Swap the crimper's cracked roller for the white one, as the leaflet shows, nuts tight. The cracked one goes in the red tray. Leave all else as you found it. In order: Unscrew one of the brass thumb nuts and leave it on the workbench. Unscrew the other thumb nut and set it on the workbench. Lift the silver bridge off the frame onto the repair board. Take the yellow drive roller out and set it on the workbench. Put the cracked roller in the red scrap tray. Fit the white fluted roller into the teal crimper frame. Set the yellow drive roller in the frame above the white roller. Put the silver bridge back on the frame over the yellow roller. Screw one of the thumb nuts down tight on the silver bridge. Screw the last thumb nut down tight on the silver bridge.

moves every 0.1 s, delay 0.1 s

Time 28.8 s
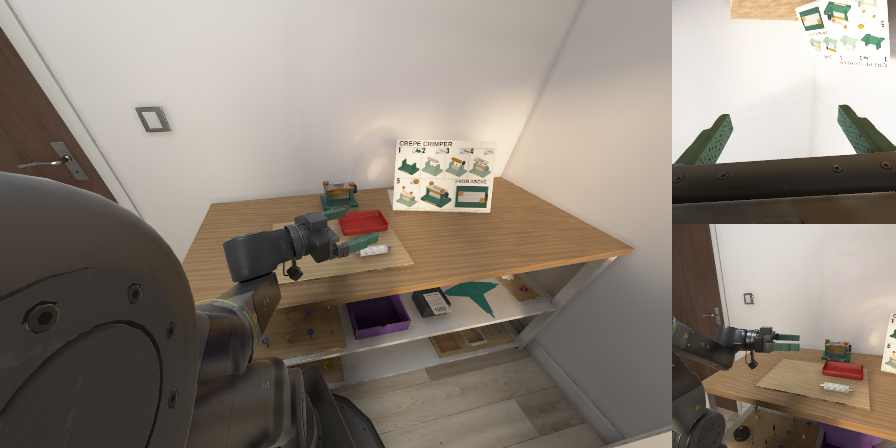C536 R513573351587507549451507587110e476514252

hold
B500496494
B499485480
B497470463
B494459448
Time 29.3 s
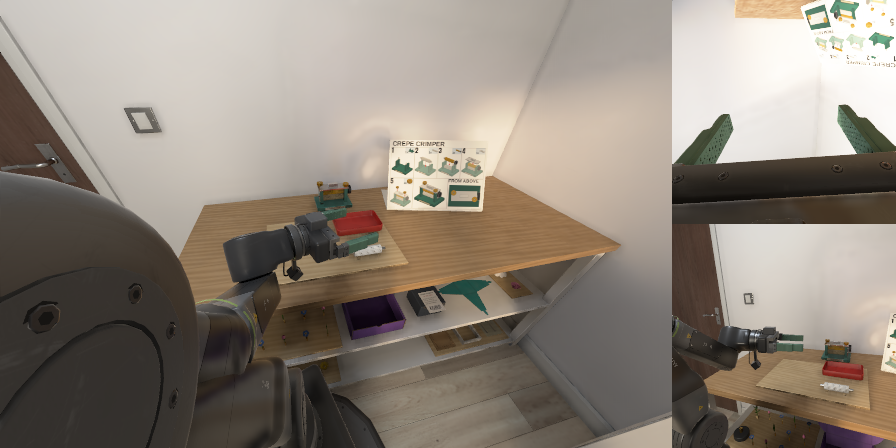C536 R520573351588507546453507588110e480514254

B493453440
B494454440
R500500500 B495459448
B496470462
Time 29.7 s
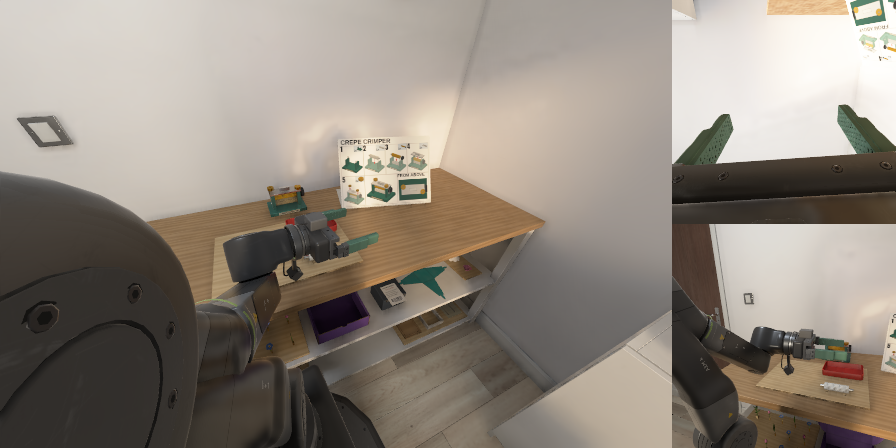C537 R521572352588507546453507588110e480513254

B498485480
hold
hold
hold
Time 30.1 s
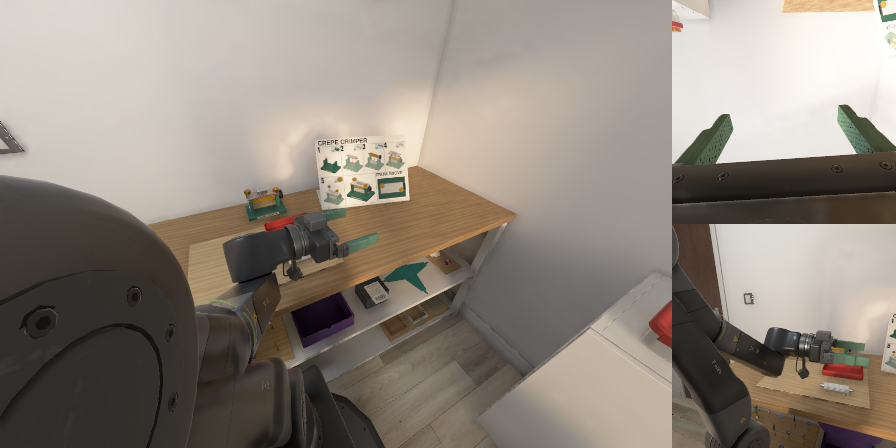C536 R515573349587507549450506586110e478514250

hold
hold
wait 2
R500496500e500496500
R500491500e500491500
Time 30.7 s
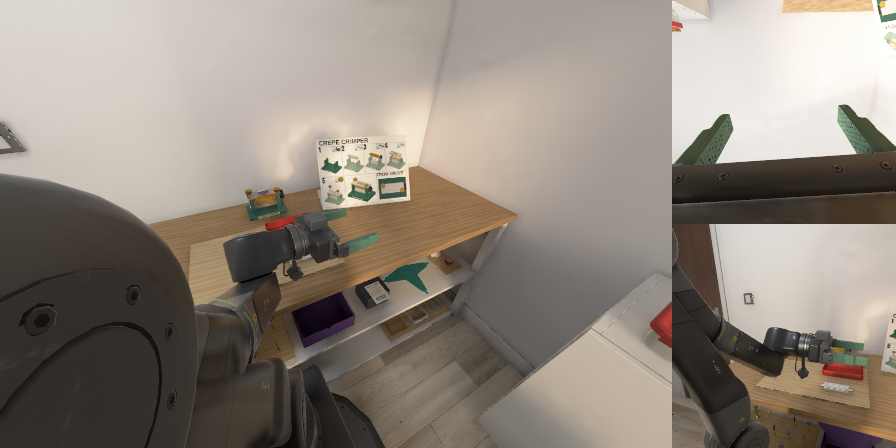C537 R516573344587507548451507587110e478514245

R499486500e500485501
R500500500e500499501
Re500507500
R500504501
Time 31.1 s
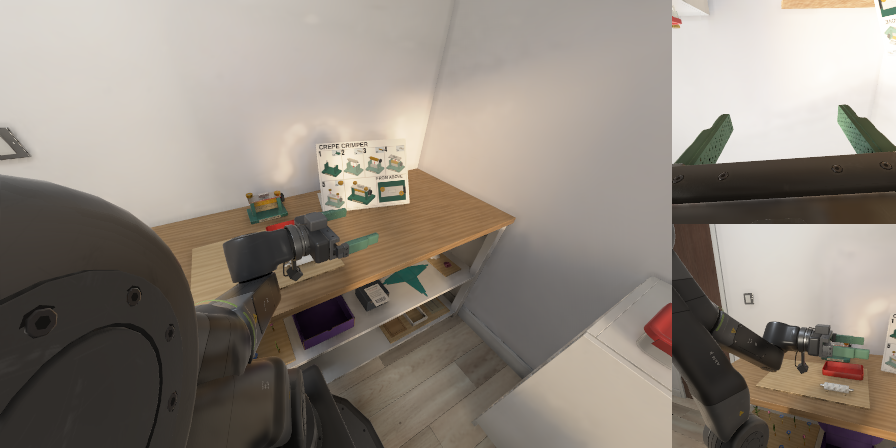C536 R514577350587507548451507587110e476518252

hold
hold
R499501501500500501460
R494501505503502504460
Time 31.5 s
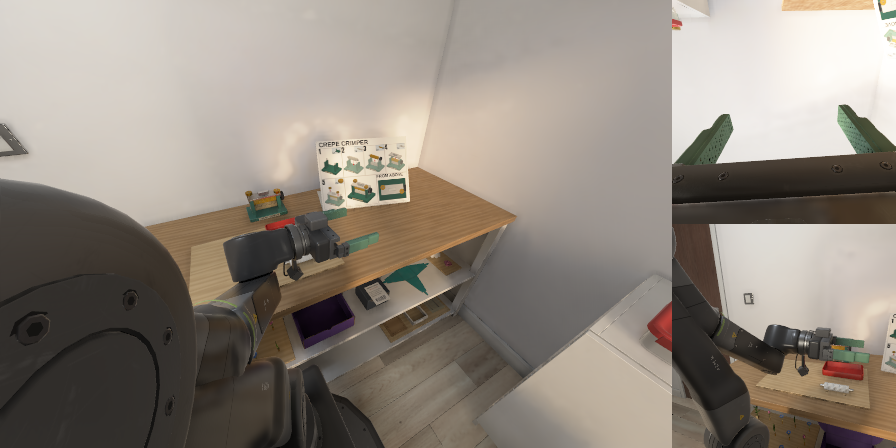C536 R512575351587508549451506587110e475516252

R489502510506504508460
R484504515508505511460
R480505517510506514464
R479505517511506515500
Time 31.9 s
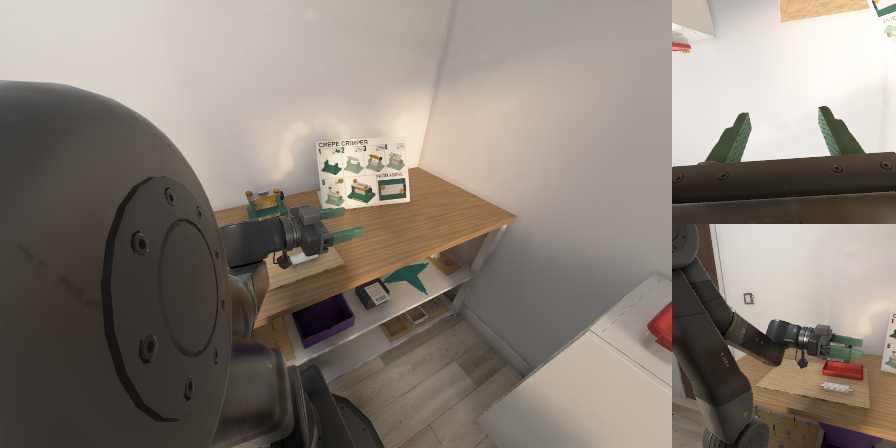C536 R506576357588516544457489590070e477514261

R479505517510506515500
R479505518510507515500
R479505518510507515500
R479505518511506515500
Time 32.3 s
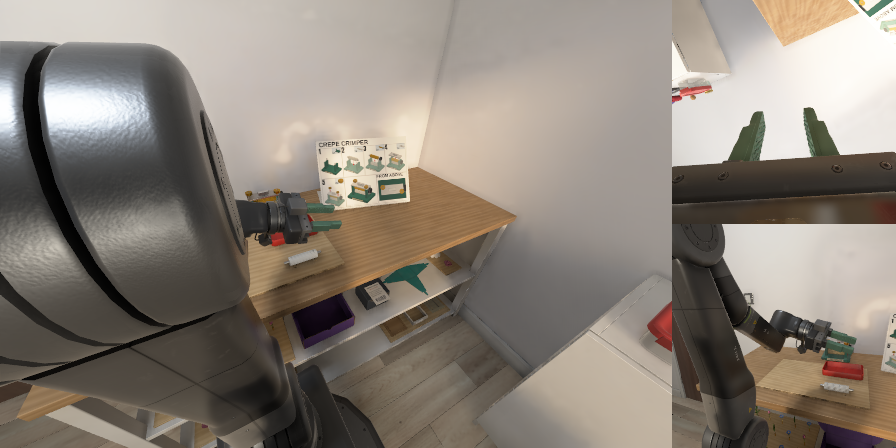C536 R497578364588529539471467590039e475513271

R479505518511506515500
R479505518510507515500
R479505518509508515500
R479505517508508515500
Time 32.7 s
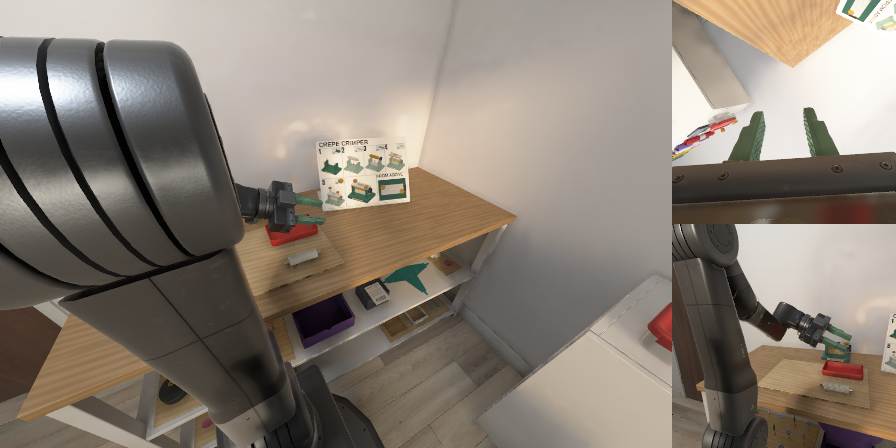C536 R488581372584542535490449585039e471512278

R478504517509507515500
R478504518509507515500
R478505518509507515500
R478505518509508515500
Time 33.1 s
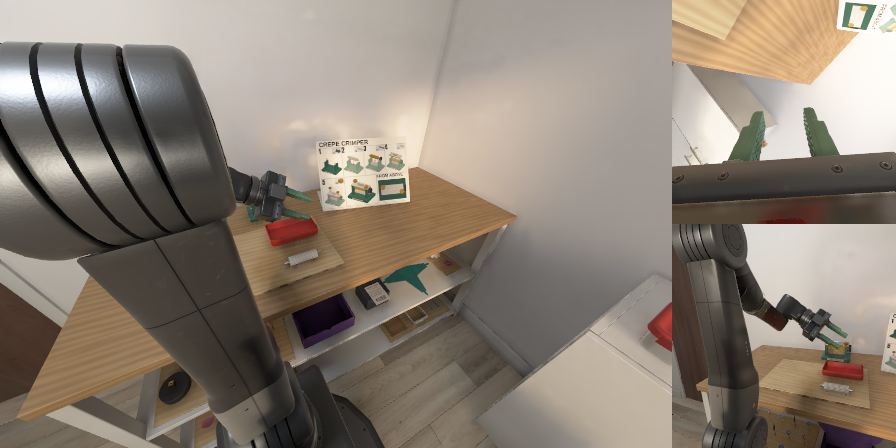C536 R479583379576556533512438578039e468513285

R478505518509508516500
R477504519508508516500
R477504518508507516500
R477505518507508516500
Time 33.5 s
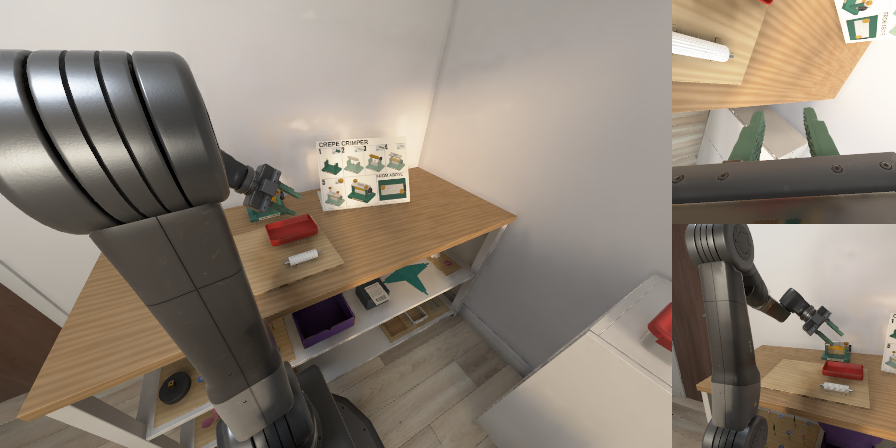C536 R469585387566568532535435567039e464513290

R477505518506508516500
R477504519506509516500
R477504518506509516500
R476504518506508516500
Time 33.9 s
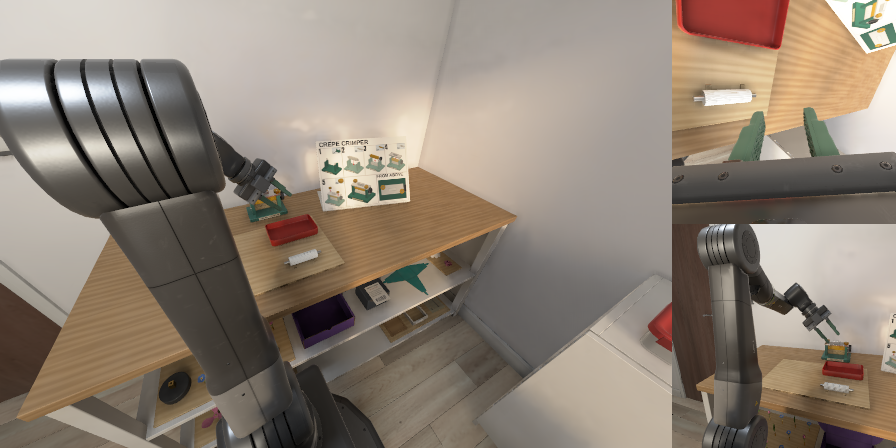C536 R459587395552579530559440555039e461514296

R476504518506508516500
R477503519506509517500
R477503519505509517500
R476504518504508517500
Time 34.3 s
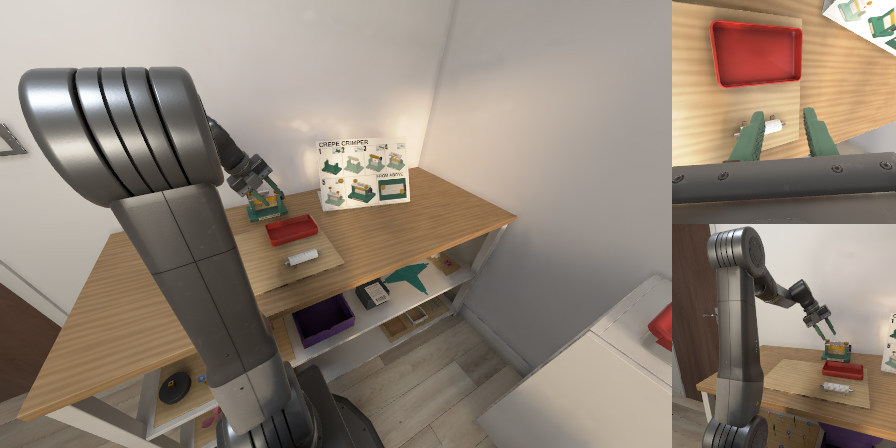C536 R449589403536588532578453541039e458515301

R475504518503508517500
R475503519502508517500
R475503519501508517500
R475503519501509517500
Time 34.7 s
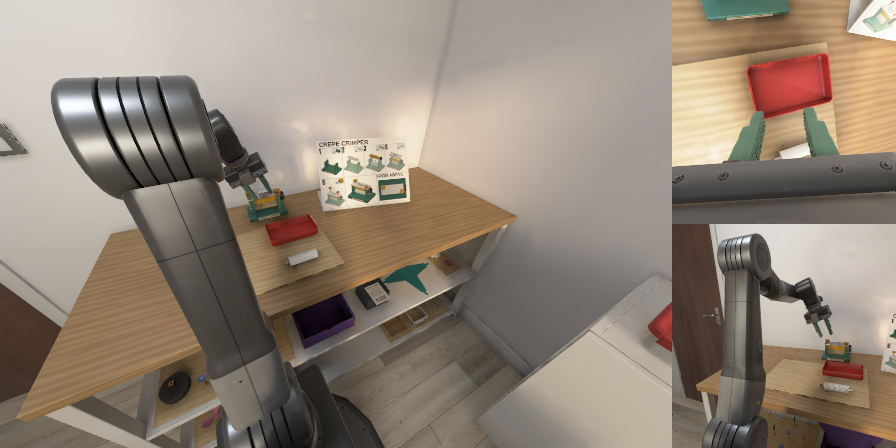C536 R440590411520593531590470531039e457517306

R475502519501509518500
R475502519501508518500
R476502518501508517500
R479501516501507515500
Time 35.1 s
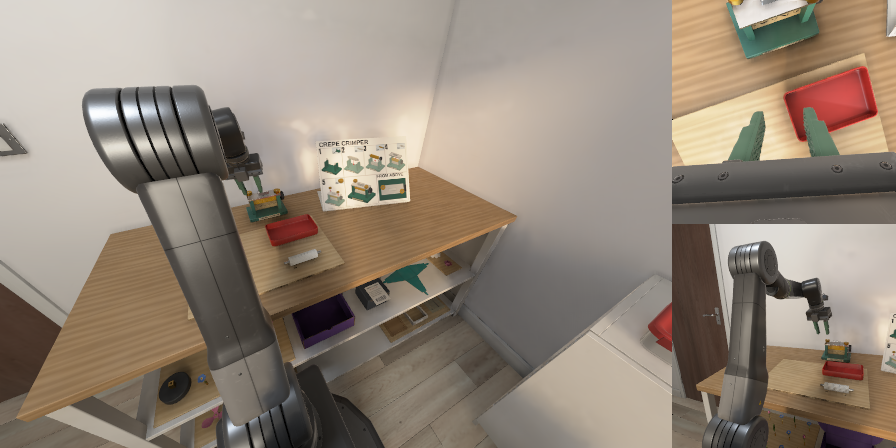C536 R427592420497595531599497517039e454520314

R484501512501506512500
R491500506
hold
hold
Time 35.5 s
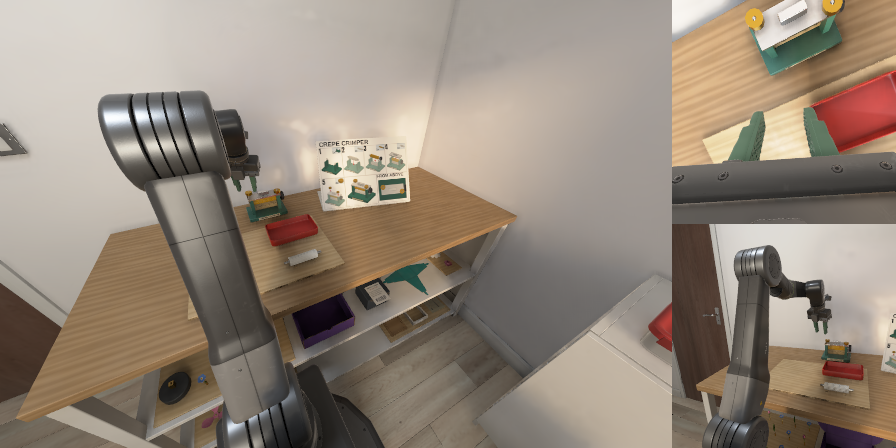C536 R423592423489594532599508512039e453521317

hold
hold
hold
R501498498
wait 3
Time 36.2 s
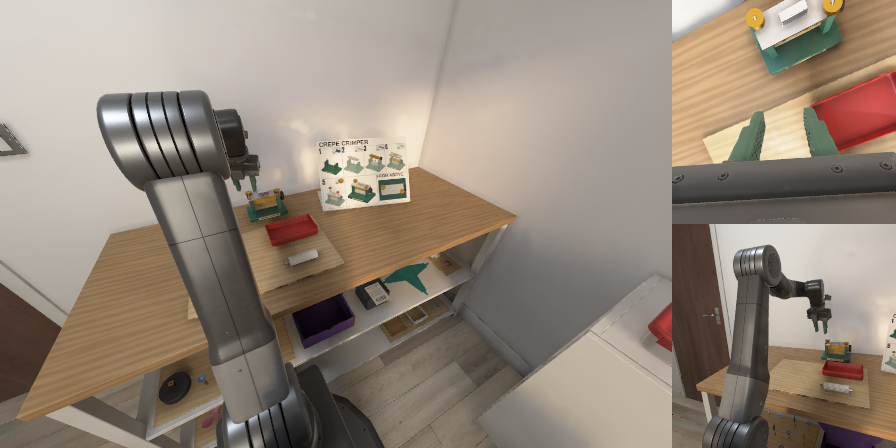C536 R423592423489594532599507512039e453521316

R500500499
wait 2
Re500494501
Re500491501
Re500489502
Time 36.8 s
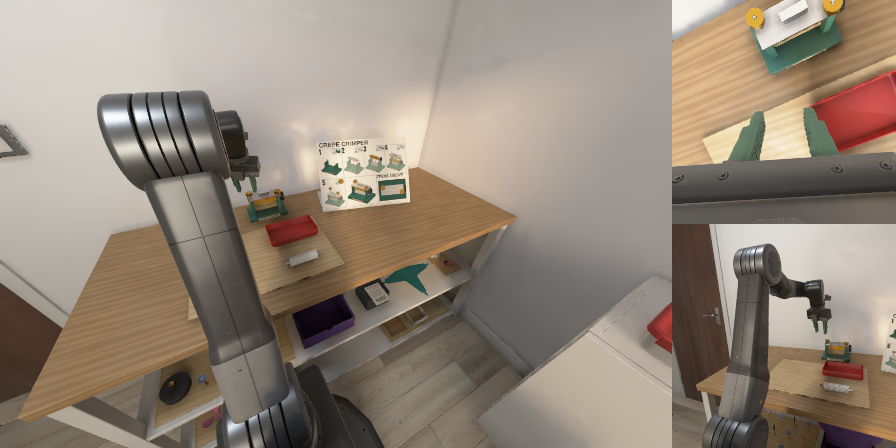C536 R423593423489594532599507512039e453519317

Re499490502
R500500499e499488502
Re499486503
Re499484504
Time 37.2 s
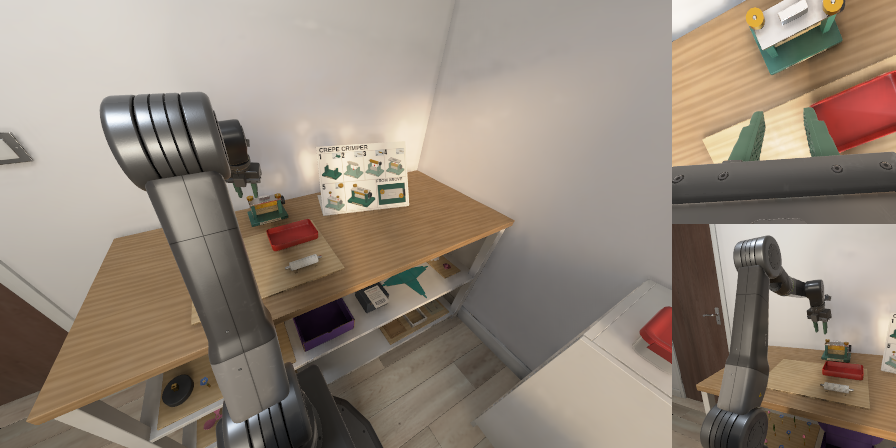C537 R421595423489594532599507512039e451516318

Re499483504
Re498483504
Re498482505
Re498482506
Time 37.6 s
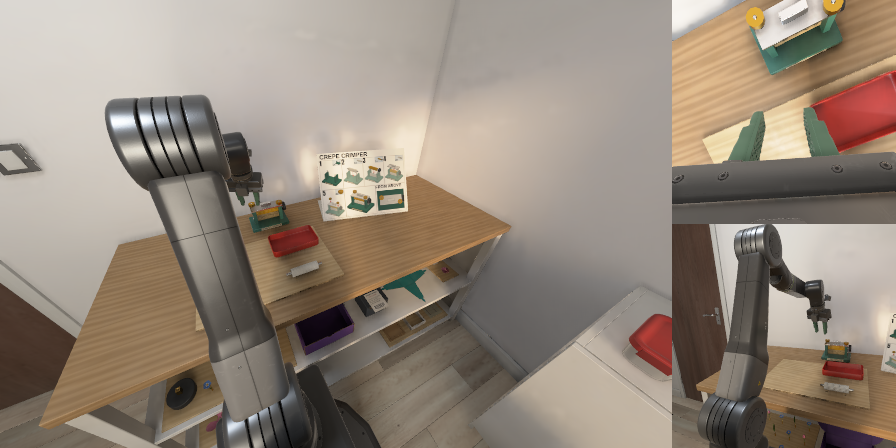C537 R421605422489594532599507512039e450520319

R501500499e497482506
Re497483507
Re497483506
Re497483507
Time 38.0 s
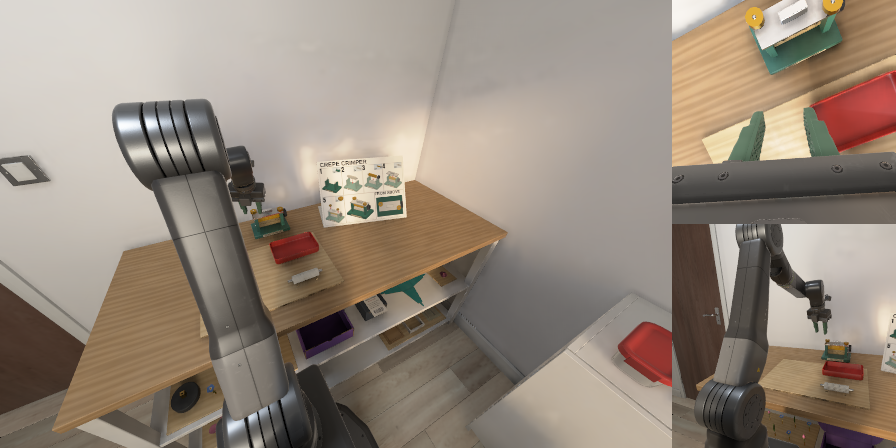C536 R421613423489594532599507511039e448522321

Re497483508
Re496483508
Re496483508
R500499499e496484508
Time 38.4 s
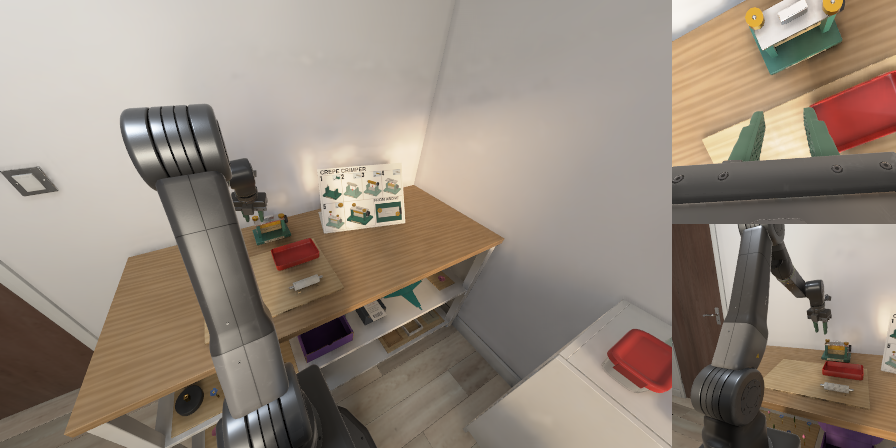C536 R425617423489594532599507512039e450517326

R500499499500500501500e496485508
Re496485508
Re496485509
Re495486509
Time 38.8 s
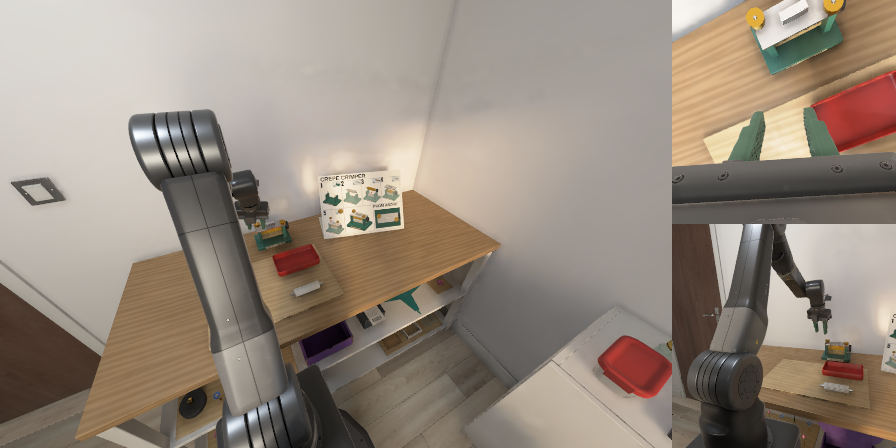C536 R424632423489594532599508510039e447525329

Re496488507
Re497491506
R500498499e498493504
Re498494503
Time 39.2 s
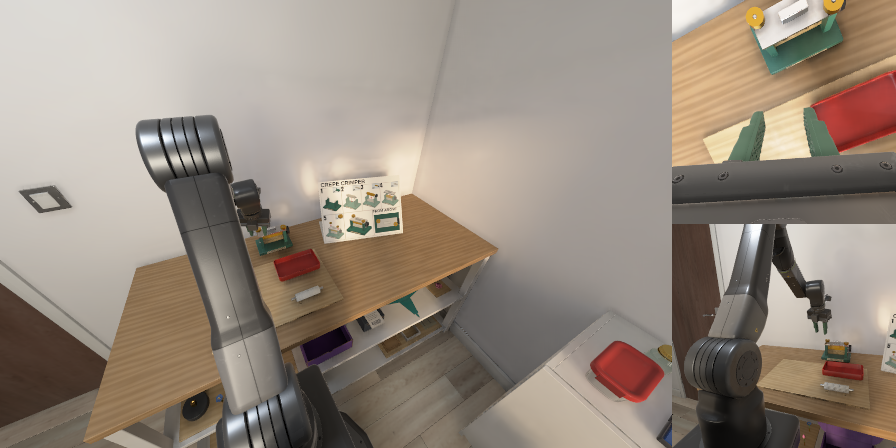C536 R423638424488594532599508512039e447527333

hold
hold
hold
hold
R497499507498502499500
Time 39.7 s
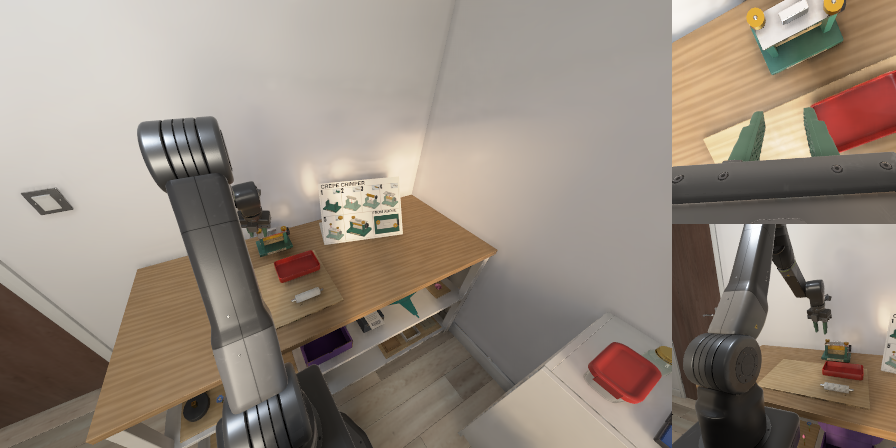C536 R423641423488594532599508513039e446529332

R493500517495505499500
R488502529492508499500
R485502537490511498500
R483503542488512498500
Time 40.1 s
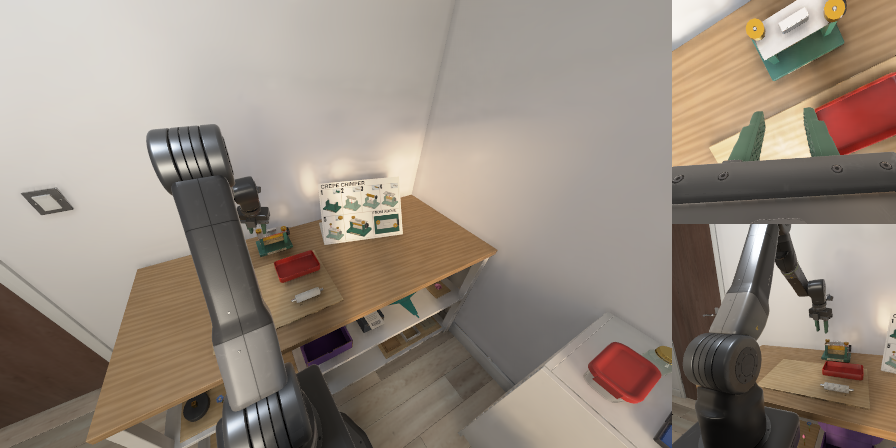C536 R419642432492597524600507503039e441538343

R482504543488512498500
R483509541489512498500
R485514536489511498500
R489516526491509499500
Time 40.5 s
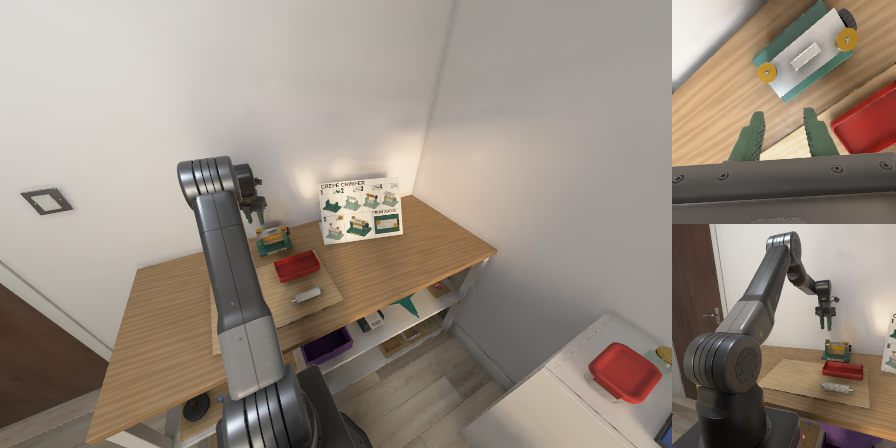C536 R411645449499600507599502484039e433562361

R493513516495506499500
R497506507498503500500
hold
hold
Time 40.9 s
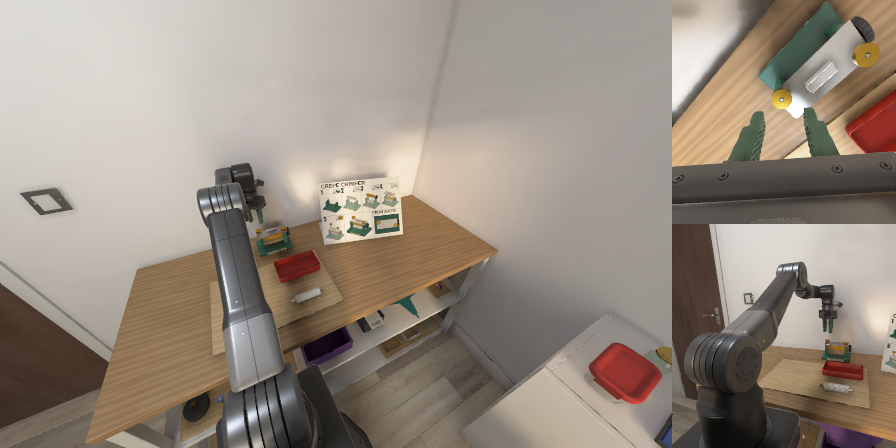C536 R411649457500600500597500475039e431573368

hold
hold
hold
R500507499
R499515499
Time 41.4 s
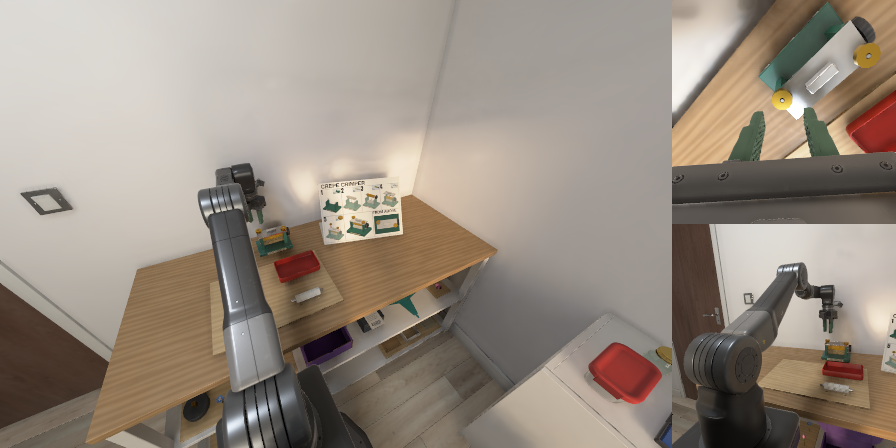C536 R409651456500600500597500477039e431574367

R499521500
R499521500
R500519499
R500514499
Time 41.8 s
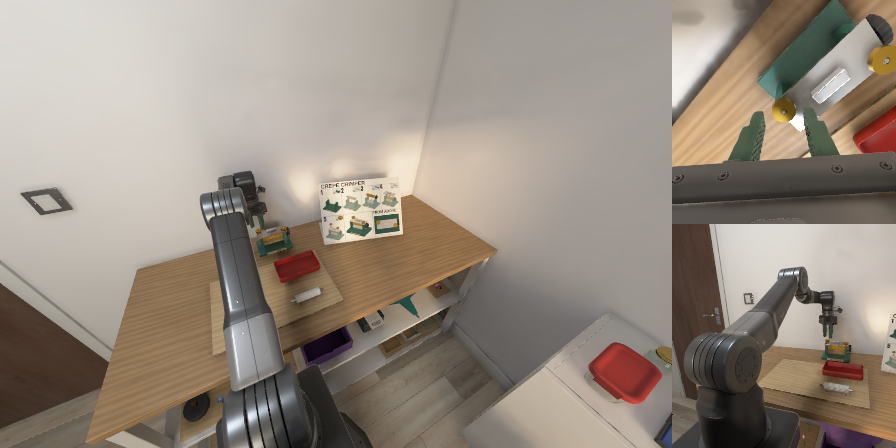C536 R408660456500600500597500477039e430578369

R500511499
R500510499
R500506499
hold
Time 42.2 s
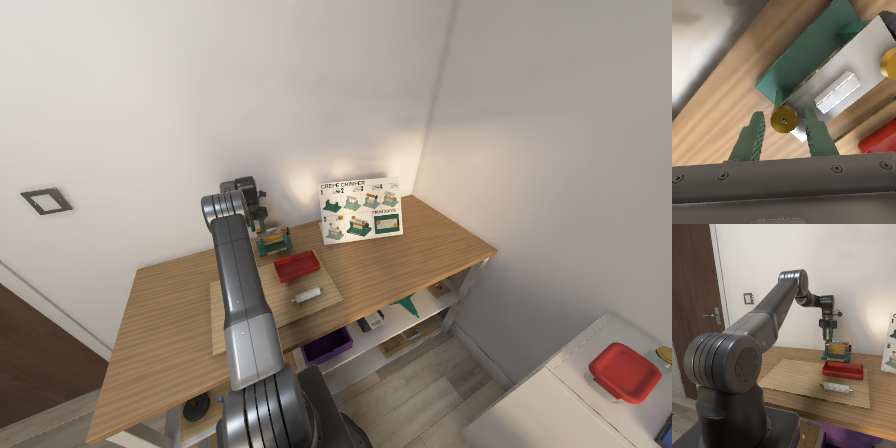C536 R408665456500600500597500477039e430580370

hold
hold
hold
R501499499500500500460
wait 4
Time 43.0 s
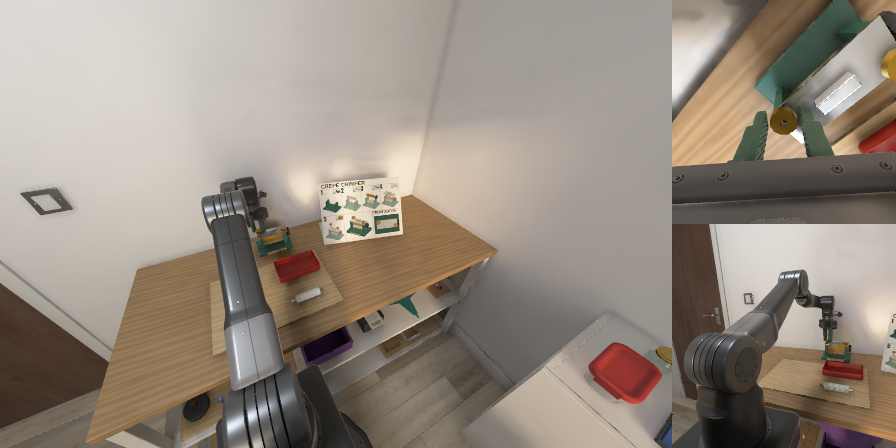C536 R408665456500600500597500477026e430580370

hold
R500499499500489500500
R500499499500469500500
R500499499500454500500
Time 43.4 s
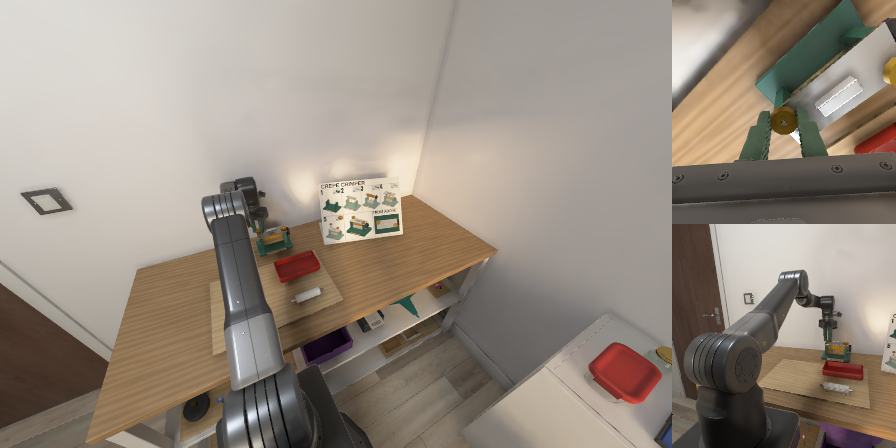C536 R408665456500600500599500489026e430580370

R500499499500449500500
R500499499501449500500
R500499499501449500500
R500499499500449500500
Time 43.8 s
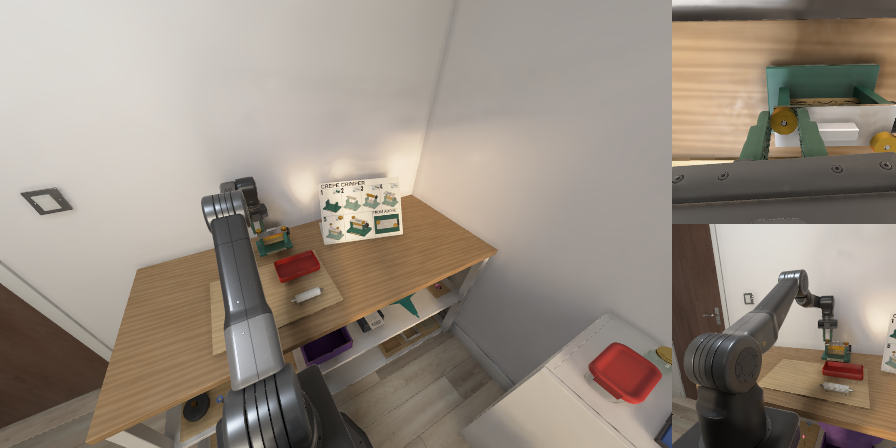C536 R408665456500600500575500566026e430579369

R500499499500449500500
R500499499500449500500
R500499499500448500500
R500499499500448500500
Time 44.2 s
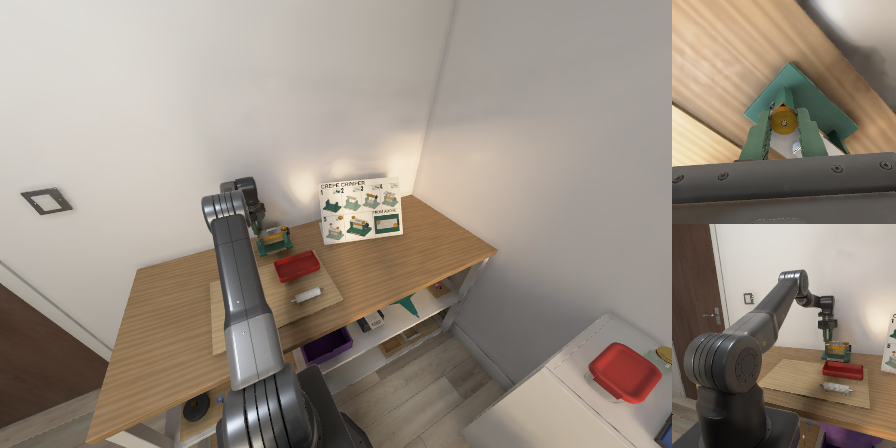C536 R408664456500600500519500598026e430580370

R500499499500449500500
R500499499500449500500
R500499499500449500500
R500499499500449500500
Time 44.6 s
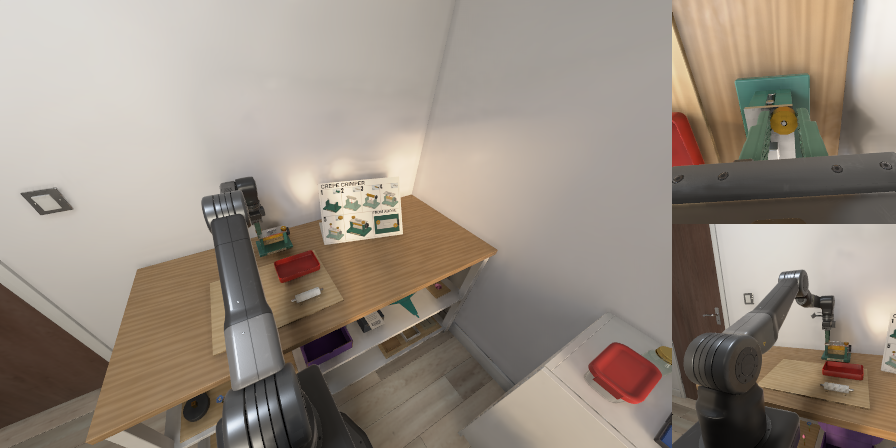C537 R406666454500600500439500579026e428581367

R500499499500449500500
R500499499500460500510
R500499499500480500509
hold
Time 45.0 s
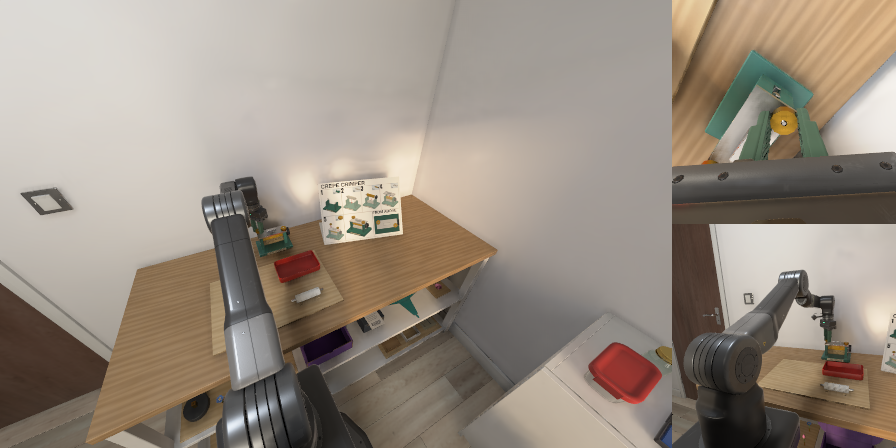C537 R406666454500600500407500536026e427581367

hold
hold
hold
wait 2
R501499499500523500500
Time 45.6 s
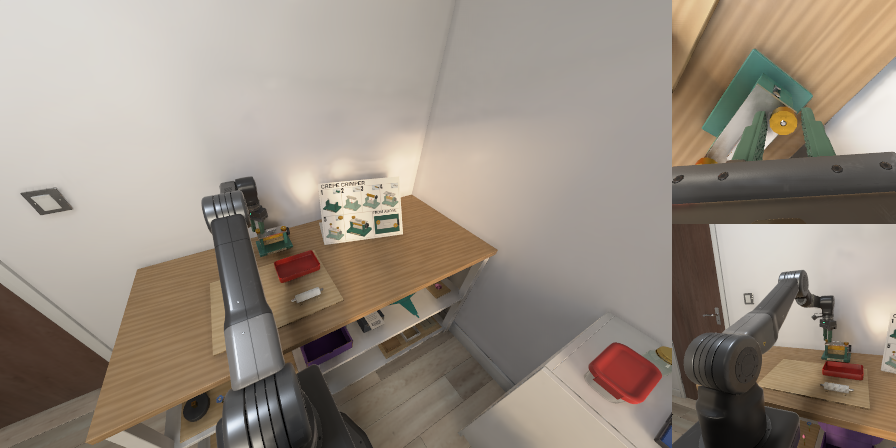C536 R408664456500600500406500534035e430580370

R500499499500546500500
R500499499501555500500
R500499499501556500500
R501499498500557500500
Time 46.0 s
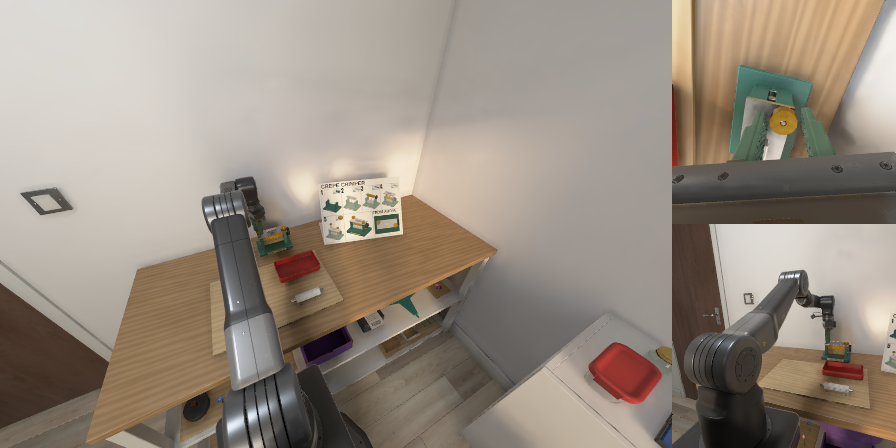C537 R406666454500600500446500584035e428581367

R501499498500557500500
R500499499500556500500
R500499499500556500500
R500500499500556500500
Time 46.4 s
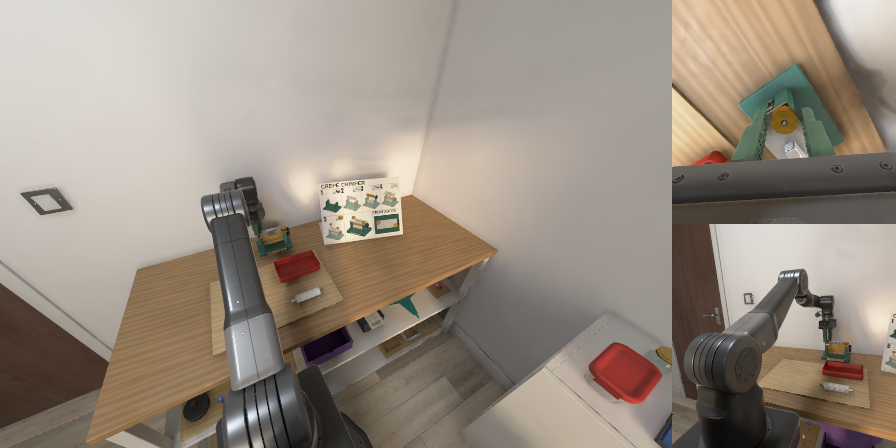C537 R406666454500600500526500597035e428581367

R500499499500556500500
R500499499500556500500
R501499499500556500500
R501499499500556500500
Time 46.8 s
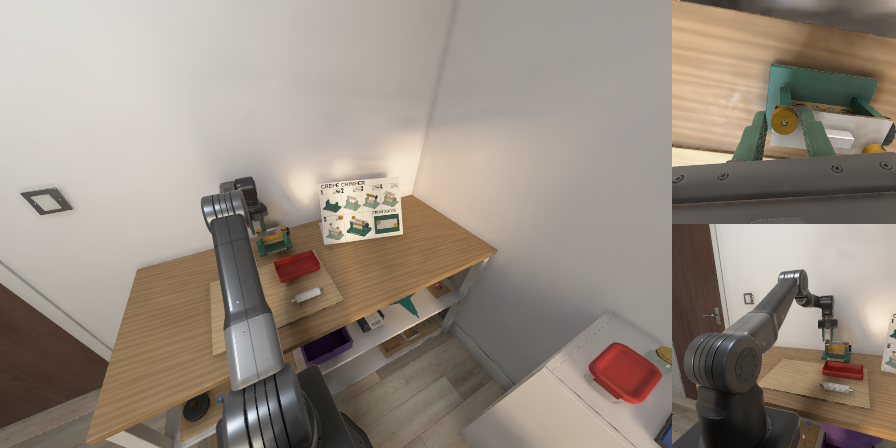C536 R408664456501600500588499547035e430580369

R500499499500557500500
R500499499500557500500
R500499499501556500500
R500499499501556500500
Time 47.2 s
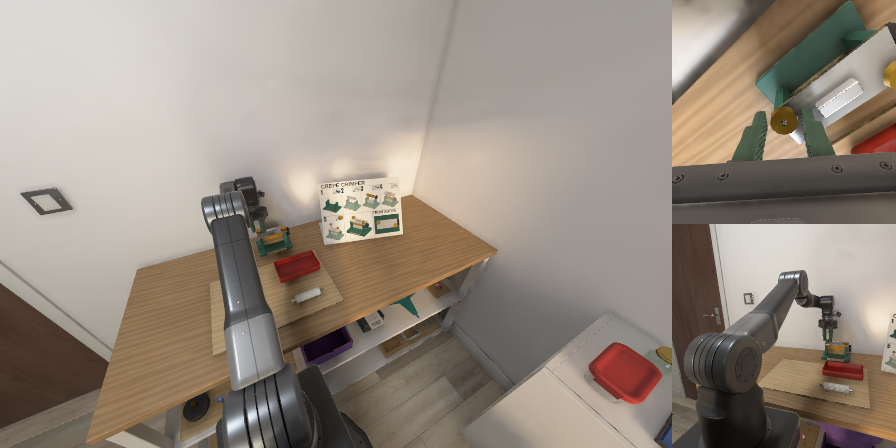C536 R408664456501600500594499466035e430580370

R500499499500556501500
R500499499500556501500
R501499499500556500500
R500499498500556500500
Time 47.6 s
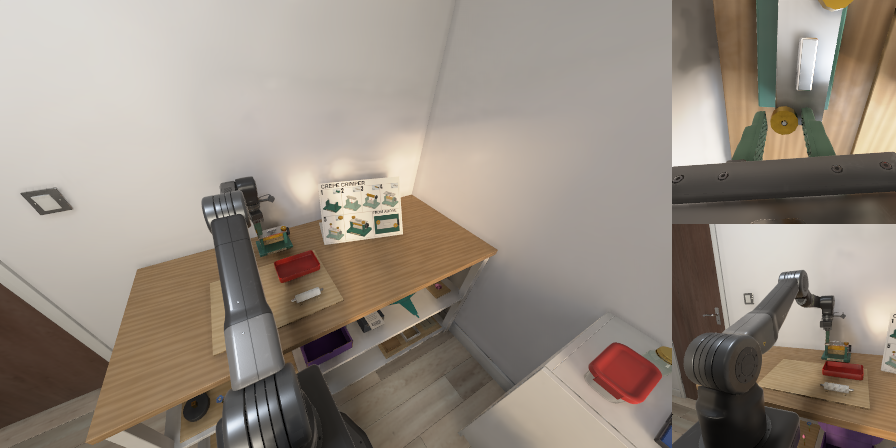C536 R408664456500600500548500412035e430580370

R500499499500553500500
R500499499500534500500
hold
hold
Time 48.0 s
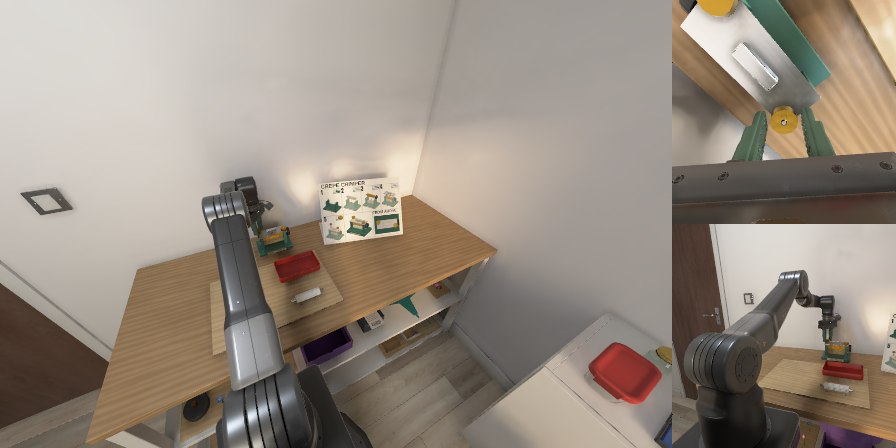C536 R408665456500600499479499402035e430580370

R500499499501500500465
hold
hold
hold
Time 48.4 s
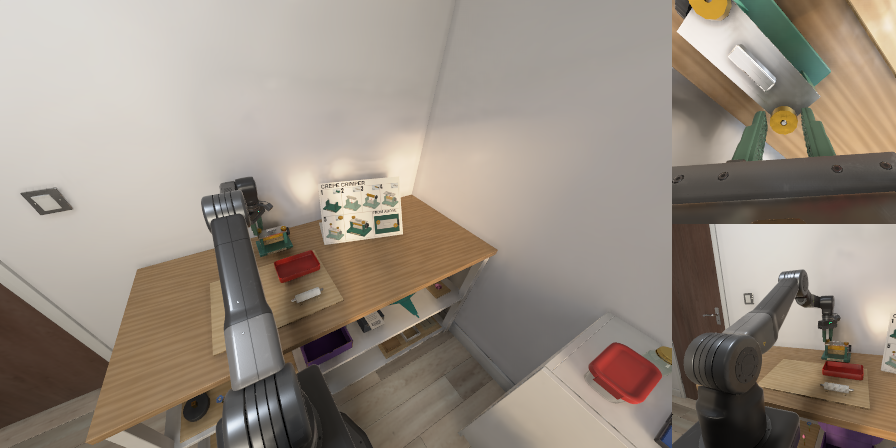C536 R408664456500600500479500402034e430579369

hold
hold
R501499499500496500500
R501499499500477500500
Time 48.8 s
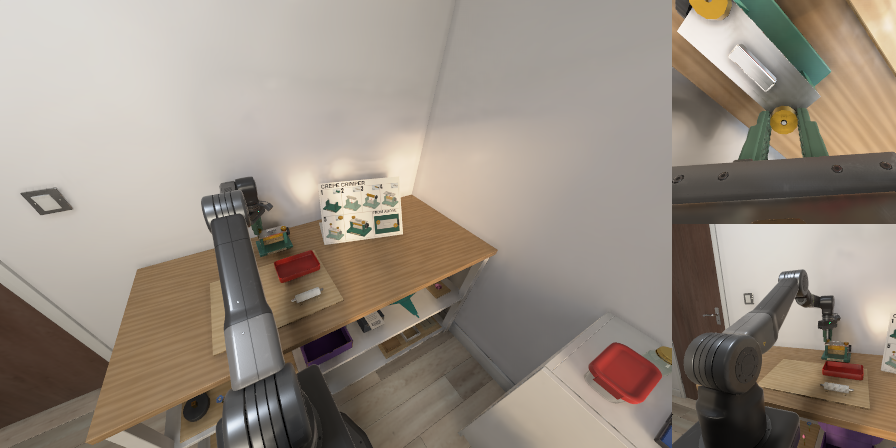C536 R408664456500600500479500402026e430579369

R501499499500456500500
R501499499500446500500
R501499499500444500500
R501499499500444500500
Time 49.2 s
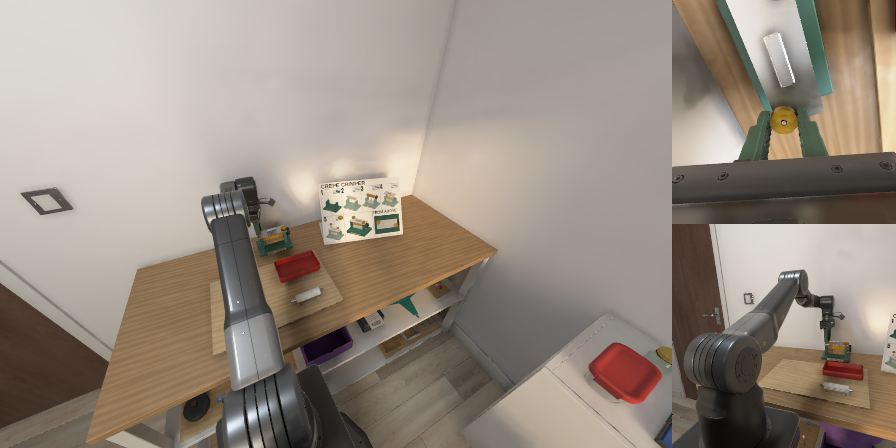C536 R408664456500600500541500409026e430579370

R500499499500443500500
R500499499500443500500
R500499499500444500500
R500499499500444500500
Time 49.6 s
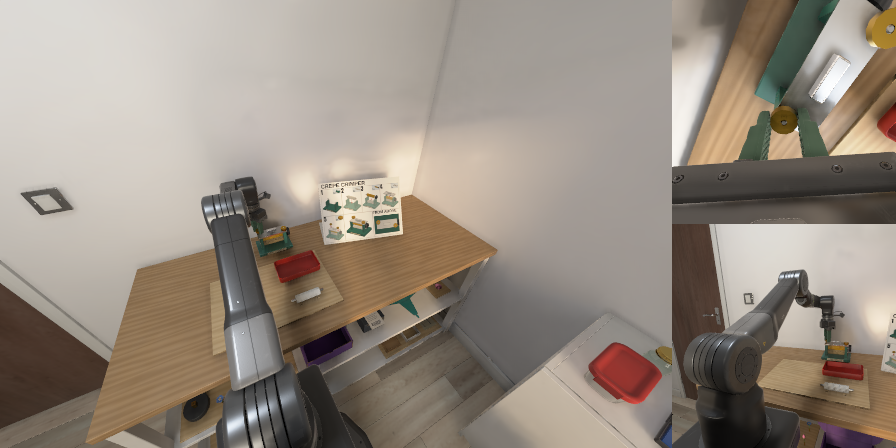C536 R408664456500600500595500469026e430580370

R500499499501444500500
R500499499501444500500
R500499499500443500500
R500499499500443500500
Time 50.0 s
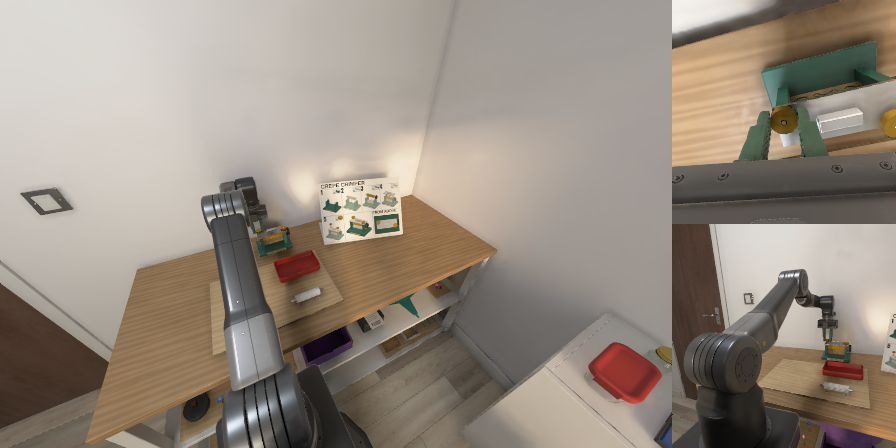C536 R408664456500600500587500549026e430579369

R500499499500444500500
R500499499500444500500
R500499499500444500500
R500499499500444500500
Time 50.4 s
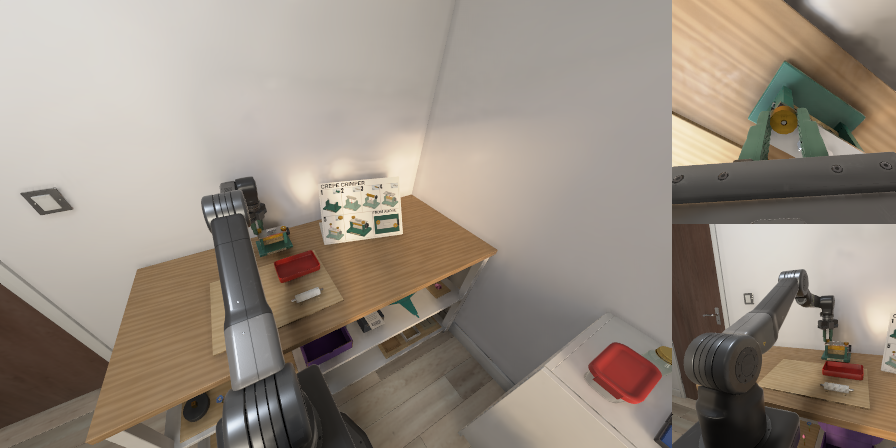C537 R406666454500600500523500597026e428581367

R500499499500443500500
R500499499500443500500
R500499499500444500500
R500499499500444500500
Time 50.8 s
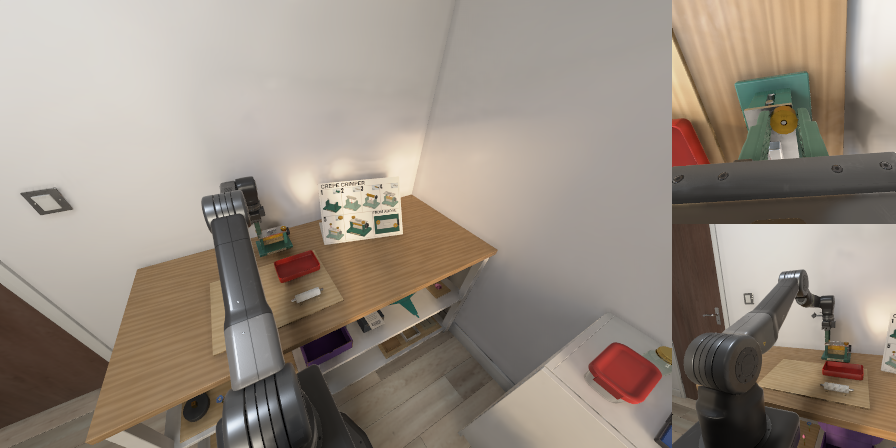C537 R406666454500600500443500582026e428581367

R500499498500447500510
R500499498500466500508
hold
hold
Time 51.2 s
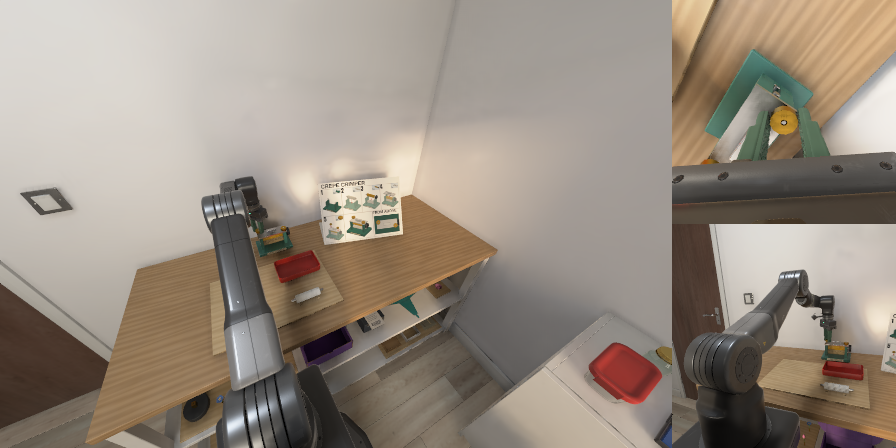C537 R406666454500600500406500535036e428581367

R500499499
hold
hold
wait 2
R500499499500523500500
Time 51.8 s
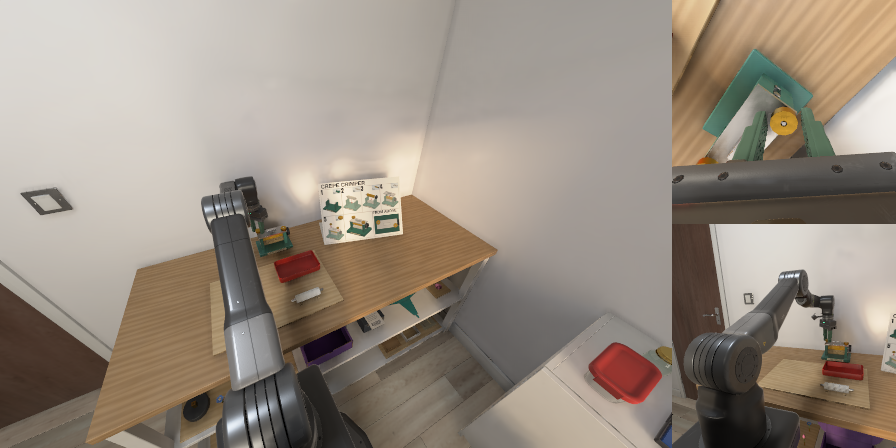C536 R408664456500600500406500535034e430580370

R500499499500546500500
R500499499500555500500
R501499499501556500500
R501499499501557500500
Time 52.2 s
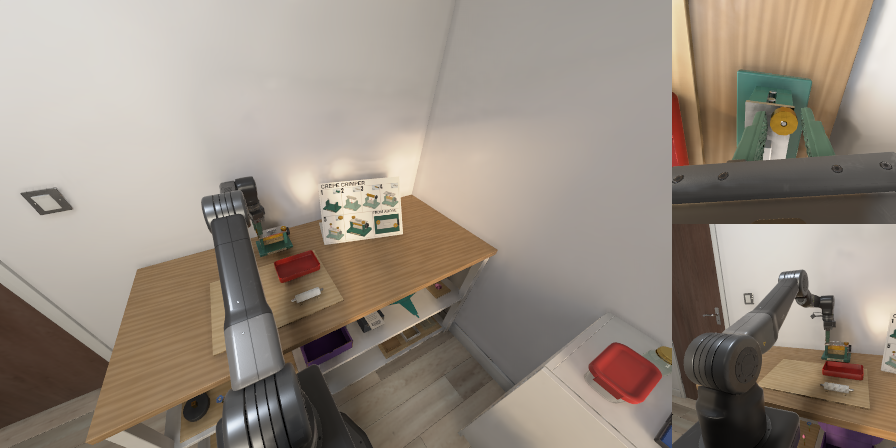C536 R408664456500600500454500589034e430579369

R500499499500557500500
R500499499500556500500
R500499499500556500500
R500499499500556500500
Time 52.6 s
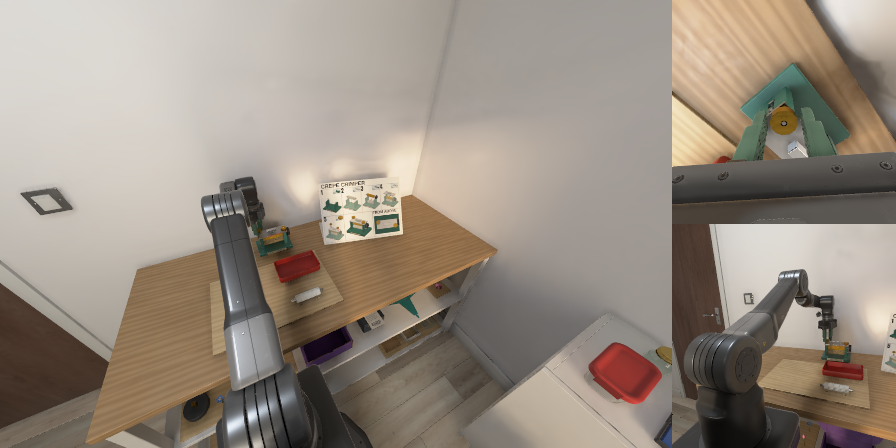C536 R408664456500600500525500597034e430579369

R500499499500556500500
R501499499500556500500
R501499499500556500500
R500499499500556500500
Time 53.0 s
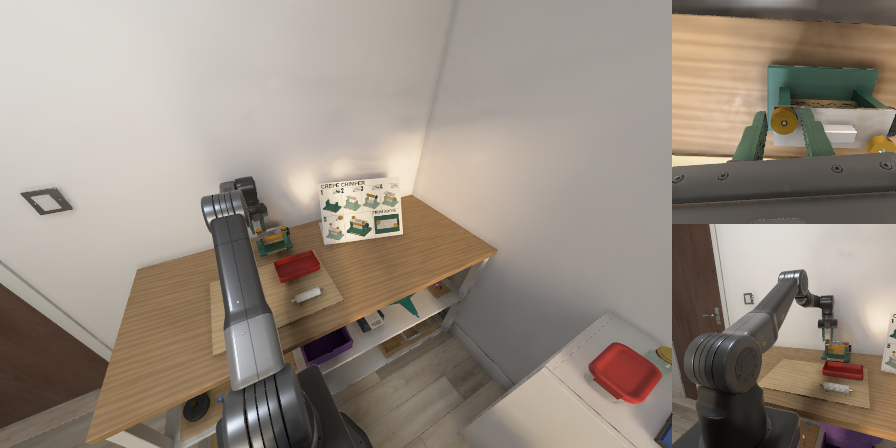C536 R408664456501600500593499538034e430580369

R500500498500556500500
R500499498500557500500
R500499499501557500500
R500499499501556500500
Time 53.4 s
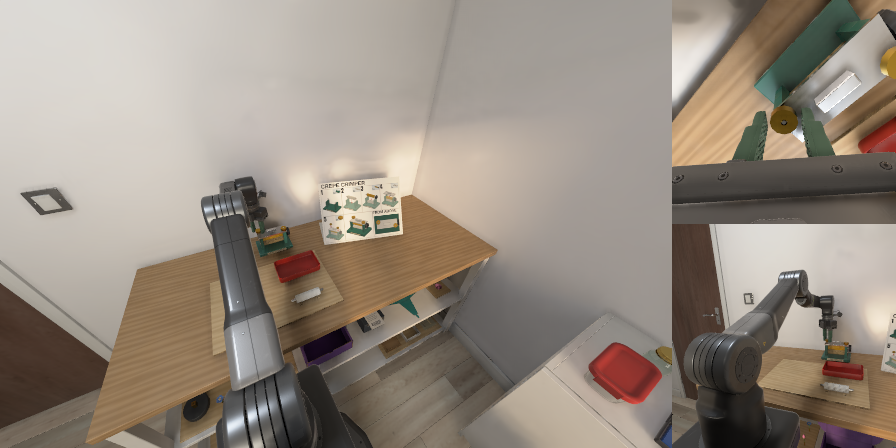C536 R408664456501600500590499457034e430580369

R500499499500556500500
R501499499500556501500
R501499499500556500500
R500498499500556500500
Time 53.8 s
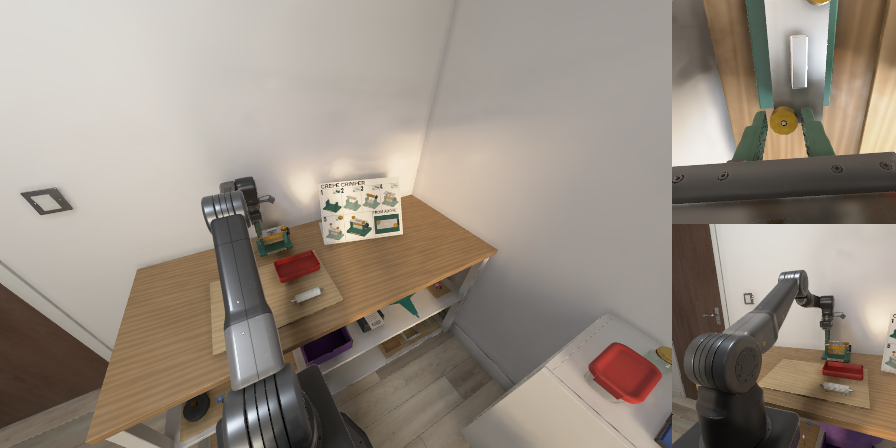C536 R408664456500600499529499404034e430580370

R500499499500553500500
R500499499501534500500
hold
hold
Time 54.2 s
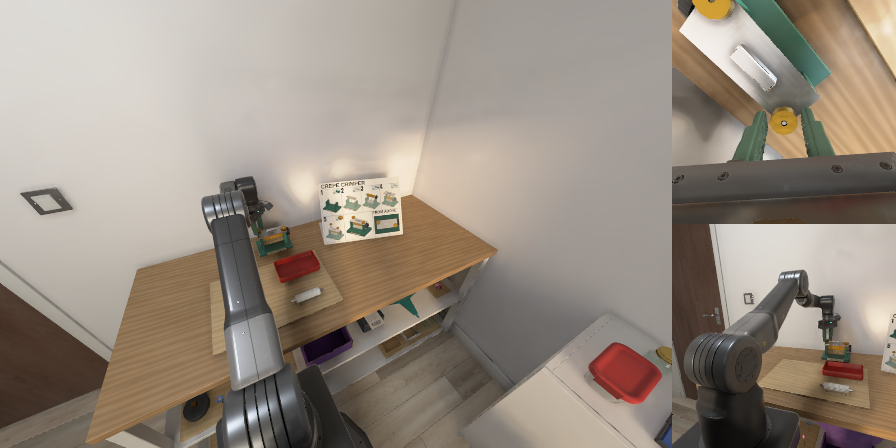C537 R406666454500600500478500402034e427581367

R500500499500500500465
hold
hold
hold
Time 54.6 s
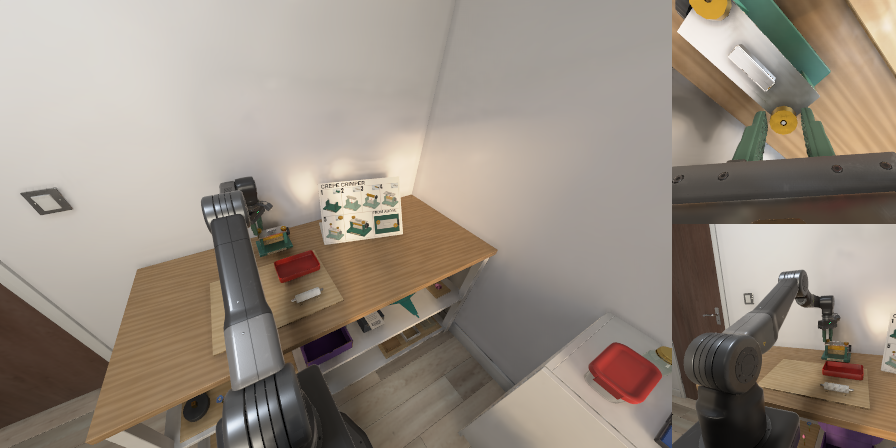C536 R408664456500600500479500402027e430580369

hold
hold
R501499499500496500500
R501499499500477500500
R501498499500456500500
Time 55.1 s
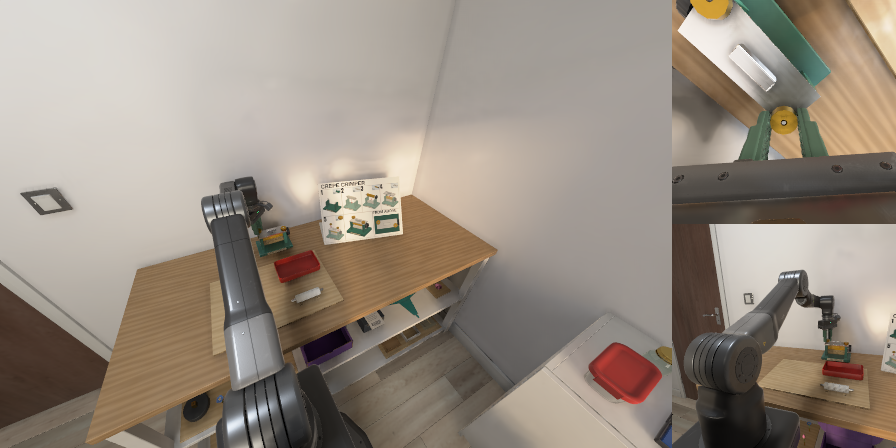C536 R408664456500600500485500401026e430580369

R501498499500446500500
R501499499500444500500
R501498499500443500500
R500498499500443500500
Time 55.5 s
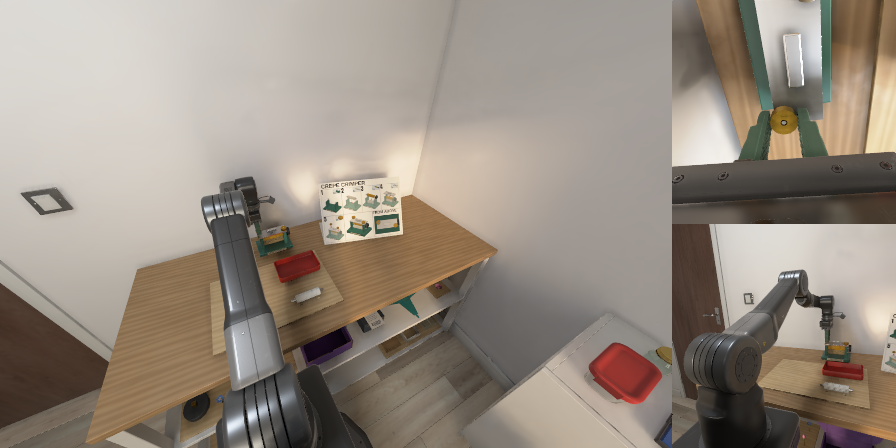C536 R408664456500600500559500419026e430579369

R500498499500444500500
R500498499500444500500
R500498499500444500500
R500498499500444500500
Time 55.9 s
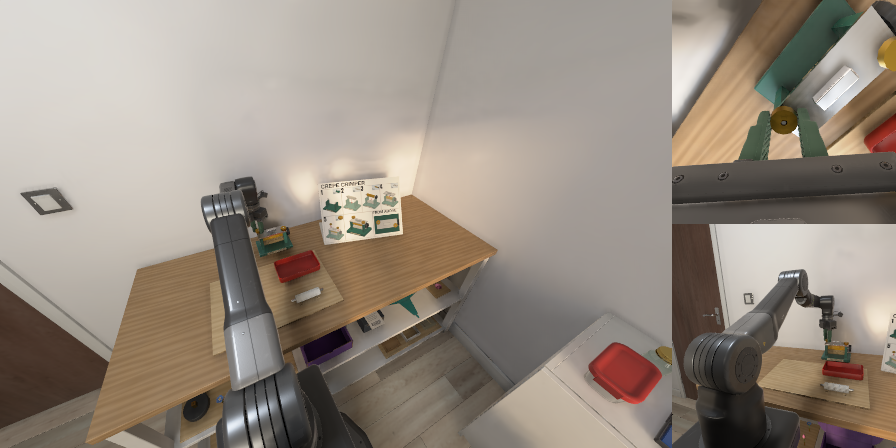C536 R408664456500600500599500489026e430579369

R500498499500444500500
R500498499500443500500
R500498499500443500500
R500498499500444500500
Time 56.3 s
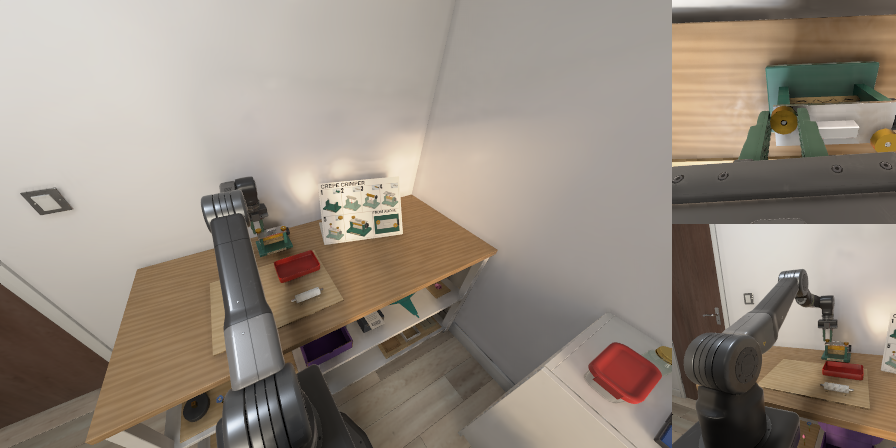C537 R406666454500600500575500566026e428581367

R500498499500444500500
R500498499500444500500
R500498499500443500500
R500498499500443500500
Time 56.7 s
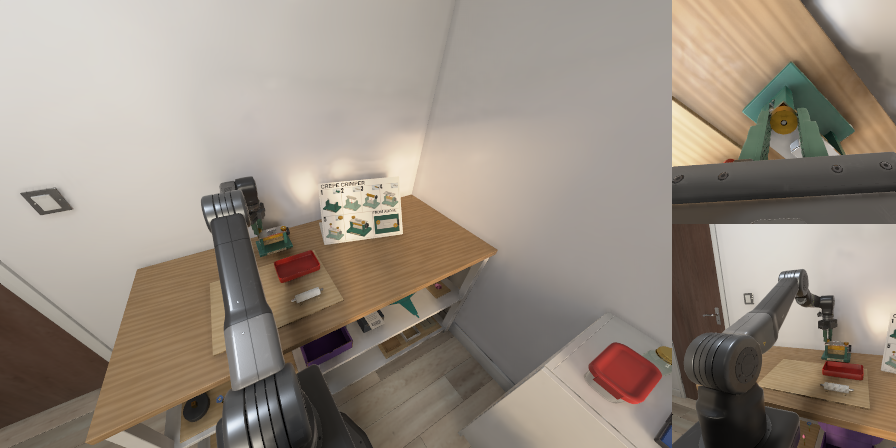C537 R407666454500600500503500600026e428581367

R500498499500444500500
R500498499500444500500
R500498499500444500500
R500499498500447500510
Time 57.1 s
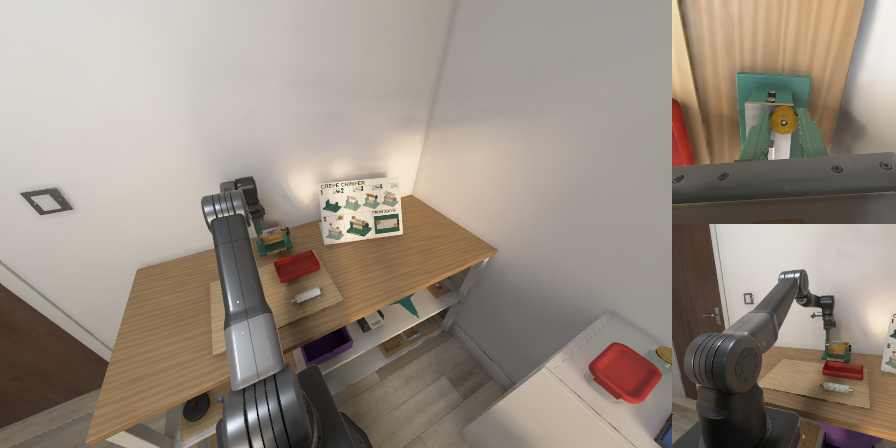C537 R407666454500600500435500576026e428581367

R500499498500466500508
hold
hold
R500499499
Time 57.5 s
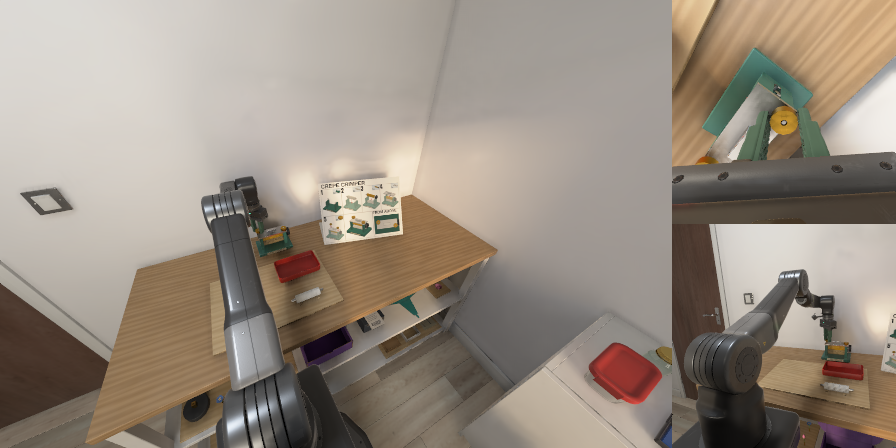C537 R406666454500600500406500535036e428581367

R500499499
hold
hold
R500499499500523500500
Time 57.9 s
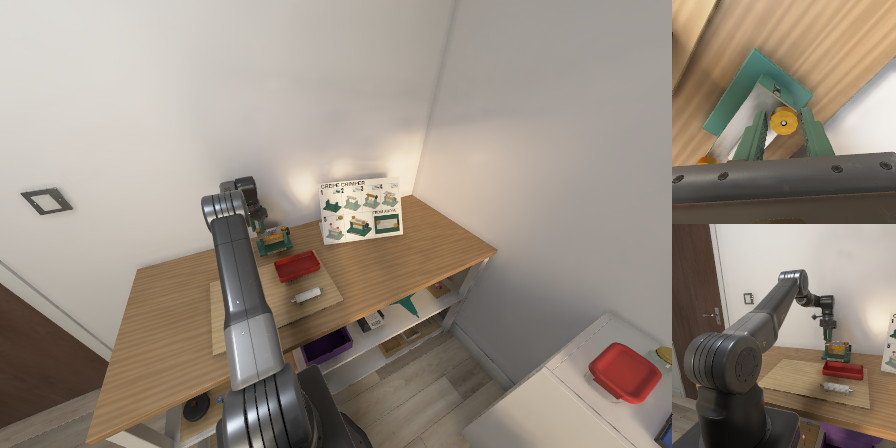C536 R408664456500600500406500535034e430579369

R500499499500546500500
R500500499500555500500
R501499499500556500500
R501499499500557500500
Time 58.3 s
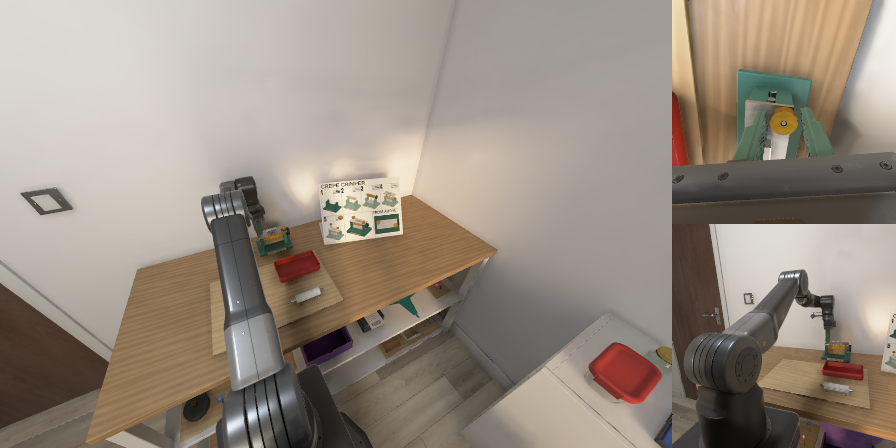C536 R408664456500600500454500589034e430579369

R500499499500557500500
R500499499500556500500
R500499499500556500500
R501499499500556500500
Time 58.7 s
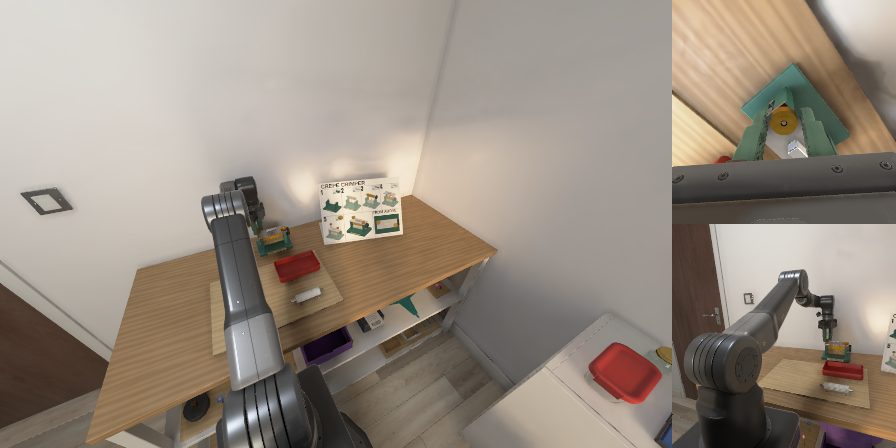C536 R408664456500600500535500594034e430579369

R500499499500556500500
R500499499500556500500
R500499498500556500500
R501499498500556500500
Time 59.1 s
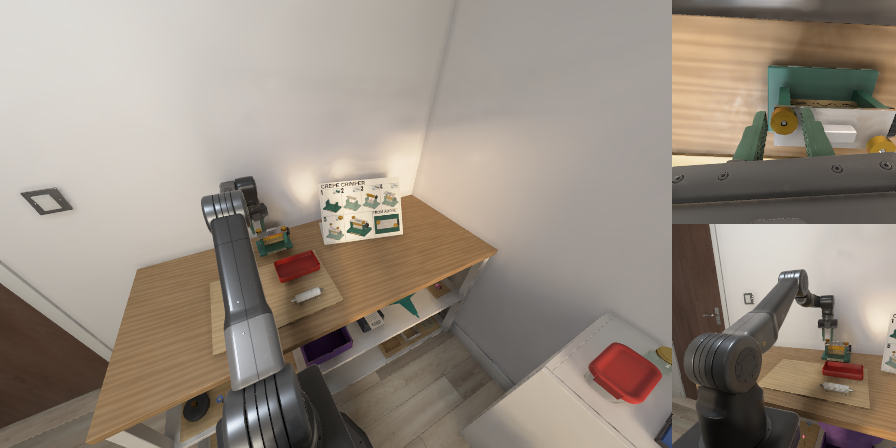C536 R408664456500600500593500538034e430579369

R500499499500556500500
R500499499500557500500
R500500499500557500500
R500499499500556500500
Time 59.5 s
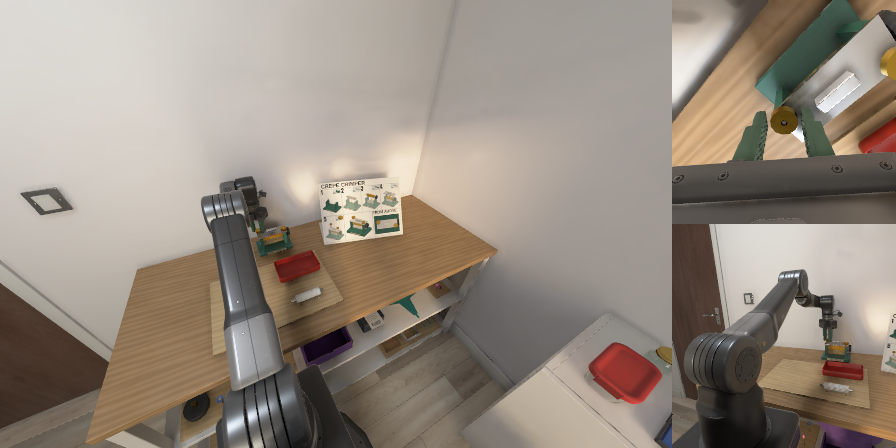C536 R408664456500600500590500457034e430579369

R500499499500556500500
R501499499500556500500
R501499499500556500500
R500499499500556500500
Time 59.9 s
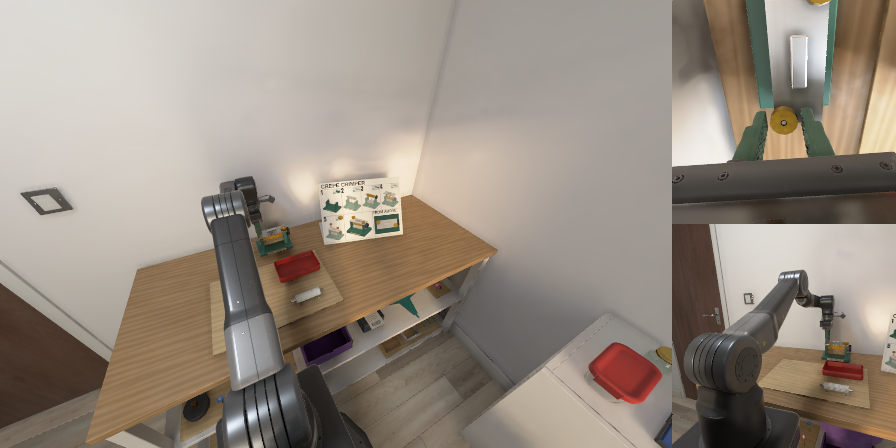C536 R408664456500600499529499404034e430580370

R500499499500553500500
R500499499501534500500
hold
hold
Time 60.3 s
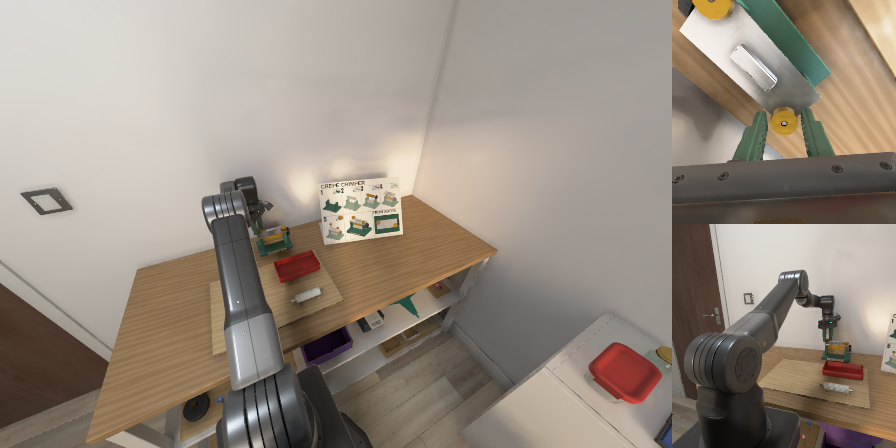C536 R408664456500600500479500402034e430580370

R500499499500500500465
hold
hold
hold
hold
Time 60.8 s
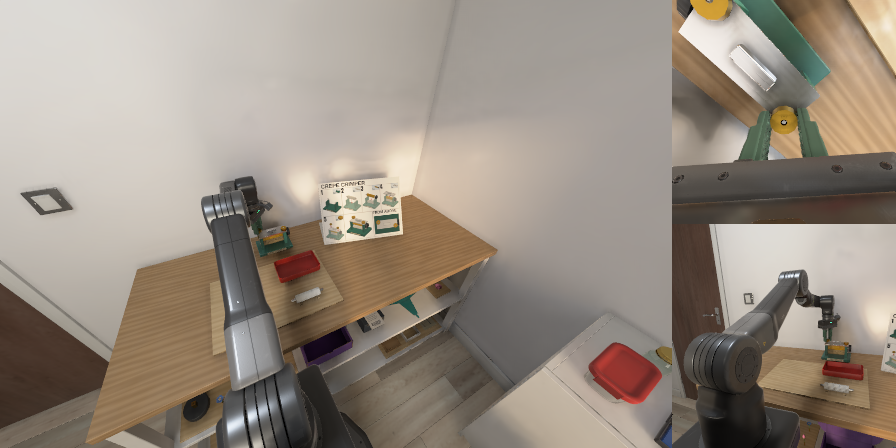C536 R408664456500600500479500402026e430580369

hold
R501499499500496500500
R501499499500477500500
R501499499500456500500
R500499499500446500500
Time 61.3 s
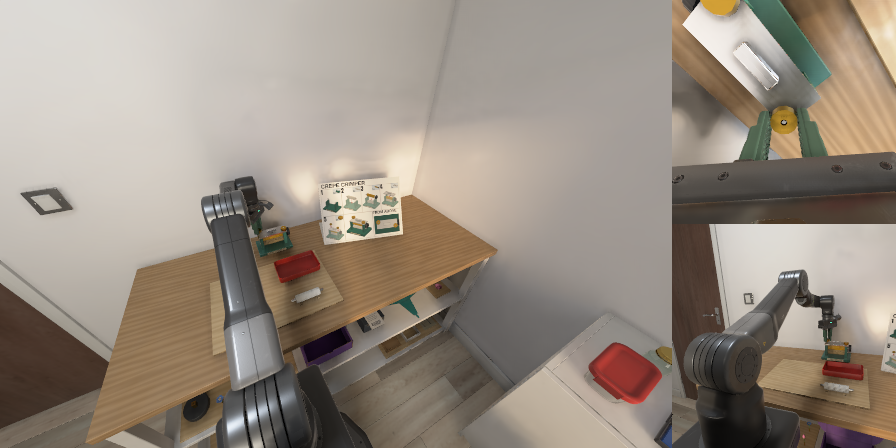C536 R408664456500600500501500400026e430579369

R500499499500444500500
R500499499500443500500
R501499499500443500500
R501499499500444500500
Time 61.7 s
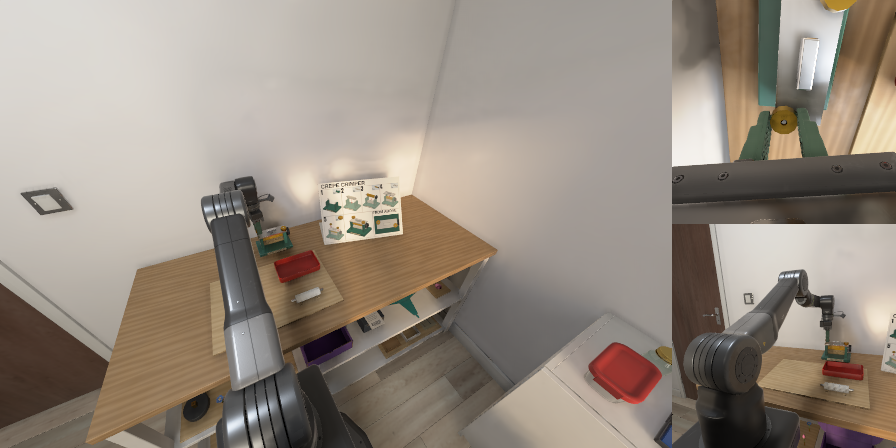C536 R408664456500600500567500426026e430579369

R500499499500444500500
R500499499500444500500
R500499499500444500500
R500499499500443500500
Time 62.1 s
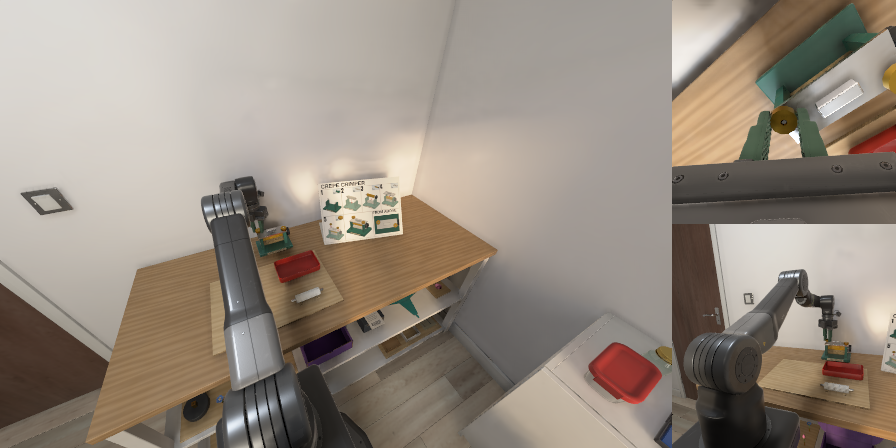C536 R408664456500600500600500510026e430579369

R500499499500443500500
R500499499500444500500
R500499499500444500500
R500499499500444500500
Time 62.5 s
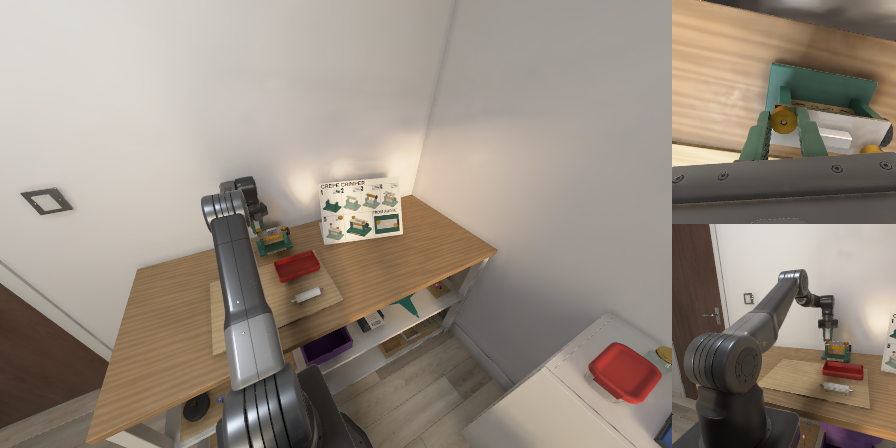C537 R406666454500600500560500580026e428581367

R500499499500444500500
R500499499500443500500
R500499499500443500500
R500499499500444500500
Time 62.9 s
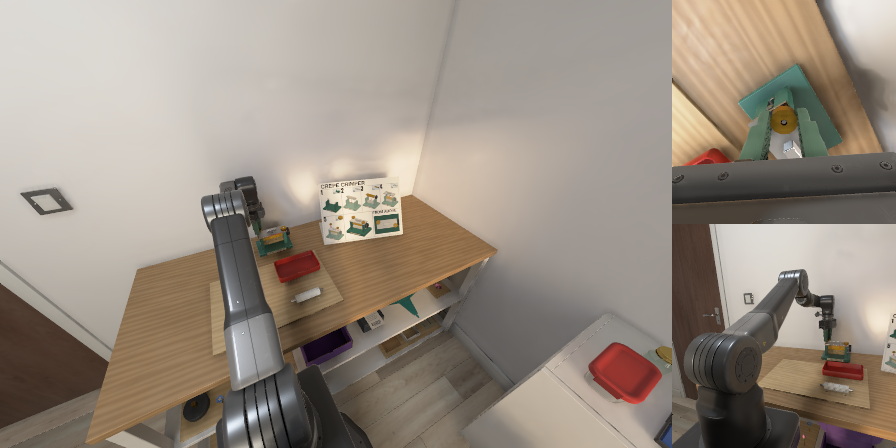C537 R406666454500600500481500598026e428581367

R500499499500444500500
R500499499500444500500
R500499498500447500510
R500499498500466500509
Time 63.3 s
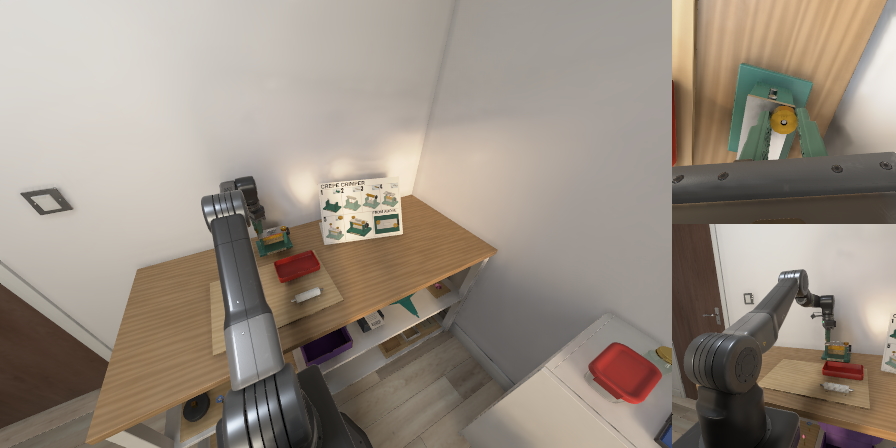C537 R406665454500600500421500561026e428581367

hold
hold
hold
hold
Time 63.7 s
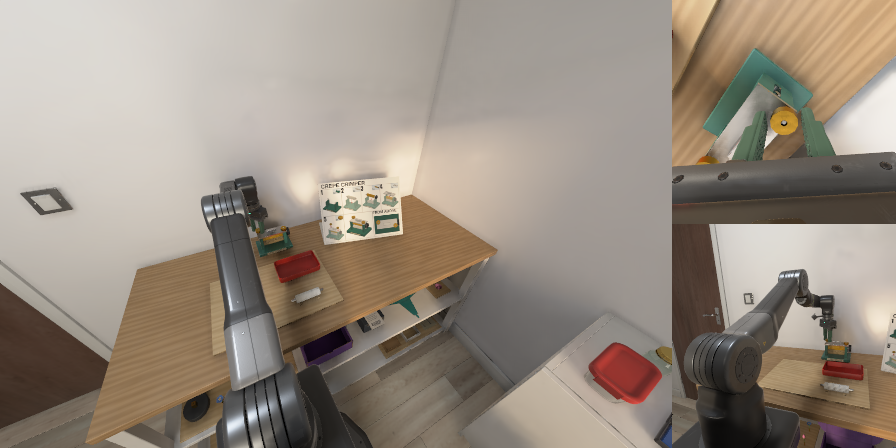C537 R406665454500600500406500535035e428581367

hold
hold
R500499499500523500500
R500499499500546500500
R500499499500555500500
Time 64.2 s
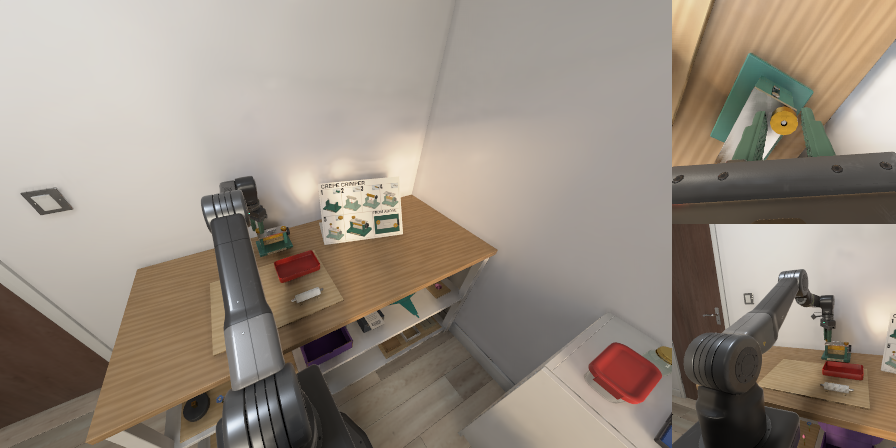C536 R408664456500600500422500563035e430579369

R500499499500556500500
R500499499500556500500
R501500499500556500500
R501500499500557500500
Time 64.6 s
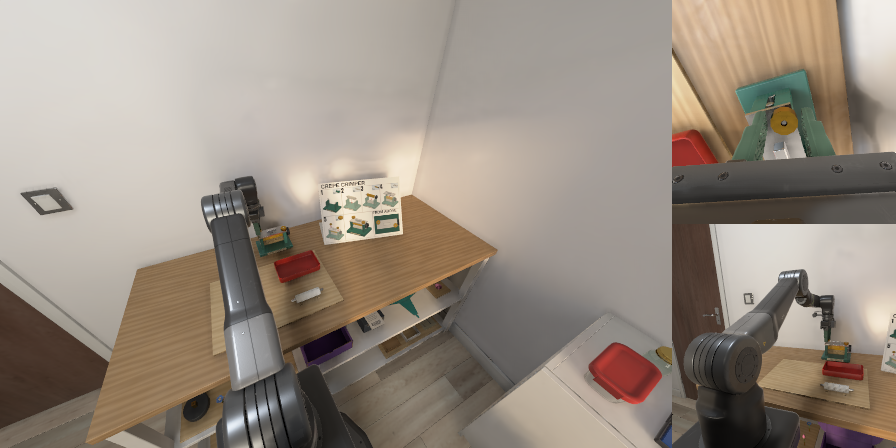C536 R408664456500600500483500599035e430579369

R500499499500557500500
R500498499500556500500
R500499499500556500500
R501499499500556500500
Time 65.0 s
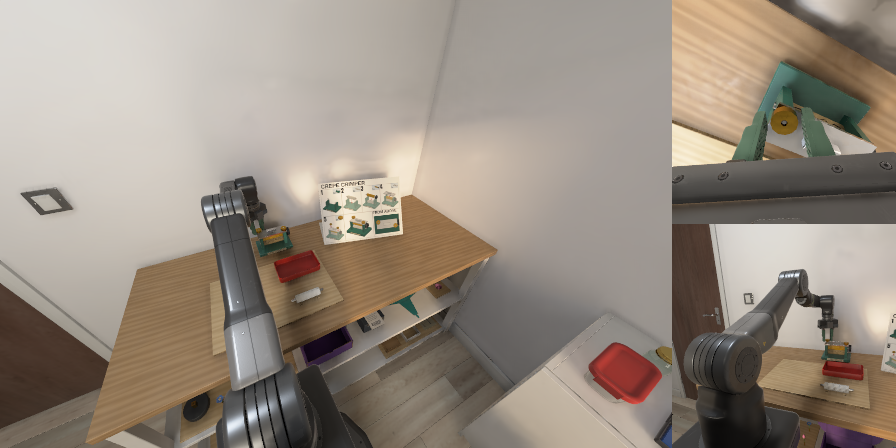C536 R408664456500600500570500572035e430579369

R500499499500556500500
R500499499500556500500
R500499499500556500500
R501499499500556500500
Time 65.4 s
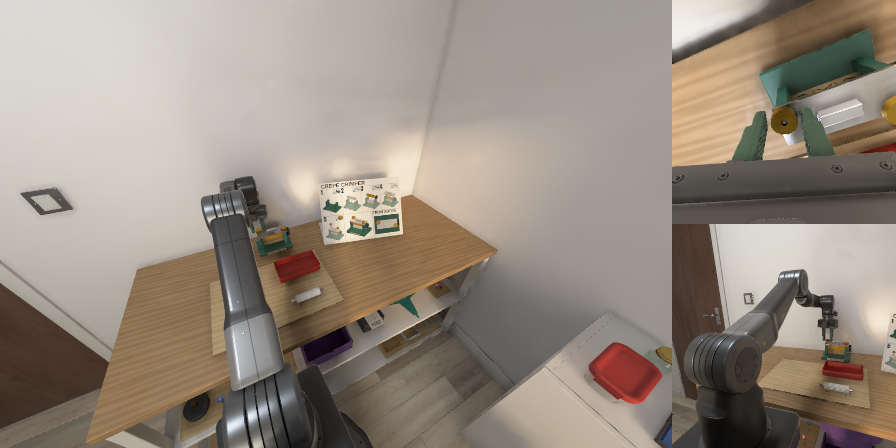C536 R408664456500600500600500497035e430579369

R500499499500557500500
R500499499500557500500
R500499498500556500500
R501499498500556500500
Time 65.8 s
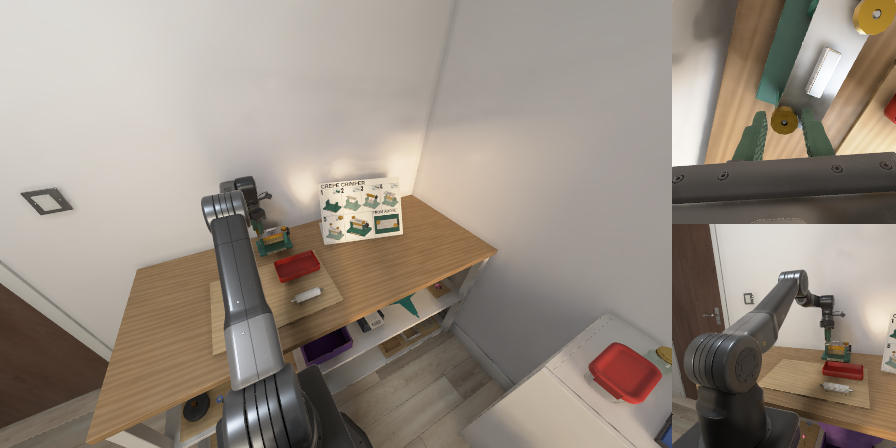C536 R408664456500600500565500424035e430579369

R500499499500556500500
R500499499500556500500
R500499499500553500500
R500499499501533500500
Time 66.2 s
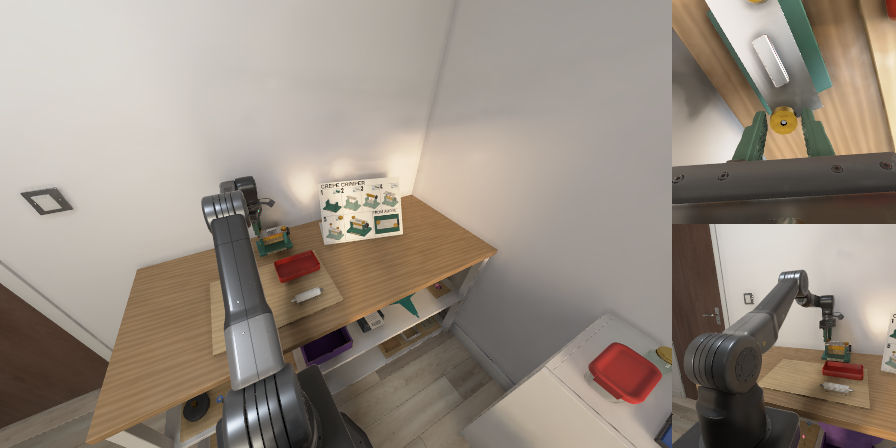C536 R408664456500600499490499401035e430580370

R500499499501512500500
R500499499500502500500
R501499499500500500465
R501500499
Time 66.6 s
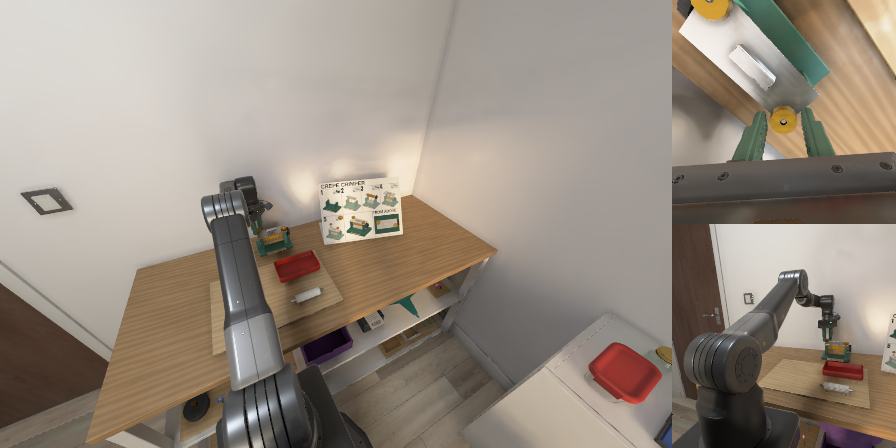C536 R408664456500600500479500402035e430579370

hold
hold
hold
hold
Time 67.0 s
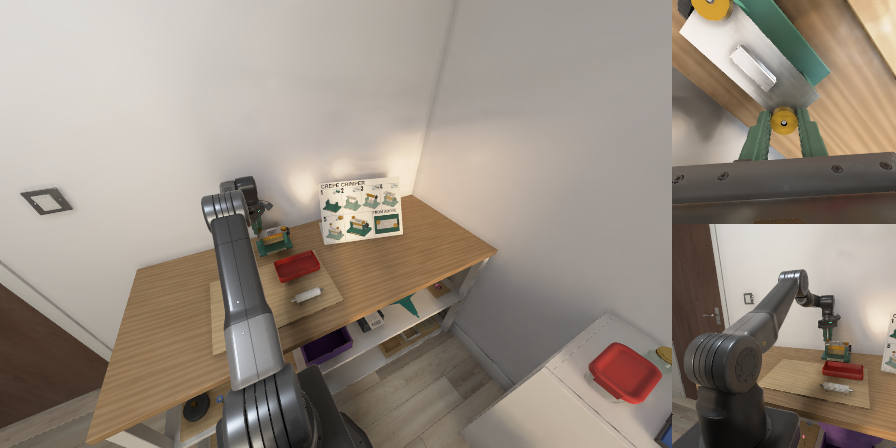C537 R406666454500600500478500402026e428581367

R500499499500496500500
R500499499500477500500
R500499499500456500500
R500499499500446500500
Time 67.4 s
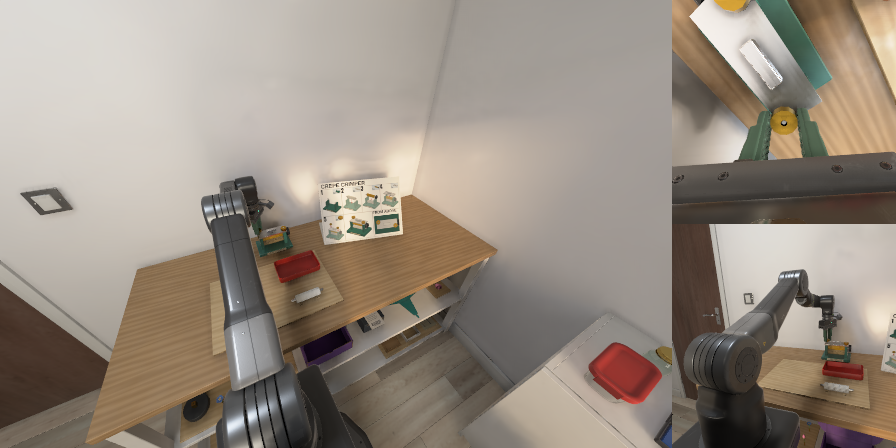C537 R406666454500600500511500401026e428581367

R500499499500444500500
R500499499500444500500
R500499499500444500500
R500499499500443500500
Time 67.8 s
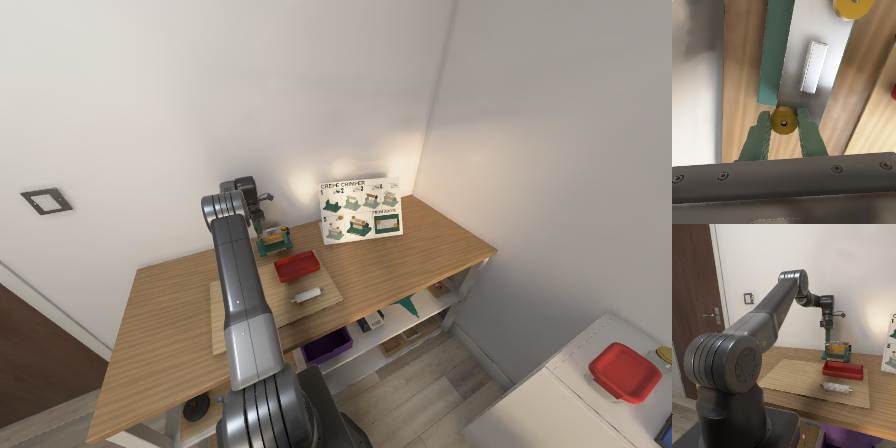C537 R406665454500600500580500441026e428581367

R500499499500443500500
R500499499500444500500
R500499499500444500500
R500499499500444500500
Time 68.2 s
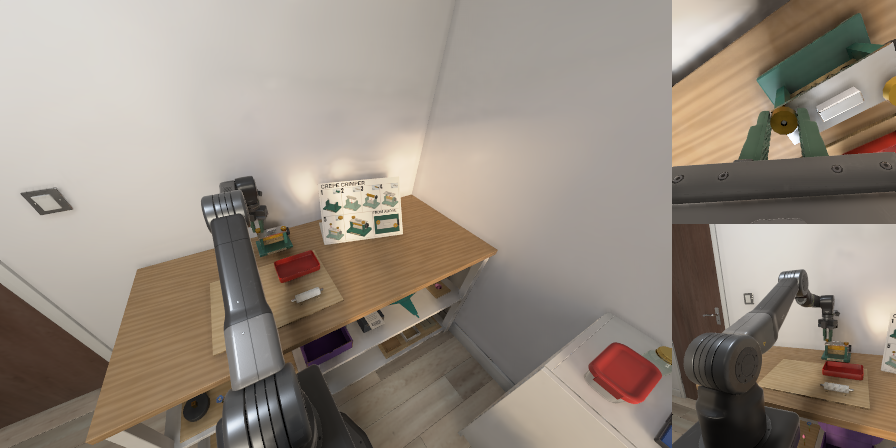C537 R406665454500600500598500520026e428581367

R500499499500444500500
R500499499500444500500
R500499499500443500500
R500499499500443500500
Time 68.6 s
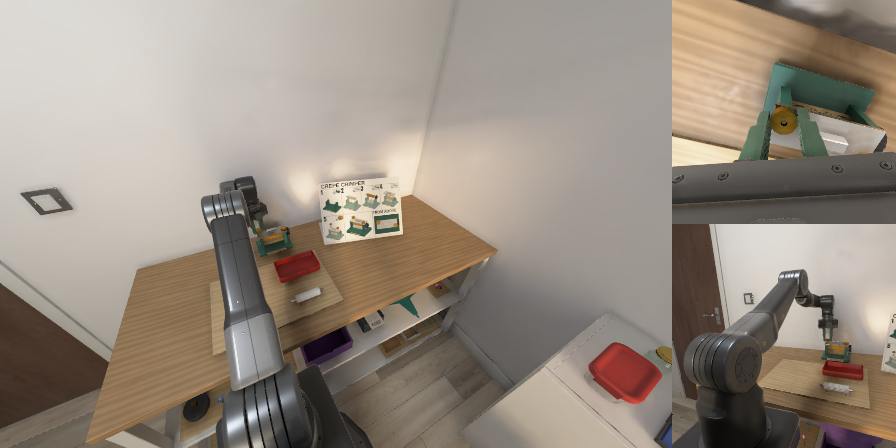C536 R408664456500600500551500586026e430579369

R500499499500444500500
R500499499500444500500
R500499499500444500500
R500499499500444500500
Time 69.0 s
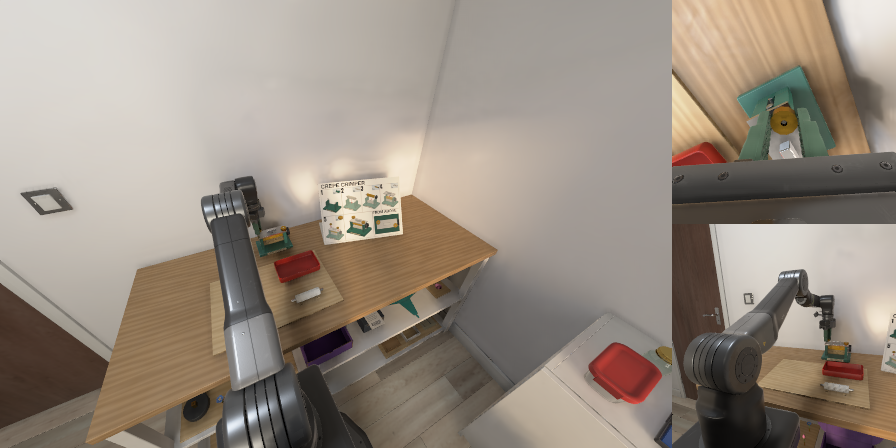C536 R408664456500600500471500596026e430579369

R500499499500443500500
R500499499500443500500
R500499499500448500510
R500499499500467500508
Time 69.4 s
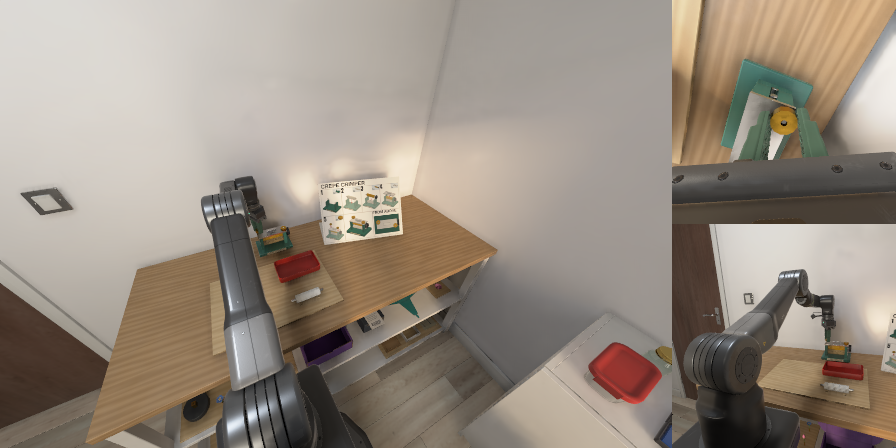C537 R406665454500600500411500545026e428581367

R500499499500487500500
hold
hold
hold
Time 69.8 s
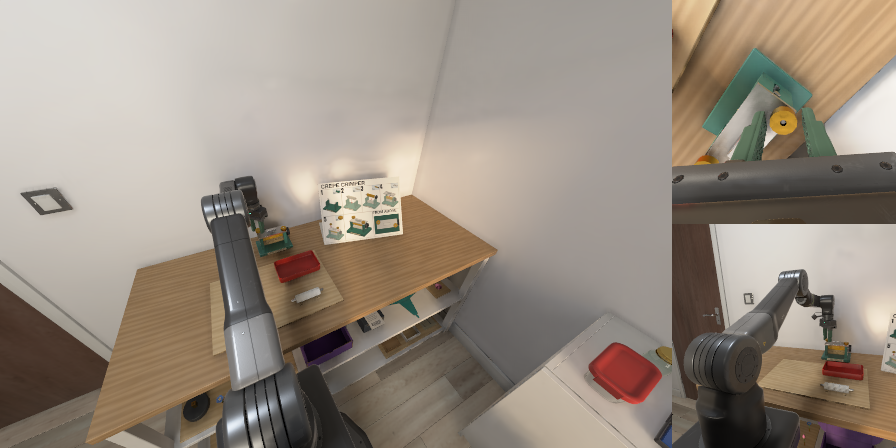C536 R408664456500600500406500534034e430579369

hold
hold
R501499499500523500500
R501499499500546500500
R500499499500556500500
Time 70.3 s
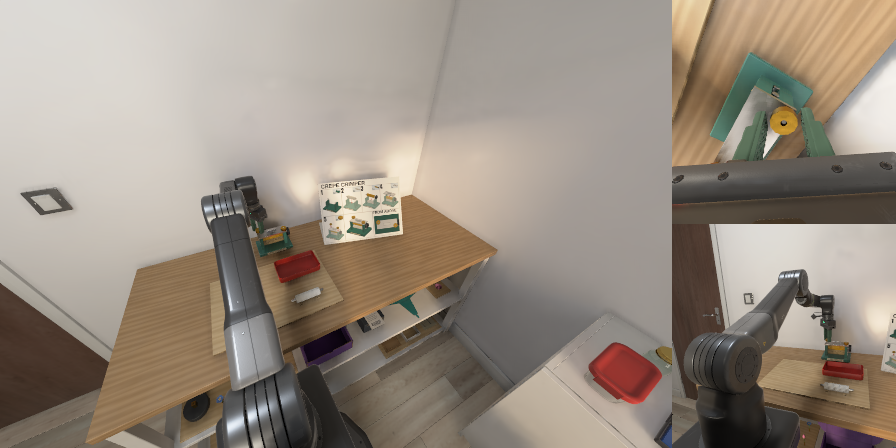C536 R408664456500600500422500563034e430579369

R500499499500556500500
R500499499500556500500
R500499499500557500500
R500499499500557500500
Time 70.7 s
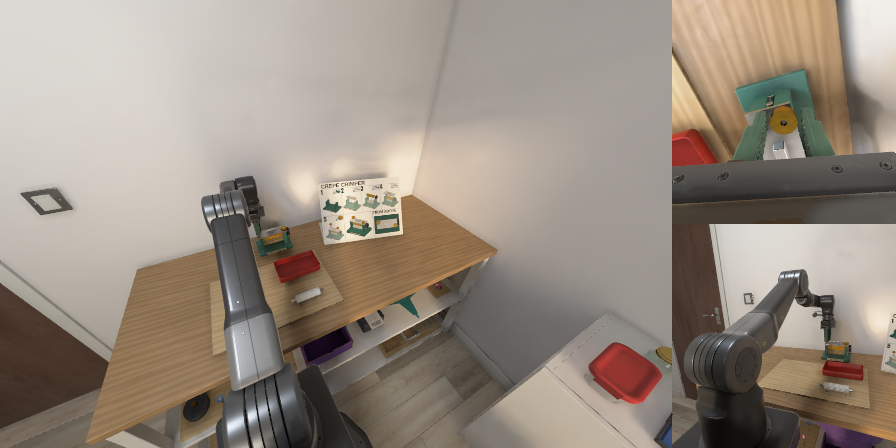C536 R408664456500600500483500599034e430579369

R500499499500556500500
R501499499500556500500
R501499498500556500500
R500499498500556500500
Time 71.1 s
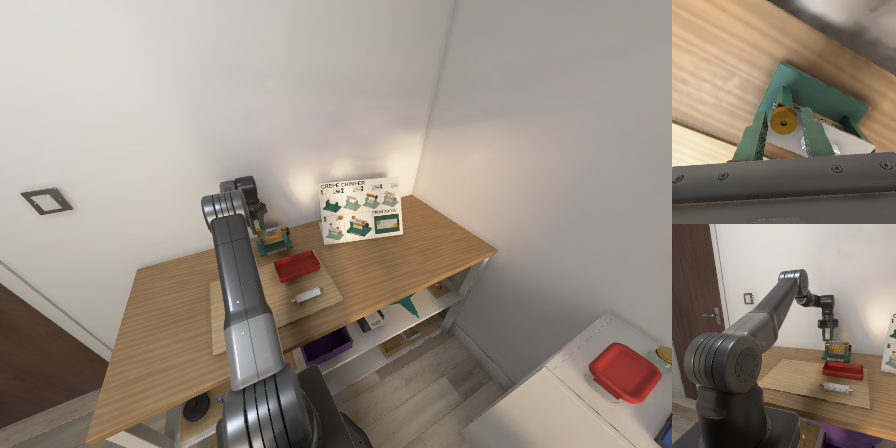C536 R408664456500600500562500579034e430579369

R500499499500556500500
R500500499500556500500
R501500499500556500500
R500499499500556500500
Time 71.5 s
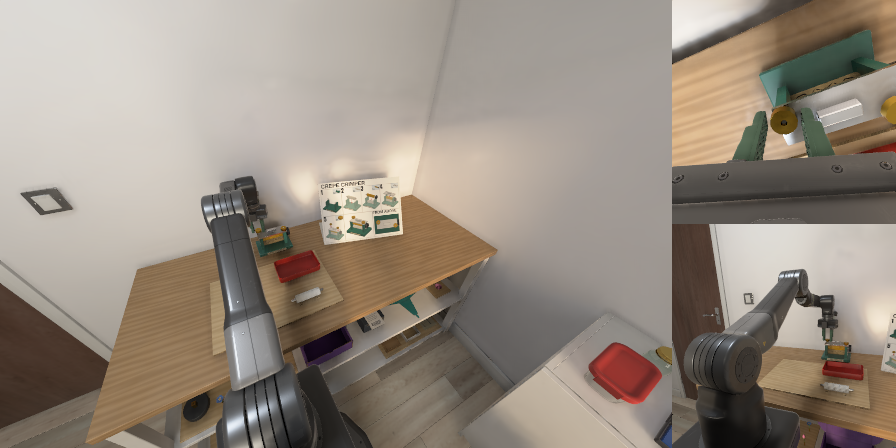C536 R408664456500600500600500497034e430579369

R500499499500557500500
R500499499500557500500
R500499499500556500500
R500499499500556500500
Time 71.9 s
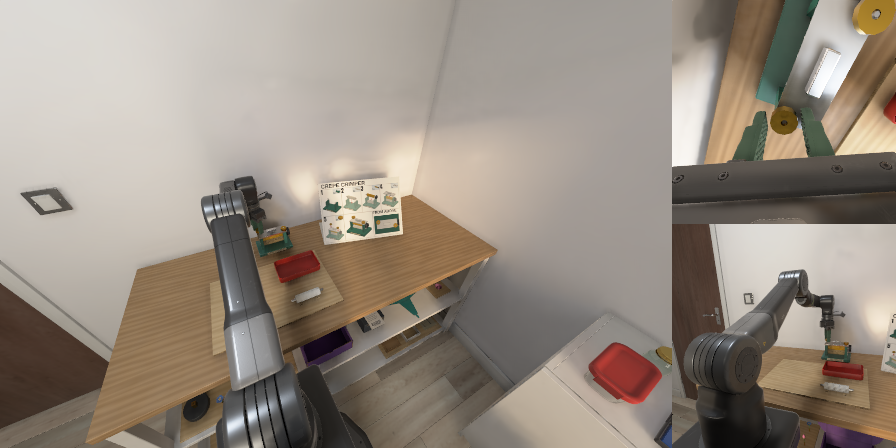C536 R408664456500600500573500431034e430579369

R500499499500556500500
R501499499500556500500
R501499499500552500500
R500499498500533500500
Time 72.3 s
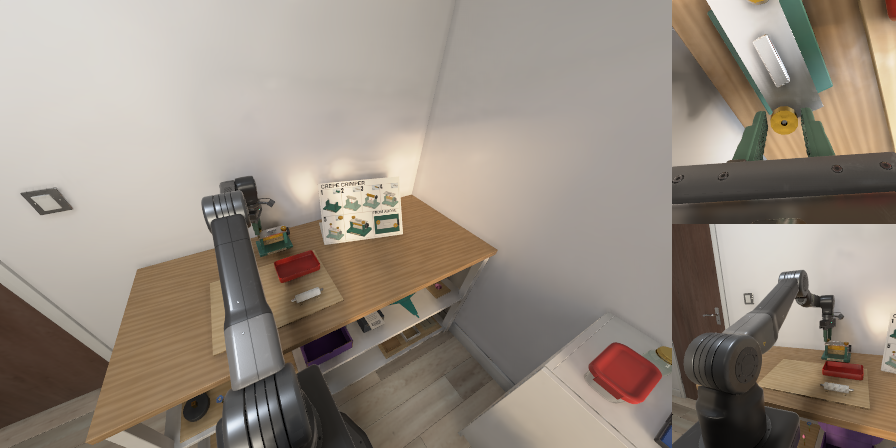C536 R408664456500600499490499400034e430580370

R500499498501513500500
R500499499
R500499499500500500465
hold
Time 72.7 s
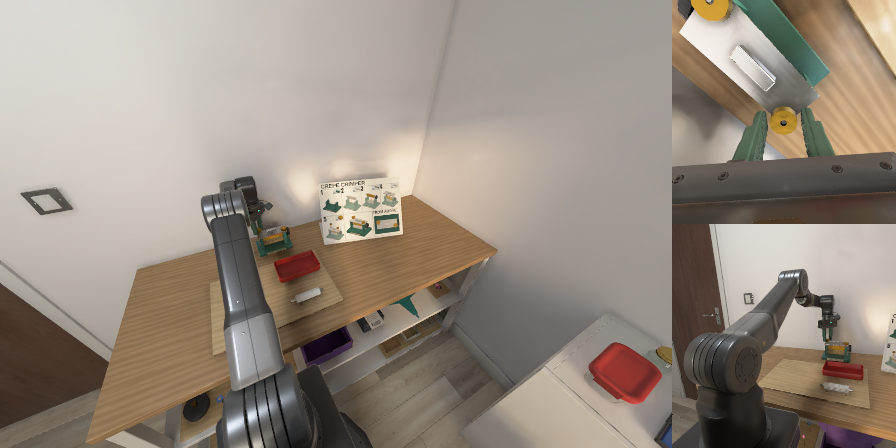C536 R408664456500600500479500402034e430579369

hold
hold
hold
hold
R500499499500496500500
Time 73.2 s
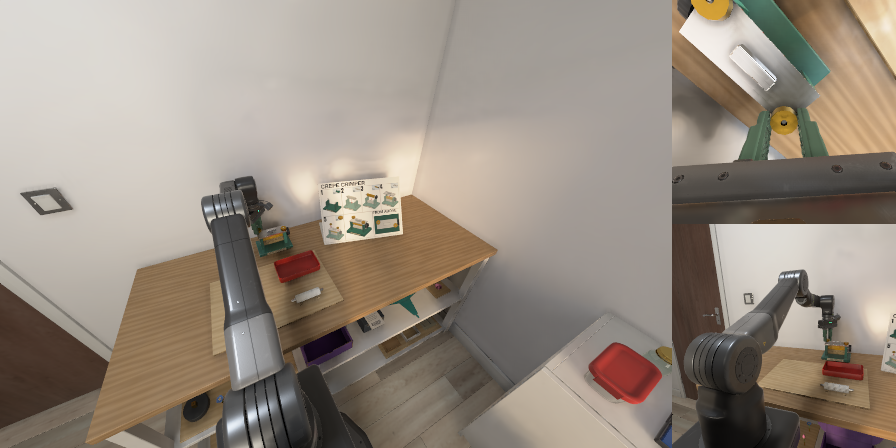C537 R406665454500600500478500402026e428581367

R500499499500477500500
R500499499500456500500
R500499499500446500500
R500499499500445500500
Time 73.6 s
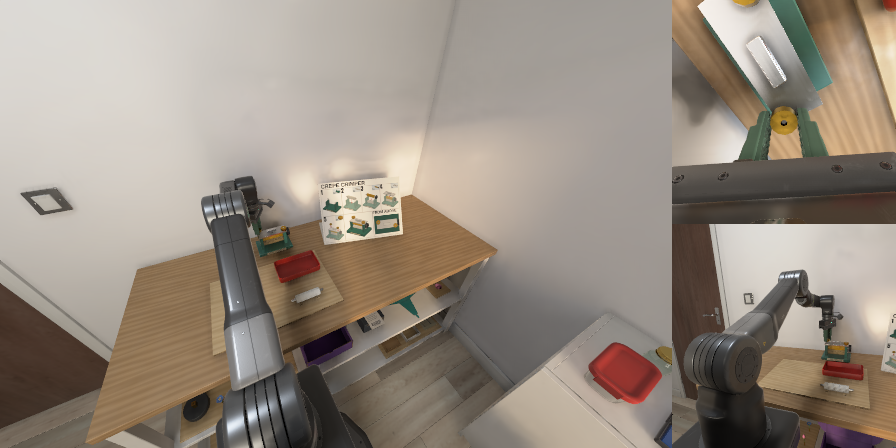C536 R408664456500600500522499402026e430580370

R500499499500445500500
R500499499500444500500
R500499499500444500500
R500499499500444500500
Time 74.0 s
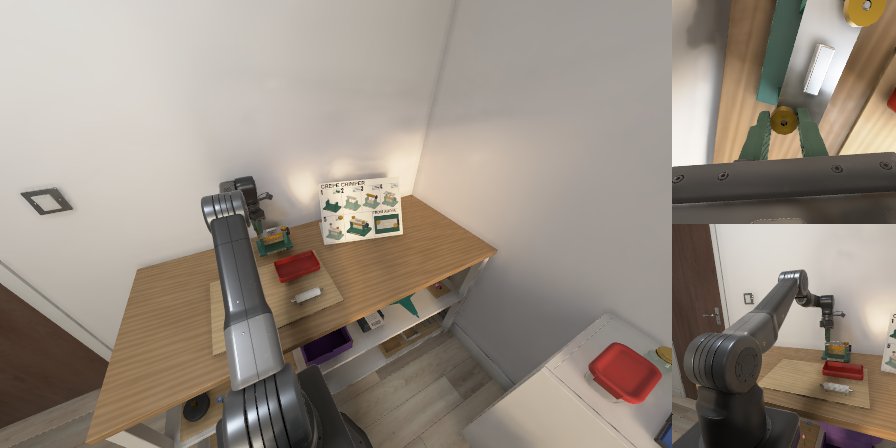C537 R406665454500600500580499440026e427581367

R500499499500445500500
R500499499500445500500
R500499499500444500500
R500499499500444500500
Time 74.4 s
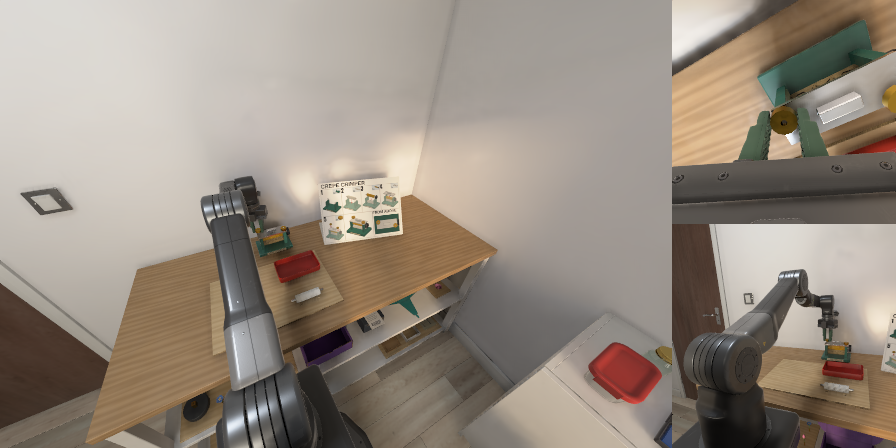C537 R406665454500600500596500527026e427581367

R500499499500444500500
R500499499500444500500
R500499499500445500500
R500499499500445500500
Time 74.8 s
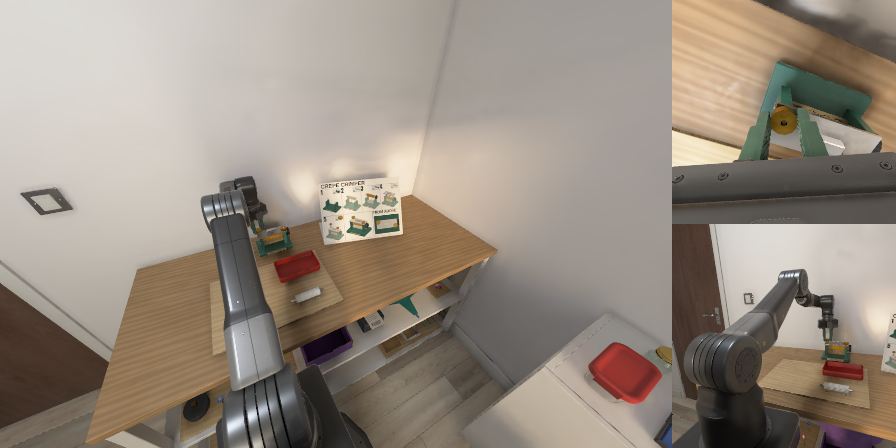C537 R406665454500600500545500589026e428581367

R500499499500444500500
R500499499500444500500
R500499499500444500500
R500499499500444500500
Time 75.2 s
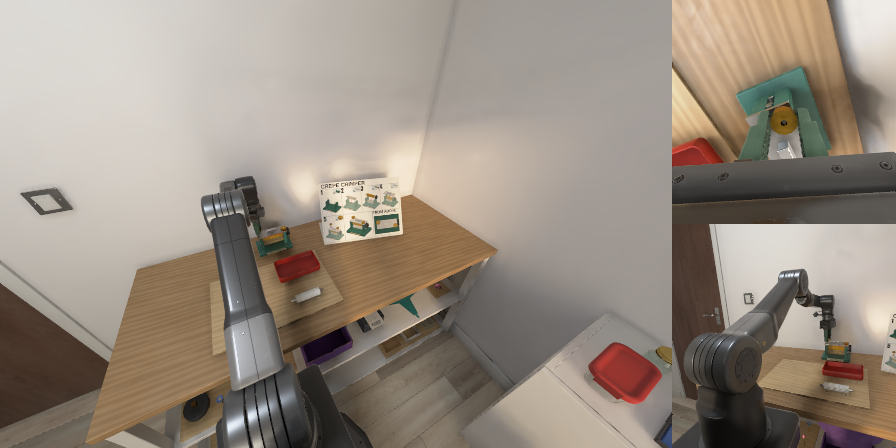C537 R406665454500600500466500594026e428581367

R500499499500445500500
R500498499500449500500
R500497499500467500500
R500496499
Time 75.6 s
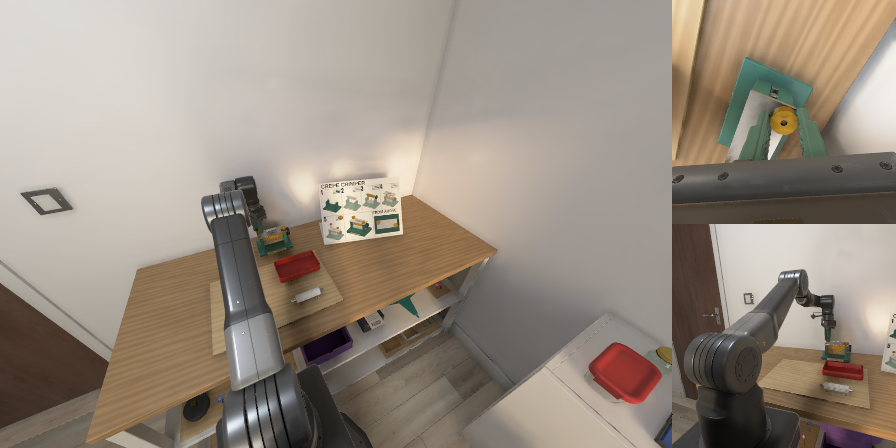C536 R408663456500600500410500544026e430579369

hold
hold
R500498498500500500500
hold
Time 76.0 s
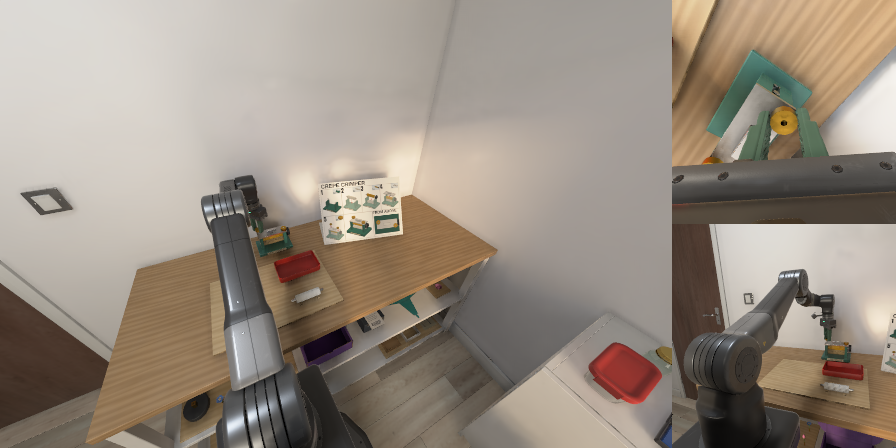C536 R408663456500600500408500540026e430579369

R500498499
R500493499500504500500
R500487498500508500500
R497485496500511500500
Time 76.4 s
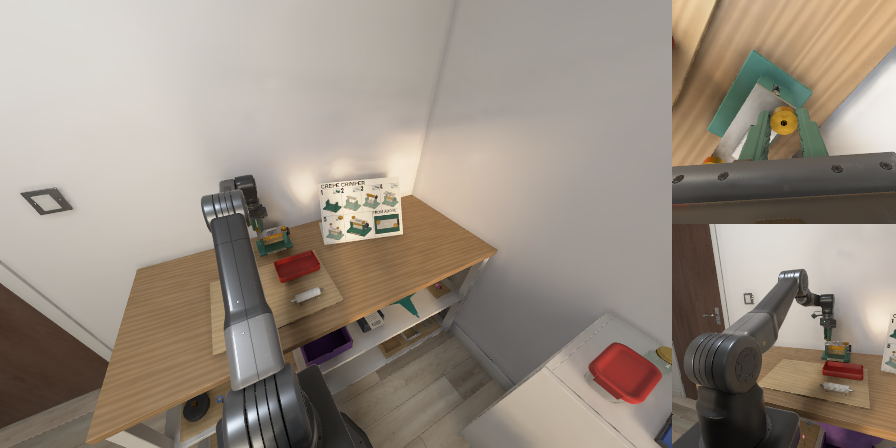C537 R406663454500600500410500544027e428579367

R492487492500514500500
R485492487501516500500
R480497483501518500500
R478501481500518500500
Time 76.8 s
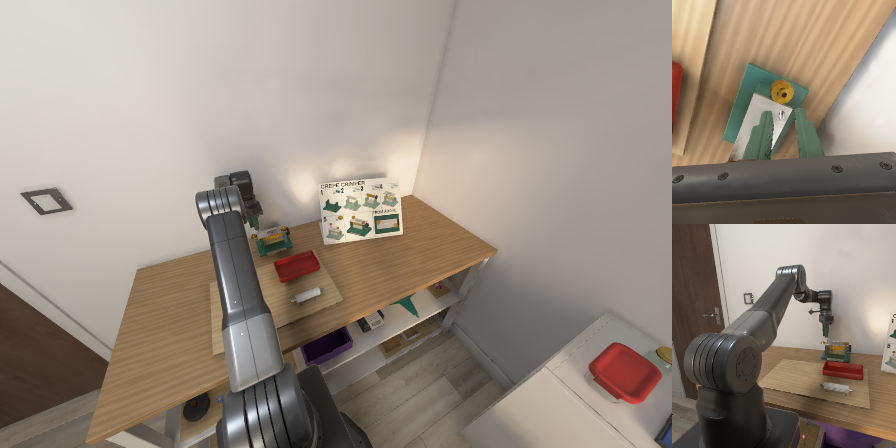C537 R402659450500600500421500562000e425575363

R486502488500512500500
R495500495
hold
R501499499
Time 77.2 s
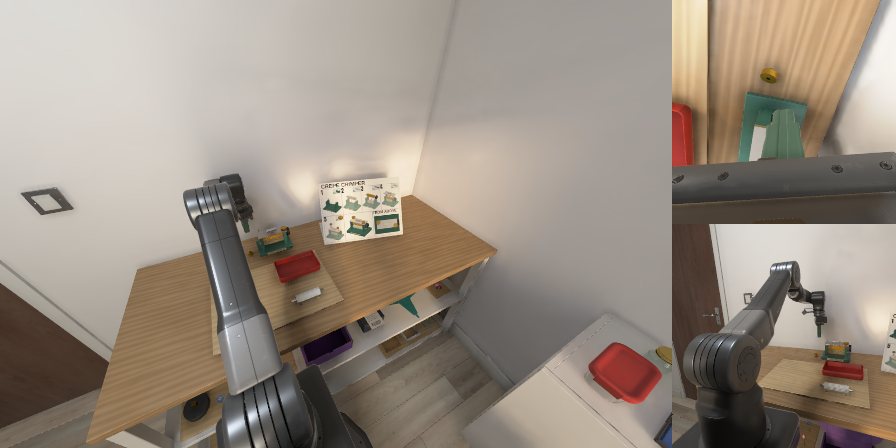C536 R399658448500600500430500572000e426571364

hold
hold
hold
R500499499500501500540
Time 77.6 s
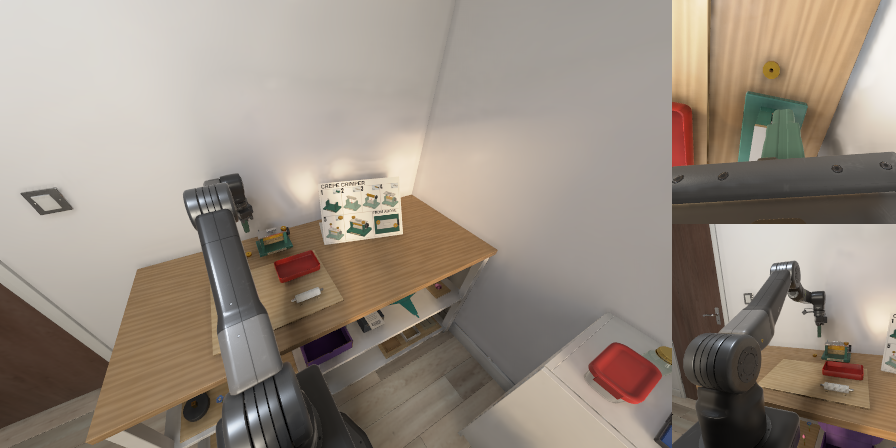C536 R399658448500600500430500572000e426572363

R500496499500505500500
R501492499500510500500
R502489500500514500500
R504489500500517500500
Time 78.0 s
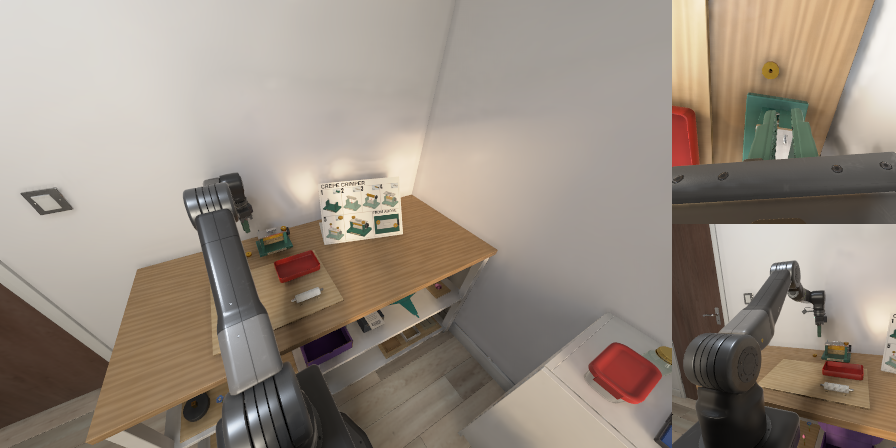C536 R399656448500600500436500577025e426571363

R507493501500519500500
R511496502500519500500
R512499503500518500500
R512499503500518500500
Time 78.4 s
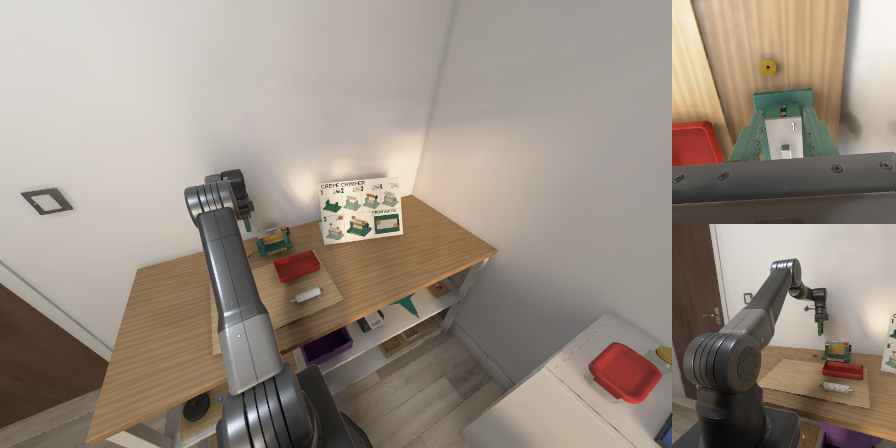C536 R402653450500600500462500592040e428570364

R512500503500518500500
R512499503500518500500
R512499503500518500500
R512499503500519500500
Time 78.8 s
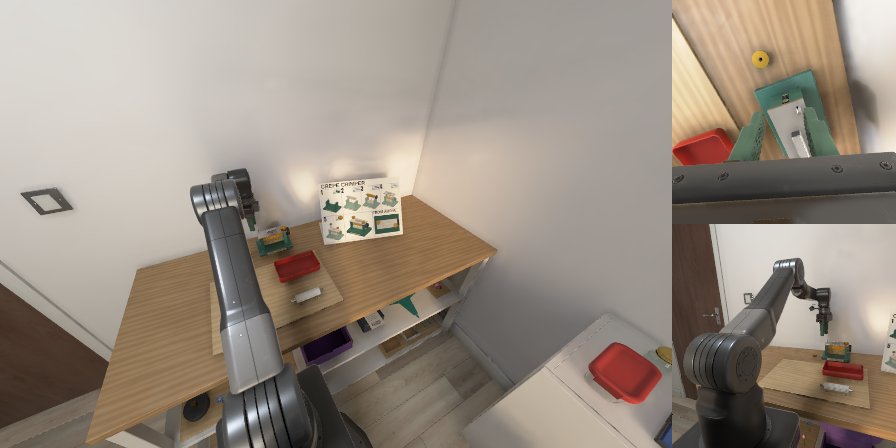C536 R407653451500600500488500599040e431570365

R512499503500519500500
R512499503500518500500
R513499503500518500500
R512499503500518500500
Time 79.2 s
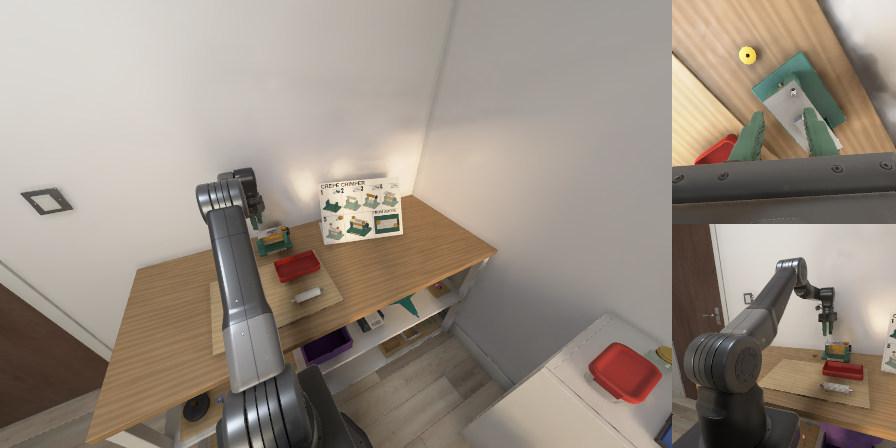C536 R412653453500600500515500599040e433570366

R512499503501518500500
R512499503501518500500
R512499503500519500500
R512499503500519500500
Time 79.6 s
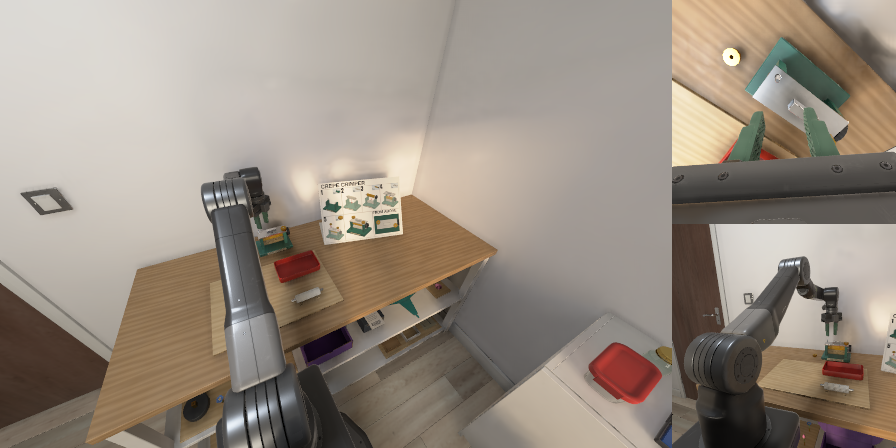C536 R417653455500600501538500592040e435569367

R512500502500518500500
R512499502500518500500
R512499503500518500500
R512499503500518500500
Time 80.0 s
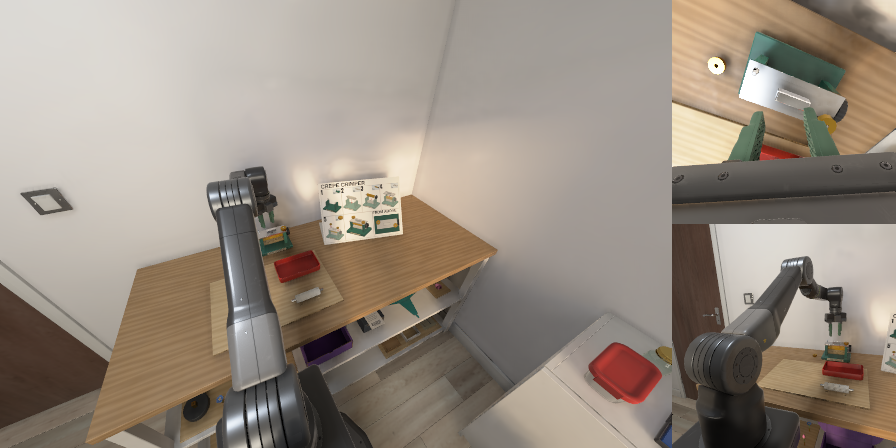C537 R421655454500600500565500576040e436571366

R512499503500518500500
R512499503500518500500
R512499503500519500500
R512499503500519500500
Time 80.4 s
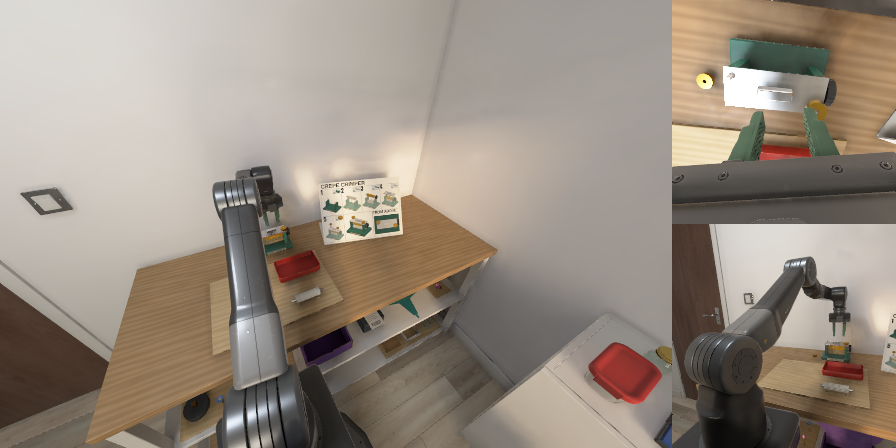C537 R426655456500600500583500555040e439572367

R511499502500518500500
R511499502500518500500
R512499503500518500500
R512499503500518500500
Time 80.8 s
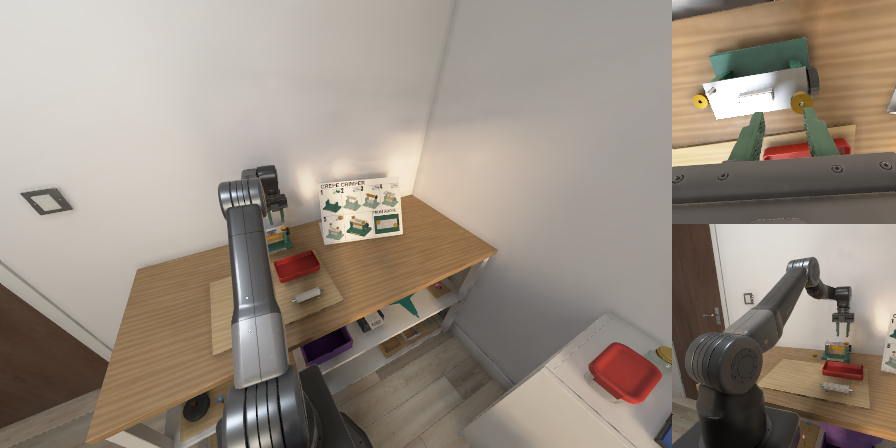C537 R431655457500600500595500530040e441573368

R510499502500515500500
R507499501500511500500
R504499500500506500500
hold
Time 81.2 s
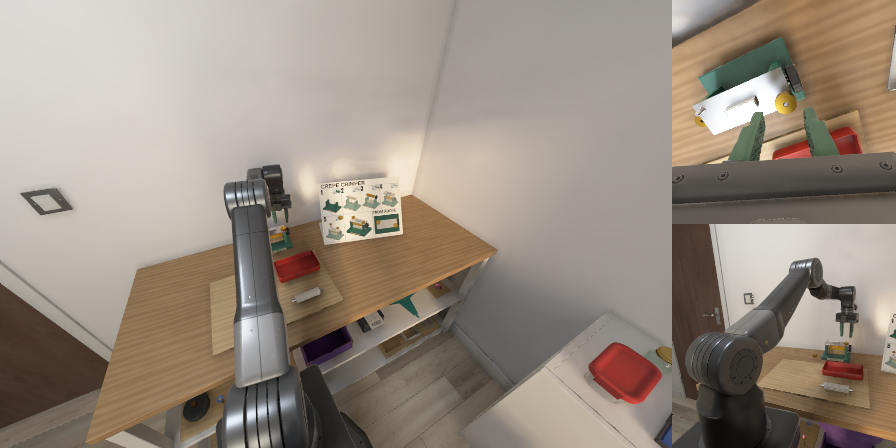C537 R434655459500600499599500512040e442574369

R500499499
hold
R500501499
R500509498
R500517498
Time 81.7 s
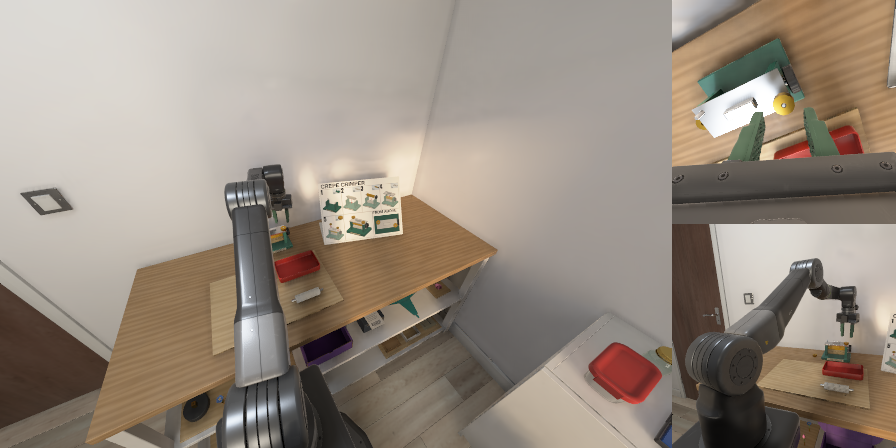C537 R435656459500600499599500510040e443574370

R500519499
R500516499
R500513499501501500500
R500512498
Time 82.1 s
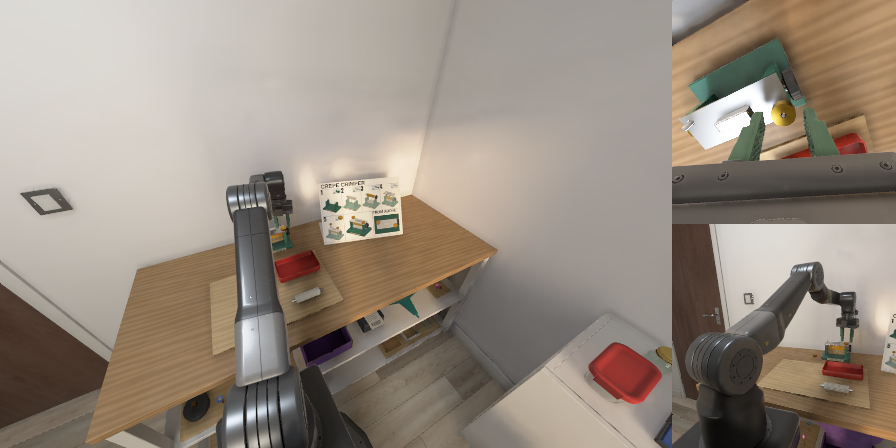C537 R435663459500600499599500510040e442577371

R500507498
hold
hold
hold
hold
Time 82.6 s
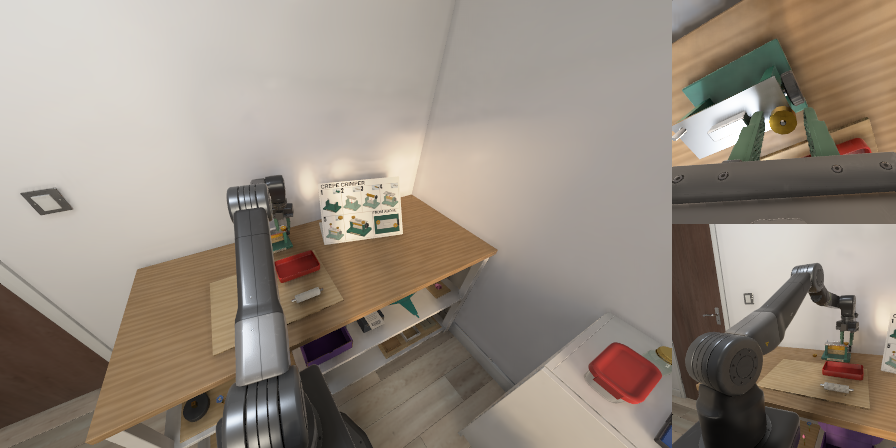C537 R435666459500600500600500509040e442578371

R499499499
hold
hold
hold
R500499499500500500460
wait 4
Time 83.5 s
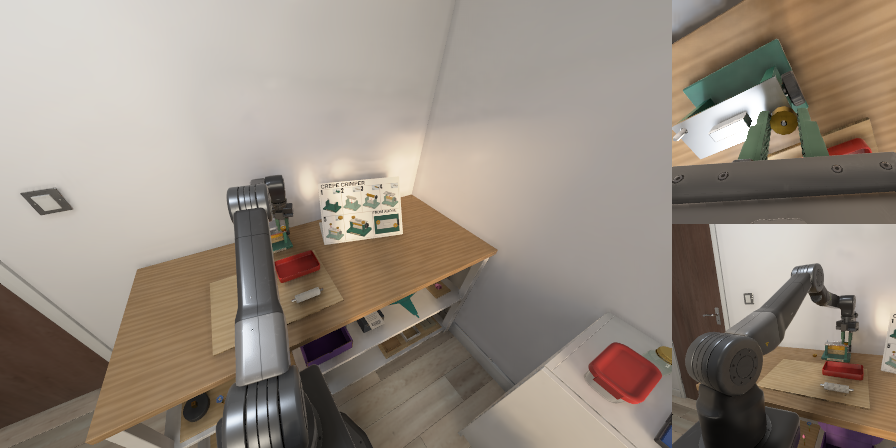C537 R434666459500600500600500509026e442578371

hold
R500499498500488500500
R500498498500468500500
R500498499500453500500
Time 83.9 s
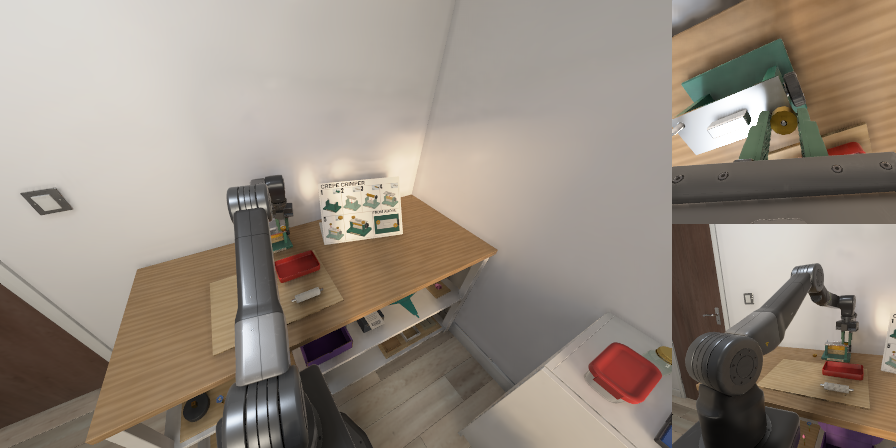C537 R434666459500600500595500530026e442578371

R500499499500448500500
R500499499500448500500
R500498499500448500500
R500498499500447500500
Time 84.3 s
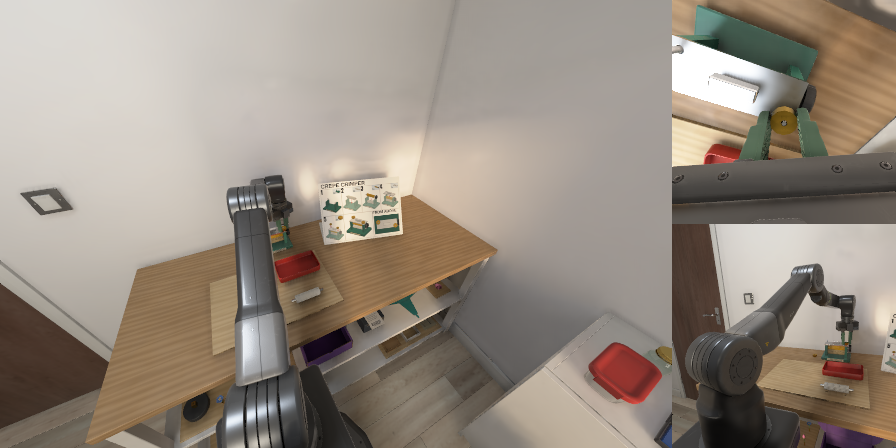C537 R434666459500600500548500588026e442578371

R500499499500447500500
R500499499500448500500
R500499499500448500500
R500498499500447500500
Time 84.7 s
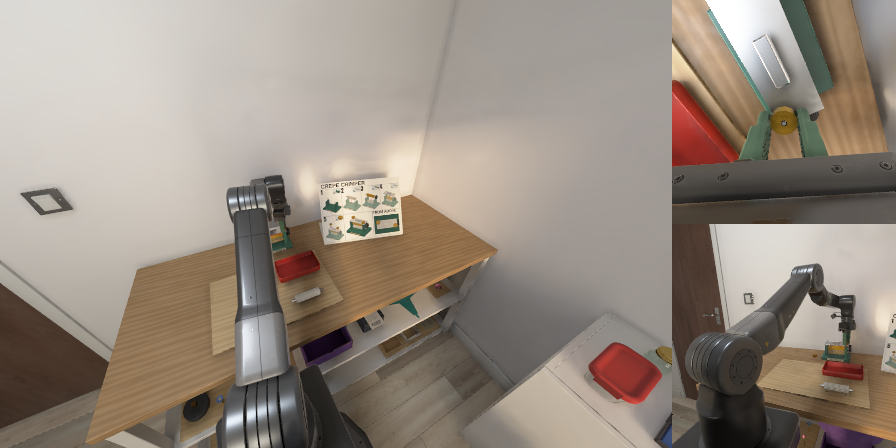C537 R434666459500600500472500596026e442578371

R500498499500447500500
R500498499500448500500
R500499499500448500500
R500499499500448500500
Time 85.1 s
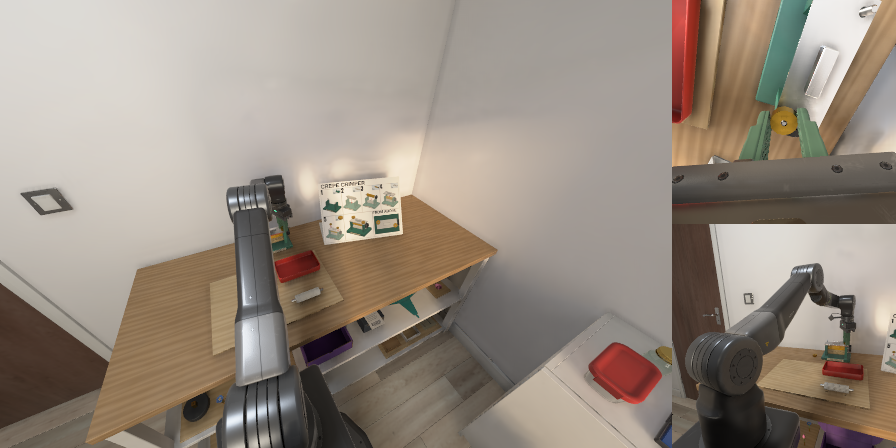C537 R434666459500600500413500549026e442578371

R500498499500448500500
R500499499500459500510
R500499499500479500509
hold
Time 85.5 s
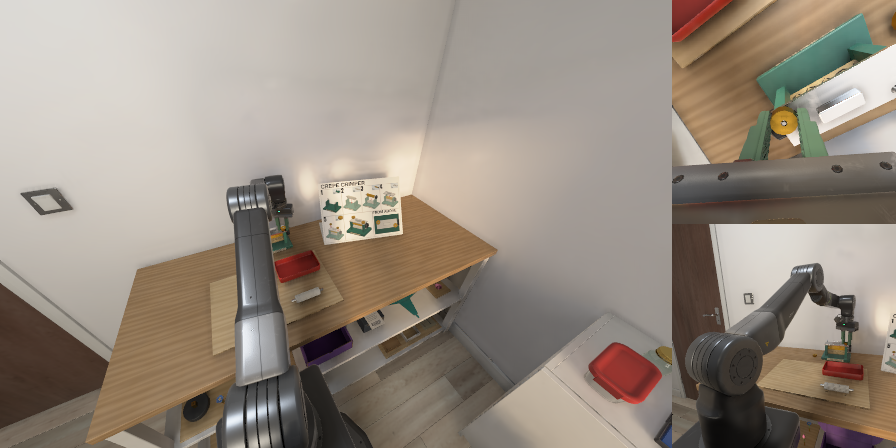C537 R434666459500600500400500495026e442578371

hold
hold
hold
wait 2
R500499498500523500500
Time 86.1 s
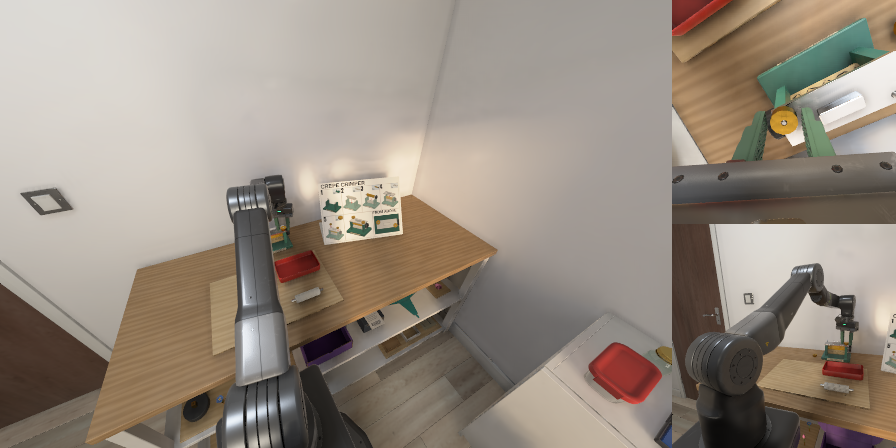C537 R434666459500600500400500495035e442578371

R500499498500547500500
R500498499500556500500
R500498499500556500500
R500499499500556500500
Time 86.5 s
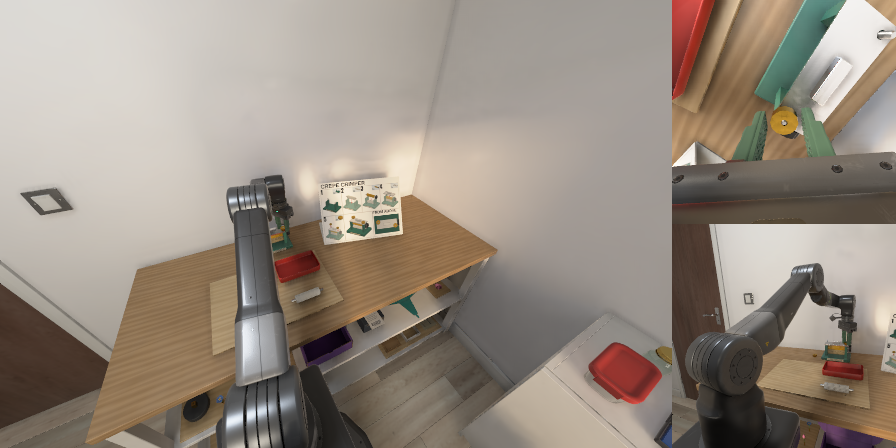C537 R435666459500600500423500564035e442578371

R500499499500556500500
R500499499500557500500
R500499499500557500500
R499499499500556500500
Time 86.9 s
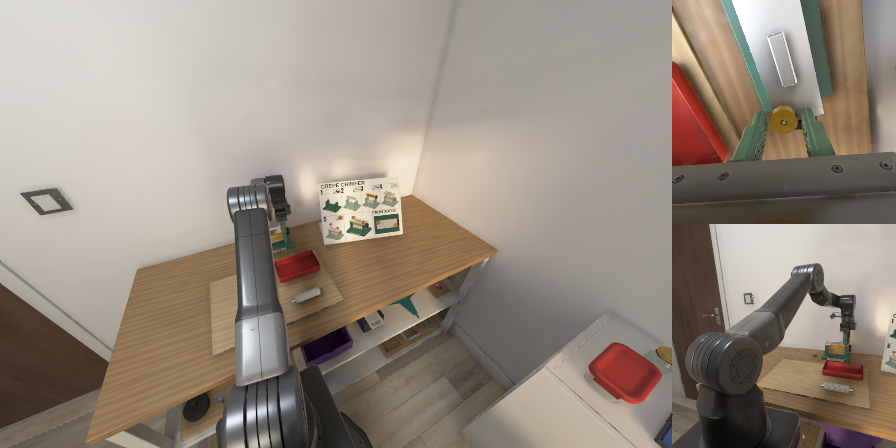C537 R435666459500600500496500600035e442578371

R499499498500556500500
R500499498500556500500
R500499499500556500500
R500499499500556500500
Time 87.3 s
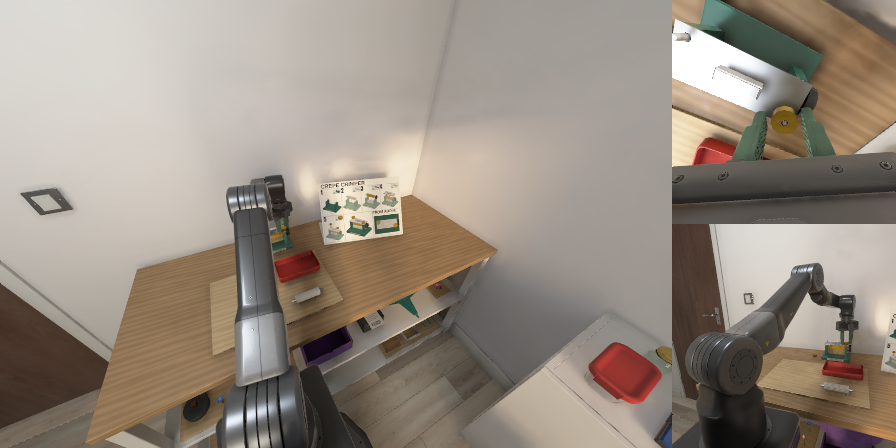C537 R434666459500600500571500571035e442578371

R500499499500557500500
R500499499500557500500
R500499499500556500500
R500499498500556500500
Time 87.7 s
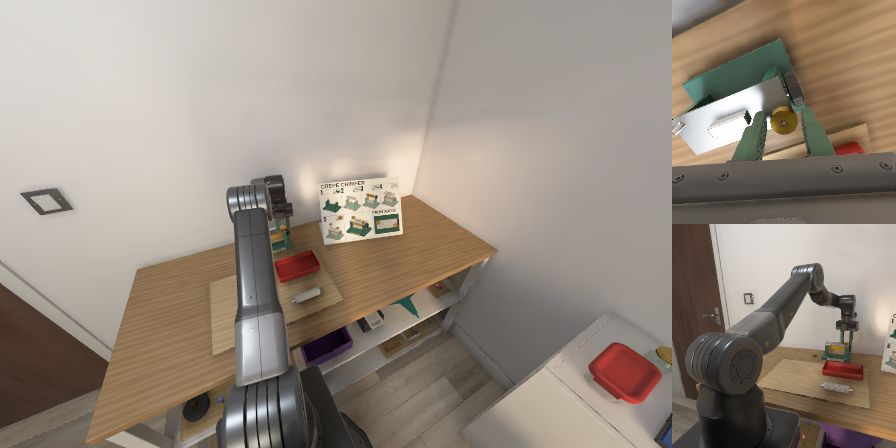C537 R434666459500600500600500495035e442578371

R500499498500556500500
R500499499500556500500
R500499499500557500500
R500499499500557500500
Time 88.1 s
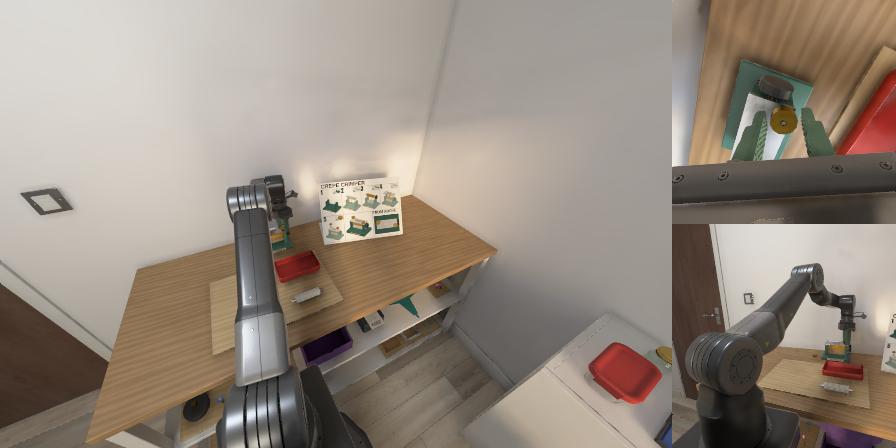C537 R435666459500600500563500423035e442578371

R500499499500556500500
R499499499500556500500
R499499499500556500500
R500499498501556500500
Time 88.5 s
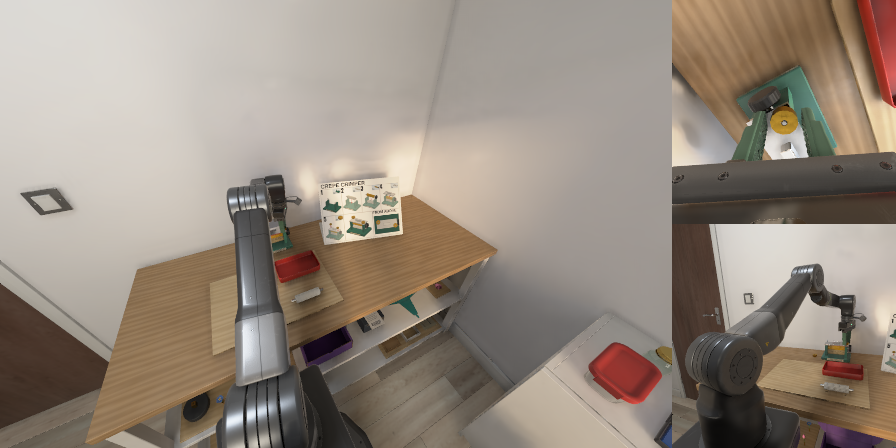C537 R434666459500600499486499401035e442578371

R500499498501557500500
R500499499500557500500
R500499499500552500500
R500499499500533500500
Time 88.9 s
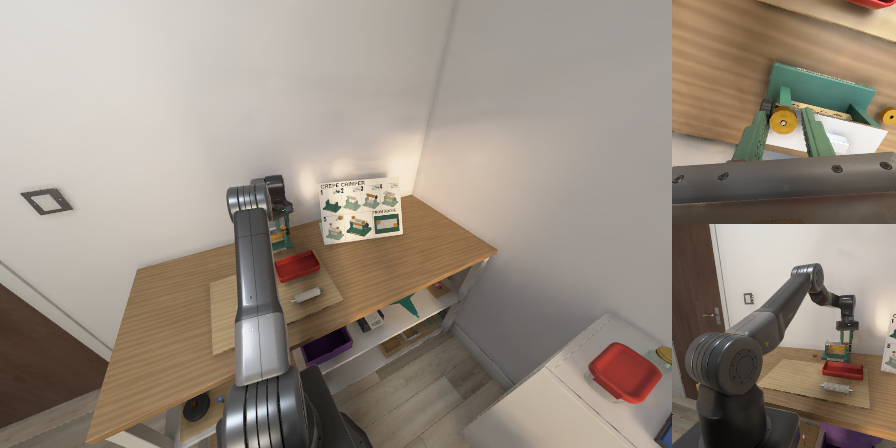C537 R434666459500600500418500442035e442578371

hold
R500499499500502500500
R500499499500500500465
hold
hold
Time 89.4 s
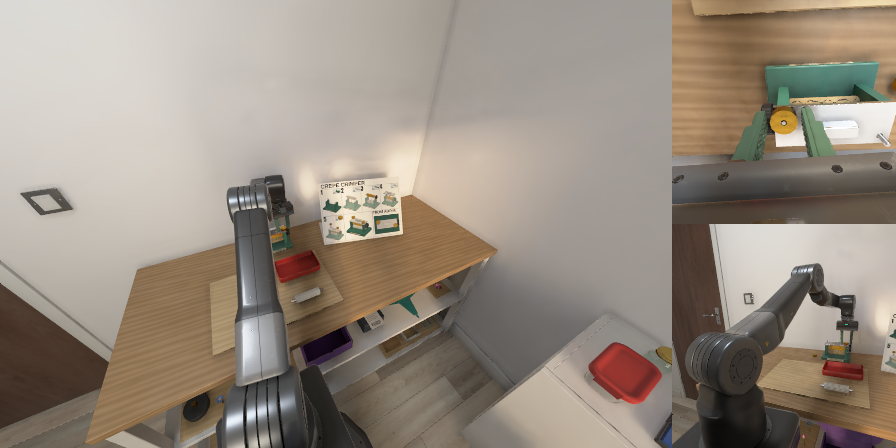C537 R434666459500600500412500452035e442578371

hold
hold
hold
R500499499500496500500
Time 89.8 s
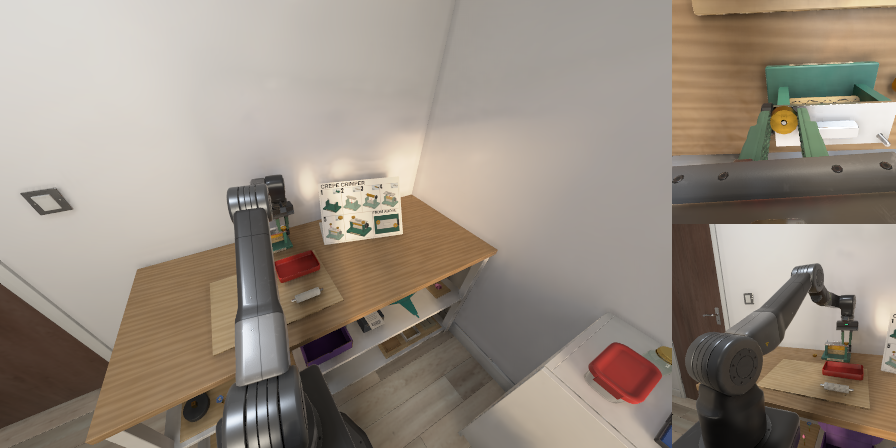C537 R434666459500600500412500452026e442578371

R500499499501477500500
R500499499501456500500
R500499499500446500500
R500499499500444500500
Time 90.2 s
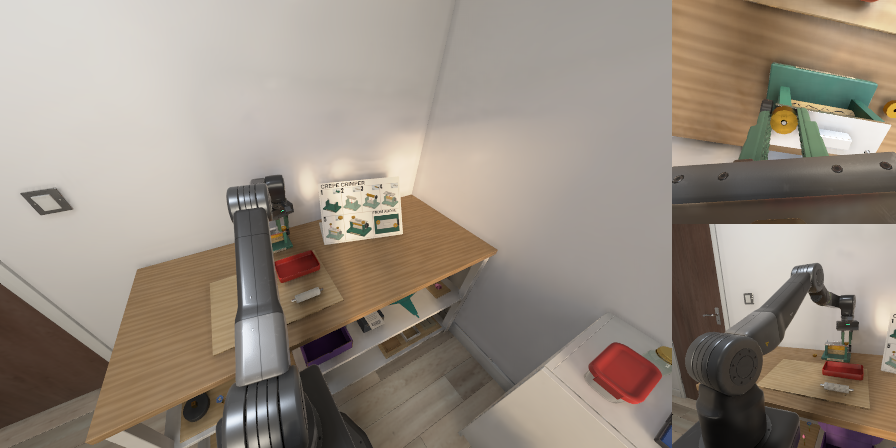C537 R434666459500600500441500419026e442578371

R500499499500444500500
R500499499500444500500
R500499499500443500500
R500499499500443500500
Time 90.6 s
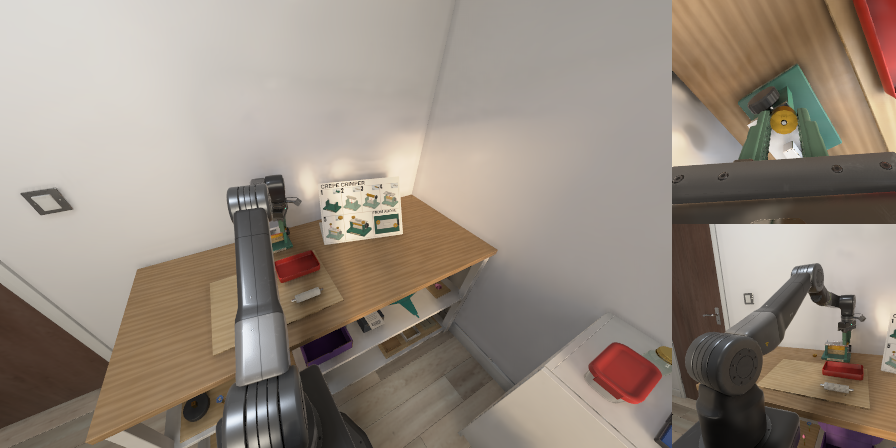C537 R434666459500600500509500400026e442578371

R500499499500444500500
R500499499500444500500
R500499499500443500500
R500499499500443500500
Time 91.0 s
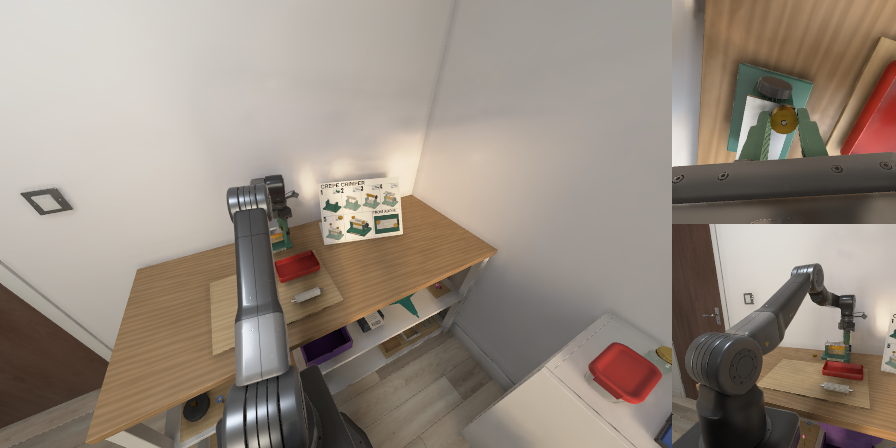C537 R434666459500600500586500448026e442578371

R500499499500444500500
R500499499500444500500
R500499499500444500500
R500499499500443500500
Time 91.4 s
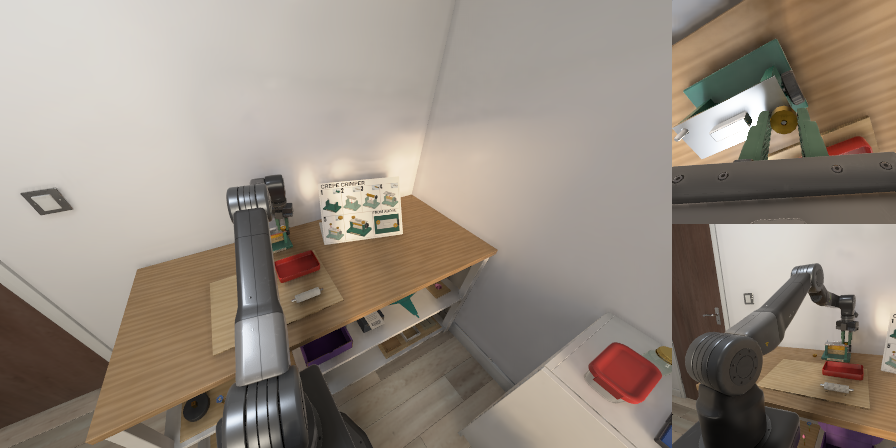C537 R434666459500600500596500529026e442578371

R500499499500443500500
R500499499500444500500
R500499499500444500500
R500499499500443500500
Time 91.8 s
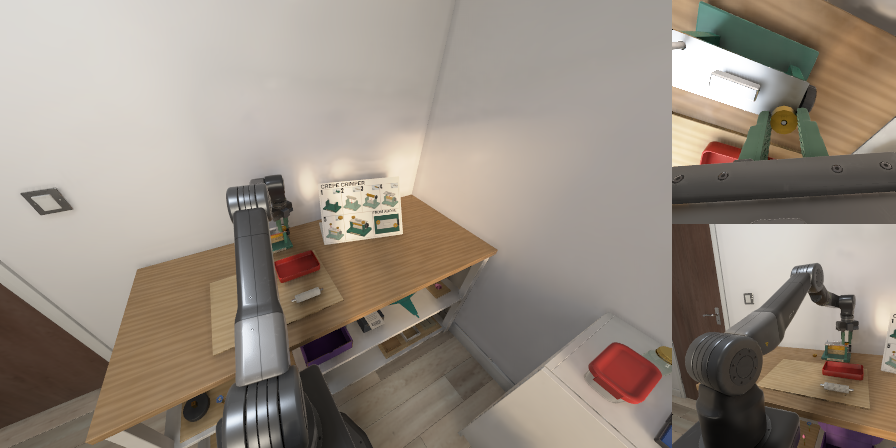C537 R435666459500600500544500590026e442578371

R500499499500443500500
R500499499500444500500
R500499499500444500500
R500499499500444500500
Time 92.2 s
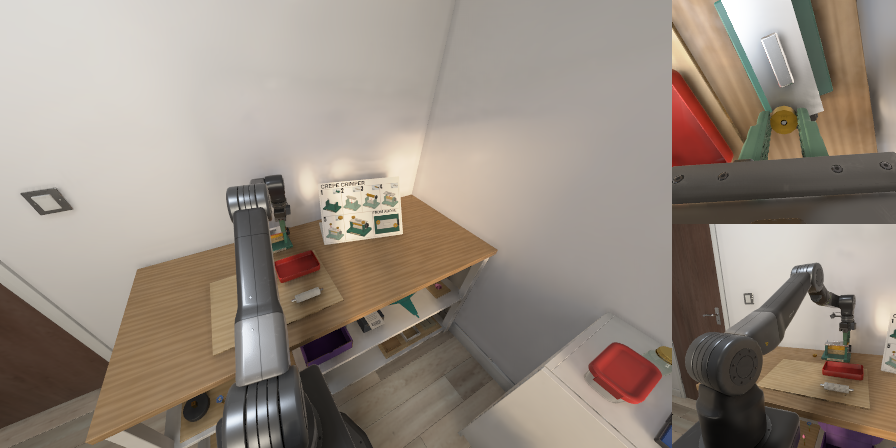C537 R434666459500600500463500593026e442577371

R500499499500444500500
R500499499500443500500
R500499499500443500500
R500499499500447500510
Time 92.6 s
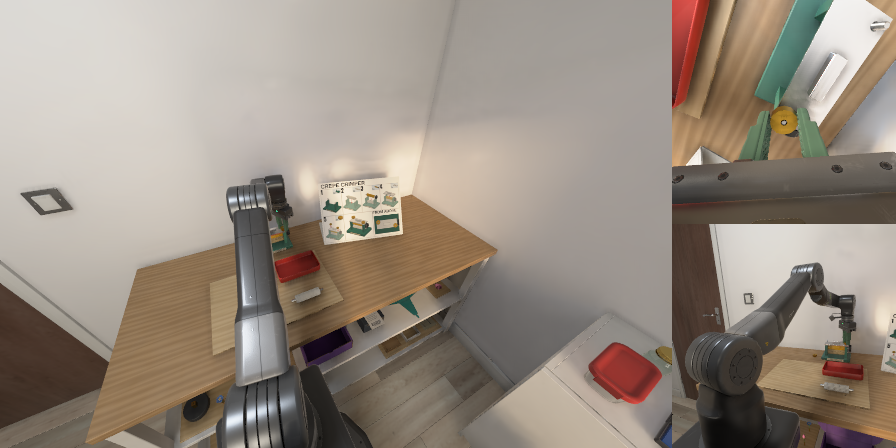C537 R434666459500600500410500544026e442577371

R500499499500467500508
R500499498500488500500
hold
hold
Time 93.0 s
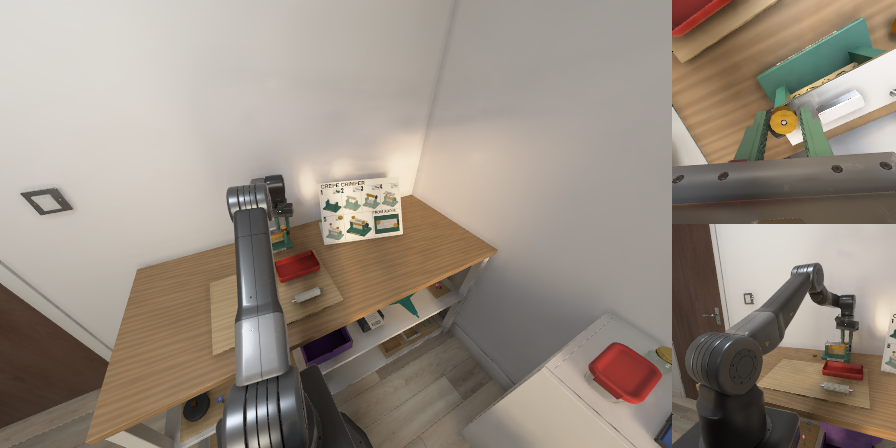C537 R435666459500600500400500495036e442577371

hold
hold
hold
R500499499500523500500
R500499499500546500500
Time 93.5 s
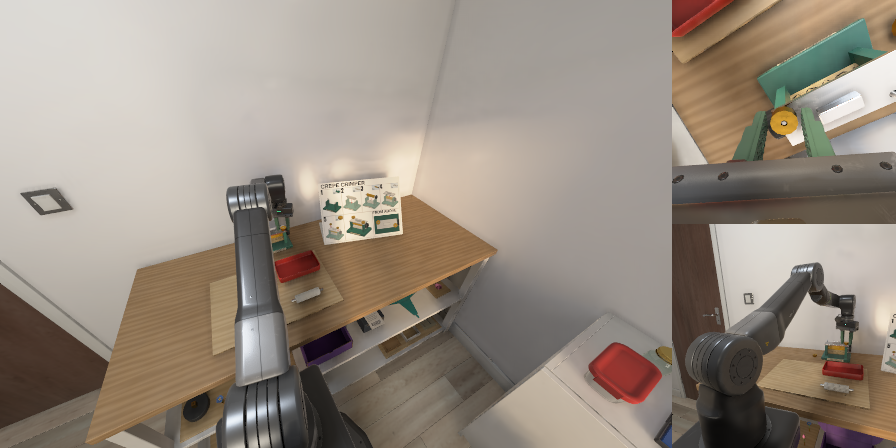C537 R434666459500600500400500508034e442577371

R500499499500556500500
R500499499500556500500
R500499499500556500500
R500499499500556500500
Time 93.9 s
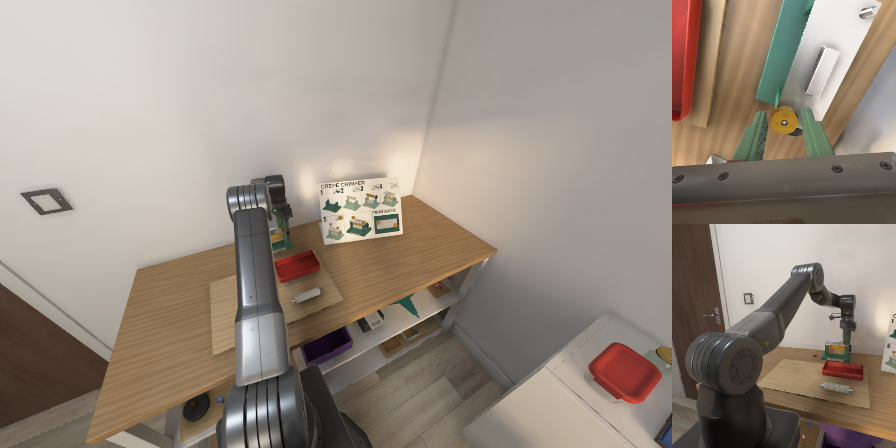C537 R435666459500600500438500578034e442577371

R499499499500557500500
R499499499500557500500
R500499498500556500500
R500499498500556500500
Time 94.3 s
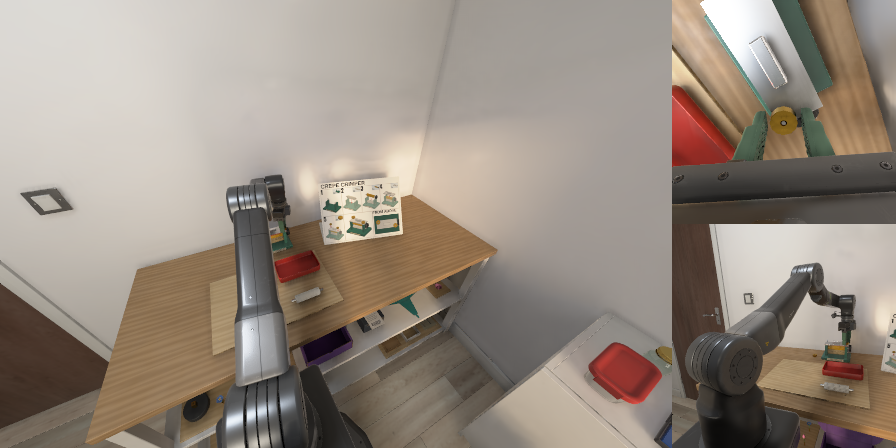C537 R434666459500600500516500599034e442577371

R500499499500556500500
R500499499500556500500
R500499499500556500500
R500499499500557500500
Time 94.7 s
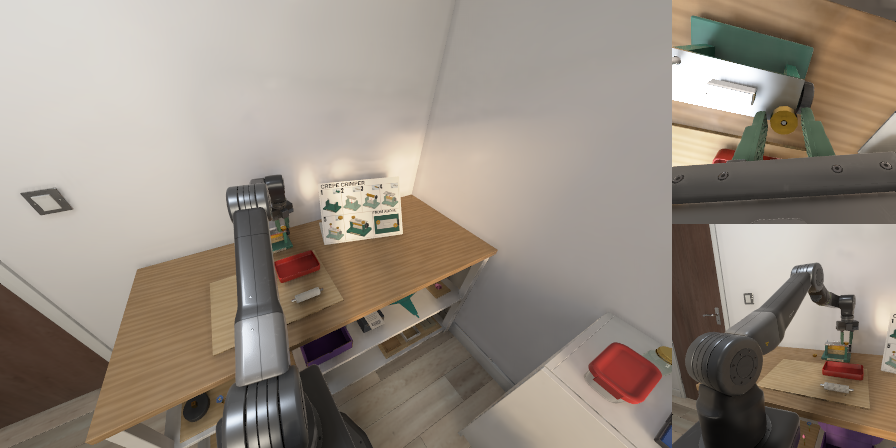C537 R435666459500600500584500555034e442577371

R500499499500557500500
R500499498500556500500
R500499498500556500500
R500499499500556500500
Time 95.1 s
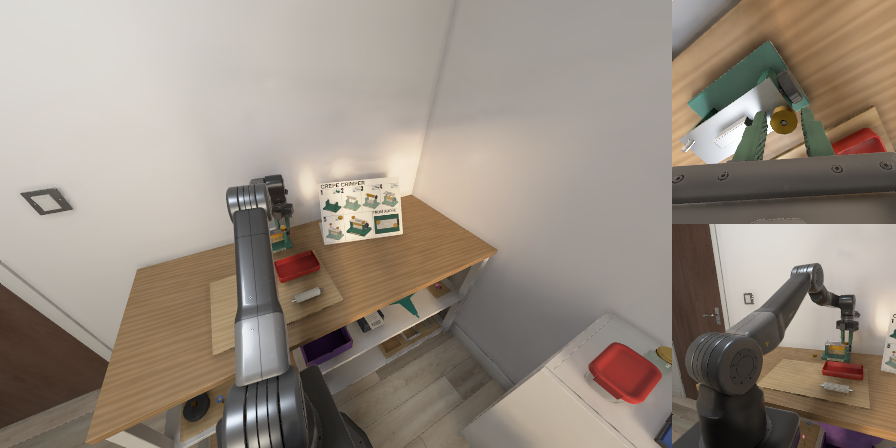C537 R435666459501600500597499474034e442578371

R500499499500556501500
R500499499500557501500
R500499499500557500500
R499499499500556499500
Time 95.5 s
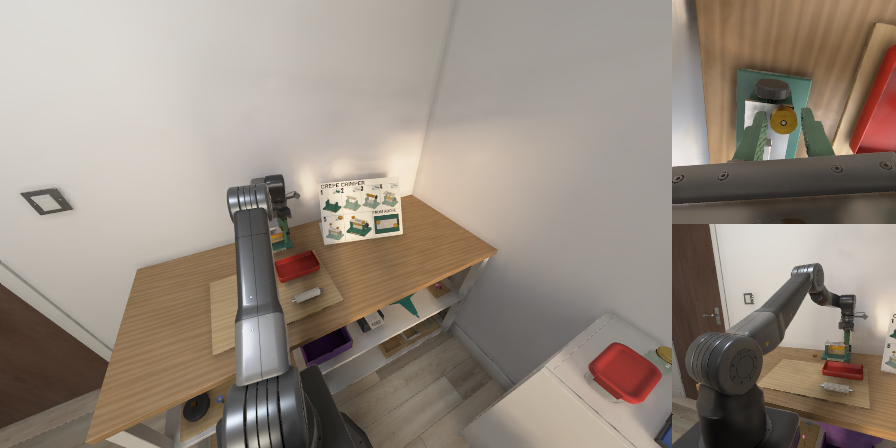C537 R435666459500600499546500411034e442578371

R499499499500556500500
R500499498501556500500
R501499498501556500500
R500499499500556500500
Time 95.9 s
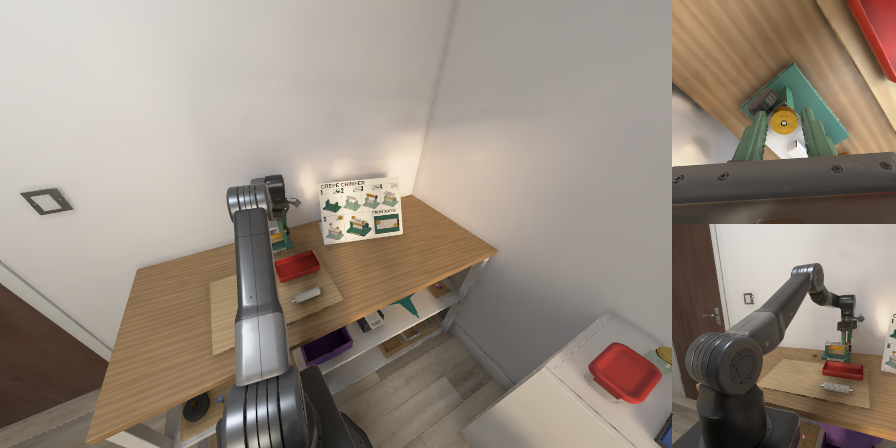C537 R435666459500600500466500406034e442577371

R500499499500557500500
R500499499500553500500
R499499499500533500500
R500499499500512500500
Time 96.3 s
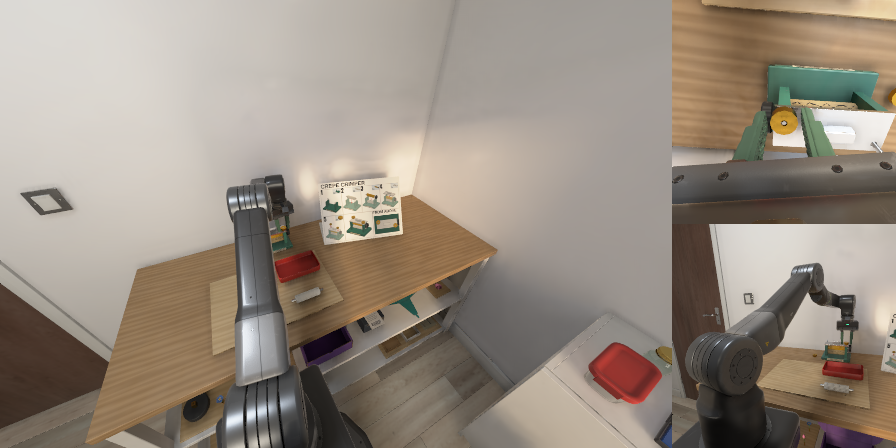C537 R434666459500600500413500450034e442578371

hold
R500499499500500500465
hold
hold
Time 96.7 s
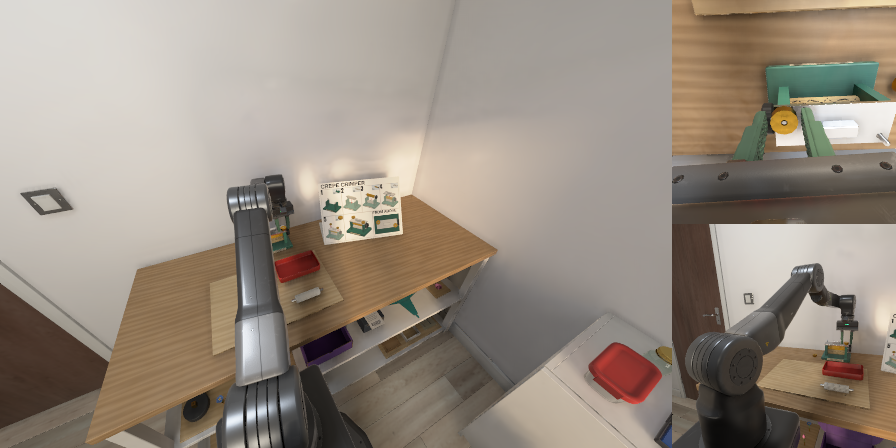C537 R434666459500600499412500452034e442578371

hold
hold
hold
R500499498501496500500
R500499498501477500500
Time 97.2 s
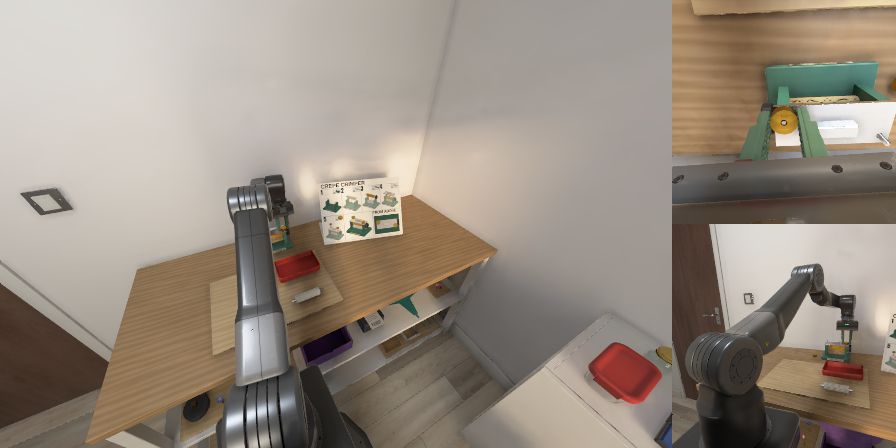C537 R434666459500600500413500451026e442578371

R500499498500456500500
R500499498500446499500
R500499498500444499500
R500499498500443500500
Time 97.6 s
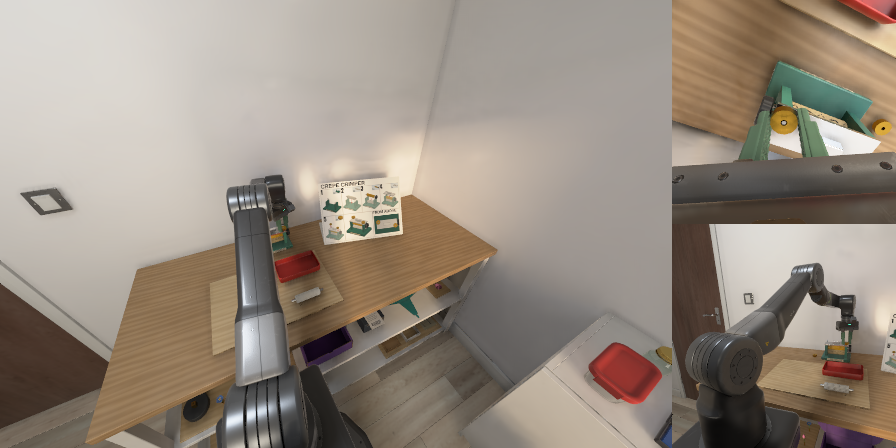C537 R434666459500600500458500409026e442578371

R500499499500443500500
R500499499500444500500
R500499499500444500500
R500499499500443500500
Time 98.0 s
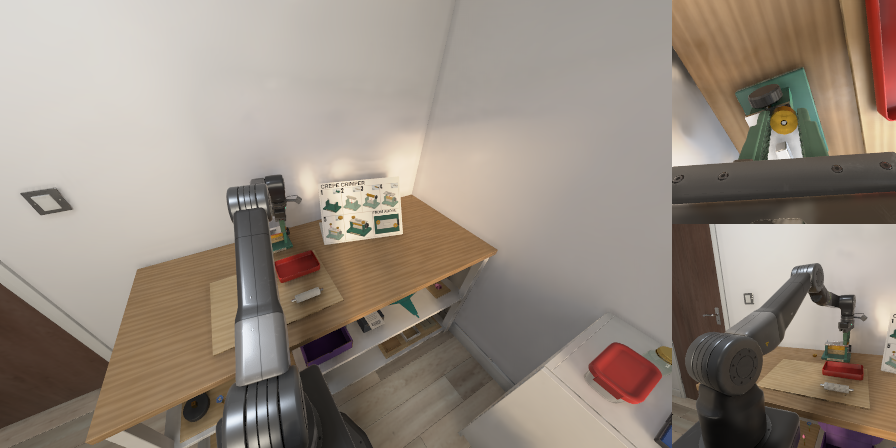C537 R434666459500600500539500408026e442578371

R500499499500443500500
R500499499500444500500
R500499499500444500500
R500499499500444500500
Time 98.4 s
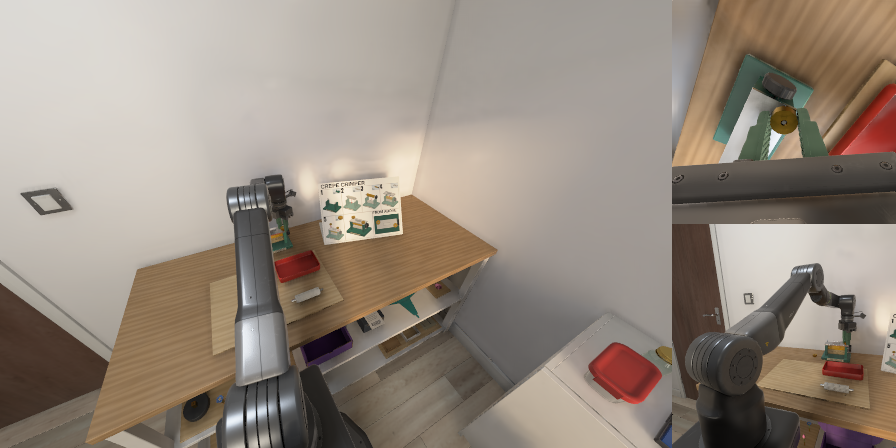C537 R434666459500600500594500467026e442578371

R500499499500443500500
R500499499500443500500
R500499499500444500500
R500499499500444500500
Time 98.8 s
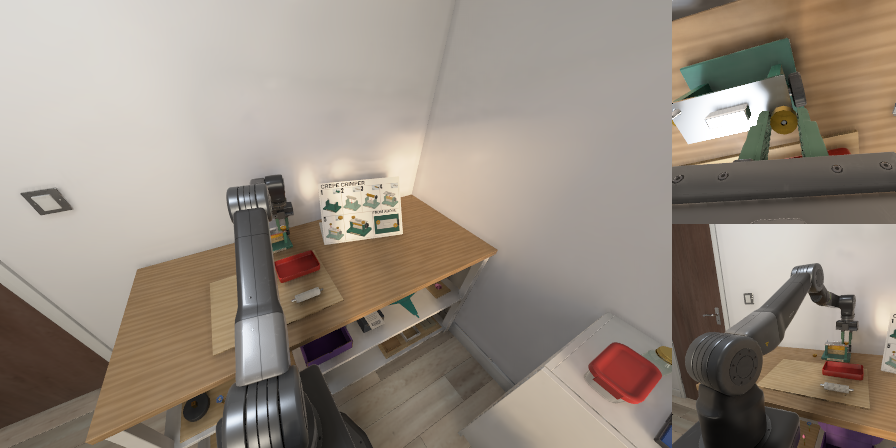C537 R434666459500600500588500548026e442578371

R500499499500443500500
R500499499500443500500
R500499499500444500500
R499499499500444500500
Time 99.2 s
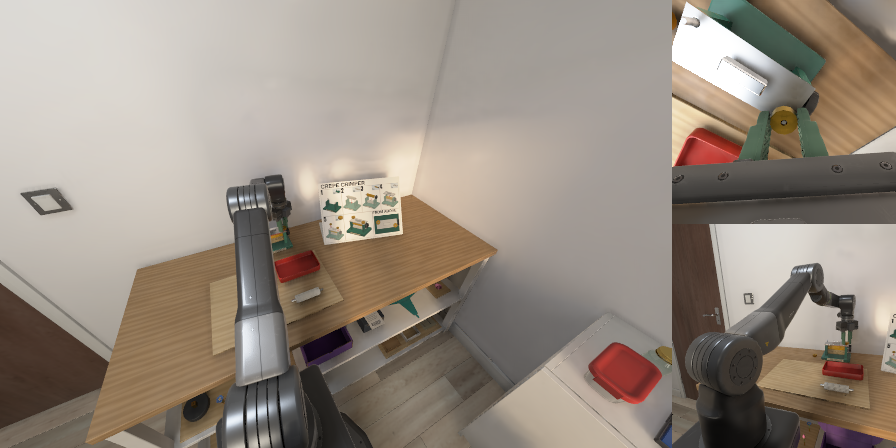C537 R435666459500600500524500597026e442578371

R499499499500444500500
R499499499500443500500
R500499499500443500500
R500499499500444500500
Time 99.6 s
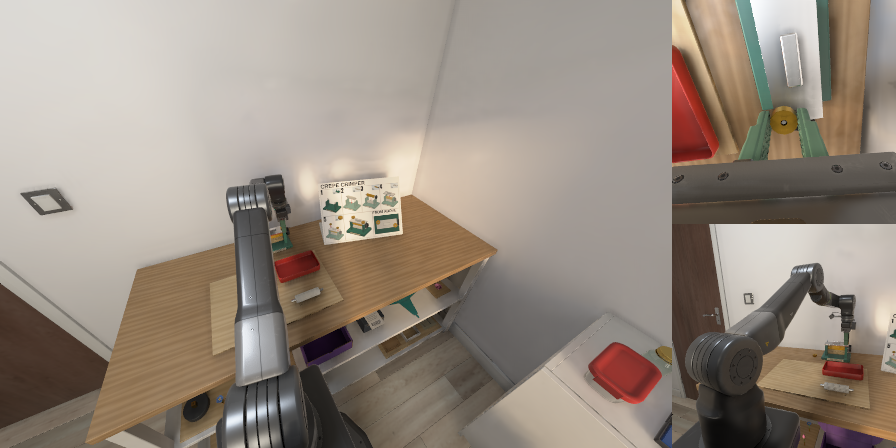C537 R434666459500600500444500583026e442578371

R500499498500444500500
R500499498500444500500
R500499498500447500510
R500499498500466500508
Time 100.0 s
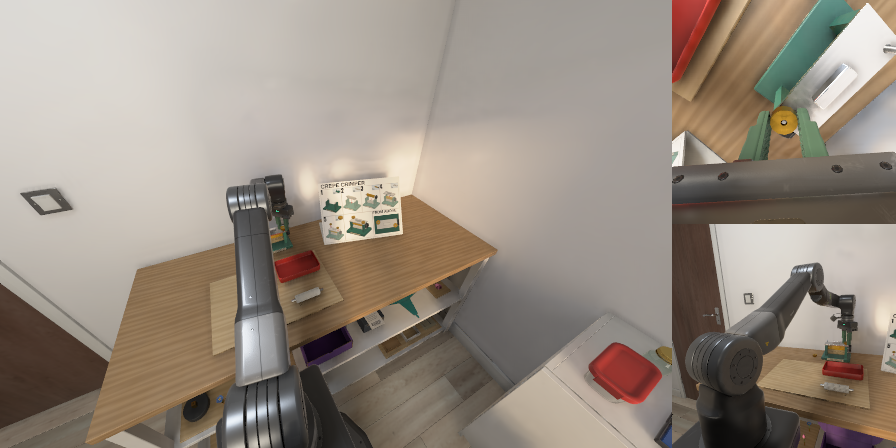C537 R434666459500600500401500515026e442577371

hold
hold
R500498499500500500500
hold
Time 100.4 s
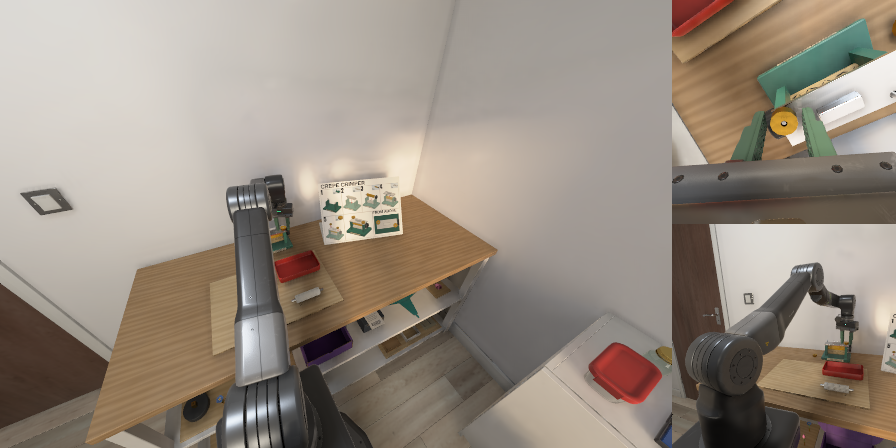C537 R435666459500600500400500495035e442577371

hold
hold
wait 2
R499499499500523500500
R499499499500546500500
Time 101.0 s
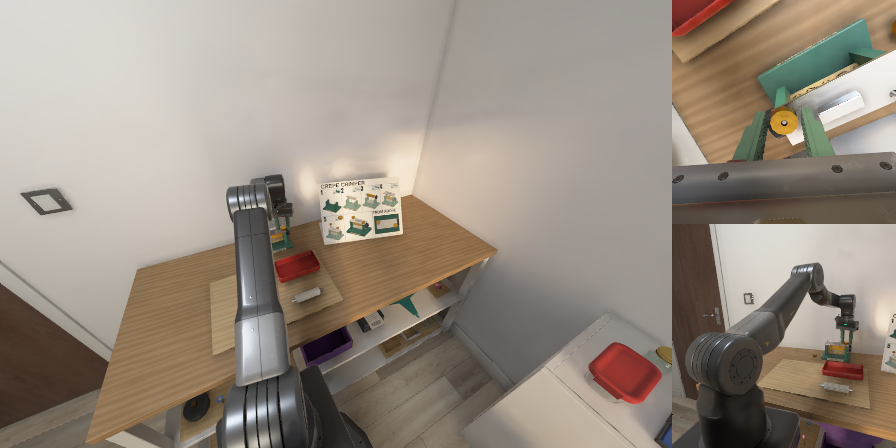C537 R434665459500600500400500507034e442577371

R500499499500556500500
R500499499500556500500
R500499499500557500500
R500499498500557500500
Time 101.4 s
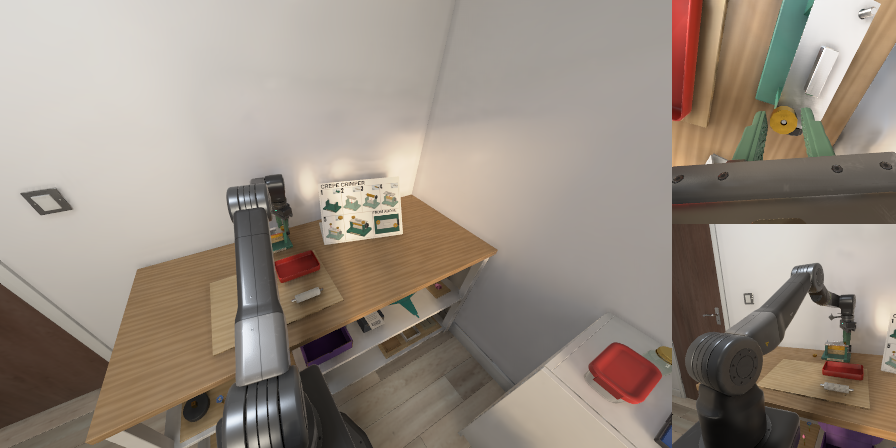C537 R434665459500600500438500579034e442578371

R500499498500556500500
R500499499500556500500
R500499499500556500500
R500499499500556500500
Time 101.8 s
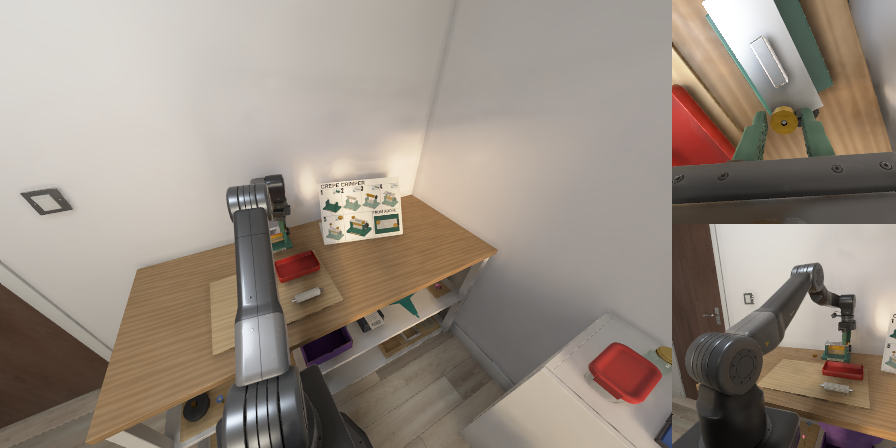C537 R434666459500600500516500599034e442577371

R500499499500557500500
R500499499500557500500
R500499498500556500500
R500499498500556500500
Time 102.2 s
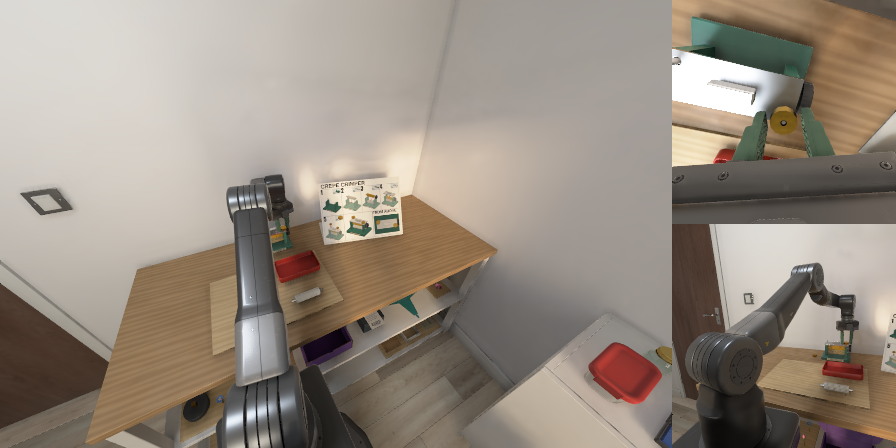C537 R435666459500600500578500563034e442577371

R500499499500556500500
R500499499500556500500
R500499499500557500500
R499499499500557500500
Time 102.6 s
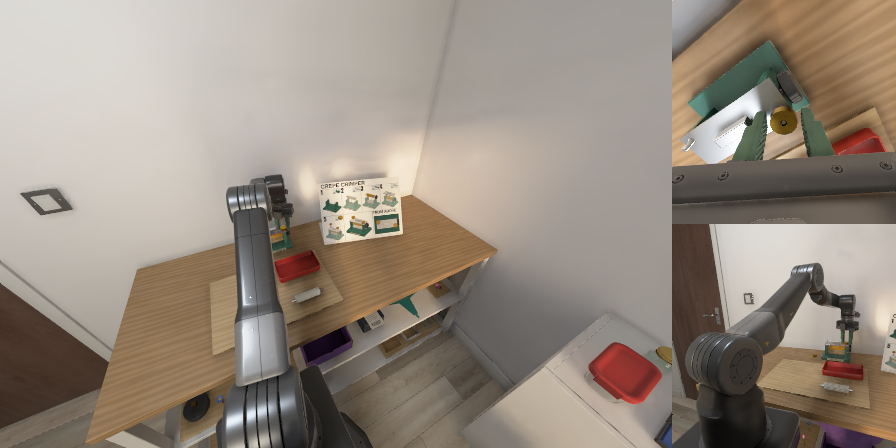C537 R435666459500600500597500474034e442577371

R499499499500556500500
R500499498500556500500
R500499498500556500500
R500499499500556500500
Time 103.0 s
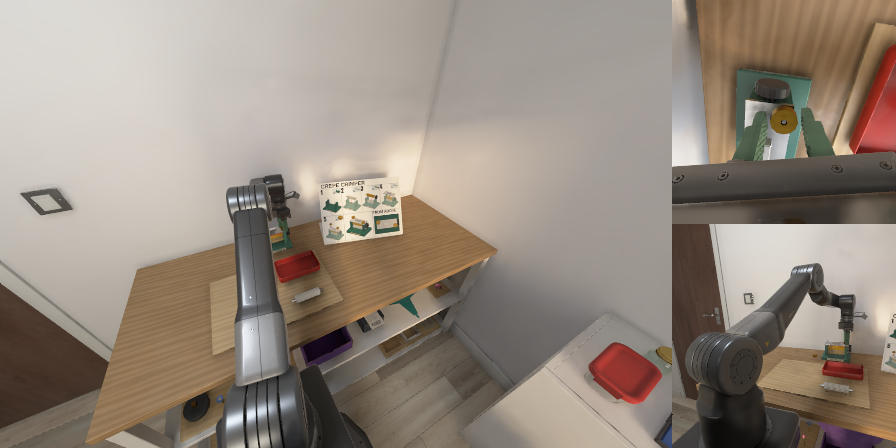C537 R434666459500600499546499411034e442578371

R500499499501557500500
R500499499501557500500
R500499499500556500500
R500499499500556500500
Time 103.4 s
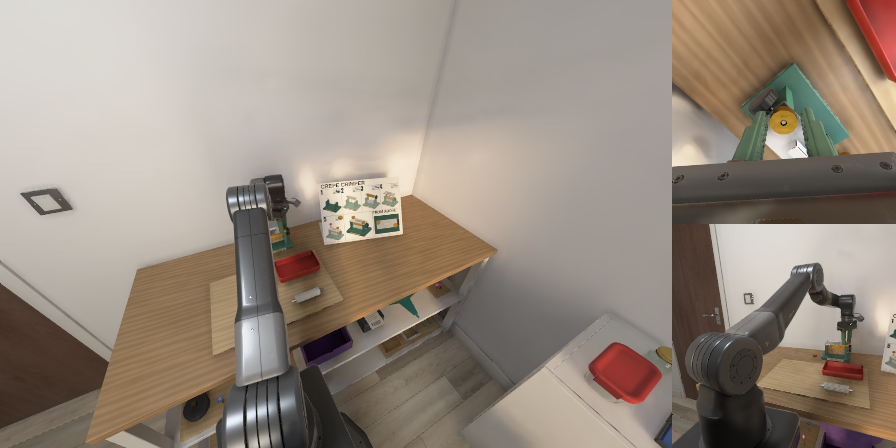C537 R434665459500600500465500406034e442578371

R500499499500556500500
R500499499501553500500
R500499499501533500500
R500499498500512500500
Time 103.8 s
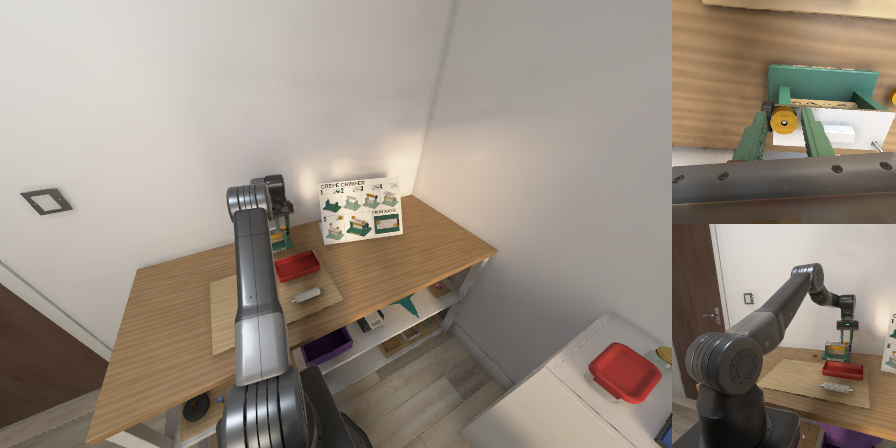C537 R435666459500600500413500450034e442577371

hold
R500499499500500500465
hold
hold
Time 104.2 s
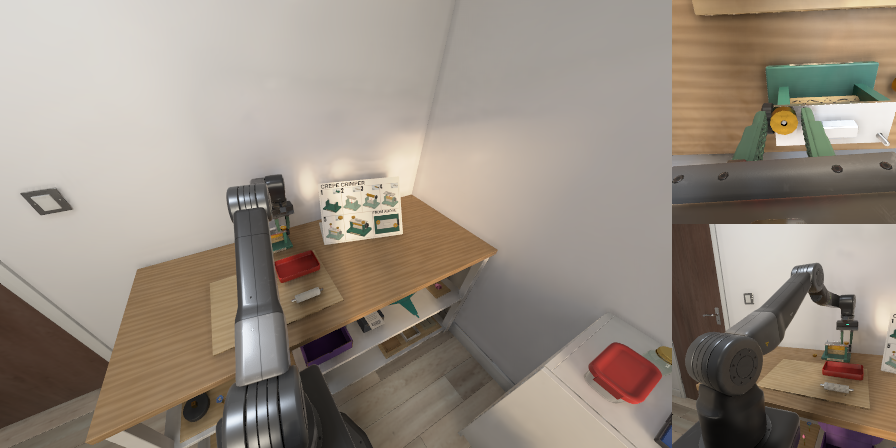C537 R434666459500600500412500452027e442578371

hold
R500499499500496500500
R500499499500477500500
R500499499500456500500
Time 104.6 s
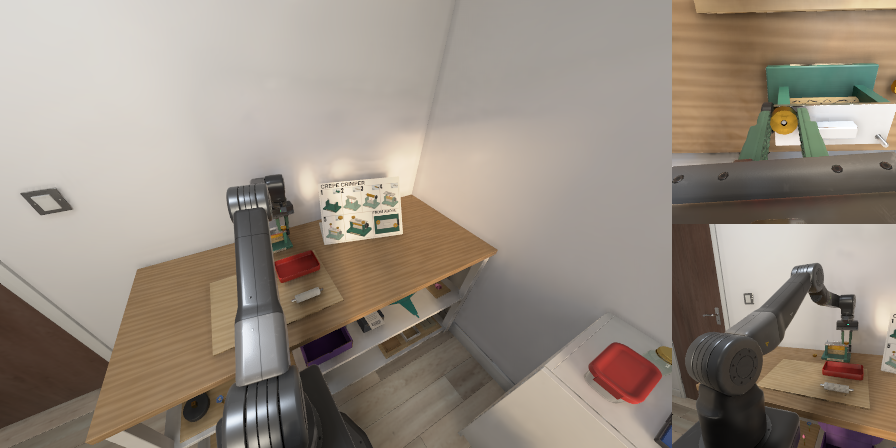C537 R435666459500600500415500447026e442578371

R500499499500446500500
R500499499500444500500
R500499499500443500500
R500499499500443500500
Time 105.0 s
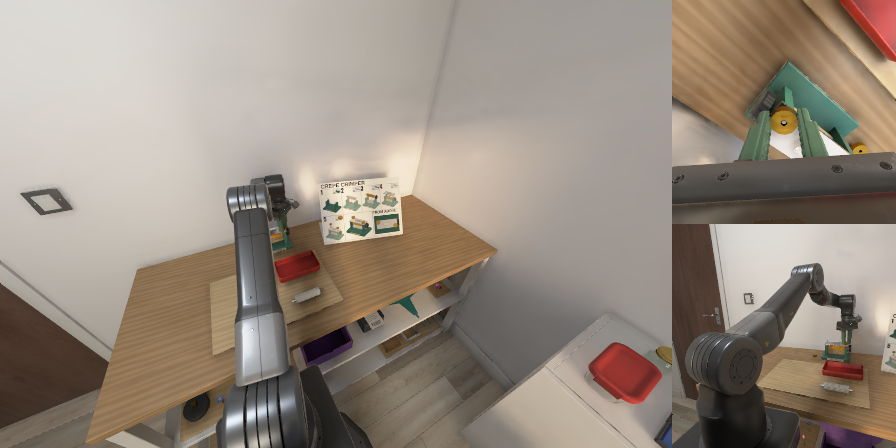C537 R435665459500600500489500401026e442578371

R500499499500444500500
R500499499500444500500
R500499499500444500500
R500499499500444500500
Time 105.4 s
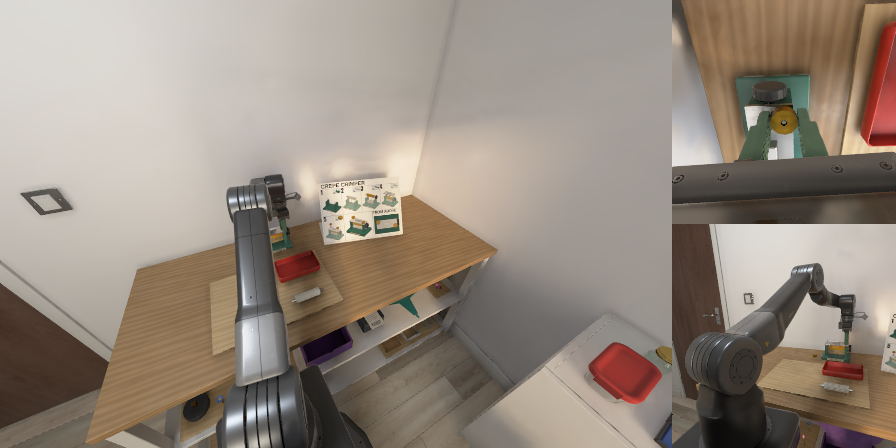C537 R434665459500600500565500424026e442578371

R500499499500443500500
R500499499500443500500
R500499499500444500500
R500499499500444500500
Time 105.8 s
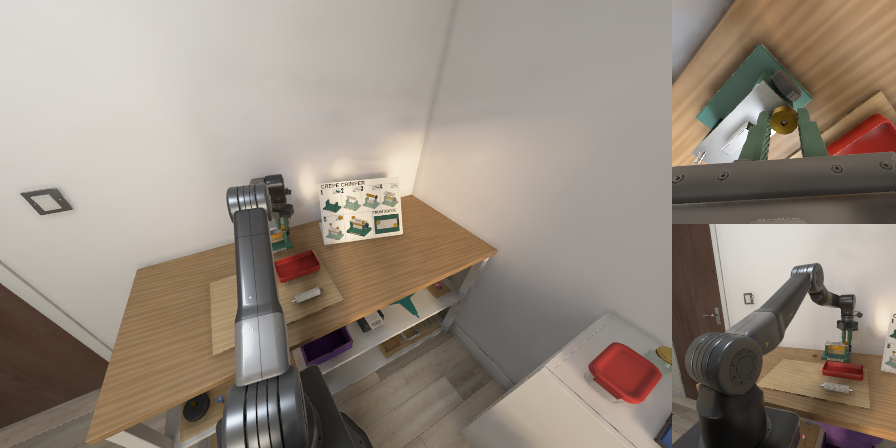C537 R434665459500600500600500498026e442578371

R500499499500443500500
R500499499500443500500
R500499499500444500500
R500499499500444500500
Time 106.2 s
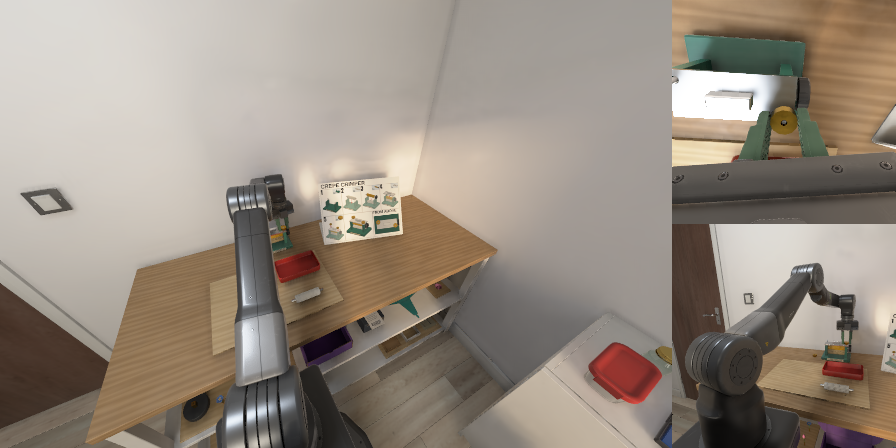C537 R434665459500600500569500572026e442578371

R500499499500444500500
R500499499500443500500
R500499499500443500500
R500499499500444500500
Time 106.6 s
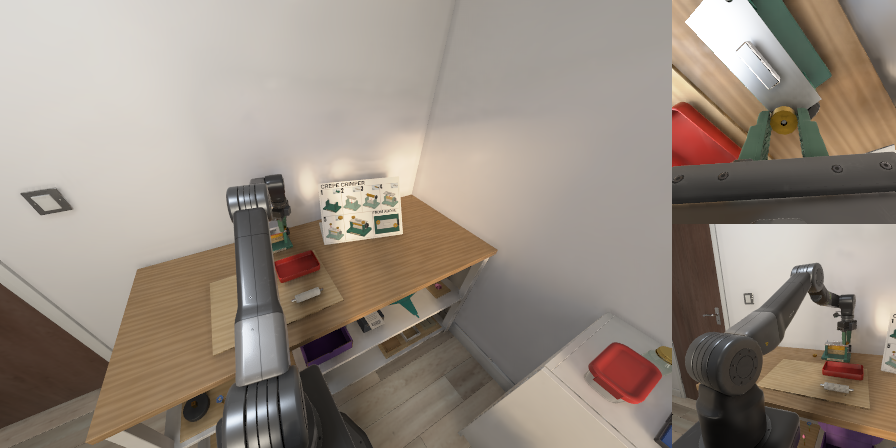C537 R434665459500600500492500600026e442578371

R500499499500444500500
R500499499500443500500
R500499499500443500500
R500499499500444500500
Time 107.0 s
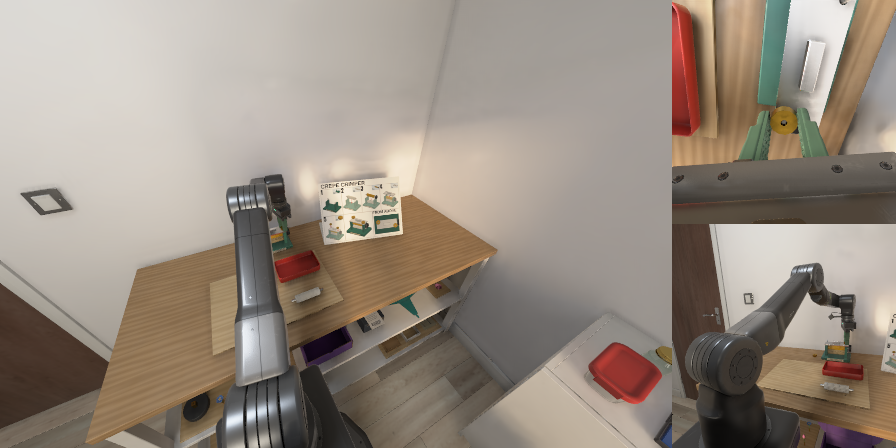C537 R434665459500600500421500561026e442577371

R500499499500444500500
R500499499500447500510
R500499499500467500508
R500499499500488500500
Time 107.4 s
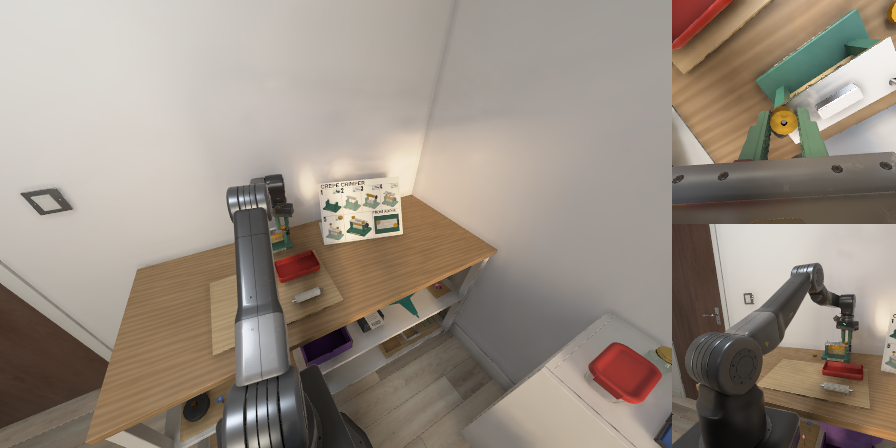C537 R434665459500600500400500497026e442578371

hold
hold
hold
hold
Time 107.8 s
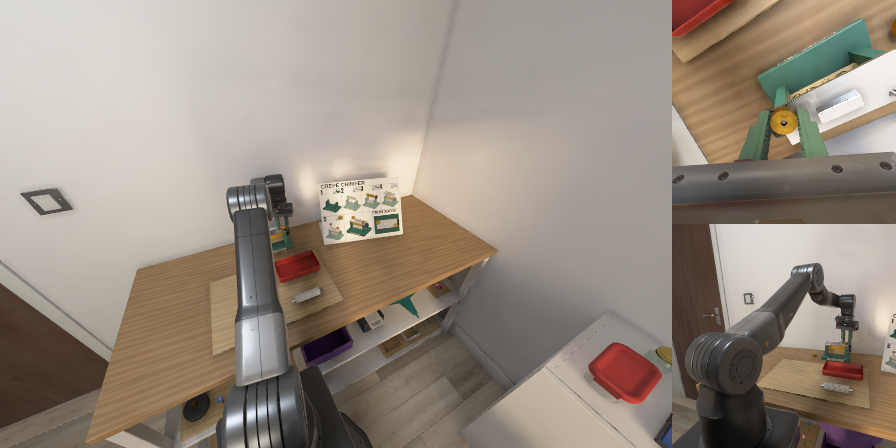C537 R434665459500600500400500495028e442578371

hold
hold
hold
R500499498500523500500
R500499498500546500500
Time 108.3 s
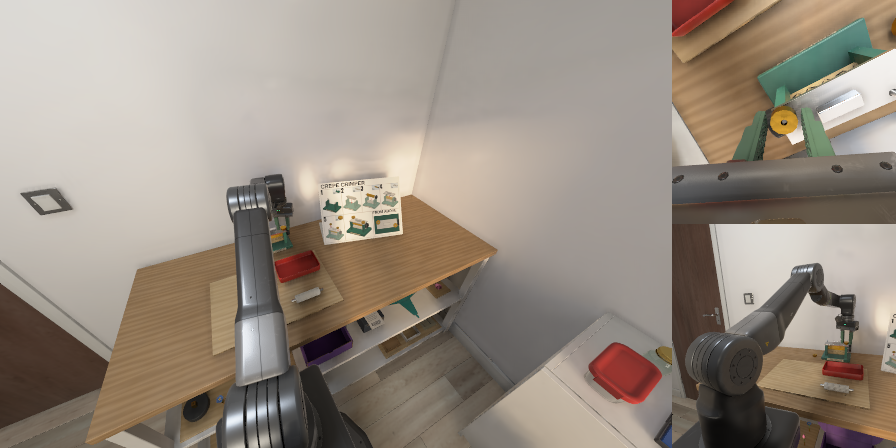C537 R435665459500600500400500508034e442578371

R500499499500555500500
R500499499500556500500
R500499499500557500500
R500499499500556500500
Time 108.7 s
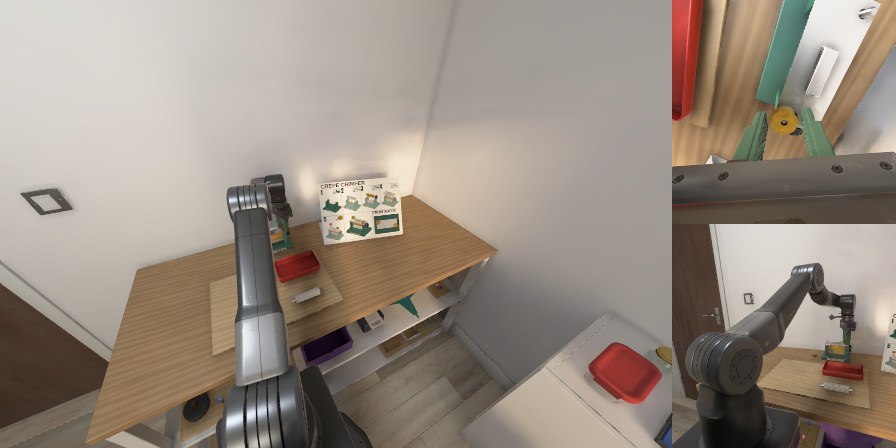C537 R435665459500600500438500579034e442577371

R500499499500556499500
R500499499500556499500
R499499498500556500500
R499499498500557500500
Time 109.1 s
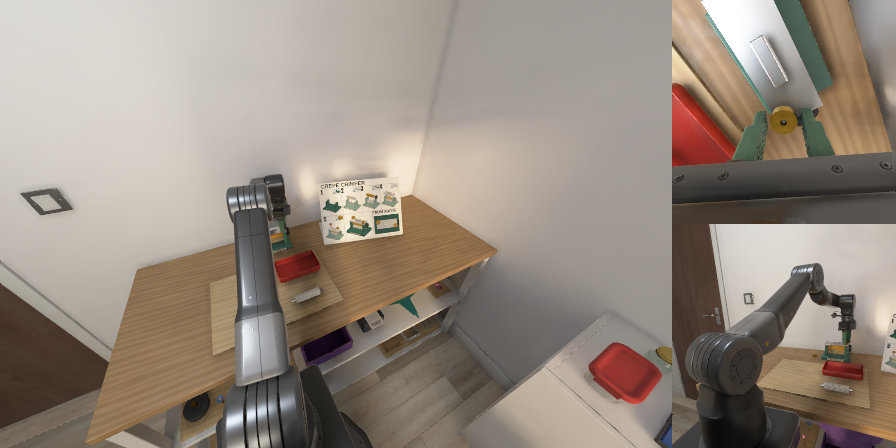C537 R434665459500600500516500599034e442577371

R500499499500557500500
R500499499500556500500
R500499499500556500500
R500499499500556500500
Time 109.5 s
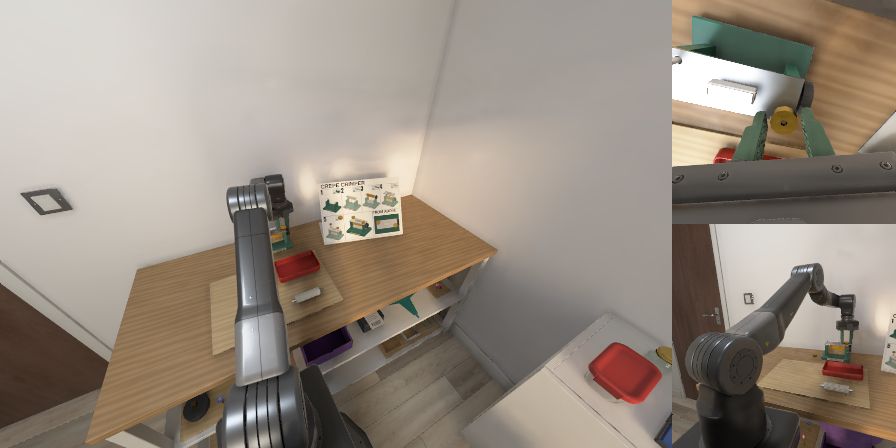C537 R434665459500600500578500563034e442578371

R500499499500556500500
R500499498500556500500
R500499498500557500500
R500499499500557500500
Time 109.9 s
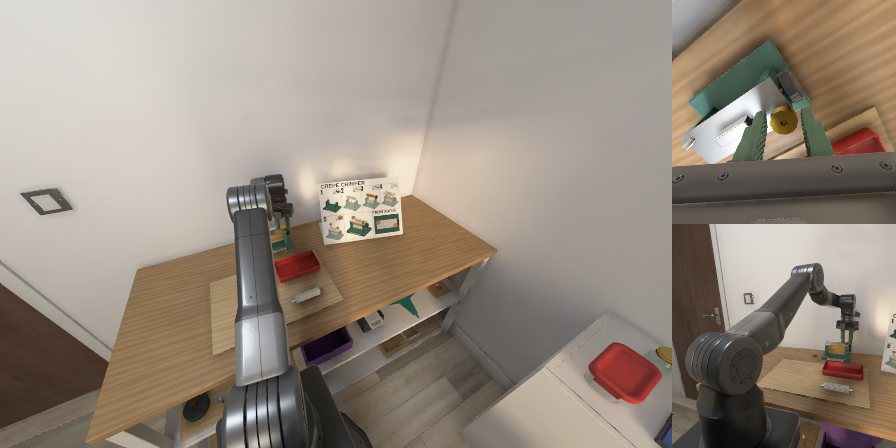C537 R435665459500600500597500475034e442577371

R500499499500556500500
R500499499500556500500
R500499499500556500500
R500499499500556500500
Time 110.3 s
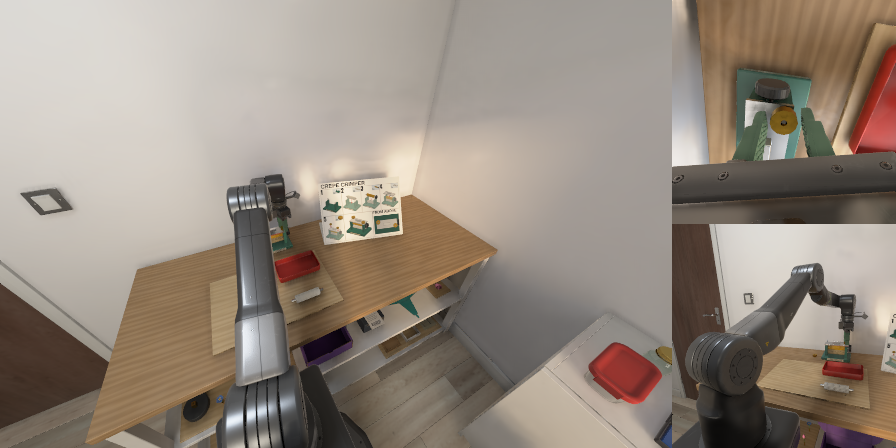C537 R435665459500600499546500411034e442578371

R500499498500557500500
R499499498500557500500
R499499499500556500500
R500499499500556499500
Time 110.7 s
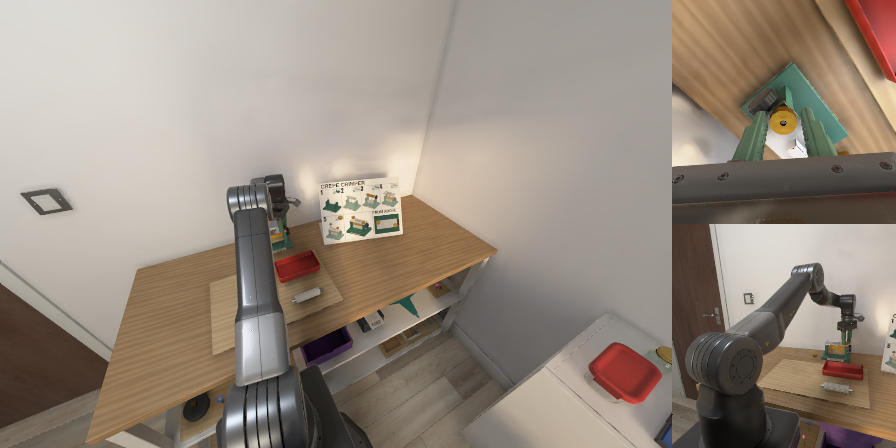C537 R434665459499600499466499406034e442578371

R500499499500556499500
R500499499501553500500
R500499499501533500500
R500498499500512500500
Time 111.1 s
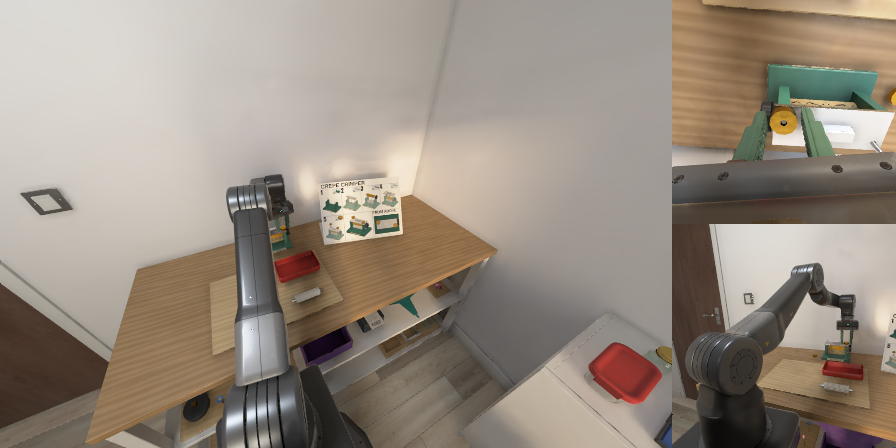C537 R435665459500600500413500450034e442577371

hold
R500499499500500500465
hold
hold
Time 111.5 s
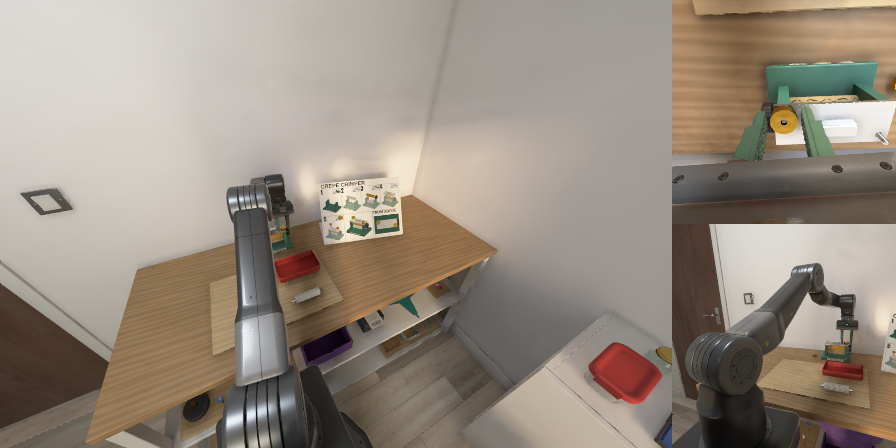C537 R434665459500600500412500452033e442578371

hold
hold
hold
R500499498500496500500
R500499498500478500500
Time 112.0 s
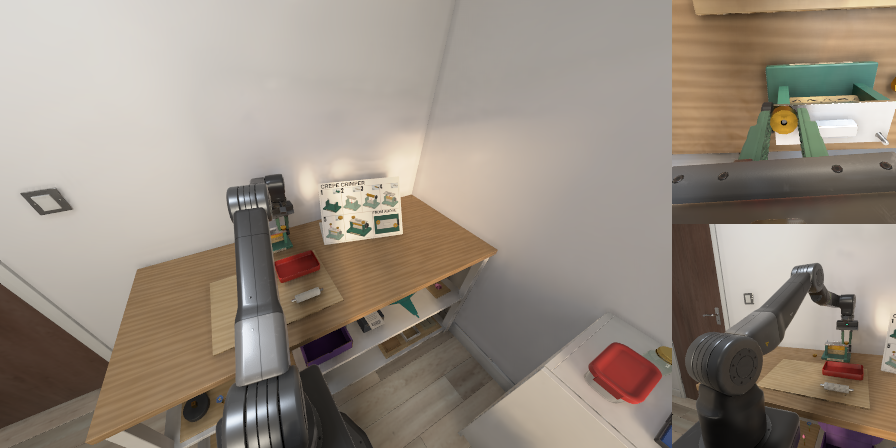C537 R434665459500600500414500450026e442577371

R500499498500458500500
R500499499500447500500
R500499499500445500500
R500499499500445500500
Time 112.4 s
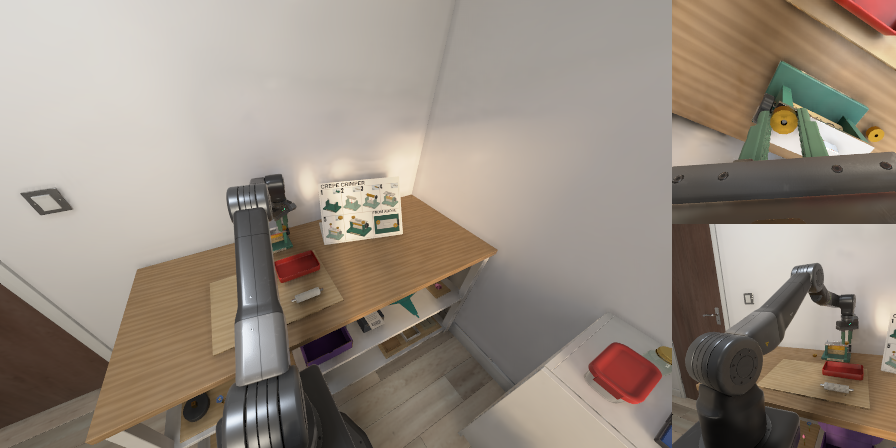C537 R434665459500600500466500406026e442578371

R500499499500445500500
R500499499500445500500
R500499499500445500500
R500499499500446500500
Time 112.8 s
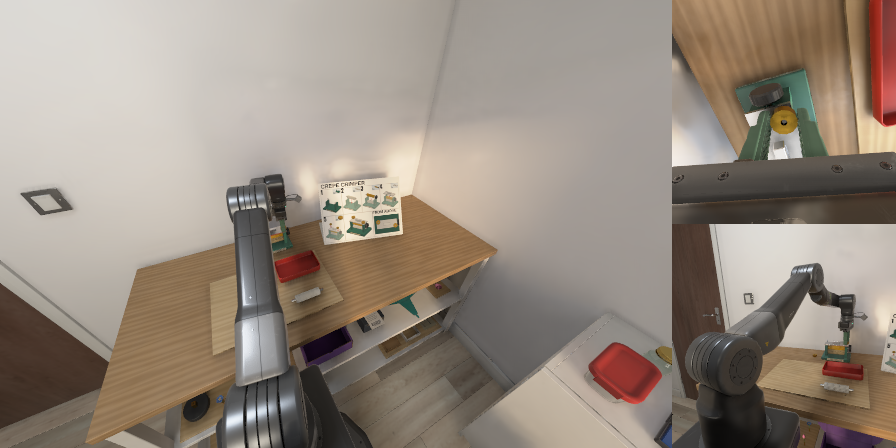C537 R434665459500600500545500411026e442578371

R500499499500446500500
R500499499500445500500
R500499499500445500500
R500499499500445500500
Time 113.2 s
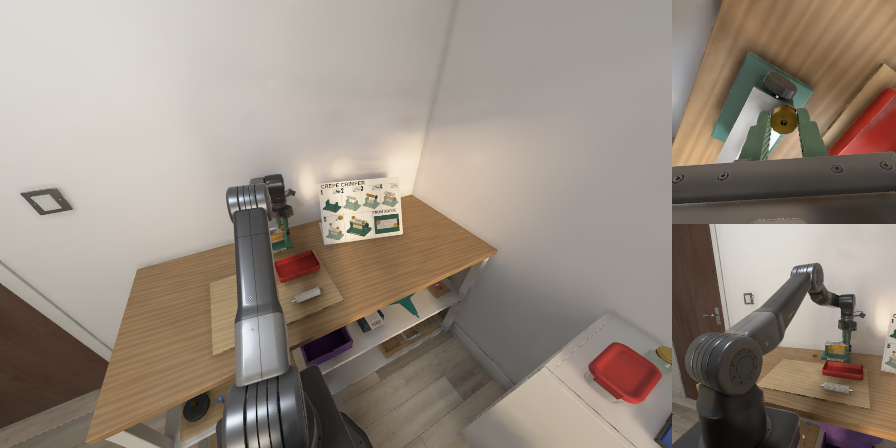C537 R434665459500600500596500471026e442577371

R500499499500445500500
R500499499500446500500
R500499499500446500500
R500499499500445500500
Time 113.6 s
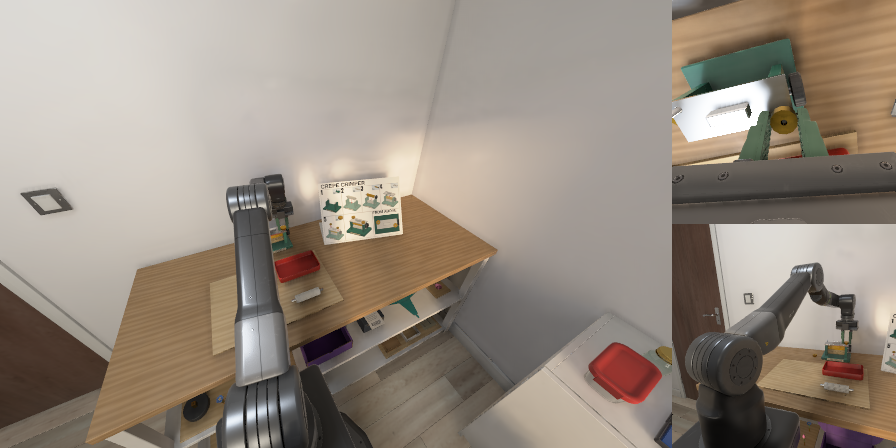C537 R434665459500600500592500539026e442577371

R500499499500445500500
R500499499500445500500
R500499499500445500500
R500499499500445500500
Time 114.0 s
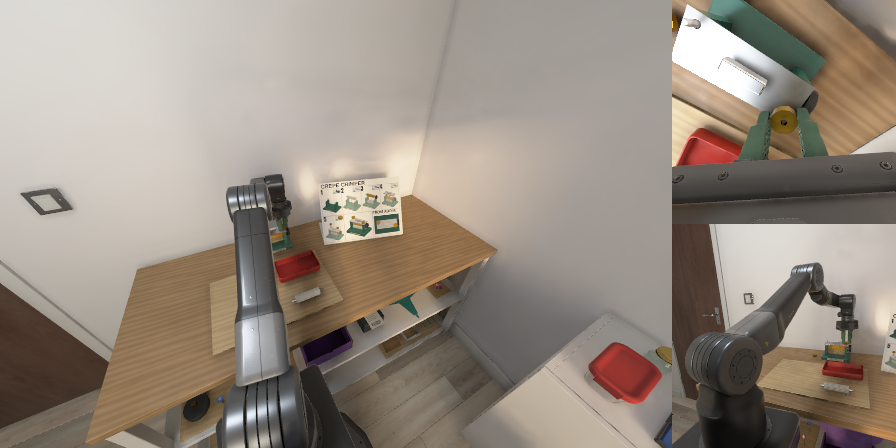C537 R434665459500600500525500597026e442577371

R500499499500446500500
R500499499500446500500
R500499499500445500500
R500499499500445500500
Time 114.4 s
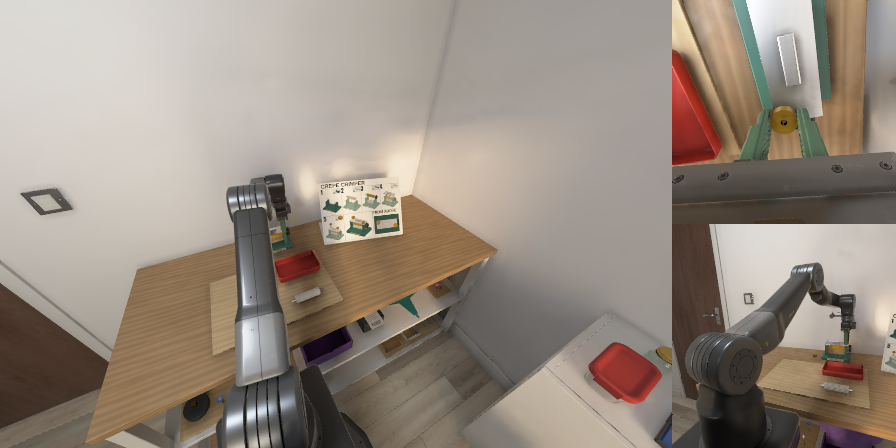C537 R435665459500600500447500585026e442577371

R500499498500449500500
R500497498500468500500
R499496499500488500500
hold
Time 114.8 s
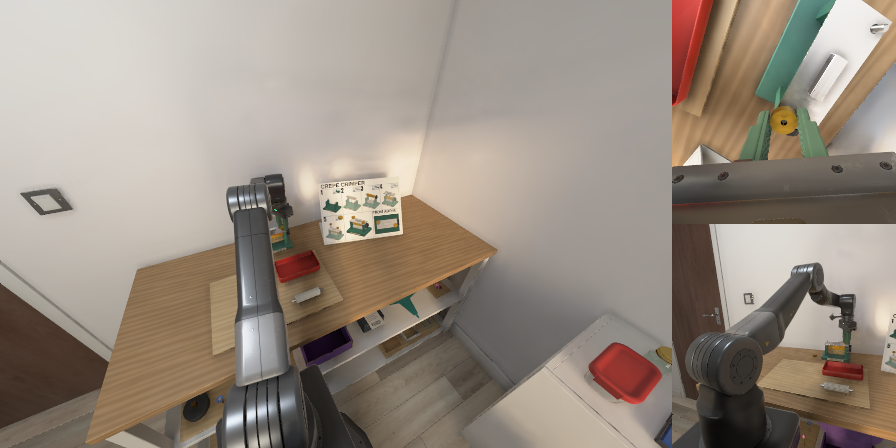C537 R434664459500600500414500550026e442577371

hold
R500499498
hold
R500497499
R500493499
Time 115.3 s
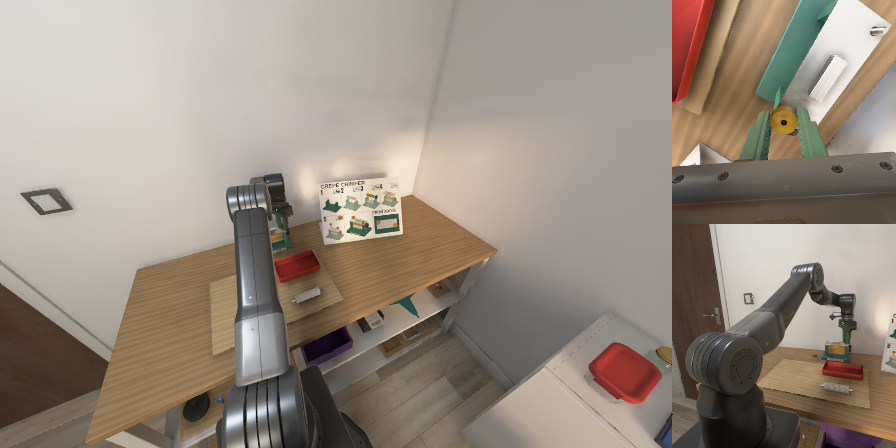C537 R434664459500600500414500550026e442577371

R500489499
R500487498
R500486498
R500488499
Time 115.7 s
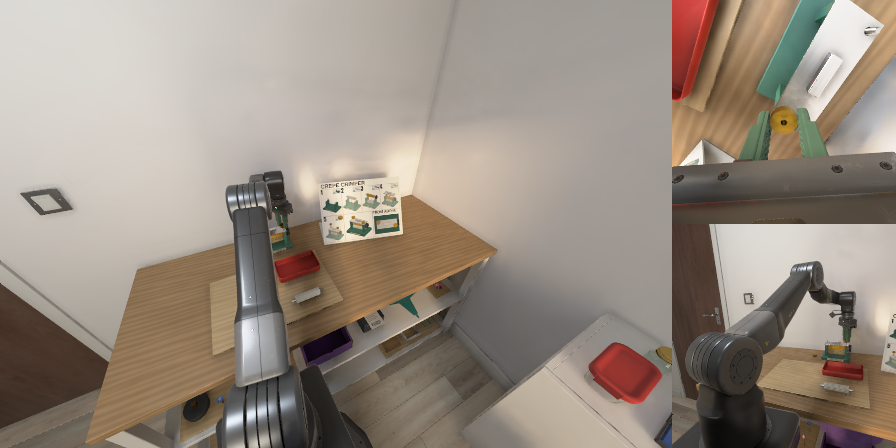C537 R434660459500600500414500550026e442575370

R499492498
R492496493
R484497485
R473498476
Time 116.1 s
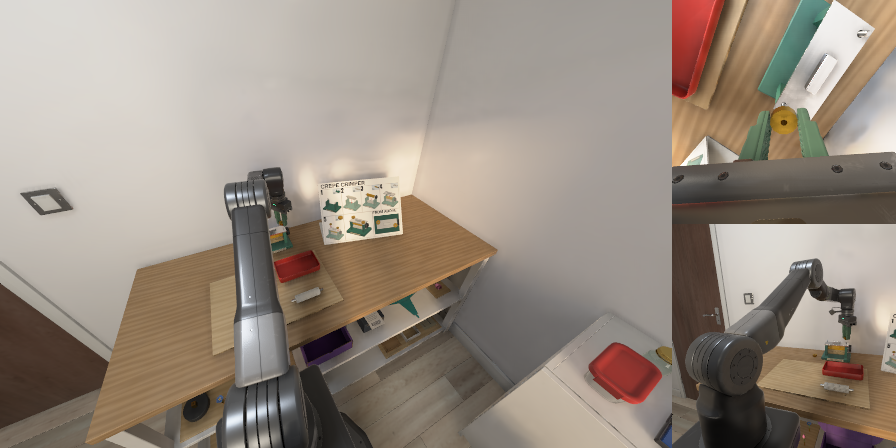C537 R432658457500600499414500550026e441572368

R465498469
R461499466
R461499465500501500500
R461499465
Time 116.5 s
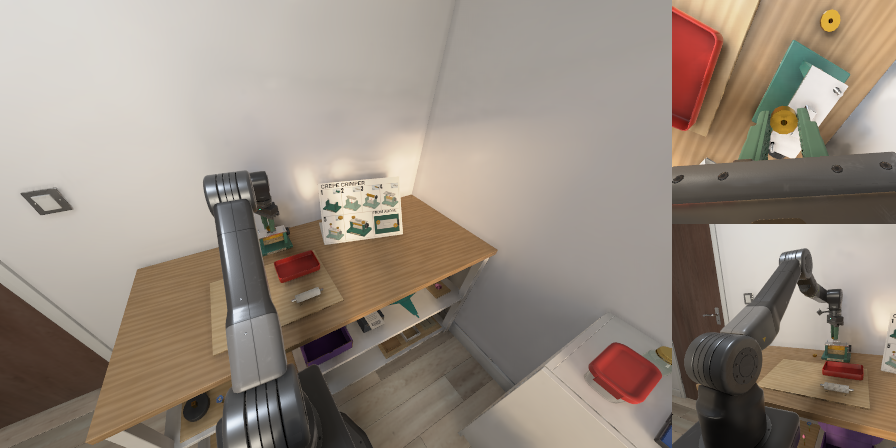C537 R418658445500600500414500551026e433562359

R461500465
R462506466
R464515468
R471528475500501500500
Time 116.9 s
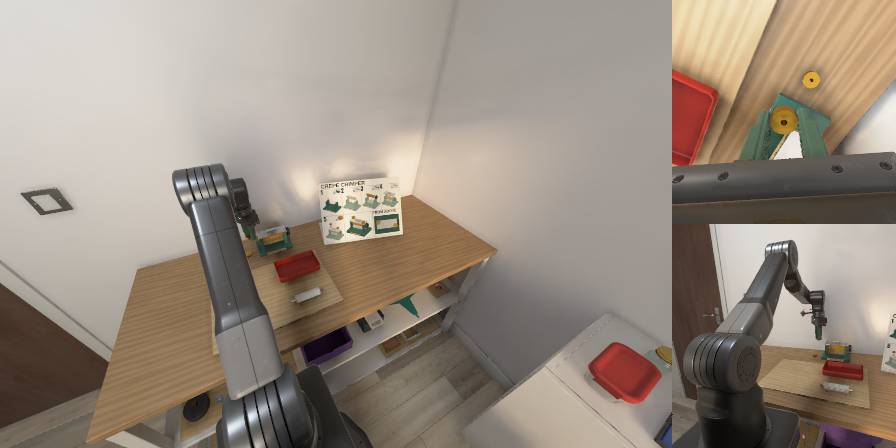C536 R403658432500600500414500550026e428556354

R480539482
R487546488
R492545491
R495534494
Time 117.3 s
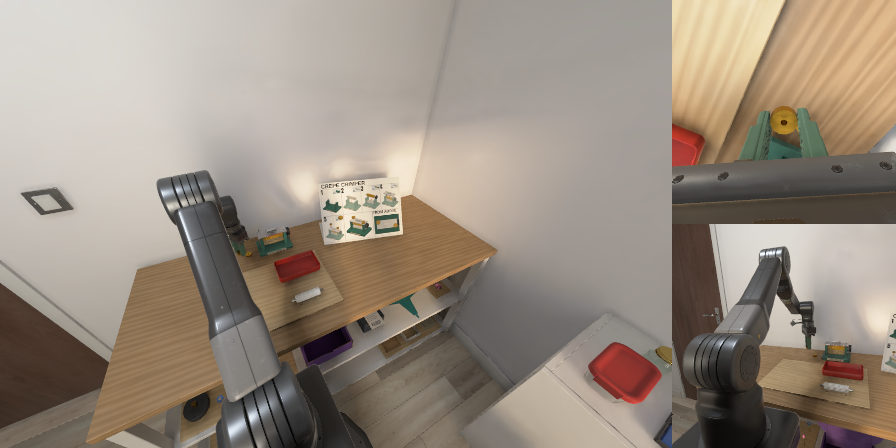C536 R395675425501600500414501551026e421564356

R498522497
R499513498
R500509499
R501507499
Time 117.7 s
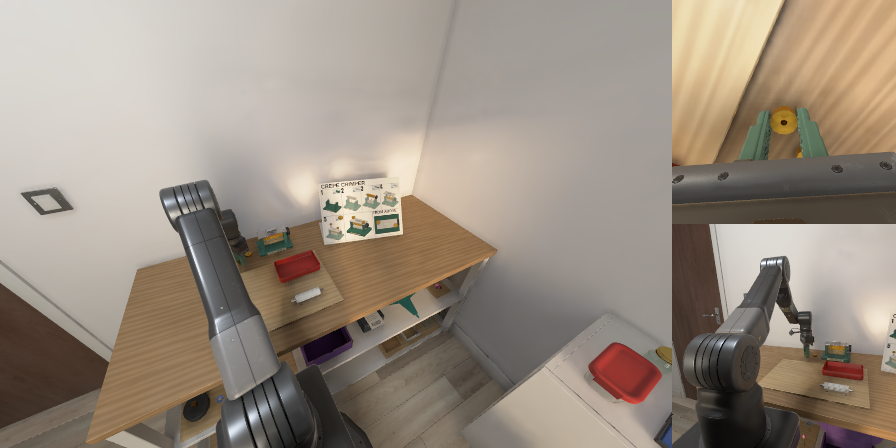C536 R394685424500600500414500551026e419568357

R501506499500501501513
hold
R501500500500500500500
hold
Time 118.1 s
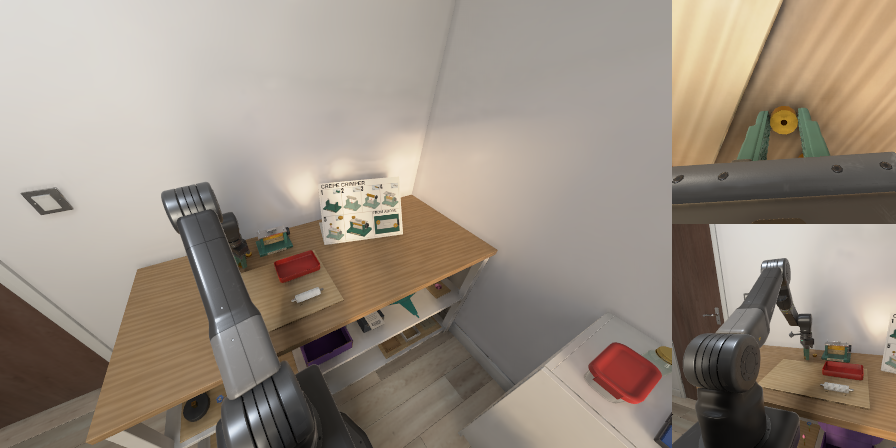C536 R394687424499600500414500552039e419569358

hold
R500499499
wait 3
R501491499500502500500
R501482500500504500487
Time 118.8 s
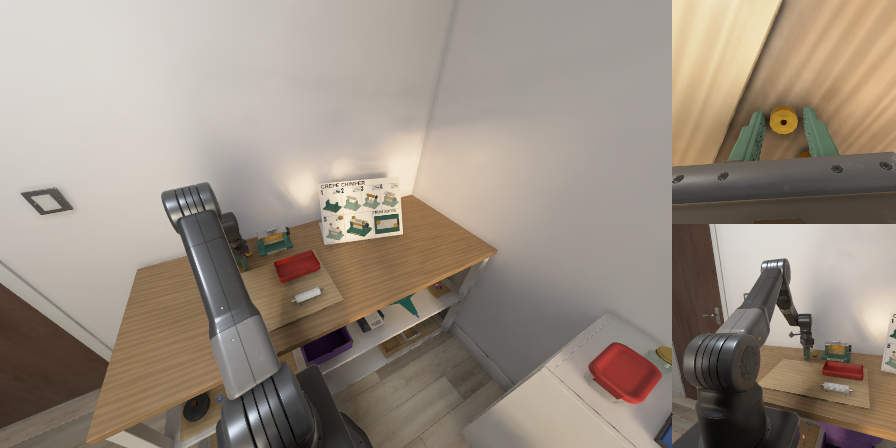C536 R394687424500600500414500552039e419568357

R502473501501506500500
R503468503500508500500
R505459505500510500500
R507454507500511500500
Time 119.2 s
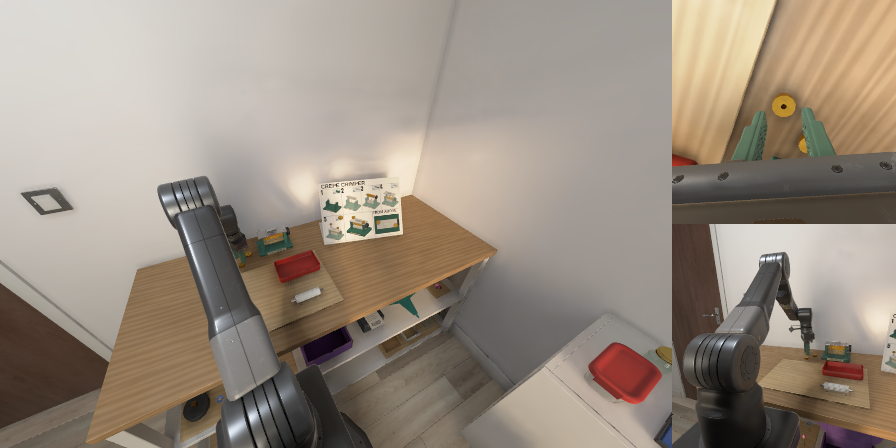C536 R395675425500600500420500560026e423561354

R511453512500511500500
R516459518500511500500
R524472527500512500500
R529484533500512500500
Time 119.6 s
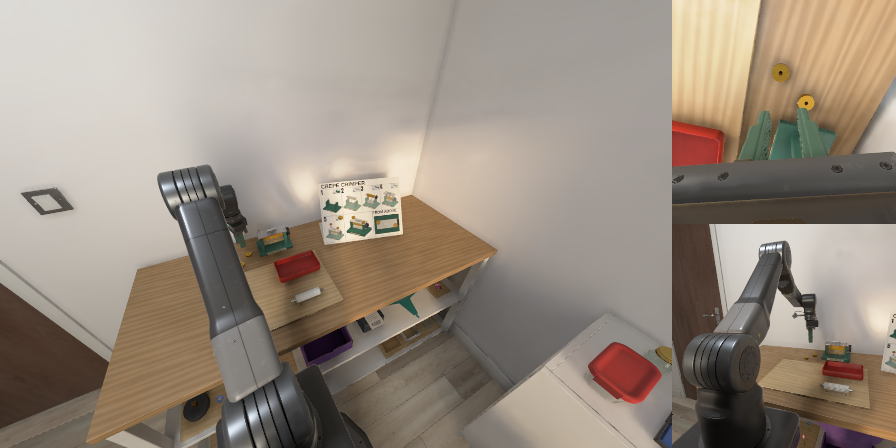C536 R400657432500600500431500573026e429556355

R532494537500512500500
R532498537500512500500
R532500536500511500500
R530499534500510500500
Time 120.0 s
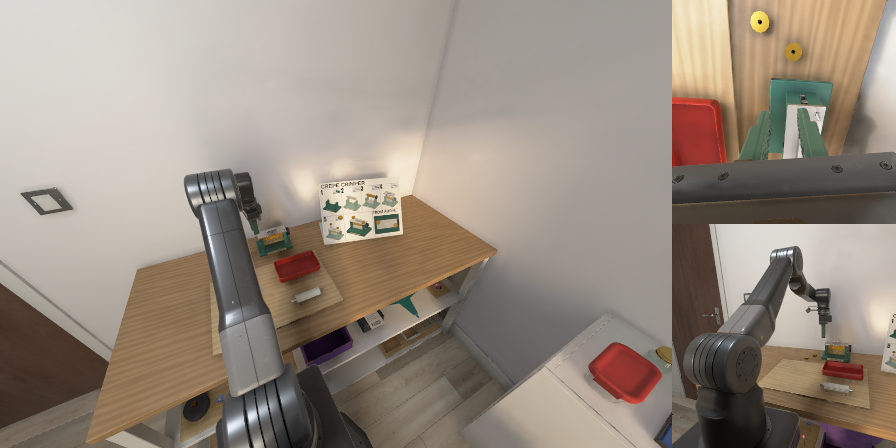C536 R413654448500600500445500584026e435565364

R523499527500508500500
R515500518500506500500
R508499508
hold
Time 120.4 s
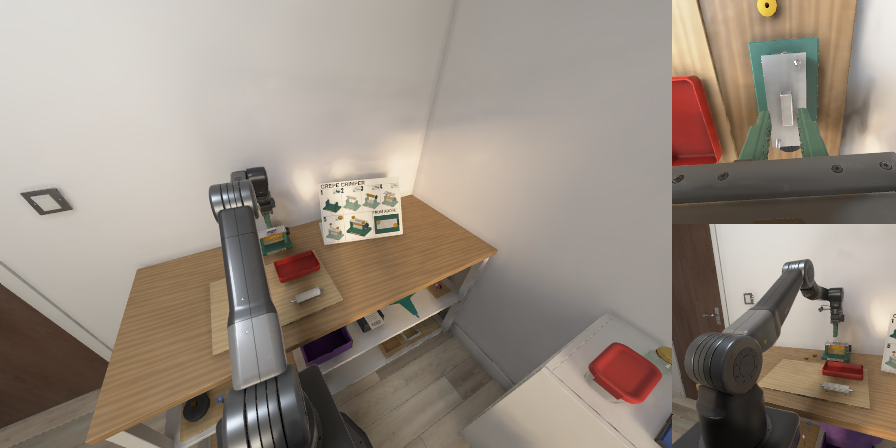C537 R420656456499600499456500590026e435575367

hold
hold
R499509499
R499517499501500500500
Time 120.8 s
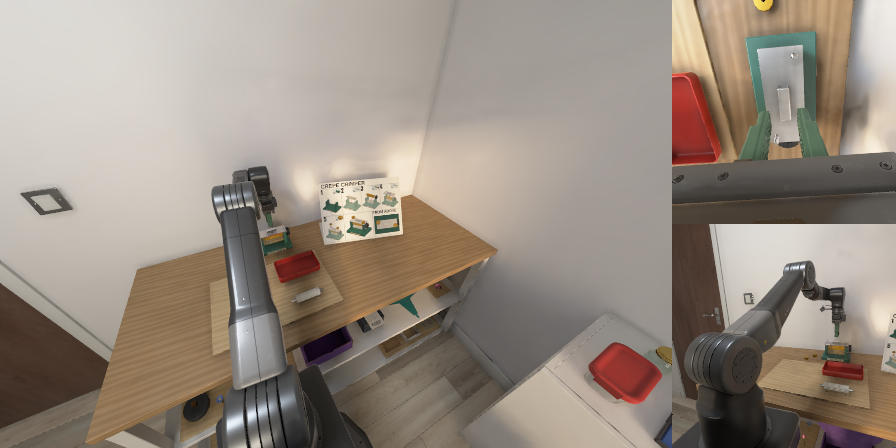C537 R421656456500600500456500590026e435575368

R499519499
R500515499
R500513499
R500511498
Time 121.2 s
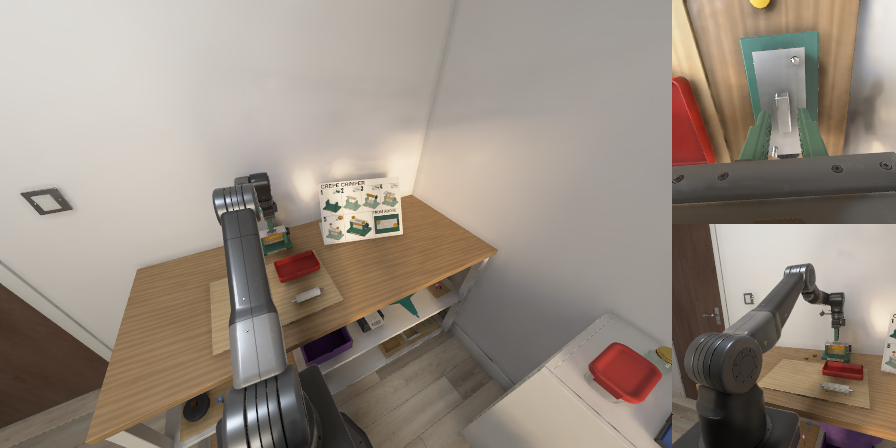C537 R420664456500600500456500590026e435578369

R500506498
R500502499
hold
R500499499500500500473
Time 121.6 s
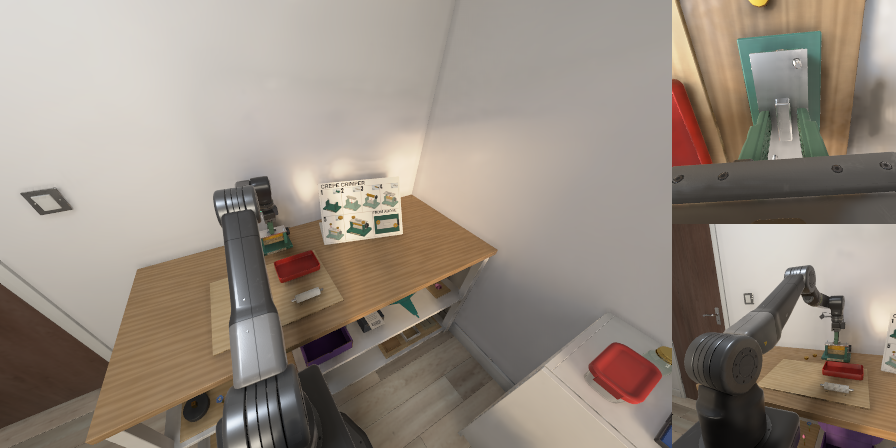C537 R420667456500600500456500590026e435579369

hold
hold
hold
hold
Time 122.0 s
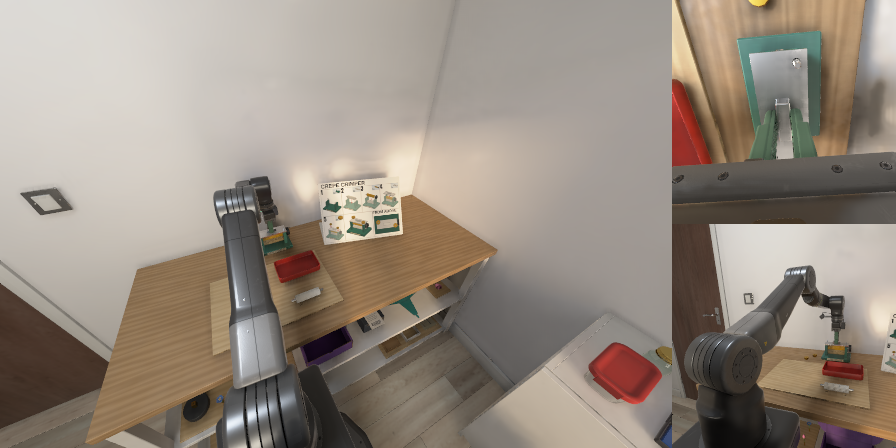C537 R420667456500600500456500590013e435579369

hold
R500498499
R500493499
R500488499
R500484499
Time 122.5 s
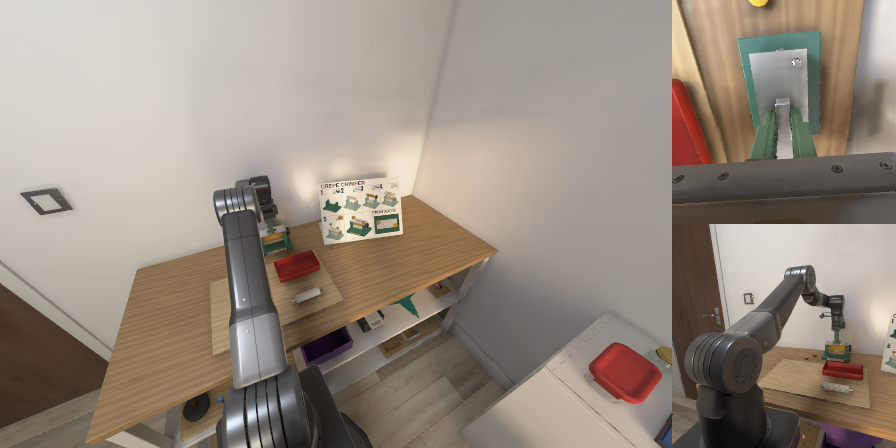C537 R420664456500600500456500590013e435578369

R500483499
R500481499
R500480499
R500486498
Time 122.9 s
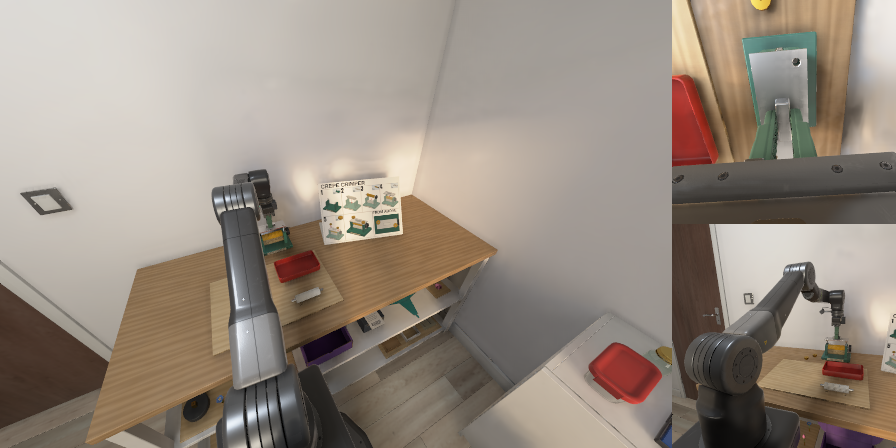C537 R420657456500600500456500590013e435575367

hold
hold
hold
R498499489
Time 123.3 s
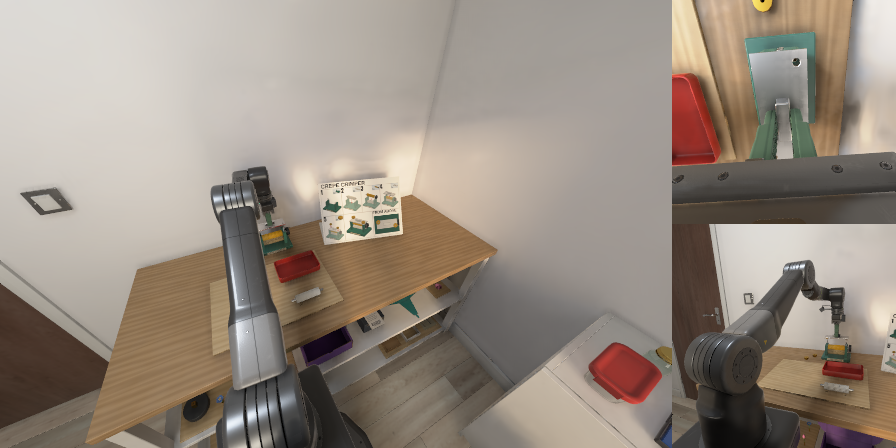C537 R420656456500600500456500590013e435574367

R496499476
R492497462
R490498452
R488498447
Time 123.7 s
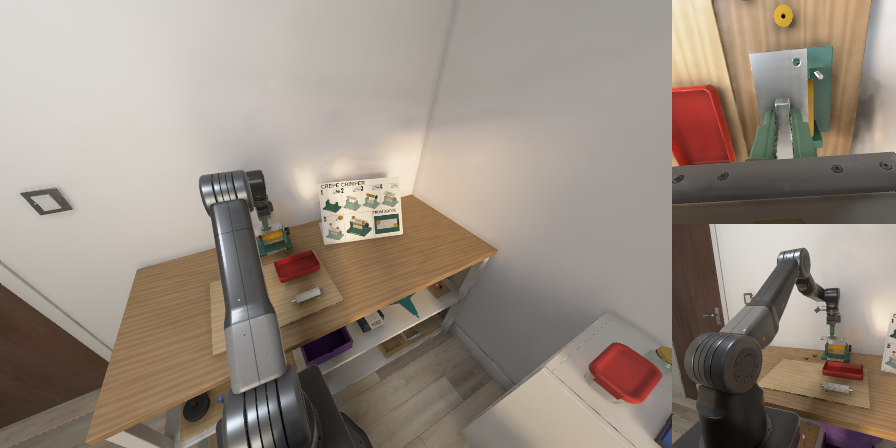C537 R417656442499600501455499590013e435560358

R488499445
R489499445
R490502447
R490513452
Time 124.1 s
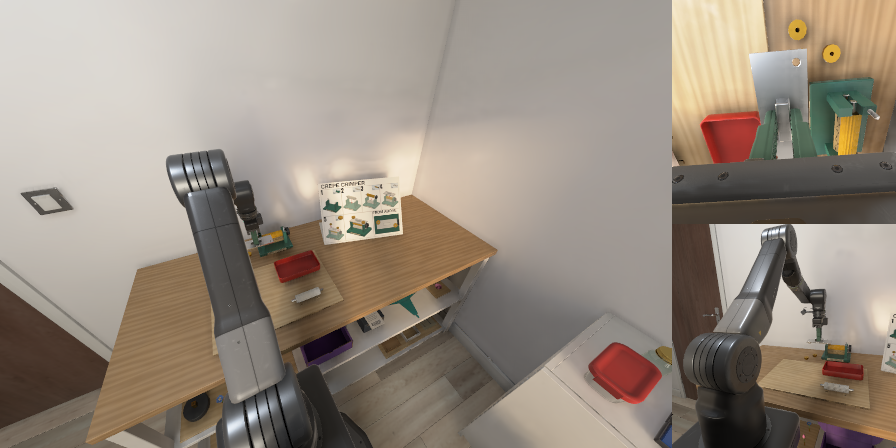C536 R414655422500600501455499589013e436544347

R491527458
R494539471
R497544482
R498539490
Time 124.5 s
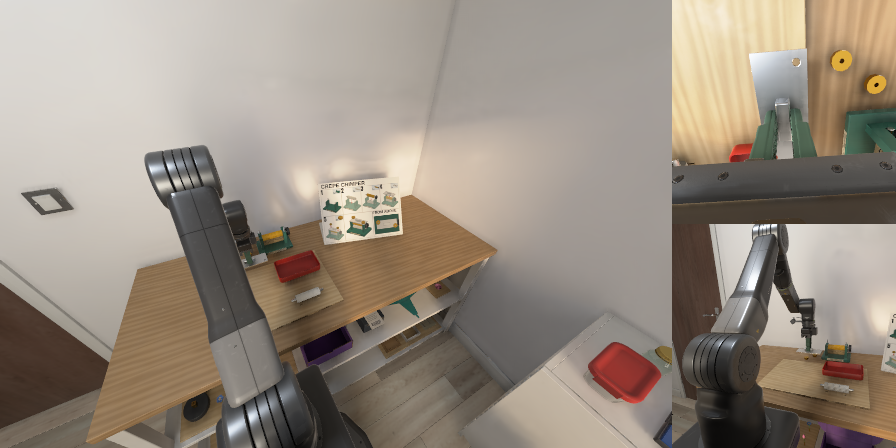C536 R412668410500600500455500589013e432544345

R499527494
R500516497
R501509498
R501507499
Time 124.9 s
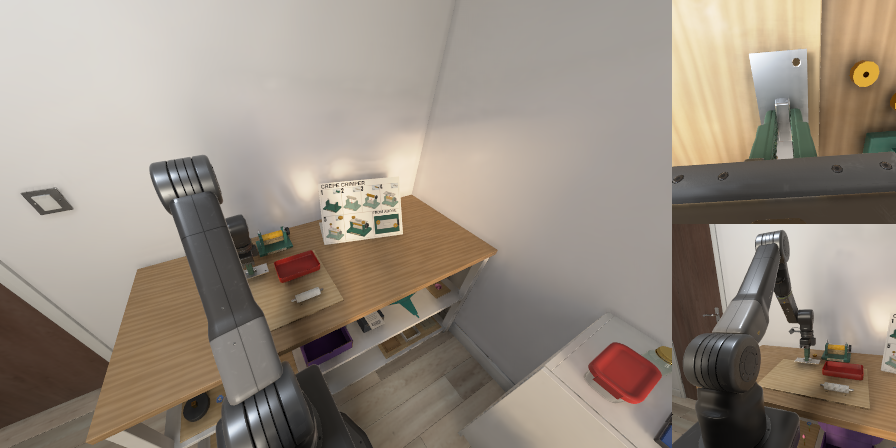C536 R411679407500600500455500589013e429550349

R501506499500500500514
R500504499
hold
hold
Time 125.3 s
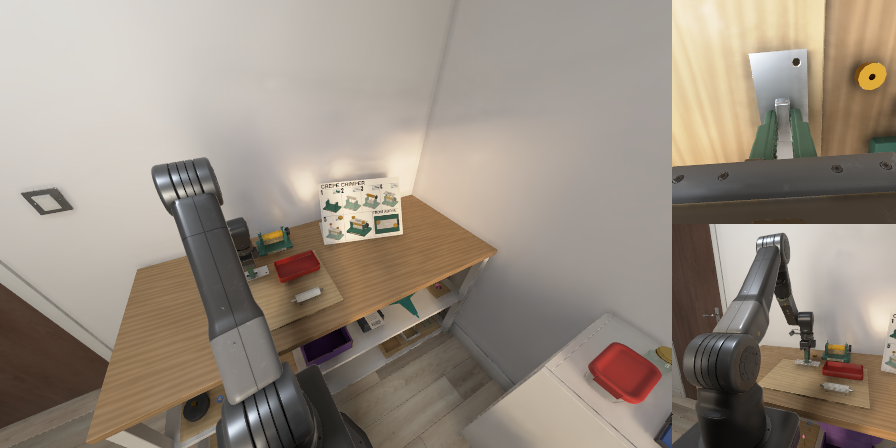C536 R411681407500600500455500589013e428551350

hold
hold
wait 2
R501490500502500500500
R501480501504500501510
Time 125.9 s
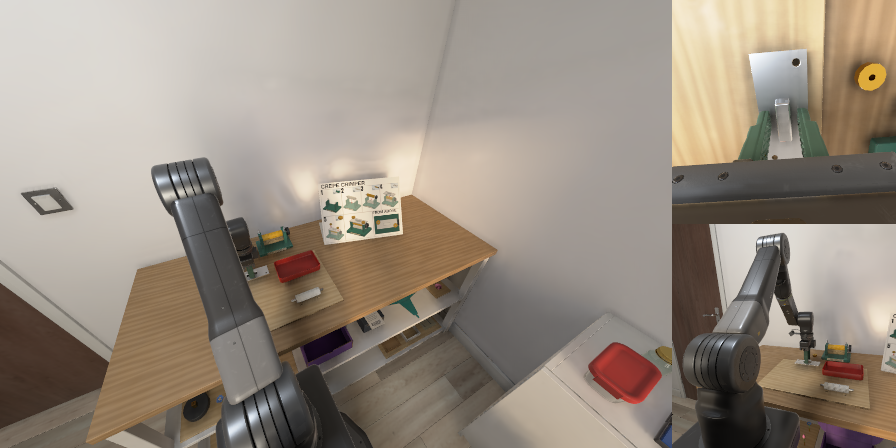C536 R411681407500600500455500589027e428550349

R501470503505500503500
R501465507506500504500
R504464517508500504500
R508468527509500504500
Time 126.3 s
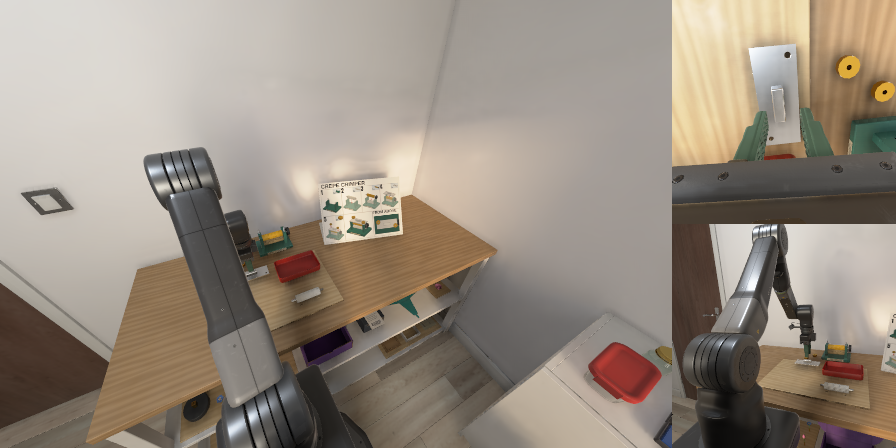C536 R412668410495600509455490589037e434542343

R512480539509500504500
R515492548509500505500
R516498553510500505500
R516498553510500505500
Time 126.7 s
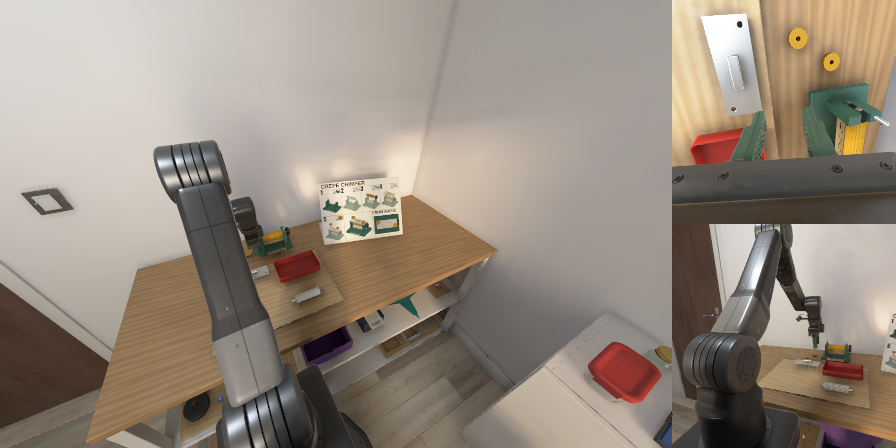C536 R417661428489597521456476587037e439544348

R516498551510500504500
R515498548510501504500
R512498538508501504500
R508499526506500503500
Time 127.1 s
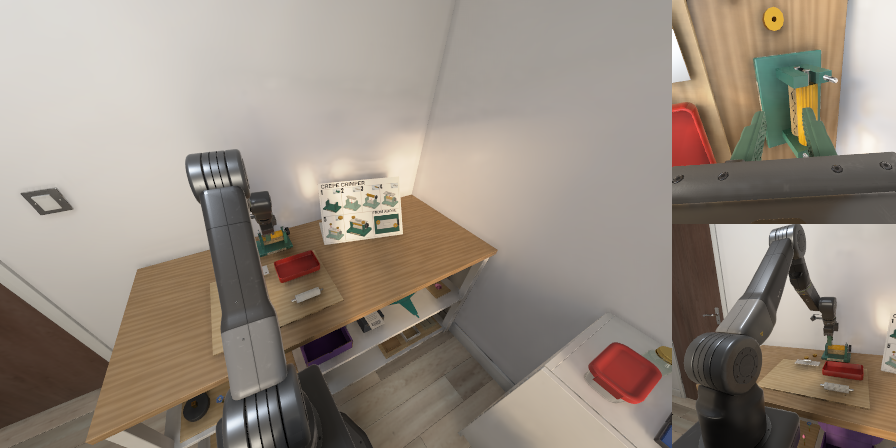C537 R421662447483592535459462583037e441552354

R504499512
R501499503
hold
hold
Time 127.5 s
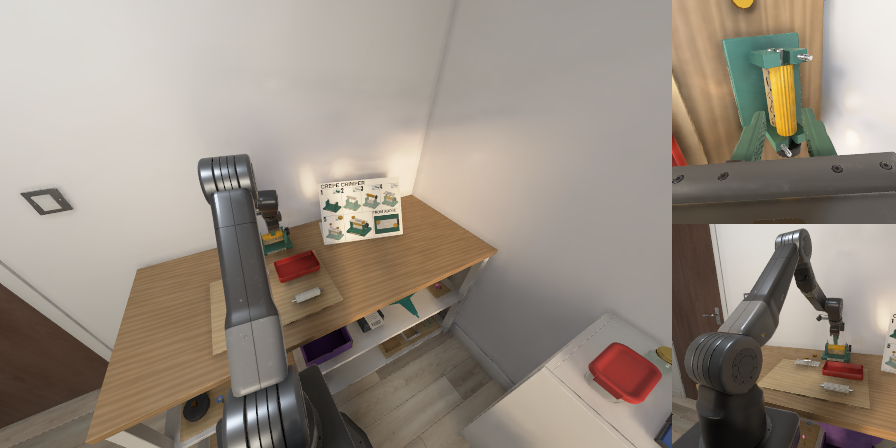C537 R423662452481591538460458581037e442553355

R498506502
R497514505
R497516506
R497514505
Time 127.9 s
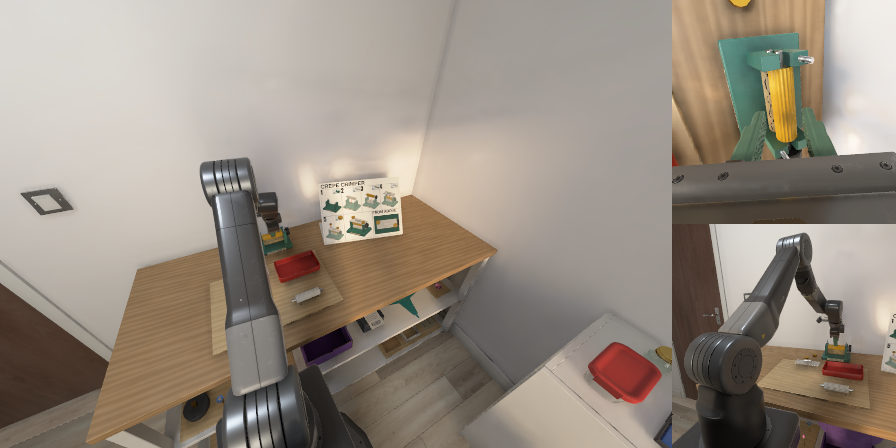C537 R421667454482591538460458581037e440557358

R497512505
R498511504
R498511504
R498510503
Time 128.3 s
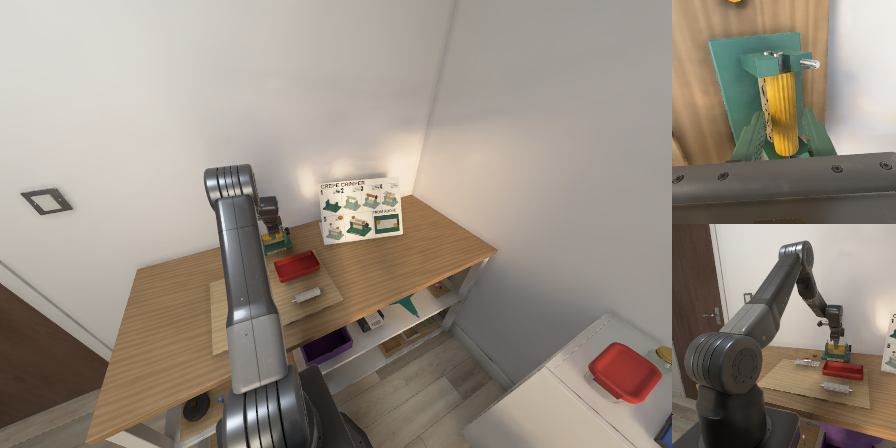C537 R421673456482591538460458581037e439562361

hold
R500501500
R500499499500500500463
hold
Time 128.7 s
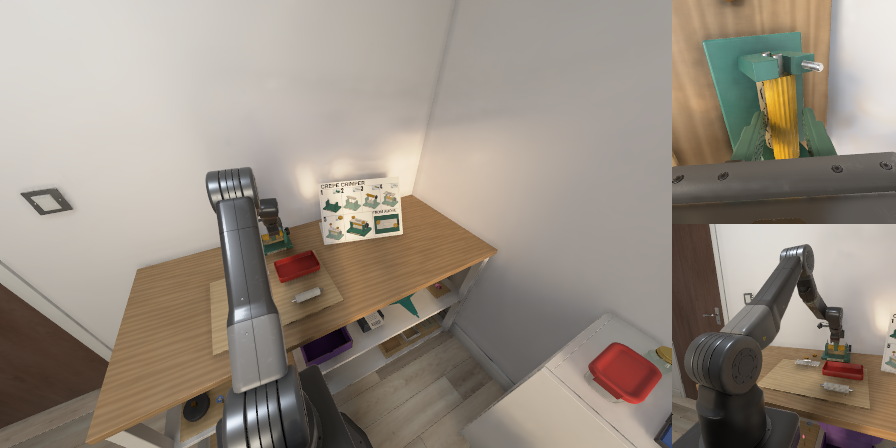C537 R420674457481591538460458581037e439563362

hold
hold
R500498499
R500494499
R500488499
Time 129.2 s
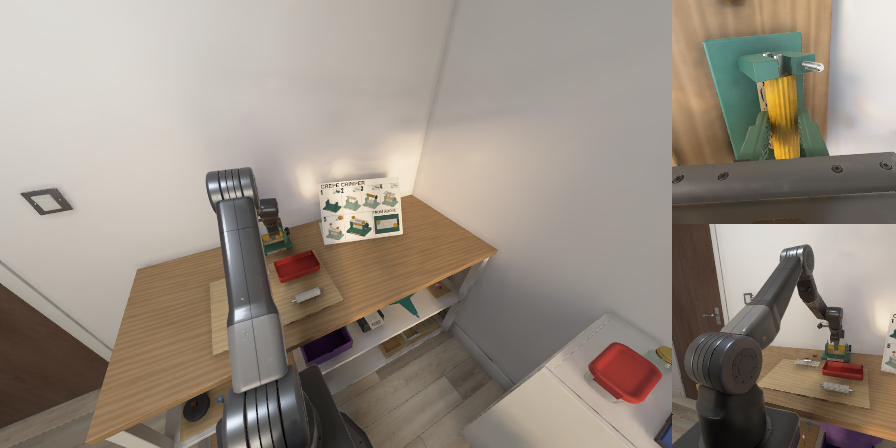C537 R420674457482591538460458582027e439563362

R500485499
R500484499
R500479499
R500475499
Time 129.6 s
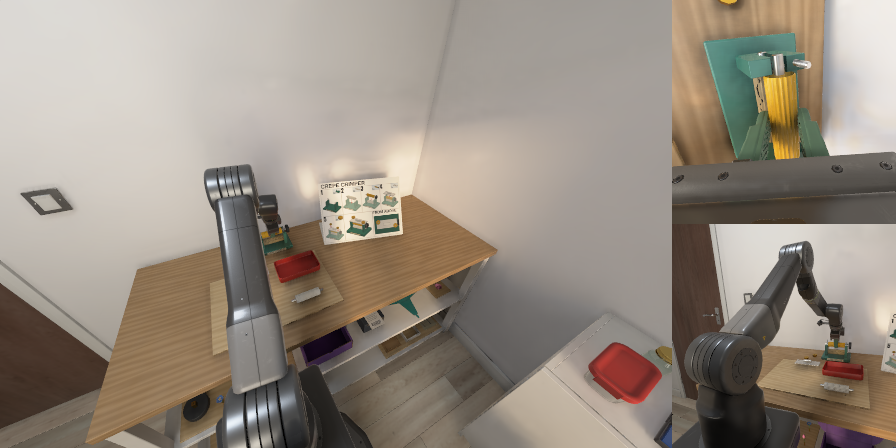C537 R420668457481591538460458581027e440559359

R500476499
R500479499
R500487499
hold
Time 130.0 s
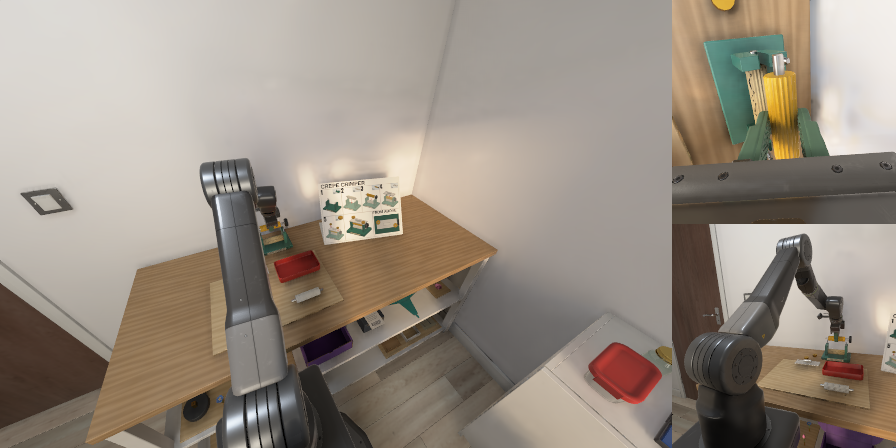C537 R420659457481591538460458581027e441555357

hold
hold
R495495494
R487491488
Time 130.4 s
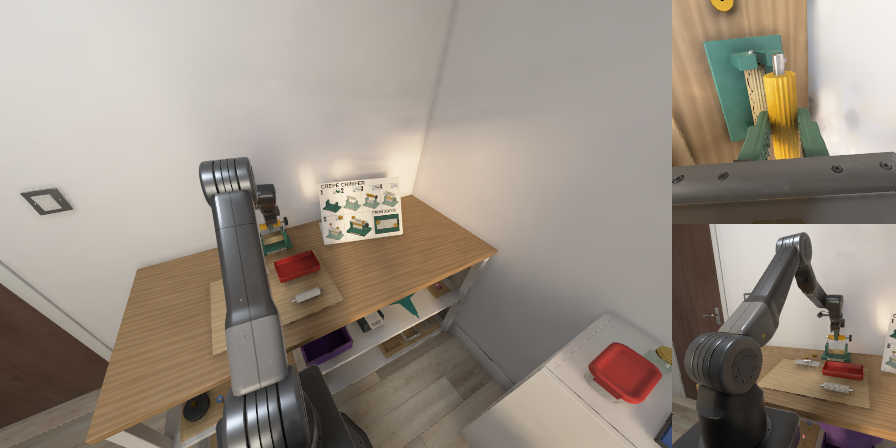C537 R419659456481591538460458582027e440555356

R474492479500500499500
R463497471
R458499466499500498500
R457499464
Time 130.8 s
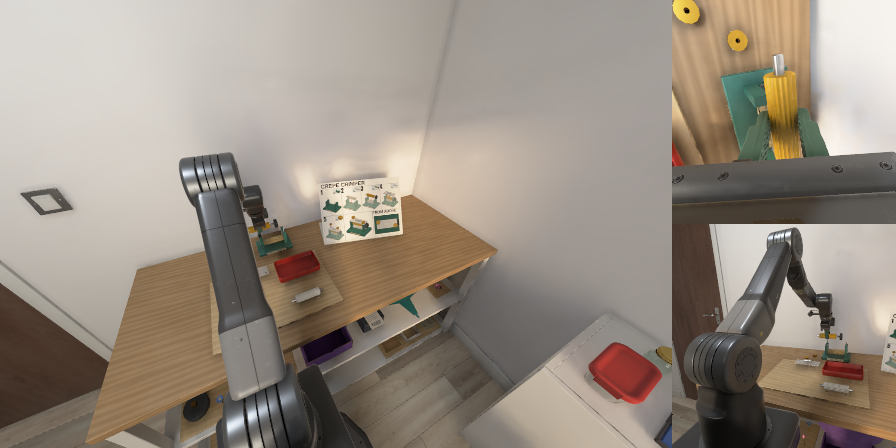C537 R405657446483591537459459582027e433550349

R456499465499500499500
R456499465499500499500
R457499465499500498500
R457499465
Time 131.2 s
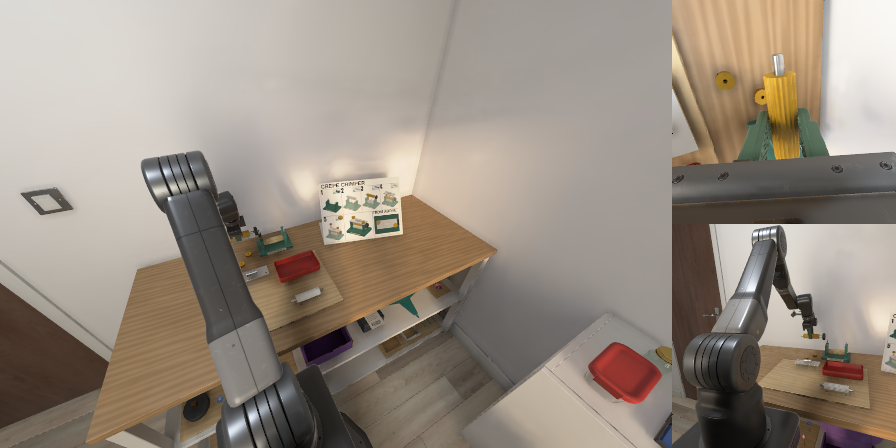C536 R391655435484592536458461582027e429547345

R457501465499500499500
R458506466499500499500
R464519470499500499500
R471533476499499499500
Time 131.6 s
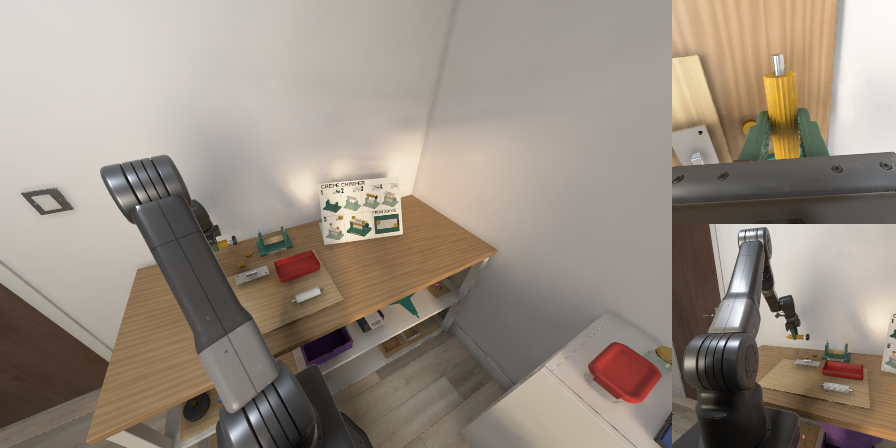C536 R373657420487593535457463583027e419546338

R480544483499499499500
R488547489499500499500
R494539493
R497528496
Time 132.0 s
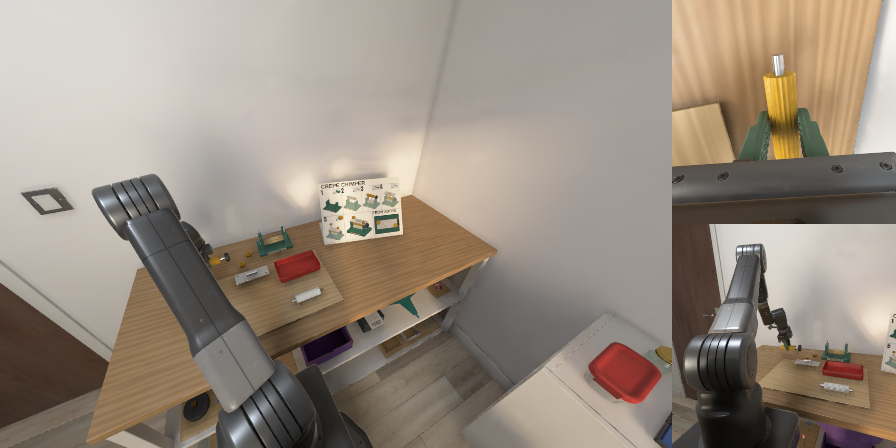C536 R365678414488594533456465583027e408558339

R499517498500500500500
R500510499
R501506499
R501506499500500500510
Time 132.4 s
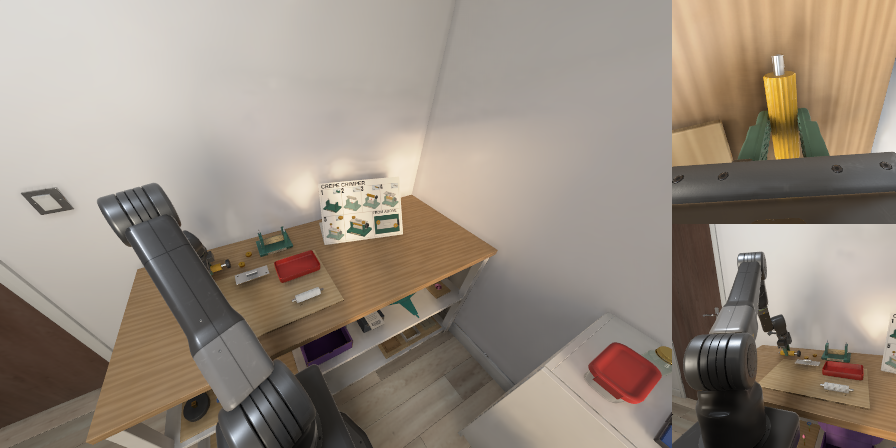C536 R364684413488594533456465583027e406562341

R501504500500500500507
hold
hold
hold
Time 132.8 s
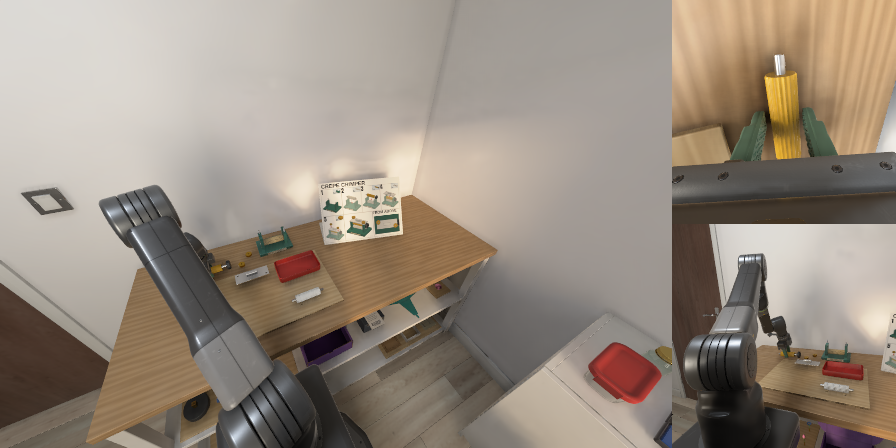C536 R364685413488594533456466583034e405563341

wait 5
R502499500
hold
hold
hold
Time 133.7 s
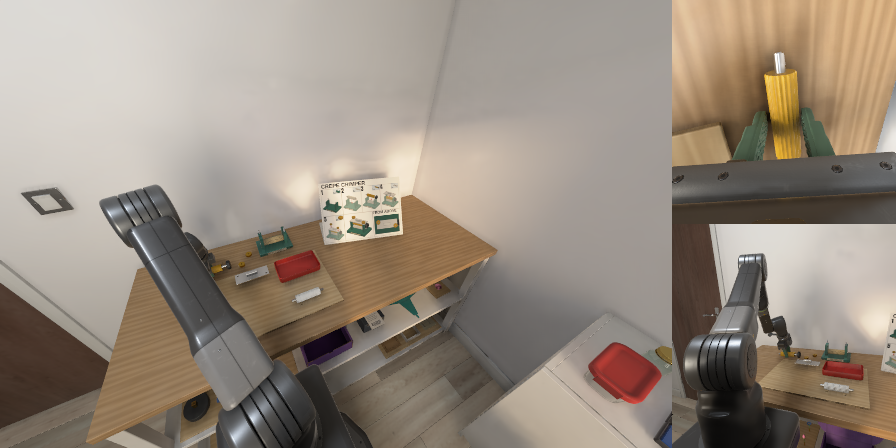C536 R365685414488594533456465583034e405563341

R502491497
R503482494500500500503
R504475494
R505472496
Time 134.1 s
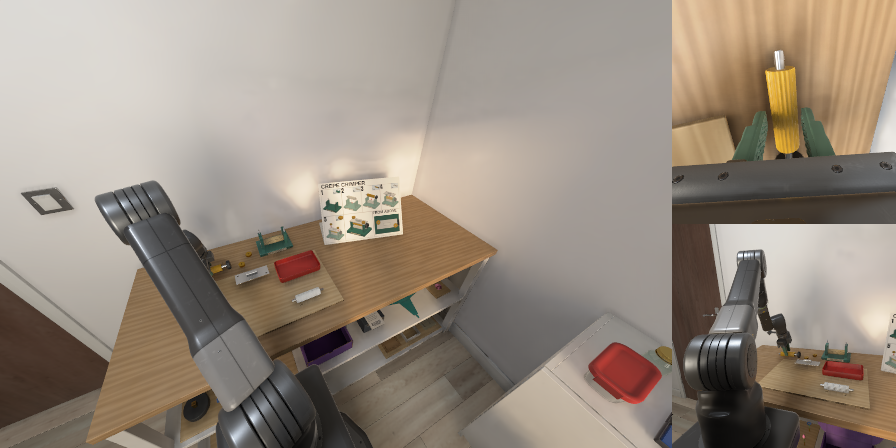C536 R365679412488594533456465583034e407558339

R508465501500500501500
R513461507
R524470516501500501500
R534484523501500501500
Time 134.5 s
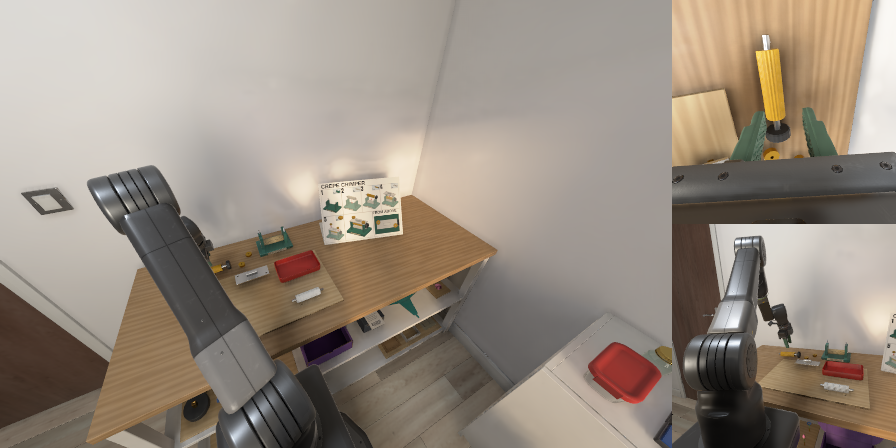C536 R371665415487593534457464583037e415549337

R541494527501500501500
R543497528501500502500
R544499528501500502500
R544499529502500501500
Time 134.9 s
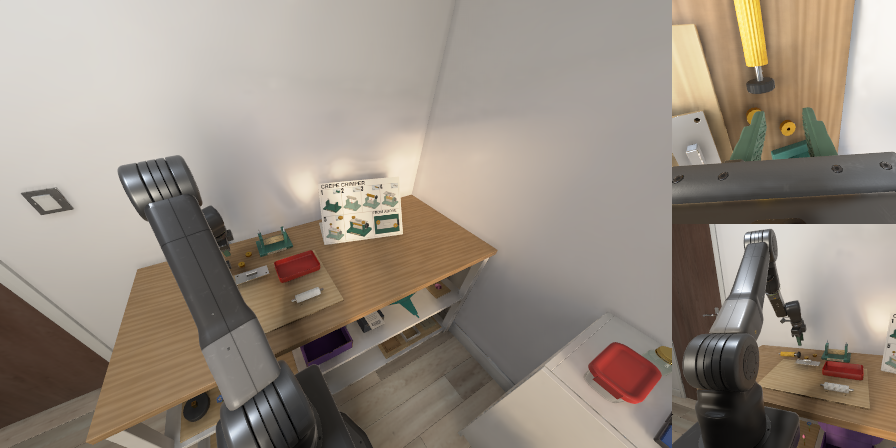C536 R389664427485593535458462582037e424548343

R543499529502500501500
R543499529501500502500
R543499528501500502500
R543499528
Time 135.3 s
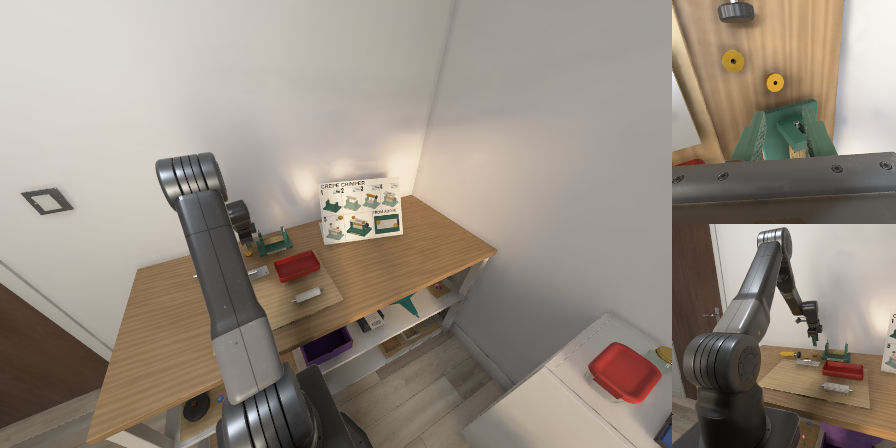C536 R407664440482592536458460581037e434549351

R542499527501500501500
R540499526
R532499520501500501500
R521499513
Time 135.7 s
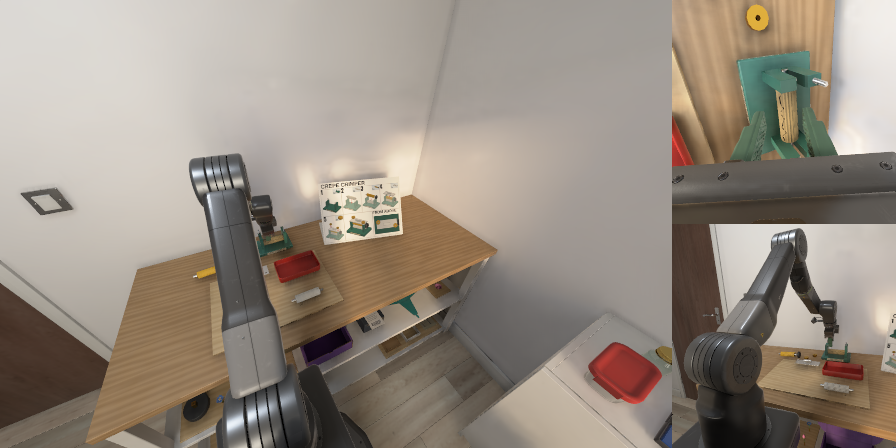C537 R421665449481591537460458581037e440553355

R510498506
R503499502501501500500
hold
hold
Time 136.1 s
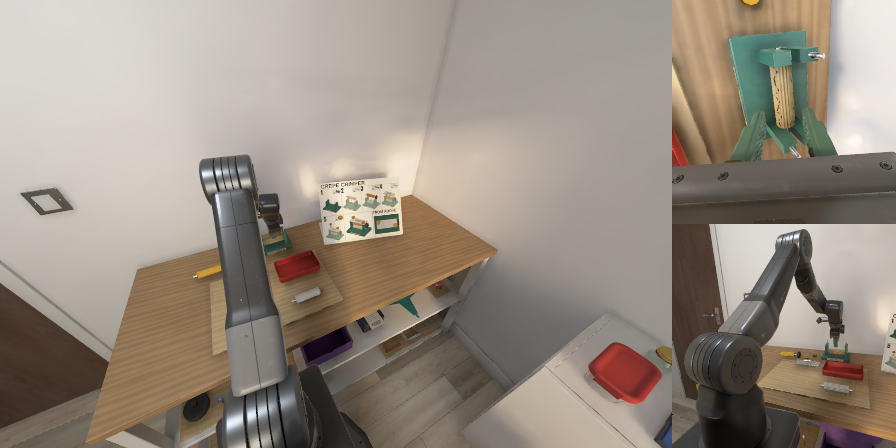C537 R424665451481591538460458581037e442554356

hold
hold
hold
R499499498
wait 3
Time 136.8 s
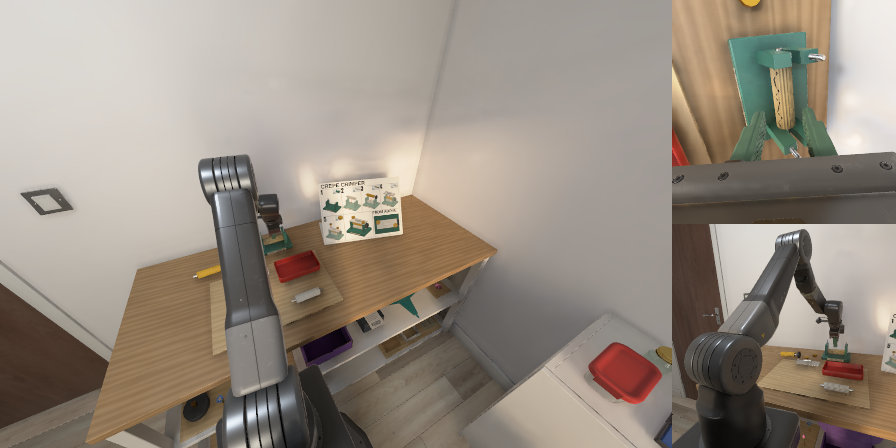C537 R423665450481591538460457581037e442554356

R499506502
R497514505
R496520507
R496521508
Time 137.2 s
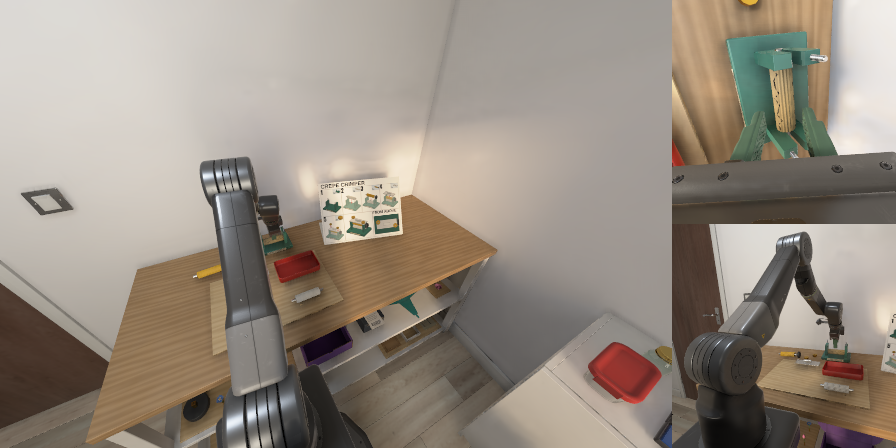C537 R422669452481591538460458581037e440558359

R496518507
R497513505
R498509504
R498510503
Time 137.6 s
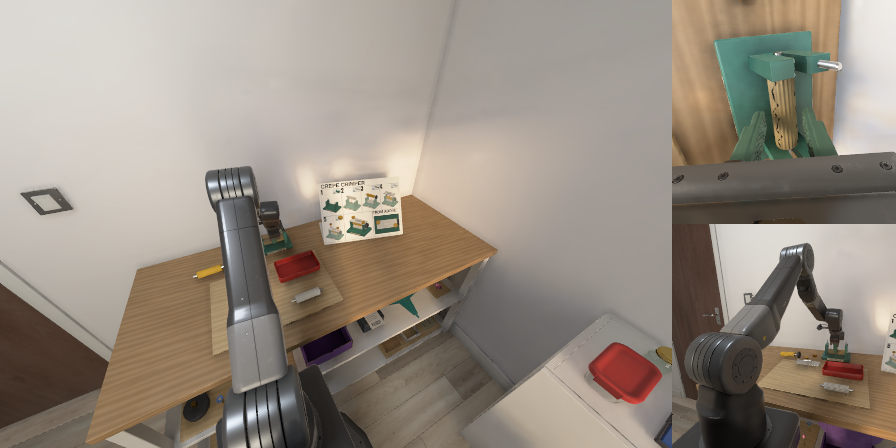C537 R421677455481591538460458581037e439564362

R498510503
R498509503
R499505502
hold
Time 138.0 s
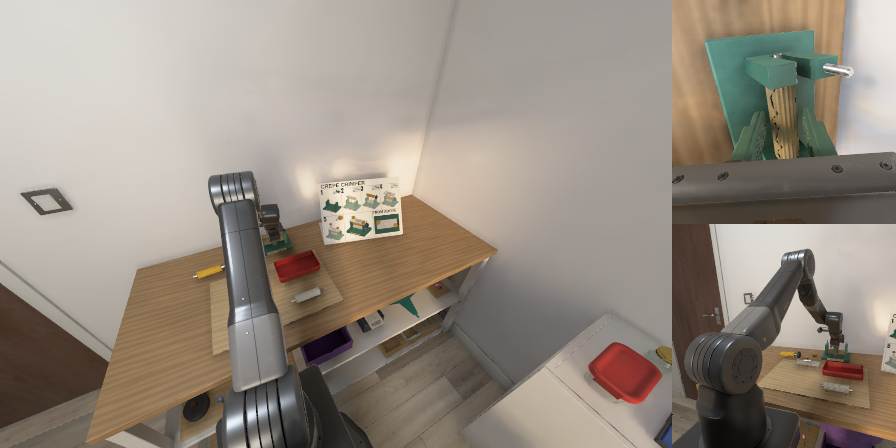C537 R420681457481591538460458581037e438567364

hold
R500499498500500500462
hold
hold
hold
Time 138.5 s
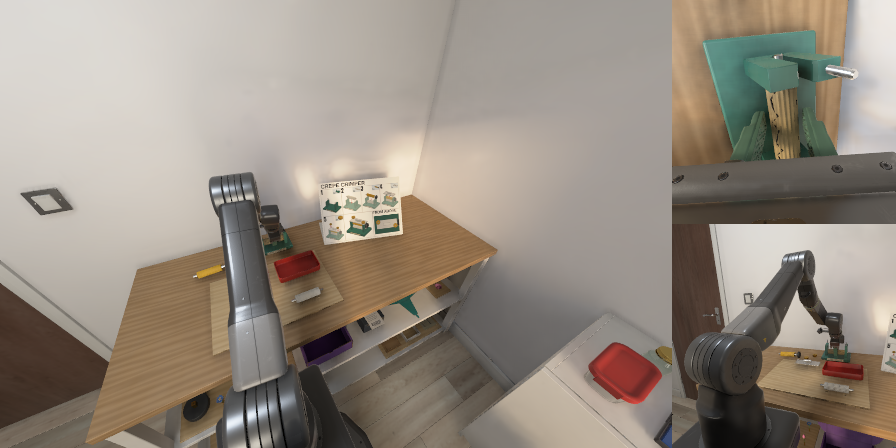C537 R420681457481591538460458581037e438567364

hold
hold
R500498499
R500493499
R500488499
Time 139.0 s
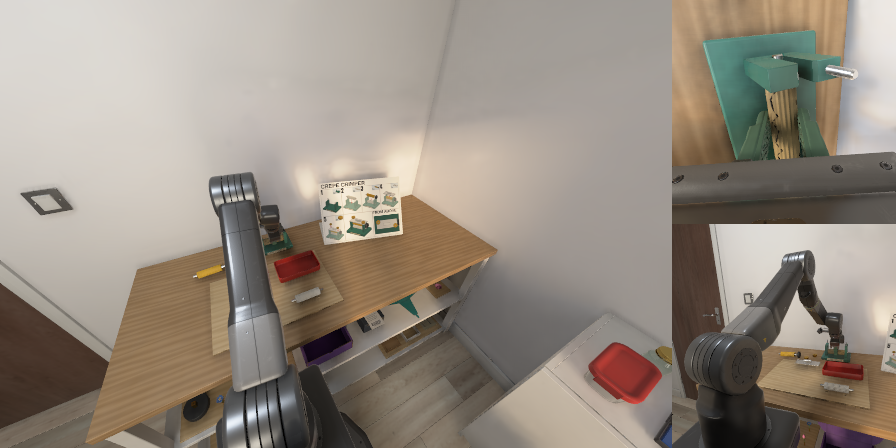C537 R420681457481591538460458581027e438567364

R500485499
R500484499
R500479499
R500474499
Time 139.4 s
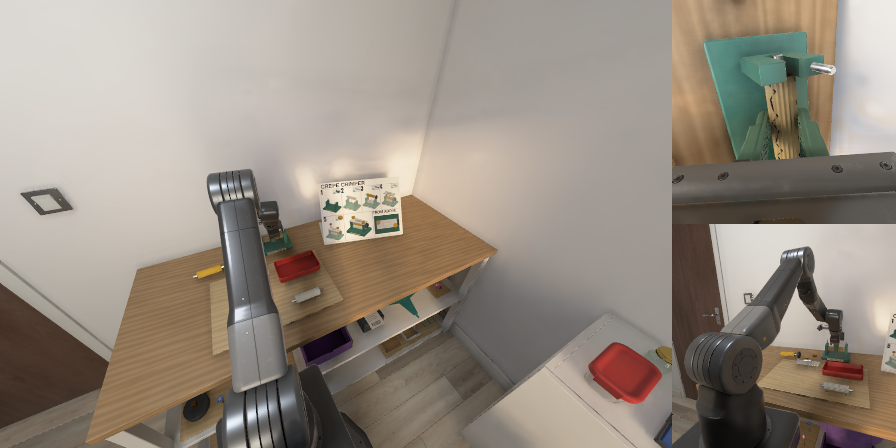C537 R420675457481591538460458581027e439563362

R500470499
R500469499
R500472500
R500478500
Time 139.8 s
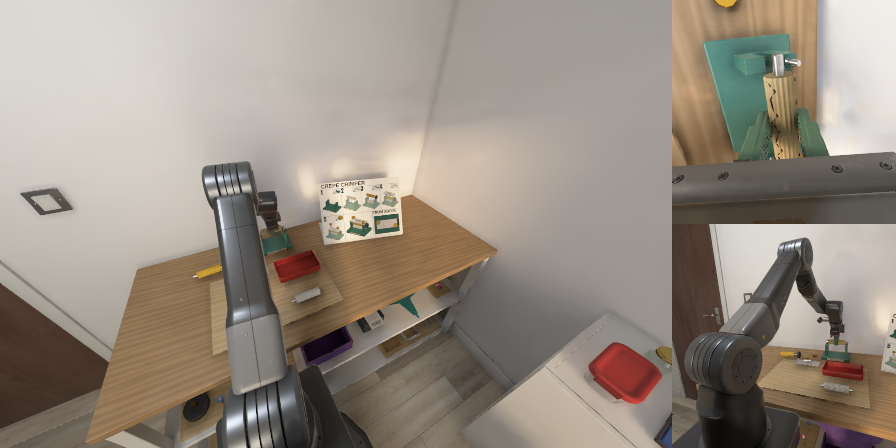C537 R420665457481591538460458581027e440558359

R500488499
hold
R500498499
hold
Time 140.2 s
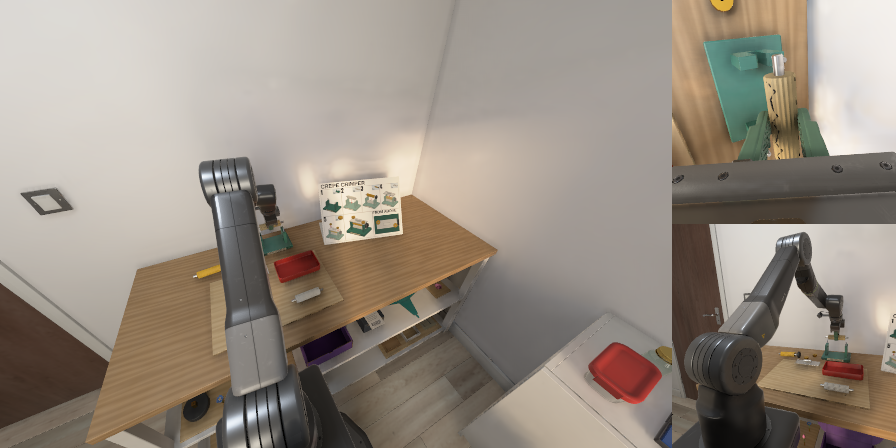C537 R420659457481591538460458581027e441555357

R501498498
R505498491
R510497482499500499500
R517497470498500499500
R523498462497500499500
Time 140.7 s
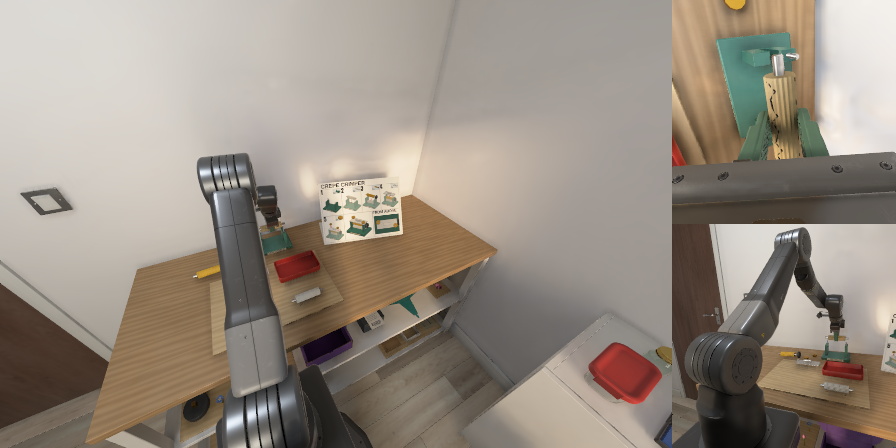C537 R424658450482591537460459582027e443550353

R526500457497500498500
R526503456496500498500
R526507456496500498500
R526510457497500498500
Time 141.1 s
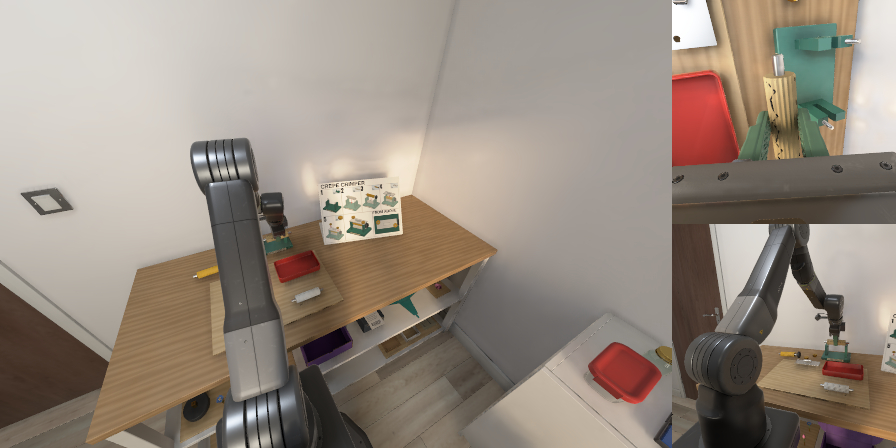C537 R435660432484593532459464584027e448541346

R525512458497500498500
R523512461497500499500
R518510470497500499500
R512507480
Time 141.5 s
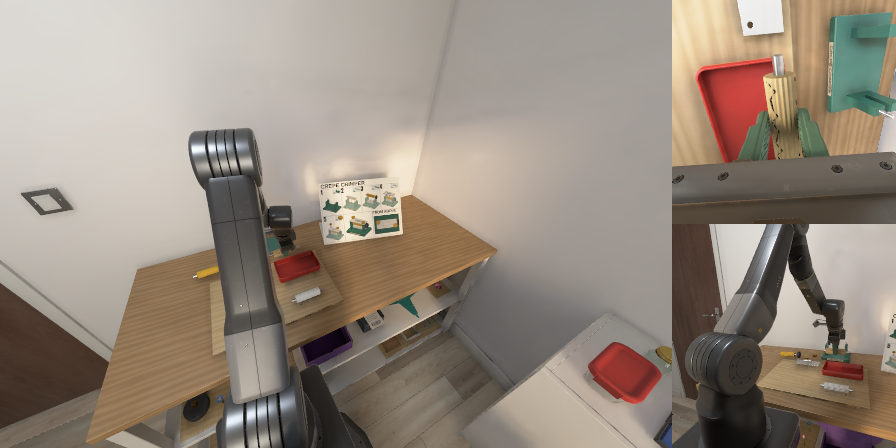C537 R445665417486595529459468585027e452537342

R506503489
hold
R500499499
hold
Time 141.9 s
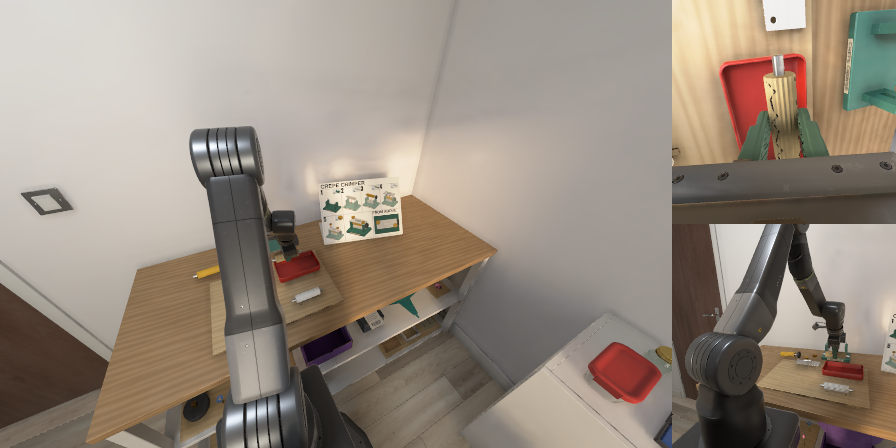C537 R446666414486595528458469585027e452537341

hold
hold
R507505503
R513512507
R518518510
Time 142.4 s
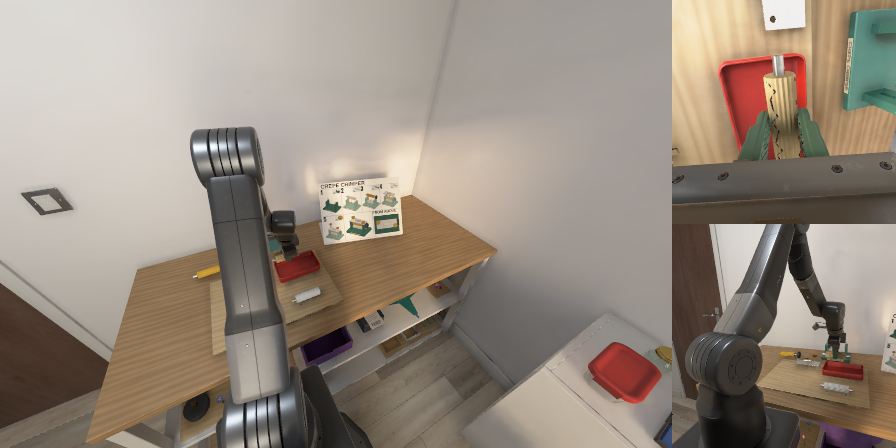C537 R447667415486595528458469585027e452537342

R518521509
R512523506
R505522502500501500500
R501517499
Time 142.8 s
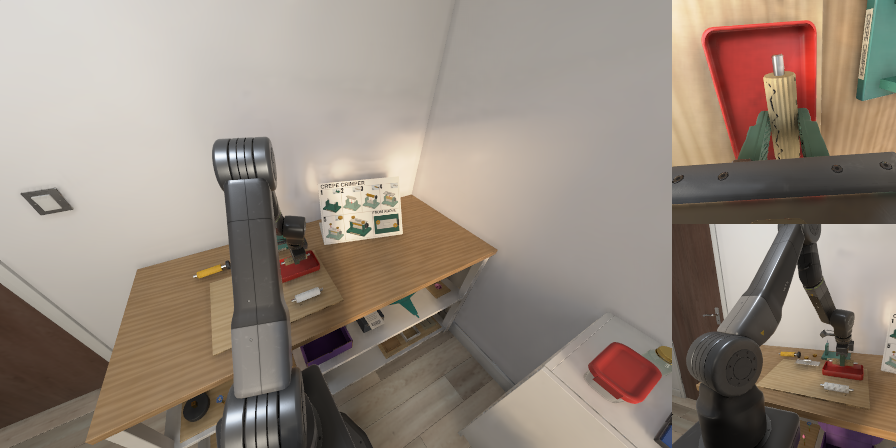C537 R454678419486595528458469585027e455545352

R501512498
R500508499
R500506499500500500510
R499503499500500500505
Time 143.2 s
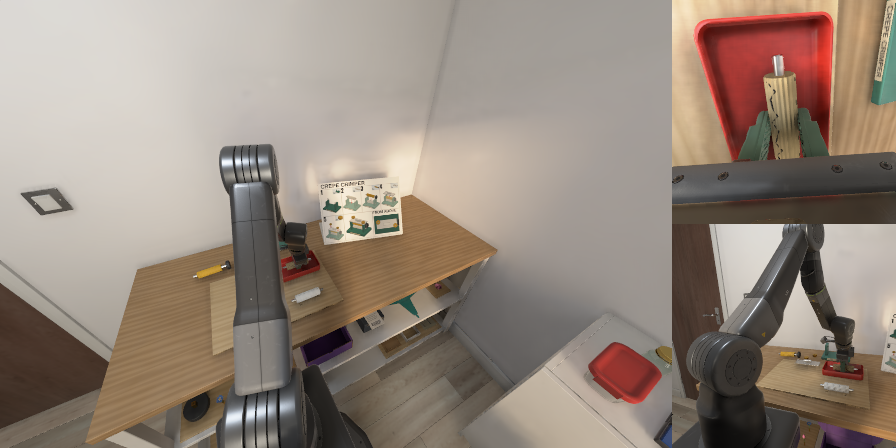C537 R454683419486595528459469586027e455548354

R500500499
hold
hold
hold
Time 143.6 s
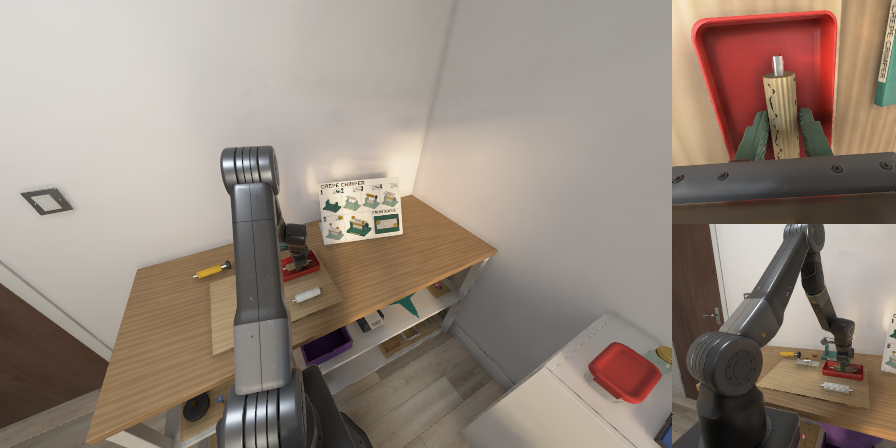C537 R454684419486595528459469586032e455548355

hold
hold
R501491497
R502483494
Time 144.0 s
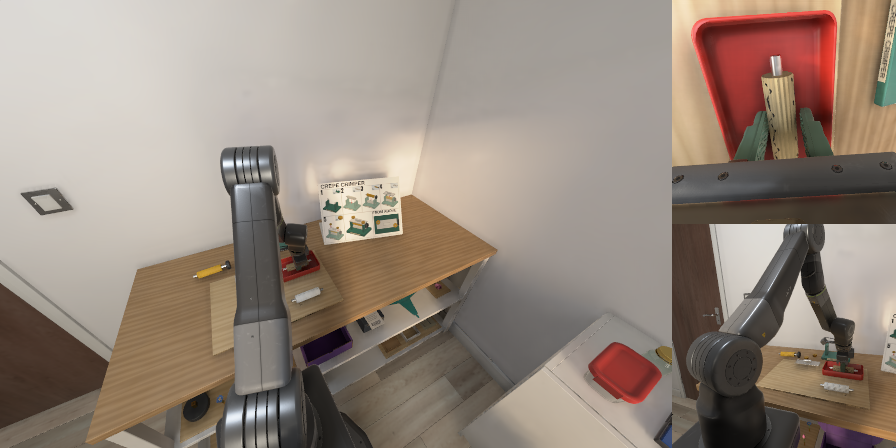C537 R454683419486595528459469586032e455548354

R503477492
R503477491500500500504
R504480490499500499500
R506486486498500499500
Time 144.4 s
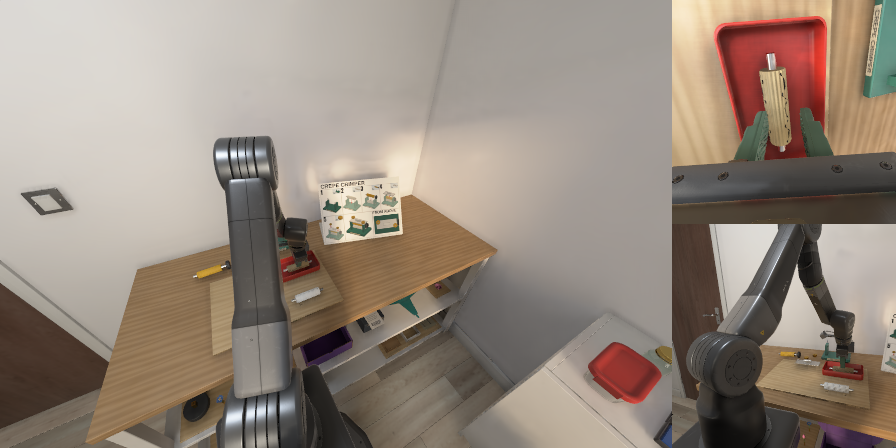C537 R456674415487595527459470586032e456541347

R510493474497500499500
R515497461496499498500
R518499453495499497500
R520500451495500497500
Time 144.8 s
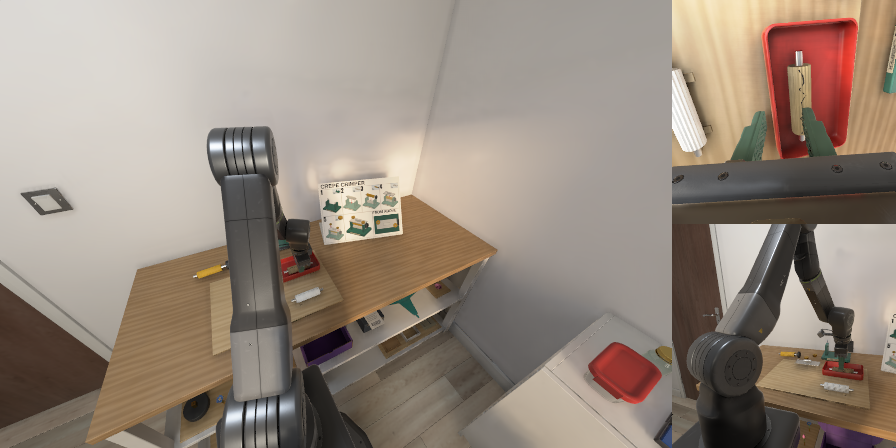C537 R462672401489597522457475587036e459535341

R520500451495500497500
R519500453495500498500
R514499463496500498500
R509499475497500498500
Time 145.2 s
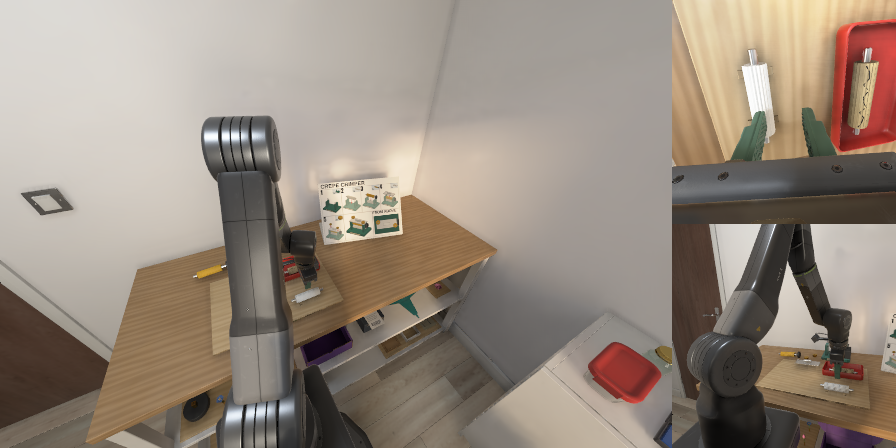C536 R469672382492598516457482588036e462531335

R505500487
R502500495
hold
hold
hold
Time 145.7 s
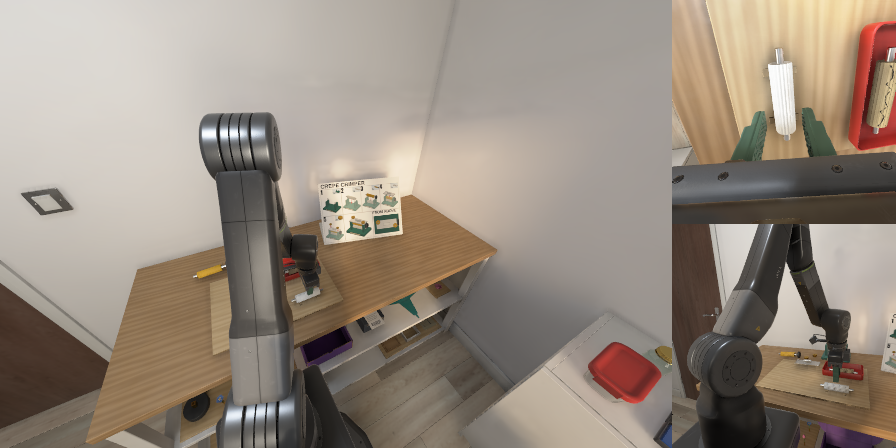C536 R471672379493599514457484589036e462530334

R499508500
R498516501
R498518501
R499516501
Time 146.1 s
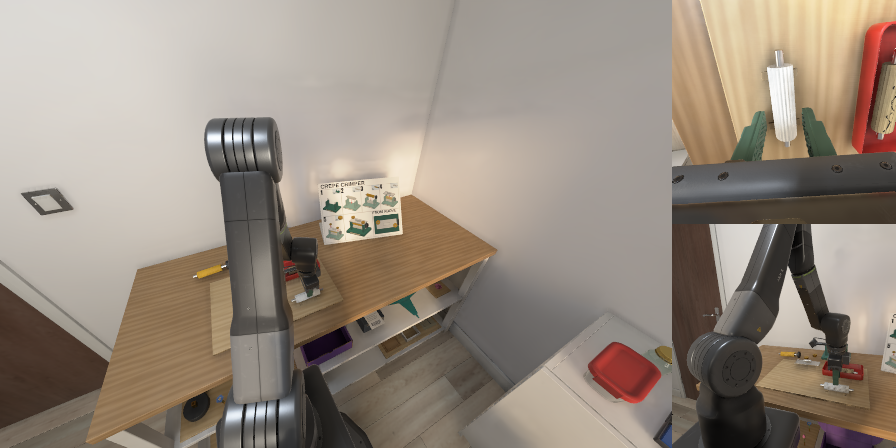C536 R470677380493599514457484589036e461533339

R499514501
R499513501
R499512501
R499510501
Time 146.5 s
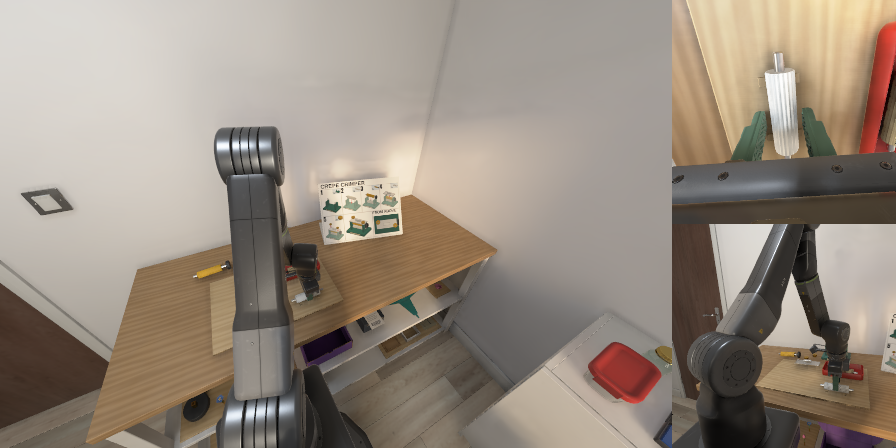C536 R470683380493599514457484589036e461537343

R499506499
hold
R500499499
R500499499500500500463
hold
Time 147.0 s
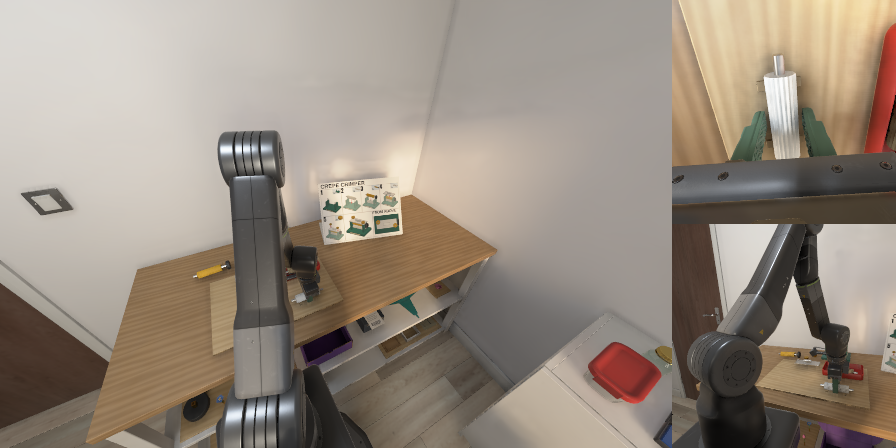C536 R470685381493599514457484589036e460539346

hold
hold
R500498500
R500493500
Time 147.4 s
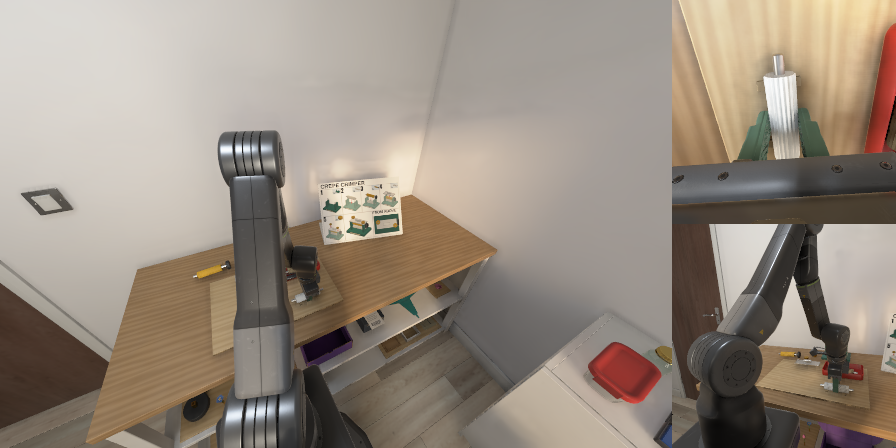C536 R470685381493599514457484589028e460539346

R500487499
R500480498
R500477498
R500479499
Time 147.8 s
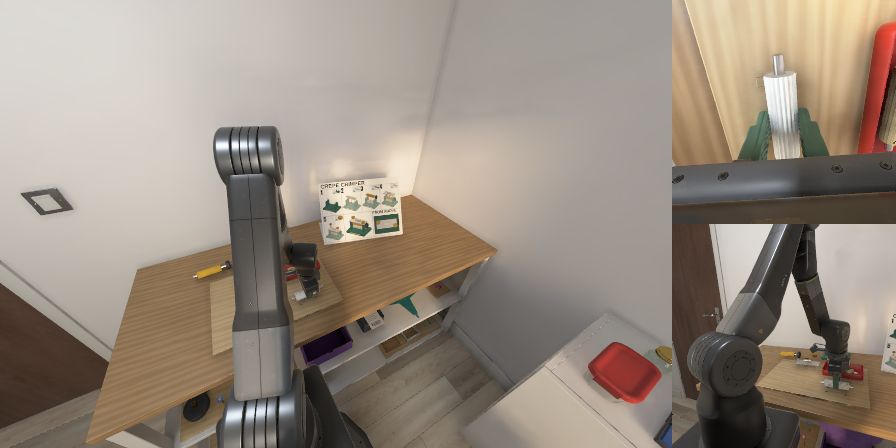C537 R470679381493599514457484589028e461534339

R500484499
R500491499
hold
hold
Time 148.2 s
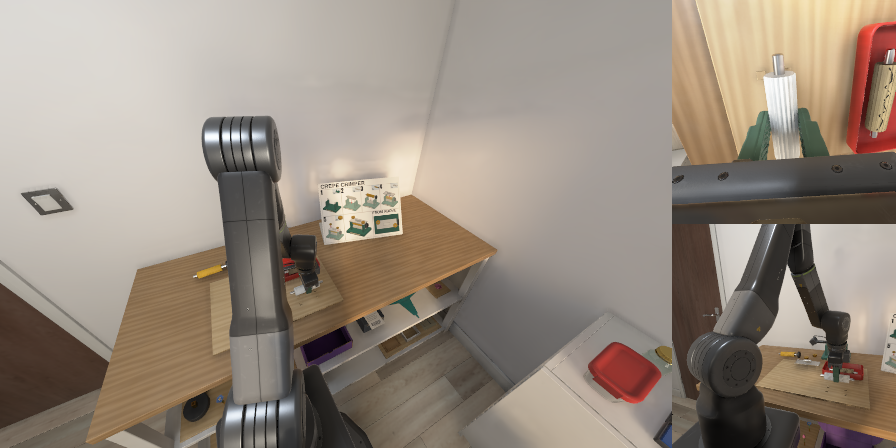C536 R470674381493599514457484589028e461531336

hold
hold
R495493506501500501500
R490487514
R484480524502500501500
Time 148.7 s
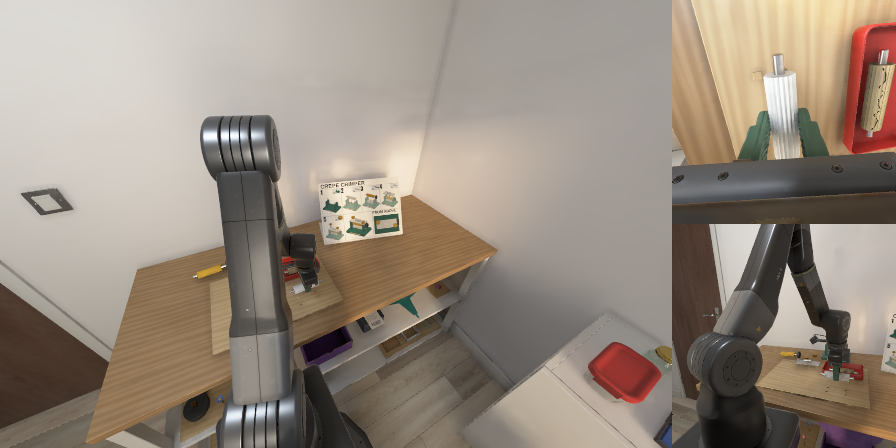C537 R468671384493599515457483589028e461531335

R479476531504500502500
R476475536505500502500
R474477538504500502500
R473480539504499502500
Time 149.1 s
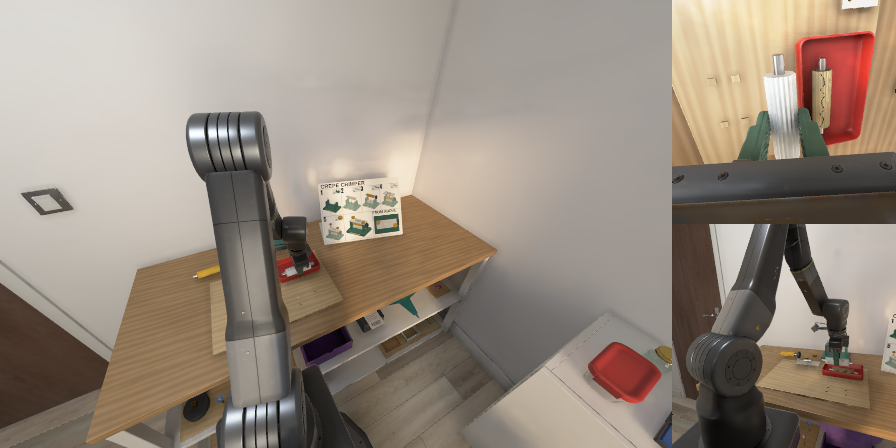C536 R458662399490597520457478588028e458530332

R473483540504499502500
R473486541504500502500
R472488542504500502500
R472492542505500502500
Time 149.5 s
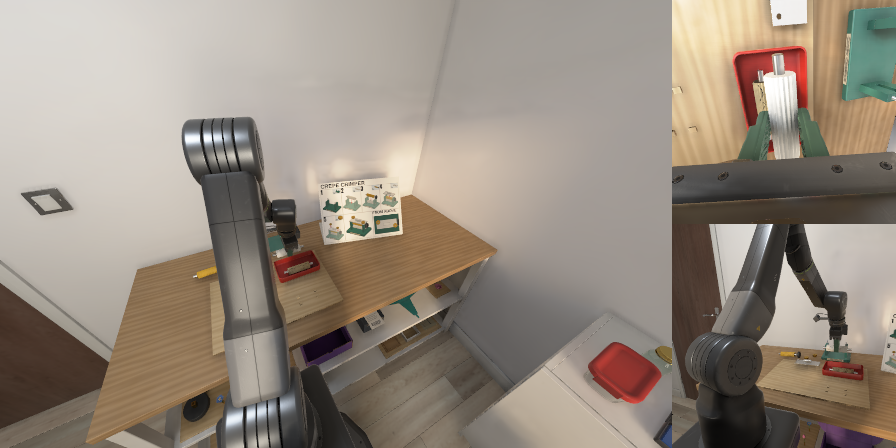C537 R448657414488596524457473586028e454532335

R472494542505500503500
R472496542505500503500
R472498542504500502500
R471499542504500502500
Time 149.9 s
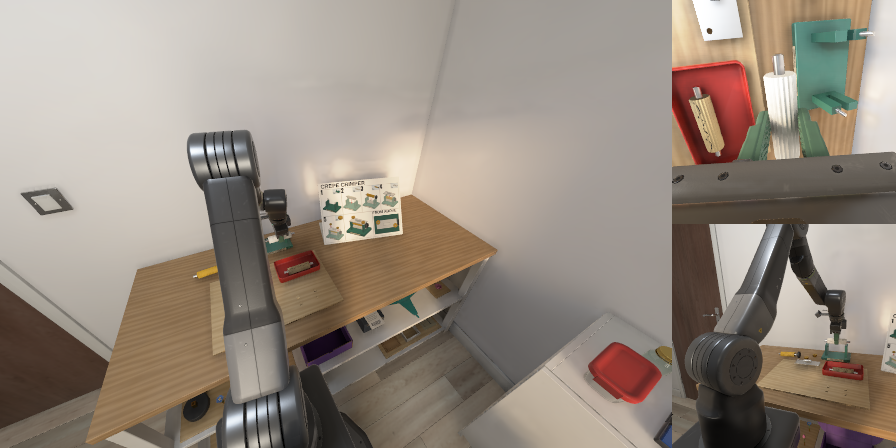C537 R434655435485594531458466584028e448541345

R471500542505500502500
R474505540505500502500
R476510536504500502500
R482513526503500502500
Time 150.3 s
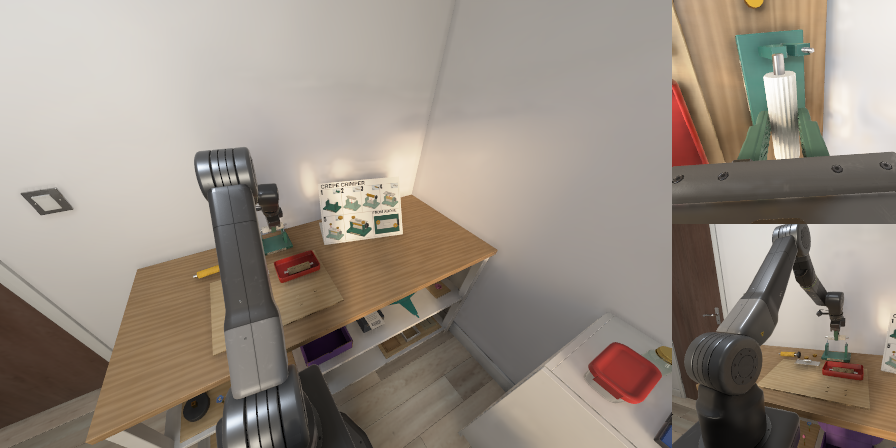C537 R423657452482592536459460582028e442552354

R489512516503500501500
R496507506502500501500
R499501501
hold
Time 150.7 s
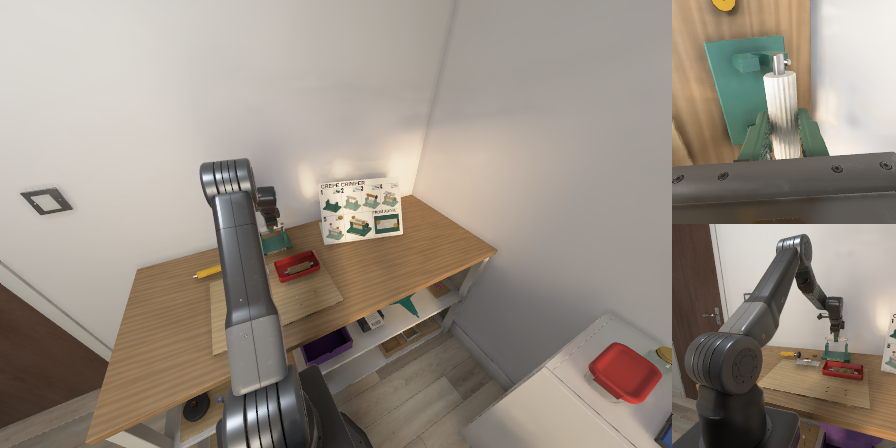C537 R420661457481591538460458581028e441556357

hold
R500503499
R501507499
R501509499
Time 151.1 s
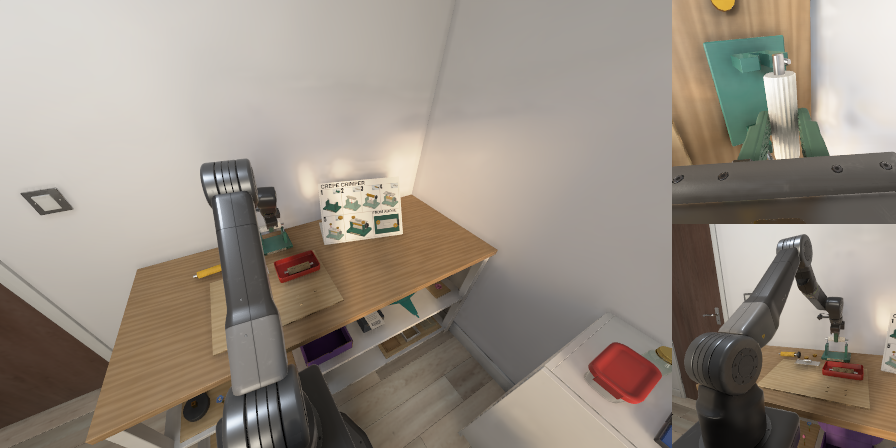C537 R420663457481591538460458581028e440557358

R501508499
R500506499
R500505499
R500504499
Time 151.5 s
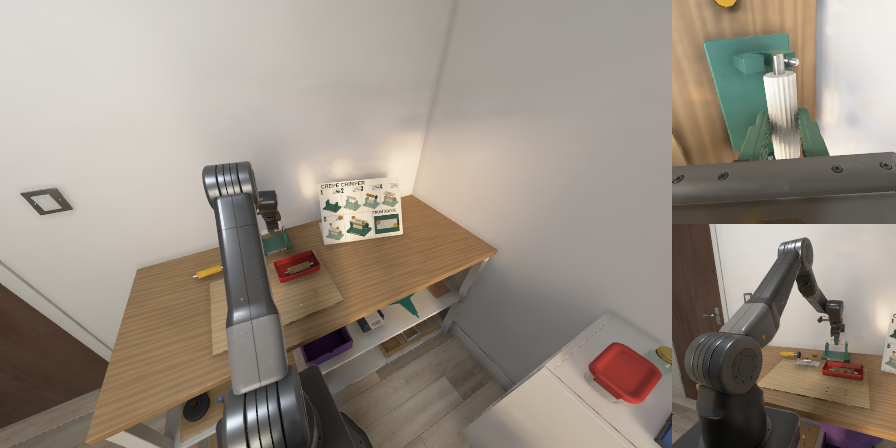C537 R420666457481591538460458581028e440559359

R500504498
R500503498
R500503499
R500503499
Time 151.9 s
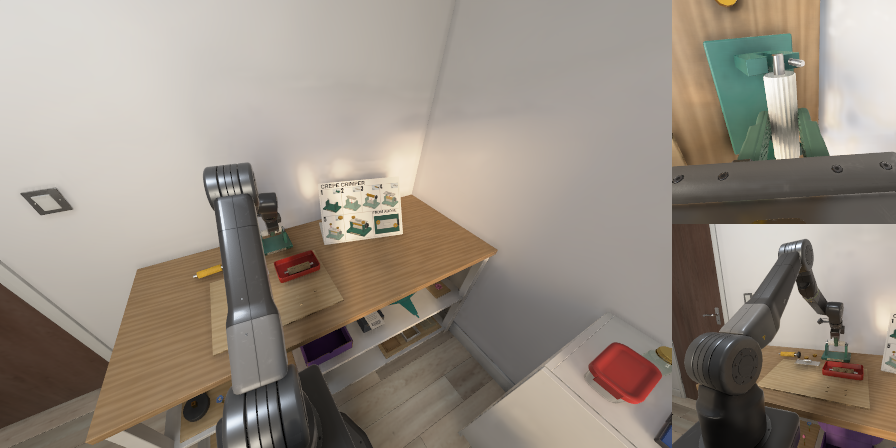C537 R420668457481591538460458581028e440560360

R500503499
hold
R500500499
hold
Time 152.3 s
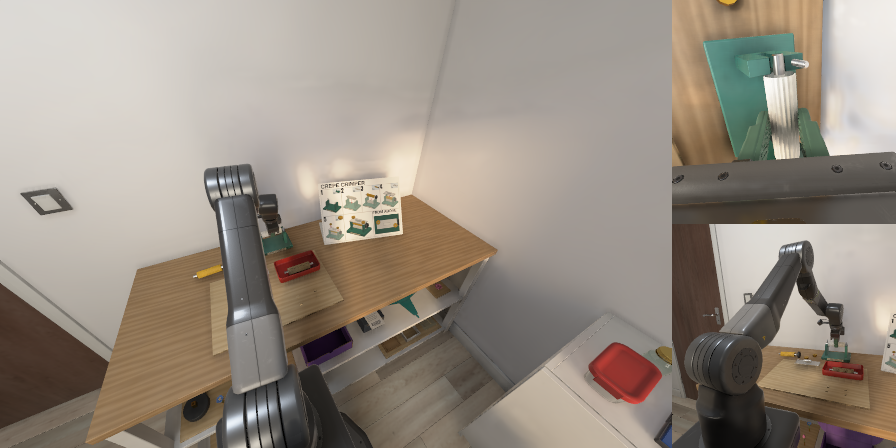C537 R420670457481591538460458581028e440561360

hold
R500505499
R500512499
R500517499
R500516499
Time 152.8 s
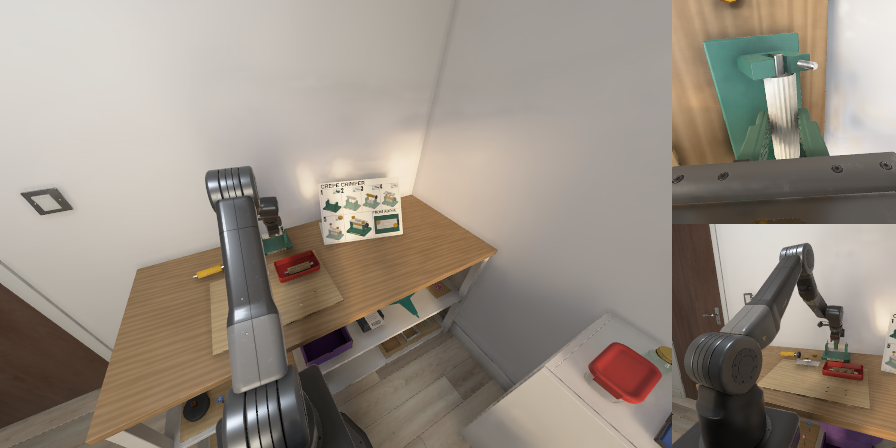C537 R420674457481591538460458581028e439563362

R500516499
R500513499
R500510499
R500506499500500500510
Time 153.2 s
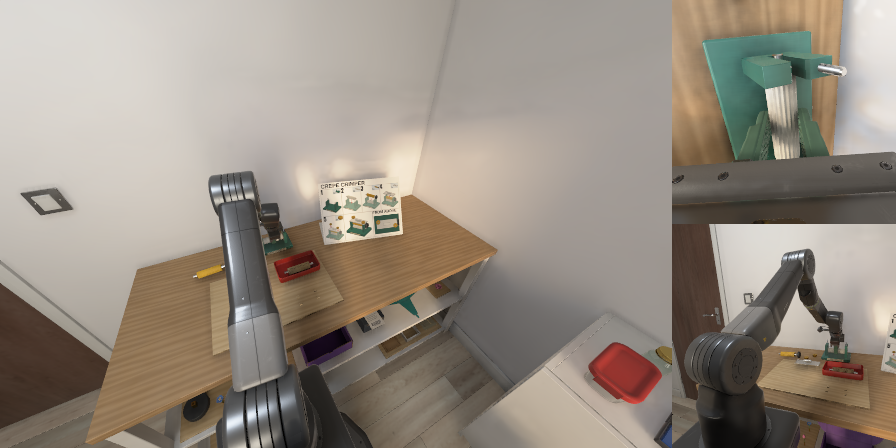C537 R420681457481591538460458581028e438567364

R500502499500500500509
hold
hold
hold
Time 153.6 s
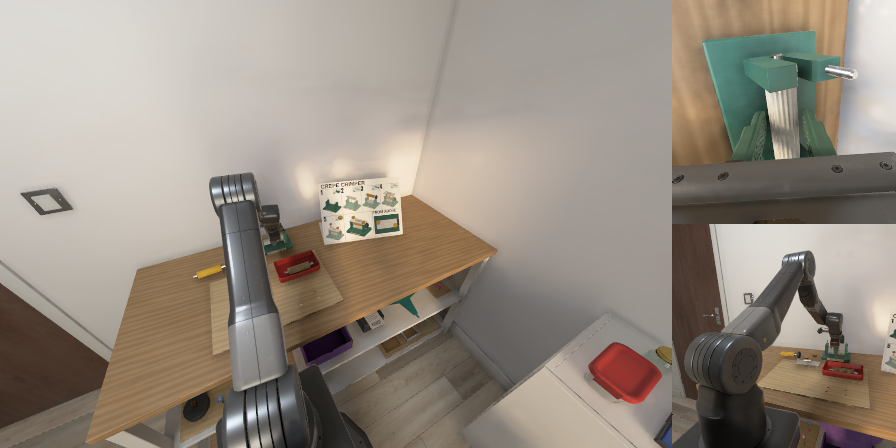C537 R420681457481591538460458581037e438568364

hold
hold
hold
R502491496
R503483492
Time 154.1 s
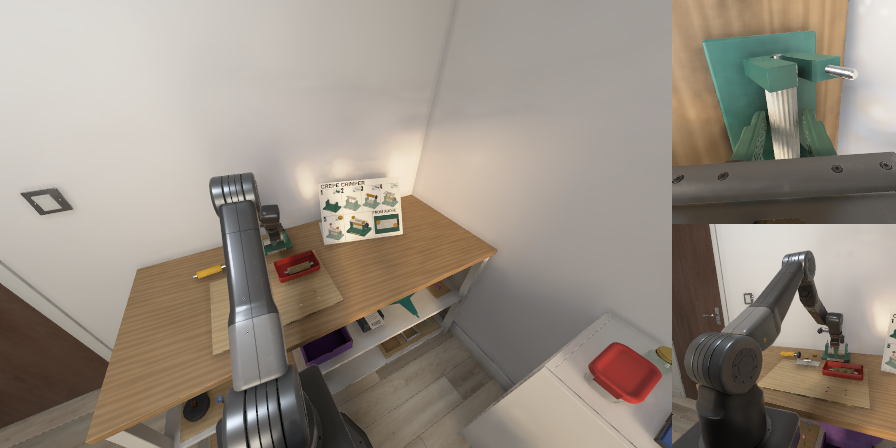C537 R420681457481591537460458581037e438567364

R504477490
R504477490
R501474491
R495474491500500499500
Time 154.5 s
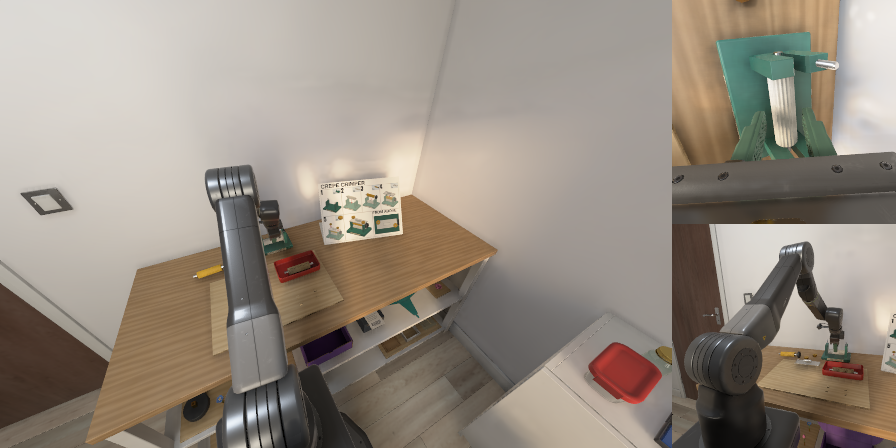C537 R422672453481591538460458581037e440558359

R484482485
R474492479499500499500
R465497473499500498500
R461499469499500498500
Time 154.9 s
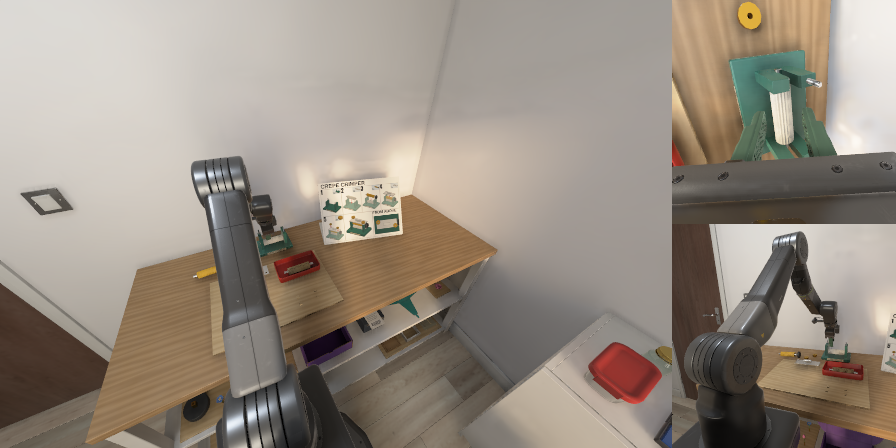C537 R414666447482591537460459582037e435553353

R459499467499500499500
R460499467499500499500
R460500467499500499500
R460500467499500499500
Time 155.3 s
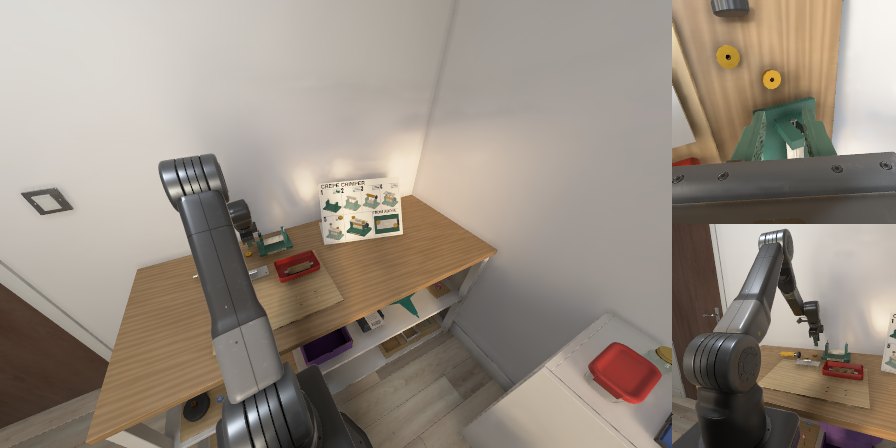C536 R398664435484592536458461582037e428549347

R460499468499500498500
R460499468
R460500468499500499500
R461501468498500499500
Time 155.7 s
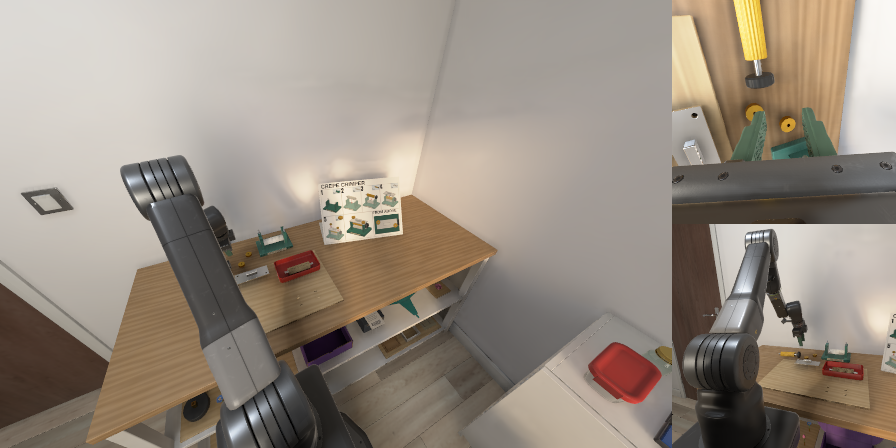C536 R381664421486593535457463582037e419548339

R465508471
R470515476499500499500
R482520485
R492518493
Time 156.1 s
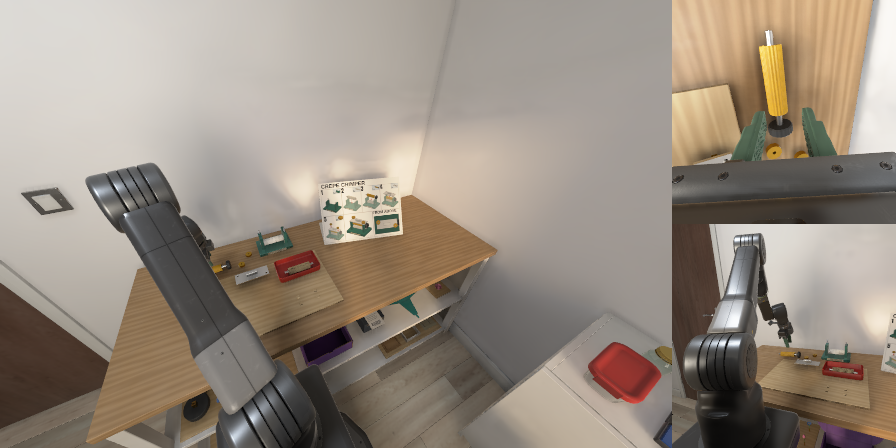C536 R368668411488594533457465583037e412550335

R499511497
R500503498
hold
hold
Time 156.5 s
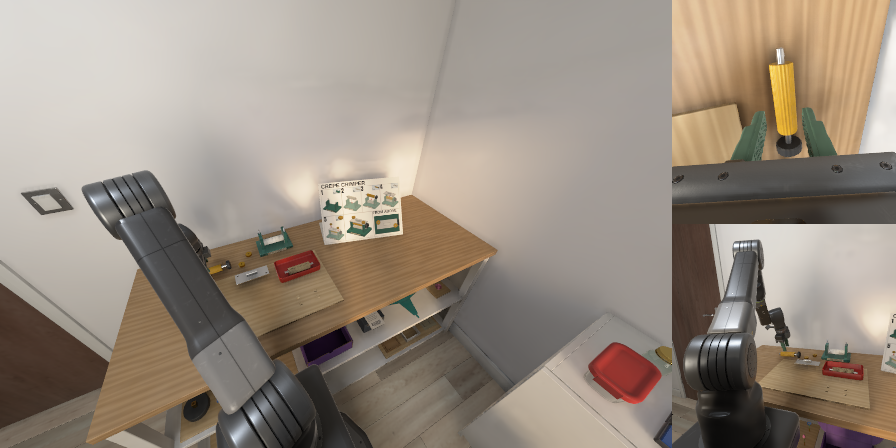C536 R366673409488594533457465583037e409553336

hold
hold
R502499500
R502499501
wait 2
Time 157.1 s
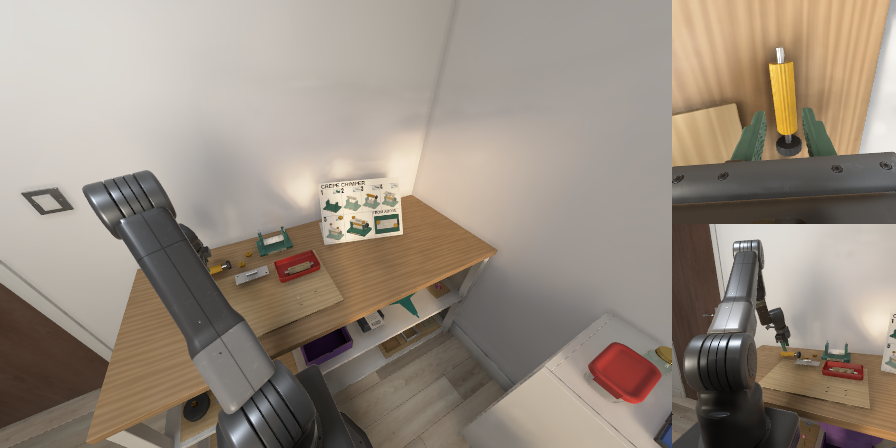C536 R366673410488594533457465583037e410553336

hold
R499507502
R498514505500499499500
R498517506
R498514505
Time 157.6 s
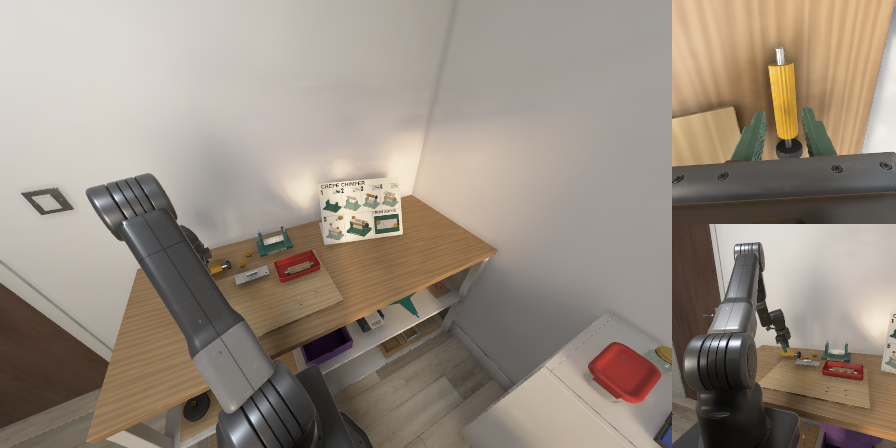C536 R365677411489594533456466583037e407557339

R499512504
R499511504
R499511504
R499510504
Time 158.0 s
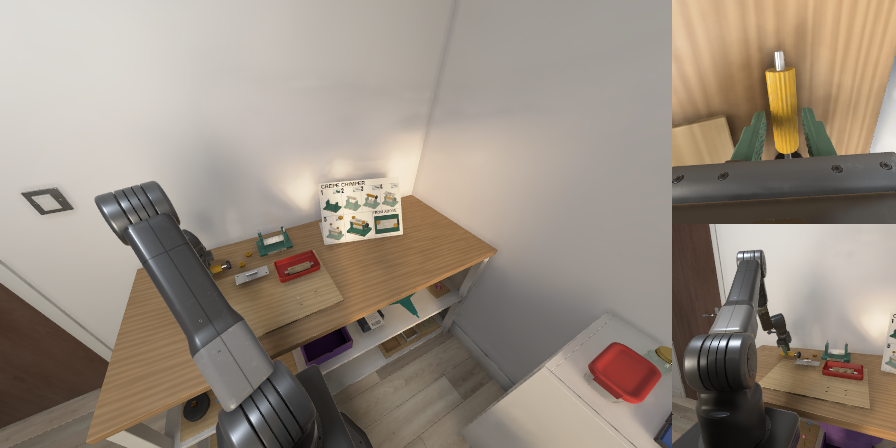C536 R364683413489594533456466583037e406562341

R500506502
hold
hold
R501499499500500501463
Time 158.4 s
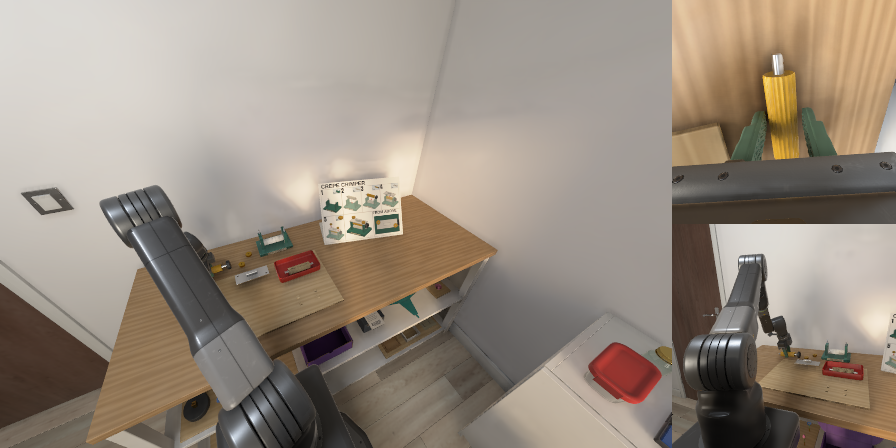C536 R364685414489594533456466583037e405563341

hold
R501499500500500500500
R501499500
hold
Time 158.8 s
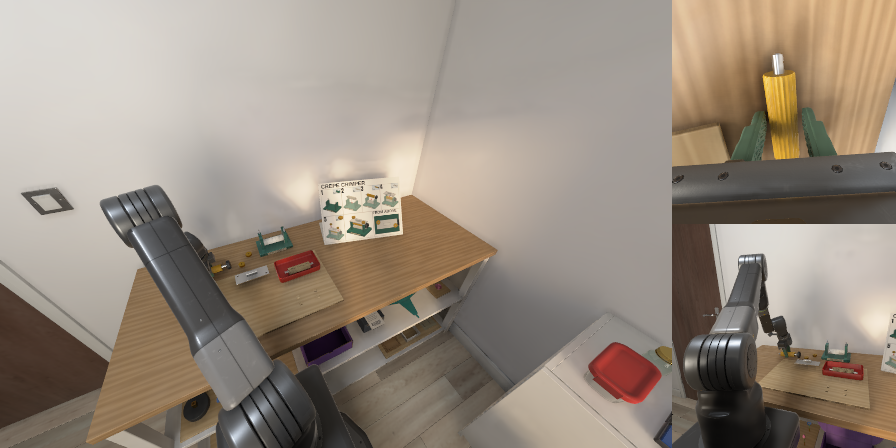C536 R364685414488594533456466583028e405563342

hold
R501498499
R501493499
R501486500
R501479500
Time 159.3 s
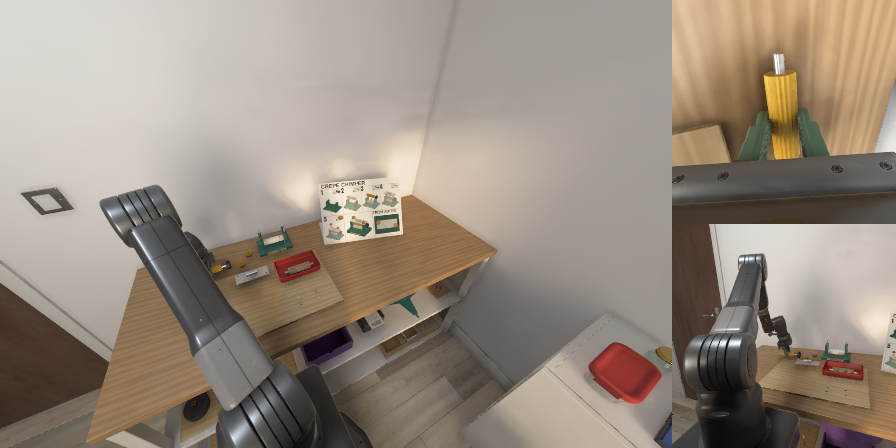C536 R364684414488594532456466583028e406561341

R501476500
R501479499
R501484499
R500491499
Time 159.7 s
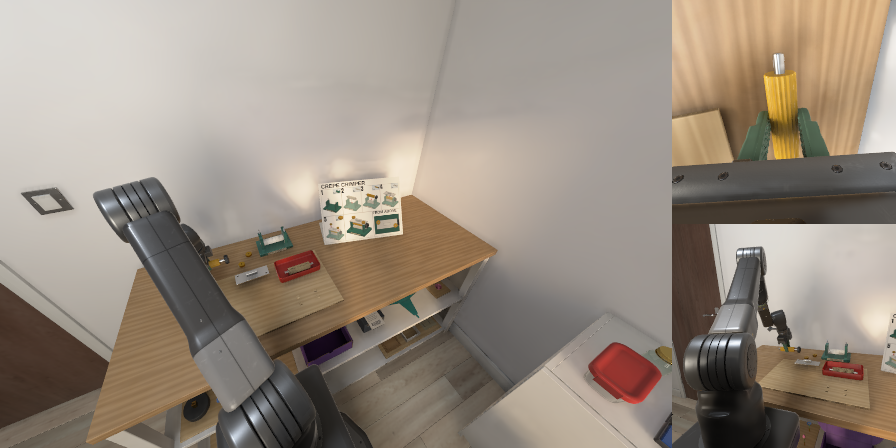C536 R364675414488594532456466583028e408556339

hold
hold
R501499500
R502497501
R508491505
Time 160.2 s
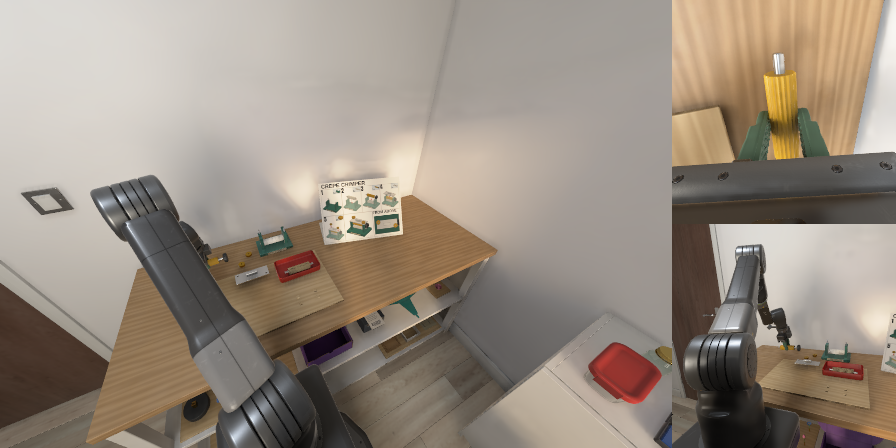C536 R364674414488594532456466583028e409556338

R515483510
R524474517501500501500
R531467523501500502500
R537467527501500502500
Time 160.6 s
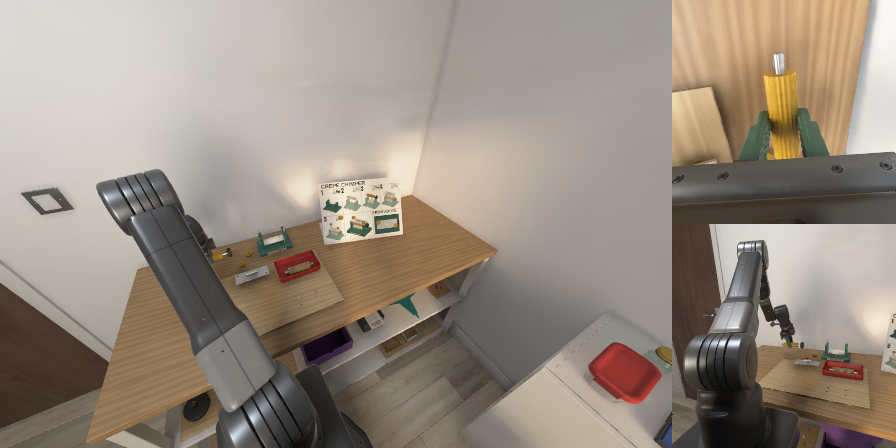C536 R371666420487593533456465583028e416550340

R539471529
R541478531502500501500
R543483532502500501500
R544488533501500502500
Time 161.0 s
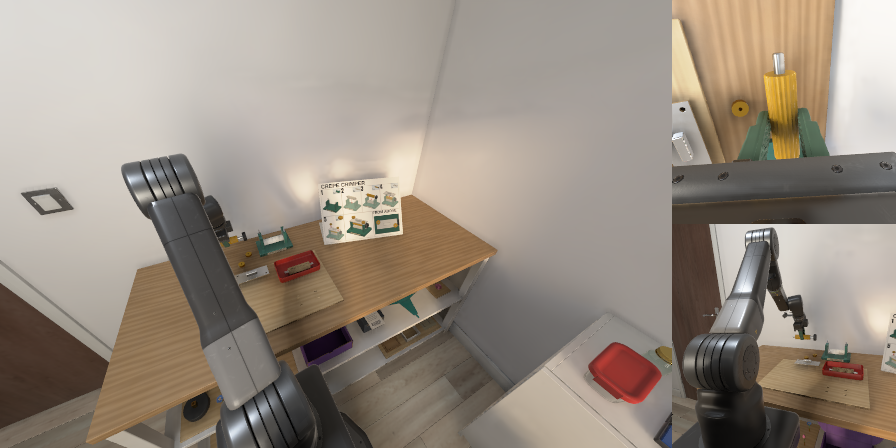C536 R388656433485593535457462582028e427546344

R544492533501500502500
R545497533502501501500
R545499532502501501500
R543504532501500502500
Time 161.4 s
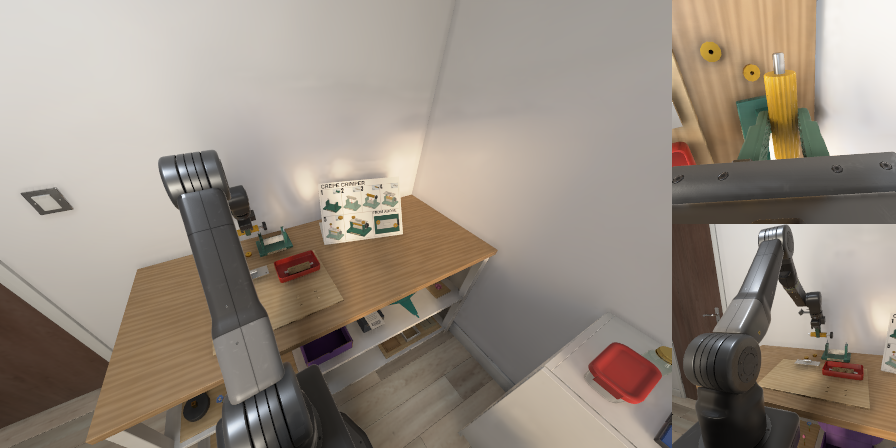C536 R406653447483592536458460581028e437548352

R540510530501500502500
R530514522
R518513513502500500500
R508507505
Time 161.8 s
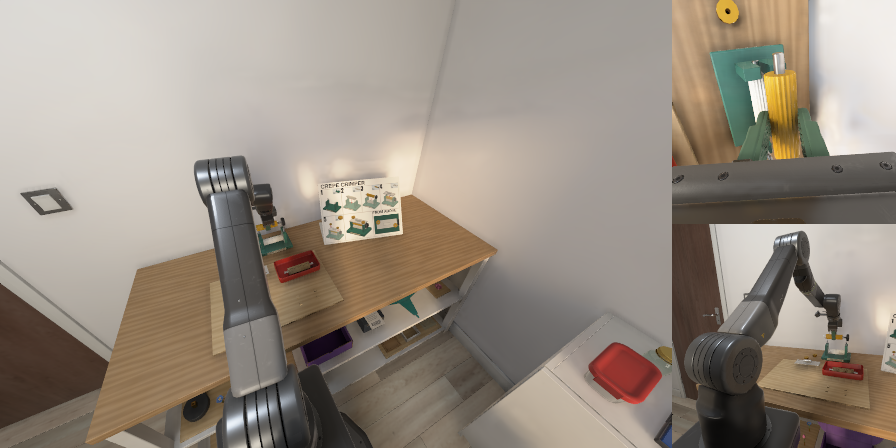C537 R419660456481591537460459582028e440556357

R503501501
hold
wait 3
R499499498
hold
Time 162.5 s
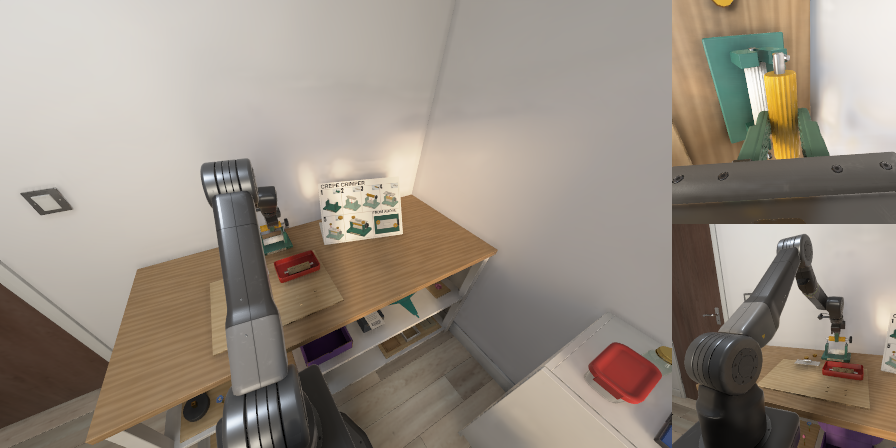C537 R421661457482591538459458581028e441557358

R499498498
hold
hold
hold
R500502499
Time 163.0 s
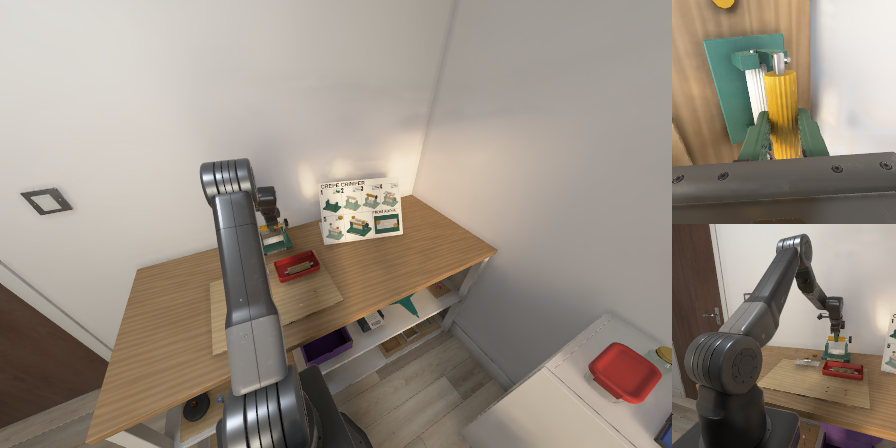C537 R420661457482591538459458581028e440556358

R500506499
R500508499
R500508498
R501507498
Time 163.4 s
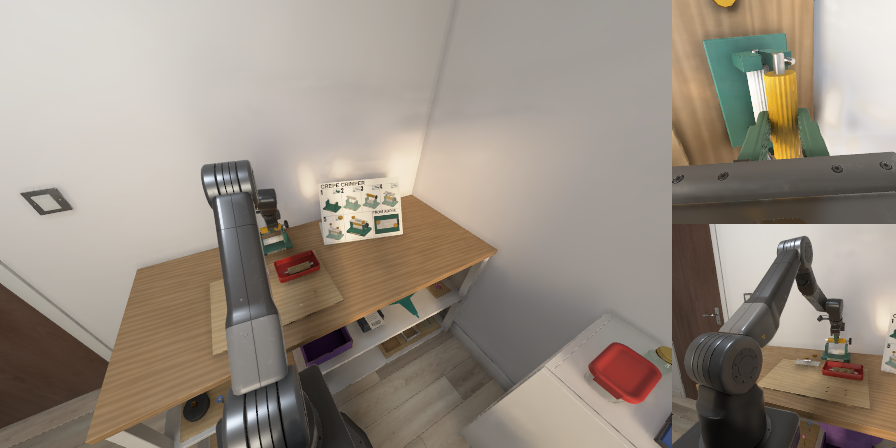C537 R420665457482591538459458581028e440558359

R500505499
R500504499
R500503499
R500503498
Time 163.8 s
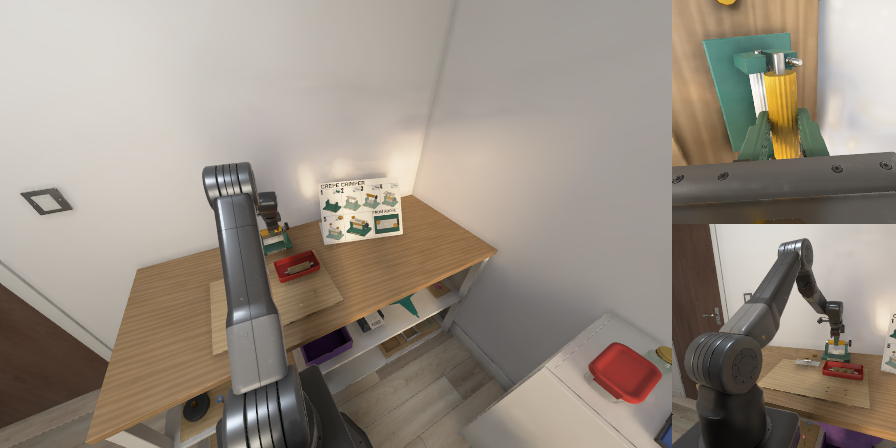C537 R420667457482591538459458581028e440559359

R500503499
R500504499
R500503499
hold
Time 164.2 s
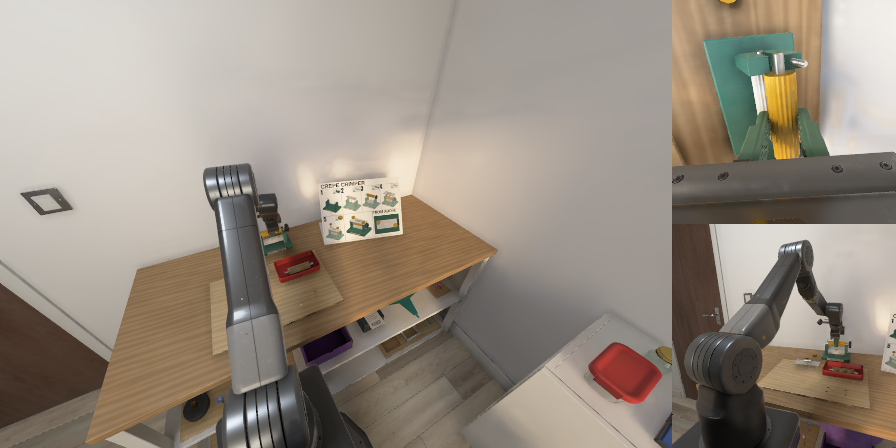C537 R420669457482591538459458581028e440560360

R500499499
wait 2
R501503499
R501508499
R500509499
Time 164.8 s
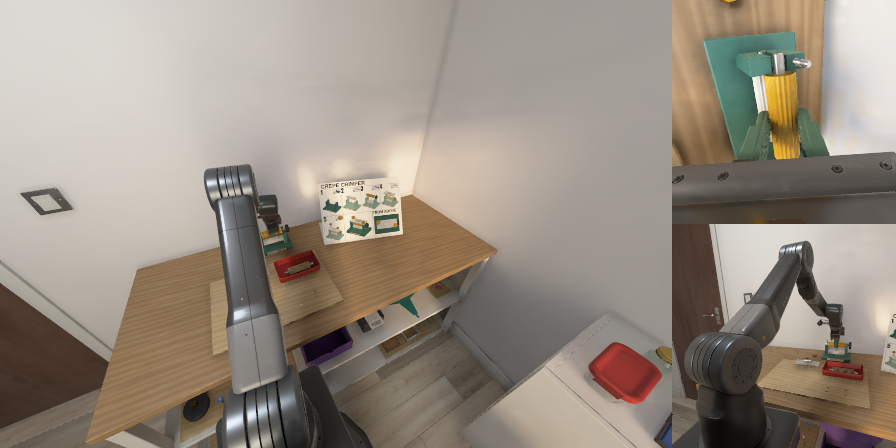C537 R420671457482591538459458581028e439561361

R500506499
R500504498
R500503498500500501510
R500501499500500501509
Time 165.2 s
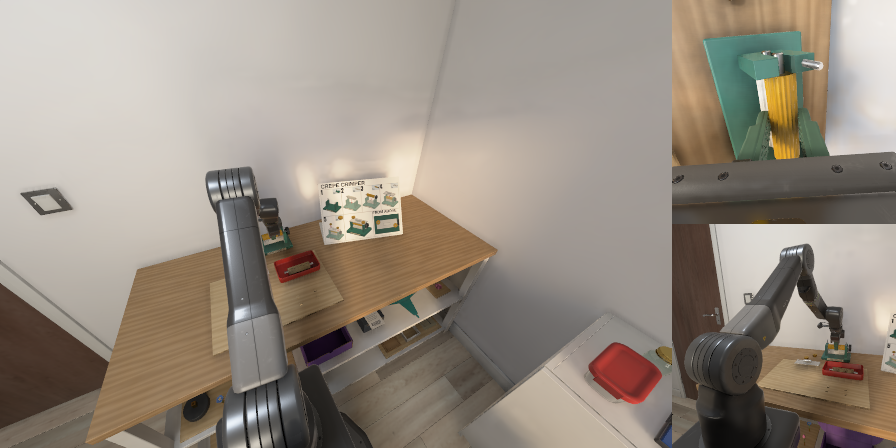C537 R420674457481591538460458581028e439563362

R500500499500500500500
R500500499
hold
hold
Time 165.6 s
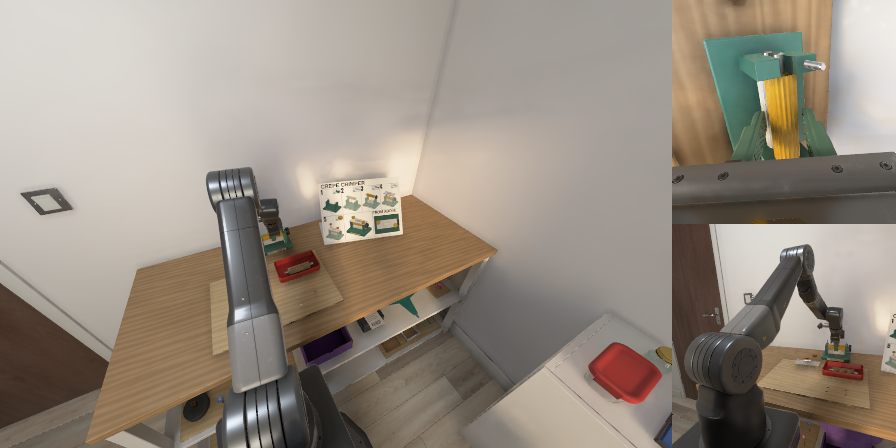C537 R420674457481591538460458581037e439563362

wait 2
R502491496
R503483492500500500490
R502481485499500499500
R499484478497500498500
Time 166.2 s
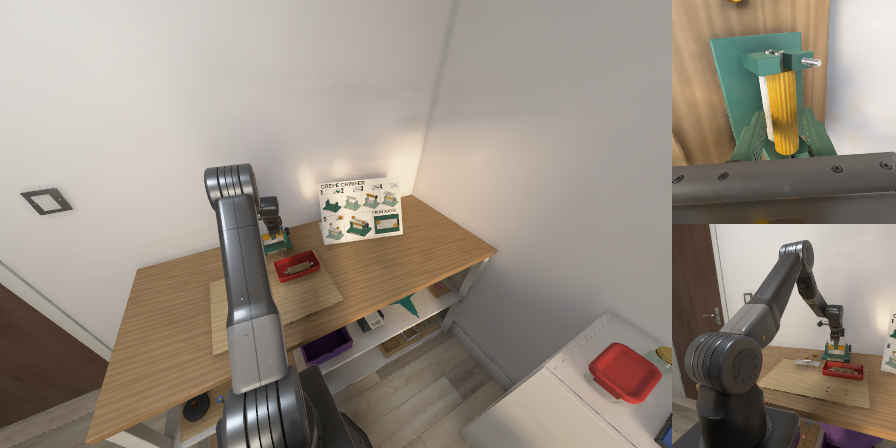C537 R421669454481591537459458581037e440558359

R494491466493500497500
R489497454490500495500
R486500447489500494500
R486500446488500494500
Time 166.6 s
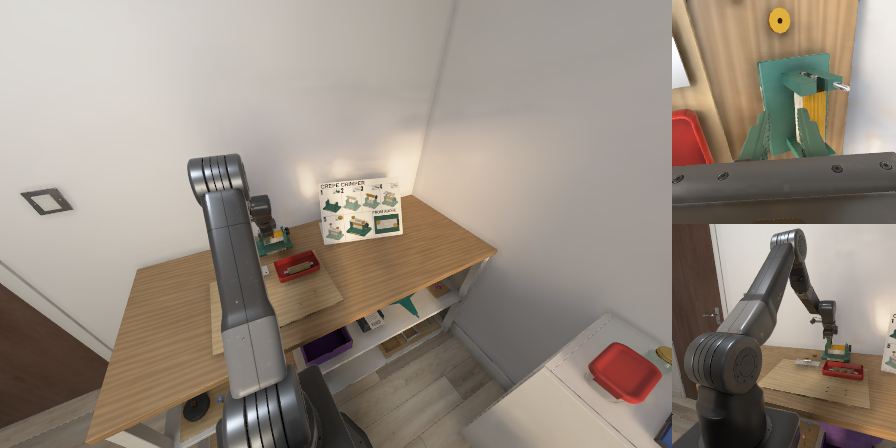C537 R417667436487596526457471586027e436551351

R487500445488500494500
R487501446488500494500
R487501449488500495500
R489504454489500495500
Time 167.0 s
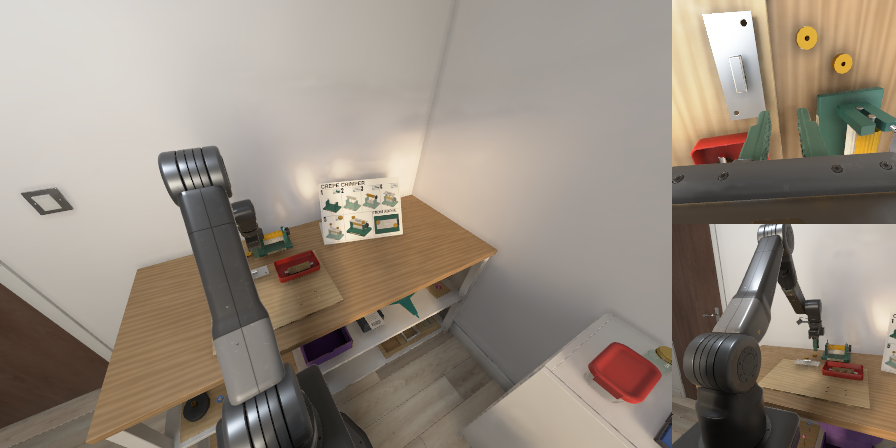C536 R414666416495599509455490589027e434544346

R493509468491500496500
R496513483494500497500
R499510494
R500504498
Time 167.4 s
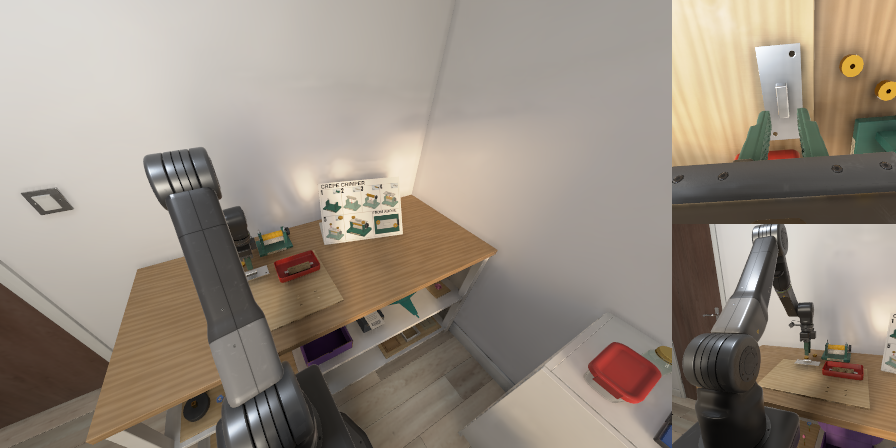C536 R412670408500600500455500589027e431545345

hold
hold
hold
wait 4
R500508500
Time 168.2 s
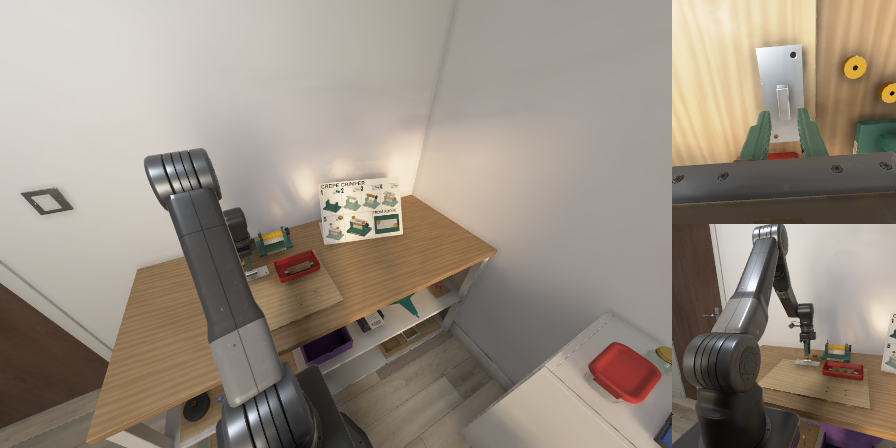C536 R412671407500600500455500589027e431545345

R500517499
R500519499
R500515499
R500513499
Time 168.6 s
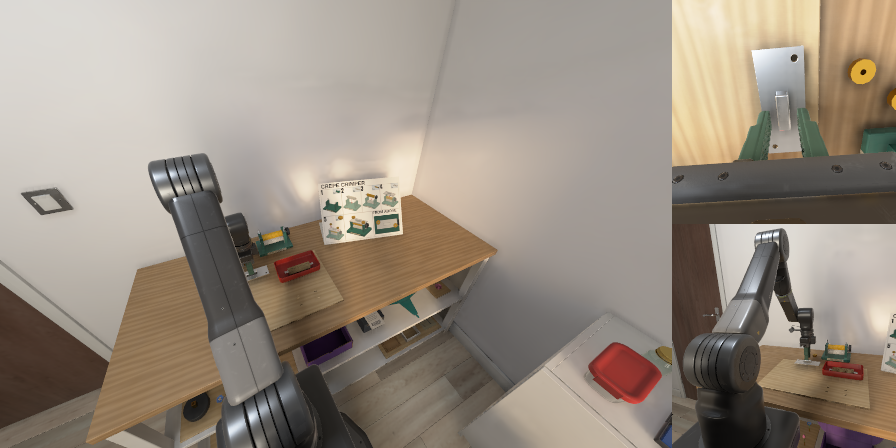C536 R411678407500600500455500589027e429549348

R501511499
R501507499
hold
hold
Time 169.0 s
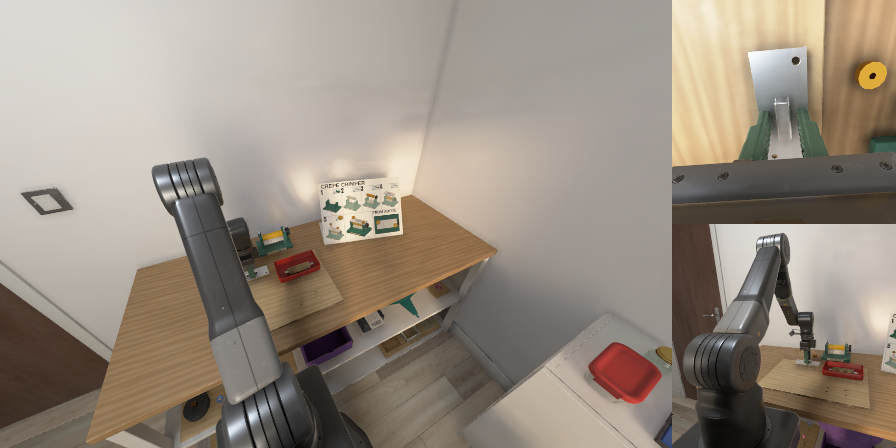C536 R412681407500600500455500589027e428551350

R500499499500500500473
hold
hold
hold
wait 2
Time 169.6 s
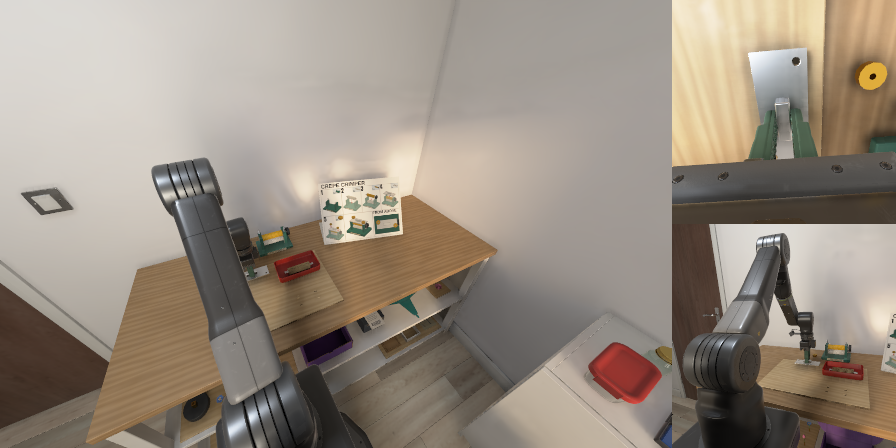C536 R411681407500600500455500589013e428551350

R501498500
R500493500
R500486499
R500480499
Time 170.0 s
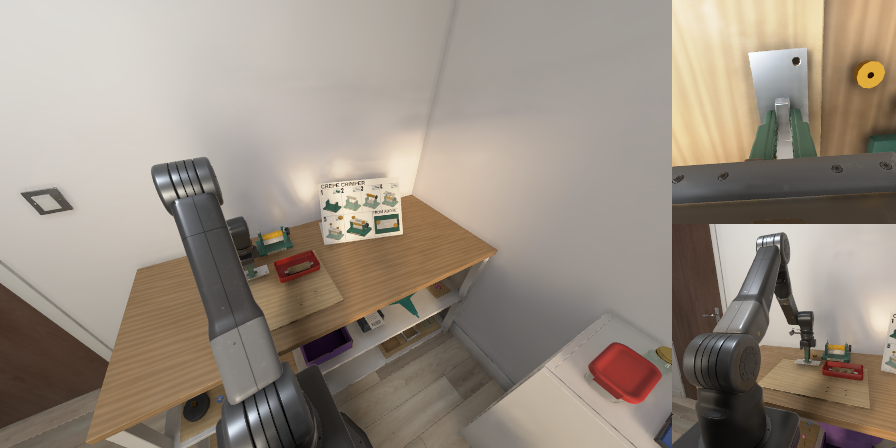C536 R411679407500600500455500589013e429550349

R501477499
R501479500
R500484499
R500491499
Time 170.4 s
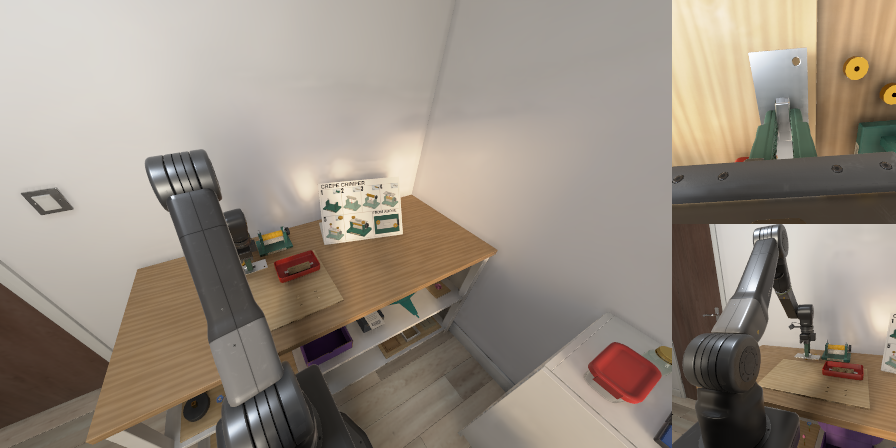C536 R412671407500600500455500589013e431545345

hold
hold
R501490501
R502479504
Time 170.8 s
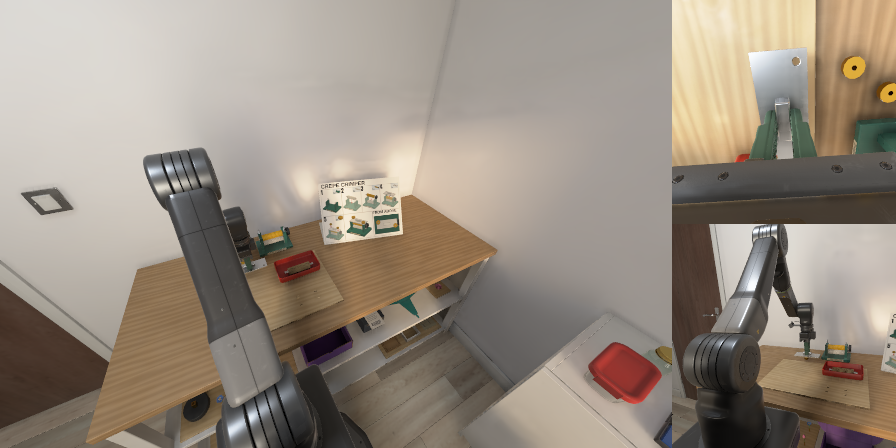C536 R412669408500600500455500589013e431544345

R503468512
R505464522
R508471534
R510483544
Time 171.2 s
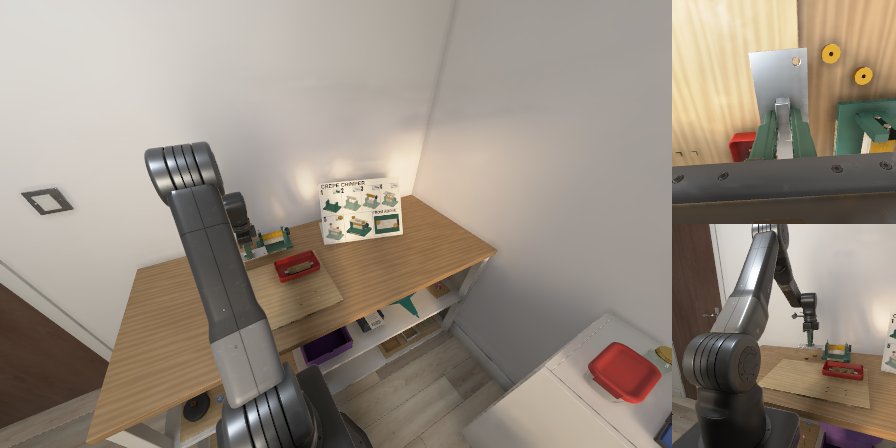C536 R414656417500600500455500589013e435542345

R511494549
R512498550
R512499549
R511499549
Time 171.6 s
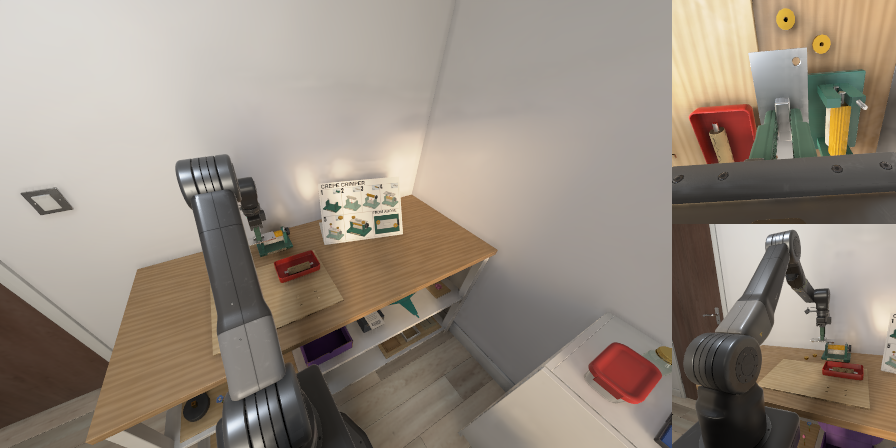C536 R418654438500600500455500589013e437554357

R511499548
R510499544
R508502532
R505505519
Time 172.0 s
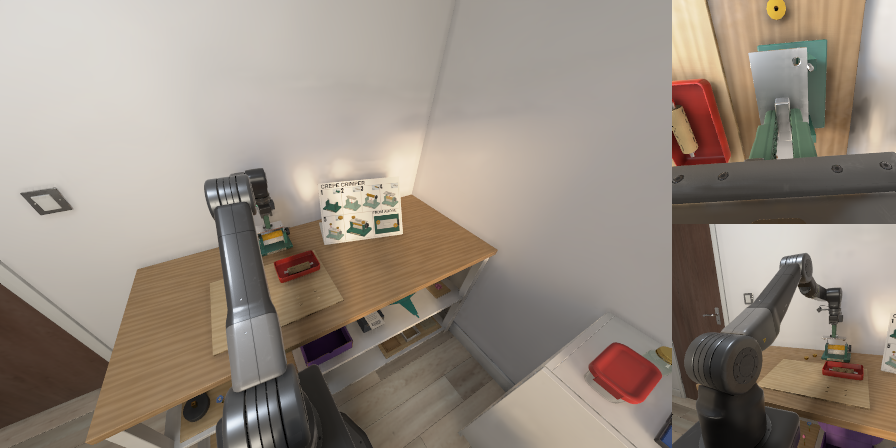C537 R420656454500600500455500590013e435572366

R502503508
hold
hold
hold
hold
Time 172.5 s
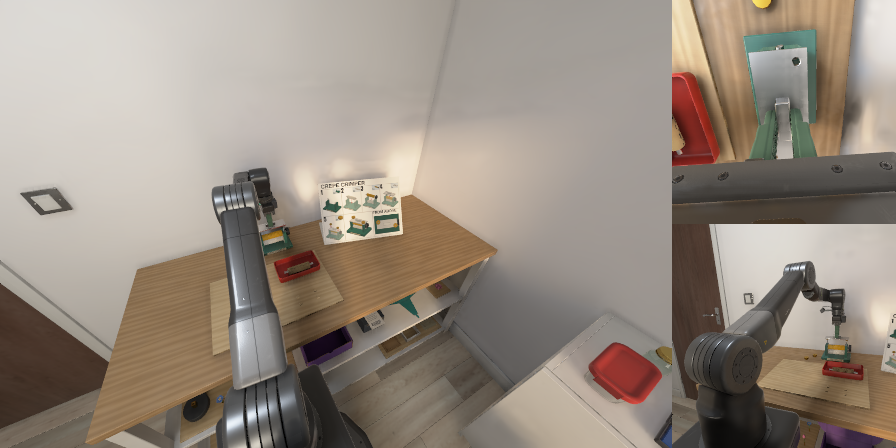C537 R421658457500600500456500590013e436575368

hold
hold
R499499498
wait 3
R500502499
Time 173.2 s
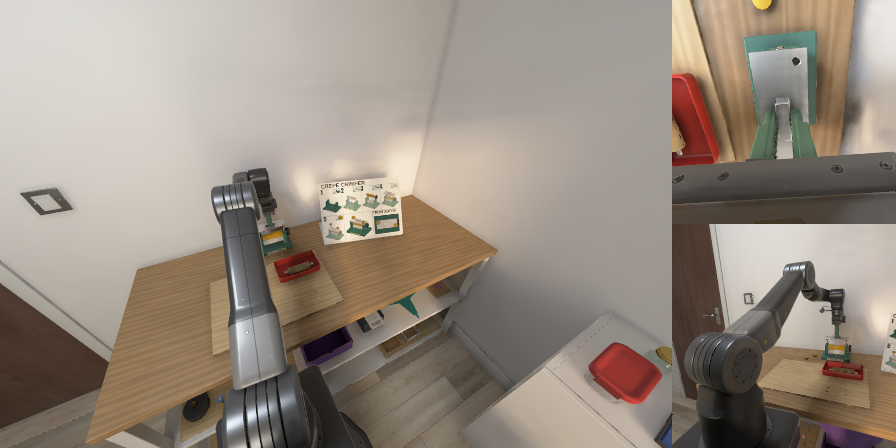C537 R421658456500600500456500590013e435575367

R500506499
R500507499
R500506499
R500504499
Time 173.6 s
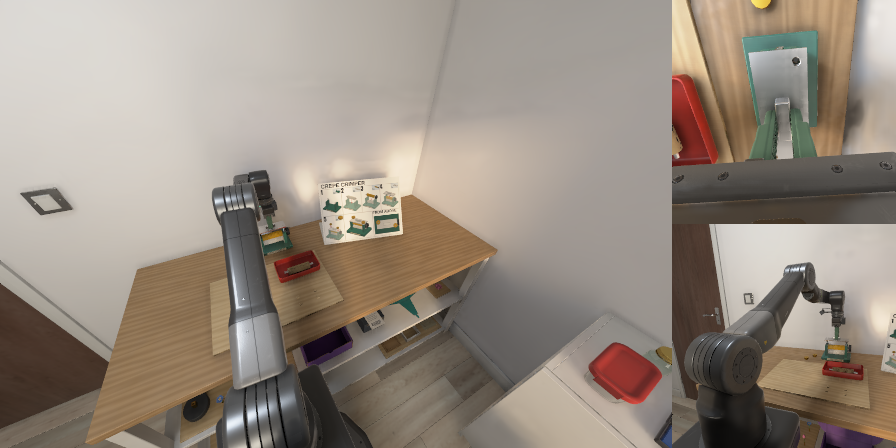C537 R421661456500600500456500590013e435576368

R500504499
R500503499
R500503498
hold
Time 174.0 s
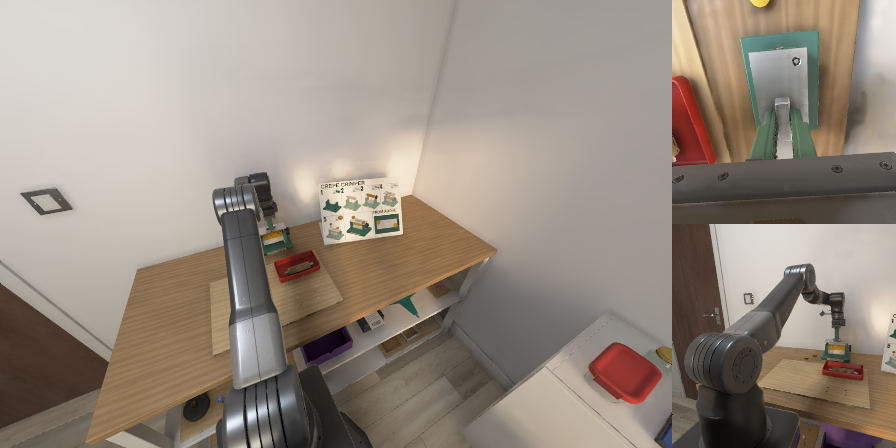C537 R421663456500600500456500590013e435577368

hold
hold
R500504499
R500509499
R501509499
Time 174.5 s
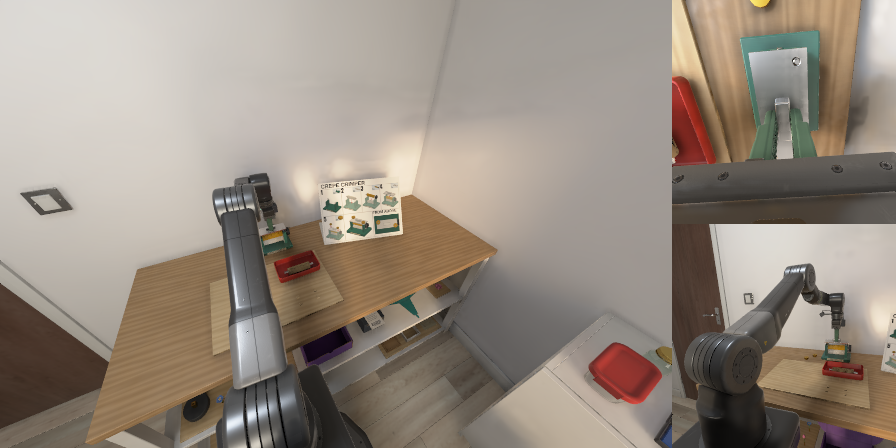C537 R420664456500600500456500590013e435578369

R500506499500500500514
R500502499
hold
hold
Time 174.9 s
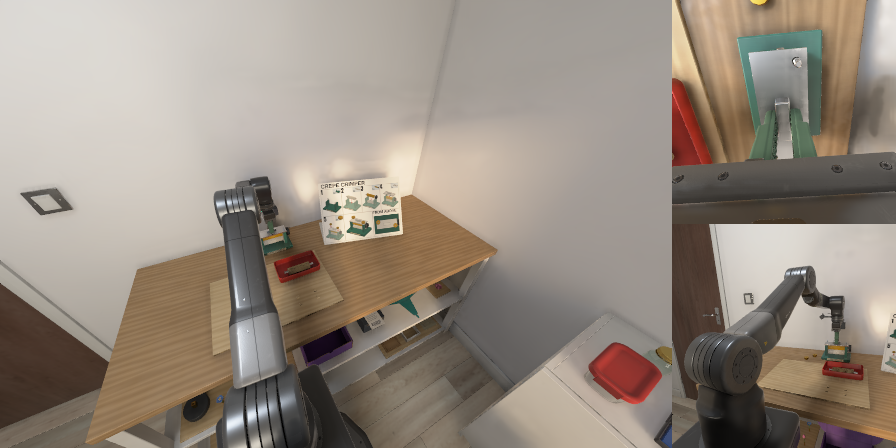C537 R421667456500600500456500590021e435579369

hold
hold
R500491499500499500500
R500483498500499500513
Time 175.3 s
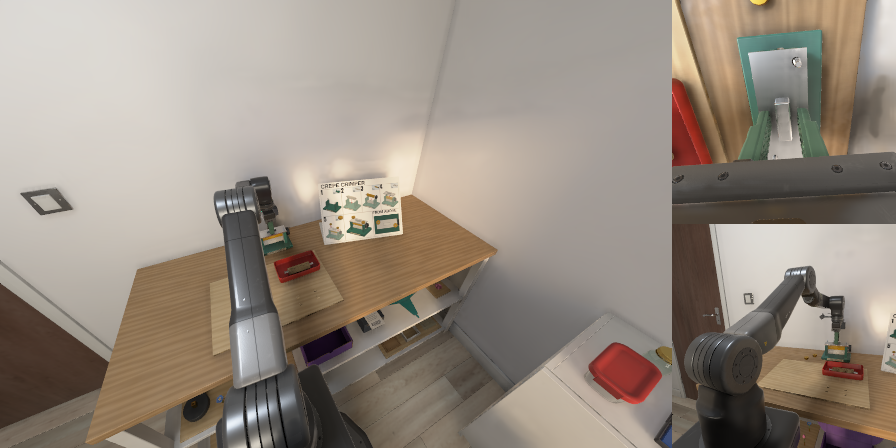C537 R421666456500600500455500589027e435579369

R499479497500498500500
R496482494500498500500
R488489485500497500500
R479495474500496500500
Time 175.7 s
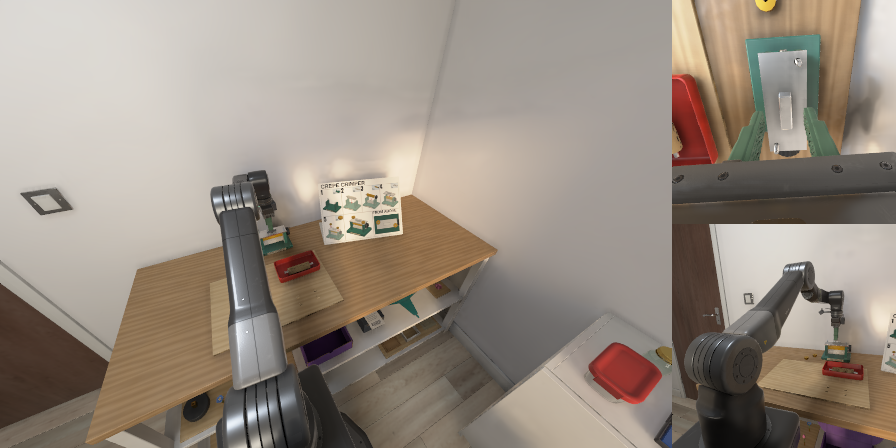C537 R418659454500600500452500588040e434573366

R472499465500495500500
R468499461500495500500
R467499460500495500500
R468501461500495500500
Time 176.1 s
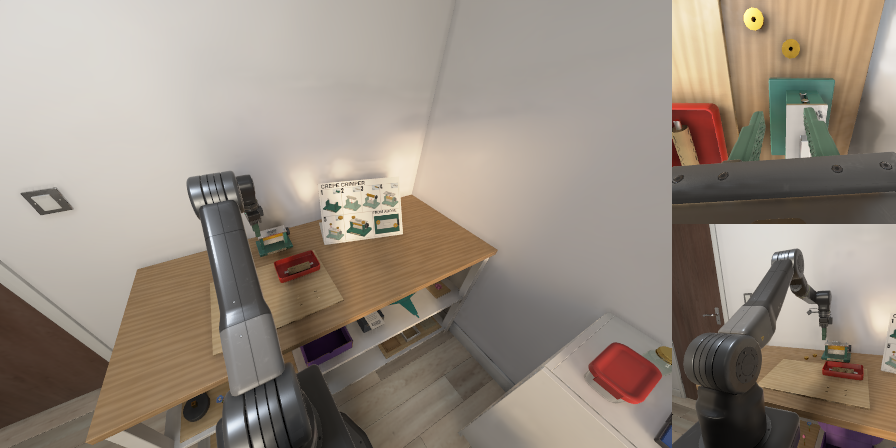C537 R405659438500600500446500584040e428562357

R470509463500495500500
R473519466500495500500
R480531474500495500500
R488537484500496500500
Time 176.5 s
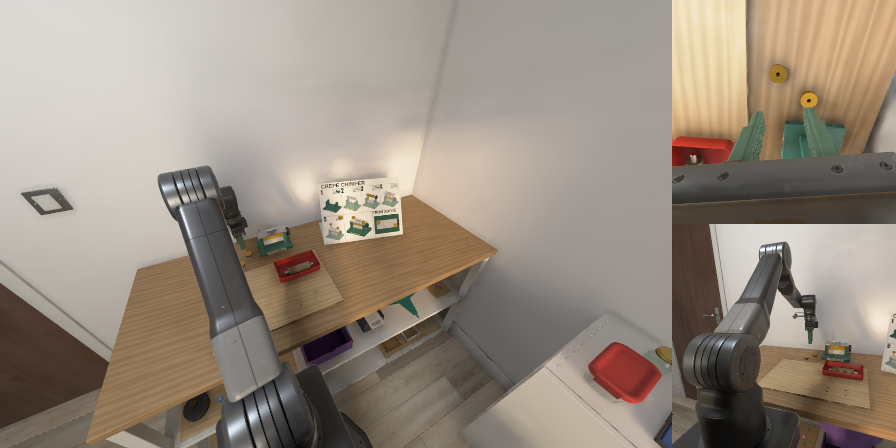C536 R396665427500600500439500579040e424558353

R494533491499497500500
R497523495500497501500
R499511497
hold
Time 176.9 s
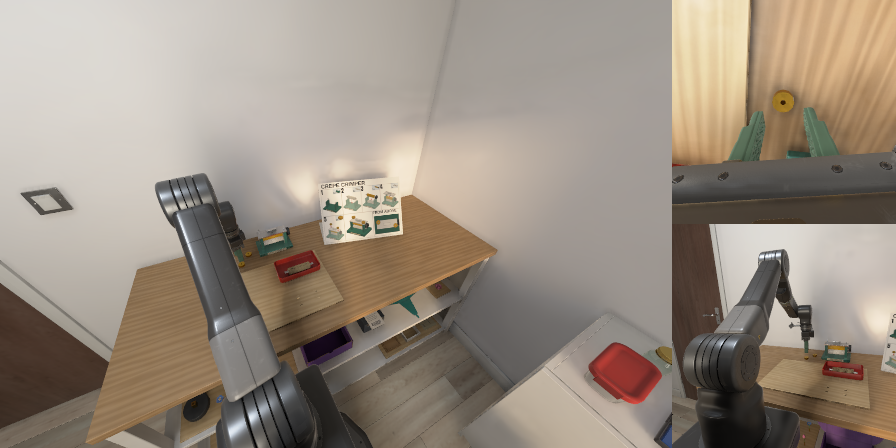C536 R394676424500600500436500577040e421562354

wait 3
R501499500
hold
R501499500
R501499500
hold
hold
R500509499
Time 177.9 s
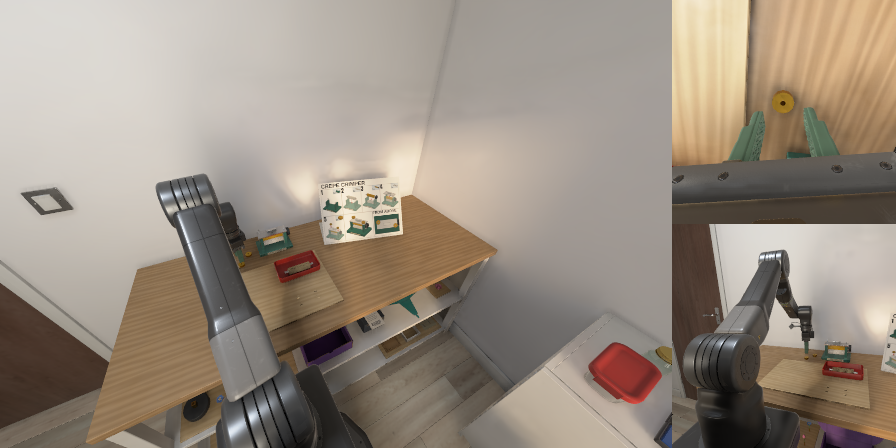C536 R394676425500600500436500577040e421562355

R500518498
R500520498
R500516499
R500514499500500500500
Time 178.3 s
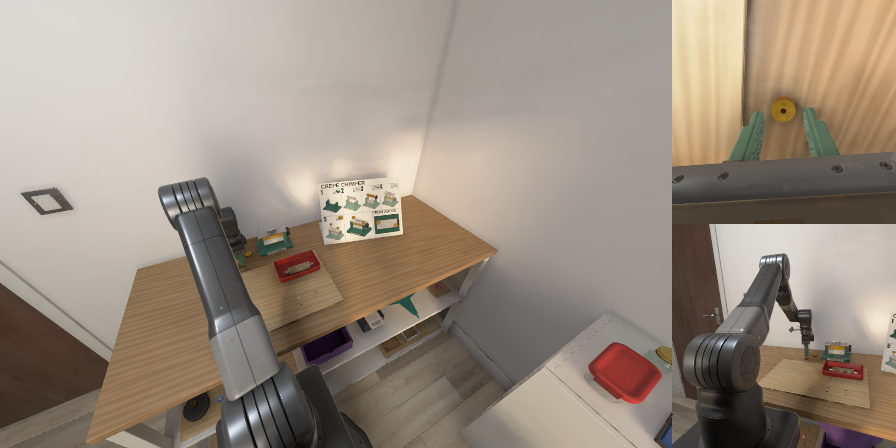C536 R394683424500600500436500577040e420566357

R501512499
R501507499
hold
hold
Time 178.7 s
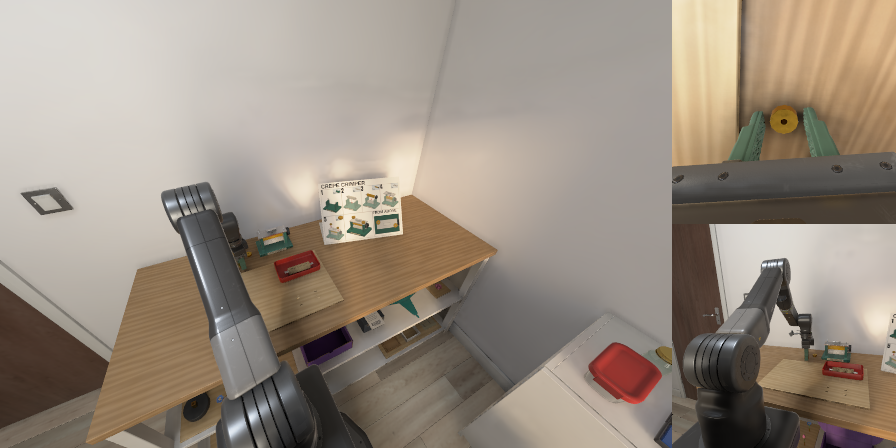C536 R394687424500600500436500577040e419569358

R500499499500500500460
hold
hold
hold
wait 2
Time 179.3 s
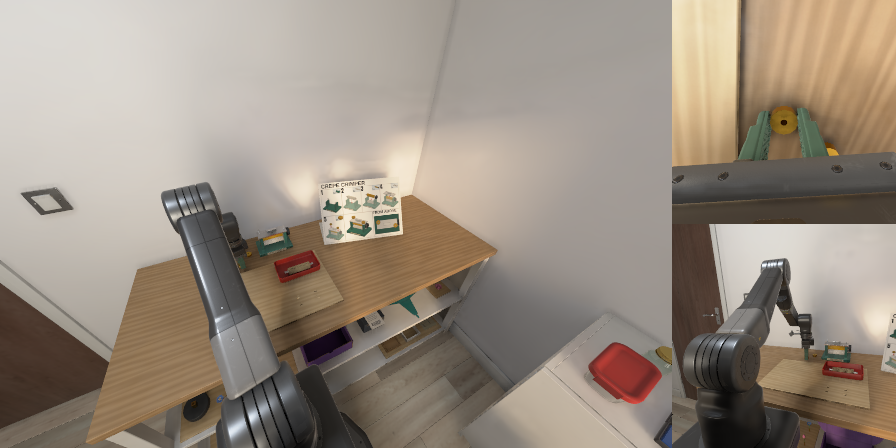C536 R394687424500600500436500577026e419569358

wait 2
R501496500
R501490500
R501483499
R500478499
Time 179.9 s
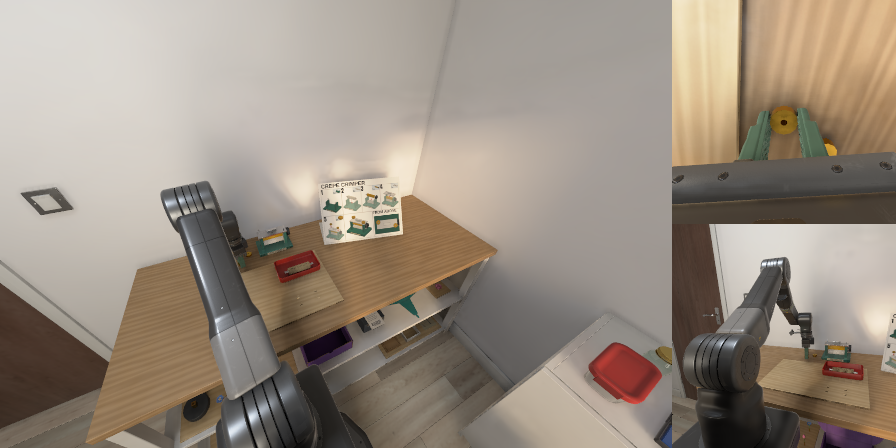C536 R394683424500600500436500577026e420566357

R500478499
R500481499
R501488499
hold
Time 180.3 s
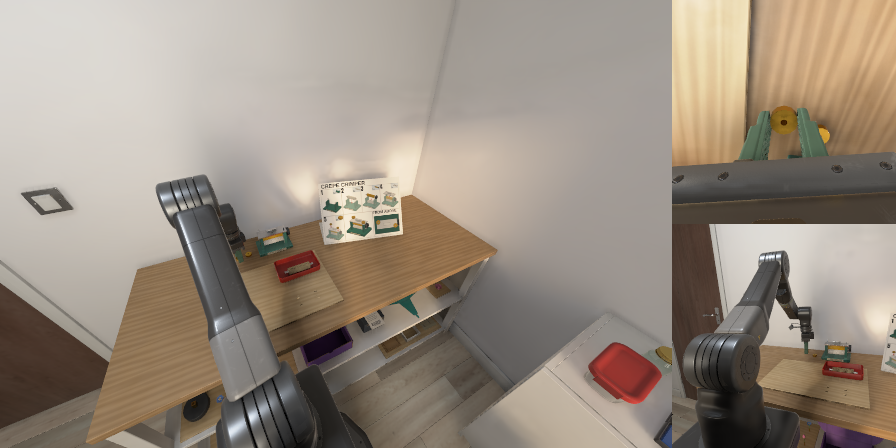C536 R394676424500600500436500577026e421562355

hold
hold
hold
R502488501500501500500
R504475503500503500500
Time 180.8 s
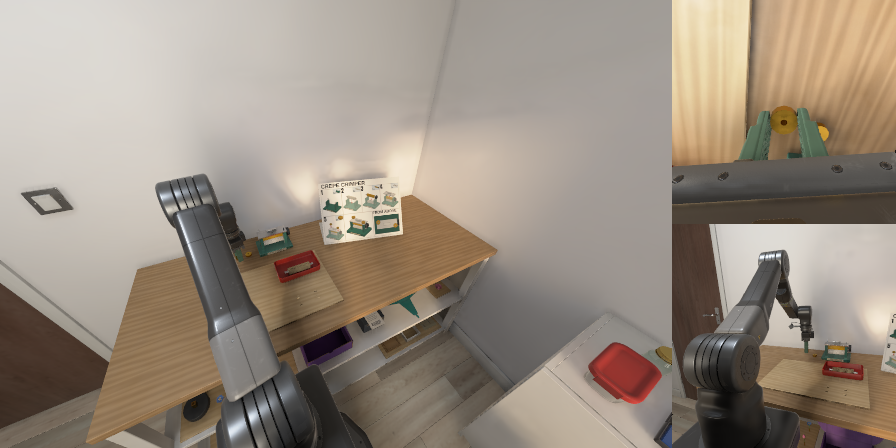C536 R394676424500600500436500577026e422561354

R510462507500505500500
R517457512500506500500
R527464522500507500500
R536478530500507500500
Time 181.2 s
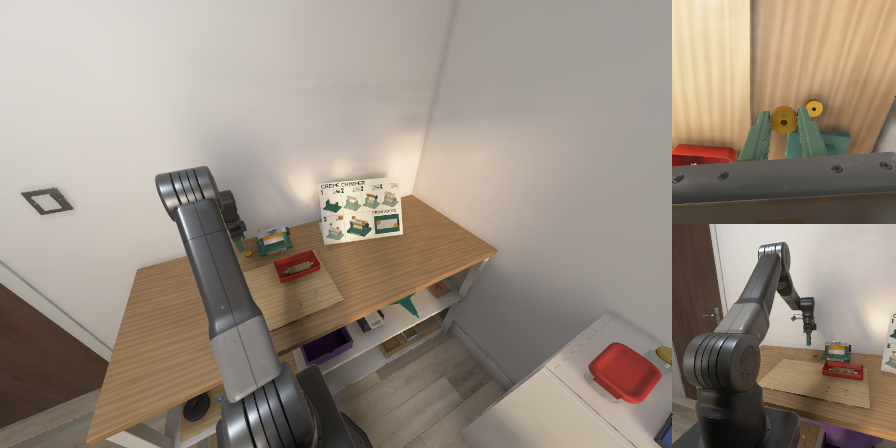C536 R399660429500600500442500581026e428555353

R541492535500507500500
R542497536500507500500
R543499535500507500500
R543499535500507500500
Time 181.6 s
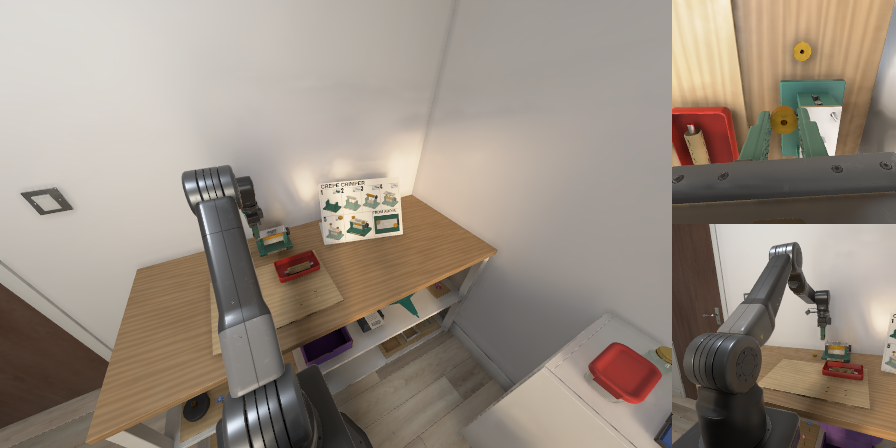C536 R416656444500600499451500587026e437561362

R542499535500507499500
R539500533501507499500
R529503524501506500500
R518504515501504500500
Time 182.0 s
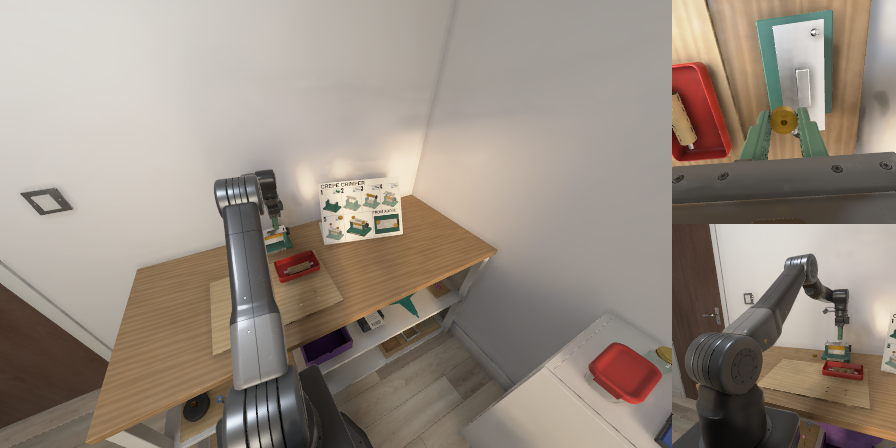C537 R432659456500600500461501592026e442573369

R508503506
hold
R500499499
hold
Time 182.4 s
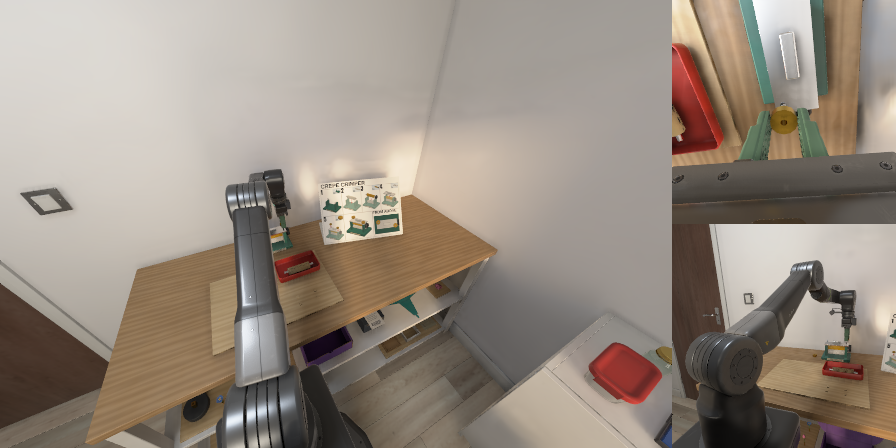C537 R435660459500600500463500593026e442575370

hold
R500502499
R500504499
R500505498
R500504498
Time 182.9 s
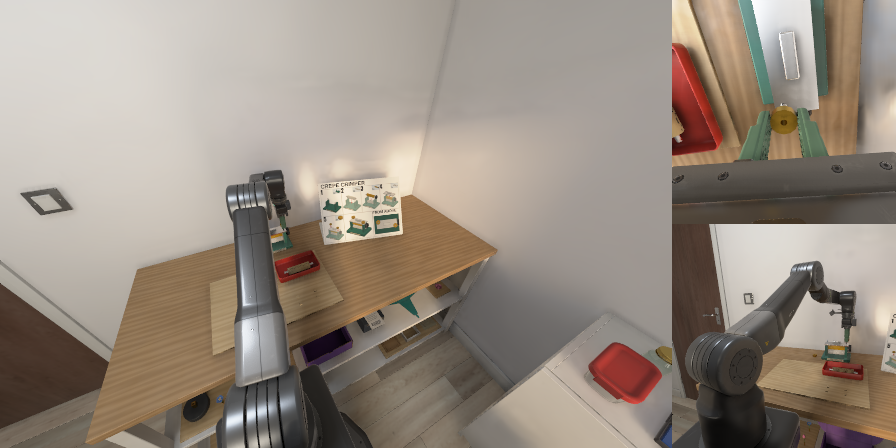C537 R435662459500600500463500593026e442576370

R499503499
R499504499
hold
hold
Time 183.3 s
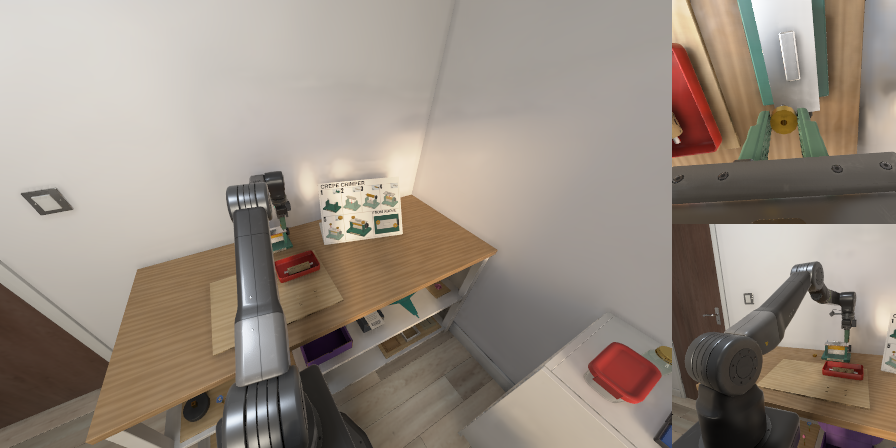C537 R435662459500600500463500593026e442577371

R500502499
R500500499
R500498499
R499496499
hold
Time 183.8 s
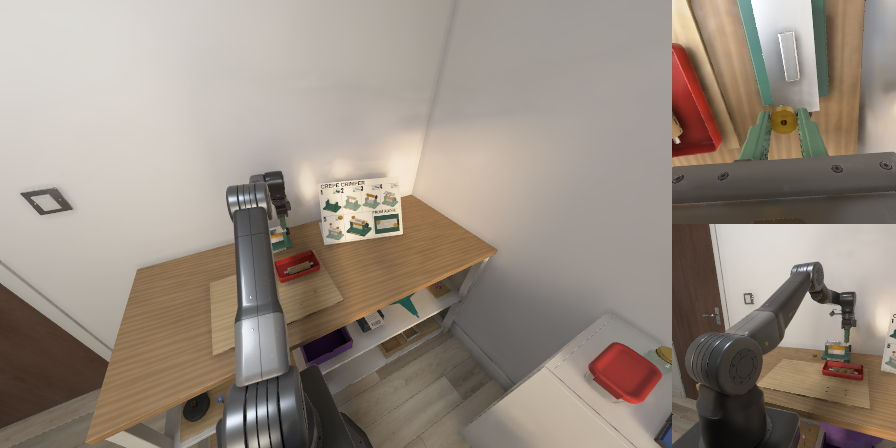C537 R435662459500600500463500593026e442576371

R500497498
hold
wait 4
R499499498
hold
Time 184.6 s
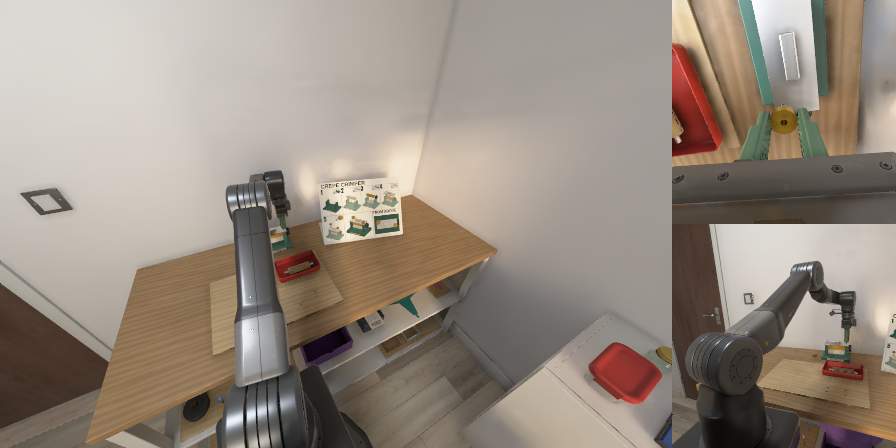C537 R435661459500600500463500593026e442576370

hold
hold
R500501498
R500503498
R500504499
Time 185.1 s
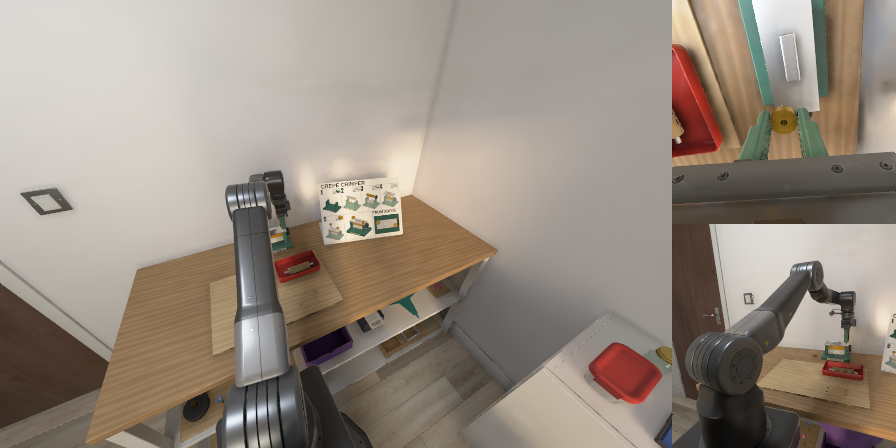C537 R435662459500600500463500593026e442576370

R500504499
hold
hold
hold
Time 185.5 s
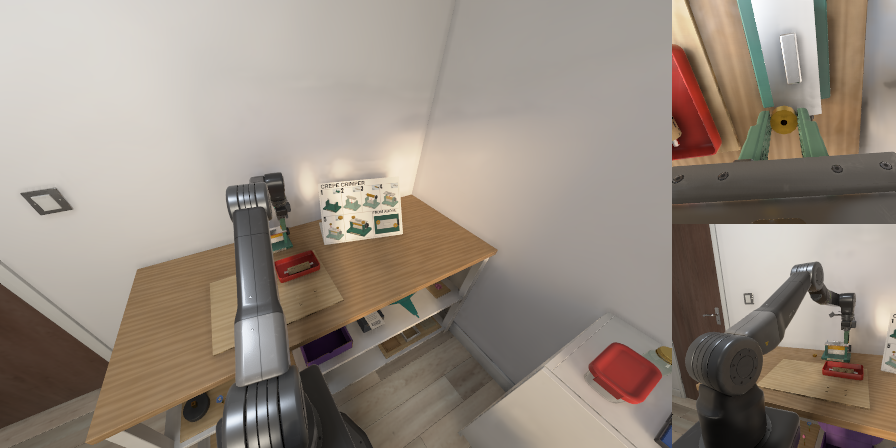C537 R435663459500600500463500593026e442577370

R500501499
R500503499
R500504499
R500503499500504500500
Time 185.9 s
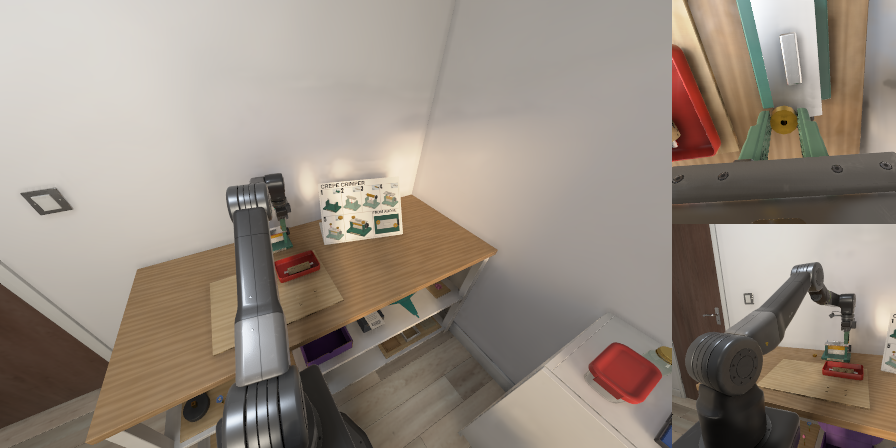C537 R435665459500600500463500593026e442577371

R500502499500523500500
R500500498500544500500
R500500499500554500500
R500500499500556500500
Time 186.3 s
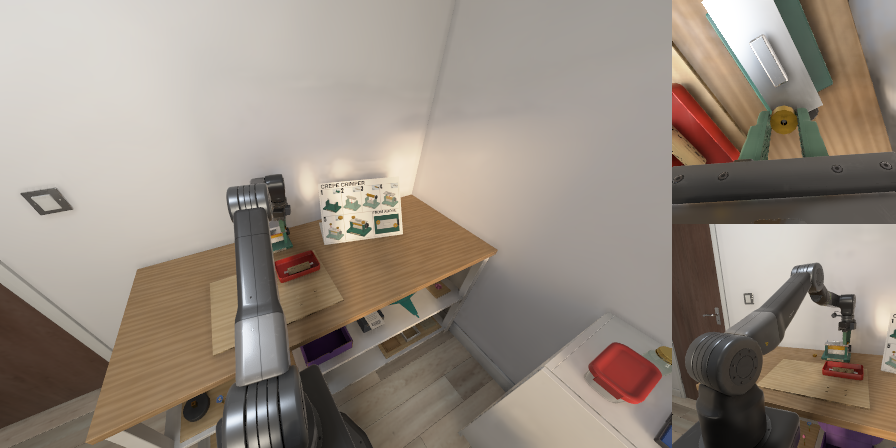C537 R435665459500600500516500599026e442578371

R500500499500557500500
R500500499500557500500
R500500499500557500500
R500500499500556500500
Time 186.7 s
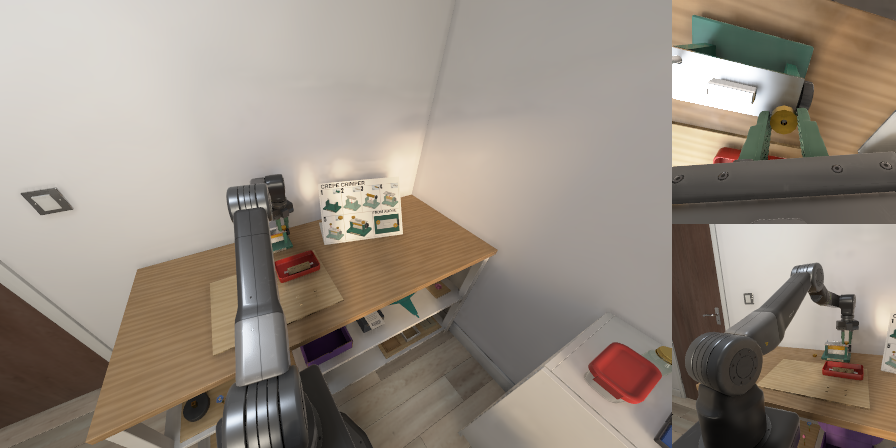C537 R435665459500600500584500554026e442577371

R500500499500556500500
R500500499500557500500
R500500499500557500500
R500500499500556500500
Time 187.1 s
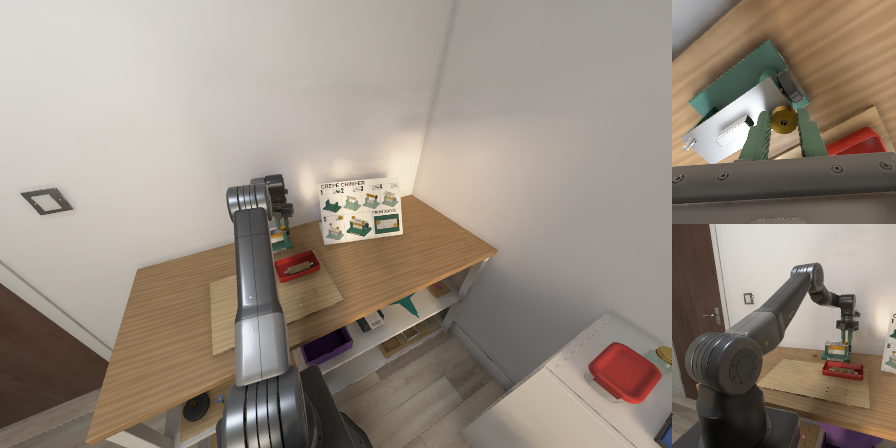C537 R434665459500600500597500474026e442577371

R501500499500556500500
R501500499500557500500
R501500499500557500500
R501500499500557500500
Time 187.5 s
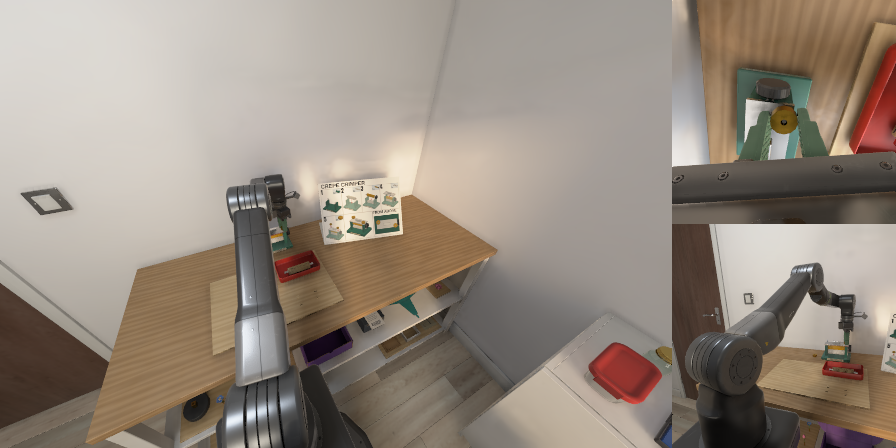C537 R434665459500600500546500411026e442577371

R501500499500556500500
R501500499500556500500
R501500499500557500500
R501500499500557500500
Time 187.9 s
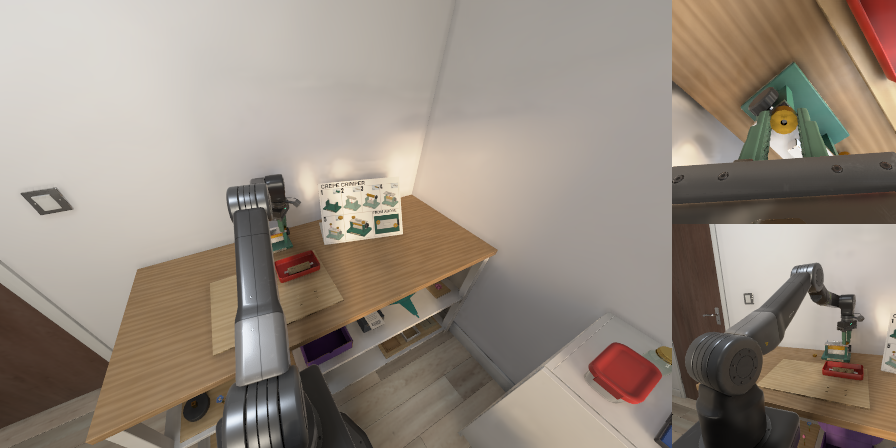C537 R434665459500600500465500406026e442577371

R501500499500556500500
R501500498500553500510
R501500498500534500508
hold
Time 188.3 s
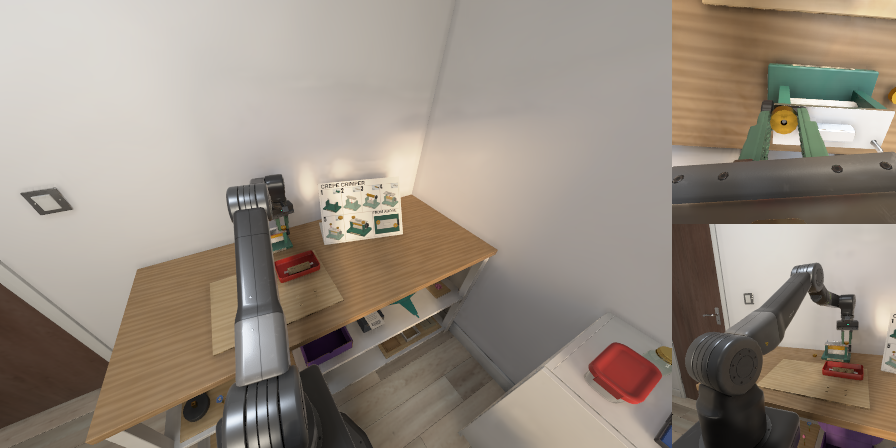C537 R434665459500600500414500448026e442577371

hold
R500499499500500500500
hold
hold
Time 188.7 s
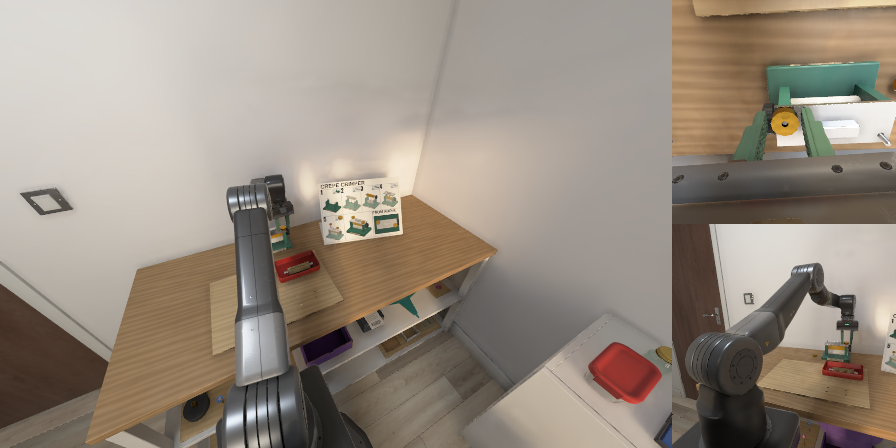C537 R435666459500600500412500452034e442578371

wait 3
R500499499500477500500
R500499499500454500500
R500499499500444500500
R500499499500443500500
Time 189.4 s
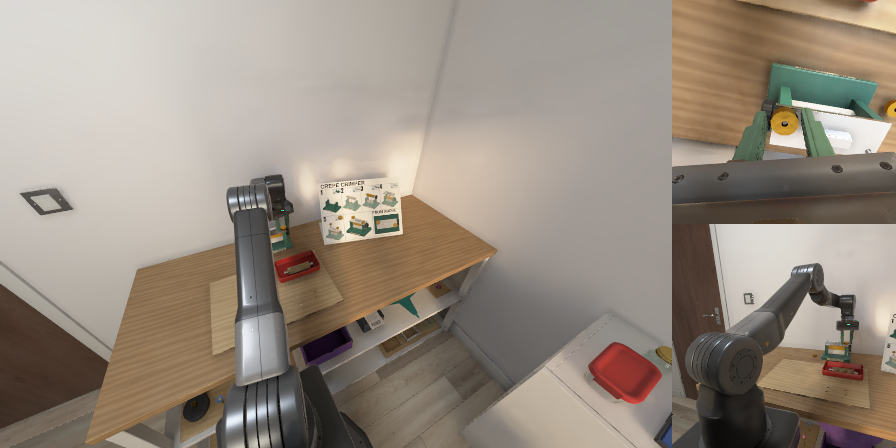C537 R435666459500600500440500420034e442578371

R500499498500443500500
R500499498500444500500
R500499499501444500500
R499499499500444500500
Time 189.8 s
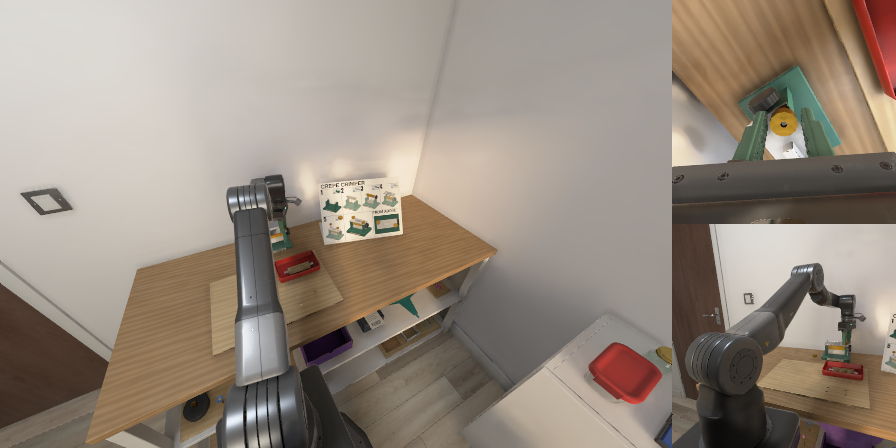C537 R435666459500600500519500402034e442577371

R500498499500444500500
R500499499500444500500
R500499499500444500500
R499499498500443500500
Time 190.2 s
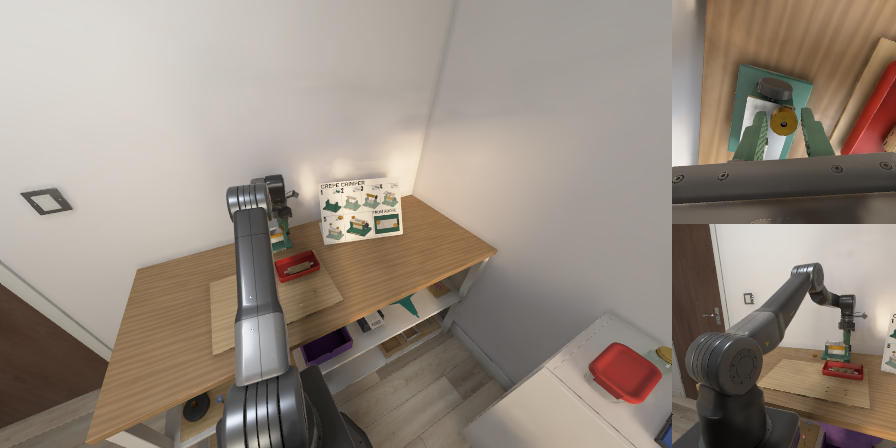C537 R435666459500600500585500448034e442577371

R500499498500443500500
R500499499500444500500
R500499499500444500500
R500499499500443500500
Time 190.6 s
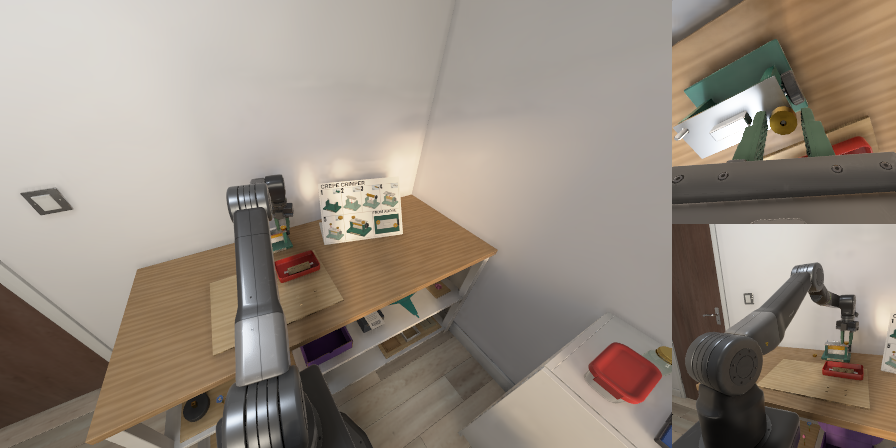C537 R435666459500600500596500528034e442578371

R500498499500443500500
R500499499500444500500
R500499498500444500500
R500499498501444500500
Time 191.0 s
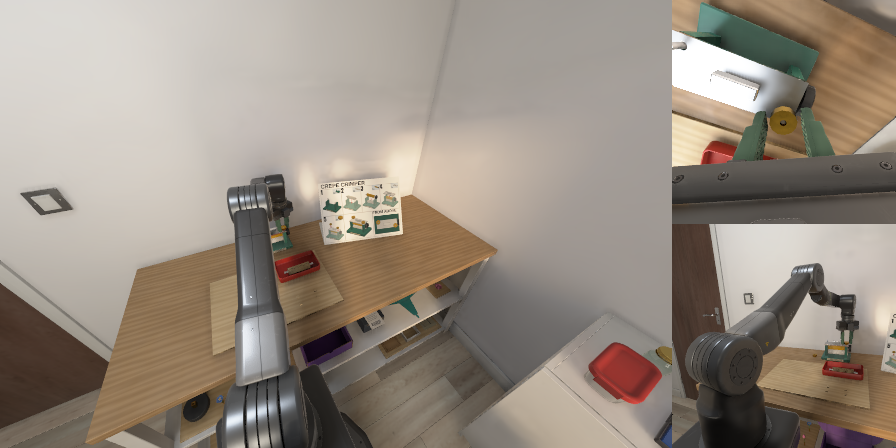C537 R435666459500600499544501590034e442578371

R500499499501444500500
R500499499500444500500
R500499499500443500500
R500499499500443500500
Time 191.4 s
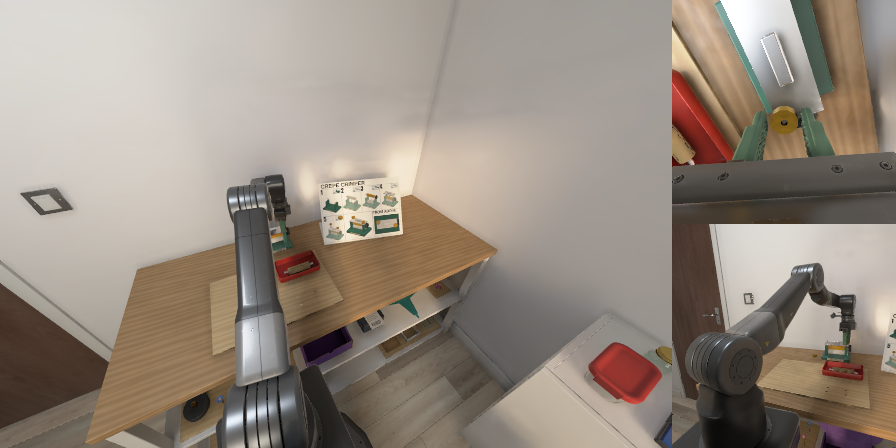C537 R435666459500600499463501593034e442578371

R500499499501444500500
R500499499501444500500
R500498499500444500500
R500498499500447500500
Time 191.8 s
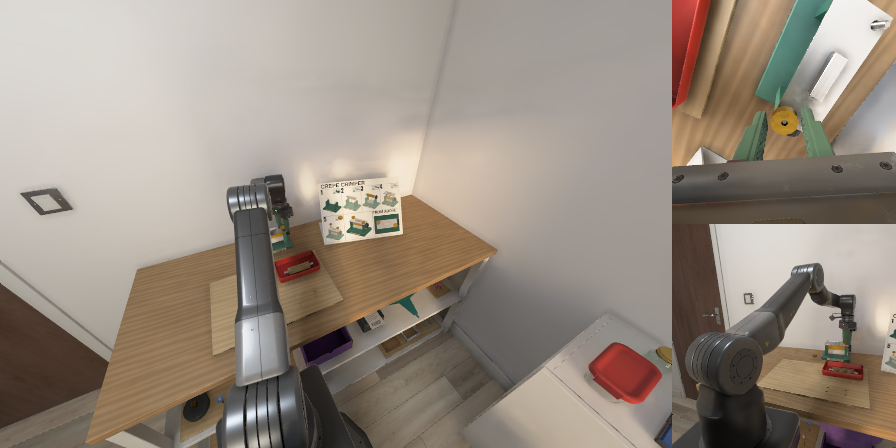C537 R435666459500600500410500544034e442577371

R499499499500467500500
R500499498500488500500
hold
R500499499500500500465
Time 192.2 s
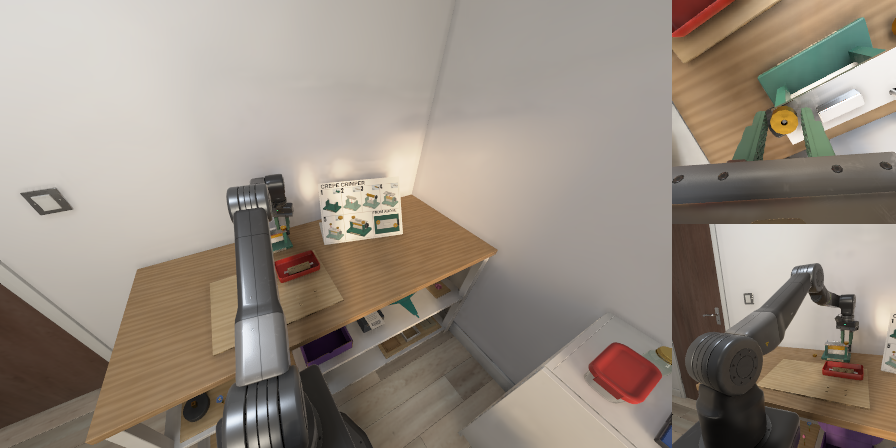C537 R435665459500600499400500495034e442578371

hold
hold
hold
hold
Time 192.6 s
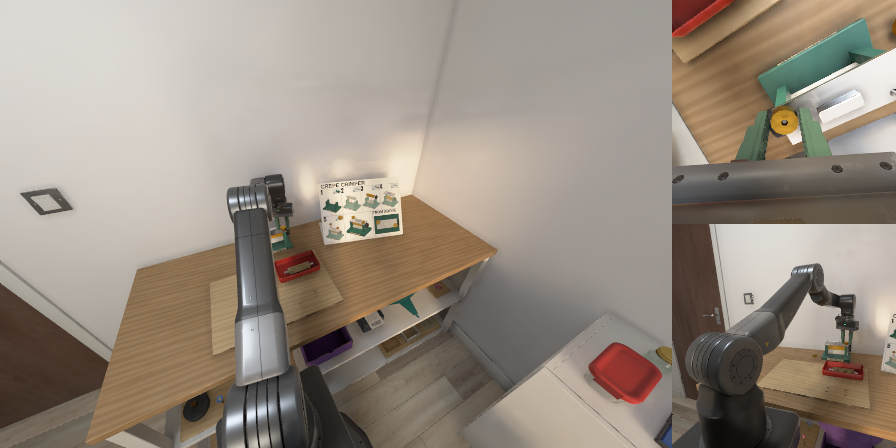C537 R434665459500600499400500495026e442578371

hold
R500499498501504500500
R500499498501523500500
R500499498500544500500
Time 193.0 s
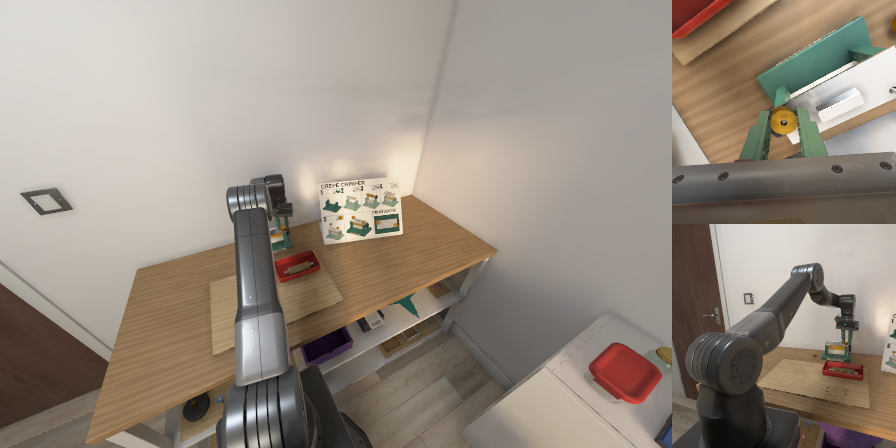C537 R435665459500600500400500509026e442577371

R500499498499555500500
R500499498500557500500
R500499498500556500500
R500499499500556500500
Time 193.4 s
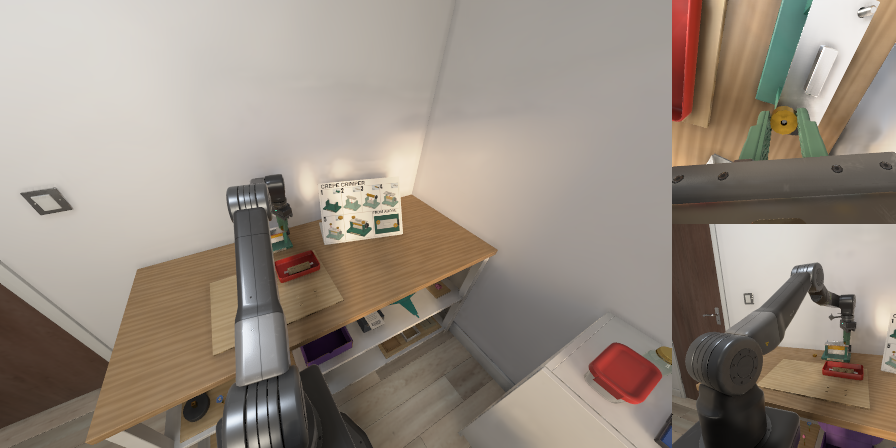C537 R435665459500600500438500579026e442577371

R500499499500556500500
R500499499500556500500
R500499499500557500500
R500499499500557500500
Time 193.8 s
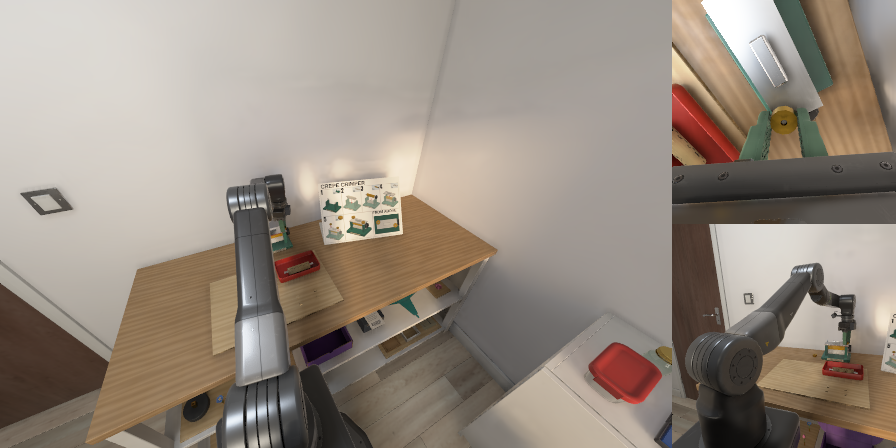C537 R435665459500600500517500599026e442578371

R500499499500556500500
R500499499500556500500
R500499499500557500500
R500499499500557500500
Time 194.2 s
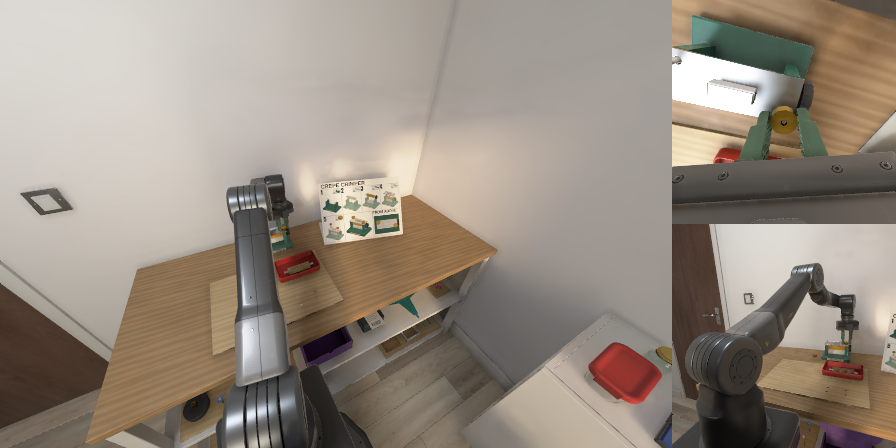C537 R435666459500600500584500554026e442578371

R500499499500556500500
R500499499500556500500
R500499499500557500500
R500499499500557500500
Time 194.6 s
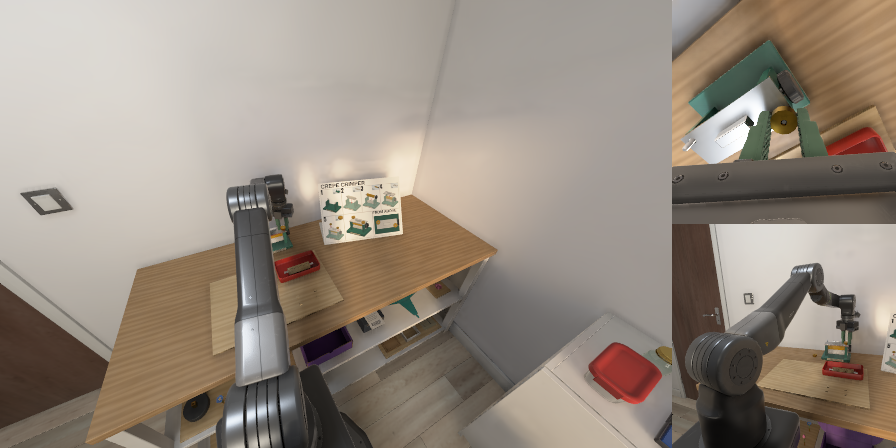C537 R434666459500600500597500474026e442578371

R500499499500556500500
R501499499500556500500
R501499499500556500500
R501499499500557500500
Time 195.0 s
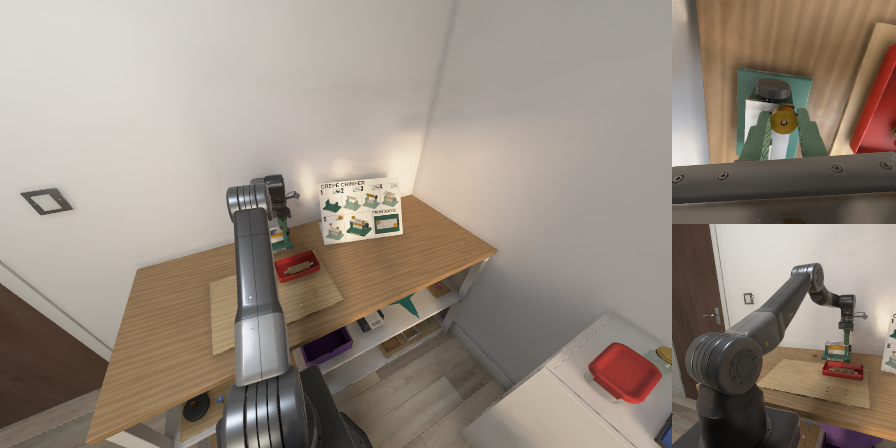C537 R434666459500600500555500416026e442577371

R501499499500557500500
R501499499500556500500
R501499499500556500500
R501499499500557500500
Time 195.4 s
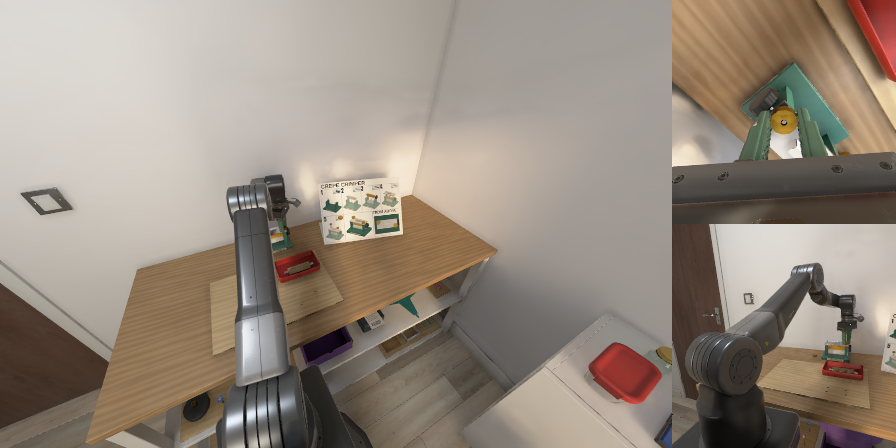C537 R435666459500600500465500406026e442577371

R501499499500557500500
R501499499500553500510
R501499499500533500509
R501499498500512500500
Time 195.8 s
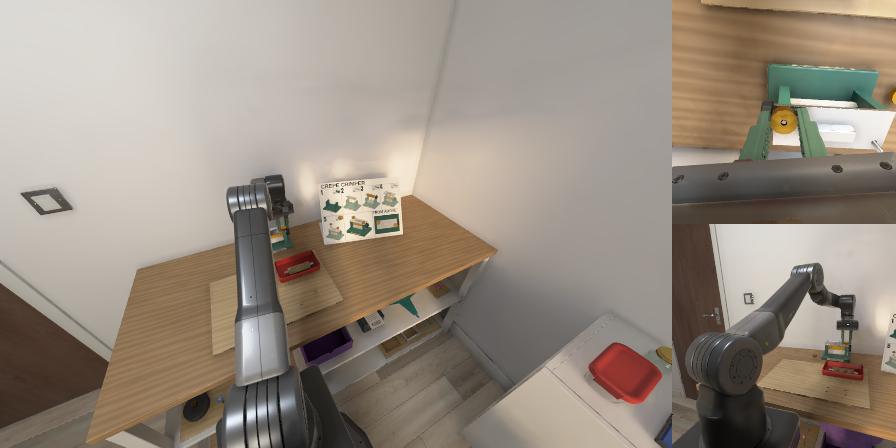C537 R435666459500600500413500451026e442577371

hold
hold
R499499499
hold
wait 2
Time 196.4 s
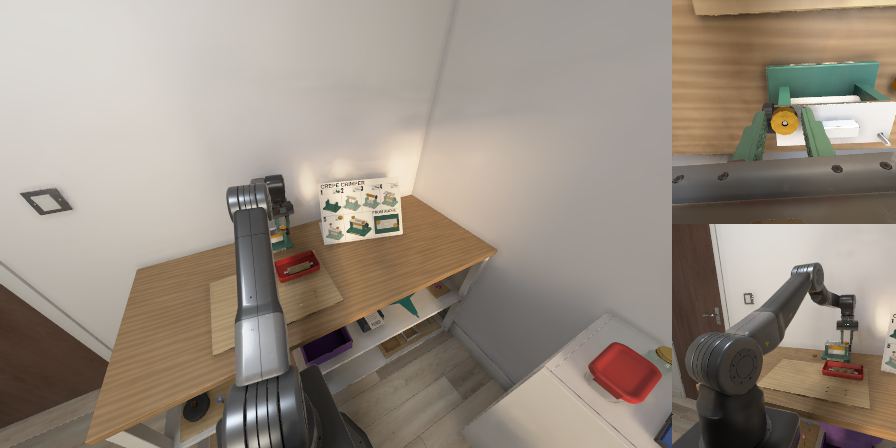C537 R435666459500600500412500452035e442577371

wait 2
R500499499500477500500
R500499499500454500500
R500499499500444500500
R500499499500444500500
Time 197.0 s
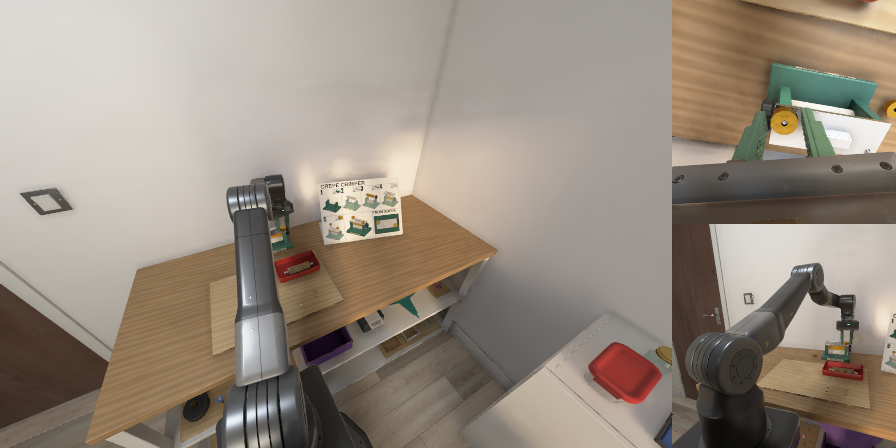C537 R435666459500600500440500420035e442578371

R500499499500444500500
R500499499500444500500
R500499498501444500500
R500499498501443500500
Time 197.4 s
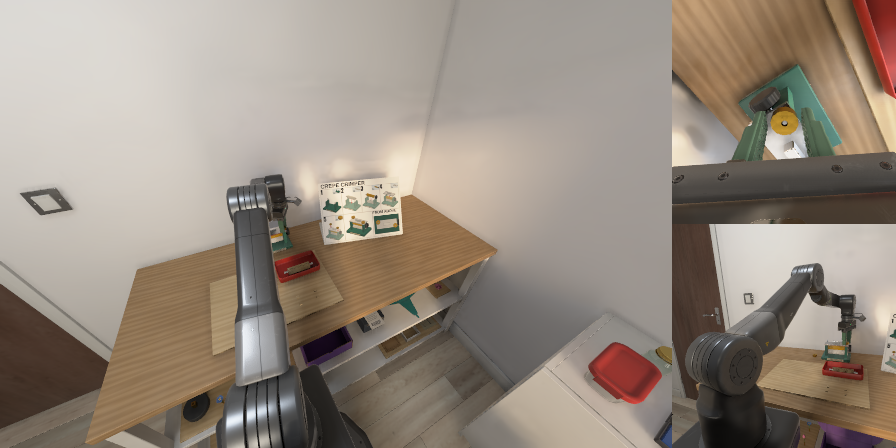C537 R435666459500600500519500402035e442577371

R500499499500443500500
R500499499500444500500
R500499499500444500500
R500498498500444500500
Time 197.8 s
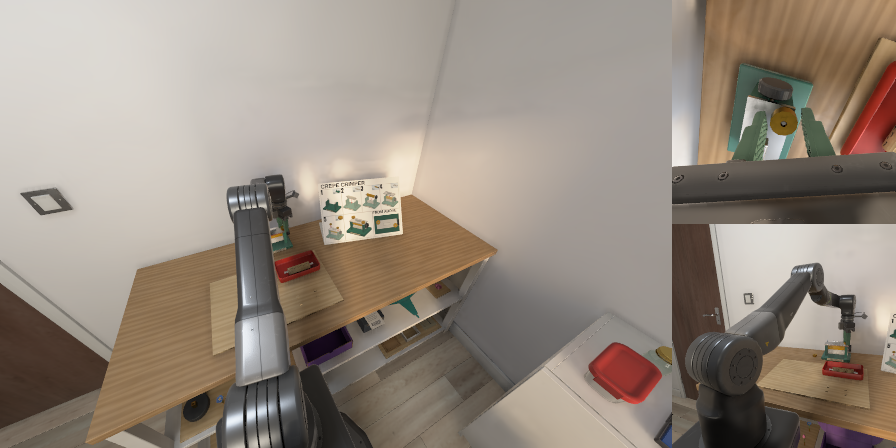C537 R435666459500600500585501448035e442577371

R500499499500444500500
R500499499500443500500
R500499499500443500500
R500499499501444500500
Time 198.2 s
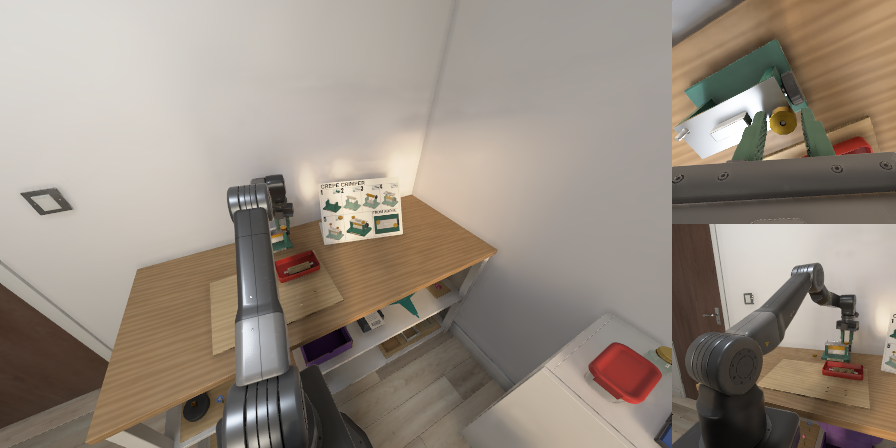C537 R435666459499600500596501529035e442578371

R500499499501444500500
R500499498500444499500
R499499498500444499500
R499499499500443500500
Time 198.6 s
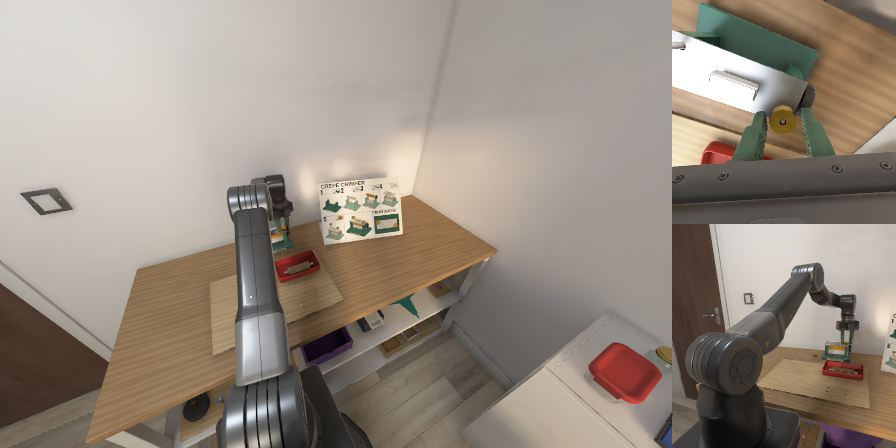C537 R435666459500600500544500590035e442578371

R500499499500443500500
R500499499500444500500
R500499499500444500500
R500499499500444500500
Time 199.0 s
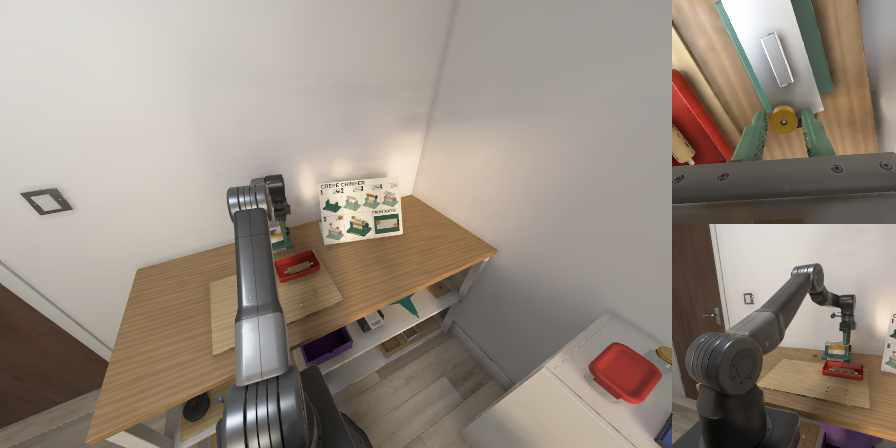C537 R435666459500600499463501593035e442578371

R500499498500444500500
R500499498501444500500
R500499499501443501500
R500499499500447500500
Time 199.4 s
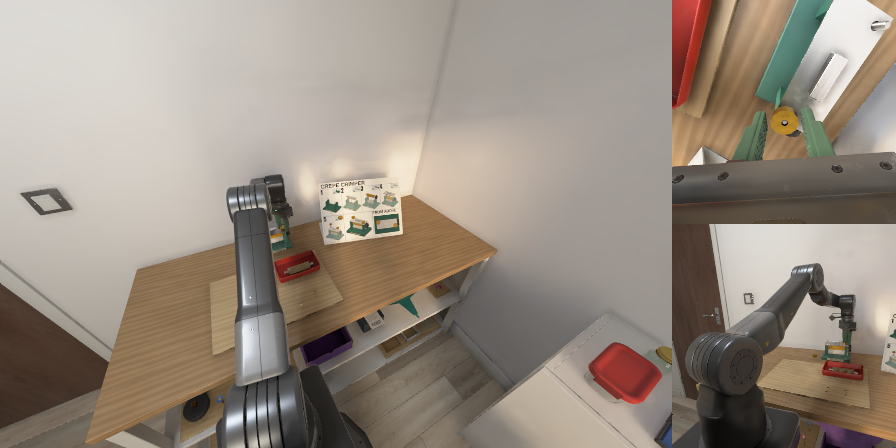C537 R435666459500600500406500535035e442577371

R500499499500467500500
R499499499500488500500
R500499499500498500500
R500499499500500500465
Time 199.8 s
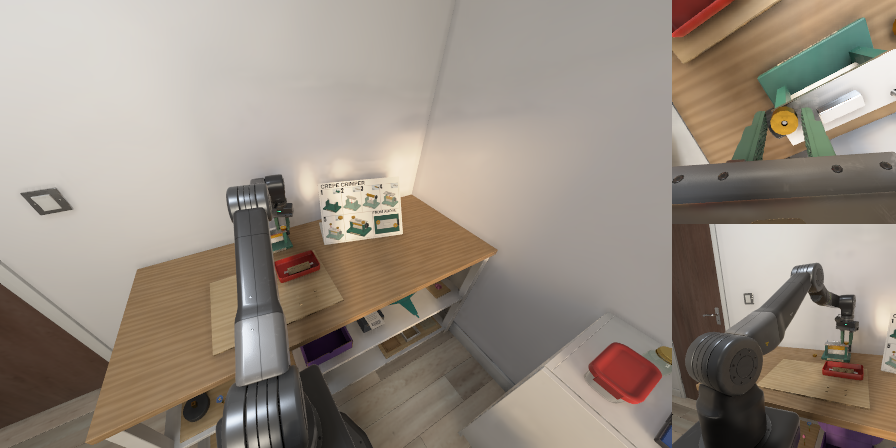C537 R435666459500600500400500495035e442578371

hold
hold
hold
hold
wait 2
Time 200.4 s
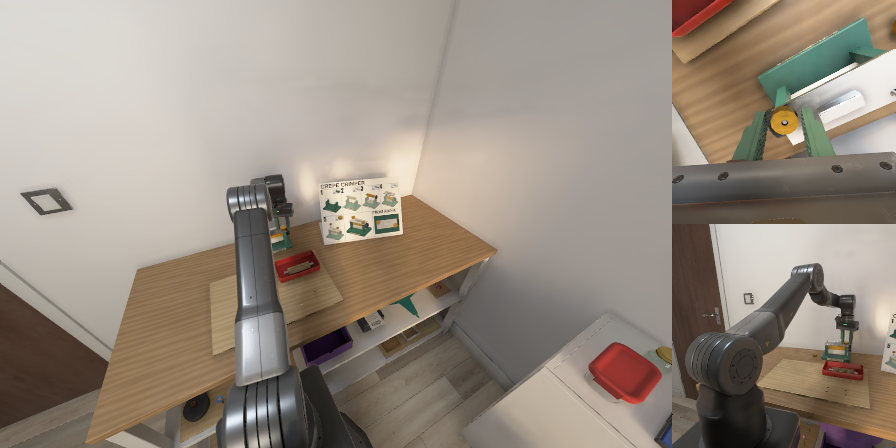C537 R434666459500600500400500496026e442578371

hold
R500499499500504500500
R500499498500523500500
R500499498500544500500
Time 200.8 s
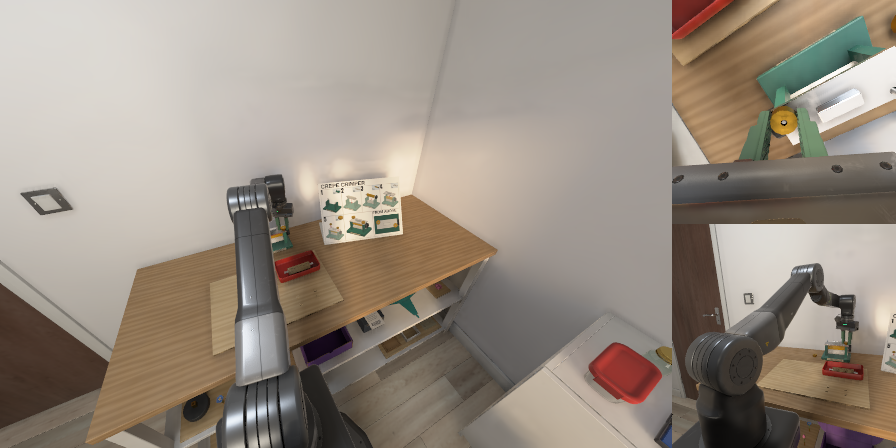C537 R435666459500600500400500509026e442578371

R500499499500554500500
R500499499500556500500
R500499499500556500500
R500499499500557500500
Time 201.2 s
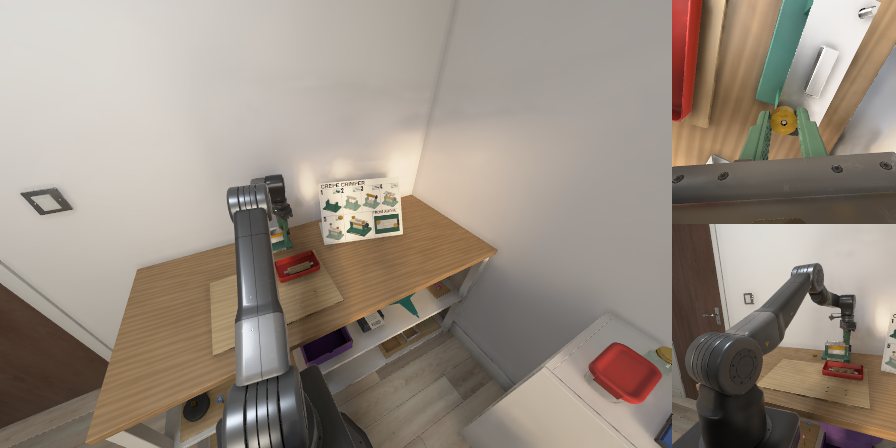C537 R435666459500600500438500579026e442578371

R500499499500557500500
R500499499500556500500
R500499499500556500500
R500499499500557500500
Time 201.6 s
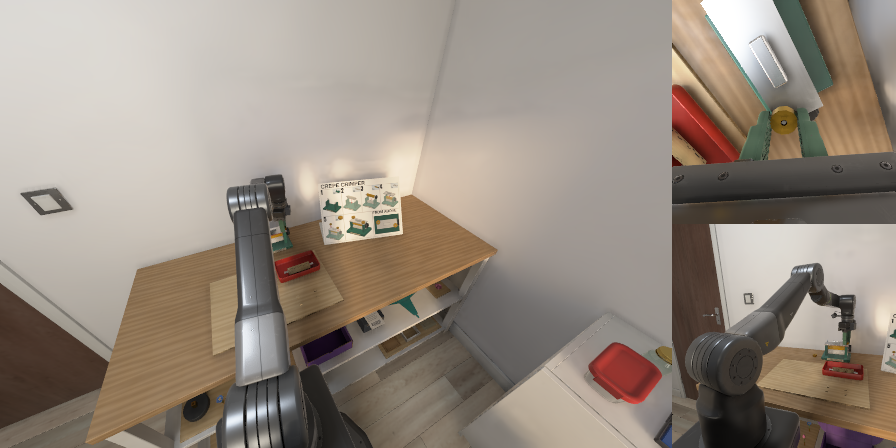C537 R435666459500600500517500599026e442578371

R500499499500557500500
R500499499500556500500
R500499499500556500500
R500499499500556500500
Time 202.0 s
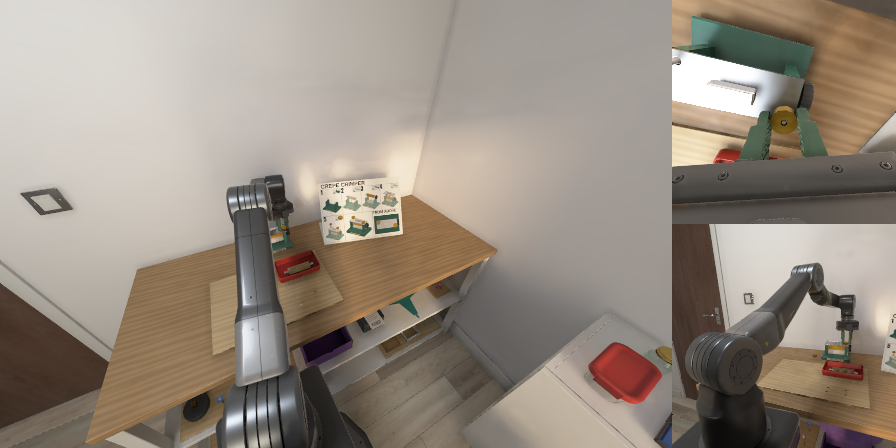C537 R435666459500600500584500554026e442577371

R500499499500557500500
R500499499500557500500
R500499499500556500500
R500499499500556500500
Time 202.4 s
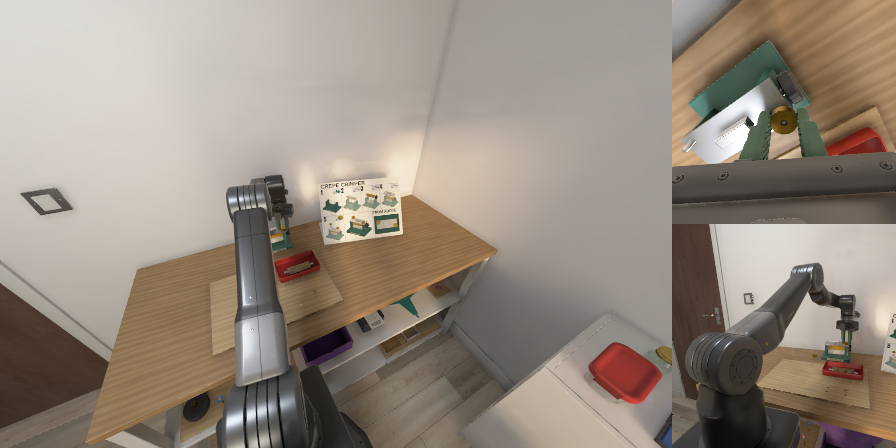C537 R434666459500600500597500474026e442577371

R500499499500557500500
R501499499500557500500
R501499499500556500500
R501499499500556500500
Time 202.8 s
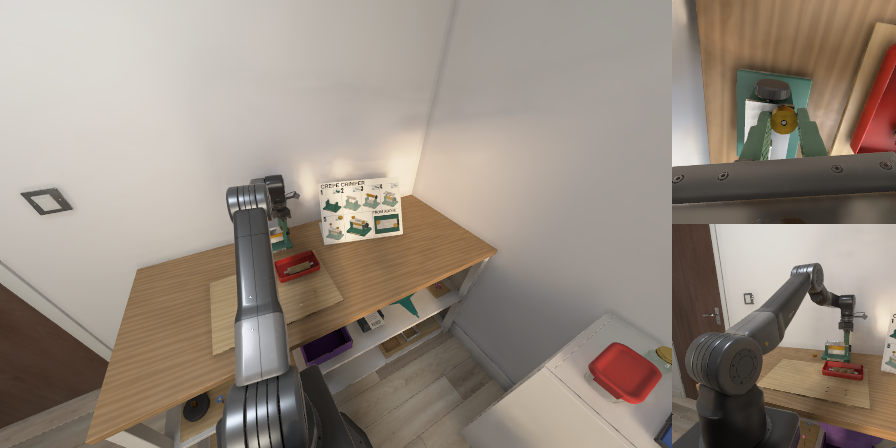C537 R434666459500600500546500411026e442577371

R501499499500556500500
R501499499500557500500
R501499499500557500500
R501499499500556500500
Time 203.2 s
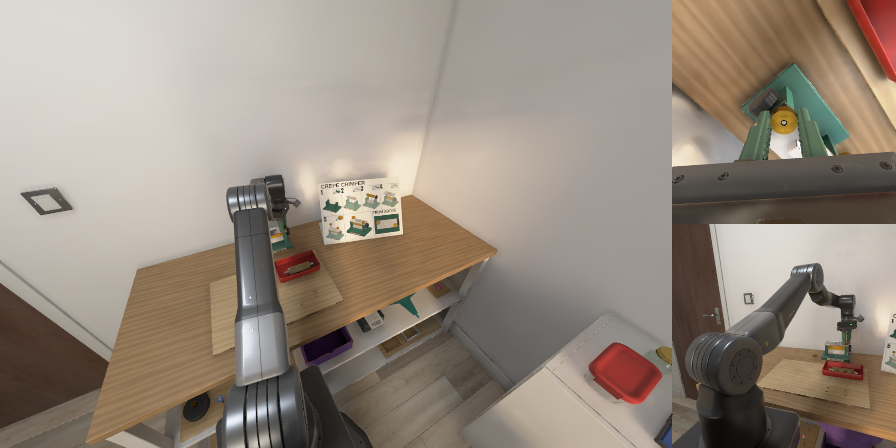C537 R435666459500600500465500406026e442578371

R501499499500556500500
R501499499500553500510
R501499499500534500509
hold
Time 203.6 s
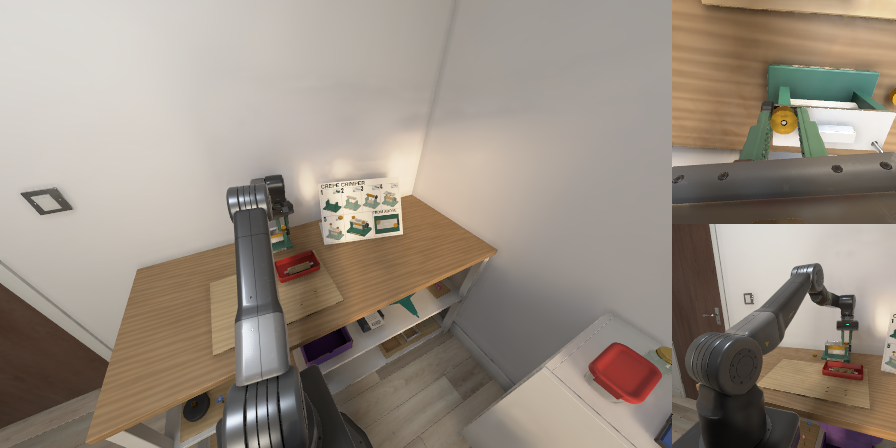C537 R435666459500600500413500451036e442578371

hold
R499499498500500500500
hold
hold
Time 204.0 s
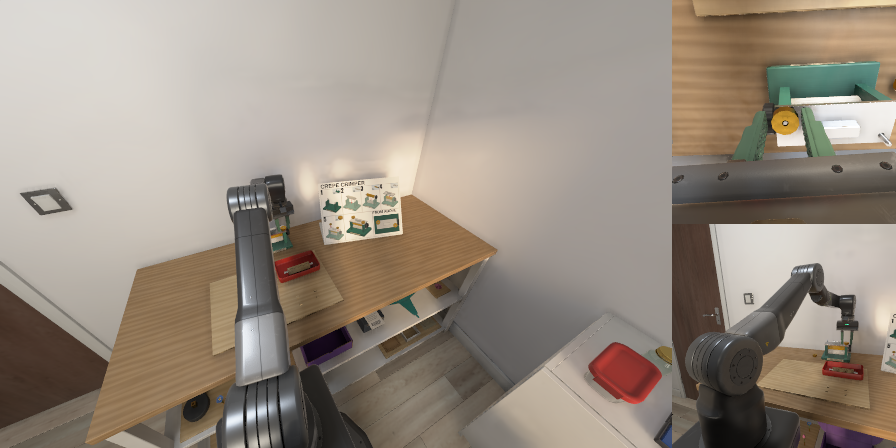C537 R435666459500600500412500452035e442578371

hold
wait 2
R500499499500477500500
R500499499500454500500
R500499499500444500500
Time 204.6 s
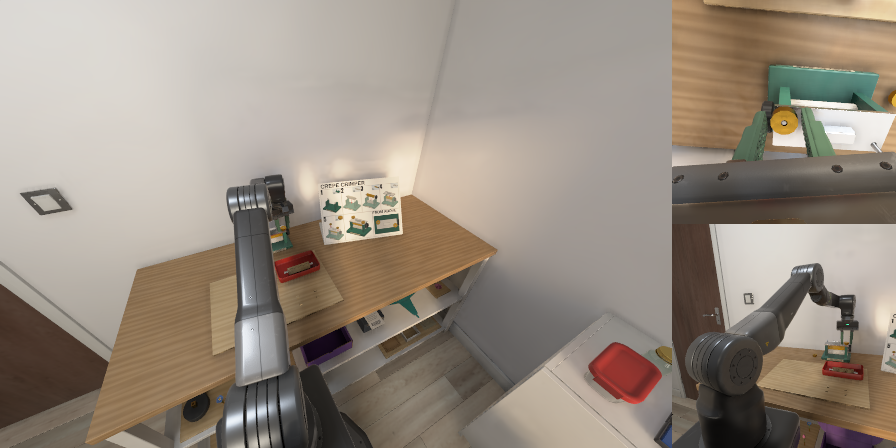C537 R435666459500600500432500427035e442578371

R500499499500444500500
R500499499500444500500
R500499499500443500500
R500499498500443500500
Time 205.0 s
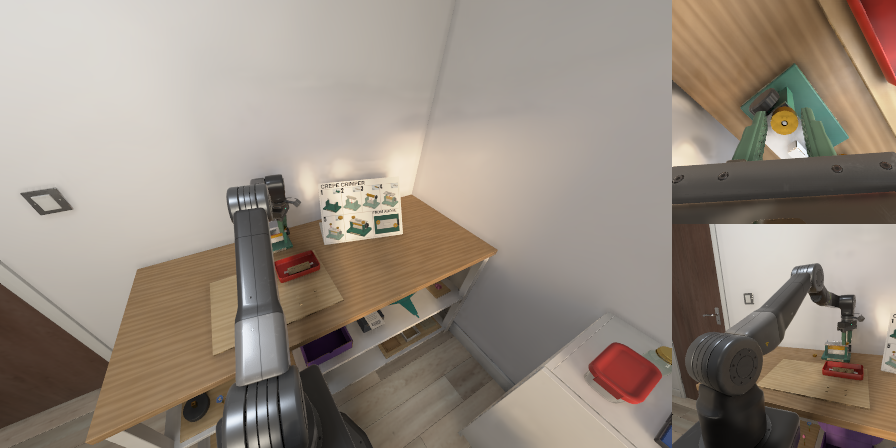C537 R435666459500600500509500400035e442578371

R500499498500444500500
R500499499500444500500
R500499499500444500500
R500499499500444500500
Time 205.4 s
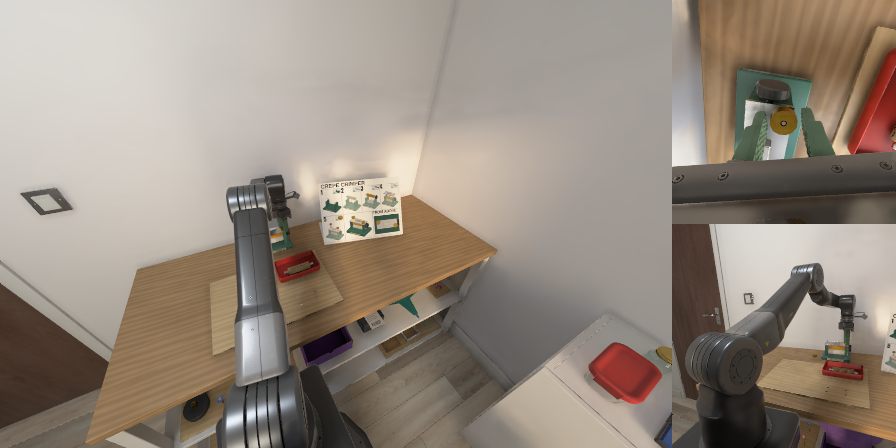C537 R435666459500600500579500439035e442578371

R500499499500443500500
R500499499500443500500
R500499498500444500500
R500499498500444500500
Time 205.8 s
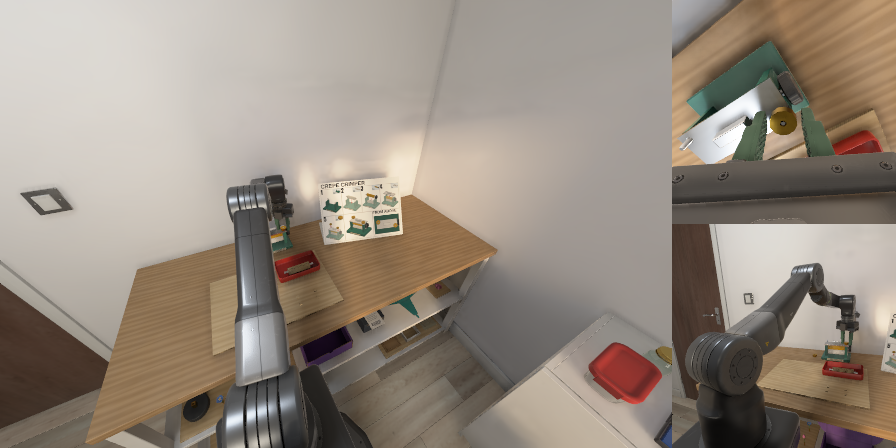C537 R435666459500600500598500518035e442577371

R500499499500444500500
R500499499500444500500
R500499499500443500500
R500499499500443500500
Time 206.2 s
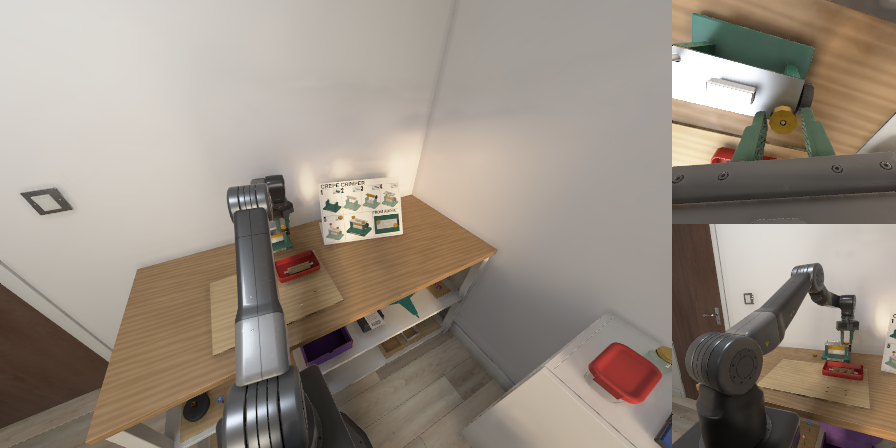C537 R435666459500600500553500585035e442578371

R499499499500444500500
R499499498500444500500
R500499498501444500500
R500499499501444500500
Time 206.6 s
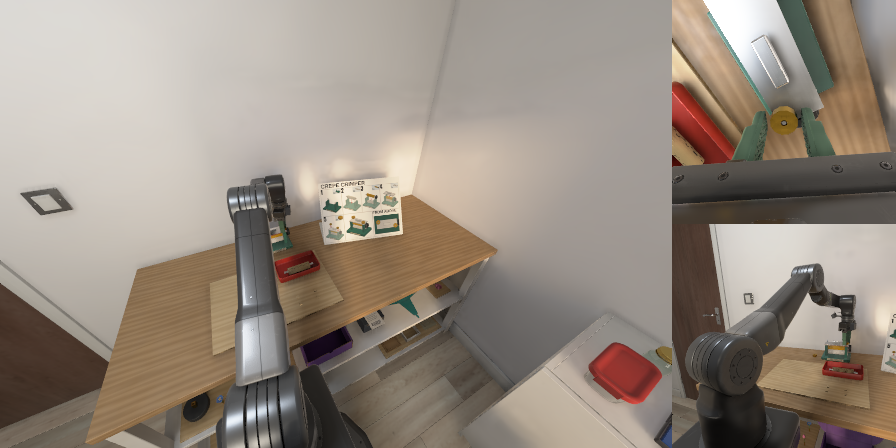C537 R435666459500600500473500596035e442578371

R500499499500443500500
R500499499500443500500
R500499499500444500500
R500499499500444500500
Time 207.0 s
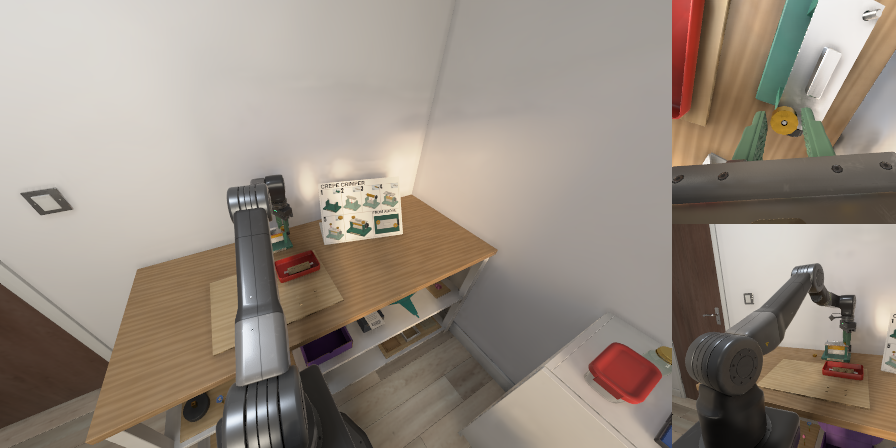C537 R435666459500600499410500544035e442578371

R500499499500447500500
R500499499501467500500
R500499499501488500500
hold
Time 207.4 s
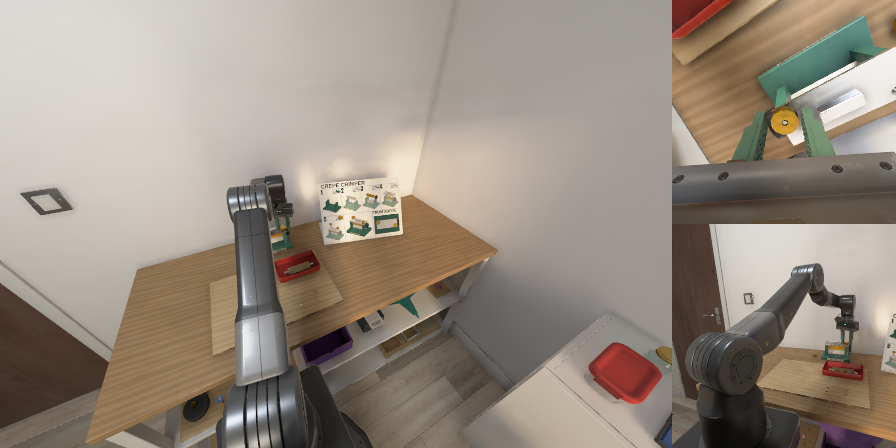C537 R435666459500600500400500496035e442578371

R500499498500500500465
hold
hold
hold
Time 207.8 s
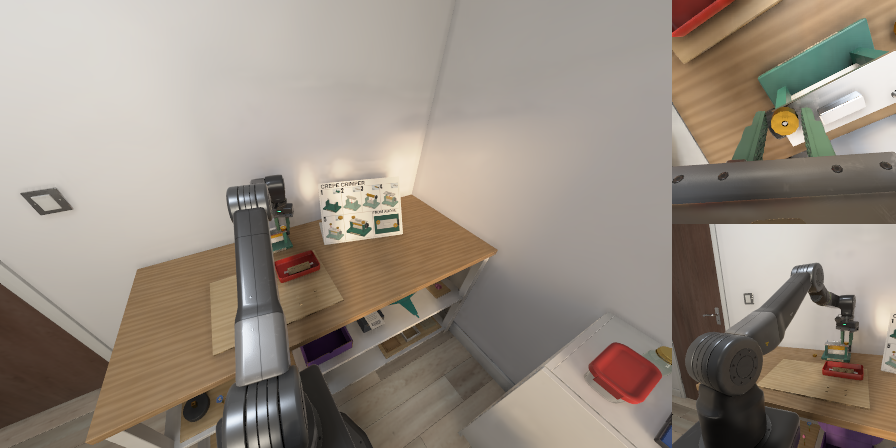C537 R434666459500600500400500495026e442577371

hold
hold
R500499499500504500500
R500499499500523500500
R500499499500544500500
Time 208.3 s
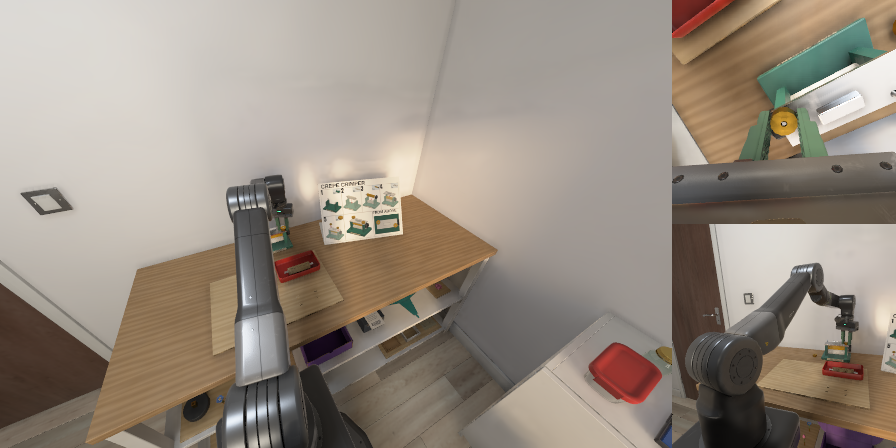C537 R435666459500600500400500497026e442577371

R500499499500554500500
R501499499500556500500
R501499499500557500500
R501499499500557500500
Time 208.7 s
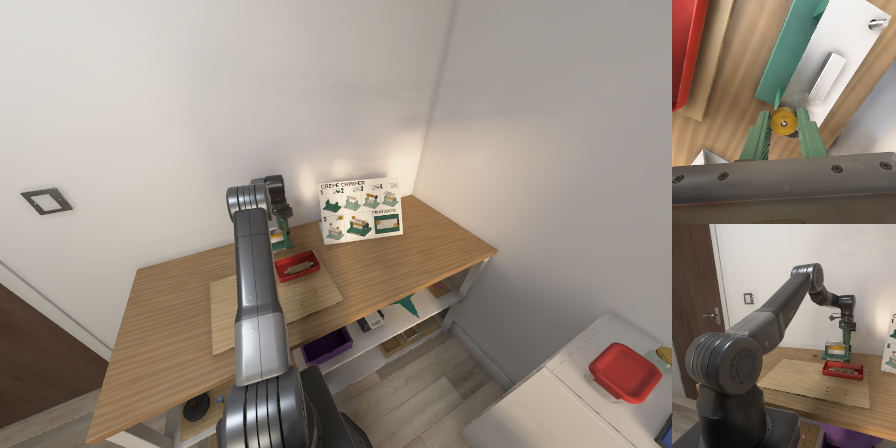C537 R434666459500600500430500572026e442578371

R501499499500556500500
R501499499500556500500
R501499499500557500500
R501499499500557500500
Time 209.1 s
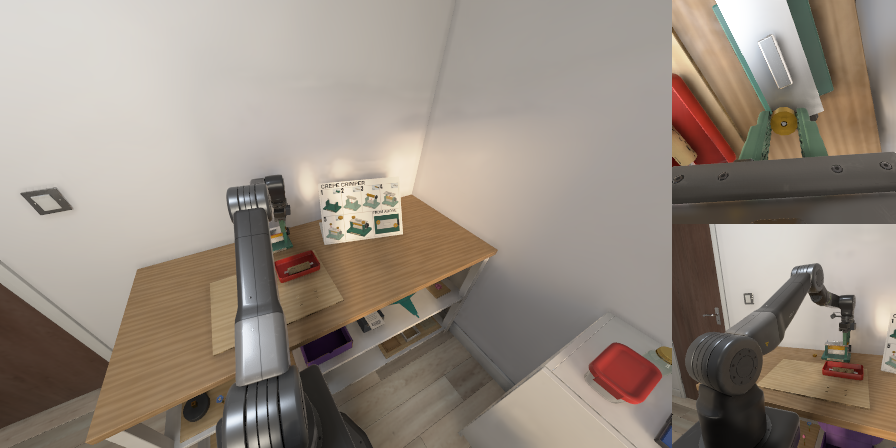C537 R434666459500600500506500600026e442578371

R501499499500556500500
R501499499500556500500
R501499498500557500500
R501499498500557500500
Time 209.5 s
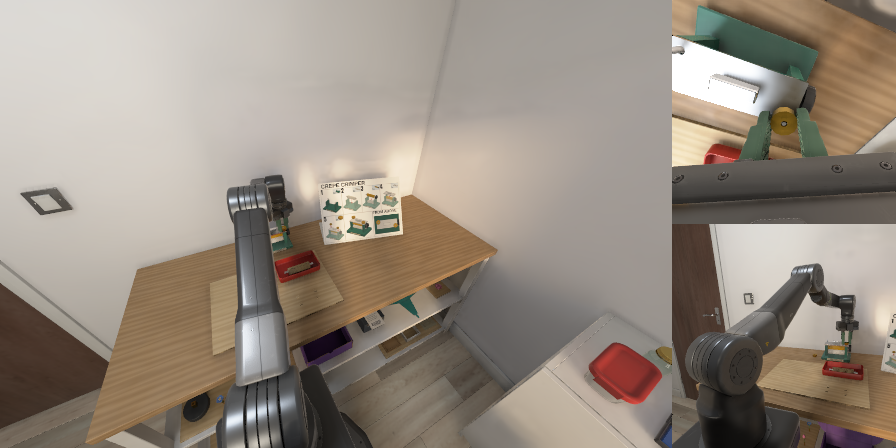C537 R434666459500600500578500563026e442578371

R501499498500556500500
R501499498500556500500
R501499498500557500500
R501499498500557500500
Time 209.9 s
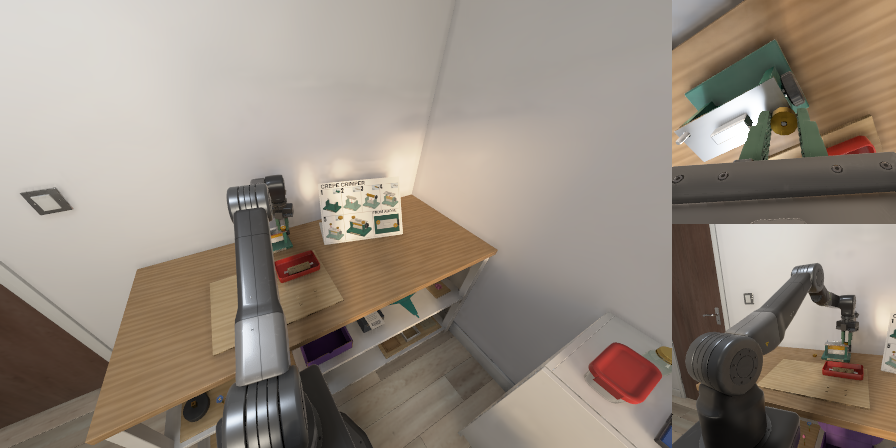C537 R435666459500600500599500484026e442578371

R500499498500556500500
R500499498500556500500
R500499498500556500500
R500499498500556500500
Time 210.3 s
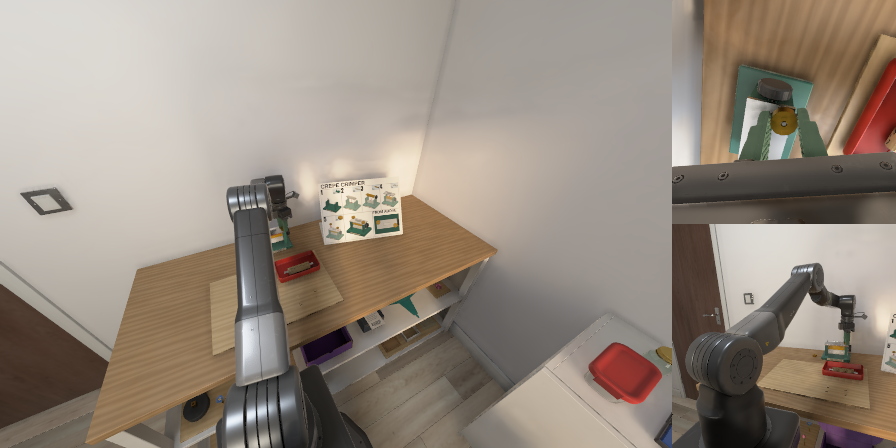C537 R435666459500600500555500416026e442577371

R500499499500557500500
R500499499500557500500
R500499499500556500500
R500499499500556500500
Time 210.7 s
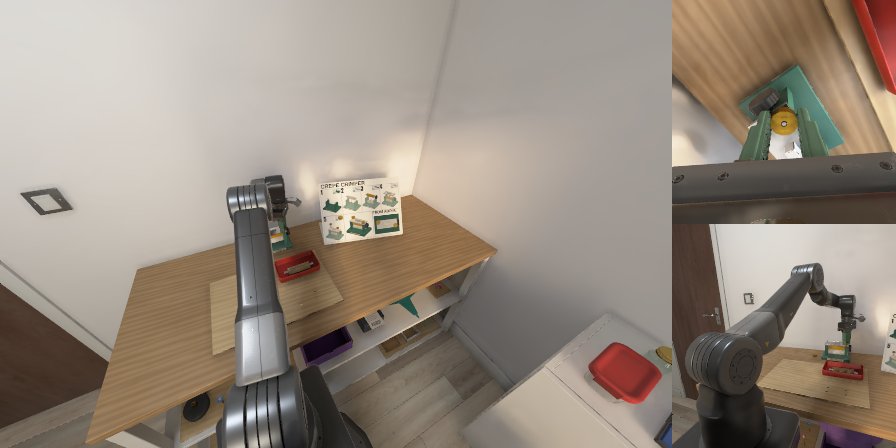C537 R435666459500600500475500403026e442578371

R500499499500557500500
R500499499500553500510
R500499499500533500509
R500499499500512500500
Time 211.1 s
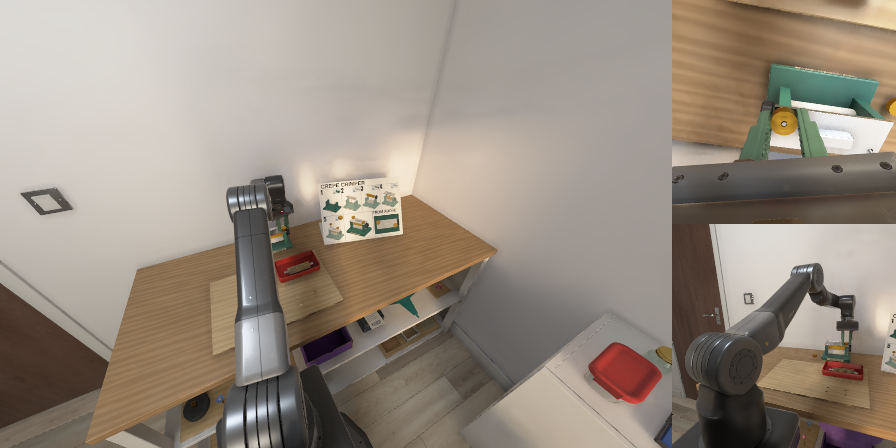C537 R435666459500600500414500448027e442578371

R500499499500502500500
hold
hold
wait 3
R500499499500477500500
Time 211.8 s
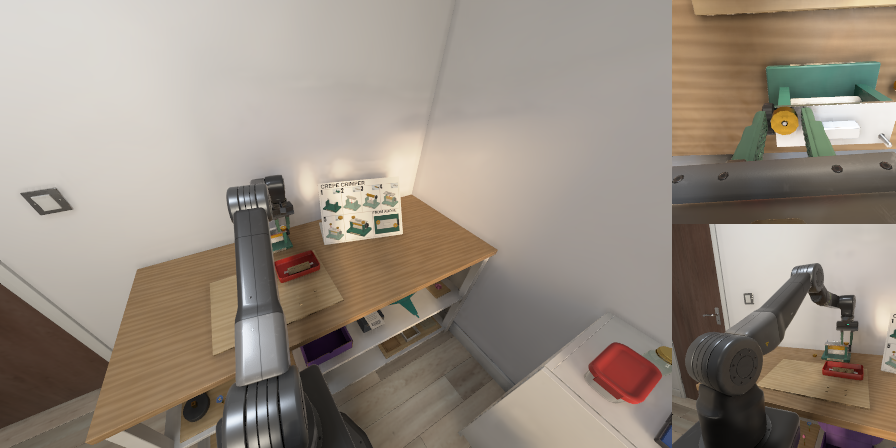C537 R435666459500600500412500452035e442578371

R500499499500454500500
R500499499500444500500
R500499498500444500500
R500499498500444500500
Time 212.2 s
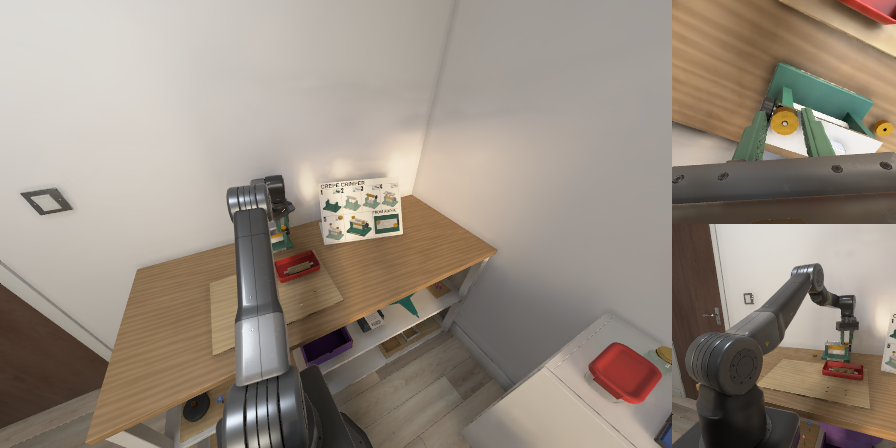C537 R435666459500600500458500409035e442578371

R500499499500444500500
R500499499500443500500
R500499499500443500500
R500498499500444500500
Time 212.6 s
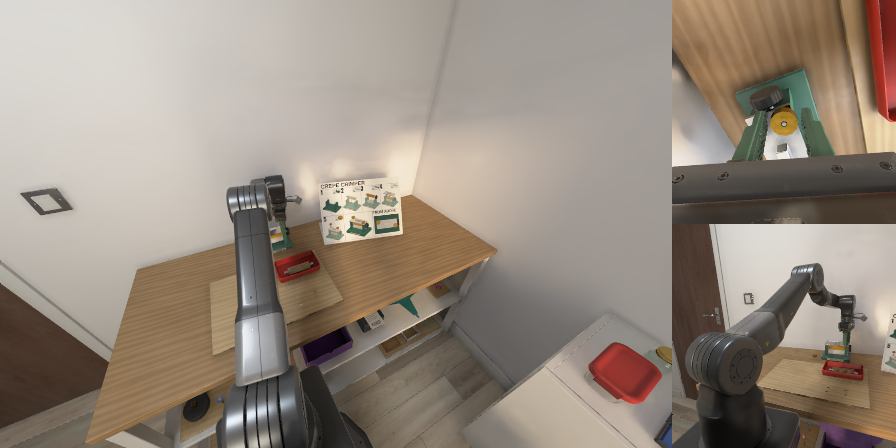C537 R435666459500600500539500408035e442578371

R500498499500444500500
R500499499500444500500
R499499498500444500500
R499499498500443500500
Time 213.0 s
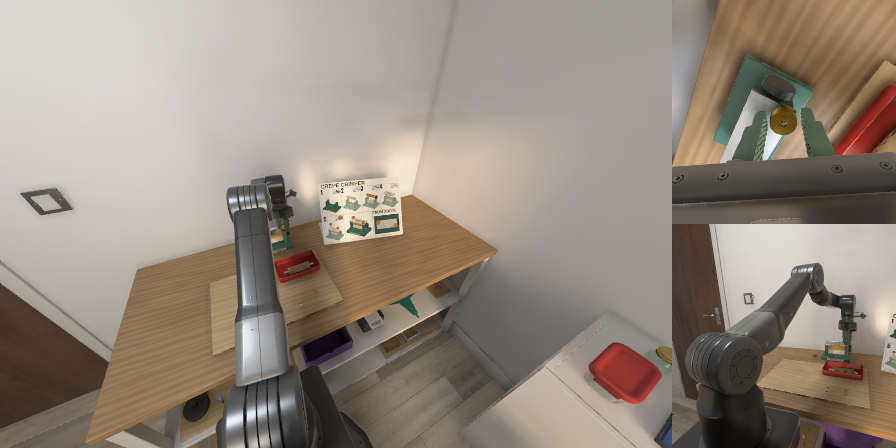C537 R435666459500600500594500467035e442578371

R500499499500443500500
R500499499500444500500
R500499499500444500500
R500499499500444500500
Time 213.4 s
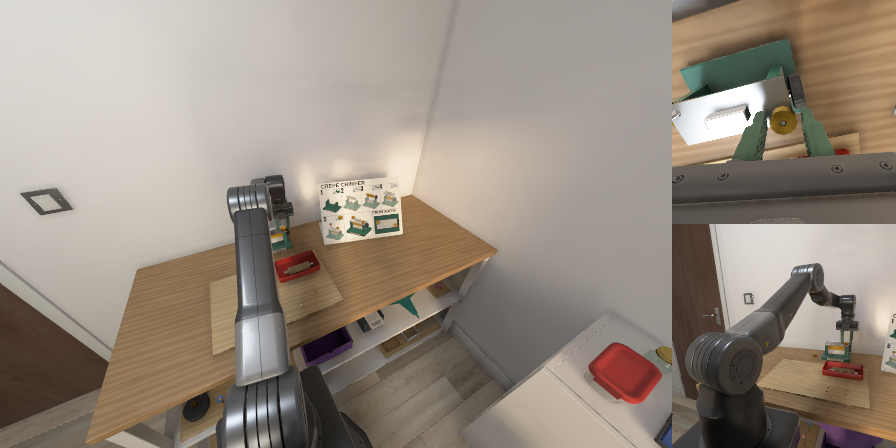C537 R435666459500600500588500547035e442578371

R500499499500444500500
R500499498500443500500
R500499498501443500500
R500499499501444500500
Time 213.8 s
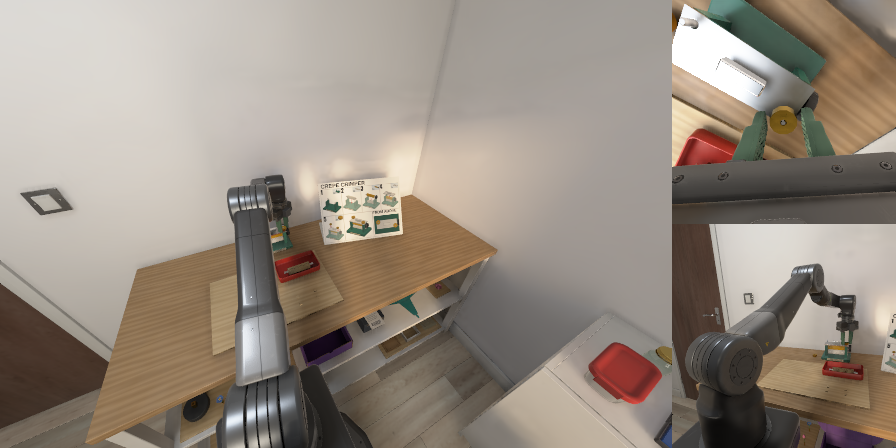C537 R435666459500600499524501597035e442578371

R500499499500444500500
R500499499500444500500
R500499499500444500500
R500499499500443500500
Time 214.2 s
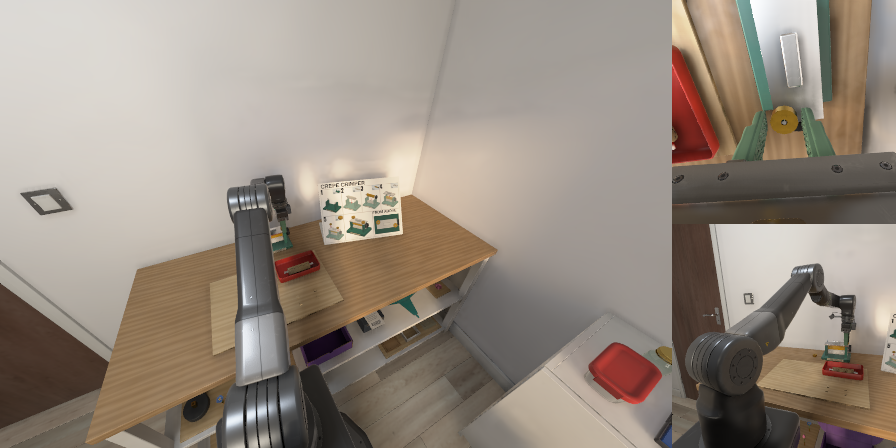C537 R435666459500600499445500583035e442578371

R500499499501443500500
R500499499501444500500
R500499498500448500500
R499499498500467500500
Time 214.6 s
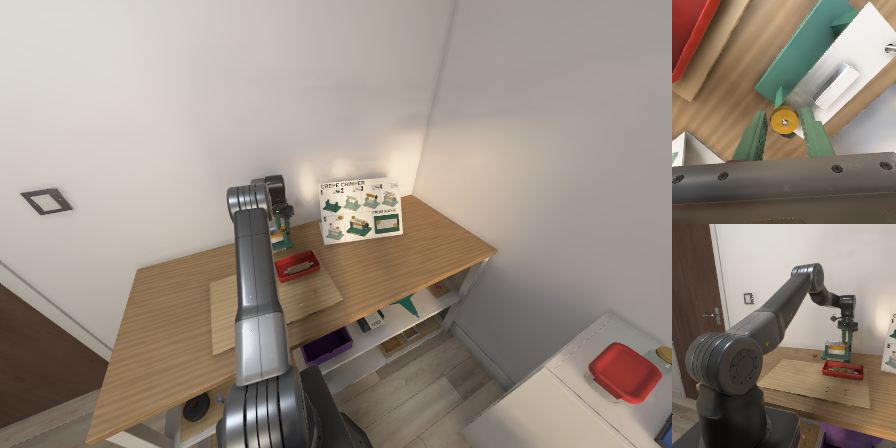C537 R435666459500600500401500515035e442578371

R499499499500487500500
hold
R500499499500500500465
hold
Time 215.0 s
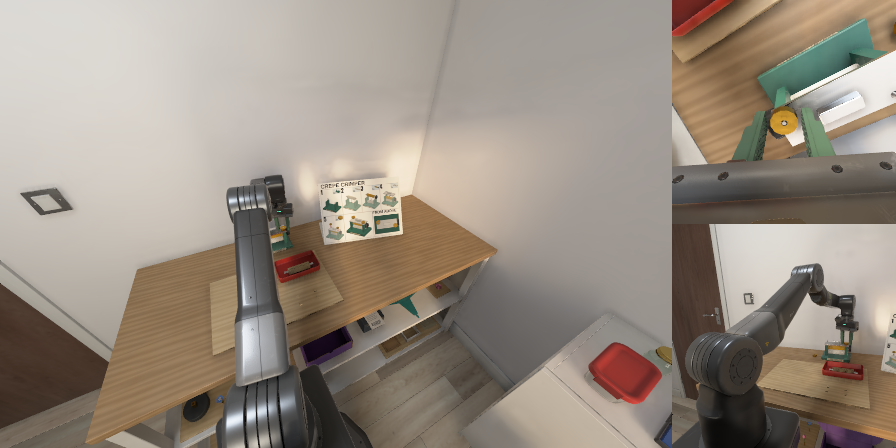C537 R435666459500600500400500495035e442578371

hold
hold
hold
hold
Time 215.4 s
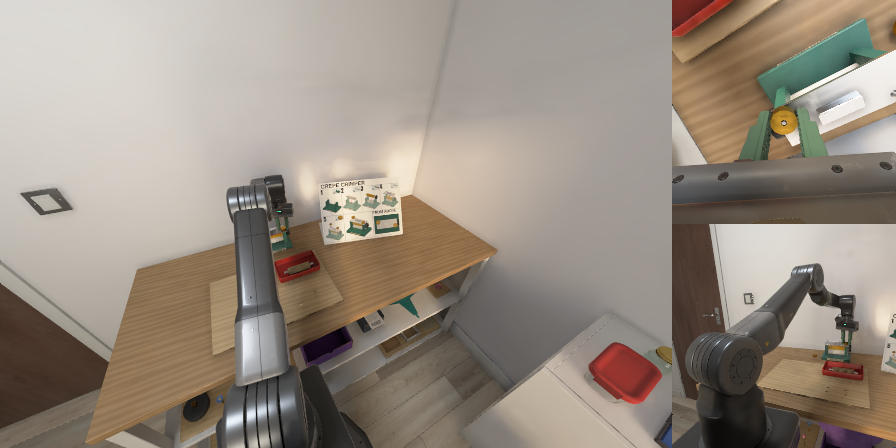C537 R435666459500600500400500495026e442578371

R500499499500504500500
R500499499500522500500
R500499499500542500500
R500499499500551500500
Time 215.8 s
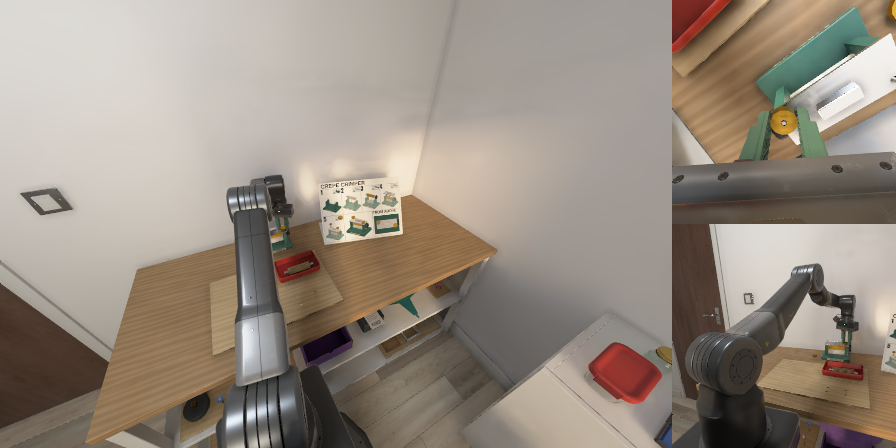C537 R435666459500600500401500517026e442578371

R500499499500553500500
R500499499500553500500
R500499499500553500500
R500499499500553500500
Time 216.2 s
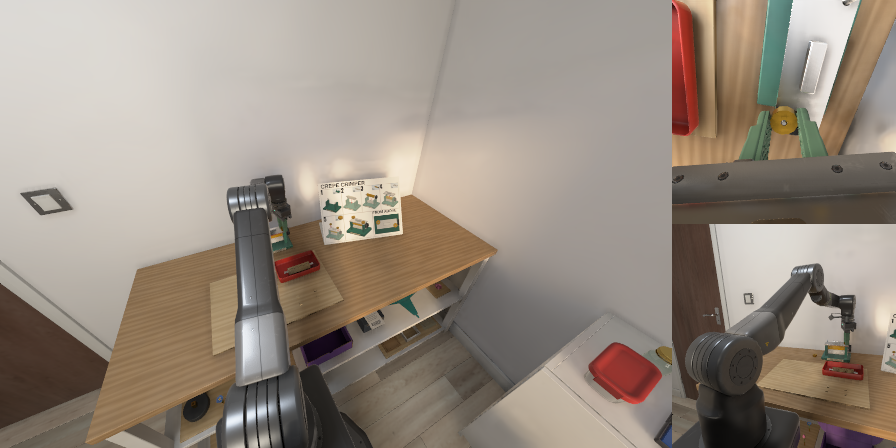C537 R434666459500600500450500587026e442578371

R500499499500553500500
R500499499500553500500
R500499499500554500500
R500499499500554500500
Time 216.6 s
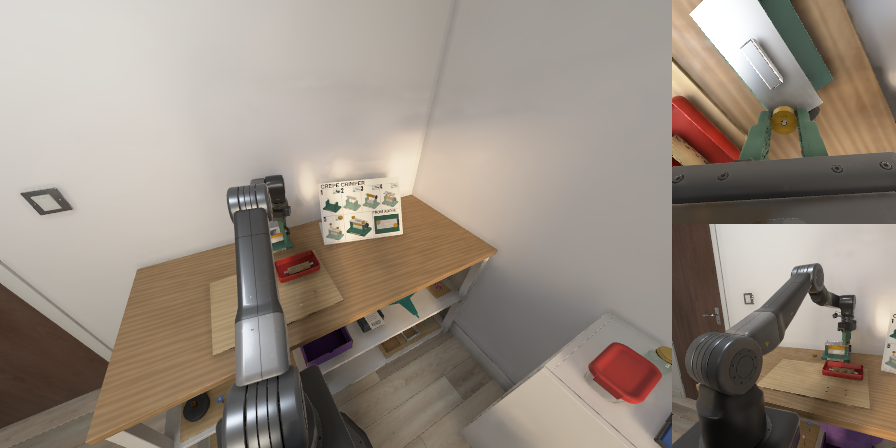C537 R434666459500600500526500597026e442578371

R500499499500553500500
R500499499500553500500
R500499499500553500500
R500499499500553500500
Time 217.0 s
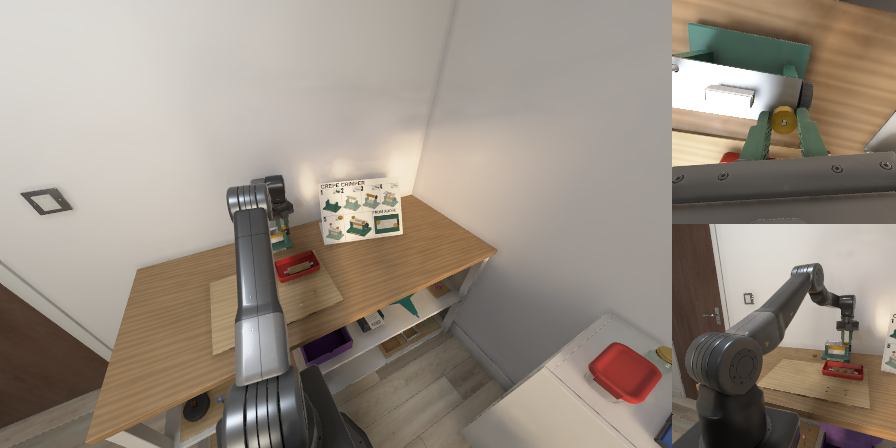C537 R434666459500600500587500550026e442578371

R500499499500553500500
R500499499500553500500
R500499499500554500500
R500499499500554500500
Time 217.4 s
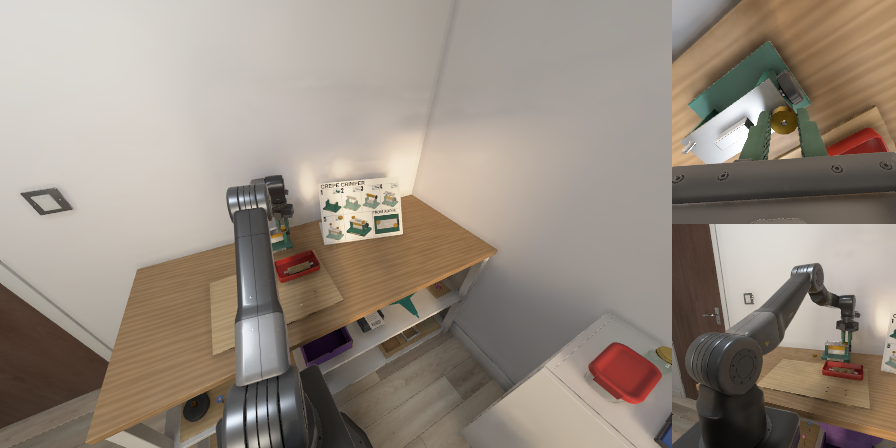C537 R435666459500600500599500484026e442578371

R500499499500550500500
R500499498500532500500
R500499498500513500500
hold
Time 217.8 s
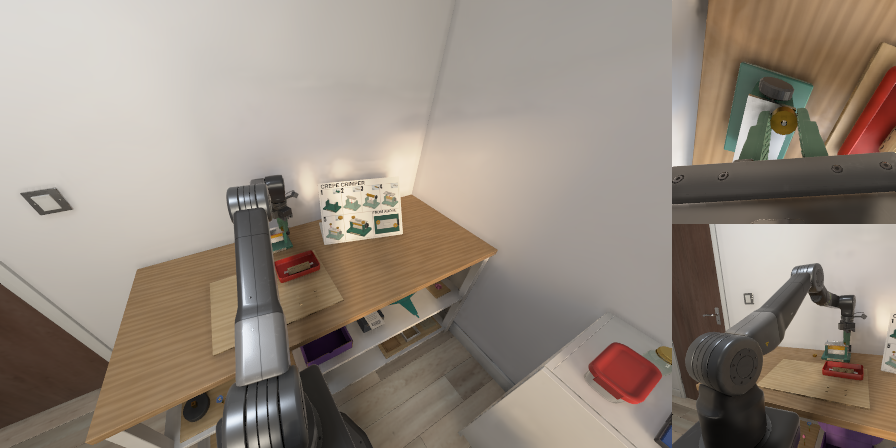C537 R435666459500600500575500434026e442578371

hold
R500499499500520500500
R500499499500535500514
R500499499500528500500
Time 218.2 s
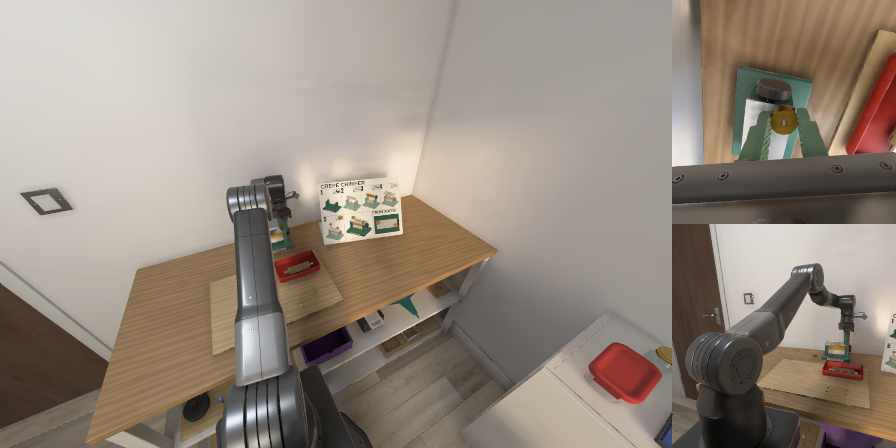C537 R435666459500600500556500417027e442578371

hold
hold
hold
hold
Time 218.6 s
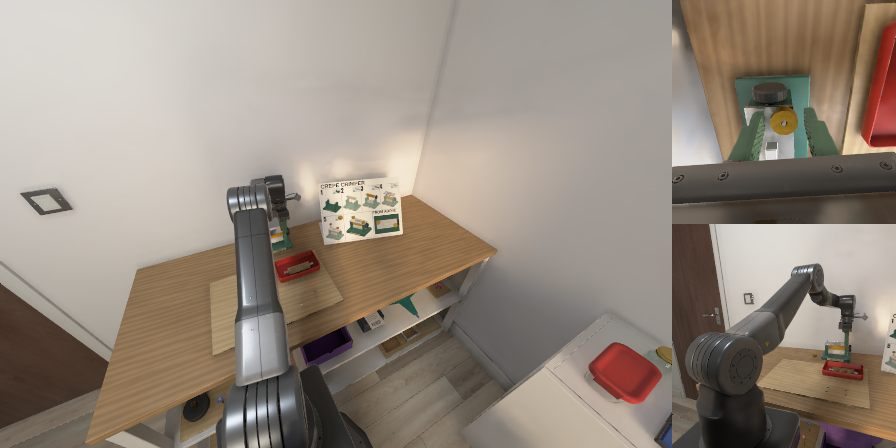C537 R435666459500600500548500412040e442578371

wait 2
R500495498501495500500
R500490498501489500500
R500485499500485500500
R499484499500482500500
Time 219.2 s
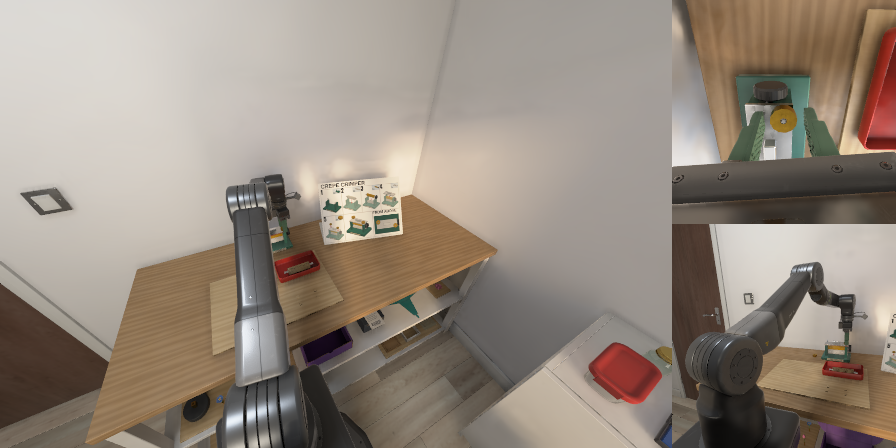C537 R435664459500600500557500418040e442576370

R495487497500481500500
R491491494500481500500
R488496492500481500500
R486498491500481500500
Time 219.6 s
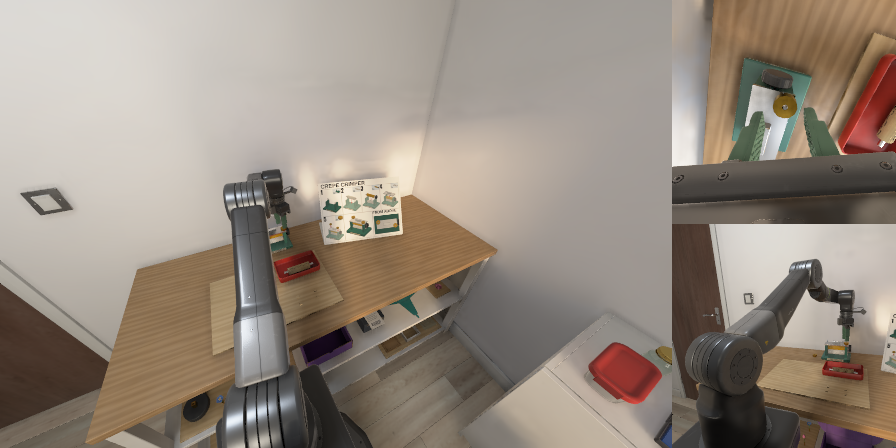C537 R432659458500600500577500437040e441573369

R485499491500481500500
R485499492500481500500
R485499492500481500500
R485499491500480500500
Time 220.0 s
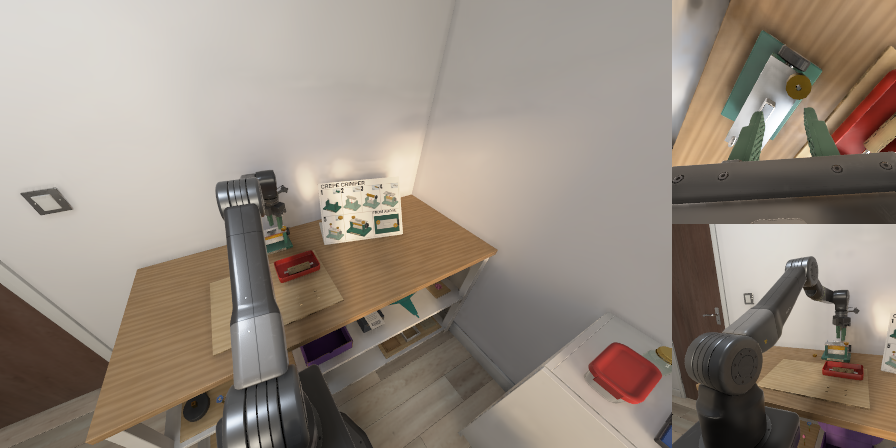C537 R427659455500600500591500458040e439572367

R486499491500481500500
R486499491500481500500
R486499491500481500500
R486499491500481500500
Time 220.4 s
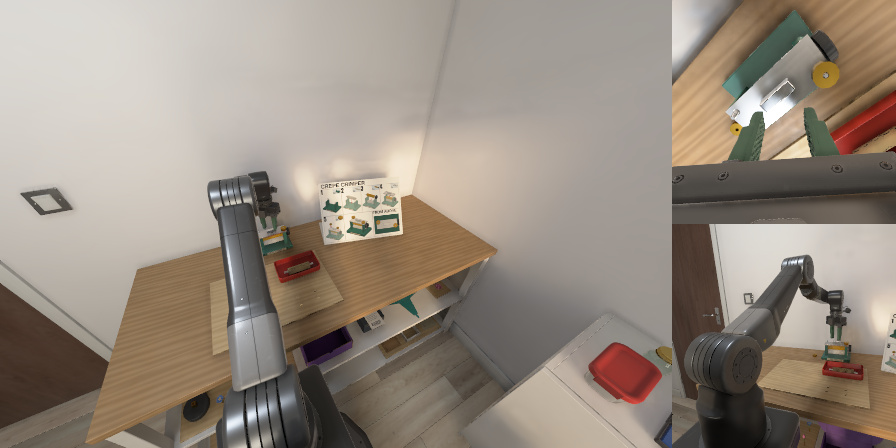C537 R420659451500600500599500489040e435570364

R486499492500481500500
R485499492500481500500
R485499491500481500500
R486499491500481500500
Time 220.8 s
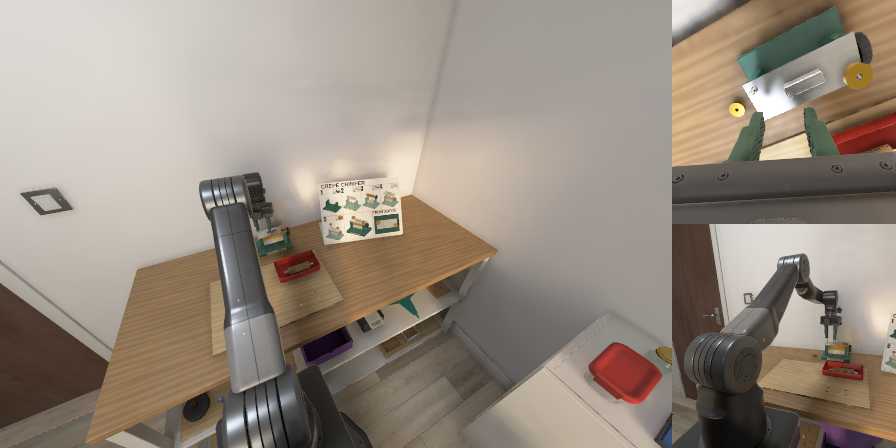C537 R413659448500600500598500517040e432568362

R486499491500481500500
R485499492500481500500
R486500492500481500500
R486501492500481500500
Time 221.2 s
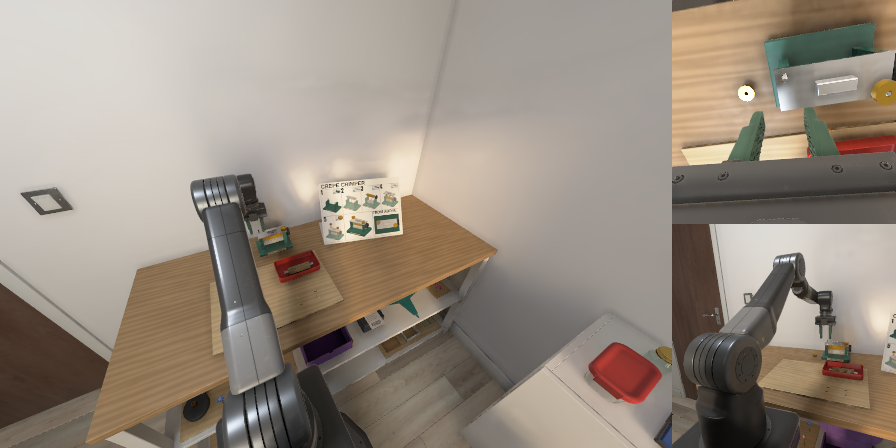C536 R409658447500600500589500545040e431566363

R486502491500480500500
R487503492500480500500
R488506492500481501500
R488508493500481501500
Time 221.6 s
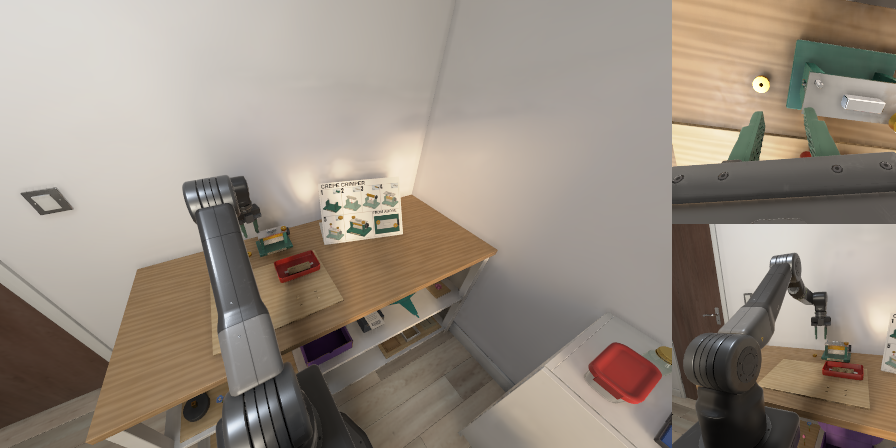C536 R403659444500600500572500569040e428566361

R489510493500481500500
R491511494500481500500
R493513495500481500500
R494514496500481500500
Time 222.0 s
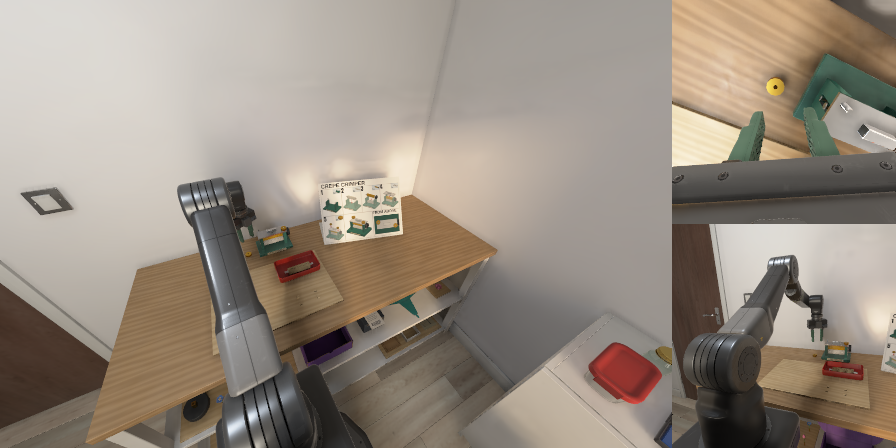C536 R399663442500600500553501585040e426567361

R496515497500481500500
R497514498501481500500
R498515498501481500500
R498515497500481500500
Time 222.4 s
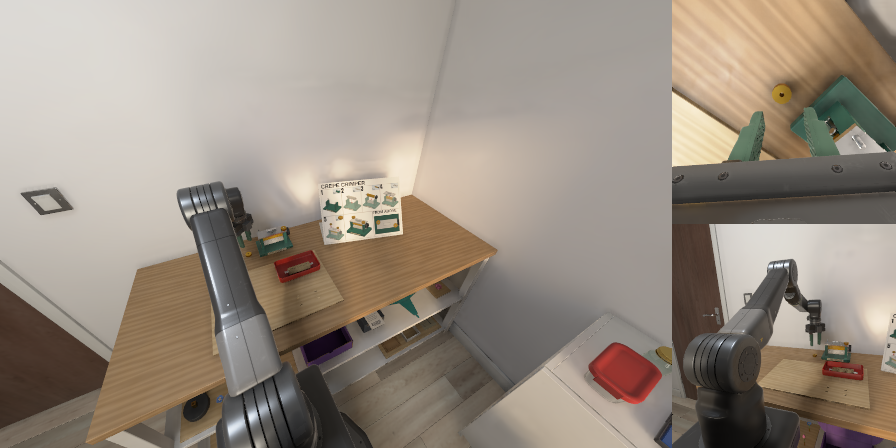C536 R397670441500600500527500596040e424570362

R498513498500484500500
R498509498500488500500
R499504498500493500500
R500501499
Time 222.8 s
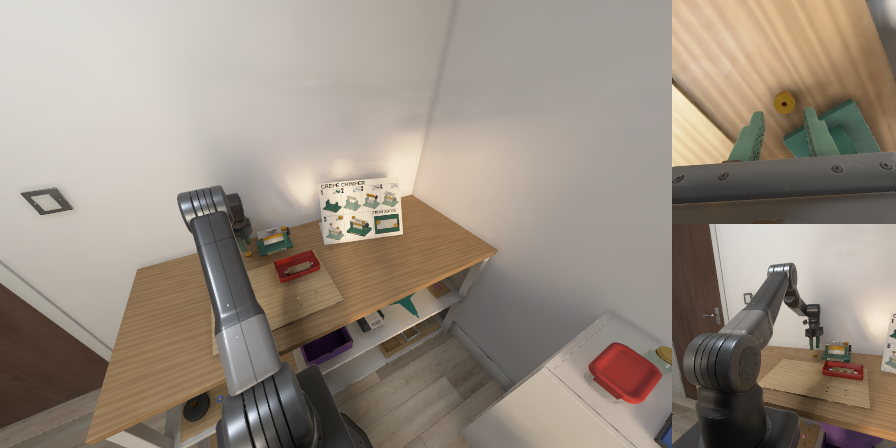C536 R396676440500600500502500600040e423573362

hold
hold
hold
R501509499
R501518500
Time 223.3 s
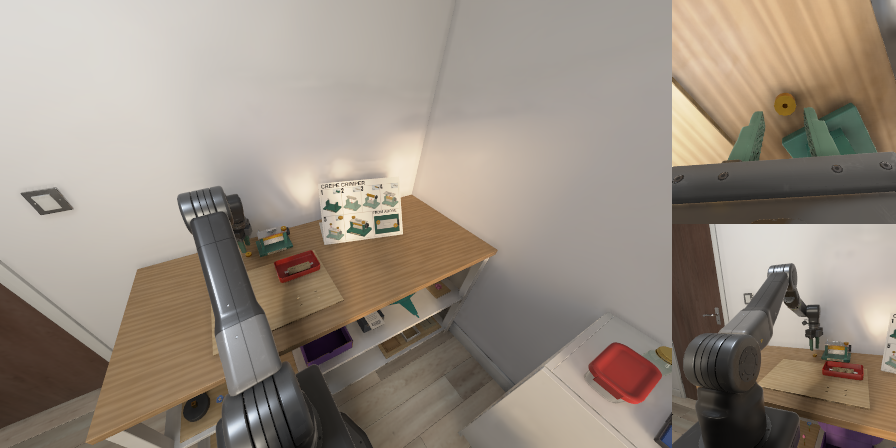C536 R396676440500600500501500600040e423574363

R501520500
R501516500
R501514499
R501512499
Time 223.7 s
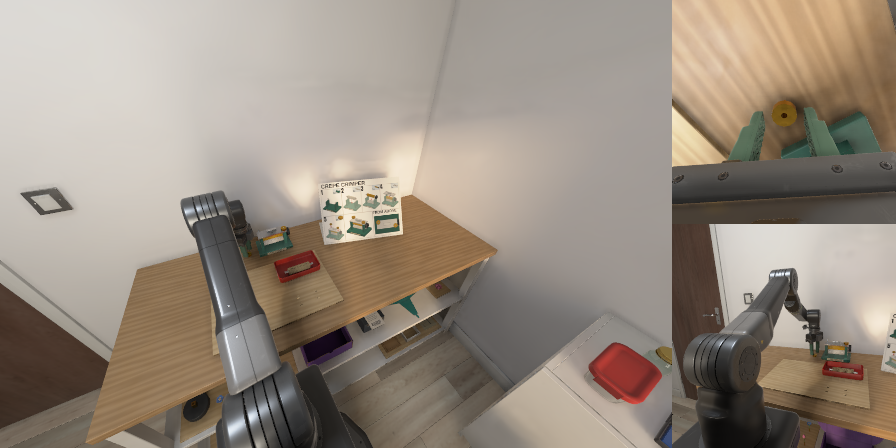C536 R396685440500600499501501600040e422579365

R500506499
R500502499
hold
R501499499500500501460
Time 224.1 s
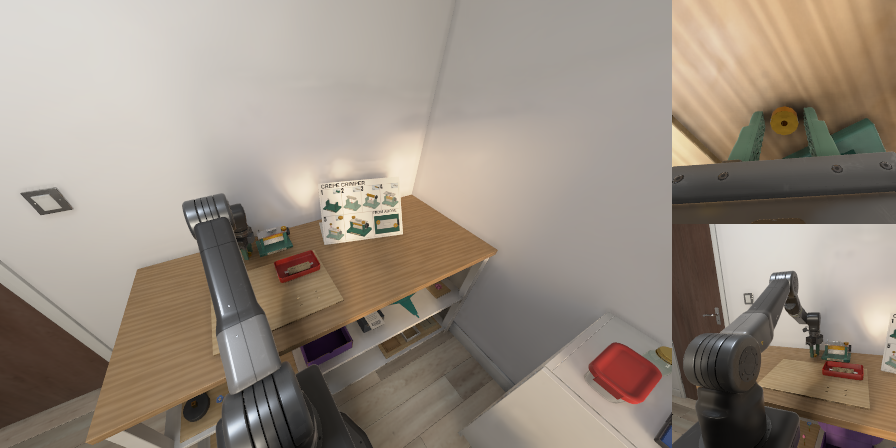C536 R396687440500600500501500600040e421580365

hold
hold
hold
hold
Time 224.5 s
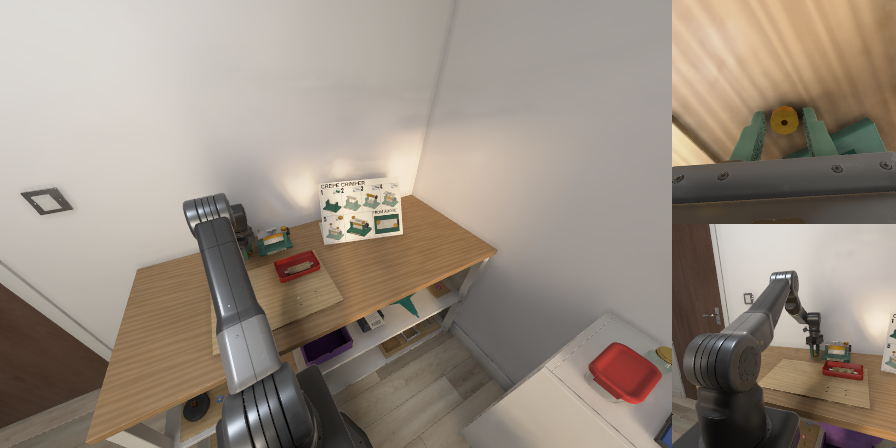C536 R396687440499600500501500600027e422579365

hold
R500498500
R500493500
R500487499
R501480499
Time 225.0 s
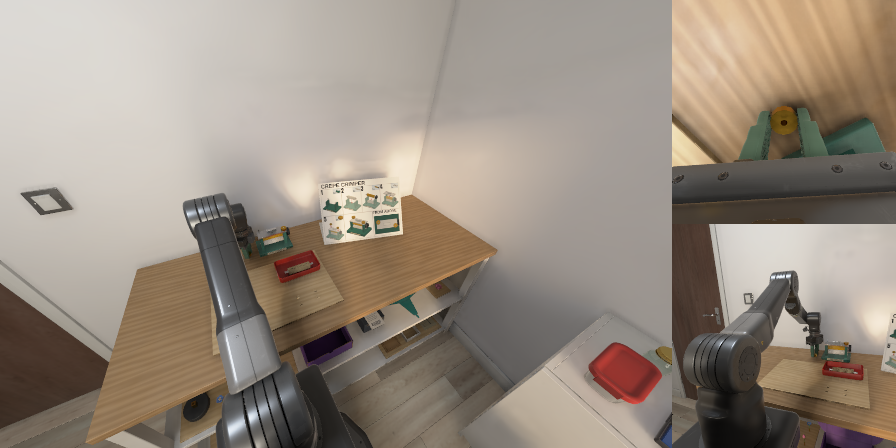C536 R396685440499600500501500600026e422578365

R501477499
R500478499
R500484499
R500491499
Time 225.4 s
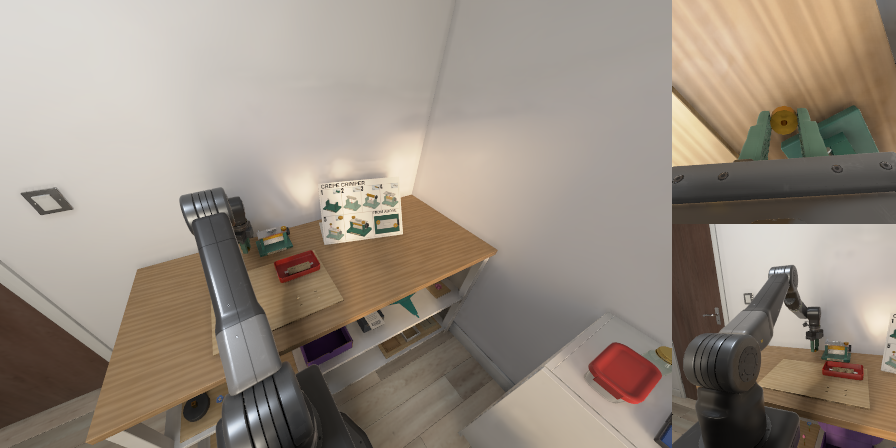C536 R396677440499600500501500600026e423573363

hold
hold
R502490501500496500500
R503479502501491500500
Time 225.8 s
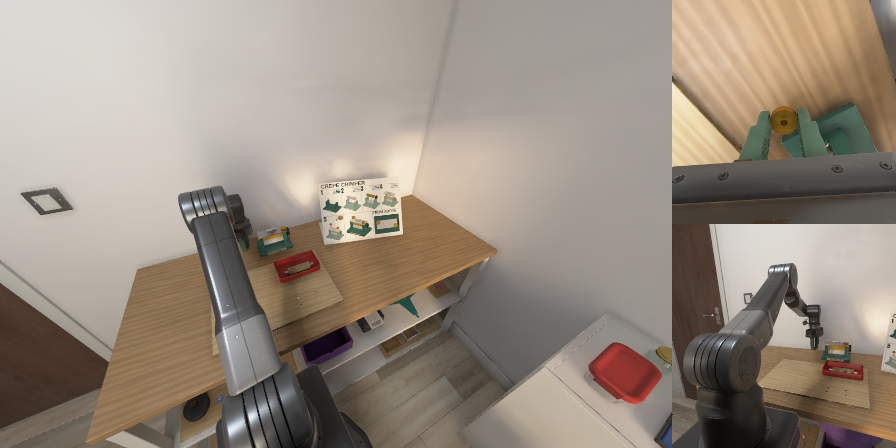C536 R396676440499600499500501600026e423573363

R504469504501487500500
R505464506500484500500
R510466512500483499500
R515472518500483499500
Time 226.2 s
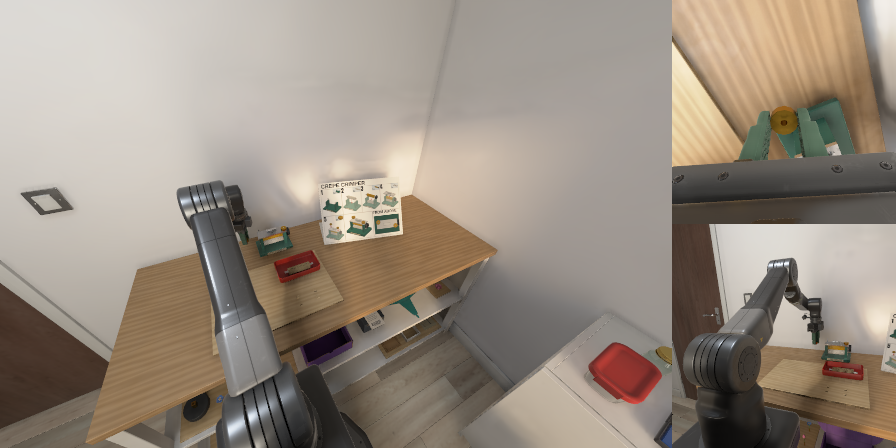C536 R398663443500600500480500598026e426568362

R519483524500483500500
R522493527500483500500
R518501522500486500500
R512505514500490500500
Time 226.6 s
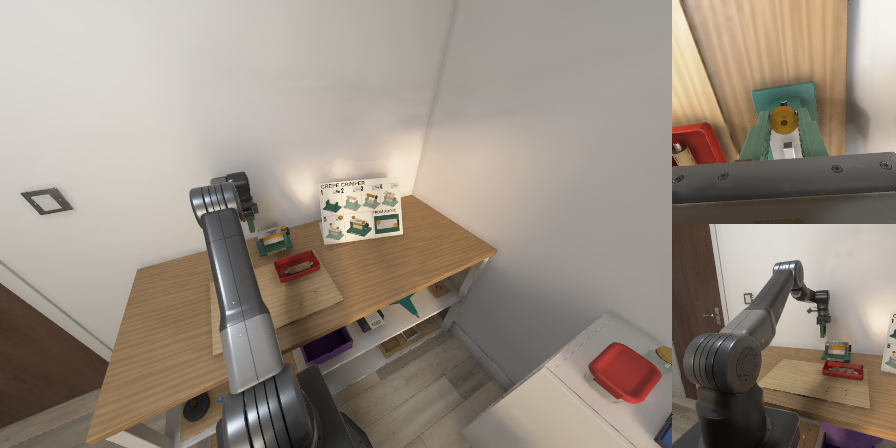C536 R406657453500600500456500590026e430575367

R505504505
hold
R500498499501500500500
hold
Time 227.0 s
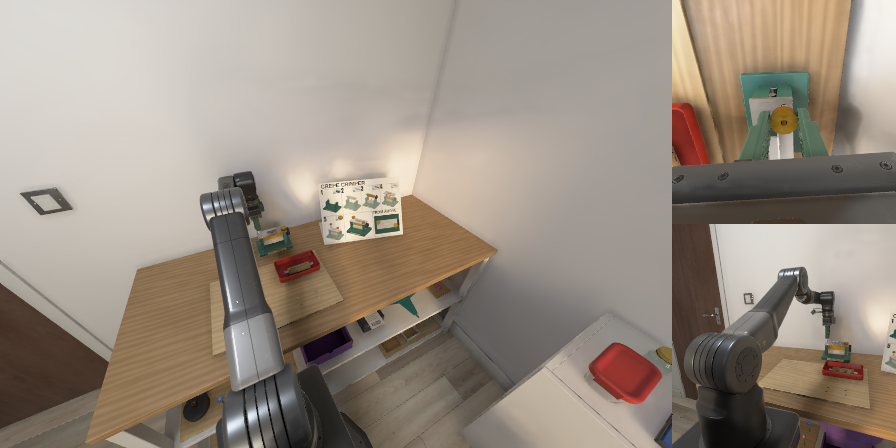C537 R407660454500600500452500588026e428578366

hold
R500502499
R500505500
R500506500
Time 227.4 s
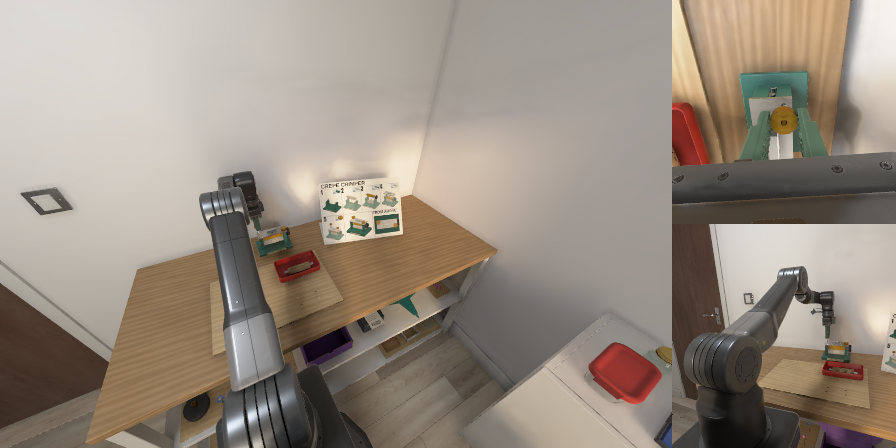C536 R408659456500600500451500587026e430577369

R500504499
R501503498
R501502499
R500501499
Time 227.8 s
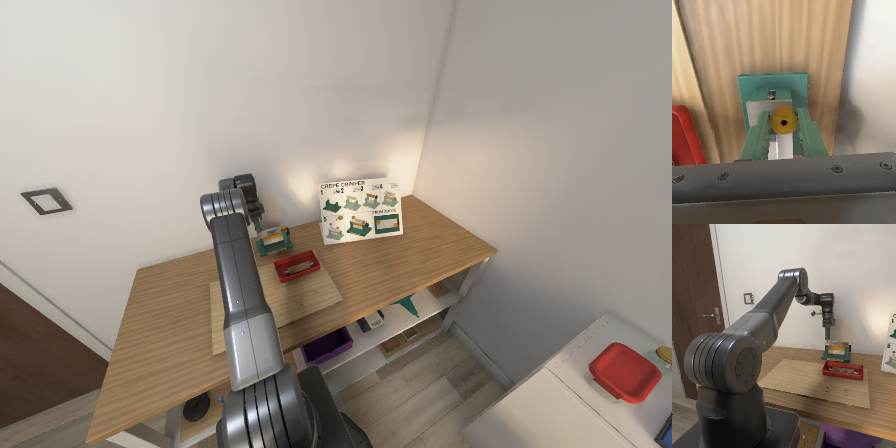C536 R408661456500600500451500587026e430578369

R500500499
hold
hold
R500501499
R500503499
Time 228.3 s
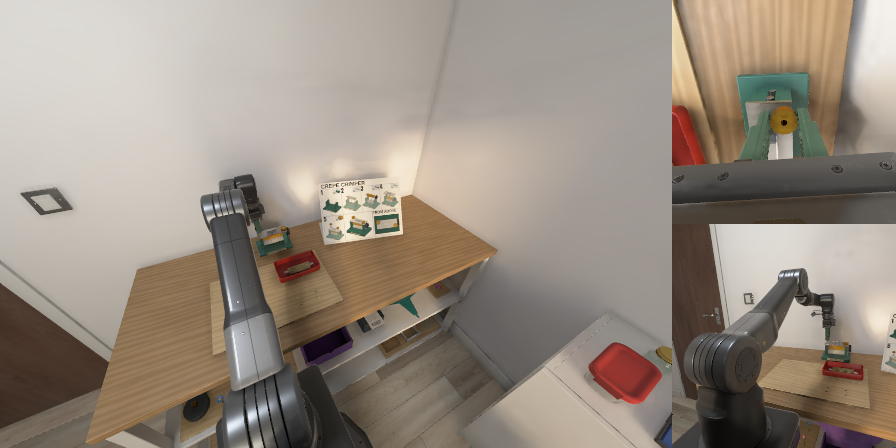C536 R408662456500600500451500587026e430579369

R500504499
R500504498500503500500
R500502498500521500500
R500500499500541500500
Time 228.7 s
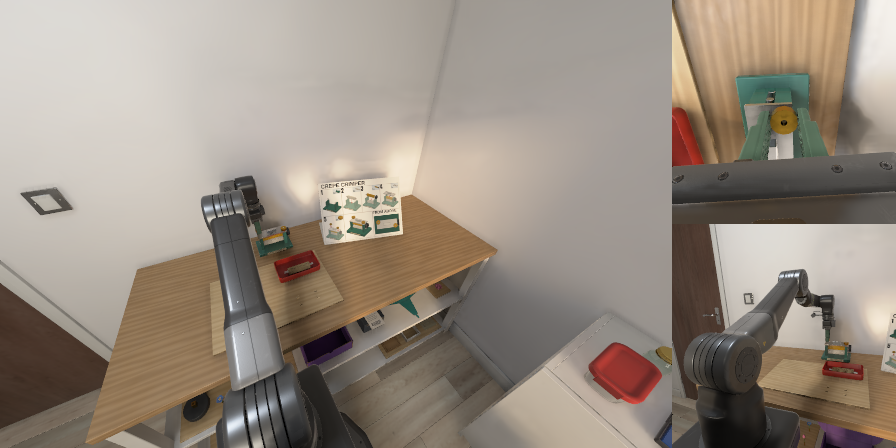C536 R408664456500600500455500589026e430579369

R500500499500550500500
R500500499500552500500
R500500499500552500500
R500500499500553500500
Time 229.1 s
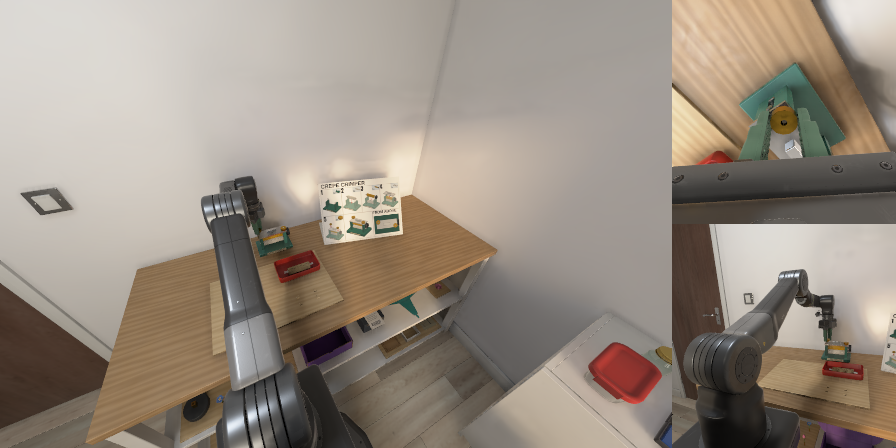C536 R408664456500600500526500596026e430579370

R500500499500553500500
R500500499500552500500
R500500499500552500500
R500500499500552500500
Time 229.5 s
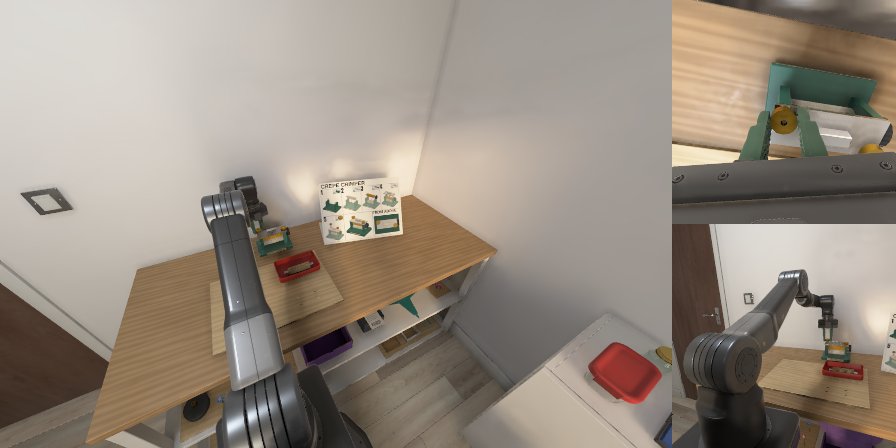C536 R408664456500600500586500551026e430579370

R500500499500553500500
R500500499501553500500
R500500499501552500500
R500500499500552500500
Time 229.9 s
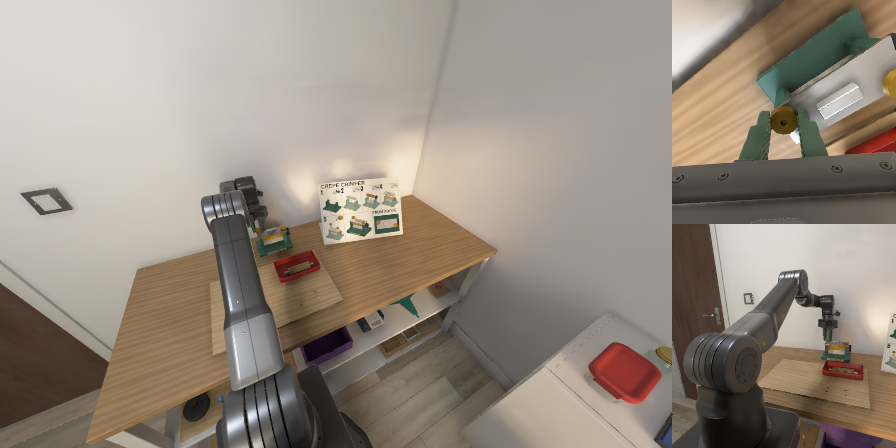C536 R408664456500600500597500476026e430579369

R501500499500553500500
R501500499500553500500
R501500499500552500500
R501500499500552500500
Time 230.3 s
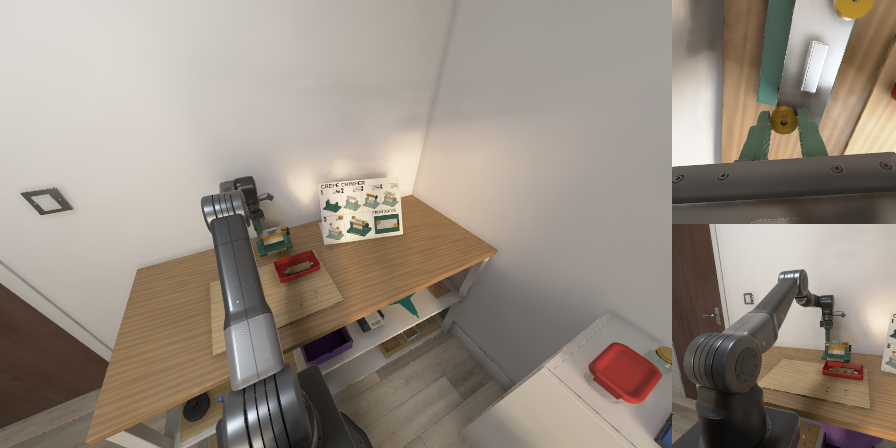C536 R408664456500600500552500415026e430579370

R501500499500552500500
R501500499500549500510
R501500499500531500508
R501500499500512500500
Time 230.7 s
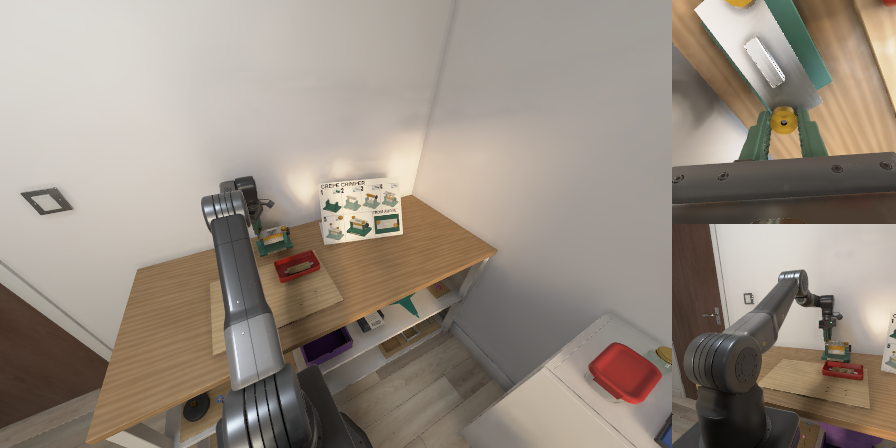C536 R408664456500600500483500401026e430580370

hold
hold
R500499499
hold
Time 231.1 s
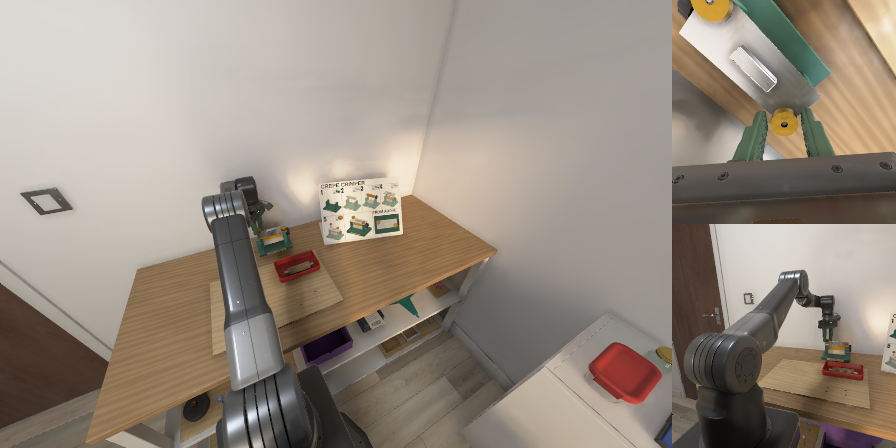C536 R408664456500600499479500402034e430580370

hold
R500499499501477500500
R500499499501454500500
R500498499500444500500
R500499499500444500500
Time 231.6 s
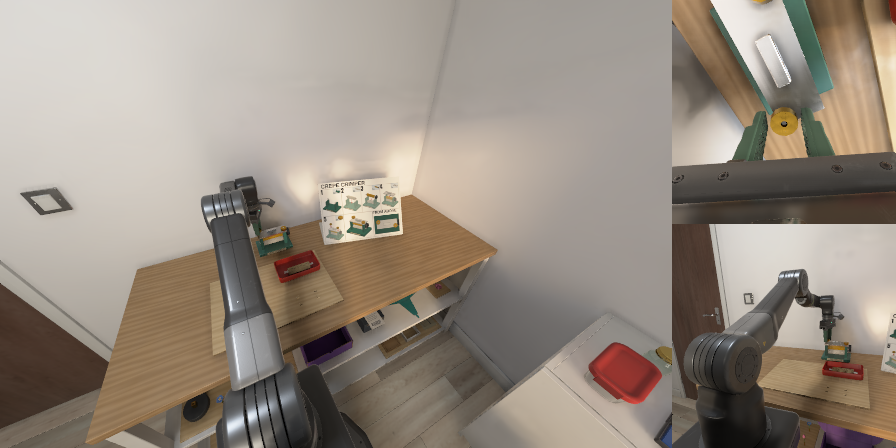C536 R408664456500600500532500405034e430579369

R500499499500444500500
R501499499500443500500
R501499499500443500500
R500499499500444500500
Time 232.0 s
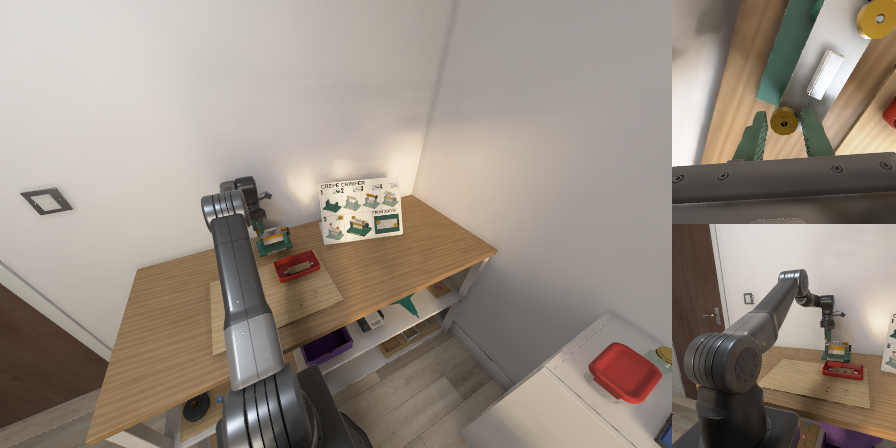C536 R408664456500600500592500460034e430579369

R500499499500444500500
R500499499500444500500
R500499499500444500500
R500499498500444500500
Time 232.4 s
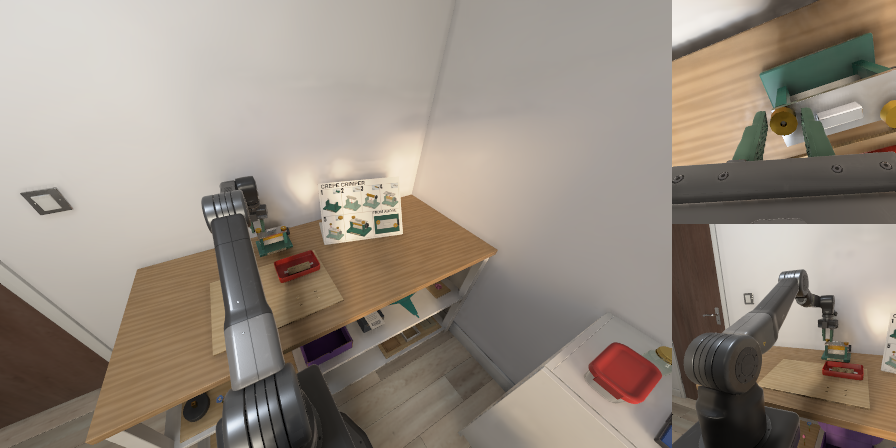C536 R408664456500600500591500540034e430580370

R500499498500444500500
R500499499501444500500
R500499499501443500500
R501499499500443500500
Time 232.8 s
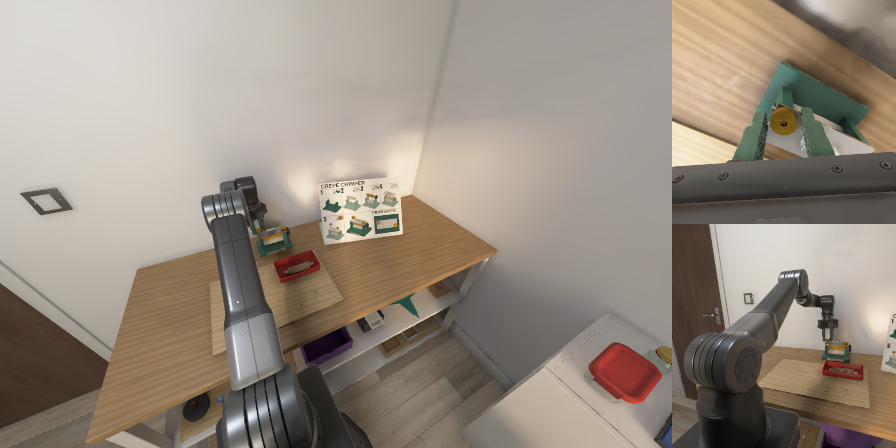C536 R408664456500600500532500595034e430579369

R501499499500444500500
R500499499500444500500
R500498499501444500500
R500499499501444500500
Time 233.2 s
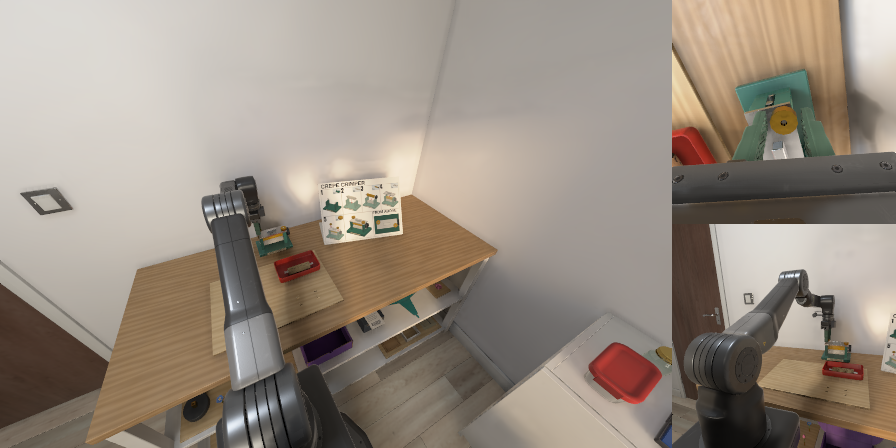C537 R406665454500600500452500588034e428581367

R501499499500444500500
R500499499500447500500
R500499499500467500500
R500499499500488500500
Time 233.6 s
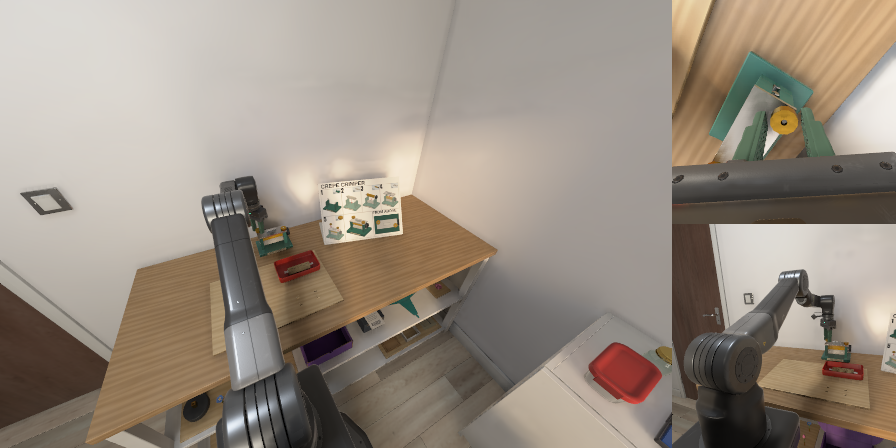C536 R408664456500600500407500536034e430579369

hold
R500499499500500500465
hold
hold
hold
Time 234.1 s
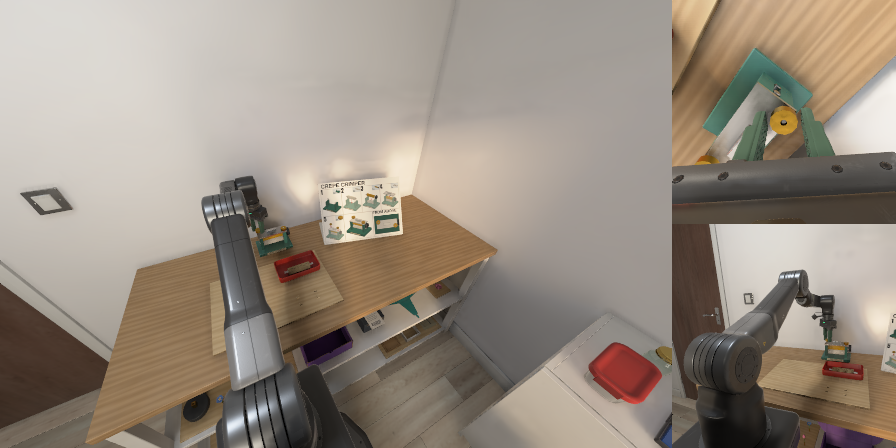C536 R408664456500600499406500534028e430580370

hold
hold
R500499499501504500500
R500499499501523500500
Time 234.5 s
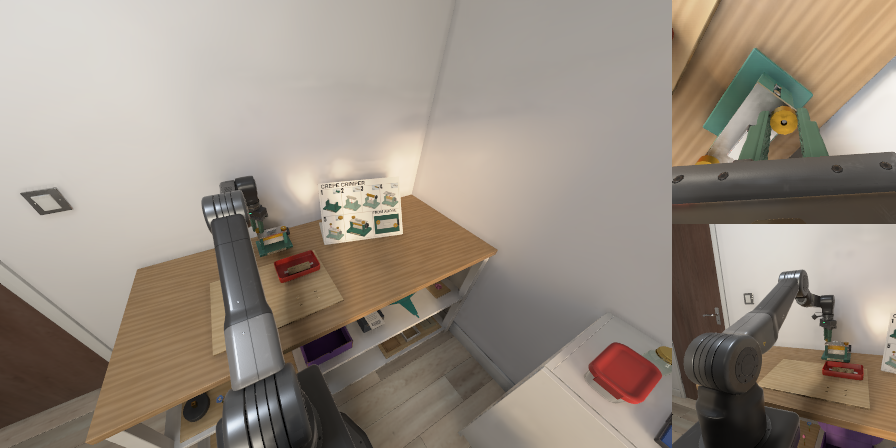C537 R406665454500600500407500537026e428581367

R500499499500544500500
R500499499500554500500
R500499499500556500500
R500499499500556500500
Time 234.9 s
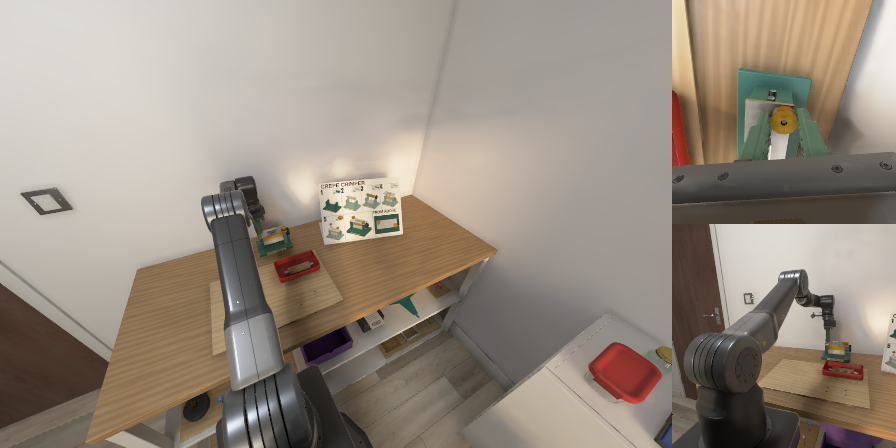C537 R406665454500600500446500584026e428581367

R500499499500556500500
R500499499500556500500
R500499499500557500500
R500499499500557500500
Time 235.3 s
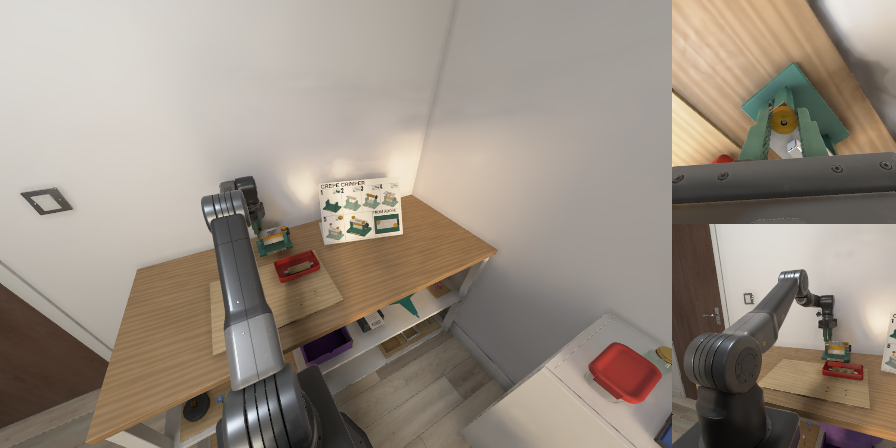C537 R406665454500600500535500594026e428581367

R500499499500556500500
R500499499500556500500
R500499499500556500500
R500499499500556500500
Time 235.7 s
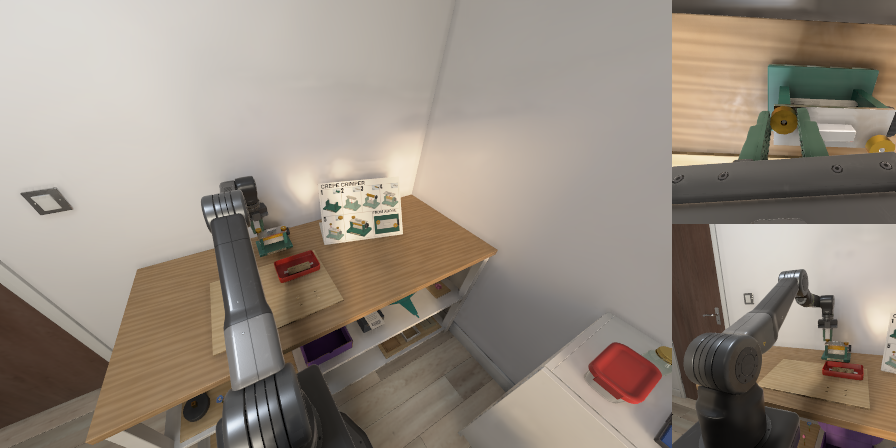C536 R408664456500600500592500538026e430579369

R500499499500556500500
R500499499500557500500
R500499499500557500500
R501499499500556500500
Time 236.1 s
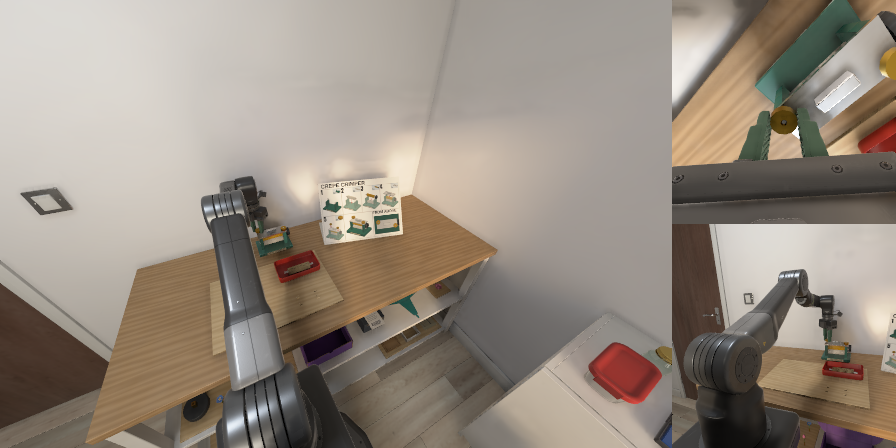C536 R408664456500600500590500457026e430579369

R501499499500556500500
R501499499500557500500
R501499499500557500500
R501499499500556500500
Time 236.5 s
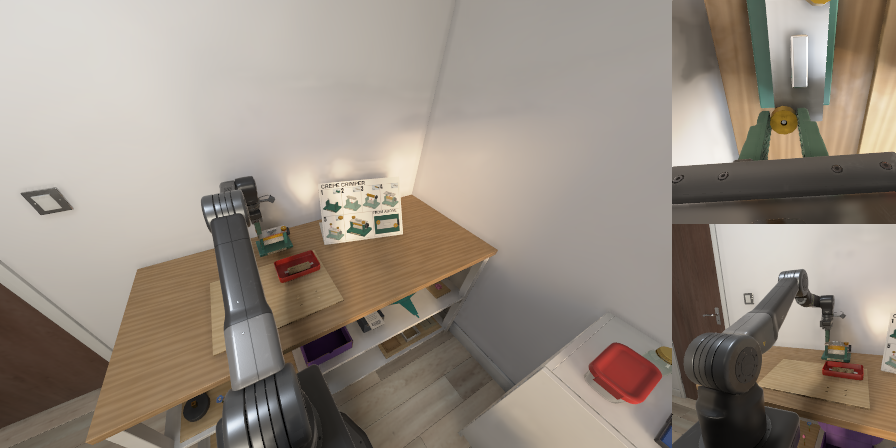C536 R408664456500600500529500404026e430579369

R501499499500552500510
R501499499500533500508
R501499499500513500500
hold
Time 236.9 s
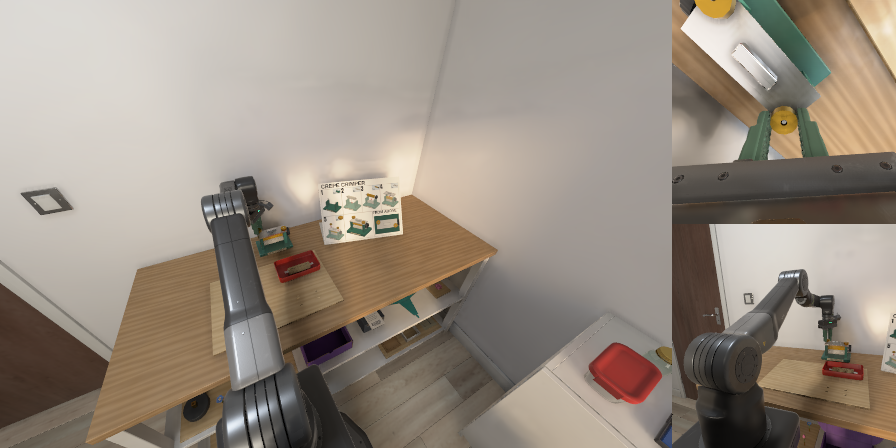C536 R408664456500600500479500402037e430579369

hold
hold
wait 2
R500499499500477500500
R500499499500454500500
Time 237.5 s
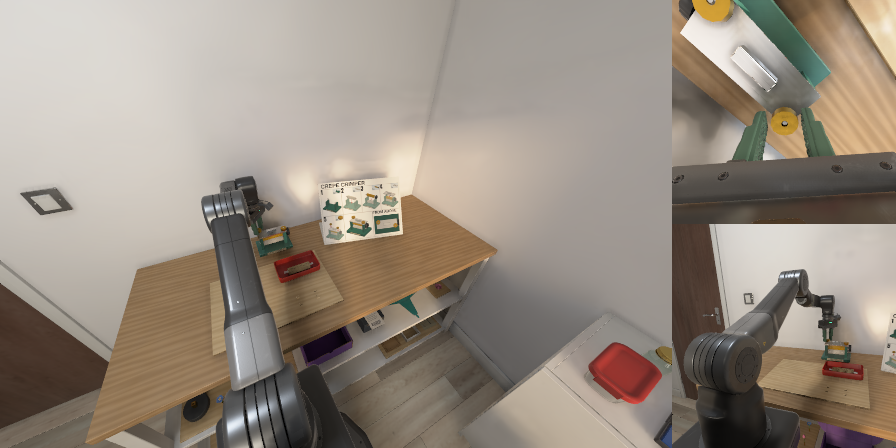C536 R408664456500600500482500402034e430579369

R500499499500444500500
R500499499500443500500
R500499499500443500500
R500499499500444500500
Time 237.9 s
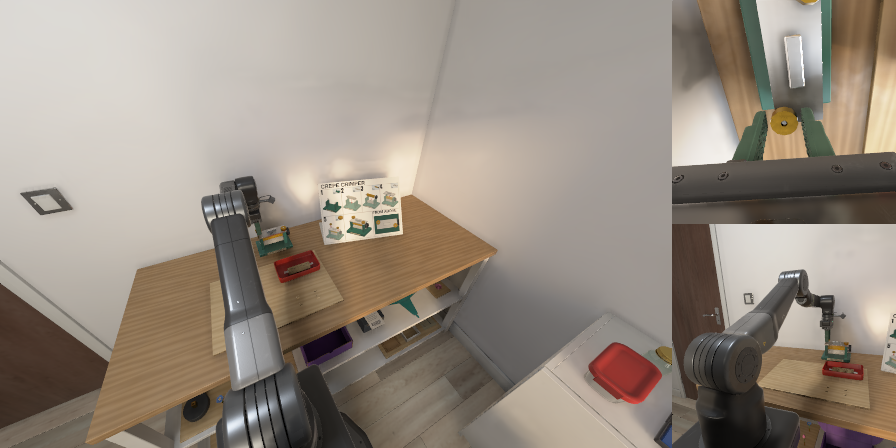C536 R408664456500600500560500420034e430580370

R500499499500444500500
R500499499500444500500
R500499498500444500500
R500499498500444500500
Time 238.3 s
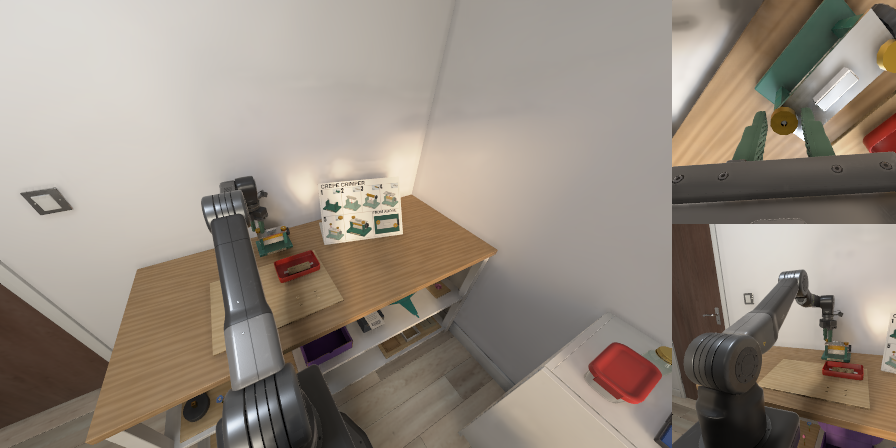C536 R408664456500600500599500490034e430579369

R500499499500444500500
R501500499500444500500
R501500499500443500500
R500499499500443500500
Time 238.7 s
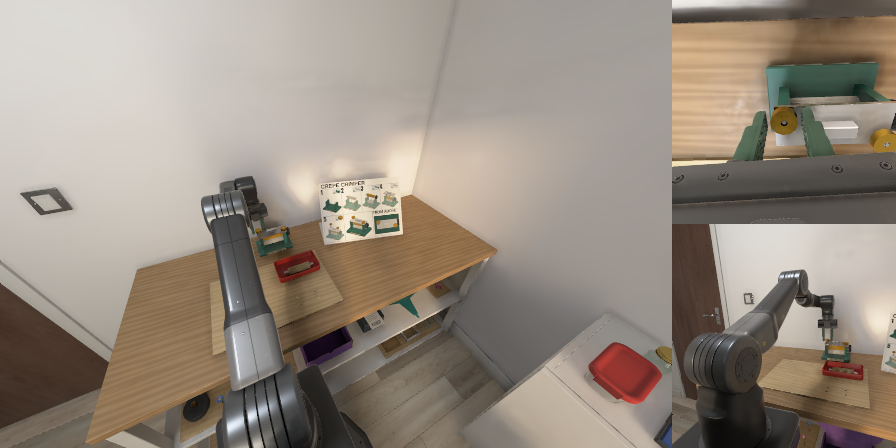C536 R408664456500600500575500566034e430579369

R500499499500444500500
R500499499500444500500
R501499499500444500500
R500499499500444500500
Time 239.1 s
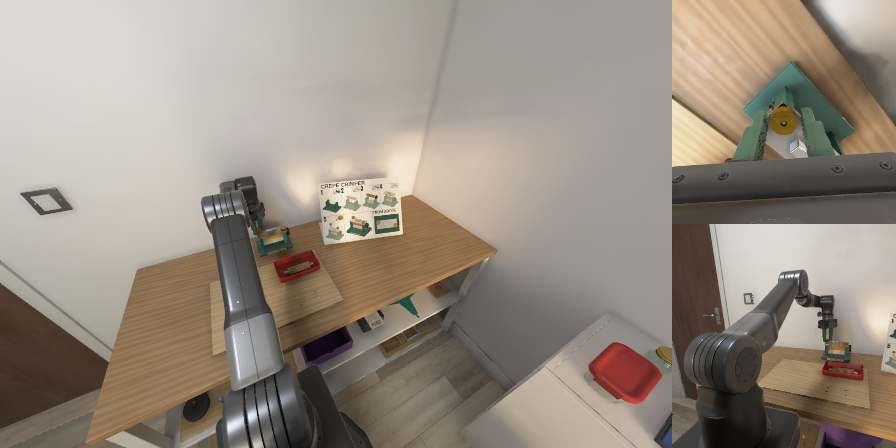C536 R408664456500600500501500600034e430580370

R500499499500444500500
R500499499501444500500
R500499499501444501500
R500498499500447500500
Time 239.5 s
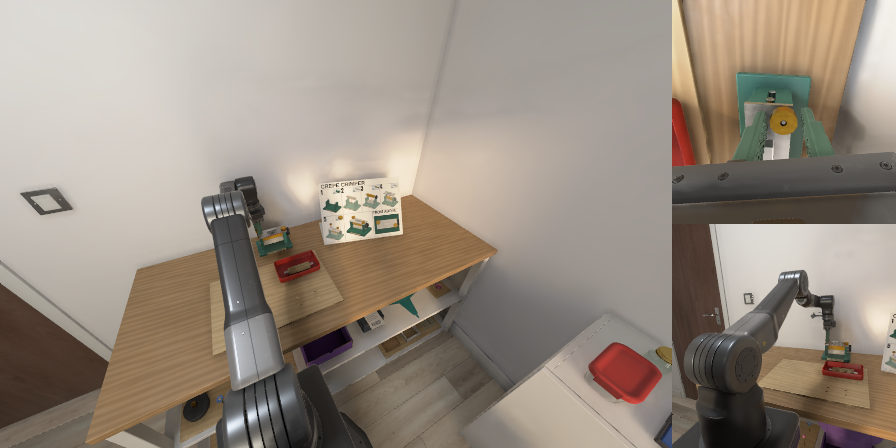C536 R408664456500600500427500568034e430579369

R501499499500466500500
hold
hold
R500499499500500500465
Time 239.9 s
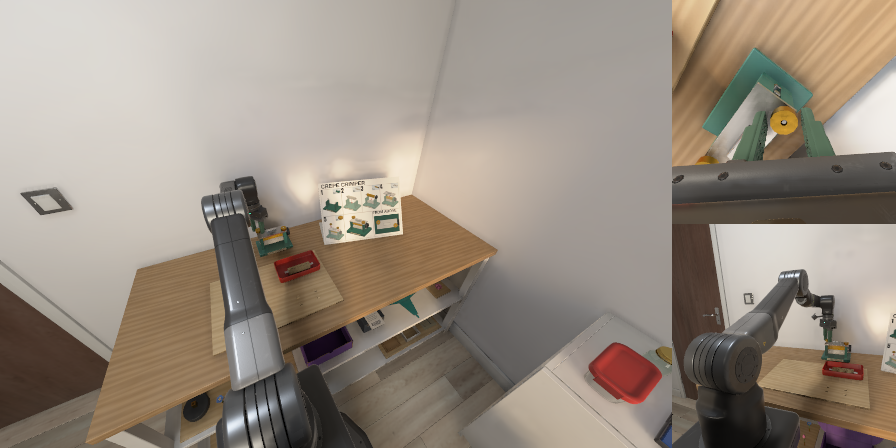C536 R408664456500600500406500534034e430579369

hold
hold
hold
hold
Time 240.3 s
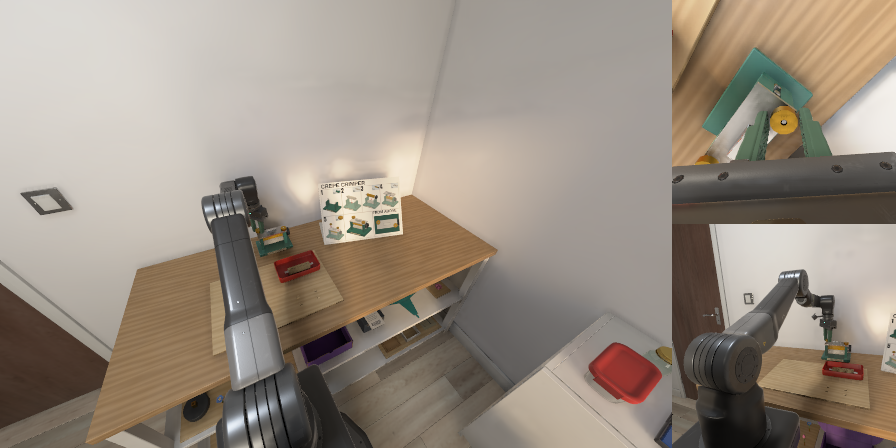C536 R408664456500600500406500534026e430579369

hold
R500499499500504500500
R500499499500523500500
R500499499500544500500
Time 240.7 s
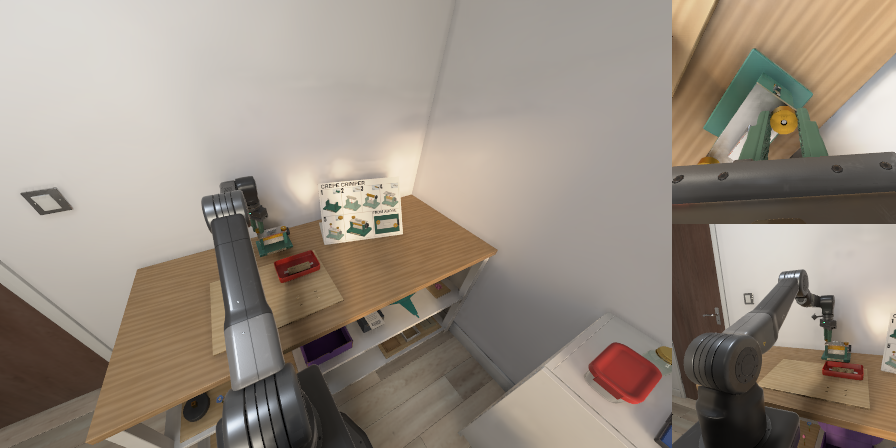C536 R408664456500600500411500546026e430579370

R500499499500554500500
R500499499500556500500
R500499499500557500500
R500499499500557500500
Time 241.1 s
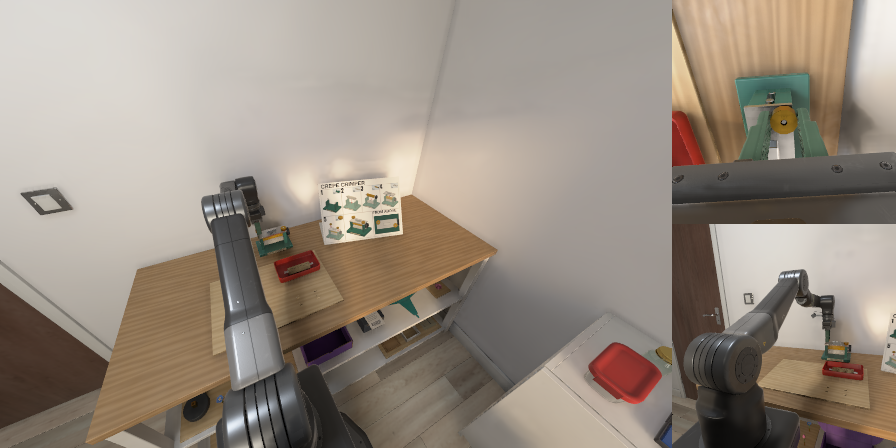C537 R406666454500600500474500597026e428581367

R500499499500556500500
R500499499500556500500
R500499499500556500500
R500499499500556500500
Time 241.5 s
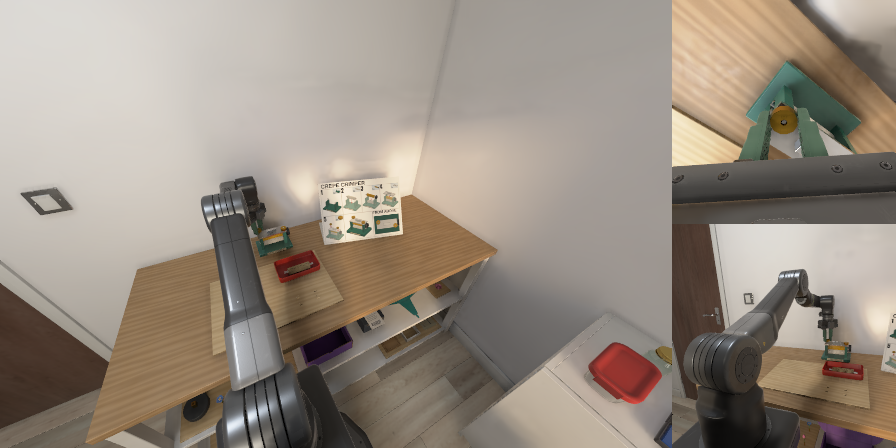C536 R408664456500600500553500585026e430579369

R500499499500556500500
R500499499500557500500
R500499500500557500500
R500499500500556500500
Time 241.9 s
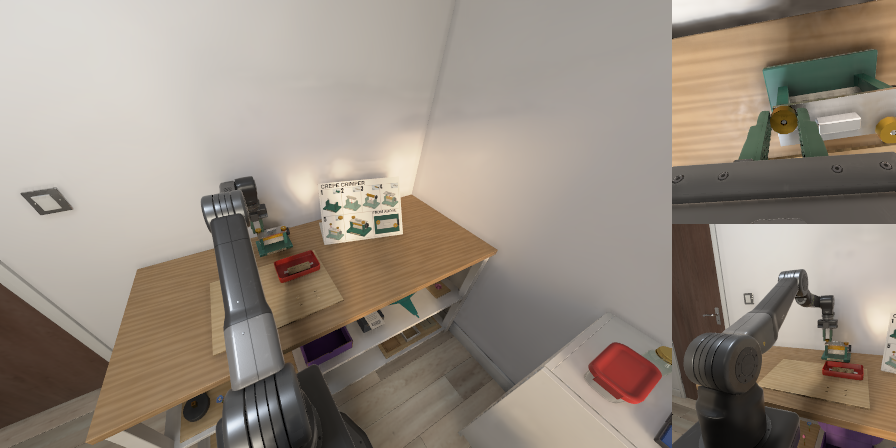C536 R408664456500600500598500518026e430579369

R500499500500556500500
R500499500501556500500
R501499500501557500500
R501499500501557500500
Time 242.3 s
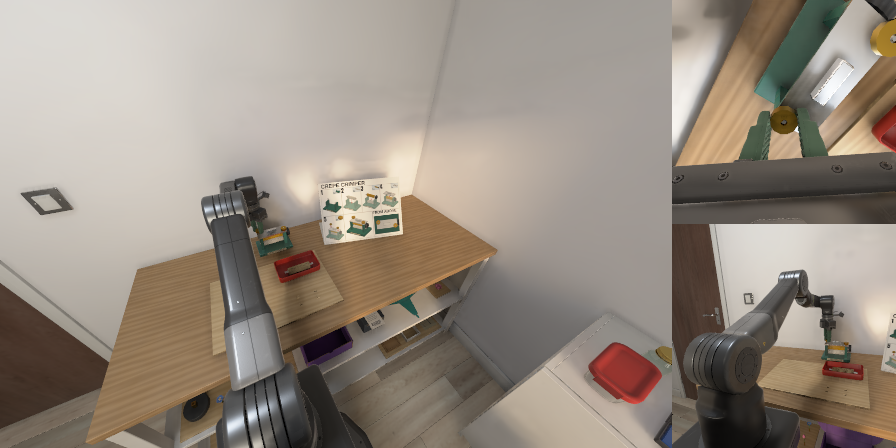C536 R408664456500600500586500448026e430580370

R501499500500556500500
R501499499500556500500
R501499499500556500500
R501499499500553500510
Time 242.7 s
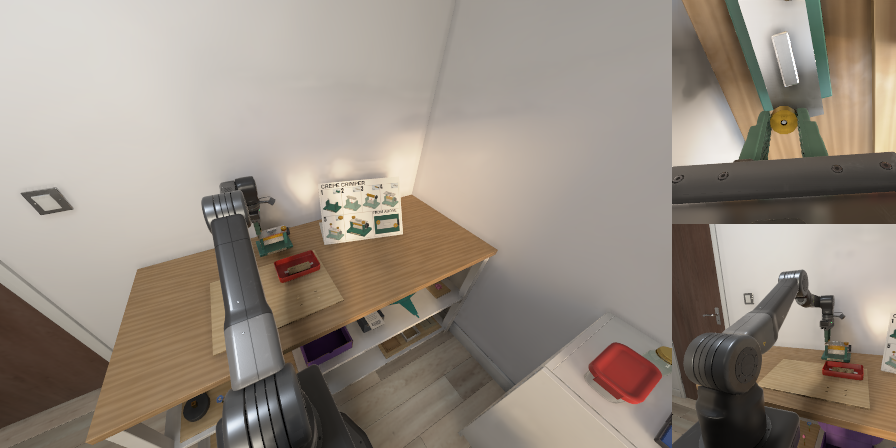C536 R408664456500600500509500400026e430580370

R501499499500534500509
hold
hold
hold
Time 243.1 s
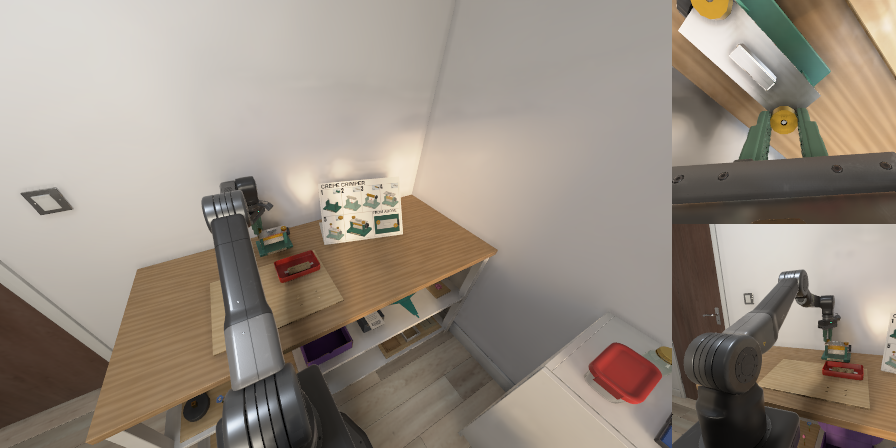C536 R408664456500600500479500402035e430580370

hold
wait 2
R500499499501477500500
R500499499501454500500
R500499499500445500500
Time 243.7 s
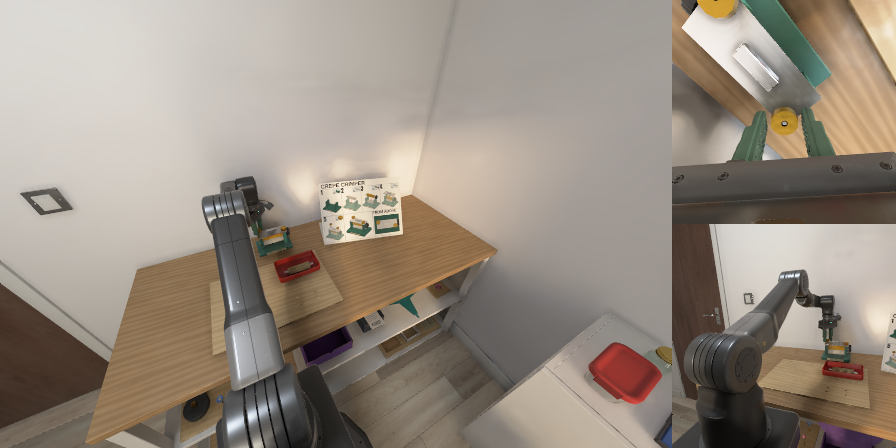C536 R408664456500600500502500400035e430579369

R500499499500444500500
R500499499500444500500
R500499499500444500500
R500500499500443500500
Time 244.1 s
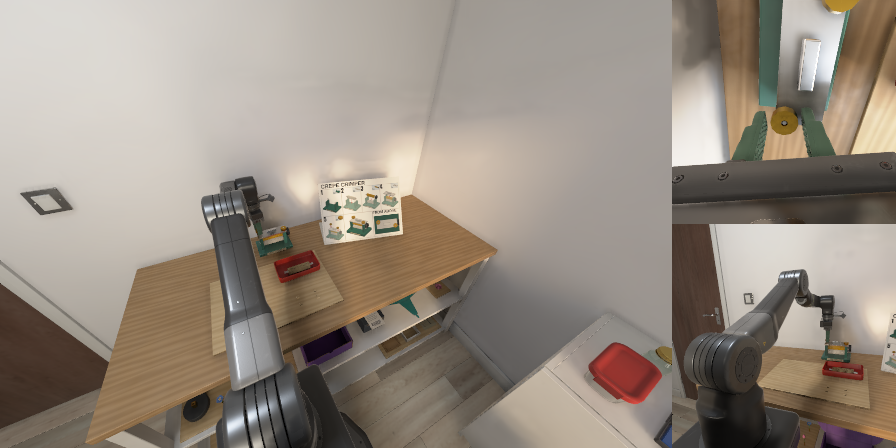C536 R408664456500600500575500433035e430580369

R501499499500443500500
R501499499500444500500
R500499499500444500500
R500499498500444500500
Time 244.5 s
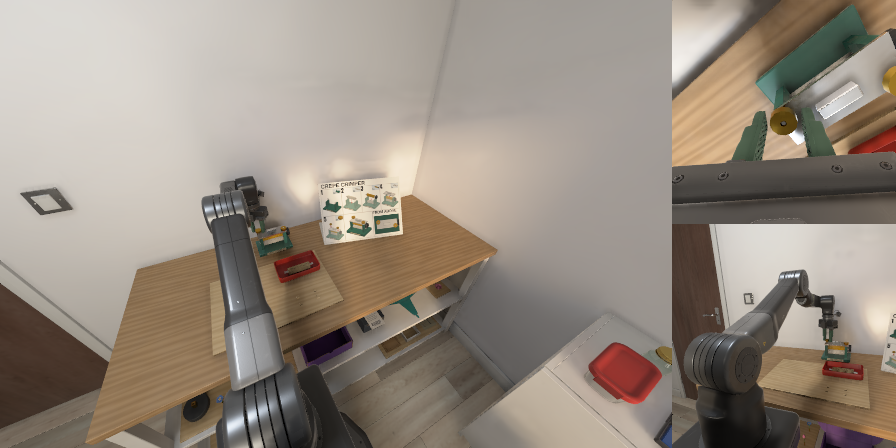C536 R408664456500600500600500500035e430580370

R500499498501444500500
R500499499501444500500
R500499499500444500500
R500499499500444500500
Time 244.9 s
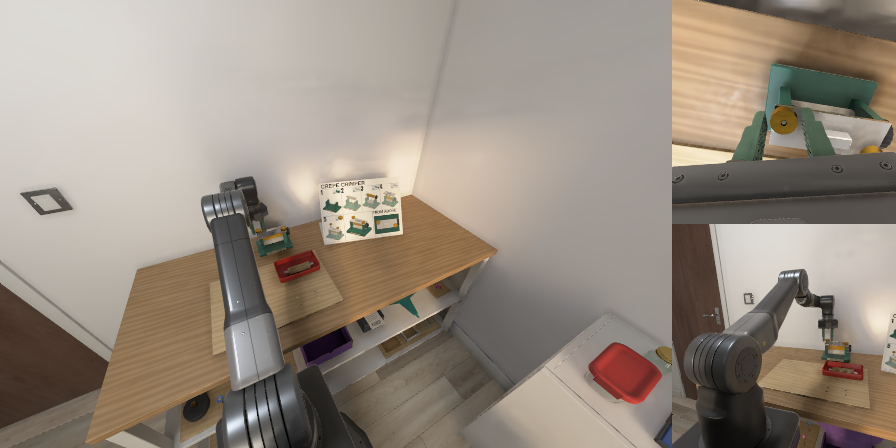C536 R408664456500600500559500580035e430579369

R501499499500444500500
R501499499500443500500
R500499499500443500500
R500499499501444500500
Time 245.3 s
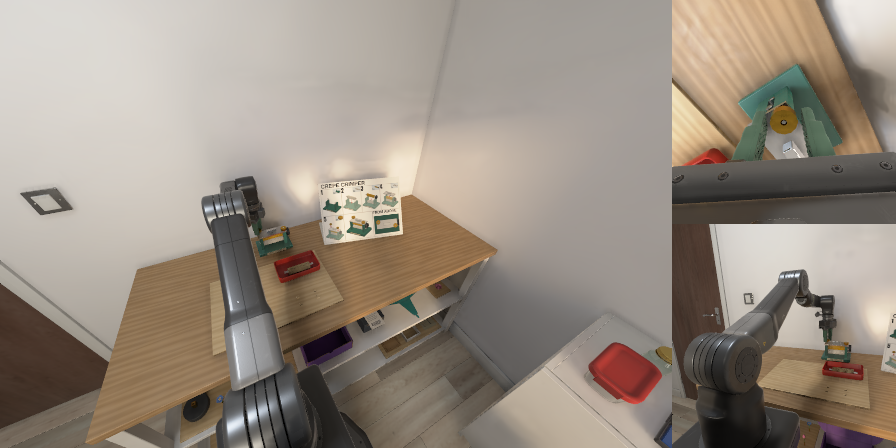C536 R408664456500600499480500598035e430580370

R500499499501444500500
R500499499500444500500
R500500499500447500500
R500499499500467500500
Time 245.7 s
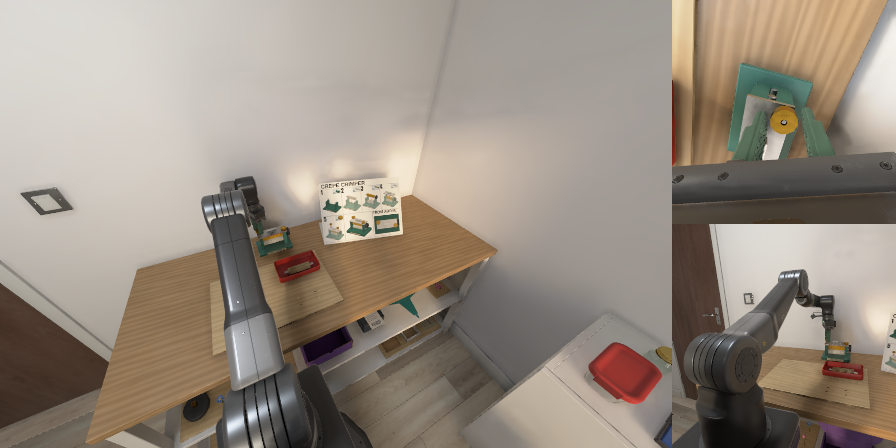C536 R408664456500600500415500552035e430580370

R501498499500488500500
hold
R500500499501500500465
hold
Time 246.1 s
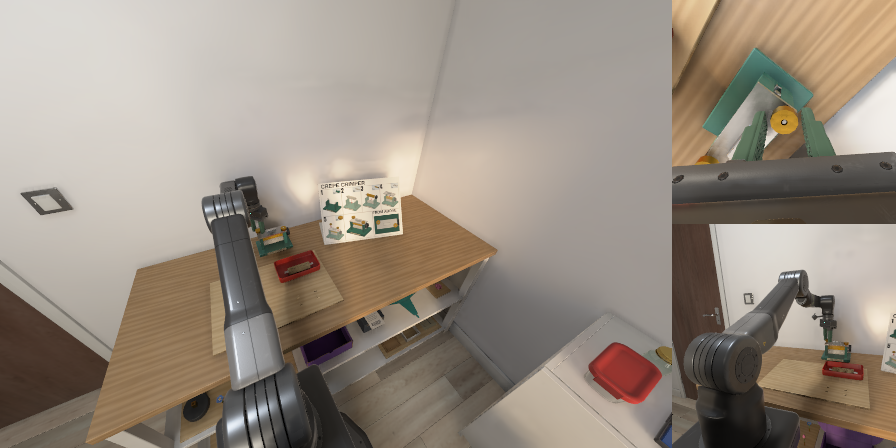C536 R408664456500600500406500534035e430580370

hold
hold
hold
hold
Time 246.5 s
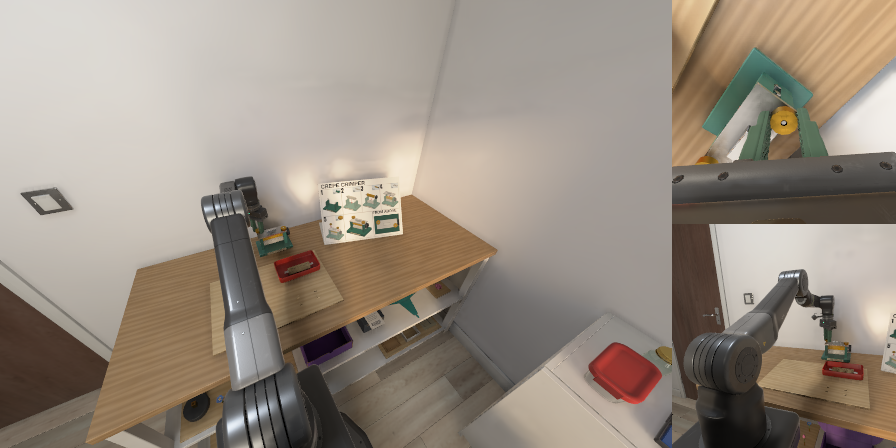C536 R408664456500600500406500534026e430579369

R500499499500504500500
R500499499500523500500
R500499499500544500500
R500499499500554500500
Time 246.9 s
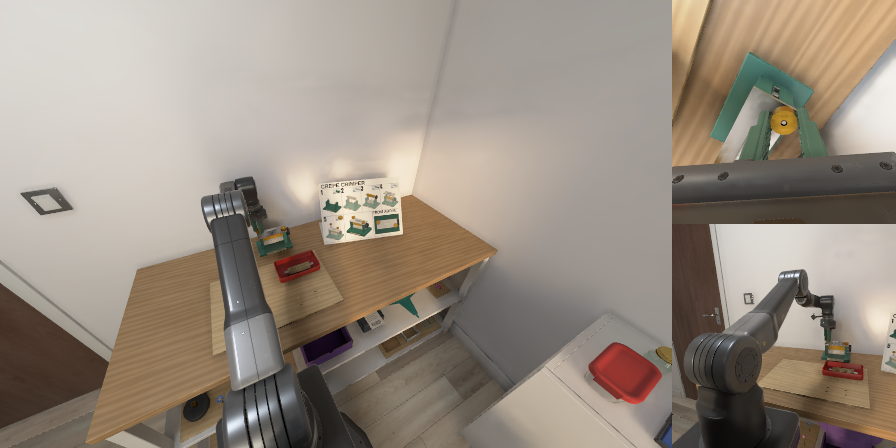C537 R406666454500600500423500563026e427581367

R500499499500556500500
R500499499500556501500
R500499499500556501500
R500499499500557500500
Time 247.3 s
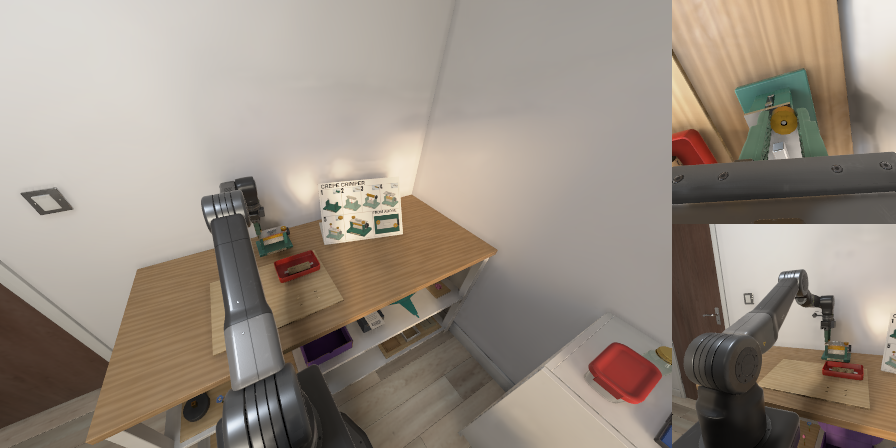C537 R406666454500600500494500600026e428581367

R500499499500557500500
R500499499500556500500
R500499499500556500500
R500499499500556500500
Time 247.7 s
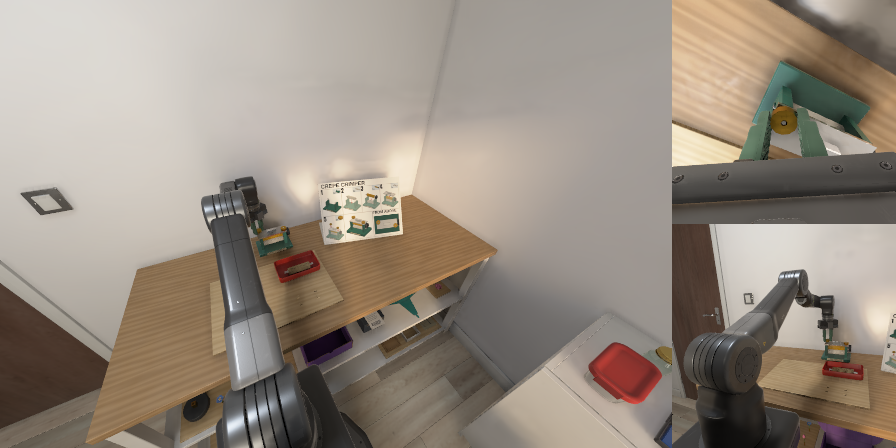C537 R406666454500600500562500578026e428581367

R500499499500556500500
R500499499500557500500
R500499499500557500500
R500499499500556500500
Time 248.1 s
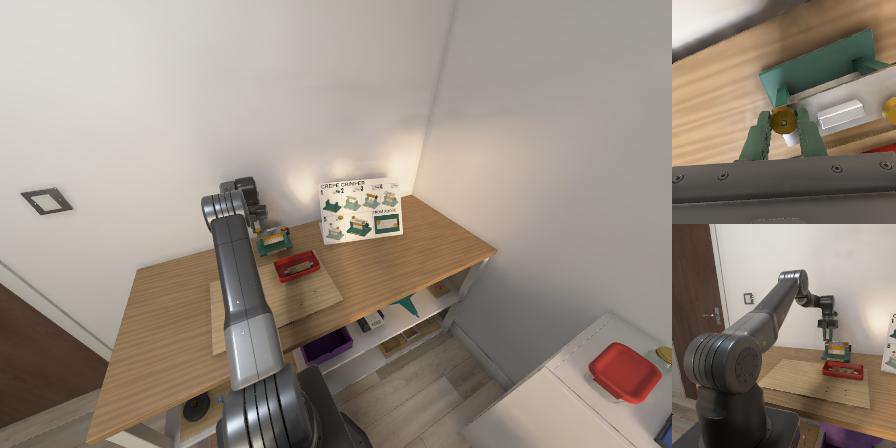C536 R408664456500600500600500497026e430579370

R500499499500556500500
R501499499500556500500
R501499499500557500500
R501499499500557500500
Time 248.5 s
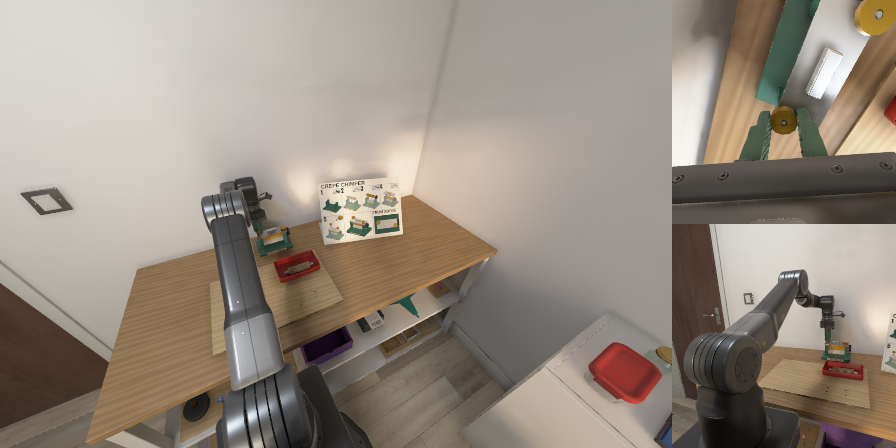C536 R408664456500600500565500424026e430579369

R501499499500556500500
R501499499500556500500
R501499499500553500510
R501499499500533500509
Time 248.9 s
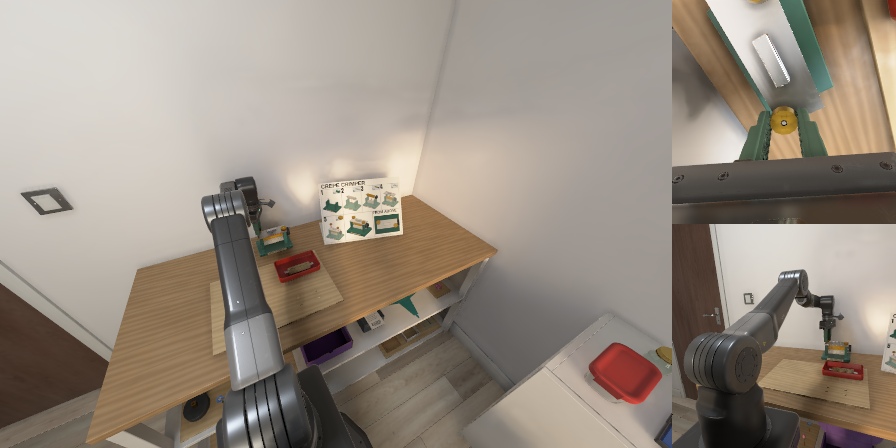C536 R408664456500600500490500401026e430579369

R501499499500512500500
hold
R500499499500500500500
hold
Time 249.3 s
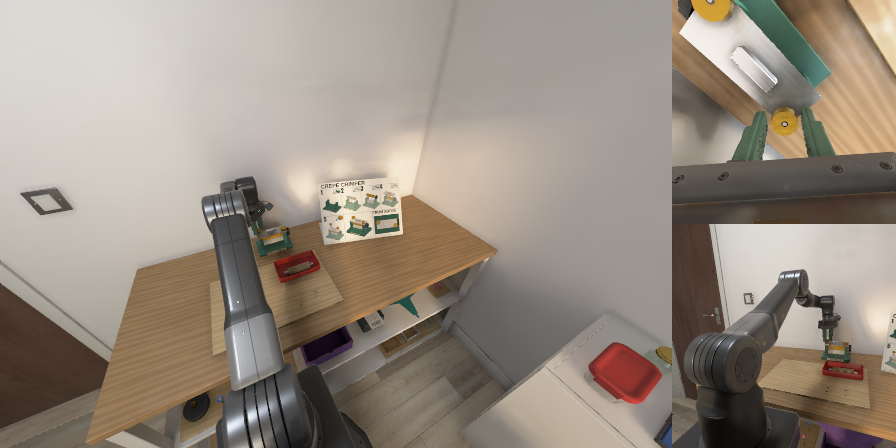C536 R408664456500600500479500402035e430579370

hold
hold
R500499499500477500500
R500499499500454500500
R500499499500444500500
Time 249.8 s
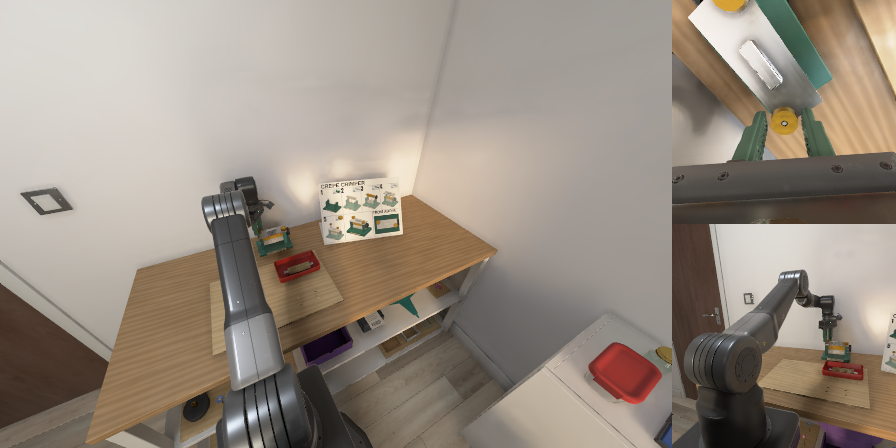C536 R408664456500600500512500401035e430580370

R500499499500444500500
R500499499500444500500
R500499499500444500500
R501499499500443500500
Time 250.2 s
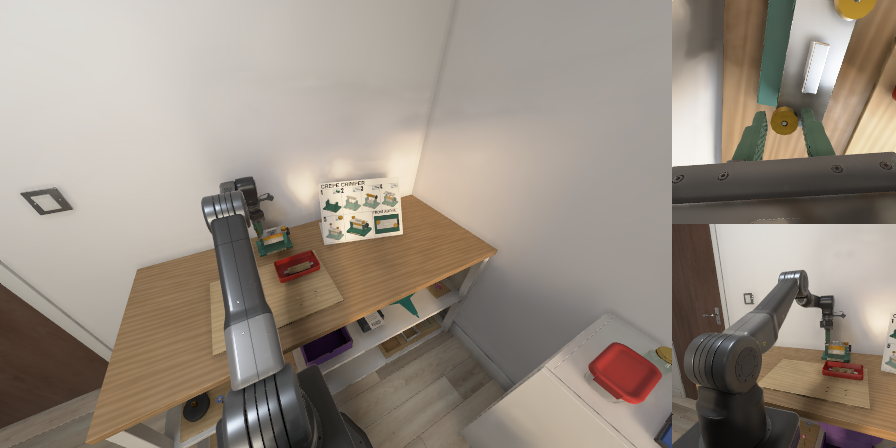C536 R408664456500600500581500442035e430580370

R501499499500443500500
R500499499500444500500
R500499498500444500500
R500499498500444500500
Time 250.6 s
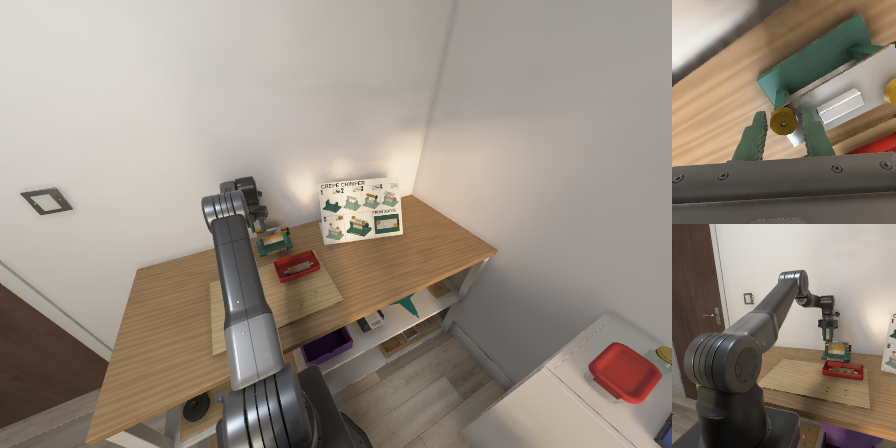C537 R406666454500600500600500510035e428581367

R500499499500444500500
R500499499500444500500
R501499499500444500500
R501499499500444500500
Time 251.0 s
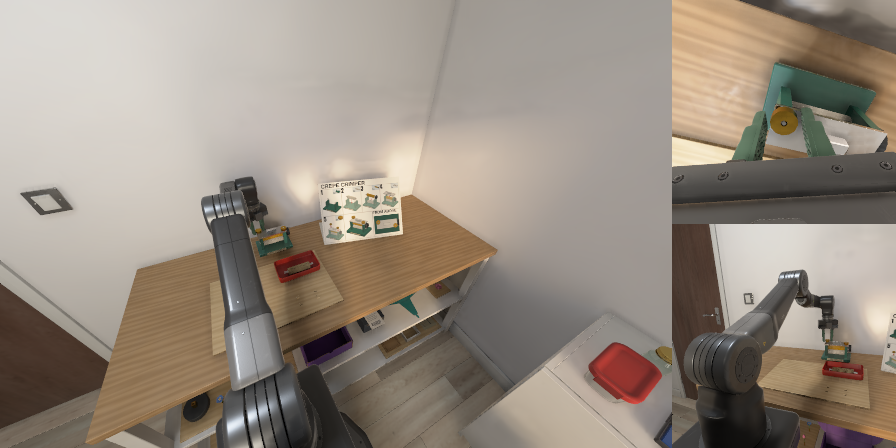C536 R408664456500600500551500586035e430580369

R500499499500444500500
R500499499500443500500
R500499499500443500500
R500499499500444500500
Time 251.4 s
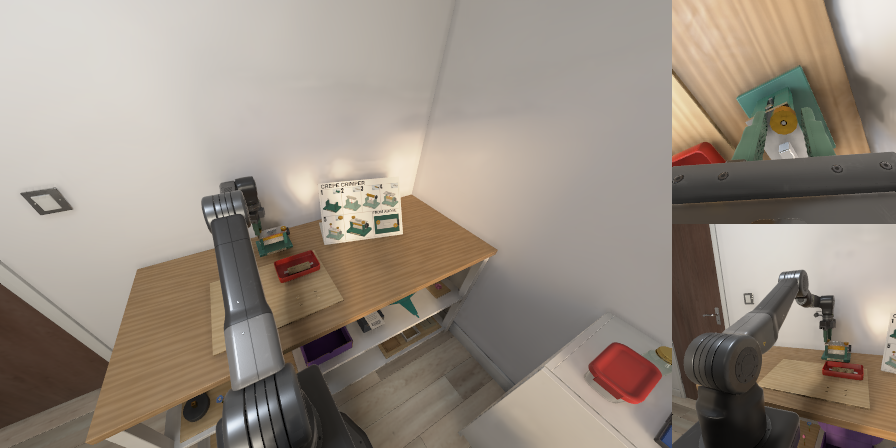C536 R408664456500600500470500595035e430580370

R500499499500444500500
R500499499501444500500
R501499499500448501500
R500499499500467500500
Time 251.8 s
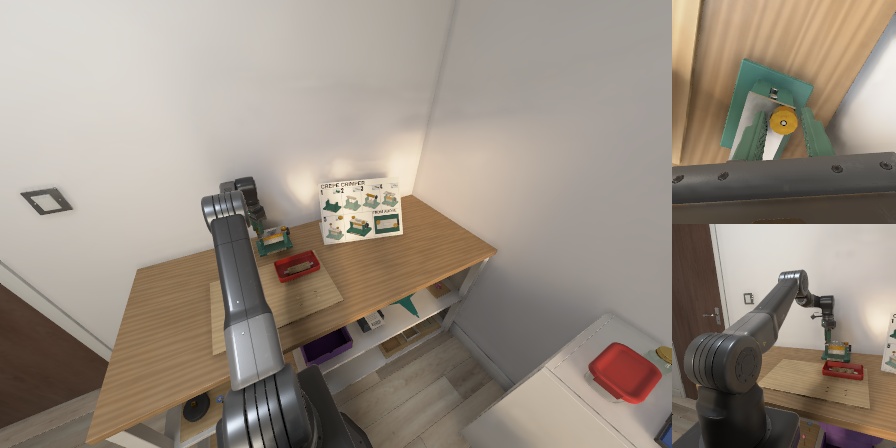C536 R408664456500600500410500544035e430580370

R500500499500487500500
hold
R501498499500500500465
hold
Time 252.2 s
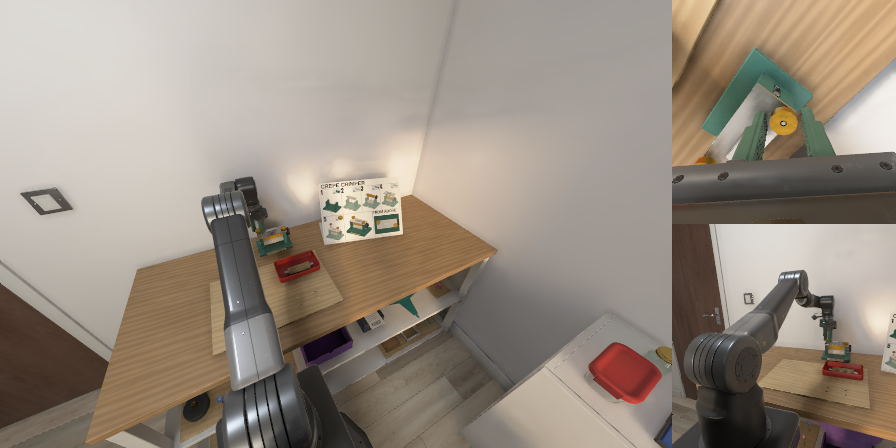C536 R408664456500600500406500534035e430580370

hold
hold
R500500499500504500500
R500500499501524500500
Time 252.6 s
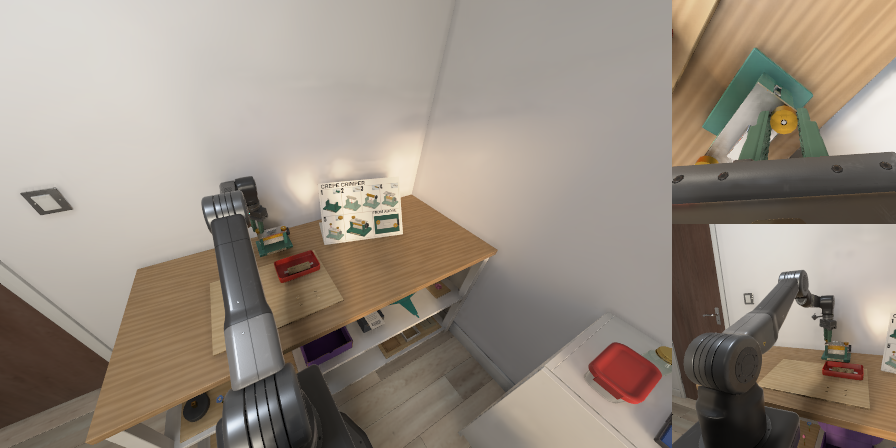C536 R408664456500600500407500536026e430580370

R500500499501544500500
R500500499500554500500
R500500499500556501500
R500500499500556501500
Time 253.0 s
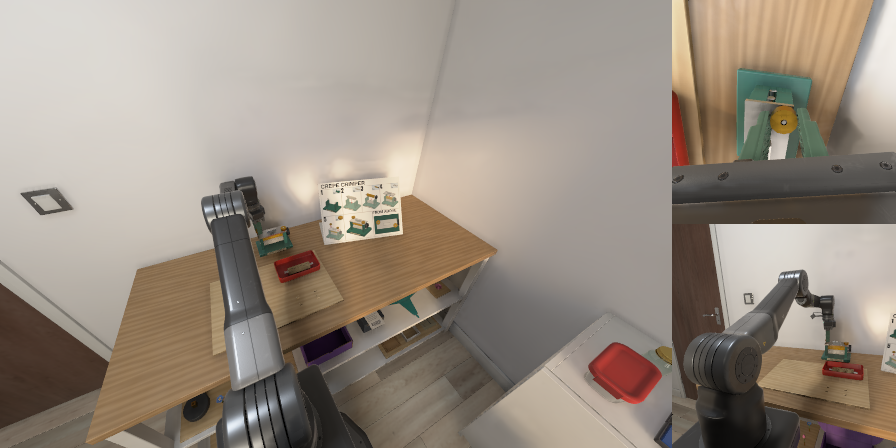C536 R408664456500600500454500589026e430580370

R500500499500556500500
R500500499500557500500
R500500499500557500500
R500500499500556500500
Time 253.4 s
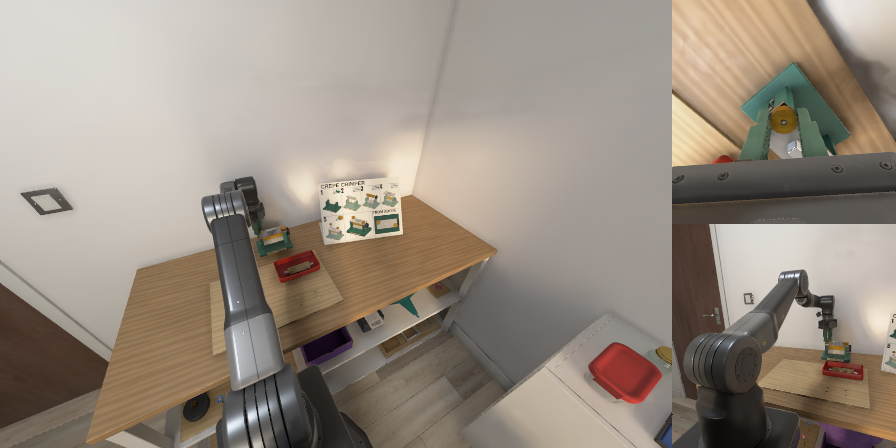C536 R408664456500600500535500594026e430580370

R500500499500556500500
R500500499500556500500
R500500499500556500500
R500500499500557500500
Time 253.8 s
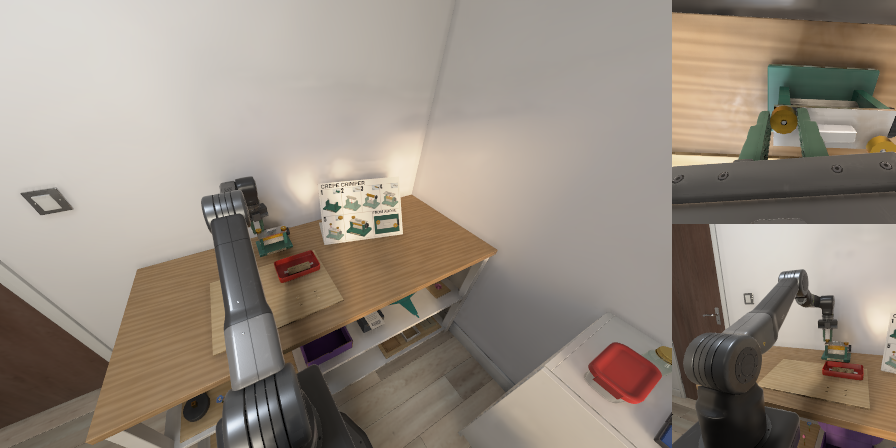C536 R408664456500600500592500538026e430579370

R500500500500557500500
R500500500500556500500
R500500500500556500500
R501500500500556500500
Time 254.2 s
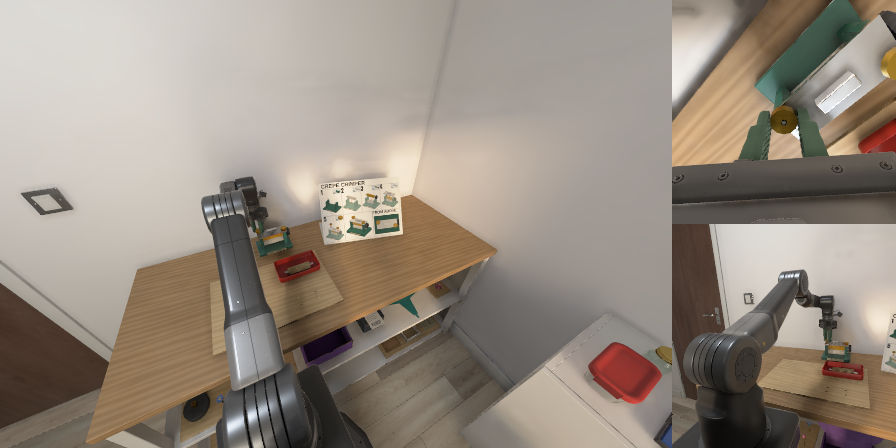C536 R408664456500600500590500457026e430580370

R501500499500557500500
R501500499500557500500
R501500499500556500500
R501500499500556500500
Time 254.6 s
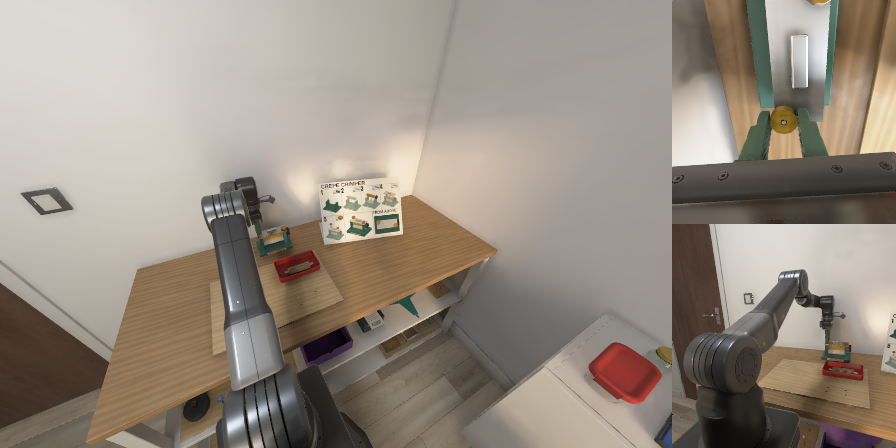C536 R408664456500600500529500404026e430579370

R501500499500553500510
R501500499500533500508
R501500499500512500500
hold
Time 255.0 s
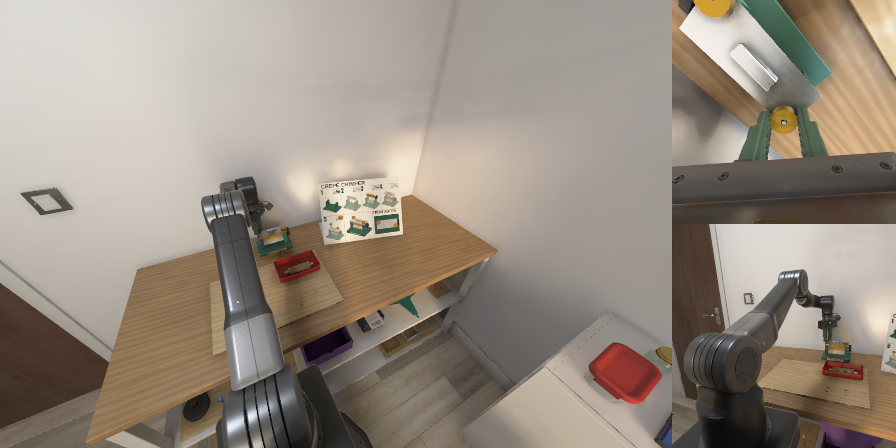C536 R408665456500600500479500402036e430579370

R500499499500500500500
hold
hold
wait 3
R500499499500477500500
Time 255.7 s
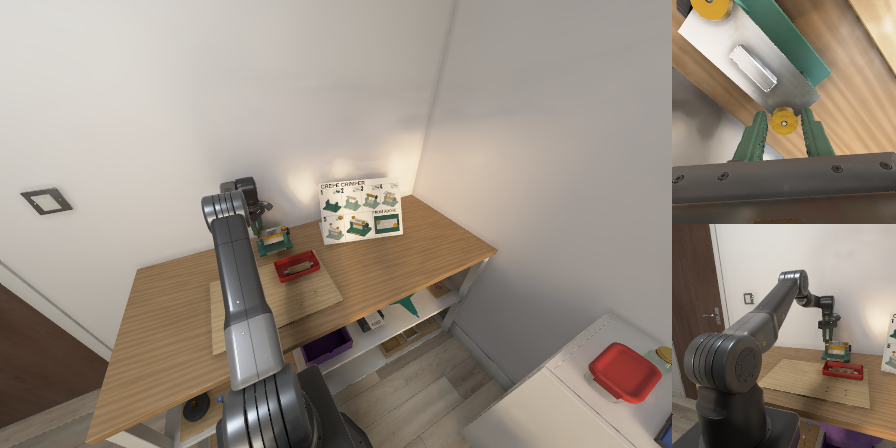C536 R408665456500600500479500402034e430580370

R500499499500454500500
R501499499500445500500
R501499499500444500500
R500499499500443500500
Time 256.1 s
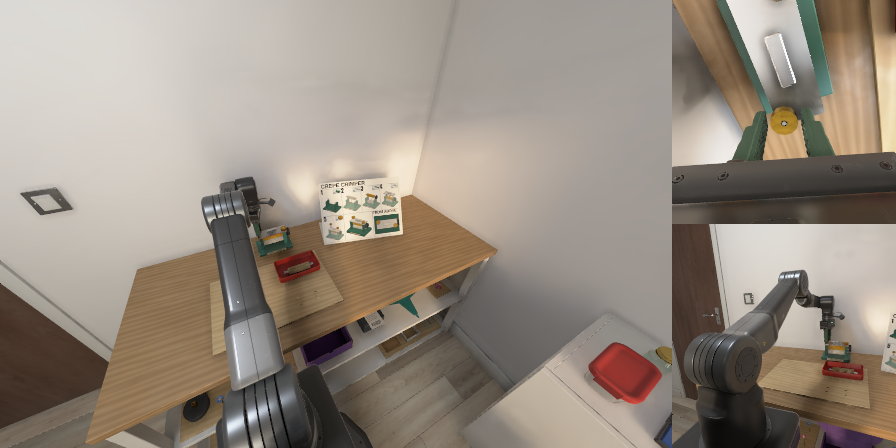C536 R408664456500600500541500409034e430580370

R500499499500443500500
R500499499500444500500
R500499499500444500500
R500499499500444500500
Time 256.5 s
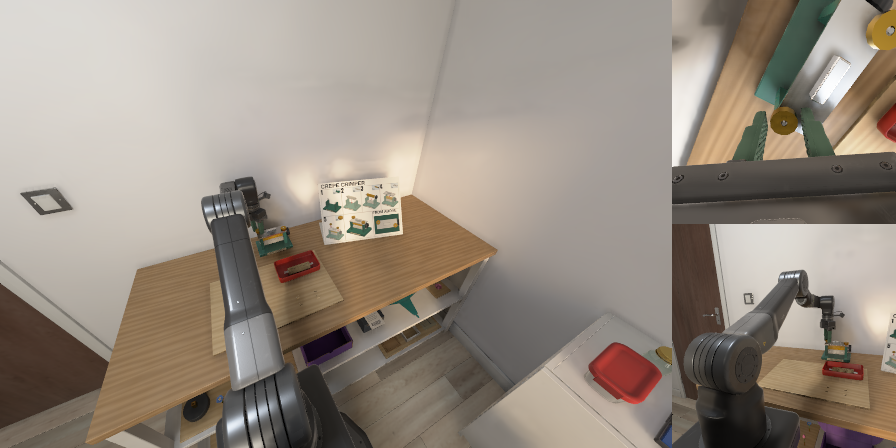C536 R408664456500600500595500470034e430580370

R500499499500444500500
R501499499500444500500
R501499499500444500500
R500499499500444500500
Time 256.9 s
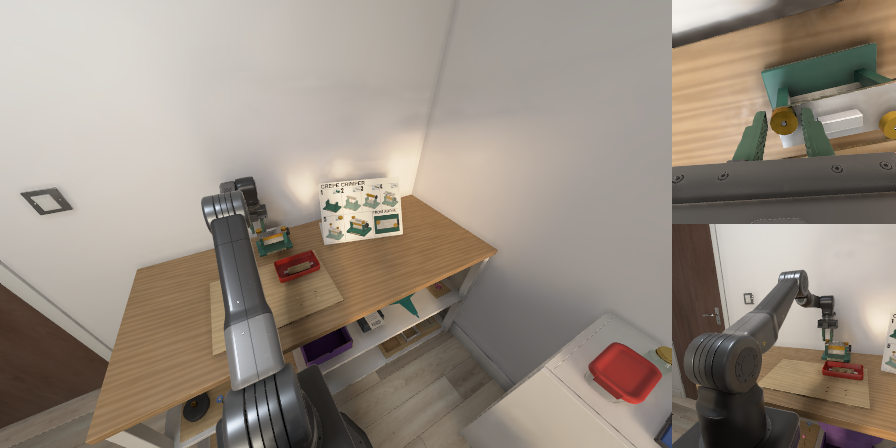C536 R408664456500600500587500550034e430580370

R500499499500444500500
R500499498500443500500
R500499499500443500500
R500499499500444500500
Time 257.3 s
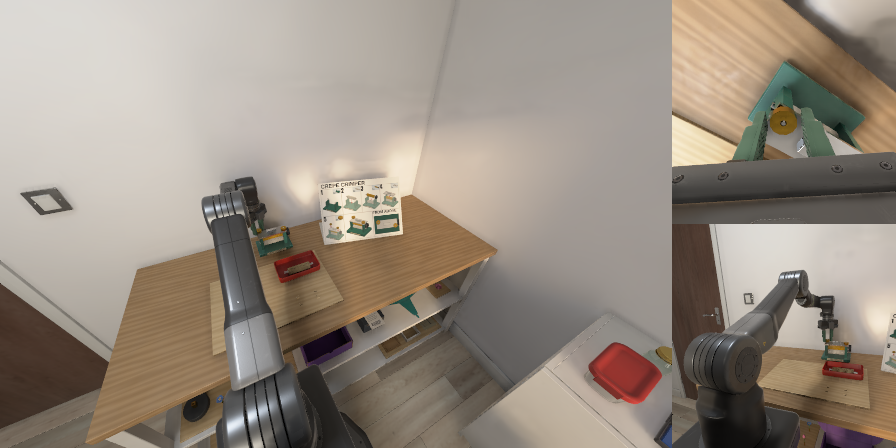C536 R408664456500600500521500598034e430580370

R500499499500444500500
R500499499501444500500
R500499499501444500500
R501499499500444500500
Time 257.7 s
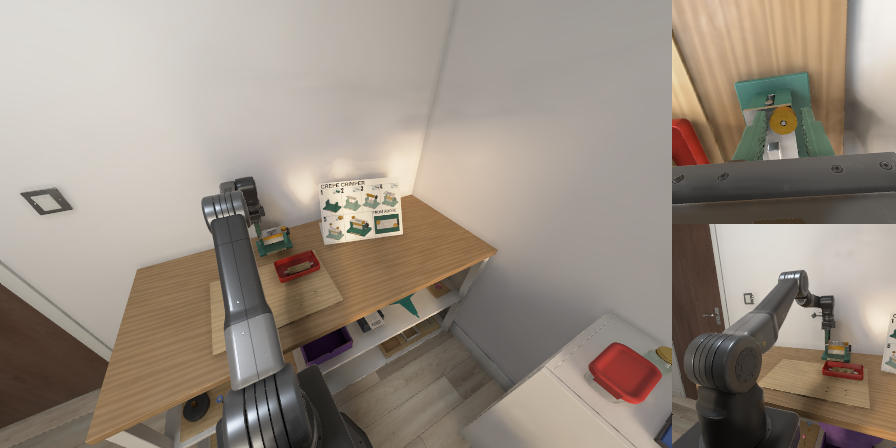C536 R408664456500600500443500582034e430579369

R501499499500447500500
R501499499500467500500
R500499498500488500500
hold
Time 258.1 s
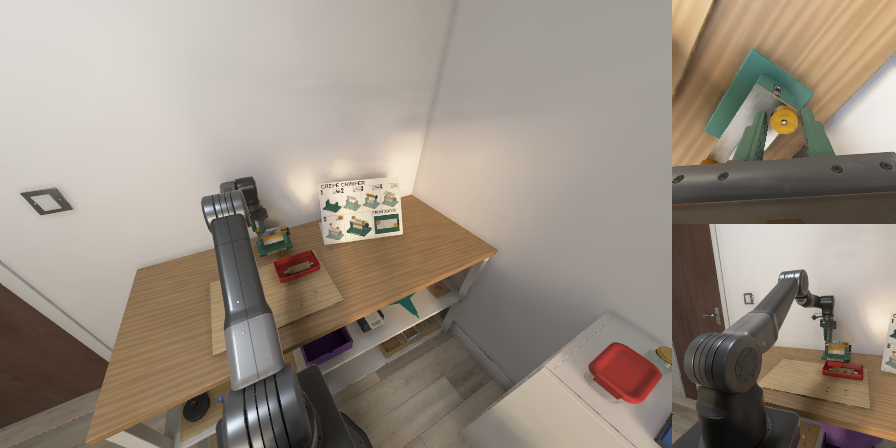C537 R407666454500600500407500536034e428581367

R500499499500500500465
hold
hold
hold
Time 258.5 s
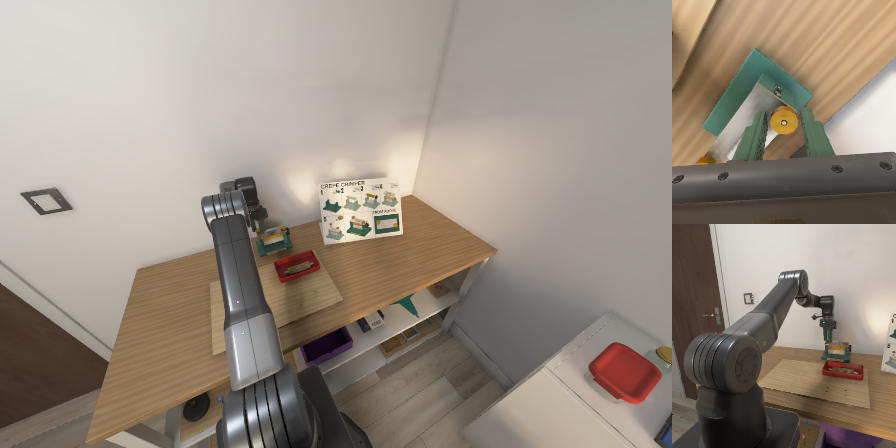C536 R408664456500600500406500534027e430580370

R500499499500504500500
R500499499500521500500
R500499499500540500500
R500500499500550500500
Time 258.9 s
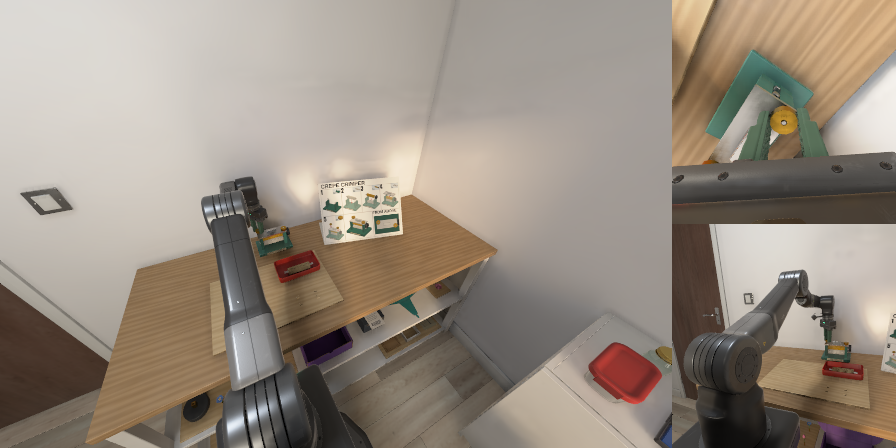C536 R408664456500600500415500553026e430580370

R500500499500552500500
R500500499500552500500
R500499499500552500500
R500499499500552500500
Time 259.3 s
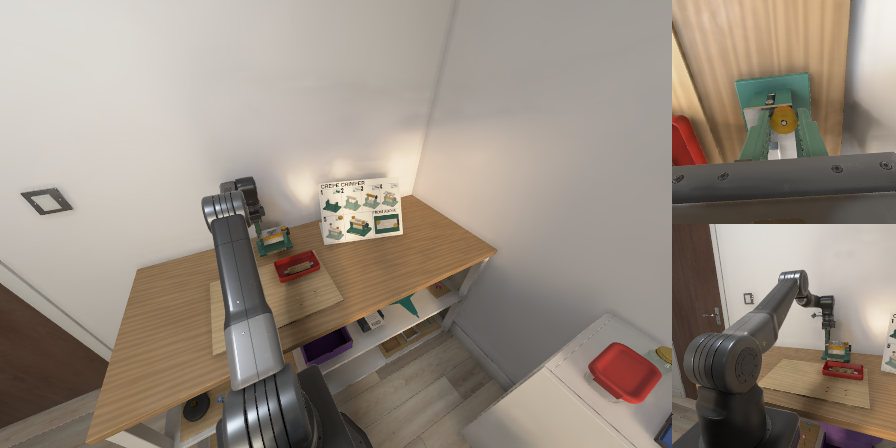C536 R408664456500600500475500597026e430580370

R500500499500552500500
R500499499500552500500
R500499499500552500500
R500499499500552500500
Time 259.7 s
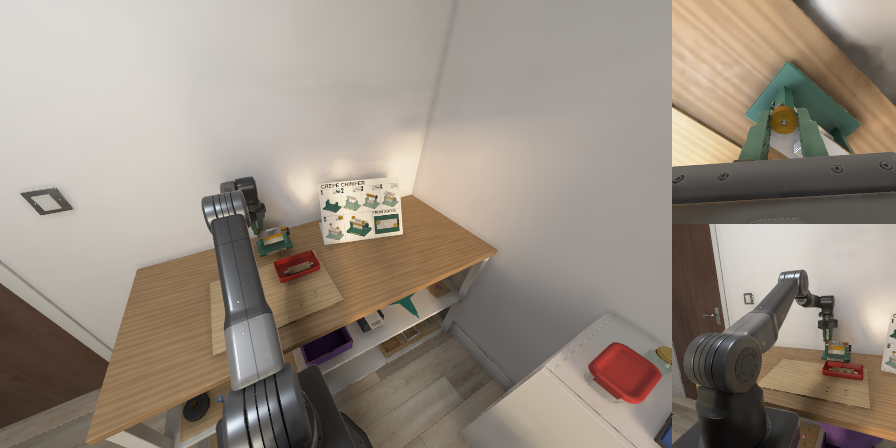C536 R408664456500600500550500587026e430580370

R500499499500552500500
R500499499500552500500
R500499499500552500500
R500499499500552500500
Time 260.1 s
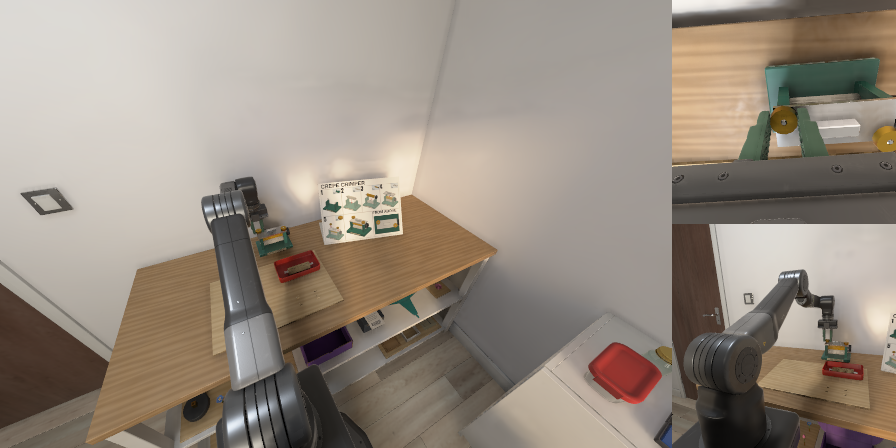C536 R408664456500600500596500528026e430579370

R500499499500552500500
R500499499500552500500
R501499499500553500500
R501499499500553500500
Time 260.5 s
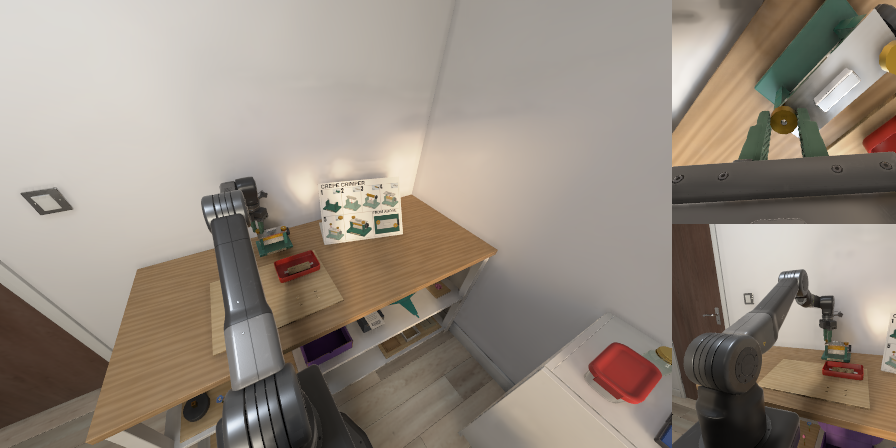C537 R406666454500600500588500453026e428581367

R501500499500549500500
R500500499500531500500
R500500499500513500500
hold
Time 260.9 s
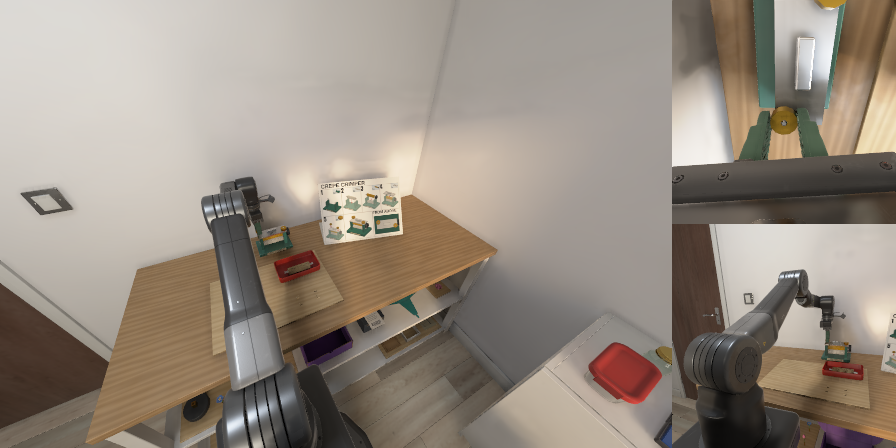C536 R408664456500600500551500414026e430580370

hold
R500499499500520500500
R500499499500535500514
R500499499500528500500
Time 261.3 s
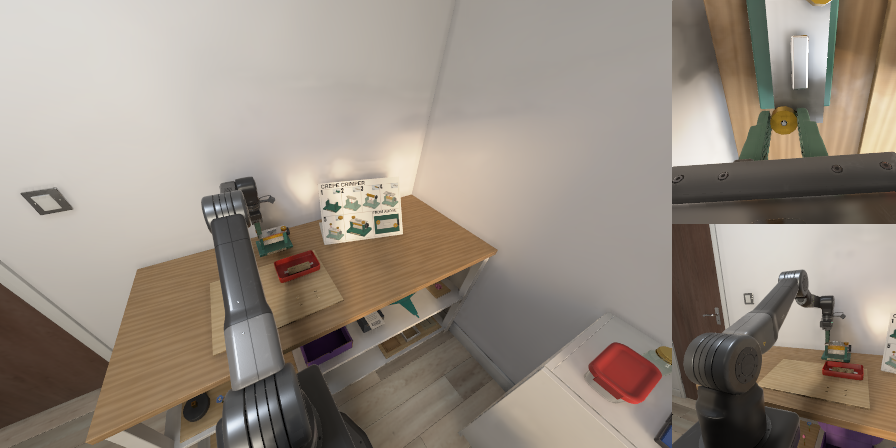C536 R408664456500600500535500406027e430580370

hold
hold
hold
hold
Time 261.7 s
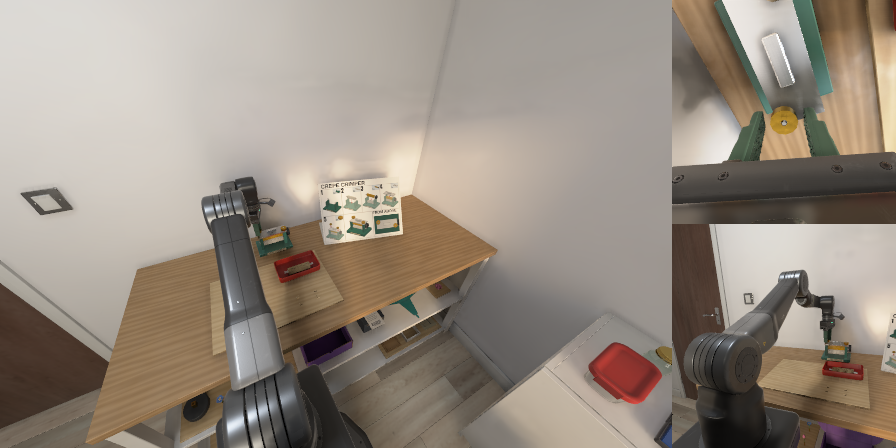C536 R408664456500600500519500402040e430580370

hold
hold
R500491499502499500500
R500480500505497501500
R500468500507496502500
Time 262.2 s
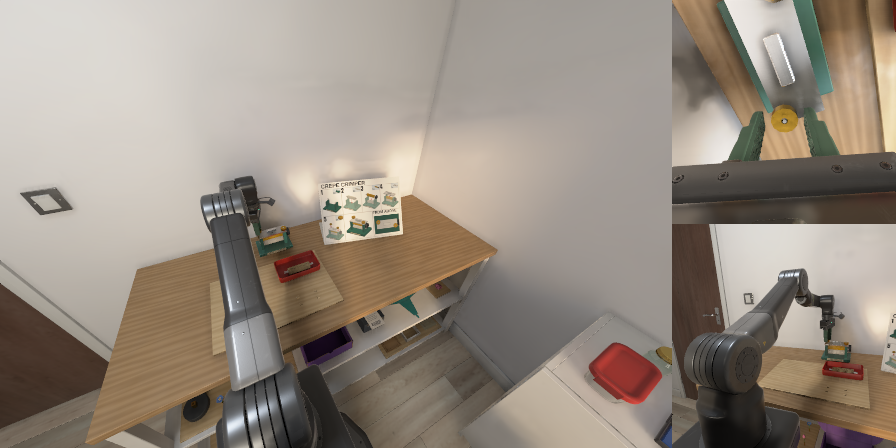C537 R406663454499600503520503402040e428577366

R501461499509495502530
R504460492510493502500
R507463481511493502500
R512473467512493503500
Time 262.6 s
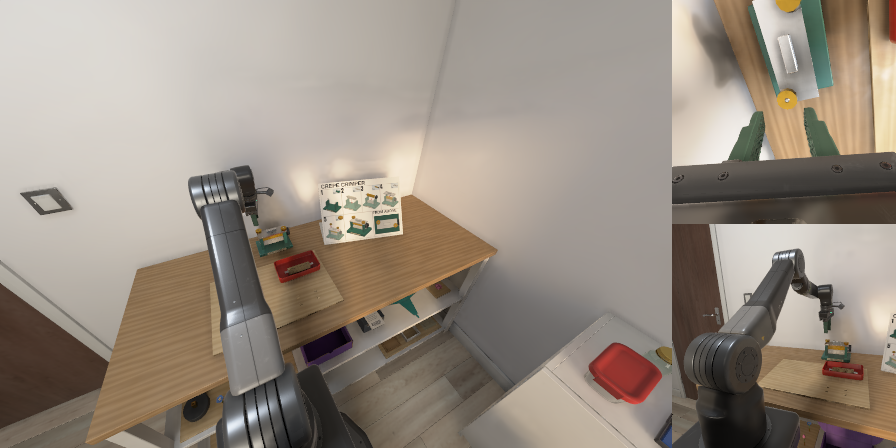C536 R410645453495598517529518406046e435557358

R515483457512492503500
R516488453512492502500
R515489455511493502500
R513491464509494502500
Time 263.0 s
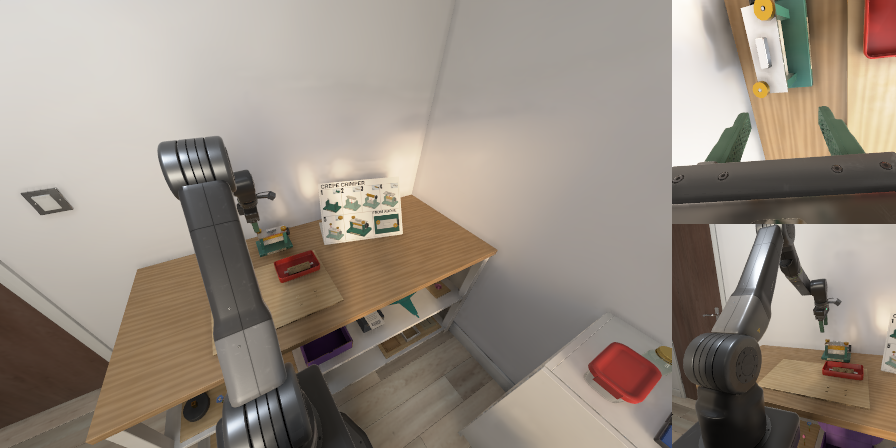C537 R414641433489594534537535414070e439537337

R509494475506496501500
R505498487
hold
hold
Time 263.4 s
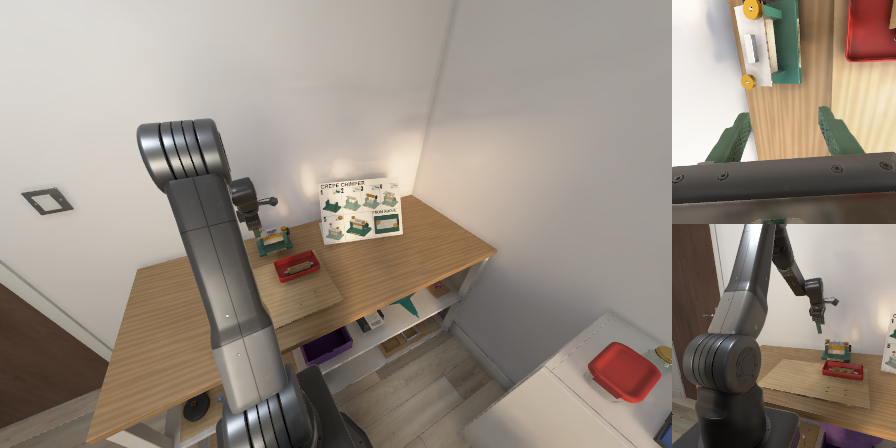C536 R418638429486591538541540418070e445530333

hold
hold
R500499499
hold
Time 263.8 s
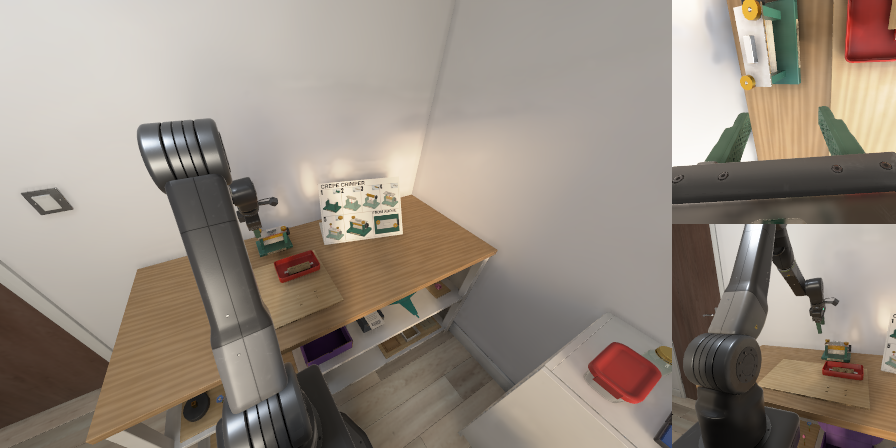C536 R418638429486592538541540418070e445530333

hold
hold
hold
hold
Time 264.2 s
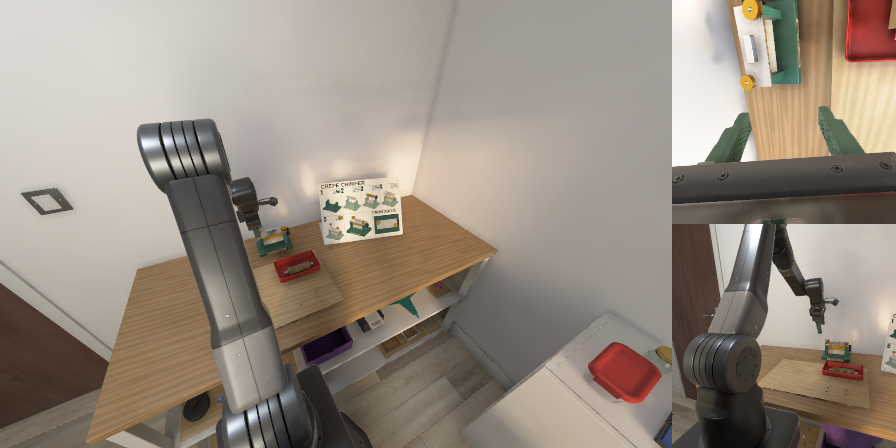C536 R418638429486592538541540418070e445530333

done
